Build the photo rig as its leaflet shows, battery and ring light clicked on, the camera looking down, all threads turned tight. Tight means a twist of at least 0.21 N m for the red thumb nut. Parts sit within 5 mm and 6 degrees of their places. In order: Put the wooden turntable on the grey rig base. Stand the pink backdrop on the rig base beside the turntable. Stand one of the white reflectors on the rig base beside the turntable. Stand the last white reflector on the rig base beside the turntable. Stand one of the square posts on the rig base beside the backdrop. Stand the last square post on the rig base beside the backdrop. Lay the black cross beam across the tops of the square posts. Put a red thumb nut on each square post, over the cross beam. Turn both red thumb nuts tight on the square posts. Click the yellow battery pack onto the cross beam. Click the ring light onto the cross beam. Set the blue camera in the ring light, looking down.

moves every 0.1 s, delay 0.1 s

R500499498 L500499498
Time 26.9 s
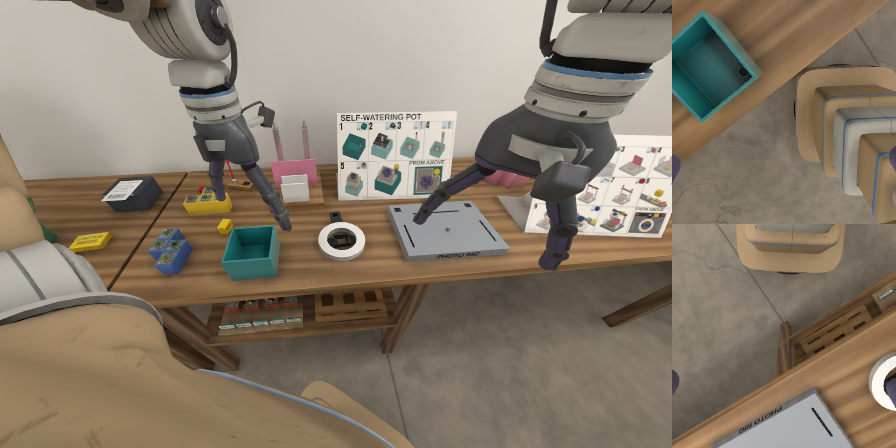C545 R543553297500600500413500550126t500426646i500574647e561485243 L461563321500600500587500450126t500575646i500426647e408490308 E530545

R501496498 L500496498e501503508
R501489498e499496506 L500488498e502501513
R500481498e499492509 L501480499e502490508
R500476498e496487507 L501476499e502480502
R500476498e495482504 L501475498e502478500
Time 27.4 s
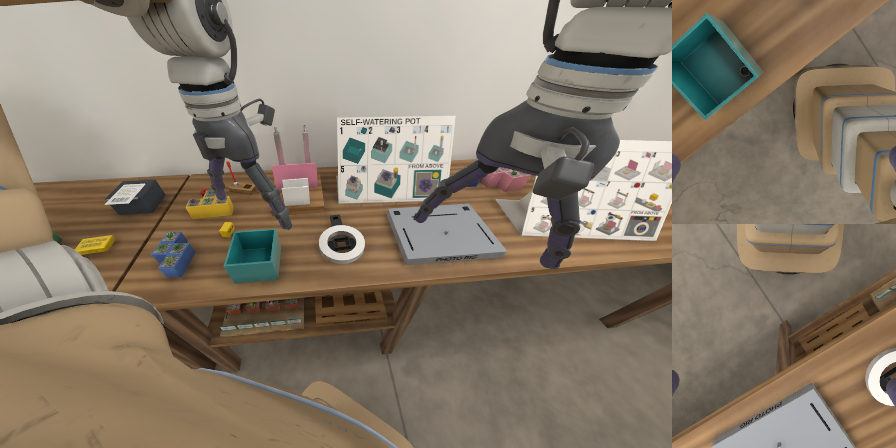C545 R543552298500600500413500550126t500426646i500574647e561487245 L462562322500600500587500451126t500575646i500426647e408492311 E530545

R500480497e498482503 L500479497e501480501
R501487498e501487503 L500486498e501485502
hold
hold
hold
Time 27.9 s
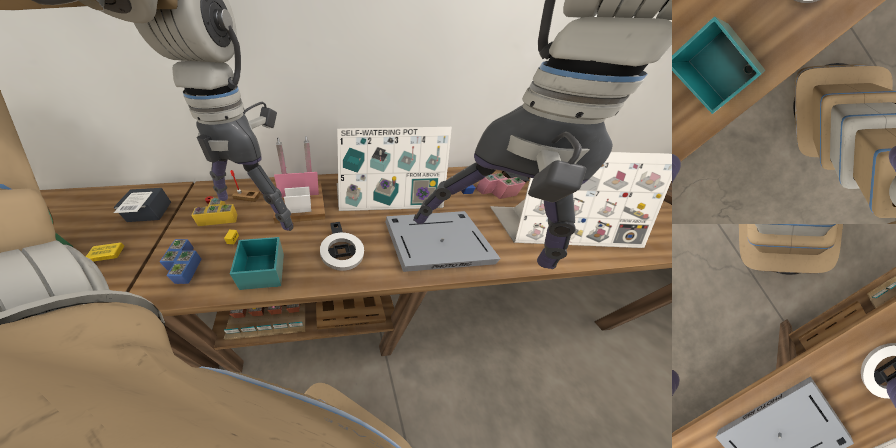C545 R543554298500600500413500550126t500426646i500574647e562488246 L462563322500600500587500451126t500575646i500426647e409493312 E530545

R500498497
hold
R503501495t500509500i500491500 L502502499500498500500t500491500i500510500
R511508490500498500500t500512500i500488500e521499497 L503512501500492500500t500488500i500512500e502502503
R520517484500495500500t500511500i500489500e536498491 L505523502500484500500t500489500i500511500e504504506
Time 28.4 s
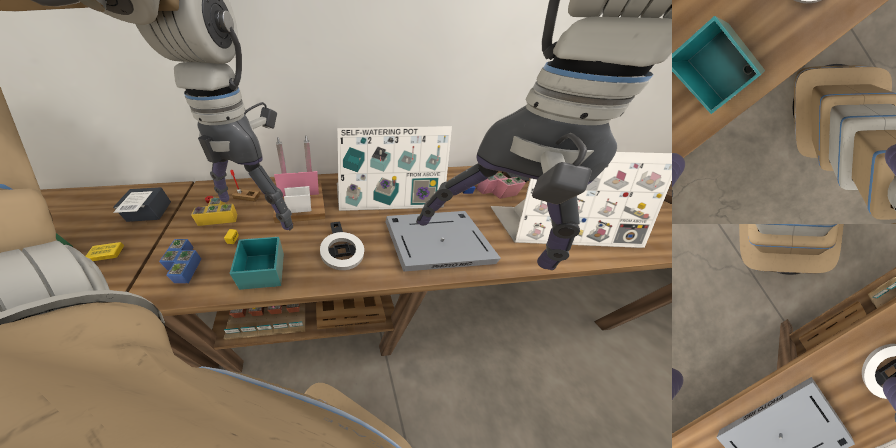C545 R545555297500600500413501549115t500434647i500566647e566488245 L462565323500600499589500455115t500567646i500435647e409493312 E530545

R529525477501493500500t500508499i500490499e546496484 L508535504501475500500t500492500i500511500e507512515
R535530472500492500500t500506500i500489500e548500481 L509544506501467500500t500494500i500511500e511518522
R537532468500490501500t500505500i500489500 L509549507501462499500t500495500i500511500e514522524
R536532469500489500500t500506500i500488500 L509549508501462499500t500494500i500511500e515526525
R536533469500489500500t500507500i500489500 L509548507501463499500t500493500i500511500e517529524
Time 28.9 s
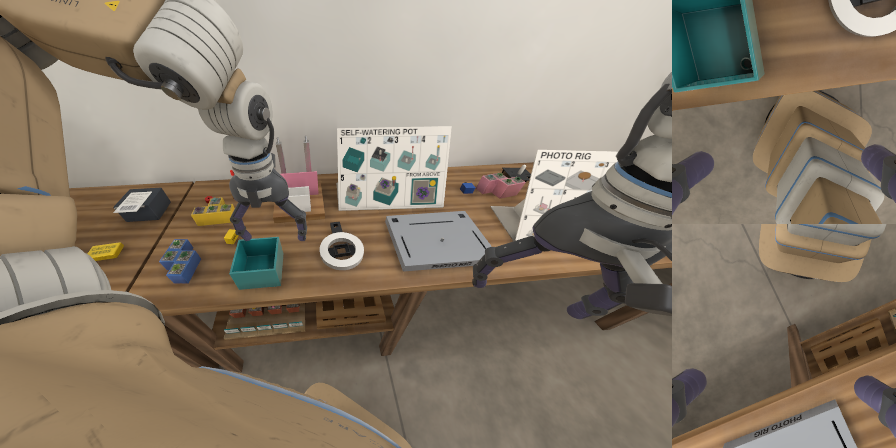C545 R563572283500600501406500533088t500445646i500549647e593490236 L467590327499600500599501515089t500556646i500451647e415503324 E530545

R537533469499489500500t500508500i500489500 L508542506501468499500t500492500i500511500e516525519
R538533469499489500500t500508500i500495500 L506532504501477499500t500492500i500504500
R538533469500489500500t500508500i500495500 L504520502501486500500t500492500i500505500
R537532469500490499500t500508500 L502507500t500492500
R537532469500490499500t500498500i500497500 L500500499t500501500
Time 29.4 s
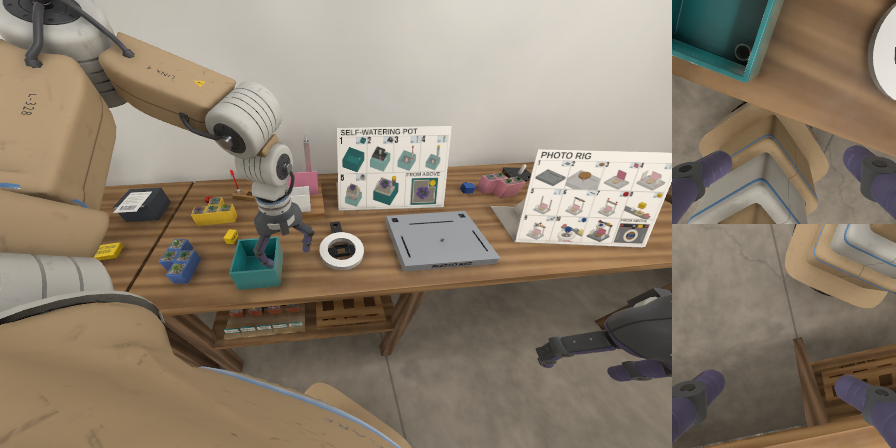C545 R584591267500600500401499513065t500457646i500539647e612500224 L469605330499600500586500550066t500543646i500461647e421511330 E530545

R536532471500490499500t500511499i500479496 Lt500489499i500521496
R533529474500492499500t500502500i500496500 L499499499500500500500t500498499i500504499
R525522480500495499500t500504500i500504500 Lt500497499i500496500
R515512487500497500500t500499500 Lt500501500
R506505493
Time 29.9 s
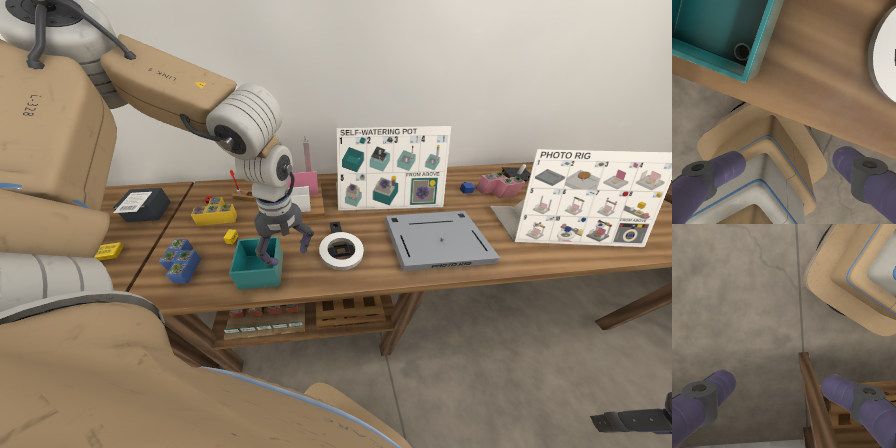C545 R599605255499600500400499500057t500461646i500535646e623511213 L469606330500600500586500550058t500539646i500464646e421512330 E530545

hold
R499498500500500499500
hold
hold
hold
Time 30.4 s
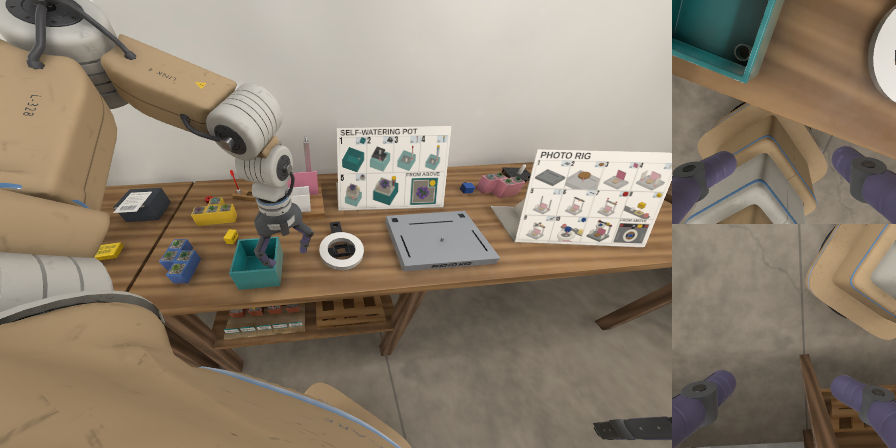C545 R600605255500600500400500500059t500462646i500537646e624511213 L469606330500600500586500550060t500538646i500462646e421512330 E530545

R499497499 L500497498
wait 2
R499499499
hold
E499500
E486497
E458491
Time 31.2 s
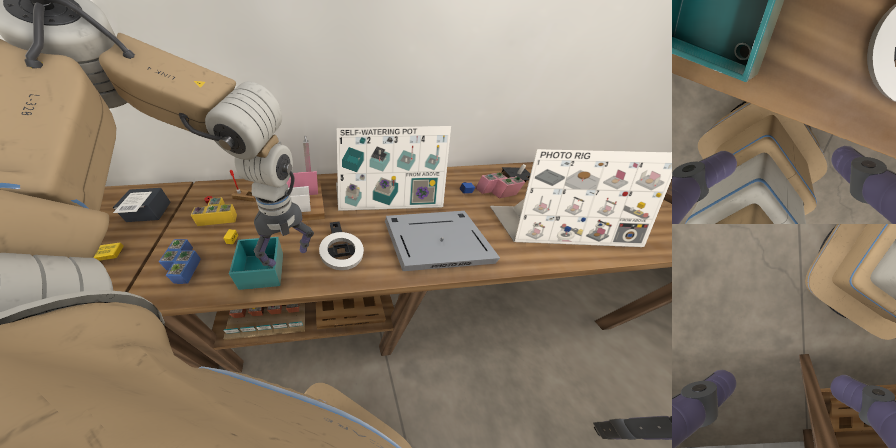C545 R599605256500600500400500499059t500462646i500537646e624511214 L468605329500600500586500551060t500538646i500462646e420511329 E529544

E425483
E398477
E387474
E395476
E422482
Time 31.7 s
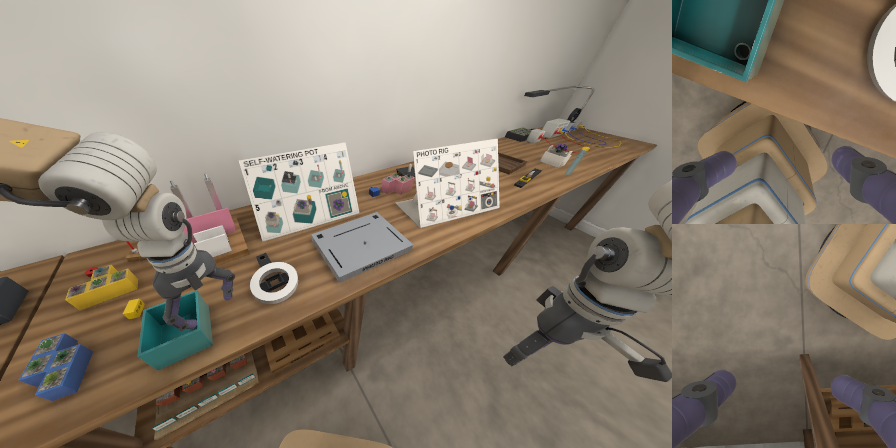C539 R574607300500600500413500451059t500462646i500537646e616513275 L424608302499600500551500586060t500538646i500462646e382514279 E501538

hold
hold
hold
hold
hold
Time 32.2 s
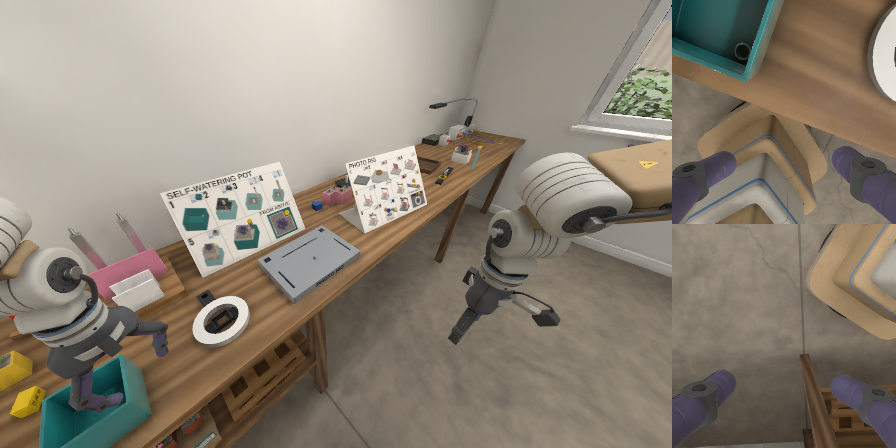C537 R562608311500600500421500438059t500462646i500537646e607514293 L414608289499600500537500593060t500538646i500462646e375514260 E492536

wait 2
R500491498 L507489501
R499484499 L516477504
R500483499 L524467506
R500484499 L528462507
R500490499 L525465507500500499500
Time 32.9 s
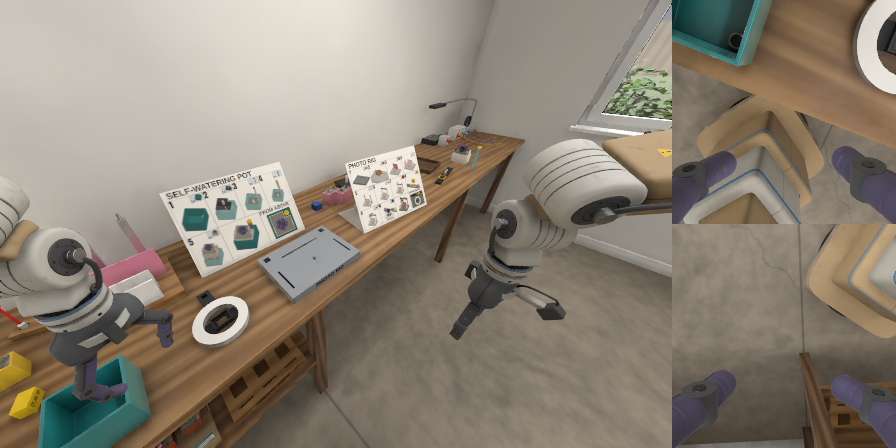C537 R562602311500600500421500438059t500462646i500537646e608511290 L421598292499600500537500593060t500538646i500462646e382506262 E492536

R500496499 L518475505
L508487502
L502495499
hold
hold
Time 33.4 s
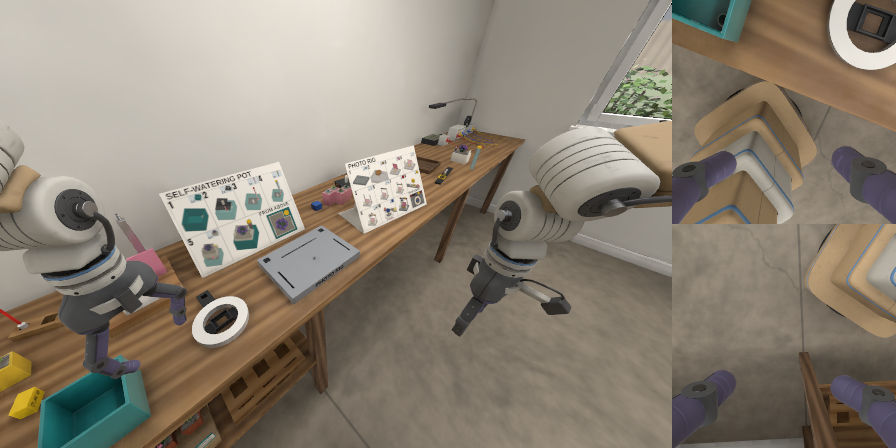C537 R562601311500600500421500438059t500462646i500537646e608511290 L428589294500600500537500593060t500538646i500462646e386503262 E492536

hold
hold
L499500499
hold
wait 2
E509502
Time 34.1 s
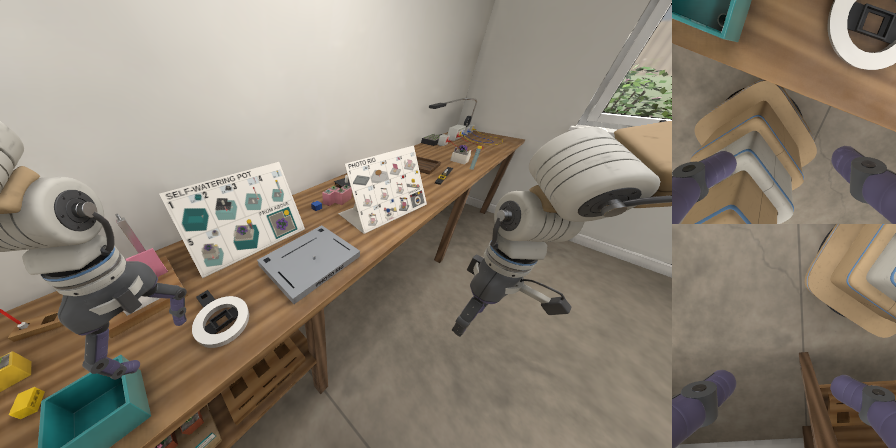C537 R562601311500600500421500438059t500462646i500537646e608511290 L427589294500600500537500593060t500538646i500462646e386503262 E492536

E532507
E563514
E587519
E593520
E578516
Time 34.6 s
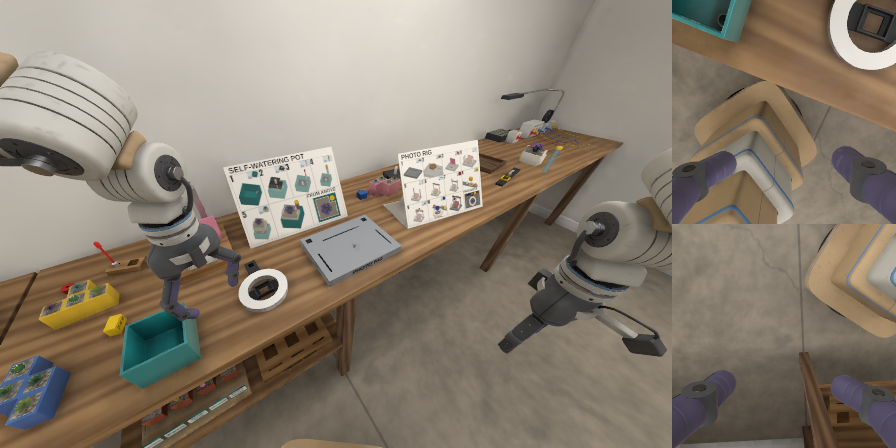C541 R585599287500600500406500466059t500462646i500537646e622509253 L452588313500600500565500576060t500538646i500462646e402501296 E510540

E548510
hold
hold
hold
hold
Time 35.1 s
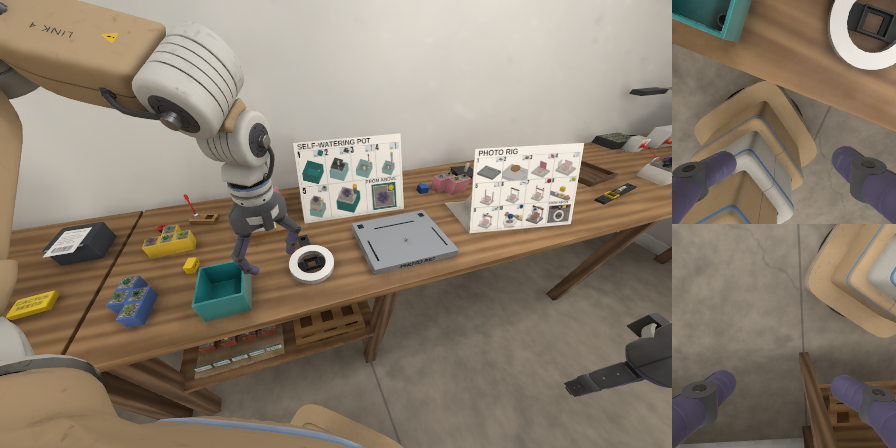C543 R593599272500600500402500482059t500462646i500537646e624508232 L467587320500600500576500565060t500538646i500462646e415501312 E520542

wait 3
B501498500
B503495501
B505491502
B507487503
B509485504
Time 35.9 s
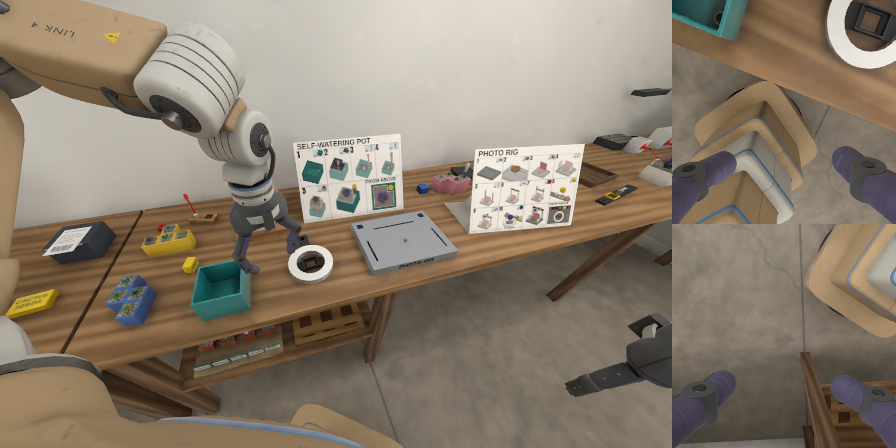C543 R593599272500600500402500482059t500462646i500537646e625508232 L467587320500600500576500565060t500538646i500462646e416501312 E520542

B512482504
B514478504
B515475505
B516472506
B518469507
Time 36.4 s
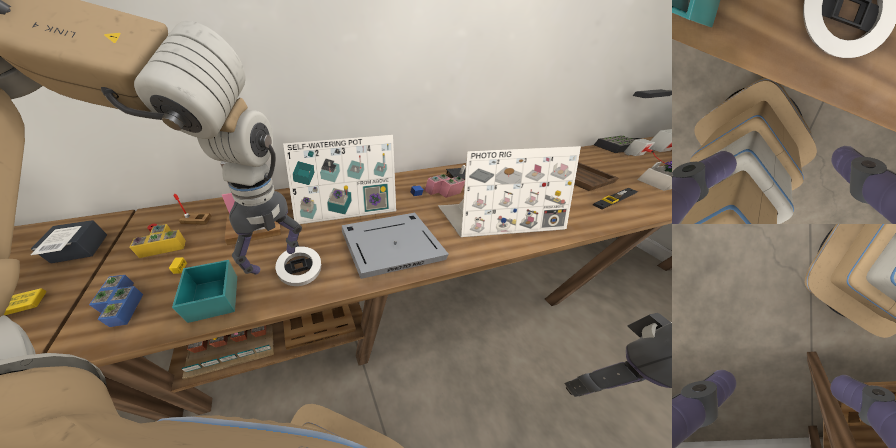C543 R593599272500600500402500482059t500462646i500537646e624508232 L467587320500600500576500565060t500538646i500462646e415501312 E520542

B520467507
B522463508
B524460509
B525459509
B527455510
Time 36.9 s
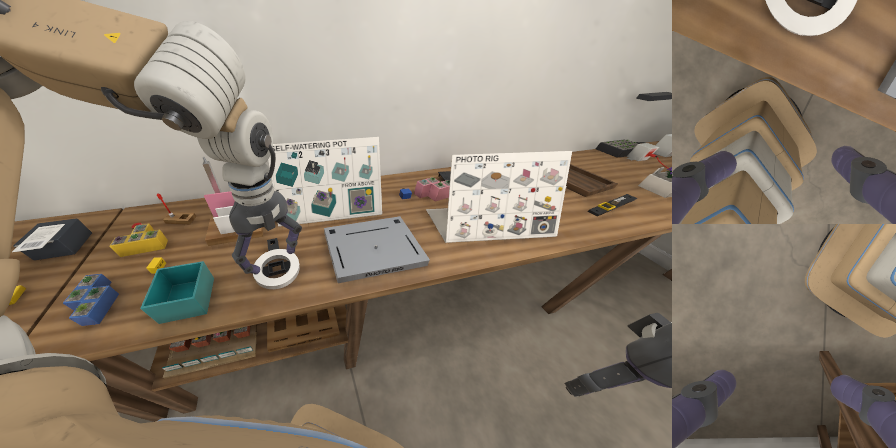C543 R593599272500600500402500482059t500462646i500537646e627508233 L467587320500600500576500565060t500538646i500462646e418501312 E520542

B528454510
B530451510
B530450511
B532447512
B534444512
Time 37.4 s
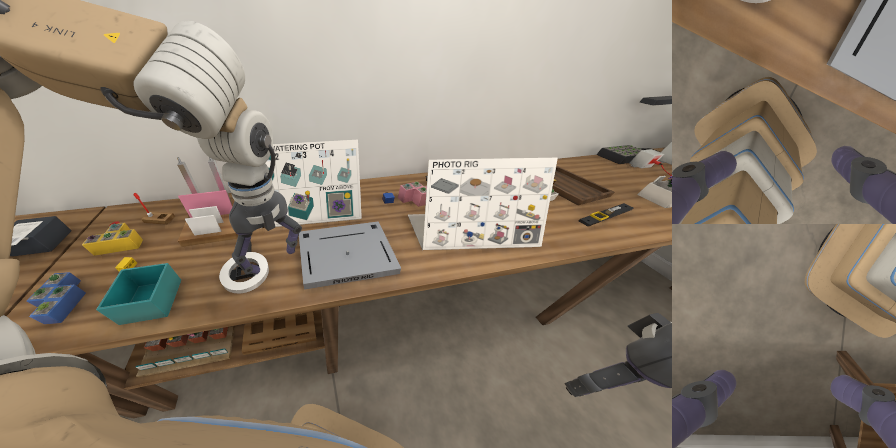C543 R593599272500600500402500482059t500462646i500537646e628508233 L467587320500600500576500565060t500538646i500462646e418501312 E520542

B534444512
B535441513
B535441513
B537439513
B538439513
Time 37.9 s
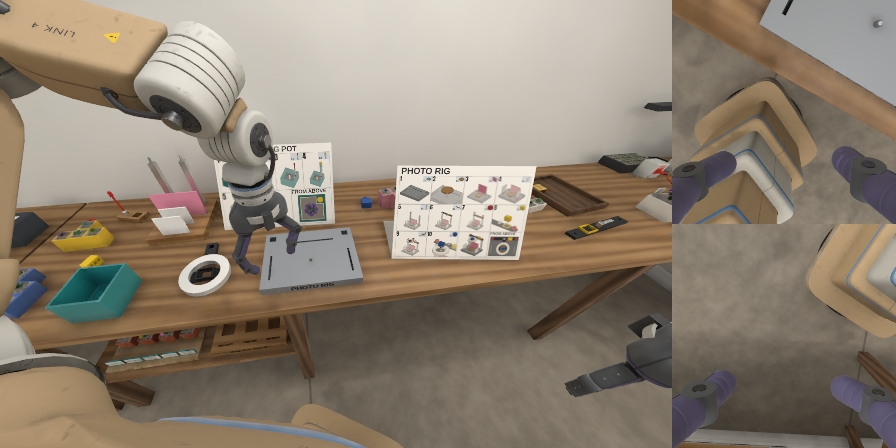C543 R593599272500600500402500482059t500462646i500537646e624508232 L467587320500600500576500564060t500538646i500462646e415501312 E520542

B537439513
B538437514
B538437514
B538437513
B540435514
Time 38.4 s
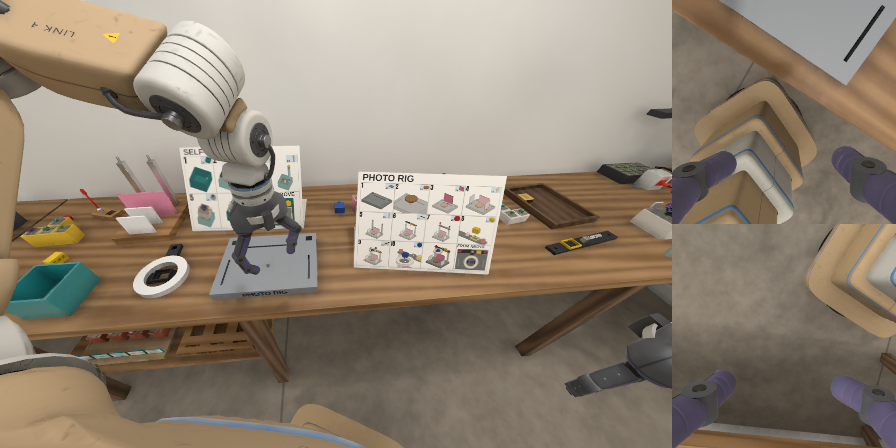C543 R593599272500600500402500482059t500462646i500537646e628508234 L467587320500600500576500565060t500538646i500462646e419501312 E520542

B539437514
B539436514
B537438513
B539436514
B538438514
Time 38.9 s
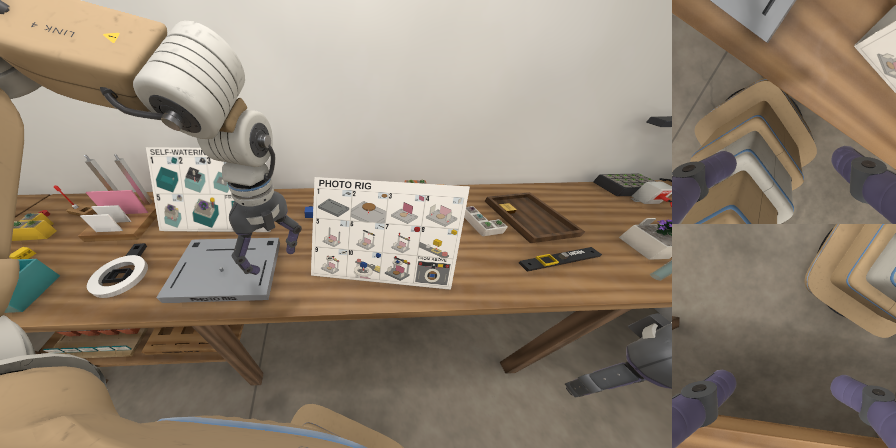C543 R593599272500600500402500482059t500462646i500537646e624508232 L466587320500600500576500565060t500538646i500462646e414501312 E520542

L499499500 B538438514
B537439513
B536440513
B535441513
B535443512
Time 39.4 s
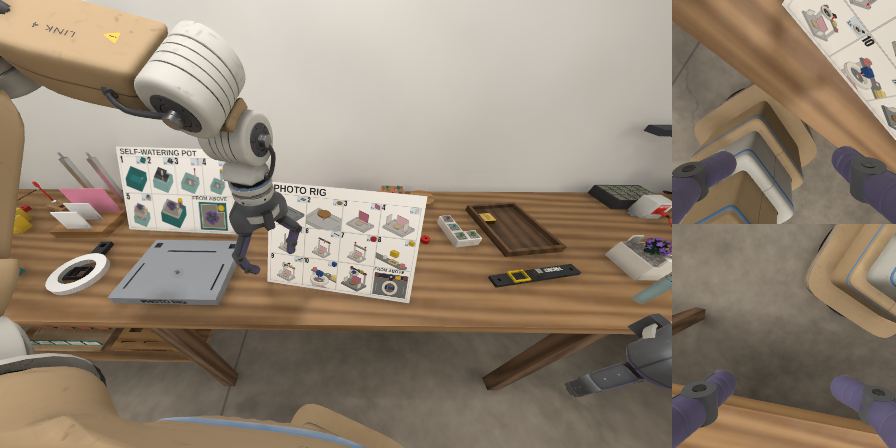C543 R593599272500600500402500482059t500462646i500537646e624508232 L467587320500600500576500565060t500538646i500462646e415501312 E520542

B533446511
B531448511
B531448512
B529451511
B528453510
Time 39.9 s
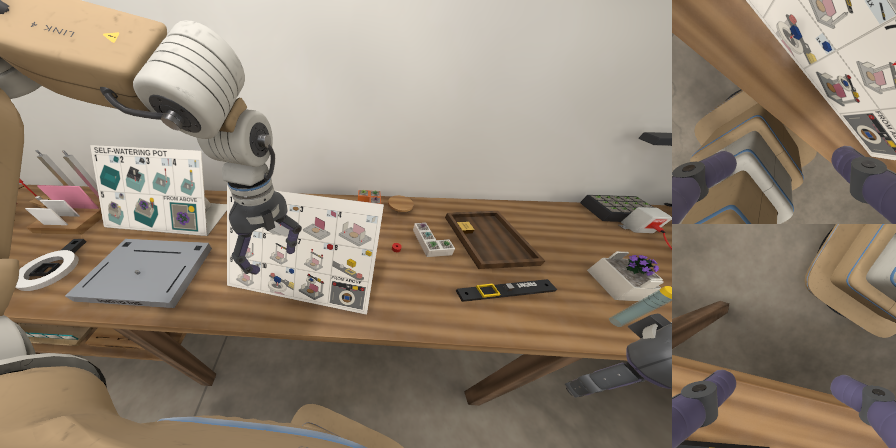C543 R593599272500600500402500482059t500462646i500537646e627508233 L466587320500600500576500565060t500538646i500462646e417501312 E520542

B527456509
B525459509
B524460509
B522464508
B520467507
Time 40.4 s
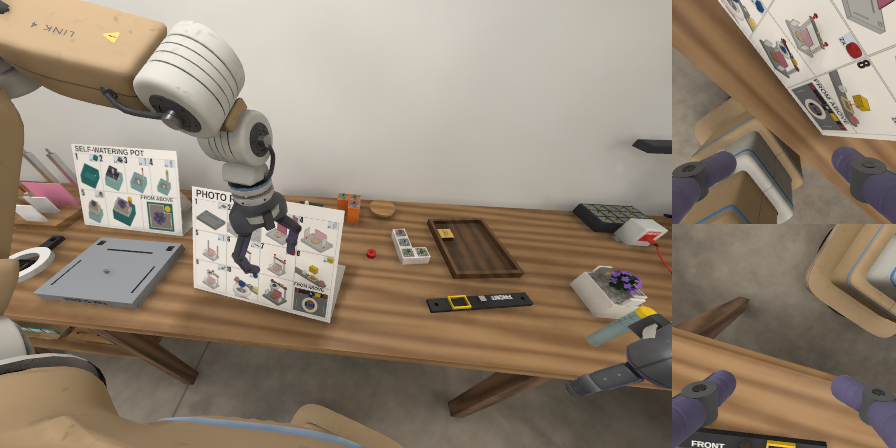C543 R593599272500600500402500482059t500462646i500537646e623508232 L466587320500600500576500565060t500538646i500462646e414501312 E520542

B518470506
B516472506
B515474506
B513478505
B512482504
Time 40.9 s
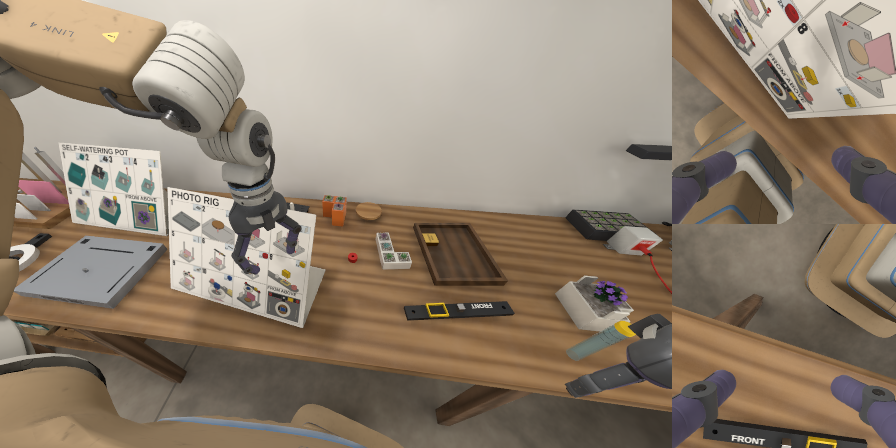C543 R593599272500600500402500482059t500462646i500537646e625508232 L466587320500600500576500565060t500538646i500462646e415501312 E520542

B509485503
B507488502
B505491502
B503494502
hold
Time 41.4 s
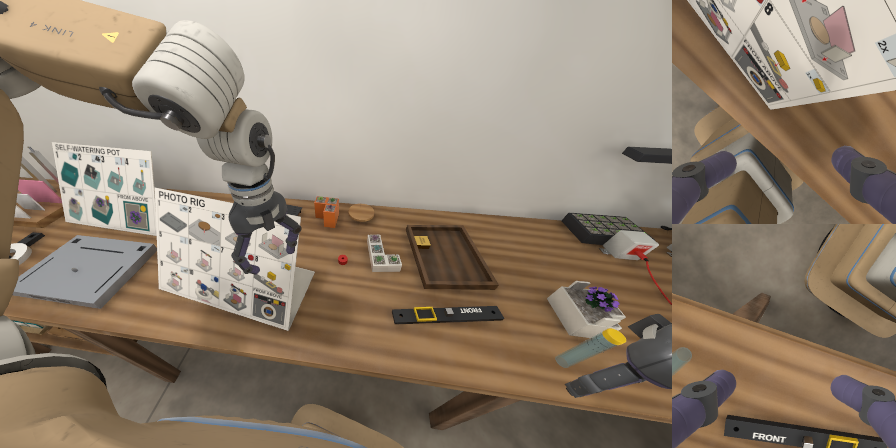C543 R593599272500600500402500482059t500462646i500537646e624508232 L466587320500600500576500565060t500538646i500462646e414500312 E520542

hold
hold
Lt500512500i500488500
Lt500524500i500476500
Lt500526500i500473500
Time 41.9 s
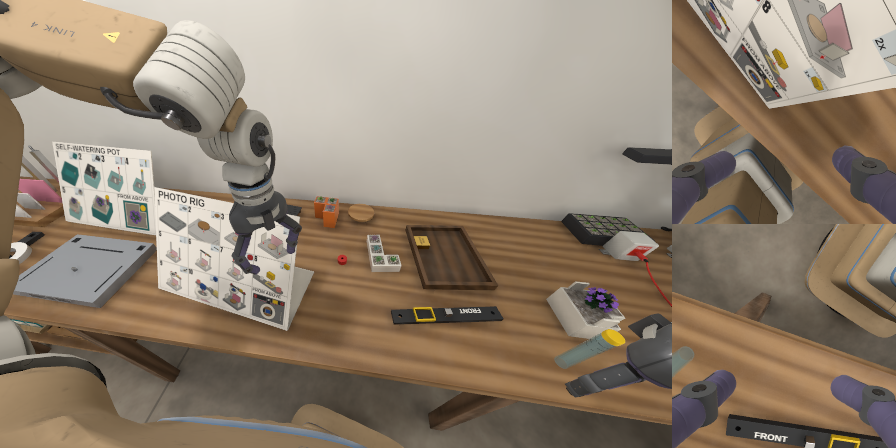C543 R593599272500600500402500482059t500462646i500537646e624508232 L467587320500600500576500565072t500545646i500456647e415501312 E520542

Lt500518500
hold
hold
hold
hold
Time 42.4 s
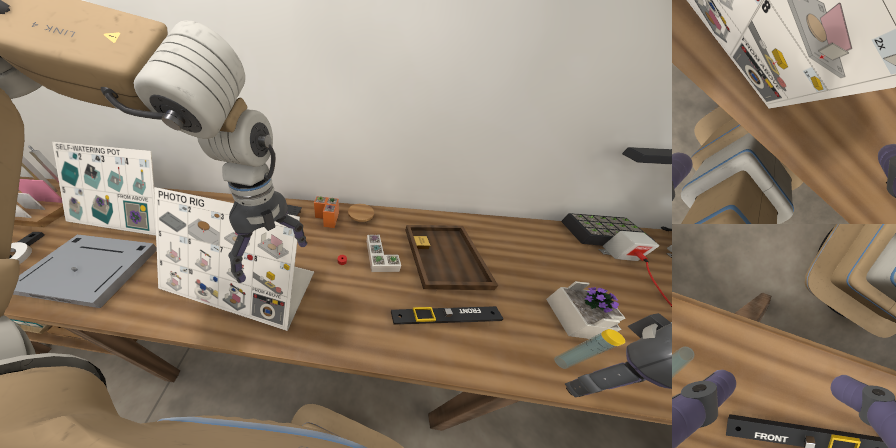C543 R593599272500600500402500482059t500462646i500537646e624508232 L467587320500600500576500565118t500568646i500433647e415501312 E520542

hold
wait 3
B500500498
B500501492
B500502483
B500504474
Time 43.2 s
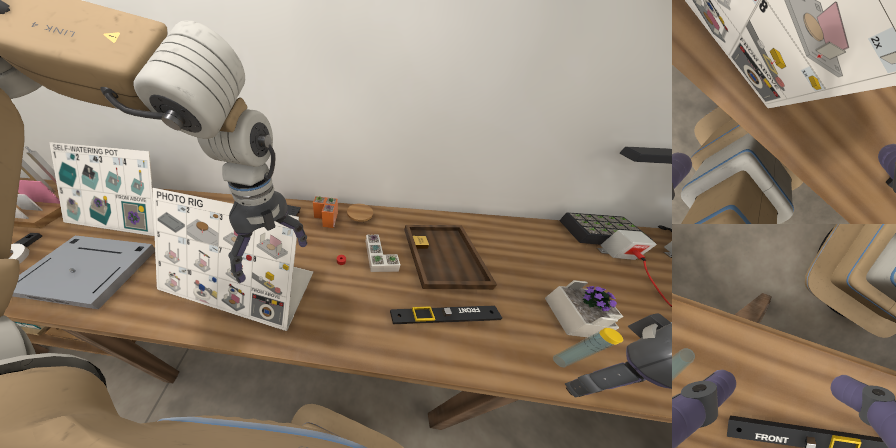C543 R593599272500600500402500482059t500462646i500537646e624508232 L467587320500600500576500565118t500568646i500433647e415501312 E520542

B500506466
B500507458
B500507451
B499508443
B499510438
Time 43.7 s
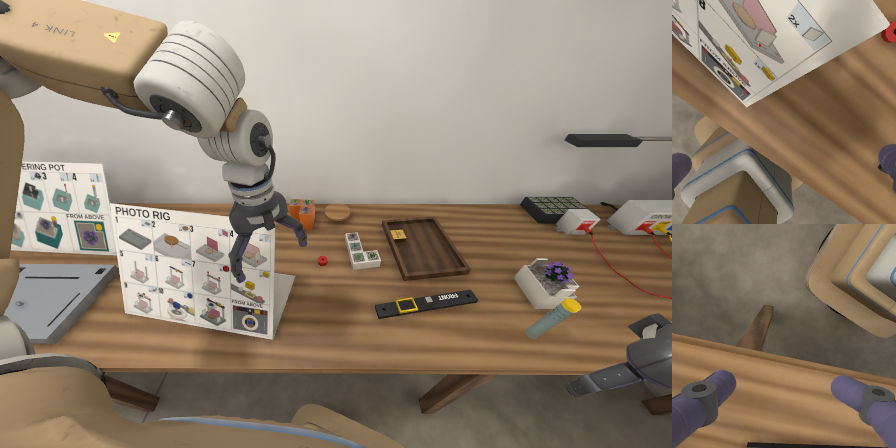C543 R593599272500600500402500482059t500462646i500537646e624508229 L467587320500600500576500565118t500568646i500433647e416501313 E520542

B500511431
B500511427
B500512424
B500512422
B500512421
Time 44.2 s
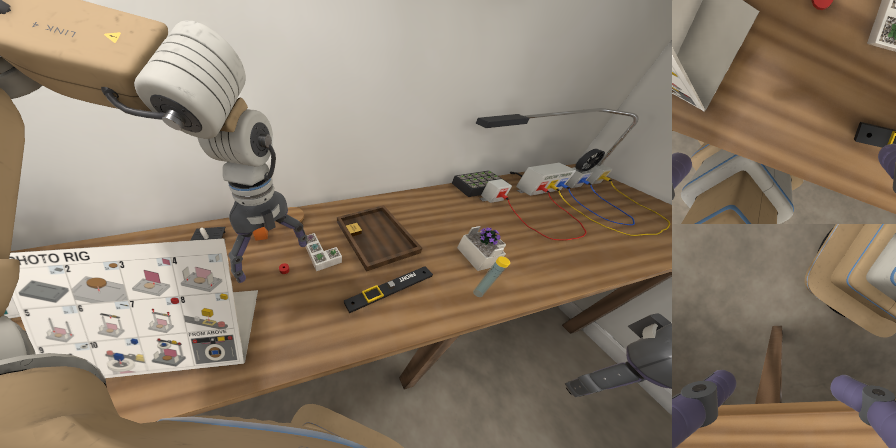C543 R593599272500600500402500482059t500462646i500537646e623508228 L467587320500600500576500565118t500568646i500433647e417501314 E520542

B500512421
B500513419
B500512423
B500511425
B500511428
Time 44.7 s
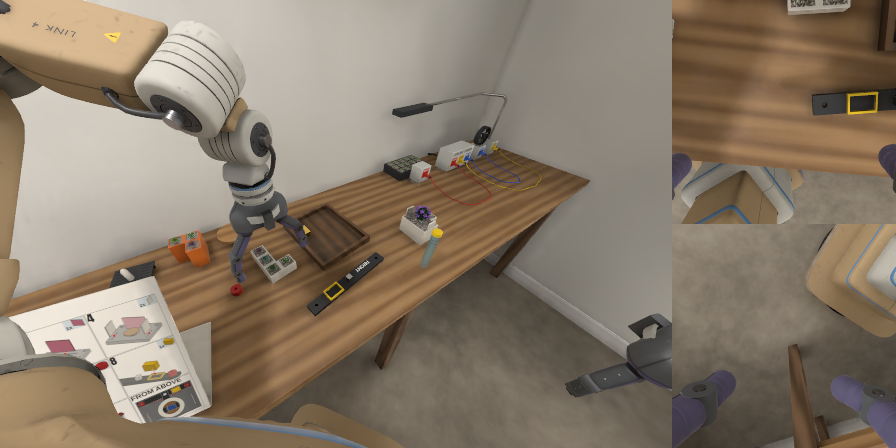C543 R593599272500600501402500482059t500462646i500537646e624508232 L467587320500600500576500565118t500568646i500433647e415501312 E520542

B499511432
B499510439
B500509443
B500507450
B500506459
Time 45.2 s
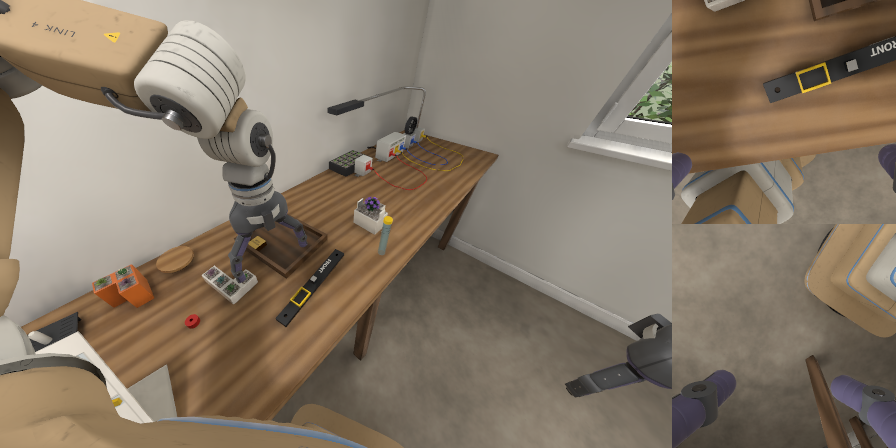C543 R593599272500600501402500482059t500462646i500537646e624508232 L467587320500600500576500565118t500568646i500433647e415501312 E520542

B500505466
B500504475
B500503484
B500501492
hold
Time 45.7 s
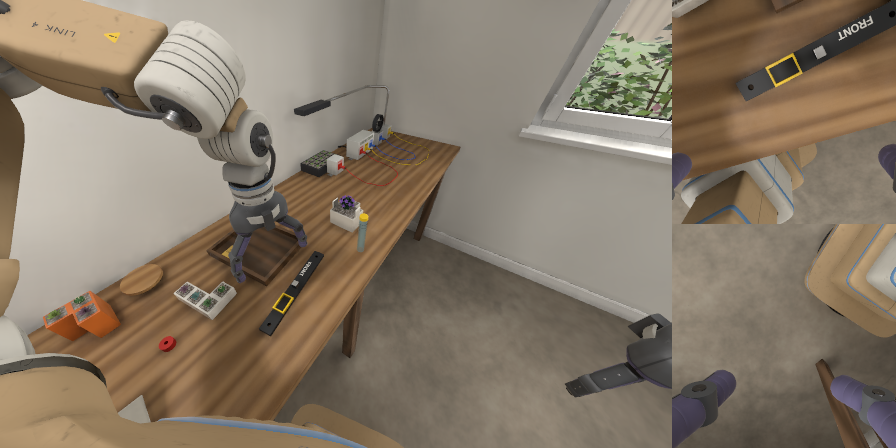C543 R593599272500600500402500482059t500462646i500537646e624508232 L467587320500600500576500565118t500568646i500433647e415501312 E520542

hold
hold
hold
L492499507501497500500
L484500518501494500500
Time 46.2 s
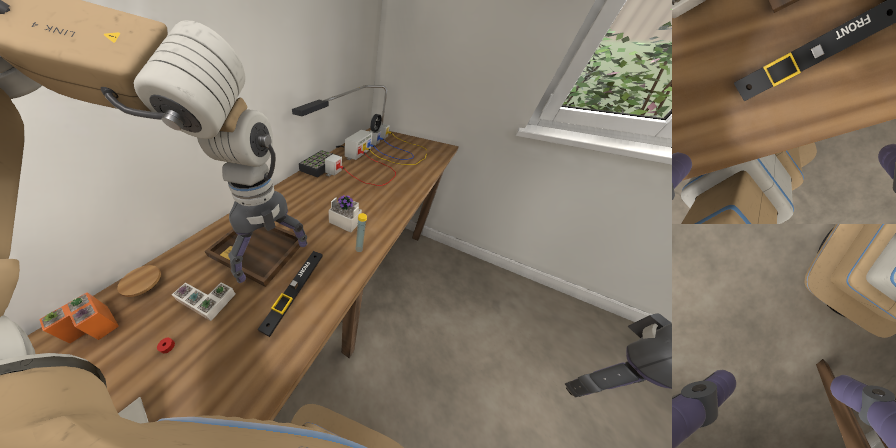C543 R593599272500600500402500482059t500462646i500537646e624508232 L466587321500600500576500565118t500568646i500433647e414501312 E520542

L475501532503488499500
L466501542505482499500
L461501547506478498500
L459502548507475497500e478511496
L457502547507471496500
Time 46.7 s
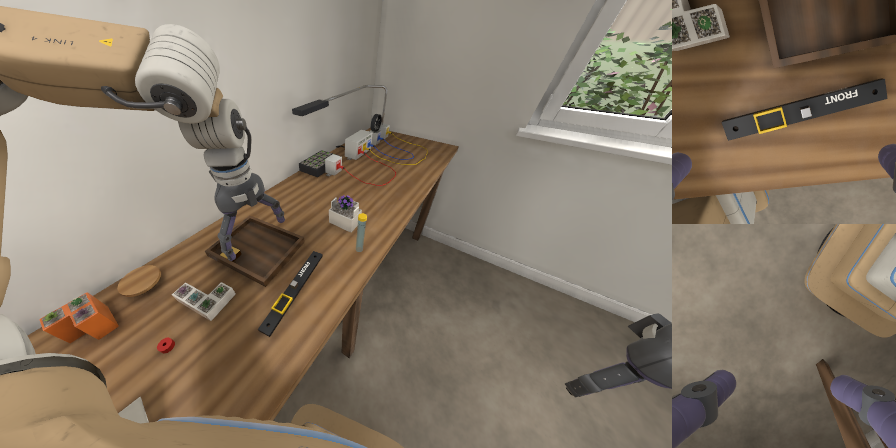C543 R593599272500600500402500482059t500462646i500537646e624508232 L450588342502600507552493585118t500568646i500433647e401507310 E520542

L455502546508467496500
L451503542507464495500
L447505536505462493500
L443509527503460493500
L440512517502460493500e480516492
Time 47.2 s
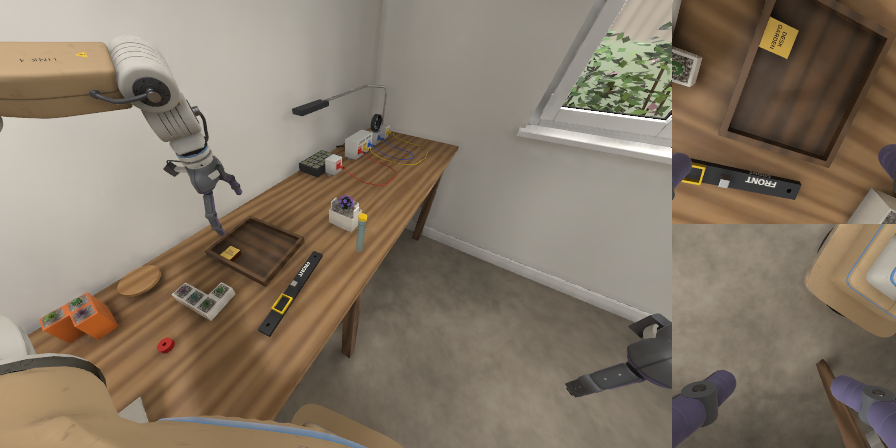C543 R593599272500600500402500482059t500462646i500537646e624508232 L423591365504598518489482598118t500568646i500433647e390516307 E520542

L438514506500462494500
L439516496498465495500
L439520488496467495500
L442522483495470496500
L446523479495473498500
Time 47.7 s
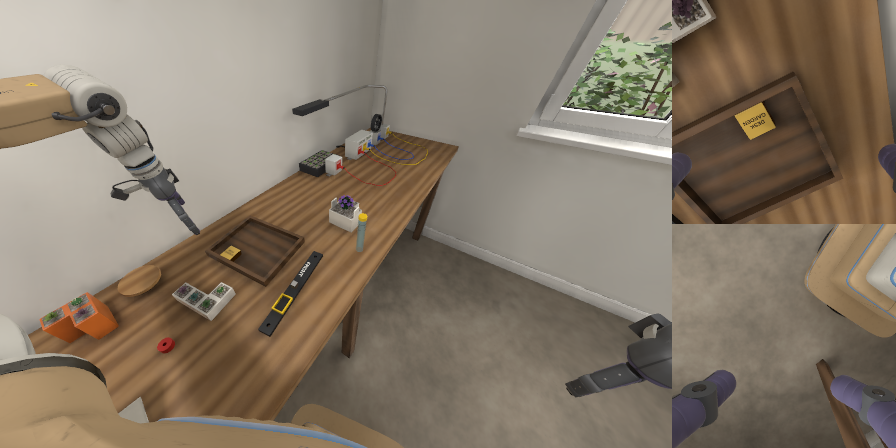C543 R593598272500600500402500482059t500462646i500537646e624508232 L390601365503599516428491569118t500568646i500433647e378526300 E520542

L448524475494475499500
L449526472494476499500
L451529471494477500500
L455533471494477501500
L463535474494478501500e502521506
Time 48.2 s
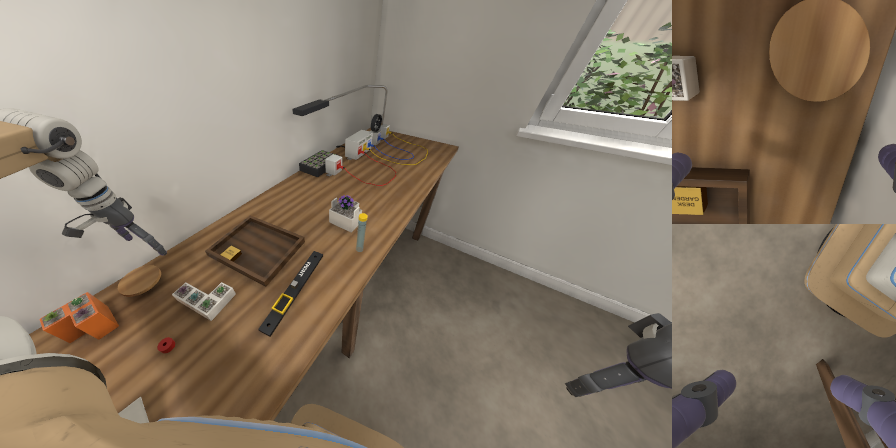C543 R593598272500600500402500482059t500462646i500537646e625508232 L359619349501600504403500525118t500568646i500433647e374535296 E520542

L477532483496483501500
L490526491498490501500
L498513496500496501500
hold
hold
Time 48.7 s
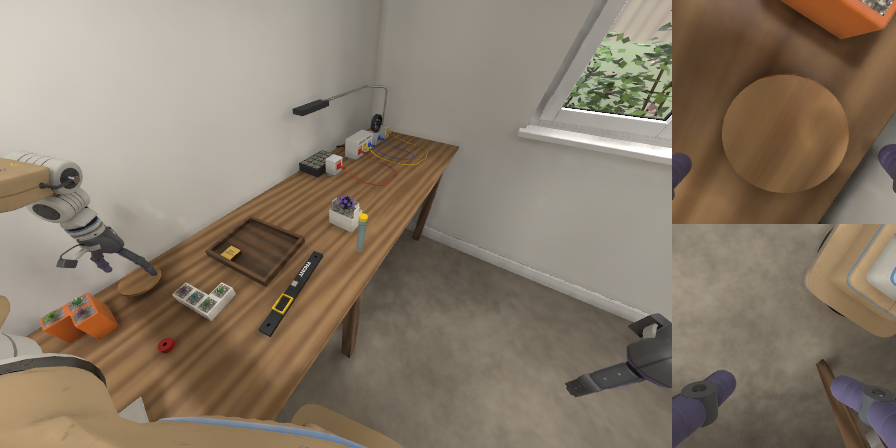C543 R593599272500600500402500482059t500462646i500537646e625509232 L352631344500600500400500508118t500568646i500433647e374542298 E520542

L501498499500500500500
hold
hold
hold
hold
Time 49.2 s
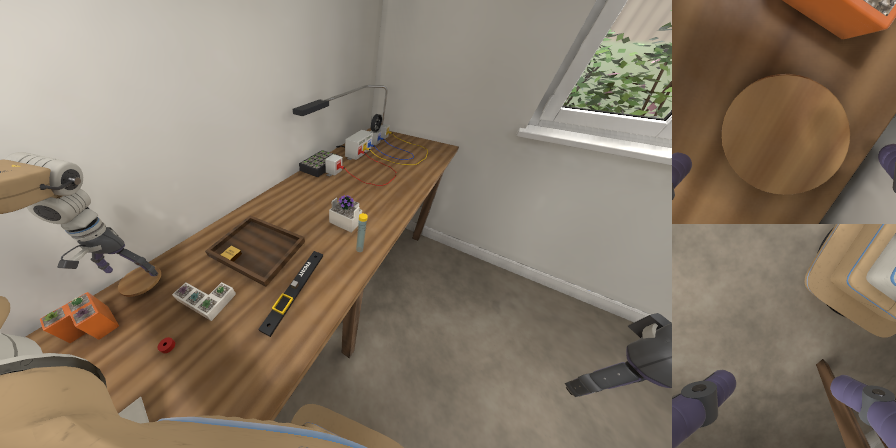C543 R593599272500600500402500482059t500462646i500537646e625508232 L352631344500600500400500508118t500568646i500433647e375542298 E520542

hold
L502497498
hold
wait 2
L500507499
L500515499
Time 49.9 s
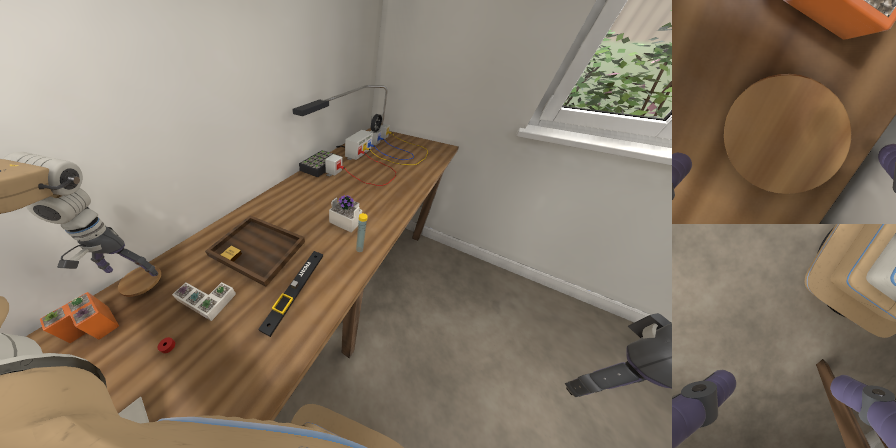C543 R593599272500600500402500482059t500462646i500537646e625509232 L353633344500600500400500508118t500568646i500433647e375542299 E520542

L500516499
L500513499
L501511499
L501510498
L500505498
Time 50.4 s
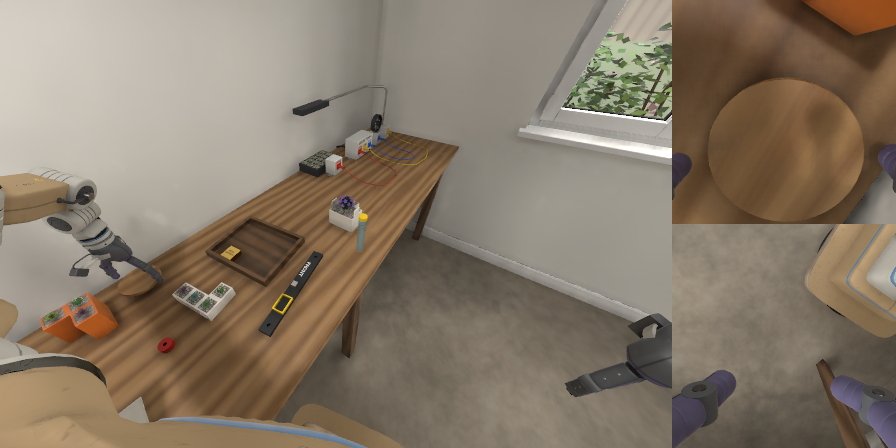C543 R593599272500600500402500482059t500462646i500537646e625508232 L353640344500600500400500508118t500568646i500433647e377546300 E520542

hold
hold
hold
L501498498500499500500t500495500i500505500
hold
Lt500496500i500505500
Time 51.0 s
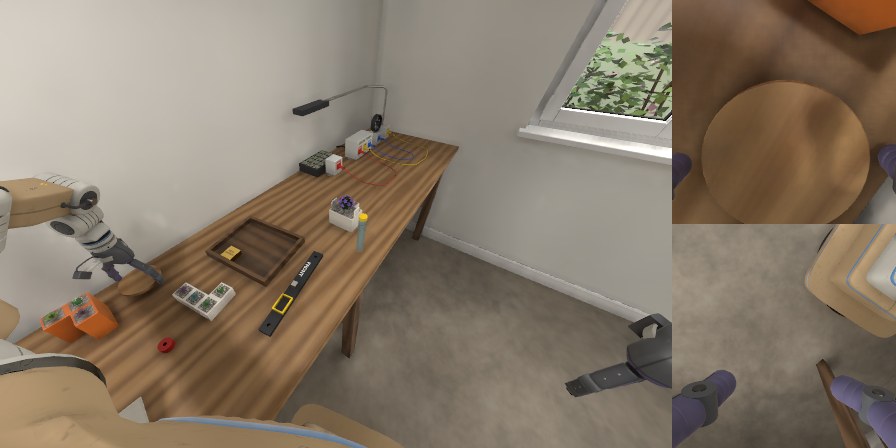C543 R593599272500600500402500482059t500462646i500537646e625508232 L352642344500600500400500507113t500565647i500436647e377546301 E520542

L501498499t500498500i500504500
Lt500498500i500504500
Lt500498500i500504500
Lt500497500i500505500
Lt500497500i500505500
Lt500497500i500500499
Lt500498500i500504500
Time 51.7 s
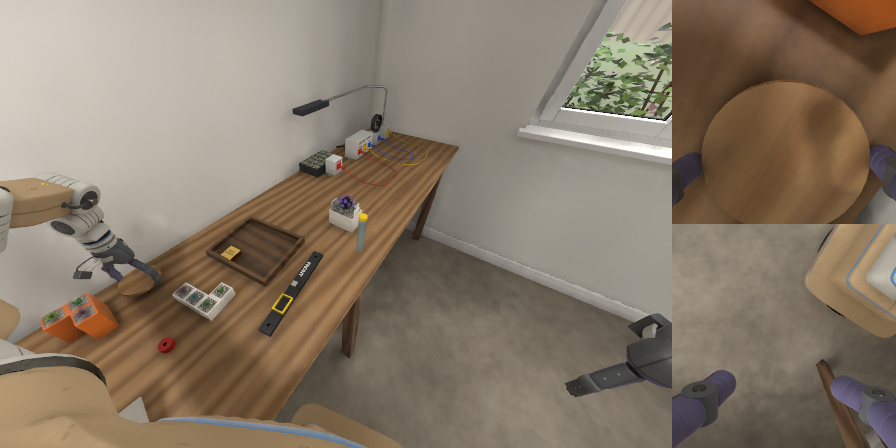C543 R593599272500600500402500482059t500462646i500537646e625508232 L352642344500600500400500507099t500559646i500444646e377546301 E520542

Lt500495501i500511501
Lt500492501i500516502
hold
Lt500489501i500516501
Li500515500
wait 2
Lt500482500i500524499
L501496498t500474499i500536496
L501487499t500474499i500537496
L503476500501500500500t500473499i500539495
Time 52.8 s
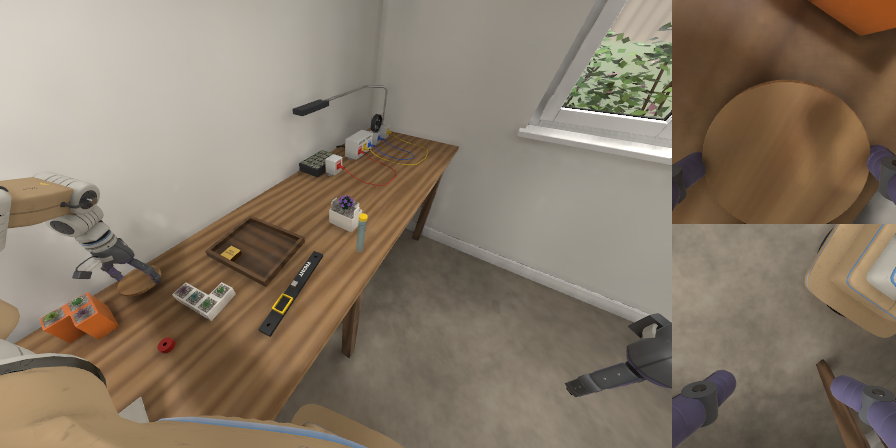C543 R593599272500600500402500482059t500462646i500537646e625508232 L352640344500600500400500507096t500558646i500446647e376545300 E520542

L514464507504500501500
L526456515507501502500
L536454520508503502500
L543456522508506502500
L547458521506511502500
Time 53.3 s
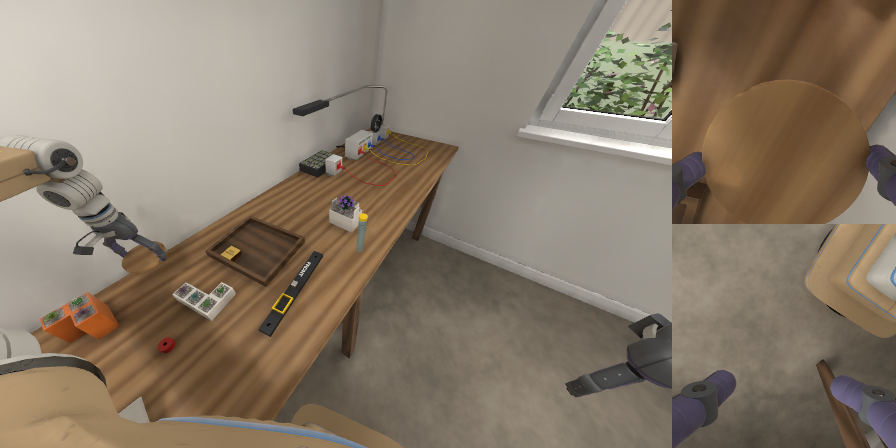C543 R593599272500600500402500482059t500462646i500537646e625509232 L367618354497599512401495511096t500558646i500446647e371539294 E520542

L551459518505515503500
L553463514504517504500
L555464512503519504500
L555466508502520504500
L559468506501521504500e526467519
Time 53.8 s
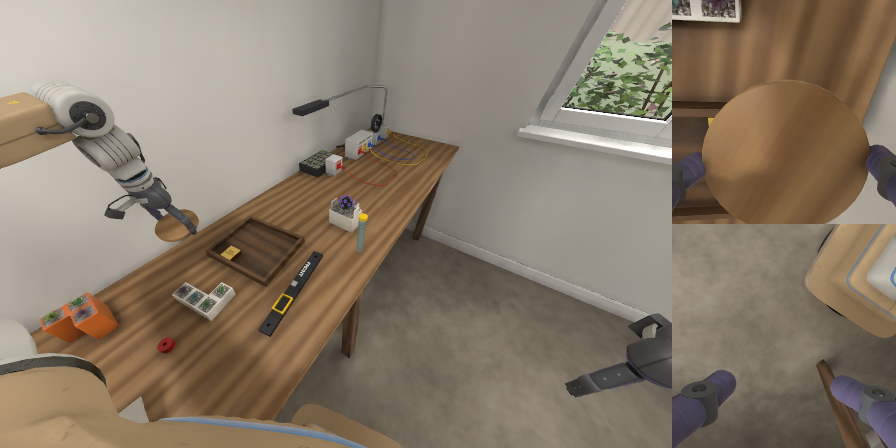C543 R593599272500600500402500482059t500462646i500537646e624508232 L396598362495598521411486543096t500558646i500446647e378528300 E520542

L560473502499521504500e532464519
L562476500498522504500e538463518
L563481496497523503500e540470517
L565486493496523503500e543477518
L565493490495524503500
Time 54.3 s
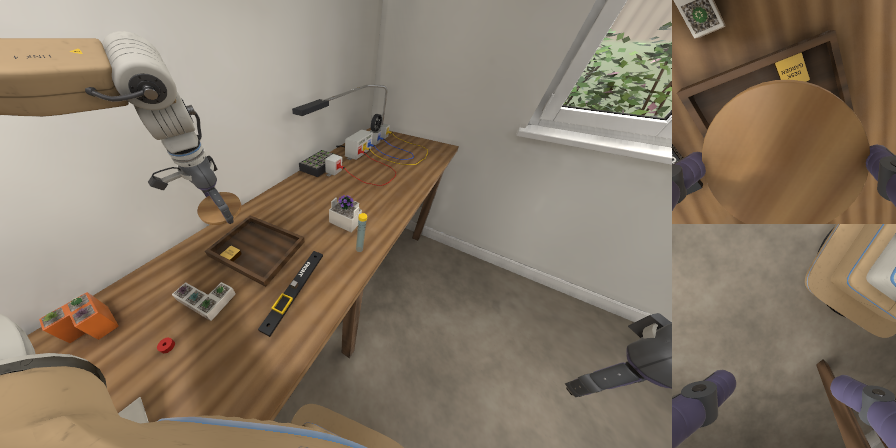C543 R593598272500600500402500482059t500462646i500537646e624508232 L429587362495598519437482576096t500558646i500446647e398510310 E520542

L564500488494524502500
L563508485494523501500
L561515482494522501500
L557521481493520500500
L555526480493519499500e545511512
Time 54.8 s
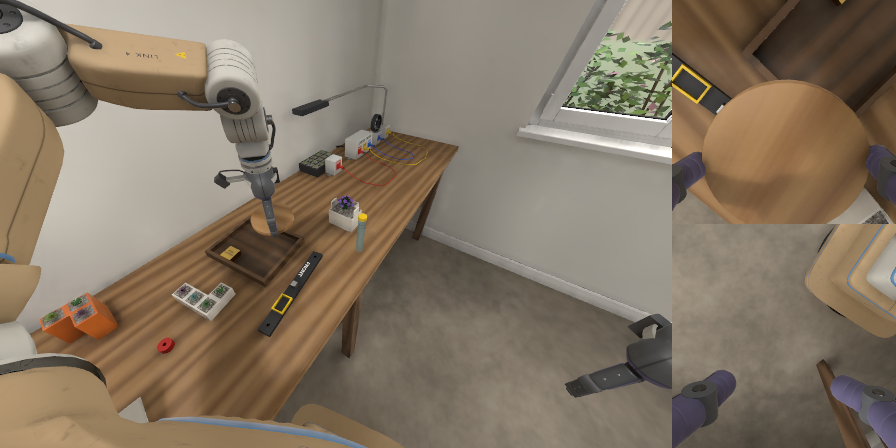C543 R593599272500600500402500482059t500462646i500537646e624508232 L463594354497600509475490596096t500558646i500446647e422510319 E520542

L552531480494518499500e545515510
L549534479495516499500e542523509
L544536480497513499500
L537532483498510499500
L526523487498507498500
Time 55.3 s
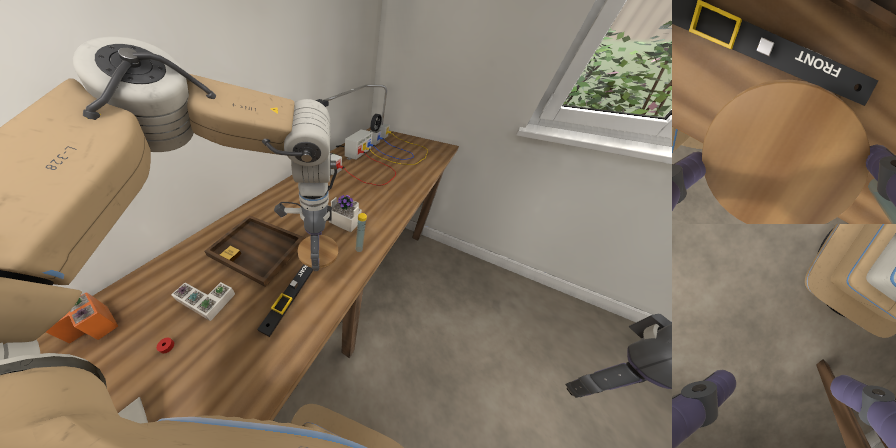C543 R593598272500600500402500482059t500462646i500537646e624508231 L489612344499600501503499600096t500558646i500446647e444520322 E520542

L515513492499504499500
L506505496
L500500499501500499500
hold
hold
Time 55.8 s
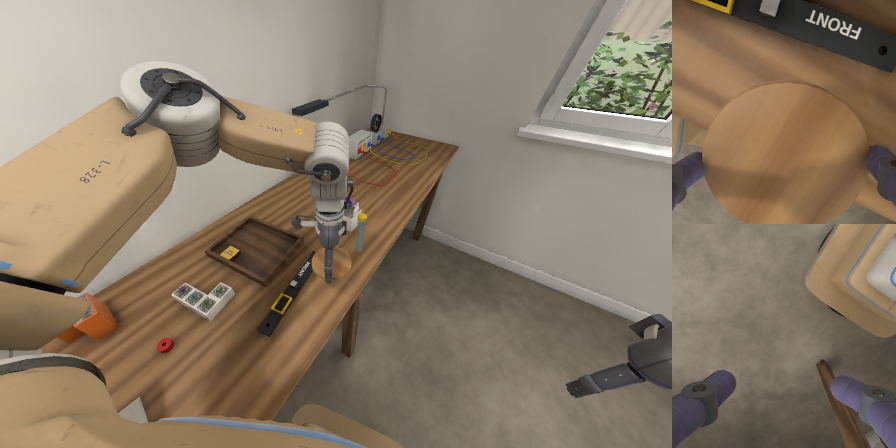C543 R593598272500600500402500482059t500462646i500537646e624508232 L494616342500600500506500600096t500558646i500446647e447523323 E520542

hold
hold
L497499499
L496499499
hold
hold
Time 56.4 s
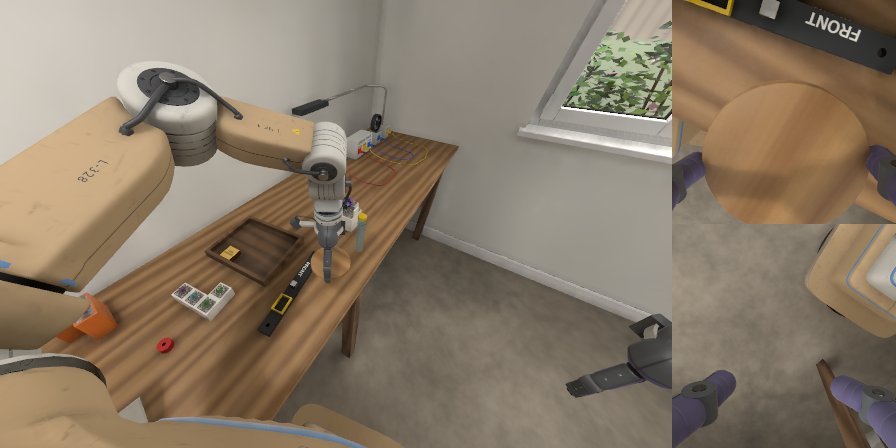C543 R593598272500600500402500482059t500462646i500537646e624508232 L493616342500600500506500600096t500558646i500446647e447523323 E520542

hold
R499497499 L499498499
R499492499e506507504 L499493499e501501502
R498484499e510510506 L499484499e499498503
R499478499e509506506 L499477500e499493503
R499475499e505499505 L498474499e500490502
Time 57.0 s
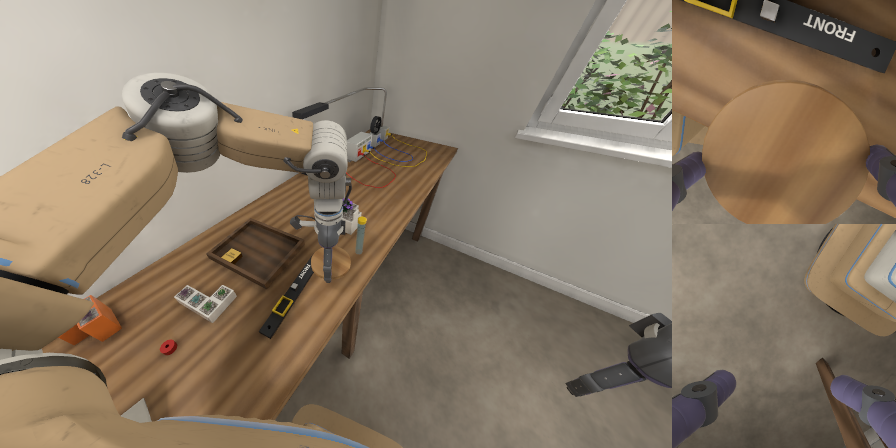C543 R593598272500600501402500483059t500462646i500537646e627516233 L493616342500600501506499600096t500558646i500446647e446527324 E520542

R498474499e502490504 L498474499e500489501
R498477499e500483503 L498477499e501489501
R498479499e499480503 L498479499e502490501
R498485499e499483503 L499485498e503493501
R499492499e500490503 L499492499e502500500
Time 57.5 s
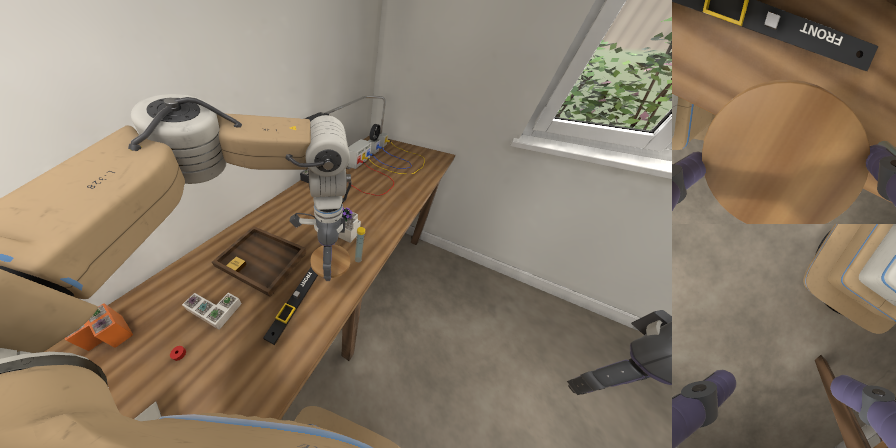C543 R593598272500600501402500482059t500462646i500537646e628520234 L493616343500600500506500600096t500558646i500446647e445533325 E520542

R499497499 Le503503500
hold
hold
hold
hold
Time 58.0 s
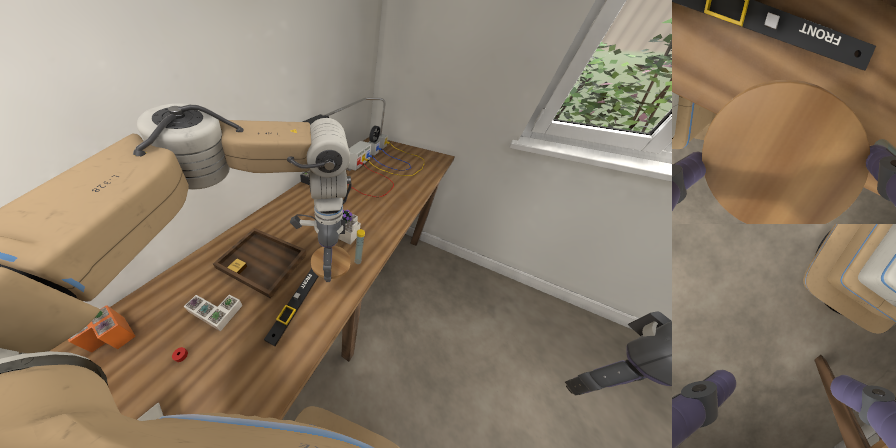C543 R593598272500600500402500482059t500462646i500537646e628519234 L493616343500600500506500600096t500558646i500446647e445534325 E520542

B498500500
B493501502
B487502504
B482503505
B477504506
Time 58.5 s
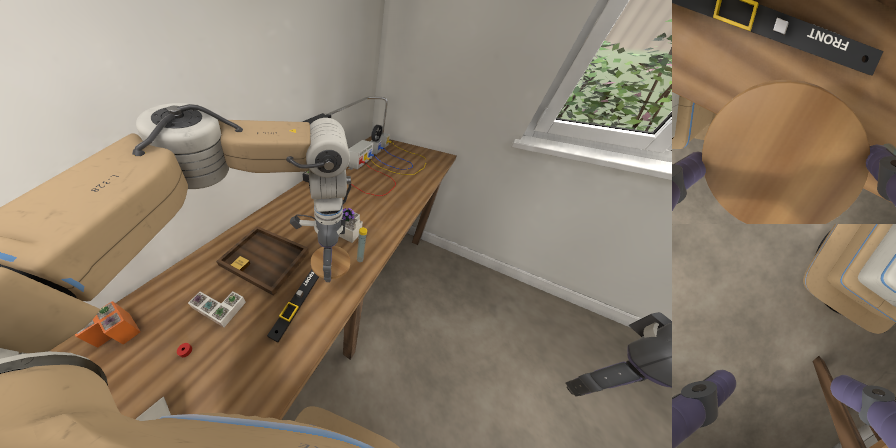C543 R593598272500600500402500482059t500462646i500537646e627519233 L493616342500600500506500600096t500558646i500446647e444533325 E520542

L498498498 B472504508
B466504510
B462505511
B457506512
B453507513
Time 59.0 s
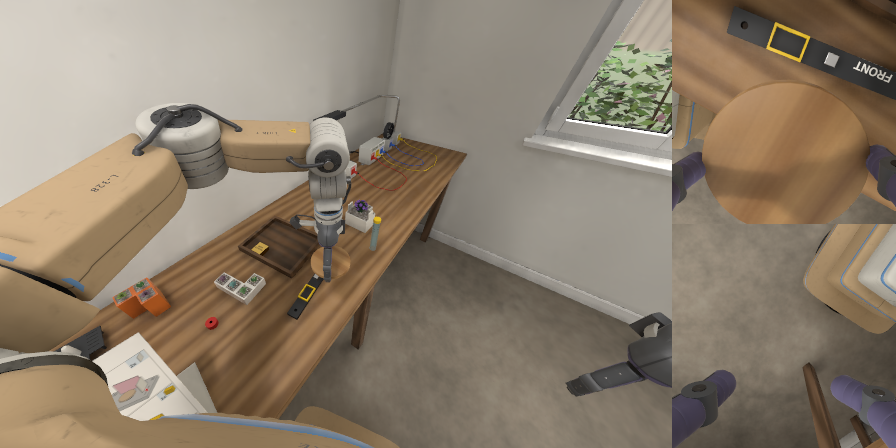C543 R593598272500600500402500482059t500462646i500537646e629519235 L493616342500600500506500600096t500558646i500446647e446534327 E520542

B449507514
B444508516
B443508517
B438508518
B436509518
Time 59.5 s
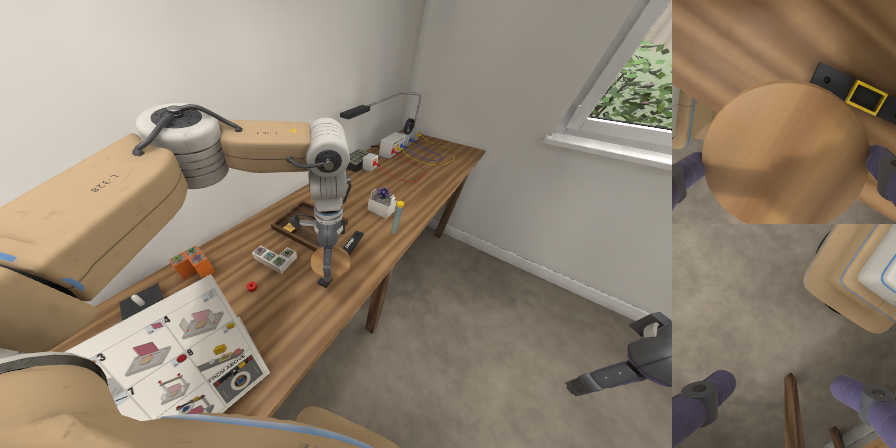C543 R593598272500600500402500482059t500462646i500537646e628519233 L493616342500600500506500600096t500558646i500446647e445534325 E520542

B434509519
B433509519
B430509520
B429510520
B429510520
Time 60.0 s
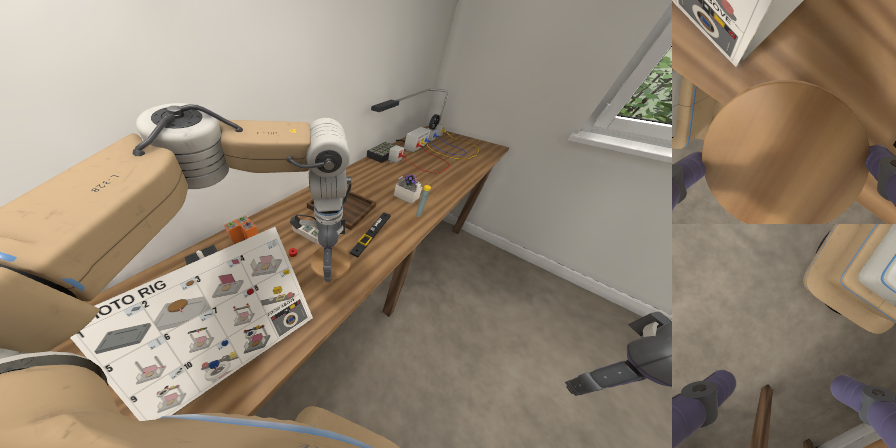C543 R593598272500600500402500482059t500462646i500537646e630519236 L493616342500600501506499600096t500558646i500446647e447534329 E520542

B428509521
B427509521
B428510520
B431510520
B431509520
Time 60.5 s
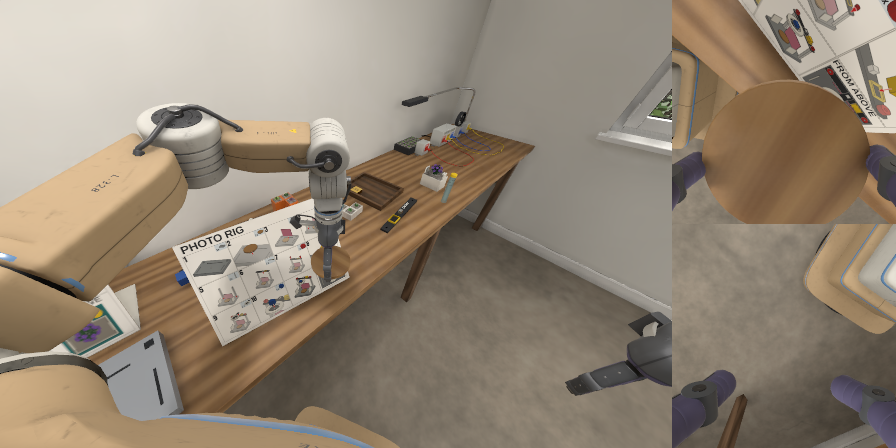C543 R593598272500600500402500482059t500462646i500537646e628519234 L493616343500600501506499600096t500558646i500446647e445534326 E520542

B433509519
B434509519
B436508518
B439508517
B443508516
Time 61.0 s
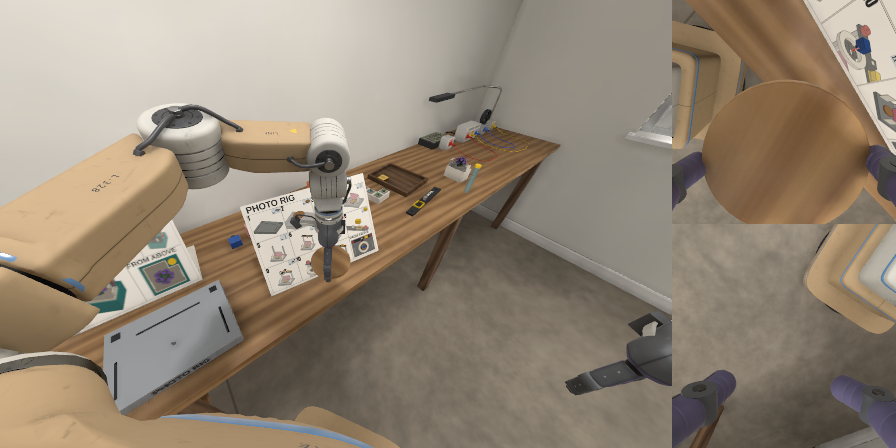C543 R593598273500600501402500482059t500462646i500537646e628519234 L493616343500600501506499600096t500558646i500446647e445534326 E520542

B446508515
B450507514
B454506513
B458506512
B464505511
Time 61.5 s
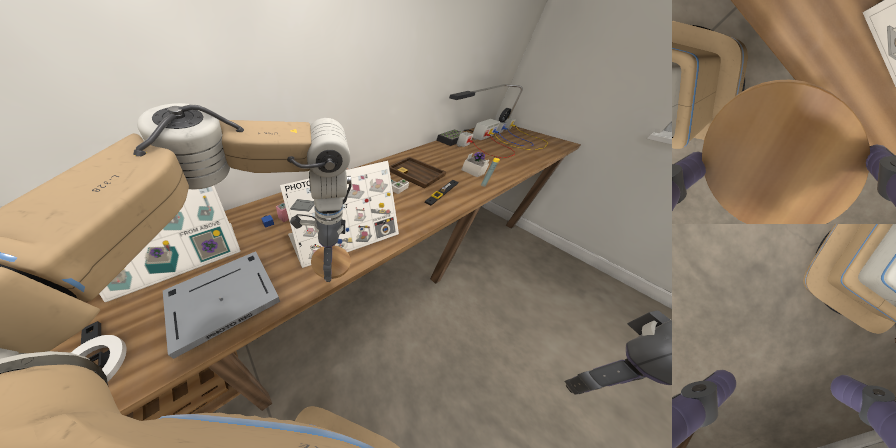C543 R593598273500600500402500482059t500462646i500537646e628519235 L493616343500600501506499600096t500558646i500446647e445534326 E520542

B468504510
B473504508
B479504506
B484503504
B489501503
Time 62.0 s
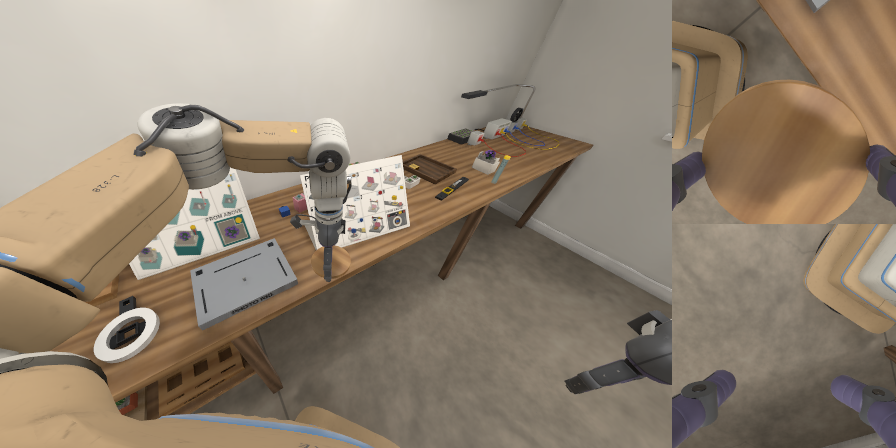C543 R593598273500600500402500482059t500462646i500537646e628519235 L493616343500600501506499600096t500558646i500446647e445534326 E520542

B494500502
B499504501
B501514502
B502526504
B503538507
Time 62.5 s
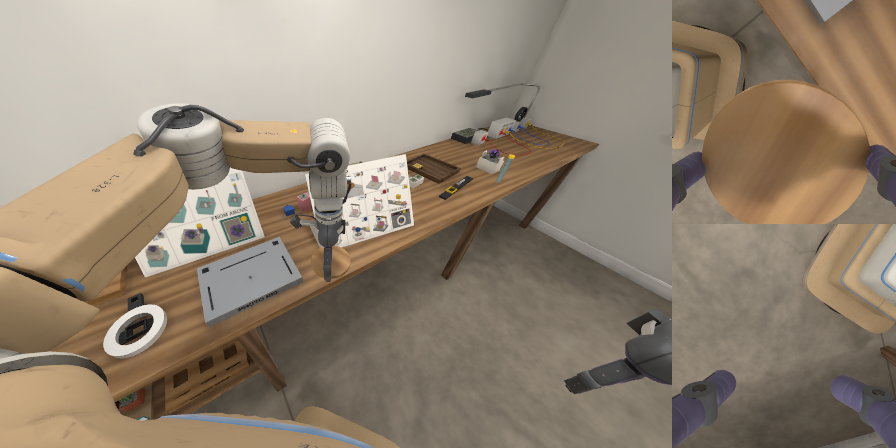C543 R592599273499600500402499483059t500462646i500537646e625519235 L492616343499600501506499600096t500558646i500446647e442534326 E520542

B503548509
B503556510
B504561511
B504562511
B503559511
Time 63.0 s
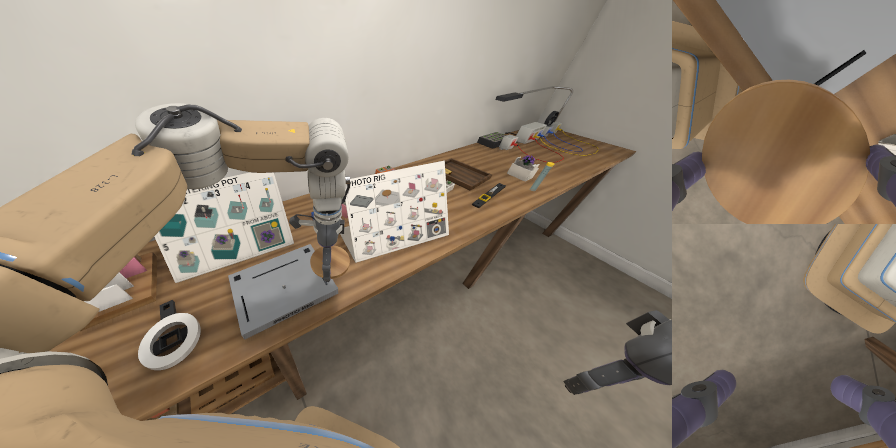C543 R593598272500600500402500482059t500462646i500537646e628519234 L493616343500600500506500600096t500558646i500446647e445534325 E520542

B503557511
B503549509
B502539507
B501528505
B501513502
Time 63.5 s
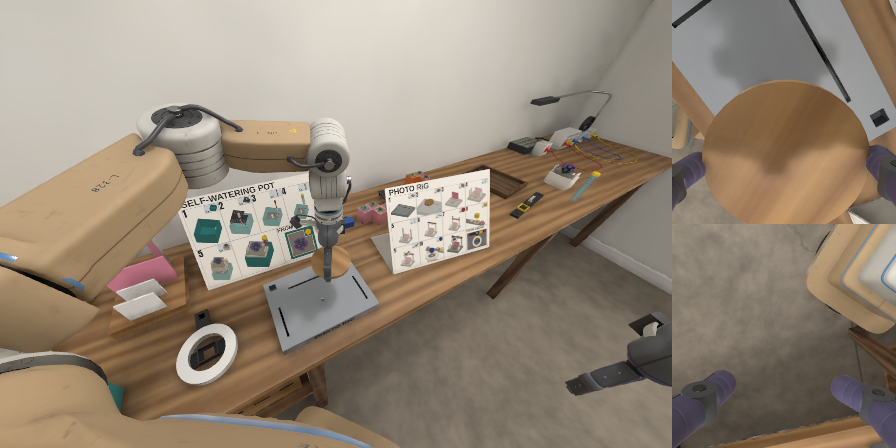C543 R594598272500600500402500482059t500462646i500537646e630519233 L494617342500600500506500600096t500558646i500446647e447534324 E520542

hold
hold
hold
hold
hold
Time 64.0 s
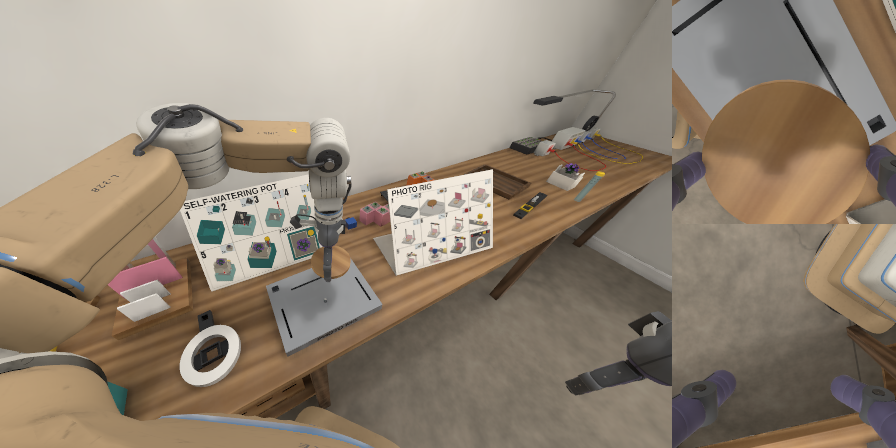C543 R593598272500600500402500482059t500462646i500537646e627519234 L493616343500600501506500600096t500558646i500446647e444534325 E520542

hold
hold
L499501498i500538495
L497514495e499505501
L494530491e499508501
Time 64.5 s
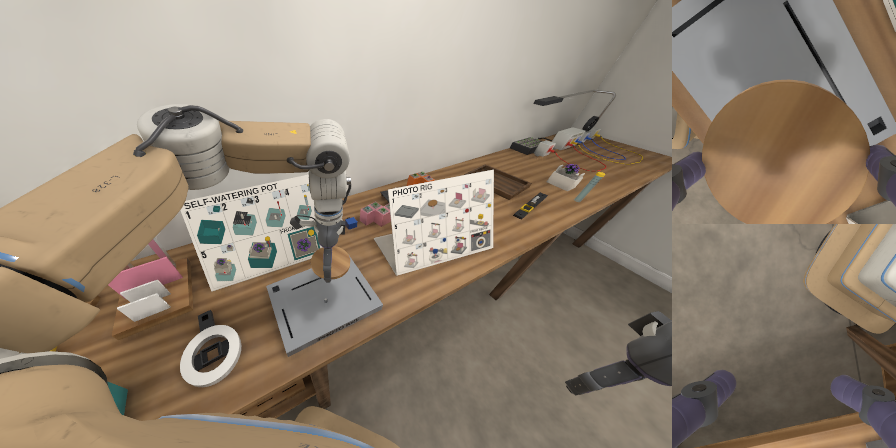C543 R593598272500600500402500482059t500462646i500537646e628519234 L493619342500600500506500600096t500558646i500446647e444535326 E520542

L491545486e498517502
L490553484499500500500e499528500
L492545488
L496531494
L498517497
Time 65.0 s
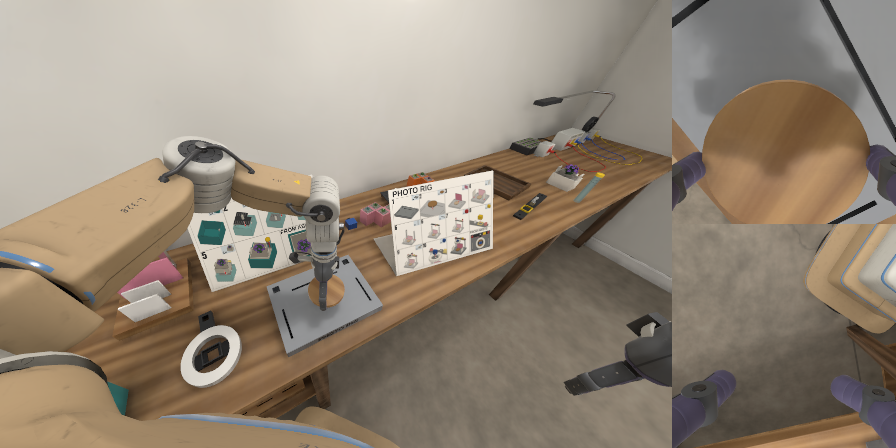C543 R593599272500600500402500482059t500462646i500537646e628520234 L490644336499600499506501600096t500558646i500446647e445547326 E520542

hold
hold
hold
L499499500500500499500
L498500500
L498502499
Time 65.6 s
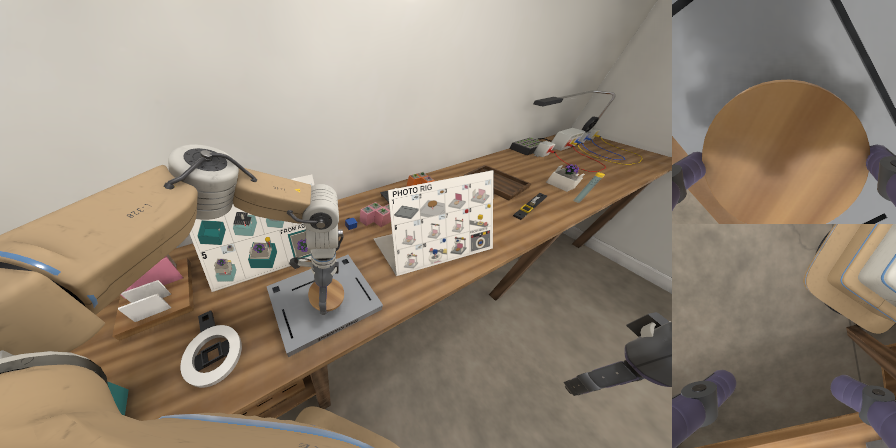C543 R593599272500600500402500482059t500462646i500537646e628520234 L490646336500600499506501600096t500558646i500446647e444548326 E520542

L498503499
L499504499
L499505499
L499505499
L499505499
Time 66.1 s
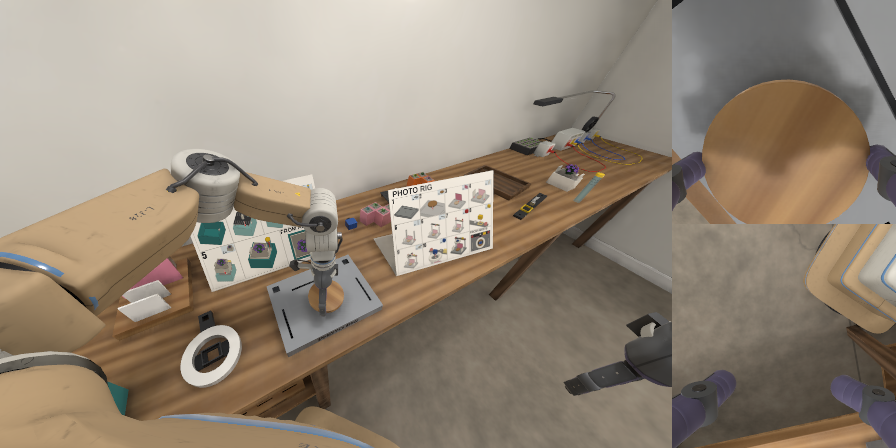C543 R593599272500600500402500482059t500462646i500537646e628520234 L489649336500600499506501600096t500558646i500446647e444551325 E520542

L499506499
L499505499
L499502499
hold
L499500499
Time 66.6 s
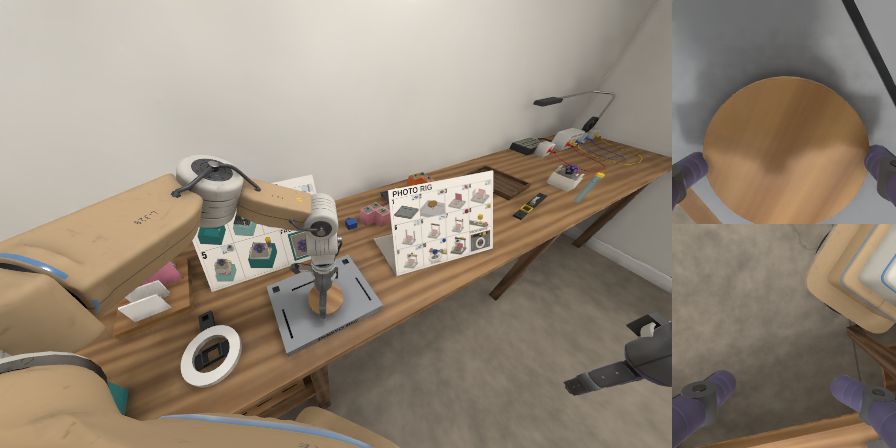C543 R593599272500600500402500482059t500462646i500537646e628520234 L489651336500600499506501600095t500557646i500446646e445552325 E520542

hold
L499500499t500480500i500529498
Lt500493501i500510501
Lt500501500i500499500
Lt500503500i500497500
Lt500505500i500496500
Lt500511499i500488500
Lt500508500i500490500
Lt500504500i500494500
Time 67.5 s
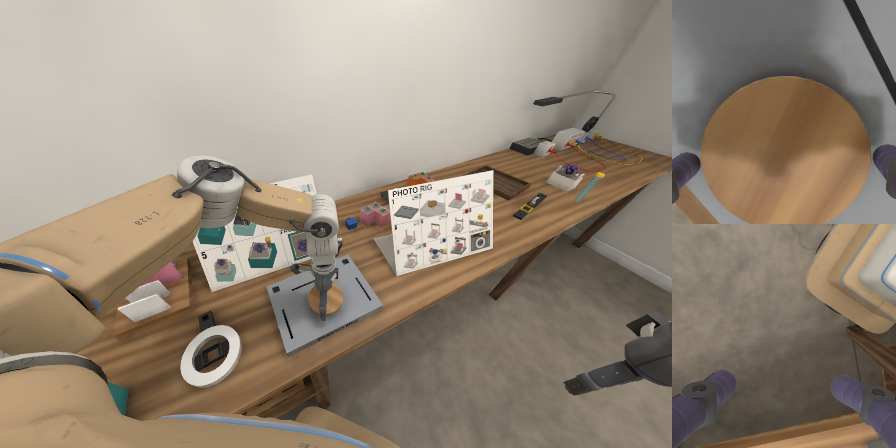C543 R593599272500600500402500482059t500462646i500537646e628520234 L490652336500600499506501600118t500568646i500434646e445552325 E520542

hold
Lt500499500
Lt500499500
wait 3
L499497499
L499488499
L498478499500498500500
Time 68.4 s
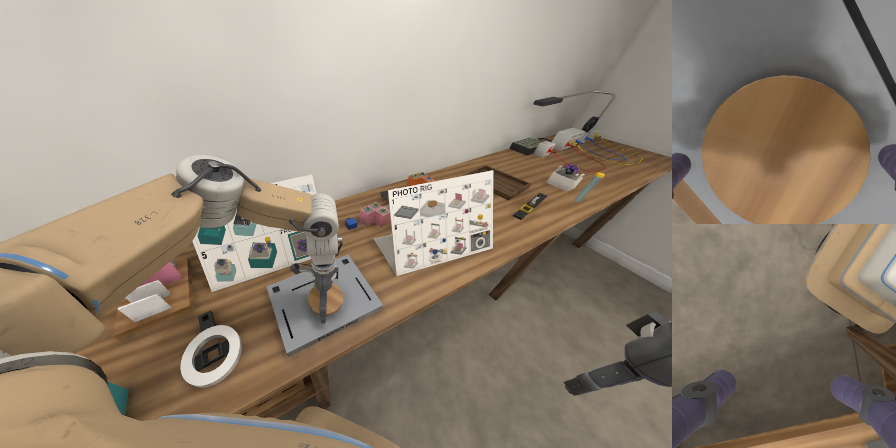C543 R593599272500600500402500482059t500462646i500537646e628520234 L490650336500600499506501600119t500568646i500433646e445551325 E520542

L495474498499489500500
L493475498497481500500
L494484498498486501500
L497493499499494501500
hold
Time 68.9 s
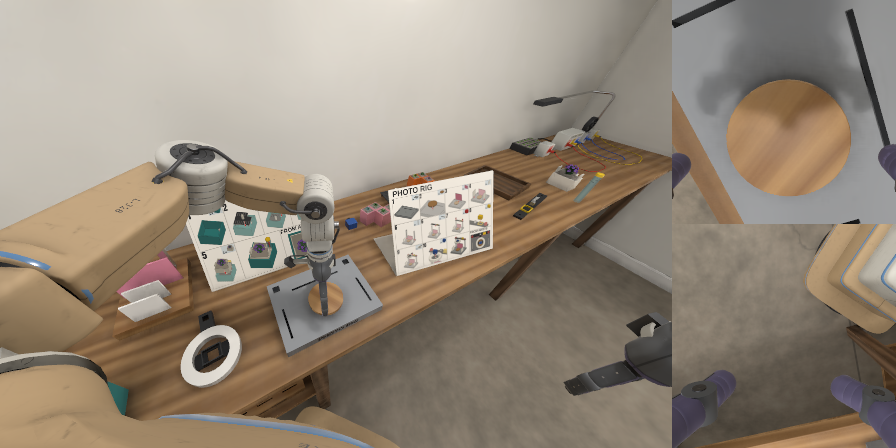C543 R593599272500600500402500482059t500462646i500537646e628520234 L488640336500600497486503599119t500568646i500433646e441546326 E520542

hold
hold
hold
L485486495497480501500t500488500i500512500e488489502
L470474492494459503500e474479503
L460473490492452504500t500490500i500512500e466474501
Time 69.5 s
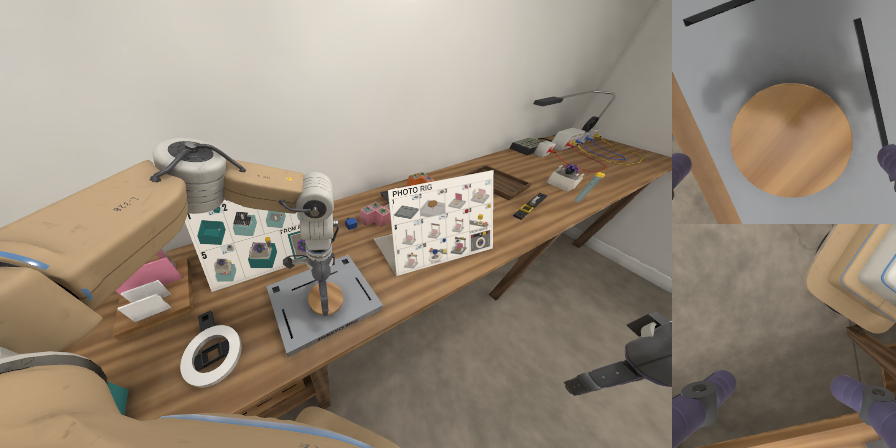C543 R593599272500600500402500482059t500462646i500537646e628519234 L484636335500600494466506594106t500561646i500439647e435541327 E520542

L454476490492451506500t500495500i500512500e461480499
L449481491493451507500t500496500i500512500e458486495
L445485491494451508500t500495500i500512500e454487492
L442488493495451509500t500493500i500512500e454490488
L440492495496451510500t500492500i500512500e455493485
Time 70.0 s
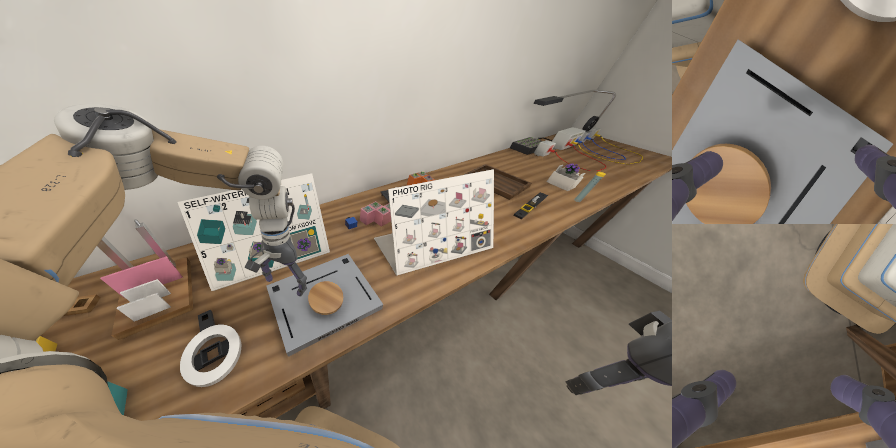C543 R593599272500600500402500482059t500462646i500537646e628520234 L458626330500598482404505528078t500551646i500457647e410533323 E520542

L439495496498452511500t500492500i500512500e455497482
L438496498499452511500t500492500i500512500e457501479
L438499500500453511500t500492500i500512500
L436500502502453511500t500489500i500511500
L435500504504454511500t500488500i500505500
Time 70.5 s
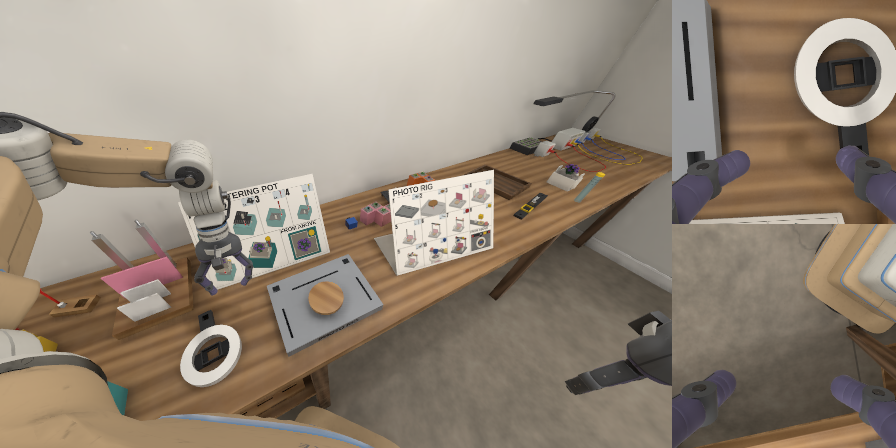C543 R593598272500600500402500482059t500462646i500537646e628519234 L424624329500598479421487440048t500538646i500474647e385534309 E520542

L437500507505456511500t500488500i500504500
L438500509505457510500t500488500
L438499511506457509500t500496499i500510498
L438498514508458509500t500496500i500501500
L439497517509460508500t500494498i500508497
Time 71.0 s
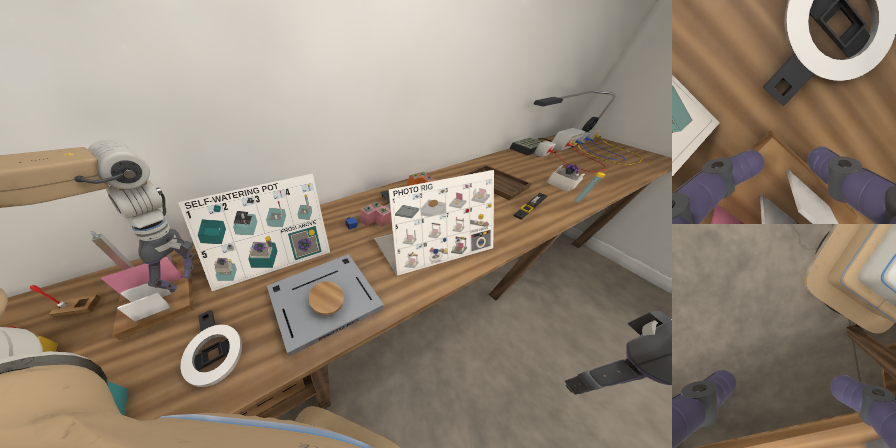C543 R593598273500600500402500482059t500462646i500537646e628519234 L389625334498599487495487401024t500523646i500483646e373539296 E520542

L440494519509463506500t500498501i500496501
L441492522510467504500t500500501
L447491523511481502500
L454492522510494500500
L470499516508500500500
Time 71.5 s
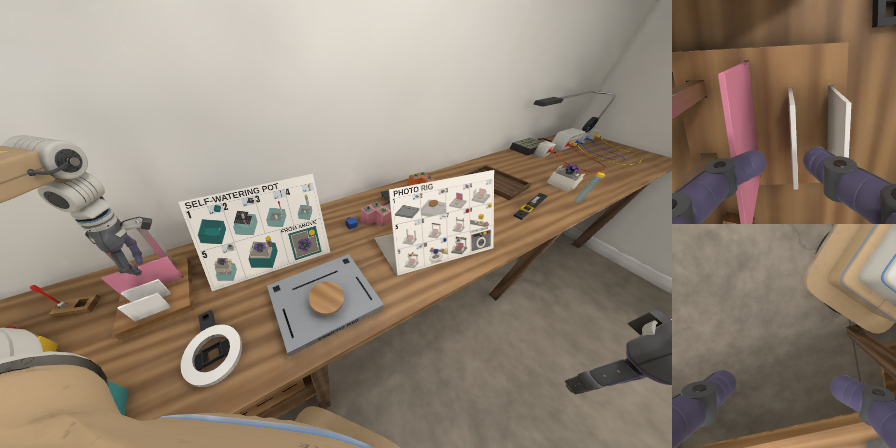C543 R594598273500600500402500482059t500462646i500537646e629519234 L358623345496600502548503413024t500521646i500480647e372540295 E520542

L487507509505502501500
L496506503503501501500
hold
hold
hold
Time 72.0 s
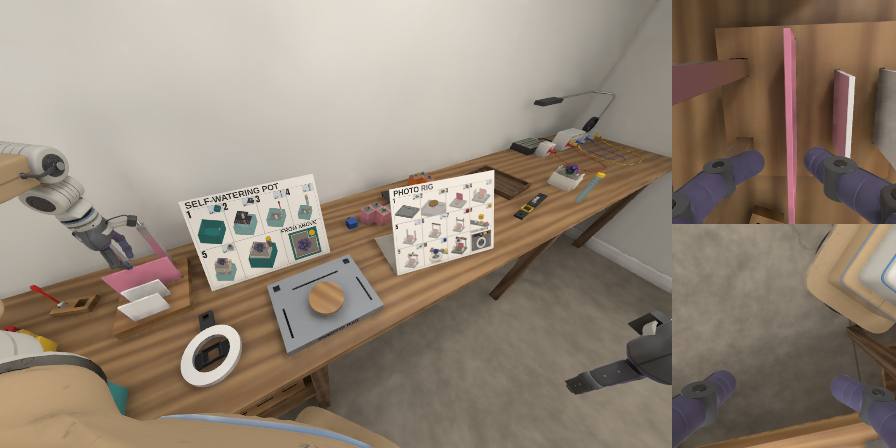C543 R594598273500600500402500482059t500462646i500537646e629519234 L352625349497600508548508413024t500521646i500480647e372541295 E520542

hold
hold
L502498498
L503497498
hold
hold
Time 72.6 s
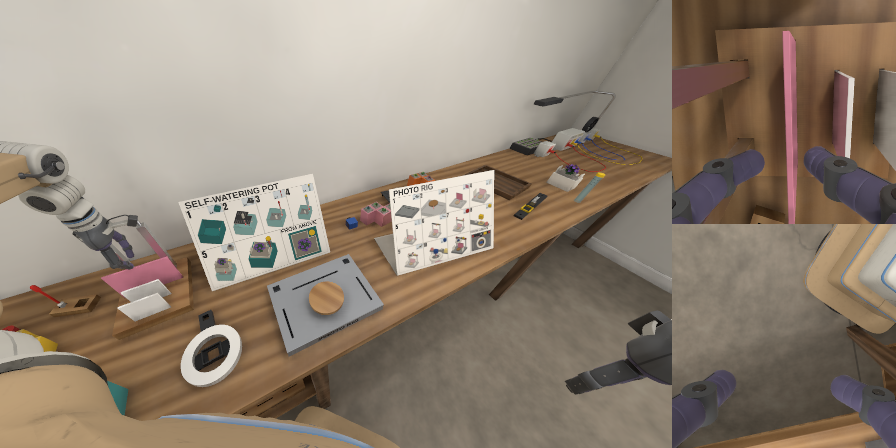C543 R594598273500600500402500482059t500462646i500537646e629519234 L352625349496600508548509413024t500521646i500480647e372541295 E520542

hold
L502508498500501501500
L502517497
L501517498
L500514498
L500512498
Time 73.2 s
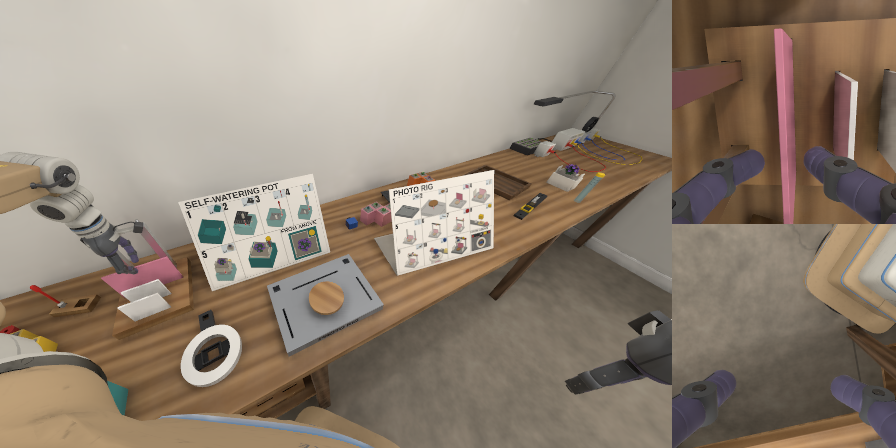C543 R594598273500600500402500482059t500462646i500537646e629519234 L352632349496600508547509412024t500521646i500480647e373543296 E520542

L501510498
L501506498
hold
hold
hold
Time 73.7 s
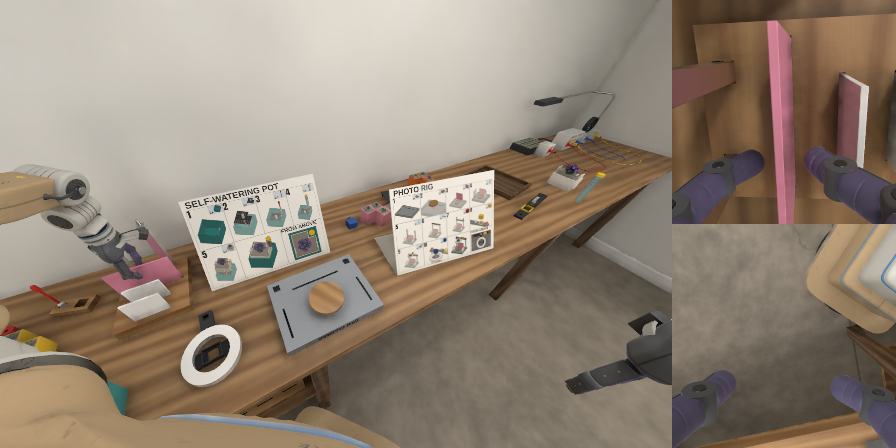C543 R594598273500600500402500482059t500462646i500537646e629519234 L352636349496600508547509412024t500521646i500480647e373544296 E520542

Lt500494500i500505500
hold
Lt500494500i500505500
Lt500494500i500505500
Lt500494500i500505500
Lt500494500i500506500
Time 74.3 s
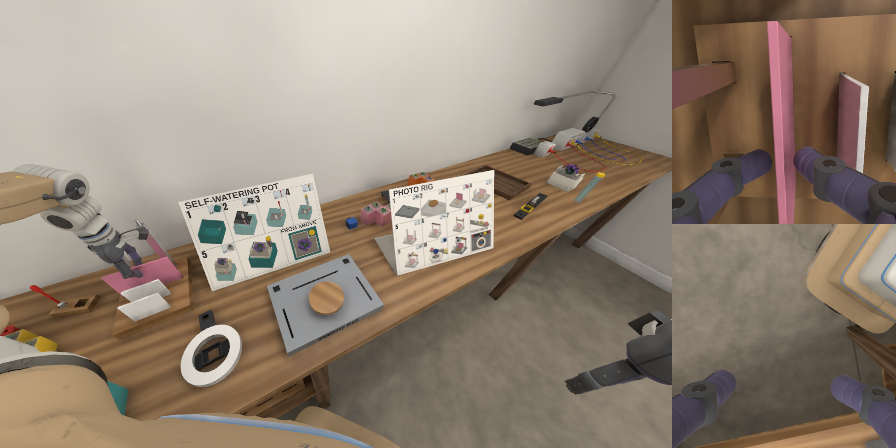C543 R594598273500600500402500482059t500462646i500537646e629519234 L352636349496600508547509412010t500512647i500486647e373544296 E520542

Lt500494500i500506500
Li500506500
L501492499t500496498i500506497
L501483499t500490494i500515492
L503472500500504500500t500484491i500523487
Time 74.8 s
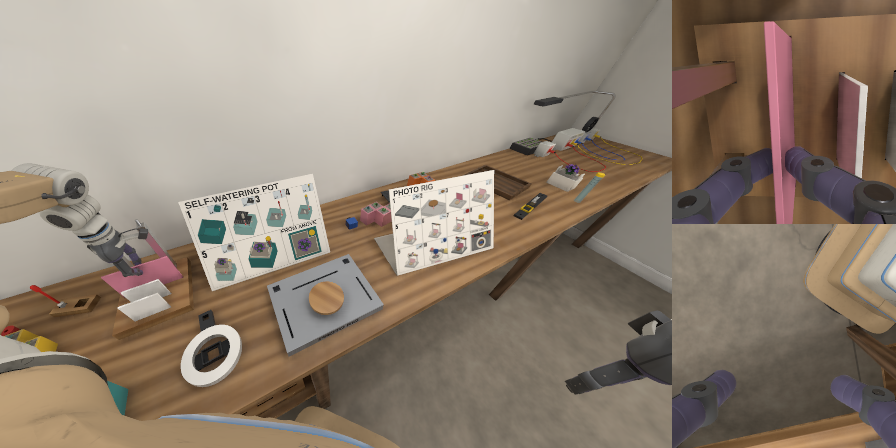C543 R594598273500600500402500482059t500462646i500537646e629519234 L352634349496600508547509412001t500508647i500490647e373543295 E520542

L508463501499511500500t500484491i500523487
L518461503499517500500t500484492i500524488
L528463505499520500500
L535466506499521500500
L543466507499523500500i500524487
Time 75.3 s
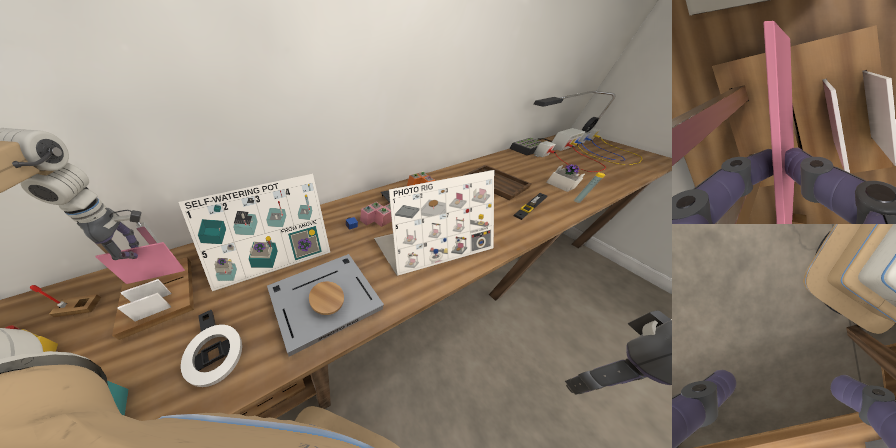C543 R594598273500600500402500482059t500462646i500537646e629519234 L362616351498600508522508403000t500506646i500491646e372537295 E520542

L548467506498524500500
L551467504498525500500
L555469502498526499500
L556473500498527499500
L557475499499527499500
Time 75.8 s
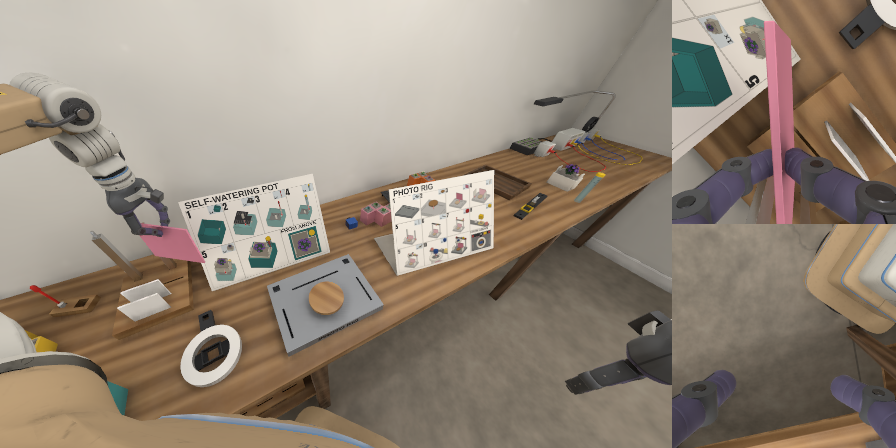C543 R594598273500600500402500483059t500462646i500537646e628519234 L389599355501600506474506403000t500506646i500491646e379522300 E520542

L559478498499528498500e522478513
L560481496499530498500e525479514
L562483495500532499500e527481514
L562487493500532499500e529484515
L562492492500534498500e531486515
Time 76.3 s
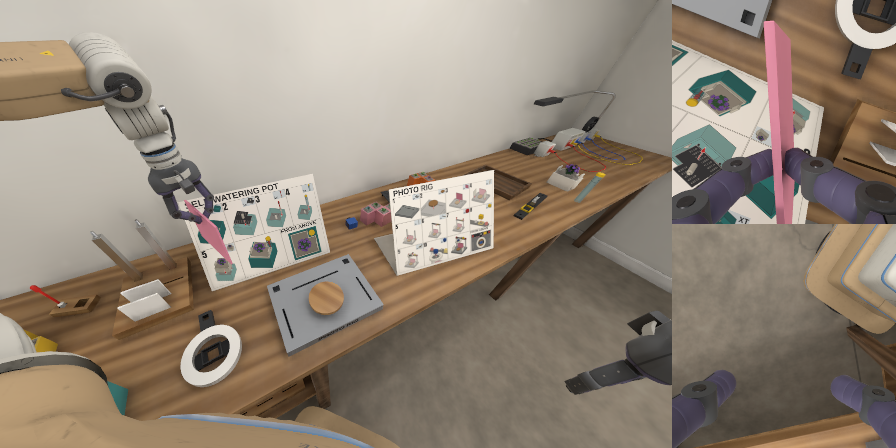C543 R593598273500600500402500482059t500462646i500537646e628519234 L421588354503600504427505432000t500506646i500491646e392511307 E520542

L562497491500536498500
L560502491500537498500
L555507492501536498500
L552513493501537498500
L547518495501537499500
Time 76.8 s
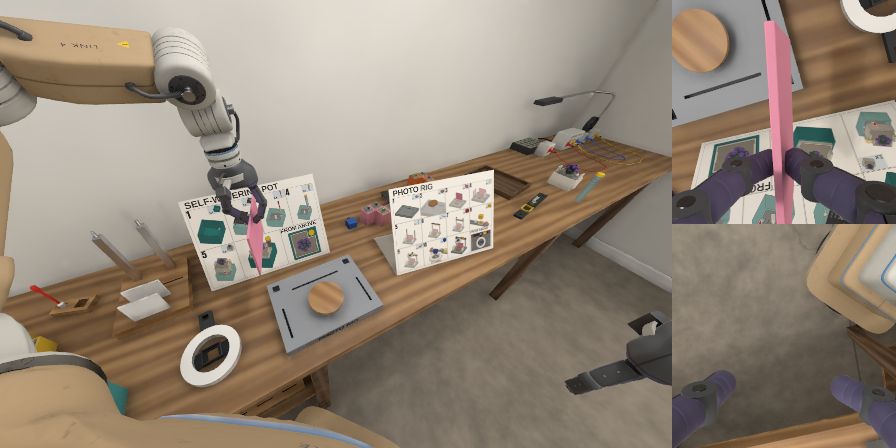C543 R593598272500600500402500482059t500462646i500537646e628519234 L452590350506600501400506493000t500506646i500491646e409508314 E520542

L543525497502537499500
L539530499502537499500
L534535503502537499500
L528539507502536499500e530530515
L523544509503536499500e528535514
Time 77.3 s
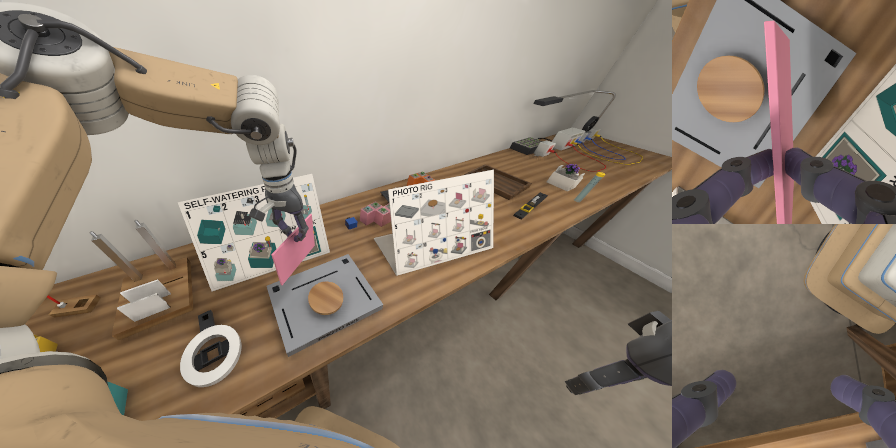C543 R593598272500600500402500482059t500462646i500537646e628519234 L473606351506600499420505560000t500506646i500491646e428517322 E520542

L516545510503534499500e525537511
L508537507502525499500
L502529503501515499500
L500514501501506499500
L499504499
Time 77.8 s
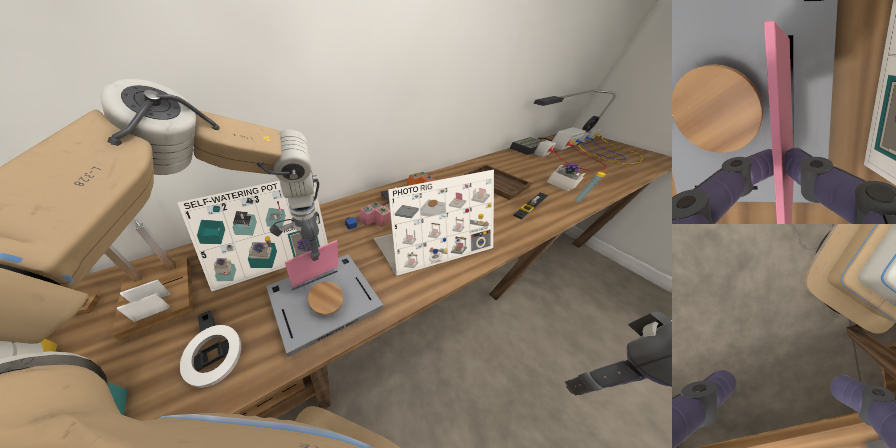C543 R593598272500600500402500482059t500462646i500537646e628519234 L480626354506600499456504590000t500506646i500491646e436529326 E520542

L499499499501500500500
hold
L498499499
L496500501498500499500
L494502503496499497500
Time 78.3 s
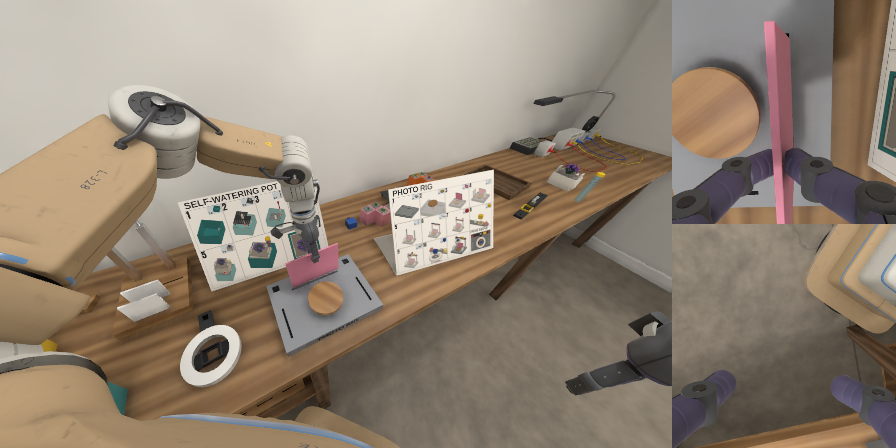C543 R593598272500600500402500482059t500462646i500537646e628519234 L480627355506600499456504590000t500506646i500491646e436530326 E520542

L496503502e500510501
L498503500e502510501
L499502498e502507501
L500501498500500500500
L499501499
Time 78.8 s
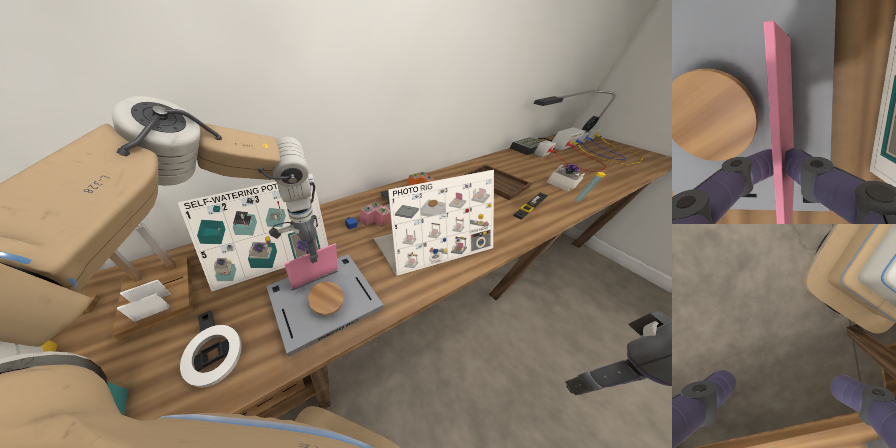C543 R593599272500600500402500482059t500462646i500537646e628520234 L479629355509600496456508589000t500507646i500491646e435534326 E520542

L498500500
hold
L499499498
L499500498
L498500499
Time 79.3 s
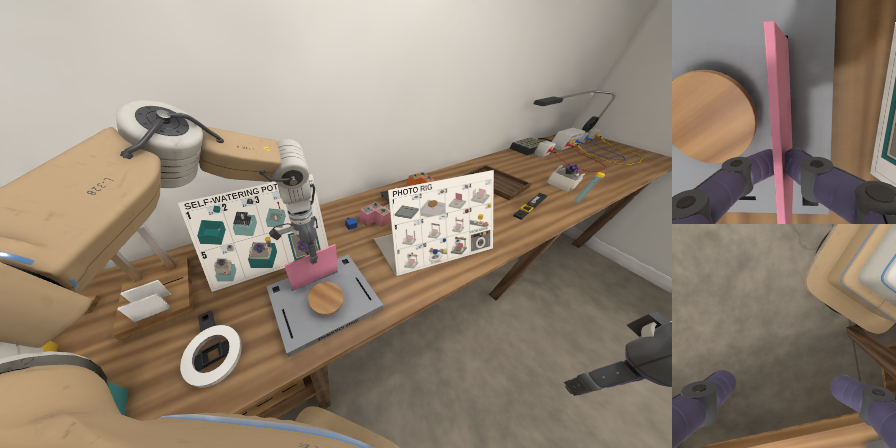C543 R593599272500600500402500482059t500462646i500537646e628520234 L479630356509600496456508589000t500507646i500491646e435534326 E520542

L496500498
L495500496
L497502497499500502500
L501503500499500503500
L504504501499500503500
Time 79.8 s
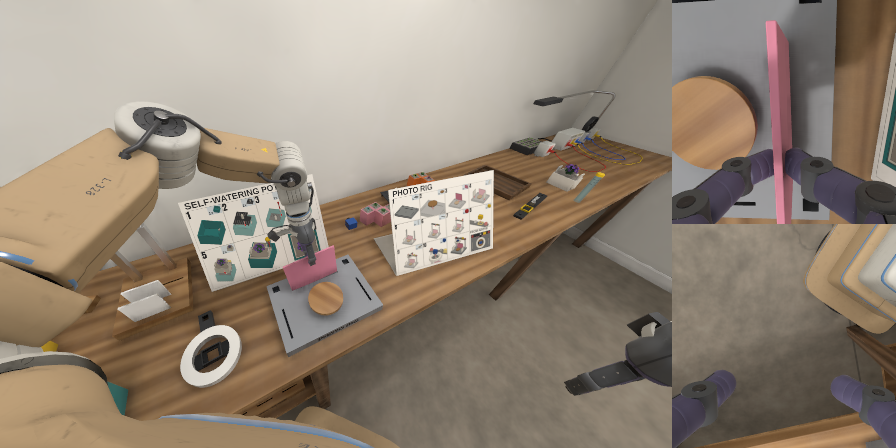C543 R593599272500600500402500482059t500462646i500537646e628520234 L478631355507600495456508589000t500507646i500491646e437535327 E520542

L504505501499500503500
L503505500499500502500
L501505500
L499503499
hold
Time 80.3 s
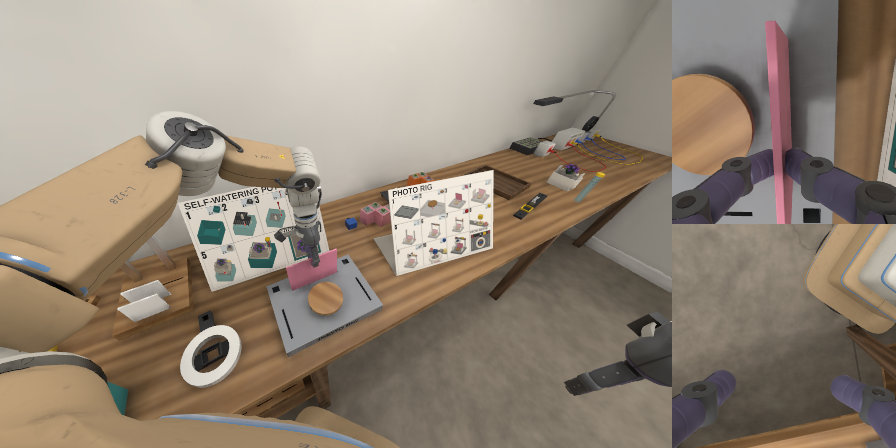C543 R593599272500600500402500482059t500462646i500537646e628520234 L479635356503600493455508589000t500506646i500491646e442538326 E520542

hold
Lt500488494i500519490
Lt500495498i500508497
Lt500501500i500499500
Lt500503500i500497500
Lt500505500i500496500
Lt500513500i500489500
Li500491500
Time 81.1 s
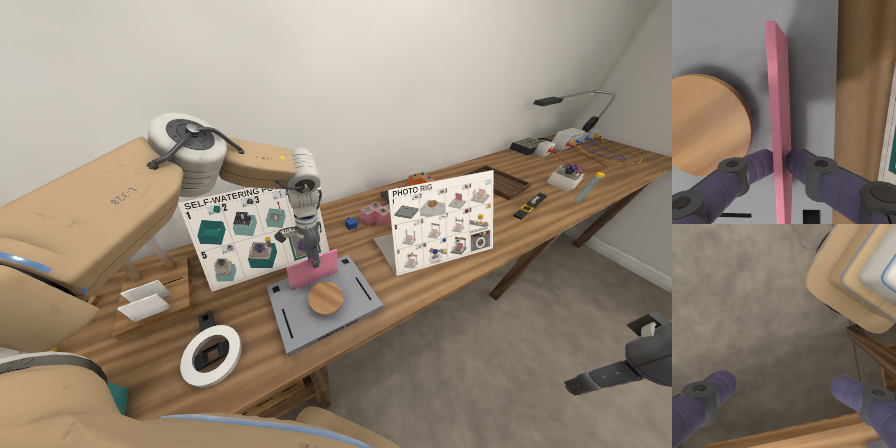C543 R593599272500600500402500482059t500462646i500537646e628520234 L479635356503600493455507589008t500511646i500487647e442538326 E520542

Lt500507500i500494500
Li500499500
hold
hold
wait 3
L499498499
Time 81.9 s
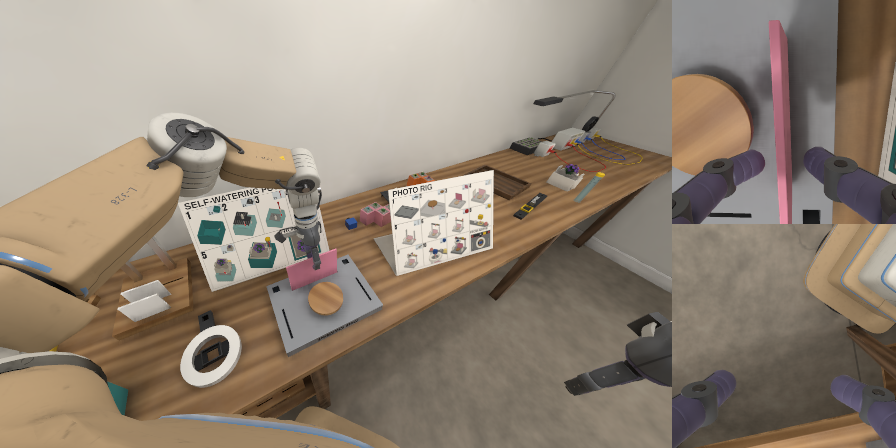C543 R593599272500600500402500482059t500462646i500537646e628520234 L479635356503600493455507589024t500521646i500480647e442538326 E520542

L499490498
L498480498
L495475497
L489475495
L473481491
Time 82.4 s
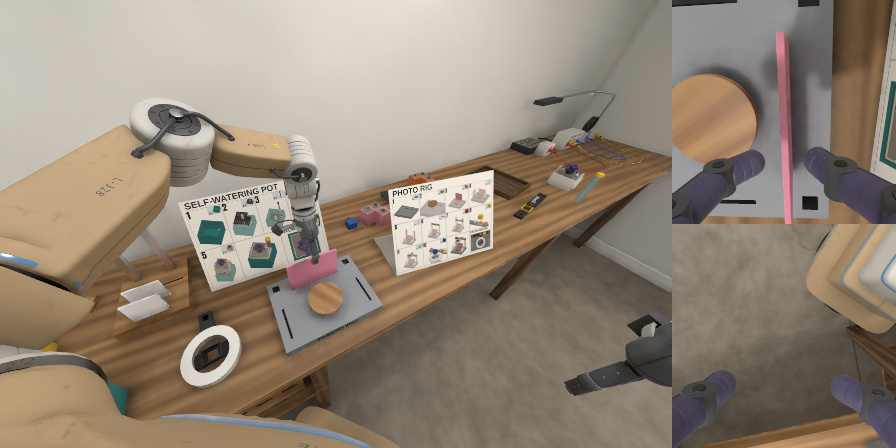C543 R593599272500600500402500482059t500462646i500537646e628520234 L476624355503600494456507589024t500521646i500480647e437531326 E520542

L455489486500499501500
L444495484
L439498484
L439500486499500501500
L438501488
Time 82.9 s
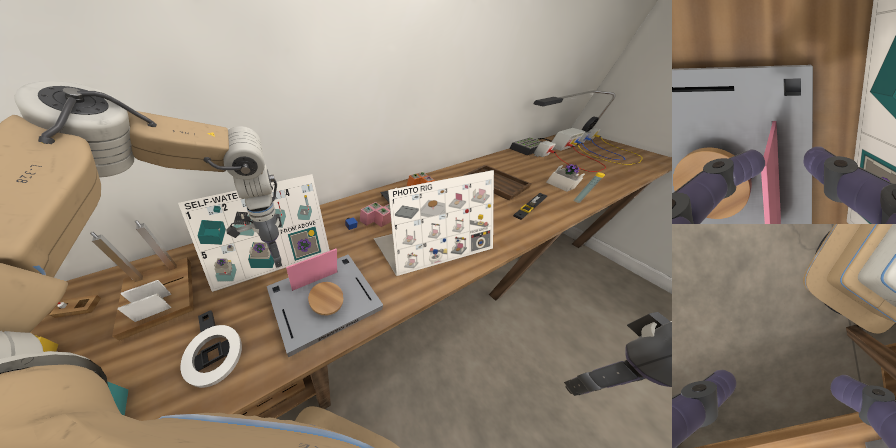C543 R593599272500600500402500482059t500462646i500537646e628520234 L449623348503600494455507589024t500521646i500480647e409528322 E520542

L438501489500500501500
L440501490500499501500
L438501491
L439501493
L438501493
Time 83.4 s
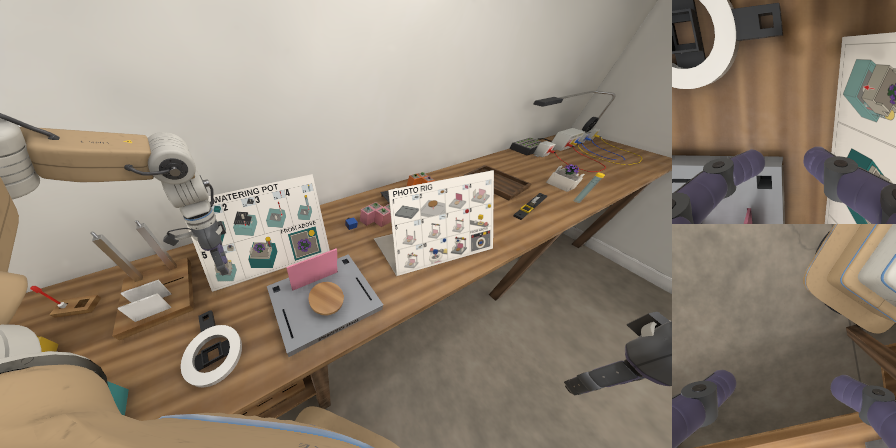C543 R593599272500600500402500482059t500462646i500537646e628520234 L415624343502600494454507588024t500521646i500480647e385531308 E520542

L438501493
L439501494500499500500
L438501494
L440502495
L439503494500500500500e493512492
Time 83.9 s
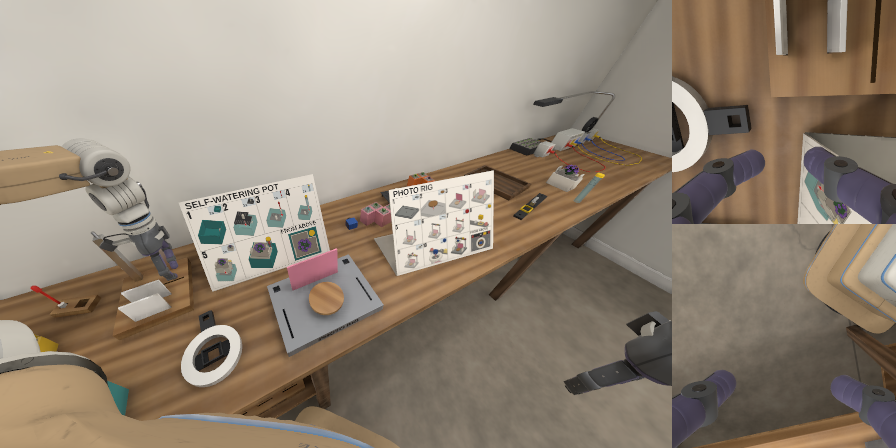C543 R593599273500600500402500482059t500462646i500537646e629520234 L380626340503600493453508588024t500521646i500480647e373537296 E520542

L442504494
L448507494500499501500
L466510497500500501500
L484513499500500501500
L495509500
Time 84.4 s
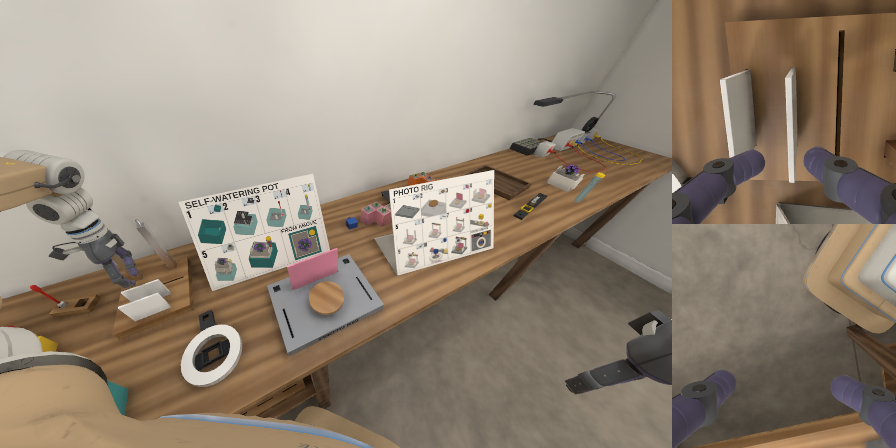C543 R594598273500600500402500482059t500462646i500537646e629519234 L358632338505600492453509588024t500521646i500480647e374540297 E520542

hold
hold
hold
L503509498e502508502
L504520498e503513504
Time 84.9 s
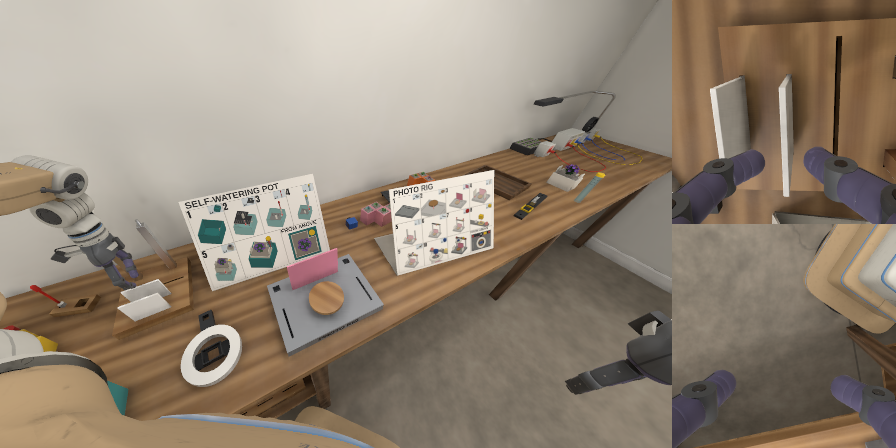C543 R594598273500600500402500482059t500462646i500537646e629519234 L358636338504600493452509588024t500521646i500480647e374542297 E520542

L502522497500501501500
L501517499
L501508499
hold
L501498498
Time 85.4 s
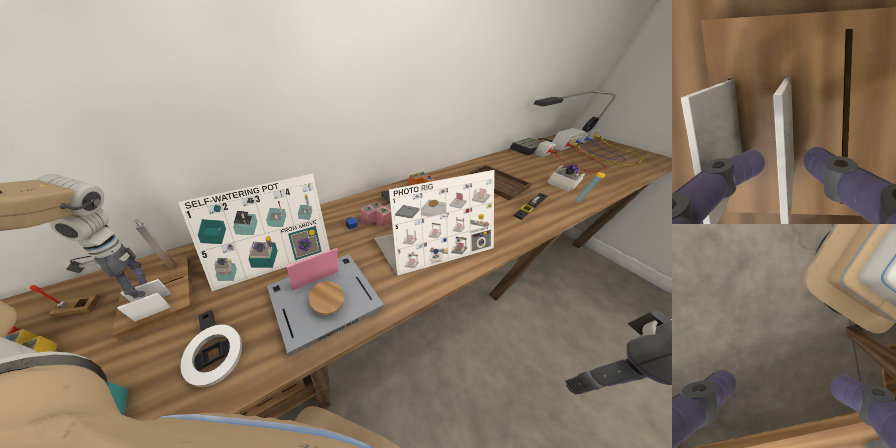C543 R594598273500600500402500482059t500462646i500537646e629519234 L358642338503600492453508588024t500521646i500480647e375546299 E520542

hold
Lt500495500i500505500
hold
Lt500495500i500505500
Lt500495500i500505500
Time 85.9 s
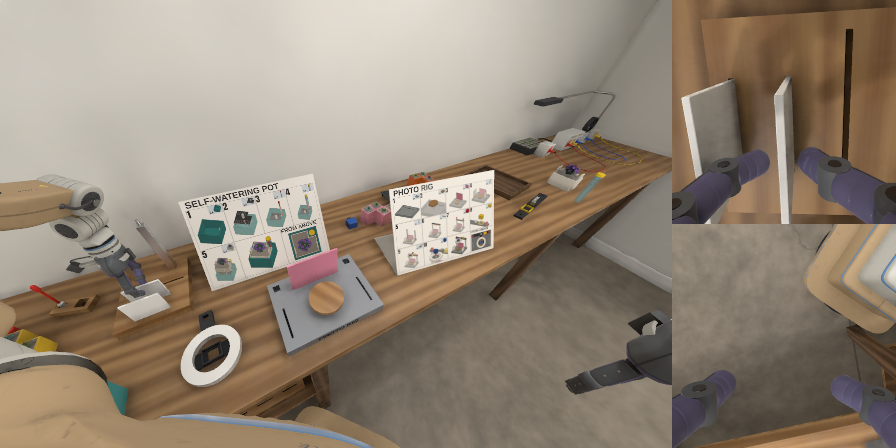C543 R594598273500600500402500482059t500462646i500537646e629519234 L358642338503600492453508588015t500516646i500485647e375546299 E520542

Lt500495500i500505500
Lt500495500i500505500
Lt500495500i500505500
Lt500495500i500505500
L501496498t500499499i500501499
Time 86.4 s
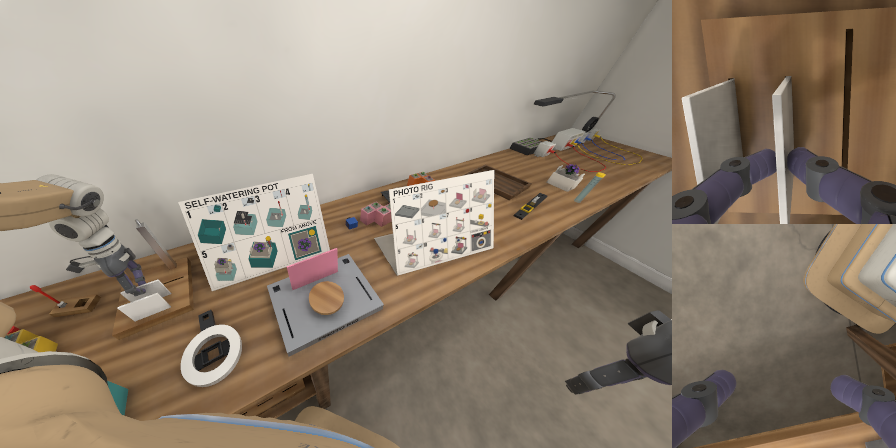C543 R594598273500600500402500482059t500462646i500537646e629519234 L358642338503600492453508588003t500509647i500490647e375546299 E520542

L501487498t500494497i500510495
L501476499500499499500t500488494i500519490
L506466504501495498500t500484492i500523487
L514459509501491497500i500522488
L526457516501488494500
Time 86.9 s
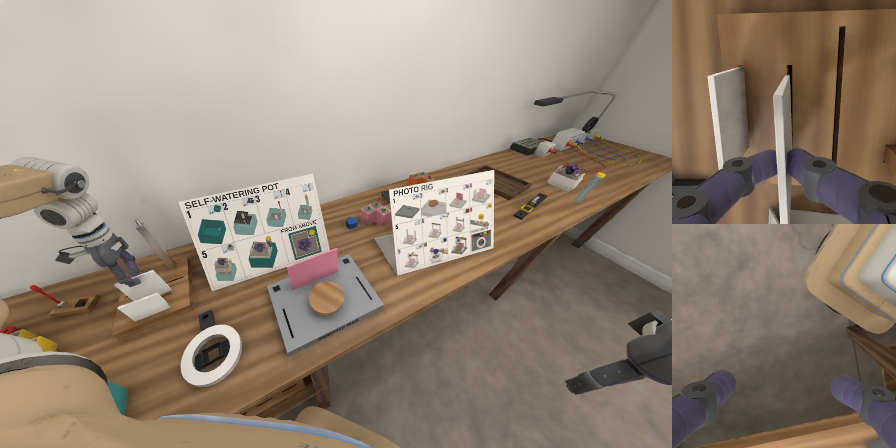C543 R594598273500600500402500482059t500462646i500537646e629519234 L362626341508600495446509583000t500508645i500492646e373541297 E520542

L537456523501487492500
L545457525501487492500
L548461523501487493500
L550465521500487493500
L553468520499488493500
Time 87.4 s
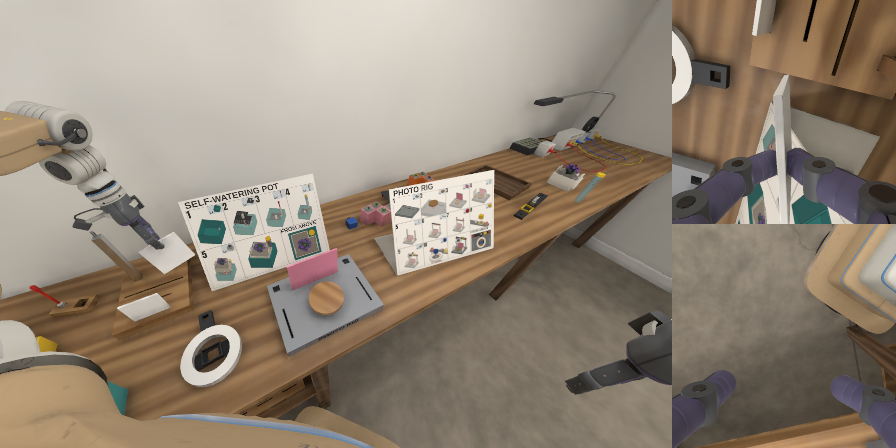C543 R594598273500600500402500483059t500462646i500537646e629519234 L388605355522597500428516568000t500508645i500492646e379531302 E520542

L556471518499488493500
L557474516499488493500e515486511
L559477514499488494500e516486511
L562480512498488494500e518488512
L563483510497487495500e520490513
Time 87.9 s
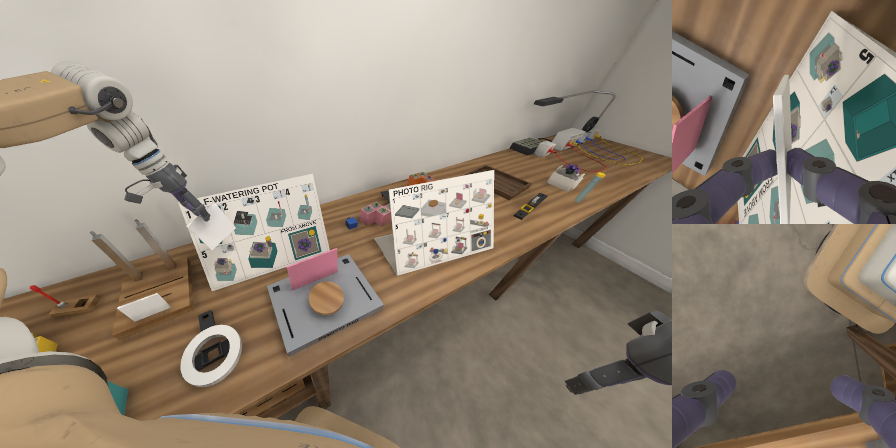C543 R593598272500600500402500482059t500462646i500537646e628519234 L417594364531595503418525551000t500508645i500492646e387523308 E520542

L564486508497487496500e523492515
L566490505497487496500e525495516
L566494502496487497500
L564497500495487498500
L566501497495487498500
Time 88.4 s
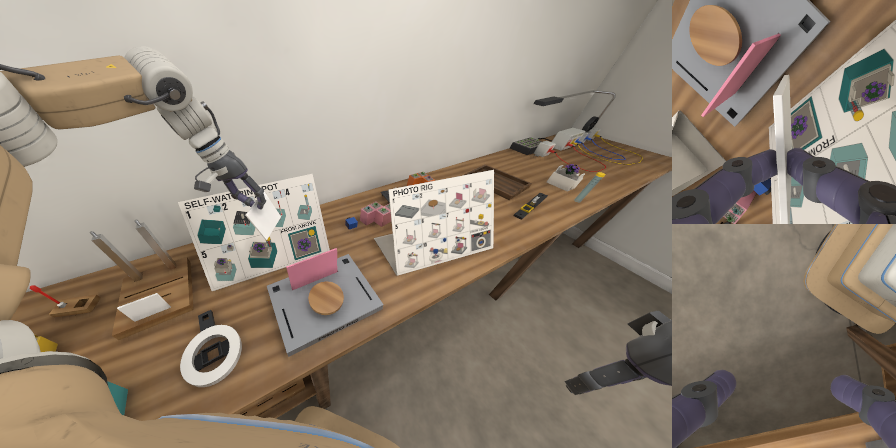C543 R593598272500600500402500482059t500462646i500537646e628519234 L456590367534594504409532525000t500508645i500492646e401520316 E520542

L565505494495486500500
L565509492494485501500
L563513489494486502500
L561517486494486503500
L559522483494485504500e560509506
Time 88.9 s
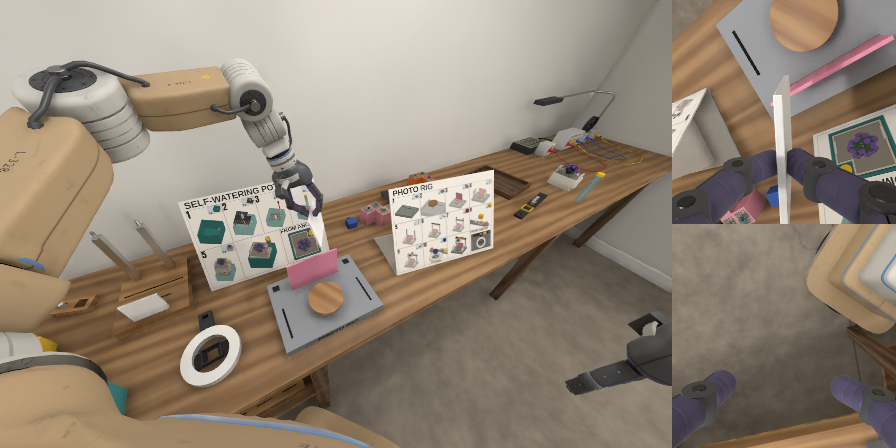C543 R593598272500600500402500482059t500462646i500537646e628519234 L488597362530595502405530499000t500508645i500492646e427524325 E520542

L555526482494484506500
L550532480494484507500
L544539478494483507500
L536547479494483508500
L526551482494484508500
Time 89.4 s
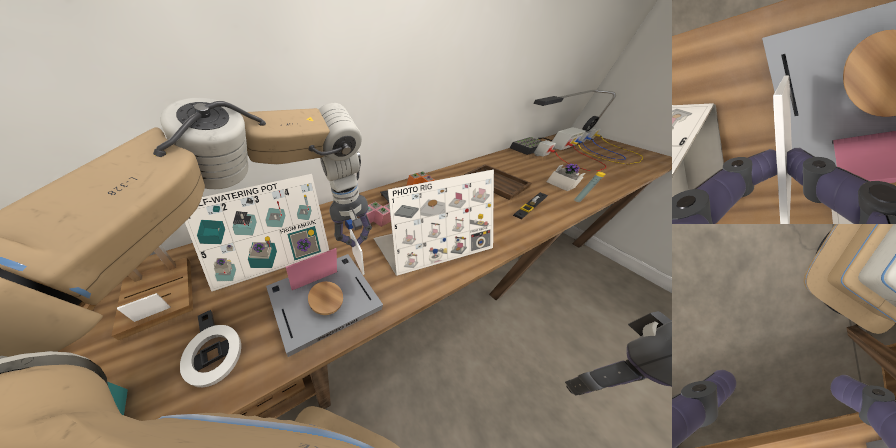C543 R593598272500600500402500482059t500462646i500537646e628519234 L514618352516599496407514466000t500508645i500492646e462536320 E520542

L514542489497489505500
L505531495500493502500
L498516498
hold
hold
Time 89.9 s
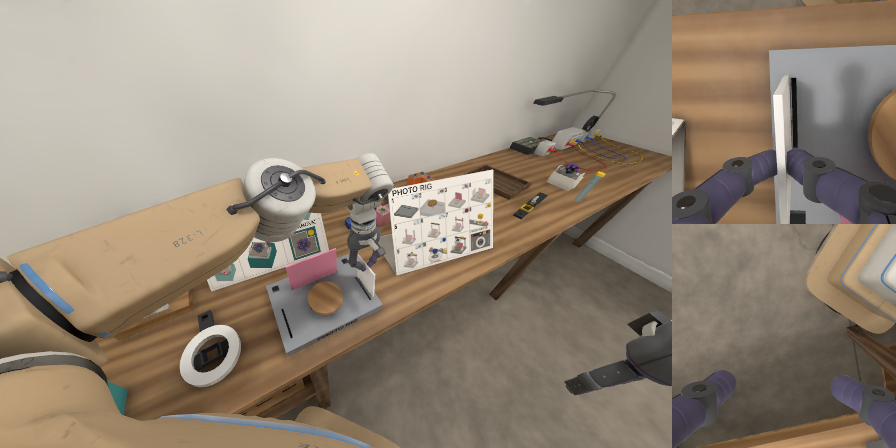C543 R593598272500600500402500482059t500462646i500537646e627519234 L518633350511599495411508455000t500508645i500492646e475548312 E520542

L498498498
hold
hold
hold
hold
L494501496499500501500
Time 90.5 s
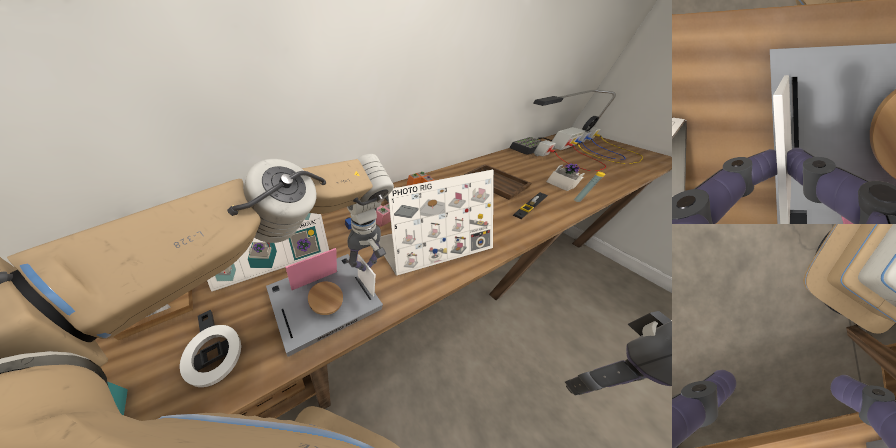C543 R593598272500600500402500482059t500462646i500537646e627519234 L518633350512599495411508455000t500508645i500492646e475548312 E520542

L493503496499500502500
L495503496
L496502497
L497502498
L498501498e501501500
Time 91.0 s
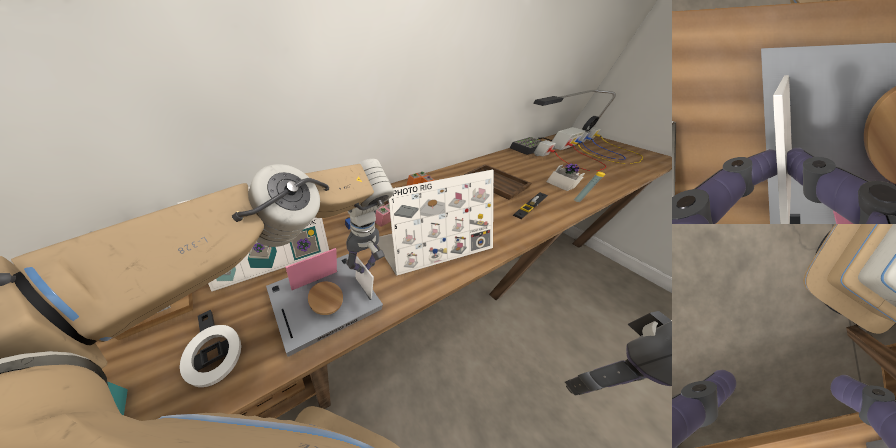C543 R593598272500600500402500482059t500462646i500537646e627519234 L517635349510599494411506455000t500508645i500492646e477550311 E520542

L497500497e497498503
L495499497e495498504
L496499498e499501500
L498499498e504503497
L498500497e503503497
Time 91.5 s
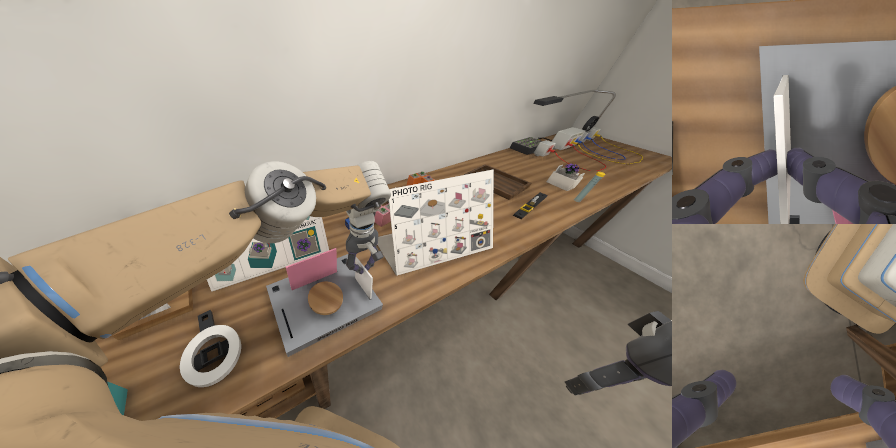C543 R593598272500600500402500482059t500462646i500537646e628519234 L517636349510599494411506455000t500508645i500492646e476549312 E520542

L496500498e500502500
L495500501e501503499
L495500502
L497501498503500501500
L500503493505500503500
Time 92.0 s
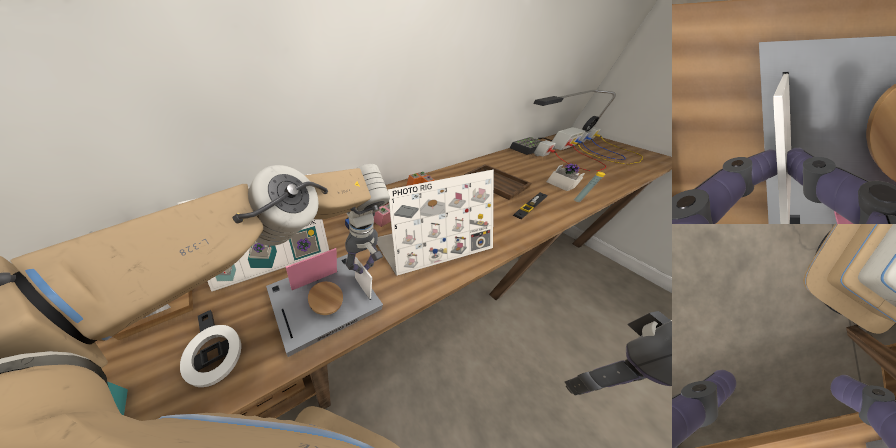C543 R593598272500600500402500482059t500462646i500537646e627519234 L516637351509599495411506455000t500508645i500492646e475550312 E520542

L500504491506500503500
L500505491505500502500
L499505494503500501500
L498504496
L497502497
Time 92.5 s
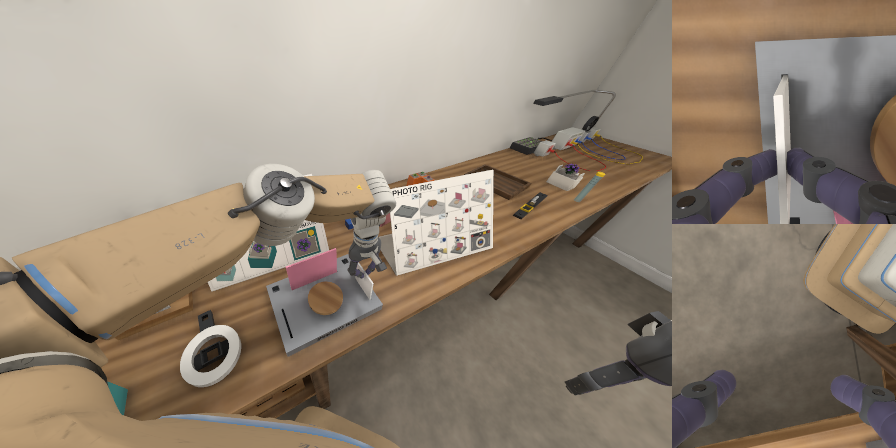C543 R593598272500600500402500482059t500462646i500537646e627519234 L518640348505600503411506455000t500508645i500492646e475550312 E520542

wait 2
Lt500489494i500516492
Lt500496498i500506498
Lt500501500i500499500
Lt500503500i500497500
Lt500505500i500495500
Lt500511500i500490500
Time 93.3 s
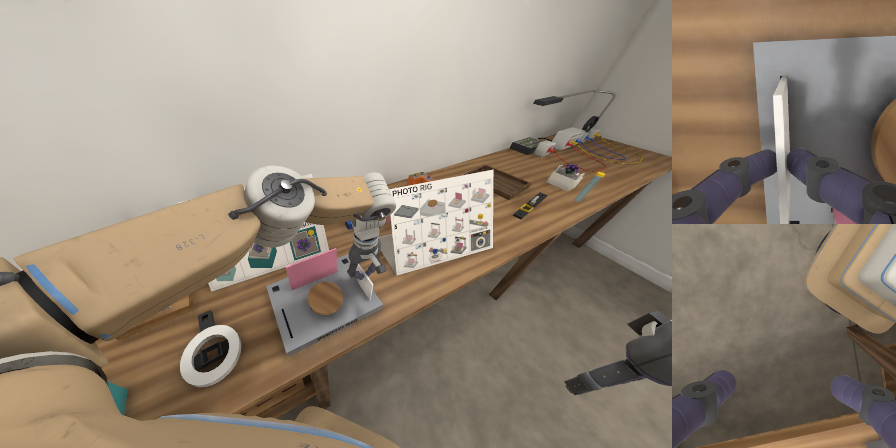C543 R593598272500600500402500482059t500462646i500537646e627519234 L517641348505600502411506455006t500511645i500489646e475550312 E520542

hold
L498498498i500495501
hold
hold
Lt500500501
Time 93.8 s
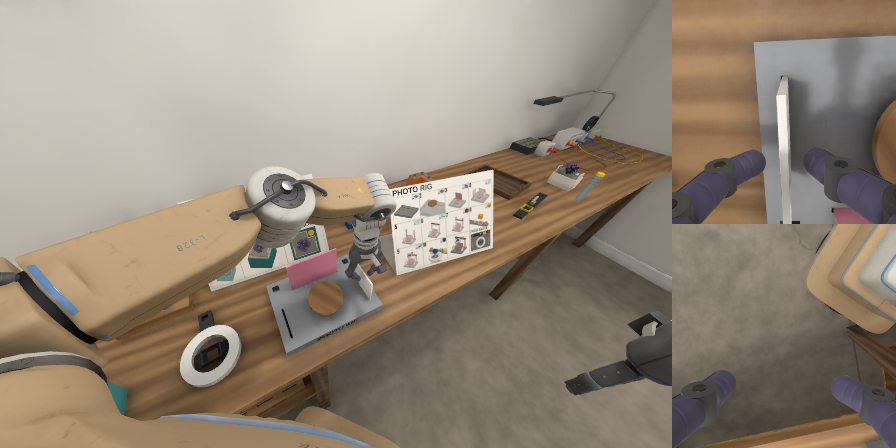C543 R593598272500600500402500482059t500462646i500537646e627519234 L518641348505600503411506455023t500520646i500481647e475551312 E520542

hold
L497497498
L497489498
L496480498
L492474498
L486470498
L470472499
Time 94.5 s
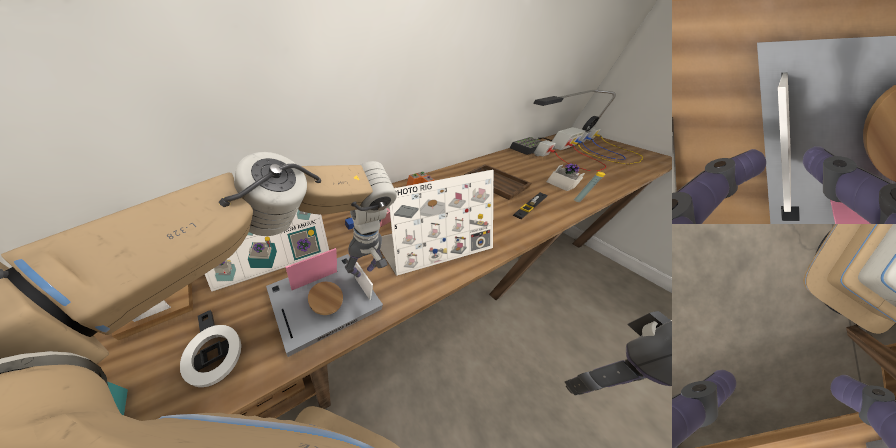C543 R593598272500600500402500482059t500462646i500537646e627519234 L516632348506600503411506456023t500520646i500481647e468543317 E520542

L454477500e449479523
L446481500e444479519
L444482500e447479512
L446481499e452481506
L449479500e454483502
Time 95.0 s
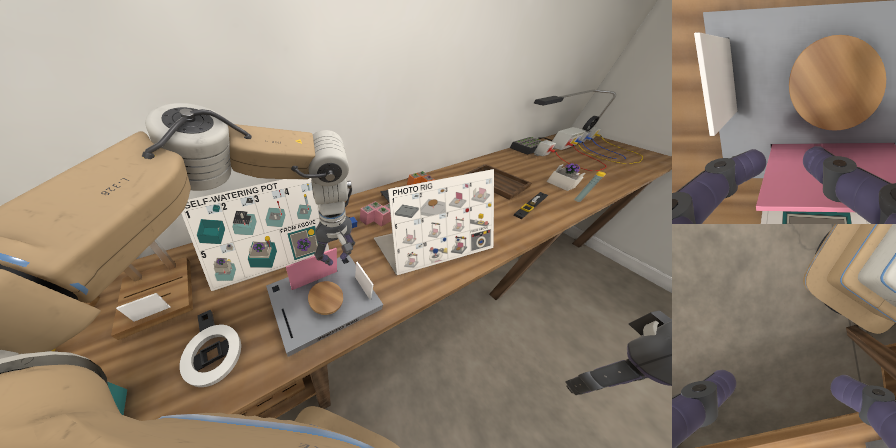C543 R593598272500600500402500482059t500462646i500537646e628519234 L492620349506600503411507456023t500520646i500481647e438531326 E520542

L459483500
L471488500
L485493499
hold
hold
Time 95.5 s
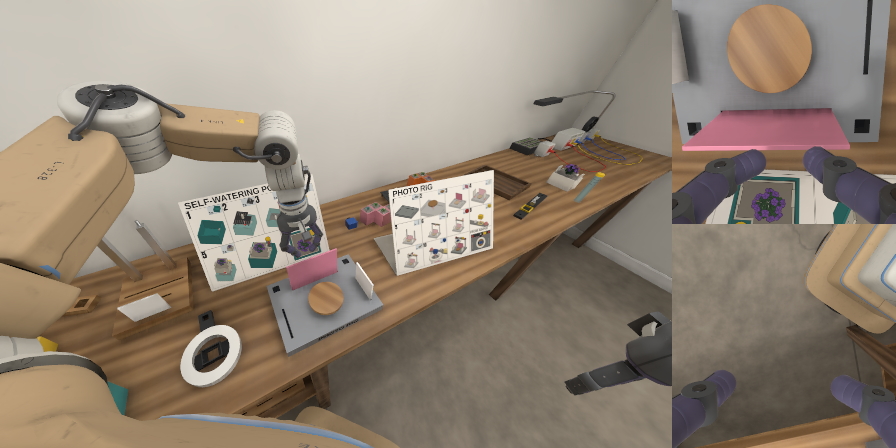C543 R593599272500600500402500482059t500462646i500537646e628519234 L476614349506600503411506456023t500520646i500481647e426527325 E520542

hold
hold
hold
L498499499
L497500499
hold
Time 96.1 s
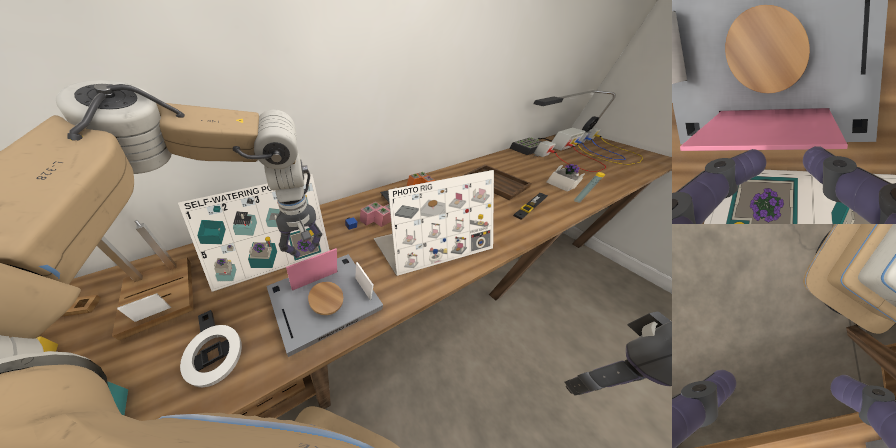C543 R593599272500600500402500482059t500462646i500537646e628519234 L475614349505600502411506455023t500520646i500481647e425528325 E520542

hold
hold
B497506506
B490516518
B482527531
B478534539
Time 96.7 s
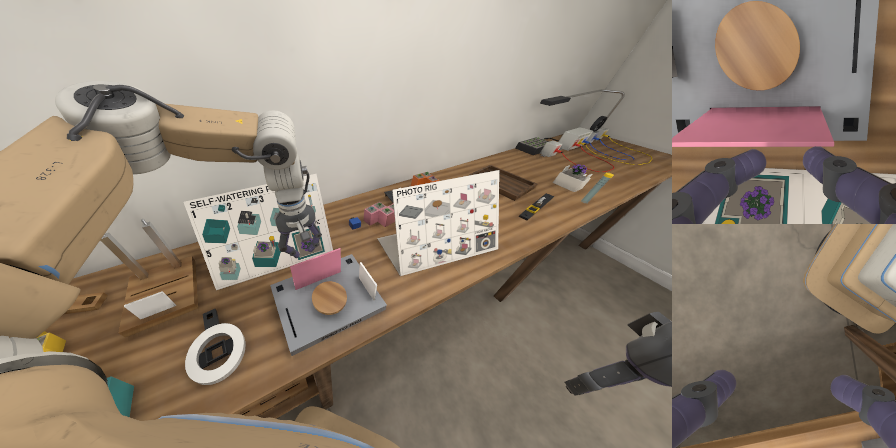C543 R592599272499600500402499482059t500462646i500537646e623519235 L474614349505600502411505455023t500520646i500481647e418528323 E520542

B477535541
B480530535
B486521524
B495508509
hold
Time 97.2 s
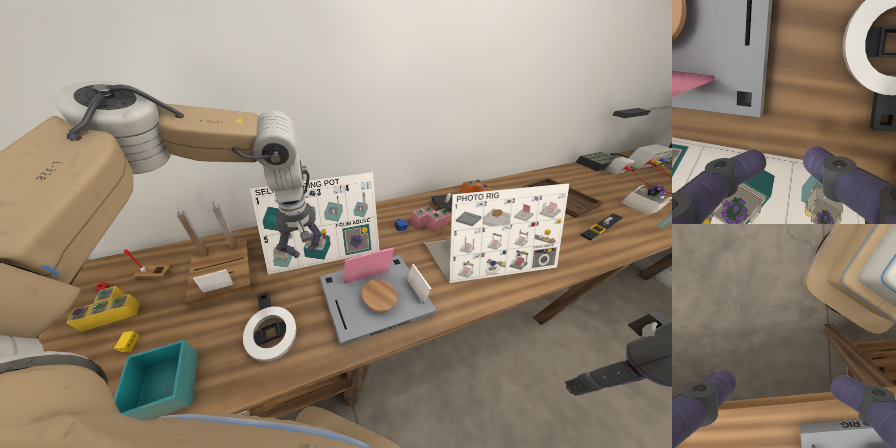C543 R594598272500600500402501482059t500462646i500537646e631520234 L477615349506600502411507456023t500520646i500481647e429528326 E520542

hold
hold
hold
hold
hold
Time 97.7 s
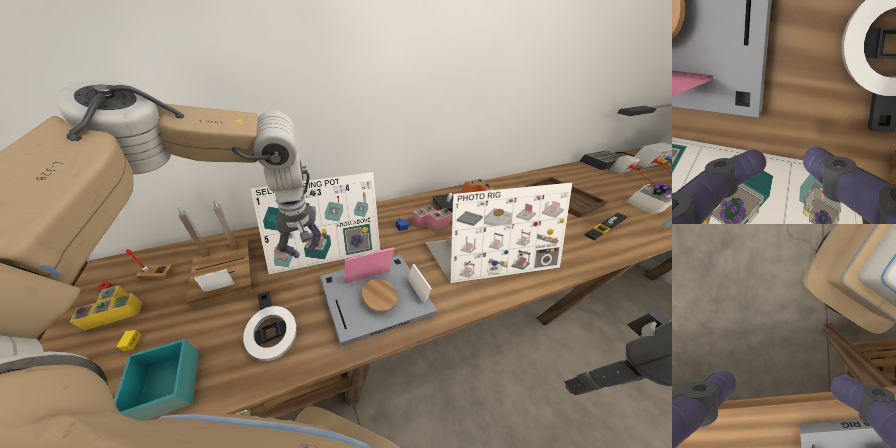C543 R593598272500600500402500482059t500462646i500537646e628519234 L475615349506600503411506455023t500520646i500481647e426528325 E520542

hold
hold
hold
L487501499500494500500e493498499
L472504499500487500500e479497497
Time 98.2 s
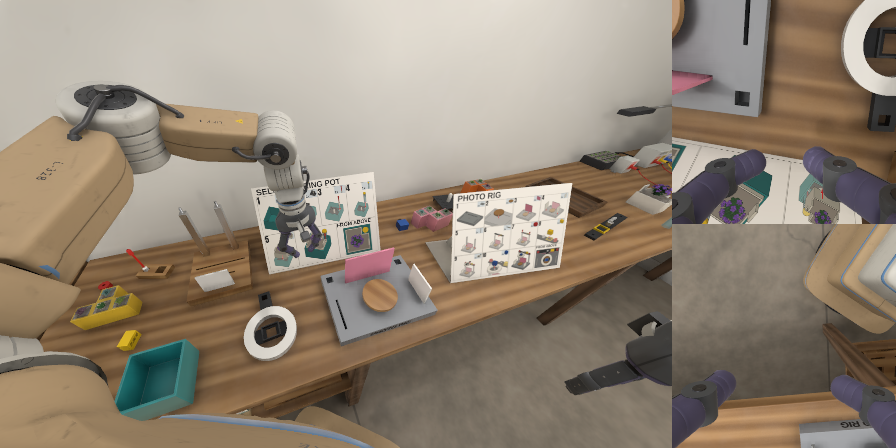C543 R593599272500600500402500482059t500462646i500537646e628519234 L473615349505600503412506452023t500520646i500481647e424527325 E520542

L457507498501478499500e463503494
L446509498501471499500e456510491
L439509499500466499500e454511487
L438507499500465500500e454510483
L438506499500465500500e458508480
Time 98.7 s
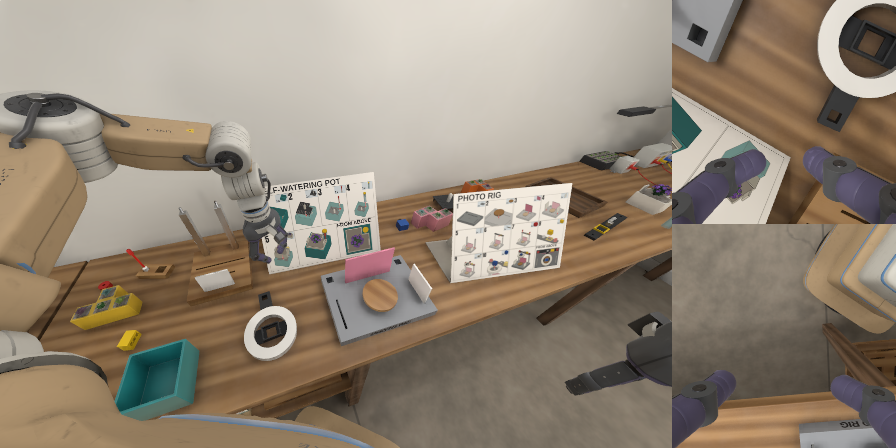C543 R593598272500600500402500482059t500462646i500537646e628520234 L448619349505600506445507417023t500520646i500481647e399531318 E520542

L439505498501466500500
L438504499501466501500
L439504499501466501500
L447509499501468501500
L456516498500471500500
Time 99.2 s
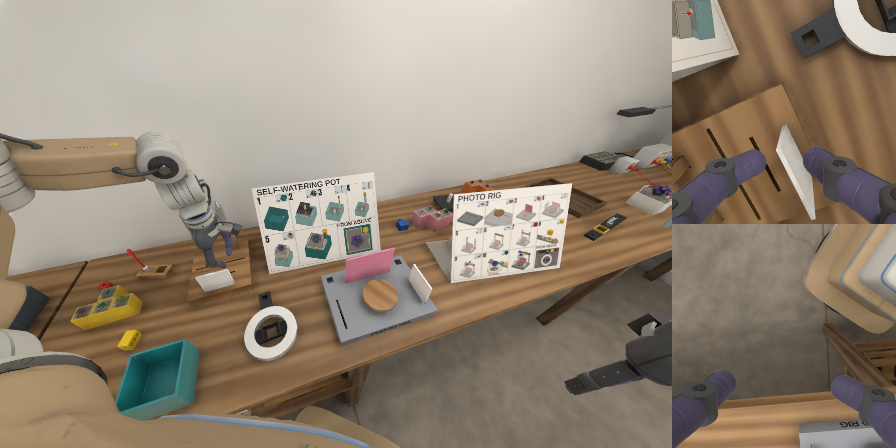C543 R593599273500600500402500482059t500462646i500537646e629520234 L415623349500600509507509401023t500520646i500481647e380536305 E520542

L472521499500479501500
L491520499501489501500
L499511499
L501502499
hold
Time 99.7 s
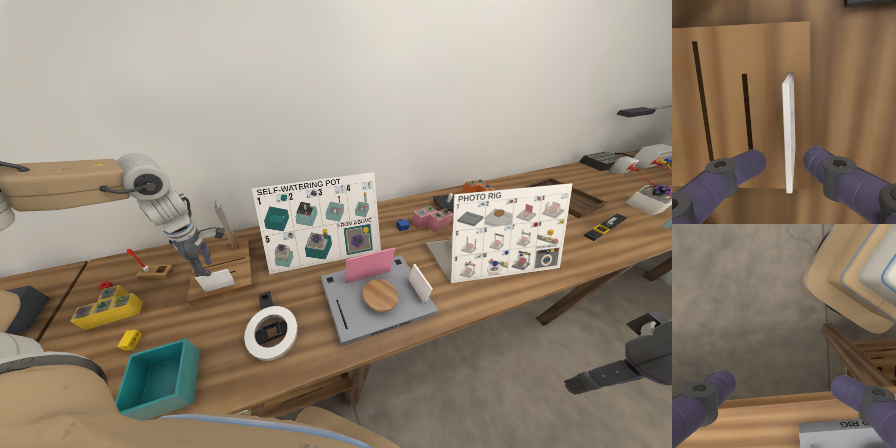C543 R593599273500600500402500482059t500462646i500537646e628520234 L404632349497600508533509406023t500520646i500481647e378540303 E520542

L501498498500500500500
L501500498
L501510499
L501520499
L500521498
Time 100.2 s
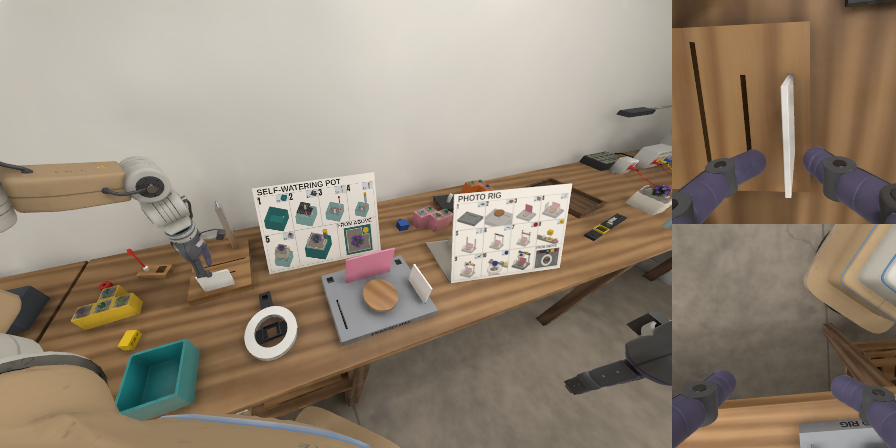C543 R593599273500600500402500482059t500462646i500537646e628520234 L405636349497600508533509406023t500520646i500481647e380542304 E520542

L500517498
L500509498
hold
hold
hold
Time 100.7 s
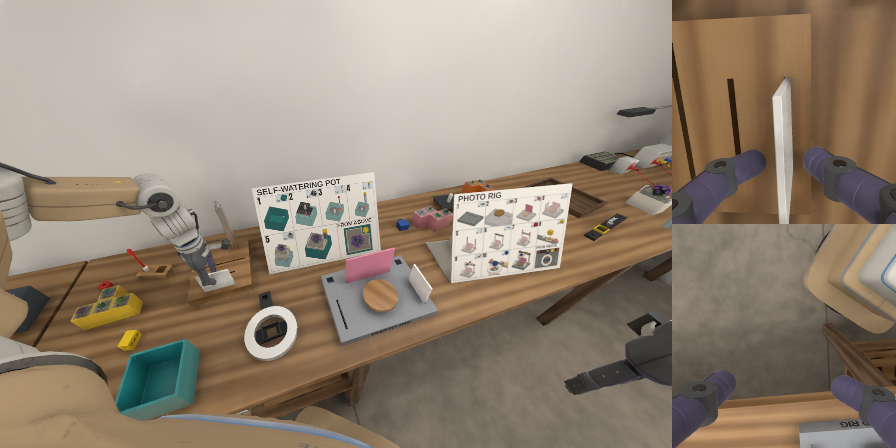C543 R593599273500600500402500482059t500462646i500537646e628520234 L404643349497600508533509406023t500520646i500481647e380544305 E520542

hold
L501498499
L502497499
hold
L501498499
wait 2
Lt500494500i500506500
hold
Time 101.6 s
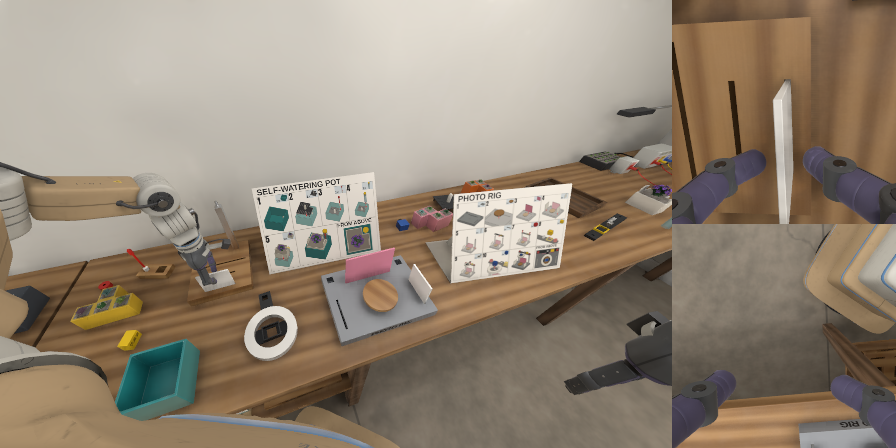C543 R593599273500600500402500482059t500462646i500537646e628520234 L405642349497600508533509406023t500520646i500481647e380544305 E520542

Lt500494500i500506500
Lt500494500i500506500
Lt500494500i500506500
Lt500494500i500506500
Lt500494500i500506500
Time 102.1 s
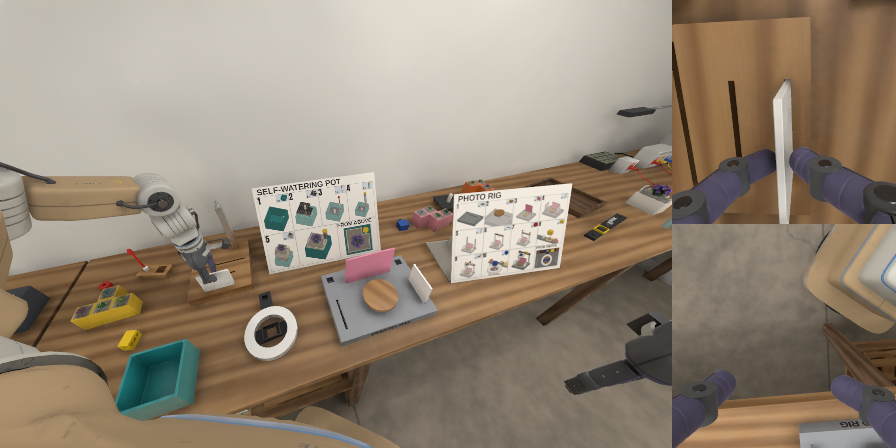C543 R593599273500600500402500482059t500462646i500537646e628520234 L405642349497600508533509406004t500510647i500490647e380544305 E520542

Lt500496498i500507497
Lt500491494i500516491
Lt500485491i500524486
L501493499t500484491
L501483499
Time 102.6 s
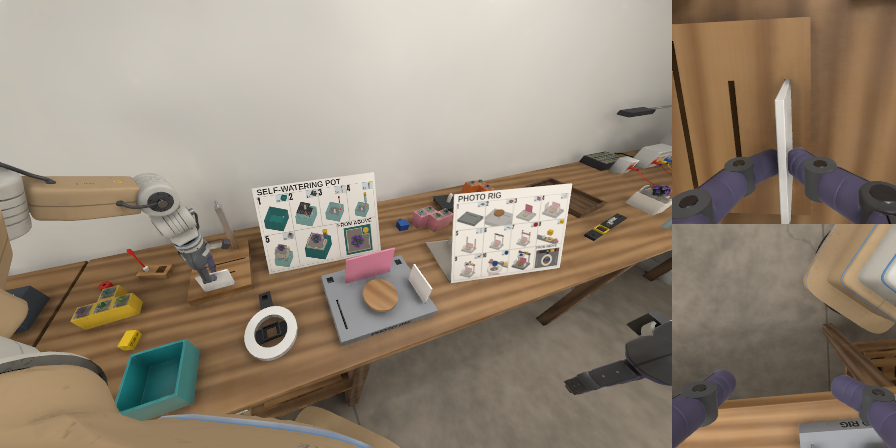C543 R593599273500600500402500482059t500462646i500537646e628520234 L405642349497600508533509406000t500508646i500492646e380543305 E520542

L503471497500503500500
L509460496500508500500
L520456493501514499500
L534455490501519499500e504482503
L544458488500521499500e511478510
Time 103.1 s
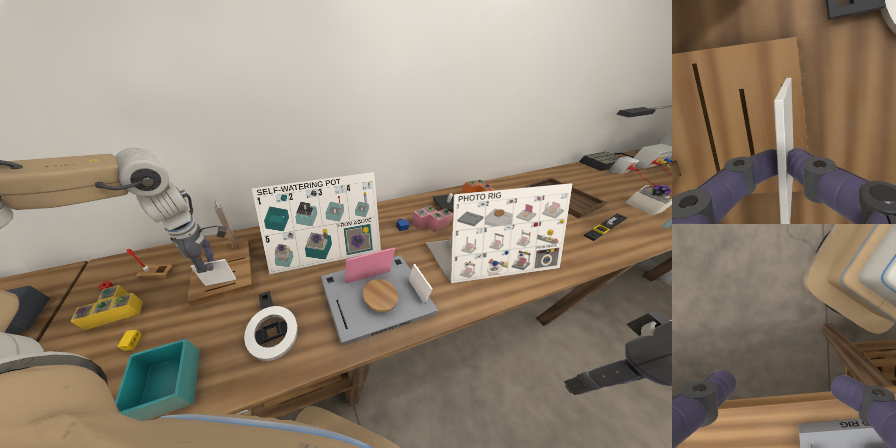C543 R593599273500600500402500482059t500462646i500537646e629520234 L412624347500599510518510402000t500508645i500492646e378537303 E520542

L550462487500522499500e518472514
L553467486500523499500e523470516
L554472485500524499500e528475518
L556478485499525499500e533480520
L559485485499527499500e539482521
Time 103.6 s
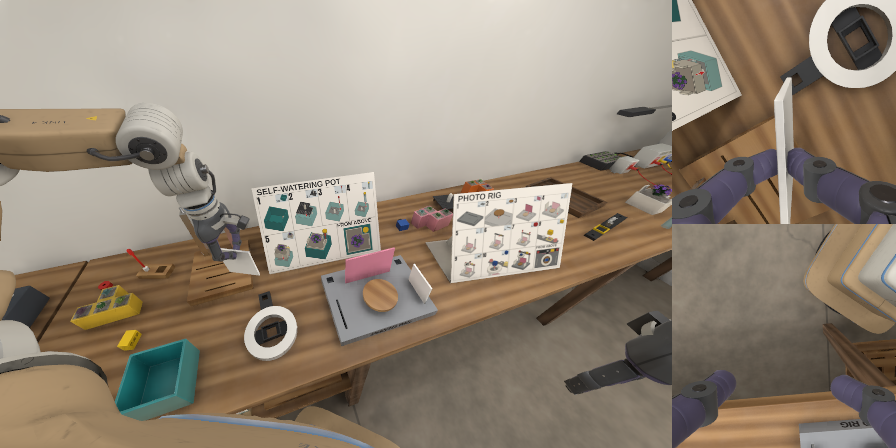C543 R593598273500600500402500482059t500462646i500537646e628520234 L439606340506599510475511404000t500508645i500492646e391523312 E520542

L560493485499527499500e544487521
L561501485498527499500e548492521
L559511486497526499500
L557519488497525499500
L555526489498524499500
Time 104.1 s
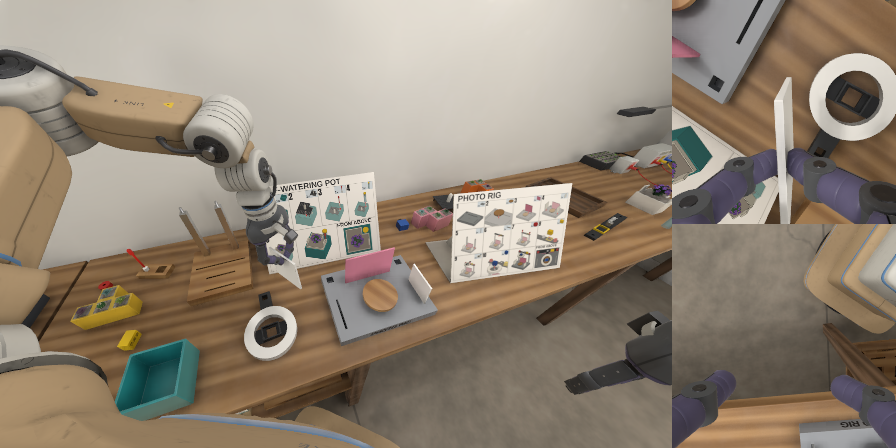C543 R593599273500600500402500482059t500462646i500537646e628519234 L472607333509600503432508428000t500508645i500492646e418520323 E520542

L551530489498523499500
L547535490498522499500
L542539491498521499500
L532537493498518499500
L516528497499512499500
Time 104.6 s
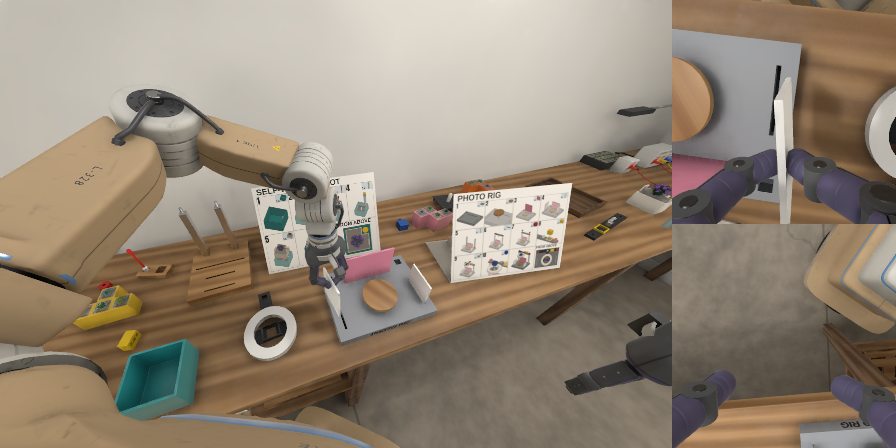C543 R593599272500600500402500482059t500462646i500537646e628519234 L499628328508599493407505464000t500508645i500492646e445533325 E520542

L504518499500506499500
L499508500
hold
L499499499501500500500
L499498499
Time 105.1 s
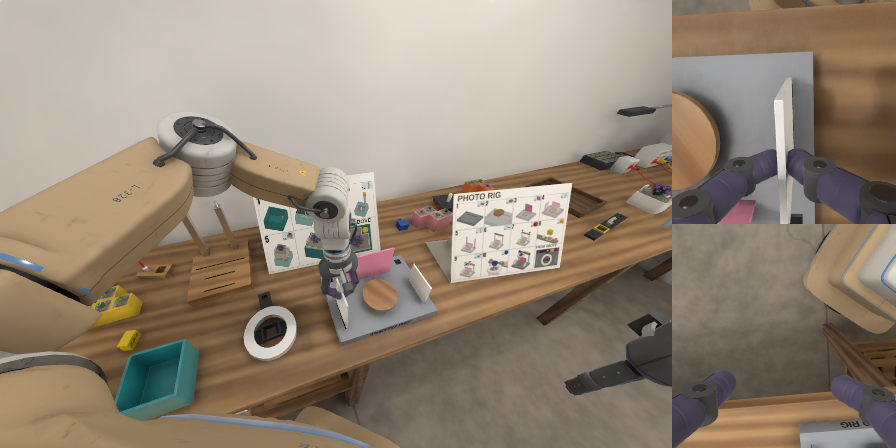C543 R593599272500600500402500482059t500462646i500537646e628519234 L501633328509599492405506469000t500508645i500492646e448537325 E520542

hold
hold
hold
L496499500
hold
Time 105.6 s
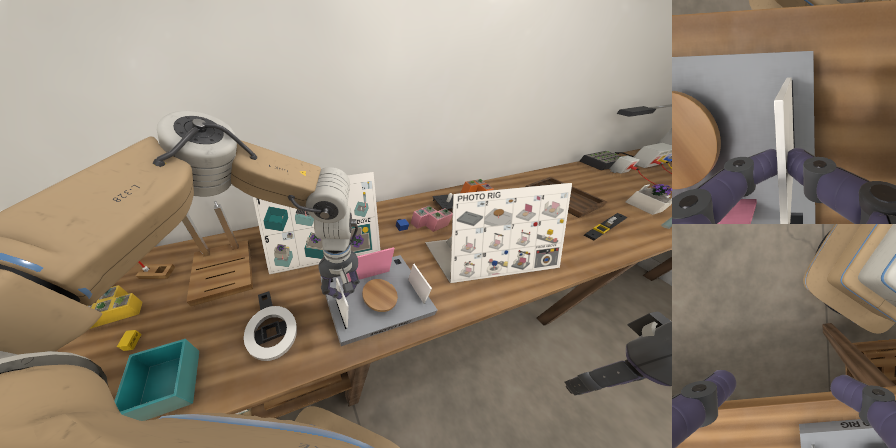C543 R593599272500600500402500482059t500462646i500537646e628519234 L501633328508599493405506469000t500508645i500492646e447537325 E520542

hold
hold
L498501499500500499500
L498502499500500498500
L498503499500500498500
L498503499
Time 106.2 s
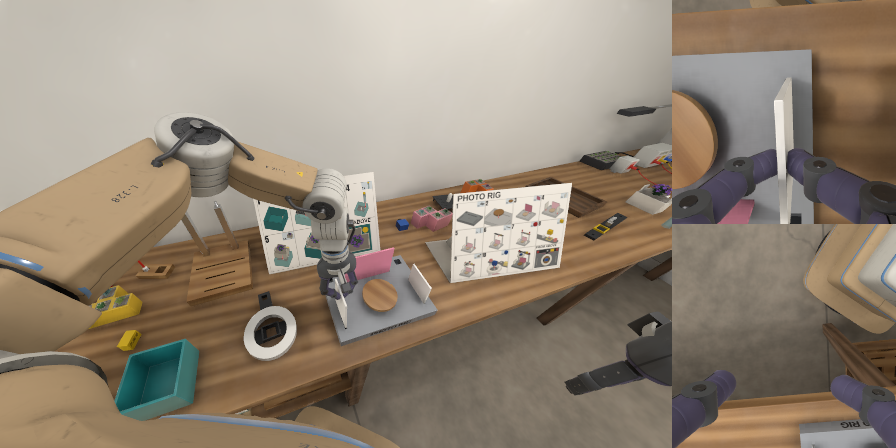C543 R593599272500600500402500482059t500462646i500537646e628519234 L500634328510599493405508469000t500508645i500492646e446538326 E520542

L499502499
L499501499
L498501499t500485493i500523487
L497500499
L498500499
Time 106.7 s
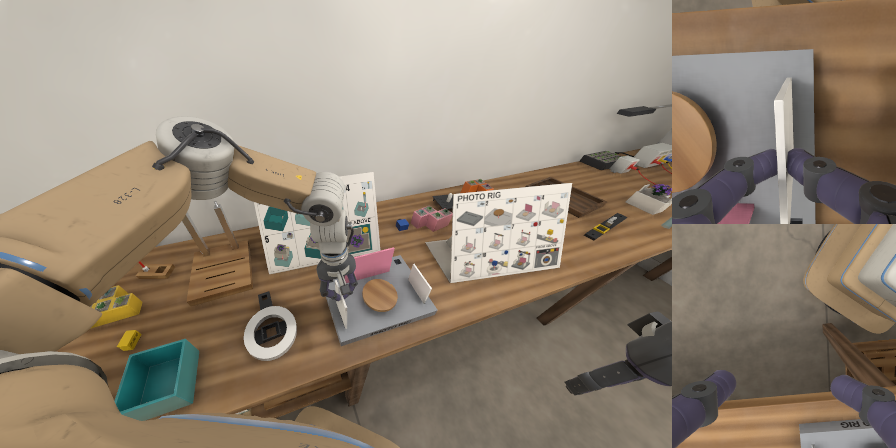C543 R593599272500600500402500482059t500462646i500537646e628519234 L500636328510599493405508469000t500508646i500492646e446539326 E520542

L500500500
L499500500
L497499500
L497500502
L498500503501500500500
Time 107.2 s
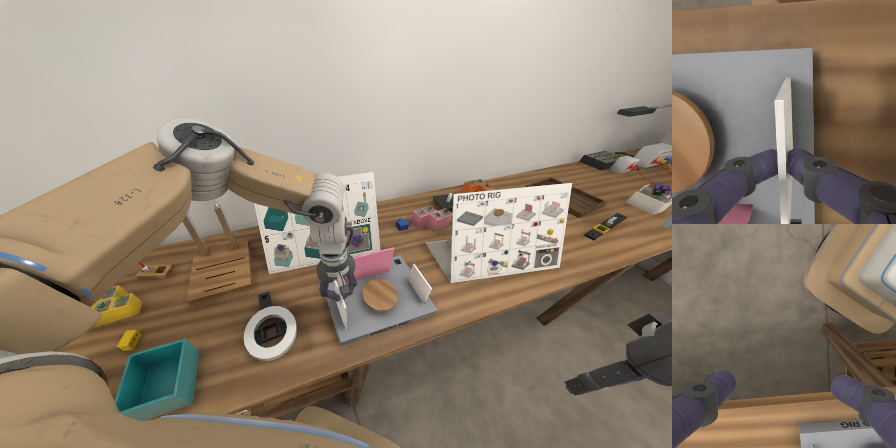C543 R593599272500600500402500482059t500462646i500537646e628519234 L500636328510599493405508469000t500508646i500492646e445539326 E520542

L499502499503500501500
L500503494506500502500
L501505492507500502500
L501505493506500501500
L500505495
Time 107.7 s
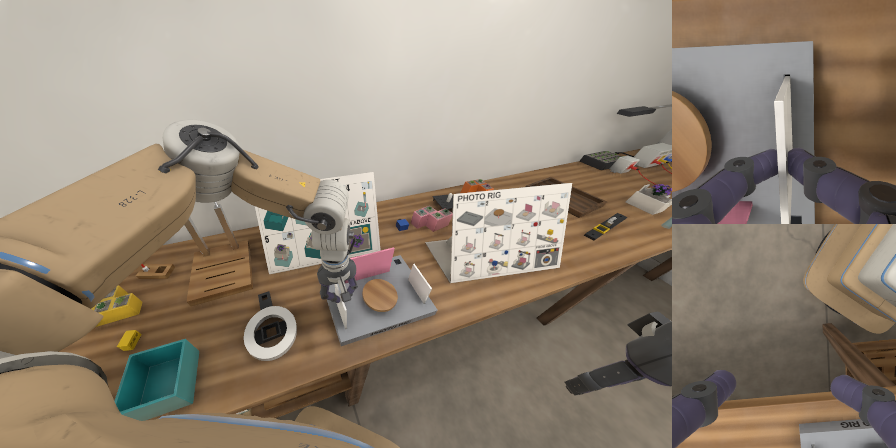C543 R593599272500600500402500482059t500462646i500537646e628519234 L500639327508600501405508470000t500508646i500492646e449540325 E520542

L499506497
hold
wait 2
Lt500492497i500512495
Lt500501500i500501500
Lt500502500i500498500
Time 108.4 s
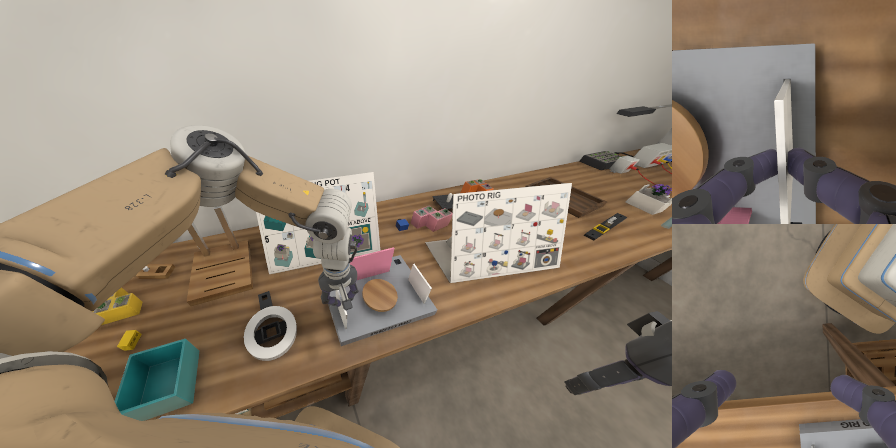C543 R593599272500600500402500482059t500462646i500537646e628519234 L501640327508600502405508470000t500509646i500492647e449541325 E520542

Lt500504500i500496500
Lt500510500i500490500
Lt500518500i500482500
Lt500513500i500486500
hold
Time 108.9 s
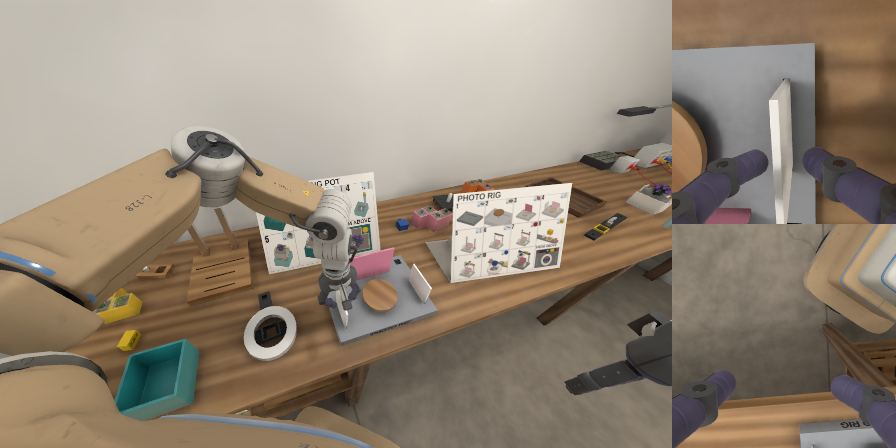C543 R593599272500600500402500482059t500462646i500537646e628519234 L500641326508600502405508470032t500525646i500477647e449541325 E520542

hold
hold
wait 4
L499494499
L499484499e501486499
L494475501501500501500e497481500
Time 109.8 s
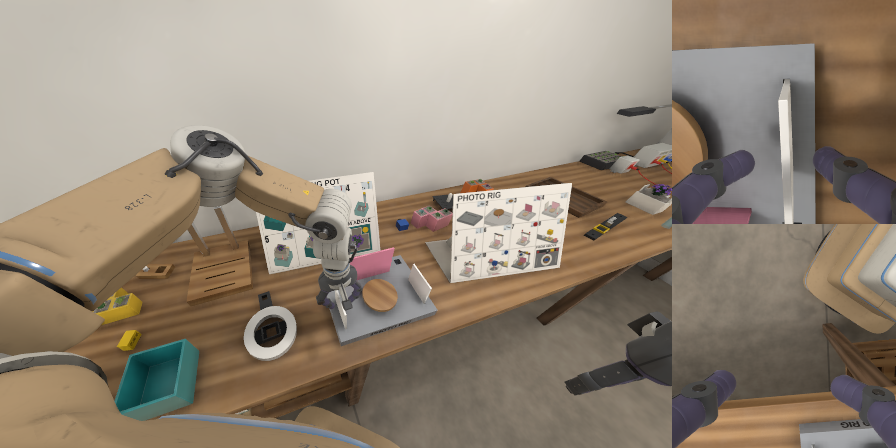C543 R593599272500600500402500482059t500462646i500537646e628520234 L501639326508600502405508470036t500526646i500474647e449538325 E520542

L487470504502499501500e488480501
L475470511502499501500e477478502
L459475517503500502500e466480502
L449479522503500503500e458484501
L444483525503499503500e456486498
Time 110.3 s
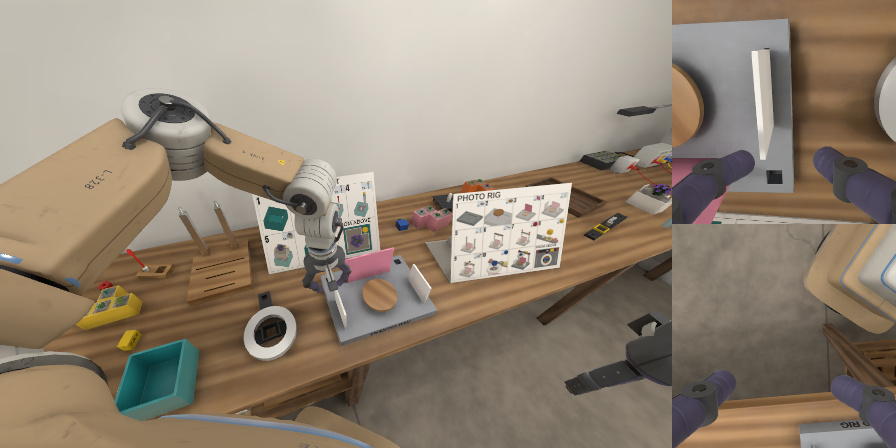C543 R593599272500600500402500482059t500462646i500537646e628520234 L487625333506600507405507470036t500526646i500474647e433528326 E520542

L444484525503499502500
L445484524503500502500
L445485524503500503500
L445485525503499503500
L445484525503499503500e465494486
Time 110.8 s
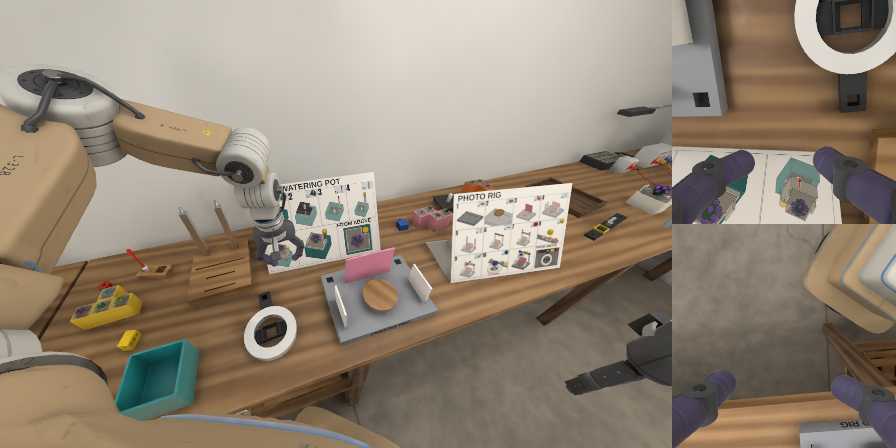C543 R593598272500600500402500482059t500462646i500537646e628519234 L457616347502599513405505469036t500526646i500474647e408523320 E520542

L445483524503499502500e467494484
L446483524504499502500e471496484
L446482524504500503500
L447482524503500503500
L446481525503499503500
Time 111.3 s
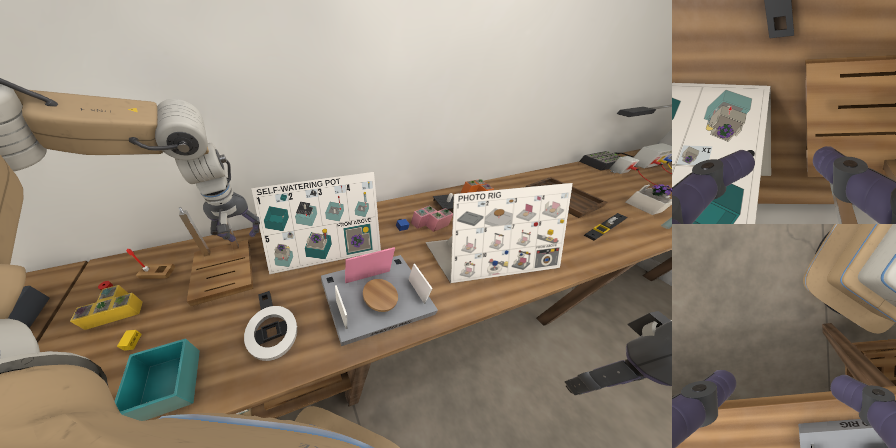C543 R593598272500600500402500482059t500462646i500537646e628519234 L427607361498598518405504469036t500526646i500474647e391521311 E520542

L447480525504499503500
L447480524504499503500e494496494
L446480524504499503500e498498498
L447481524504499503500e502501502
L450486523504499504500e506505507
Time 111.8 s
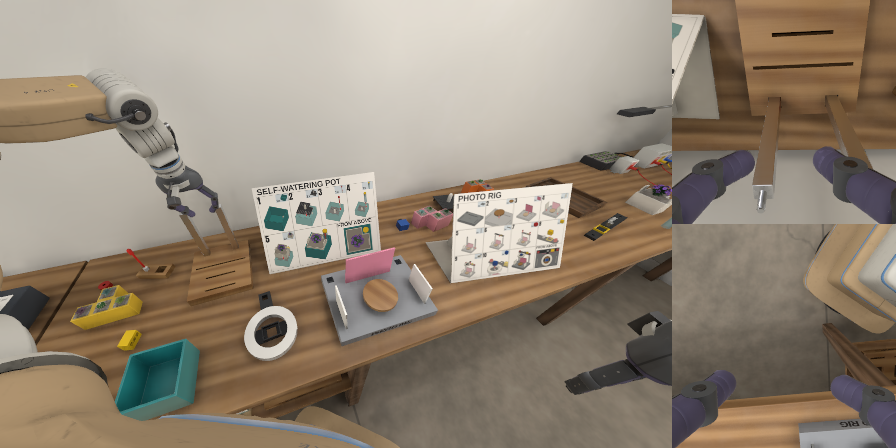C543 R593598273500600500402500482059t500462646i500537646e628519234 L397598375495597523405503468036t500526646i500474647e387521307 E520542

L456492521504500504500e509507510
L468501515504500503500e507509509
L485511508503499503500e502511504
L496512502502499502500e500510503
hold
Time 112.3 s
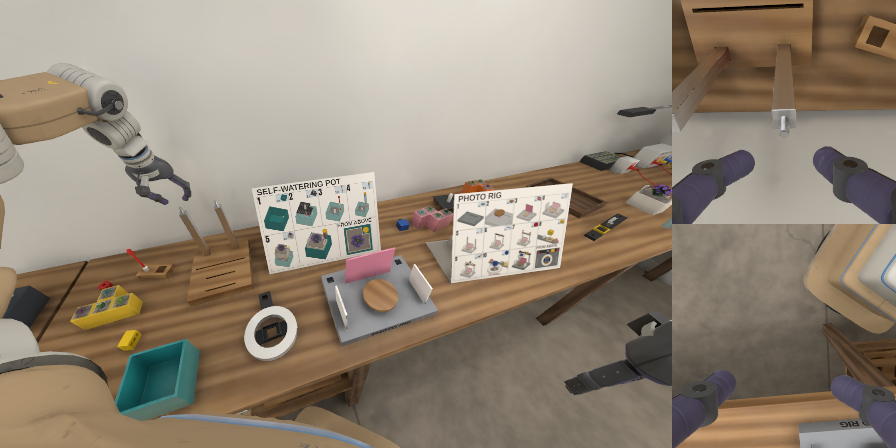C543 R593598272500600500402500482059t500462646i500537646e629520234 L379600383490595528406500467036t500527646i500474647e388526310 E520542

L501500498
hold
hold
hold
hold
L503497498
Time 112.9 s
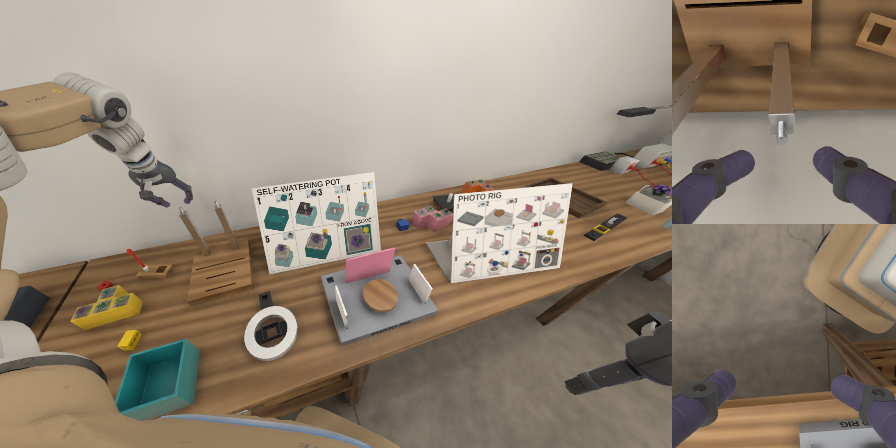C543 R593598272500600500402500482059t500462646i500537646e628519234 L379600383490595529406500467036t500527646i500474647e388527310 E520542

L504497498
hold
hold
L501501497
L500511497
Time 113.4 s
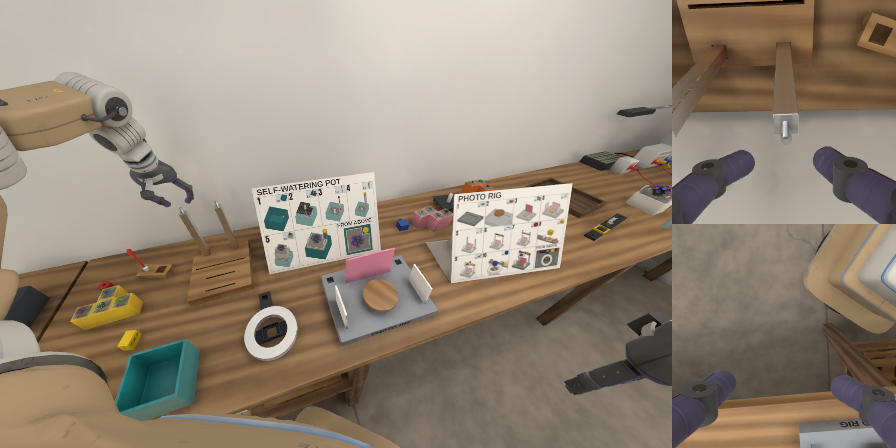C543 R593598272500600500402500482059t500462646i500537646e628520234 L379600383490595529406500467036t500527646i500474647e387527309 E520542

L500522497
L500527498
L500527498501500500500
L501525498
L501525498
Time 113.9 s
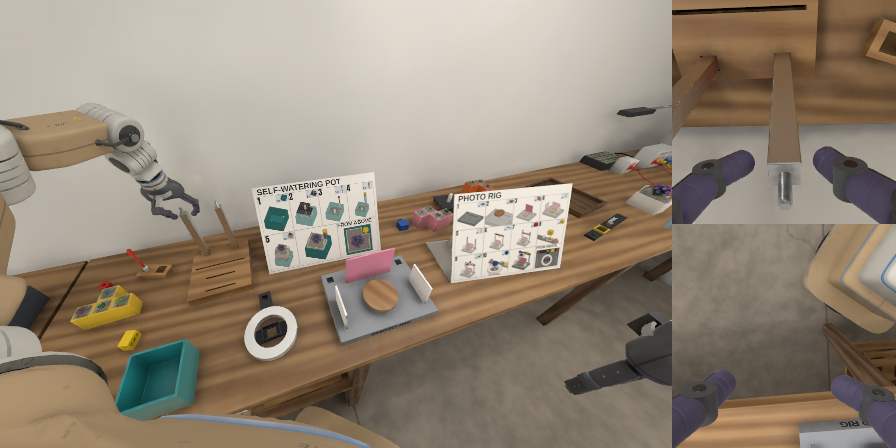C543 R593598272500600500402500482059t500462646i500537646e629520234 L379615383490595529406500467036t500527646i500474647e386533310 E520542

L501522498
L501517499
L501509499
L500501498
hold
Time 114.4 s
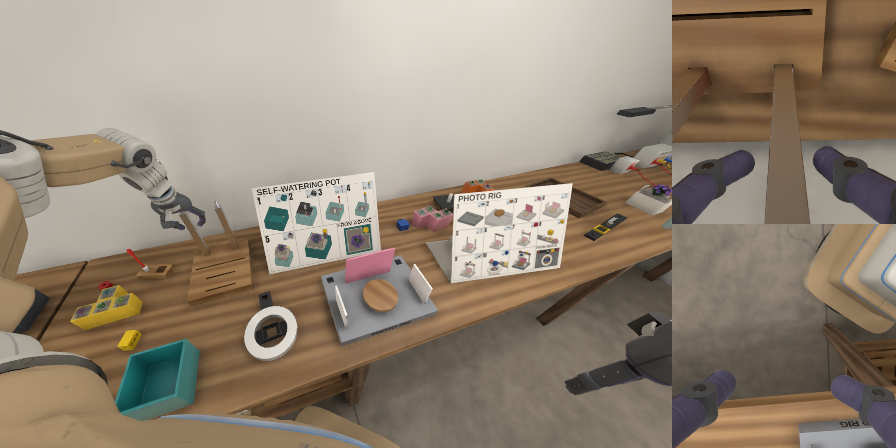C543 R593598272500600500402500482059t500462646i500537646e628520234 L379623383490595529406500467036t500527646i500474647e387537311 E520542

L501498498
Lt500495500i500505500
hold
Lt500495500i500505500
Lt500495500i500505500
Lt500495500i500505500
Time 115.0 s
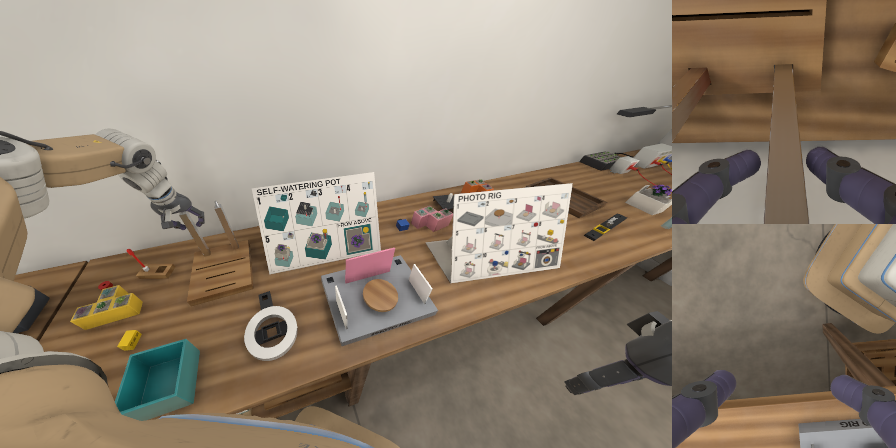C543 R593598272500600500402500482059t500462646i500537646e628520234 L379623383490595529406500467026t500521646i500479647e387538311 E520542

Lt500495500i500505500
Lt500495500i500505500
Lt500499500i500501500
Lt500492497i500513495
Lt500484492i500526487
L500496498t500477488i500534481
L501487498i500532483
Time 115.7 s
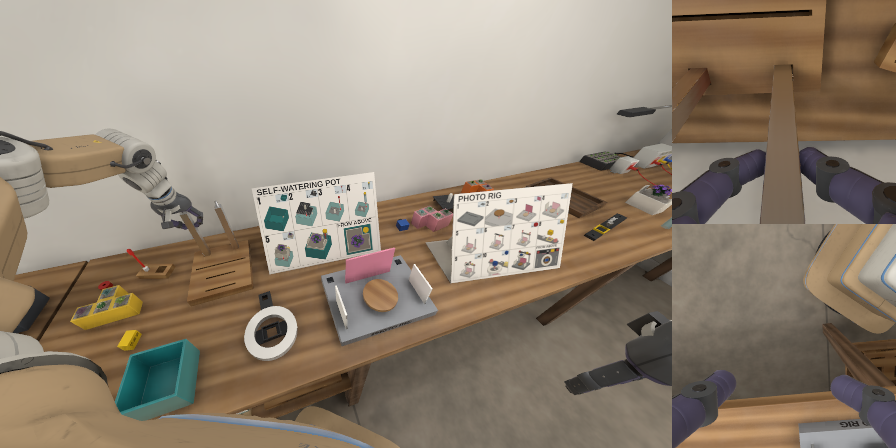C543 R593598272500600500402500482059t500462646i500537646e629520234 L379623383490595529406500467014t500515645i500484646e387537310 E520542

L502476498500501500500i500532482
L507465496501503501500
L515458493501506502500
L529456489501512503500
L542457486500517504500
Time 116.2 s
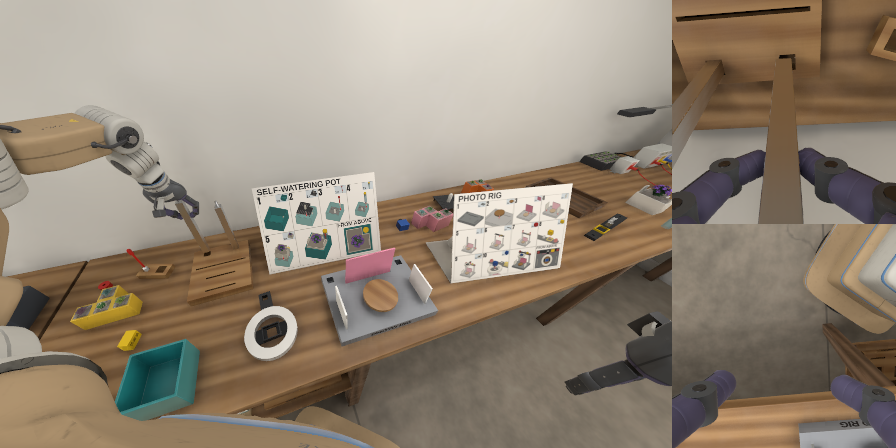C543 R594598272500600500402500482059t500462646i500537646e629520234 L384607381490595531404499474014t500514645i500484646e383530306 E520542

L549460484500519504500
L552465484500520504500
L556470484500521503500e513479505
L559474483499521503500e519472506
L560479483498521502500e523473508
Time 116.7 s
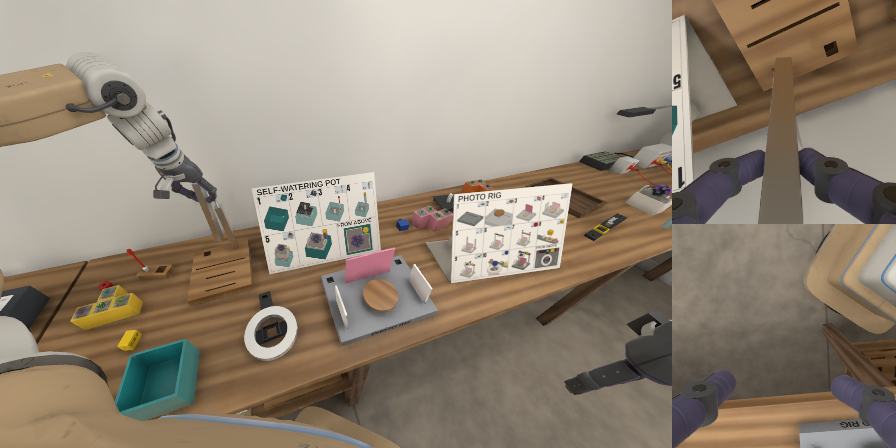C543 R593598272500600500402500482059t500462646i500537646e628520234 L415588373496594535401491514014t500514645i500484646e387519306 E520542

L560484483498521502500e525479510
L561490483498521501500e527485512
L562496483497522500500e530489514
L561503484497523500500e531493515
L560509485497523499500e532497515
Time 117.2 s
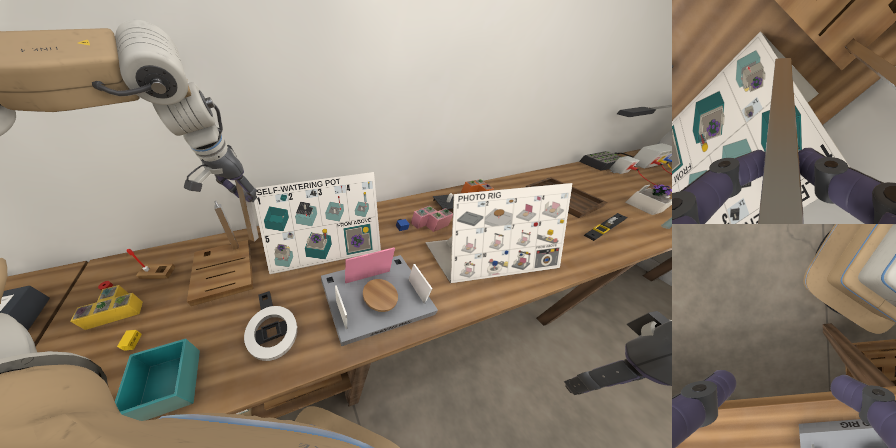C543 R593599273500600500402500482059t500462646i500537646e628519234 L448584365507595531416489553014t500514645i500484646e401511312 E520542

L559515485497523498500
L557520485497522498500
L555527486497522497500
L552532487497523496500
L547537488497524496500
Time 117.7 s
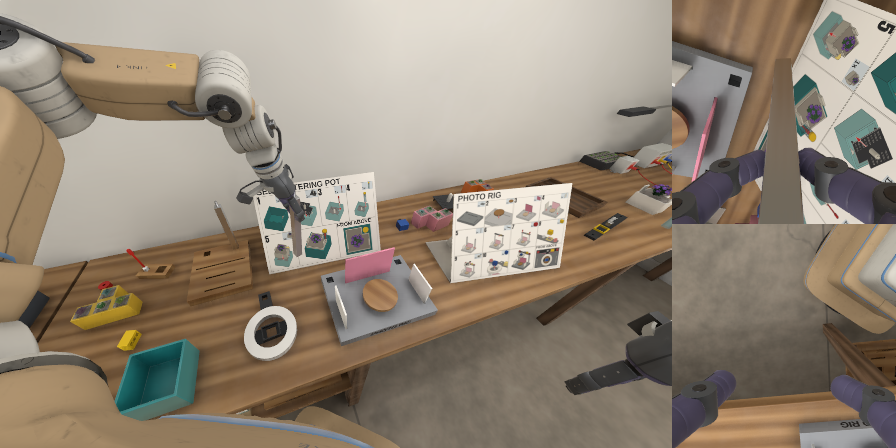C543 R593598272500600500402500482059t500462646i500537646e628519234 L479597358521596519446495584014t500514645i500484646e418516321 E520542

L539539490497522496500
L525535493498517496500
L510526496500511497500
L502515497
hold
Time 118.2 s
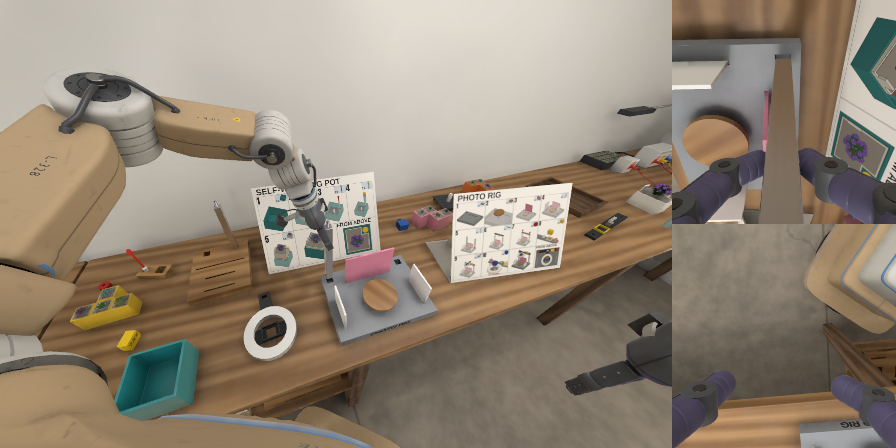C543 R593598272500600500402500482059t500462646i500537646e628519234 L491613355529595510470500595014t500514645i500484646e425526325 E520542

hold
hold
hold
L499499500
L498499500
hold
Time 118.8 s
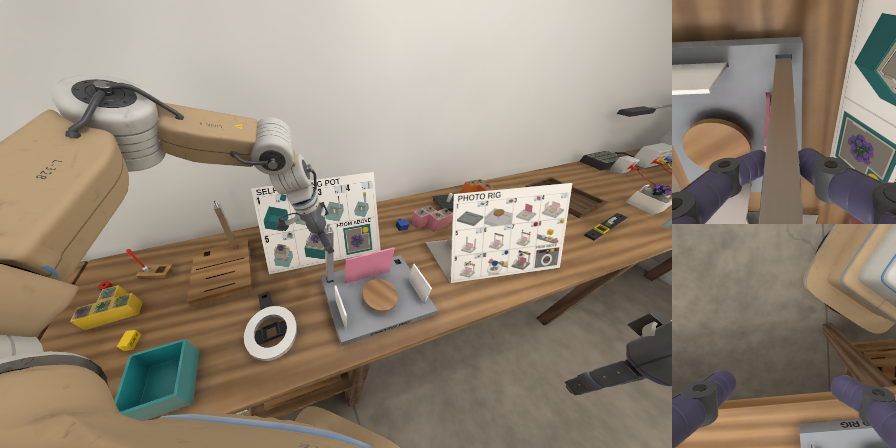C543 R593598272500600500402500482059t500462646i500537646e628519234 L492614355529595510470499595014t500514645i500484646e425526325 E520542

L498499499
hold
hold
L499499501498501500500
L499500502497501499500
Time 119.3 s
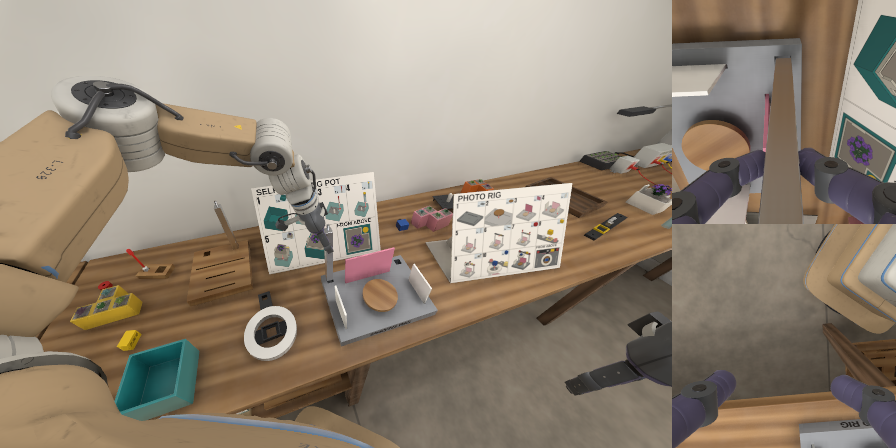C543 R593598272500600500402500482059t500462646i500537646e628519234 L491614355529595509470500595014t500514645i500484646e425527325 E520542

L499502501
L499503500
L499504499
L500505498
L500507498
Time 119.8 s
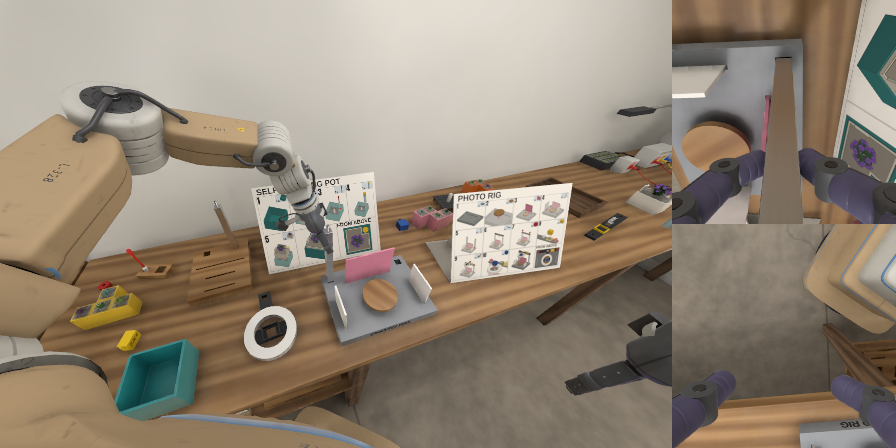C543 R593598272500600500402500482059t500462646i500537646e628519234 L491617356530595507470502596014t500514645i500484646e425529325 E520542

L499507499
L499507499
L499507499
L499507499
L499507499500501500500
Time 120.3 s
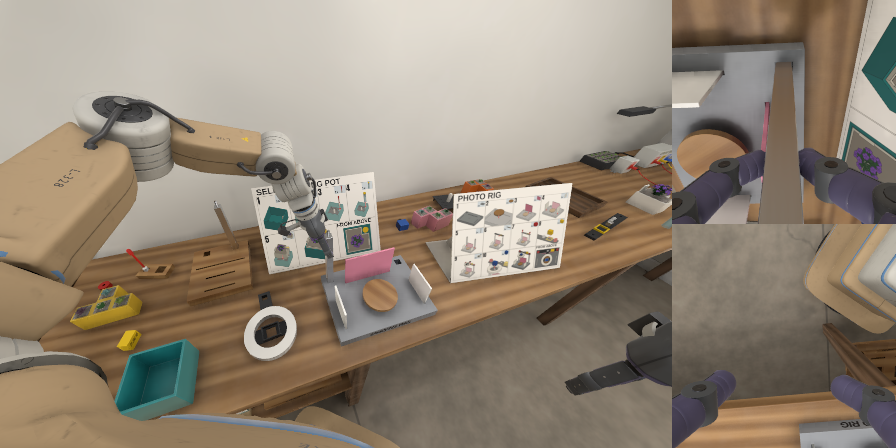C543 R593598272500600500402500482059t500462646i500537646e628519234 L491622356530595507470502595014t500514645i500484646e426532326 E520542

L499504499500505500500
L499500499500507500500
L499500499500505500500
hold
hold
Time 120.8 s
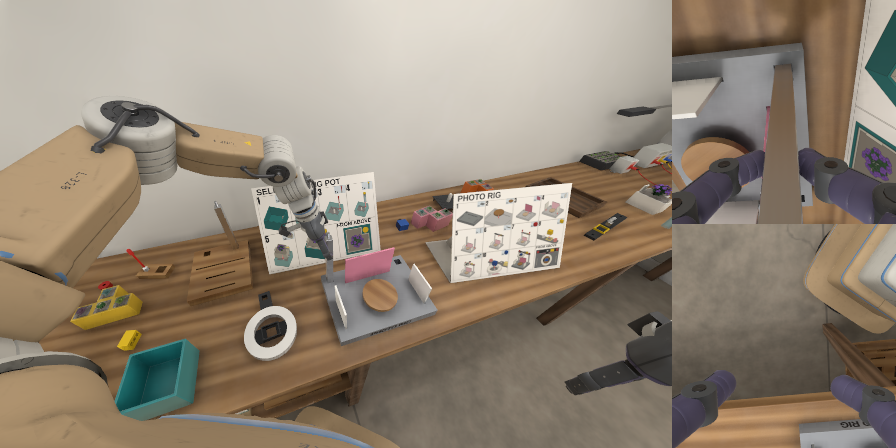C543 R593599272500600500402500482059t500462646i500537646e628519234 L491623356530595505478502597014t500515645i500484646e427532326 E520542

Lt500484493i500526488
Lt500494498i500509497
Lt500501500i500499500
Lt500503500i500497500
Lt500505500i500496500
Lt500510500i500492500
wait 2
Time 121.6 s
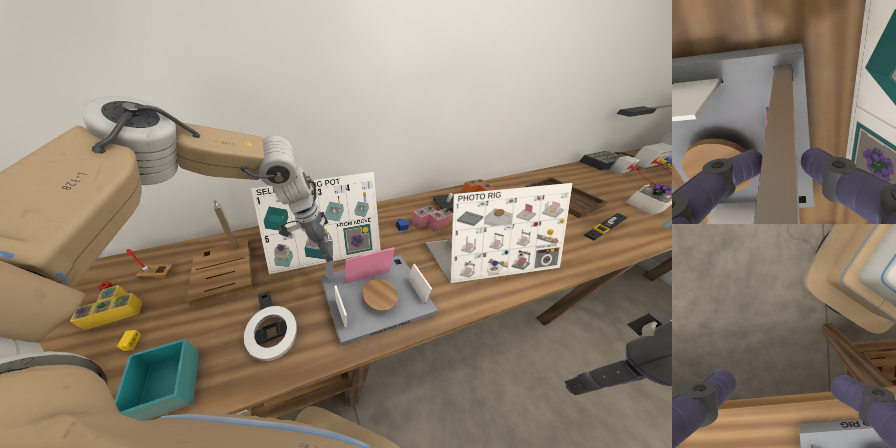C543 R593598272500600500402500482059t500462646i500537646e628519234 L491623356530595504478502597029t500523645i500477646e427532326 E520542

hold
L499499499t500501501
hold
hold
L499497498
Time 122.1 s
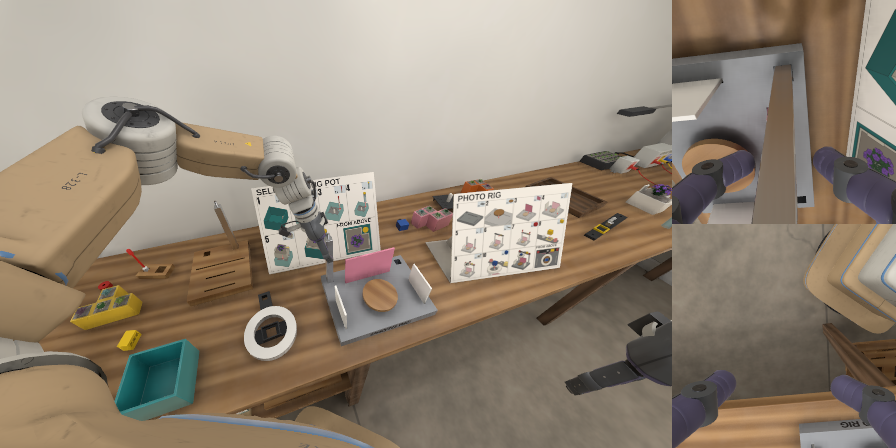C543 R593598272500600500402500482059t500462646i500537646e628519234 L491623356530595504478502597037t500527646i500474646e427532326 E520542

L499488498
L499476499
L499463499
L499455499500499500500
L496456500500495500500e498474493
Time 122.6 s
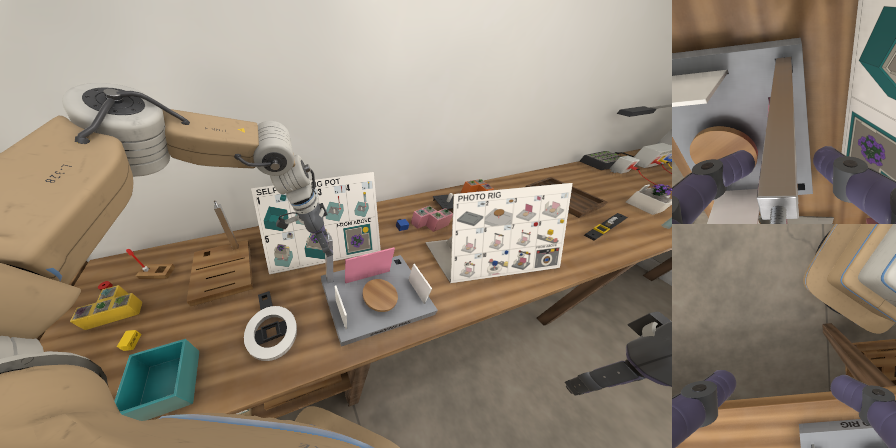C543 R593598272500600500402500482059t500462646i500537646e628519234 L491611356531595505478502597037t500527646i500474646e424524324 E520542

L490461503500489501500
L473473509500481501500
L457484516500474500500
L447493520500472500500
L441497522500471500500
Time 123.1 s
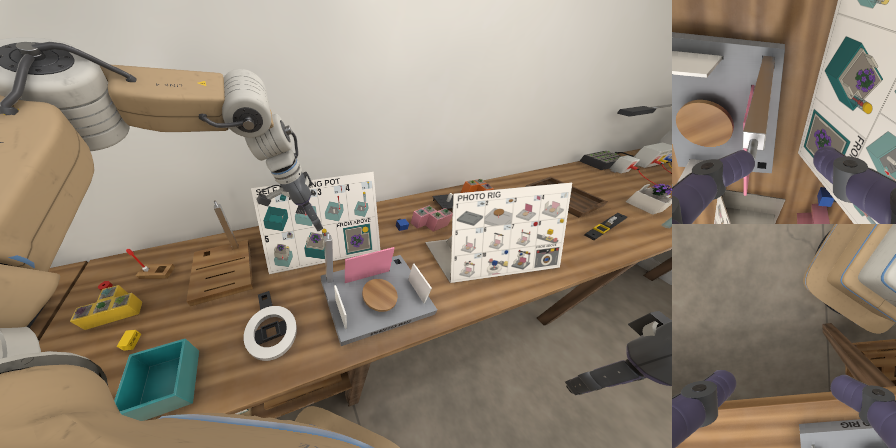C543 R593598272500600500402500482059t500462646i500537646e628519234 L477596362527595515447502585037t500527646i500474646e412518320 E520542

L440498522500471501500
L441498522501472501500e477503492
L441497523501473501500e481501492
L442496522500473501500e487501494
L443494522500473501500e492502496
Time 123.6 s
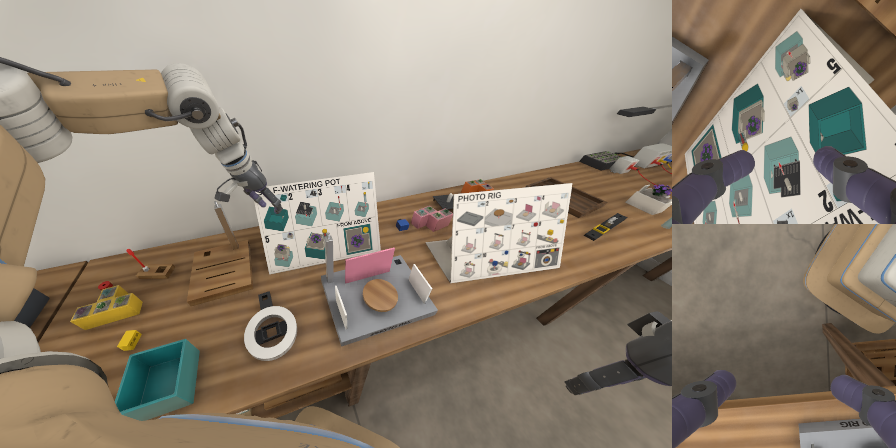C543 R593599272500600500402500482059t500462646i500537646e628520234 L444595375515595527411502545037t500527646i500474646e398520315 E520542

L444493522501474501500e496501498
L443492522501473501500
L445493522500472501500
L450499520500471502500
L458505517501472502500
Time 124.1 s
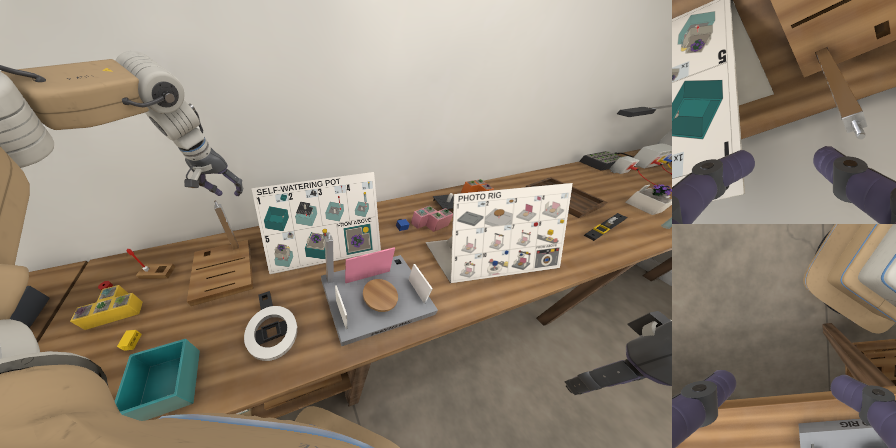C543 R593598272500600500402500482059t500462646i500537646e628519234 L412593388500595530400502494037t500527646i500474646e399521316 E520542

L475513510501480501500
L490517503501488501500
L499511500501495501500
hold
hold
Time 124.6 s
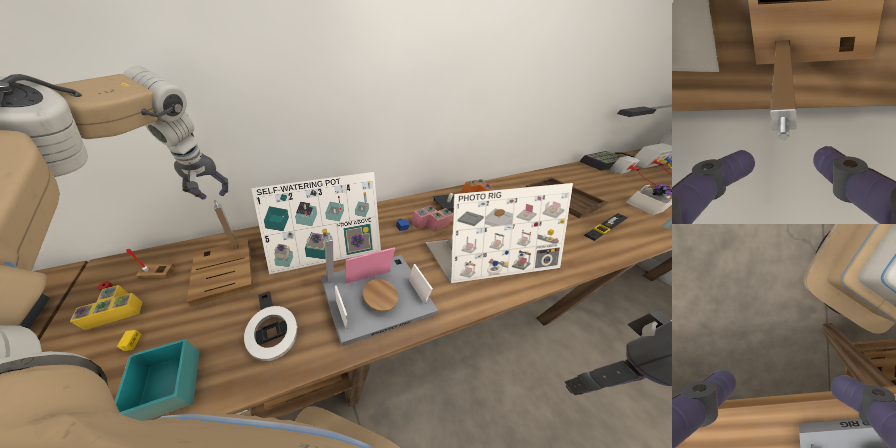C543 R593598272500600500402500482059t500462646i500537646e628519234 L402599392490595529405500468037t500527646i500474646e402525318 E520542

hold
hold
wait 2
L501498497
hold
hold
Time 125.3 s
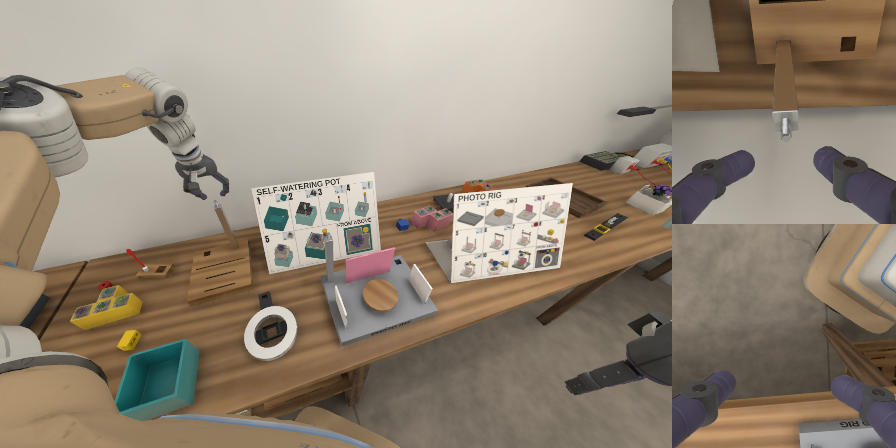C543 R593598272500600500402500482059t500462646i500537646e628519234 L403599392490595529405500468037t500527646i500474646e402525318 E520542

hold
L516496491500501501500
L533493485499502503500
L546489480499502504500e513487502
L550489478499502504500e518485503
L535499483499502503500e516492504
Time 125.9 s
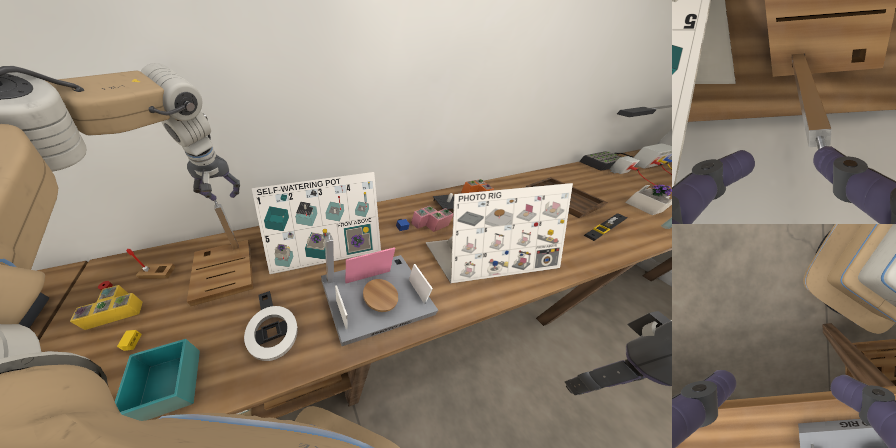C543 R593598272500600500402500482059t500462646i500537646e628519234 L418597386487595529405496470037t500527646i500474646e405520318 E520542

L517510491e511501505
L506509496
hold
hold
hold
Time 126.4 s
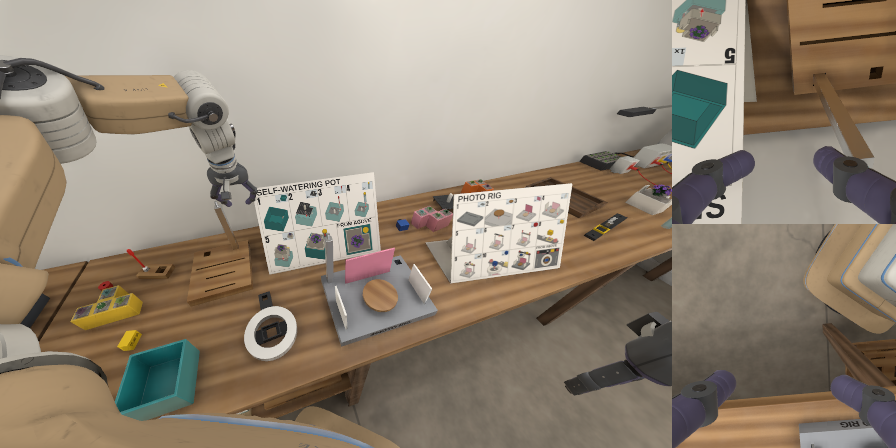C543 R593599272500600500402500482059t500462646i500537646e628520234 L425600383485595528404494472037t500527646i500474646e407521319 E520542

L484496504500500499500
L467494511501499498500
L454490516501497497500
L450488517501497496500
L465499512501498497500
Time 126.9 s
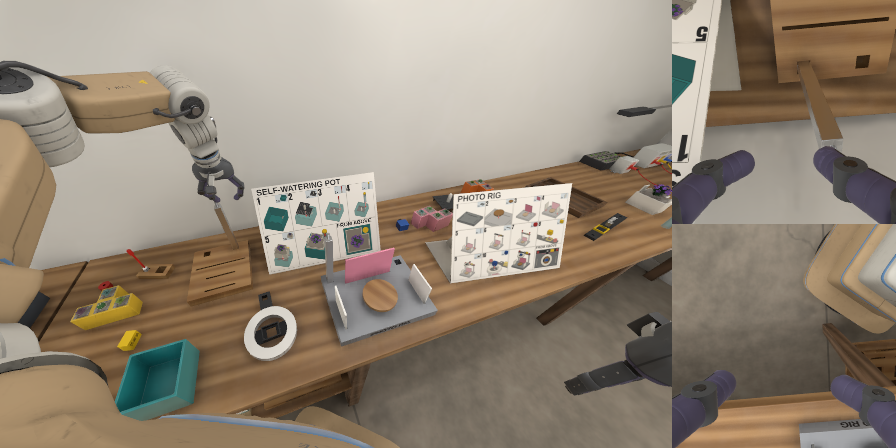C543 R593599272500600500402500482059t500462646i500537646e628520234 L410597388488595528405498469037t500527646i500474646e402522317 E520542

L482510505
L494508501
hold
L501499497501500500500
hold
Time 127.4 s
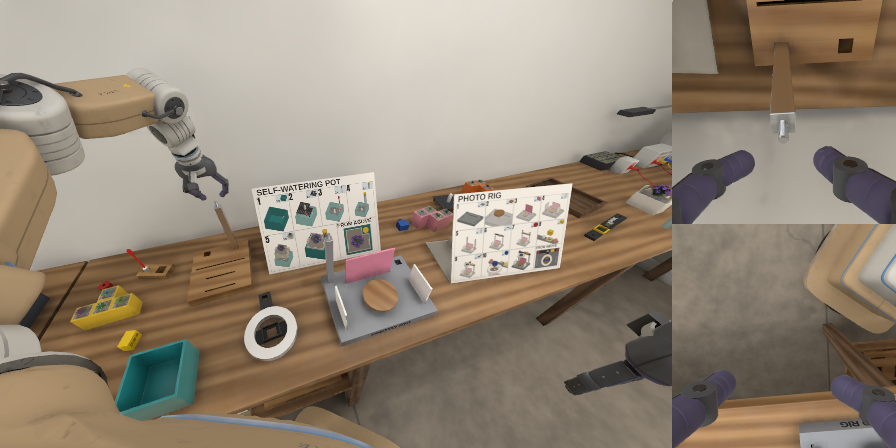C543 R593599272500600500402500482059t500462646i500537646e628520234 L402600391490595529405500468037t500527646i500474646e401525318 E520542

L501498498
L501500499
L501509499
L501519498500499500500
L501522498
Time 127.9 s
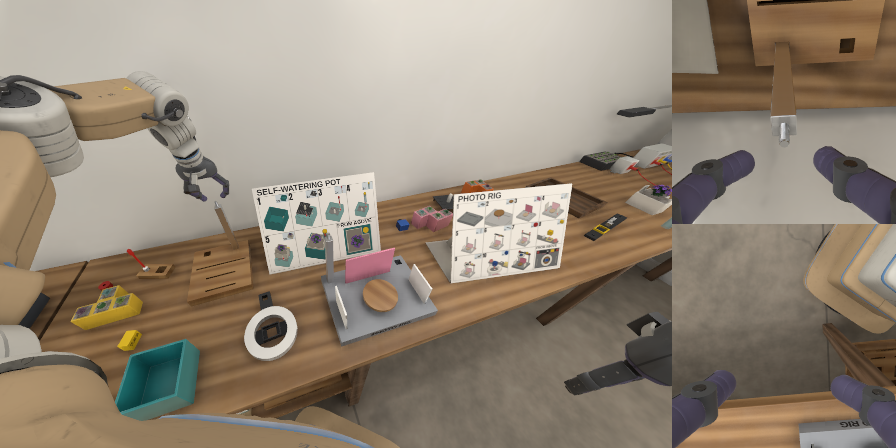C543 R593599272500600500402500482059t500462646i500537646e628520234 L403603391490595529405500468037t500527646i500474646e401527318 E520542

L500521498
L500521498
L500521498
L500520498
L500519498
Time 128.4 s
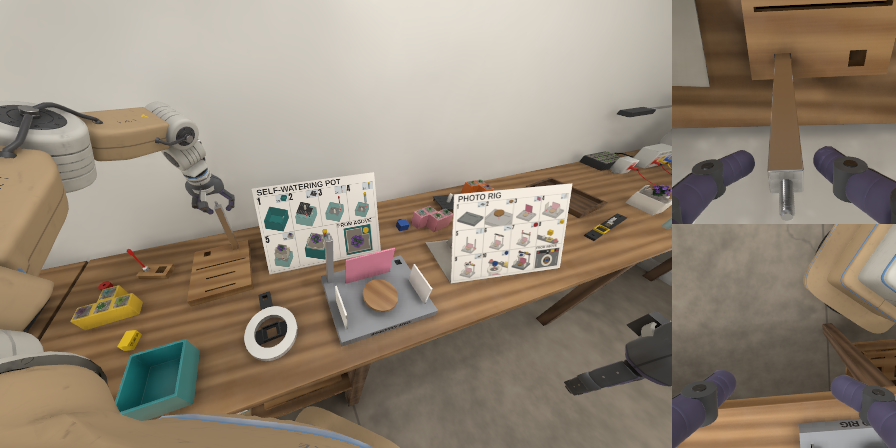C543 R593599272500600500402500482059t500462646i500537646e628520234 L403616391490595529406500467037t500527646i500474646e401534319 E520542

L501516498
L501513498
L500507498
hold
L500498498
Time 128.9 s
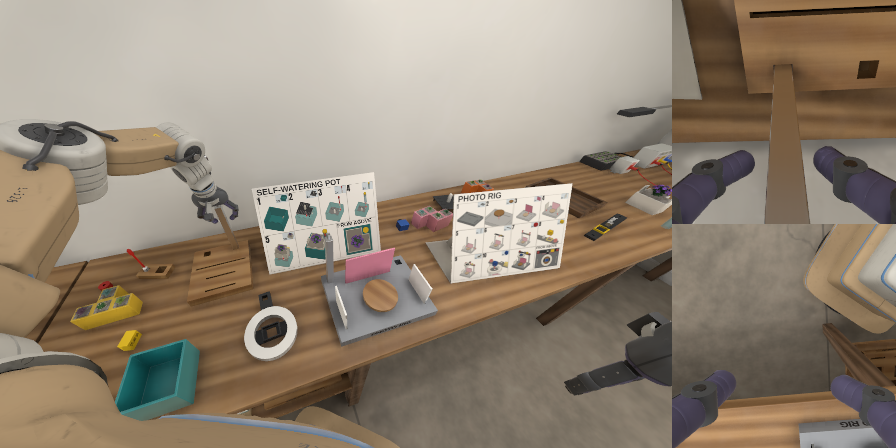C543 R593599272500600500402500482059t500462646i500537646e628520234 L403624391490595529406500467037t500527646i500474646e401537320 E520542

hold
Lt500495500i500504500
hold
Lt500494500i500504500
Lt500495500i500504500
Lt500495500i500504500
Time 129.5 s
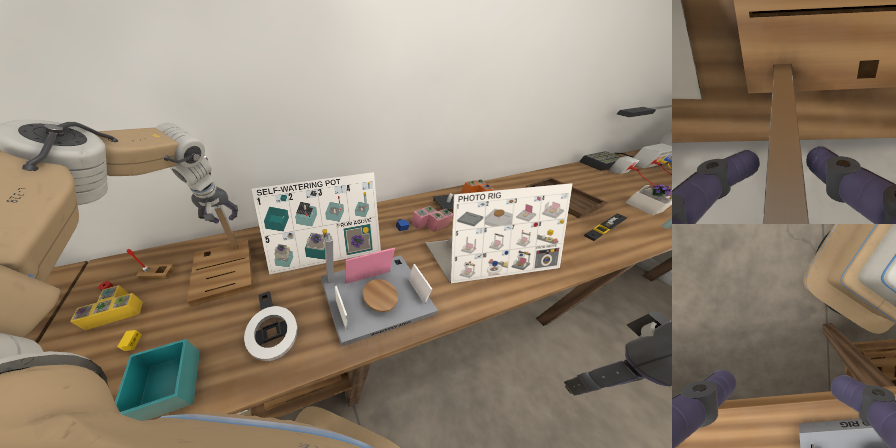C543 R593599272500600500402500482059t500462646i500537646e628520234 L403624391490595529406500467027t500521646i500478646e401537320 E520542

Lt500495500i500504500
Lt500495500i500504500
Lt500495500i500504500
Lt500496498i500506498
Lt500488494i500519492
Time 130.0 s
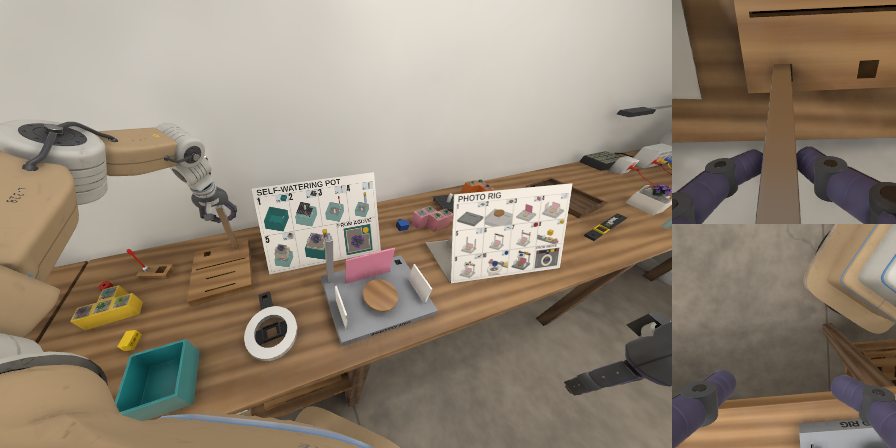C543 R593599272500600500402500482059t500462646i500537646e628520234 L403623391490595529406500467017t500515647i500481647e401537320 E520542

Lt500480490i500530485
Lt500478489i500533483
L501496498t500478489
L501486498
L501474498500501500500
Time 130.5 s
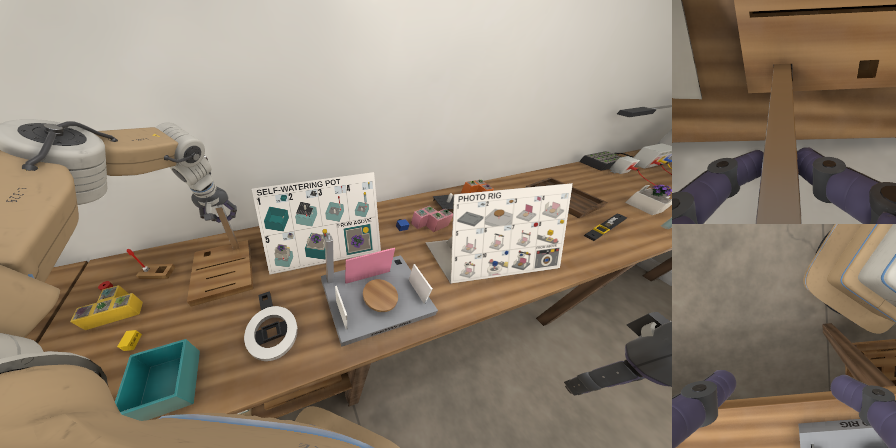C543 R593599272500600500402500482059t500462646i500537646e628520234 L403622391490595529406500467014t500513645i500483646e401536319 E520542

L506460496500506500500
L512449493500511500500
L522445489500516500500
L532444485500520500500
L536445484500522500500
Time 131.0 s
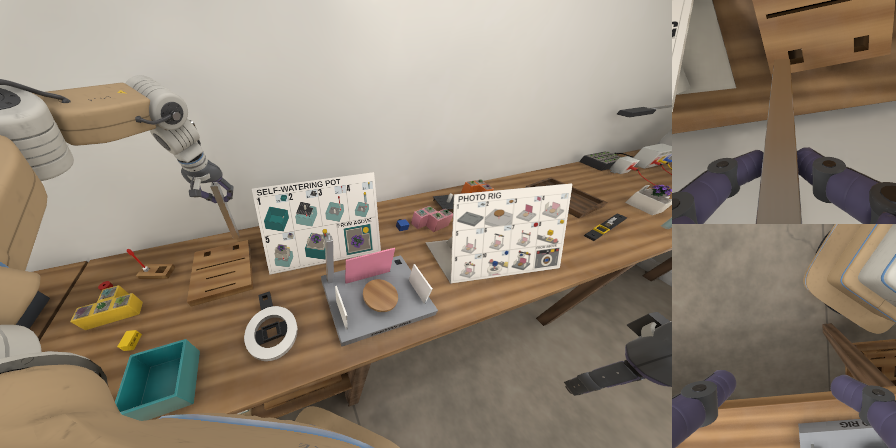C543 R593599272500600500402500482059t500462646i500537646e628520234 L412596388497595531401500490014t500513645i500483646e397523315 E520542

L537445484500523500500e510470495
L536444485499523500500e516467494
L533446486499522500500e520466494
L526456489500516500500e519473495
L519467491500511500500e517480496
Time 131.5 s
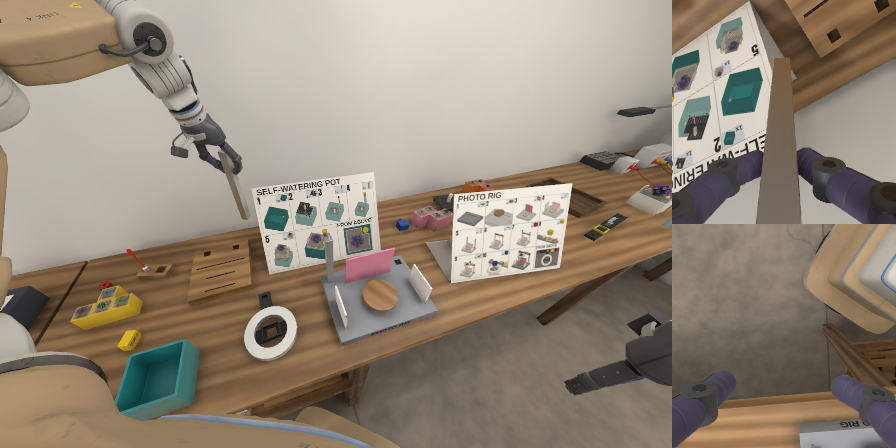C543 R593599272500600500402500482059t500462646i500537646e628520234 L429568381509595530404500528014t500513645i500483646e402507311 E520542

L509482494e512489499
hold
hold
hold
hold
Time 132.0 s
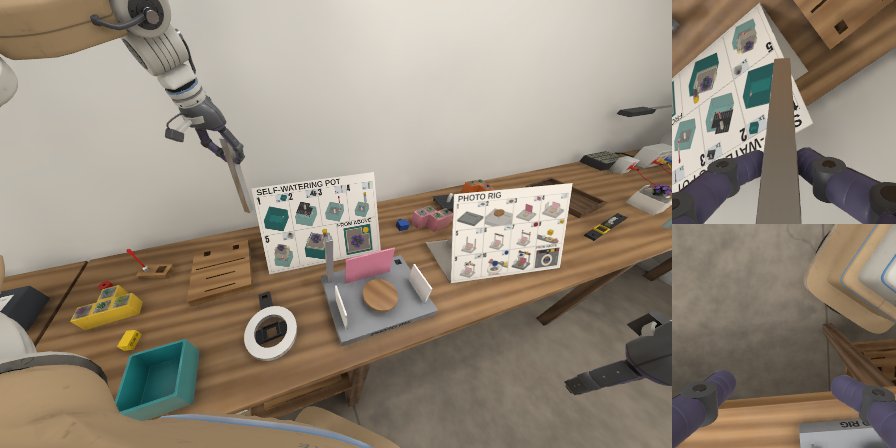C543 R593599272500600500402500482059t500462646i500537646e628519234 L432564380510595529406500533014t500513645i500483646e405504310 E520542

L501498498
B500499500
B501496502
B503491504
B505486506
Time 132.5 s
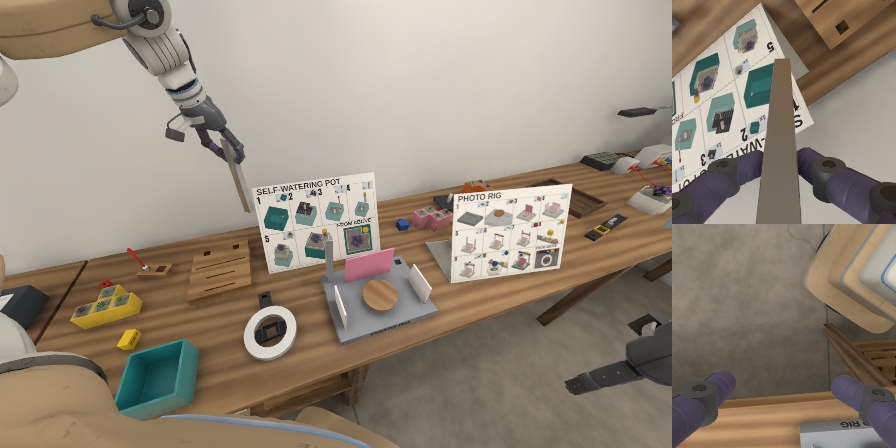C543 R594598272500600500402500482059t500462646i500537646e628519234 L432564380510595529405500533014t500513645i500483646e405504310 E520542

B507481508
B509477509
B511472511
B512468513
B513463515
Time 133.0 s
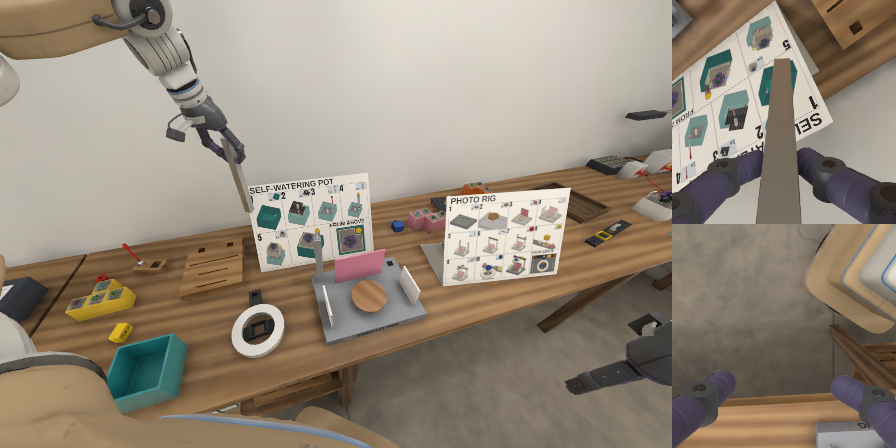C543 R594598272500600500402500482059t500462646i500537646e627520233 L432564380510595529405500533014t500513645i500483646e404504310 E520542

B514460516
B516456518
B518452520
B520449521
B520447522
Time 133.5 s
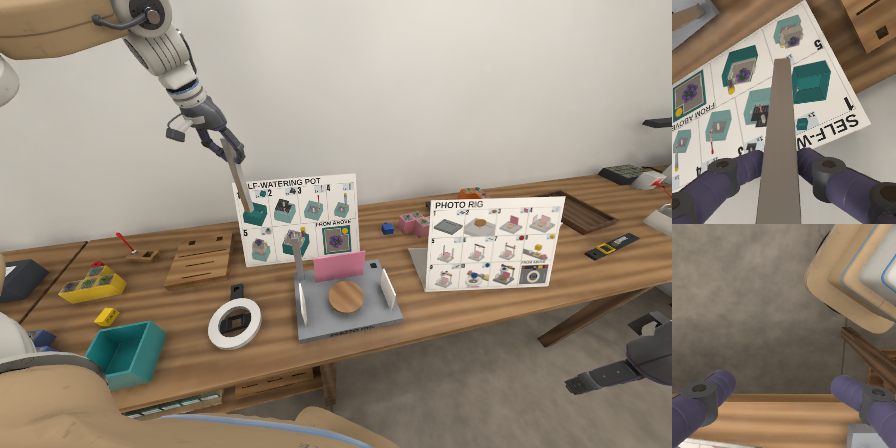C543 R594599273500600500402500482059t500462646i500537646e628520234 L432564381510595530405500533014t500513645i500483646e405504310 E520542

B521443523
B522441524
B524439525
B524437526
B524435527
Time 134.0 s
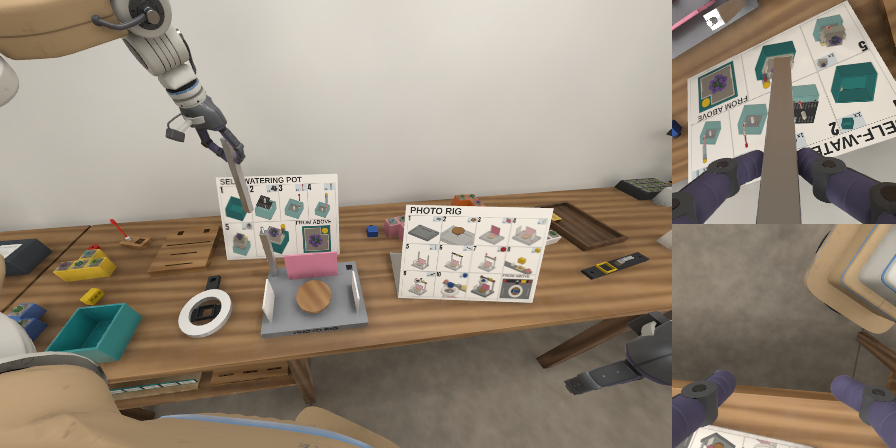C543 R593598273500600500402500482059t500462646i500537646e625520233 L432564380510595529405500533014t500513645i500483646e402504311 E520542

B526433528
B526433527
B526432528
B526431529
B526431528
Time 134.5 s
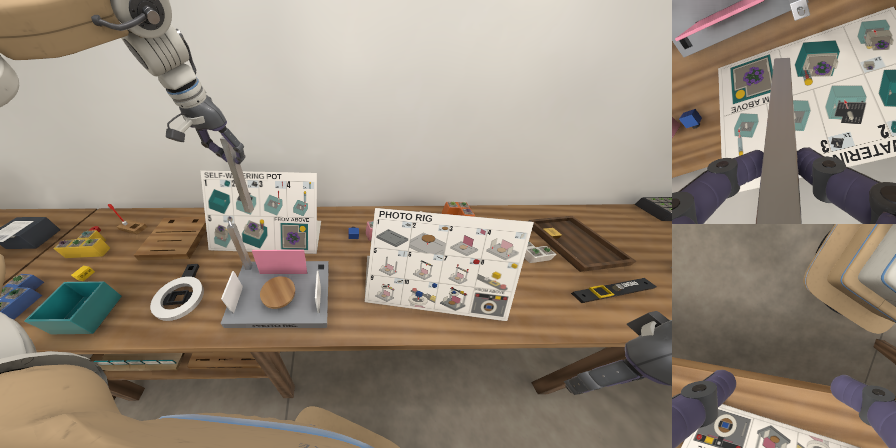C543 R593598273500600500402500482059t500462646i500537646e628519234 L432564380510595530405500533014t500513645i500483646e405504310 E520542

B526432528
B526432528
B525434527
B525435527
B524436526
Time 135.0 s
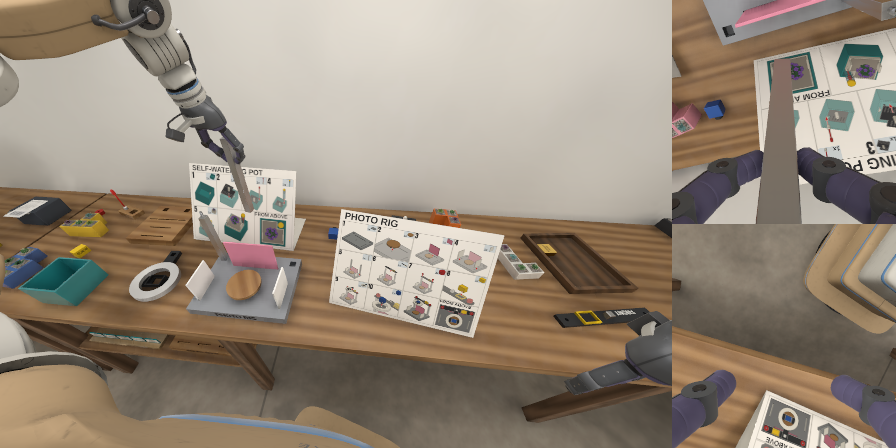C543 R593599273500600500402500482059t500462646i500537646e624520233 L432564380510595530405500533014t500513645i500483646e401504311 E520542

B523438525
B523440525
B522443524
B521445523
B519449521
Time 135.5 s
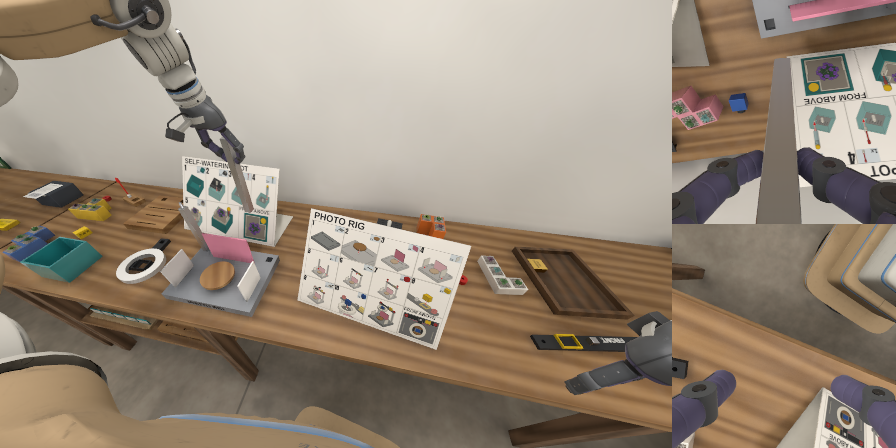C543 R593599272500600500402500482059t500462646i500537646e625519233 L432564380510595530405500533014t500513645i500483646e402504311 E520542

B518451520
L500499498500501500500 B517456518
L498499498 B515459517
B514462516
B512468513
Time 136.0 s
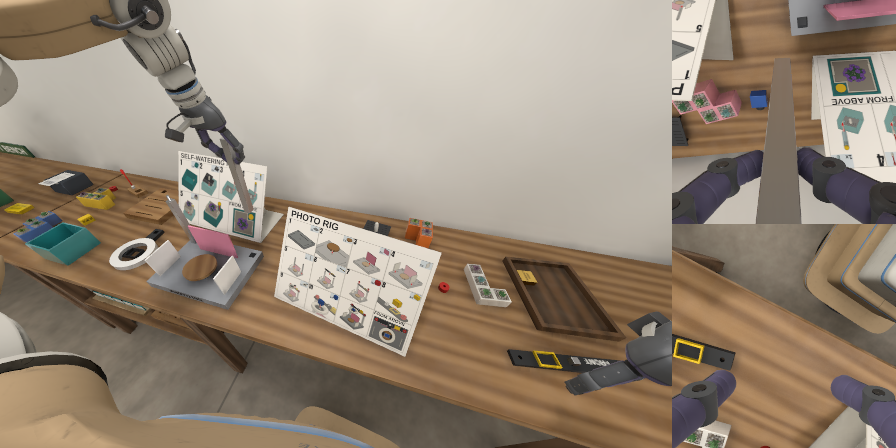C543 R593599272500600500402500482059t500462646i500537646e626519233 L432564380510595529406500533014t500513645i500483646e402504310 E520542

B510472511
B509476510
B507479508
B505485506
B504490504
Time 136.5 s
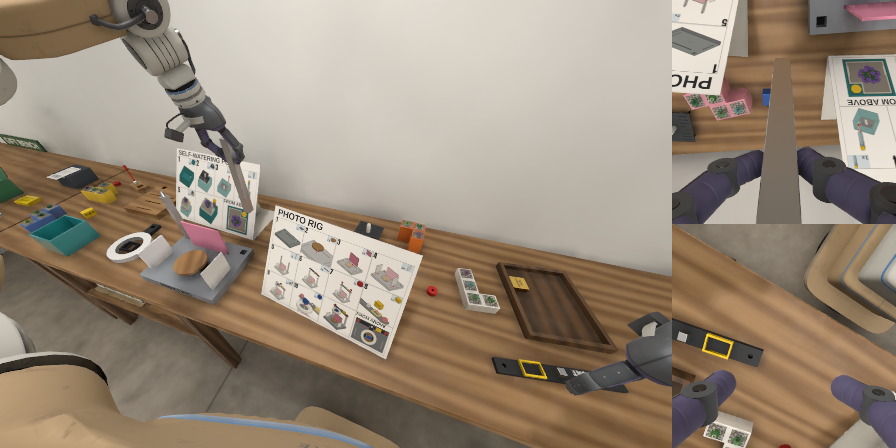C543 R593599272500600500402500482059t500462646i500537646e627519234 L432564380510595529406500533014t500513645i500483646e403504310 E520542

B502494503
hold
hold
hold
hold
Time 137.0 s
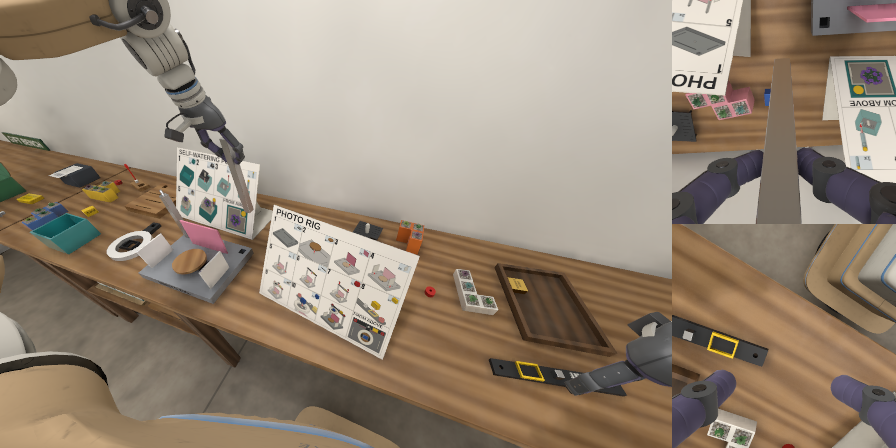C543 R593598272500600500402500482059t500462646i500537646e628519234 L432564380511595529406500533014t500513645i500483646e405504310 E520542

hold
hold
hold
hold
R506507502500507500500t500502500i500497500e500502502 L494511500
R512517506500517500500t500510499i500485498e500503502 L486527502
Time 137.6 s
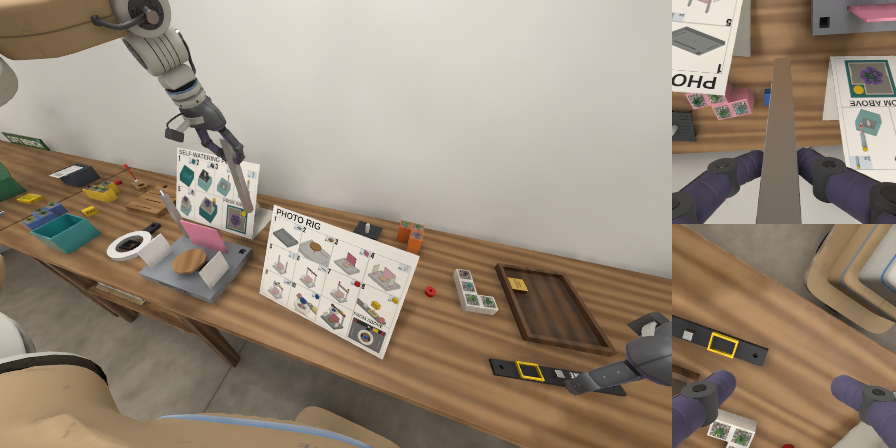C543 R594599273500600500401500484059t500462646i500537646e628520234 L432565380510595529406500534014t500513645i500483646e403505310 E520542

R518527510500529500500t500504500i500495500e499501503 L479541504
R524534513500538500500t500513497i500482496e500506505 L474549505
R527535514501543500500t500497500i500505501e502514506 L471551505500500499500
R529537514501546499500t500496501e503524508 L469553505e483538505
R529536515501546499500e502529509 L471552505e487538505
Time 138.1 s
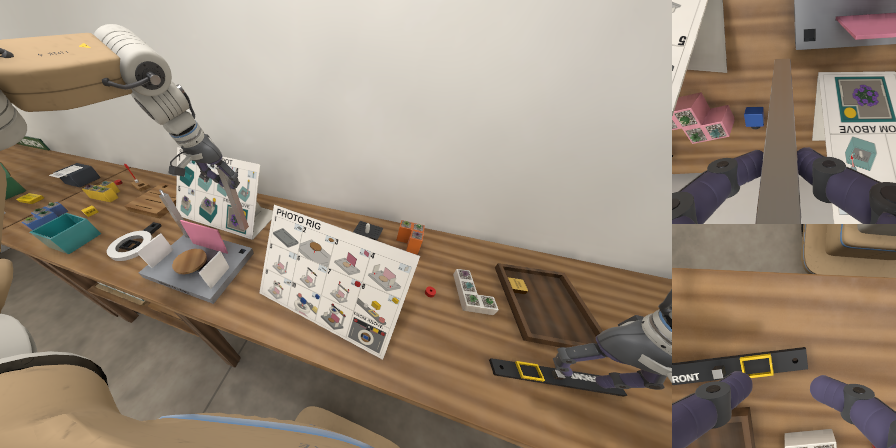C543 R606616280500600500412500547040t500470645i500526645e629526237 L418591384511595529406501534014t500513645i500483646e393521312 E520542

R529535516501546500500e501527509 L475550505501499499500
R531535516501547500500e497526513 L485541502
R531536515501546499500 L495529499
R527539513501544499500 L499514498
R521539511501539500500
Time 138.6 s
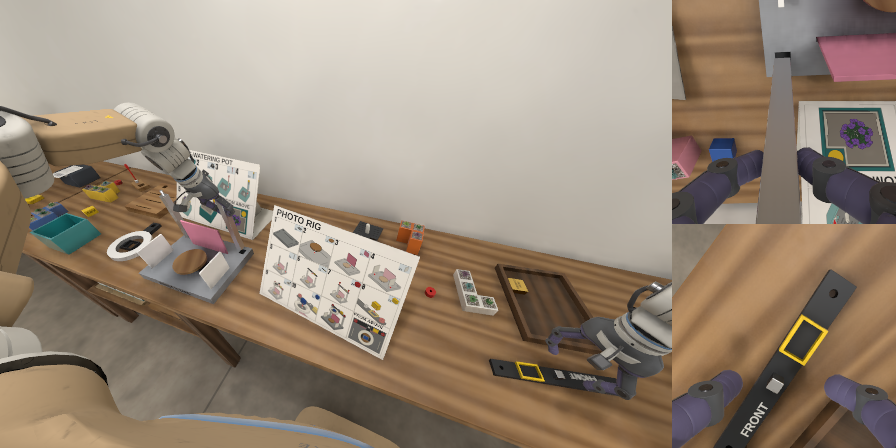C543 R623640289500600499487501599051t500466646i500533646e627541243 L409614386512595529406502533014t500513645i500483646e390532313 E520542

R512534506501528500500
R504525501501514500500
R500513500
R499503499501501499500
hold
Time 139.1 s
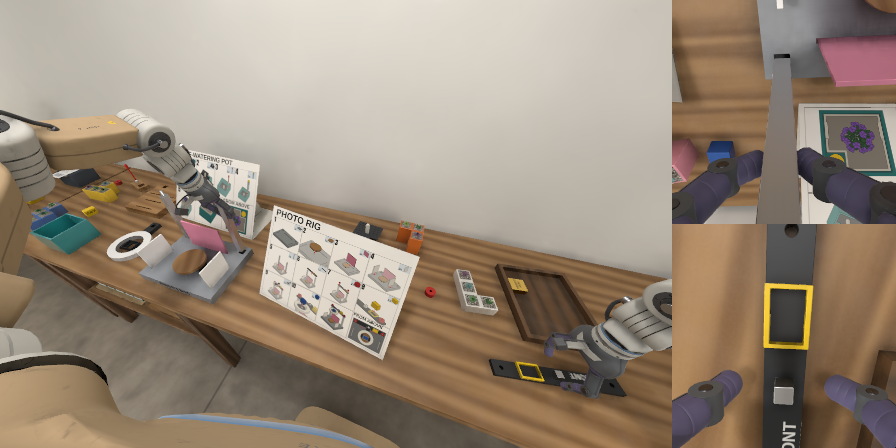C543 R627651291500600499514501599051t500466646i500533646e625550246 L409614386512595529406502533014t500513645i500483646e390532312 E520542

hold
R500510499501500501500 L502499499500500501500
R501520499 L502500500
R501520499 L501502499
R500516499 L501504498
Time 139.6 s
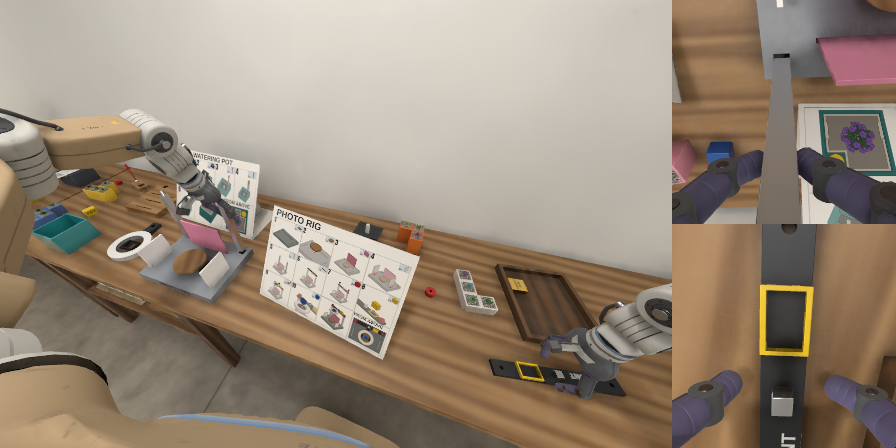C543 R627657291499600500514500599051t500466646i500533646e623555247 L410615386511595529406501533014t500513645i500483646e391532313 E520542

R499515498 L500505498
R500513498 L500505498
R501507498 L500506498
L501507498
L501506498
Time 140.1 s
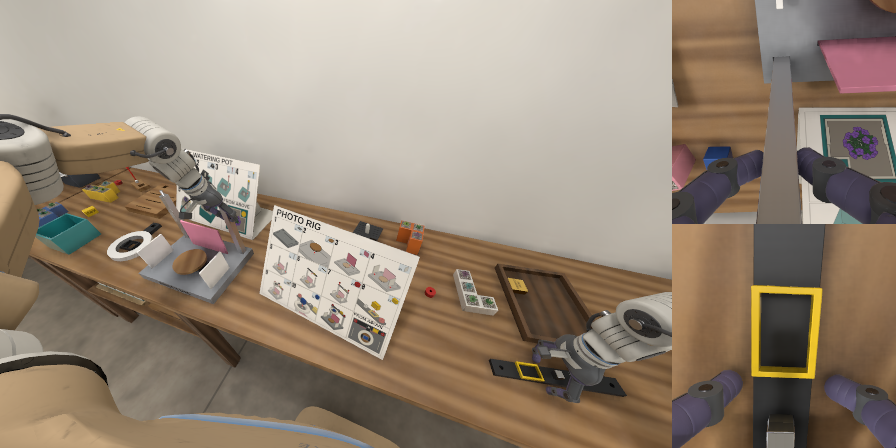C543 R627664291499600500514500599051t500466646i500533646e622559248 L410619386511595529406501533014t500513645i500483646e391535314 E520542

L500506498
L500507498
Ri500501500 L500506498500501500500
L501503499500504500500
L500500499500507500500e503506503
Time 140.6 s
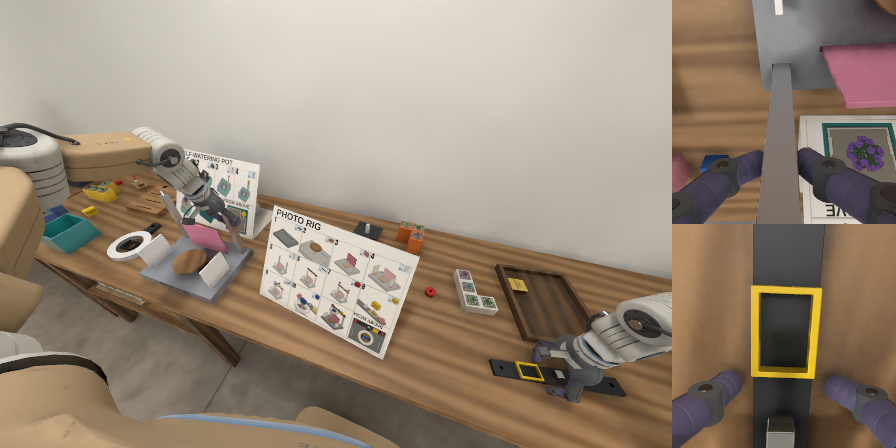C543 R627664291500600500514500599051t500466646i500534646e622559248 L410623386512595529406501534014t500513645i500483646e392537314 E520542

Re498499504 L500500498500506500500
hold
hold
R499499499
Rt500505500i500495500 Lt500484493i500526488
Lt500494498i500509497
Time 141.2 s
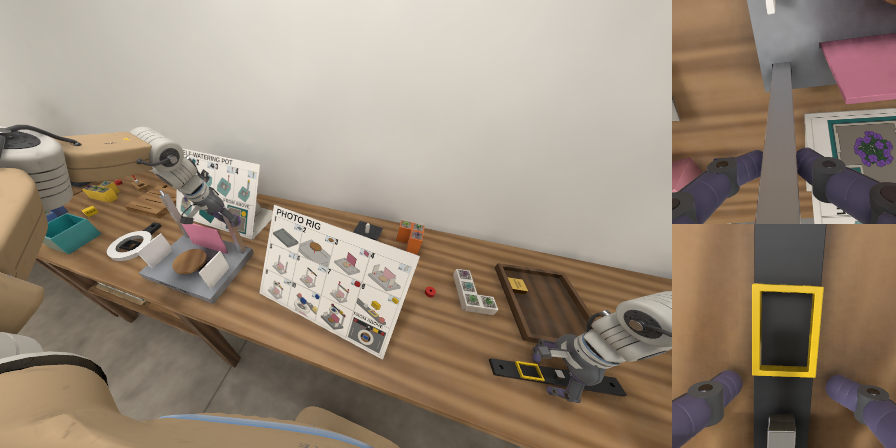C543 R627663291500600500514500599052t500466646i500534646e622557249 L410623386514595528408501540014t500513645i500483646e392537315 E520542

Rt500505500 Lt500501500i500499500
Rt500505500i500495500 Lt500503500i500497500
Rt500505500i500495500 Lt500505500i500496500
Rt500505500 Lt500518500i500484500
Rt500506500i500496500 Li500486500
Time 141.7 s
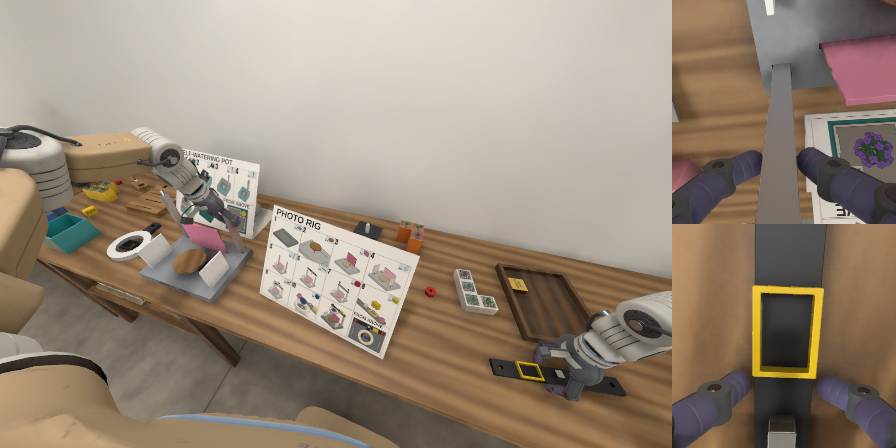C543 R627663291500600500514500599037t500473646i500527646e622557249 L410623386514595528408501540023t500518646i500479646e392537314 E520542

Rt500506500i500496500 Lt500511500i500491500
Rt500501499i500496500 Li500498500
Rt500507498i500491498
Rt500519493i500474490
Rt500531486i500461479
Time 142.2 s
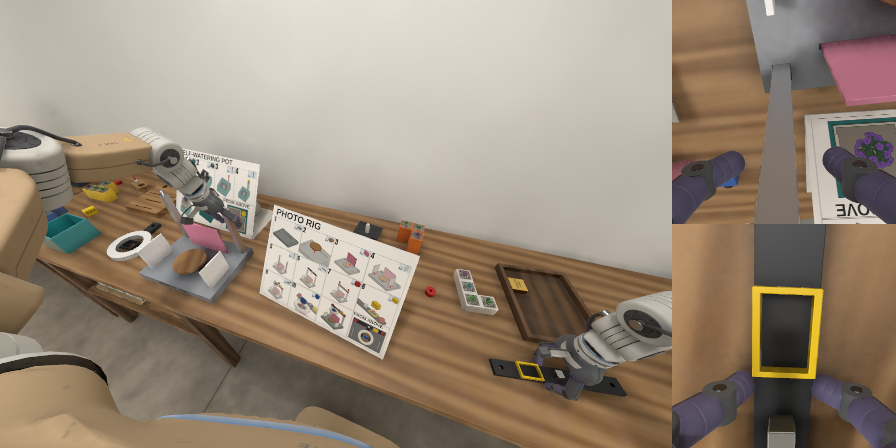C543 R627663291500600500514500599032t500475646i500523646e622557249 L410623386514595528408501540048t500533646i500468646e392537314 E520542

R500498499t500533484i500457475
R500489499
R499478499500496500500
R495470500500484500500
R490464503500472500500
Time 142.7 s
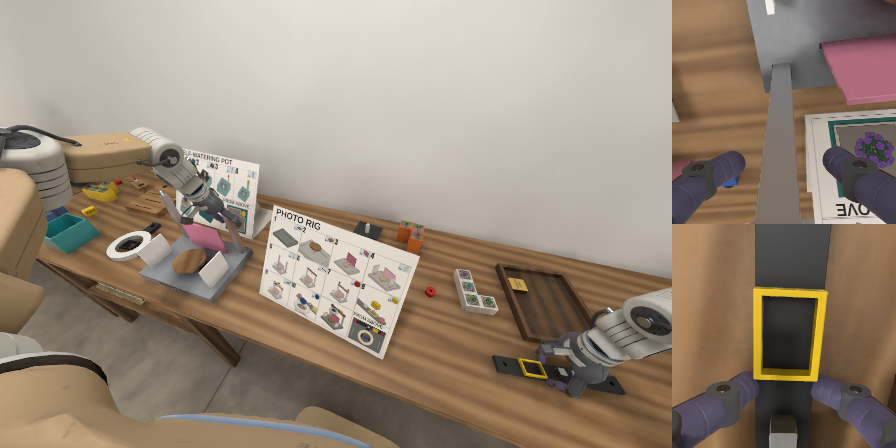C543 R626657291500600501509499600029t500477645i500523646e624552247 L410623386514595528408501540048t500533646i500468646e391537314 E520542

R486465505500465500500
R482468507500463499500e495474509 L500497498
R480471508500463499500 L500488498
R479472508499463500500 L500477499
R479473508499463500500 L500464498
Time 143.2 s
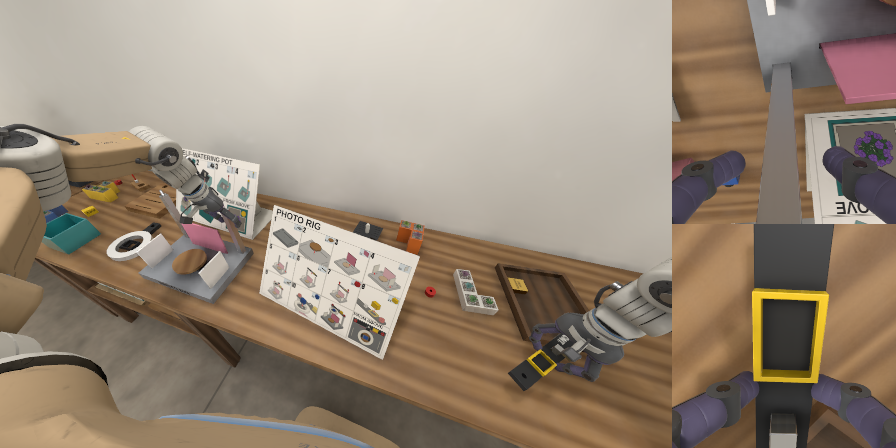C543 R617640296500600501444499583029t500477645i500523646e623539250 L410620386514595528408501540048t500533646i500468646e391535314 E520542

R479473508500463500500 L501454498
R479472509500463500500 L501446498
R479473508500463500500 L501444498
R480473508500463500500 L501451498
R480472508500463500500 L502461498
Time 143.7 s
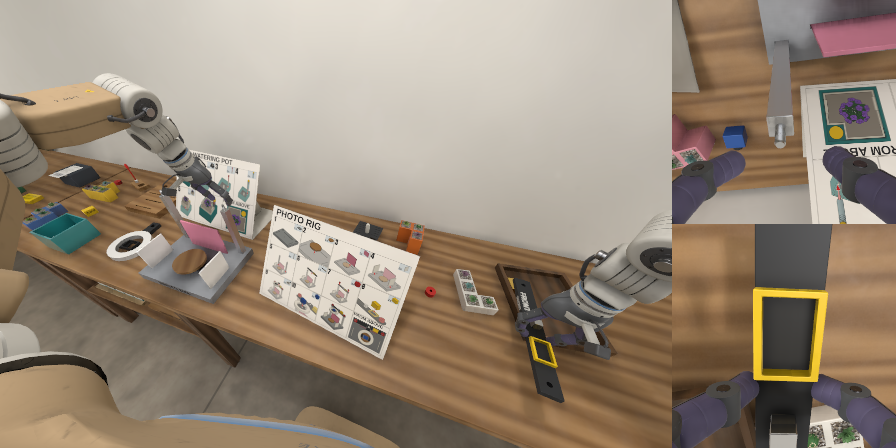C543 R604625301500600500402500520029t500477645i500523646e617528255 L410592386514595529408501540048t500533646i500468646e392523312 E520542

R480472508500463500500 L501478498
R481471508501462500500 L501492498
R480470508501462500500
R480469507500464500500
R484474506500472500500
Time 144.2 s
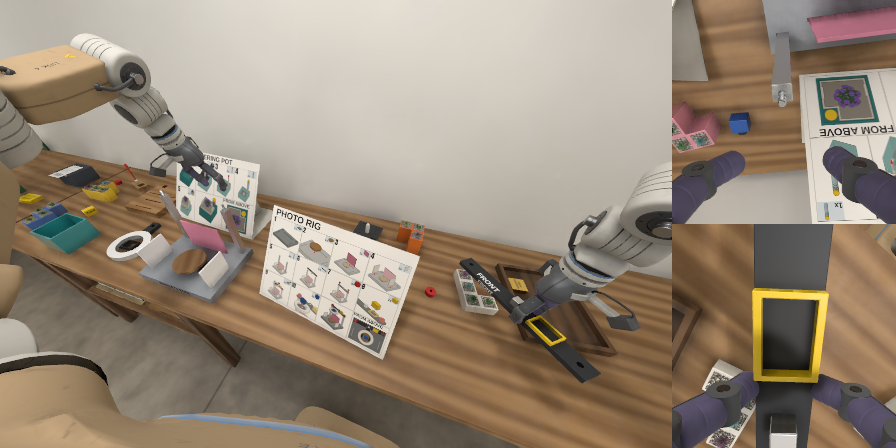C543 R593609306500600500413501451029t500477645i500523646e609516258 L410587386514595528408501540048t500533646i500468646e394520312 E520542

R488480504500480500500
R494488502500489500500
R499495499
hold
hold
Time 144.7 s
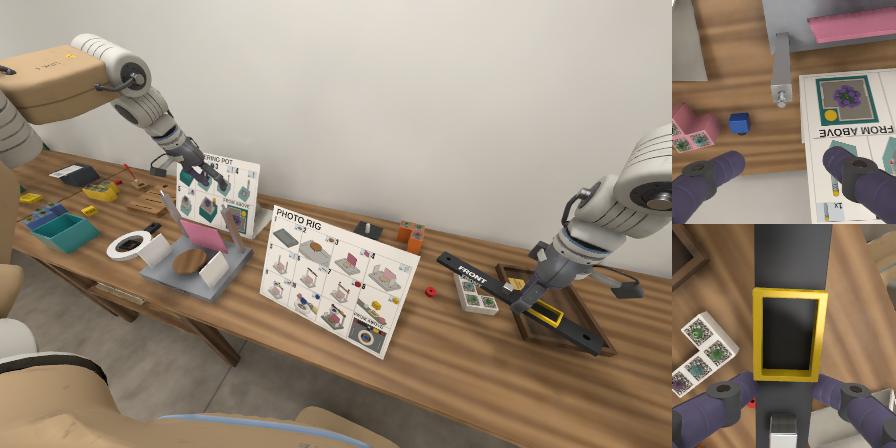C543 R590604308501600500424501436029t500477645i500523646e606513259 L410587386514595528408501540048t500533646i500468646e394520312 E520542

hold
Rt500531485i500456474 L500498498
R501499498
hold
R501499498
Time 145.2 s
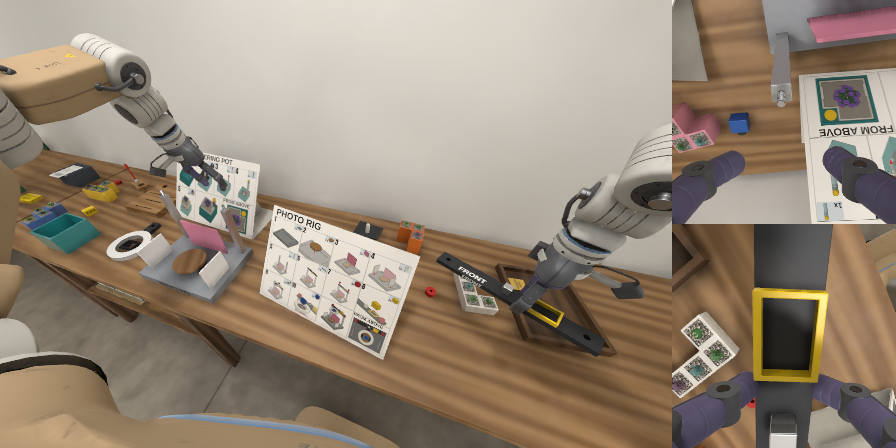C543 R590604308501600500423501436029t500477645i500523646e606513259 L410587386514595528408501540048t500533646i500468646e394520312 E520542

hold
hold
B500499499
B501494493
B504485481
B506475468
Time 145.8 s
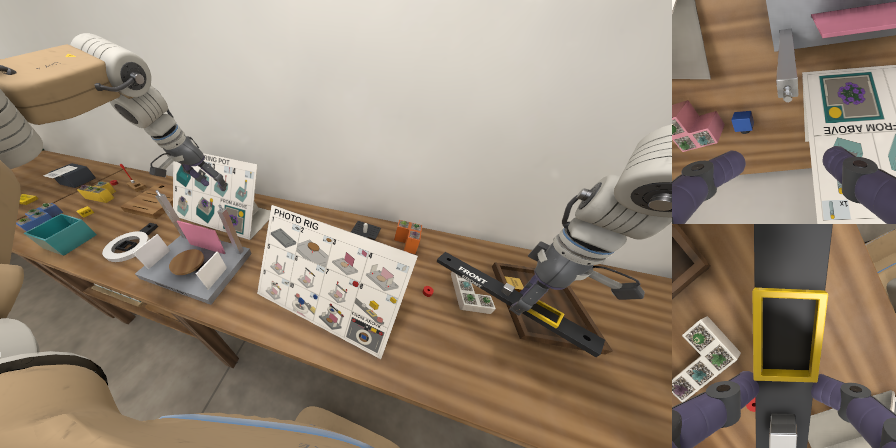C543 R591604308501600500423501436029t500477645i500523646e608513259 L411588386514595528408502540048t500533646i500468646e396520312 E520542

R505500498 B508464455
B509456445
B510449436
B510445431
B511443428
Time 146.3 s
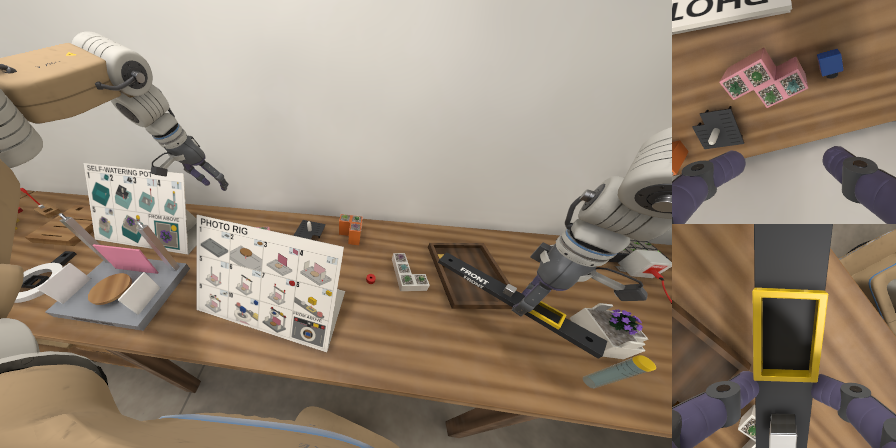C543 R591604307500600500423500436029t500477645i500523646e603513261 L410587386513595528408501540048t500533646i500468646e389520309 E520542

B511443428
B510444429
B510448434
B510452439
B508459449
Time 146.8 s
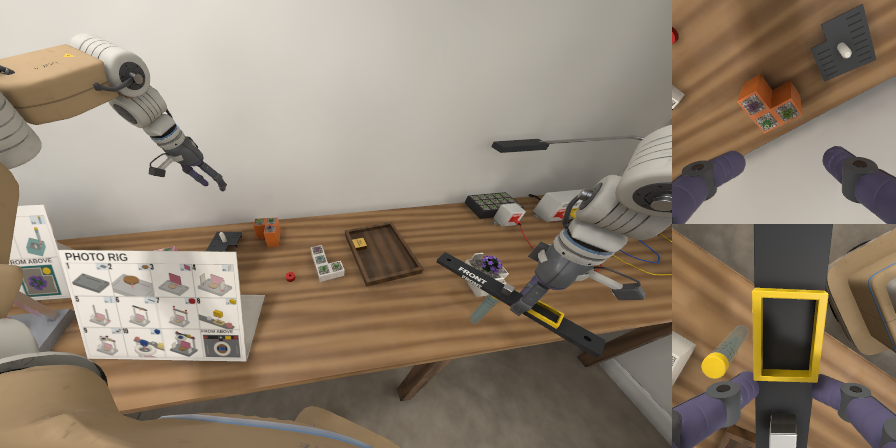C543 R590604308500600501423500436029t500477645i500523646e602512260 L409587386513595528408501540048t500533646i500468646e389520310 E520542

B506470463
R496497498500500500500 B504480475
R496497499 B502491489
hold
hold
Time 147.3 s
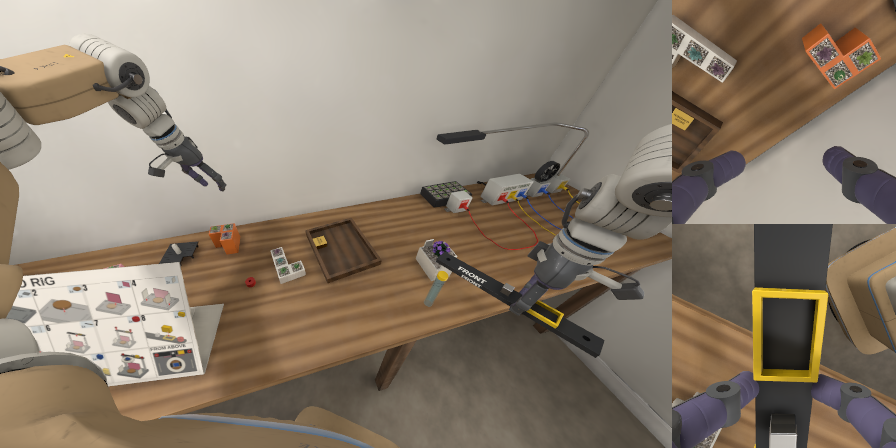C543 R589604308500600500423500436029t500477645i500523646e605513259 L409587386513595528408501540048t500533646i500468646e393521312 E520542

hold
hold
hold
hold
hold
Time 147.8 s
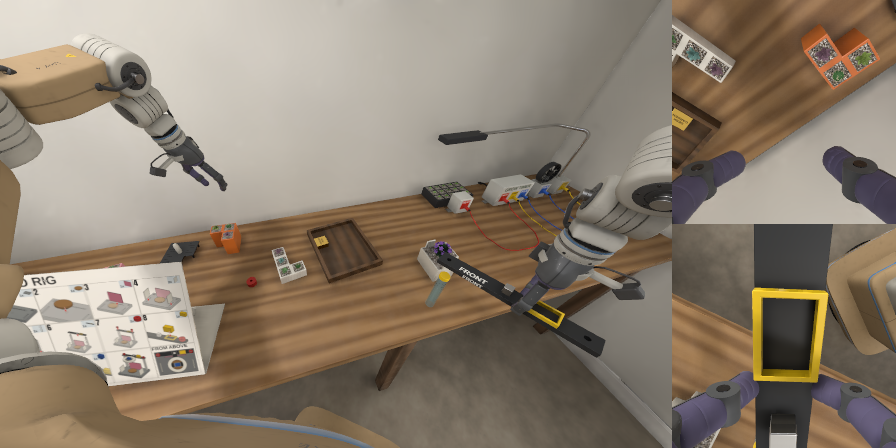C543 R590604308500600500423500436029t500477645i500523646e606513259 L410587386514595528408501540048t500533646i500468646e394520312 E520542

L503509493499501501500
L507522487498503501500
L510534482496506502500
Rt500530486 L513542478495508503500
L515547474494508504500
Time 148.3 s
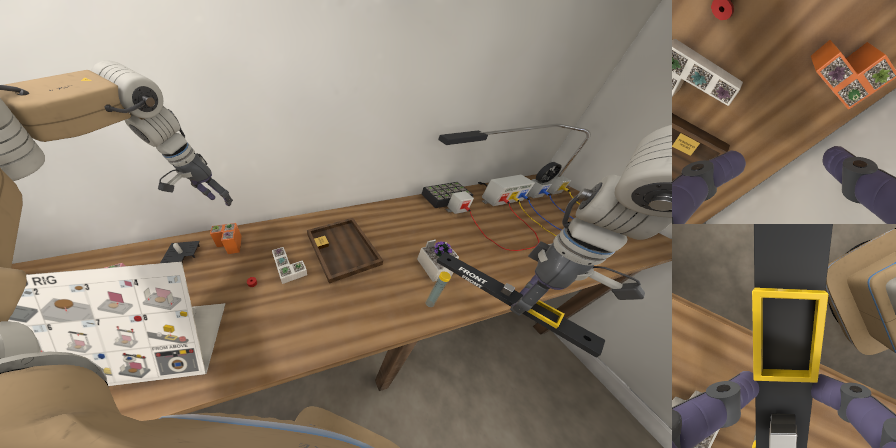C543 R590604308500600500423500436029t500477645i500523646e606513259 L414602379512597522412501547048t500533646i500468646e391527312 E520542

L515548473494509504500
L515546473494509504500
L516547472493509504500
L516547472494509504500e514516510
L515547474495509505500
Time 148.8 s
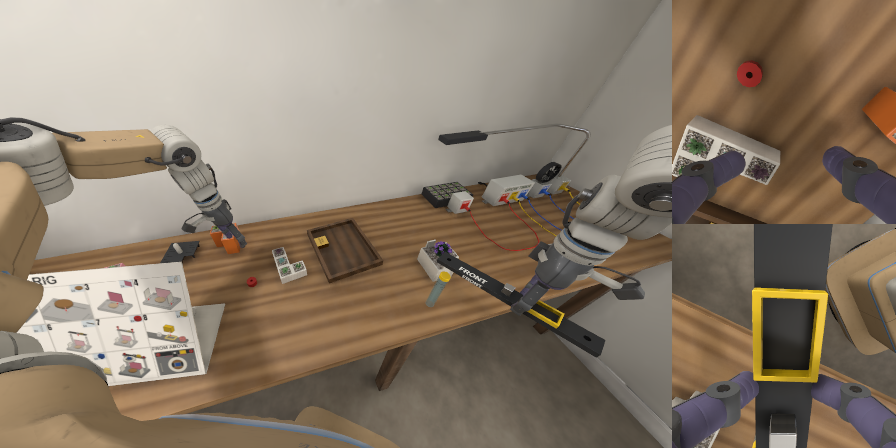C543 R590604308500600500423500436029t500477645i500523646e606512258 L422629365506599508421500562048t500533646i500468646e394536315 E520542

L513547476495508505500
L511545481495507504500
L507536488497505503500
L503526494499503501500
L500512498500501500500
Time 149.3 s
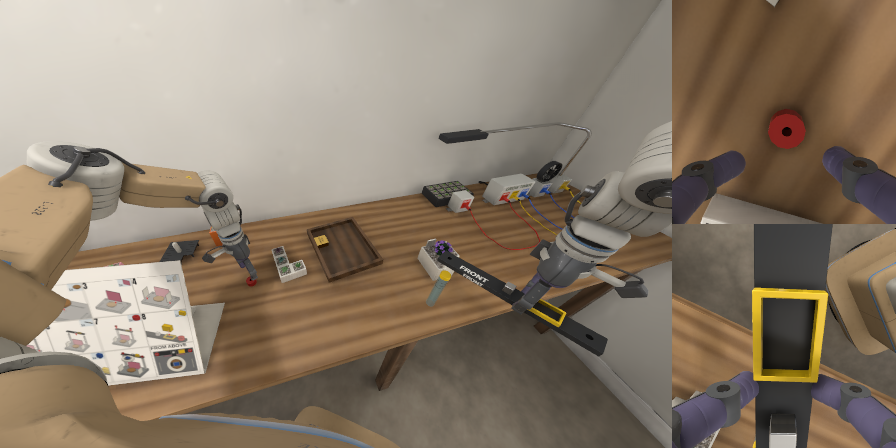C543 R590603308500600500423500436029t500477645i500523646e606512258 L427651357500600500429500570048t500533646i500468646e403546320 E520542

hold
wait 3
L501498499
hold
L501498499
hold
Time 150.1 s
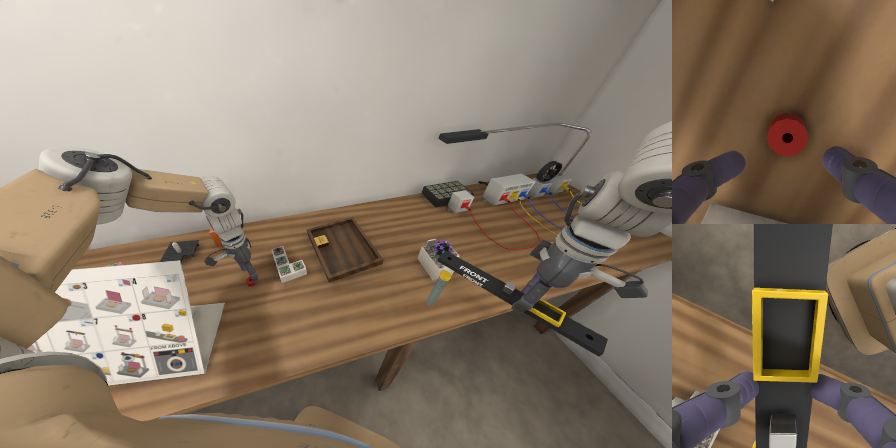C543 R590603308500600500423500436029t500477645i500523646e606512258 L427652357500600500429500570048t500533646i500468646e403547320 E520542

hold
L499509498
L497520498
L498522499
L500516499
L500508499
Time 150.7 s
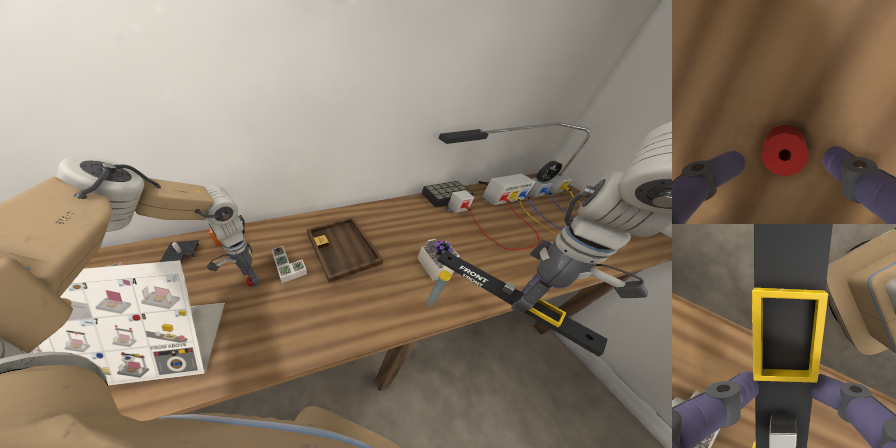C543 R590603308500600500423500436029t500477645i500523646e606512258 L426660357500600500429500570048t500533646i500468646e406553321 E520542

L500501498
hold
hold
Lt500495500i500504500
hold
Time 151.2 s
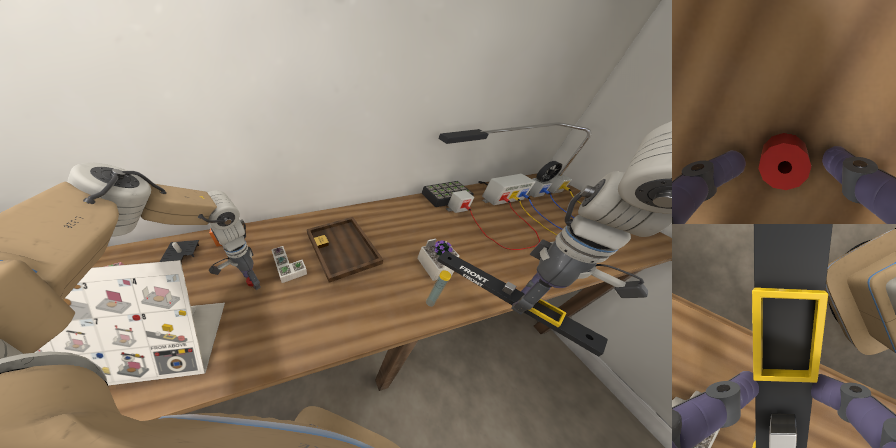C543 R590603308500600500423500436029t500477645i500523646e606512258 L426662357500600500429500570044t500530646i500470646e406553321 E520542

Lt500495500i500504500
Lt500495500i500504500
Ri500456473 Lt500495500i500504500
Lt500495500i500504500
Lt500495500i500504500
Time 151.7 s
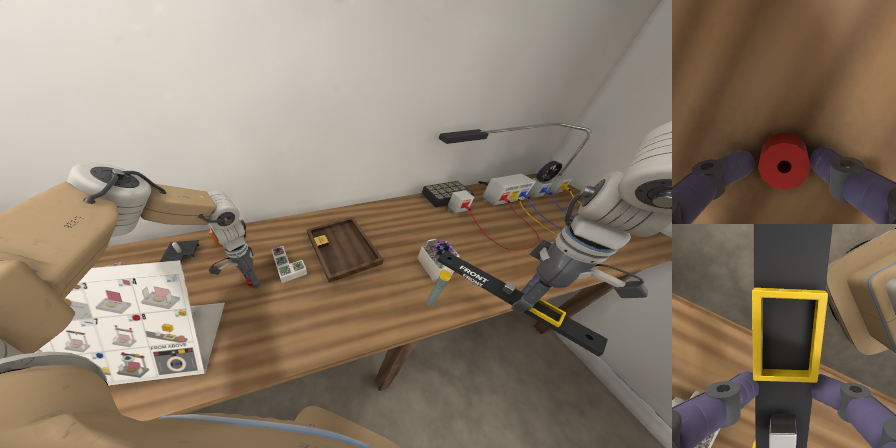C543 R590603308500600500423500436029t500477645i500523646e606512258 L426662357500600500429500570031t500523646i500475646e406553321 E520542

Lt500495500i500504500
Lt500495498i500507498
Lt500484494i500525491
Lt500474487i500540480
Lt500471484i500543475
R501497498 L501497499t500469484i500543475
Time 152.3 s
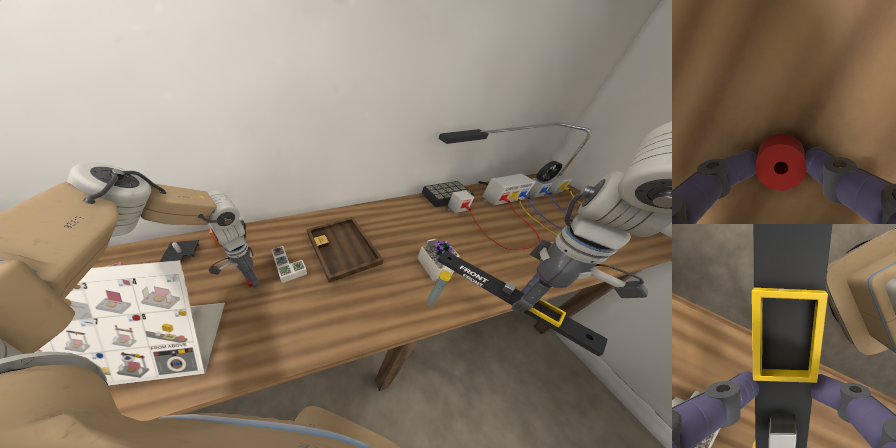C543 R590603308500600500423500436029t500477645i500523646e606512258 L426662357500600500429500570025t500519645i500478646e406553321 E520542

R501487498500502500500 L501489499t500475489i500537482
R500474498500504500500 L501478497500502500500t500482493i500529488
R500462498500506500500 L505468492500513500500t500487496i500521493
R500455498500508501500 L510461486500524501500i500521492e490480498
R500459498500507501500 L515460480500531501500t500484494i500524491e491479498
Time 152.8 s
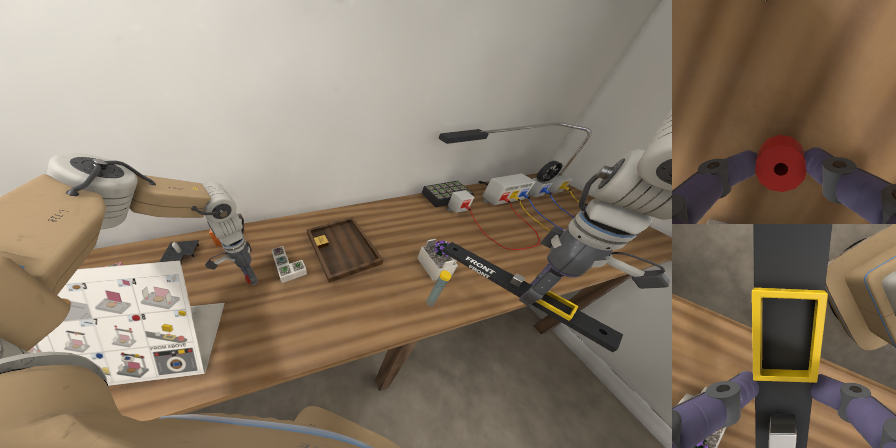C543 R590591308500600500419500442029t500477645i500523646e604504255 L427651355500600501439500579026t500520646i500478646e401545319 E520542

R500472498500504500500 L519464475499534500500t500480492i500528488e495478498
R501484499500502500500 L522465472499536500500t500477490i500532485e499476499
L523466472499535501500t500475488i500536482e501479500
L522467472499534501500t500472486i500540478e504480500
L522466472499536500500t500470484i500543475
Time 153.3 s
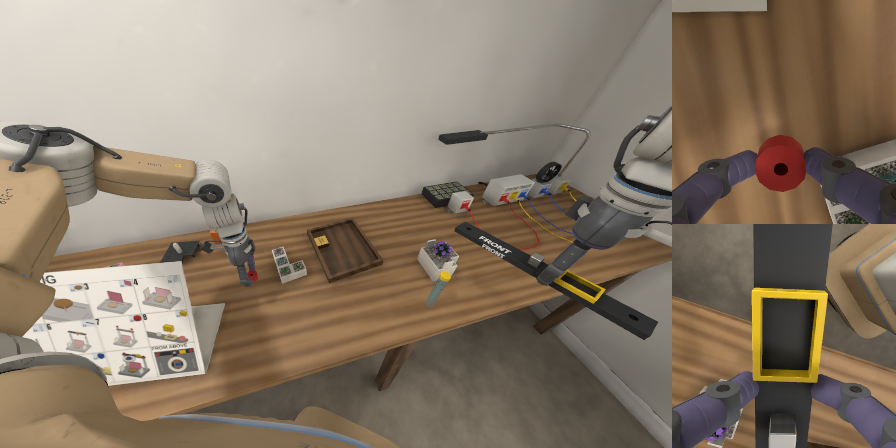C543 R590581308500600500416500446029t500477645i500523646e602501254 L438633342499600501499499600025t500519645i500478646e399534318 E520542

L521466472499536500500
L522465472499535500500
L522464474499534501500e515473501
L520465475499532501500e516473500
L516471479499525500500e512478498
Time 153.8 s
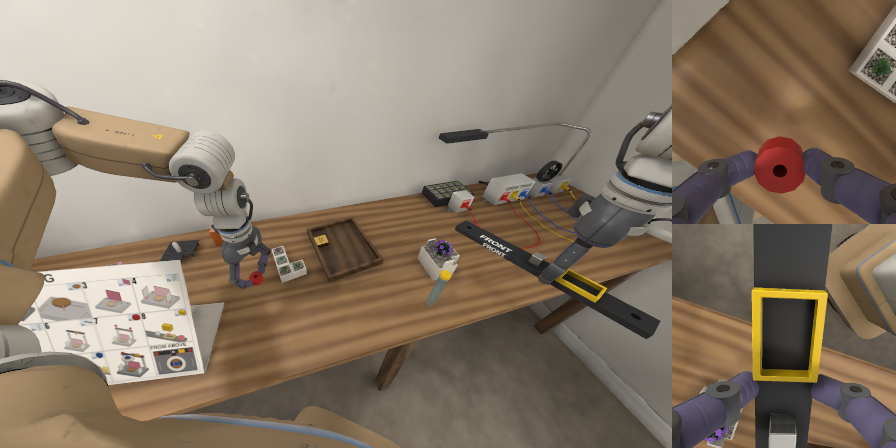C543 R590581308500600500416500446029t500477645i500523646e602501254 L450614328499600501561499579024t500518645i500478646e403520317 E520542

L511480485499516500500
L506489492499508500500t500474487i500541478
Lt500480491i500533484
Lt500486495i500525490
L500499498t500488496i500522492
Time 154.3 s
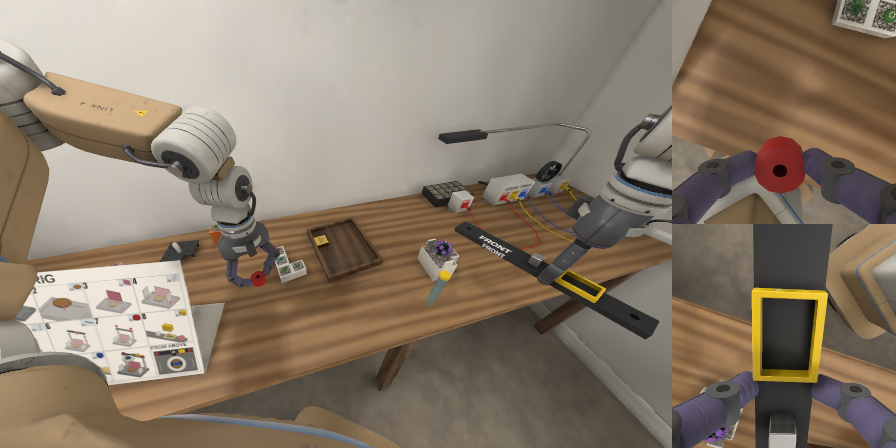C543 R590581308500600500416500446029t500477645i500523646e601501254 L454607323499600501576500564025t500519645i500478646e405516317 E520542

hold
Lt500486495
B494504506
B484512516
B473519527
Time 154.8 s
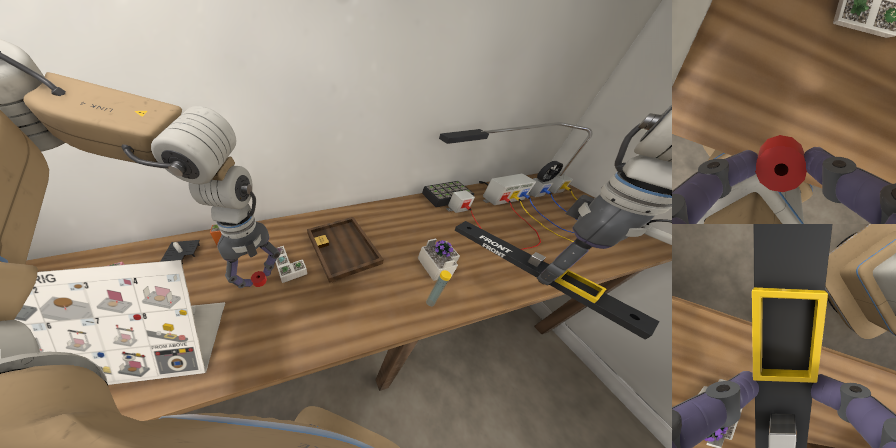C543 R590581308499600500416499446029t500477645i500523646e598501253 L453607323499600500576501565026t500520646i500478646e401516314 E520542

B465525536
B459529541
B456530544
B459528542
B463526538
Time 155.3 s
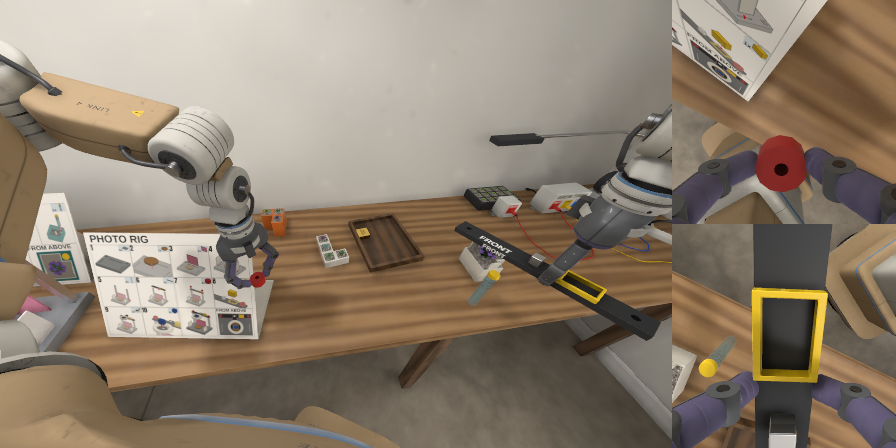C543 R590580308500600500416500446029t500477645i500523646e600501254 L454607323500600500576500565026t500520646i500478646e402516314 E520542

B471521529
B481514519
L503498500 B491507509
B499504505
B502508507
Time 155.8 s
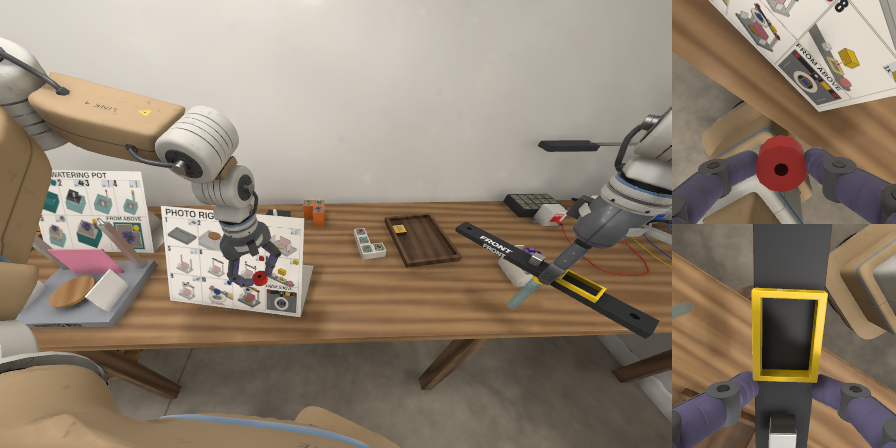C543 R591581309500600500416500446029t500477645i500523646e602501256 L455607324500600500576500565026t500520646i500478646e407516318 E520542

B503514512
B504521517
B505527522
B506533527
B506539533
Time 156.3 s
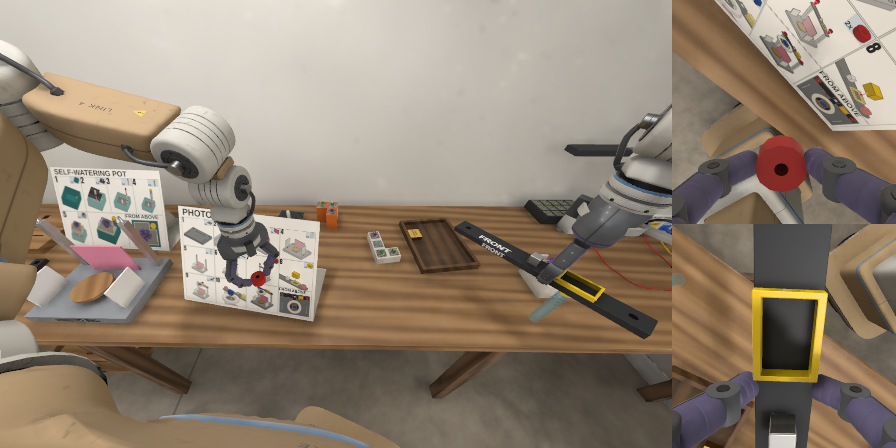C543 R590581308500600500416500446029t500477645i500523646e599501257 L453607323499600500576500565026t500520646i500478646e402516317 E520542

B507544537
B507548540
B508552544
B508556547
B508560550
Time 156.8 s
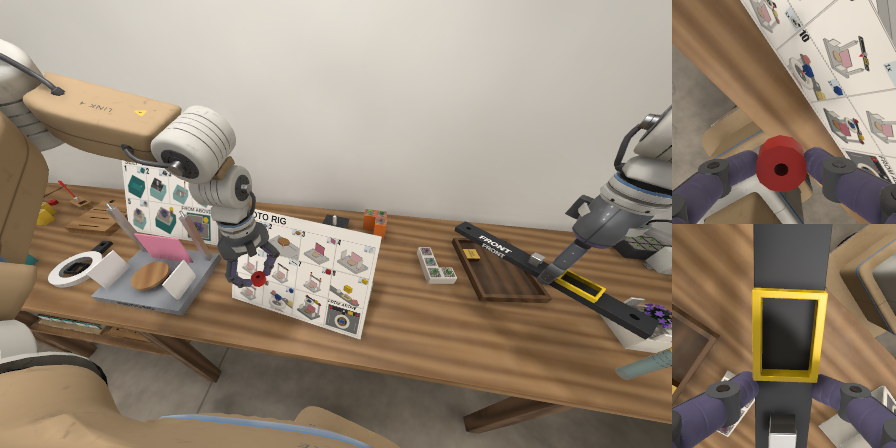C543 R590581308500600500416500446029t500477645i500523646e601501254 L454607323499600500576500565026t500520646i500478646e405516316 E520542

Rt500530487i500456472 B508565554
B509567556
B509569558
B509571559
B509570558
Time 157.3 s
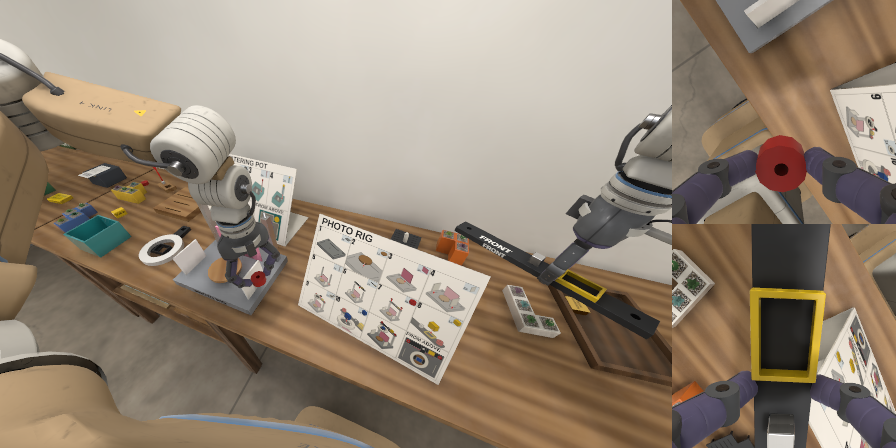C543 R590581308500600500416500446029t500476646i500522645e598501258 L454607323500600500576500565026t500520646i500478646e400516316 E520542

B510573561
B509570559
B509570558
B509569557
R500498498501500500500 B509567556
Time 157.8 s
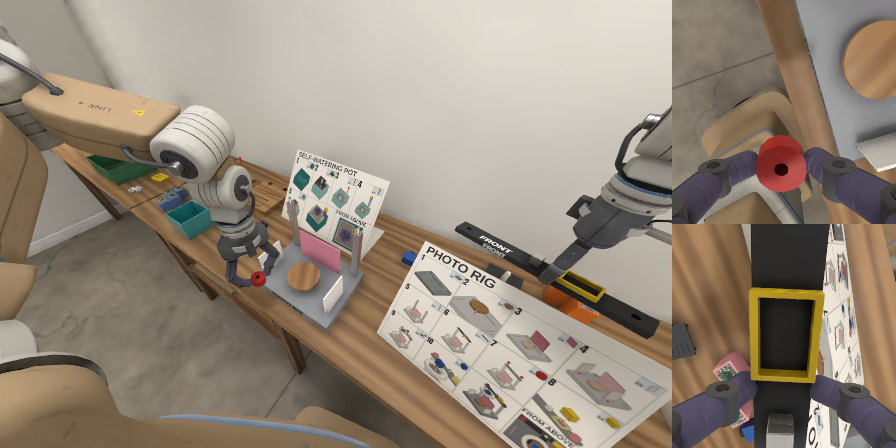C543 R590581308500600500416500446029t500476646i500522645e597501258 L454607323500600500576500565026t500520646i500478646e400516316 E520542

B508564554
B508562552
R500498497 B508558548
B508556546
B507550542
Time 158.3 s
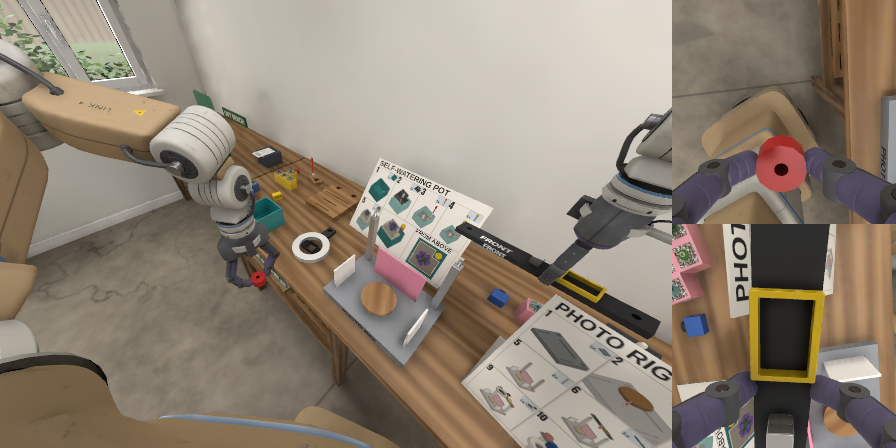C543 R590581307500600500416500446029t500476646i500522645e599501257 L454607323500600500576500565026t500520646i500478646e401516316 E520542

B507545538
B506540534
B505535529
B505530524
B504525521
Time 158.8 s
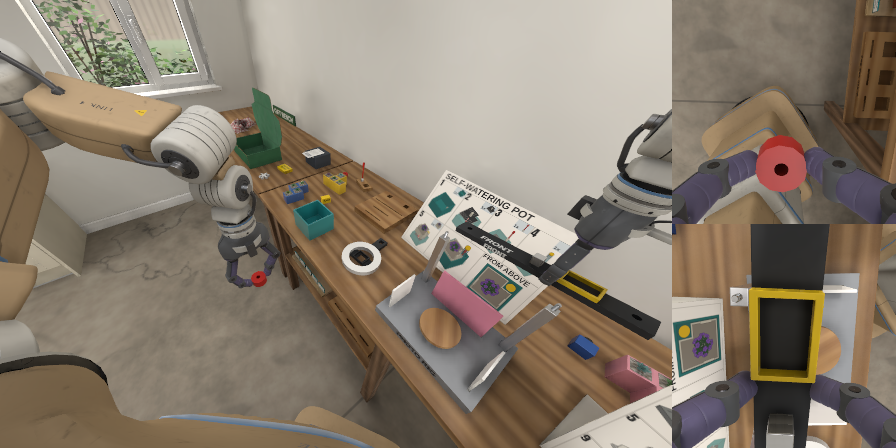C543 R591581307500600500416500446029t500476646i500522645e601501255 L454607323500600500576500565026t500520646i500478646e404516316 E520542

Ri500457474 B503517515
B502512510
hold
hold
hold
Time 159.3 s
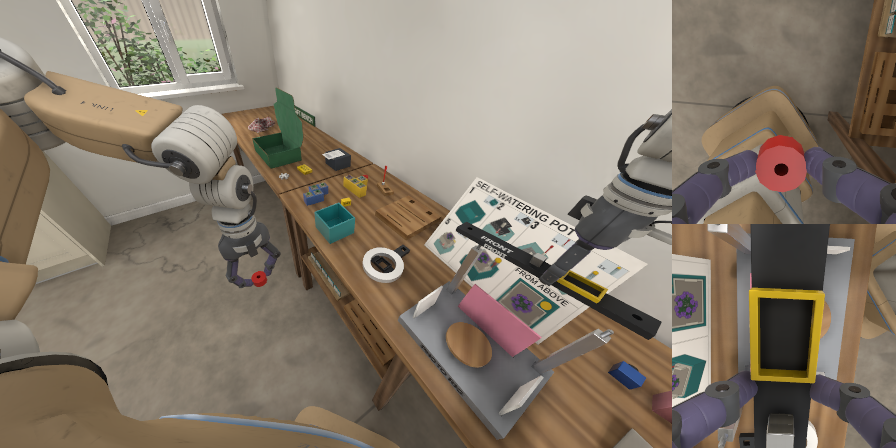C543 R591581307500600500416500446029t500476646i500522645e603501253 L454607323500600500576500565026t500520646i500478646e406516316 E520542

hold
hold
hold
hold
hold
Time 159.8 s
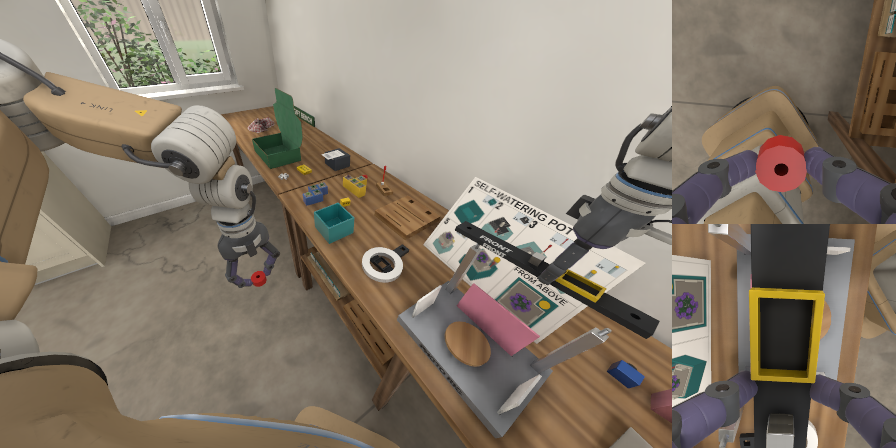C543 R590581308500600500416500446029t500476646i500522645e602501254 L454607323500600500576500565026t500520646i500478646e405516316 E520542

R511507502502500501500
R523516506504500502500
R535523510505501503500
R539525512506500504500
R527524507505500503500
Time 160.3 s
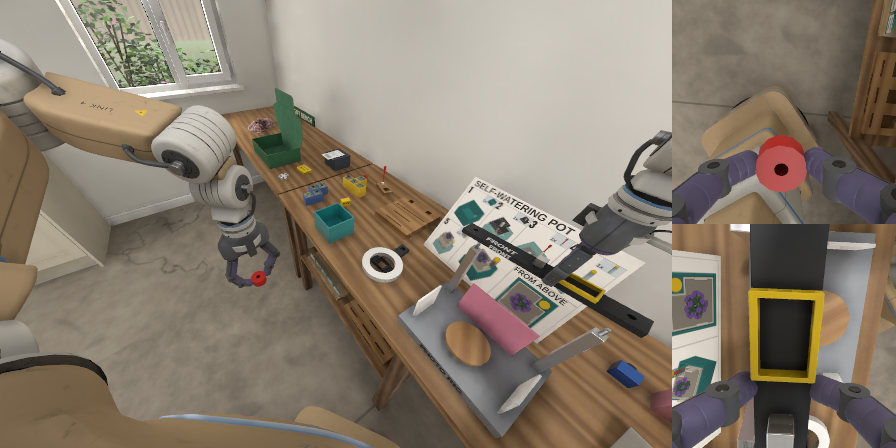C543 R601589312496600505415500447029t500476646i500522645e609508253 L454607323500600500576500565026t500520646i500478646e405516317 E520542

R513521502e511520502
R503511499502500500500
R500503498
hold
R499498499
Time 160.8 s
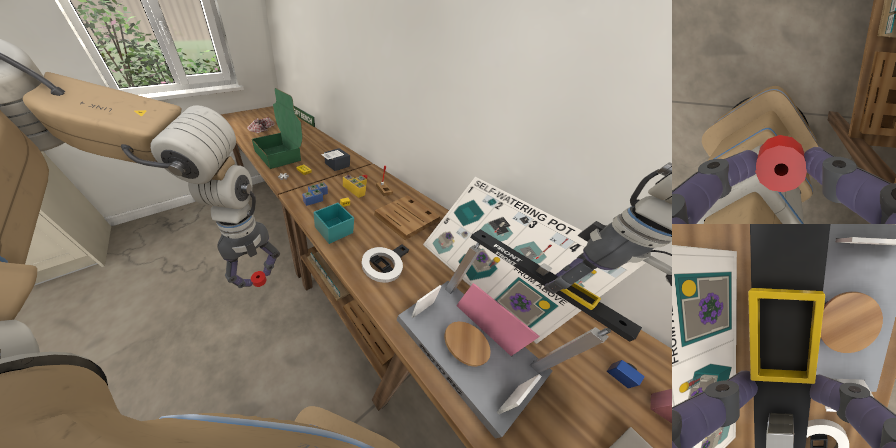C543 R607597314494599509416500446029t500476646i500522645e613514253 L454607323499600500576500565026t500520646i500478646e405516317 E520542

R499498499
R499499499501500500500
R499500499
R499502499
R499503498
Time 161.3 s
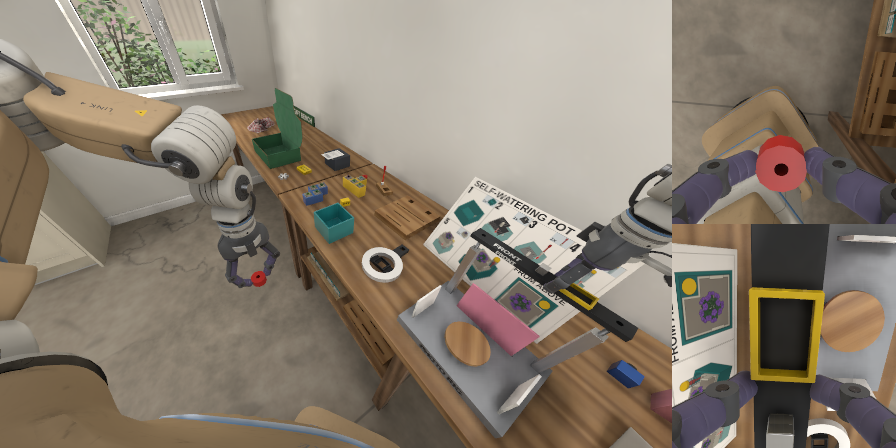C543 R606598314494599510416500446029t500476646i500522645e613514253 L454607323499600500576500565026t500520646i500478646e405516317 E520542

R500503499
R501502499
R500501499t500532485
R498500499
R497500498
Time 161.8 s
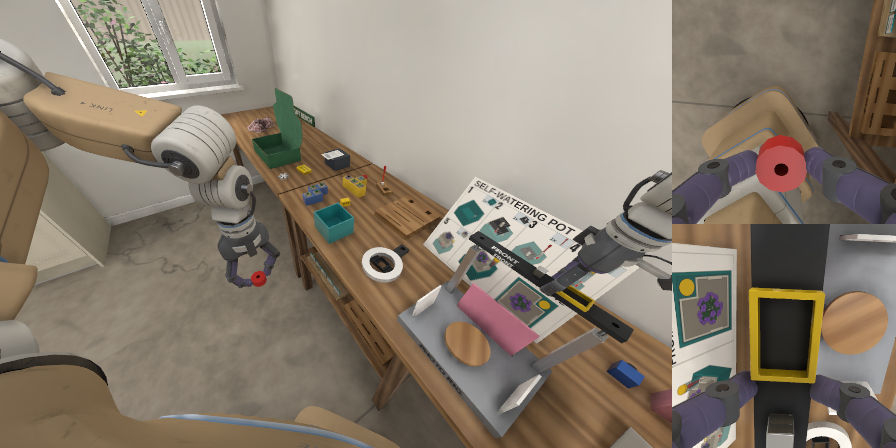C543 R607600314494599510416500446029t500476646i500522645e613515253 L454607323499600500576500565026t500520646i500478646e405516317 E520542

R498500497
R500500496501500500500
R502500497
R502499499
R500500501
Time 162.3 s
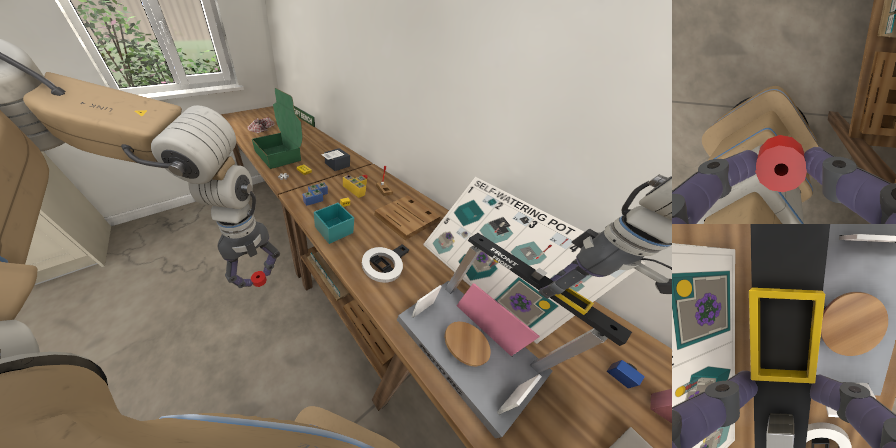C543 R607601314494599511415501447029t500476646i500522645e614516253 L454607323499600500576500565026t500520646i500478646e405516317 E520542

hold
R498499499
R498500498
R499501497
R501503498
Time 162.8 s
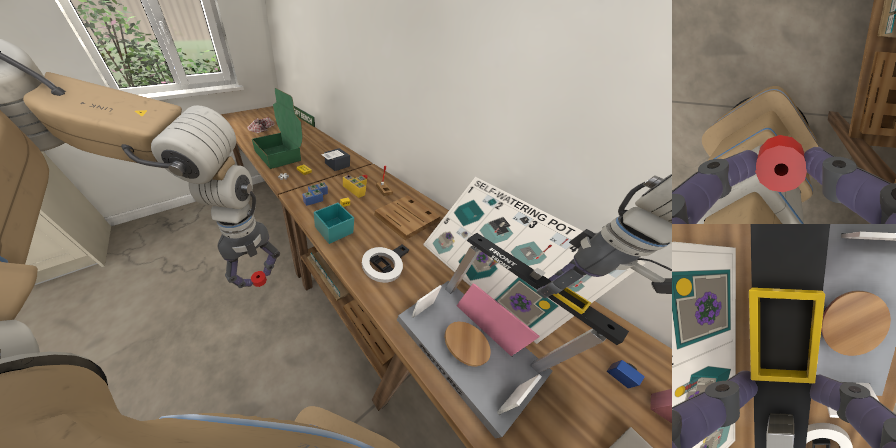C543 R606602314494599511416501446029t500476646i500522645e614516253 L454607323499600500576500565026t500520646i500478646e405516317 E520542

R501505499
R500506499
R499505498
R500502498
hold
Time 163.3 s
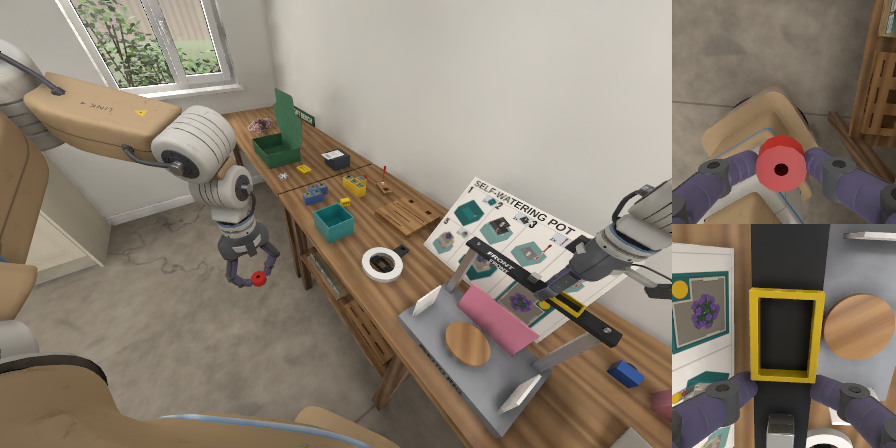C543 R607605314494599510416501447029t500476646i500522645e615518254 L454607323499600500576500565026t500520646i500478646e405516316 E520542

hold
R499498499
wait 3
R499498499
hold
hold
R499498498
hold
Rt500517494i500476490
Rt500501500i500499500
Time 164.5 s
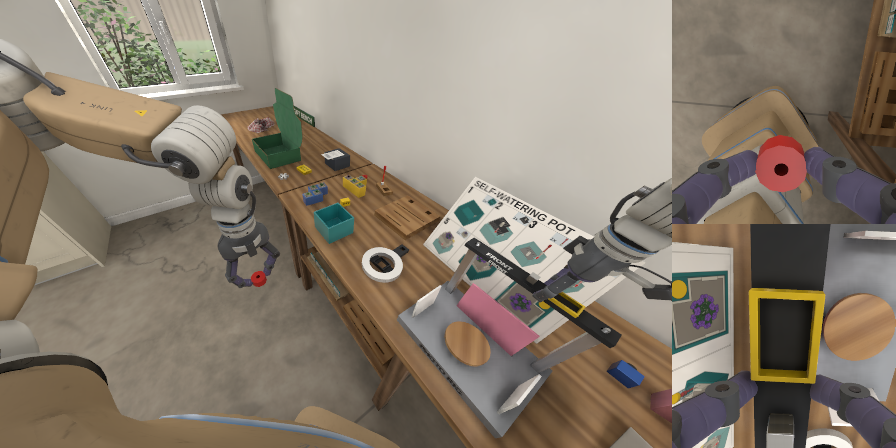C543 R606605314494599511416501446029t500476646i500522645e615518254 L454607323499600500576500565026t500520646i500478646e405516317 E520542

Rt500498500i500502500
Rt500496500i500503500
Rt500491500i500509500
Rt500490500i500510501
Rt500494500i500507501
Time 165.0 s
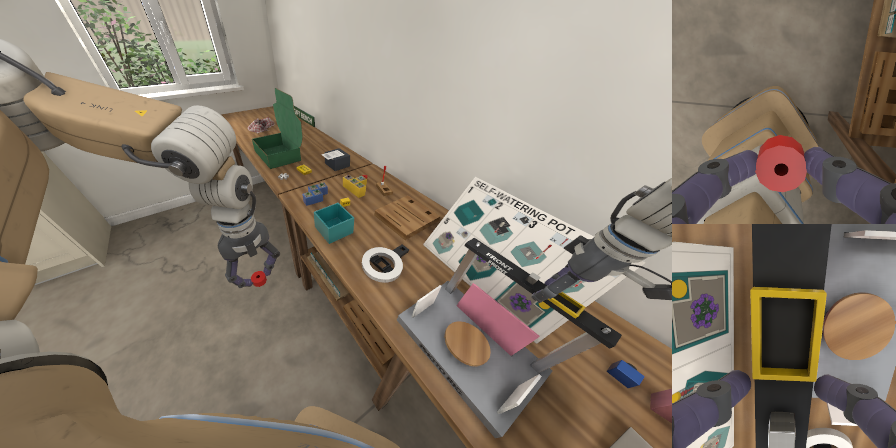C543 R607605314494599511416501447047t500467646i500531646e615518254 L454607323499600500576500565026t500520646i500478646e405516317 E520542

hold
hold
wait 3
R500493499
R499482499
R499470491
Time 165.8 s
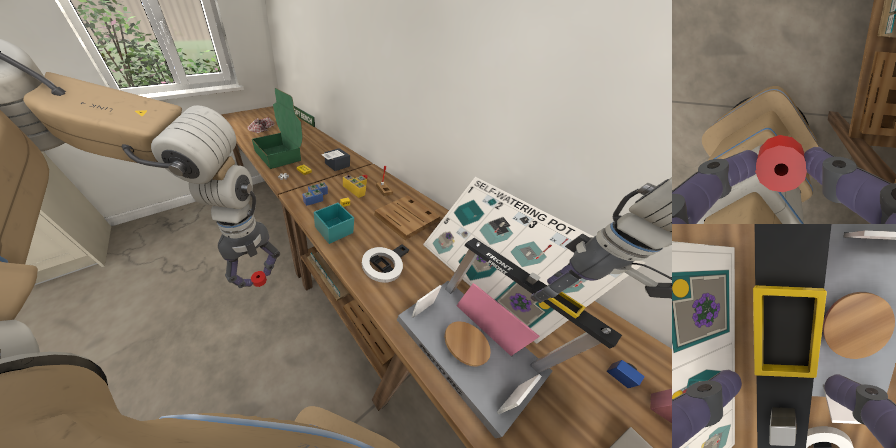C543 R606602314494599511415501447052t500465646i500533647e614517253 L454607323499600500576500565026t500520646i500478646e405516317 E520542

R498459478
R498458471
R498464472499500500500
R499477480
R499490491
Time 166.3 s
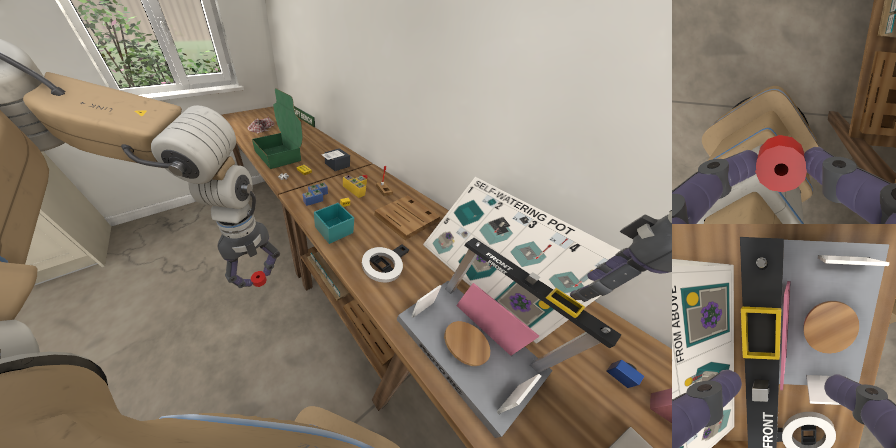C543 R606583303495599511415502447052t500465646i500533647e618507242 L454607323499600500576500565026t500520646i500478646e405516317 E520542

hold
hold
hold
E492500
E468500
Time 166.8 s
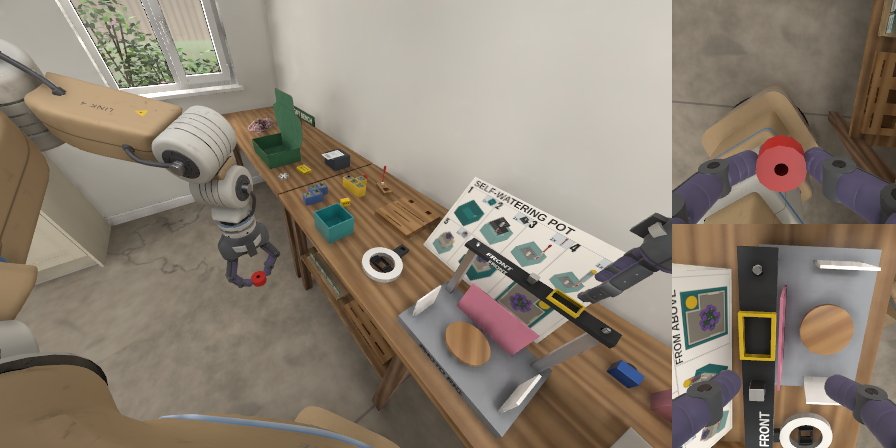C543 R605583303494599510416501446052t500465646i500533647e618506242 L453607323499600500576500565026t500520646i500478646e404516316 E520542

E436500
E405500
E387500
E386500
E405500
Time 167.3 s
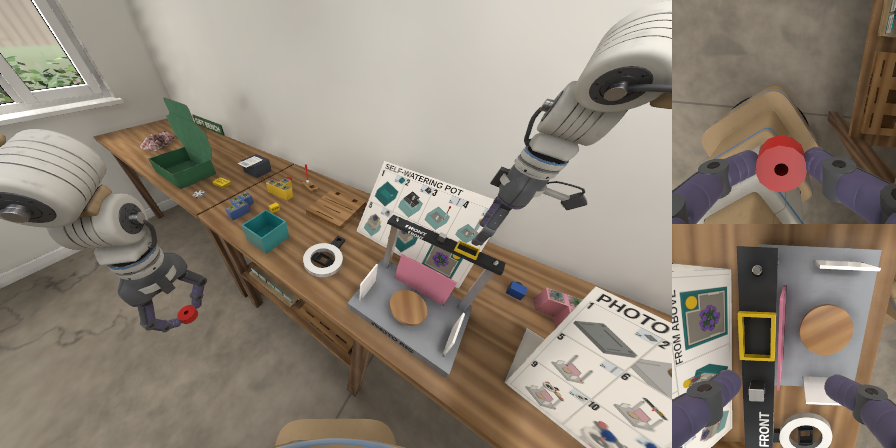C543 R560583344490599507450501413052t500465646i500533647e598506296 L415607292499600500538500593026t500520646i500478646e375516264 E492542

E438500
hold
hold
hold
hold
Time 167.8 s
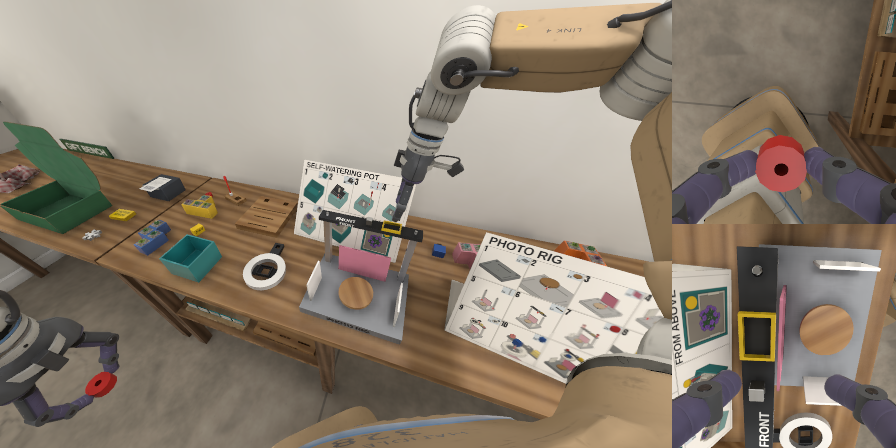C543 R533583355489599504470501405052t500465646i500533647e582506316 L403607273499600500517500599026t500520646i500478646e370516237 E480542

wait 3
B502502502
B507507507
B513512513
B519518518
B524523523
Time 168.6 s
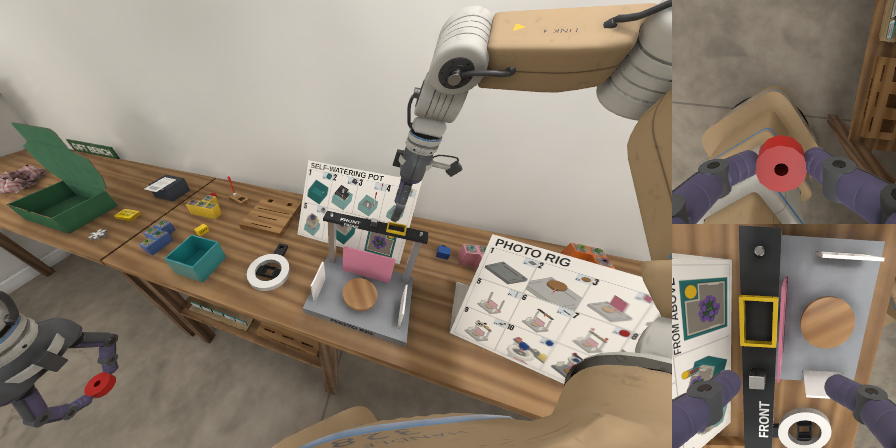C543 R533583355489599504470501405052t500465646i500533647e577506318 L403606274499600500517500599026t500520646i500478646e367516237 E480542

B527527527
B532532532
B535536535
B537538537
B540540539
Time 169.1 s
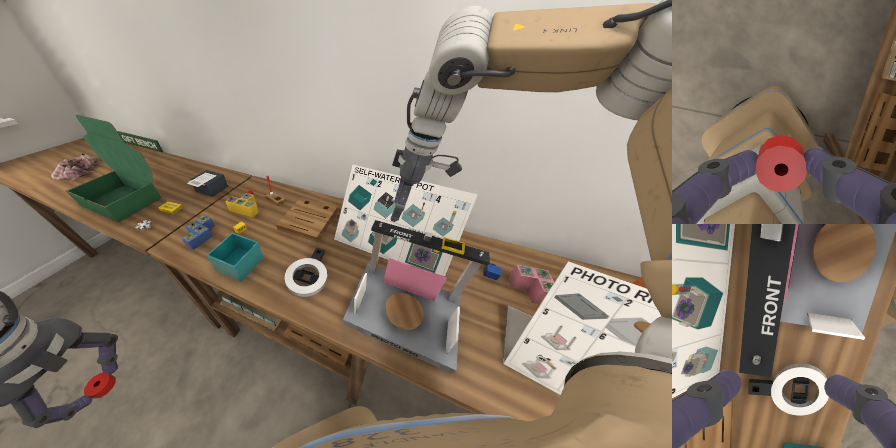C543 R533583355489599504470501405052t500465646i500533647e577506318 L403607273499600500517500599026t500520646i500478646e367516236 E480542

B541541541
B539540540
B539539539
B538538538
B536537536
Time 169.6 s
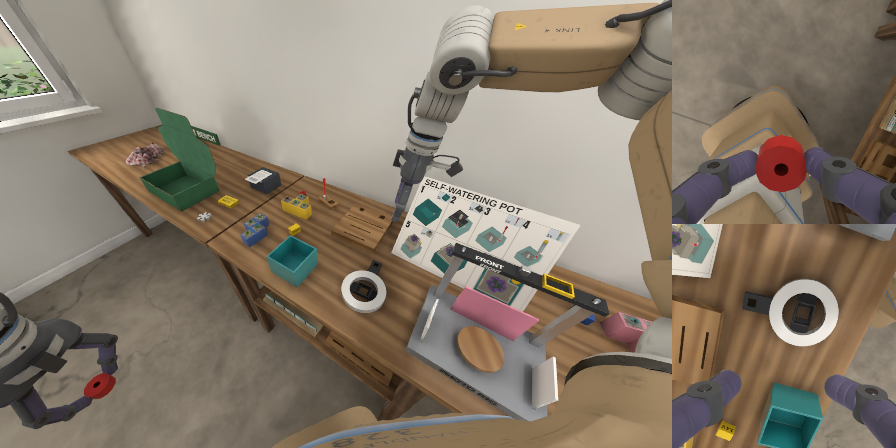C543 R534583355489599504470501405052t500465646i500533647e578506318 L404607273499600500517500599026t500520646i500478646e368516236 E480542

B533533532
B529528528
B524523524
B519519519
B514514514
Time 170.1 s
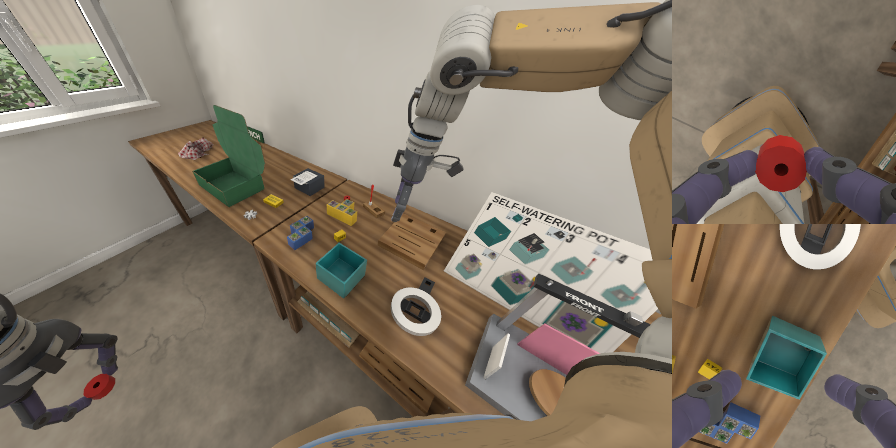C543 R534583354489599504470501405052t500465646i500533647e581506316 L404607273500600500517500599026t500520646i500478646e370516236 E480542

B508508508
B504503503
B503500502
B506499505
B511498507
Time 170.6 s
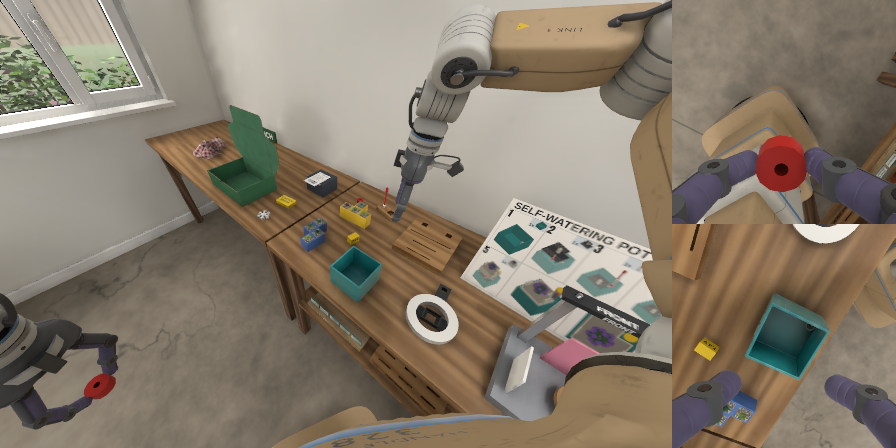C543 R533583355489599505470501405052t500465646i500533647e581506316 L403606273499600500517500599026t500520646i500478646e370516237 E480542

B516498510
B520497513
B523497516
B526497518
B531497521
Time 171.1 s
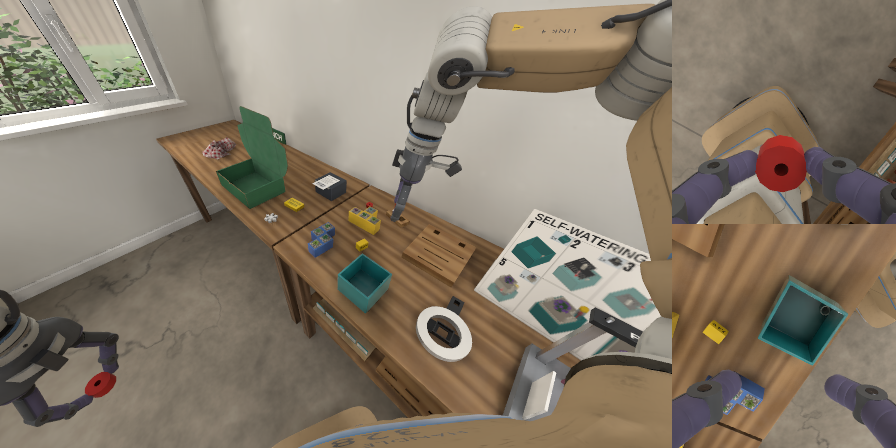C543 R533583355489599504470501405052t500465646i500533647e580506318 L403607273499600500517500599026t500520646i500478646e370516237 E480542

B533496522
B536496524
B539496526
B541495527
B541495527
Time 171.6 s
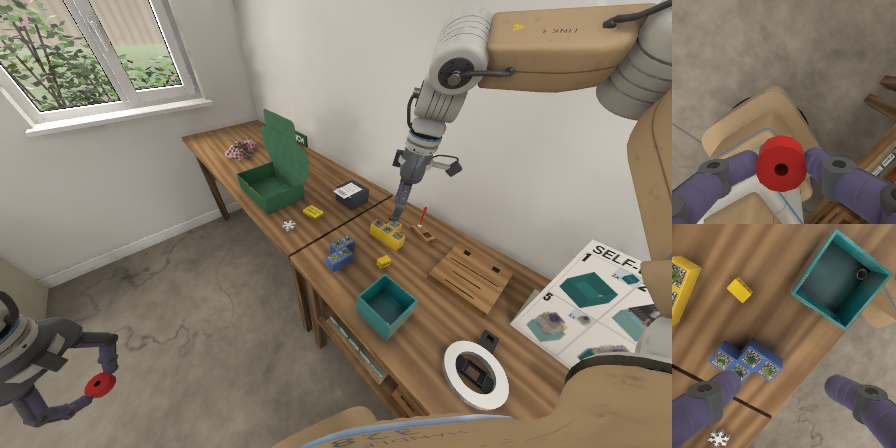C543 R533583355489599504470501405052t500465646i500533647e581506316 L403607273499600500517500599026t500520646i500478646e370516237 E480542

B542496528
B544495529
B544495529
B543496529
B543496529
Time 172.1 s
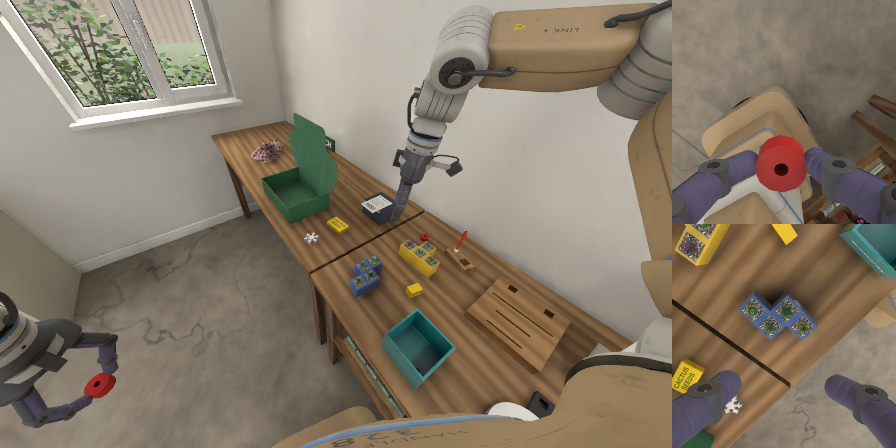C543 R533583355489599504470501405052t500465646i500533647e580506319 L403607273499600500517500599026t500520646i500478646e369516237 E480542

B541495527
B539495526
B538496525
B536496524
B532496522
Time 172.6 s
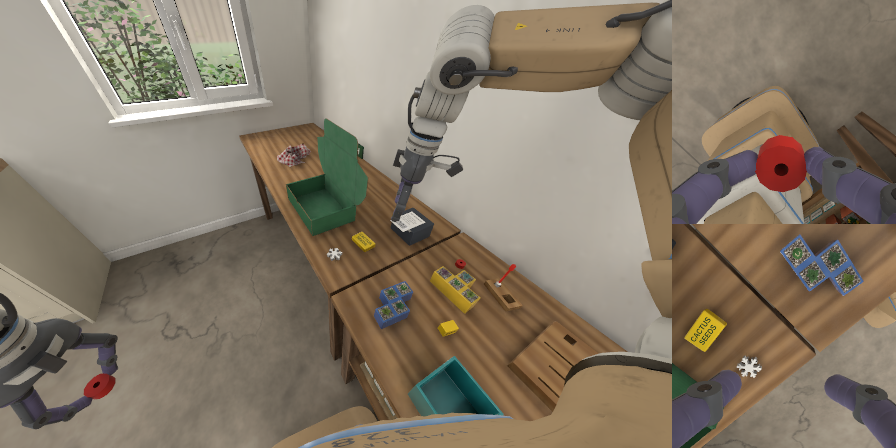C543 R533583355489599504470501405052t500465646i500533647e580506318 L403607273499600500517500599026t500520646i500478646e370516237 E480542

B529497520
B526497517
B523497515
B518498512
B514499509
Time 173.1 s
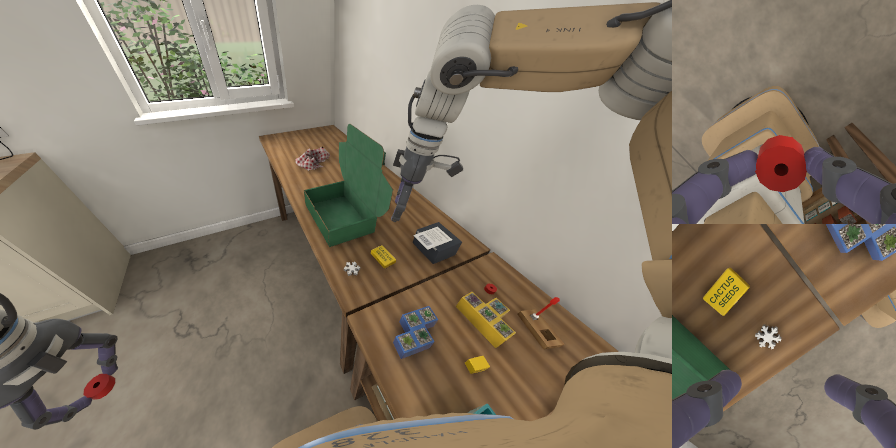C543 R534583355489599504470501405052t500465646i500533647e581506316 L404607273499600500517500599026t500520646i500478646e370516236 E480542

B509499506
B505499503
hold
hold
hold
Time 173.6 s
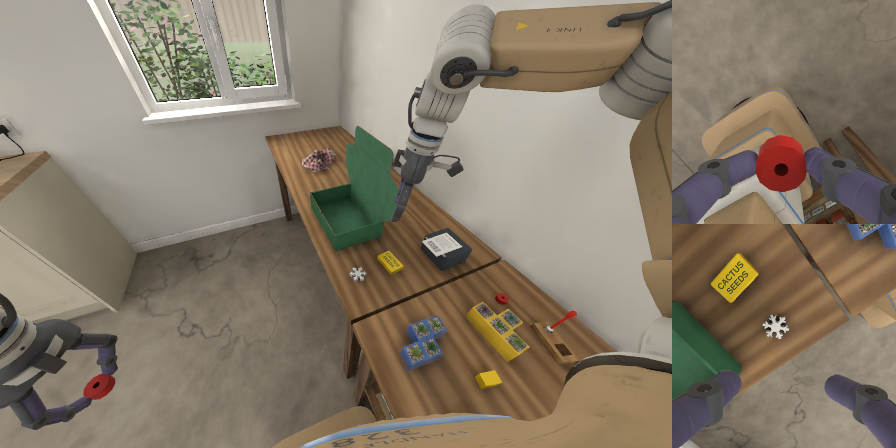C543 R534583355489599504470501405052t500465646i500533647e582506315 L404607273499600500517500599026t500520646i500478646e370516236 E480542

hold
R510505498i500499500
R522513497t500506499i500492499
R536521495499503499500t500501500i500499500
R546528493499508497500t500508499i500488498
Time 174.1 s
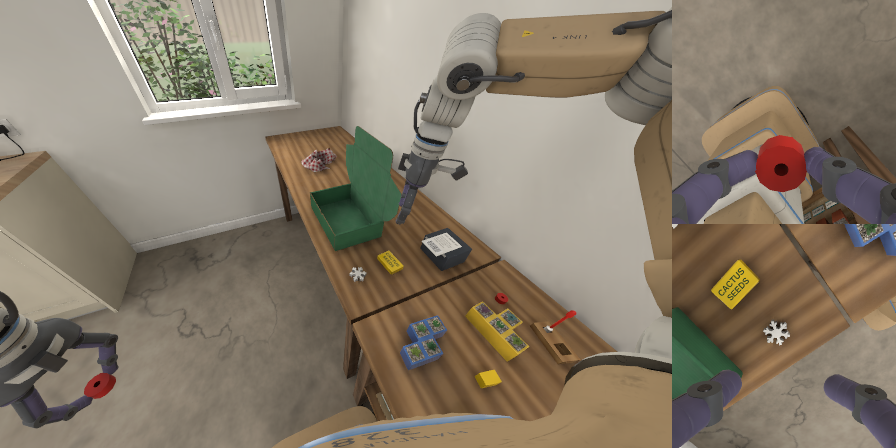C543 R543588354490599504468500405045t500468646i500529646e590510315 L404607273500600500517500599026t500520646i500478646e371516237 E480542

R550530492499515496500t500499500i500503500
R551531492498522496500
R550531491498526496500i500506501
R550531490499528495500e524518490
R549530490499528496500
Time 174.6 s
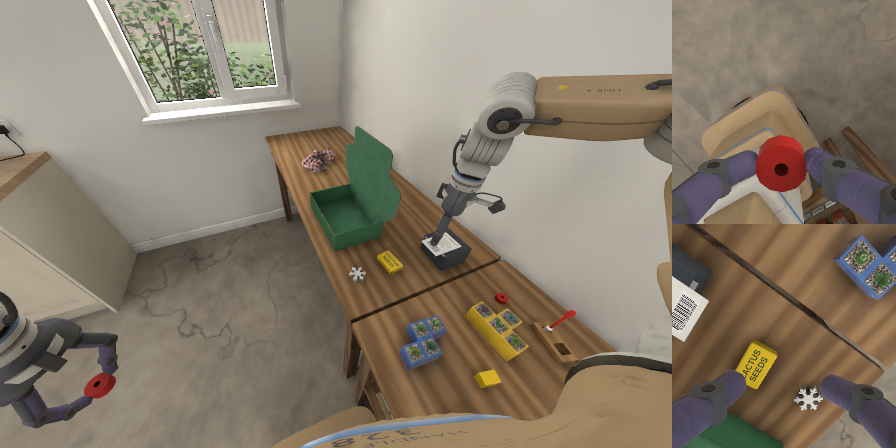C543 R568605350498600503436501423047t500468646i500531646e606522310 L403607273499600500517500599026t500520646i500478646e370516237 E480542

R549531489499529496500
R550531489499530497500
R550530491500530498500
R551531491500530498500
R552531491500529499500e515524486
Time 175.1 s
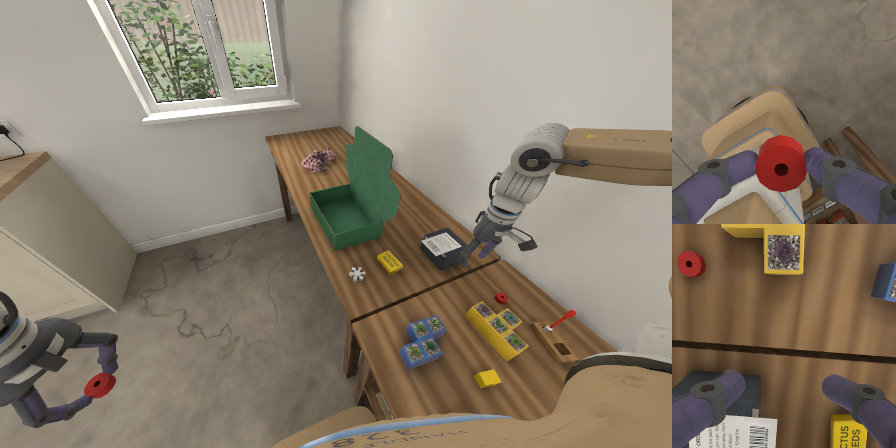C543 R599625345504600500403504475048t500467646i500532647e618534302 L403607273499600500517500599026t500520646i500478646e370516237 E480542

R550531492500527500500e513524486 Le501501502
R549531493501524500500
R546533495501516501500
R542535496502508502500e499517500
R527532498502502502500
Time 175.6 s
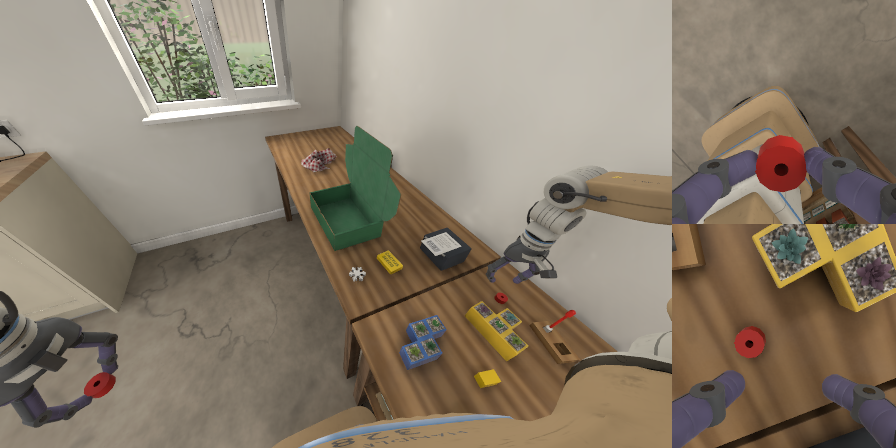C543 R625644342501600499401501512048t500467646i500532647e622544297 L403606273499600500517500599026t500520646i500478646e370516237 E480542

R511525499
R501513499
hold
hold
hold
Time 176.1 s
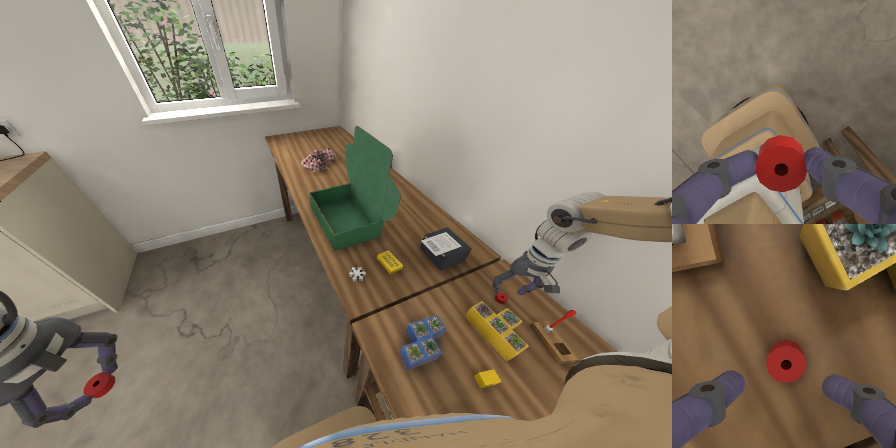C543 R628651342500600500401500512048t500467646i500532647e621548299 L403606273499600500517500599026t500520646i500478646e370516237 E480542

hold
hold
R498498500
hold
hold
R499498499
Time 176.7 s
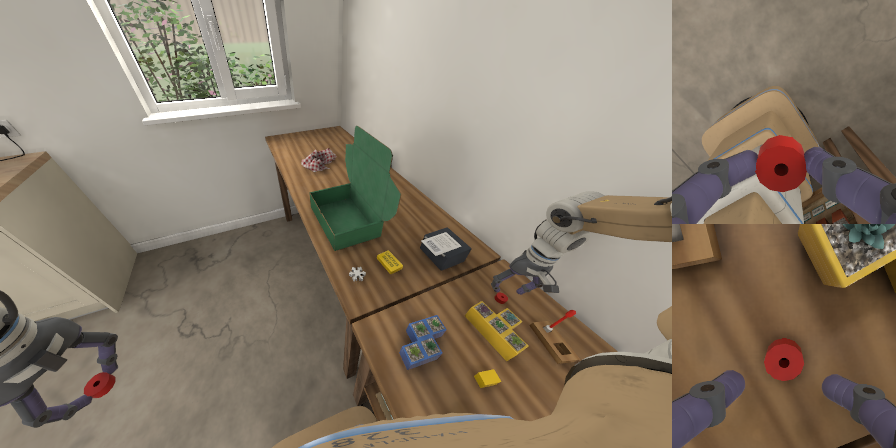C543 R628651343500600500401500512048t500467646i500532647e620548299 L403606273499600500517500599026t500520646i500478646e370516237 E480542

hold
hold
R499510498
R499521498501500500500
R499522499
R500517499
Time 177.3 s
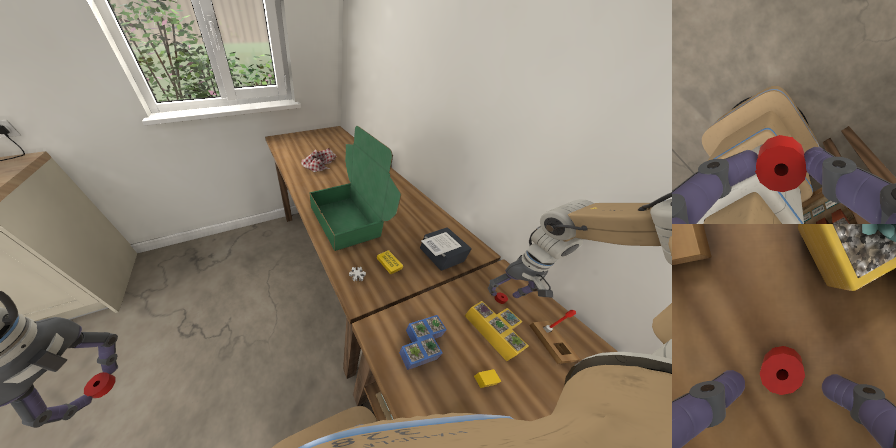C543 R628660343500600500401500512048t500467646i500532647e618551301 L403606273499600500517500599026t500520646i500478646e370516237 E480542

R499509498
hold
hold
hold
Rt500504500i500495500
hold
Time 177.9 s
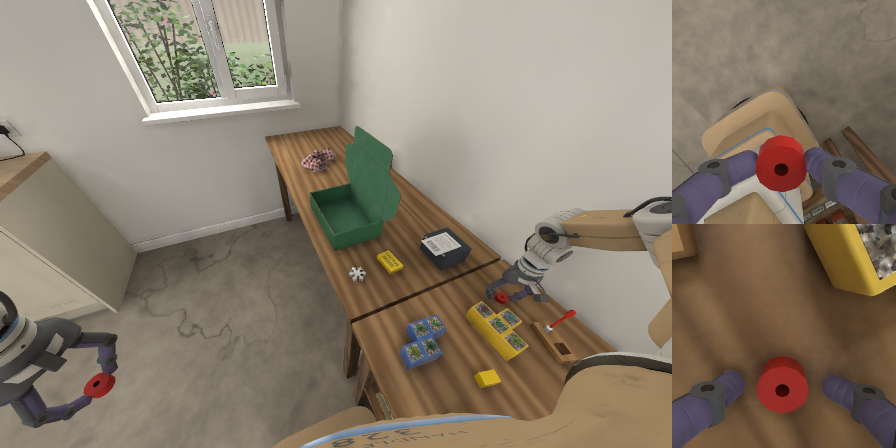C543 R628661343500600500401500512048t500467646i500532647e617553302 L403606273499600500517500599026t500520646i500478646e370516237 E480542

Rt500504500i500495500
Rt500504500i500495500
Rt500504500i500495500
Rt500504500i500495500
Rt500504500i500495500
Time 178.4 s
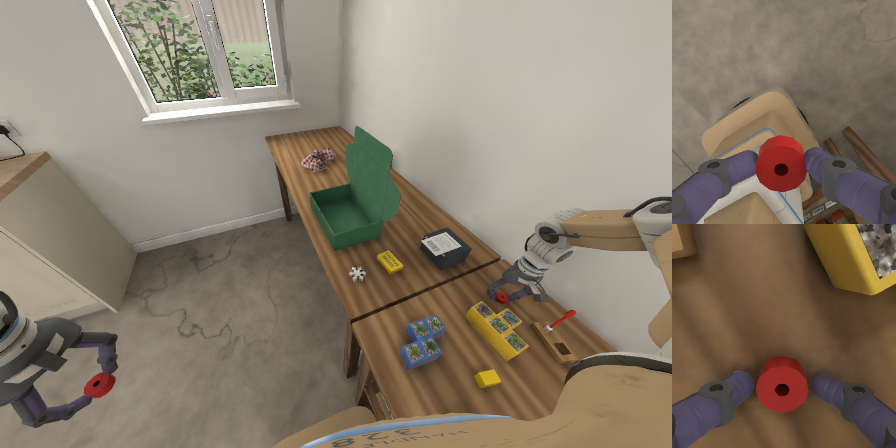C543 R628661343500600500401500512032t500475646i500523647e617553302 L403606273499600500517500599026t500520646i500478646e370516237 E480542

Rt500504500i500495500
Rt500504500i500495500
Rt500505499i500491497
Rt500517493i500474488
Rt500527487i500460477
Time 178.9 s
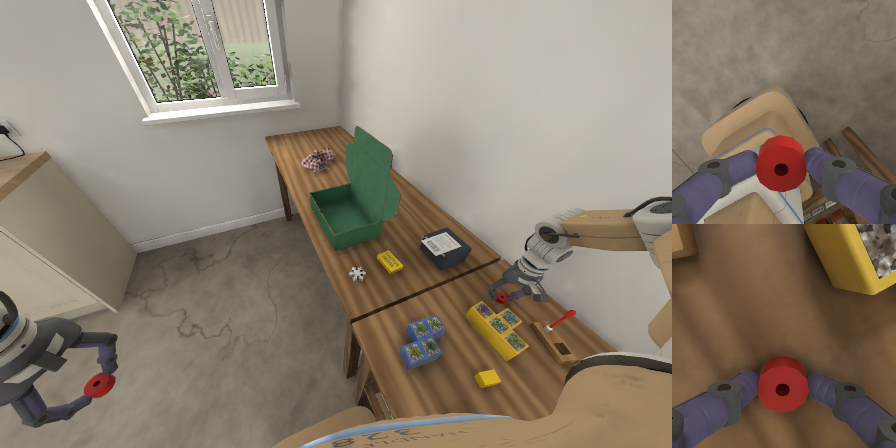C543 R628661343500600500401500512025t500478646i500520647e617553302 L403606273499600500517500599026t500520646i500478646e370516237 E480542

R499496499t500530485i500458474
R499488499500499500500t500530485i500458474
R498477499500496500500
R489466498500486499500
R478459498499474498500
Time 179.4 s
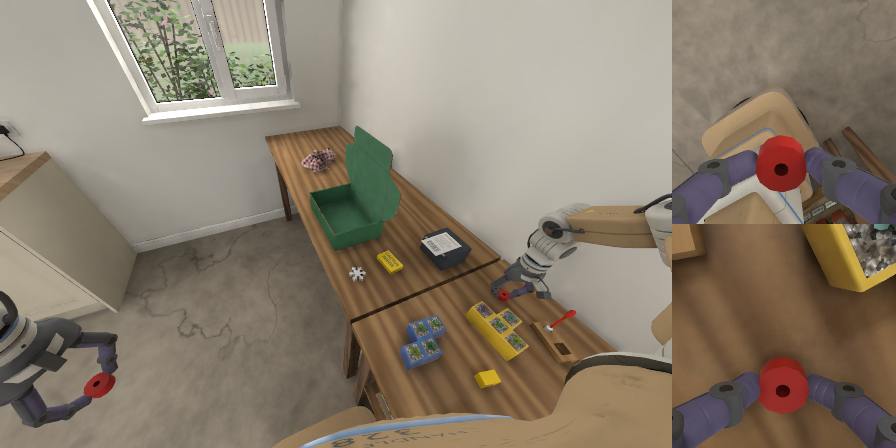C543 R627655343500600501400500506023t500479645i500519646e620548299 L403606273499600500517500599026t500520646i500478646e370516237 E480542

R466457496498467498500
R455456494498464498500
R450460492498464498500
R447463490497464498500
R447467488497465498500
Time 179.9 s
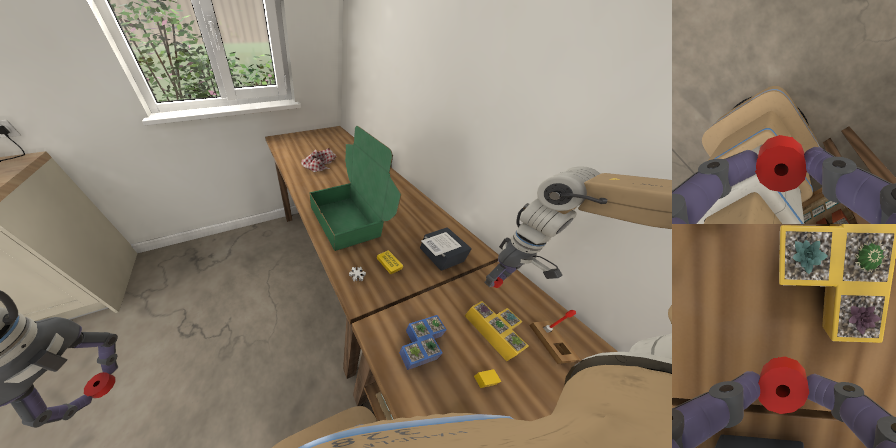C543 R605633340504600500416504446023t500479645i500519646e622541297 L403606273499600500517500599026t500520646i500478646e370516237 E480542

R445469487497464499500e483484520
R444472485496463500500e478475524
R444474484496463500500e473472526
R444476483496463501500e469471525
R445480483497463502500e466473523
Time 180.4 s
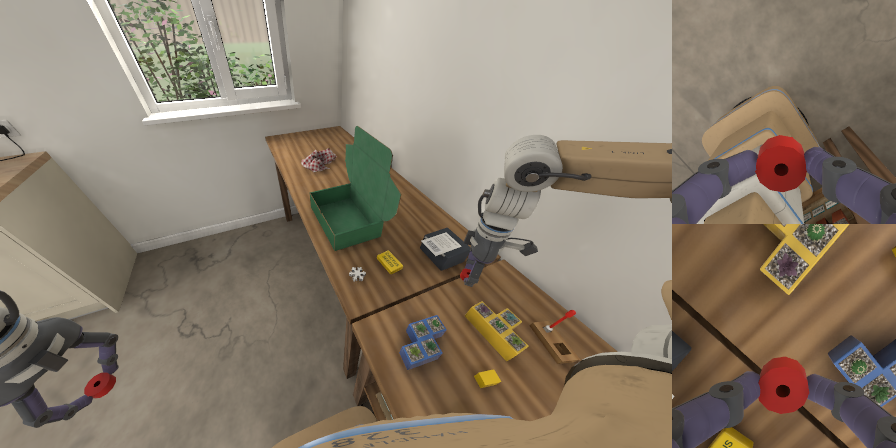C543 R576618333507600500470502405023t500479645i500519646e611529308 L403607273499600500517500599026t500520646i500478646e370516237 E480542

R447483483497463502500
R447486483497463502500
R448491483498463503500
R448495485498463503500
R449499487499464503500e457492516
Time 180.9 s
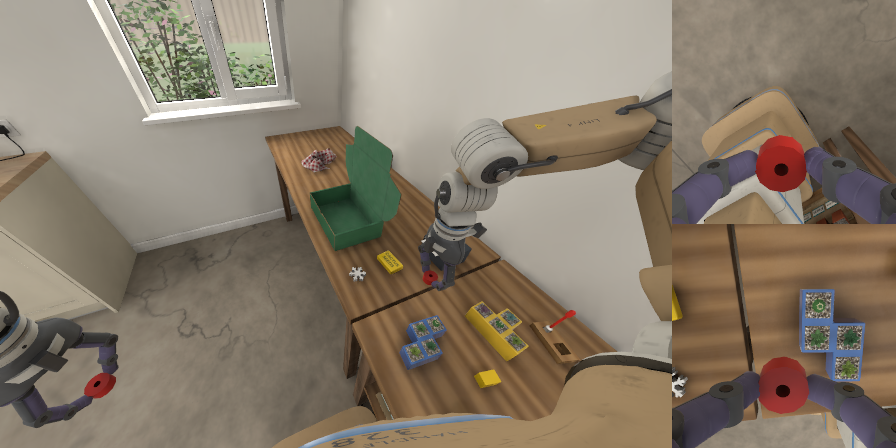C543 R545611325504600500545499411023t500479645i500519646e590520319 L403607273499600500517500599026t500520646i500478646e370516237 E480542

R452502489499466504500e457495512
R462503492499475503500
R474503494500484502500
R487501496500492501500
hold
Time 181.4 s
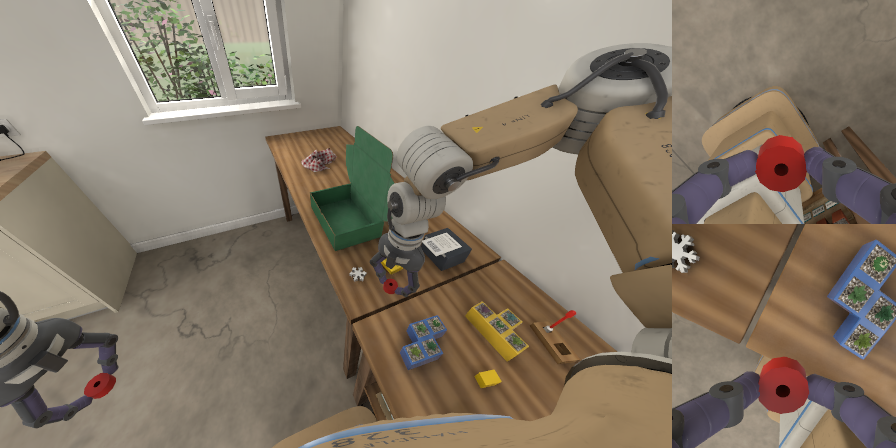C543 R527613321501600500577500436023t500479645i500519646e575519323 L404607273499600500517500599026t500520646i500478646e371516237 E480542

R501499499500500501500
hold
hold
B497500497
B491499492
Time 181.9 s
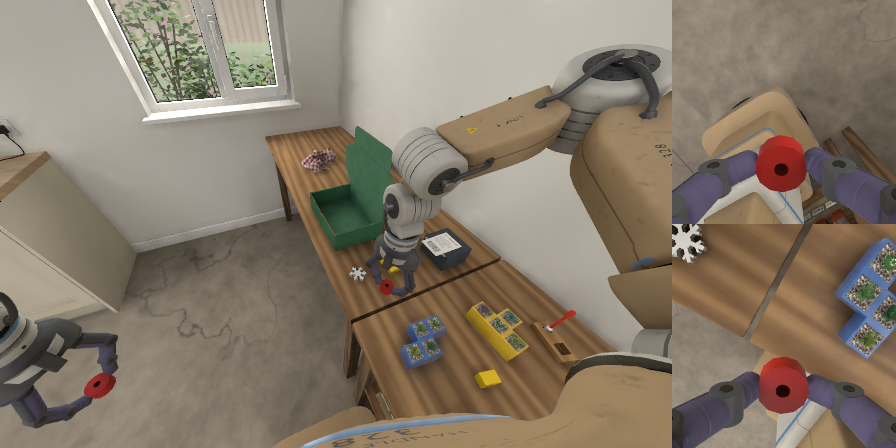C543 R527613321500600500577500436023t500479645i500519646e575519322 L403607273499600500517500599026t500520646i500478646e371516237 E480542

B484498487
B478497482
B471497476
B465497470
B459496466
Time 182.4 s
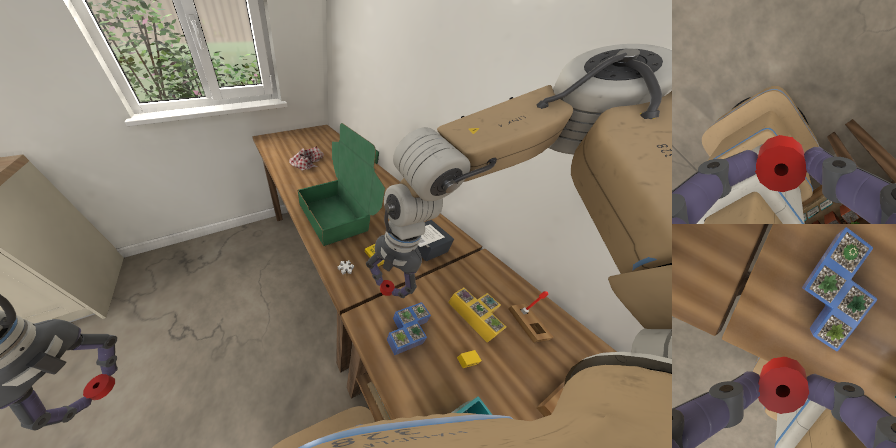C543 R527613321500600500577500436023t500479645i500519646e575519322 L404607273499600500517500599026t500520646i500478646e371516236 E480542

B454496461
B449496457
B444495453
B440495450
B437495447
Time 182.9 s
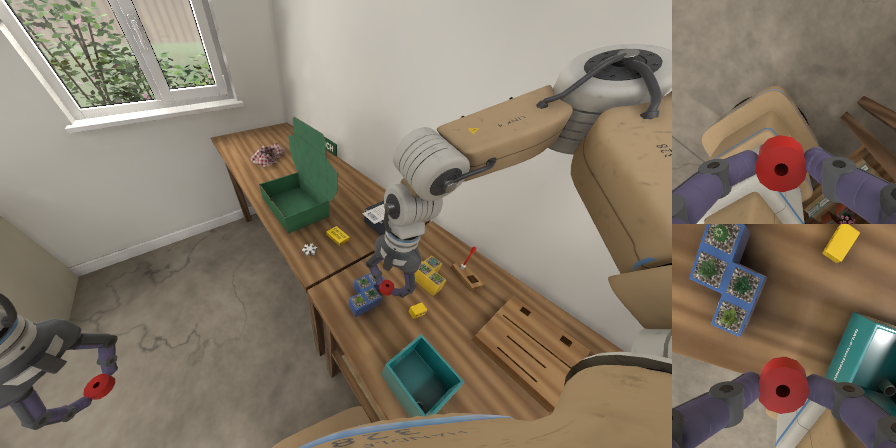C543 R527613321500600500577500436023t500479645i500519646e579519318 L404607273499600500517500599026t500520646i500478646e372516235 E480542

B433495444
B432495443
B431495442
B429495441
B429496441
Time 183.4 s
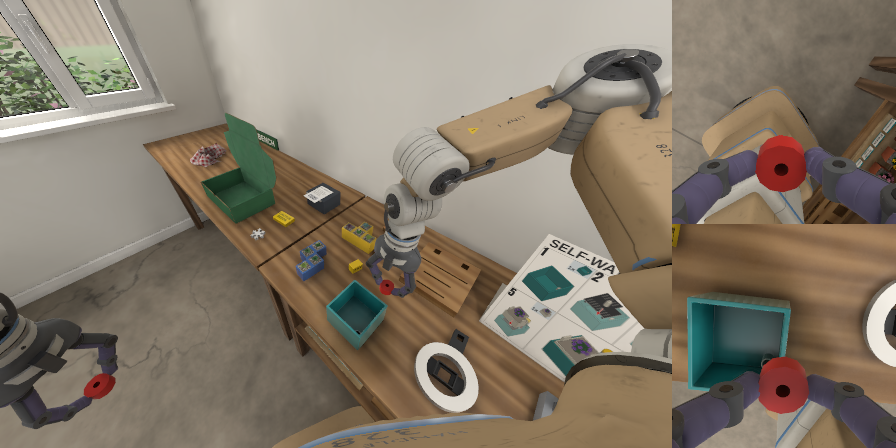C543 R527613321500600500577500436023t500479645i500519646e579519318 L403607273499600500517500599026t500520646i500478646e372516236 E480542

B429496440
B430495440
B430495441
B432495444
B433495444
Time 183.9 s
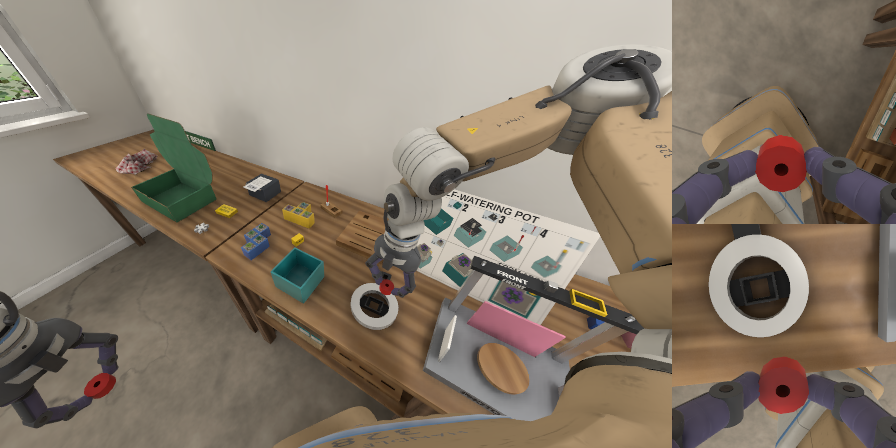C543 R527613321500600500577500436023t500479645i500519646e575519323 L403607273499600500517500599026t500520646i500478646e370516236 E480542

B438496448
B441496450
B445495454
B450496458
B454496461
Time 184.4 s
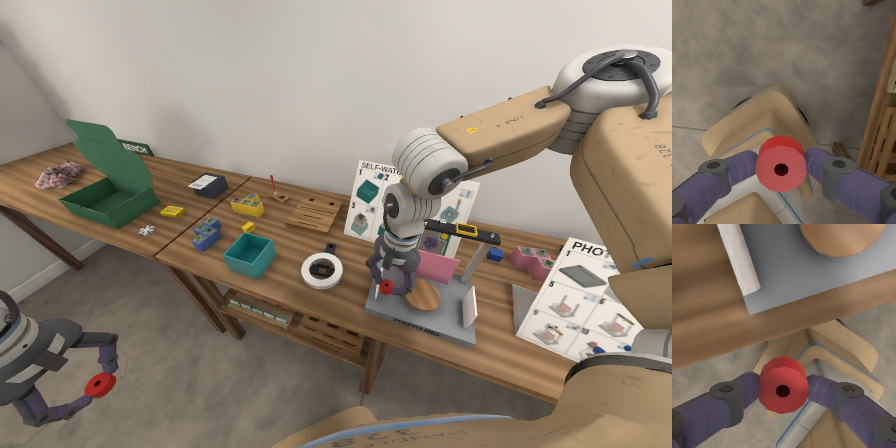C543 R527613322500600500577500436023t500479645i500519646e577519320 L403607273499600500517500599026t500520646i500478646e372516237 E480542

B461496467
B466497472
B473498477
B479498482
B485498487
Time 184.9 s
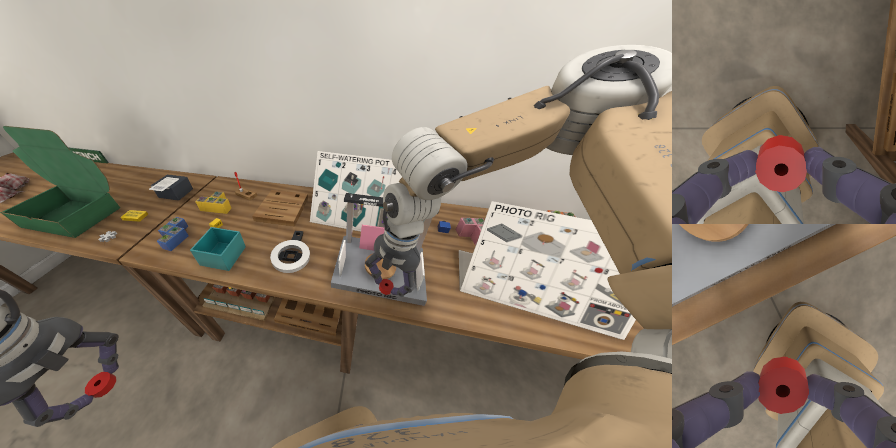C543 R526613322500600500577500436023t500479645i500519646e574519324 L403607274499600500517500599026t500520646i500478646e370516238 E480542

B492499493
B498498497
B505493496
B513485491
B520476486
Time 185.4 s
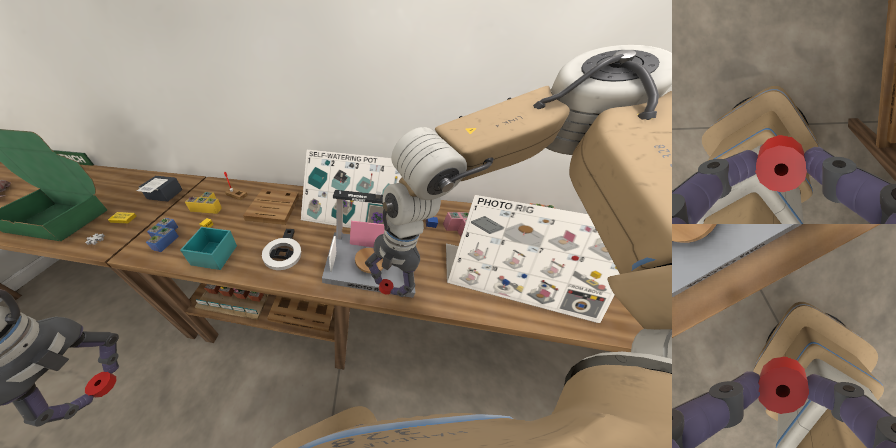C542 R527612322500600500577500436023t500479645i500519646e577519325 L404607274500600500517500599026t500520646i500478646e372516240 E480542

B526468481
B531460477
B534455474
B537452472
B539450471
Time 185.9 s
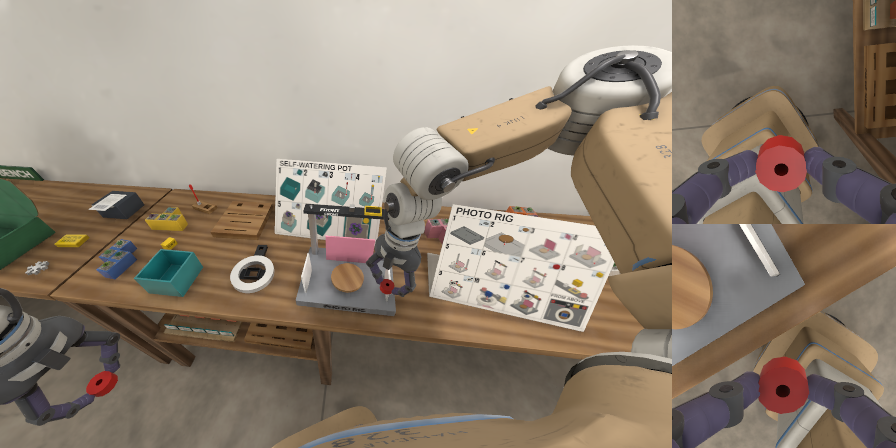C543 R527613322500600500577500436023t500479645i500519646e575519323 L404607273499600500517500599026t500520646i500478646e371516237 E480542

B539449470
B538449470
B535454473
B531459476
B527465479
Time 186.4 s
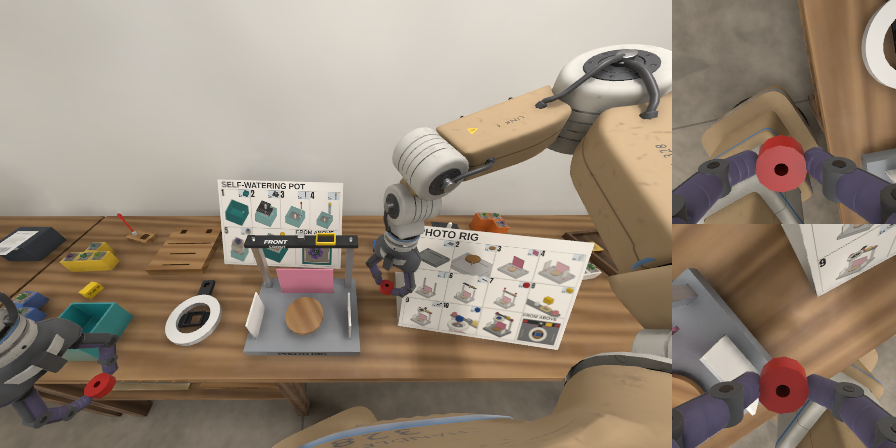C543 R527613321500600500577500436023t500479645i500519646e577519324 L403607273499600500517500599026t500520646i500478646e372516239 E480542

B521473484
B515481489
B507491495
hold
hold
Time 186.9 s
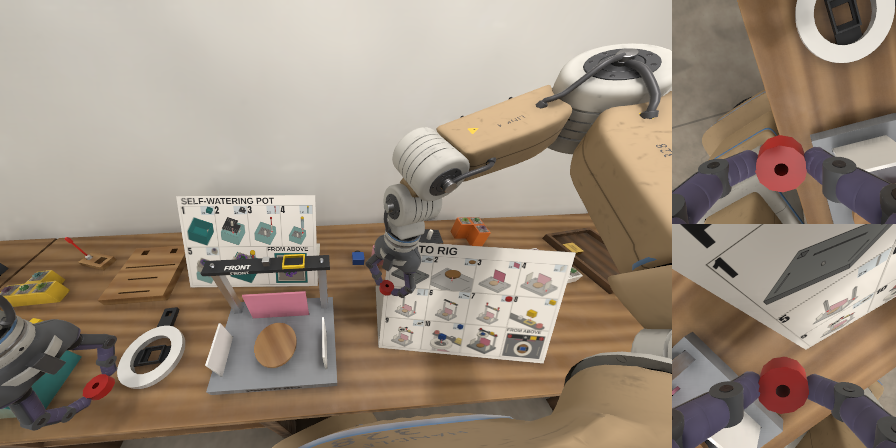C543 R526613320500600500577500436023t500479645i500519646e574519322 L403607272499600500517501599026t500520646i500478646e369516235 E480542

hold
hold
hold
hold
hold
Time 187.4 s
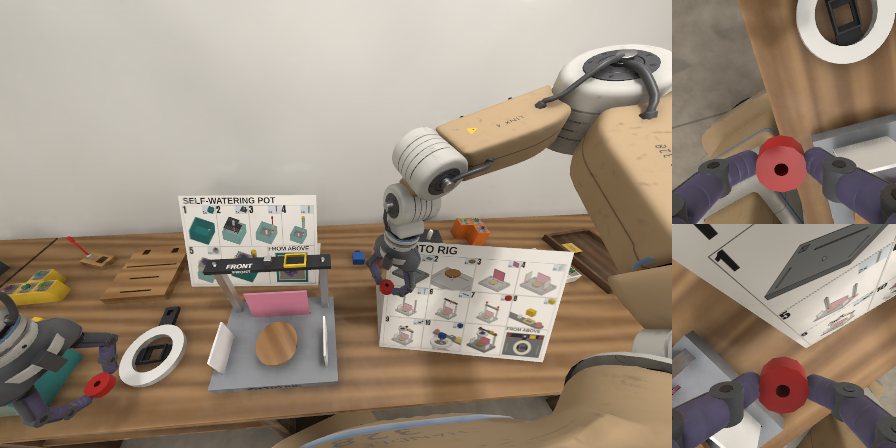C543 R527613321500600500577500436023t500479645i500519646e575519323 L403607273499600500517500599026t500520646i500478646e370516237 E480542

R499498499500498500500 L501498499500498500500
R493494501500491500500 L503497506500490500500
R487490503500482500500 L506495514500480500500
R482486505500473500500 L508493519500471500500
R480484506500468500500 L508492521500466500500t500484494i500524491
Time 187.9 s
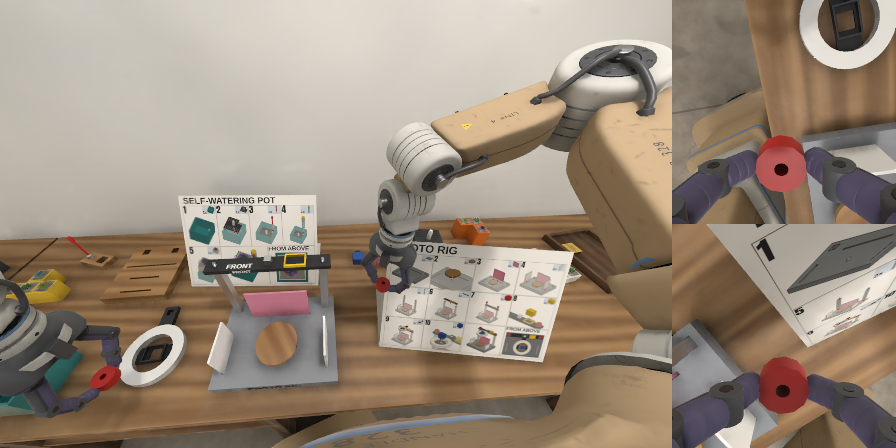C543 R521609323500600500591500458023t500479645i500519646e570516323 L406605279500600499489501599026t500520646i500478646e373516241 E480542

R480483506500466500500 L508492520501464500500t500481492i500528488
R479483505501466501500 L508492519501464500500t500478491i500532485e515490514
R479482505501466501500 L508492519500464500500t500475488i500536481e516489514
R479481505500466500500 L508492519501464500500t500473486i500540478e514496514
R478480506500466500500 L508491519501464500500t500470485i500543475
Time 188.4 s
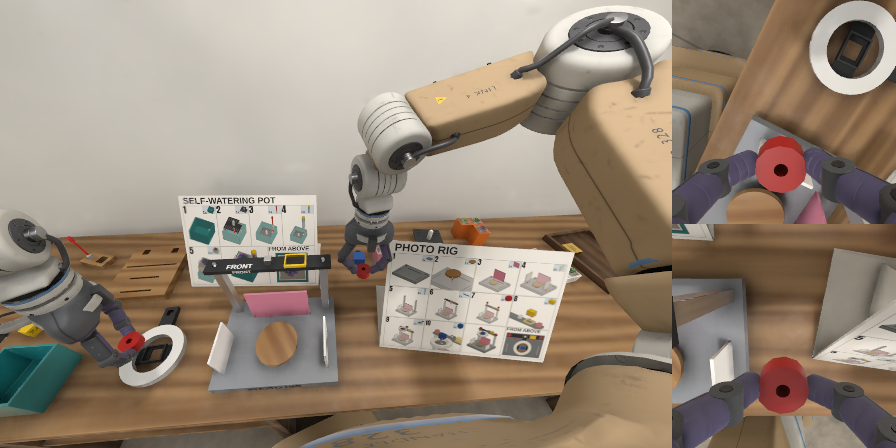C543 R509600327500600500597500523023t500479645i500519646e559510320 L410601290500600500427500569024t500519645i500478646e381512249 E480542

R478480506500466500500e477485490 L508491519500464499500t500471485e515496514
R477479506500465500500e476484488 L509490520500462499500e518494514
R479481506500466500500 L508490520501463500500e517497514
R481486505500466501500 L509489521501463500500e518498515
R484494504501468501500 L509489521500463500500e521495515
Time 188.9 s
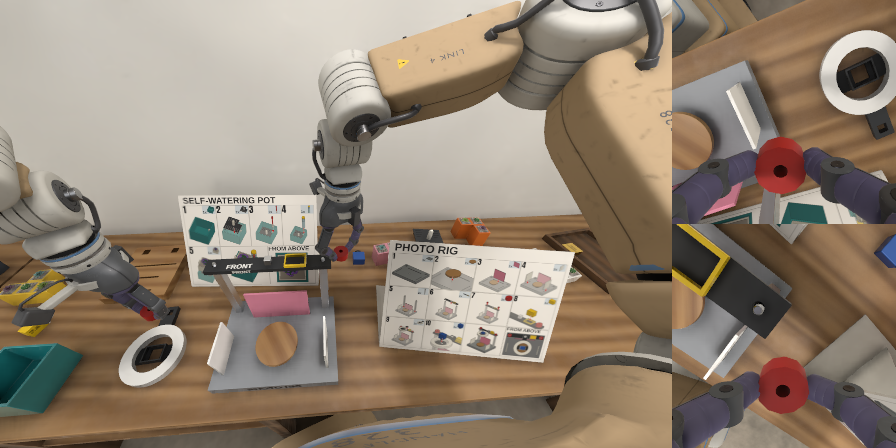C543 R498591330501600500569500573023t500479645i500519646e548502314 L413597301501600500401501513024t500518645i500478646e389510256 E480542

R491504502501477500500 L509489521500463500500e522497515
R497512500500487500500 L510488521501464500500e522498514
R500509499 L509488521501464500500e524498514
L509488521501463500500e525500515
L509489520501463500500e527501515
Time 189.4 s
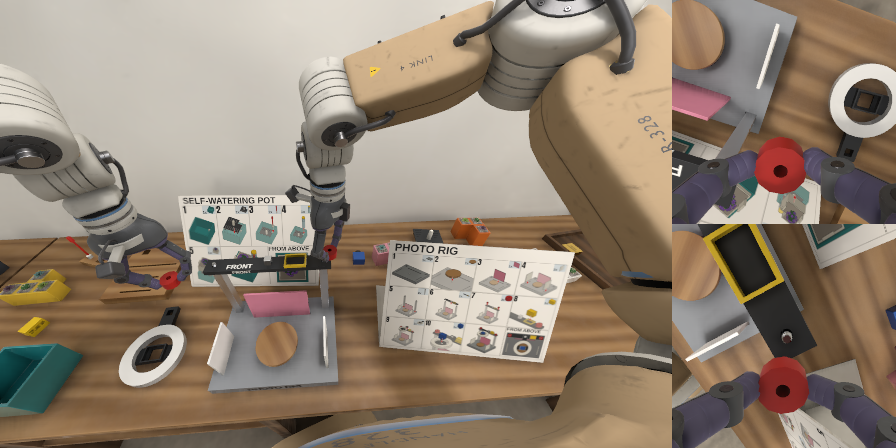C543 R494594331500600500544500590023t500479645i500519646e544503313 L418591313501600500416501445024t500518645i500478646e401508263 E480542

R501499499 L509490520501463500500e529503516
R501499499 L508492520500463500500e531505515
L508495518500464500500e531509515
L507499516501464500500e527513515
L505505512501466500500e521514512
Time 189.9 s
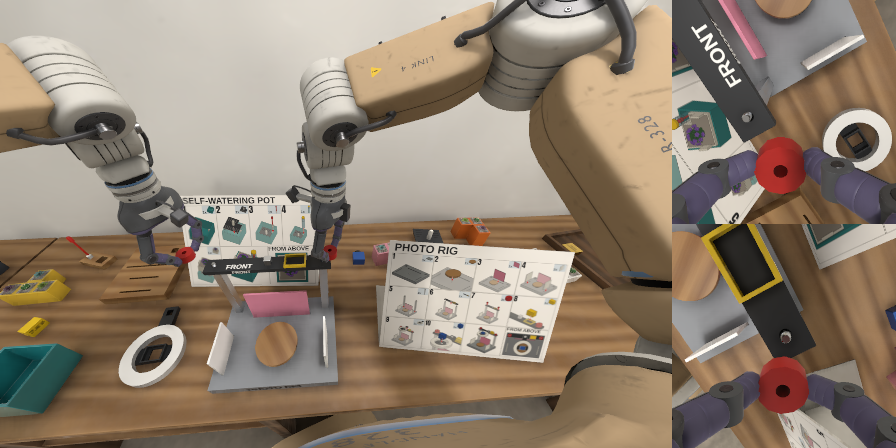C543 R494594331500600500544500590023t500479645i500519646e544503313 L422588325500600500472500404024t500518645i500478646e416511270 E480542

L503512506501474500500e512514510
L501516501501484500500
L500511499501493500500t500474487i500540478
Lt500479491i500533485
Lt500486494i500525490
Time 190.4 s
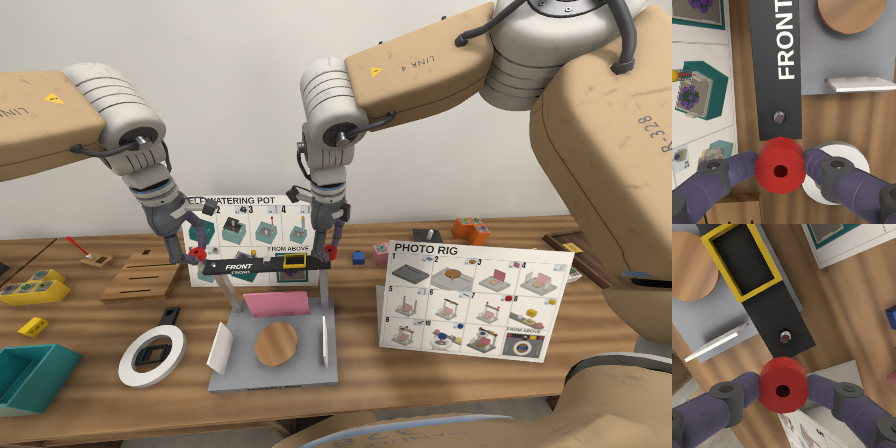C543 R494594331500600500545500590023t500479645i500519646e544503313 L423594328500600501507501400024t500518645i500478646e417516272 E480542

Lt500488496i500522492
hold
Lt500486495i500521492
R501499498 L500499496
R502499498 L499500495
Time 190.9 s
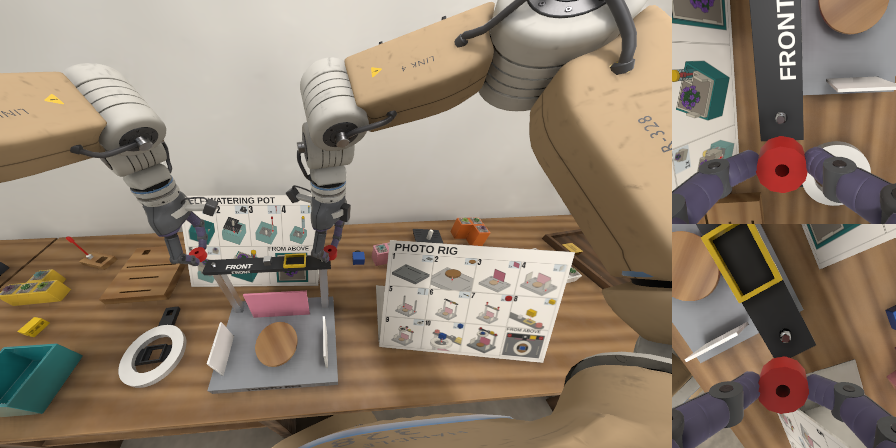C543 R494594331500600500545500590023t500479645i500519646e544503313 L423594328500600501506501400025t500520646i500478646e417515272 E480542

R502499498
hold
hold
R496501501 L507502499499499501500
R492503503 L513505500
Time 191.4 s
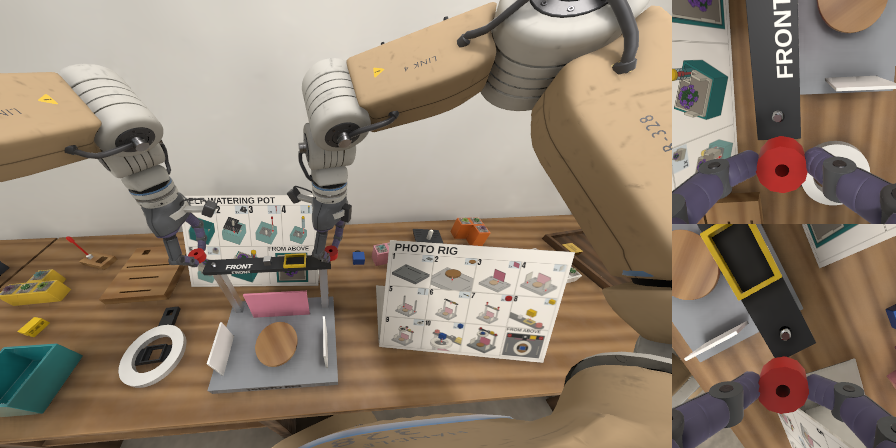C543 R494594331500600500544500590023t500479645i500519646e544504314 L424595328499600501507501400025t500520646i500478646e418516273 E480542

R491504504 L514507500499500500500
R492504503500500500500 L510507500
R494504502 L505506499
R496504501 L501505497
R498504500500500500500 L500504496
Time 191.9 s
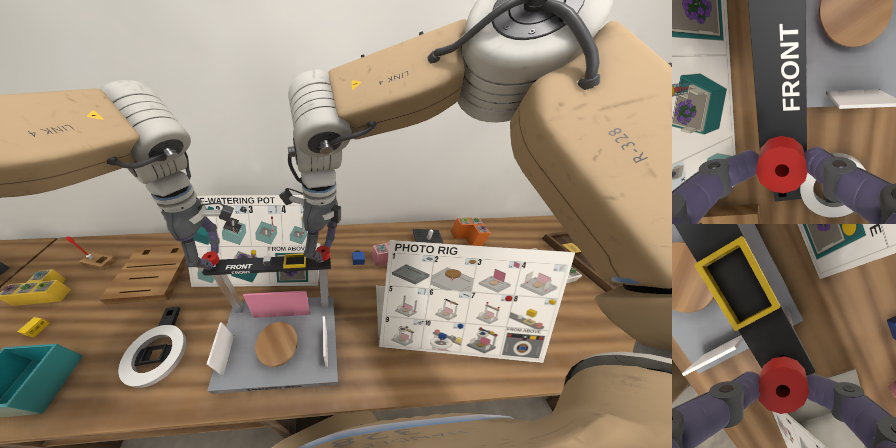C543 R490597333500600500544500590023t500479645i500519646e539507313 L428598329499600500507500400025t500520646i500478646e421519274 E480542

R500504499 L501504497
R501504498 L501502498
R501503499500500500500 L500500498
L499499497
R500500499
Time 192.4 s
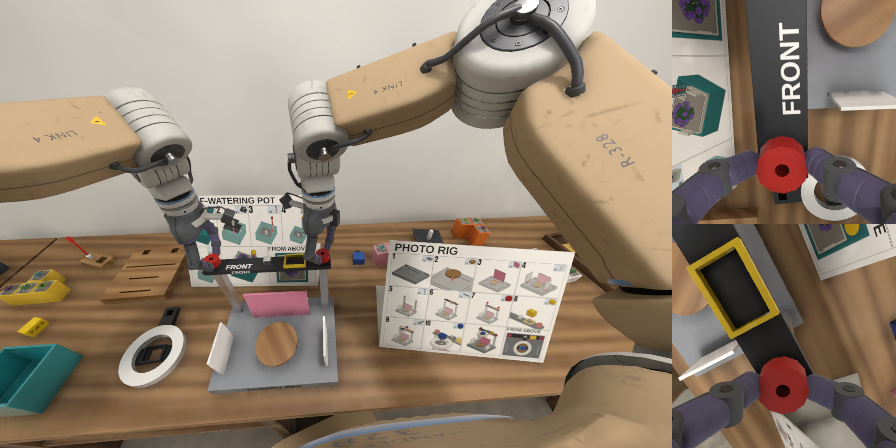C543 R490600334500600499544500590023t500479645i500519646e538508314 L428600329499600500507500400025t500520646i500478646e421520275 E480542

L500499496
R500499498
R500499497 L501499497
R501499497 L501499498
hold
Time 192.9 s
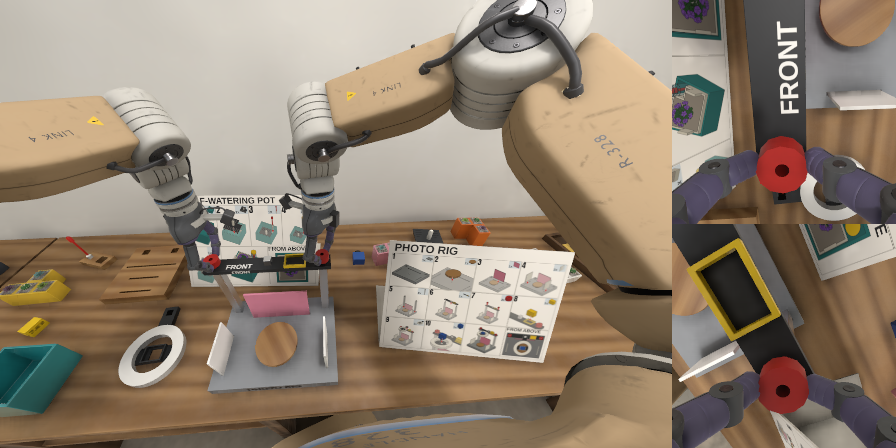C543 R490600333500600499544500590023t500479645i500519646e538508314 L428600329499600500507500400025t500520646i500478646e421520275 E480542

R502499499 L500500498
R501499500
R500500500 L500500497
L500501497
R500500498 L500501497
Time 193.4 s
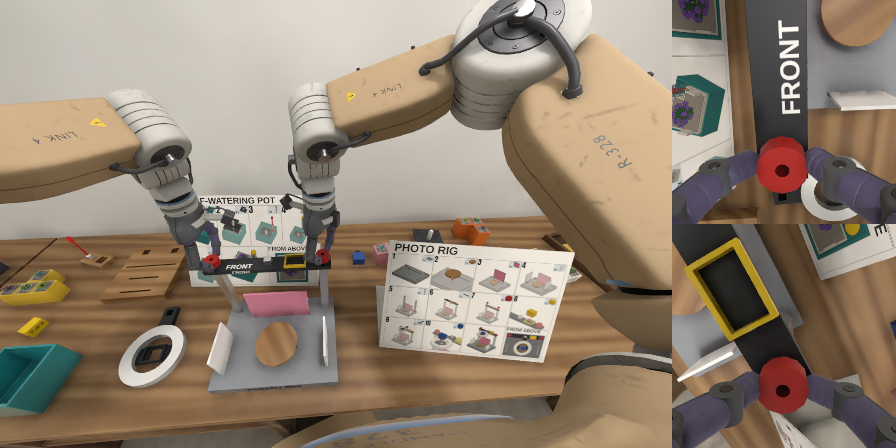C543 R490600334500600499544500590023t500479645i500519646e538509314 L428601329499600500507500400025t500520646i500478646e421520275 E480542

hold
R500500498 Lt500482493i500525490
Lt500479491i500529487
Lt500477489i500534484
Lt500474487i500537480
Lt500476488i500536481
R501500498500503500500 L500500497499504501500t500482493i500528488
R501500498500522500500 L500500497499524501500t500487496i500521493
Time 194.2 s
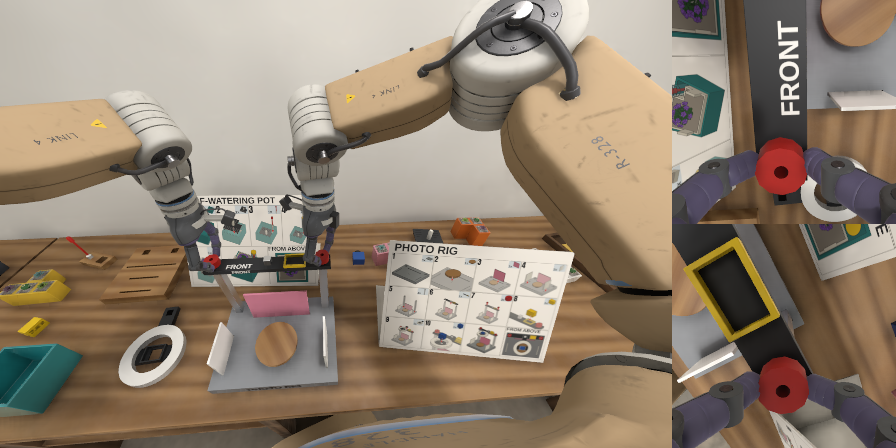C543 R489601334500600499545500589023t500479645i500519646e538509315 L428601329499600499506500400024t500518645i500479645e422521275 E480542

R501500499500543500500 L500500496500546500500t500484494i500525490
R501500499500553500500 L498500496500555499500t500480491i500529487
R500500498500555500500 L498500496500557499500t500477489i500533484e498497499
R500500498500554500500 L498500497500557500500t500474487i500537481e500502501
R501500498500555500500e501506503 L498500498500558500500t500472485i500541477
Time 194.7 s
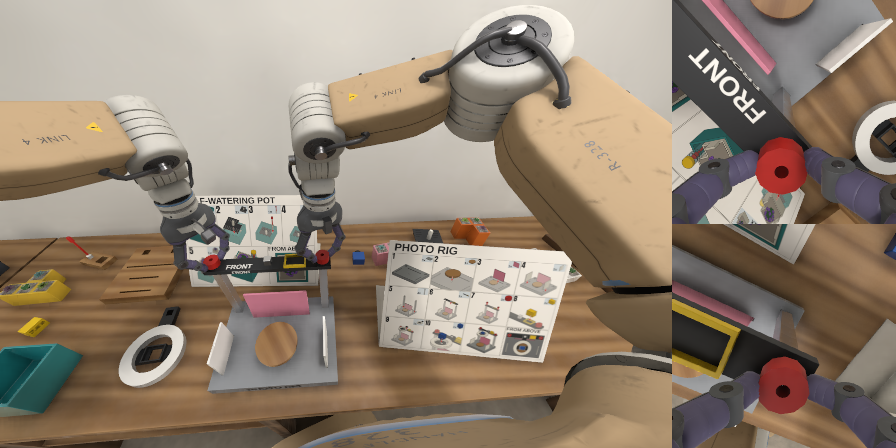C543 R489601334500600499599500516023t500480645i500519646e539514318 L427601329499600500419499441024t500518645i500479646e420517273 E480542

R501500498500554500500 L499500498500557500500t500471485i500542476e502503502
R500500498500553500500e500503501 L499499498500556500500
R500500499500555500500e499499499 L499499499500558500500e503505502
R500500499500555500500e499500499 L499499499500558500500e504507504
R500500499501555500500e497500499 L499499500500558500500
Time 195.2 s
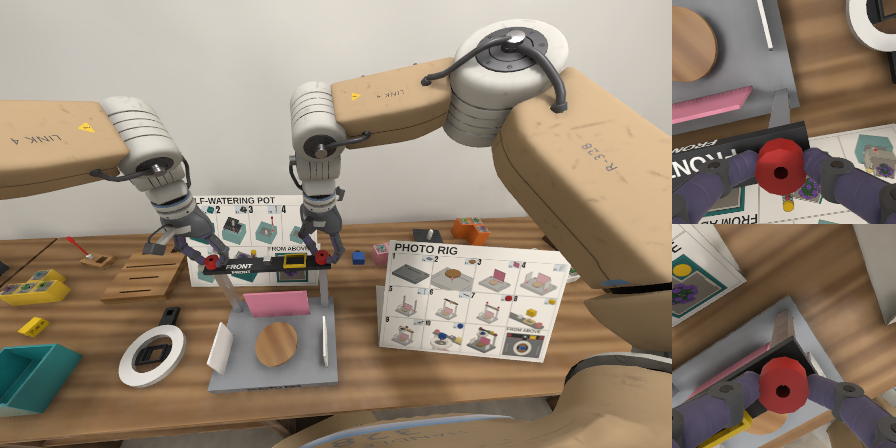C543 R490601334499600500572501430022t500480645i500519646e540514318 L427601329500600501406500534023t500518645i500479645e419517273 E480542

R500500498501554500500 L500500500500556500500e504504502
R500500498500554500500e498502500 L501499499500557500500e505506503
R501500499500554501500 L501499500500557500500e505504502
R501500499500554500500e497501499 L501500500500557500500e506505503
R501500499500554500500e495499498 L501500499500557500500e505505502
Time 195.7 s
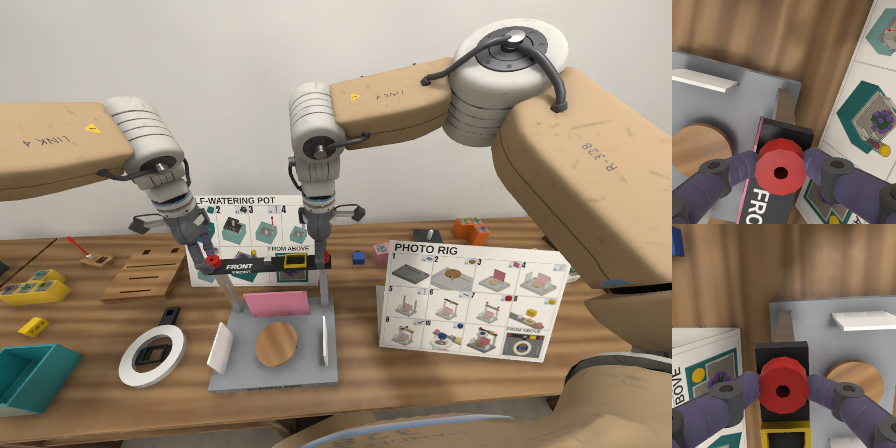C543 R489601333499600501477501403022t500480645i500519646e540515318 L426601330500600500486500599023t500518645i500479645e421518274 E480542

R500500499500554500500e496501499 L502499499500557500500e505504502
R500500499500555500500e496501499 L502499499500558500500e505504502
R501500499500555500500e496502499 L502500498500558500500e504504502
R501500499501554500500e496502499 L502500498500557500500
R501500499500554500500e496501499 L502499497500557499500e503502501
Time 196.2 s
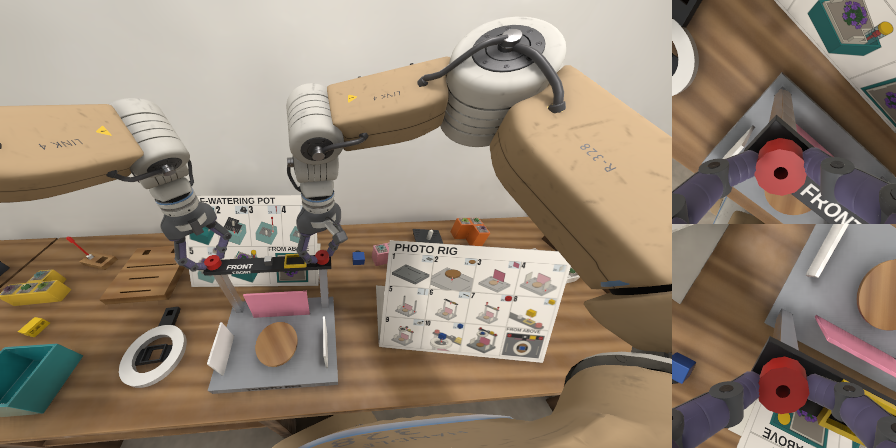C543 R489601334500600501405501469022t500480645i500519646e539514317 L427601330500600499581500558023t500518645i500479645e423518274 E480542

R501500499500553500500e496501499 L502499497500556499500
R501500499500554500500e496501499 L501500497500557500500
R501500498500554500500 L501499496500552500500
R501500498500555500500e497505501 L501499497500533499500
R501500499500550500500 L501500498500511499500
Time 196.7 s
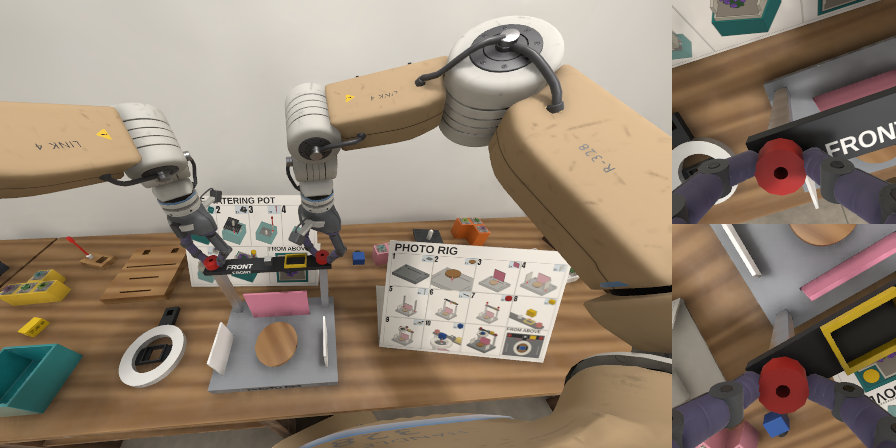C543 R489601333501600500425501566022t500480645i500519646e538515318 L428601330499600499593500462023t500518645i500479645e423514273 E480542

R501500499500531500500 Lt500477489i500536482
R501500499500510500500 L500499498t500483493i500528488
Lt500480492i500531486
Lt500477489i500535482
Rt500523490i500466483 Lt500484494i500525490
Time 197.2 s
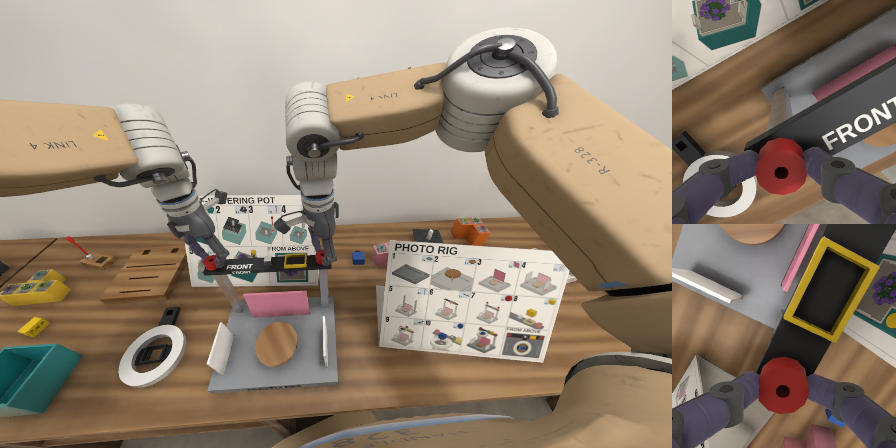C543 R489601334501600500454501589023t500479645i500519646e538516318 L428601330500600499591499458024t500519645i500479645e423514273 E480542

R501500498500500500500t500508497i500488496 Lt500494498i500509498
Rt500499500i500501500 Lt500501500i500499500
Rt500497500i500503500 Lt500503500i500497500
Rt500495500i500504500 Lt500504500i500496500
Rt500491500i500509500 Lt500509500i500493500
Rt500493501 Lt500508500
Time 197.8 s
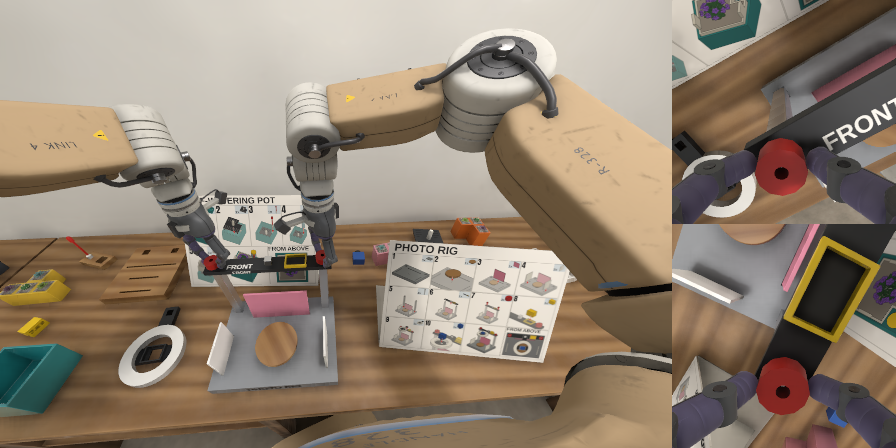C543 R490601333501600500454501589038t500471645i500526646e539516318 L428601330500600498591499458038t500527646i500472646e423514273 E480542

Rt500497501i500505500 Li500497500
hold
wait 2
Li500500501
R500498499500496500500 L500499498500496500500
R500498499500476500500e496494496 L500499498501476501500
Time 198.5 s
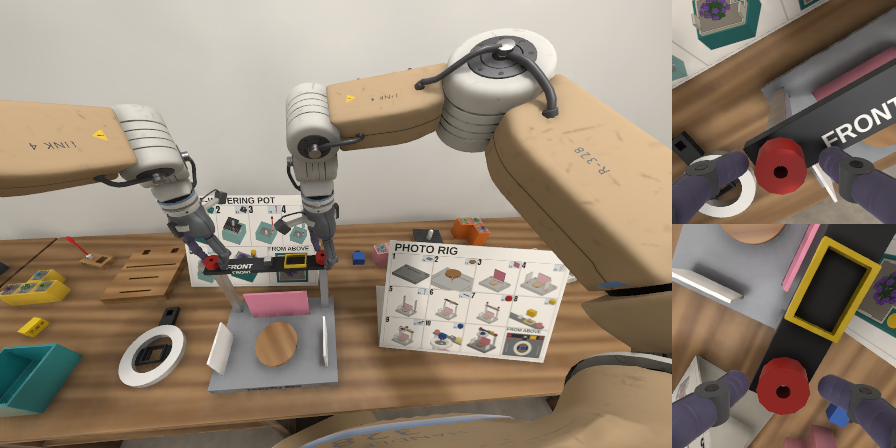C543 R489601334501600500452501588043t500470646i500529646e538516318 L428601330500600499592499461044t500530646i500470647e423514273 E480542

R501498498500454500500 L499499498501455501500
R501498498500445500500 L498498498500445500500e499517506
R500498498500443501500 L498498498500442500500
R500498498500442501500e497489493 L499499497500442501500
R501499499500443500500 L500499496500444501500
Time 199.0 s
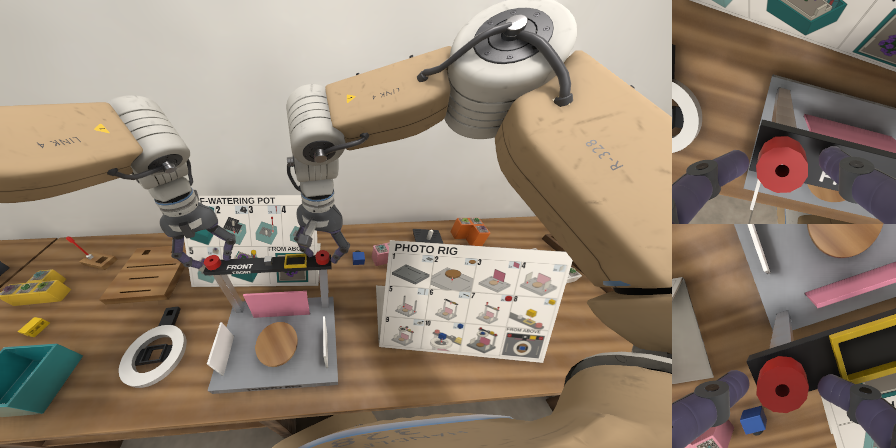C543 R489601333500600500400500497043t500470646i500529646e538510315 L427601330500600499577500564044t500530646i500470647e422520275 E480542

R501498499500442500500 L501499495500443501500e502507502
R501497498500444500500 L500498495500444501500e502501501
R501498498500443500500e497496497 L500498496500443501500e502501501
R501499499500444500500e498503501 L501499497500444500500e503503501
R501499499500444500500e499505502 L501500498500443500500e503504501
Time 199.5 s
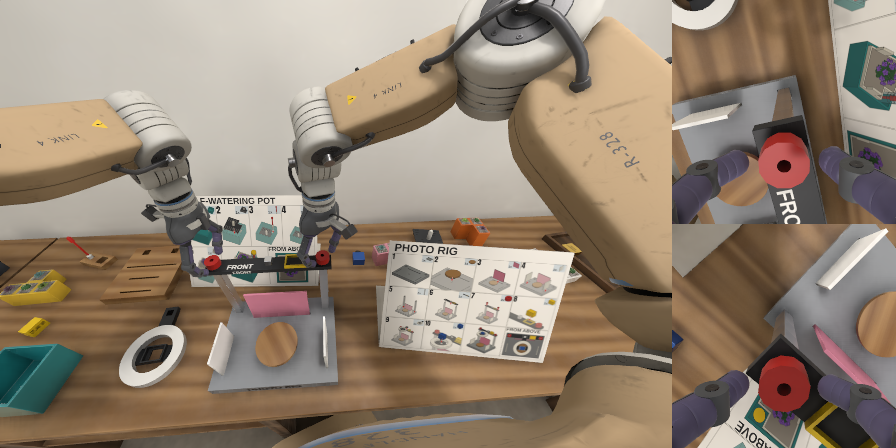C543 R490601334500600500446500416043t500470646i500529646e537506313 L427601330500600500490500600044t500530646i500470647e421521275 E480542

R500499499500444500500e498503501 L500499498500443500500e503503501
R500499498500444500500e497501500 L500499497500444501500e503503501
R501499498500443500500e497502500 L500499496500443501500e503503501
R501498498500443500500e498503500 L501499497500444500500e503503501
R501498499501442500500 L501499497500442500500e503503501
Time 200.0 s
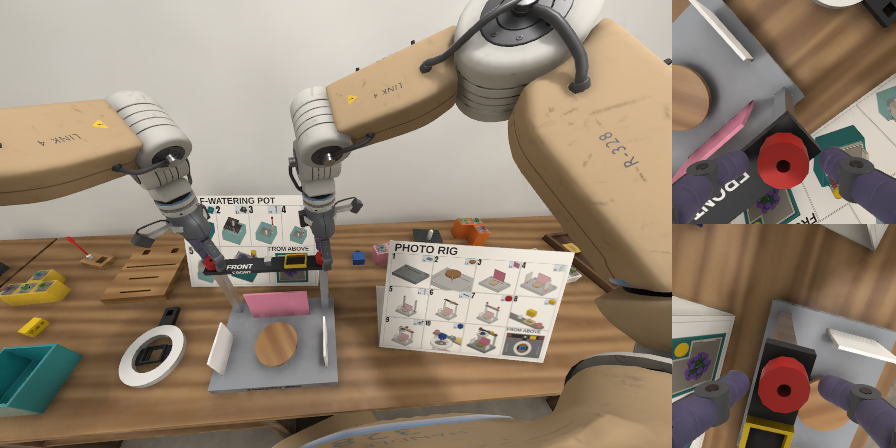C543 R490601333500600500549500413043t500470646i500529646e538506313 L427601330500600500407500538044t500530646i500470647e421521275 E480542

R500499499501444500500e497501500 L500499497500443500500e503503501
R500499498500444500500e498505502 L500499497500444500500e502503501
R501499498500443500500e498503501 L500499497500443500500e503503501
R501498499500442500500e498501500 L500499497500442501500e503502501
R500498499500442500500e497502501 L501499497500442501500e503503501
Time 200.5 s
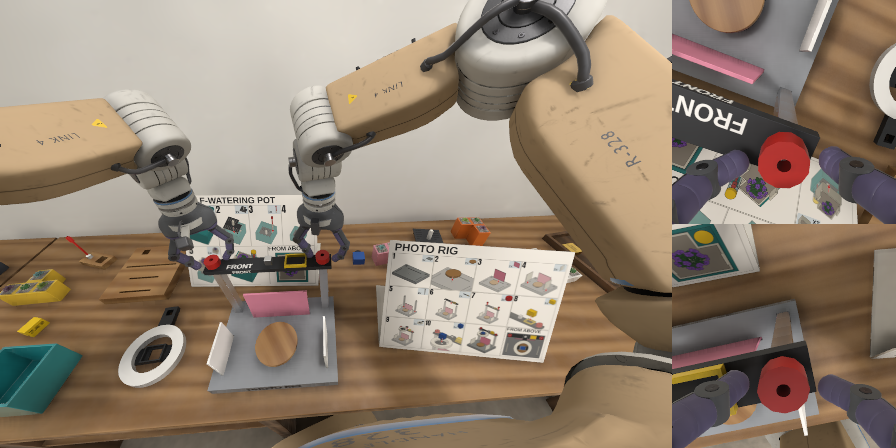C543 R490601334500600500600500502043t500470646i500529646e537506312 L427601329500600499423499436044t500530646i500470647e421521275 E480542

R500499498500442500500e497502500 L501499497501442500500e502503501
R501499498500444500500e498502500 L500499497501444500500e502503501
R501499499500443500500e498503501 L500499497500443500500e503503501
R500498499500444500500 L500499498500444500500
R500499499500447500500 L500499498500447500500e504506502
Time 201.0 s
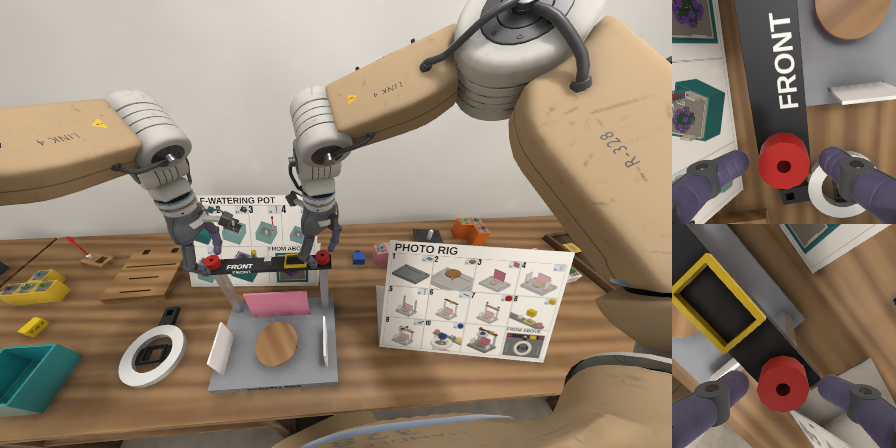C543 R490601333500600500545500590043t500470646i500529646e537505312 L427601330500600499521499402044t500530646i500470647e422522275 E480542

R501499499501467500500 L500499497500467500500
R501499498500488500500
hold
hold
Rt500505500i500496500 L501499497501500501500t500496501i500506500
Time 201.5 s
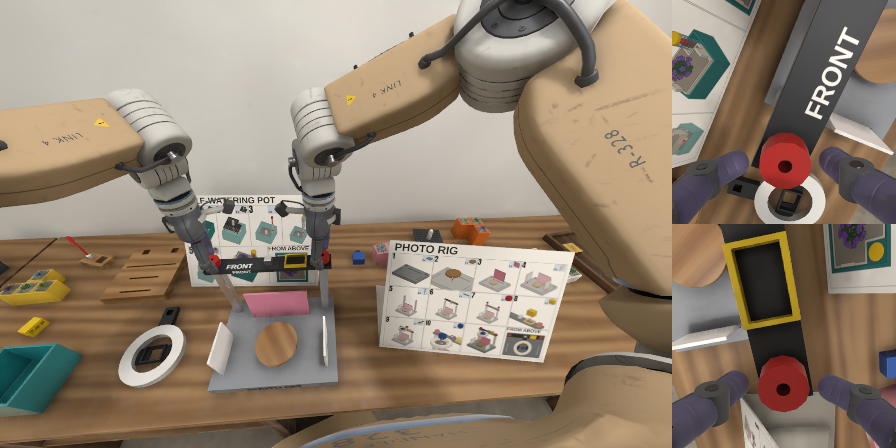C543 R490601334500600500517500599043t500470646i500529646e536504310 L427601330500600499548499412044t500530646i500470647e422522275 E480542

R500498498
R500498498t500505500i500496500 Lt500495500i500506500
Rt500505500i500496500 Lt500494500i500506500
Rt500505500i500496500 Lt500494500i500506500
R500499499500504500500t500505500i500496500 L500499497500504500500t500495500i500506500
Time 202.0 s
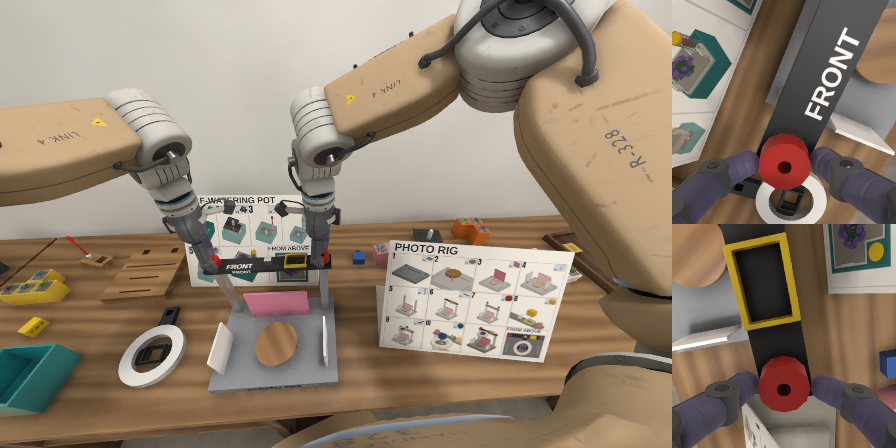C543 R489600333500600500517500599029t500478646i500523646e536504310 L427601330499600500548500412029t500523647i500478647e421522275 E480542

R500499499500524500500t500505500i500496500 L500499497500524500500t500494498i500510497
R501499499500545500500t500505498i500493498 L500499497500545500500t500482492i500527487
R501499499500555500500t500517493i500475490 L500500497500555500500t500471485i500541476
R501499499501556500500t500527486i500461479 L500499497500556500500t500469484i500543473
R501499498501557500500t500530484i500457475 L500499497500557501500t500469484i500544473e503497500
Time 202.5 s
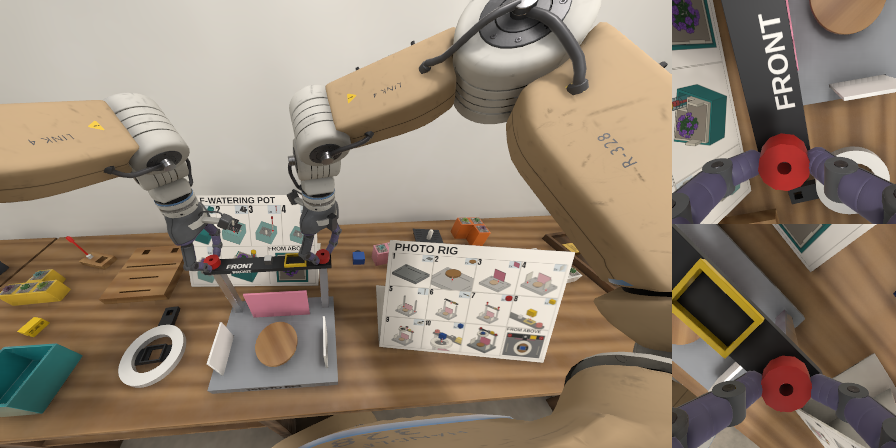C543 R490601334500600500582500558023t500481645i500521646e538508314 L427601329499600500472500404024t500520645i500480646e420518274 E480542

R500499498500557500500t500530484 L501499497500557501500e504502502
R500499498500558501500 L501499497499557500500
R500499498500557501500 L500499498499557500500e503502501
R501499498500557500500i500457475 L500499498500558501500e502504502
R501499499500556500500e498506502 L500499497500556500500e501504501
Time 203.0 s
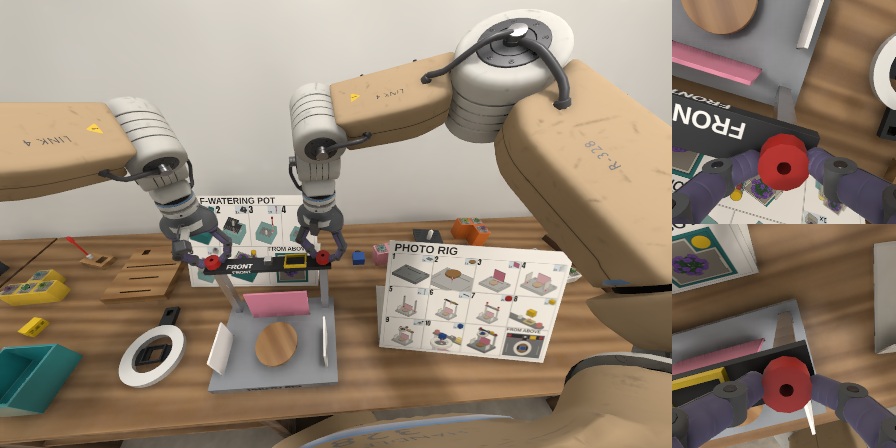C543 R489601333499600500589501455022t500482645i500521646e540514318 L427601330499600501402499480024t500520645i500480646e420517273 E480542

R500499499500557500500e498502500 L500499497500557500500e501502501
R500499498500558500500e498502500 L500499497500557501500e502502501
R500499498500557501500e498500499 L500499498500556501500e503503501
R501499499500557501500 L501499498500557501500e503503501
R501499499500557500500e498502500 L501499498500558501500e502503501
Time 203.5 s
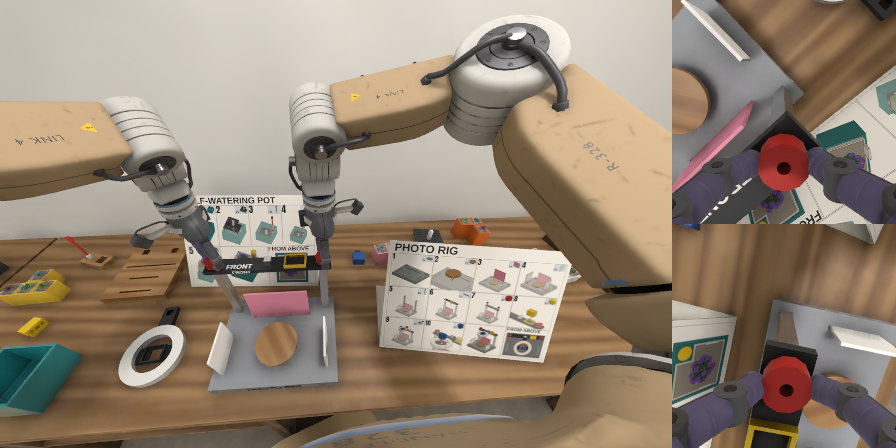C543 R489601334499600501501501400022t500482645i500521646e540514318 L427601329499600501437499578024t500520645i500480646e419517273 E480542

R500499498500556500500e496500499 L500499498500556500500
R500499498500557500500e497501499 L500499498500557500500e502502502
R500499498500556500500e497501499 L500499498500556501500e502505502
R501499499500556500500e497501499 L501499498500556500500e502504502
R501499499500557501500e498502500 L501499498500557500500e502504502
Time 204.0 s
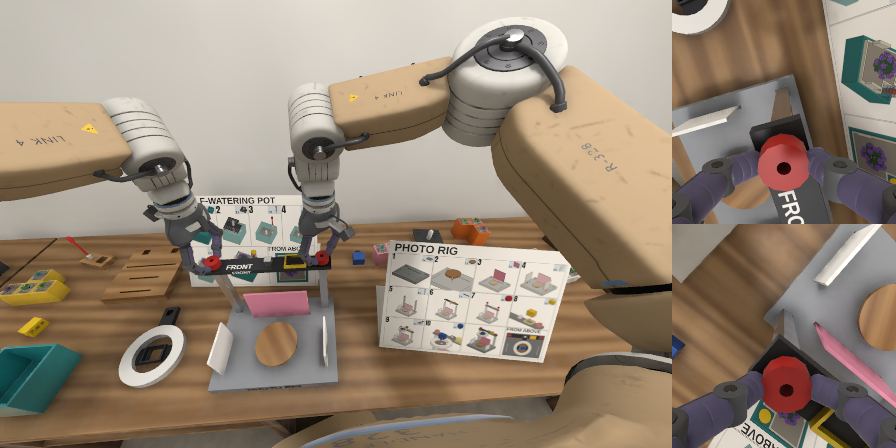C543 R489601334500600501413500451022t500482645i500521646e539514318 L427601329500600501538499592024t500520645i500480646e419517273 E480542

R500499499500557501500e498502500 L500499498501557500500e503504502
R500499498500558500500e497502499 L500499498500558500500e503503501
R500499498500557500500e497501499 L500499498500557500500e504503502
R501499499500557500500e498501500 L501499498500557500500e504503502
R501499499500557501500e498503501 L501499498500557500500
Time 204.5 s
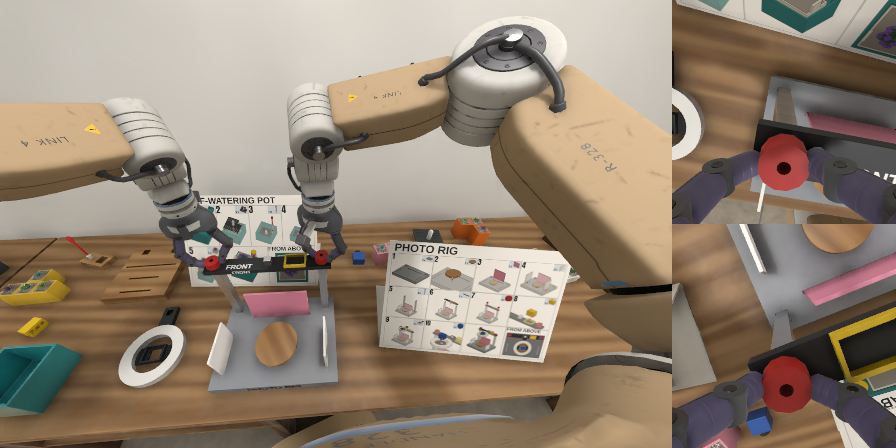C543 R490601334500600501422500563022t500482645i500521646e539514318 L427602329500600500600500499024t500520645i500480646e420517273 E480542

R501499498500554501500 L500499498500554500500
R501499498500534500500 L500499497500534500500
R500499499500511500500
hold
hold
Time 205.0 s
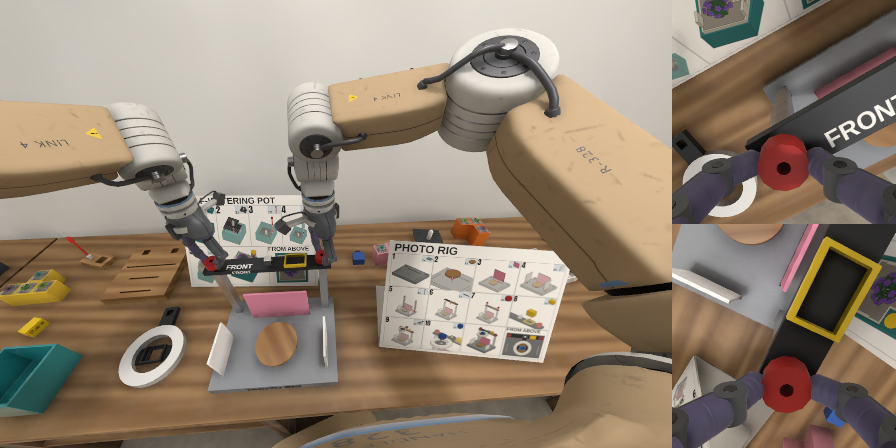C543 R489601334500600501454500589022t500482645i500521646e539516318 L427602329500600500591500459024t500520645i500480646e421515273 E480542

R501499498500500500500t500523490i500466483 Lt500477489i500535482
Rt500508497i500487496 Lt500492497i500513496
Rt500499500i500501500 Lt500501500i500499500
Rt500497500i500503500 Lt500503500i500497500
Rt500496500i500504500 Lt500504500i500495500
Rt500491500i500508500 Lt500508500i500492500
Rt500491500i500506500 L500498498
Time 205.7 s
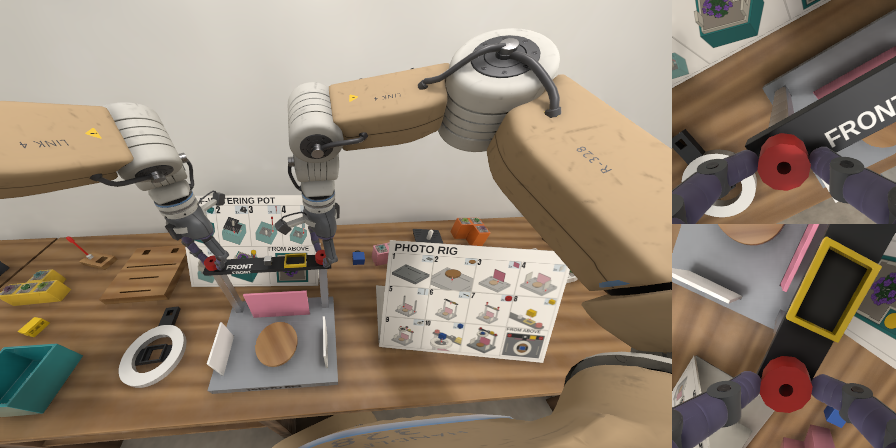C543 R490601334500600501454500589034t500475645i500526646e540516318 L427602329500600500591500459035t500526646i500474646e421515273 E480542

R500498498t500495500 Lt500504500i500496500
Ri500501500
hold
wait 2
R501499499500496500500 L501499498501497500500
R501499499500476500500 L501499498501476500500
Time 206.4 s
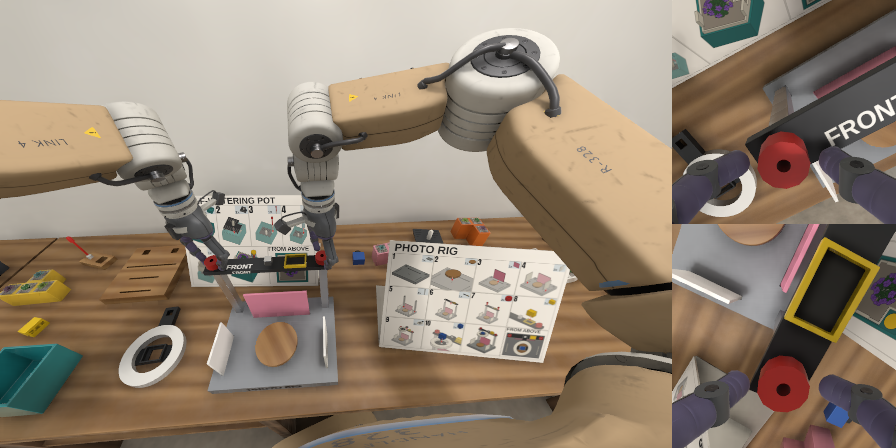C543 R489601333500600500453500588043t500470645i500530646e539516318 L427601329500600500592500460043t500530646i500470647e421514272 E480542

R501498498500454500500e497491495 L500499498500454500500
R501498498500445500500 L500499498500445500500
R501498499500443500500 L500499498500443500500
R501498499500443500500 L500498498500443500500
R501498498500443500500e495490493 L500498497500444500500
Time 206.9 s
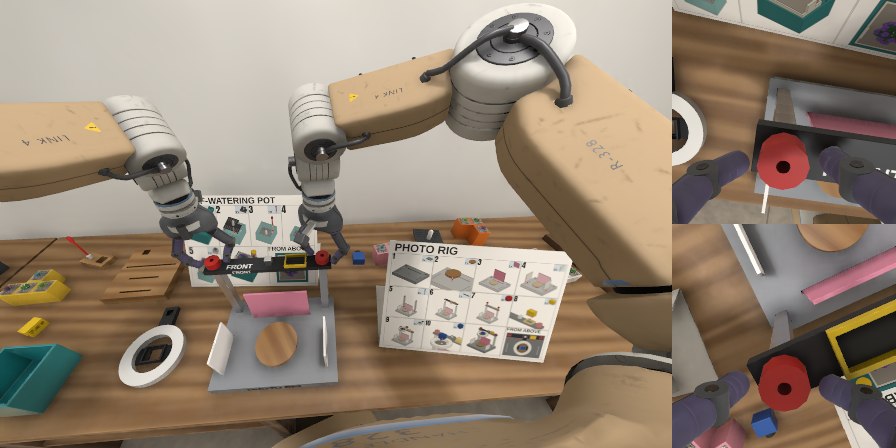C543 R490601334500600500402500519043t500470645i500530646e539511316 L427601330500600500589500546043t500530646i500470647e420520274 E480542

R500498498500443500500 L501499497500443500500e504508503
R500499498500444500500 L501499497500444500500e505503502
R501499499501444500500 L501499497500444500500e504501501
R501498499501443500500e498501499 L500499497500443500500e504502501
R501498498500443500500 L500499497500443500500e503503501
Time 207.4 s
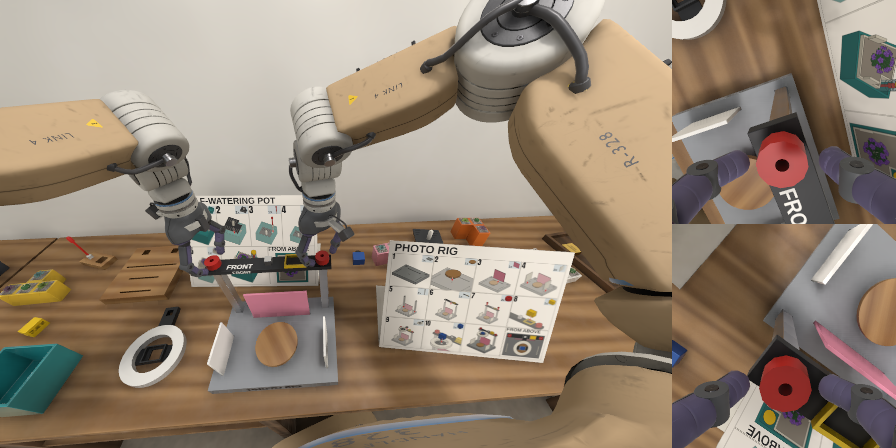C543 R490601334500600501437500422043t500470645i500530646e538506313 L427601330500600501501499600043t500530646i500470647e420521275 E480542

R501499499500443500500e498503501 L500499497500443500500e504503502
R500499499501443500500e498504502 L500499497500443500500e504503502
R500499498500443500500e498503501 L501499497500442500500e503503501
R501499498500444499500e497502500 L501499497500444500500e503503501
R501499498501442500500e497503500 L500499497500443500500e503502502
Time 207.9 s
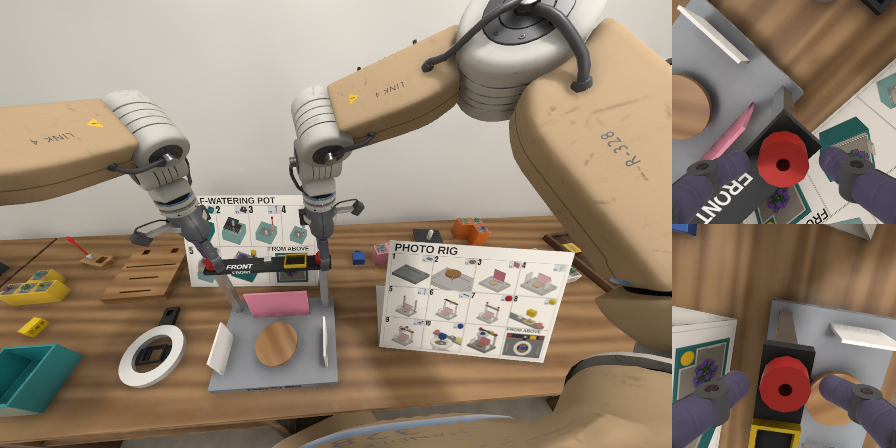C543 R490601333500600500549500413043t500470645i500530646e538506313 L427601329499600500407499538043t500530646i500470647e420521275 E480542

R500499499501443500500e498502500 L500499498501443500500e503503501
R501498499501444500500e497501499 L500499498501444500500e502503501
R501498499500443500500e498502500 L500499497500443499500e502503502
R501499498500442500500e498503501 L500499497500442499500e503503502
R500499498500444500500e497502500 L500499497500443500500e503502501
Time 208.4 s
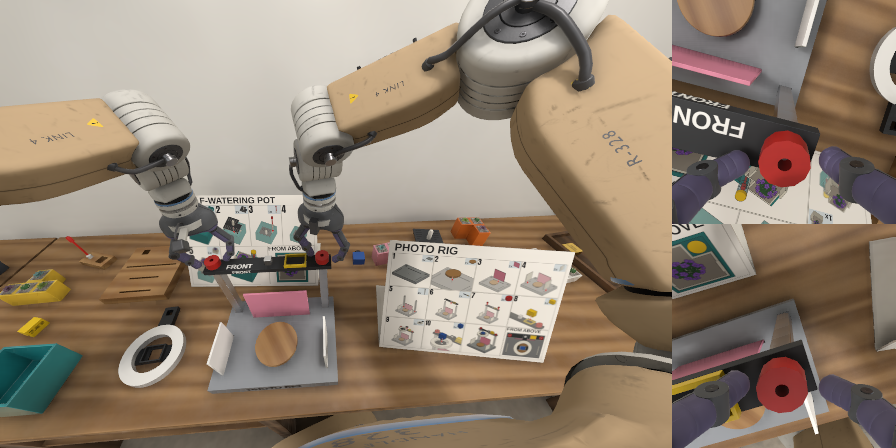C543 R490601334500600500600500492043t500470645i500530646e538506313 L427601330500600501417500444043t500530646i500470647e420521275 E480542

R500499499501444500500e497502500 L501499497500443500500e503502501
R500498499501443500500e498502500 L501499497501444500500e502502501
R501498498500442500500e498502500 L500499497501443499500e501503502
R501499498500444500500e497501500 L500499498500443499500e503505502
R500499499500447500500 L500499498500446500500
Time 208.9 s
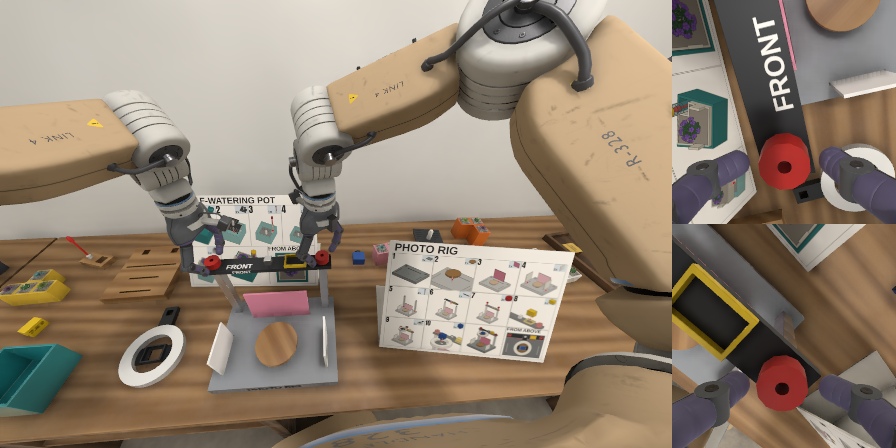C543 R490601334500600500554500584043t500470645i500530646e538506312 L427601330500600501509501400043t500530646i500470647e420521275 E480542

R500499499500466500500 L500499497500466500500
R501498498500488500500
R501499498
hold
Rt500504501i500496501 L501499497t500496500i500505500
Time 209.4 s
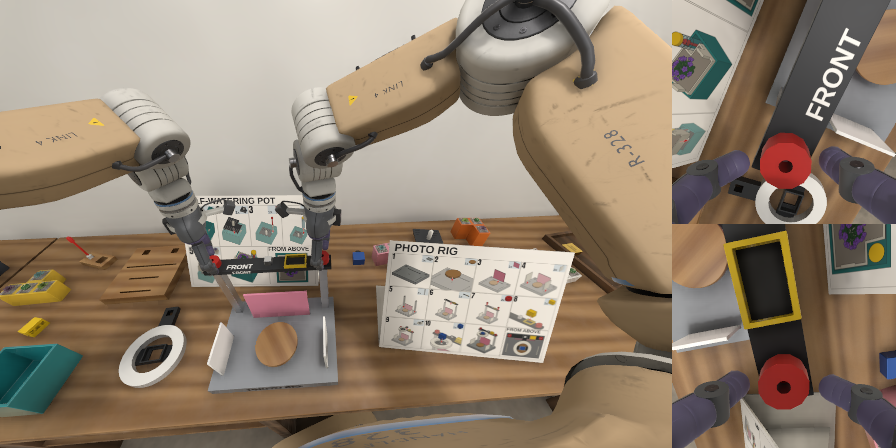C543 R490601333500600500516500599043t500470645i500530646e537505311 L427601330500600500548500412043t500530646i500470647e421523275 E480542

R500499499
Rt500504500i500496500 Lt500496500i500505500
R500499498t500506500i500494500 L500500496t500496500i500505500
Ri500494500 Lt500496500i500505500
Rt500505500i500495500 Lt500496500i500505500
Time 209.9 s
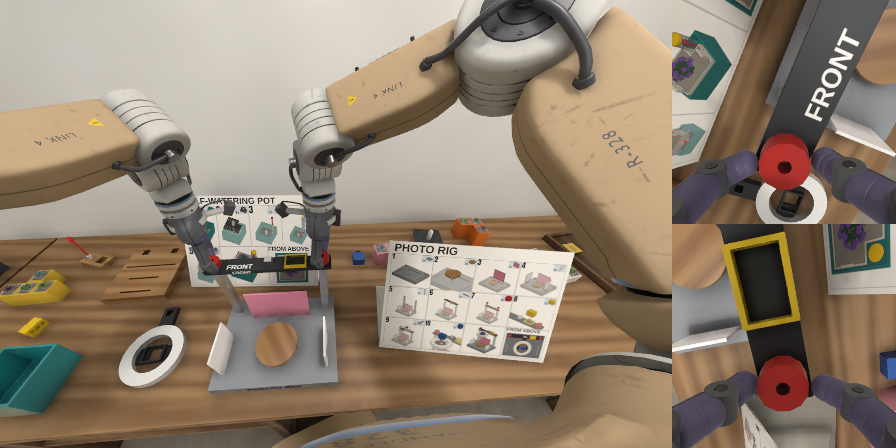C543 R489601333500600500517500599028t500478646i500523647e537505311 L427602329500600500548500412029t500523646i500478647e420523275 E480542

R500499499501504500500t500505500i500494500 L501498497501503500500t500496501i500505500
R500499499501524500500t500507498i500490497 L501499497501523500500t500496499i500508498
R501499498500545500500t500518492i500473488 L500499497500546500500t500484494i500525489
R501500499500555501500t500528485i500459476 L500499498500556501500t500474487i500539478
R501499500500556501500t500530483i500456473 L500499498500556501500t500470484i500543473
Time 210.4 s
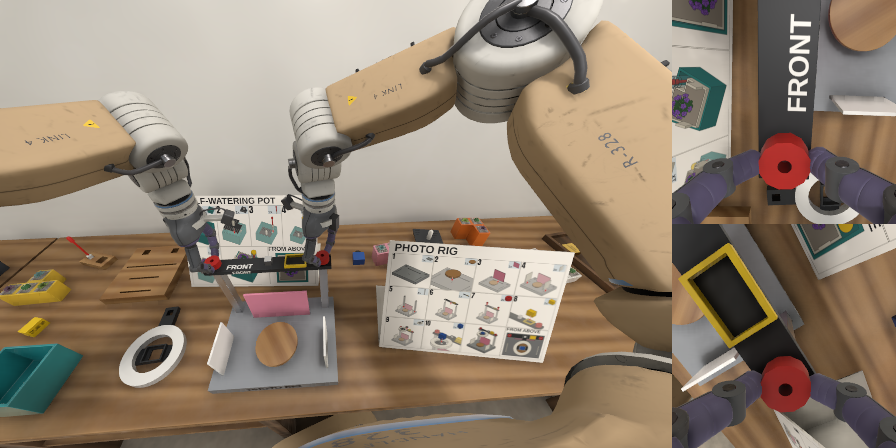C543 R489601334499600501568500574023t500481646i500521646e538508314 L427602329500600501492501400024t500521645i500481646e419520274 E480542

R501499499500556500500t500530484 L501499497500556500500t500470485i500543474
R501499498500558500500 L500498497500558500500
R500499498500558500500 L500498497500558500500e504501501
R500499498500556500500i500456473 L501499498500556500500
R501499499500557501500e499507503 L500499498500556500500e504505502
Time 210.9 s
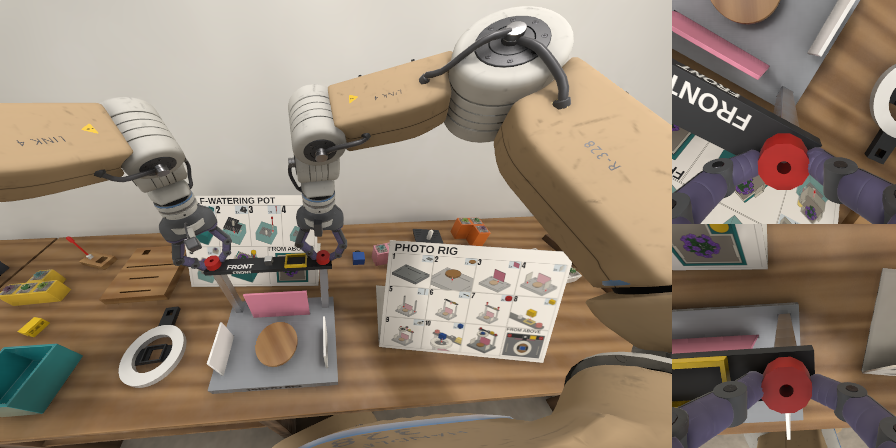C543 R489601334500600501597500475022t500482645i500521646e539514317 L427602329500600501408501460023t500520645i500481646e419517273 E480542

R501499499500557501500 L500499497500557501500e504506503
R501499498500557500500e497502500 L500499497500558501500e504504502
R501499498500557500500e496499498 L501499498500557501500e505503502
R500499498500558500500e497501499 L500499498500557500500e505503502
R500499499500557501500e497501500 L500499497500557500500e504504502
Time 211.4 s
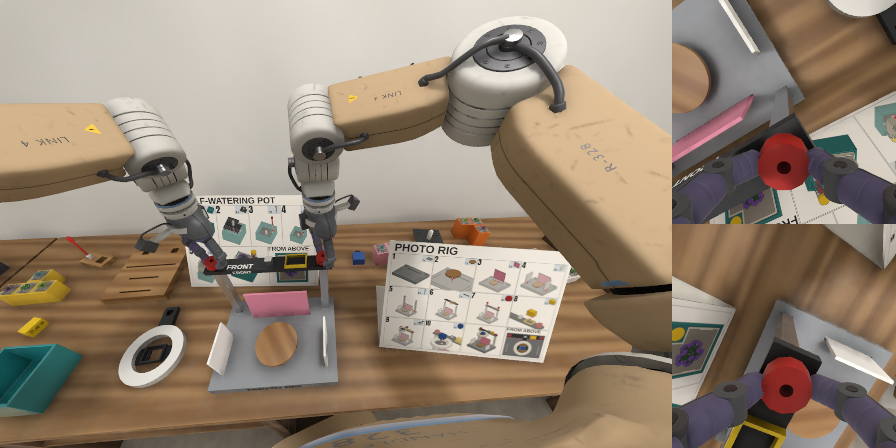C543 R489601334500600500512500401022t500482645i500521646e539514318 L427602329500600500429500570023t500520645i500481646e420517274 E480542

R500499499501556501500 L501499498500557500500e504504502
R501499499501557500500e497502500 L501499498500557501500e504503501
R501499499500557500500e496499498 L500498498501557501500e503503501
R501499498500557500500e497502500 L500499498500557500500
R500499498500558501500e498502500 L500499498500557500500e503502502
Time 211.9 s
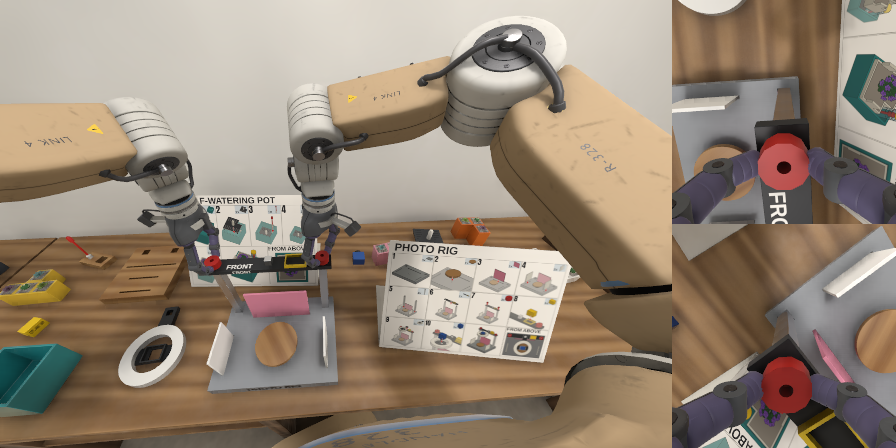C543 R490601334501600501425501434022t500482645i500521646e539515318 L427602329500600500519500598023t500520645i500481646e421517274 E480542

R500499499500557501500e498500499 L501499497500556500500e501504502
R501499499500556500500 L500499497500556500500e501504501
R501499498500556500500e497502500 L500499498500557500500e502503501
R501499498500556500500e498500500 L500499498500557500500e502502500
R501499499500558500500e498501500 L501499498500558500500e501500500
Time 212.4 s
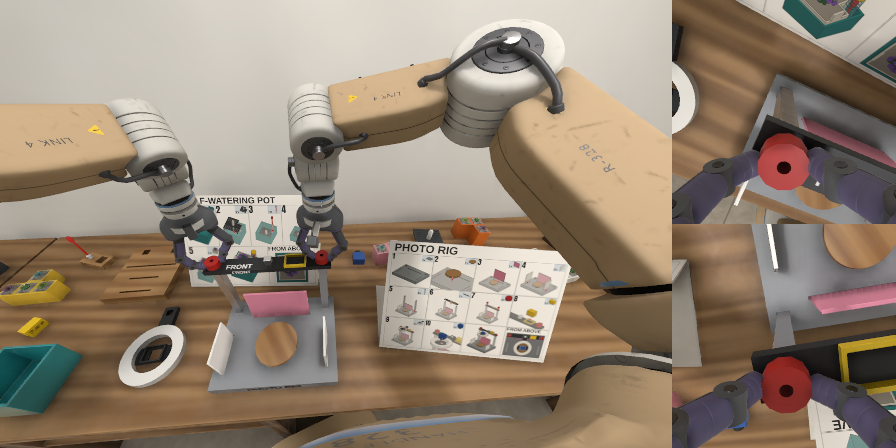C543 R490601334500600500406500535022t500482645i500521646e539515318 L427602329499600500595501530023t500520645i500481646e420517274 E480542

R500499499500558501500 L500499498500557500500
R500499498500553501500e499506502 L500499498500553500500
R501499498500533500500 L500499497500533500500
hold
L500498498
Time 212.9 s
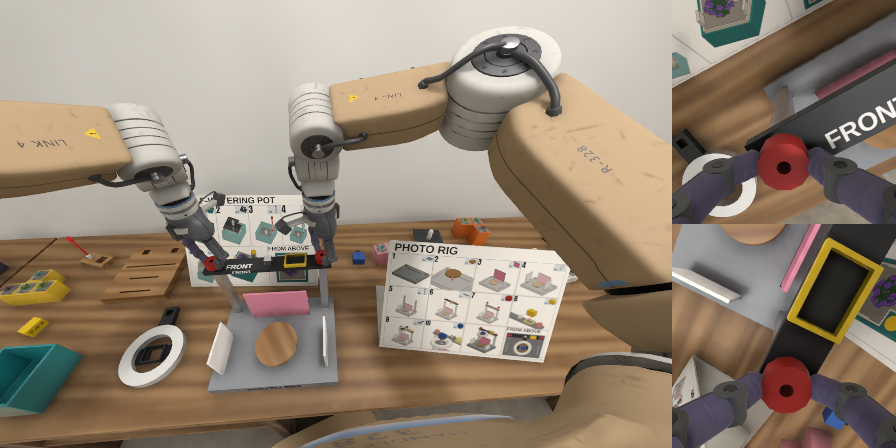C543 R489601334500600500454500589022t500482645i500521646e539516318 L427602329499600500591501459023t500520645i500481646e421514272 E480542

R501499498500500500500 L500499499501500500500
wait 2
R500499499t500523489i500465482 Lt500477490i500535482
Rt500508497i500487496 Lt500492497i500513496
Rt500499500i500501500 Lt500501500i500499500
Rt500497500i500503500 Lt500503500i500497500
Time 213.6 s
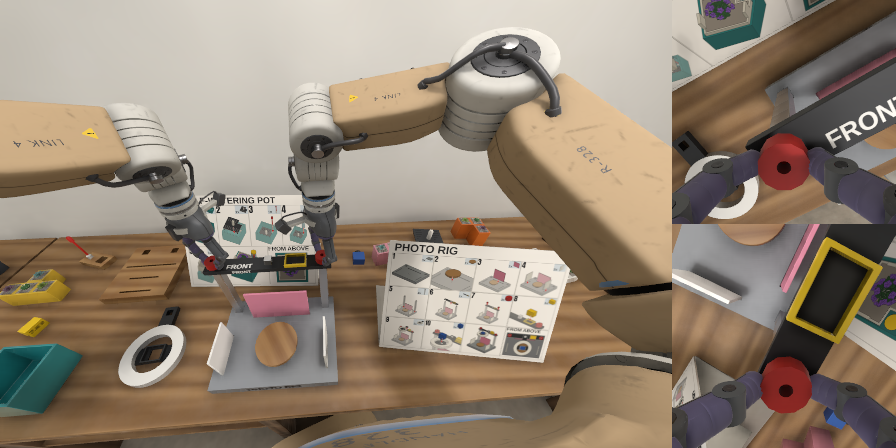C543 R489601334500600500454500589025t500480645i500522646e539516318 L427602329499600501591501459025t500521645i500479646e420514272 E480542

Rt500496500i500505500 L501499498t500504500i500496500
Rt500491500i500508500 Lt500509500i500491500
Rt500491500i500506500 Lt500507501
Rt500495500 Lt500504501i500495500
R501498498i500501500
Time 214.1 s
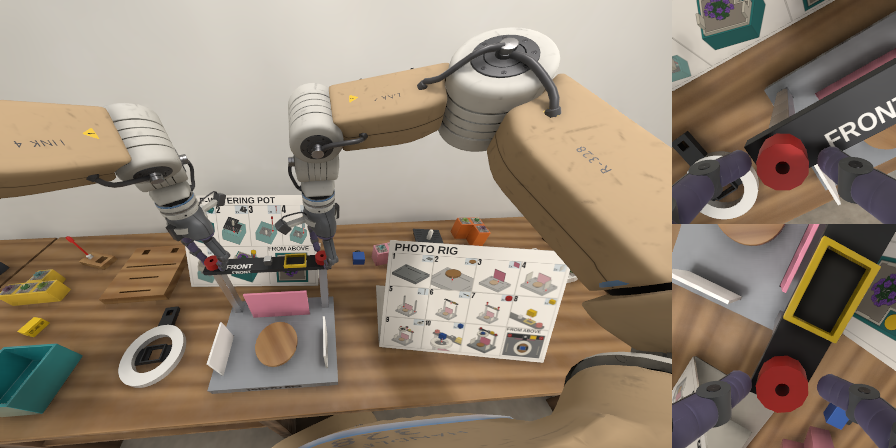C543 R489601334500600500454500589043t500470646i500530647e539516318 L427602329499600501591501459044t500530646i500470647e421514272 E480542

hold
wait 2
R500499499500496500500 L500498498500496500500
R501499498500476500500 L500498498500476500500
R501498498501455500500 L500499498500455499500
R500498498501444500500e495489494 L500499498500444499500
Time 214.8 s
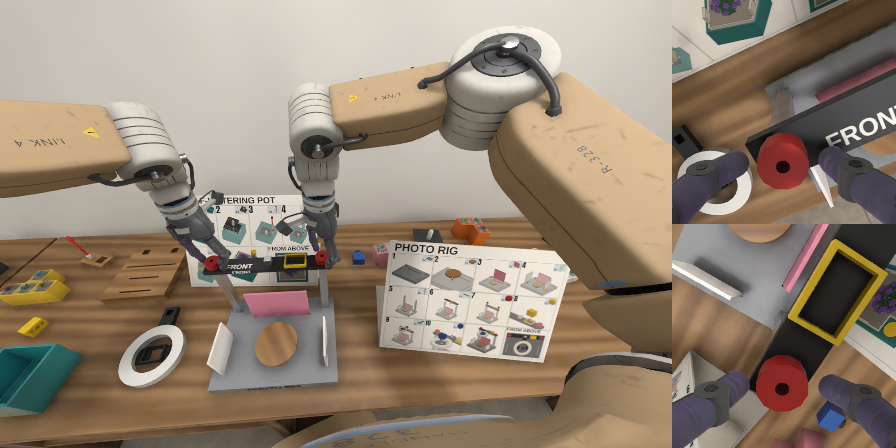C543 R490601334500600500433500575043t500470646i500530647e540514318 L427602329499600501598501482043t500530646i500470647e420516273 E480542

R500498499500443499500 L500499497500443500500
R501498499500443499500 L500498497500443500500
R501499499500442500500e496490493 L501499497500442500500
R501498499500442500500 L501499497500443500500e503510503
R501498498500443500500 L501499497500443500500e505504502
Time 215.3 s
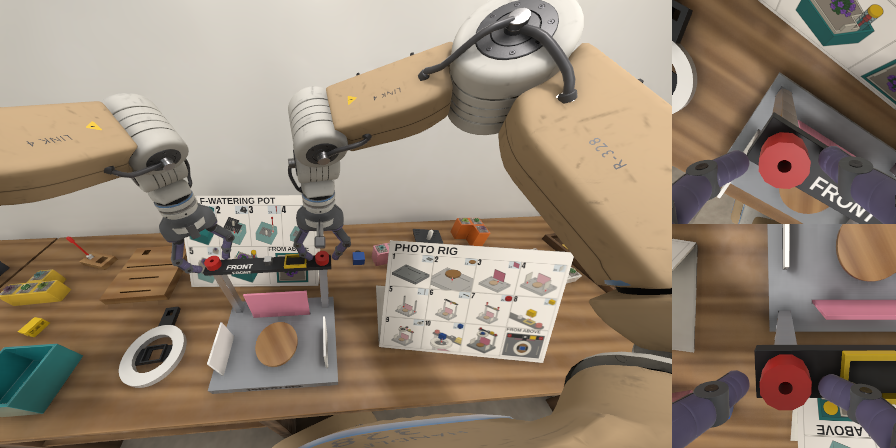C543 R490601334500600501403500476043t500470646i500530647e538508314 L428602329500600500562500579043t500530646i500470647e420521275 E480542

R501498498500443500500e497498497 L500498498500443500500e504502501
R501498499500444500500e498503501 L500498498501444500500e503502501
R500499499500444500500e498503501 L500499497500444500500e503502501
R500499499500443500500e497502500 L501500497500443500500e504503502
R501499498501443499500e497502500 L501499497500443500500e503503501
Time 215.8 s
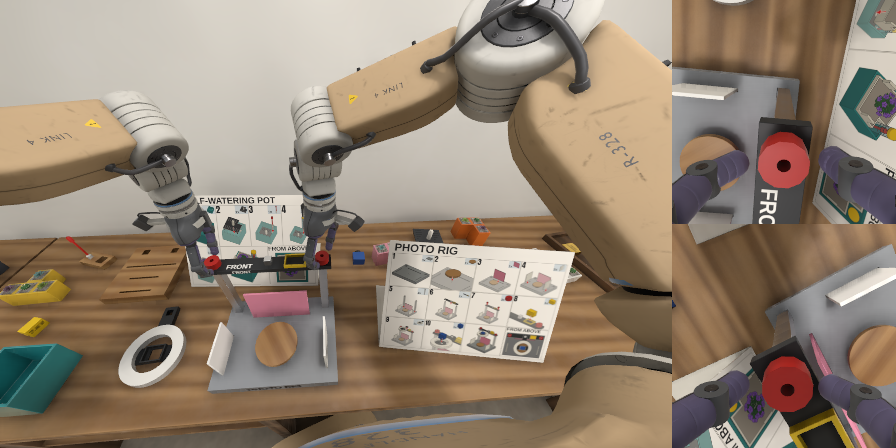C543 R490601334500600500475500403043t500470646i500530647e538506313 L427601329500600500460499592043t500530646i500470647e420521275 E480542

R501499498501442500500e497502500 L500499497500442500500e503503501
R500499498500443500500e497501500 L500499497500443500500e503503501
R500499499500443500500e497502500 L500499498500442500500e503503501
R501499499500443500500e498503501 L500499498500442499500e503503501
R501499498501443499500e498502500 L500499497500443499500e502503501
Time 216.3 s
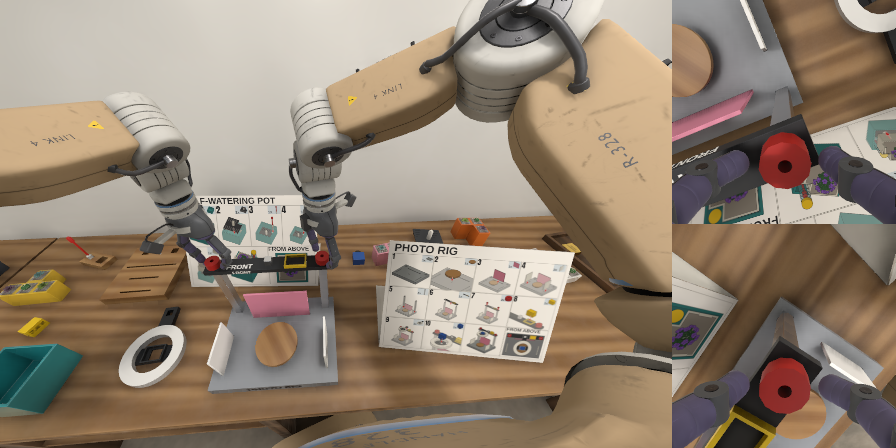C543 R490601334500600500574500433043t500470646i500530647e538506313 L427602329500600500400499507043t500530646i500470647e420521275 E480542

R500498498501442500500e497501499 L501499497500442500500e502503501
R500498498500442500500e498502500 L501499497500443500500e503503501
R501499499500443500500e498502501 L500499497500443500500e503502501
R501499499500444500500e497501500 L500499497500443500500
R501499499500443499500e497502500 L500499497500443500500e502503501
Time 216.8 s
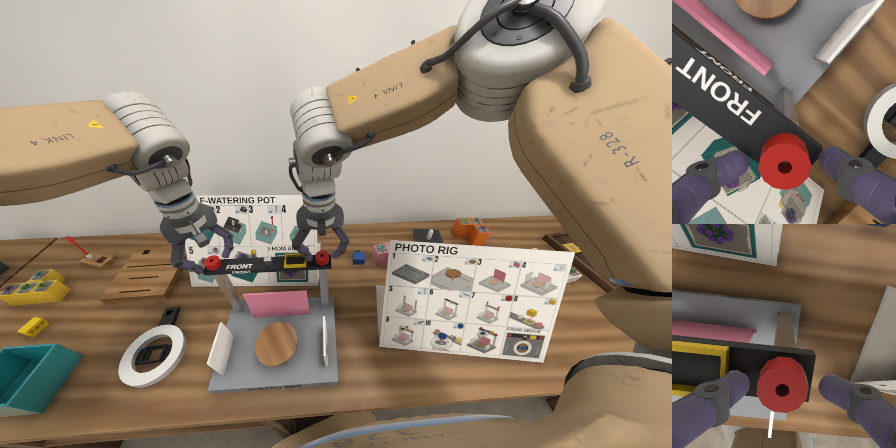C543 R490601334500600500594500535043t500470646i500530647e537506313 L427601329500600500448500415043t500530646i500470647e420522275 E480542

R500498499500444500500e498504501 L500499497501444500500e502500500
R500498498500443500500 L500498497501443500500
R501499498501447500500 L501499497500447499500e503505502
R501499499501466500500 L500499497500466500500
hold
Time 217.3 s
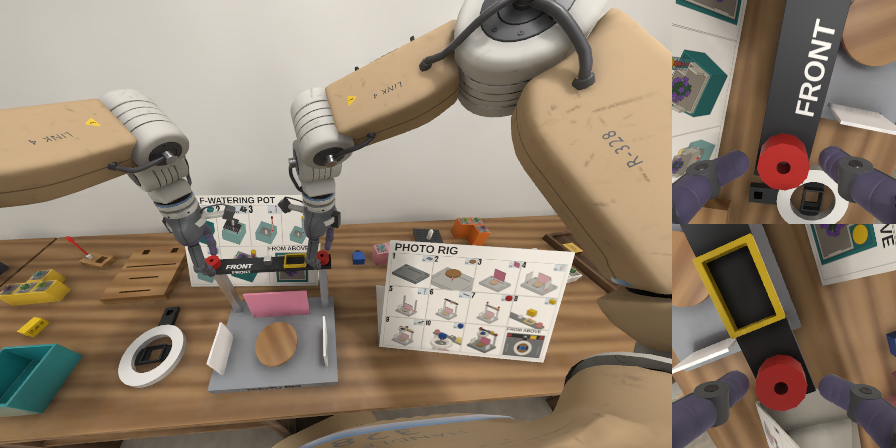C543 R490601334500600501521499598043t500470646i500530647e537504311 L427601329500600500545500410043t500530646i500470647e420522275 E480542

R500498499500499500500 L501499498500498500500
hold
R501499498500500500500 L500499497
R501499498
Rt500504500i500495500 Lt500495500i500505500
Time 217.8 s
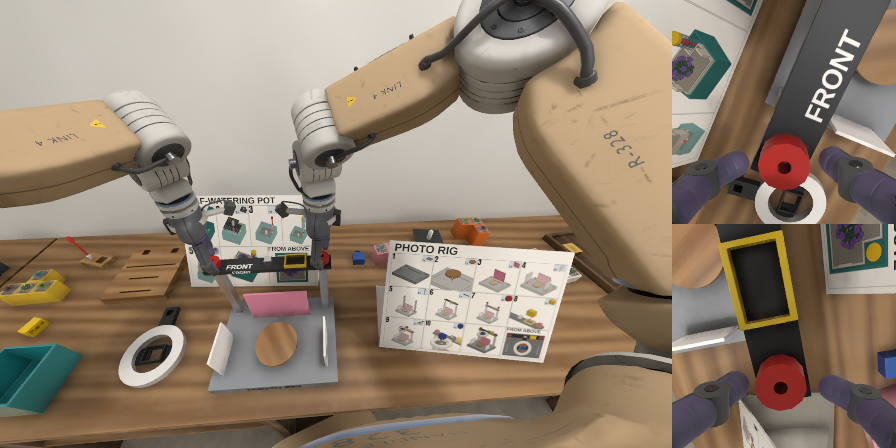C543 R490601334500600501517499599043t500470646i500530647e536504311 L427601329500600500548500413043t500530646i500470647e420522275 E480542

R500499498
Rt500504500i500495500 Lt500495500i500505500
R500499498t500504500i500495500 Lt500495500i500505500
R500499498t500504500i500495500 Lt500495500i500505500
Rt500504500i500495500 Lt500495500i500505500
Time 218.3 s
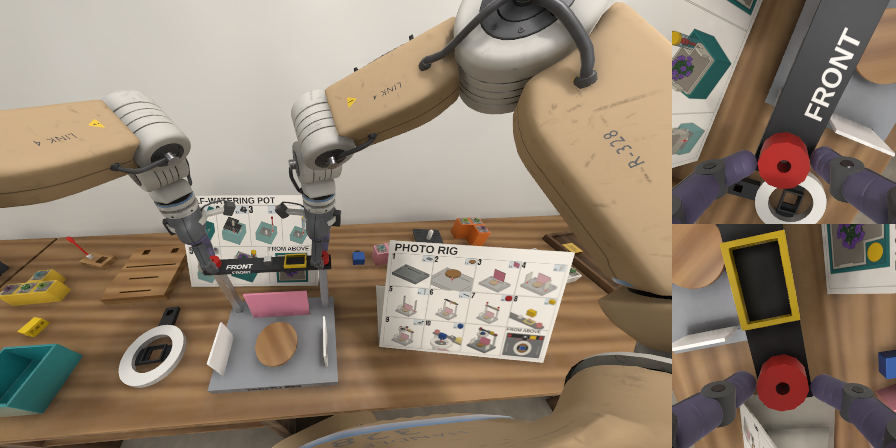C543 R490601333500600501517499599031t500476646i500523647e536504311 L427601329500600500548500412030t500523646i500477646e420522275 E480542

R500499498500504500500t500504500i500495500 L500499497501504500500t500499500i500505500
R500499499500524500500t500505499i500491497 L500499497501525500500t500489496i500516494
R500499499500545500500t500516494i500474489 L500500497500546500500t500477489i500532484
R501500499500555500500t500527487i500461477 L500500498500555500500t500468483i500543474
R501499499500556500500t500530485i500458475 L501499498500556500500i500542475
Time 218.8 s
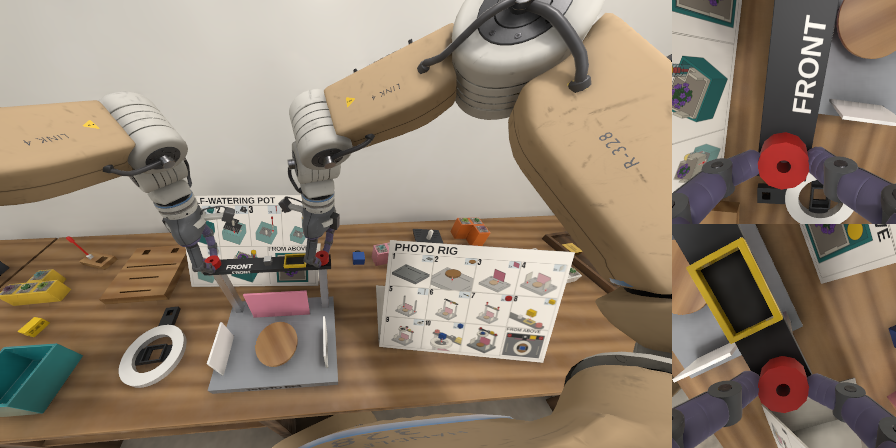C543 R489602334500600501568499574023t500479645i500519646e537507313 L427602329500600501492501400023t500519645i500480646e419519274 E480542

R501499498500557500500t500530484i500458474 L500499497500556500500
R501499498500557500500t500530485 L500499497501557500500i500542475e502500501
R501499499500557500500 L500499497501557500500e500505502
R500499499500557500500 L500499498500557501500
R500499498500557500500 L500499498500557501500e505503502
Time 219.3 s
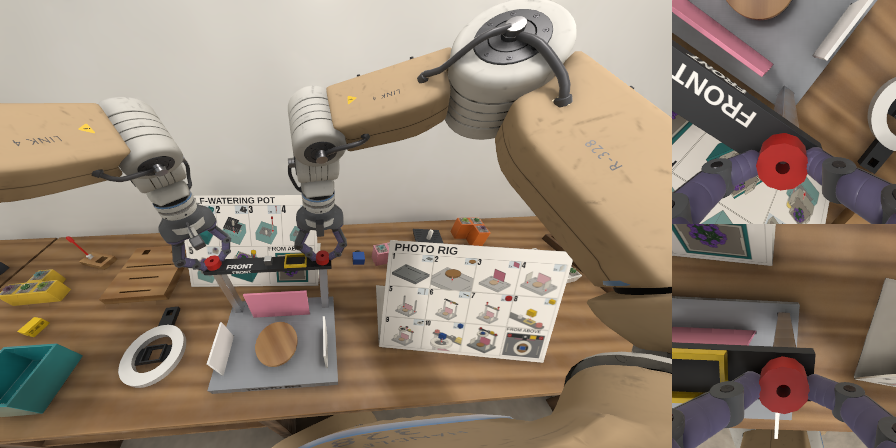C543 R490602334500600500599500485022t500480645i500519646e539514317 L427602329501600501413501451023t500519645i500480646e419517273 E480542

R501499498500556500500e498506502 L501499497500556500500e502505502
R501499498500556500500e497500499 L500499497500556500500e503504502
R500499498500556500500 L500499497500556501500e503503501
R500499499500556500500e498503500 L500499498501557501500e504503502
R501499499500557500500e497499498 L501499498500558500500e504504502
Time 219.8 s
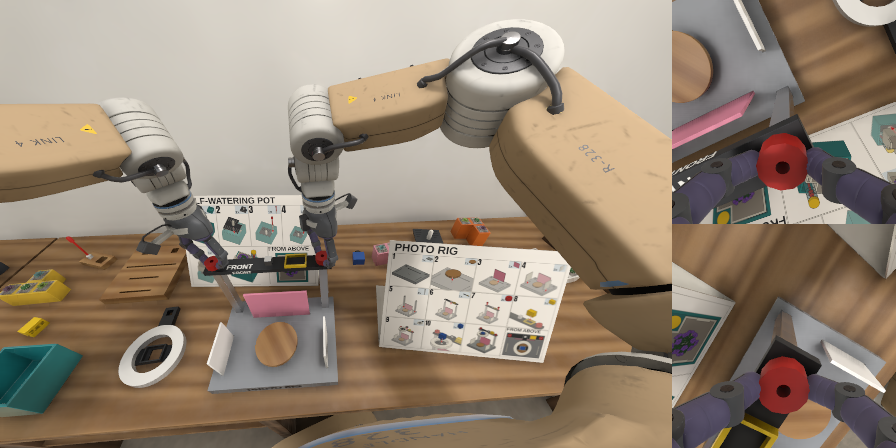C543 R489602333500600499533500406022t500480645i500519646e539515318 L427602329501600501416500554023t500519645i500480646e419518273 E480542

R501499498500557500500 L501499498500557500500e505503502
R500499498500557500500e499502501 L500499498501557501500e504503502
R501499499500556500500e498500499 L500499498501556501500e504503502
R501499499500556500500e498501500 L500499498500556500500e504503501
R501499499500557500500e498501500 L500499498500557500500e504503502
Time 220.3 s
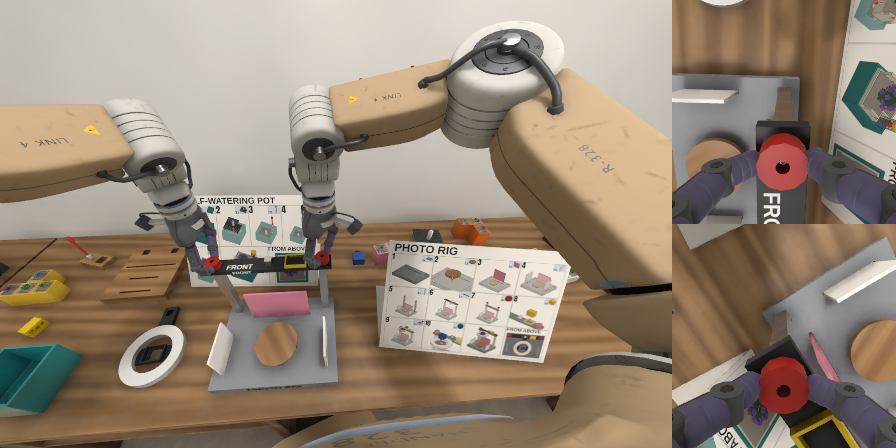C543 R489602334500600500425500433022t500480645i500519646e540515318 L427602329500600500518500598023t500519645i500480646e420518274 E480542

R500499499500558500500e498502500 L501499498501557500500e503503502
R500499498500557500500e499502500 L500499498501557500500e502503501
R501499498500556500500e499501500 L500499497500557500500e503503501
R501499498500556500500e499501500 L501499497500556500500e503502501
R500499499500557500500e498501500 L500499498501557500500e502502501
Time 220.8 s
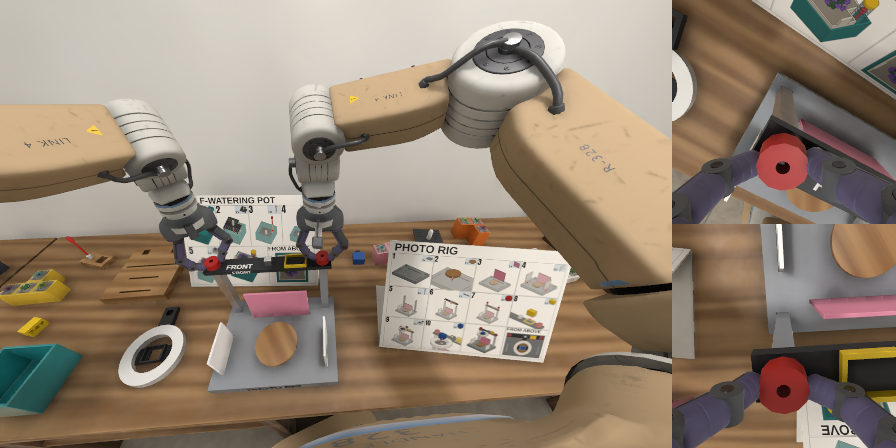C543 R490602333500600500407500536022t500480645i500519646e540515318 L427602329500600500596500529023t500519645i500480646e420517274 E480542

R500499499500557500500 L500499498501557500500
R501499498500553500500e499508503 L500499498500553500500
R501499498500532501500 L500499498500533500500
R501499499500512500500
R500499498500502500500
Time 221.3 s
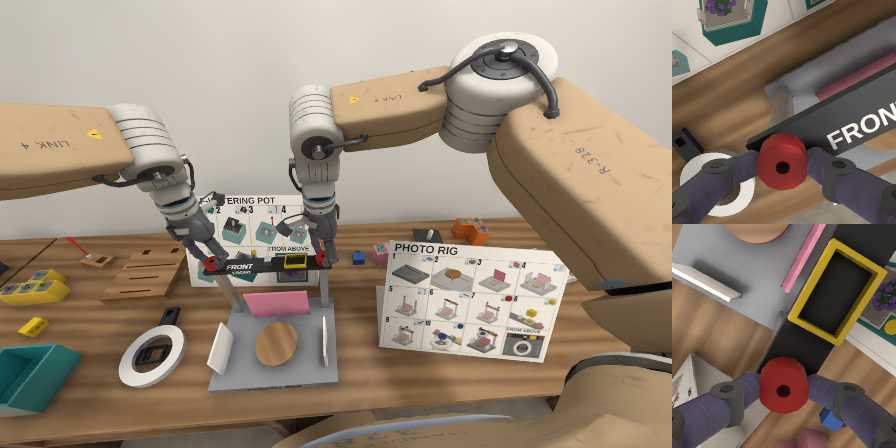C543 R489602334499600500453499588022t500480645i500519646e540517319 L427602329500600500591500458023t500519645i500480646e421515273 E480542

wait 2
Rt500523490i500466483 Lt500477490i500534483
Rt500508497i500488496 Lt500492497i500513496
Rt500499500i500501500 Lt500501500i500499500
Rt500497500i500503500 Lt500503500i500497500
Rt500495500i500504500 Lt500504500i500496500
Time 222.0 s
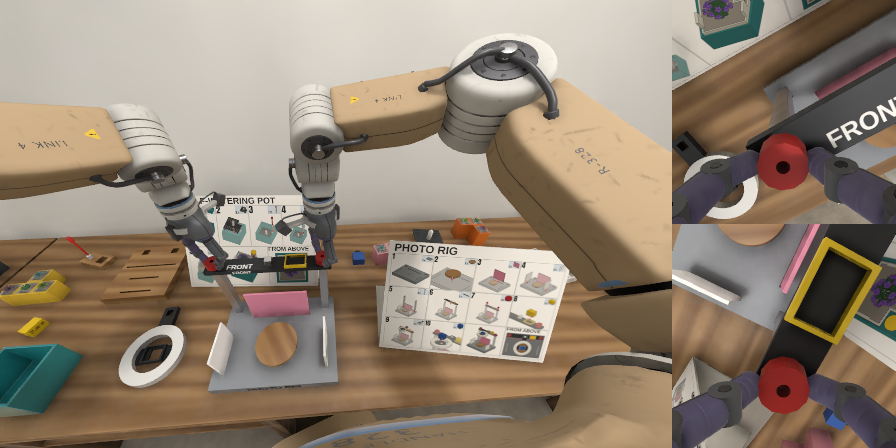C543 R489602334499600500454499589027t500477645i500521646e540517319 L427602329500600500591500458028t500522645i500478646e420515273 E480542

Rt500492500i500509500 Lt500508500i500492500
Rt500493501 Lt500508500
Rt500497501i500505501 Lt500505500i500496500
hold
hold
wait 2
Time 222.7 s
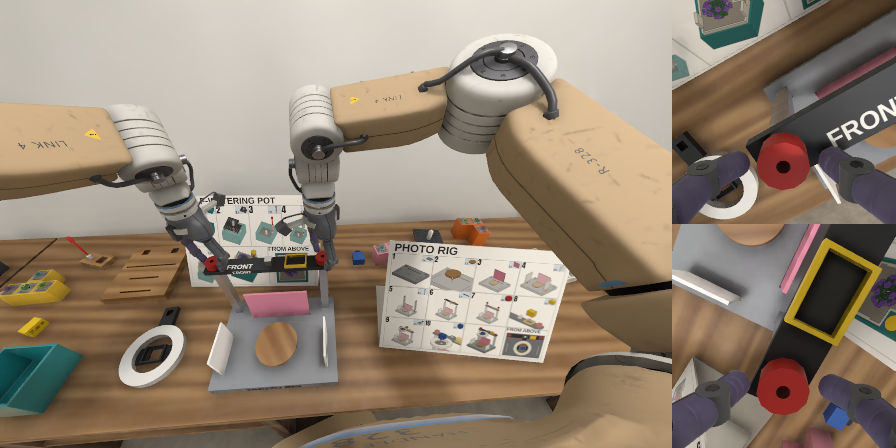C543 R489602333499600500454499589043t500470646i500530647e540517319 L427602329500600500591500458043t500530645i500471646e420515273 E480542

R501498499500496500500 L501498498500496500500
R501498499500476500500 L501498498500476500500
R501498498500454500500 L500499498500455500500
R501498498500445500500e496490494 L500499498500445500500
R500498499500444500500 L500498498500444500500
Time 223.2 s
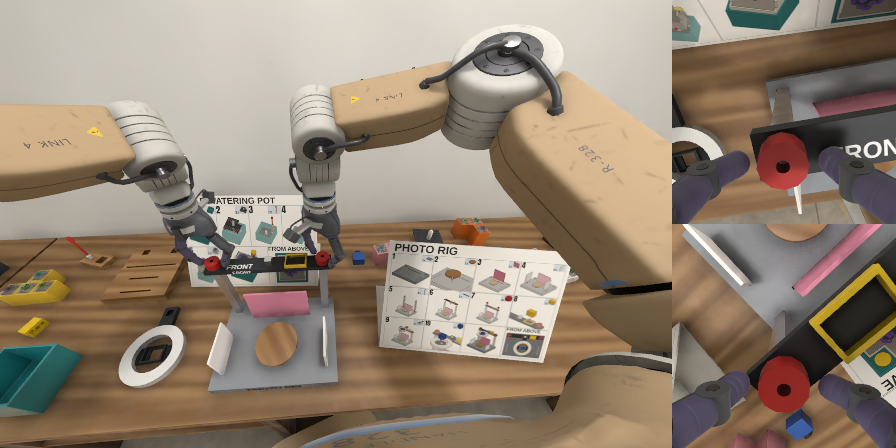C543 R490602333499600500413500549042t500470646i500530647e540514317 L427602329500600500599500514043t500530645i500471646e420518274 E480542

R500498499501443500500 L501499497500443500500
R501498499501443500500 L500499497500443500500
R501498498500443500500e494490492 L500499497500443500500e501506503
R500498499500443500500 L501499497500443500500e503501501
R501498498500444500500 L501498497500444500500
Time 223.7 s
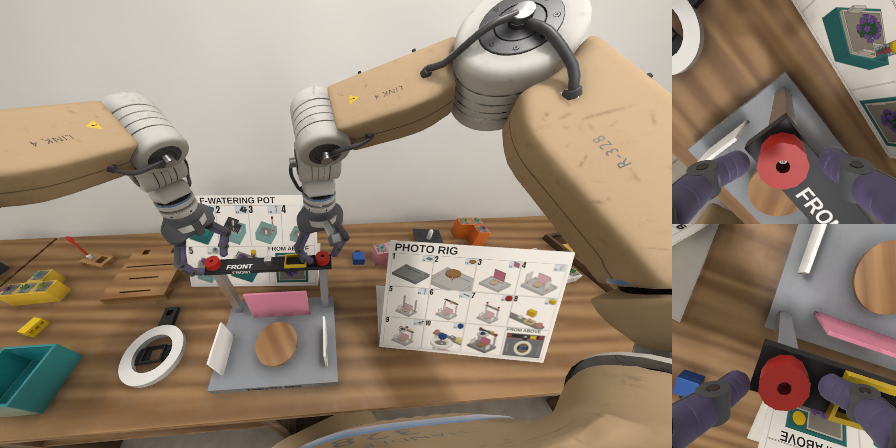C543 R490601334500600500422500438042t500470646i500530647e538508314 L427602330500600500524500597043t500530645i500471646e420521275 E480542

R501499498500442500500e496498497 L500499497500442500500e503503501
R500499499501443500500e497503500 L500499497500443500500e502500500
R501499499501442500500e498503501 L500499497500442500500e503501501
R501499499500443500500 L501499497500443500500e502503501
R500499499500443500500e497502500 L501499497500443500500e503503502
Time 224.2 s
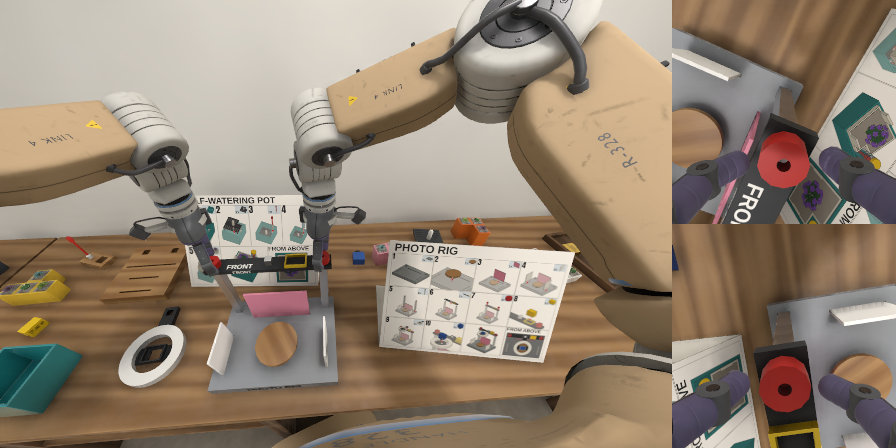C543 R490601334500600500508500400042t500470646i500530647e537506312 L427602329500600501433500574043t500530645i500471646e419521275 E480542

R500498498500442500500e499504502 L500499497500442499500e504503501
R501499498500443500500e498503501 L500499498500443499500e504503501
R501499499501444500500e498502500 L500499498500444500500e504503501
R501498499501443500500e498502501 L501499497500443500500e504503501
R501498498500443500500e498503501 L501499497500443500500e503503501
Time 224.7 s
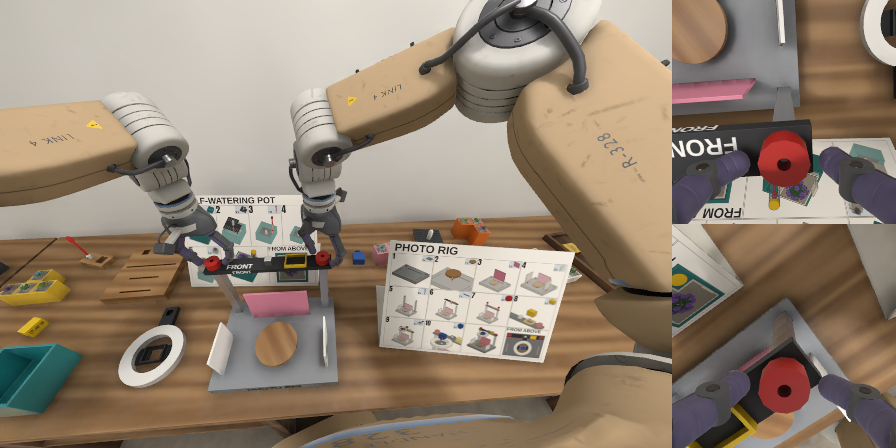C543 R490601334500600500592500461042t500470646i500530647e537506313 L427602330500600501403500475043t500530645i500471646e420521275 E480542

R500499498500443500500e498502500 L500499497500443500500e503503501
R500499499500443500500e497501500 L500499497500443499500e503502501
R500499499500444500500e498502501 L500498497500443499500e502502501
R500499498500443500500e498502501 L500499497500443500500e503502500
R501499499500443500500 L501499497500443500500e503503501
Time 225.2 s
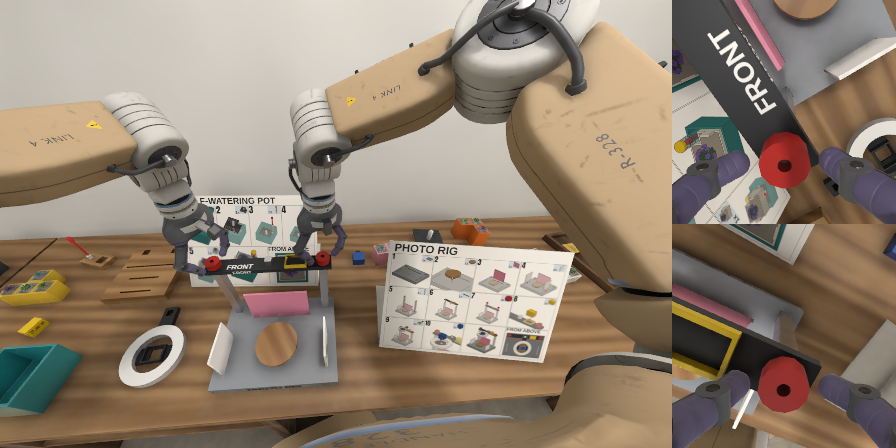C543 R490602333500600500578500562042t500470646i500530647e537507313 L427602329500600500476500403043t500530645i500471646e420521275 E480542

R501498499500442500500e496496496 L501499497500442500500e503504501
R501498498500446500500 L500499497500446500500
R500499498500466500500 L500499498500466500500
R500499499500489500500
hold
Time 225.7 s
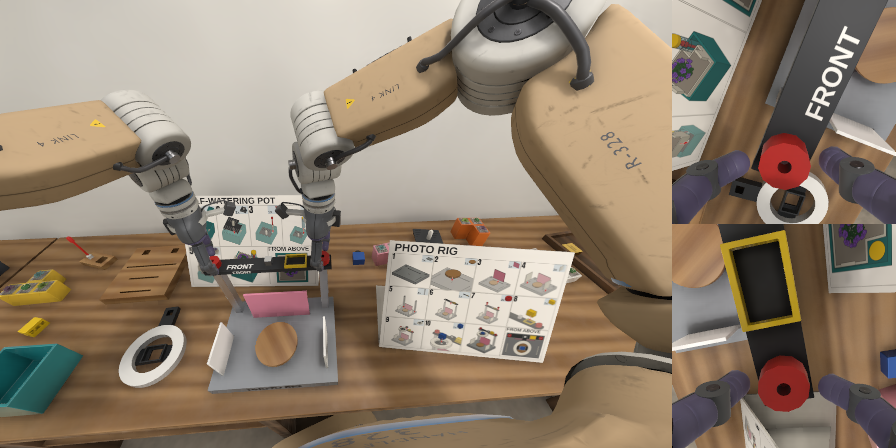C543 R490602334500600500516500599042t500470646i500530647e536504311 L427602330500600500548500412043t500530645i500471646e421523275 E480542

hold
R501499498t500505500i500494500 L500499496t500496500i500504500
hold
Rt500505500i500494500 Li500504500
Rt500505500i500494500 Lt500496501i500504501
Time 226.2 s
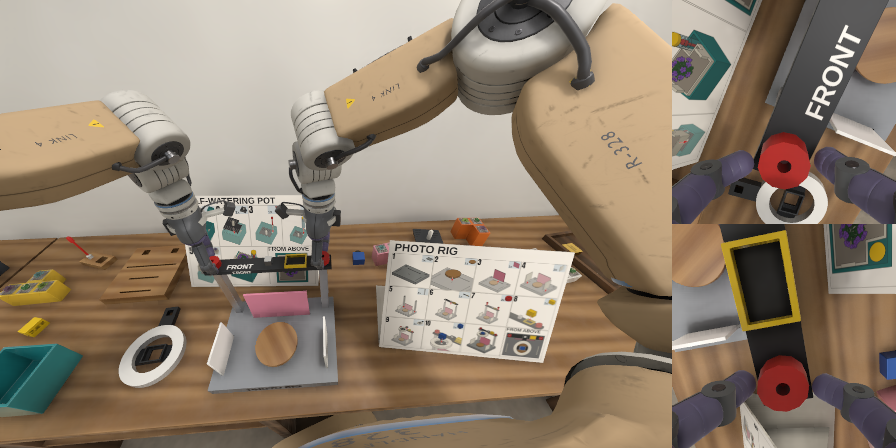C543 R490602334500600500516500599032t500475646i500524647e536504311 L427602329500600500548500412036t500526645i500474646e420523275 E480542

Rt500505500i500494500 Li500504501
R501499499500504500500t500505500i500494500 L500499497501503500500t500496500i500505500
R501499499500524501500t500507498i500488496 L500499497501522500500t500495500i500506500
R500499498500546500500t500522490i500468484 L500499497500542500500t500495500i500506500
R500500498500556500500t500534481i500453468 L501500497500551500500t500493498i500511496e503491498
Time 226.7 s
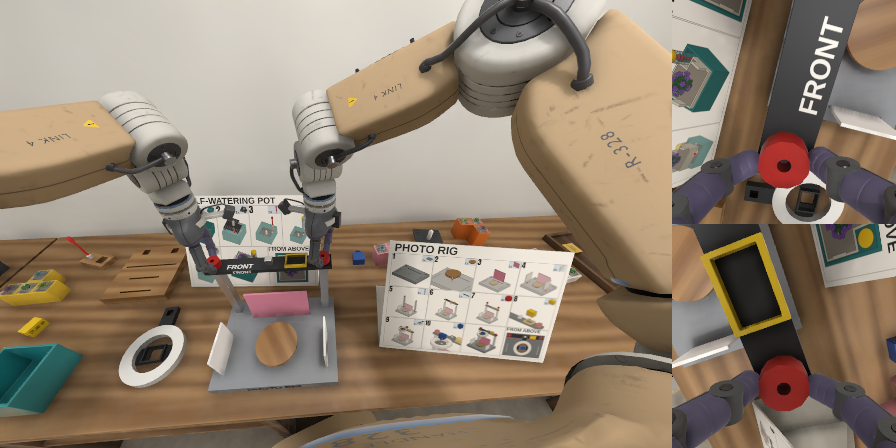C543 R490602334500600500550500587024t500479646i500520647e537506313 L427602329500600501517501401027t500522647i500479647e419522275 E480542

R501499499500557500500t500536478i500450463 L501500497500552500500t500479490i500532484
R501499499500556500500t500536478i500450463 L500499497500551500500t500467481i500547468
R500499499500558500500t500536479i500450464 L500499498500552500500t500464478i500550464e503500500
R500499498500558500500 L500499498500552500500t500464479i500550464e504504502
R500499498500557500500 L501499497500552500500e503504502
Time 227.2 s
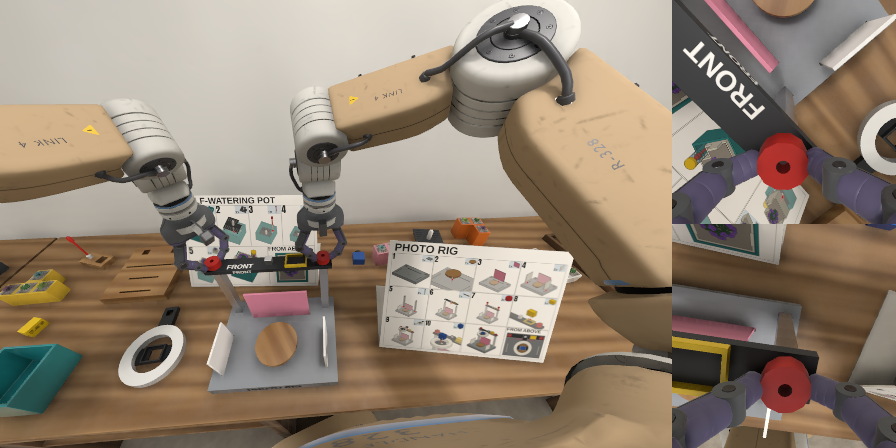C543 R490602334500600500600500496022t500481645i500520646e539512317 L427602329501600500427501432022t500519645i500480646e419518273 E480542

R501499498500557501500 L501498497501552501500e503503502
R501499499500558501500e501507503 L500499497501553501500
R501499499499558500500e498503500 L500499497500552500500e504502502
R500499498499557500500e497501500 L500498498500552500500e505505503
R500499498500557500500e498501500 L500499498500552501500e504505502
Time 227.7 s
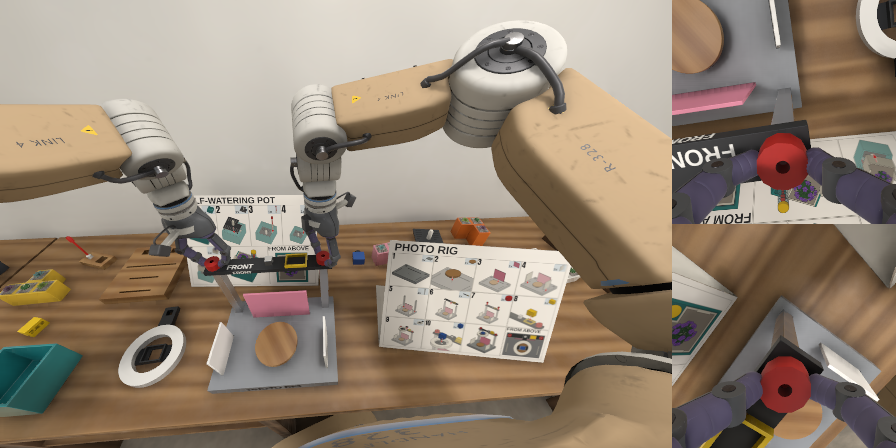C543 R490602334499600500543500410022t500481645i500520646e540515318 L427602329501600500403501524022t500519645i500480646e419518273 E480542

R501499499500553500500e498502500 L500499498500552501500e504503502
R501499499500532500500 L500498497500552500500e504503502
R501499499500512500500 L500499498501549500500
L500499498501530500500e503504502
L500498497500510501500
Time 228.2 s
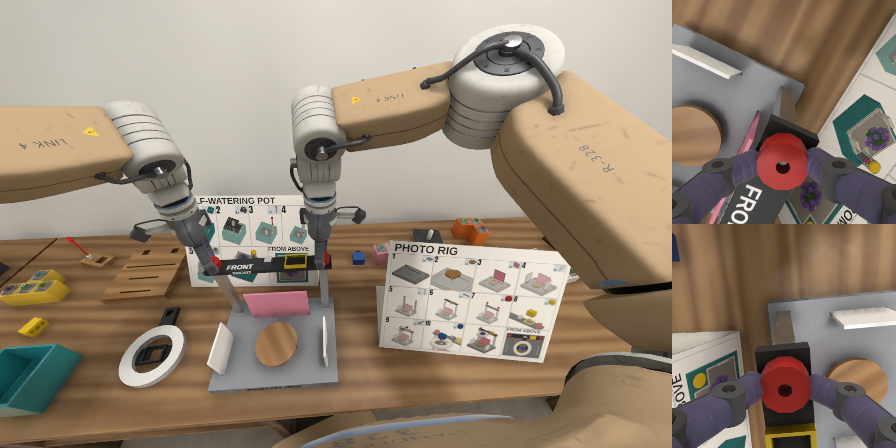C543 R490602334499600500493500400022t500481645i500520646e540515318 L427602329501600500454500589022t500519645i500480646e419518274 E480542

hold
hold
R501499498500522500500e498500499 L500499498500521500500
R501499498500540500500 L500499498501539500500e501502501
R501498498501529500500 L501498497501529500500
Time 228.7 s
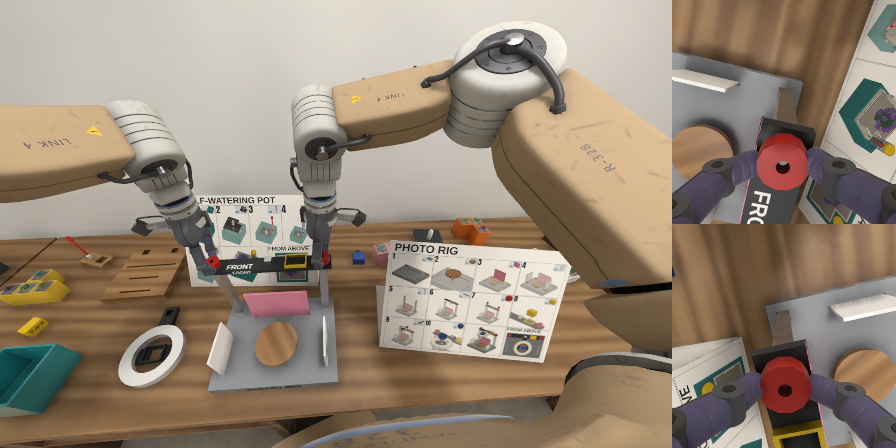C543 R490602334499600500464500407022t500481645i500520646e540515318 L427602329500600500483500599022t500519645i500480646e419518274 E480542

L500499497500510500500
R500499499500502500500
hold
hold
R501499499500521500500e497497498 L500499498501521500500e503503502
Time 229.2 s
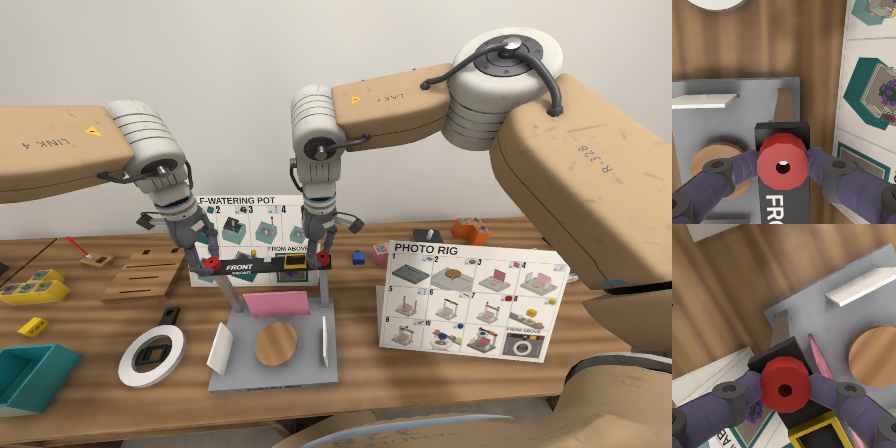C543 R490602333499600500456500410022t500481645i500520646e540516319 L427602329500600500492500600022t500519645i500480646e419518274 E480542

R501499499500539500500 L500499498501539500500
R501499498500528500500 L500499498500529500500
hold
R500499499500502500500
hold
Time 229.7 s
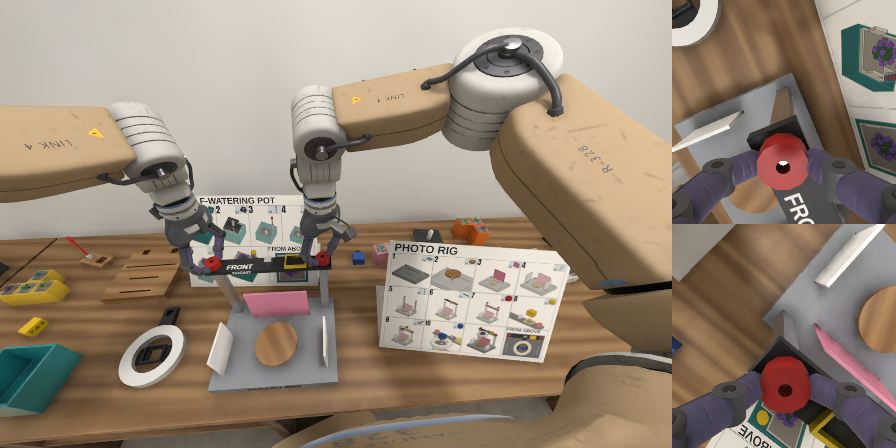C543 R490602333499600500426499433022t500481645i500520646e540516319 L427602329500600500530500596022t500519645i500480646e420517273 E480542

L500498497
hold
R500498499501504500500 L500499498501503500500e500506502
R500499499501522500500e497497498 L500499498501516500500e501507502
R501499499500537500500 L500499497500527500500
R501499498500527500500 L500499497500520500500
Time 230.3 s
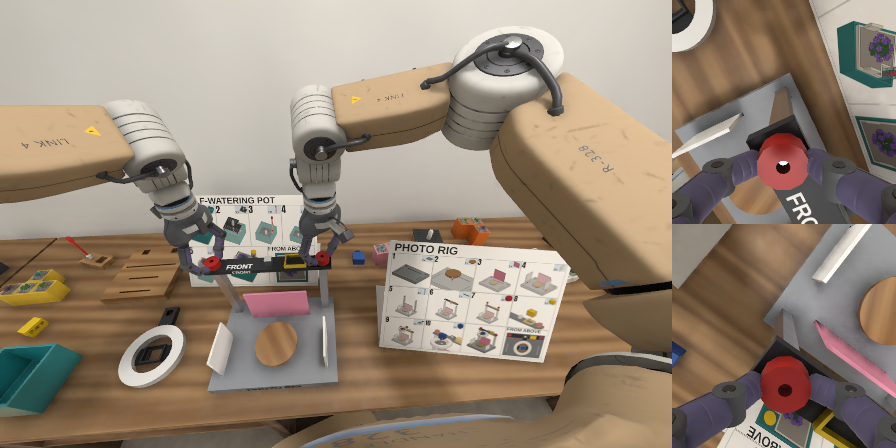C543 R490602334499600501410500457022t500481645i500520646e540515318 L427602329500600500549500587022t500519645i500480646e420517274 E480542

R500499499500511500500
hold
hold
R500499499500522500500e496496497 L500499497500510500500e501505502
R500499499500540500500 L500499497500517500500
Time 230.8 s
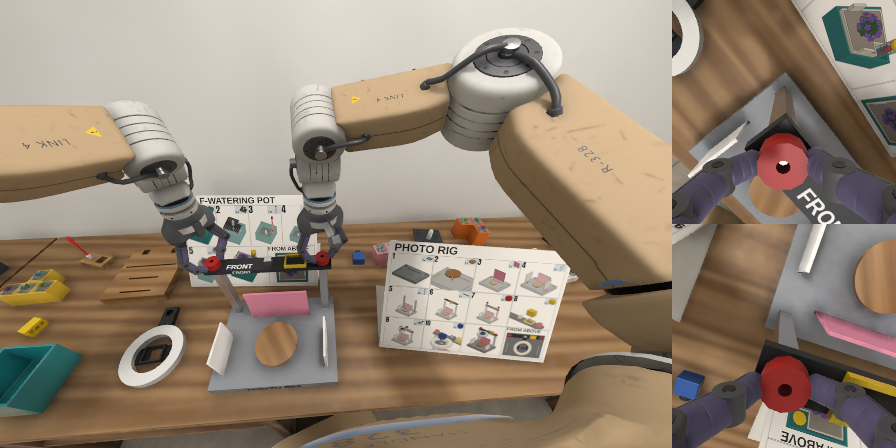C543 R490602333499600500405499469022t500481645i500520646e540515318 L427602329500600500555500584023t500519645i500480646e420518274 E480542

R500499499500530500500 L500499497500512500500
hold
hold
hold
Rt500519492i500470486 Lt500481492i500530486
Rt500501500i500499500e497498498 Lt500499500i500501500
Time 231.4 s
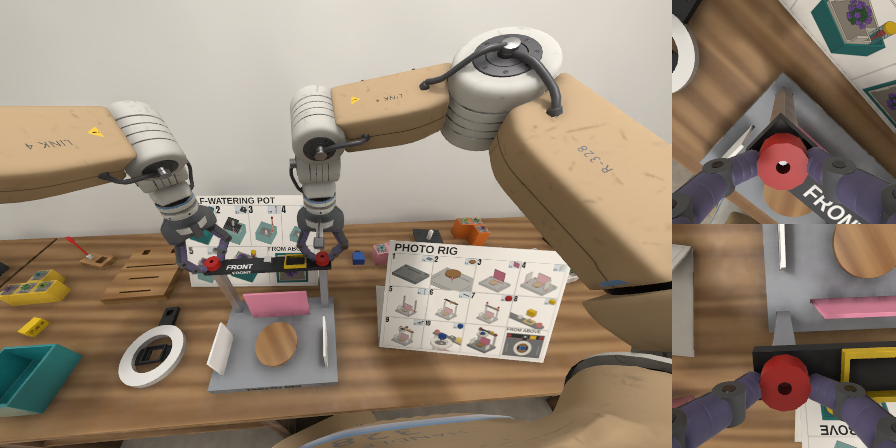C543 R490602334499600501400499501022t500481645i500520646e540516319 L427602329500600500565500576023t500520645i500480646e420518274 E480542

Rt500498500i500502500 Lt500502500i500498500
Rt500497500i500504500 Lt500503500i500496500
R500499498t500492500i500508500 L500499498t500508500i500492500
Rt500491500i500509500 Lt500509500i500491500
Rt500494500i500505500 L500499498501501500500t500506500i500491500
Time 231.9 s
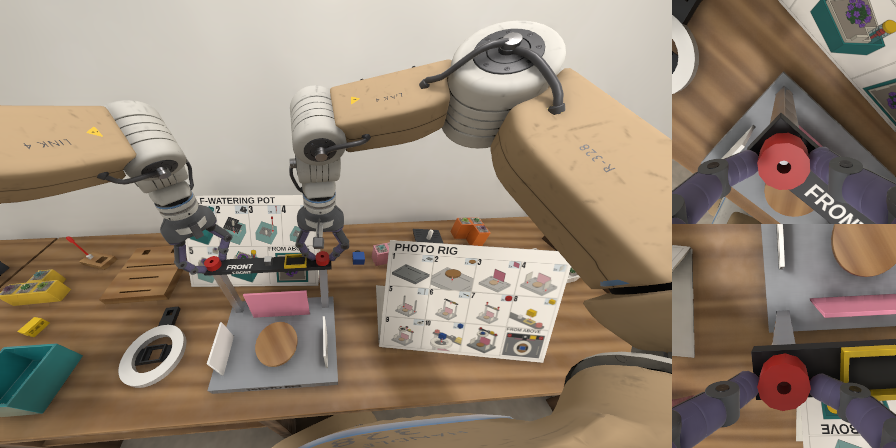C543 R490602334499600501400499503036t500474646i500526647e540515318 L427602329500600500566500575036t500527646i500475646e420517273 E480542

Lt500501500
Li500499500
L501498498500500500500i500502500
hold
Ri500501500
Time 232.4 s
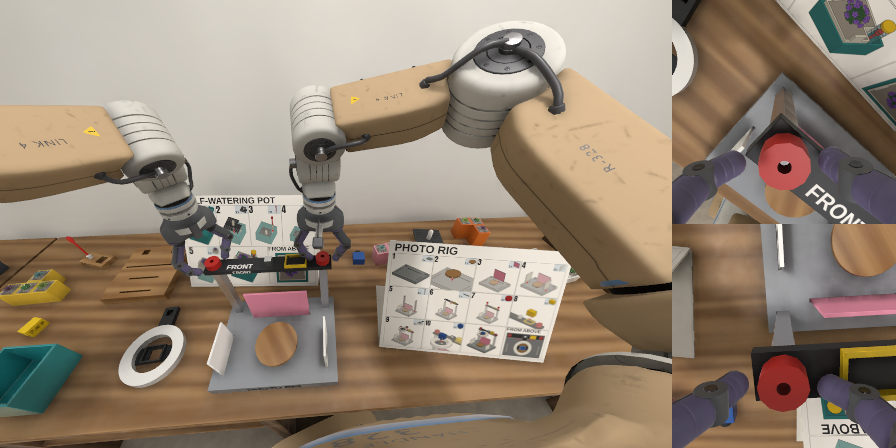C543 R490602334499600501400499503042t500470646i500529647e540515318 L427602329500600500567500575044t500530646i500469646e420517273 E480542

R501493498 L500493497
R501482498e498488494 L500483497
R503478501e497484492 L494478495
R506483507501500499500e498491495 L484481492501500500500e490493495
R512497518501500498500e498503501 L471492486501502499500
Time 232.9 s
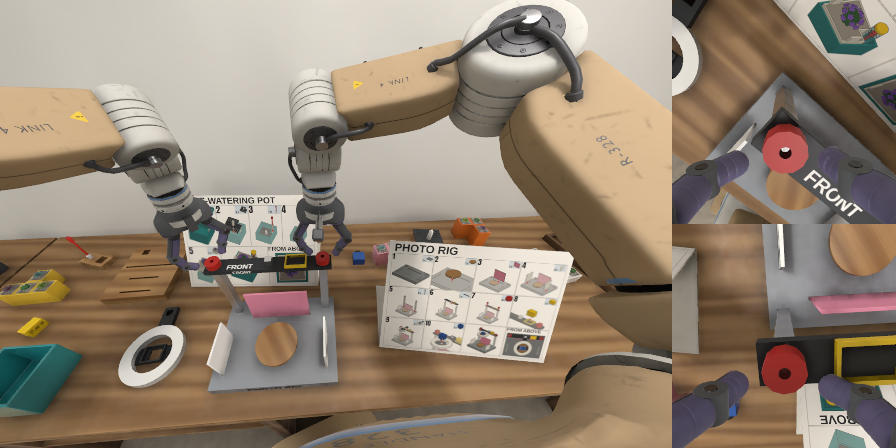C543 R491595336500600501400500503043t500470646i500530647e540509316 L424594328500600501567499575043t500529646i500470646e417513271 E480542

R518517531500500498500e499515507 L457507477501507499500
R517522529e499516507 L461511478501507499500
R509510513501500499500e498509503 L482505488501503500500
Re498503501
hold
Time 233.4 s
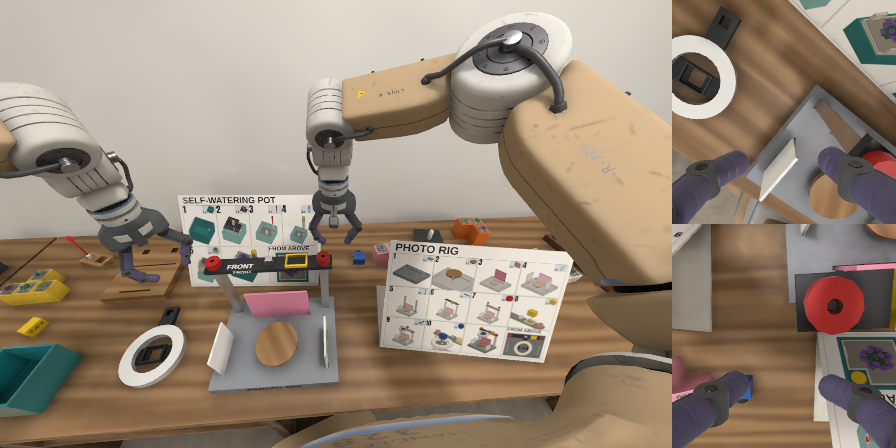C543 R497601346502600501400502503043t500470646i500530647e542514318 L410598321501600503572497569043t500529646i500470646e402511264 E480542

hold
hold
hold
L500499500
hold
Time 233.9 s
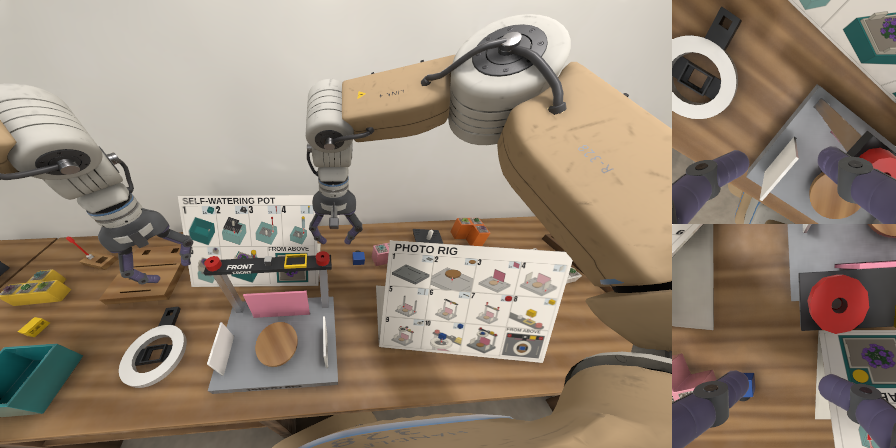C543 R497601346502600502400502503043t500470646i500530647e541514318 L410598321501600503572497569043t500529646i500470646e402511265 E480542

R501499498
L501499498
hold
R502502501t500494501i500506500 L498501496500502500500
R511518515501500499500 L484515484500509500500e479513495
R521536529503500498500t500495500 L469530471500516500500e461521486
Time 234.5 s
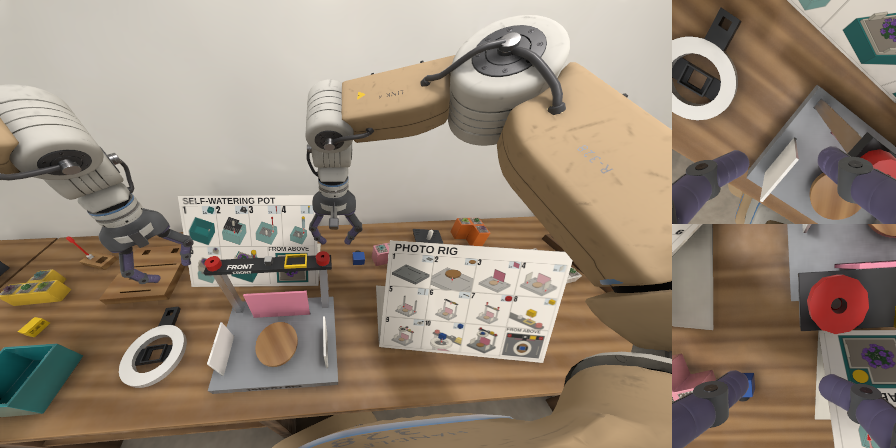C543 R498603347502600502400502503049t500467646i500532647e541517319 L409599320501600503574497567043t500529646i500470646e397513264 E480542

R523544534507499497500 L467541468499518500500e461528485
R524546532511499496500e503539511 L471545469499517501500e469530488
R526548531516500496500i500501500e507542510 L475549471499515501500e475532490
R526549530520500495500e507541507 L479548476499512501500e481537493
R523548529524499495500e505546504 L485537483499508501500e488531495
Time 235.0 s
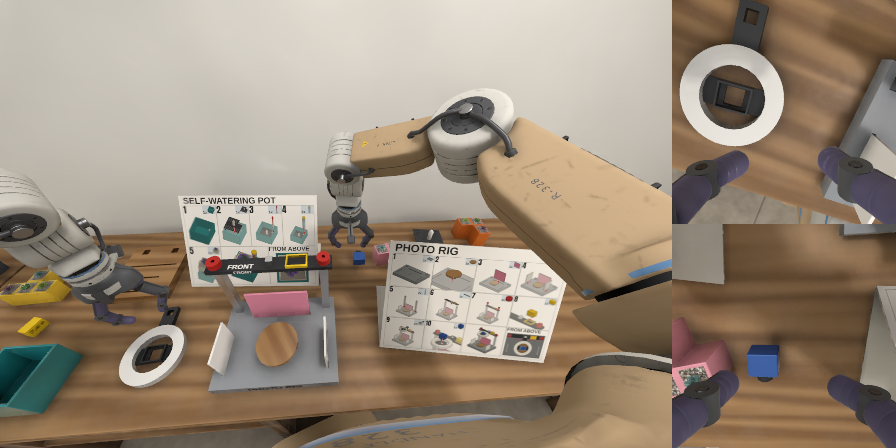C543 R511628366509598520400509504055t500464646i500535647e544536324 L393624304501600501591499541043t500529646i500470646e380529256 E480542

R520548528525499495500e502550500 L490525488500504501500e493521496
R513539518519500496500e498544496 L496512493
R506527507511500498500
R503516501 L501499499500500500500
hold
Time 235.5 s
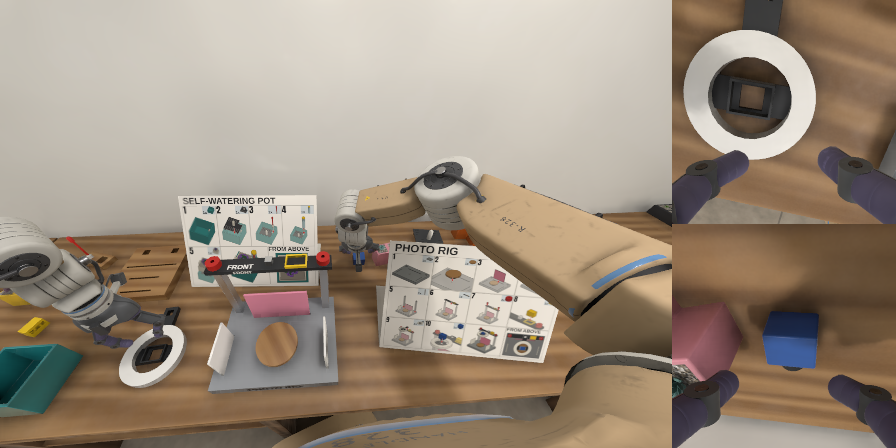C543 R518650377516586548401515507055t500463646i500536647e544555323 L388634300500600501593500536043t500529646i500470646e378535254 E480542

hold
hold
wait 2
L502497499
R502498499
hold
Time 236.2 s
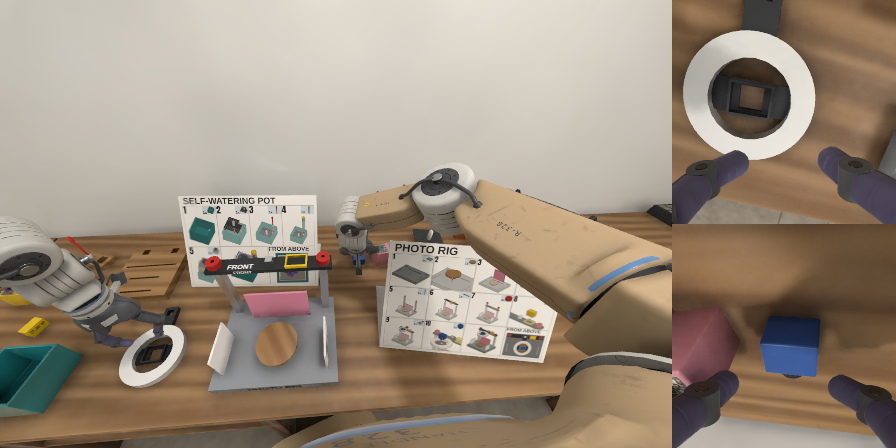C543 R518650377516586549401514507055t500463646i500536647e544555324 L389634301500600500593500536043t500529646i500470646e378535254 E480542

hold
hold
R501510500
R501521502501499499500e492525492
R501522501
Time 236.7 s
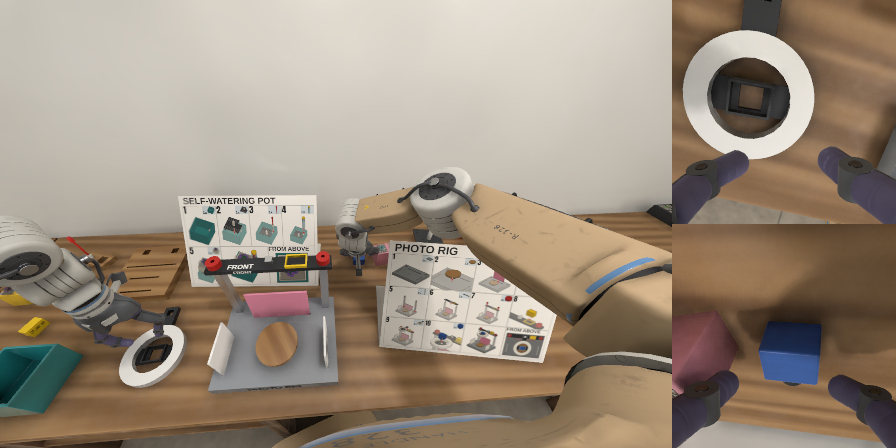C543 R518655378516585550401515506056t500463646i500536647e543560322 L389634301500600500593500536043t500529646i500470646e378535254 E480542

R502517499500500500500
R501508498
hold
hold
Rt500505500i500495500 Lt500501500
hold
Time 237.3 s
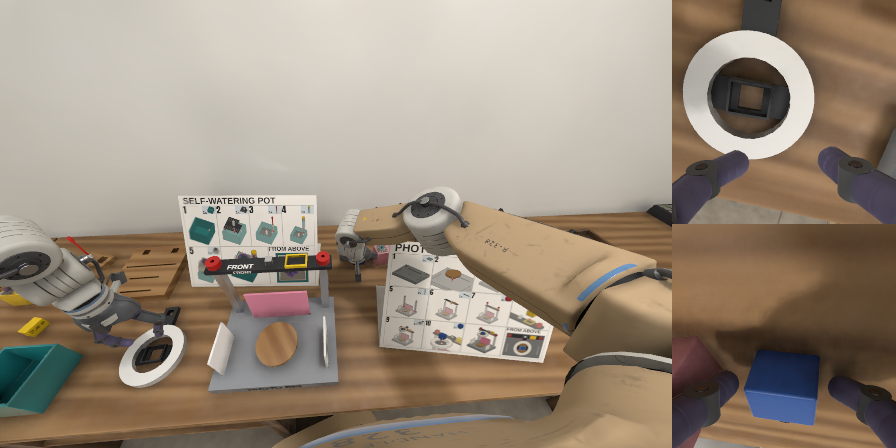C543 R518660378516585549401515506055t500464646i500536647e541564320 L389634301500600500593500536043t500529646i500470646e378535254 E480542

Rt500505500i500495500
Rt500505500i500495500
Rt500505500i500495500
Rt500505500i500495500
Rt500501500i500499500
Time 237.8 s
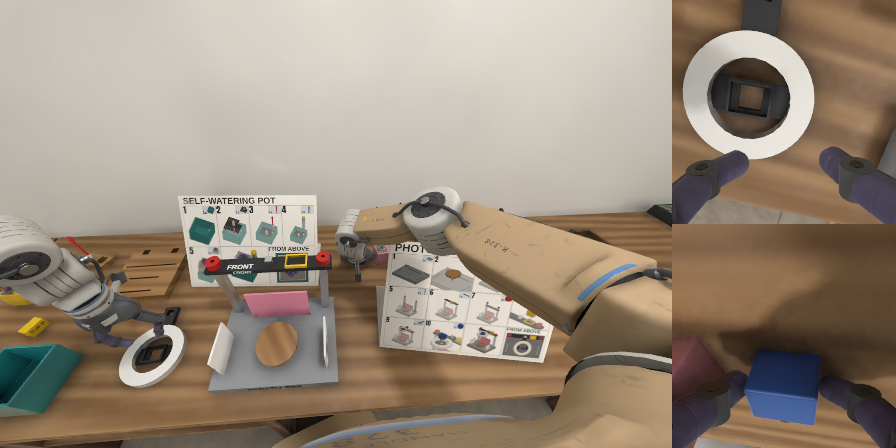C543 R518660378516585550401515506040t500472646i500529647e541564320 L389634301500600500593500536044t500530646i500470646e378535254 E480542

Rt500510497i500484495
Rt500520493i500470488
Rt500527489i500461482
R501497498 L501496499
R501488498t500526490i500462483 L502483499500498500500
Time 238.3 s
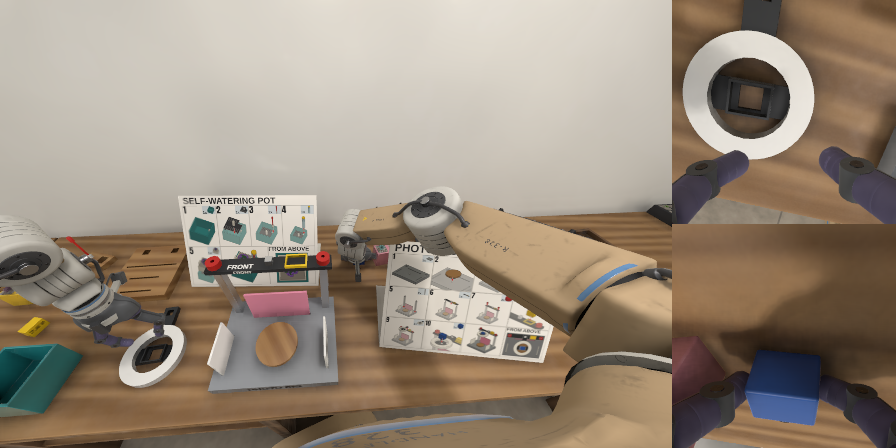C543 R518659378516585549401515506036t500474645i500527646e542564320 L389632300500600500593500536044t500530646i500470646e378535254 E480542

R500478499500498500500 L502470498500496500500
R494467499497490500500 L501464498500495501500
R488460498494480500500 L501468498500496501500
R483452495491472500500 L501481499499497500500
R481444492490468500500 L501492499
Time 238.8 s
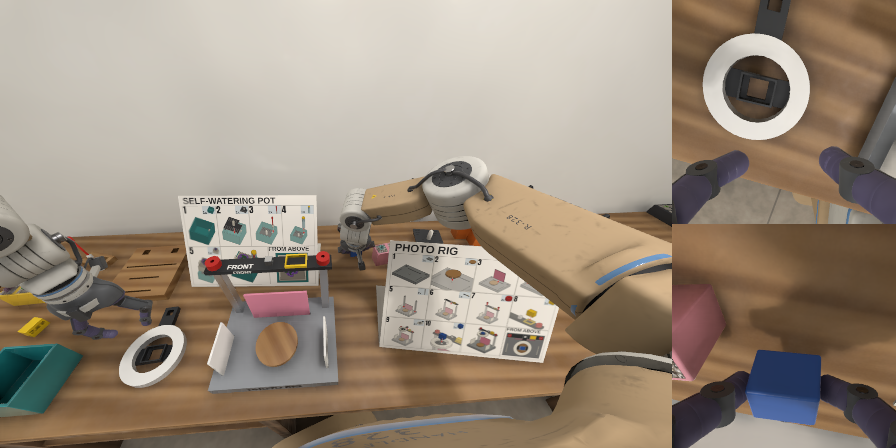C543 R512642377503589545404515477036t500474645i500527646e551547326 L389619300500600500590500543044t500530646i500470646e377526252 E480542

R483445486490467499500e518454502
R486445480489464498500
R492450475490464498500
R496455471491465498500
R502461468491465496500
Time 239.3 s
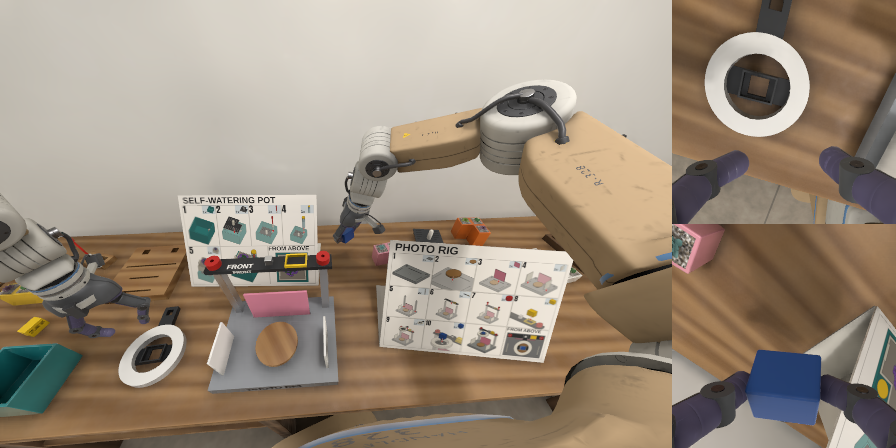C543 R505614366483596523439508421036t500474645i500527646e562525325 L389618300500600500590500543044t500530646i500470646e377526252 E480542

R506465465492464495500
R510471462494464496500
R514477461495464495500e509477491
R518482460496463494500e507478491
R519487460497464494500e507482491
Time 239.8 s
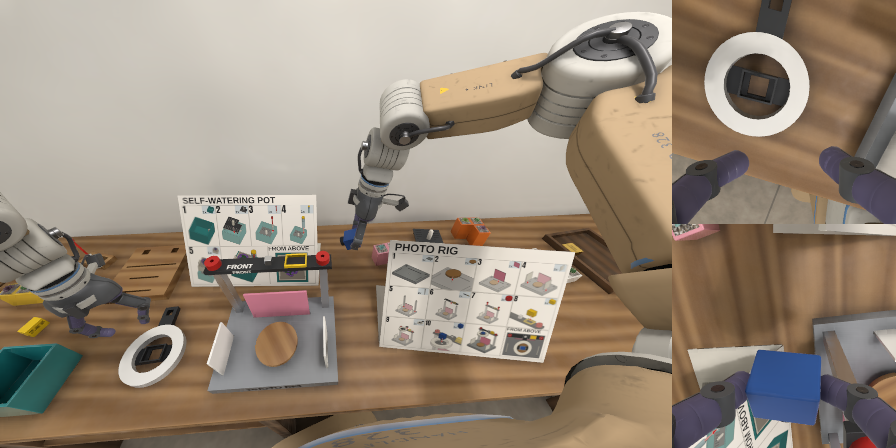C543 R511600345484599502503502400036t500474645i500527646e569511320 L389618300500600500590500543044t500530646i500470646e377526252 E480542

R522493459499464494500
R524498461501464494500
R526504462502463493500
R525508465503466494500
R521509472503473495500
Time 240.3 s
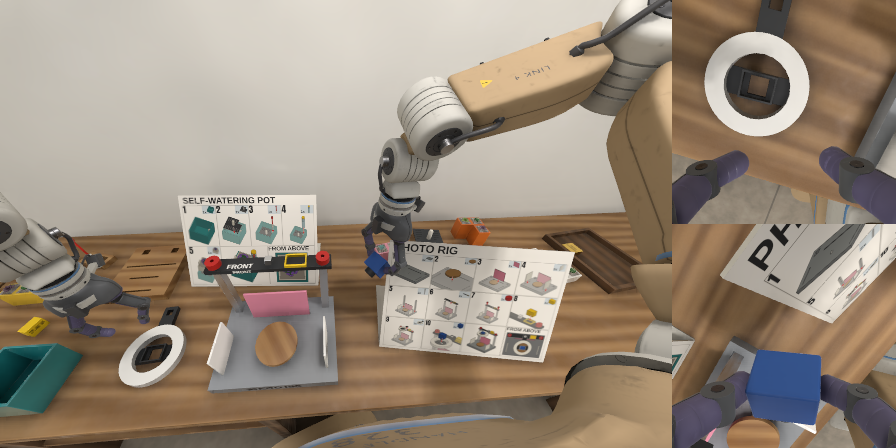C543 R524600325496600499565501424036t500474645i500527646e575505316 L389618301500600500590500543044t500530646i500470646e377526252 E480542

R515508481502482496500
R508504490501491498500
hold
hold
hold
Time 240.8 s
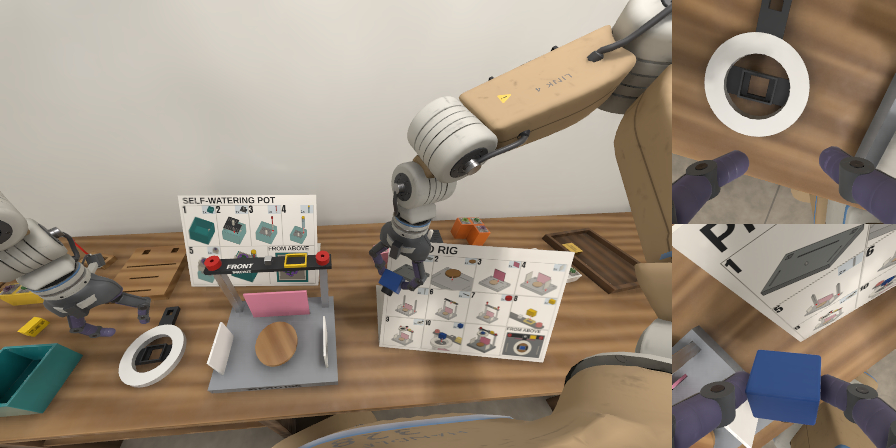C543 R528603320500600501577501436036t500474645i500527646e576505316 L389618301500600500590500543044t500530646i500470646e377526252 E480542

hold
R500499498
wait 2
E502500
E519500
E548500
E579500
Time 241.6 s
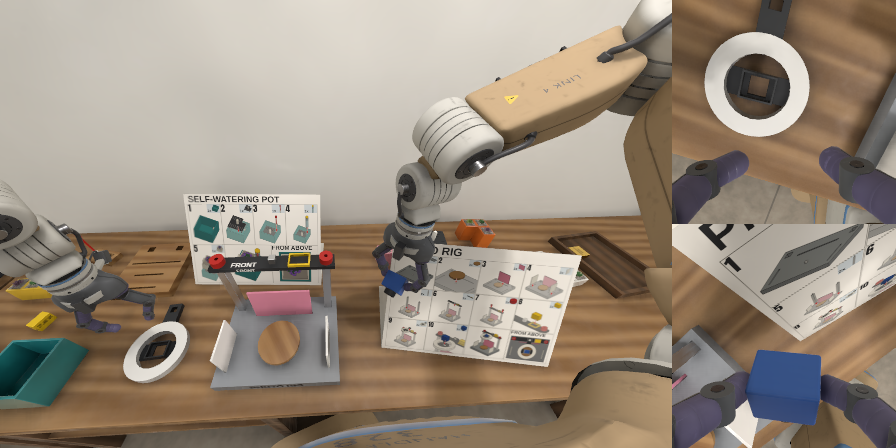C543 R534603318500600500572500431036t500474645i500527646e581505311 L394618308500600500593500536044t500530646i500470646e379526261 E484542

E597500
E595500
E571500
hold
hold
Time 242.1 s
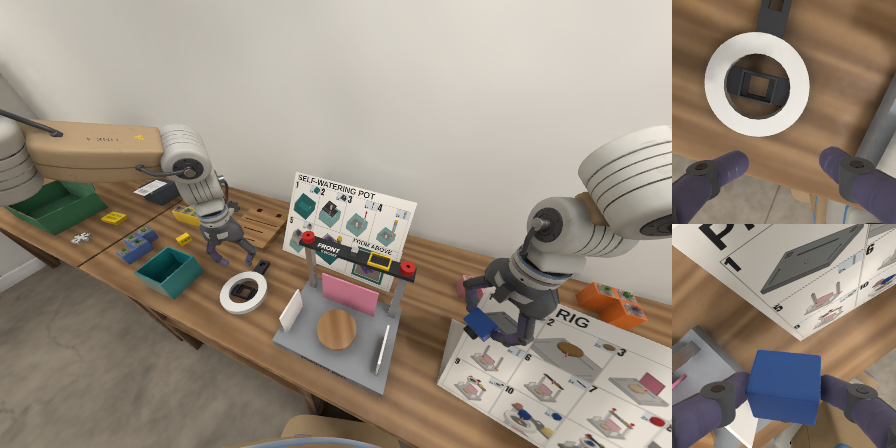C543 R569603293500600500535500406036t500474645i500527646e608505267 L438618345500600500600500493044t500530646i500470646e404526308 E509542

hold
hold
hold
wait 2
B499502498
B497510492
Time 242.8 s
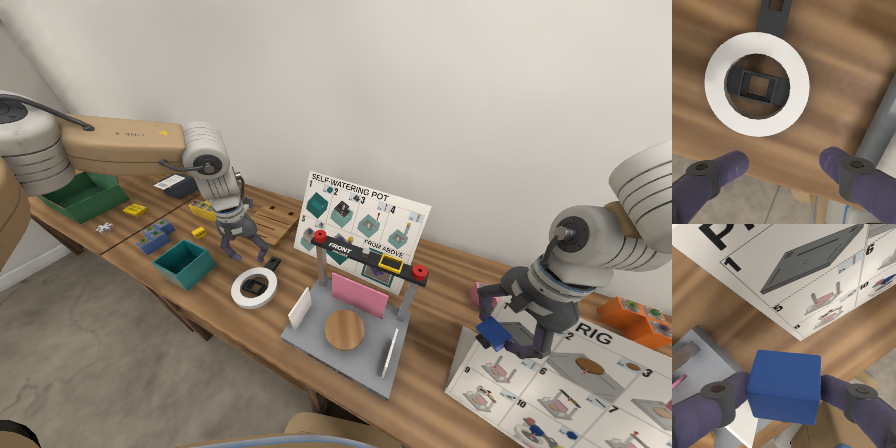C543 R569603293500600500534500406036t500474645i500527646e608505266 L439618346500600500600500492044t500530646i500470646e405526309 E510542

B495521483
B492531474
B489541466
B488548461
B487551458
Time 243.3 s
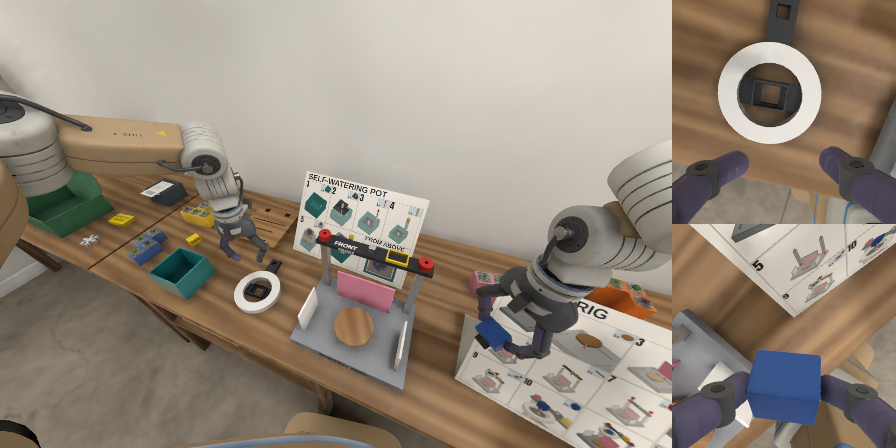C543 R569603293500600501534501406036t500474645i500527646e608505266 L438618346500600500600500492044t500530646i500470646e404526309 E510542

B487553456
B487553456
B487550459
B488547462
B490540468
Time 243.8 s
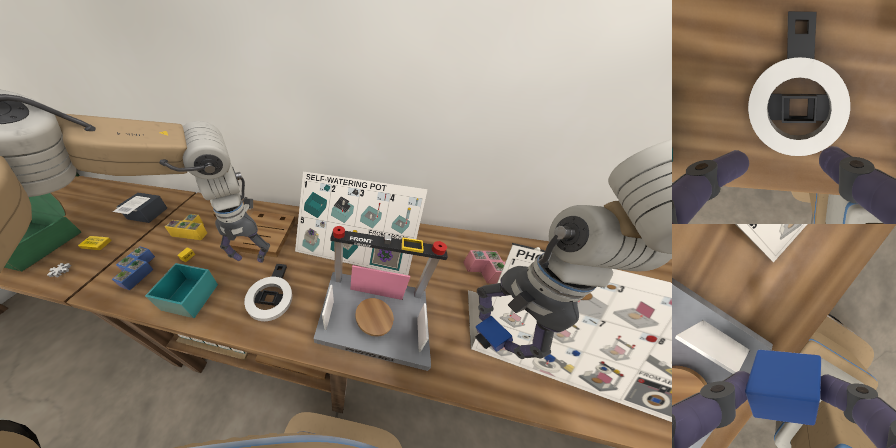C543 R570603293500600500534500406036t500474645i500527646e609505266 L439618346500600500600500492044t500530646i500470646e405526310 E510542

R500499499 B492529477
B495520484
B498509492
B499507493
B498516486
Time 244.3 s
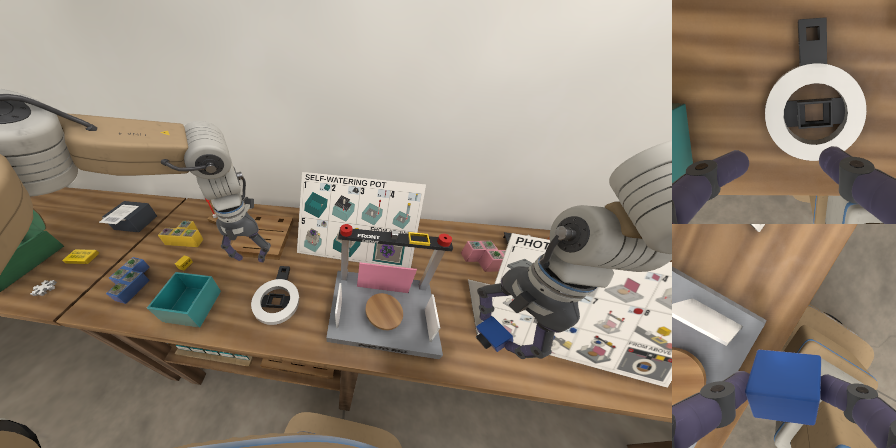C543 R570603293500600500534500406036t500474645i500527646e609505266 L439618346500600500600500492044t500530646i500470646e405526309 E510542

B497529475
B497539465
B497547458
B496554452
B496556450
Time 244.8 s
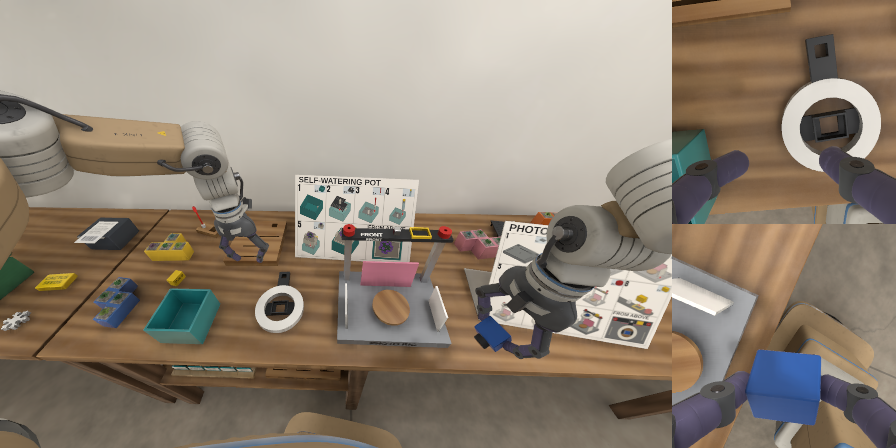C543 R569603293500600501534500406036t500474645i500527646e608505266 L439618346500600500600500492044t500530646i500470646e405526309 E510542

B496556450
B496552454
B497545461
B497536468
B498525477
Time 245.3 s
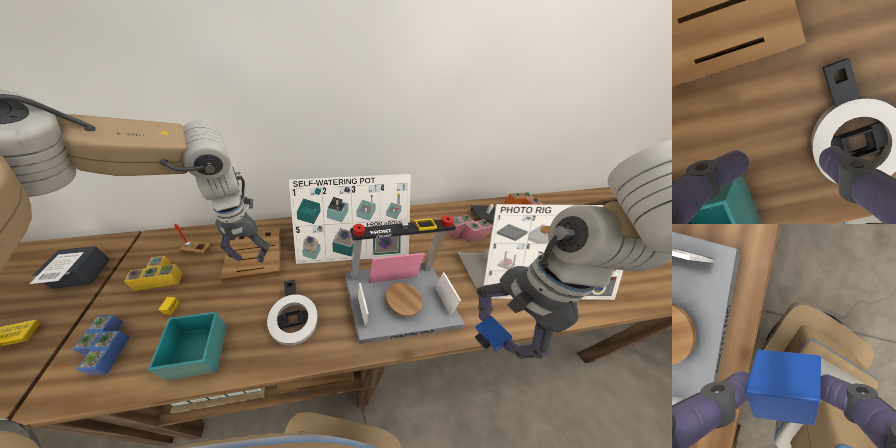C543 R570603293500600500534500406036t500474645i500527646e611505267 L440618346500600500600500492044t500530646i500470646e407526308 E510542

B499512489
hold
hold
hold
hold
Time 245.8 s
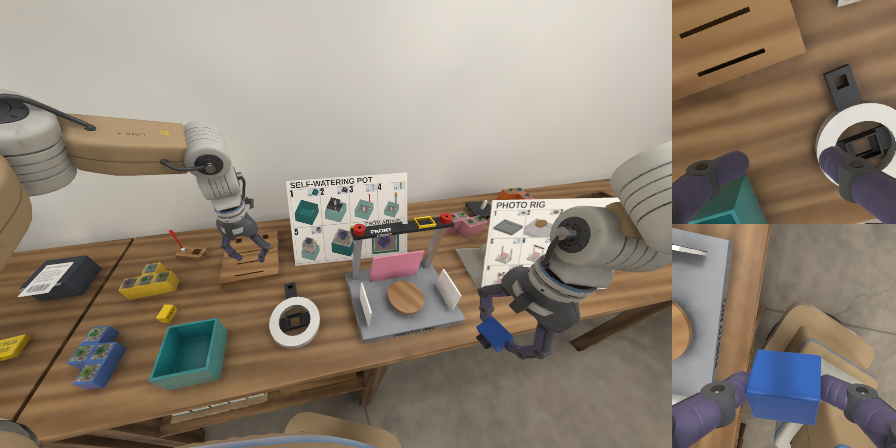C543 R569603293500600500534500406036t500474645i500527646e608505266 L439618346500600500600500492044t500530646i500470646e404526309 E510542

hold
hold
hold
L488501496
L473505494
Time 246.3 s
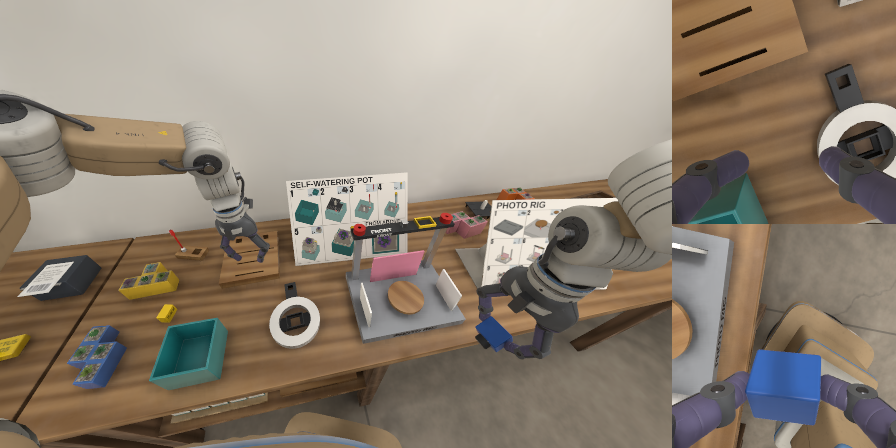C543 R569603293500600500534500406036t500474645i500527646e608505266 L437619345500600500600500492044t500530646i500470646e403526309 E510542

L458508492501499500500
L445509490
L440509488501499499500
L439509487501498499500
L442511486500498500500
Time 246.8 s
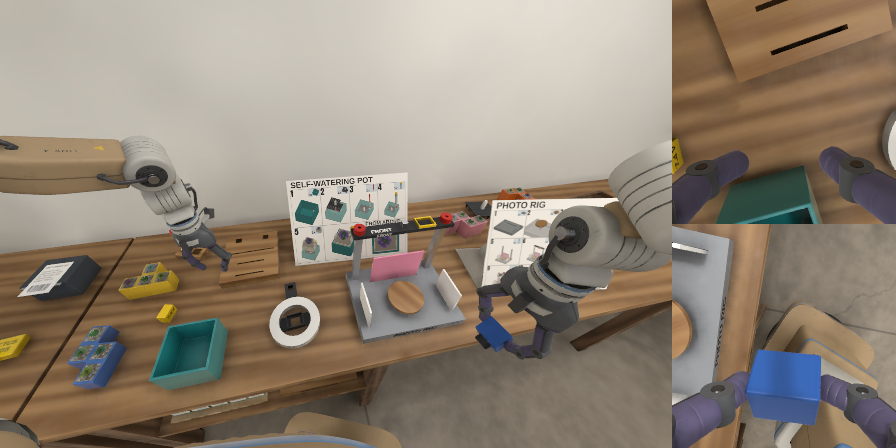C543 R569603293500600500534500406036t500474645i500527646e609505266 L408624340501600502600499494044t500530646i500470646e382530297 E510542

L444514484500498501500
L445520482500498501500
L450525482e479522479
L456532482499499501500
L461538482
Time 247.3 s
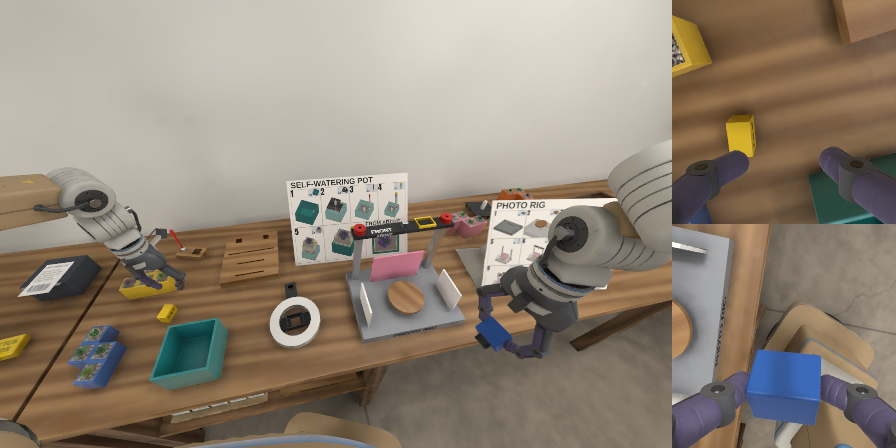C543 R570603293500600500534500406036t500474645i500527646e609505266 L380638331501600500600499497044t500530646i500470646e370540285 E510542

L476533488500499501500
L490525493
L498513496
hold
L501498499
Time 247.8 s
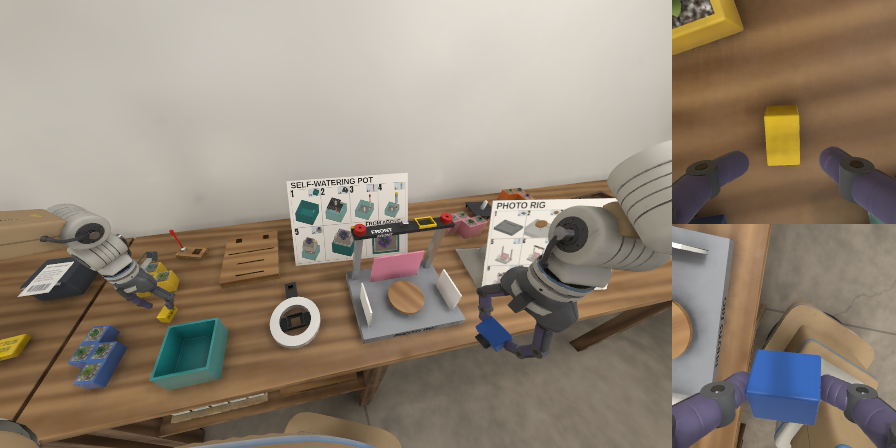C543 R570603293500600500534500406036t500474645i500527646e609505266 L372650328500600500600500498044t500530646i500470646e370545285 E510542

hold
L501500499
L501510499
L500519500
L500520500
L501516499
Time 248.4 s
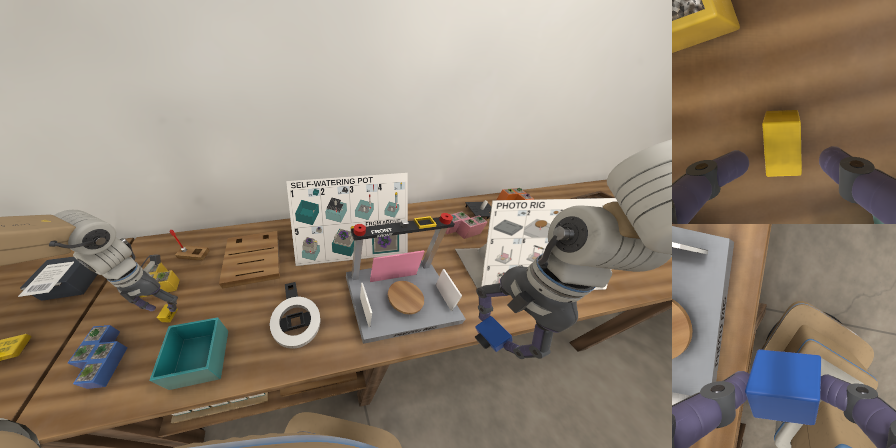C543 R570603293500600500534500406036t500474645i500527646e609505266 L372657328500600500600500498044t500530646i500470646e372549287 E510542

L501508499
hold
hold
hold
Lt500496500i500505500
hold
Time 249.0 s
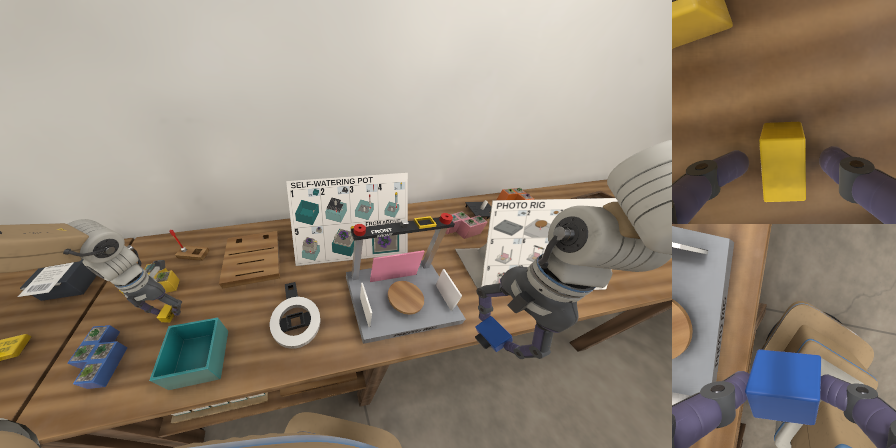C543 R570603293500600500534500406036t500474645i500527646e609505266 L372660328500600500600500498044t500530646i500470646e373550288 E510542

Lt500496500i500505500
Lt500496500i500505500
Lt500496500i500505500
Lt500496500i500505500
Lt500496500i500505500
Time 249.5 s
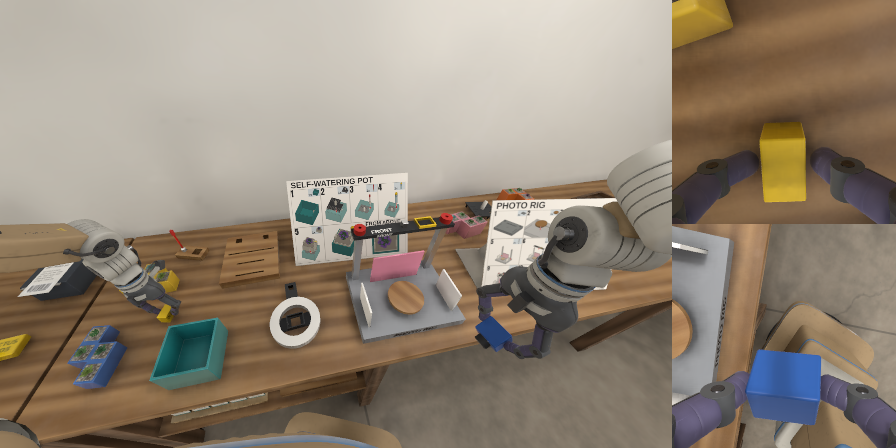C543 R570603293500600500534500406036t500474645i500527646e609505266 L372659328500600500600500498027t500523646i500479646e373550288 E510542

Lt500496500i500505500
Lt500496500i500505500
Lt500494498i500510496
Lt500481491i500529485
Lt500469483i500544471
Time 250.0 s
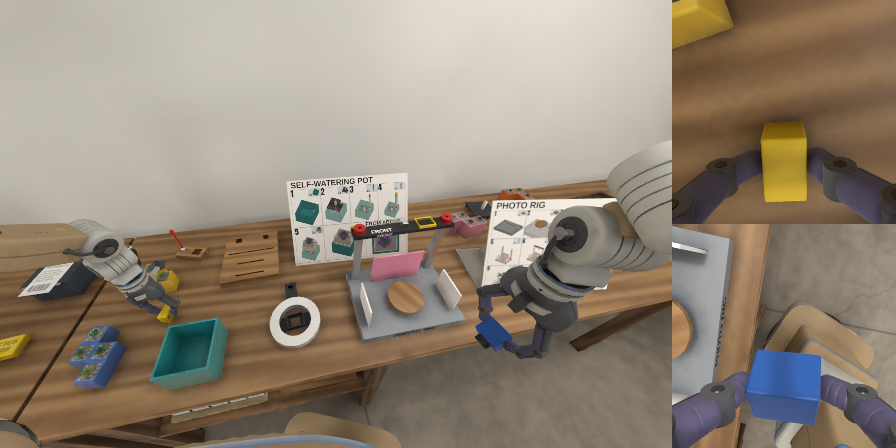C543 R570603293500600500534500406036t500474645i500527646e609505266 L372660328500600500600500498020t500519645i500483646e373550288 E510542

L501492498t500466480i500546467
L501481498i500547467
L510469498500498500500t500467481
L525460496500494499500t500468482
L538455495499489499500
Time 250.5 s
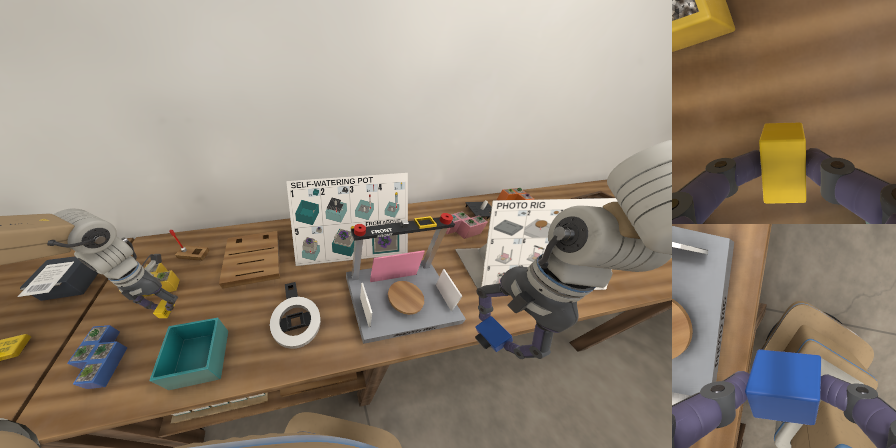C543 R570603293500600500534500406036t500474645i500527646e609505266 L380645328501600501600499505019t500518644i500483646e370544284 E510542

L547456494499484499500
L552460493499481499500
L555461492498479499500e511483514
L556464491498476499500
L558466489499474500500
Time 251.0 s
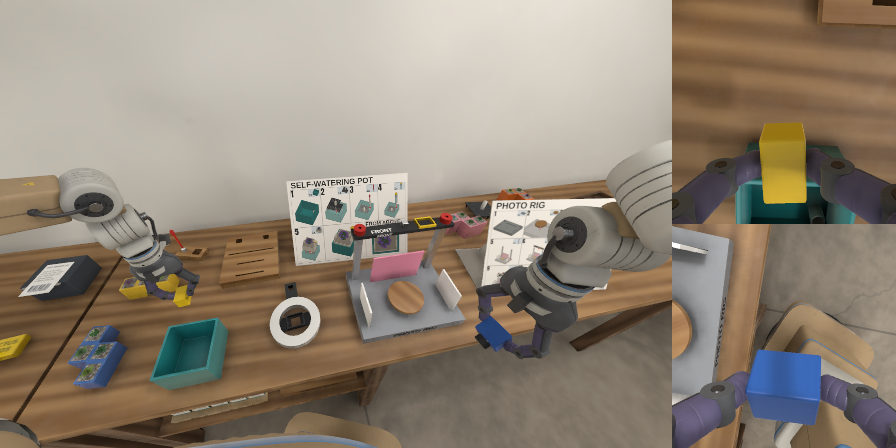C543 R570603293500600500534500406036t500474645i500527646e609505266 L405626325502600501592498538019t500518644i500483646e372536287 E510542

L558470487499473501500e527477526
L560472484499472501500e534469528
L552478484499476501500e535476525
L540485485499483500500e529483518
L526492489500490500500e521489512
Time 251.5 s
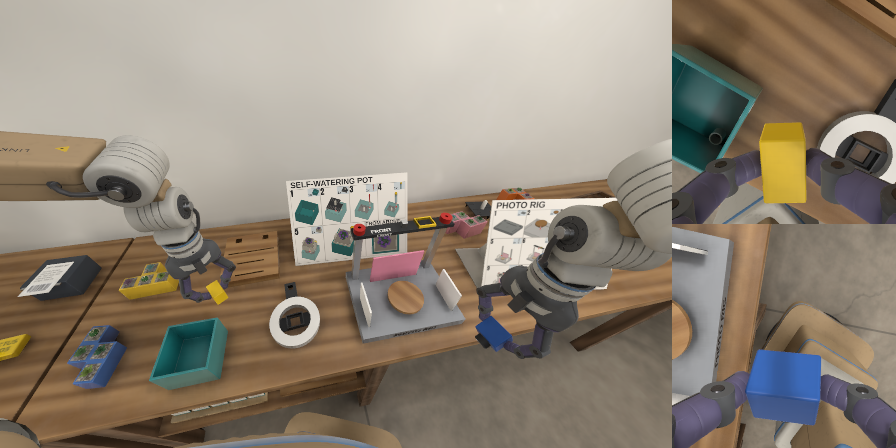C543 R569603293500600500534500406036t500474645i500527646e608505266 L434613317499600501566500575019t500518644i500483646e387524299 E510542

L511496494500496500500e509493505
L502498498
L500499499499500499500
L500499499
hold
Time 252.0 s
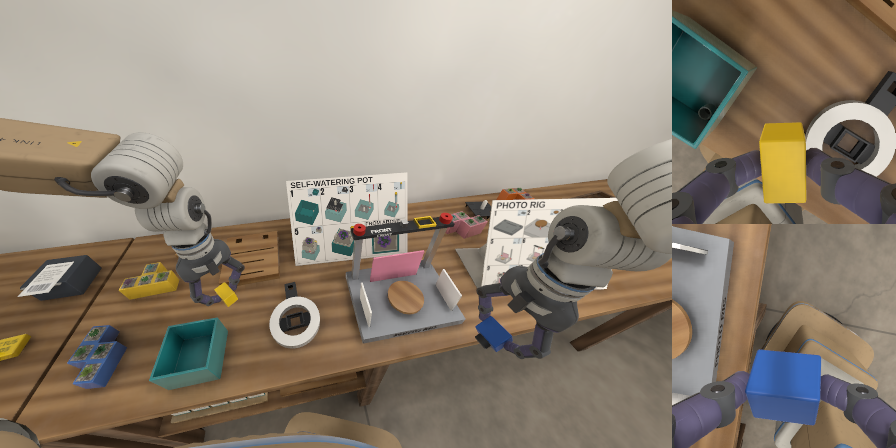C543 R569603293500600500534500406036t500474645i500527646e609505266 L435613317500600500564500577019t500518644i500483646e389522300 E510542

B501498500
B503491498
B505481496
B508470495
B511461494
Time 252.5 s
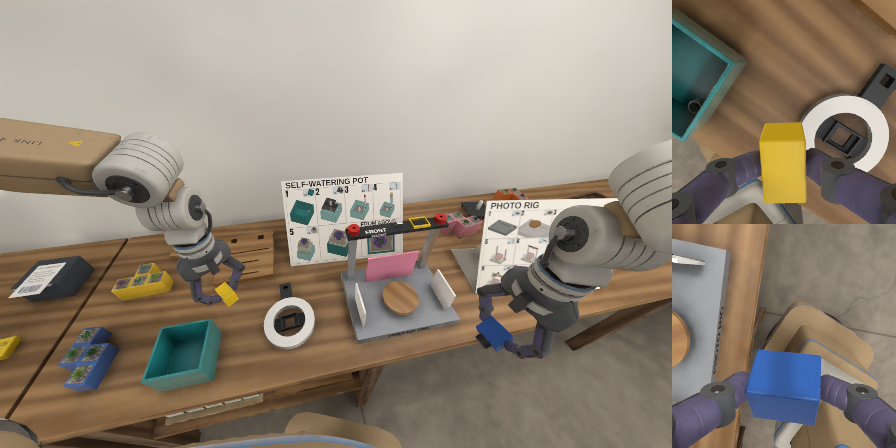C543 R570603293500600500534500406036t500474645i500527646e611505266 L436613317500600500564500577019t500518644i500483646e392522301 E510542

B513453492
B514446491
B516442490
B517439489
B517438489
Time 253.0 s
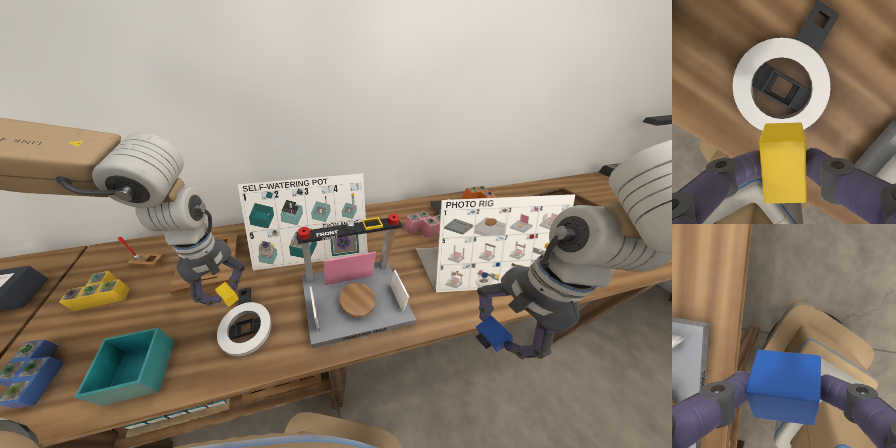C543 R570603293500600500534500406036t500474645i500527646e609505266 L435613317500600500564500577019t500518644i500483646e389522300 E510542

B517435489
B517438489
B516442490
B514446491
B512454492
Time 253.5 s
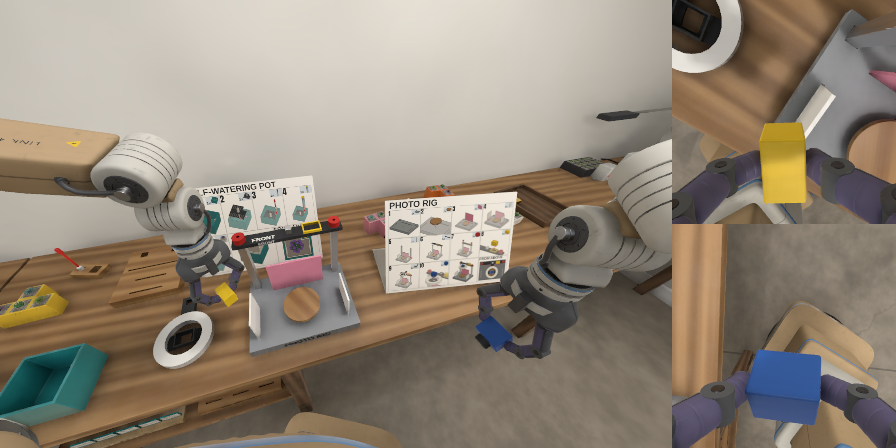C543 R569603293500600500534500406036t500474645i500527646e605505266 L435613317500600500564500577019t500518644i500483646e385522299 E510542

B511462493
B509470495
B505481497
B502491498
hold
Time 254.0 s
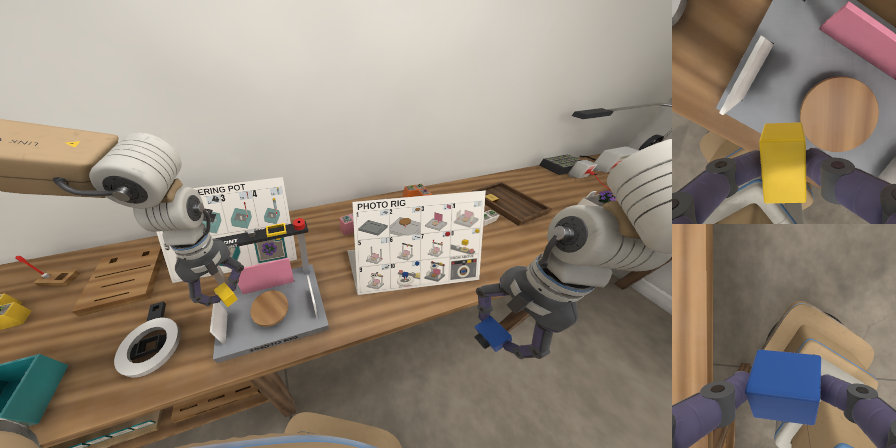C543 R569603293500600500534500406036t500474645i500527646e607505266 L434613317500600500564500577019t500518644i500483646e388522300 E510542

hold
hold
hold
hold
hold
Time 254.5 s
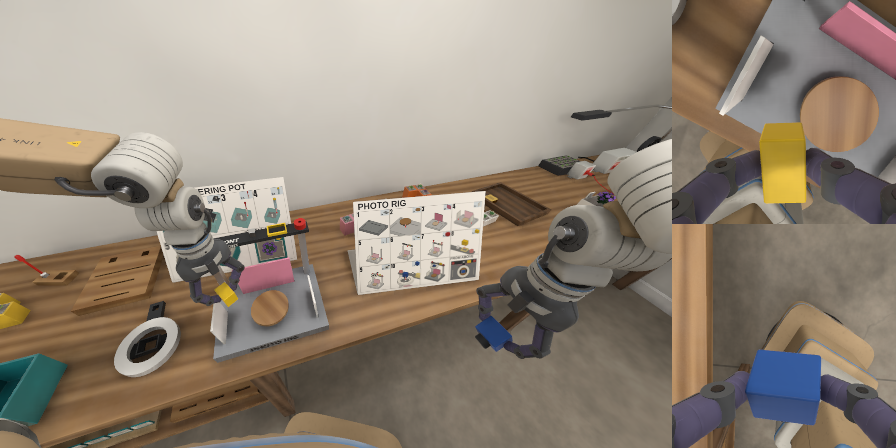C543 R569603293500600500534500406036t500474645i500527646e609505266 L435613317500600500564500577019t500518644i500483646e389522300 E510542

hold
L507493506501494500500
L516487515502486499500
L524479525502476498500e524485508
L528473531503470498500e530479508
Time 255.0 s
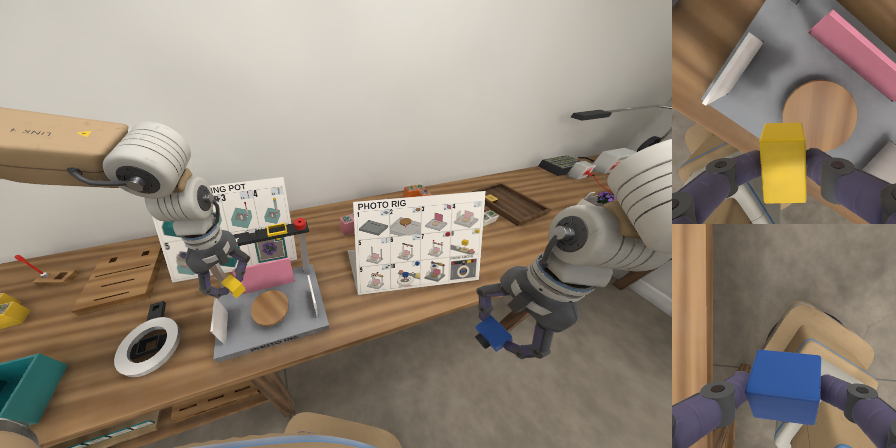C543 R569603293500600500534500406036t500474645i500527646e609505266 L441608324501600502547498588019t500518644i500483646e395518303 E510542

L528468537502468498500e534482509
L526467540501468498500e539482508
L523469543499469499500e546482507
L519471546498471500500e552489507
L512480542498476500500
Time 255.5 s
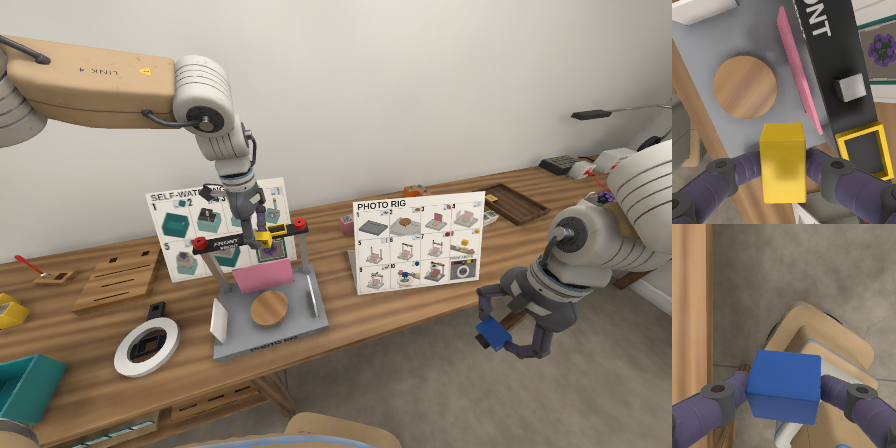C543 R569603293500600500534500406036t500474645i500527646e608505266 L455591349501600501485499599019t500518644i500483646e417509306 E510542

L507490536498480500500
L503503523499488501500e536510505
L500512509
L498509501
L498503499
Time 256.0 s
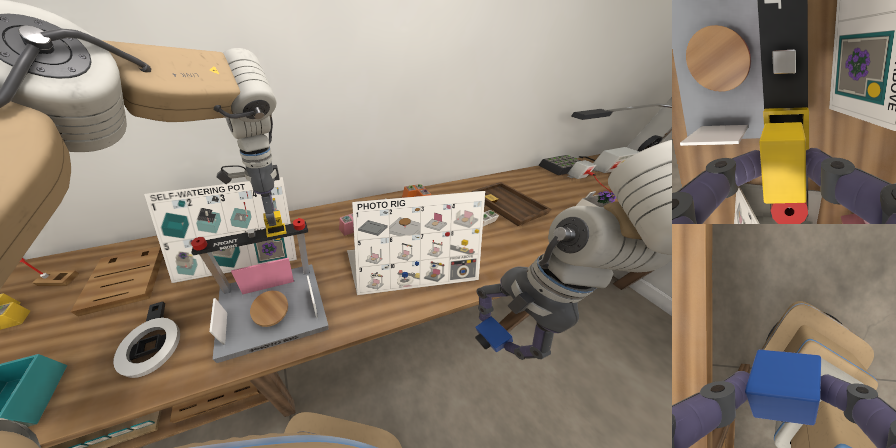C543 R569603292500600500534500406036t500474645i500527646e608505266 L456593358500600499471501596019t500518644i500483646e431513309 E510542

hold
hold
hold
hold
L499499497
L498499497
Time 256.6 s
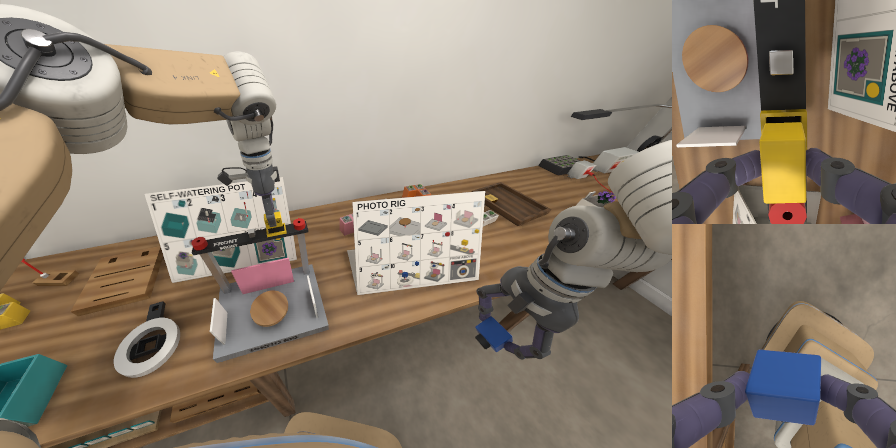C543 R569603293500600500534500406036t500474645i500527646e608505266 L456594358500600500471500596019t500518644i500483646e431513309 E510542

hold
hold
hold
L500502499500500499500
L501504499
L501505499
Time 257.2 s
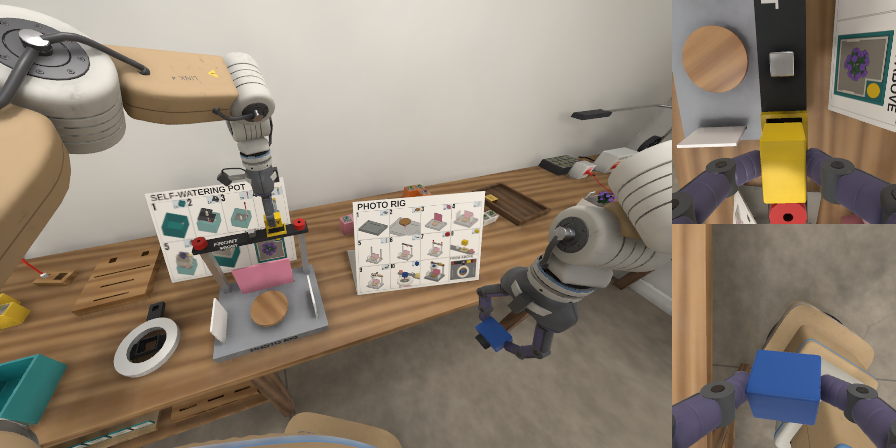C543 R569603293500600500534500406036t500474645i500527646e608505266 L457595358501600500471501596019t500518644i500483646e431514309 E510542

L500505499
L499504499
L499503498
L499502497
hold
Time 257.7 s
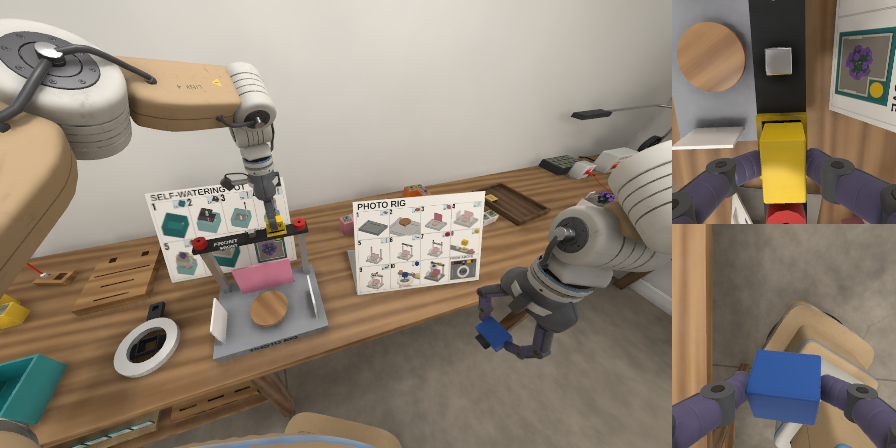C543 R569603293500600500534500406036t500474645i500527646e608505266 L457598358501600500471500596019t500518644i500483646e430515310 E510542

hold
L499500499
hold
L500499497
L500499497
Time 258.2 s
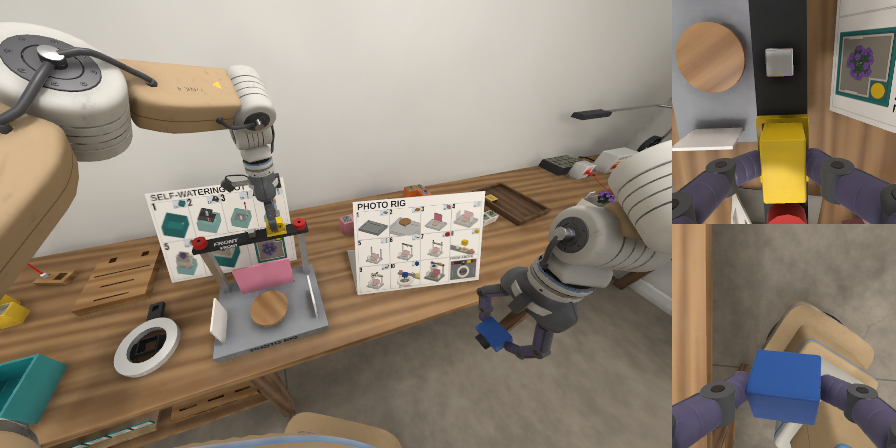C543 R569603293500600500534500406036t500474645i500527646e608505266 L457598359501600500471501596019t500518644i500483646e430515310 E510542

hold
L499500498
hold
hold
hold
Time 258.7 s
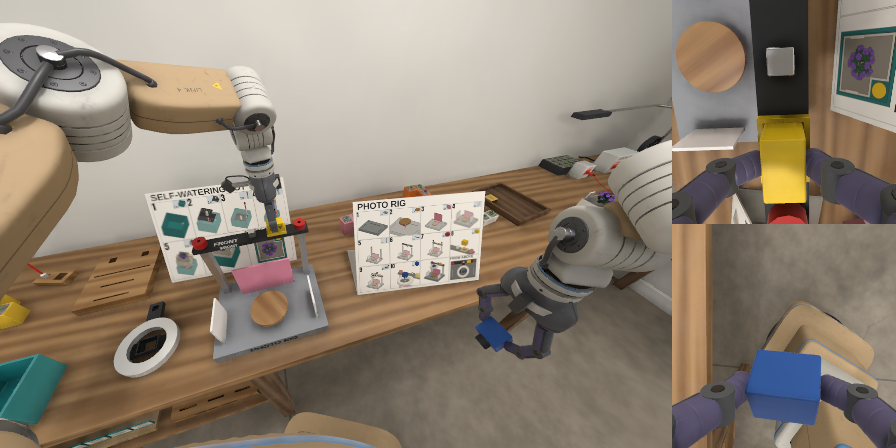C543 R569603293500600500534500406036t500474645i500527646e608505266 L457599358501600500471501596019t500518644i500483646e430516310 E510542

L499500498
L499502498
L499502498
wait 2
L499502499
L499504499
L499506499
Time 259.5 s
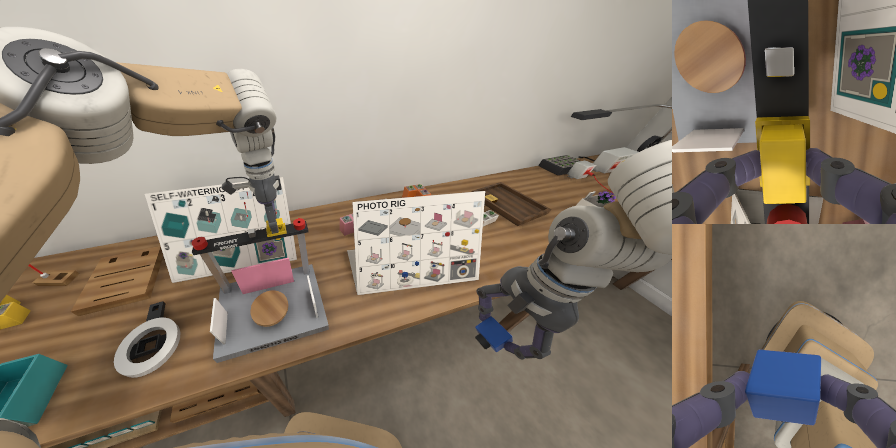C543 R569603293500600501534500406036t500474645i500527646e608505266 L457600359501600500471500596019t500518644i500483646e430516311 E510542

L499508499
L499510499
L499512499
L499514499
L499516499
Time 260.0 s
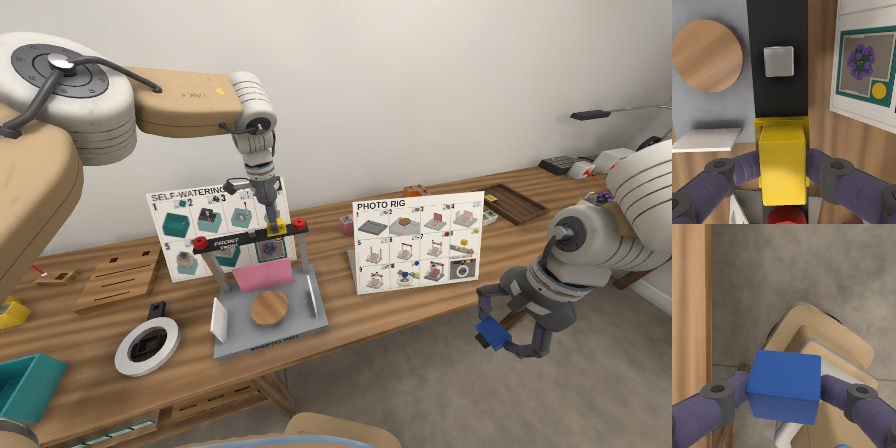C543 R569603293500600501534501406036t500474645i500527646e608505267 L457600360501600500471500596018t500517644i500482645e431517312 E510542

hold
Li500547470
hold
hold
L499511498
L499508498
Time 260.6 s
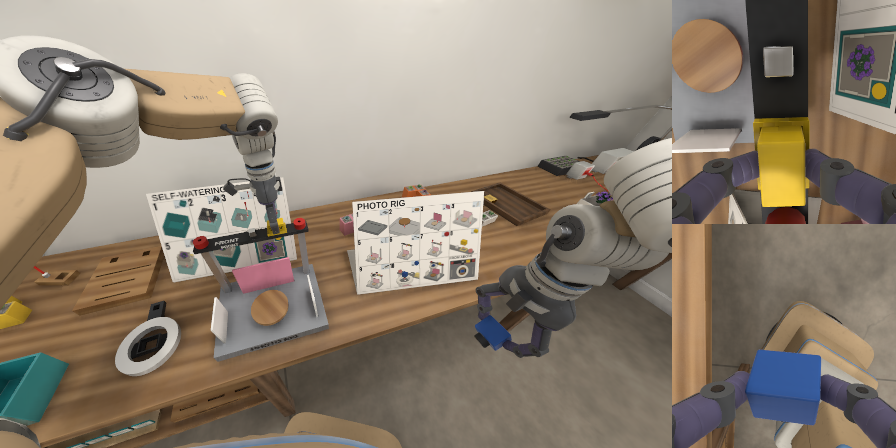C542 R569603294500600500534500406036t500474645i500527646e608505268 L457601360501600500471500596019t500517643i500482645e431518312 E510542

L499505498
L499502498
L499499498
L499497498
hold
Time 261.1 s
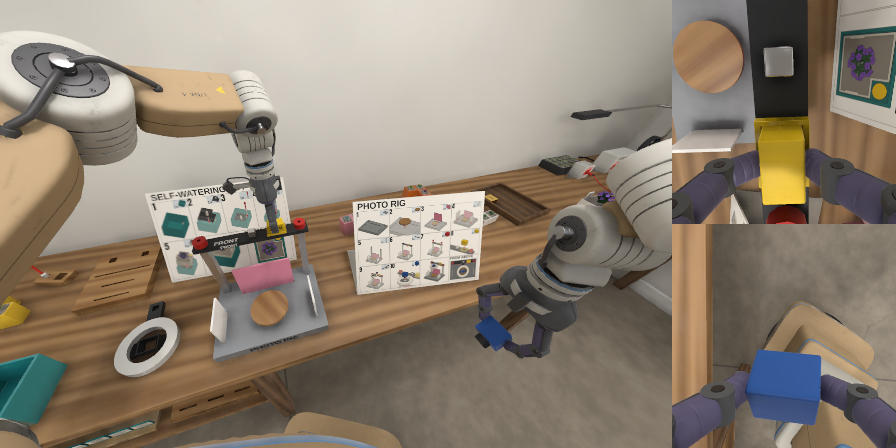C543 R569603293500600500534500406036t500474645i500527646e608505266 L457600359501600499471501596019t500517644i500482645e431517311 E510542

Li500547468
L499497498500500500500
hold
hold
L499498498t500475488i500538479
Lt500491497i500515495
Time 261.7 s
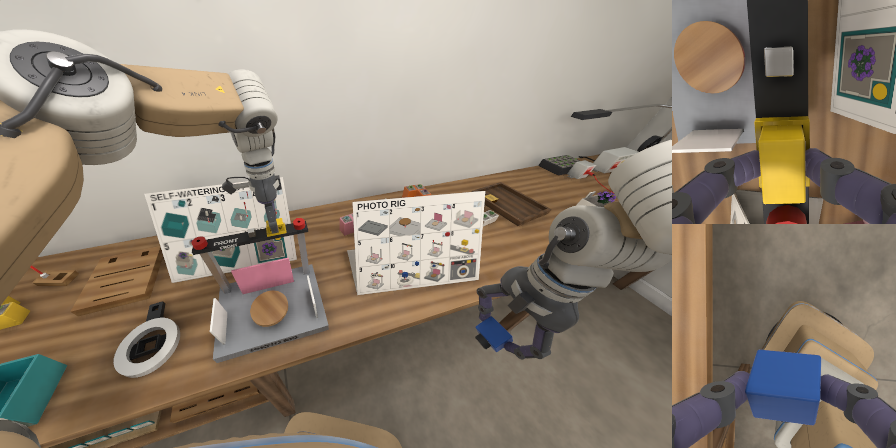C543 R569603293500600501534500406036t500474645i500527646e608505266 L457600359501600499471501596020t500518644i500482646e431517311 E510542

Lt500501500i500499500
Lt500503500i500497500
Lt500504500i500496500
Lt500507500i500494500
Lt500505501i500494500
Lt500503501i500496500
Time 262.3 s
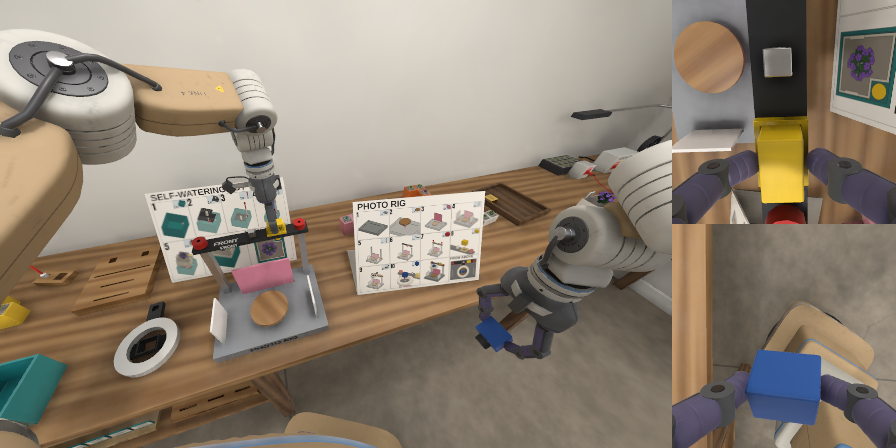C543 R569603293500600500534500406036t500474645i500527646e608505266 L457600359500600499471501596032t500525645i500476646e431517311 E510542

Lt500501501
Lt500501501
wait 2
L499497498
L499488498
L499479497
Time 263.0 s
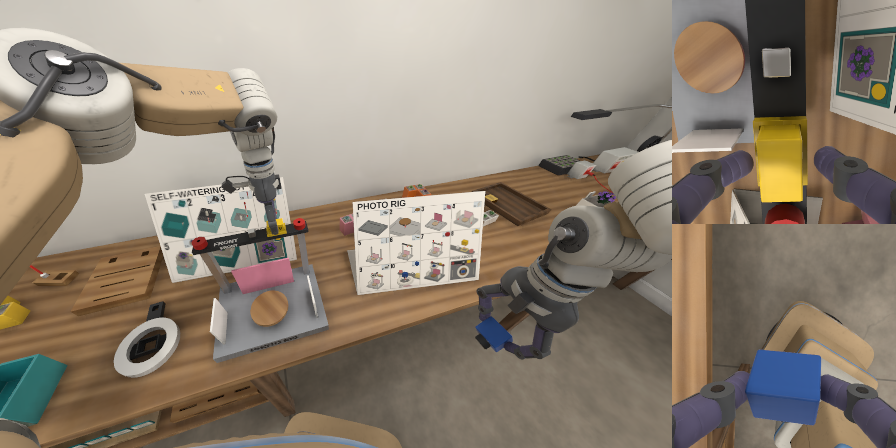C543 R569603293500600500534500406036t500474645i500527646e608505266 L457597359501600499471501596038t500527646i500473646e431515310 E510542

L493476493500500501500
L487478489
L489486491
hold
hold
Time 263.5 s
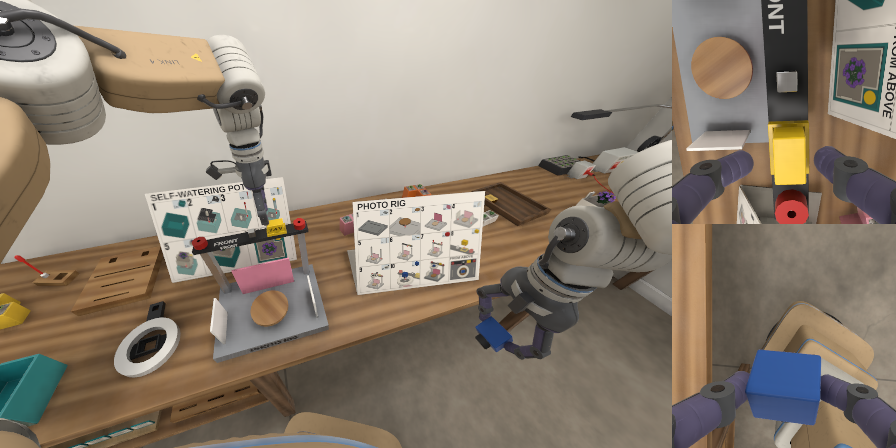C543 R569603293500600500534500406036t500474645i500527646e609505266 L453589356500600499471501596038t500527646i500473646e428510308 E510542

hold
L477492488499499502500t500506500i500494501
L454487478499498504500t500518500i500482501
L442489476499498504500t500527499i500473500
L439496480499498503500t500521500
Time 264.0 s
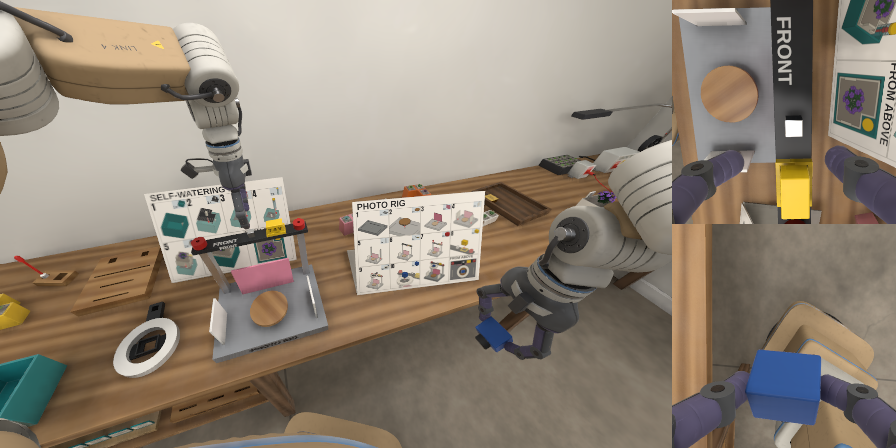C543 R569603292500600500534500406036t500474645i500527646e608505266 L437585350496600498469500595070t500544647i500458647e413506304 E510542

L441504484499498503500e462499486
L442511487t500504500
L444519489500499502500i500498500
L447525489500498501500
L449531489
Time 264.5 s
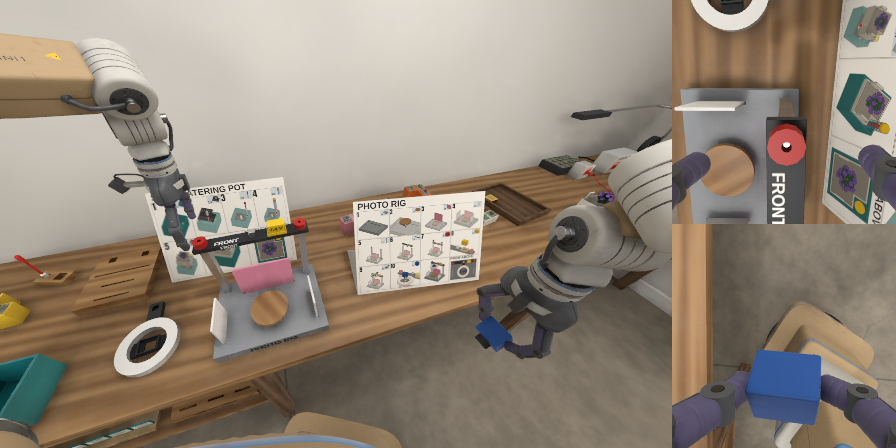C543 R569603293500600500534500406036t500474645i500527646e609505266 L405594343493600497466500594094t500555646i500445647e391509296 E510542

L452535488501499500500
L455539488501499499500e469532489
L459542487501499499500e471536488
L462544486501499499500e476536488
L464546485502499499500e479537487
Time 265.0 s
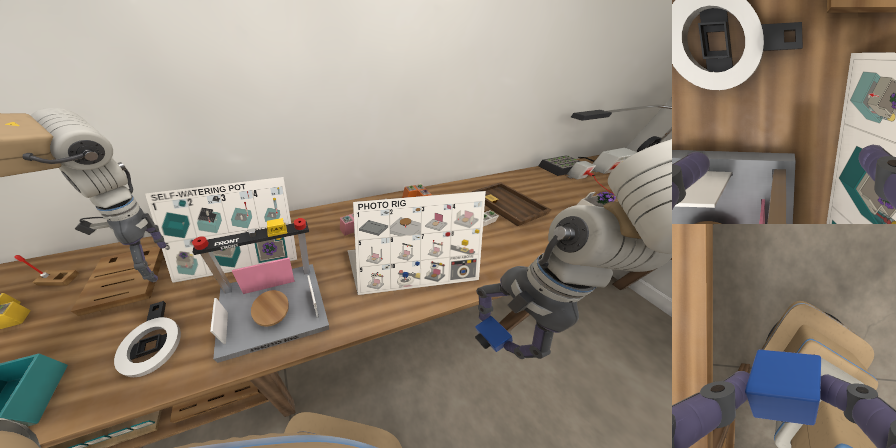C543 R569603293500600500534500406036t500474645i500527646e609505266 L381617337496600498464500593094t500556646i500445647e375527289 E510542

L468547484502499499500e483536487
L470549482501500498500e487535489
Re499499502 L473548483501500498500e492531491
L477547484502500498500e496525494
L486539488e500520500
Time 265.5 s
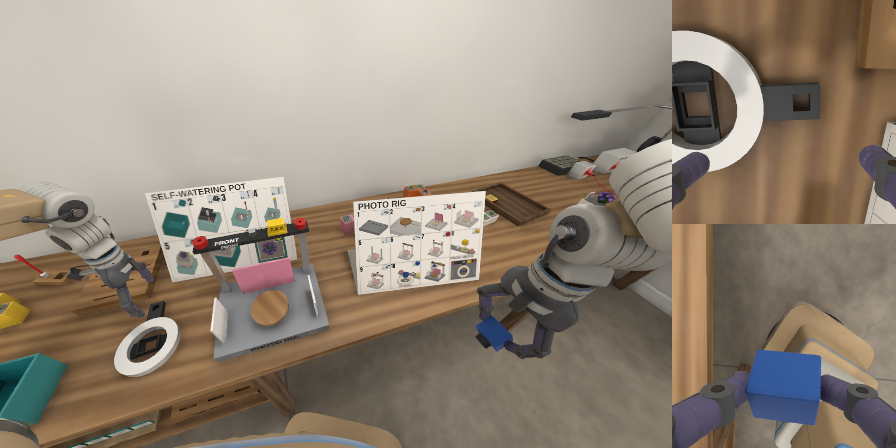C543 R570603293500600501534500406036t500474645i500527646e609505266 L365645328500600499464501593094t500556646i500445647e369544283 E510542

L495527494
L500513497
hold
L501498499
hold
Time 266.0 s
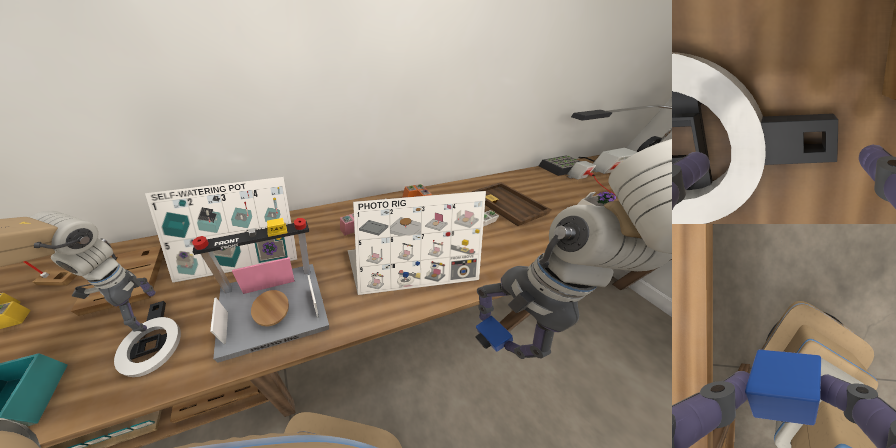C543 R570603293500600500534500406036t500474645i500527646e609505266 L363652327500600500464500593094t500556646i500445647e369548283 E510542

L501500499
L502509499
L503518500
L502519500
L501515499
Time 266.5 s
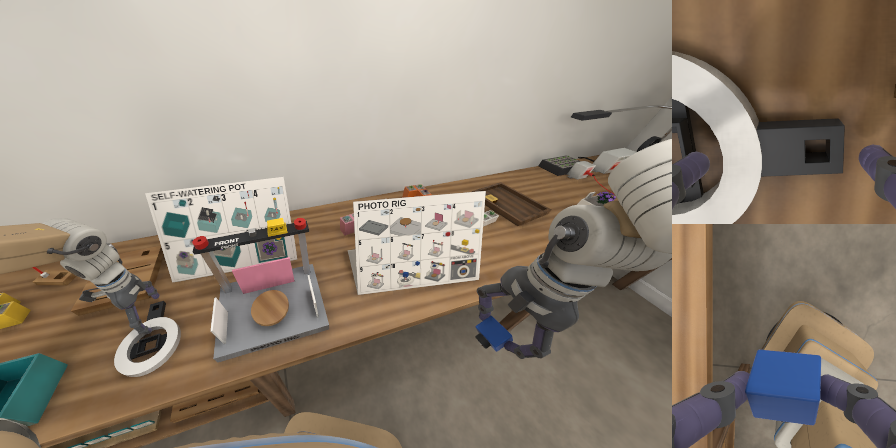C543 R570603293500600500534500406036t500474645i500527646e609505266 L363660327500600500464500593094t500556646i500445647e372552286 E510542

L502508499
hold
hold
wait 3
L502497499
hold
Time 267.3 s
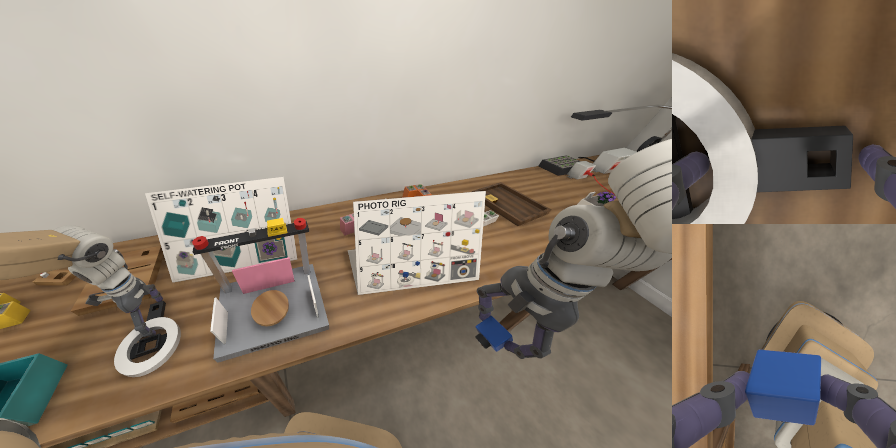C543 R570603293500600500534500406036t500474645i500527646e609505266 L364662327500600500464500593094t500556646i500445647e373553287 E510542

L501498499500499499500
L501498499
hold
Lt500494500i500505500
hold
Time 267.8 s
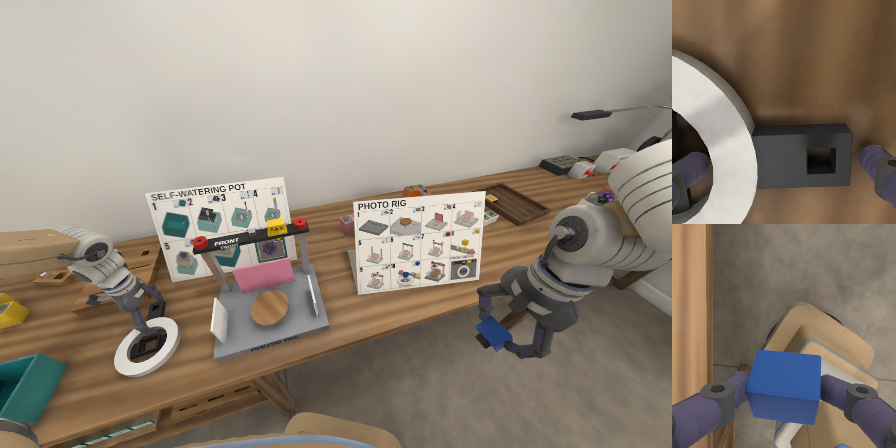C543 R570603293500600500534500406036t500474645i500527646e609505266 L364662327501600500463500593092t500554646i500446647e373554287 E510542

Li500505500
Li500505500
Li500505500
Lt500499500i500505500
Lt500497500i500500501
Lt500496500i500499500
Lt500495500i500510500
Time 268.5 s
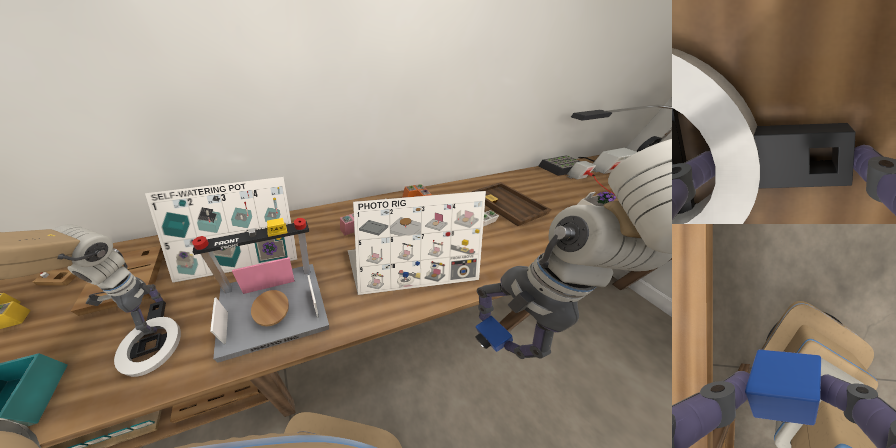C543 R570603293500600500534500406036t500474645i500527646e609505266 L364662327501600500463500593080t500548646i500452647e373554287 E510542

Lt500480498i500533494
Lt500466493i500553484
Lt500459490i500557479
L501493499t500457489i500557478
L501483499
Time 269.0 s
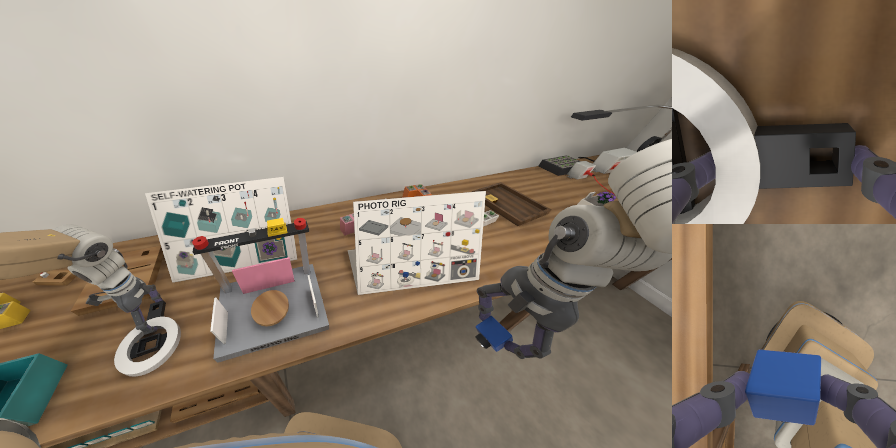C543 R570603293500600500534500406036t500474645i500527646e609505266 L364661327501600500463500593075t500547646i500455646e372553286 E510542

L505470498500501501500
L515456496499501502500
L525449492498501502500
L534447487497501502500
L538452483497501502500
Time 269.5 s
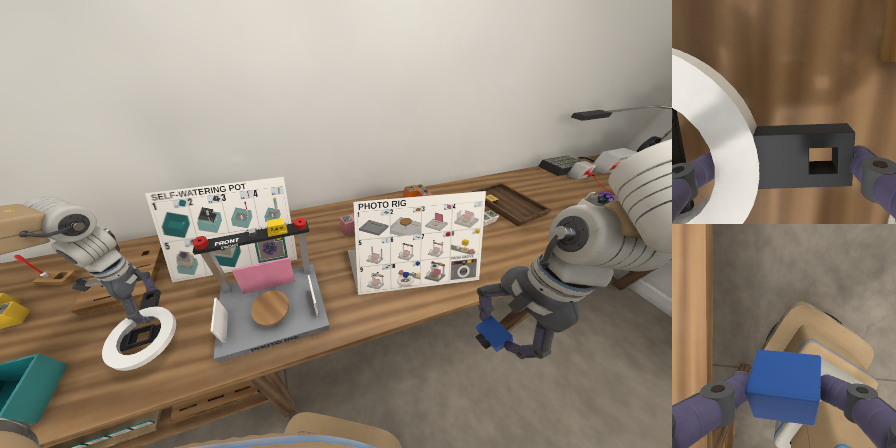C543 R570603293500600500534500406036t500474645i500527646e609505266 L374639325497600499465500594075t500546646i500455646e366543279 E510542

L542454482497501502500e501484500
L544457482497502501500e506480507
L547458483497502501500e511475514
L548460487e516472519
L550460493498501500500e523464523
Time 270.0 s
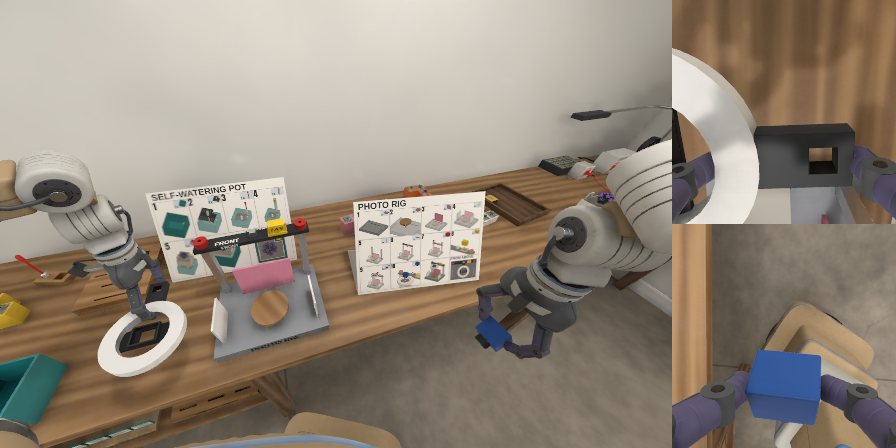C543 R570603293500600500534500406036t500474645i500527646e609505266 L398616317494600497467501595075t500546646i500455646e369531282 E510542

L551462500498501499500e531458525
L552463509499501499500e538458526
L550467518499501498500e543463525
L550469527500501498500e546469524
L547473534501501498500e547479523
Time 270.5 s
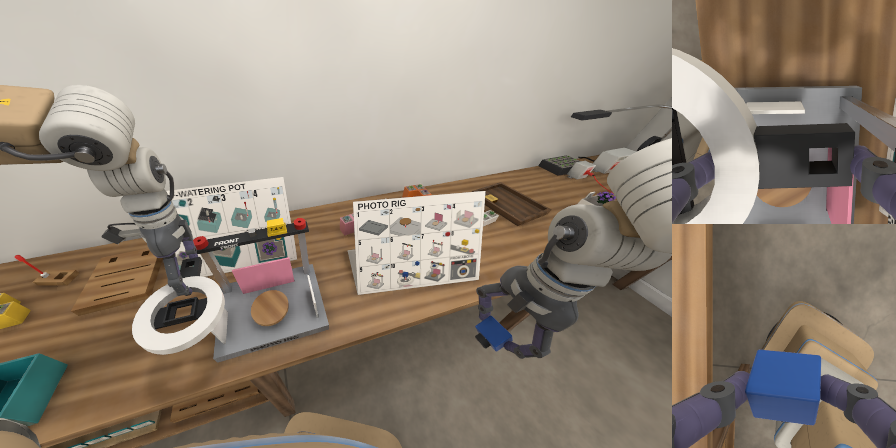C543 R569603293500600500534500406036t500474645i500527646e608505266 L424598325495600497469501595075t500546646i500455646e388511294 E510542

L544478539501501497500e548487523
L539483541501501497500
L534490542502501498500
L524499533502501498500
L512509517
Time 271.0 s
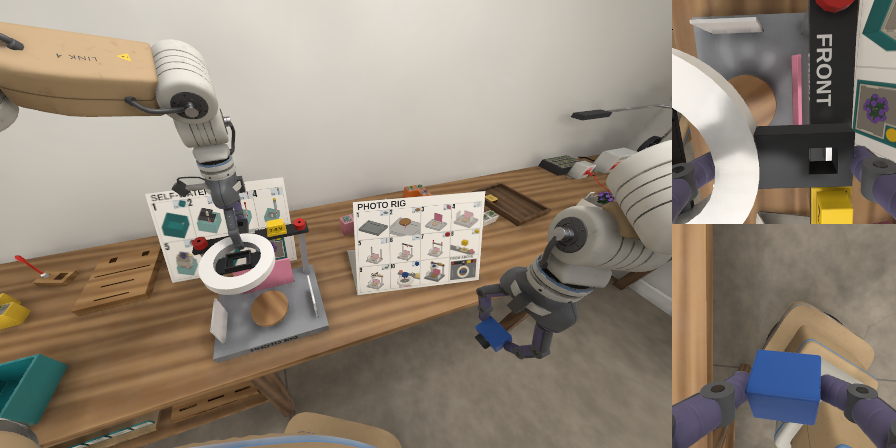C543 R569603293500600500534500406036t500474645i500527646e608505266 L444591346499600499471501596075t500546646i500455646e412508305 E510542

L503511506
L499506500
hold
hold
hold
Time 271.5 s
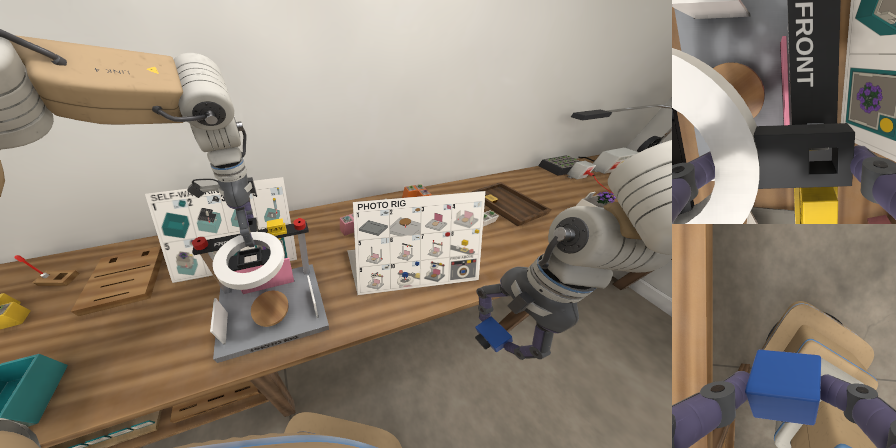C543 R569603293500600500534500406036t500474645i500527646e608505266 L445595349499600500471500596075t500546646i500455646e413510306 E510542

hold
hold
L499499498
hold
L499499498
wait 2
L499499498
L499500498501499499500
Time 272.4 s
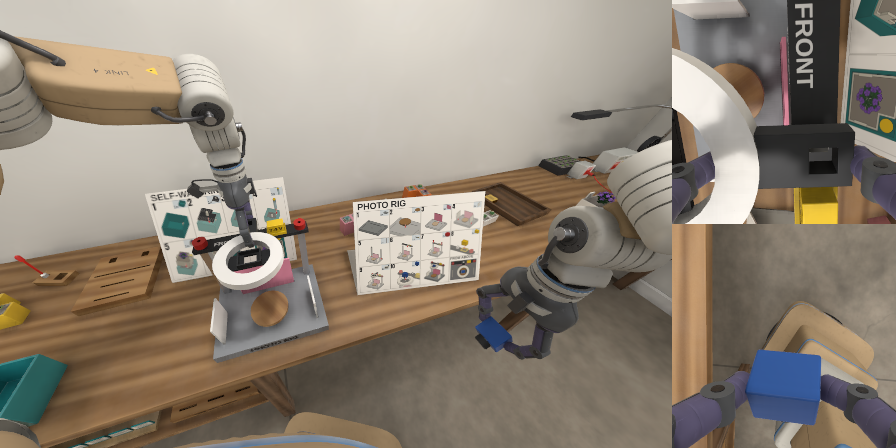C543 R569603293500600500534500406036t500474645i500527646e608505266 L445595348499600500471500596075t500546646i500455646e413510306 E510542

L500503498
L500504498
L500504499
L500503500
L500501498
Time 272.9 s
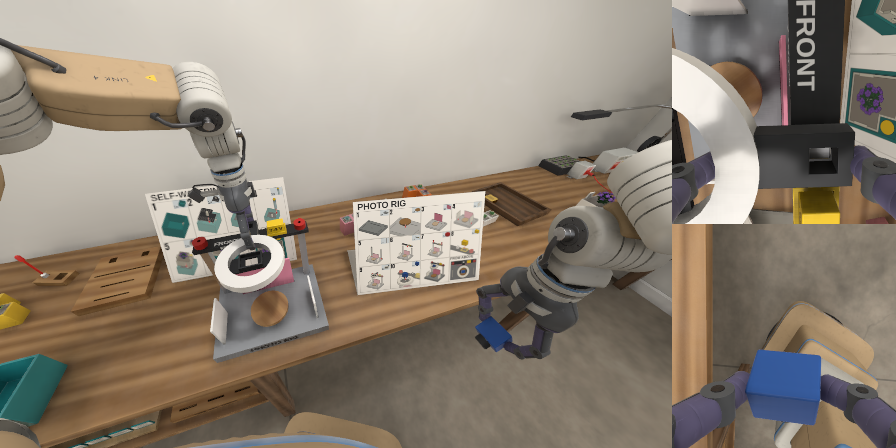C543 R569603293500600500534500406036t500474645i500527646e608505266 L445598349500600501470499596075t500546646i500455646e412512307 E510542

hold
L500499498
L500499499
hold
L500499497
L500500497
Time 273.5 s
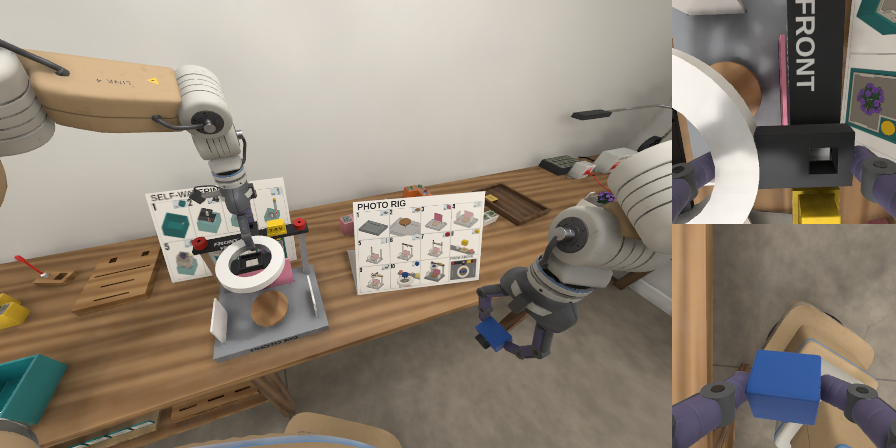C543 R569603293500600500534500406036t500474645i500527646e608505266 L445598349500600501471499596075t500546646i500455646e411512307 E510542

hold
L499499499
hold
hold
hold
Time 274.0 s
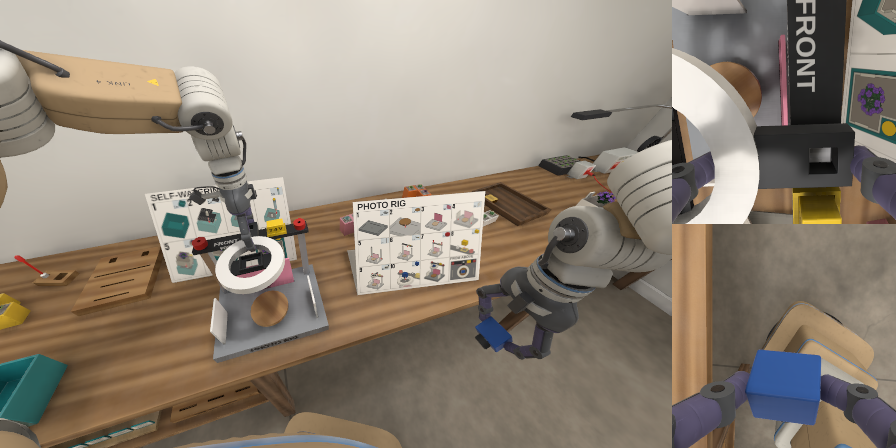C543 R569603293500600500534500406036t500474645i500527646e608505266 L445599349500600501471499596075t500546646i500455646e411513307 E510542

L500500498
L500503498
L500504498
L499504499
L499503499
L500503498
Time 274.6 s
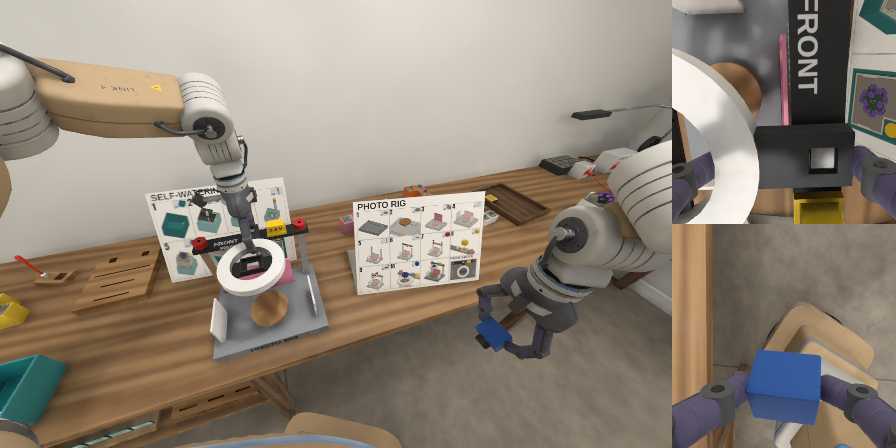C543 R569603293500600500534500406036t500474645i500527646e608505266 L445601349500600501471499596075t500546646i500455646e411514307 E510542

hold
hold
L499500499
hold
hold
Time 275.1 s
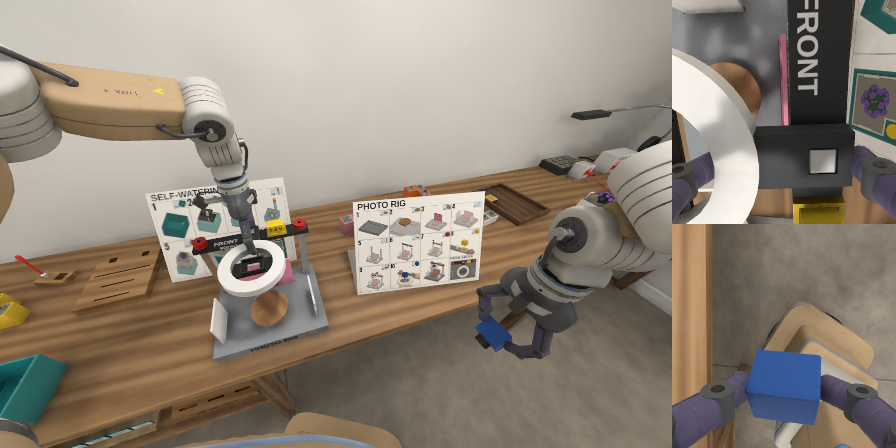C543 R569603293500600500534500406036t500474645i500527646e608505266 L445602349500600501471499596075t500546646i500455646e411514308 E510542

L499502499
L499504500
L499506501
L498508501
L498509501
L498511501
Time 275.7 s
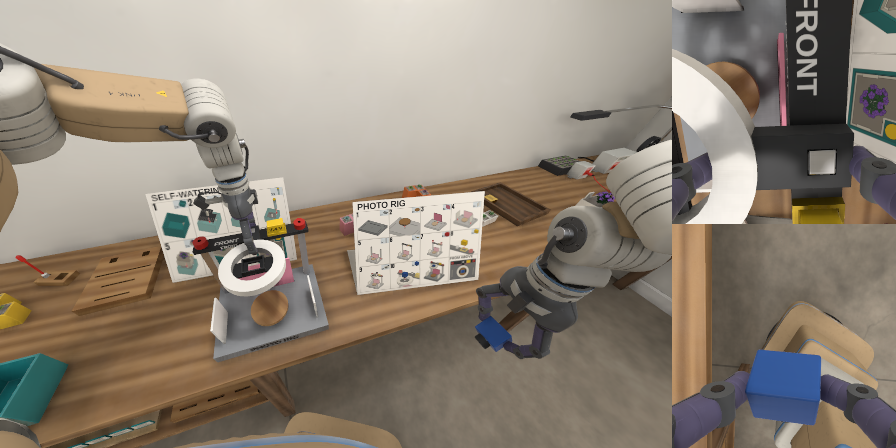C543 R569603293500600501534501406036t500474645i500527646e608505267 L444603350501600501471499596075t500545645i500454646e412515309 E510542

L498513501
L498514501
L498514501
hold
L498514500
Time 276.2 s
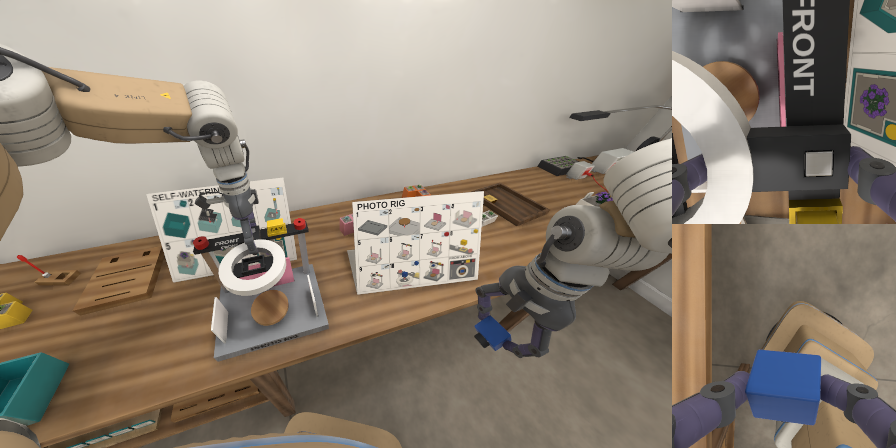C542 R569603294500600501534501406036t500474645i500527646e608505268 L444603351501600501470500596075t500543645i500452645e412516310 E510542

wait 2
L498511500
L498508499
L499505499
L499502499
L499499498
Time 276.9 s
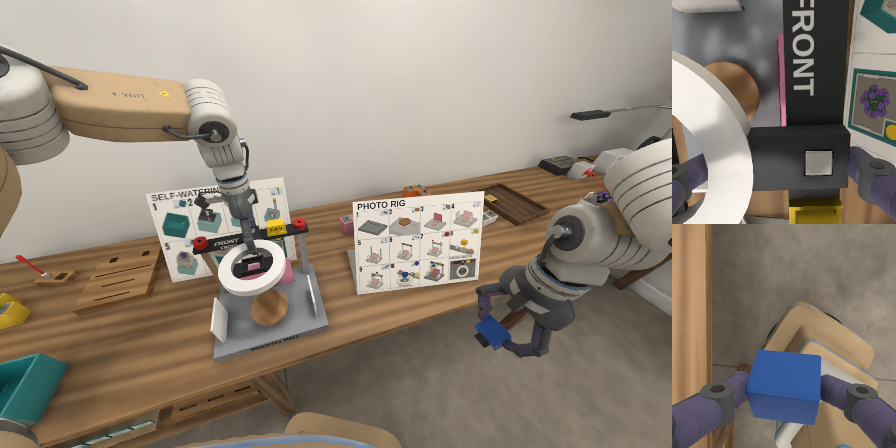C543 R569603293500600500534500406036t500474645i500527646e608505267 L445603350500600500471500596075t500543645i500452645e412515309 E510542

L499497497
hold
L499497498
hold
hold
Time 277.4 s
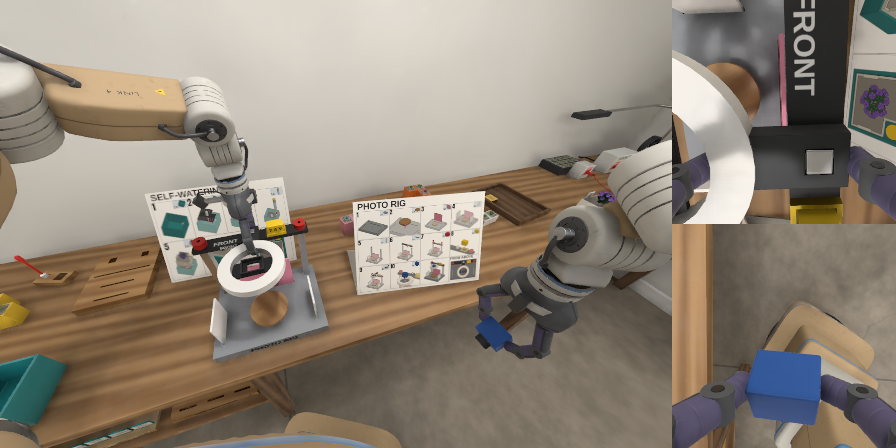C543 R569603293500600501534500406036t500474645i500527646e608505266 L444602349500600500470500596075t500544645i500453646e411515308 E510542

L500498498t500470494i500548488
Lt500490499i500517499
Lt500501500i500499500
L499498499t500503500i500497500
Lt500504500i500495500
Lt500511500i500491500
Lt500509501i500493501
Lt500505501i500498501
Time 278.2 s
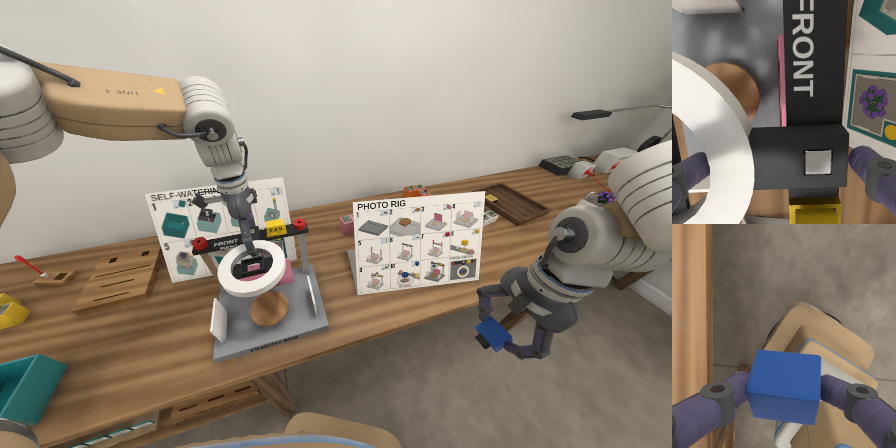C543 R569603293500600500534500406036t500474645i500527646e608505266 L444602349500600501470499596092t500553646i500445646e411515308 E510542

hold
Lt500499500
hold
Li500501500
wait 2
L500497498
L500490498
L499480498
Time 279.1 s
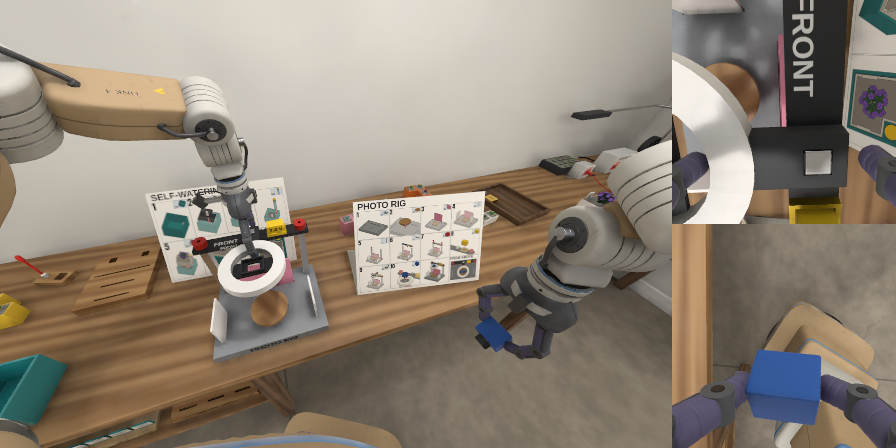C543 R569603293500600500534500406036t500474645i500527646e608505266 L444600349500600501471500596094t500555646i500445647e411514307 E510542

L494470496
L488465494e498479489
L485466493
L486473493
L492485495
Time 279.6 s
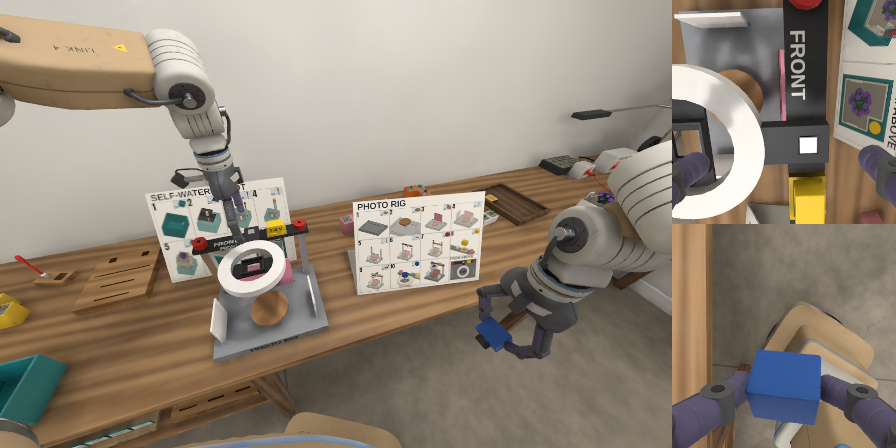C543 R569603293500600500534500406036t500474645i500527646e608505266 L439585347501600501471499596094t500555646i500445647e408504301 E510542

hold
hold
L500499498
B499500501
B495504508
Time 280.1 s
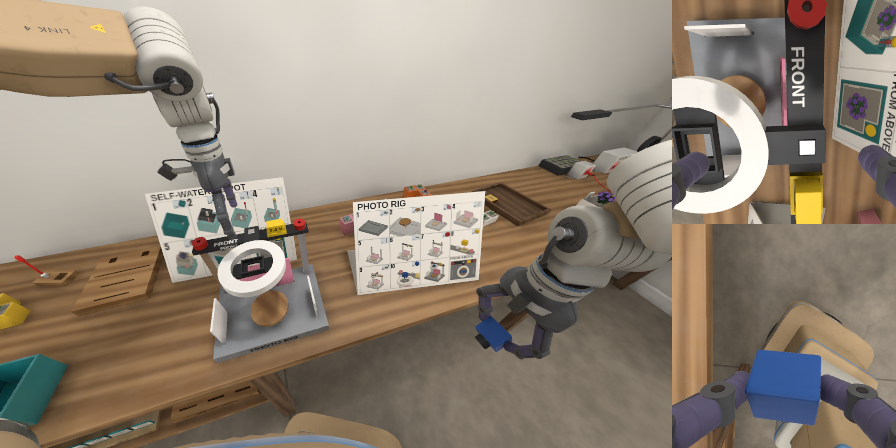C543 R569603293500600500534500406036t500474645i500527646e608505266 L438583347500600501471499596094t500555646i500445647e408504301 E510542

B486512521
B476520535
B468527547
B463531555
B459533559
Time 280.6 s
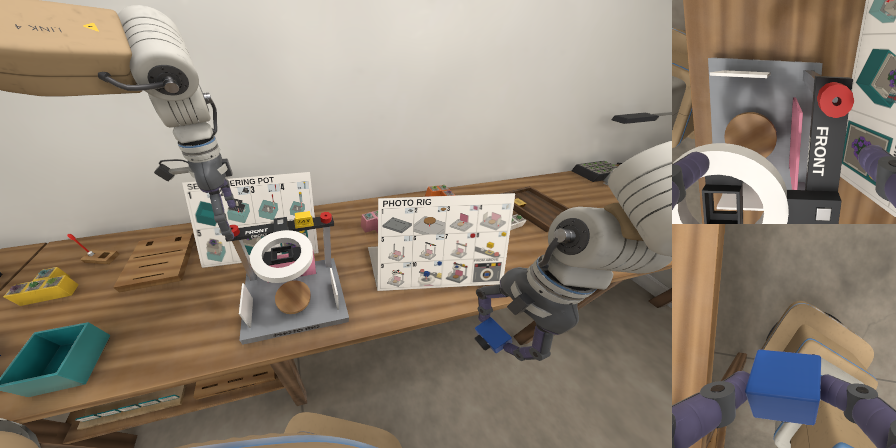C543 R569603292500600501535500406036t500474645i500527646e605504266 L437583346500600501470499596094t500555646i500445647e402504296 E510542

B457533561
B460531558
B466528550
B474522538
B483514525
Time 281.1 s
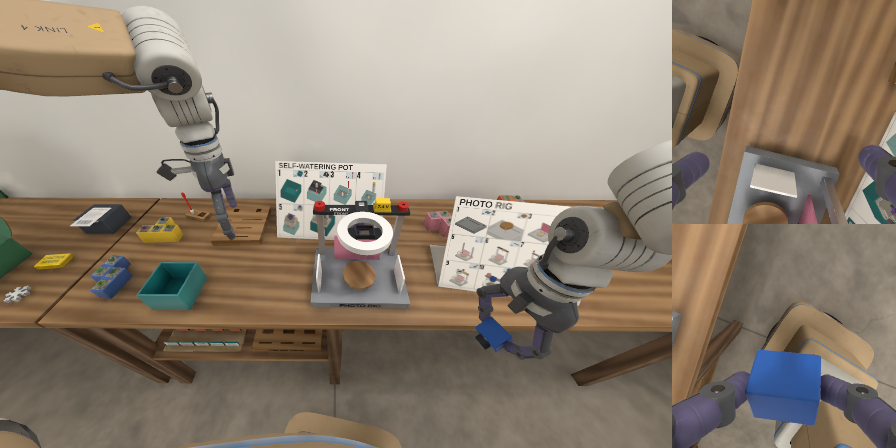C543 R570603293500600501534500406036t500474645i500527646e608505267 L439583347501600501470499596094t500555646i500445647e407504300 E510542

B493506511
hold
hold
hold
hold
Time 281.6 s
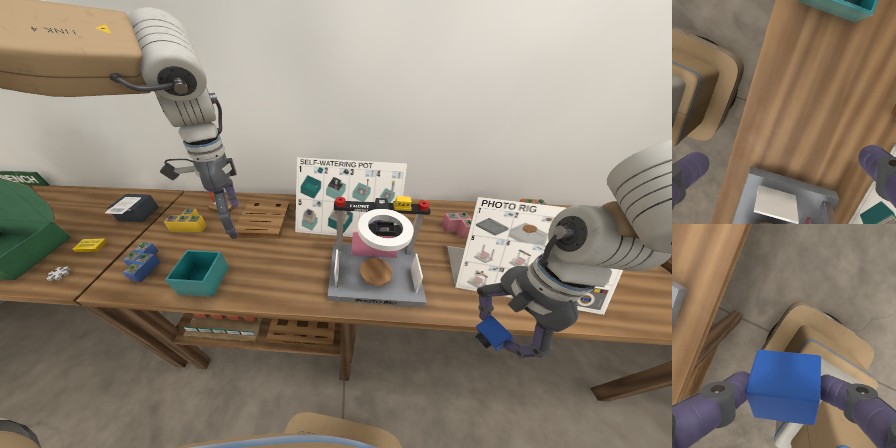C543 R569604293500600500534500406036t500474645i500527646e608505266 L438583347500600500471500596094t500555646i500445647e407504301 E510542

hold
hold
hold
hold
hold
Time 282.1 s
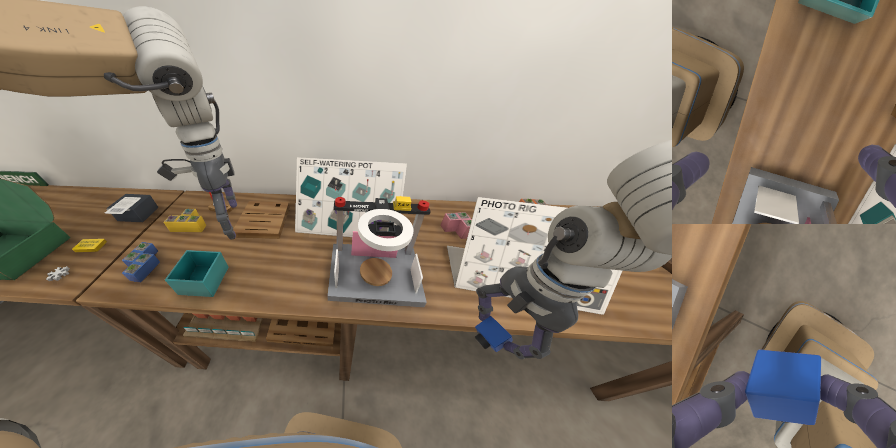C543 R569603293500600500534500406036t500474645i500527646e608505266 L438583347500600501470499596094t500555646i500445647e408504301 E510542

R494493509502495497500
R487488522506489493500
R478483536511481488500
R471480545516475484500
R466481547519472484500
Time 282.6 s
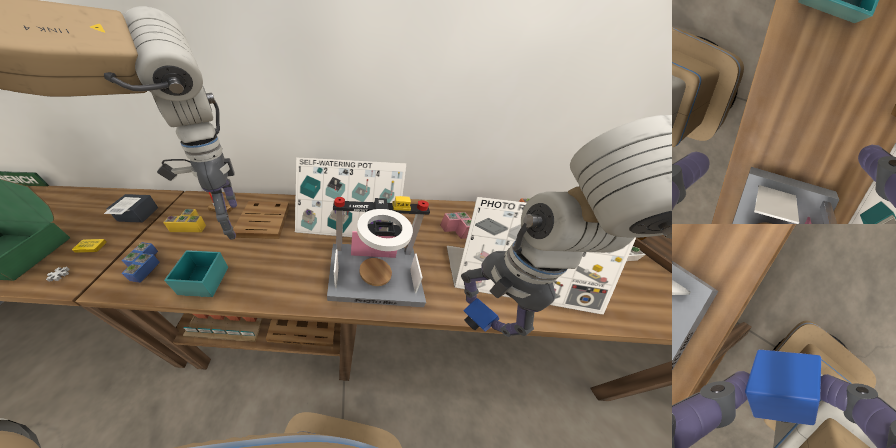C543 R563598305512598513554505416036t500474645i500527646e590499273 L438583347500600501471499596094t500555646i500445647e408504301 E510542

R464483548522471484500e444491510
R463484549523472486500e448497508
R463486549523473488500e458503507
R466488550523473489500
R468490551523473491500
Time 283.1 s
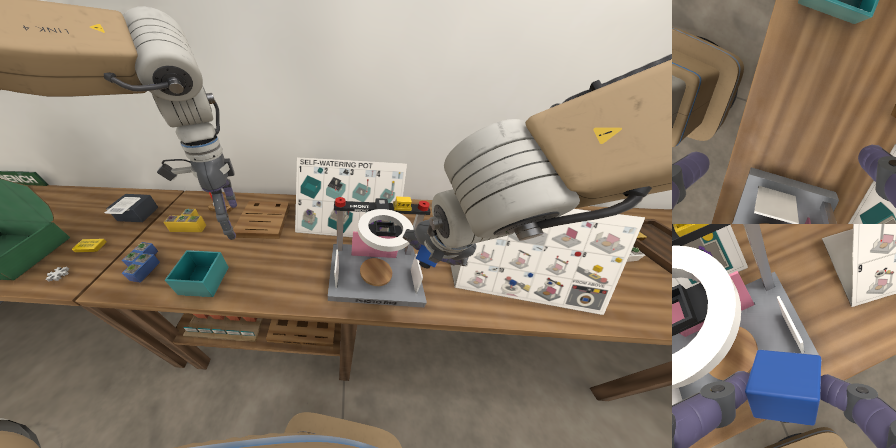C543 R543590334518579558590510459036t500474645i500527646e566498277 L438583347500600501471499596094t500555646i500445647e408504301 E510542

R471495549523472493500e502525516
R477501543522474495500e519533520
R488509528517481498500e525534518
R498514511510489500500e524529513
R501510502505495500500e516520508
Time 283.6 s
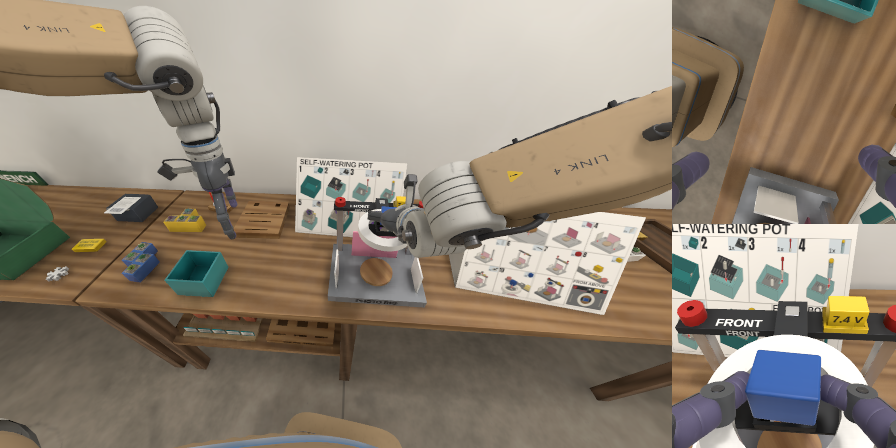C543 R530591356494553584600507503036t500474645i500527646e571513285 L438583346500600501471499596094t500555646i500445647e408504300 E510542

Re507509503
hold
hold
hold
R502499498
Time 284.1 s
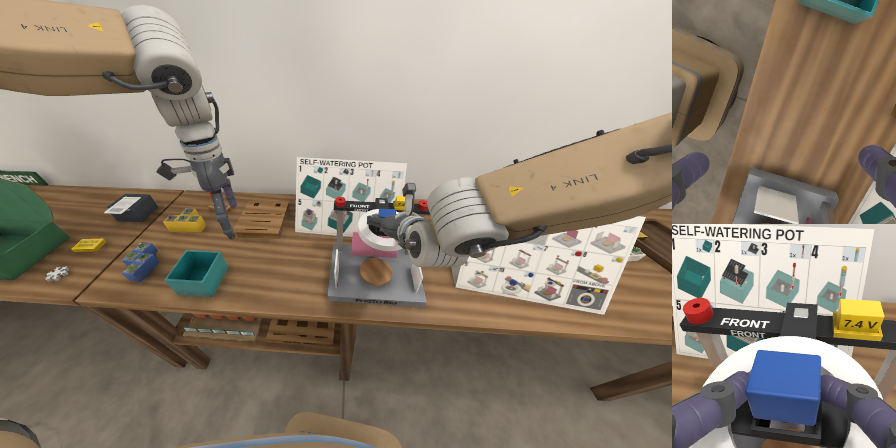C543 R530592357492551586600507506036t500474645i500527646e573514286 L438583347500600501470499596094t500555646i500445647e408504301 E510542

hold
R501500498501500501500e505506502
R501502498e508509503
R502504498e507510503
R502504499e505508502
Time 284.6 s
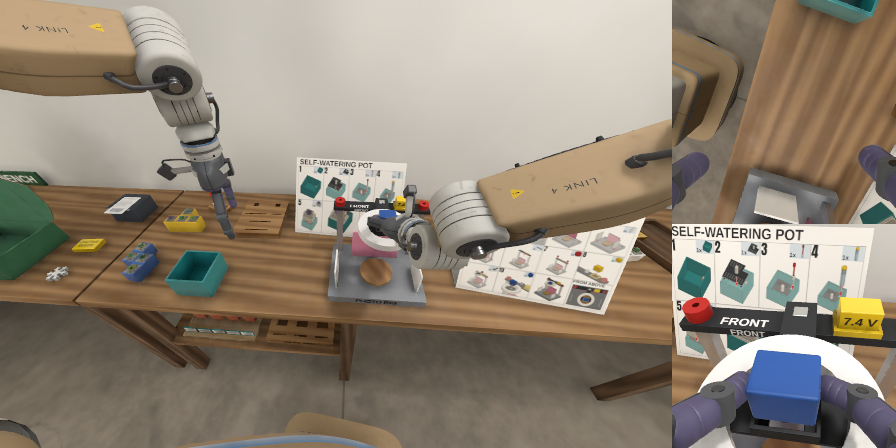C543 R530594357491550586600507506036t500474645i500527646e575517287 L438583347500600501471499596094t500555646i500445647e408504301 E510542

R501503500e502507502
R500501499
R500500497
R501500497
R501500498
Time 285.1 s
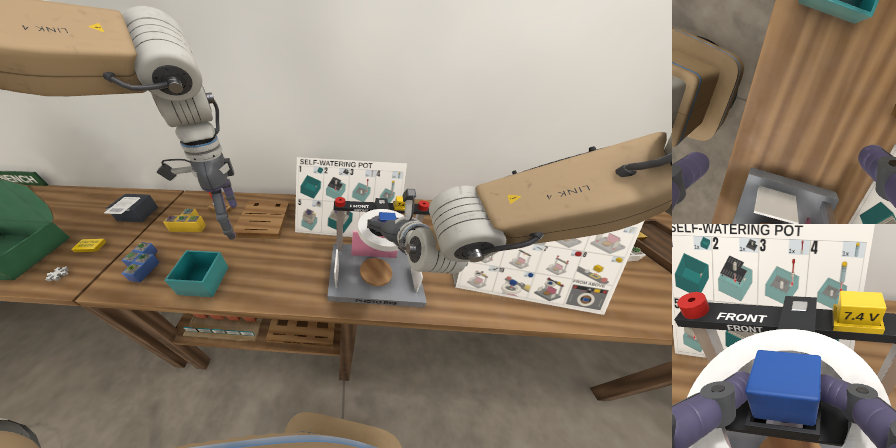C543 R530596357491550586600508506036t500474645i500527646e576519287 L438583346500600501471499596094t500555646i500445647e408504301 E510542

hold
R501499498
R501499498
R501500498
hold
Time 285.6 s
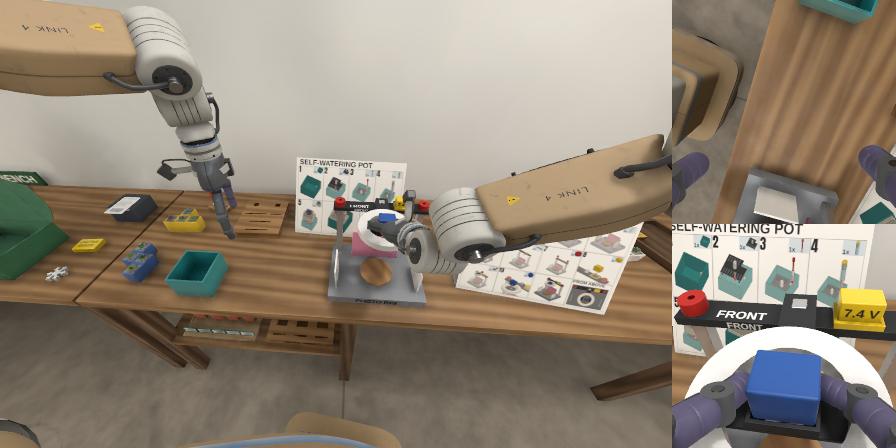C543 R530596357491550586600508506036t500474645i500527646e576519287 L438583346500600501471499596094t500555646i500445647e408504301 E510542

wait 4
R502498498
hold
hold
R502500498
R502502498e505508502
R502503498e508511502
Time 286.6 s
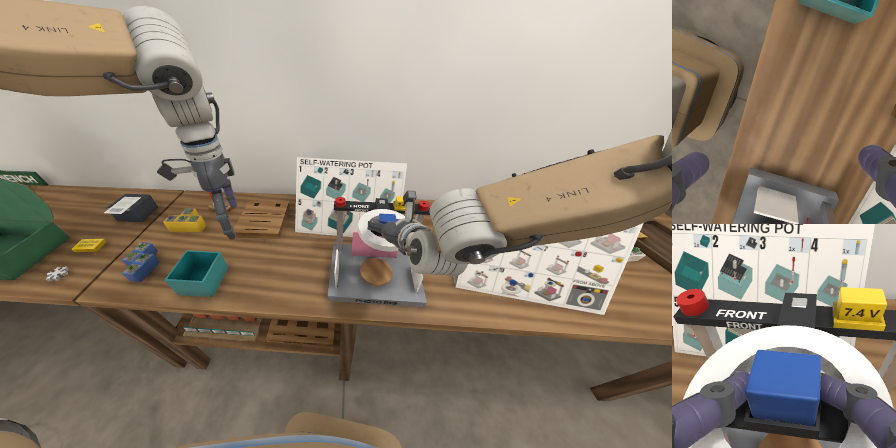C543 R530597357491550586600508506036t500474645i500526646e577521287 L438583346500600501471499596094t500555646i500445647e408504301 E510542

R502503499e505510502
Re503506501
hold
R502499498
hold
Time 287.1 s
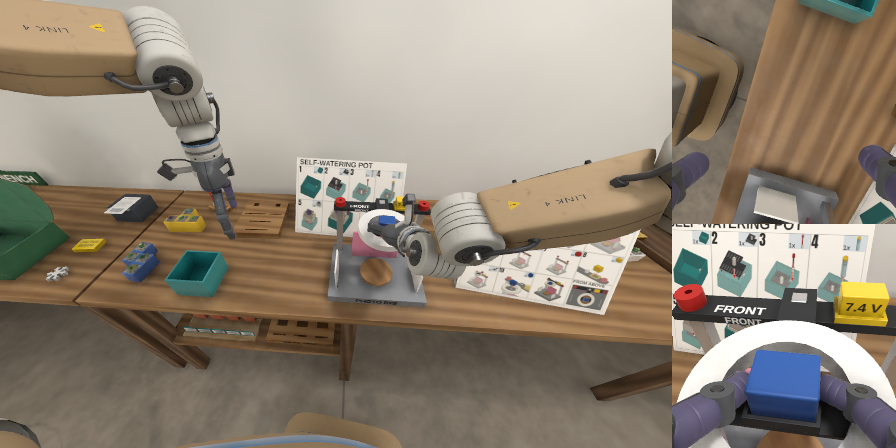C543 R530598357491550586600508506036t500474645i500526646e579523288 L438583346500600501471499596094t500555646i500445647e408504301 E510542

Rt500520493i500470488
Rt500507498i500489497
Rt500499500i500501500
Rt500497500i500503500
Rt500496500i500505500
Rt500493500i500509500
Rt500492500i500507500
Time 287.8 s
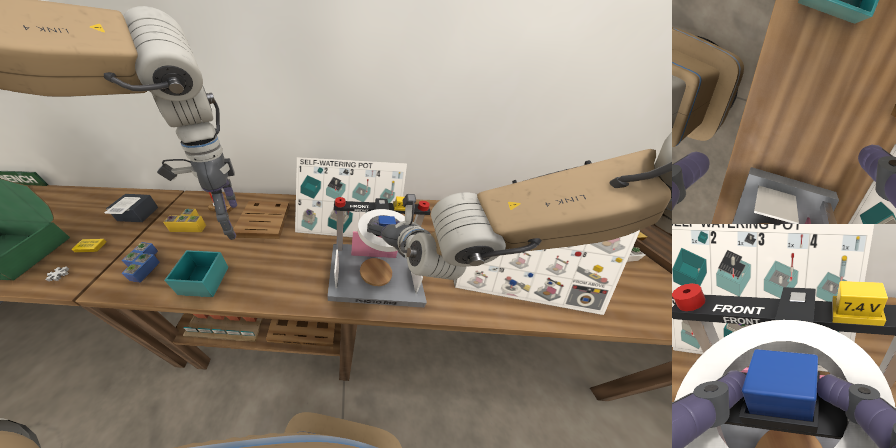C543 R531598357491550586600507506045t500468645i500530646e578523288 L438583347500600501471499596094t500555646i500445647e408504301 E510542

Rt500496501
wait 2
Ri500500501
hold
R501497497
R502492491
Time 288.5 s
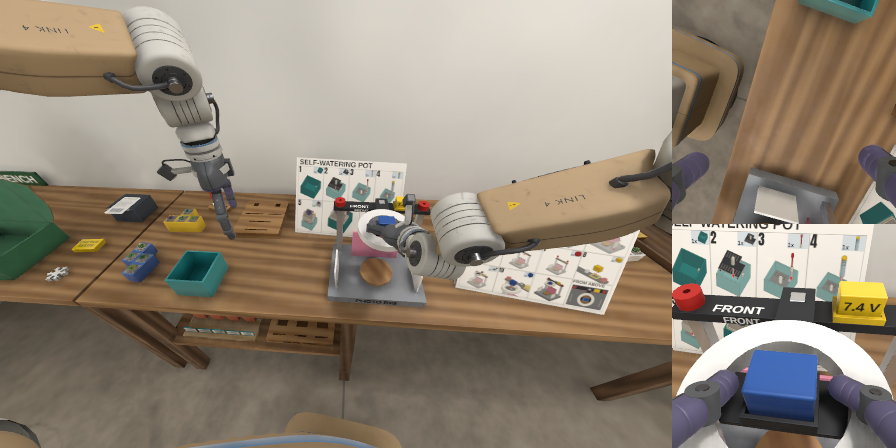C543 R531598356491550586600508506056t500463646i500536647e578523288 L438583346500600501471500596094t500555646i500445647e408504301 E510542

R503485483
R503478475498502500500
R506475473494507500500
R518478478486517500500e485474492
R532484486477528501500e483468488
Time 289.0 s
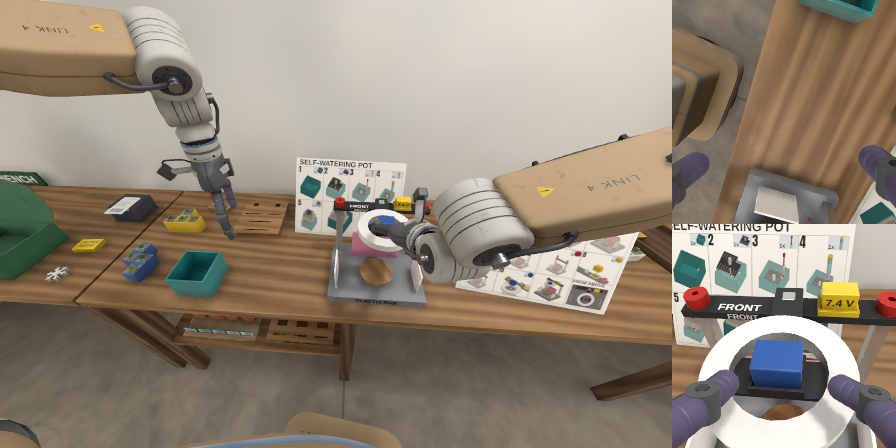C543 R535588346501559581599508493056t500463646i500536647e576513285 L438583347500600501471499596094t500555646i500445647e408504301 E510542

R542489491472534505500e489470486
R549492493470537509500e498481490
R550494494471537513500e504493495
R550493495473536517500e508503501
R550493493477536521500e512510504
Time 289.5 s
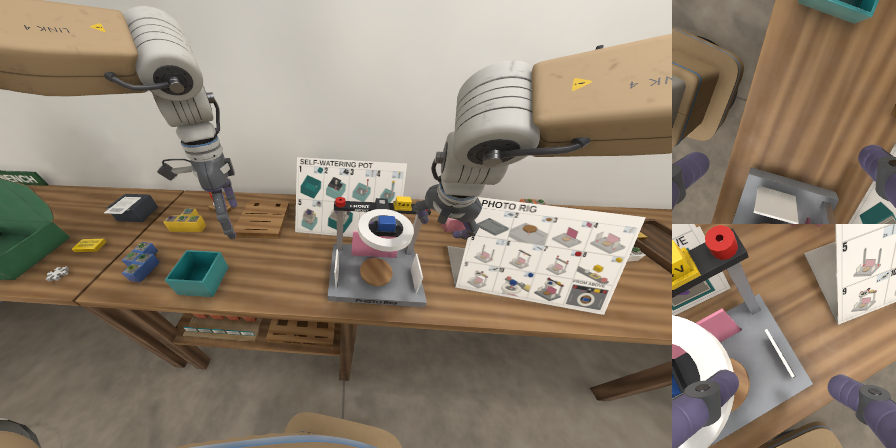C543 R561585341523593528572504430056t500463646i500536647e577505280 L438583347500600501471499596094t500555646i500445647e408504301 E510542

R548494491480534522500e509511505
R538494492486526518500
R527493493493518513500
R514497494497510507500
R504499496
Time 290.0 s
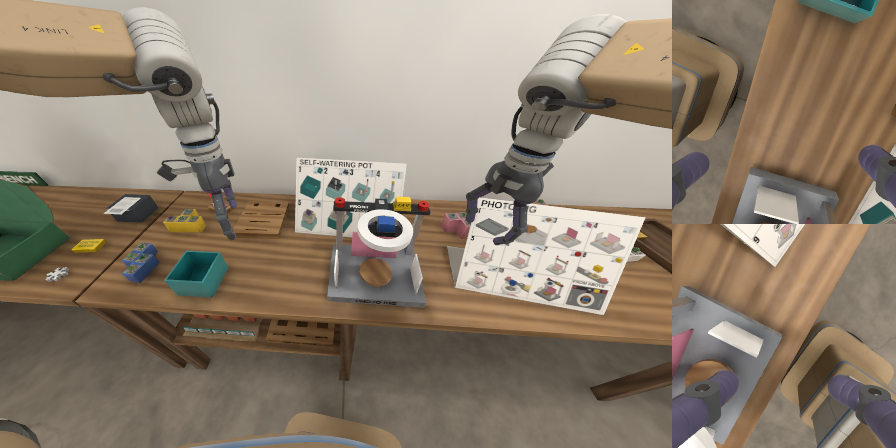C543 R578583338499600501534501406056t500463646i500536647e583508281 L438584346500600501471499596094t500555646i500445647e407504301 E510542

hold
hold
hold
hold
R500500497
R500501496
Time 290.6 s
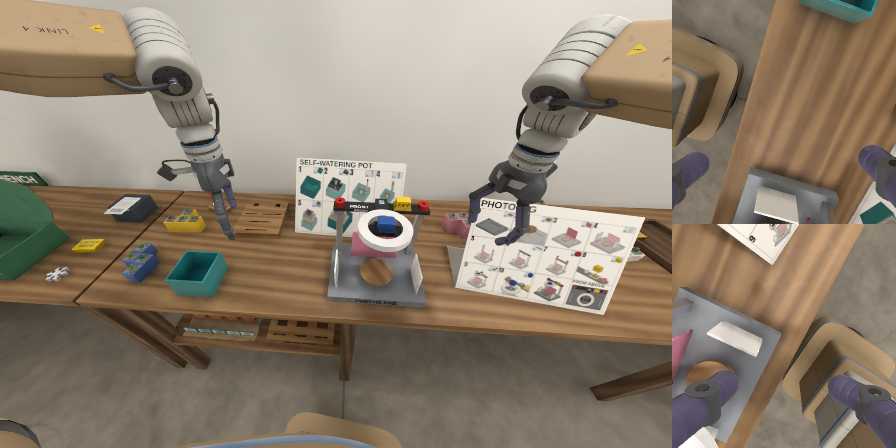C543 R578583338500600501535501406056t500463646i500536647e583509281 L438584346500600501471499596094t500555646i500445647e408504301 E510542

hold
hold
hold
hold
hold
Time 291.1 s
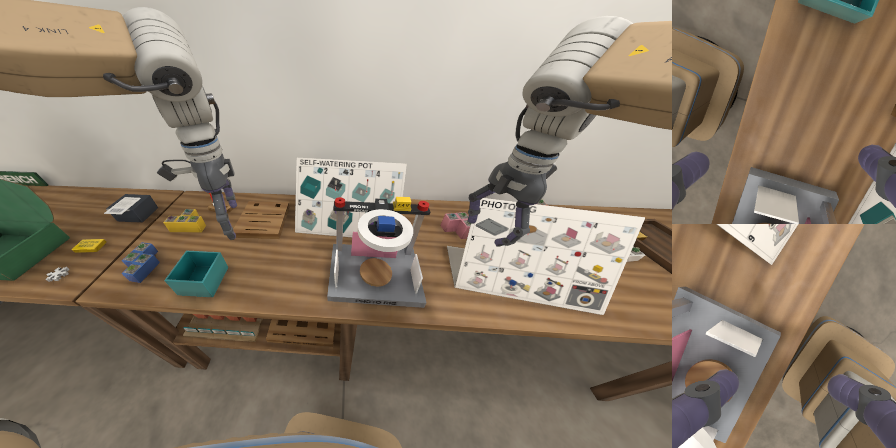C543 R578584338500600501535501406056t500463646i500536647e583509281 L438584346500600501471499596094t500555646i500445647e408504301 E510542

hold
hold
hold
hold
hold
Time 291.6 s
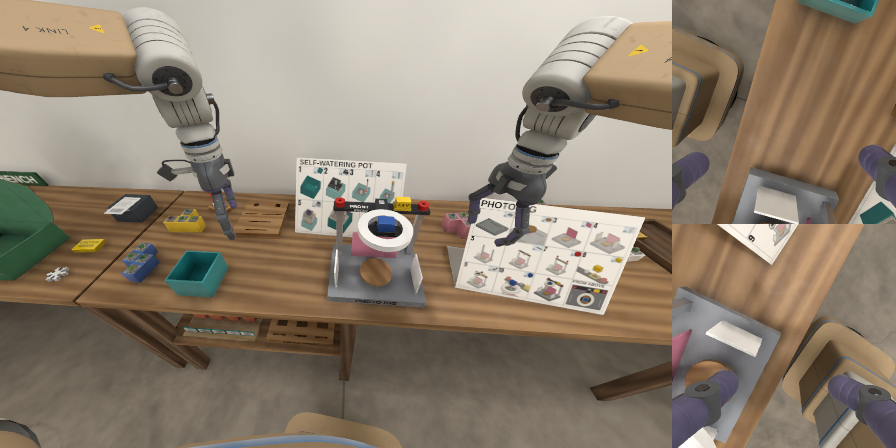C543 R578584338500600501535501406056t500463646i500536647e583509281 L438584346500600501471499596094t500555646i500445647e408504301 E510542

done
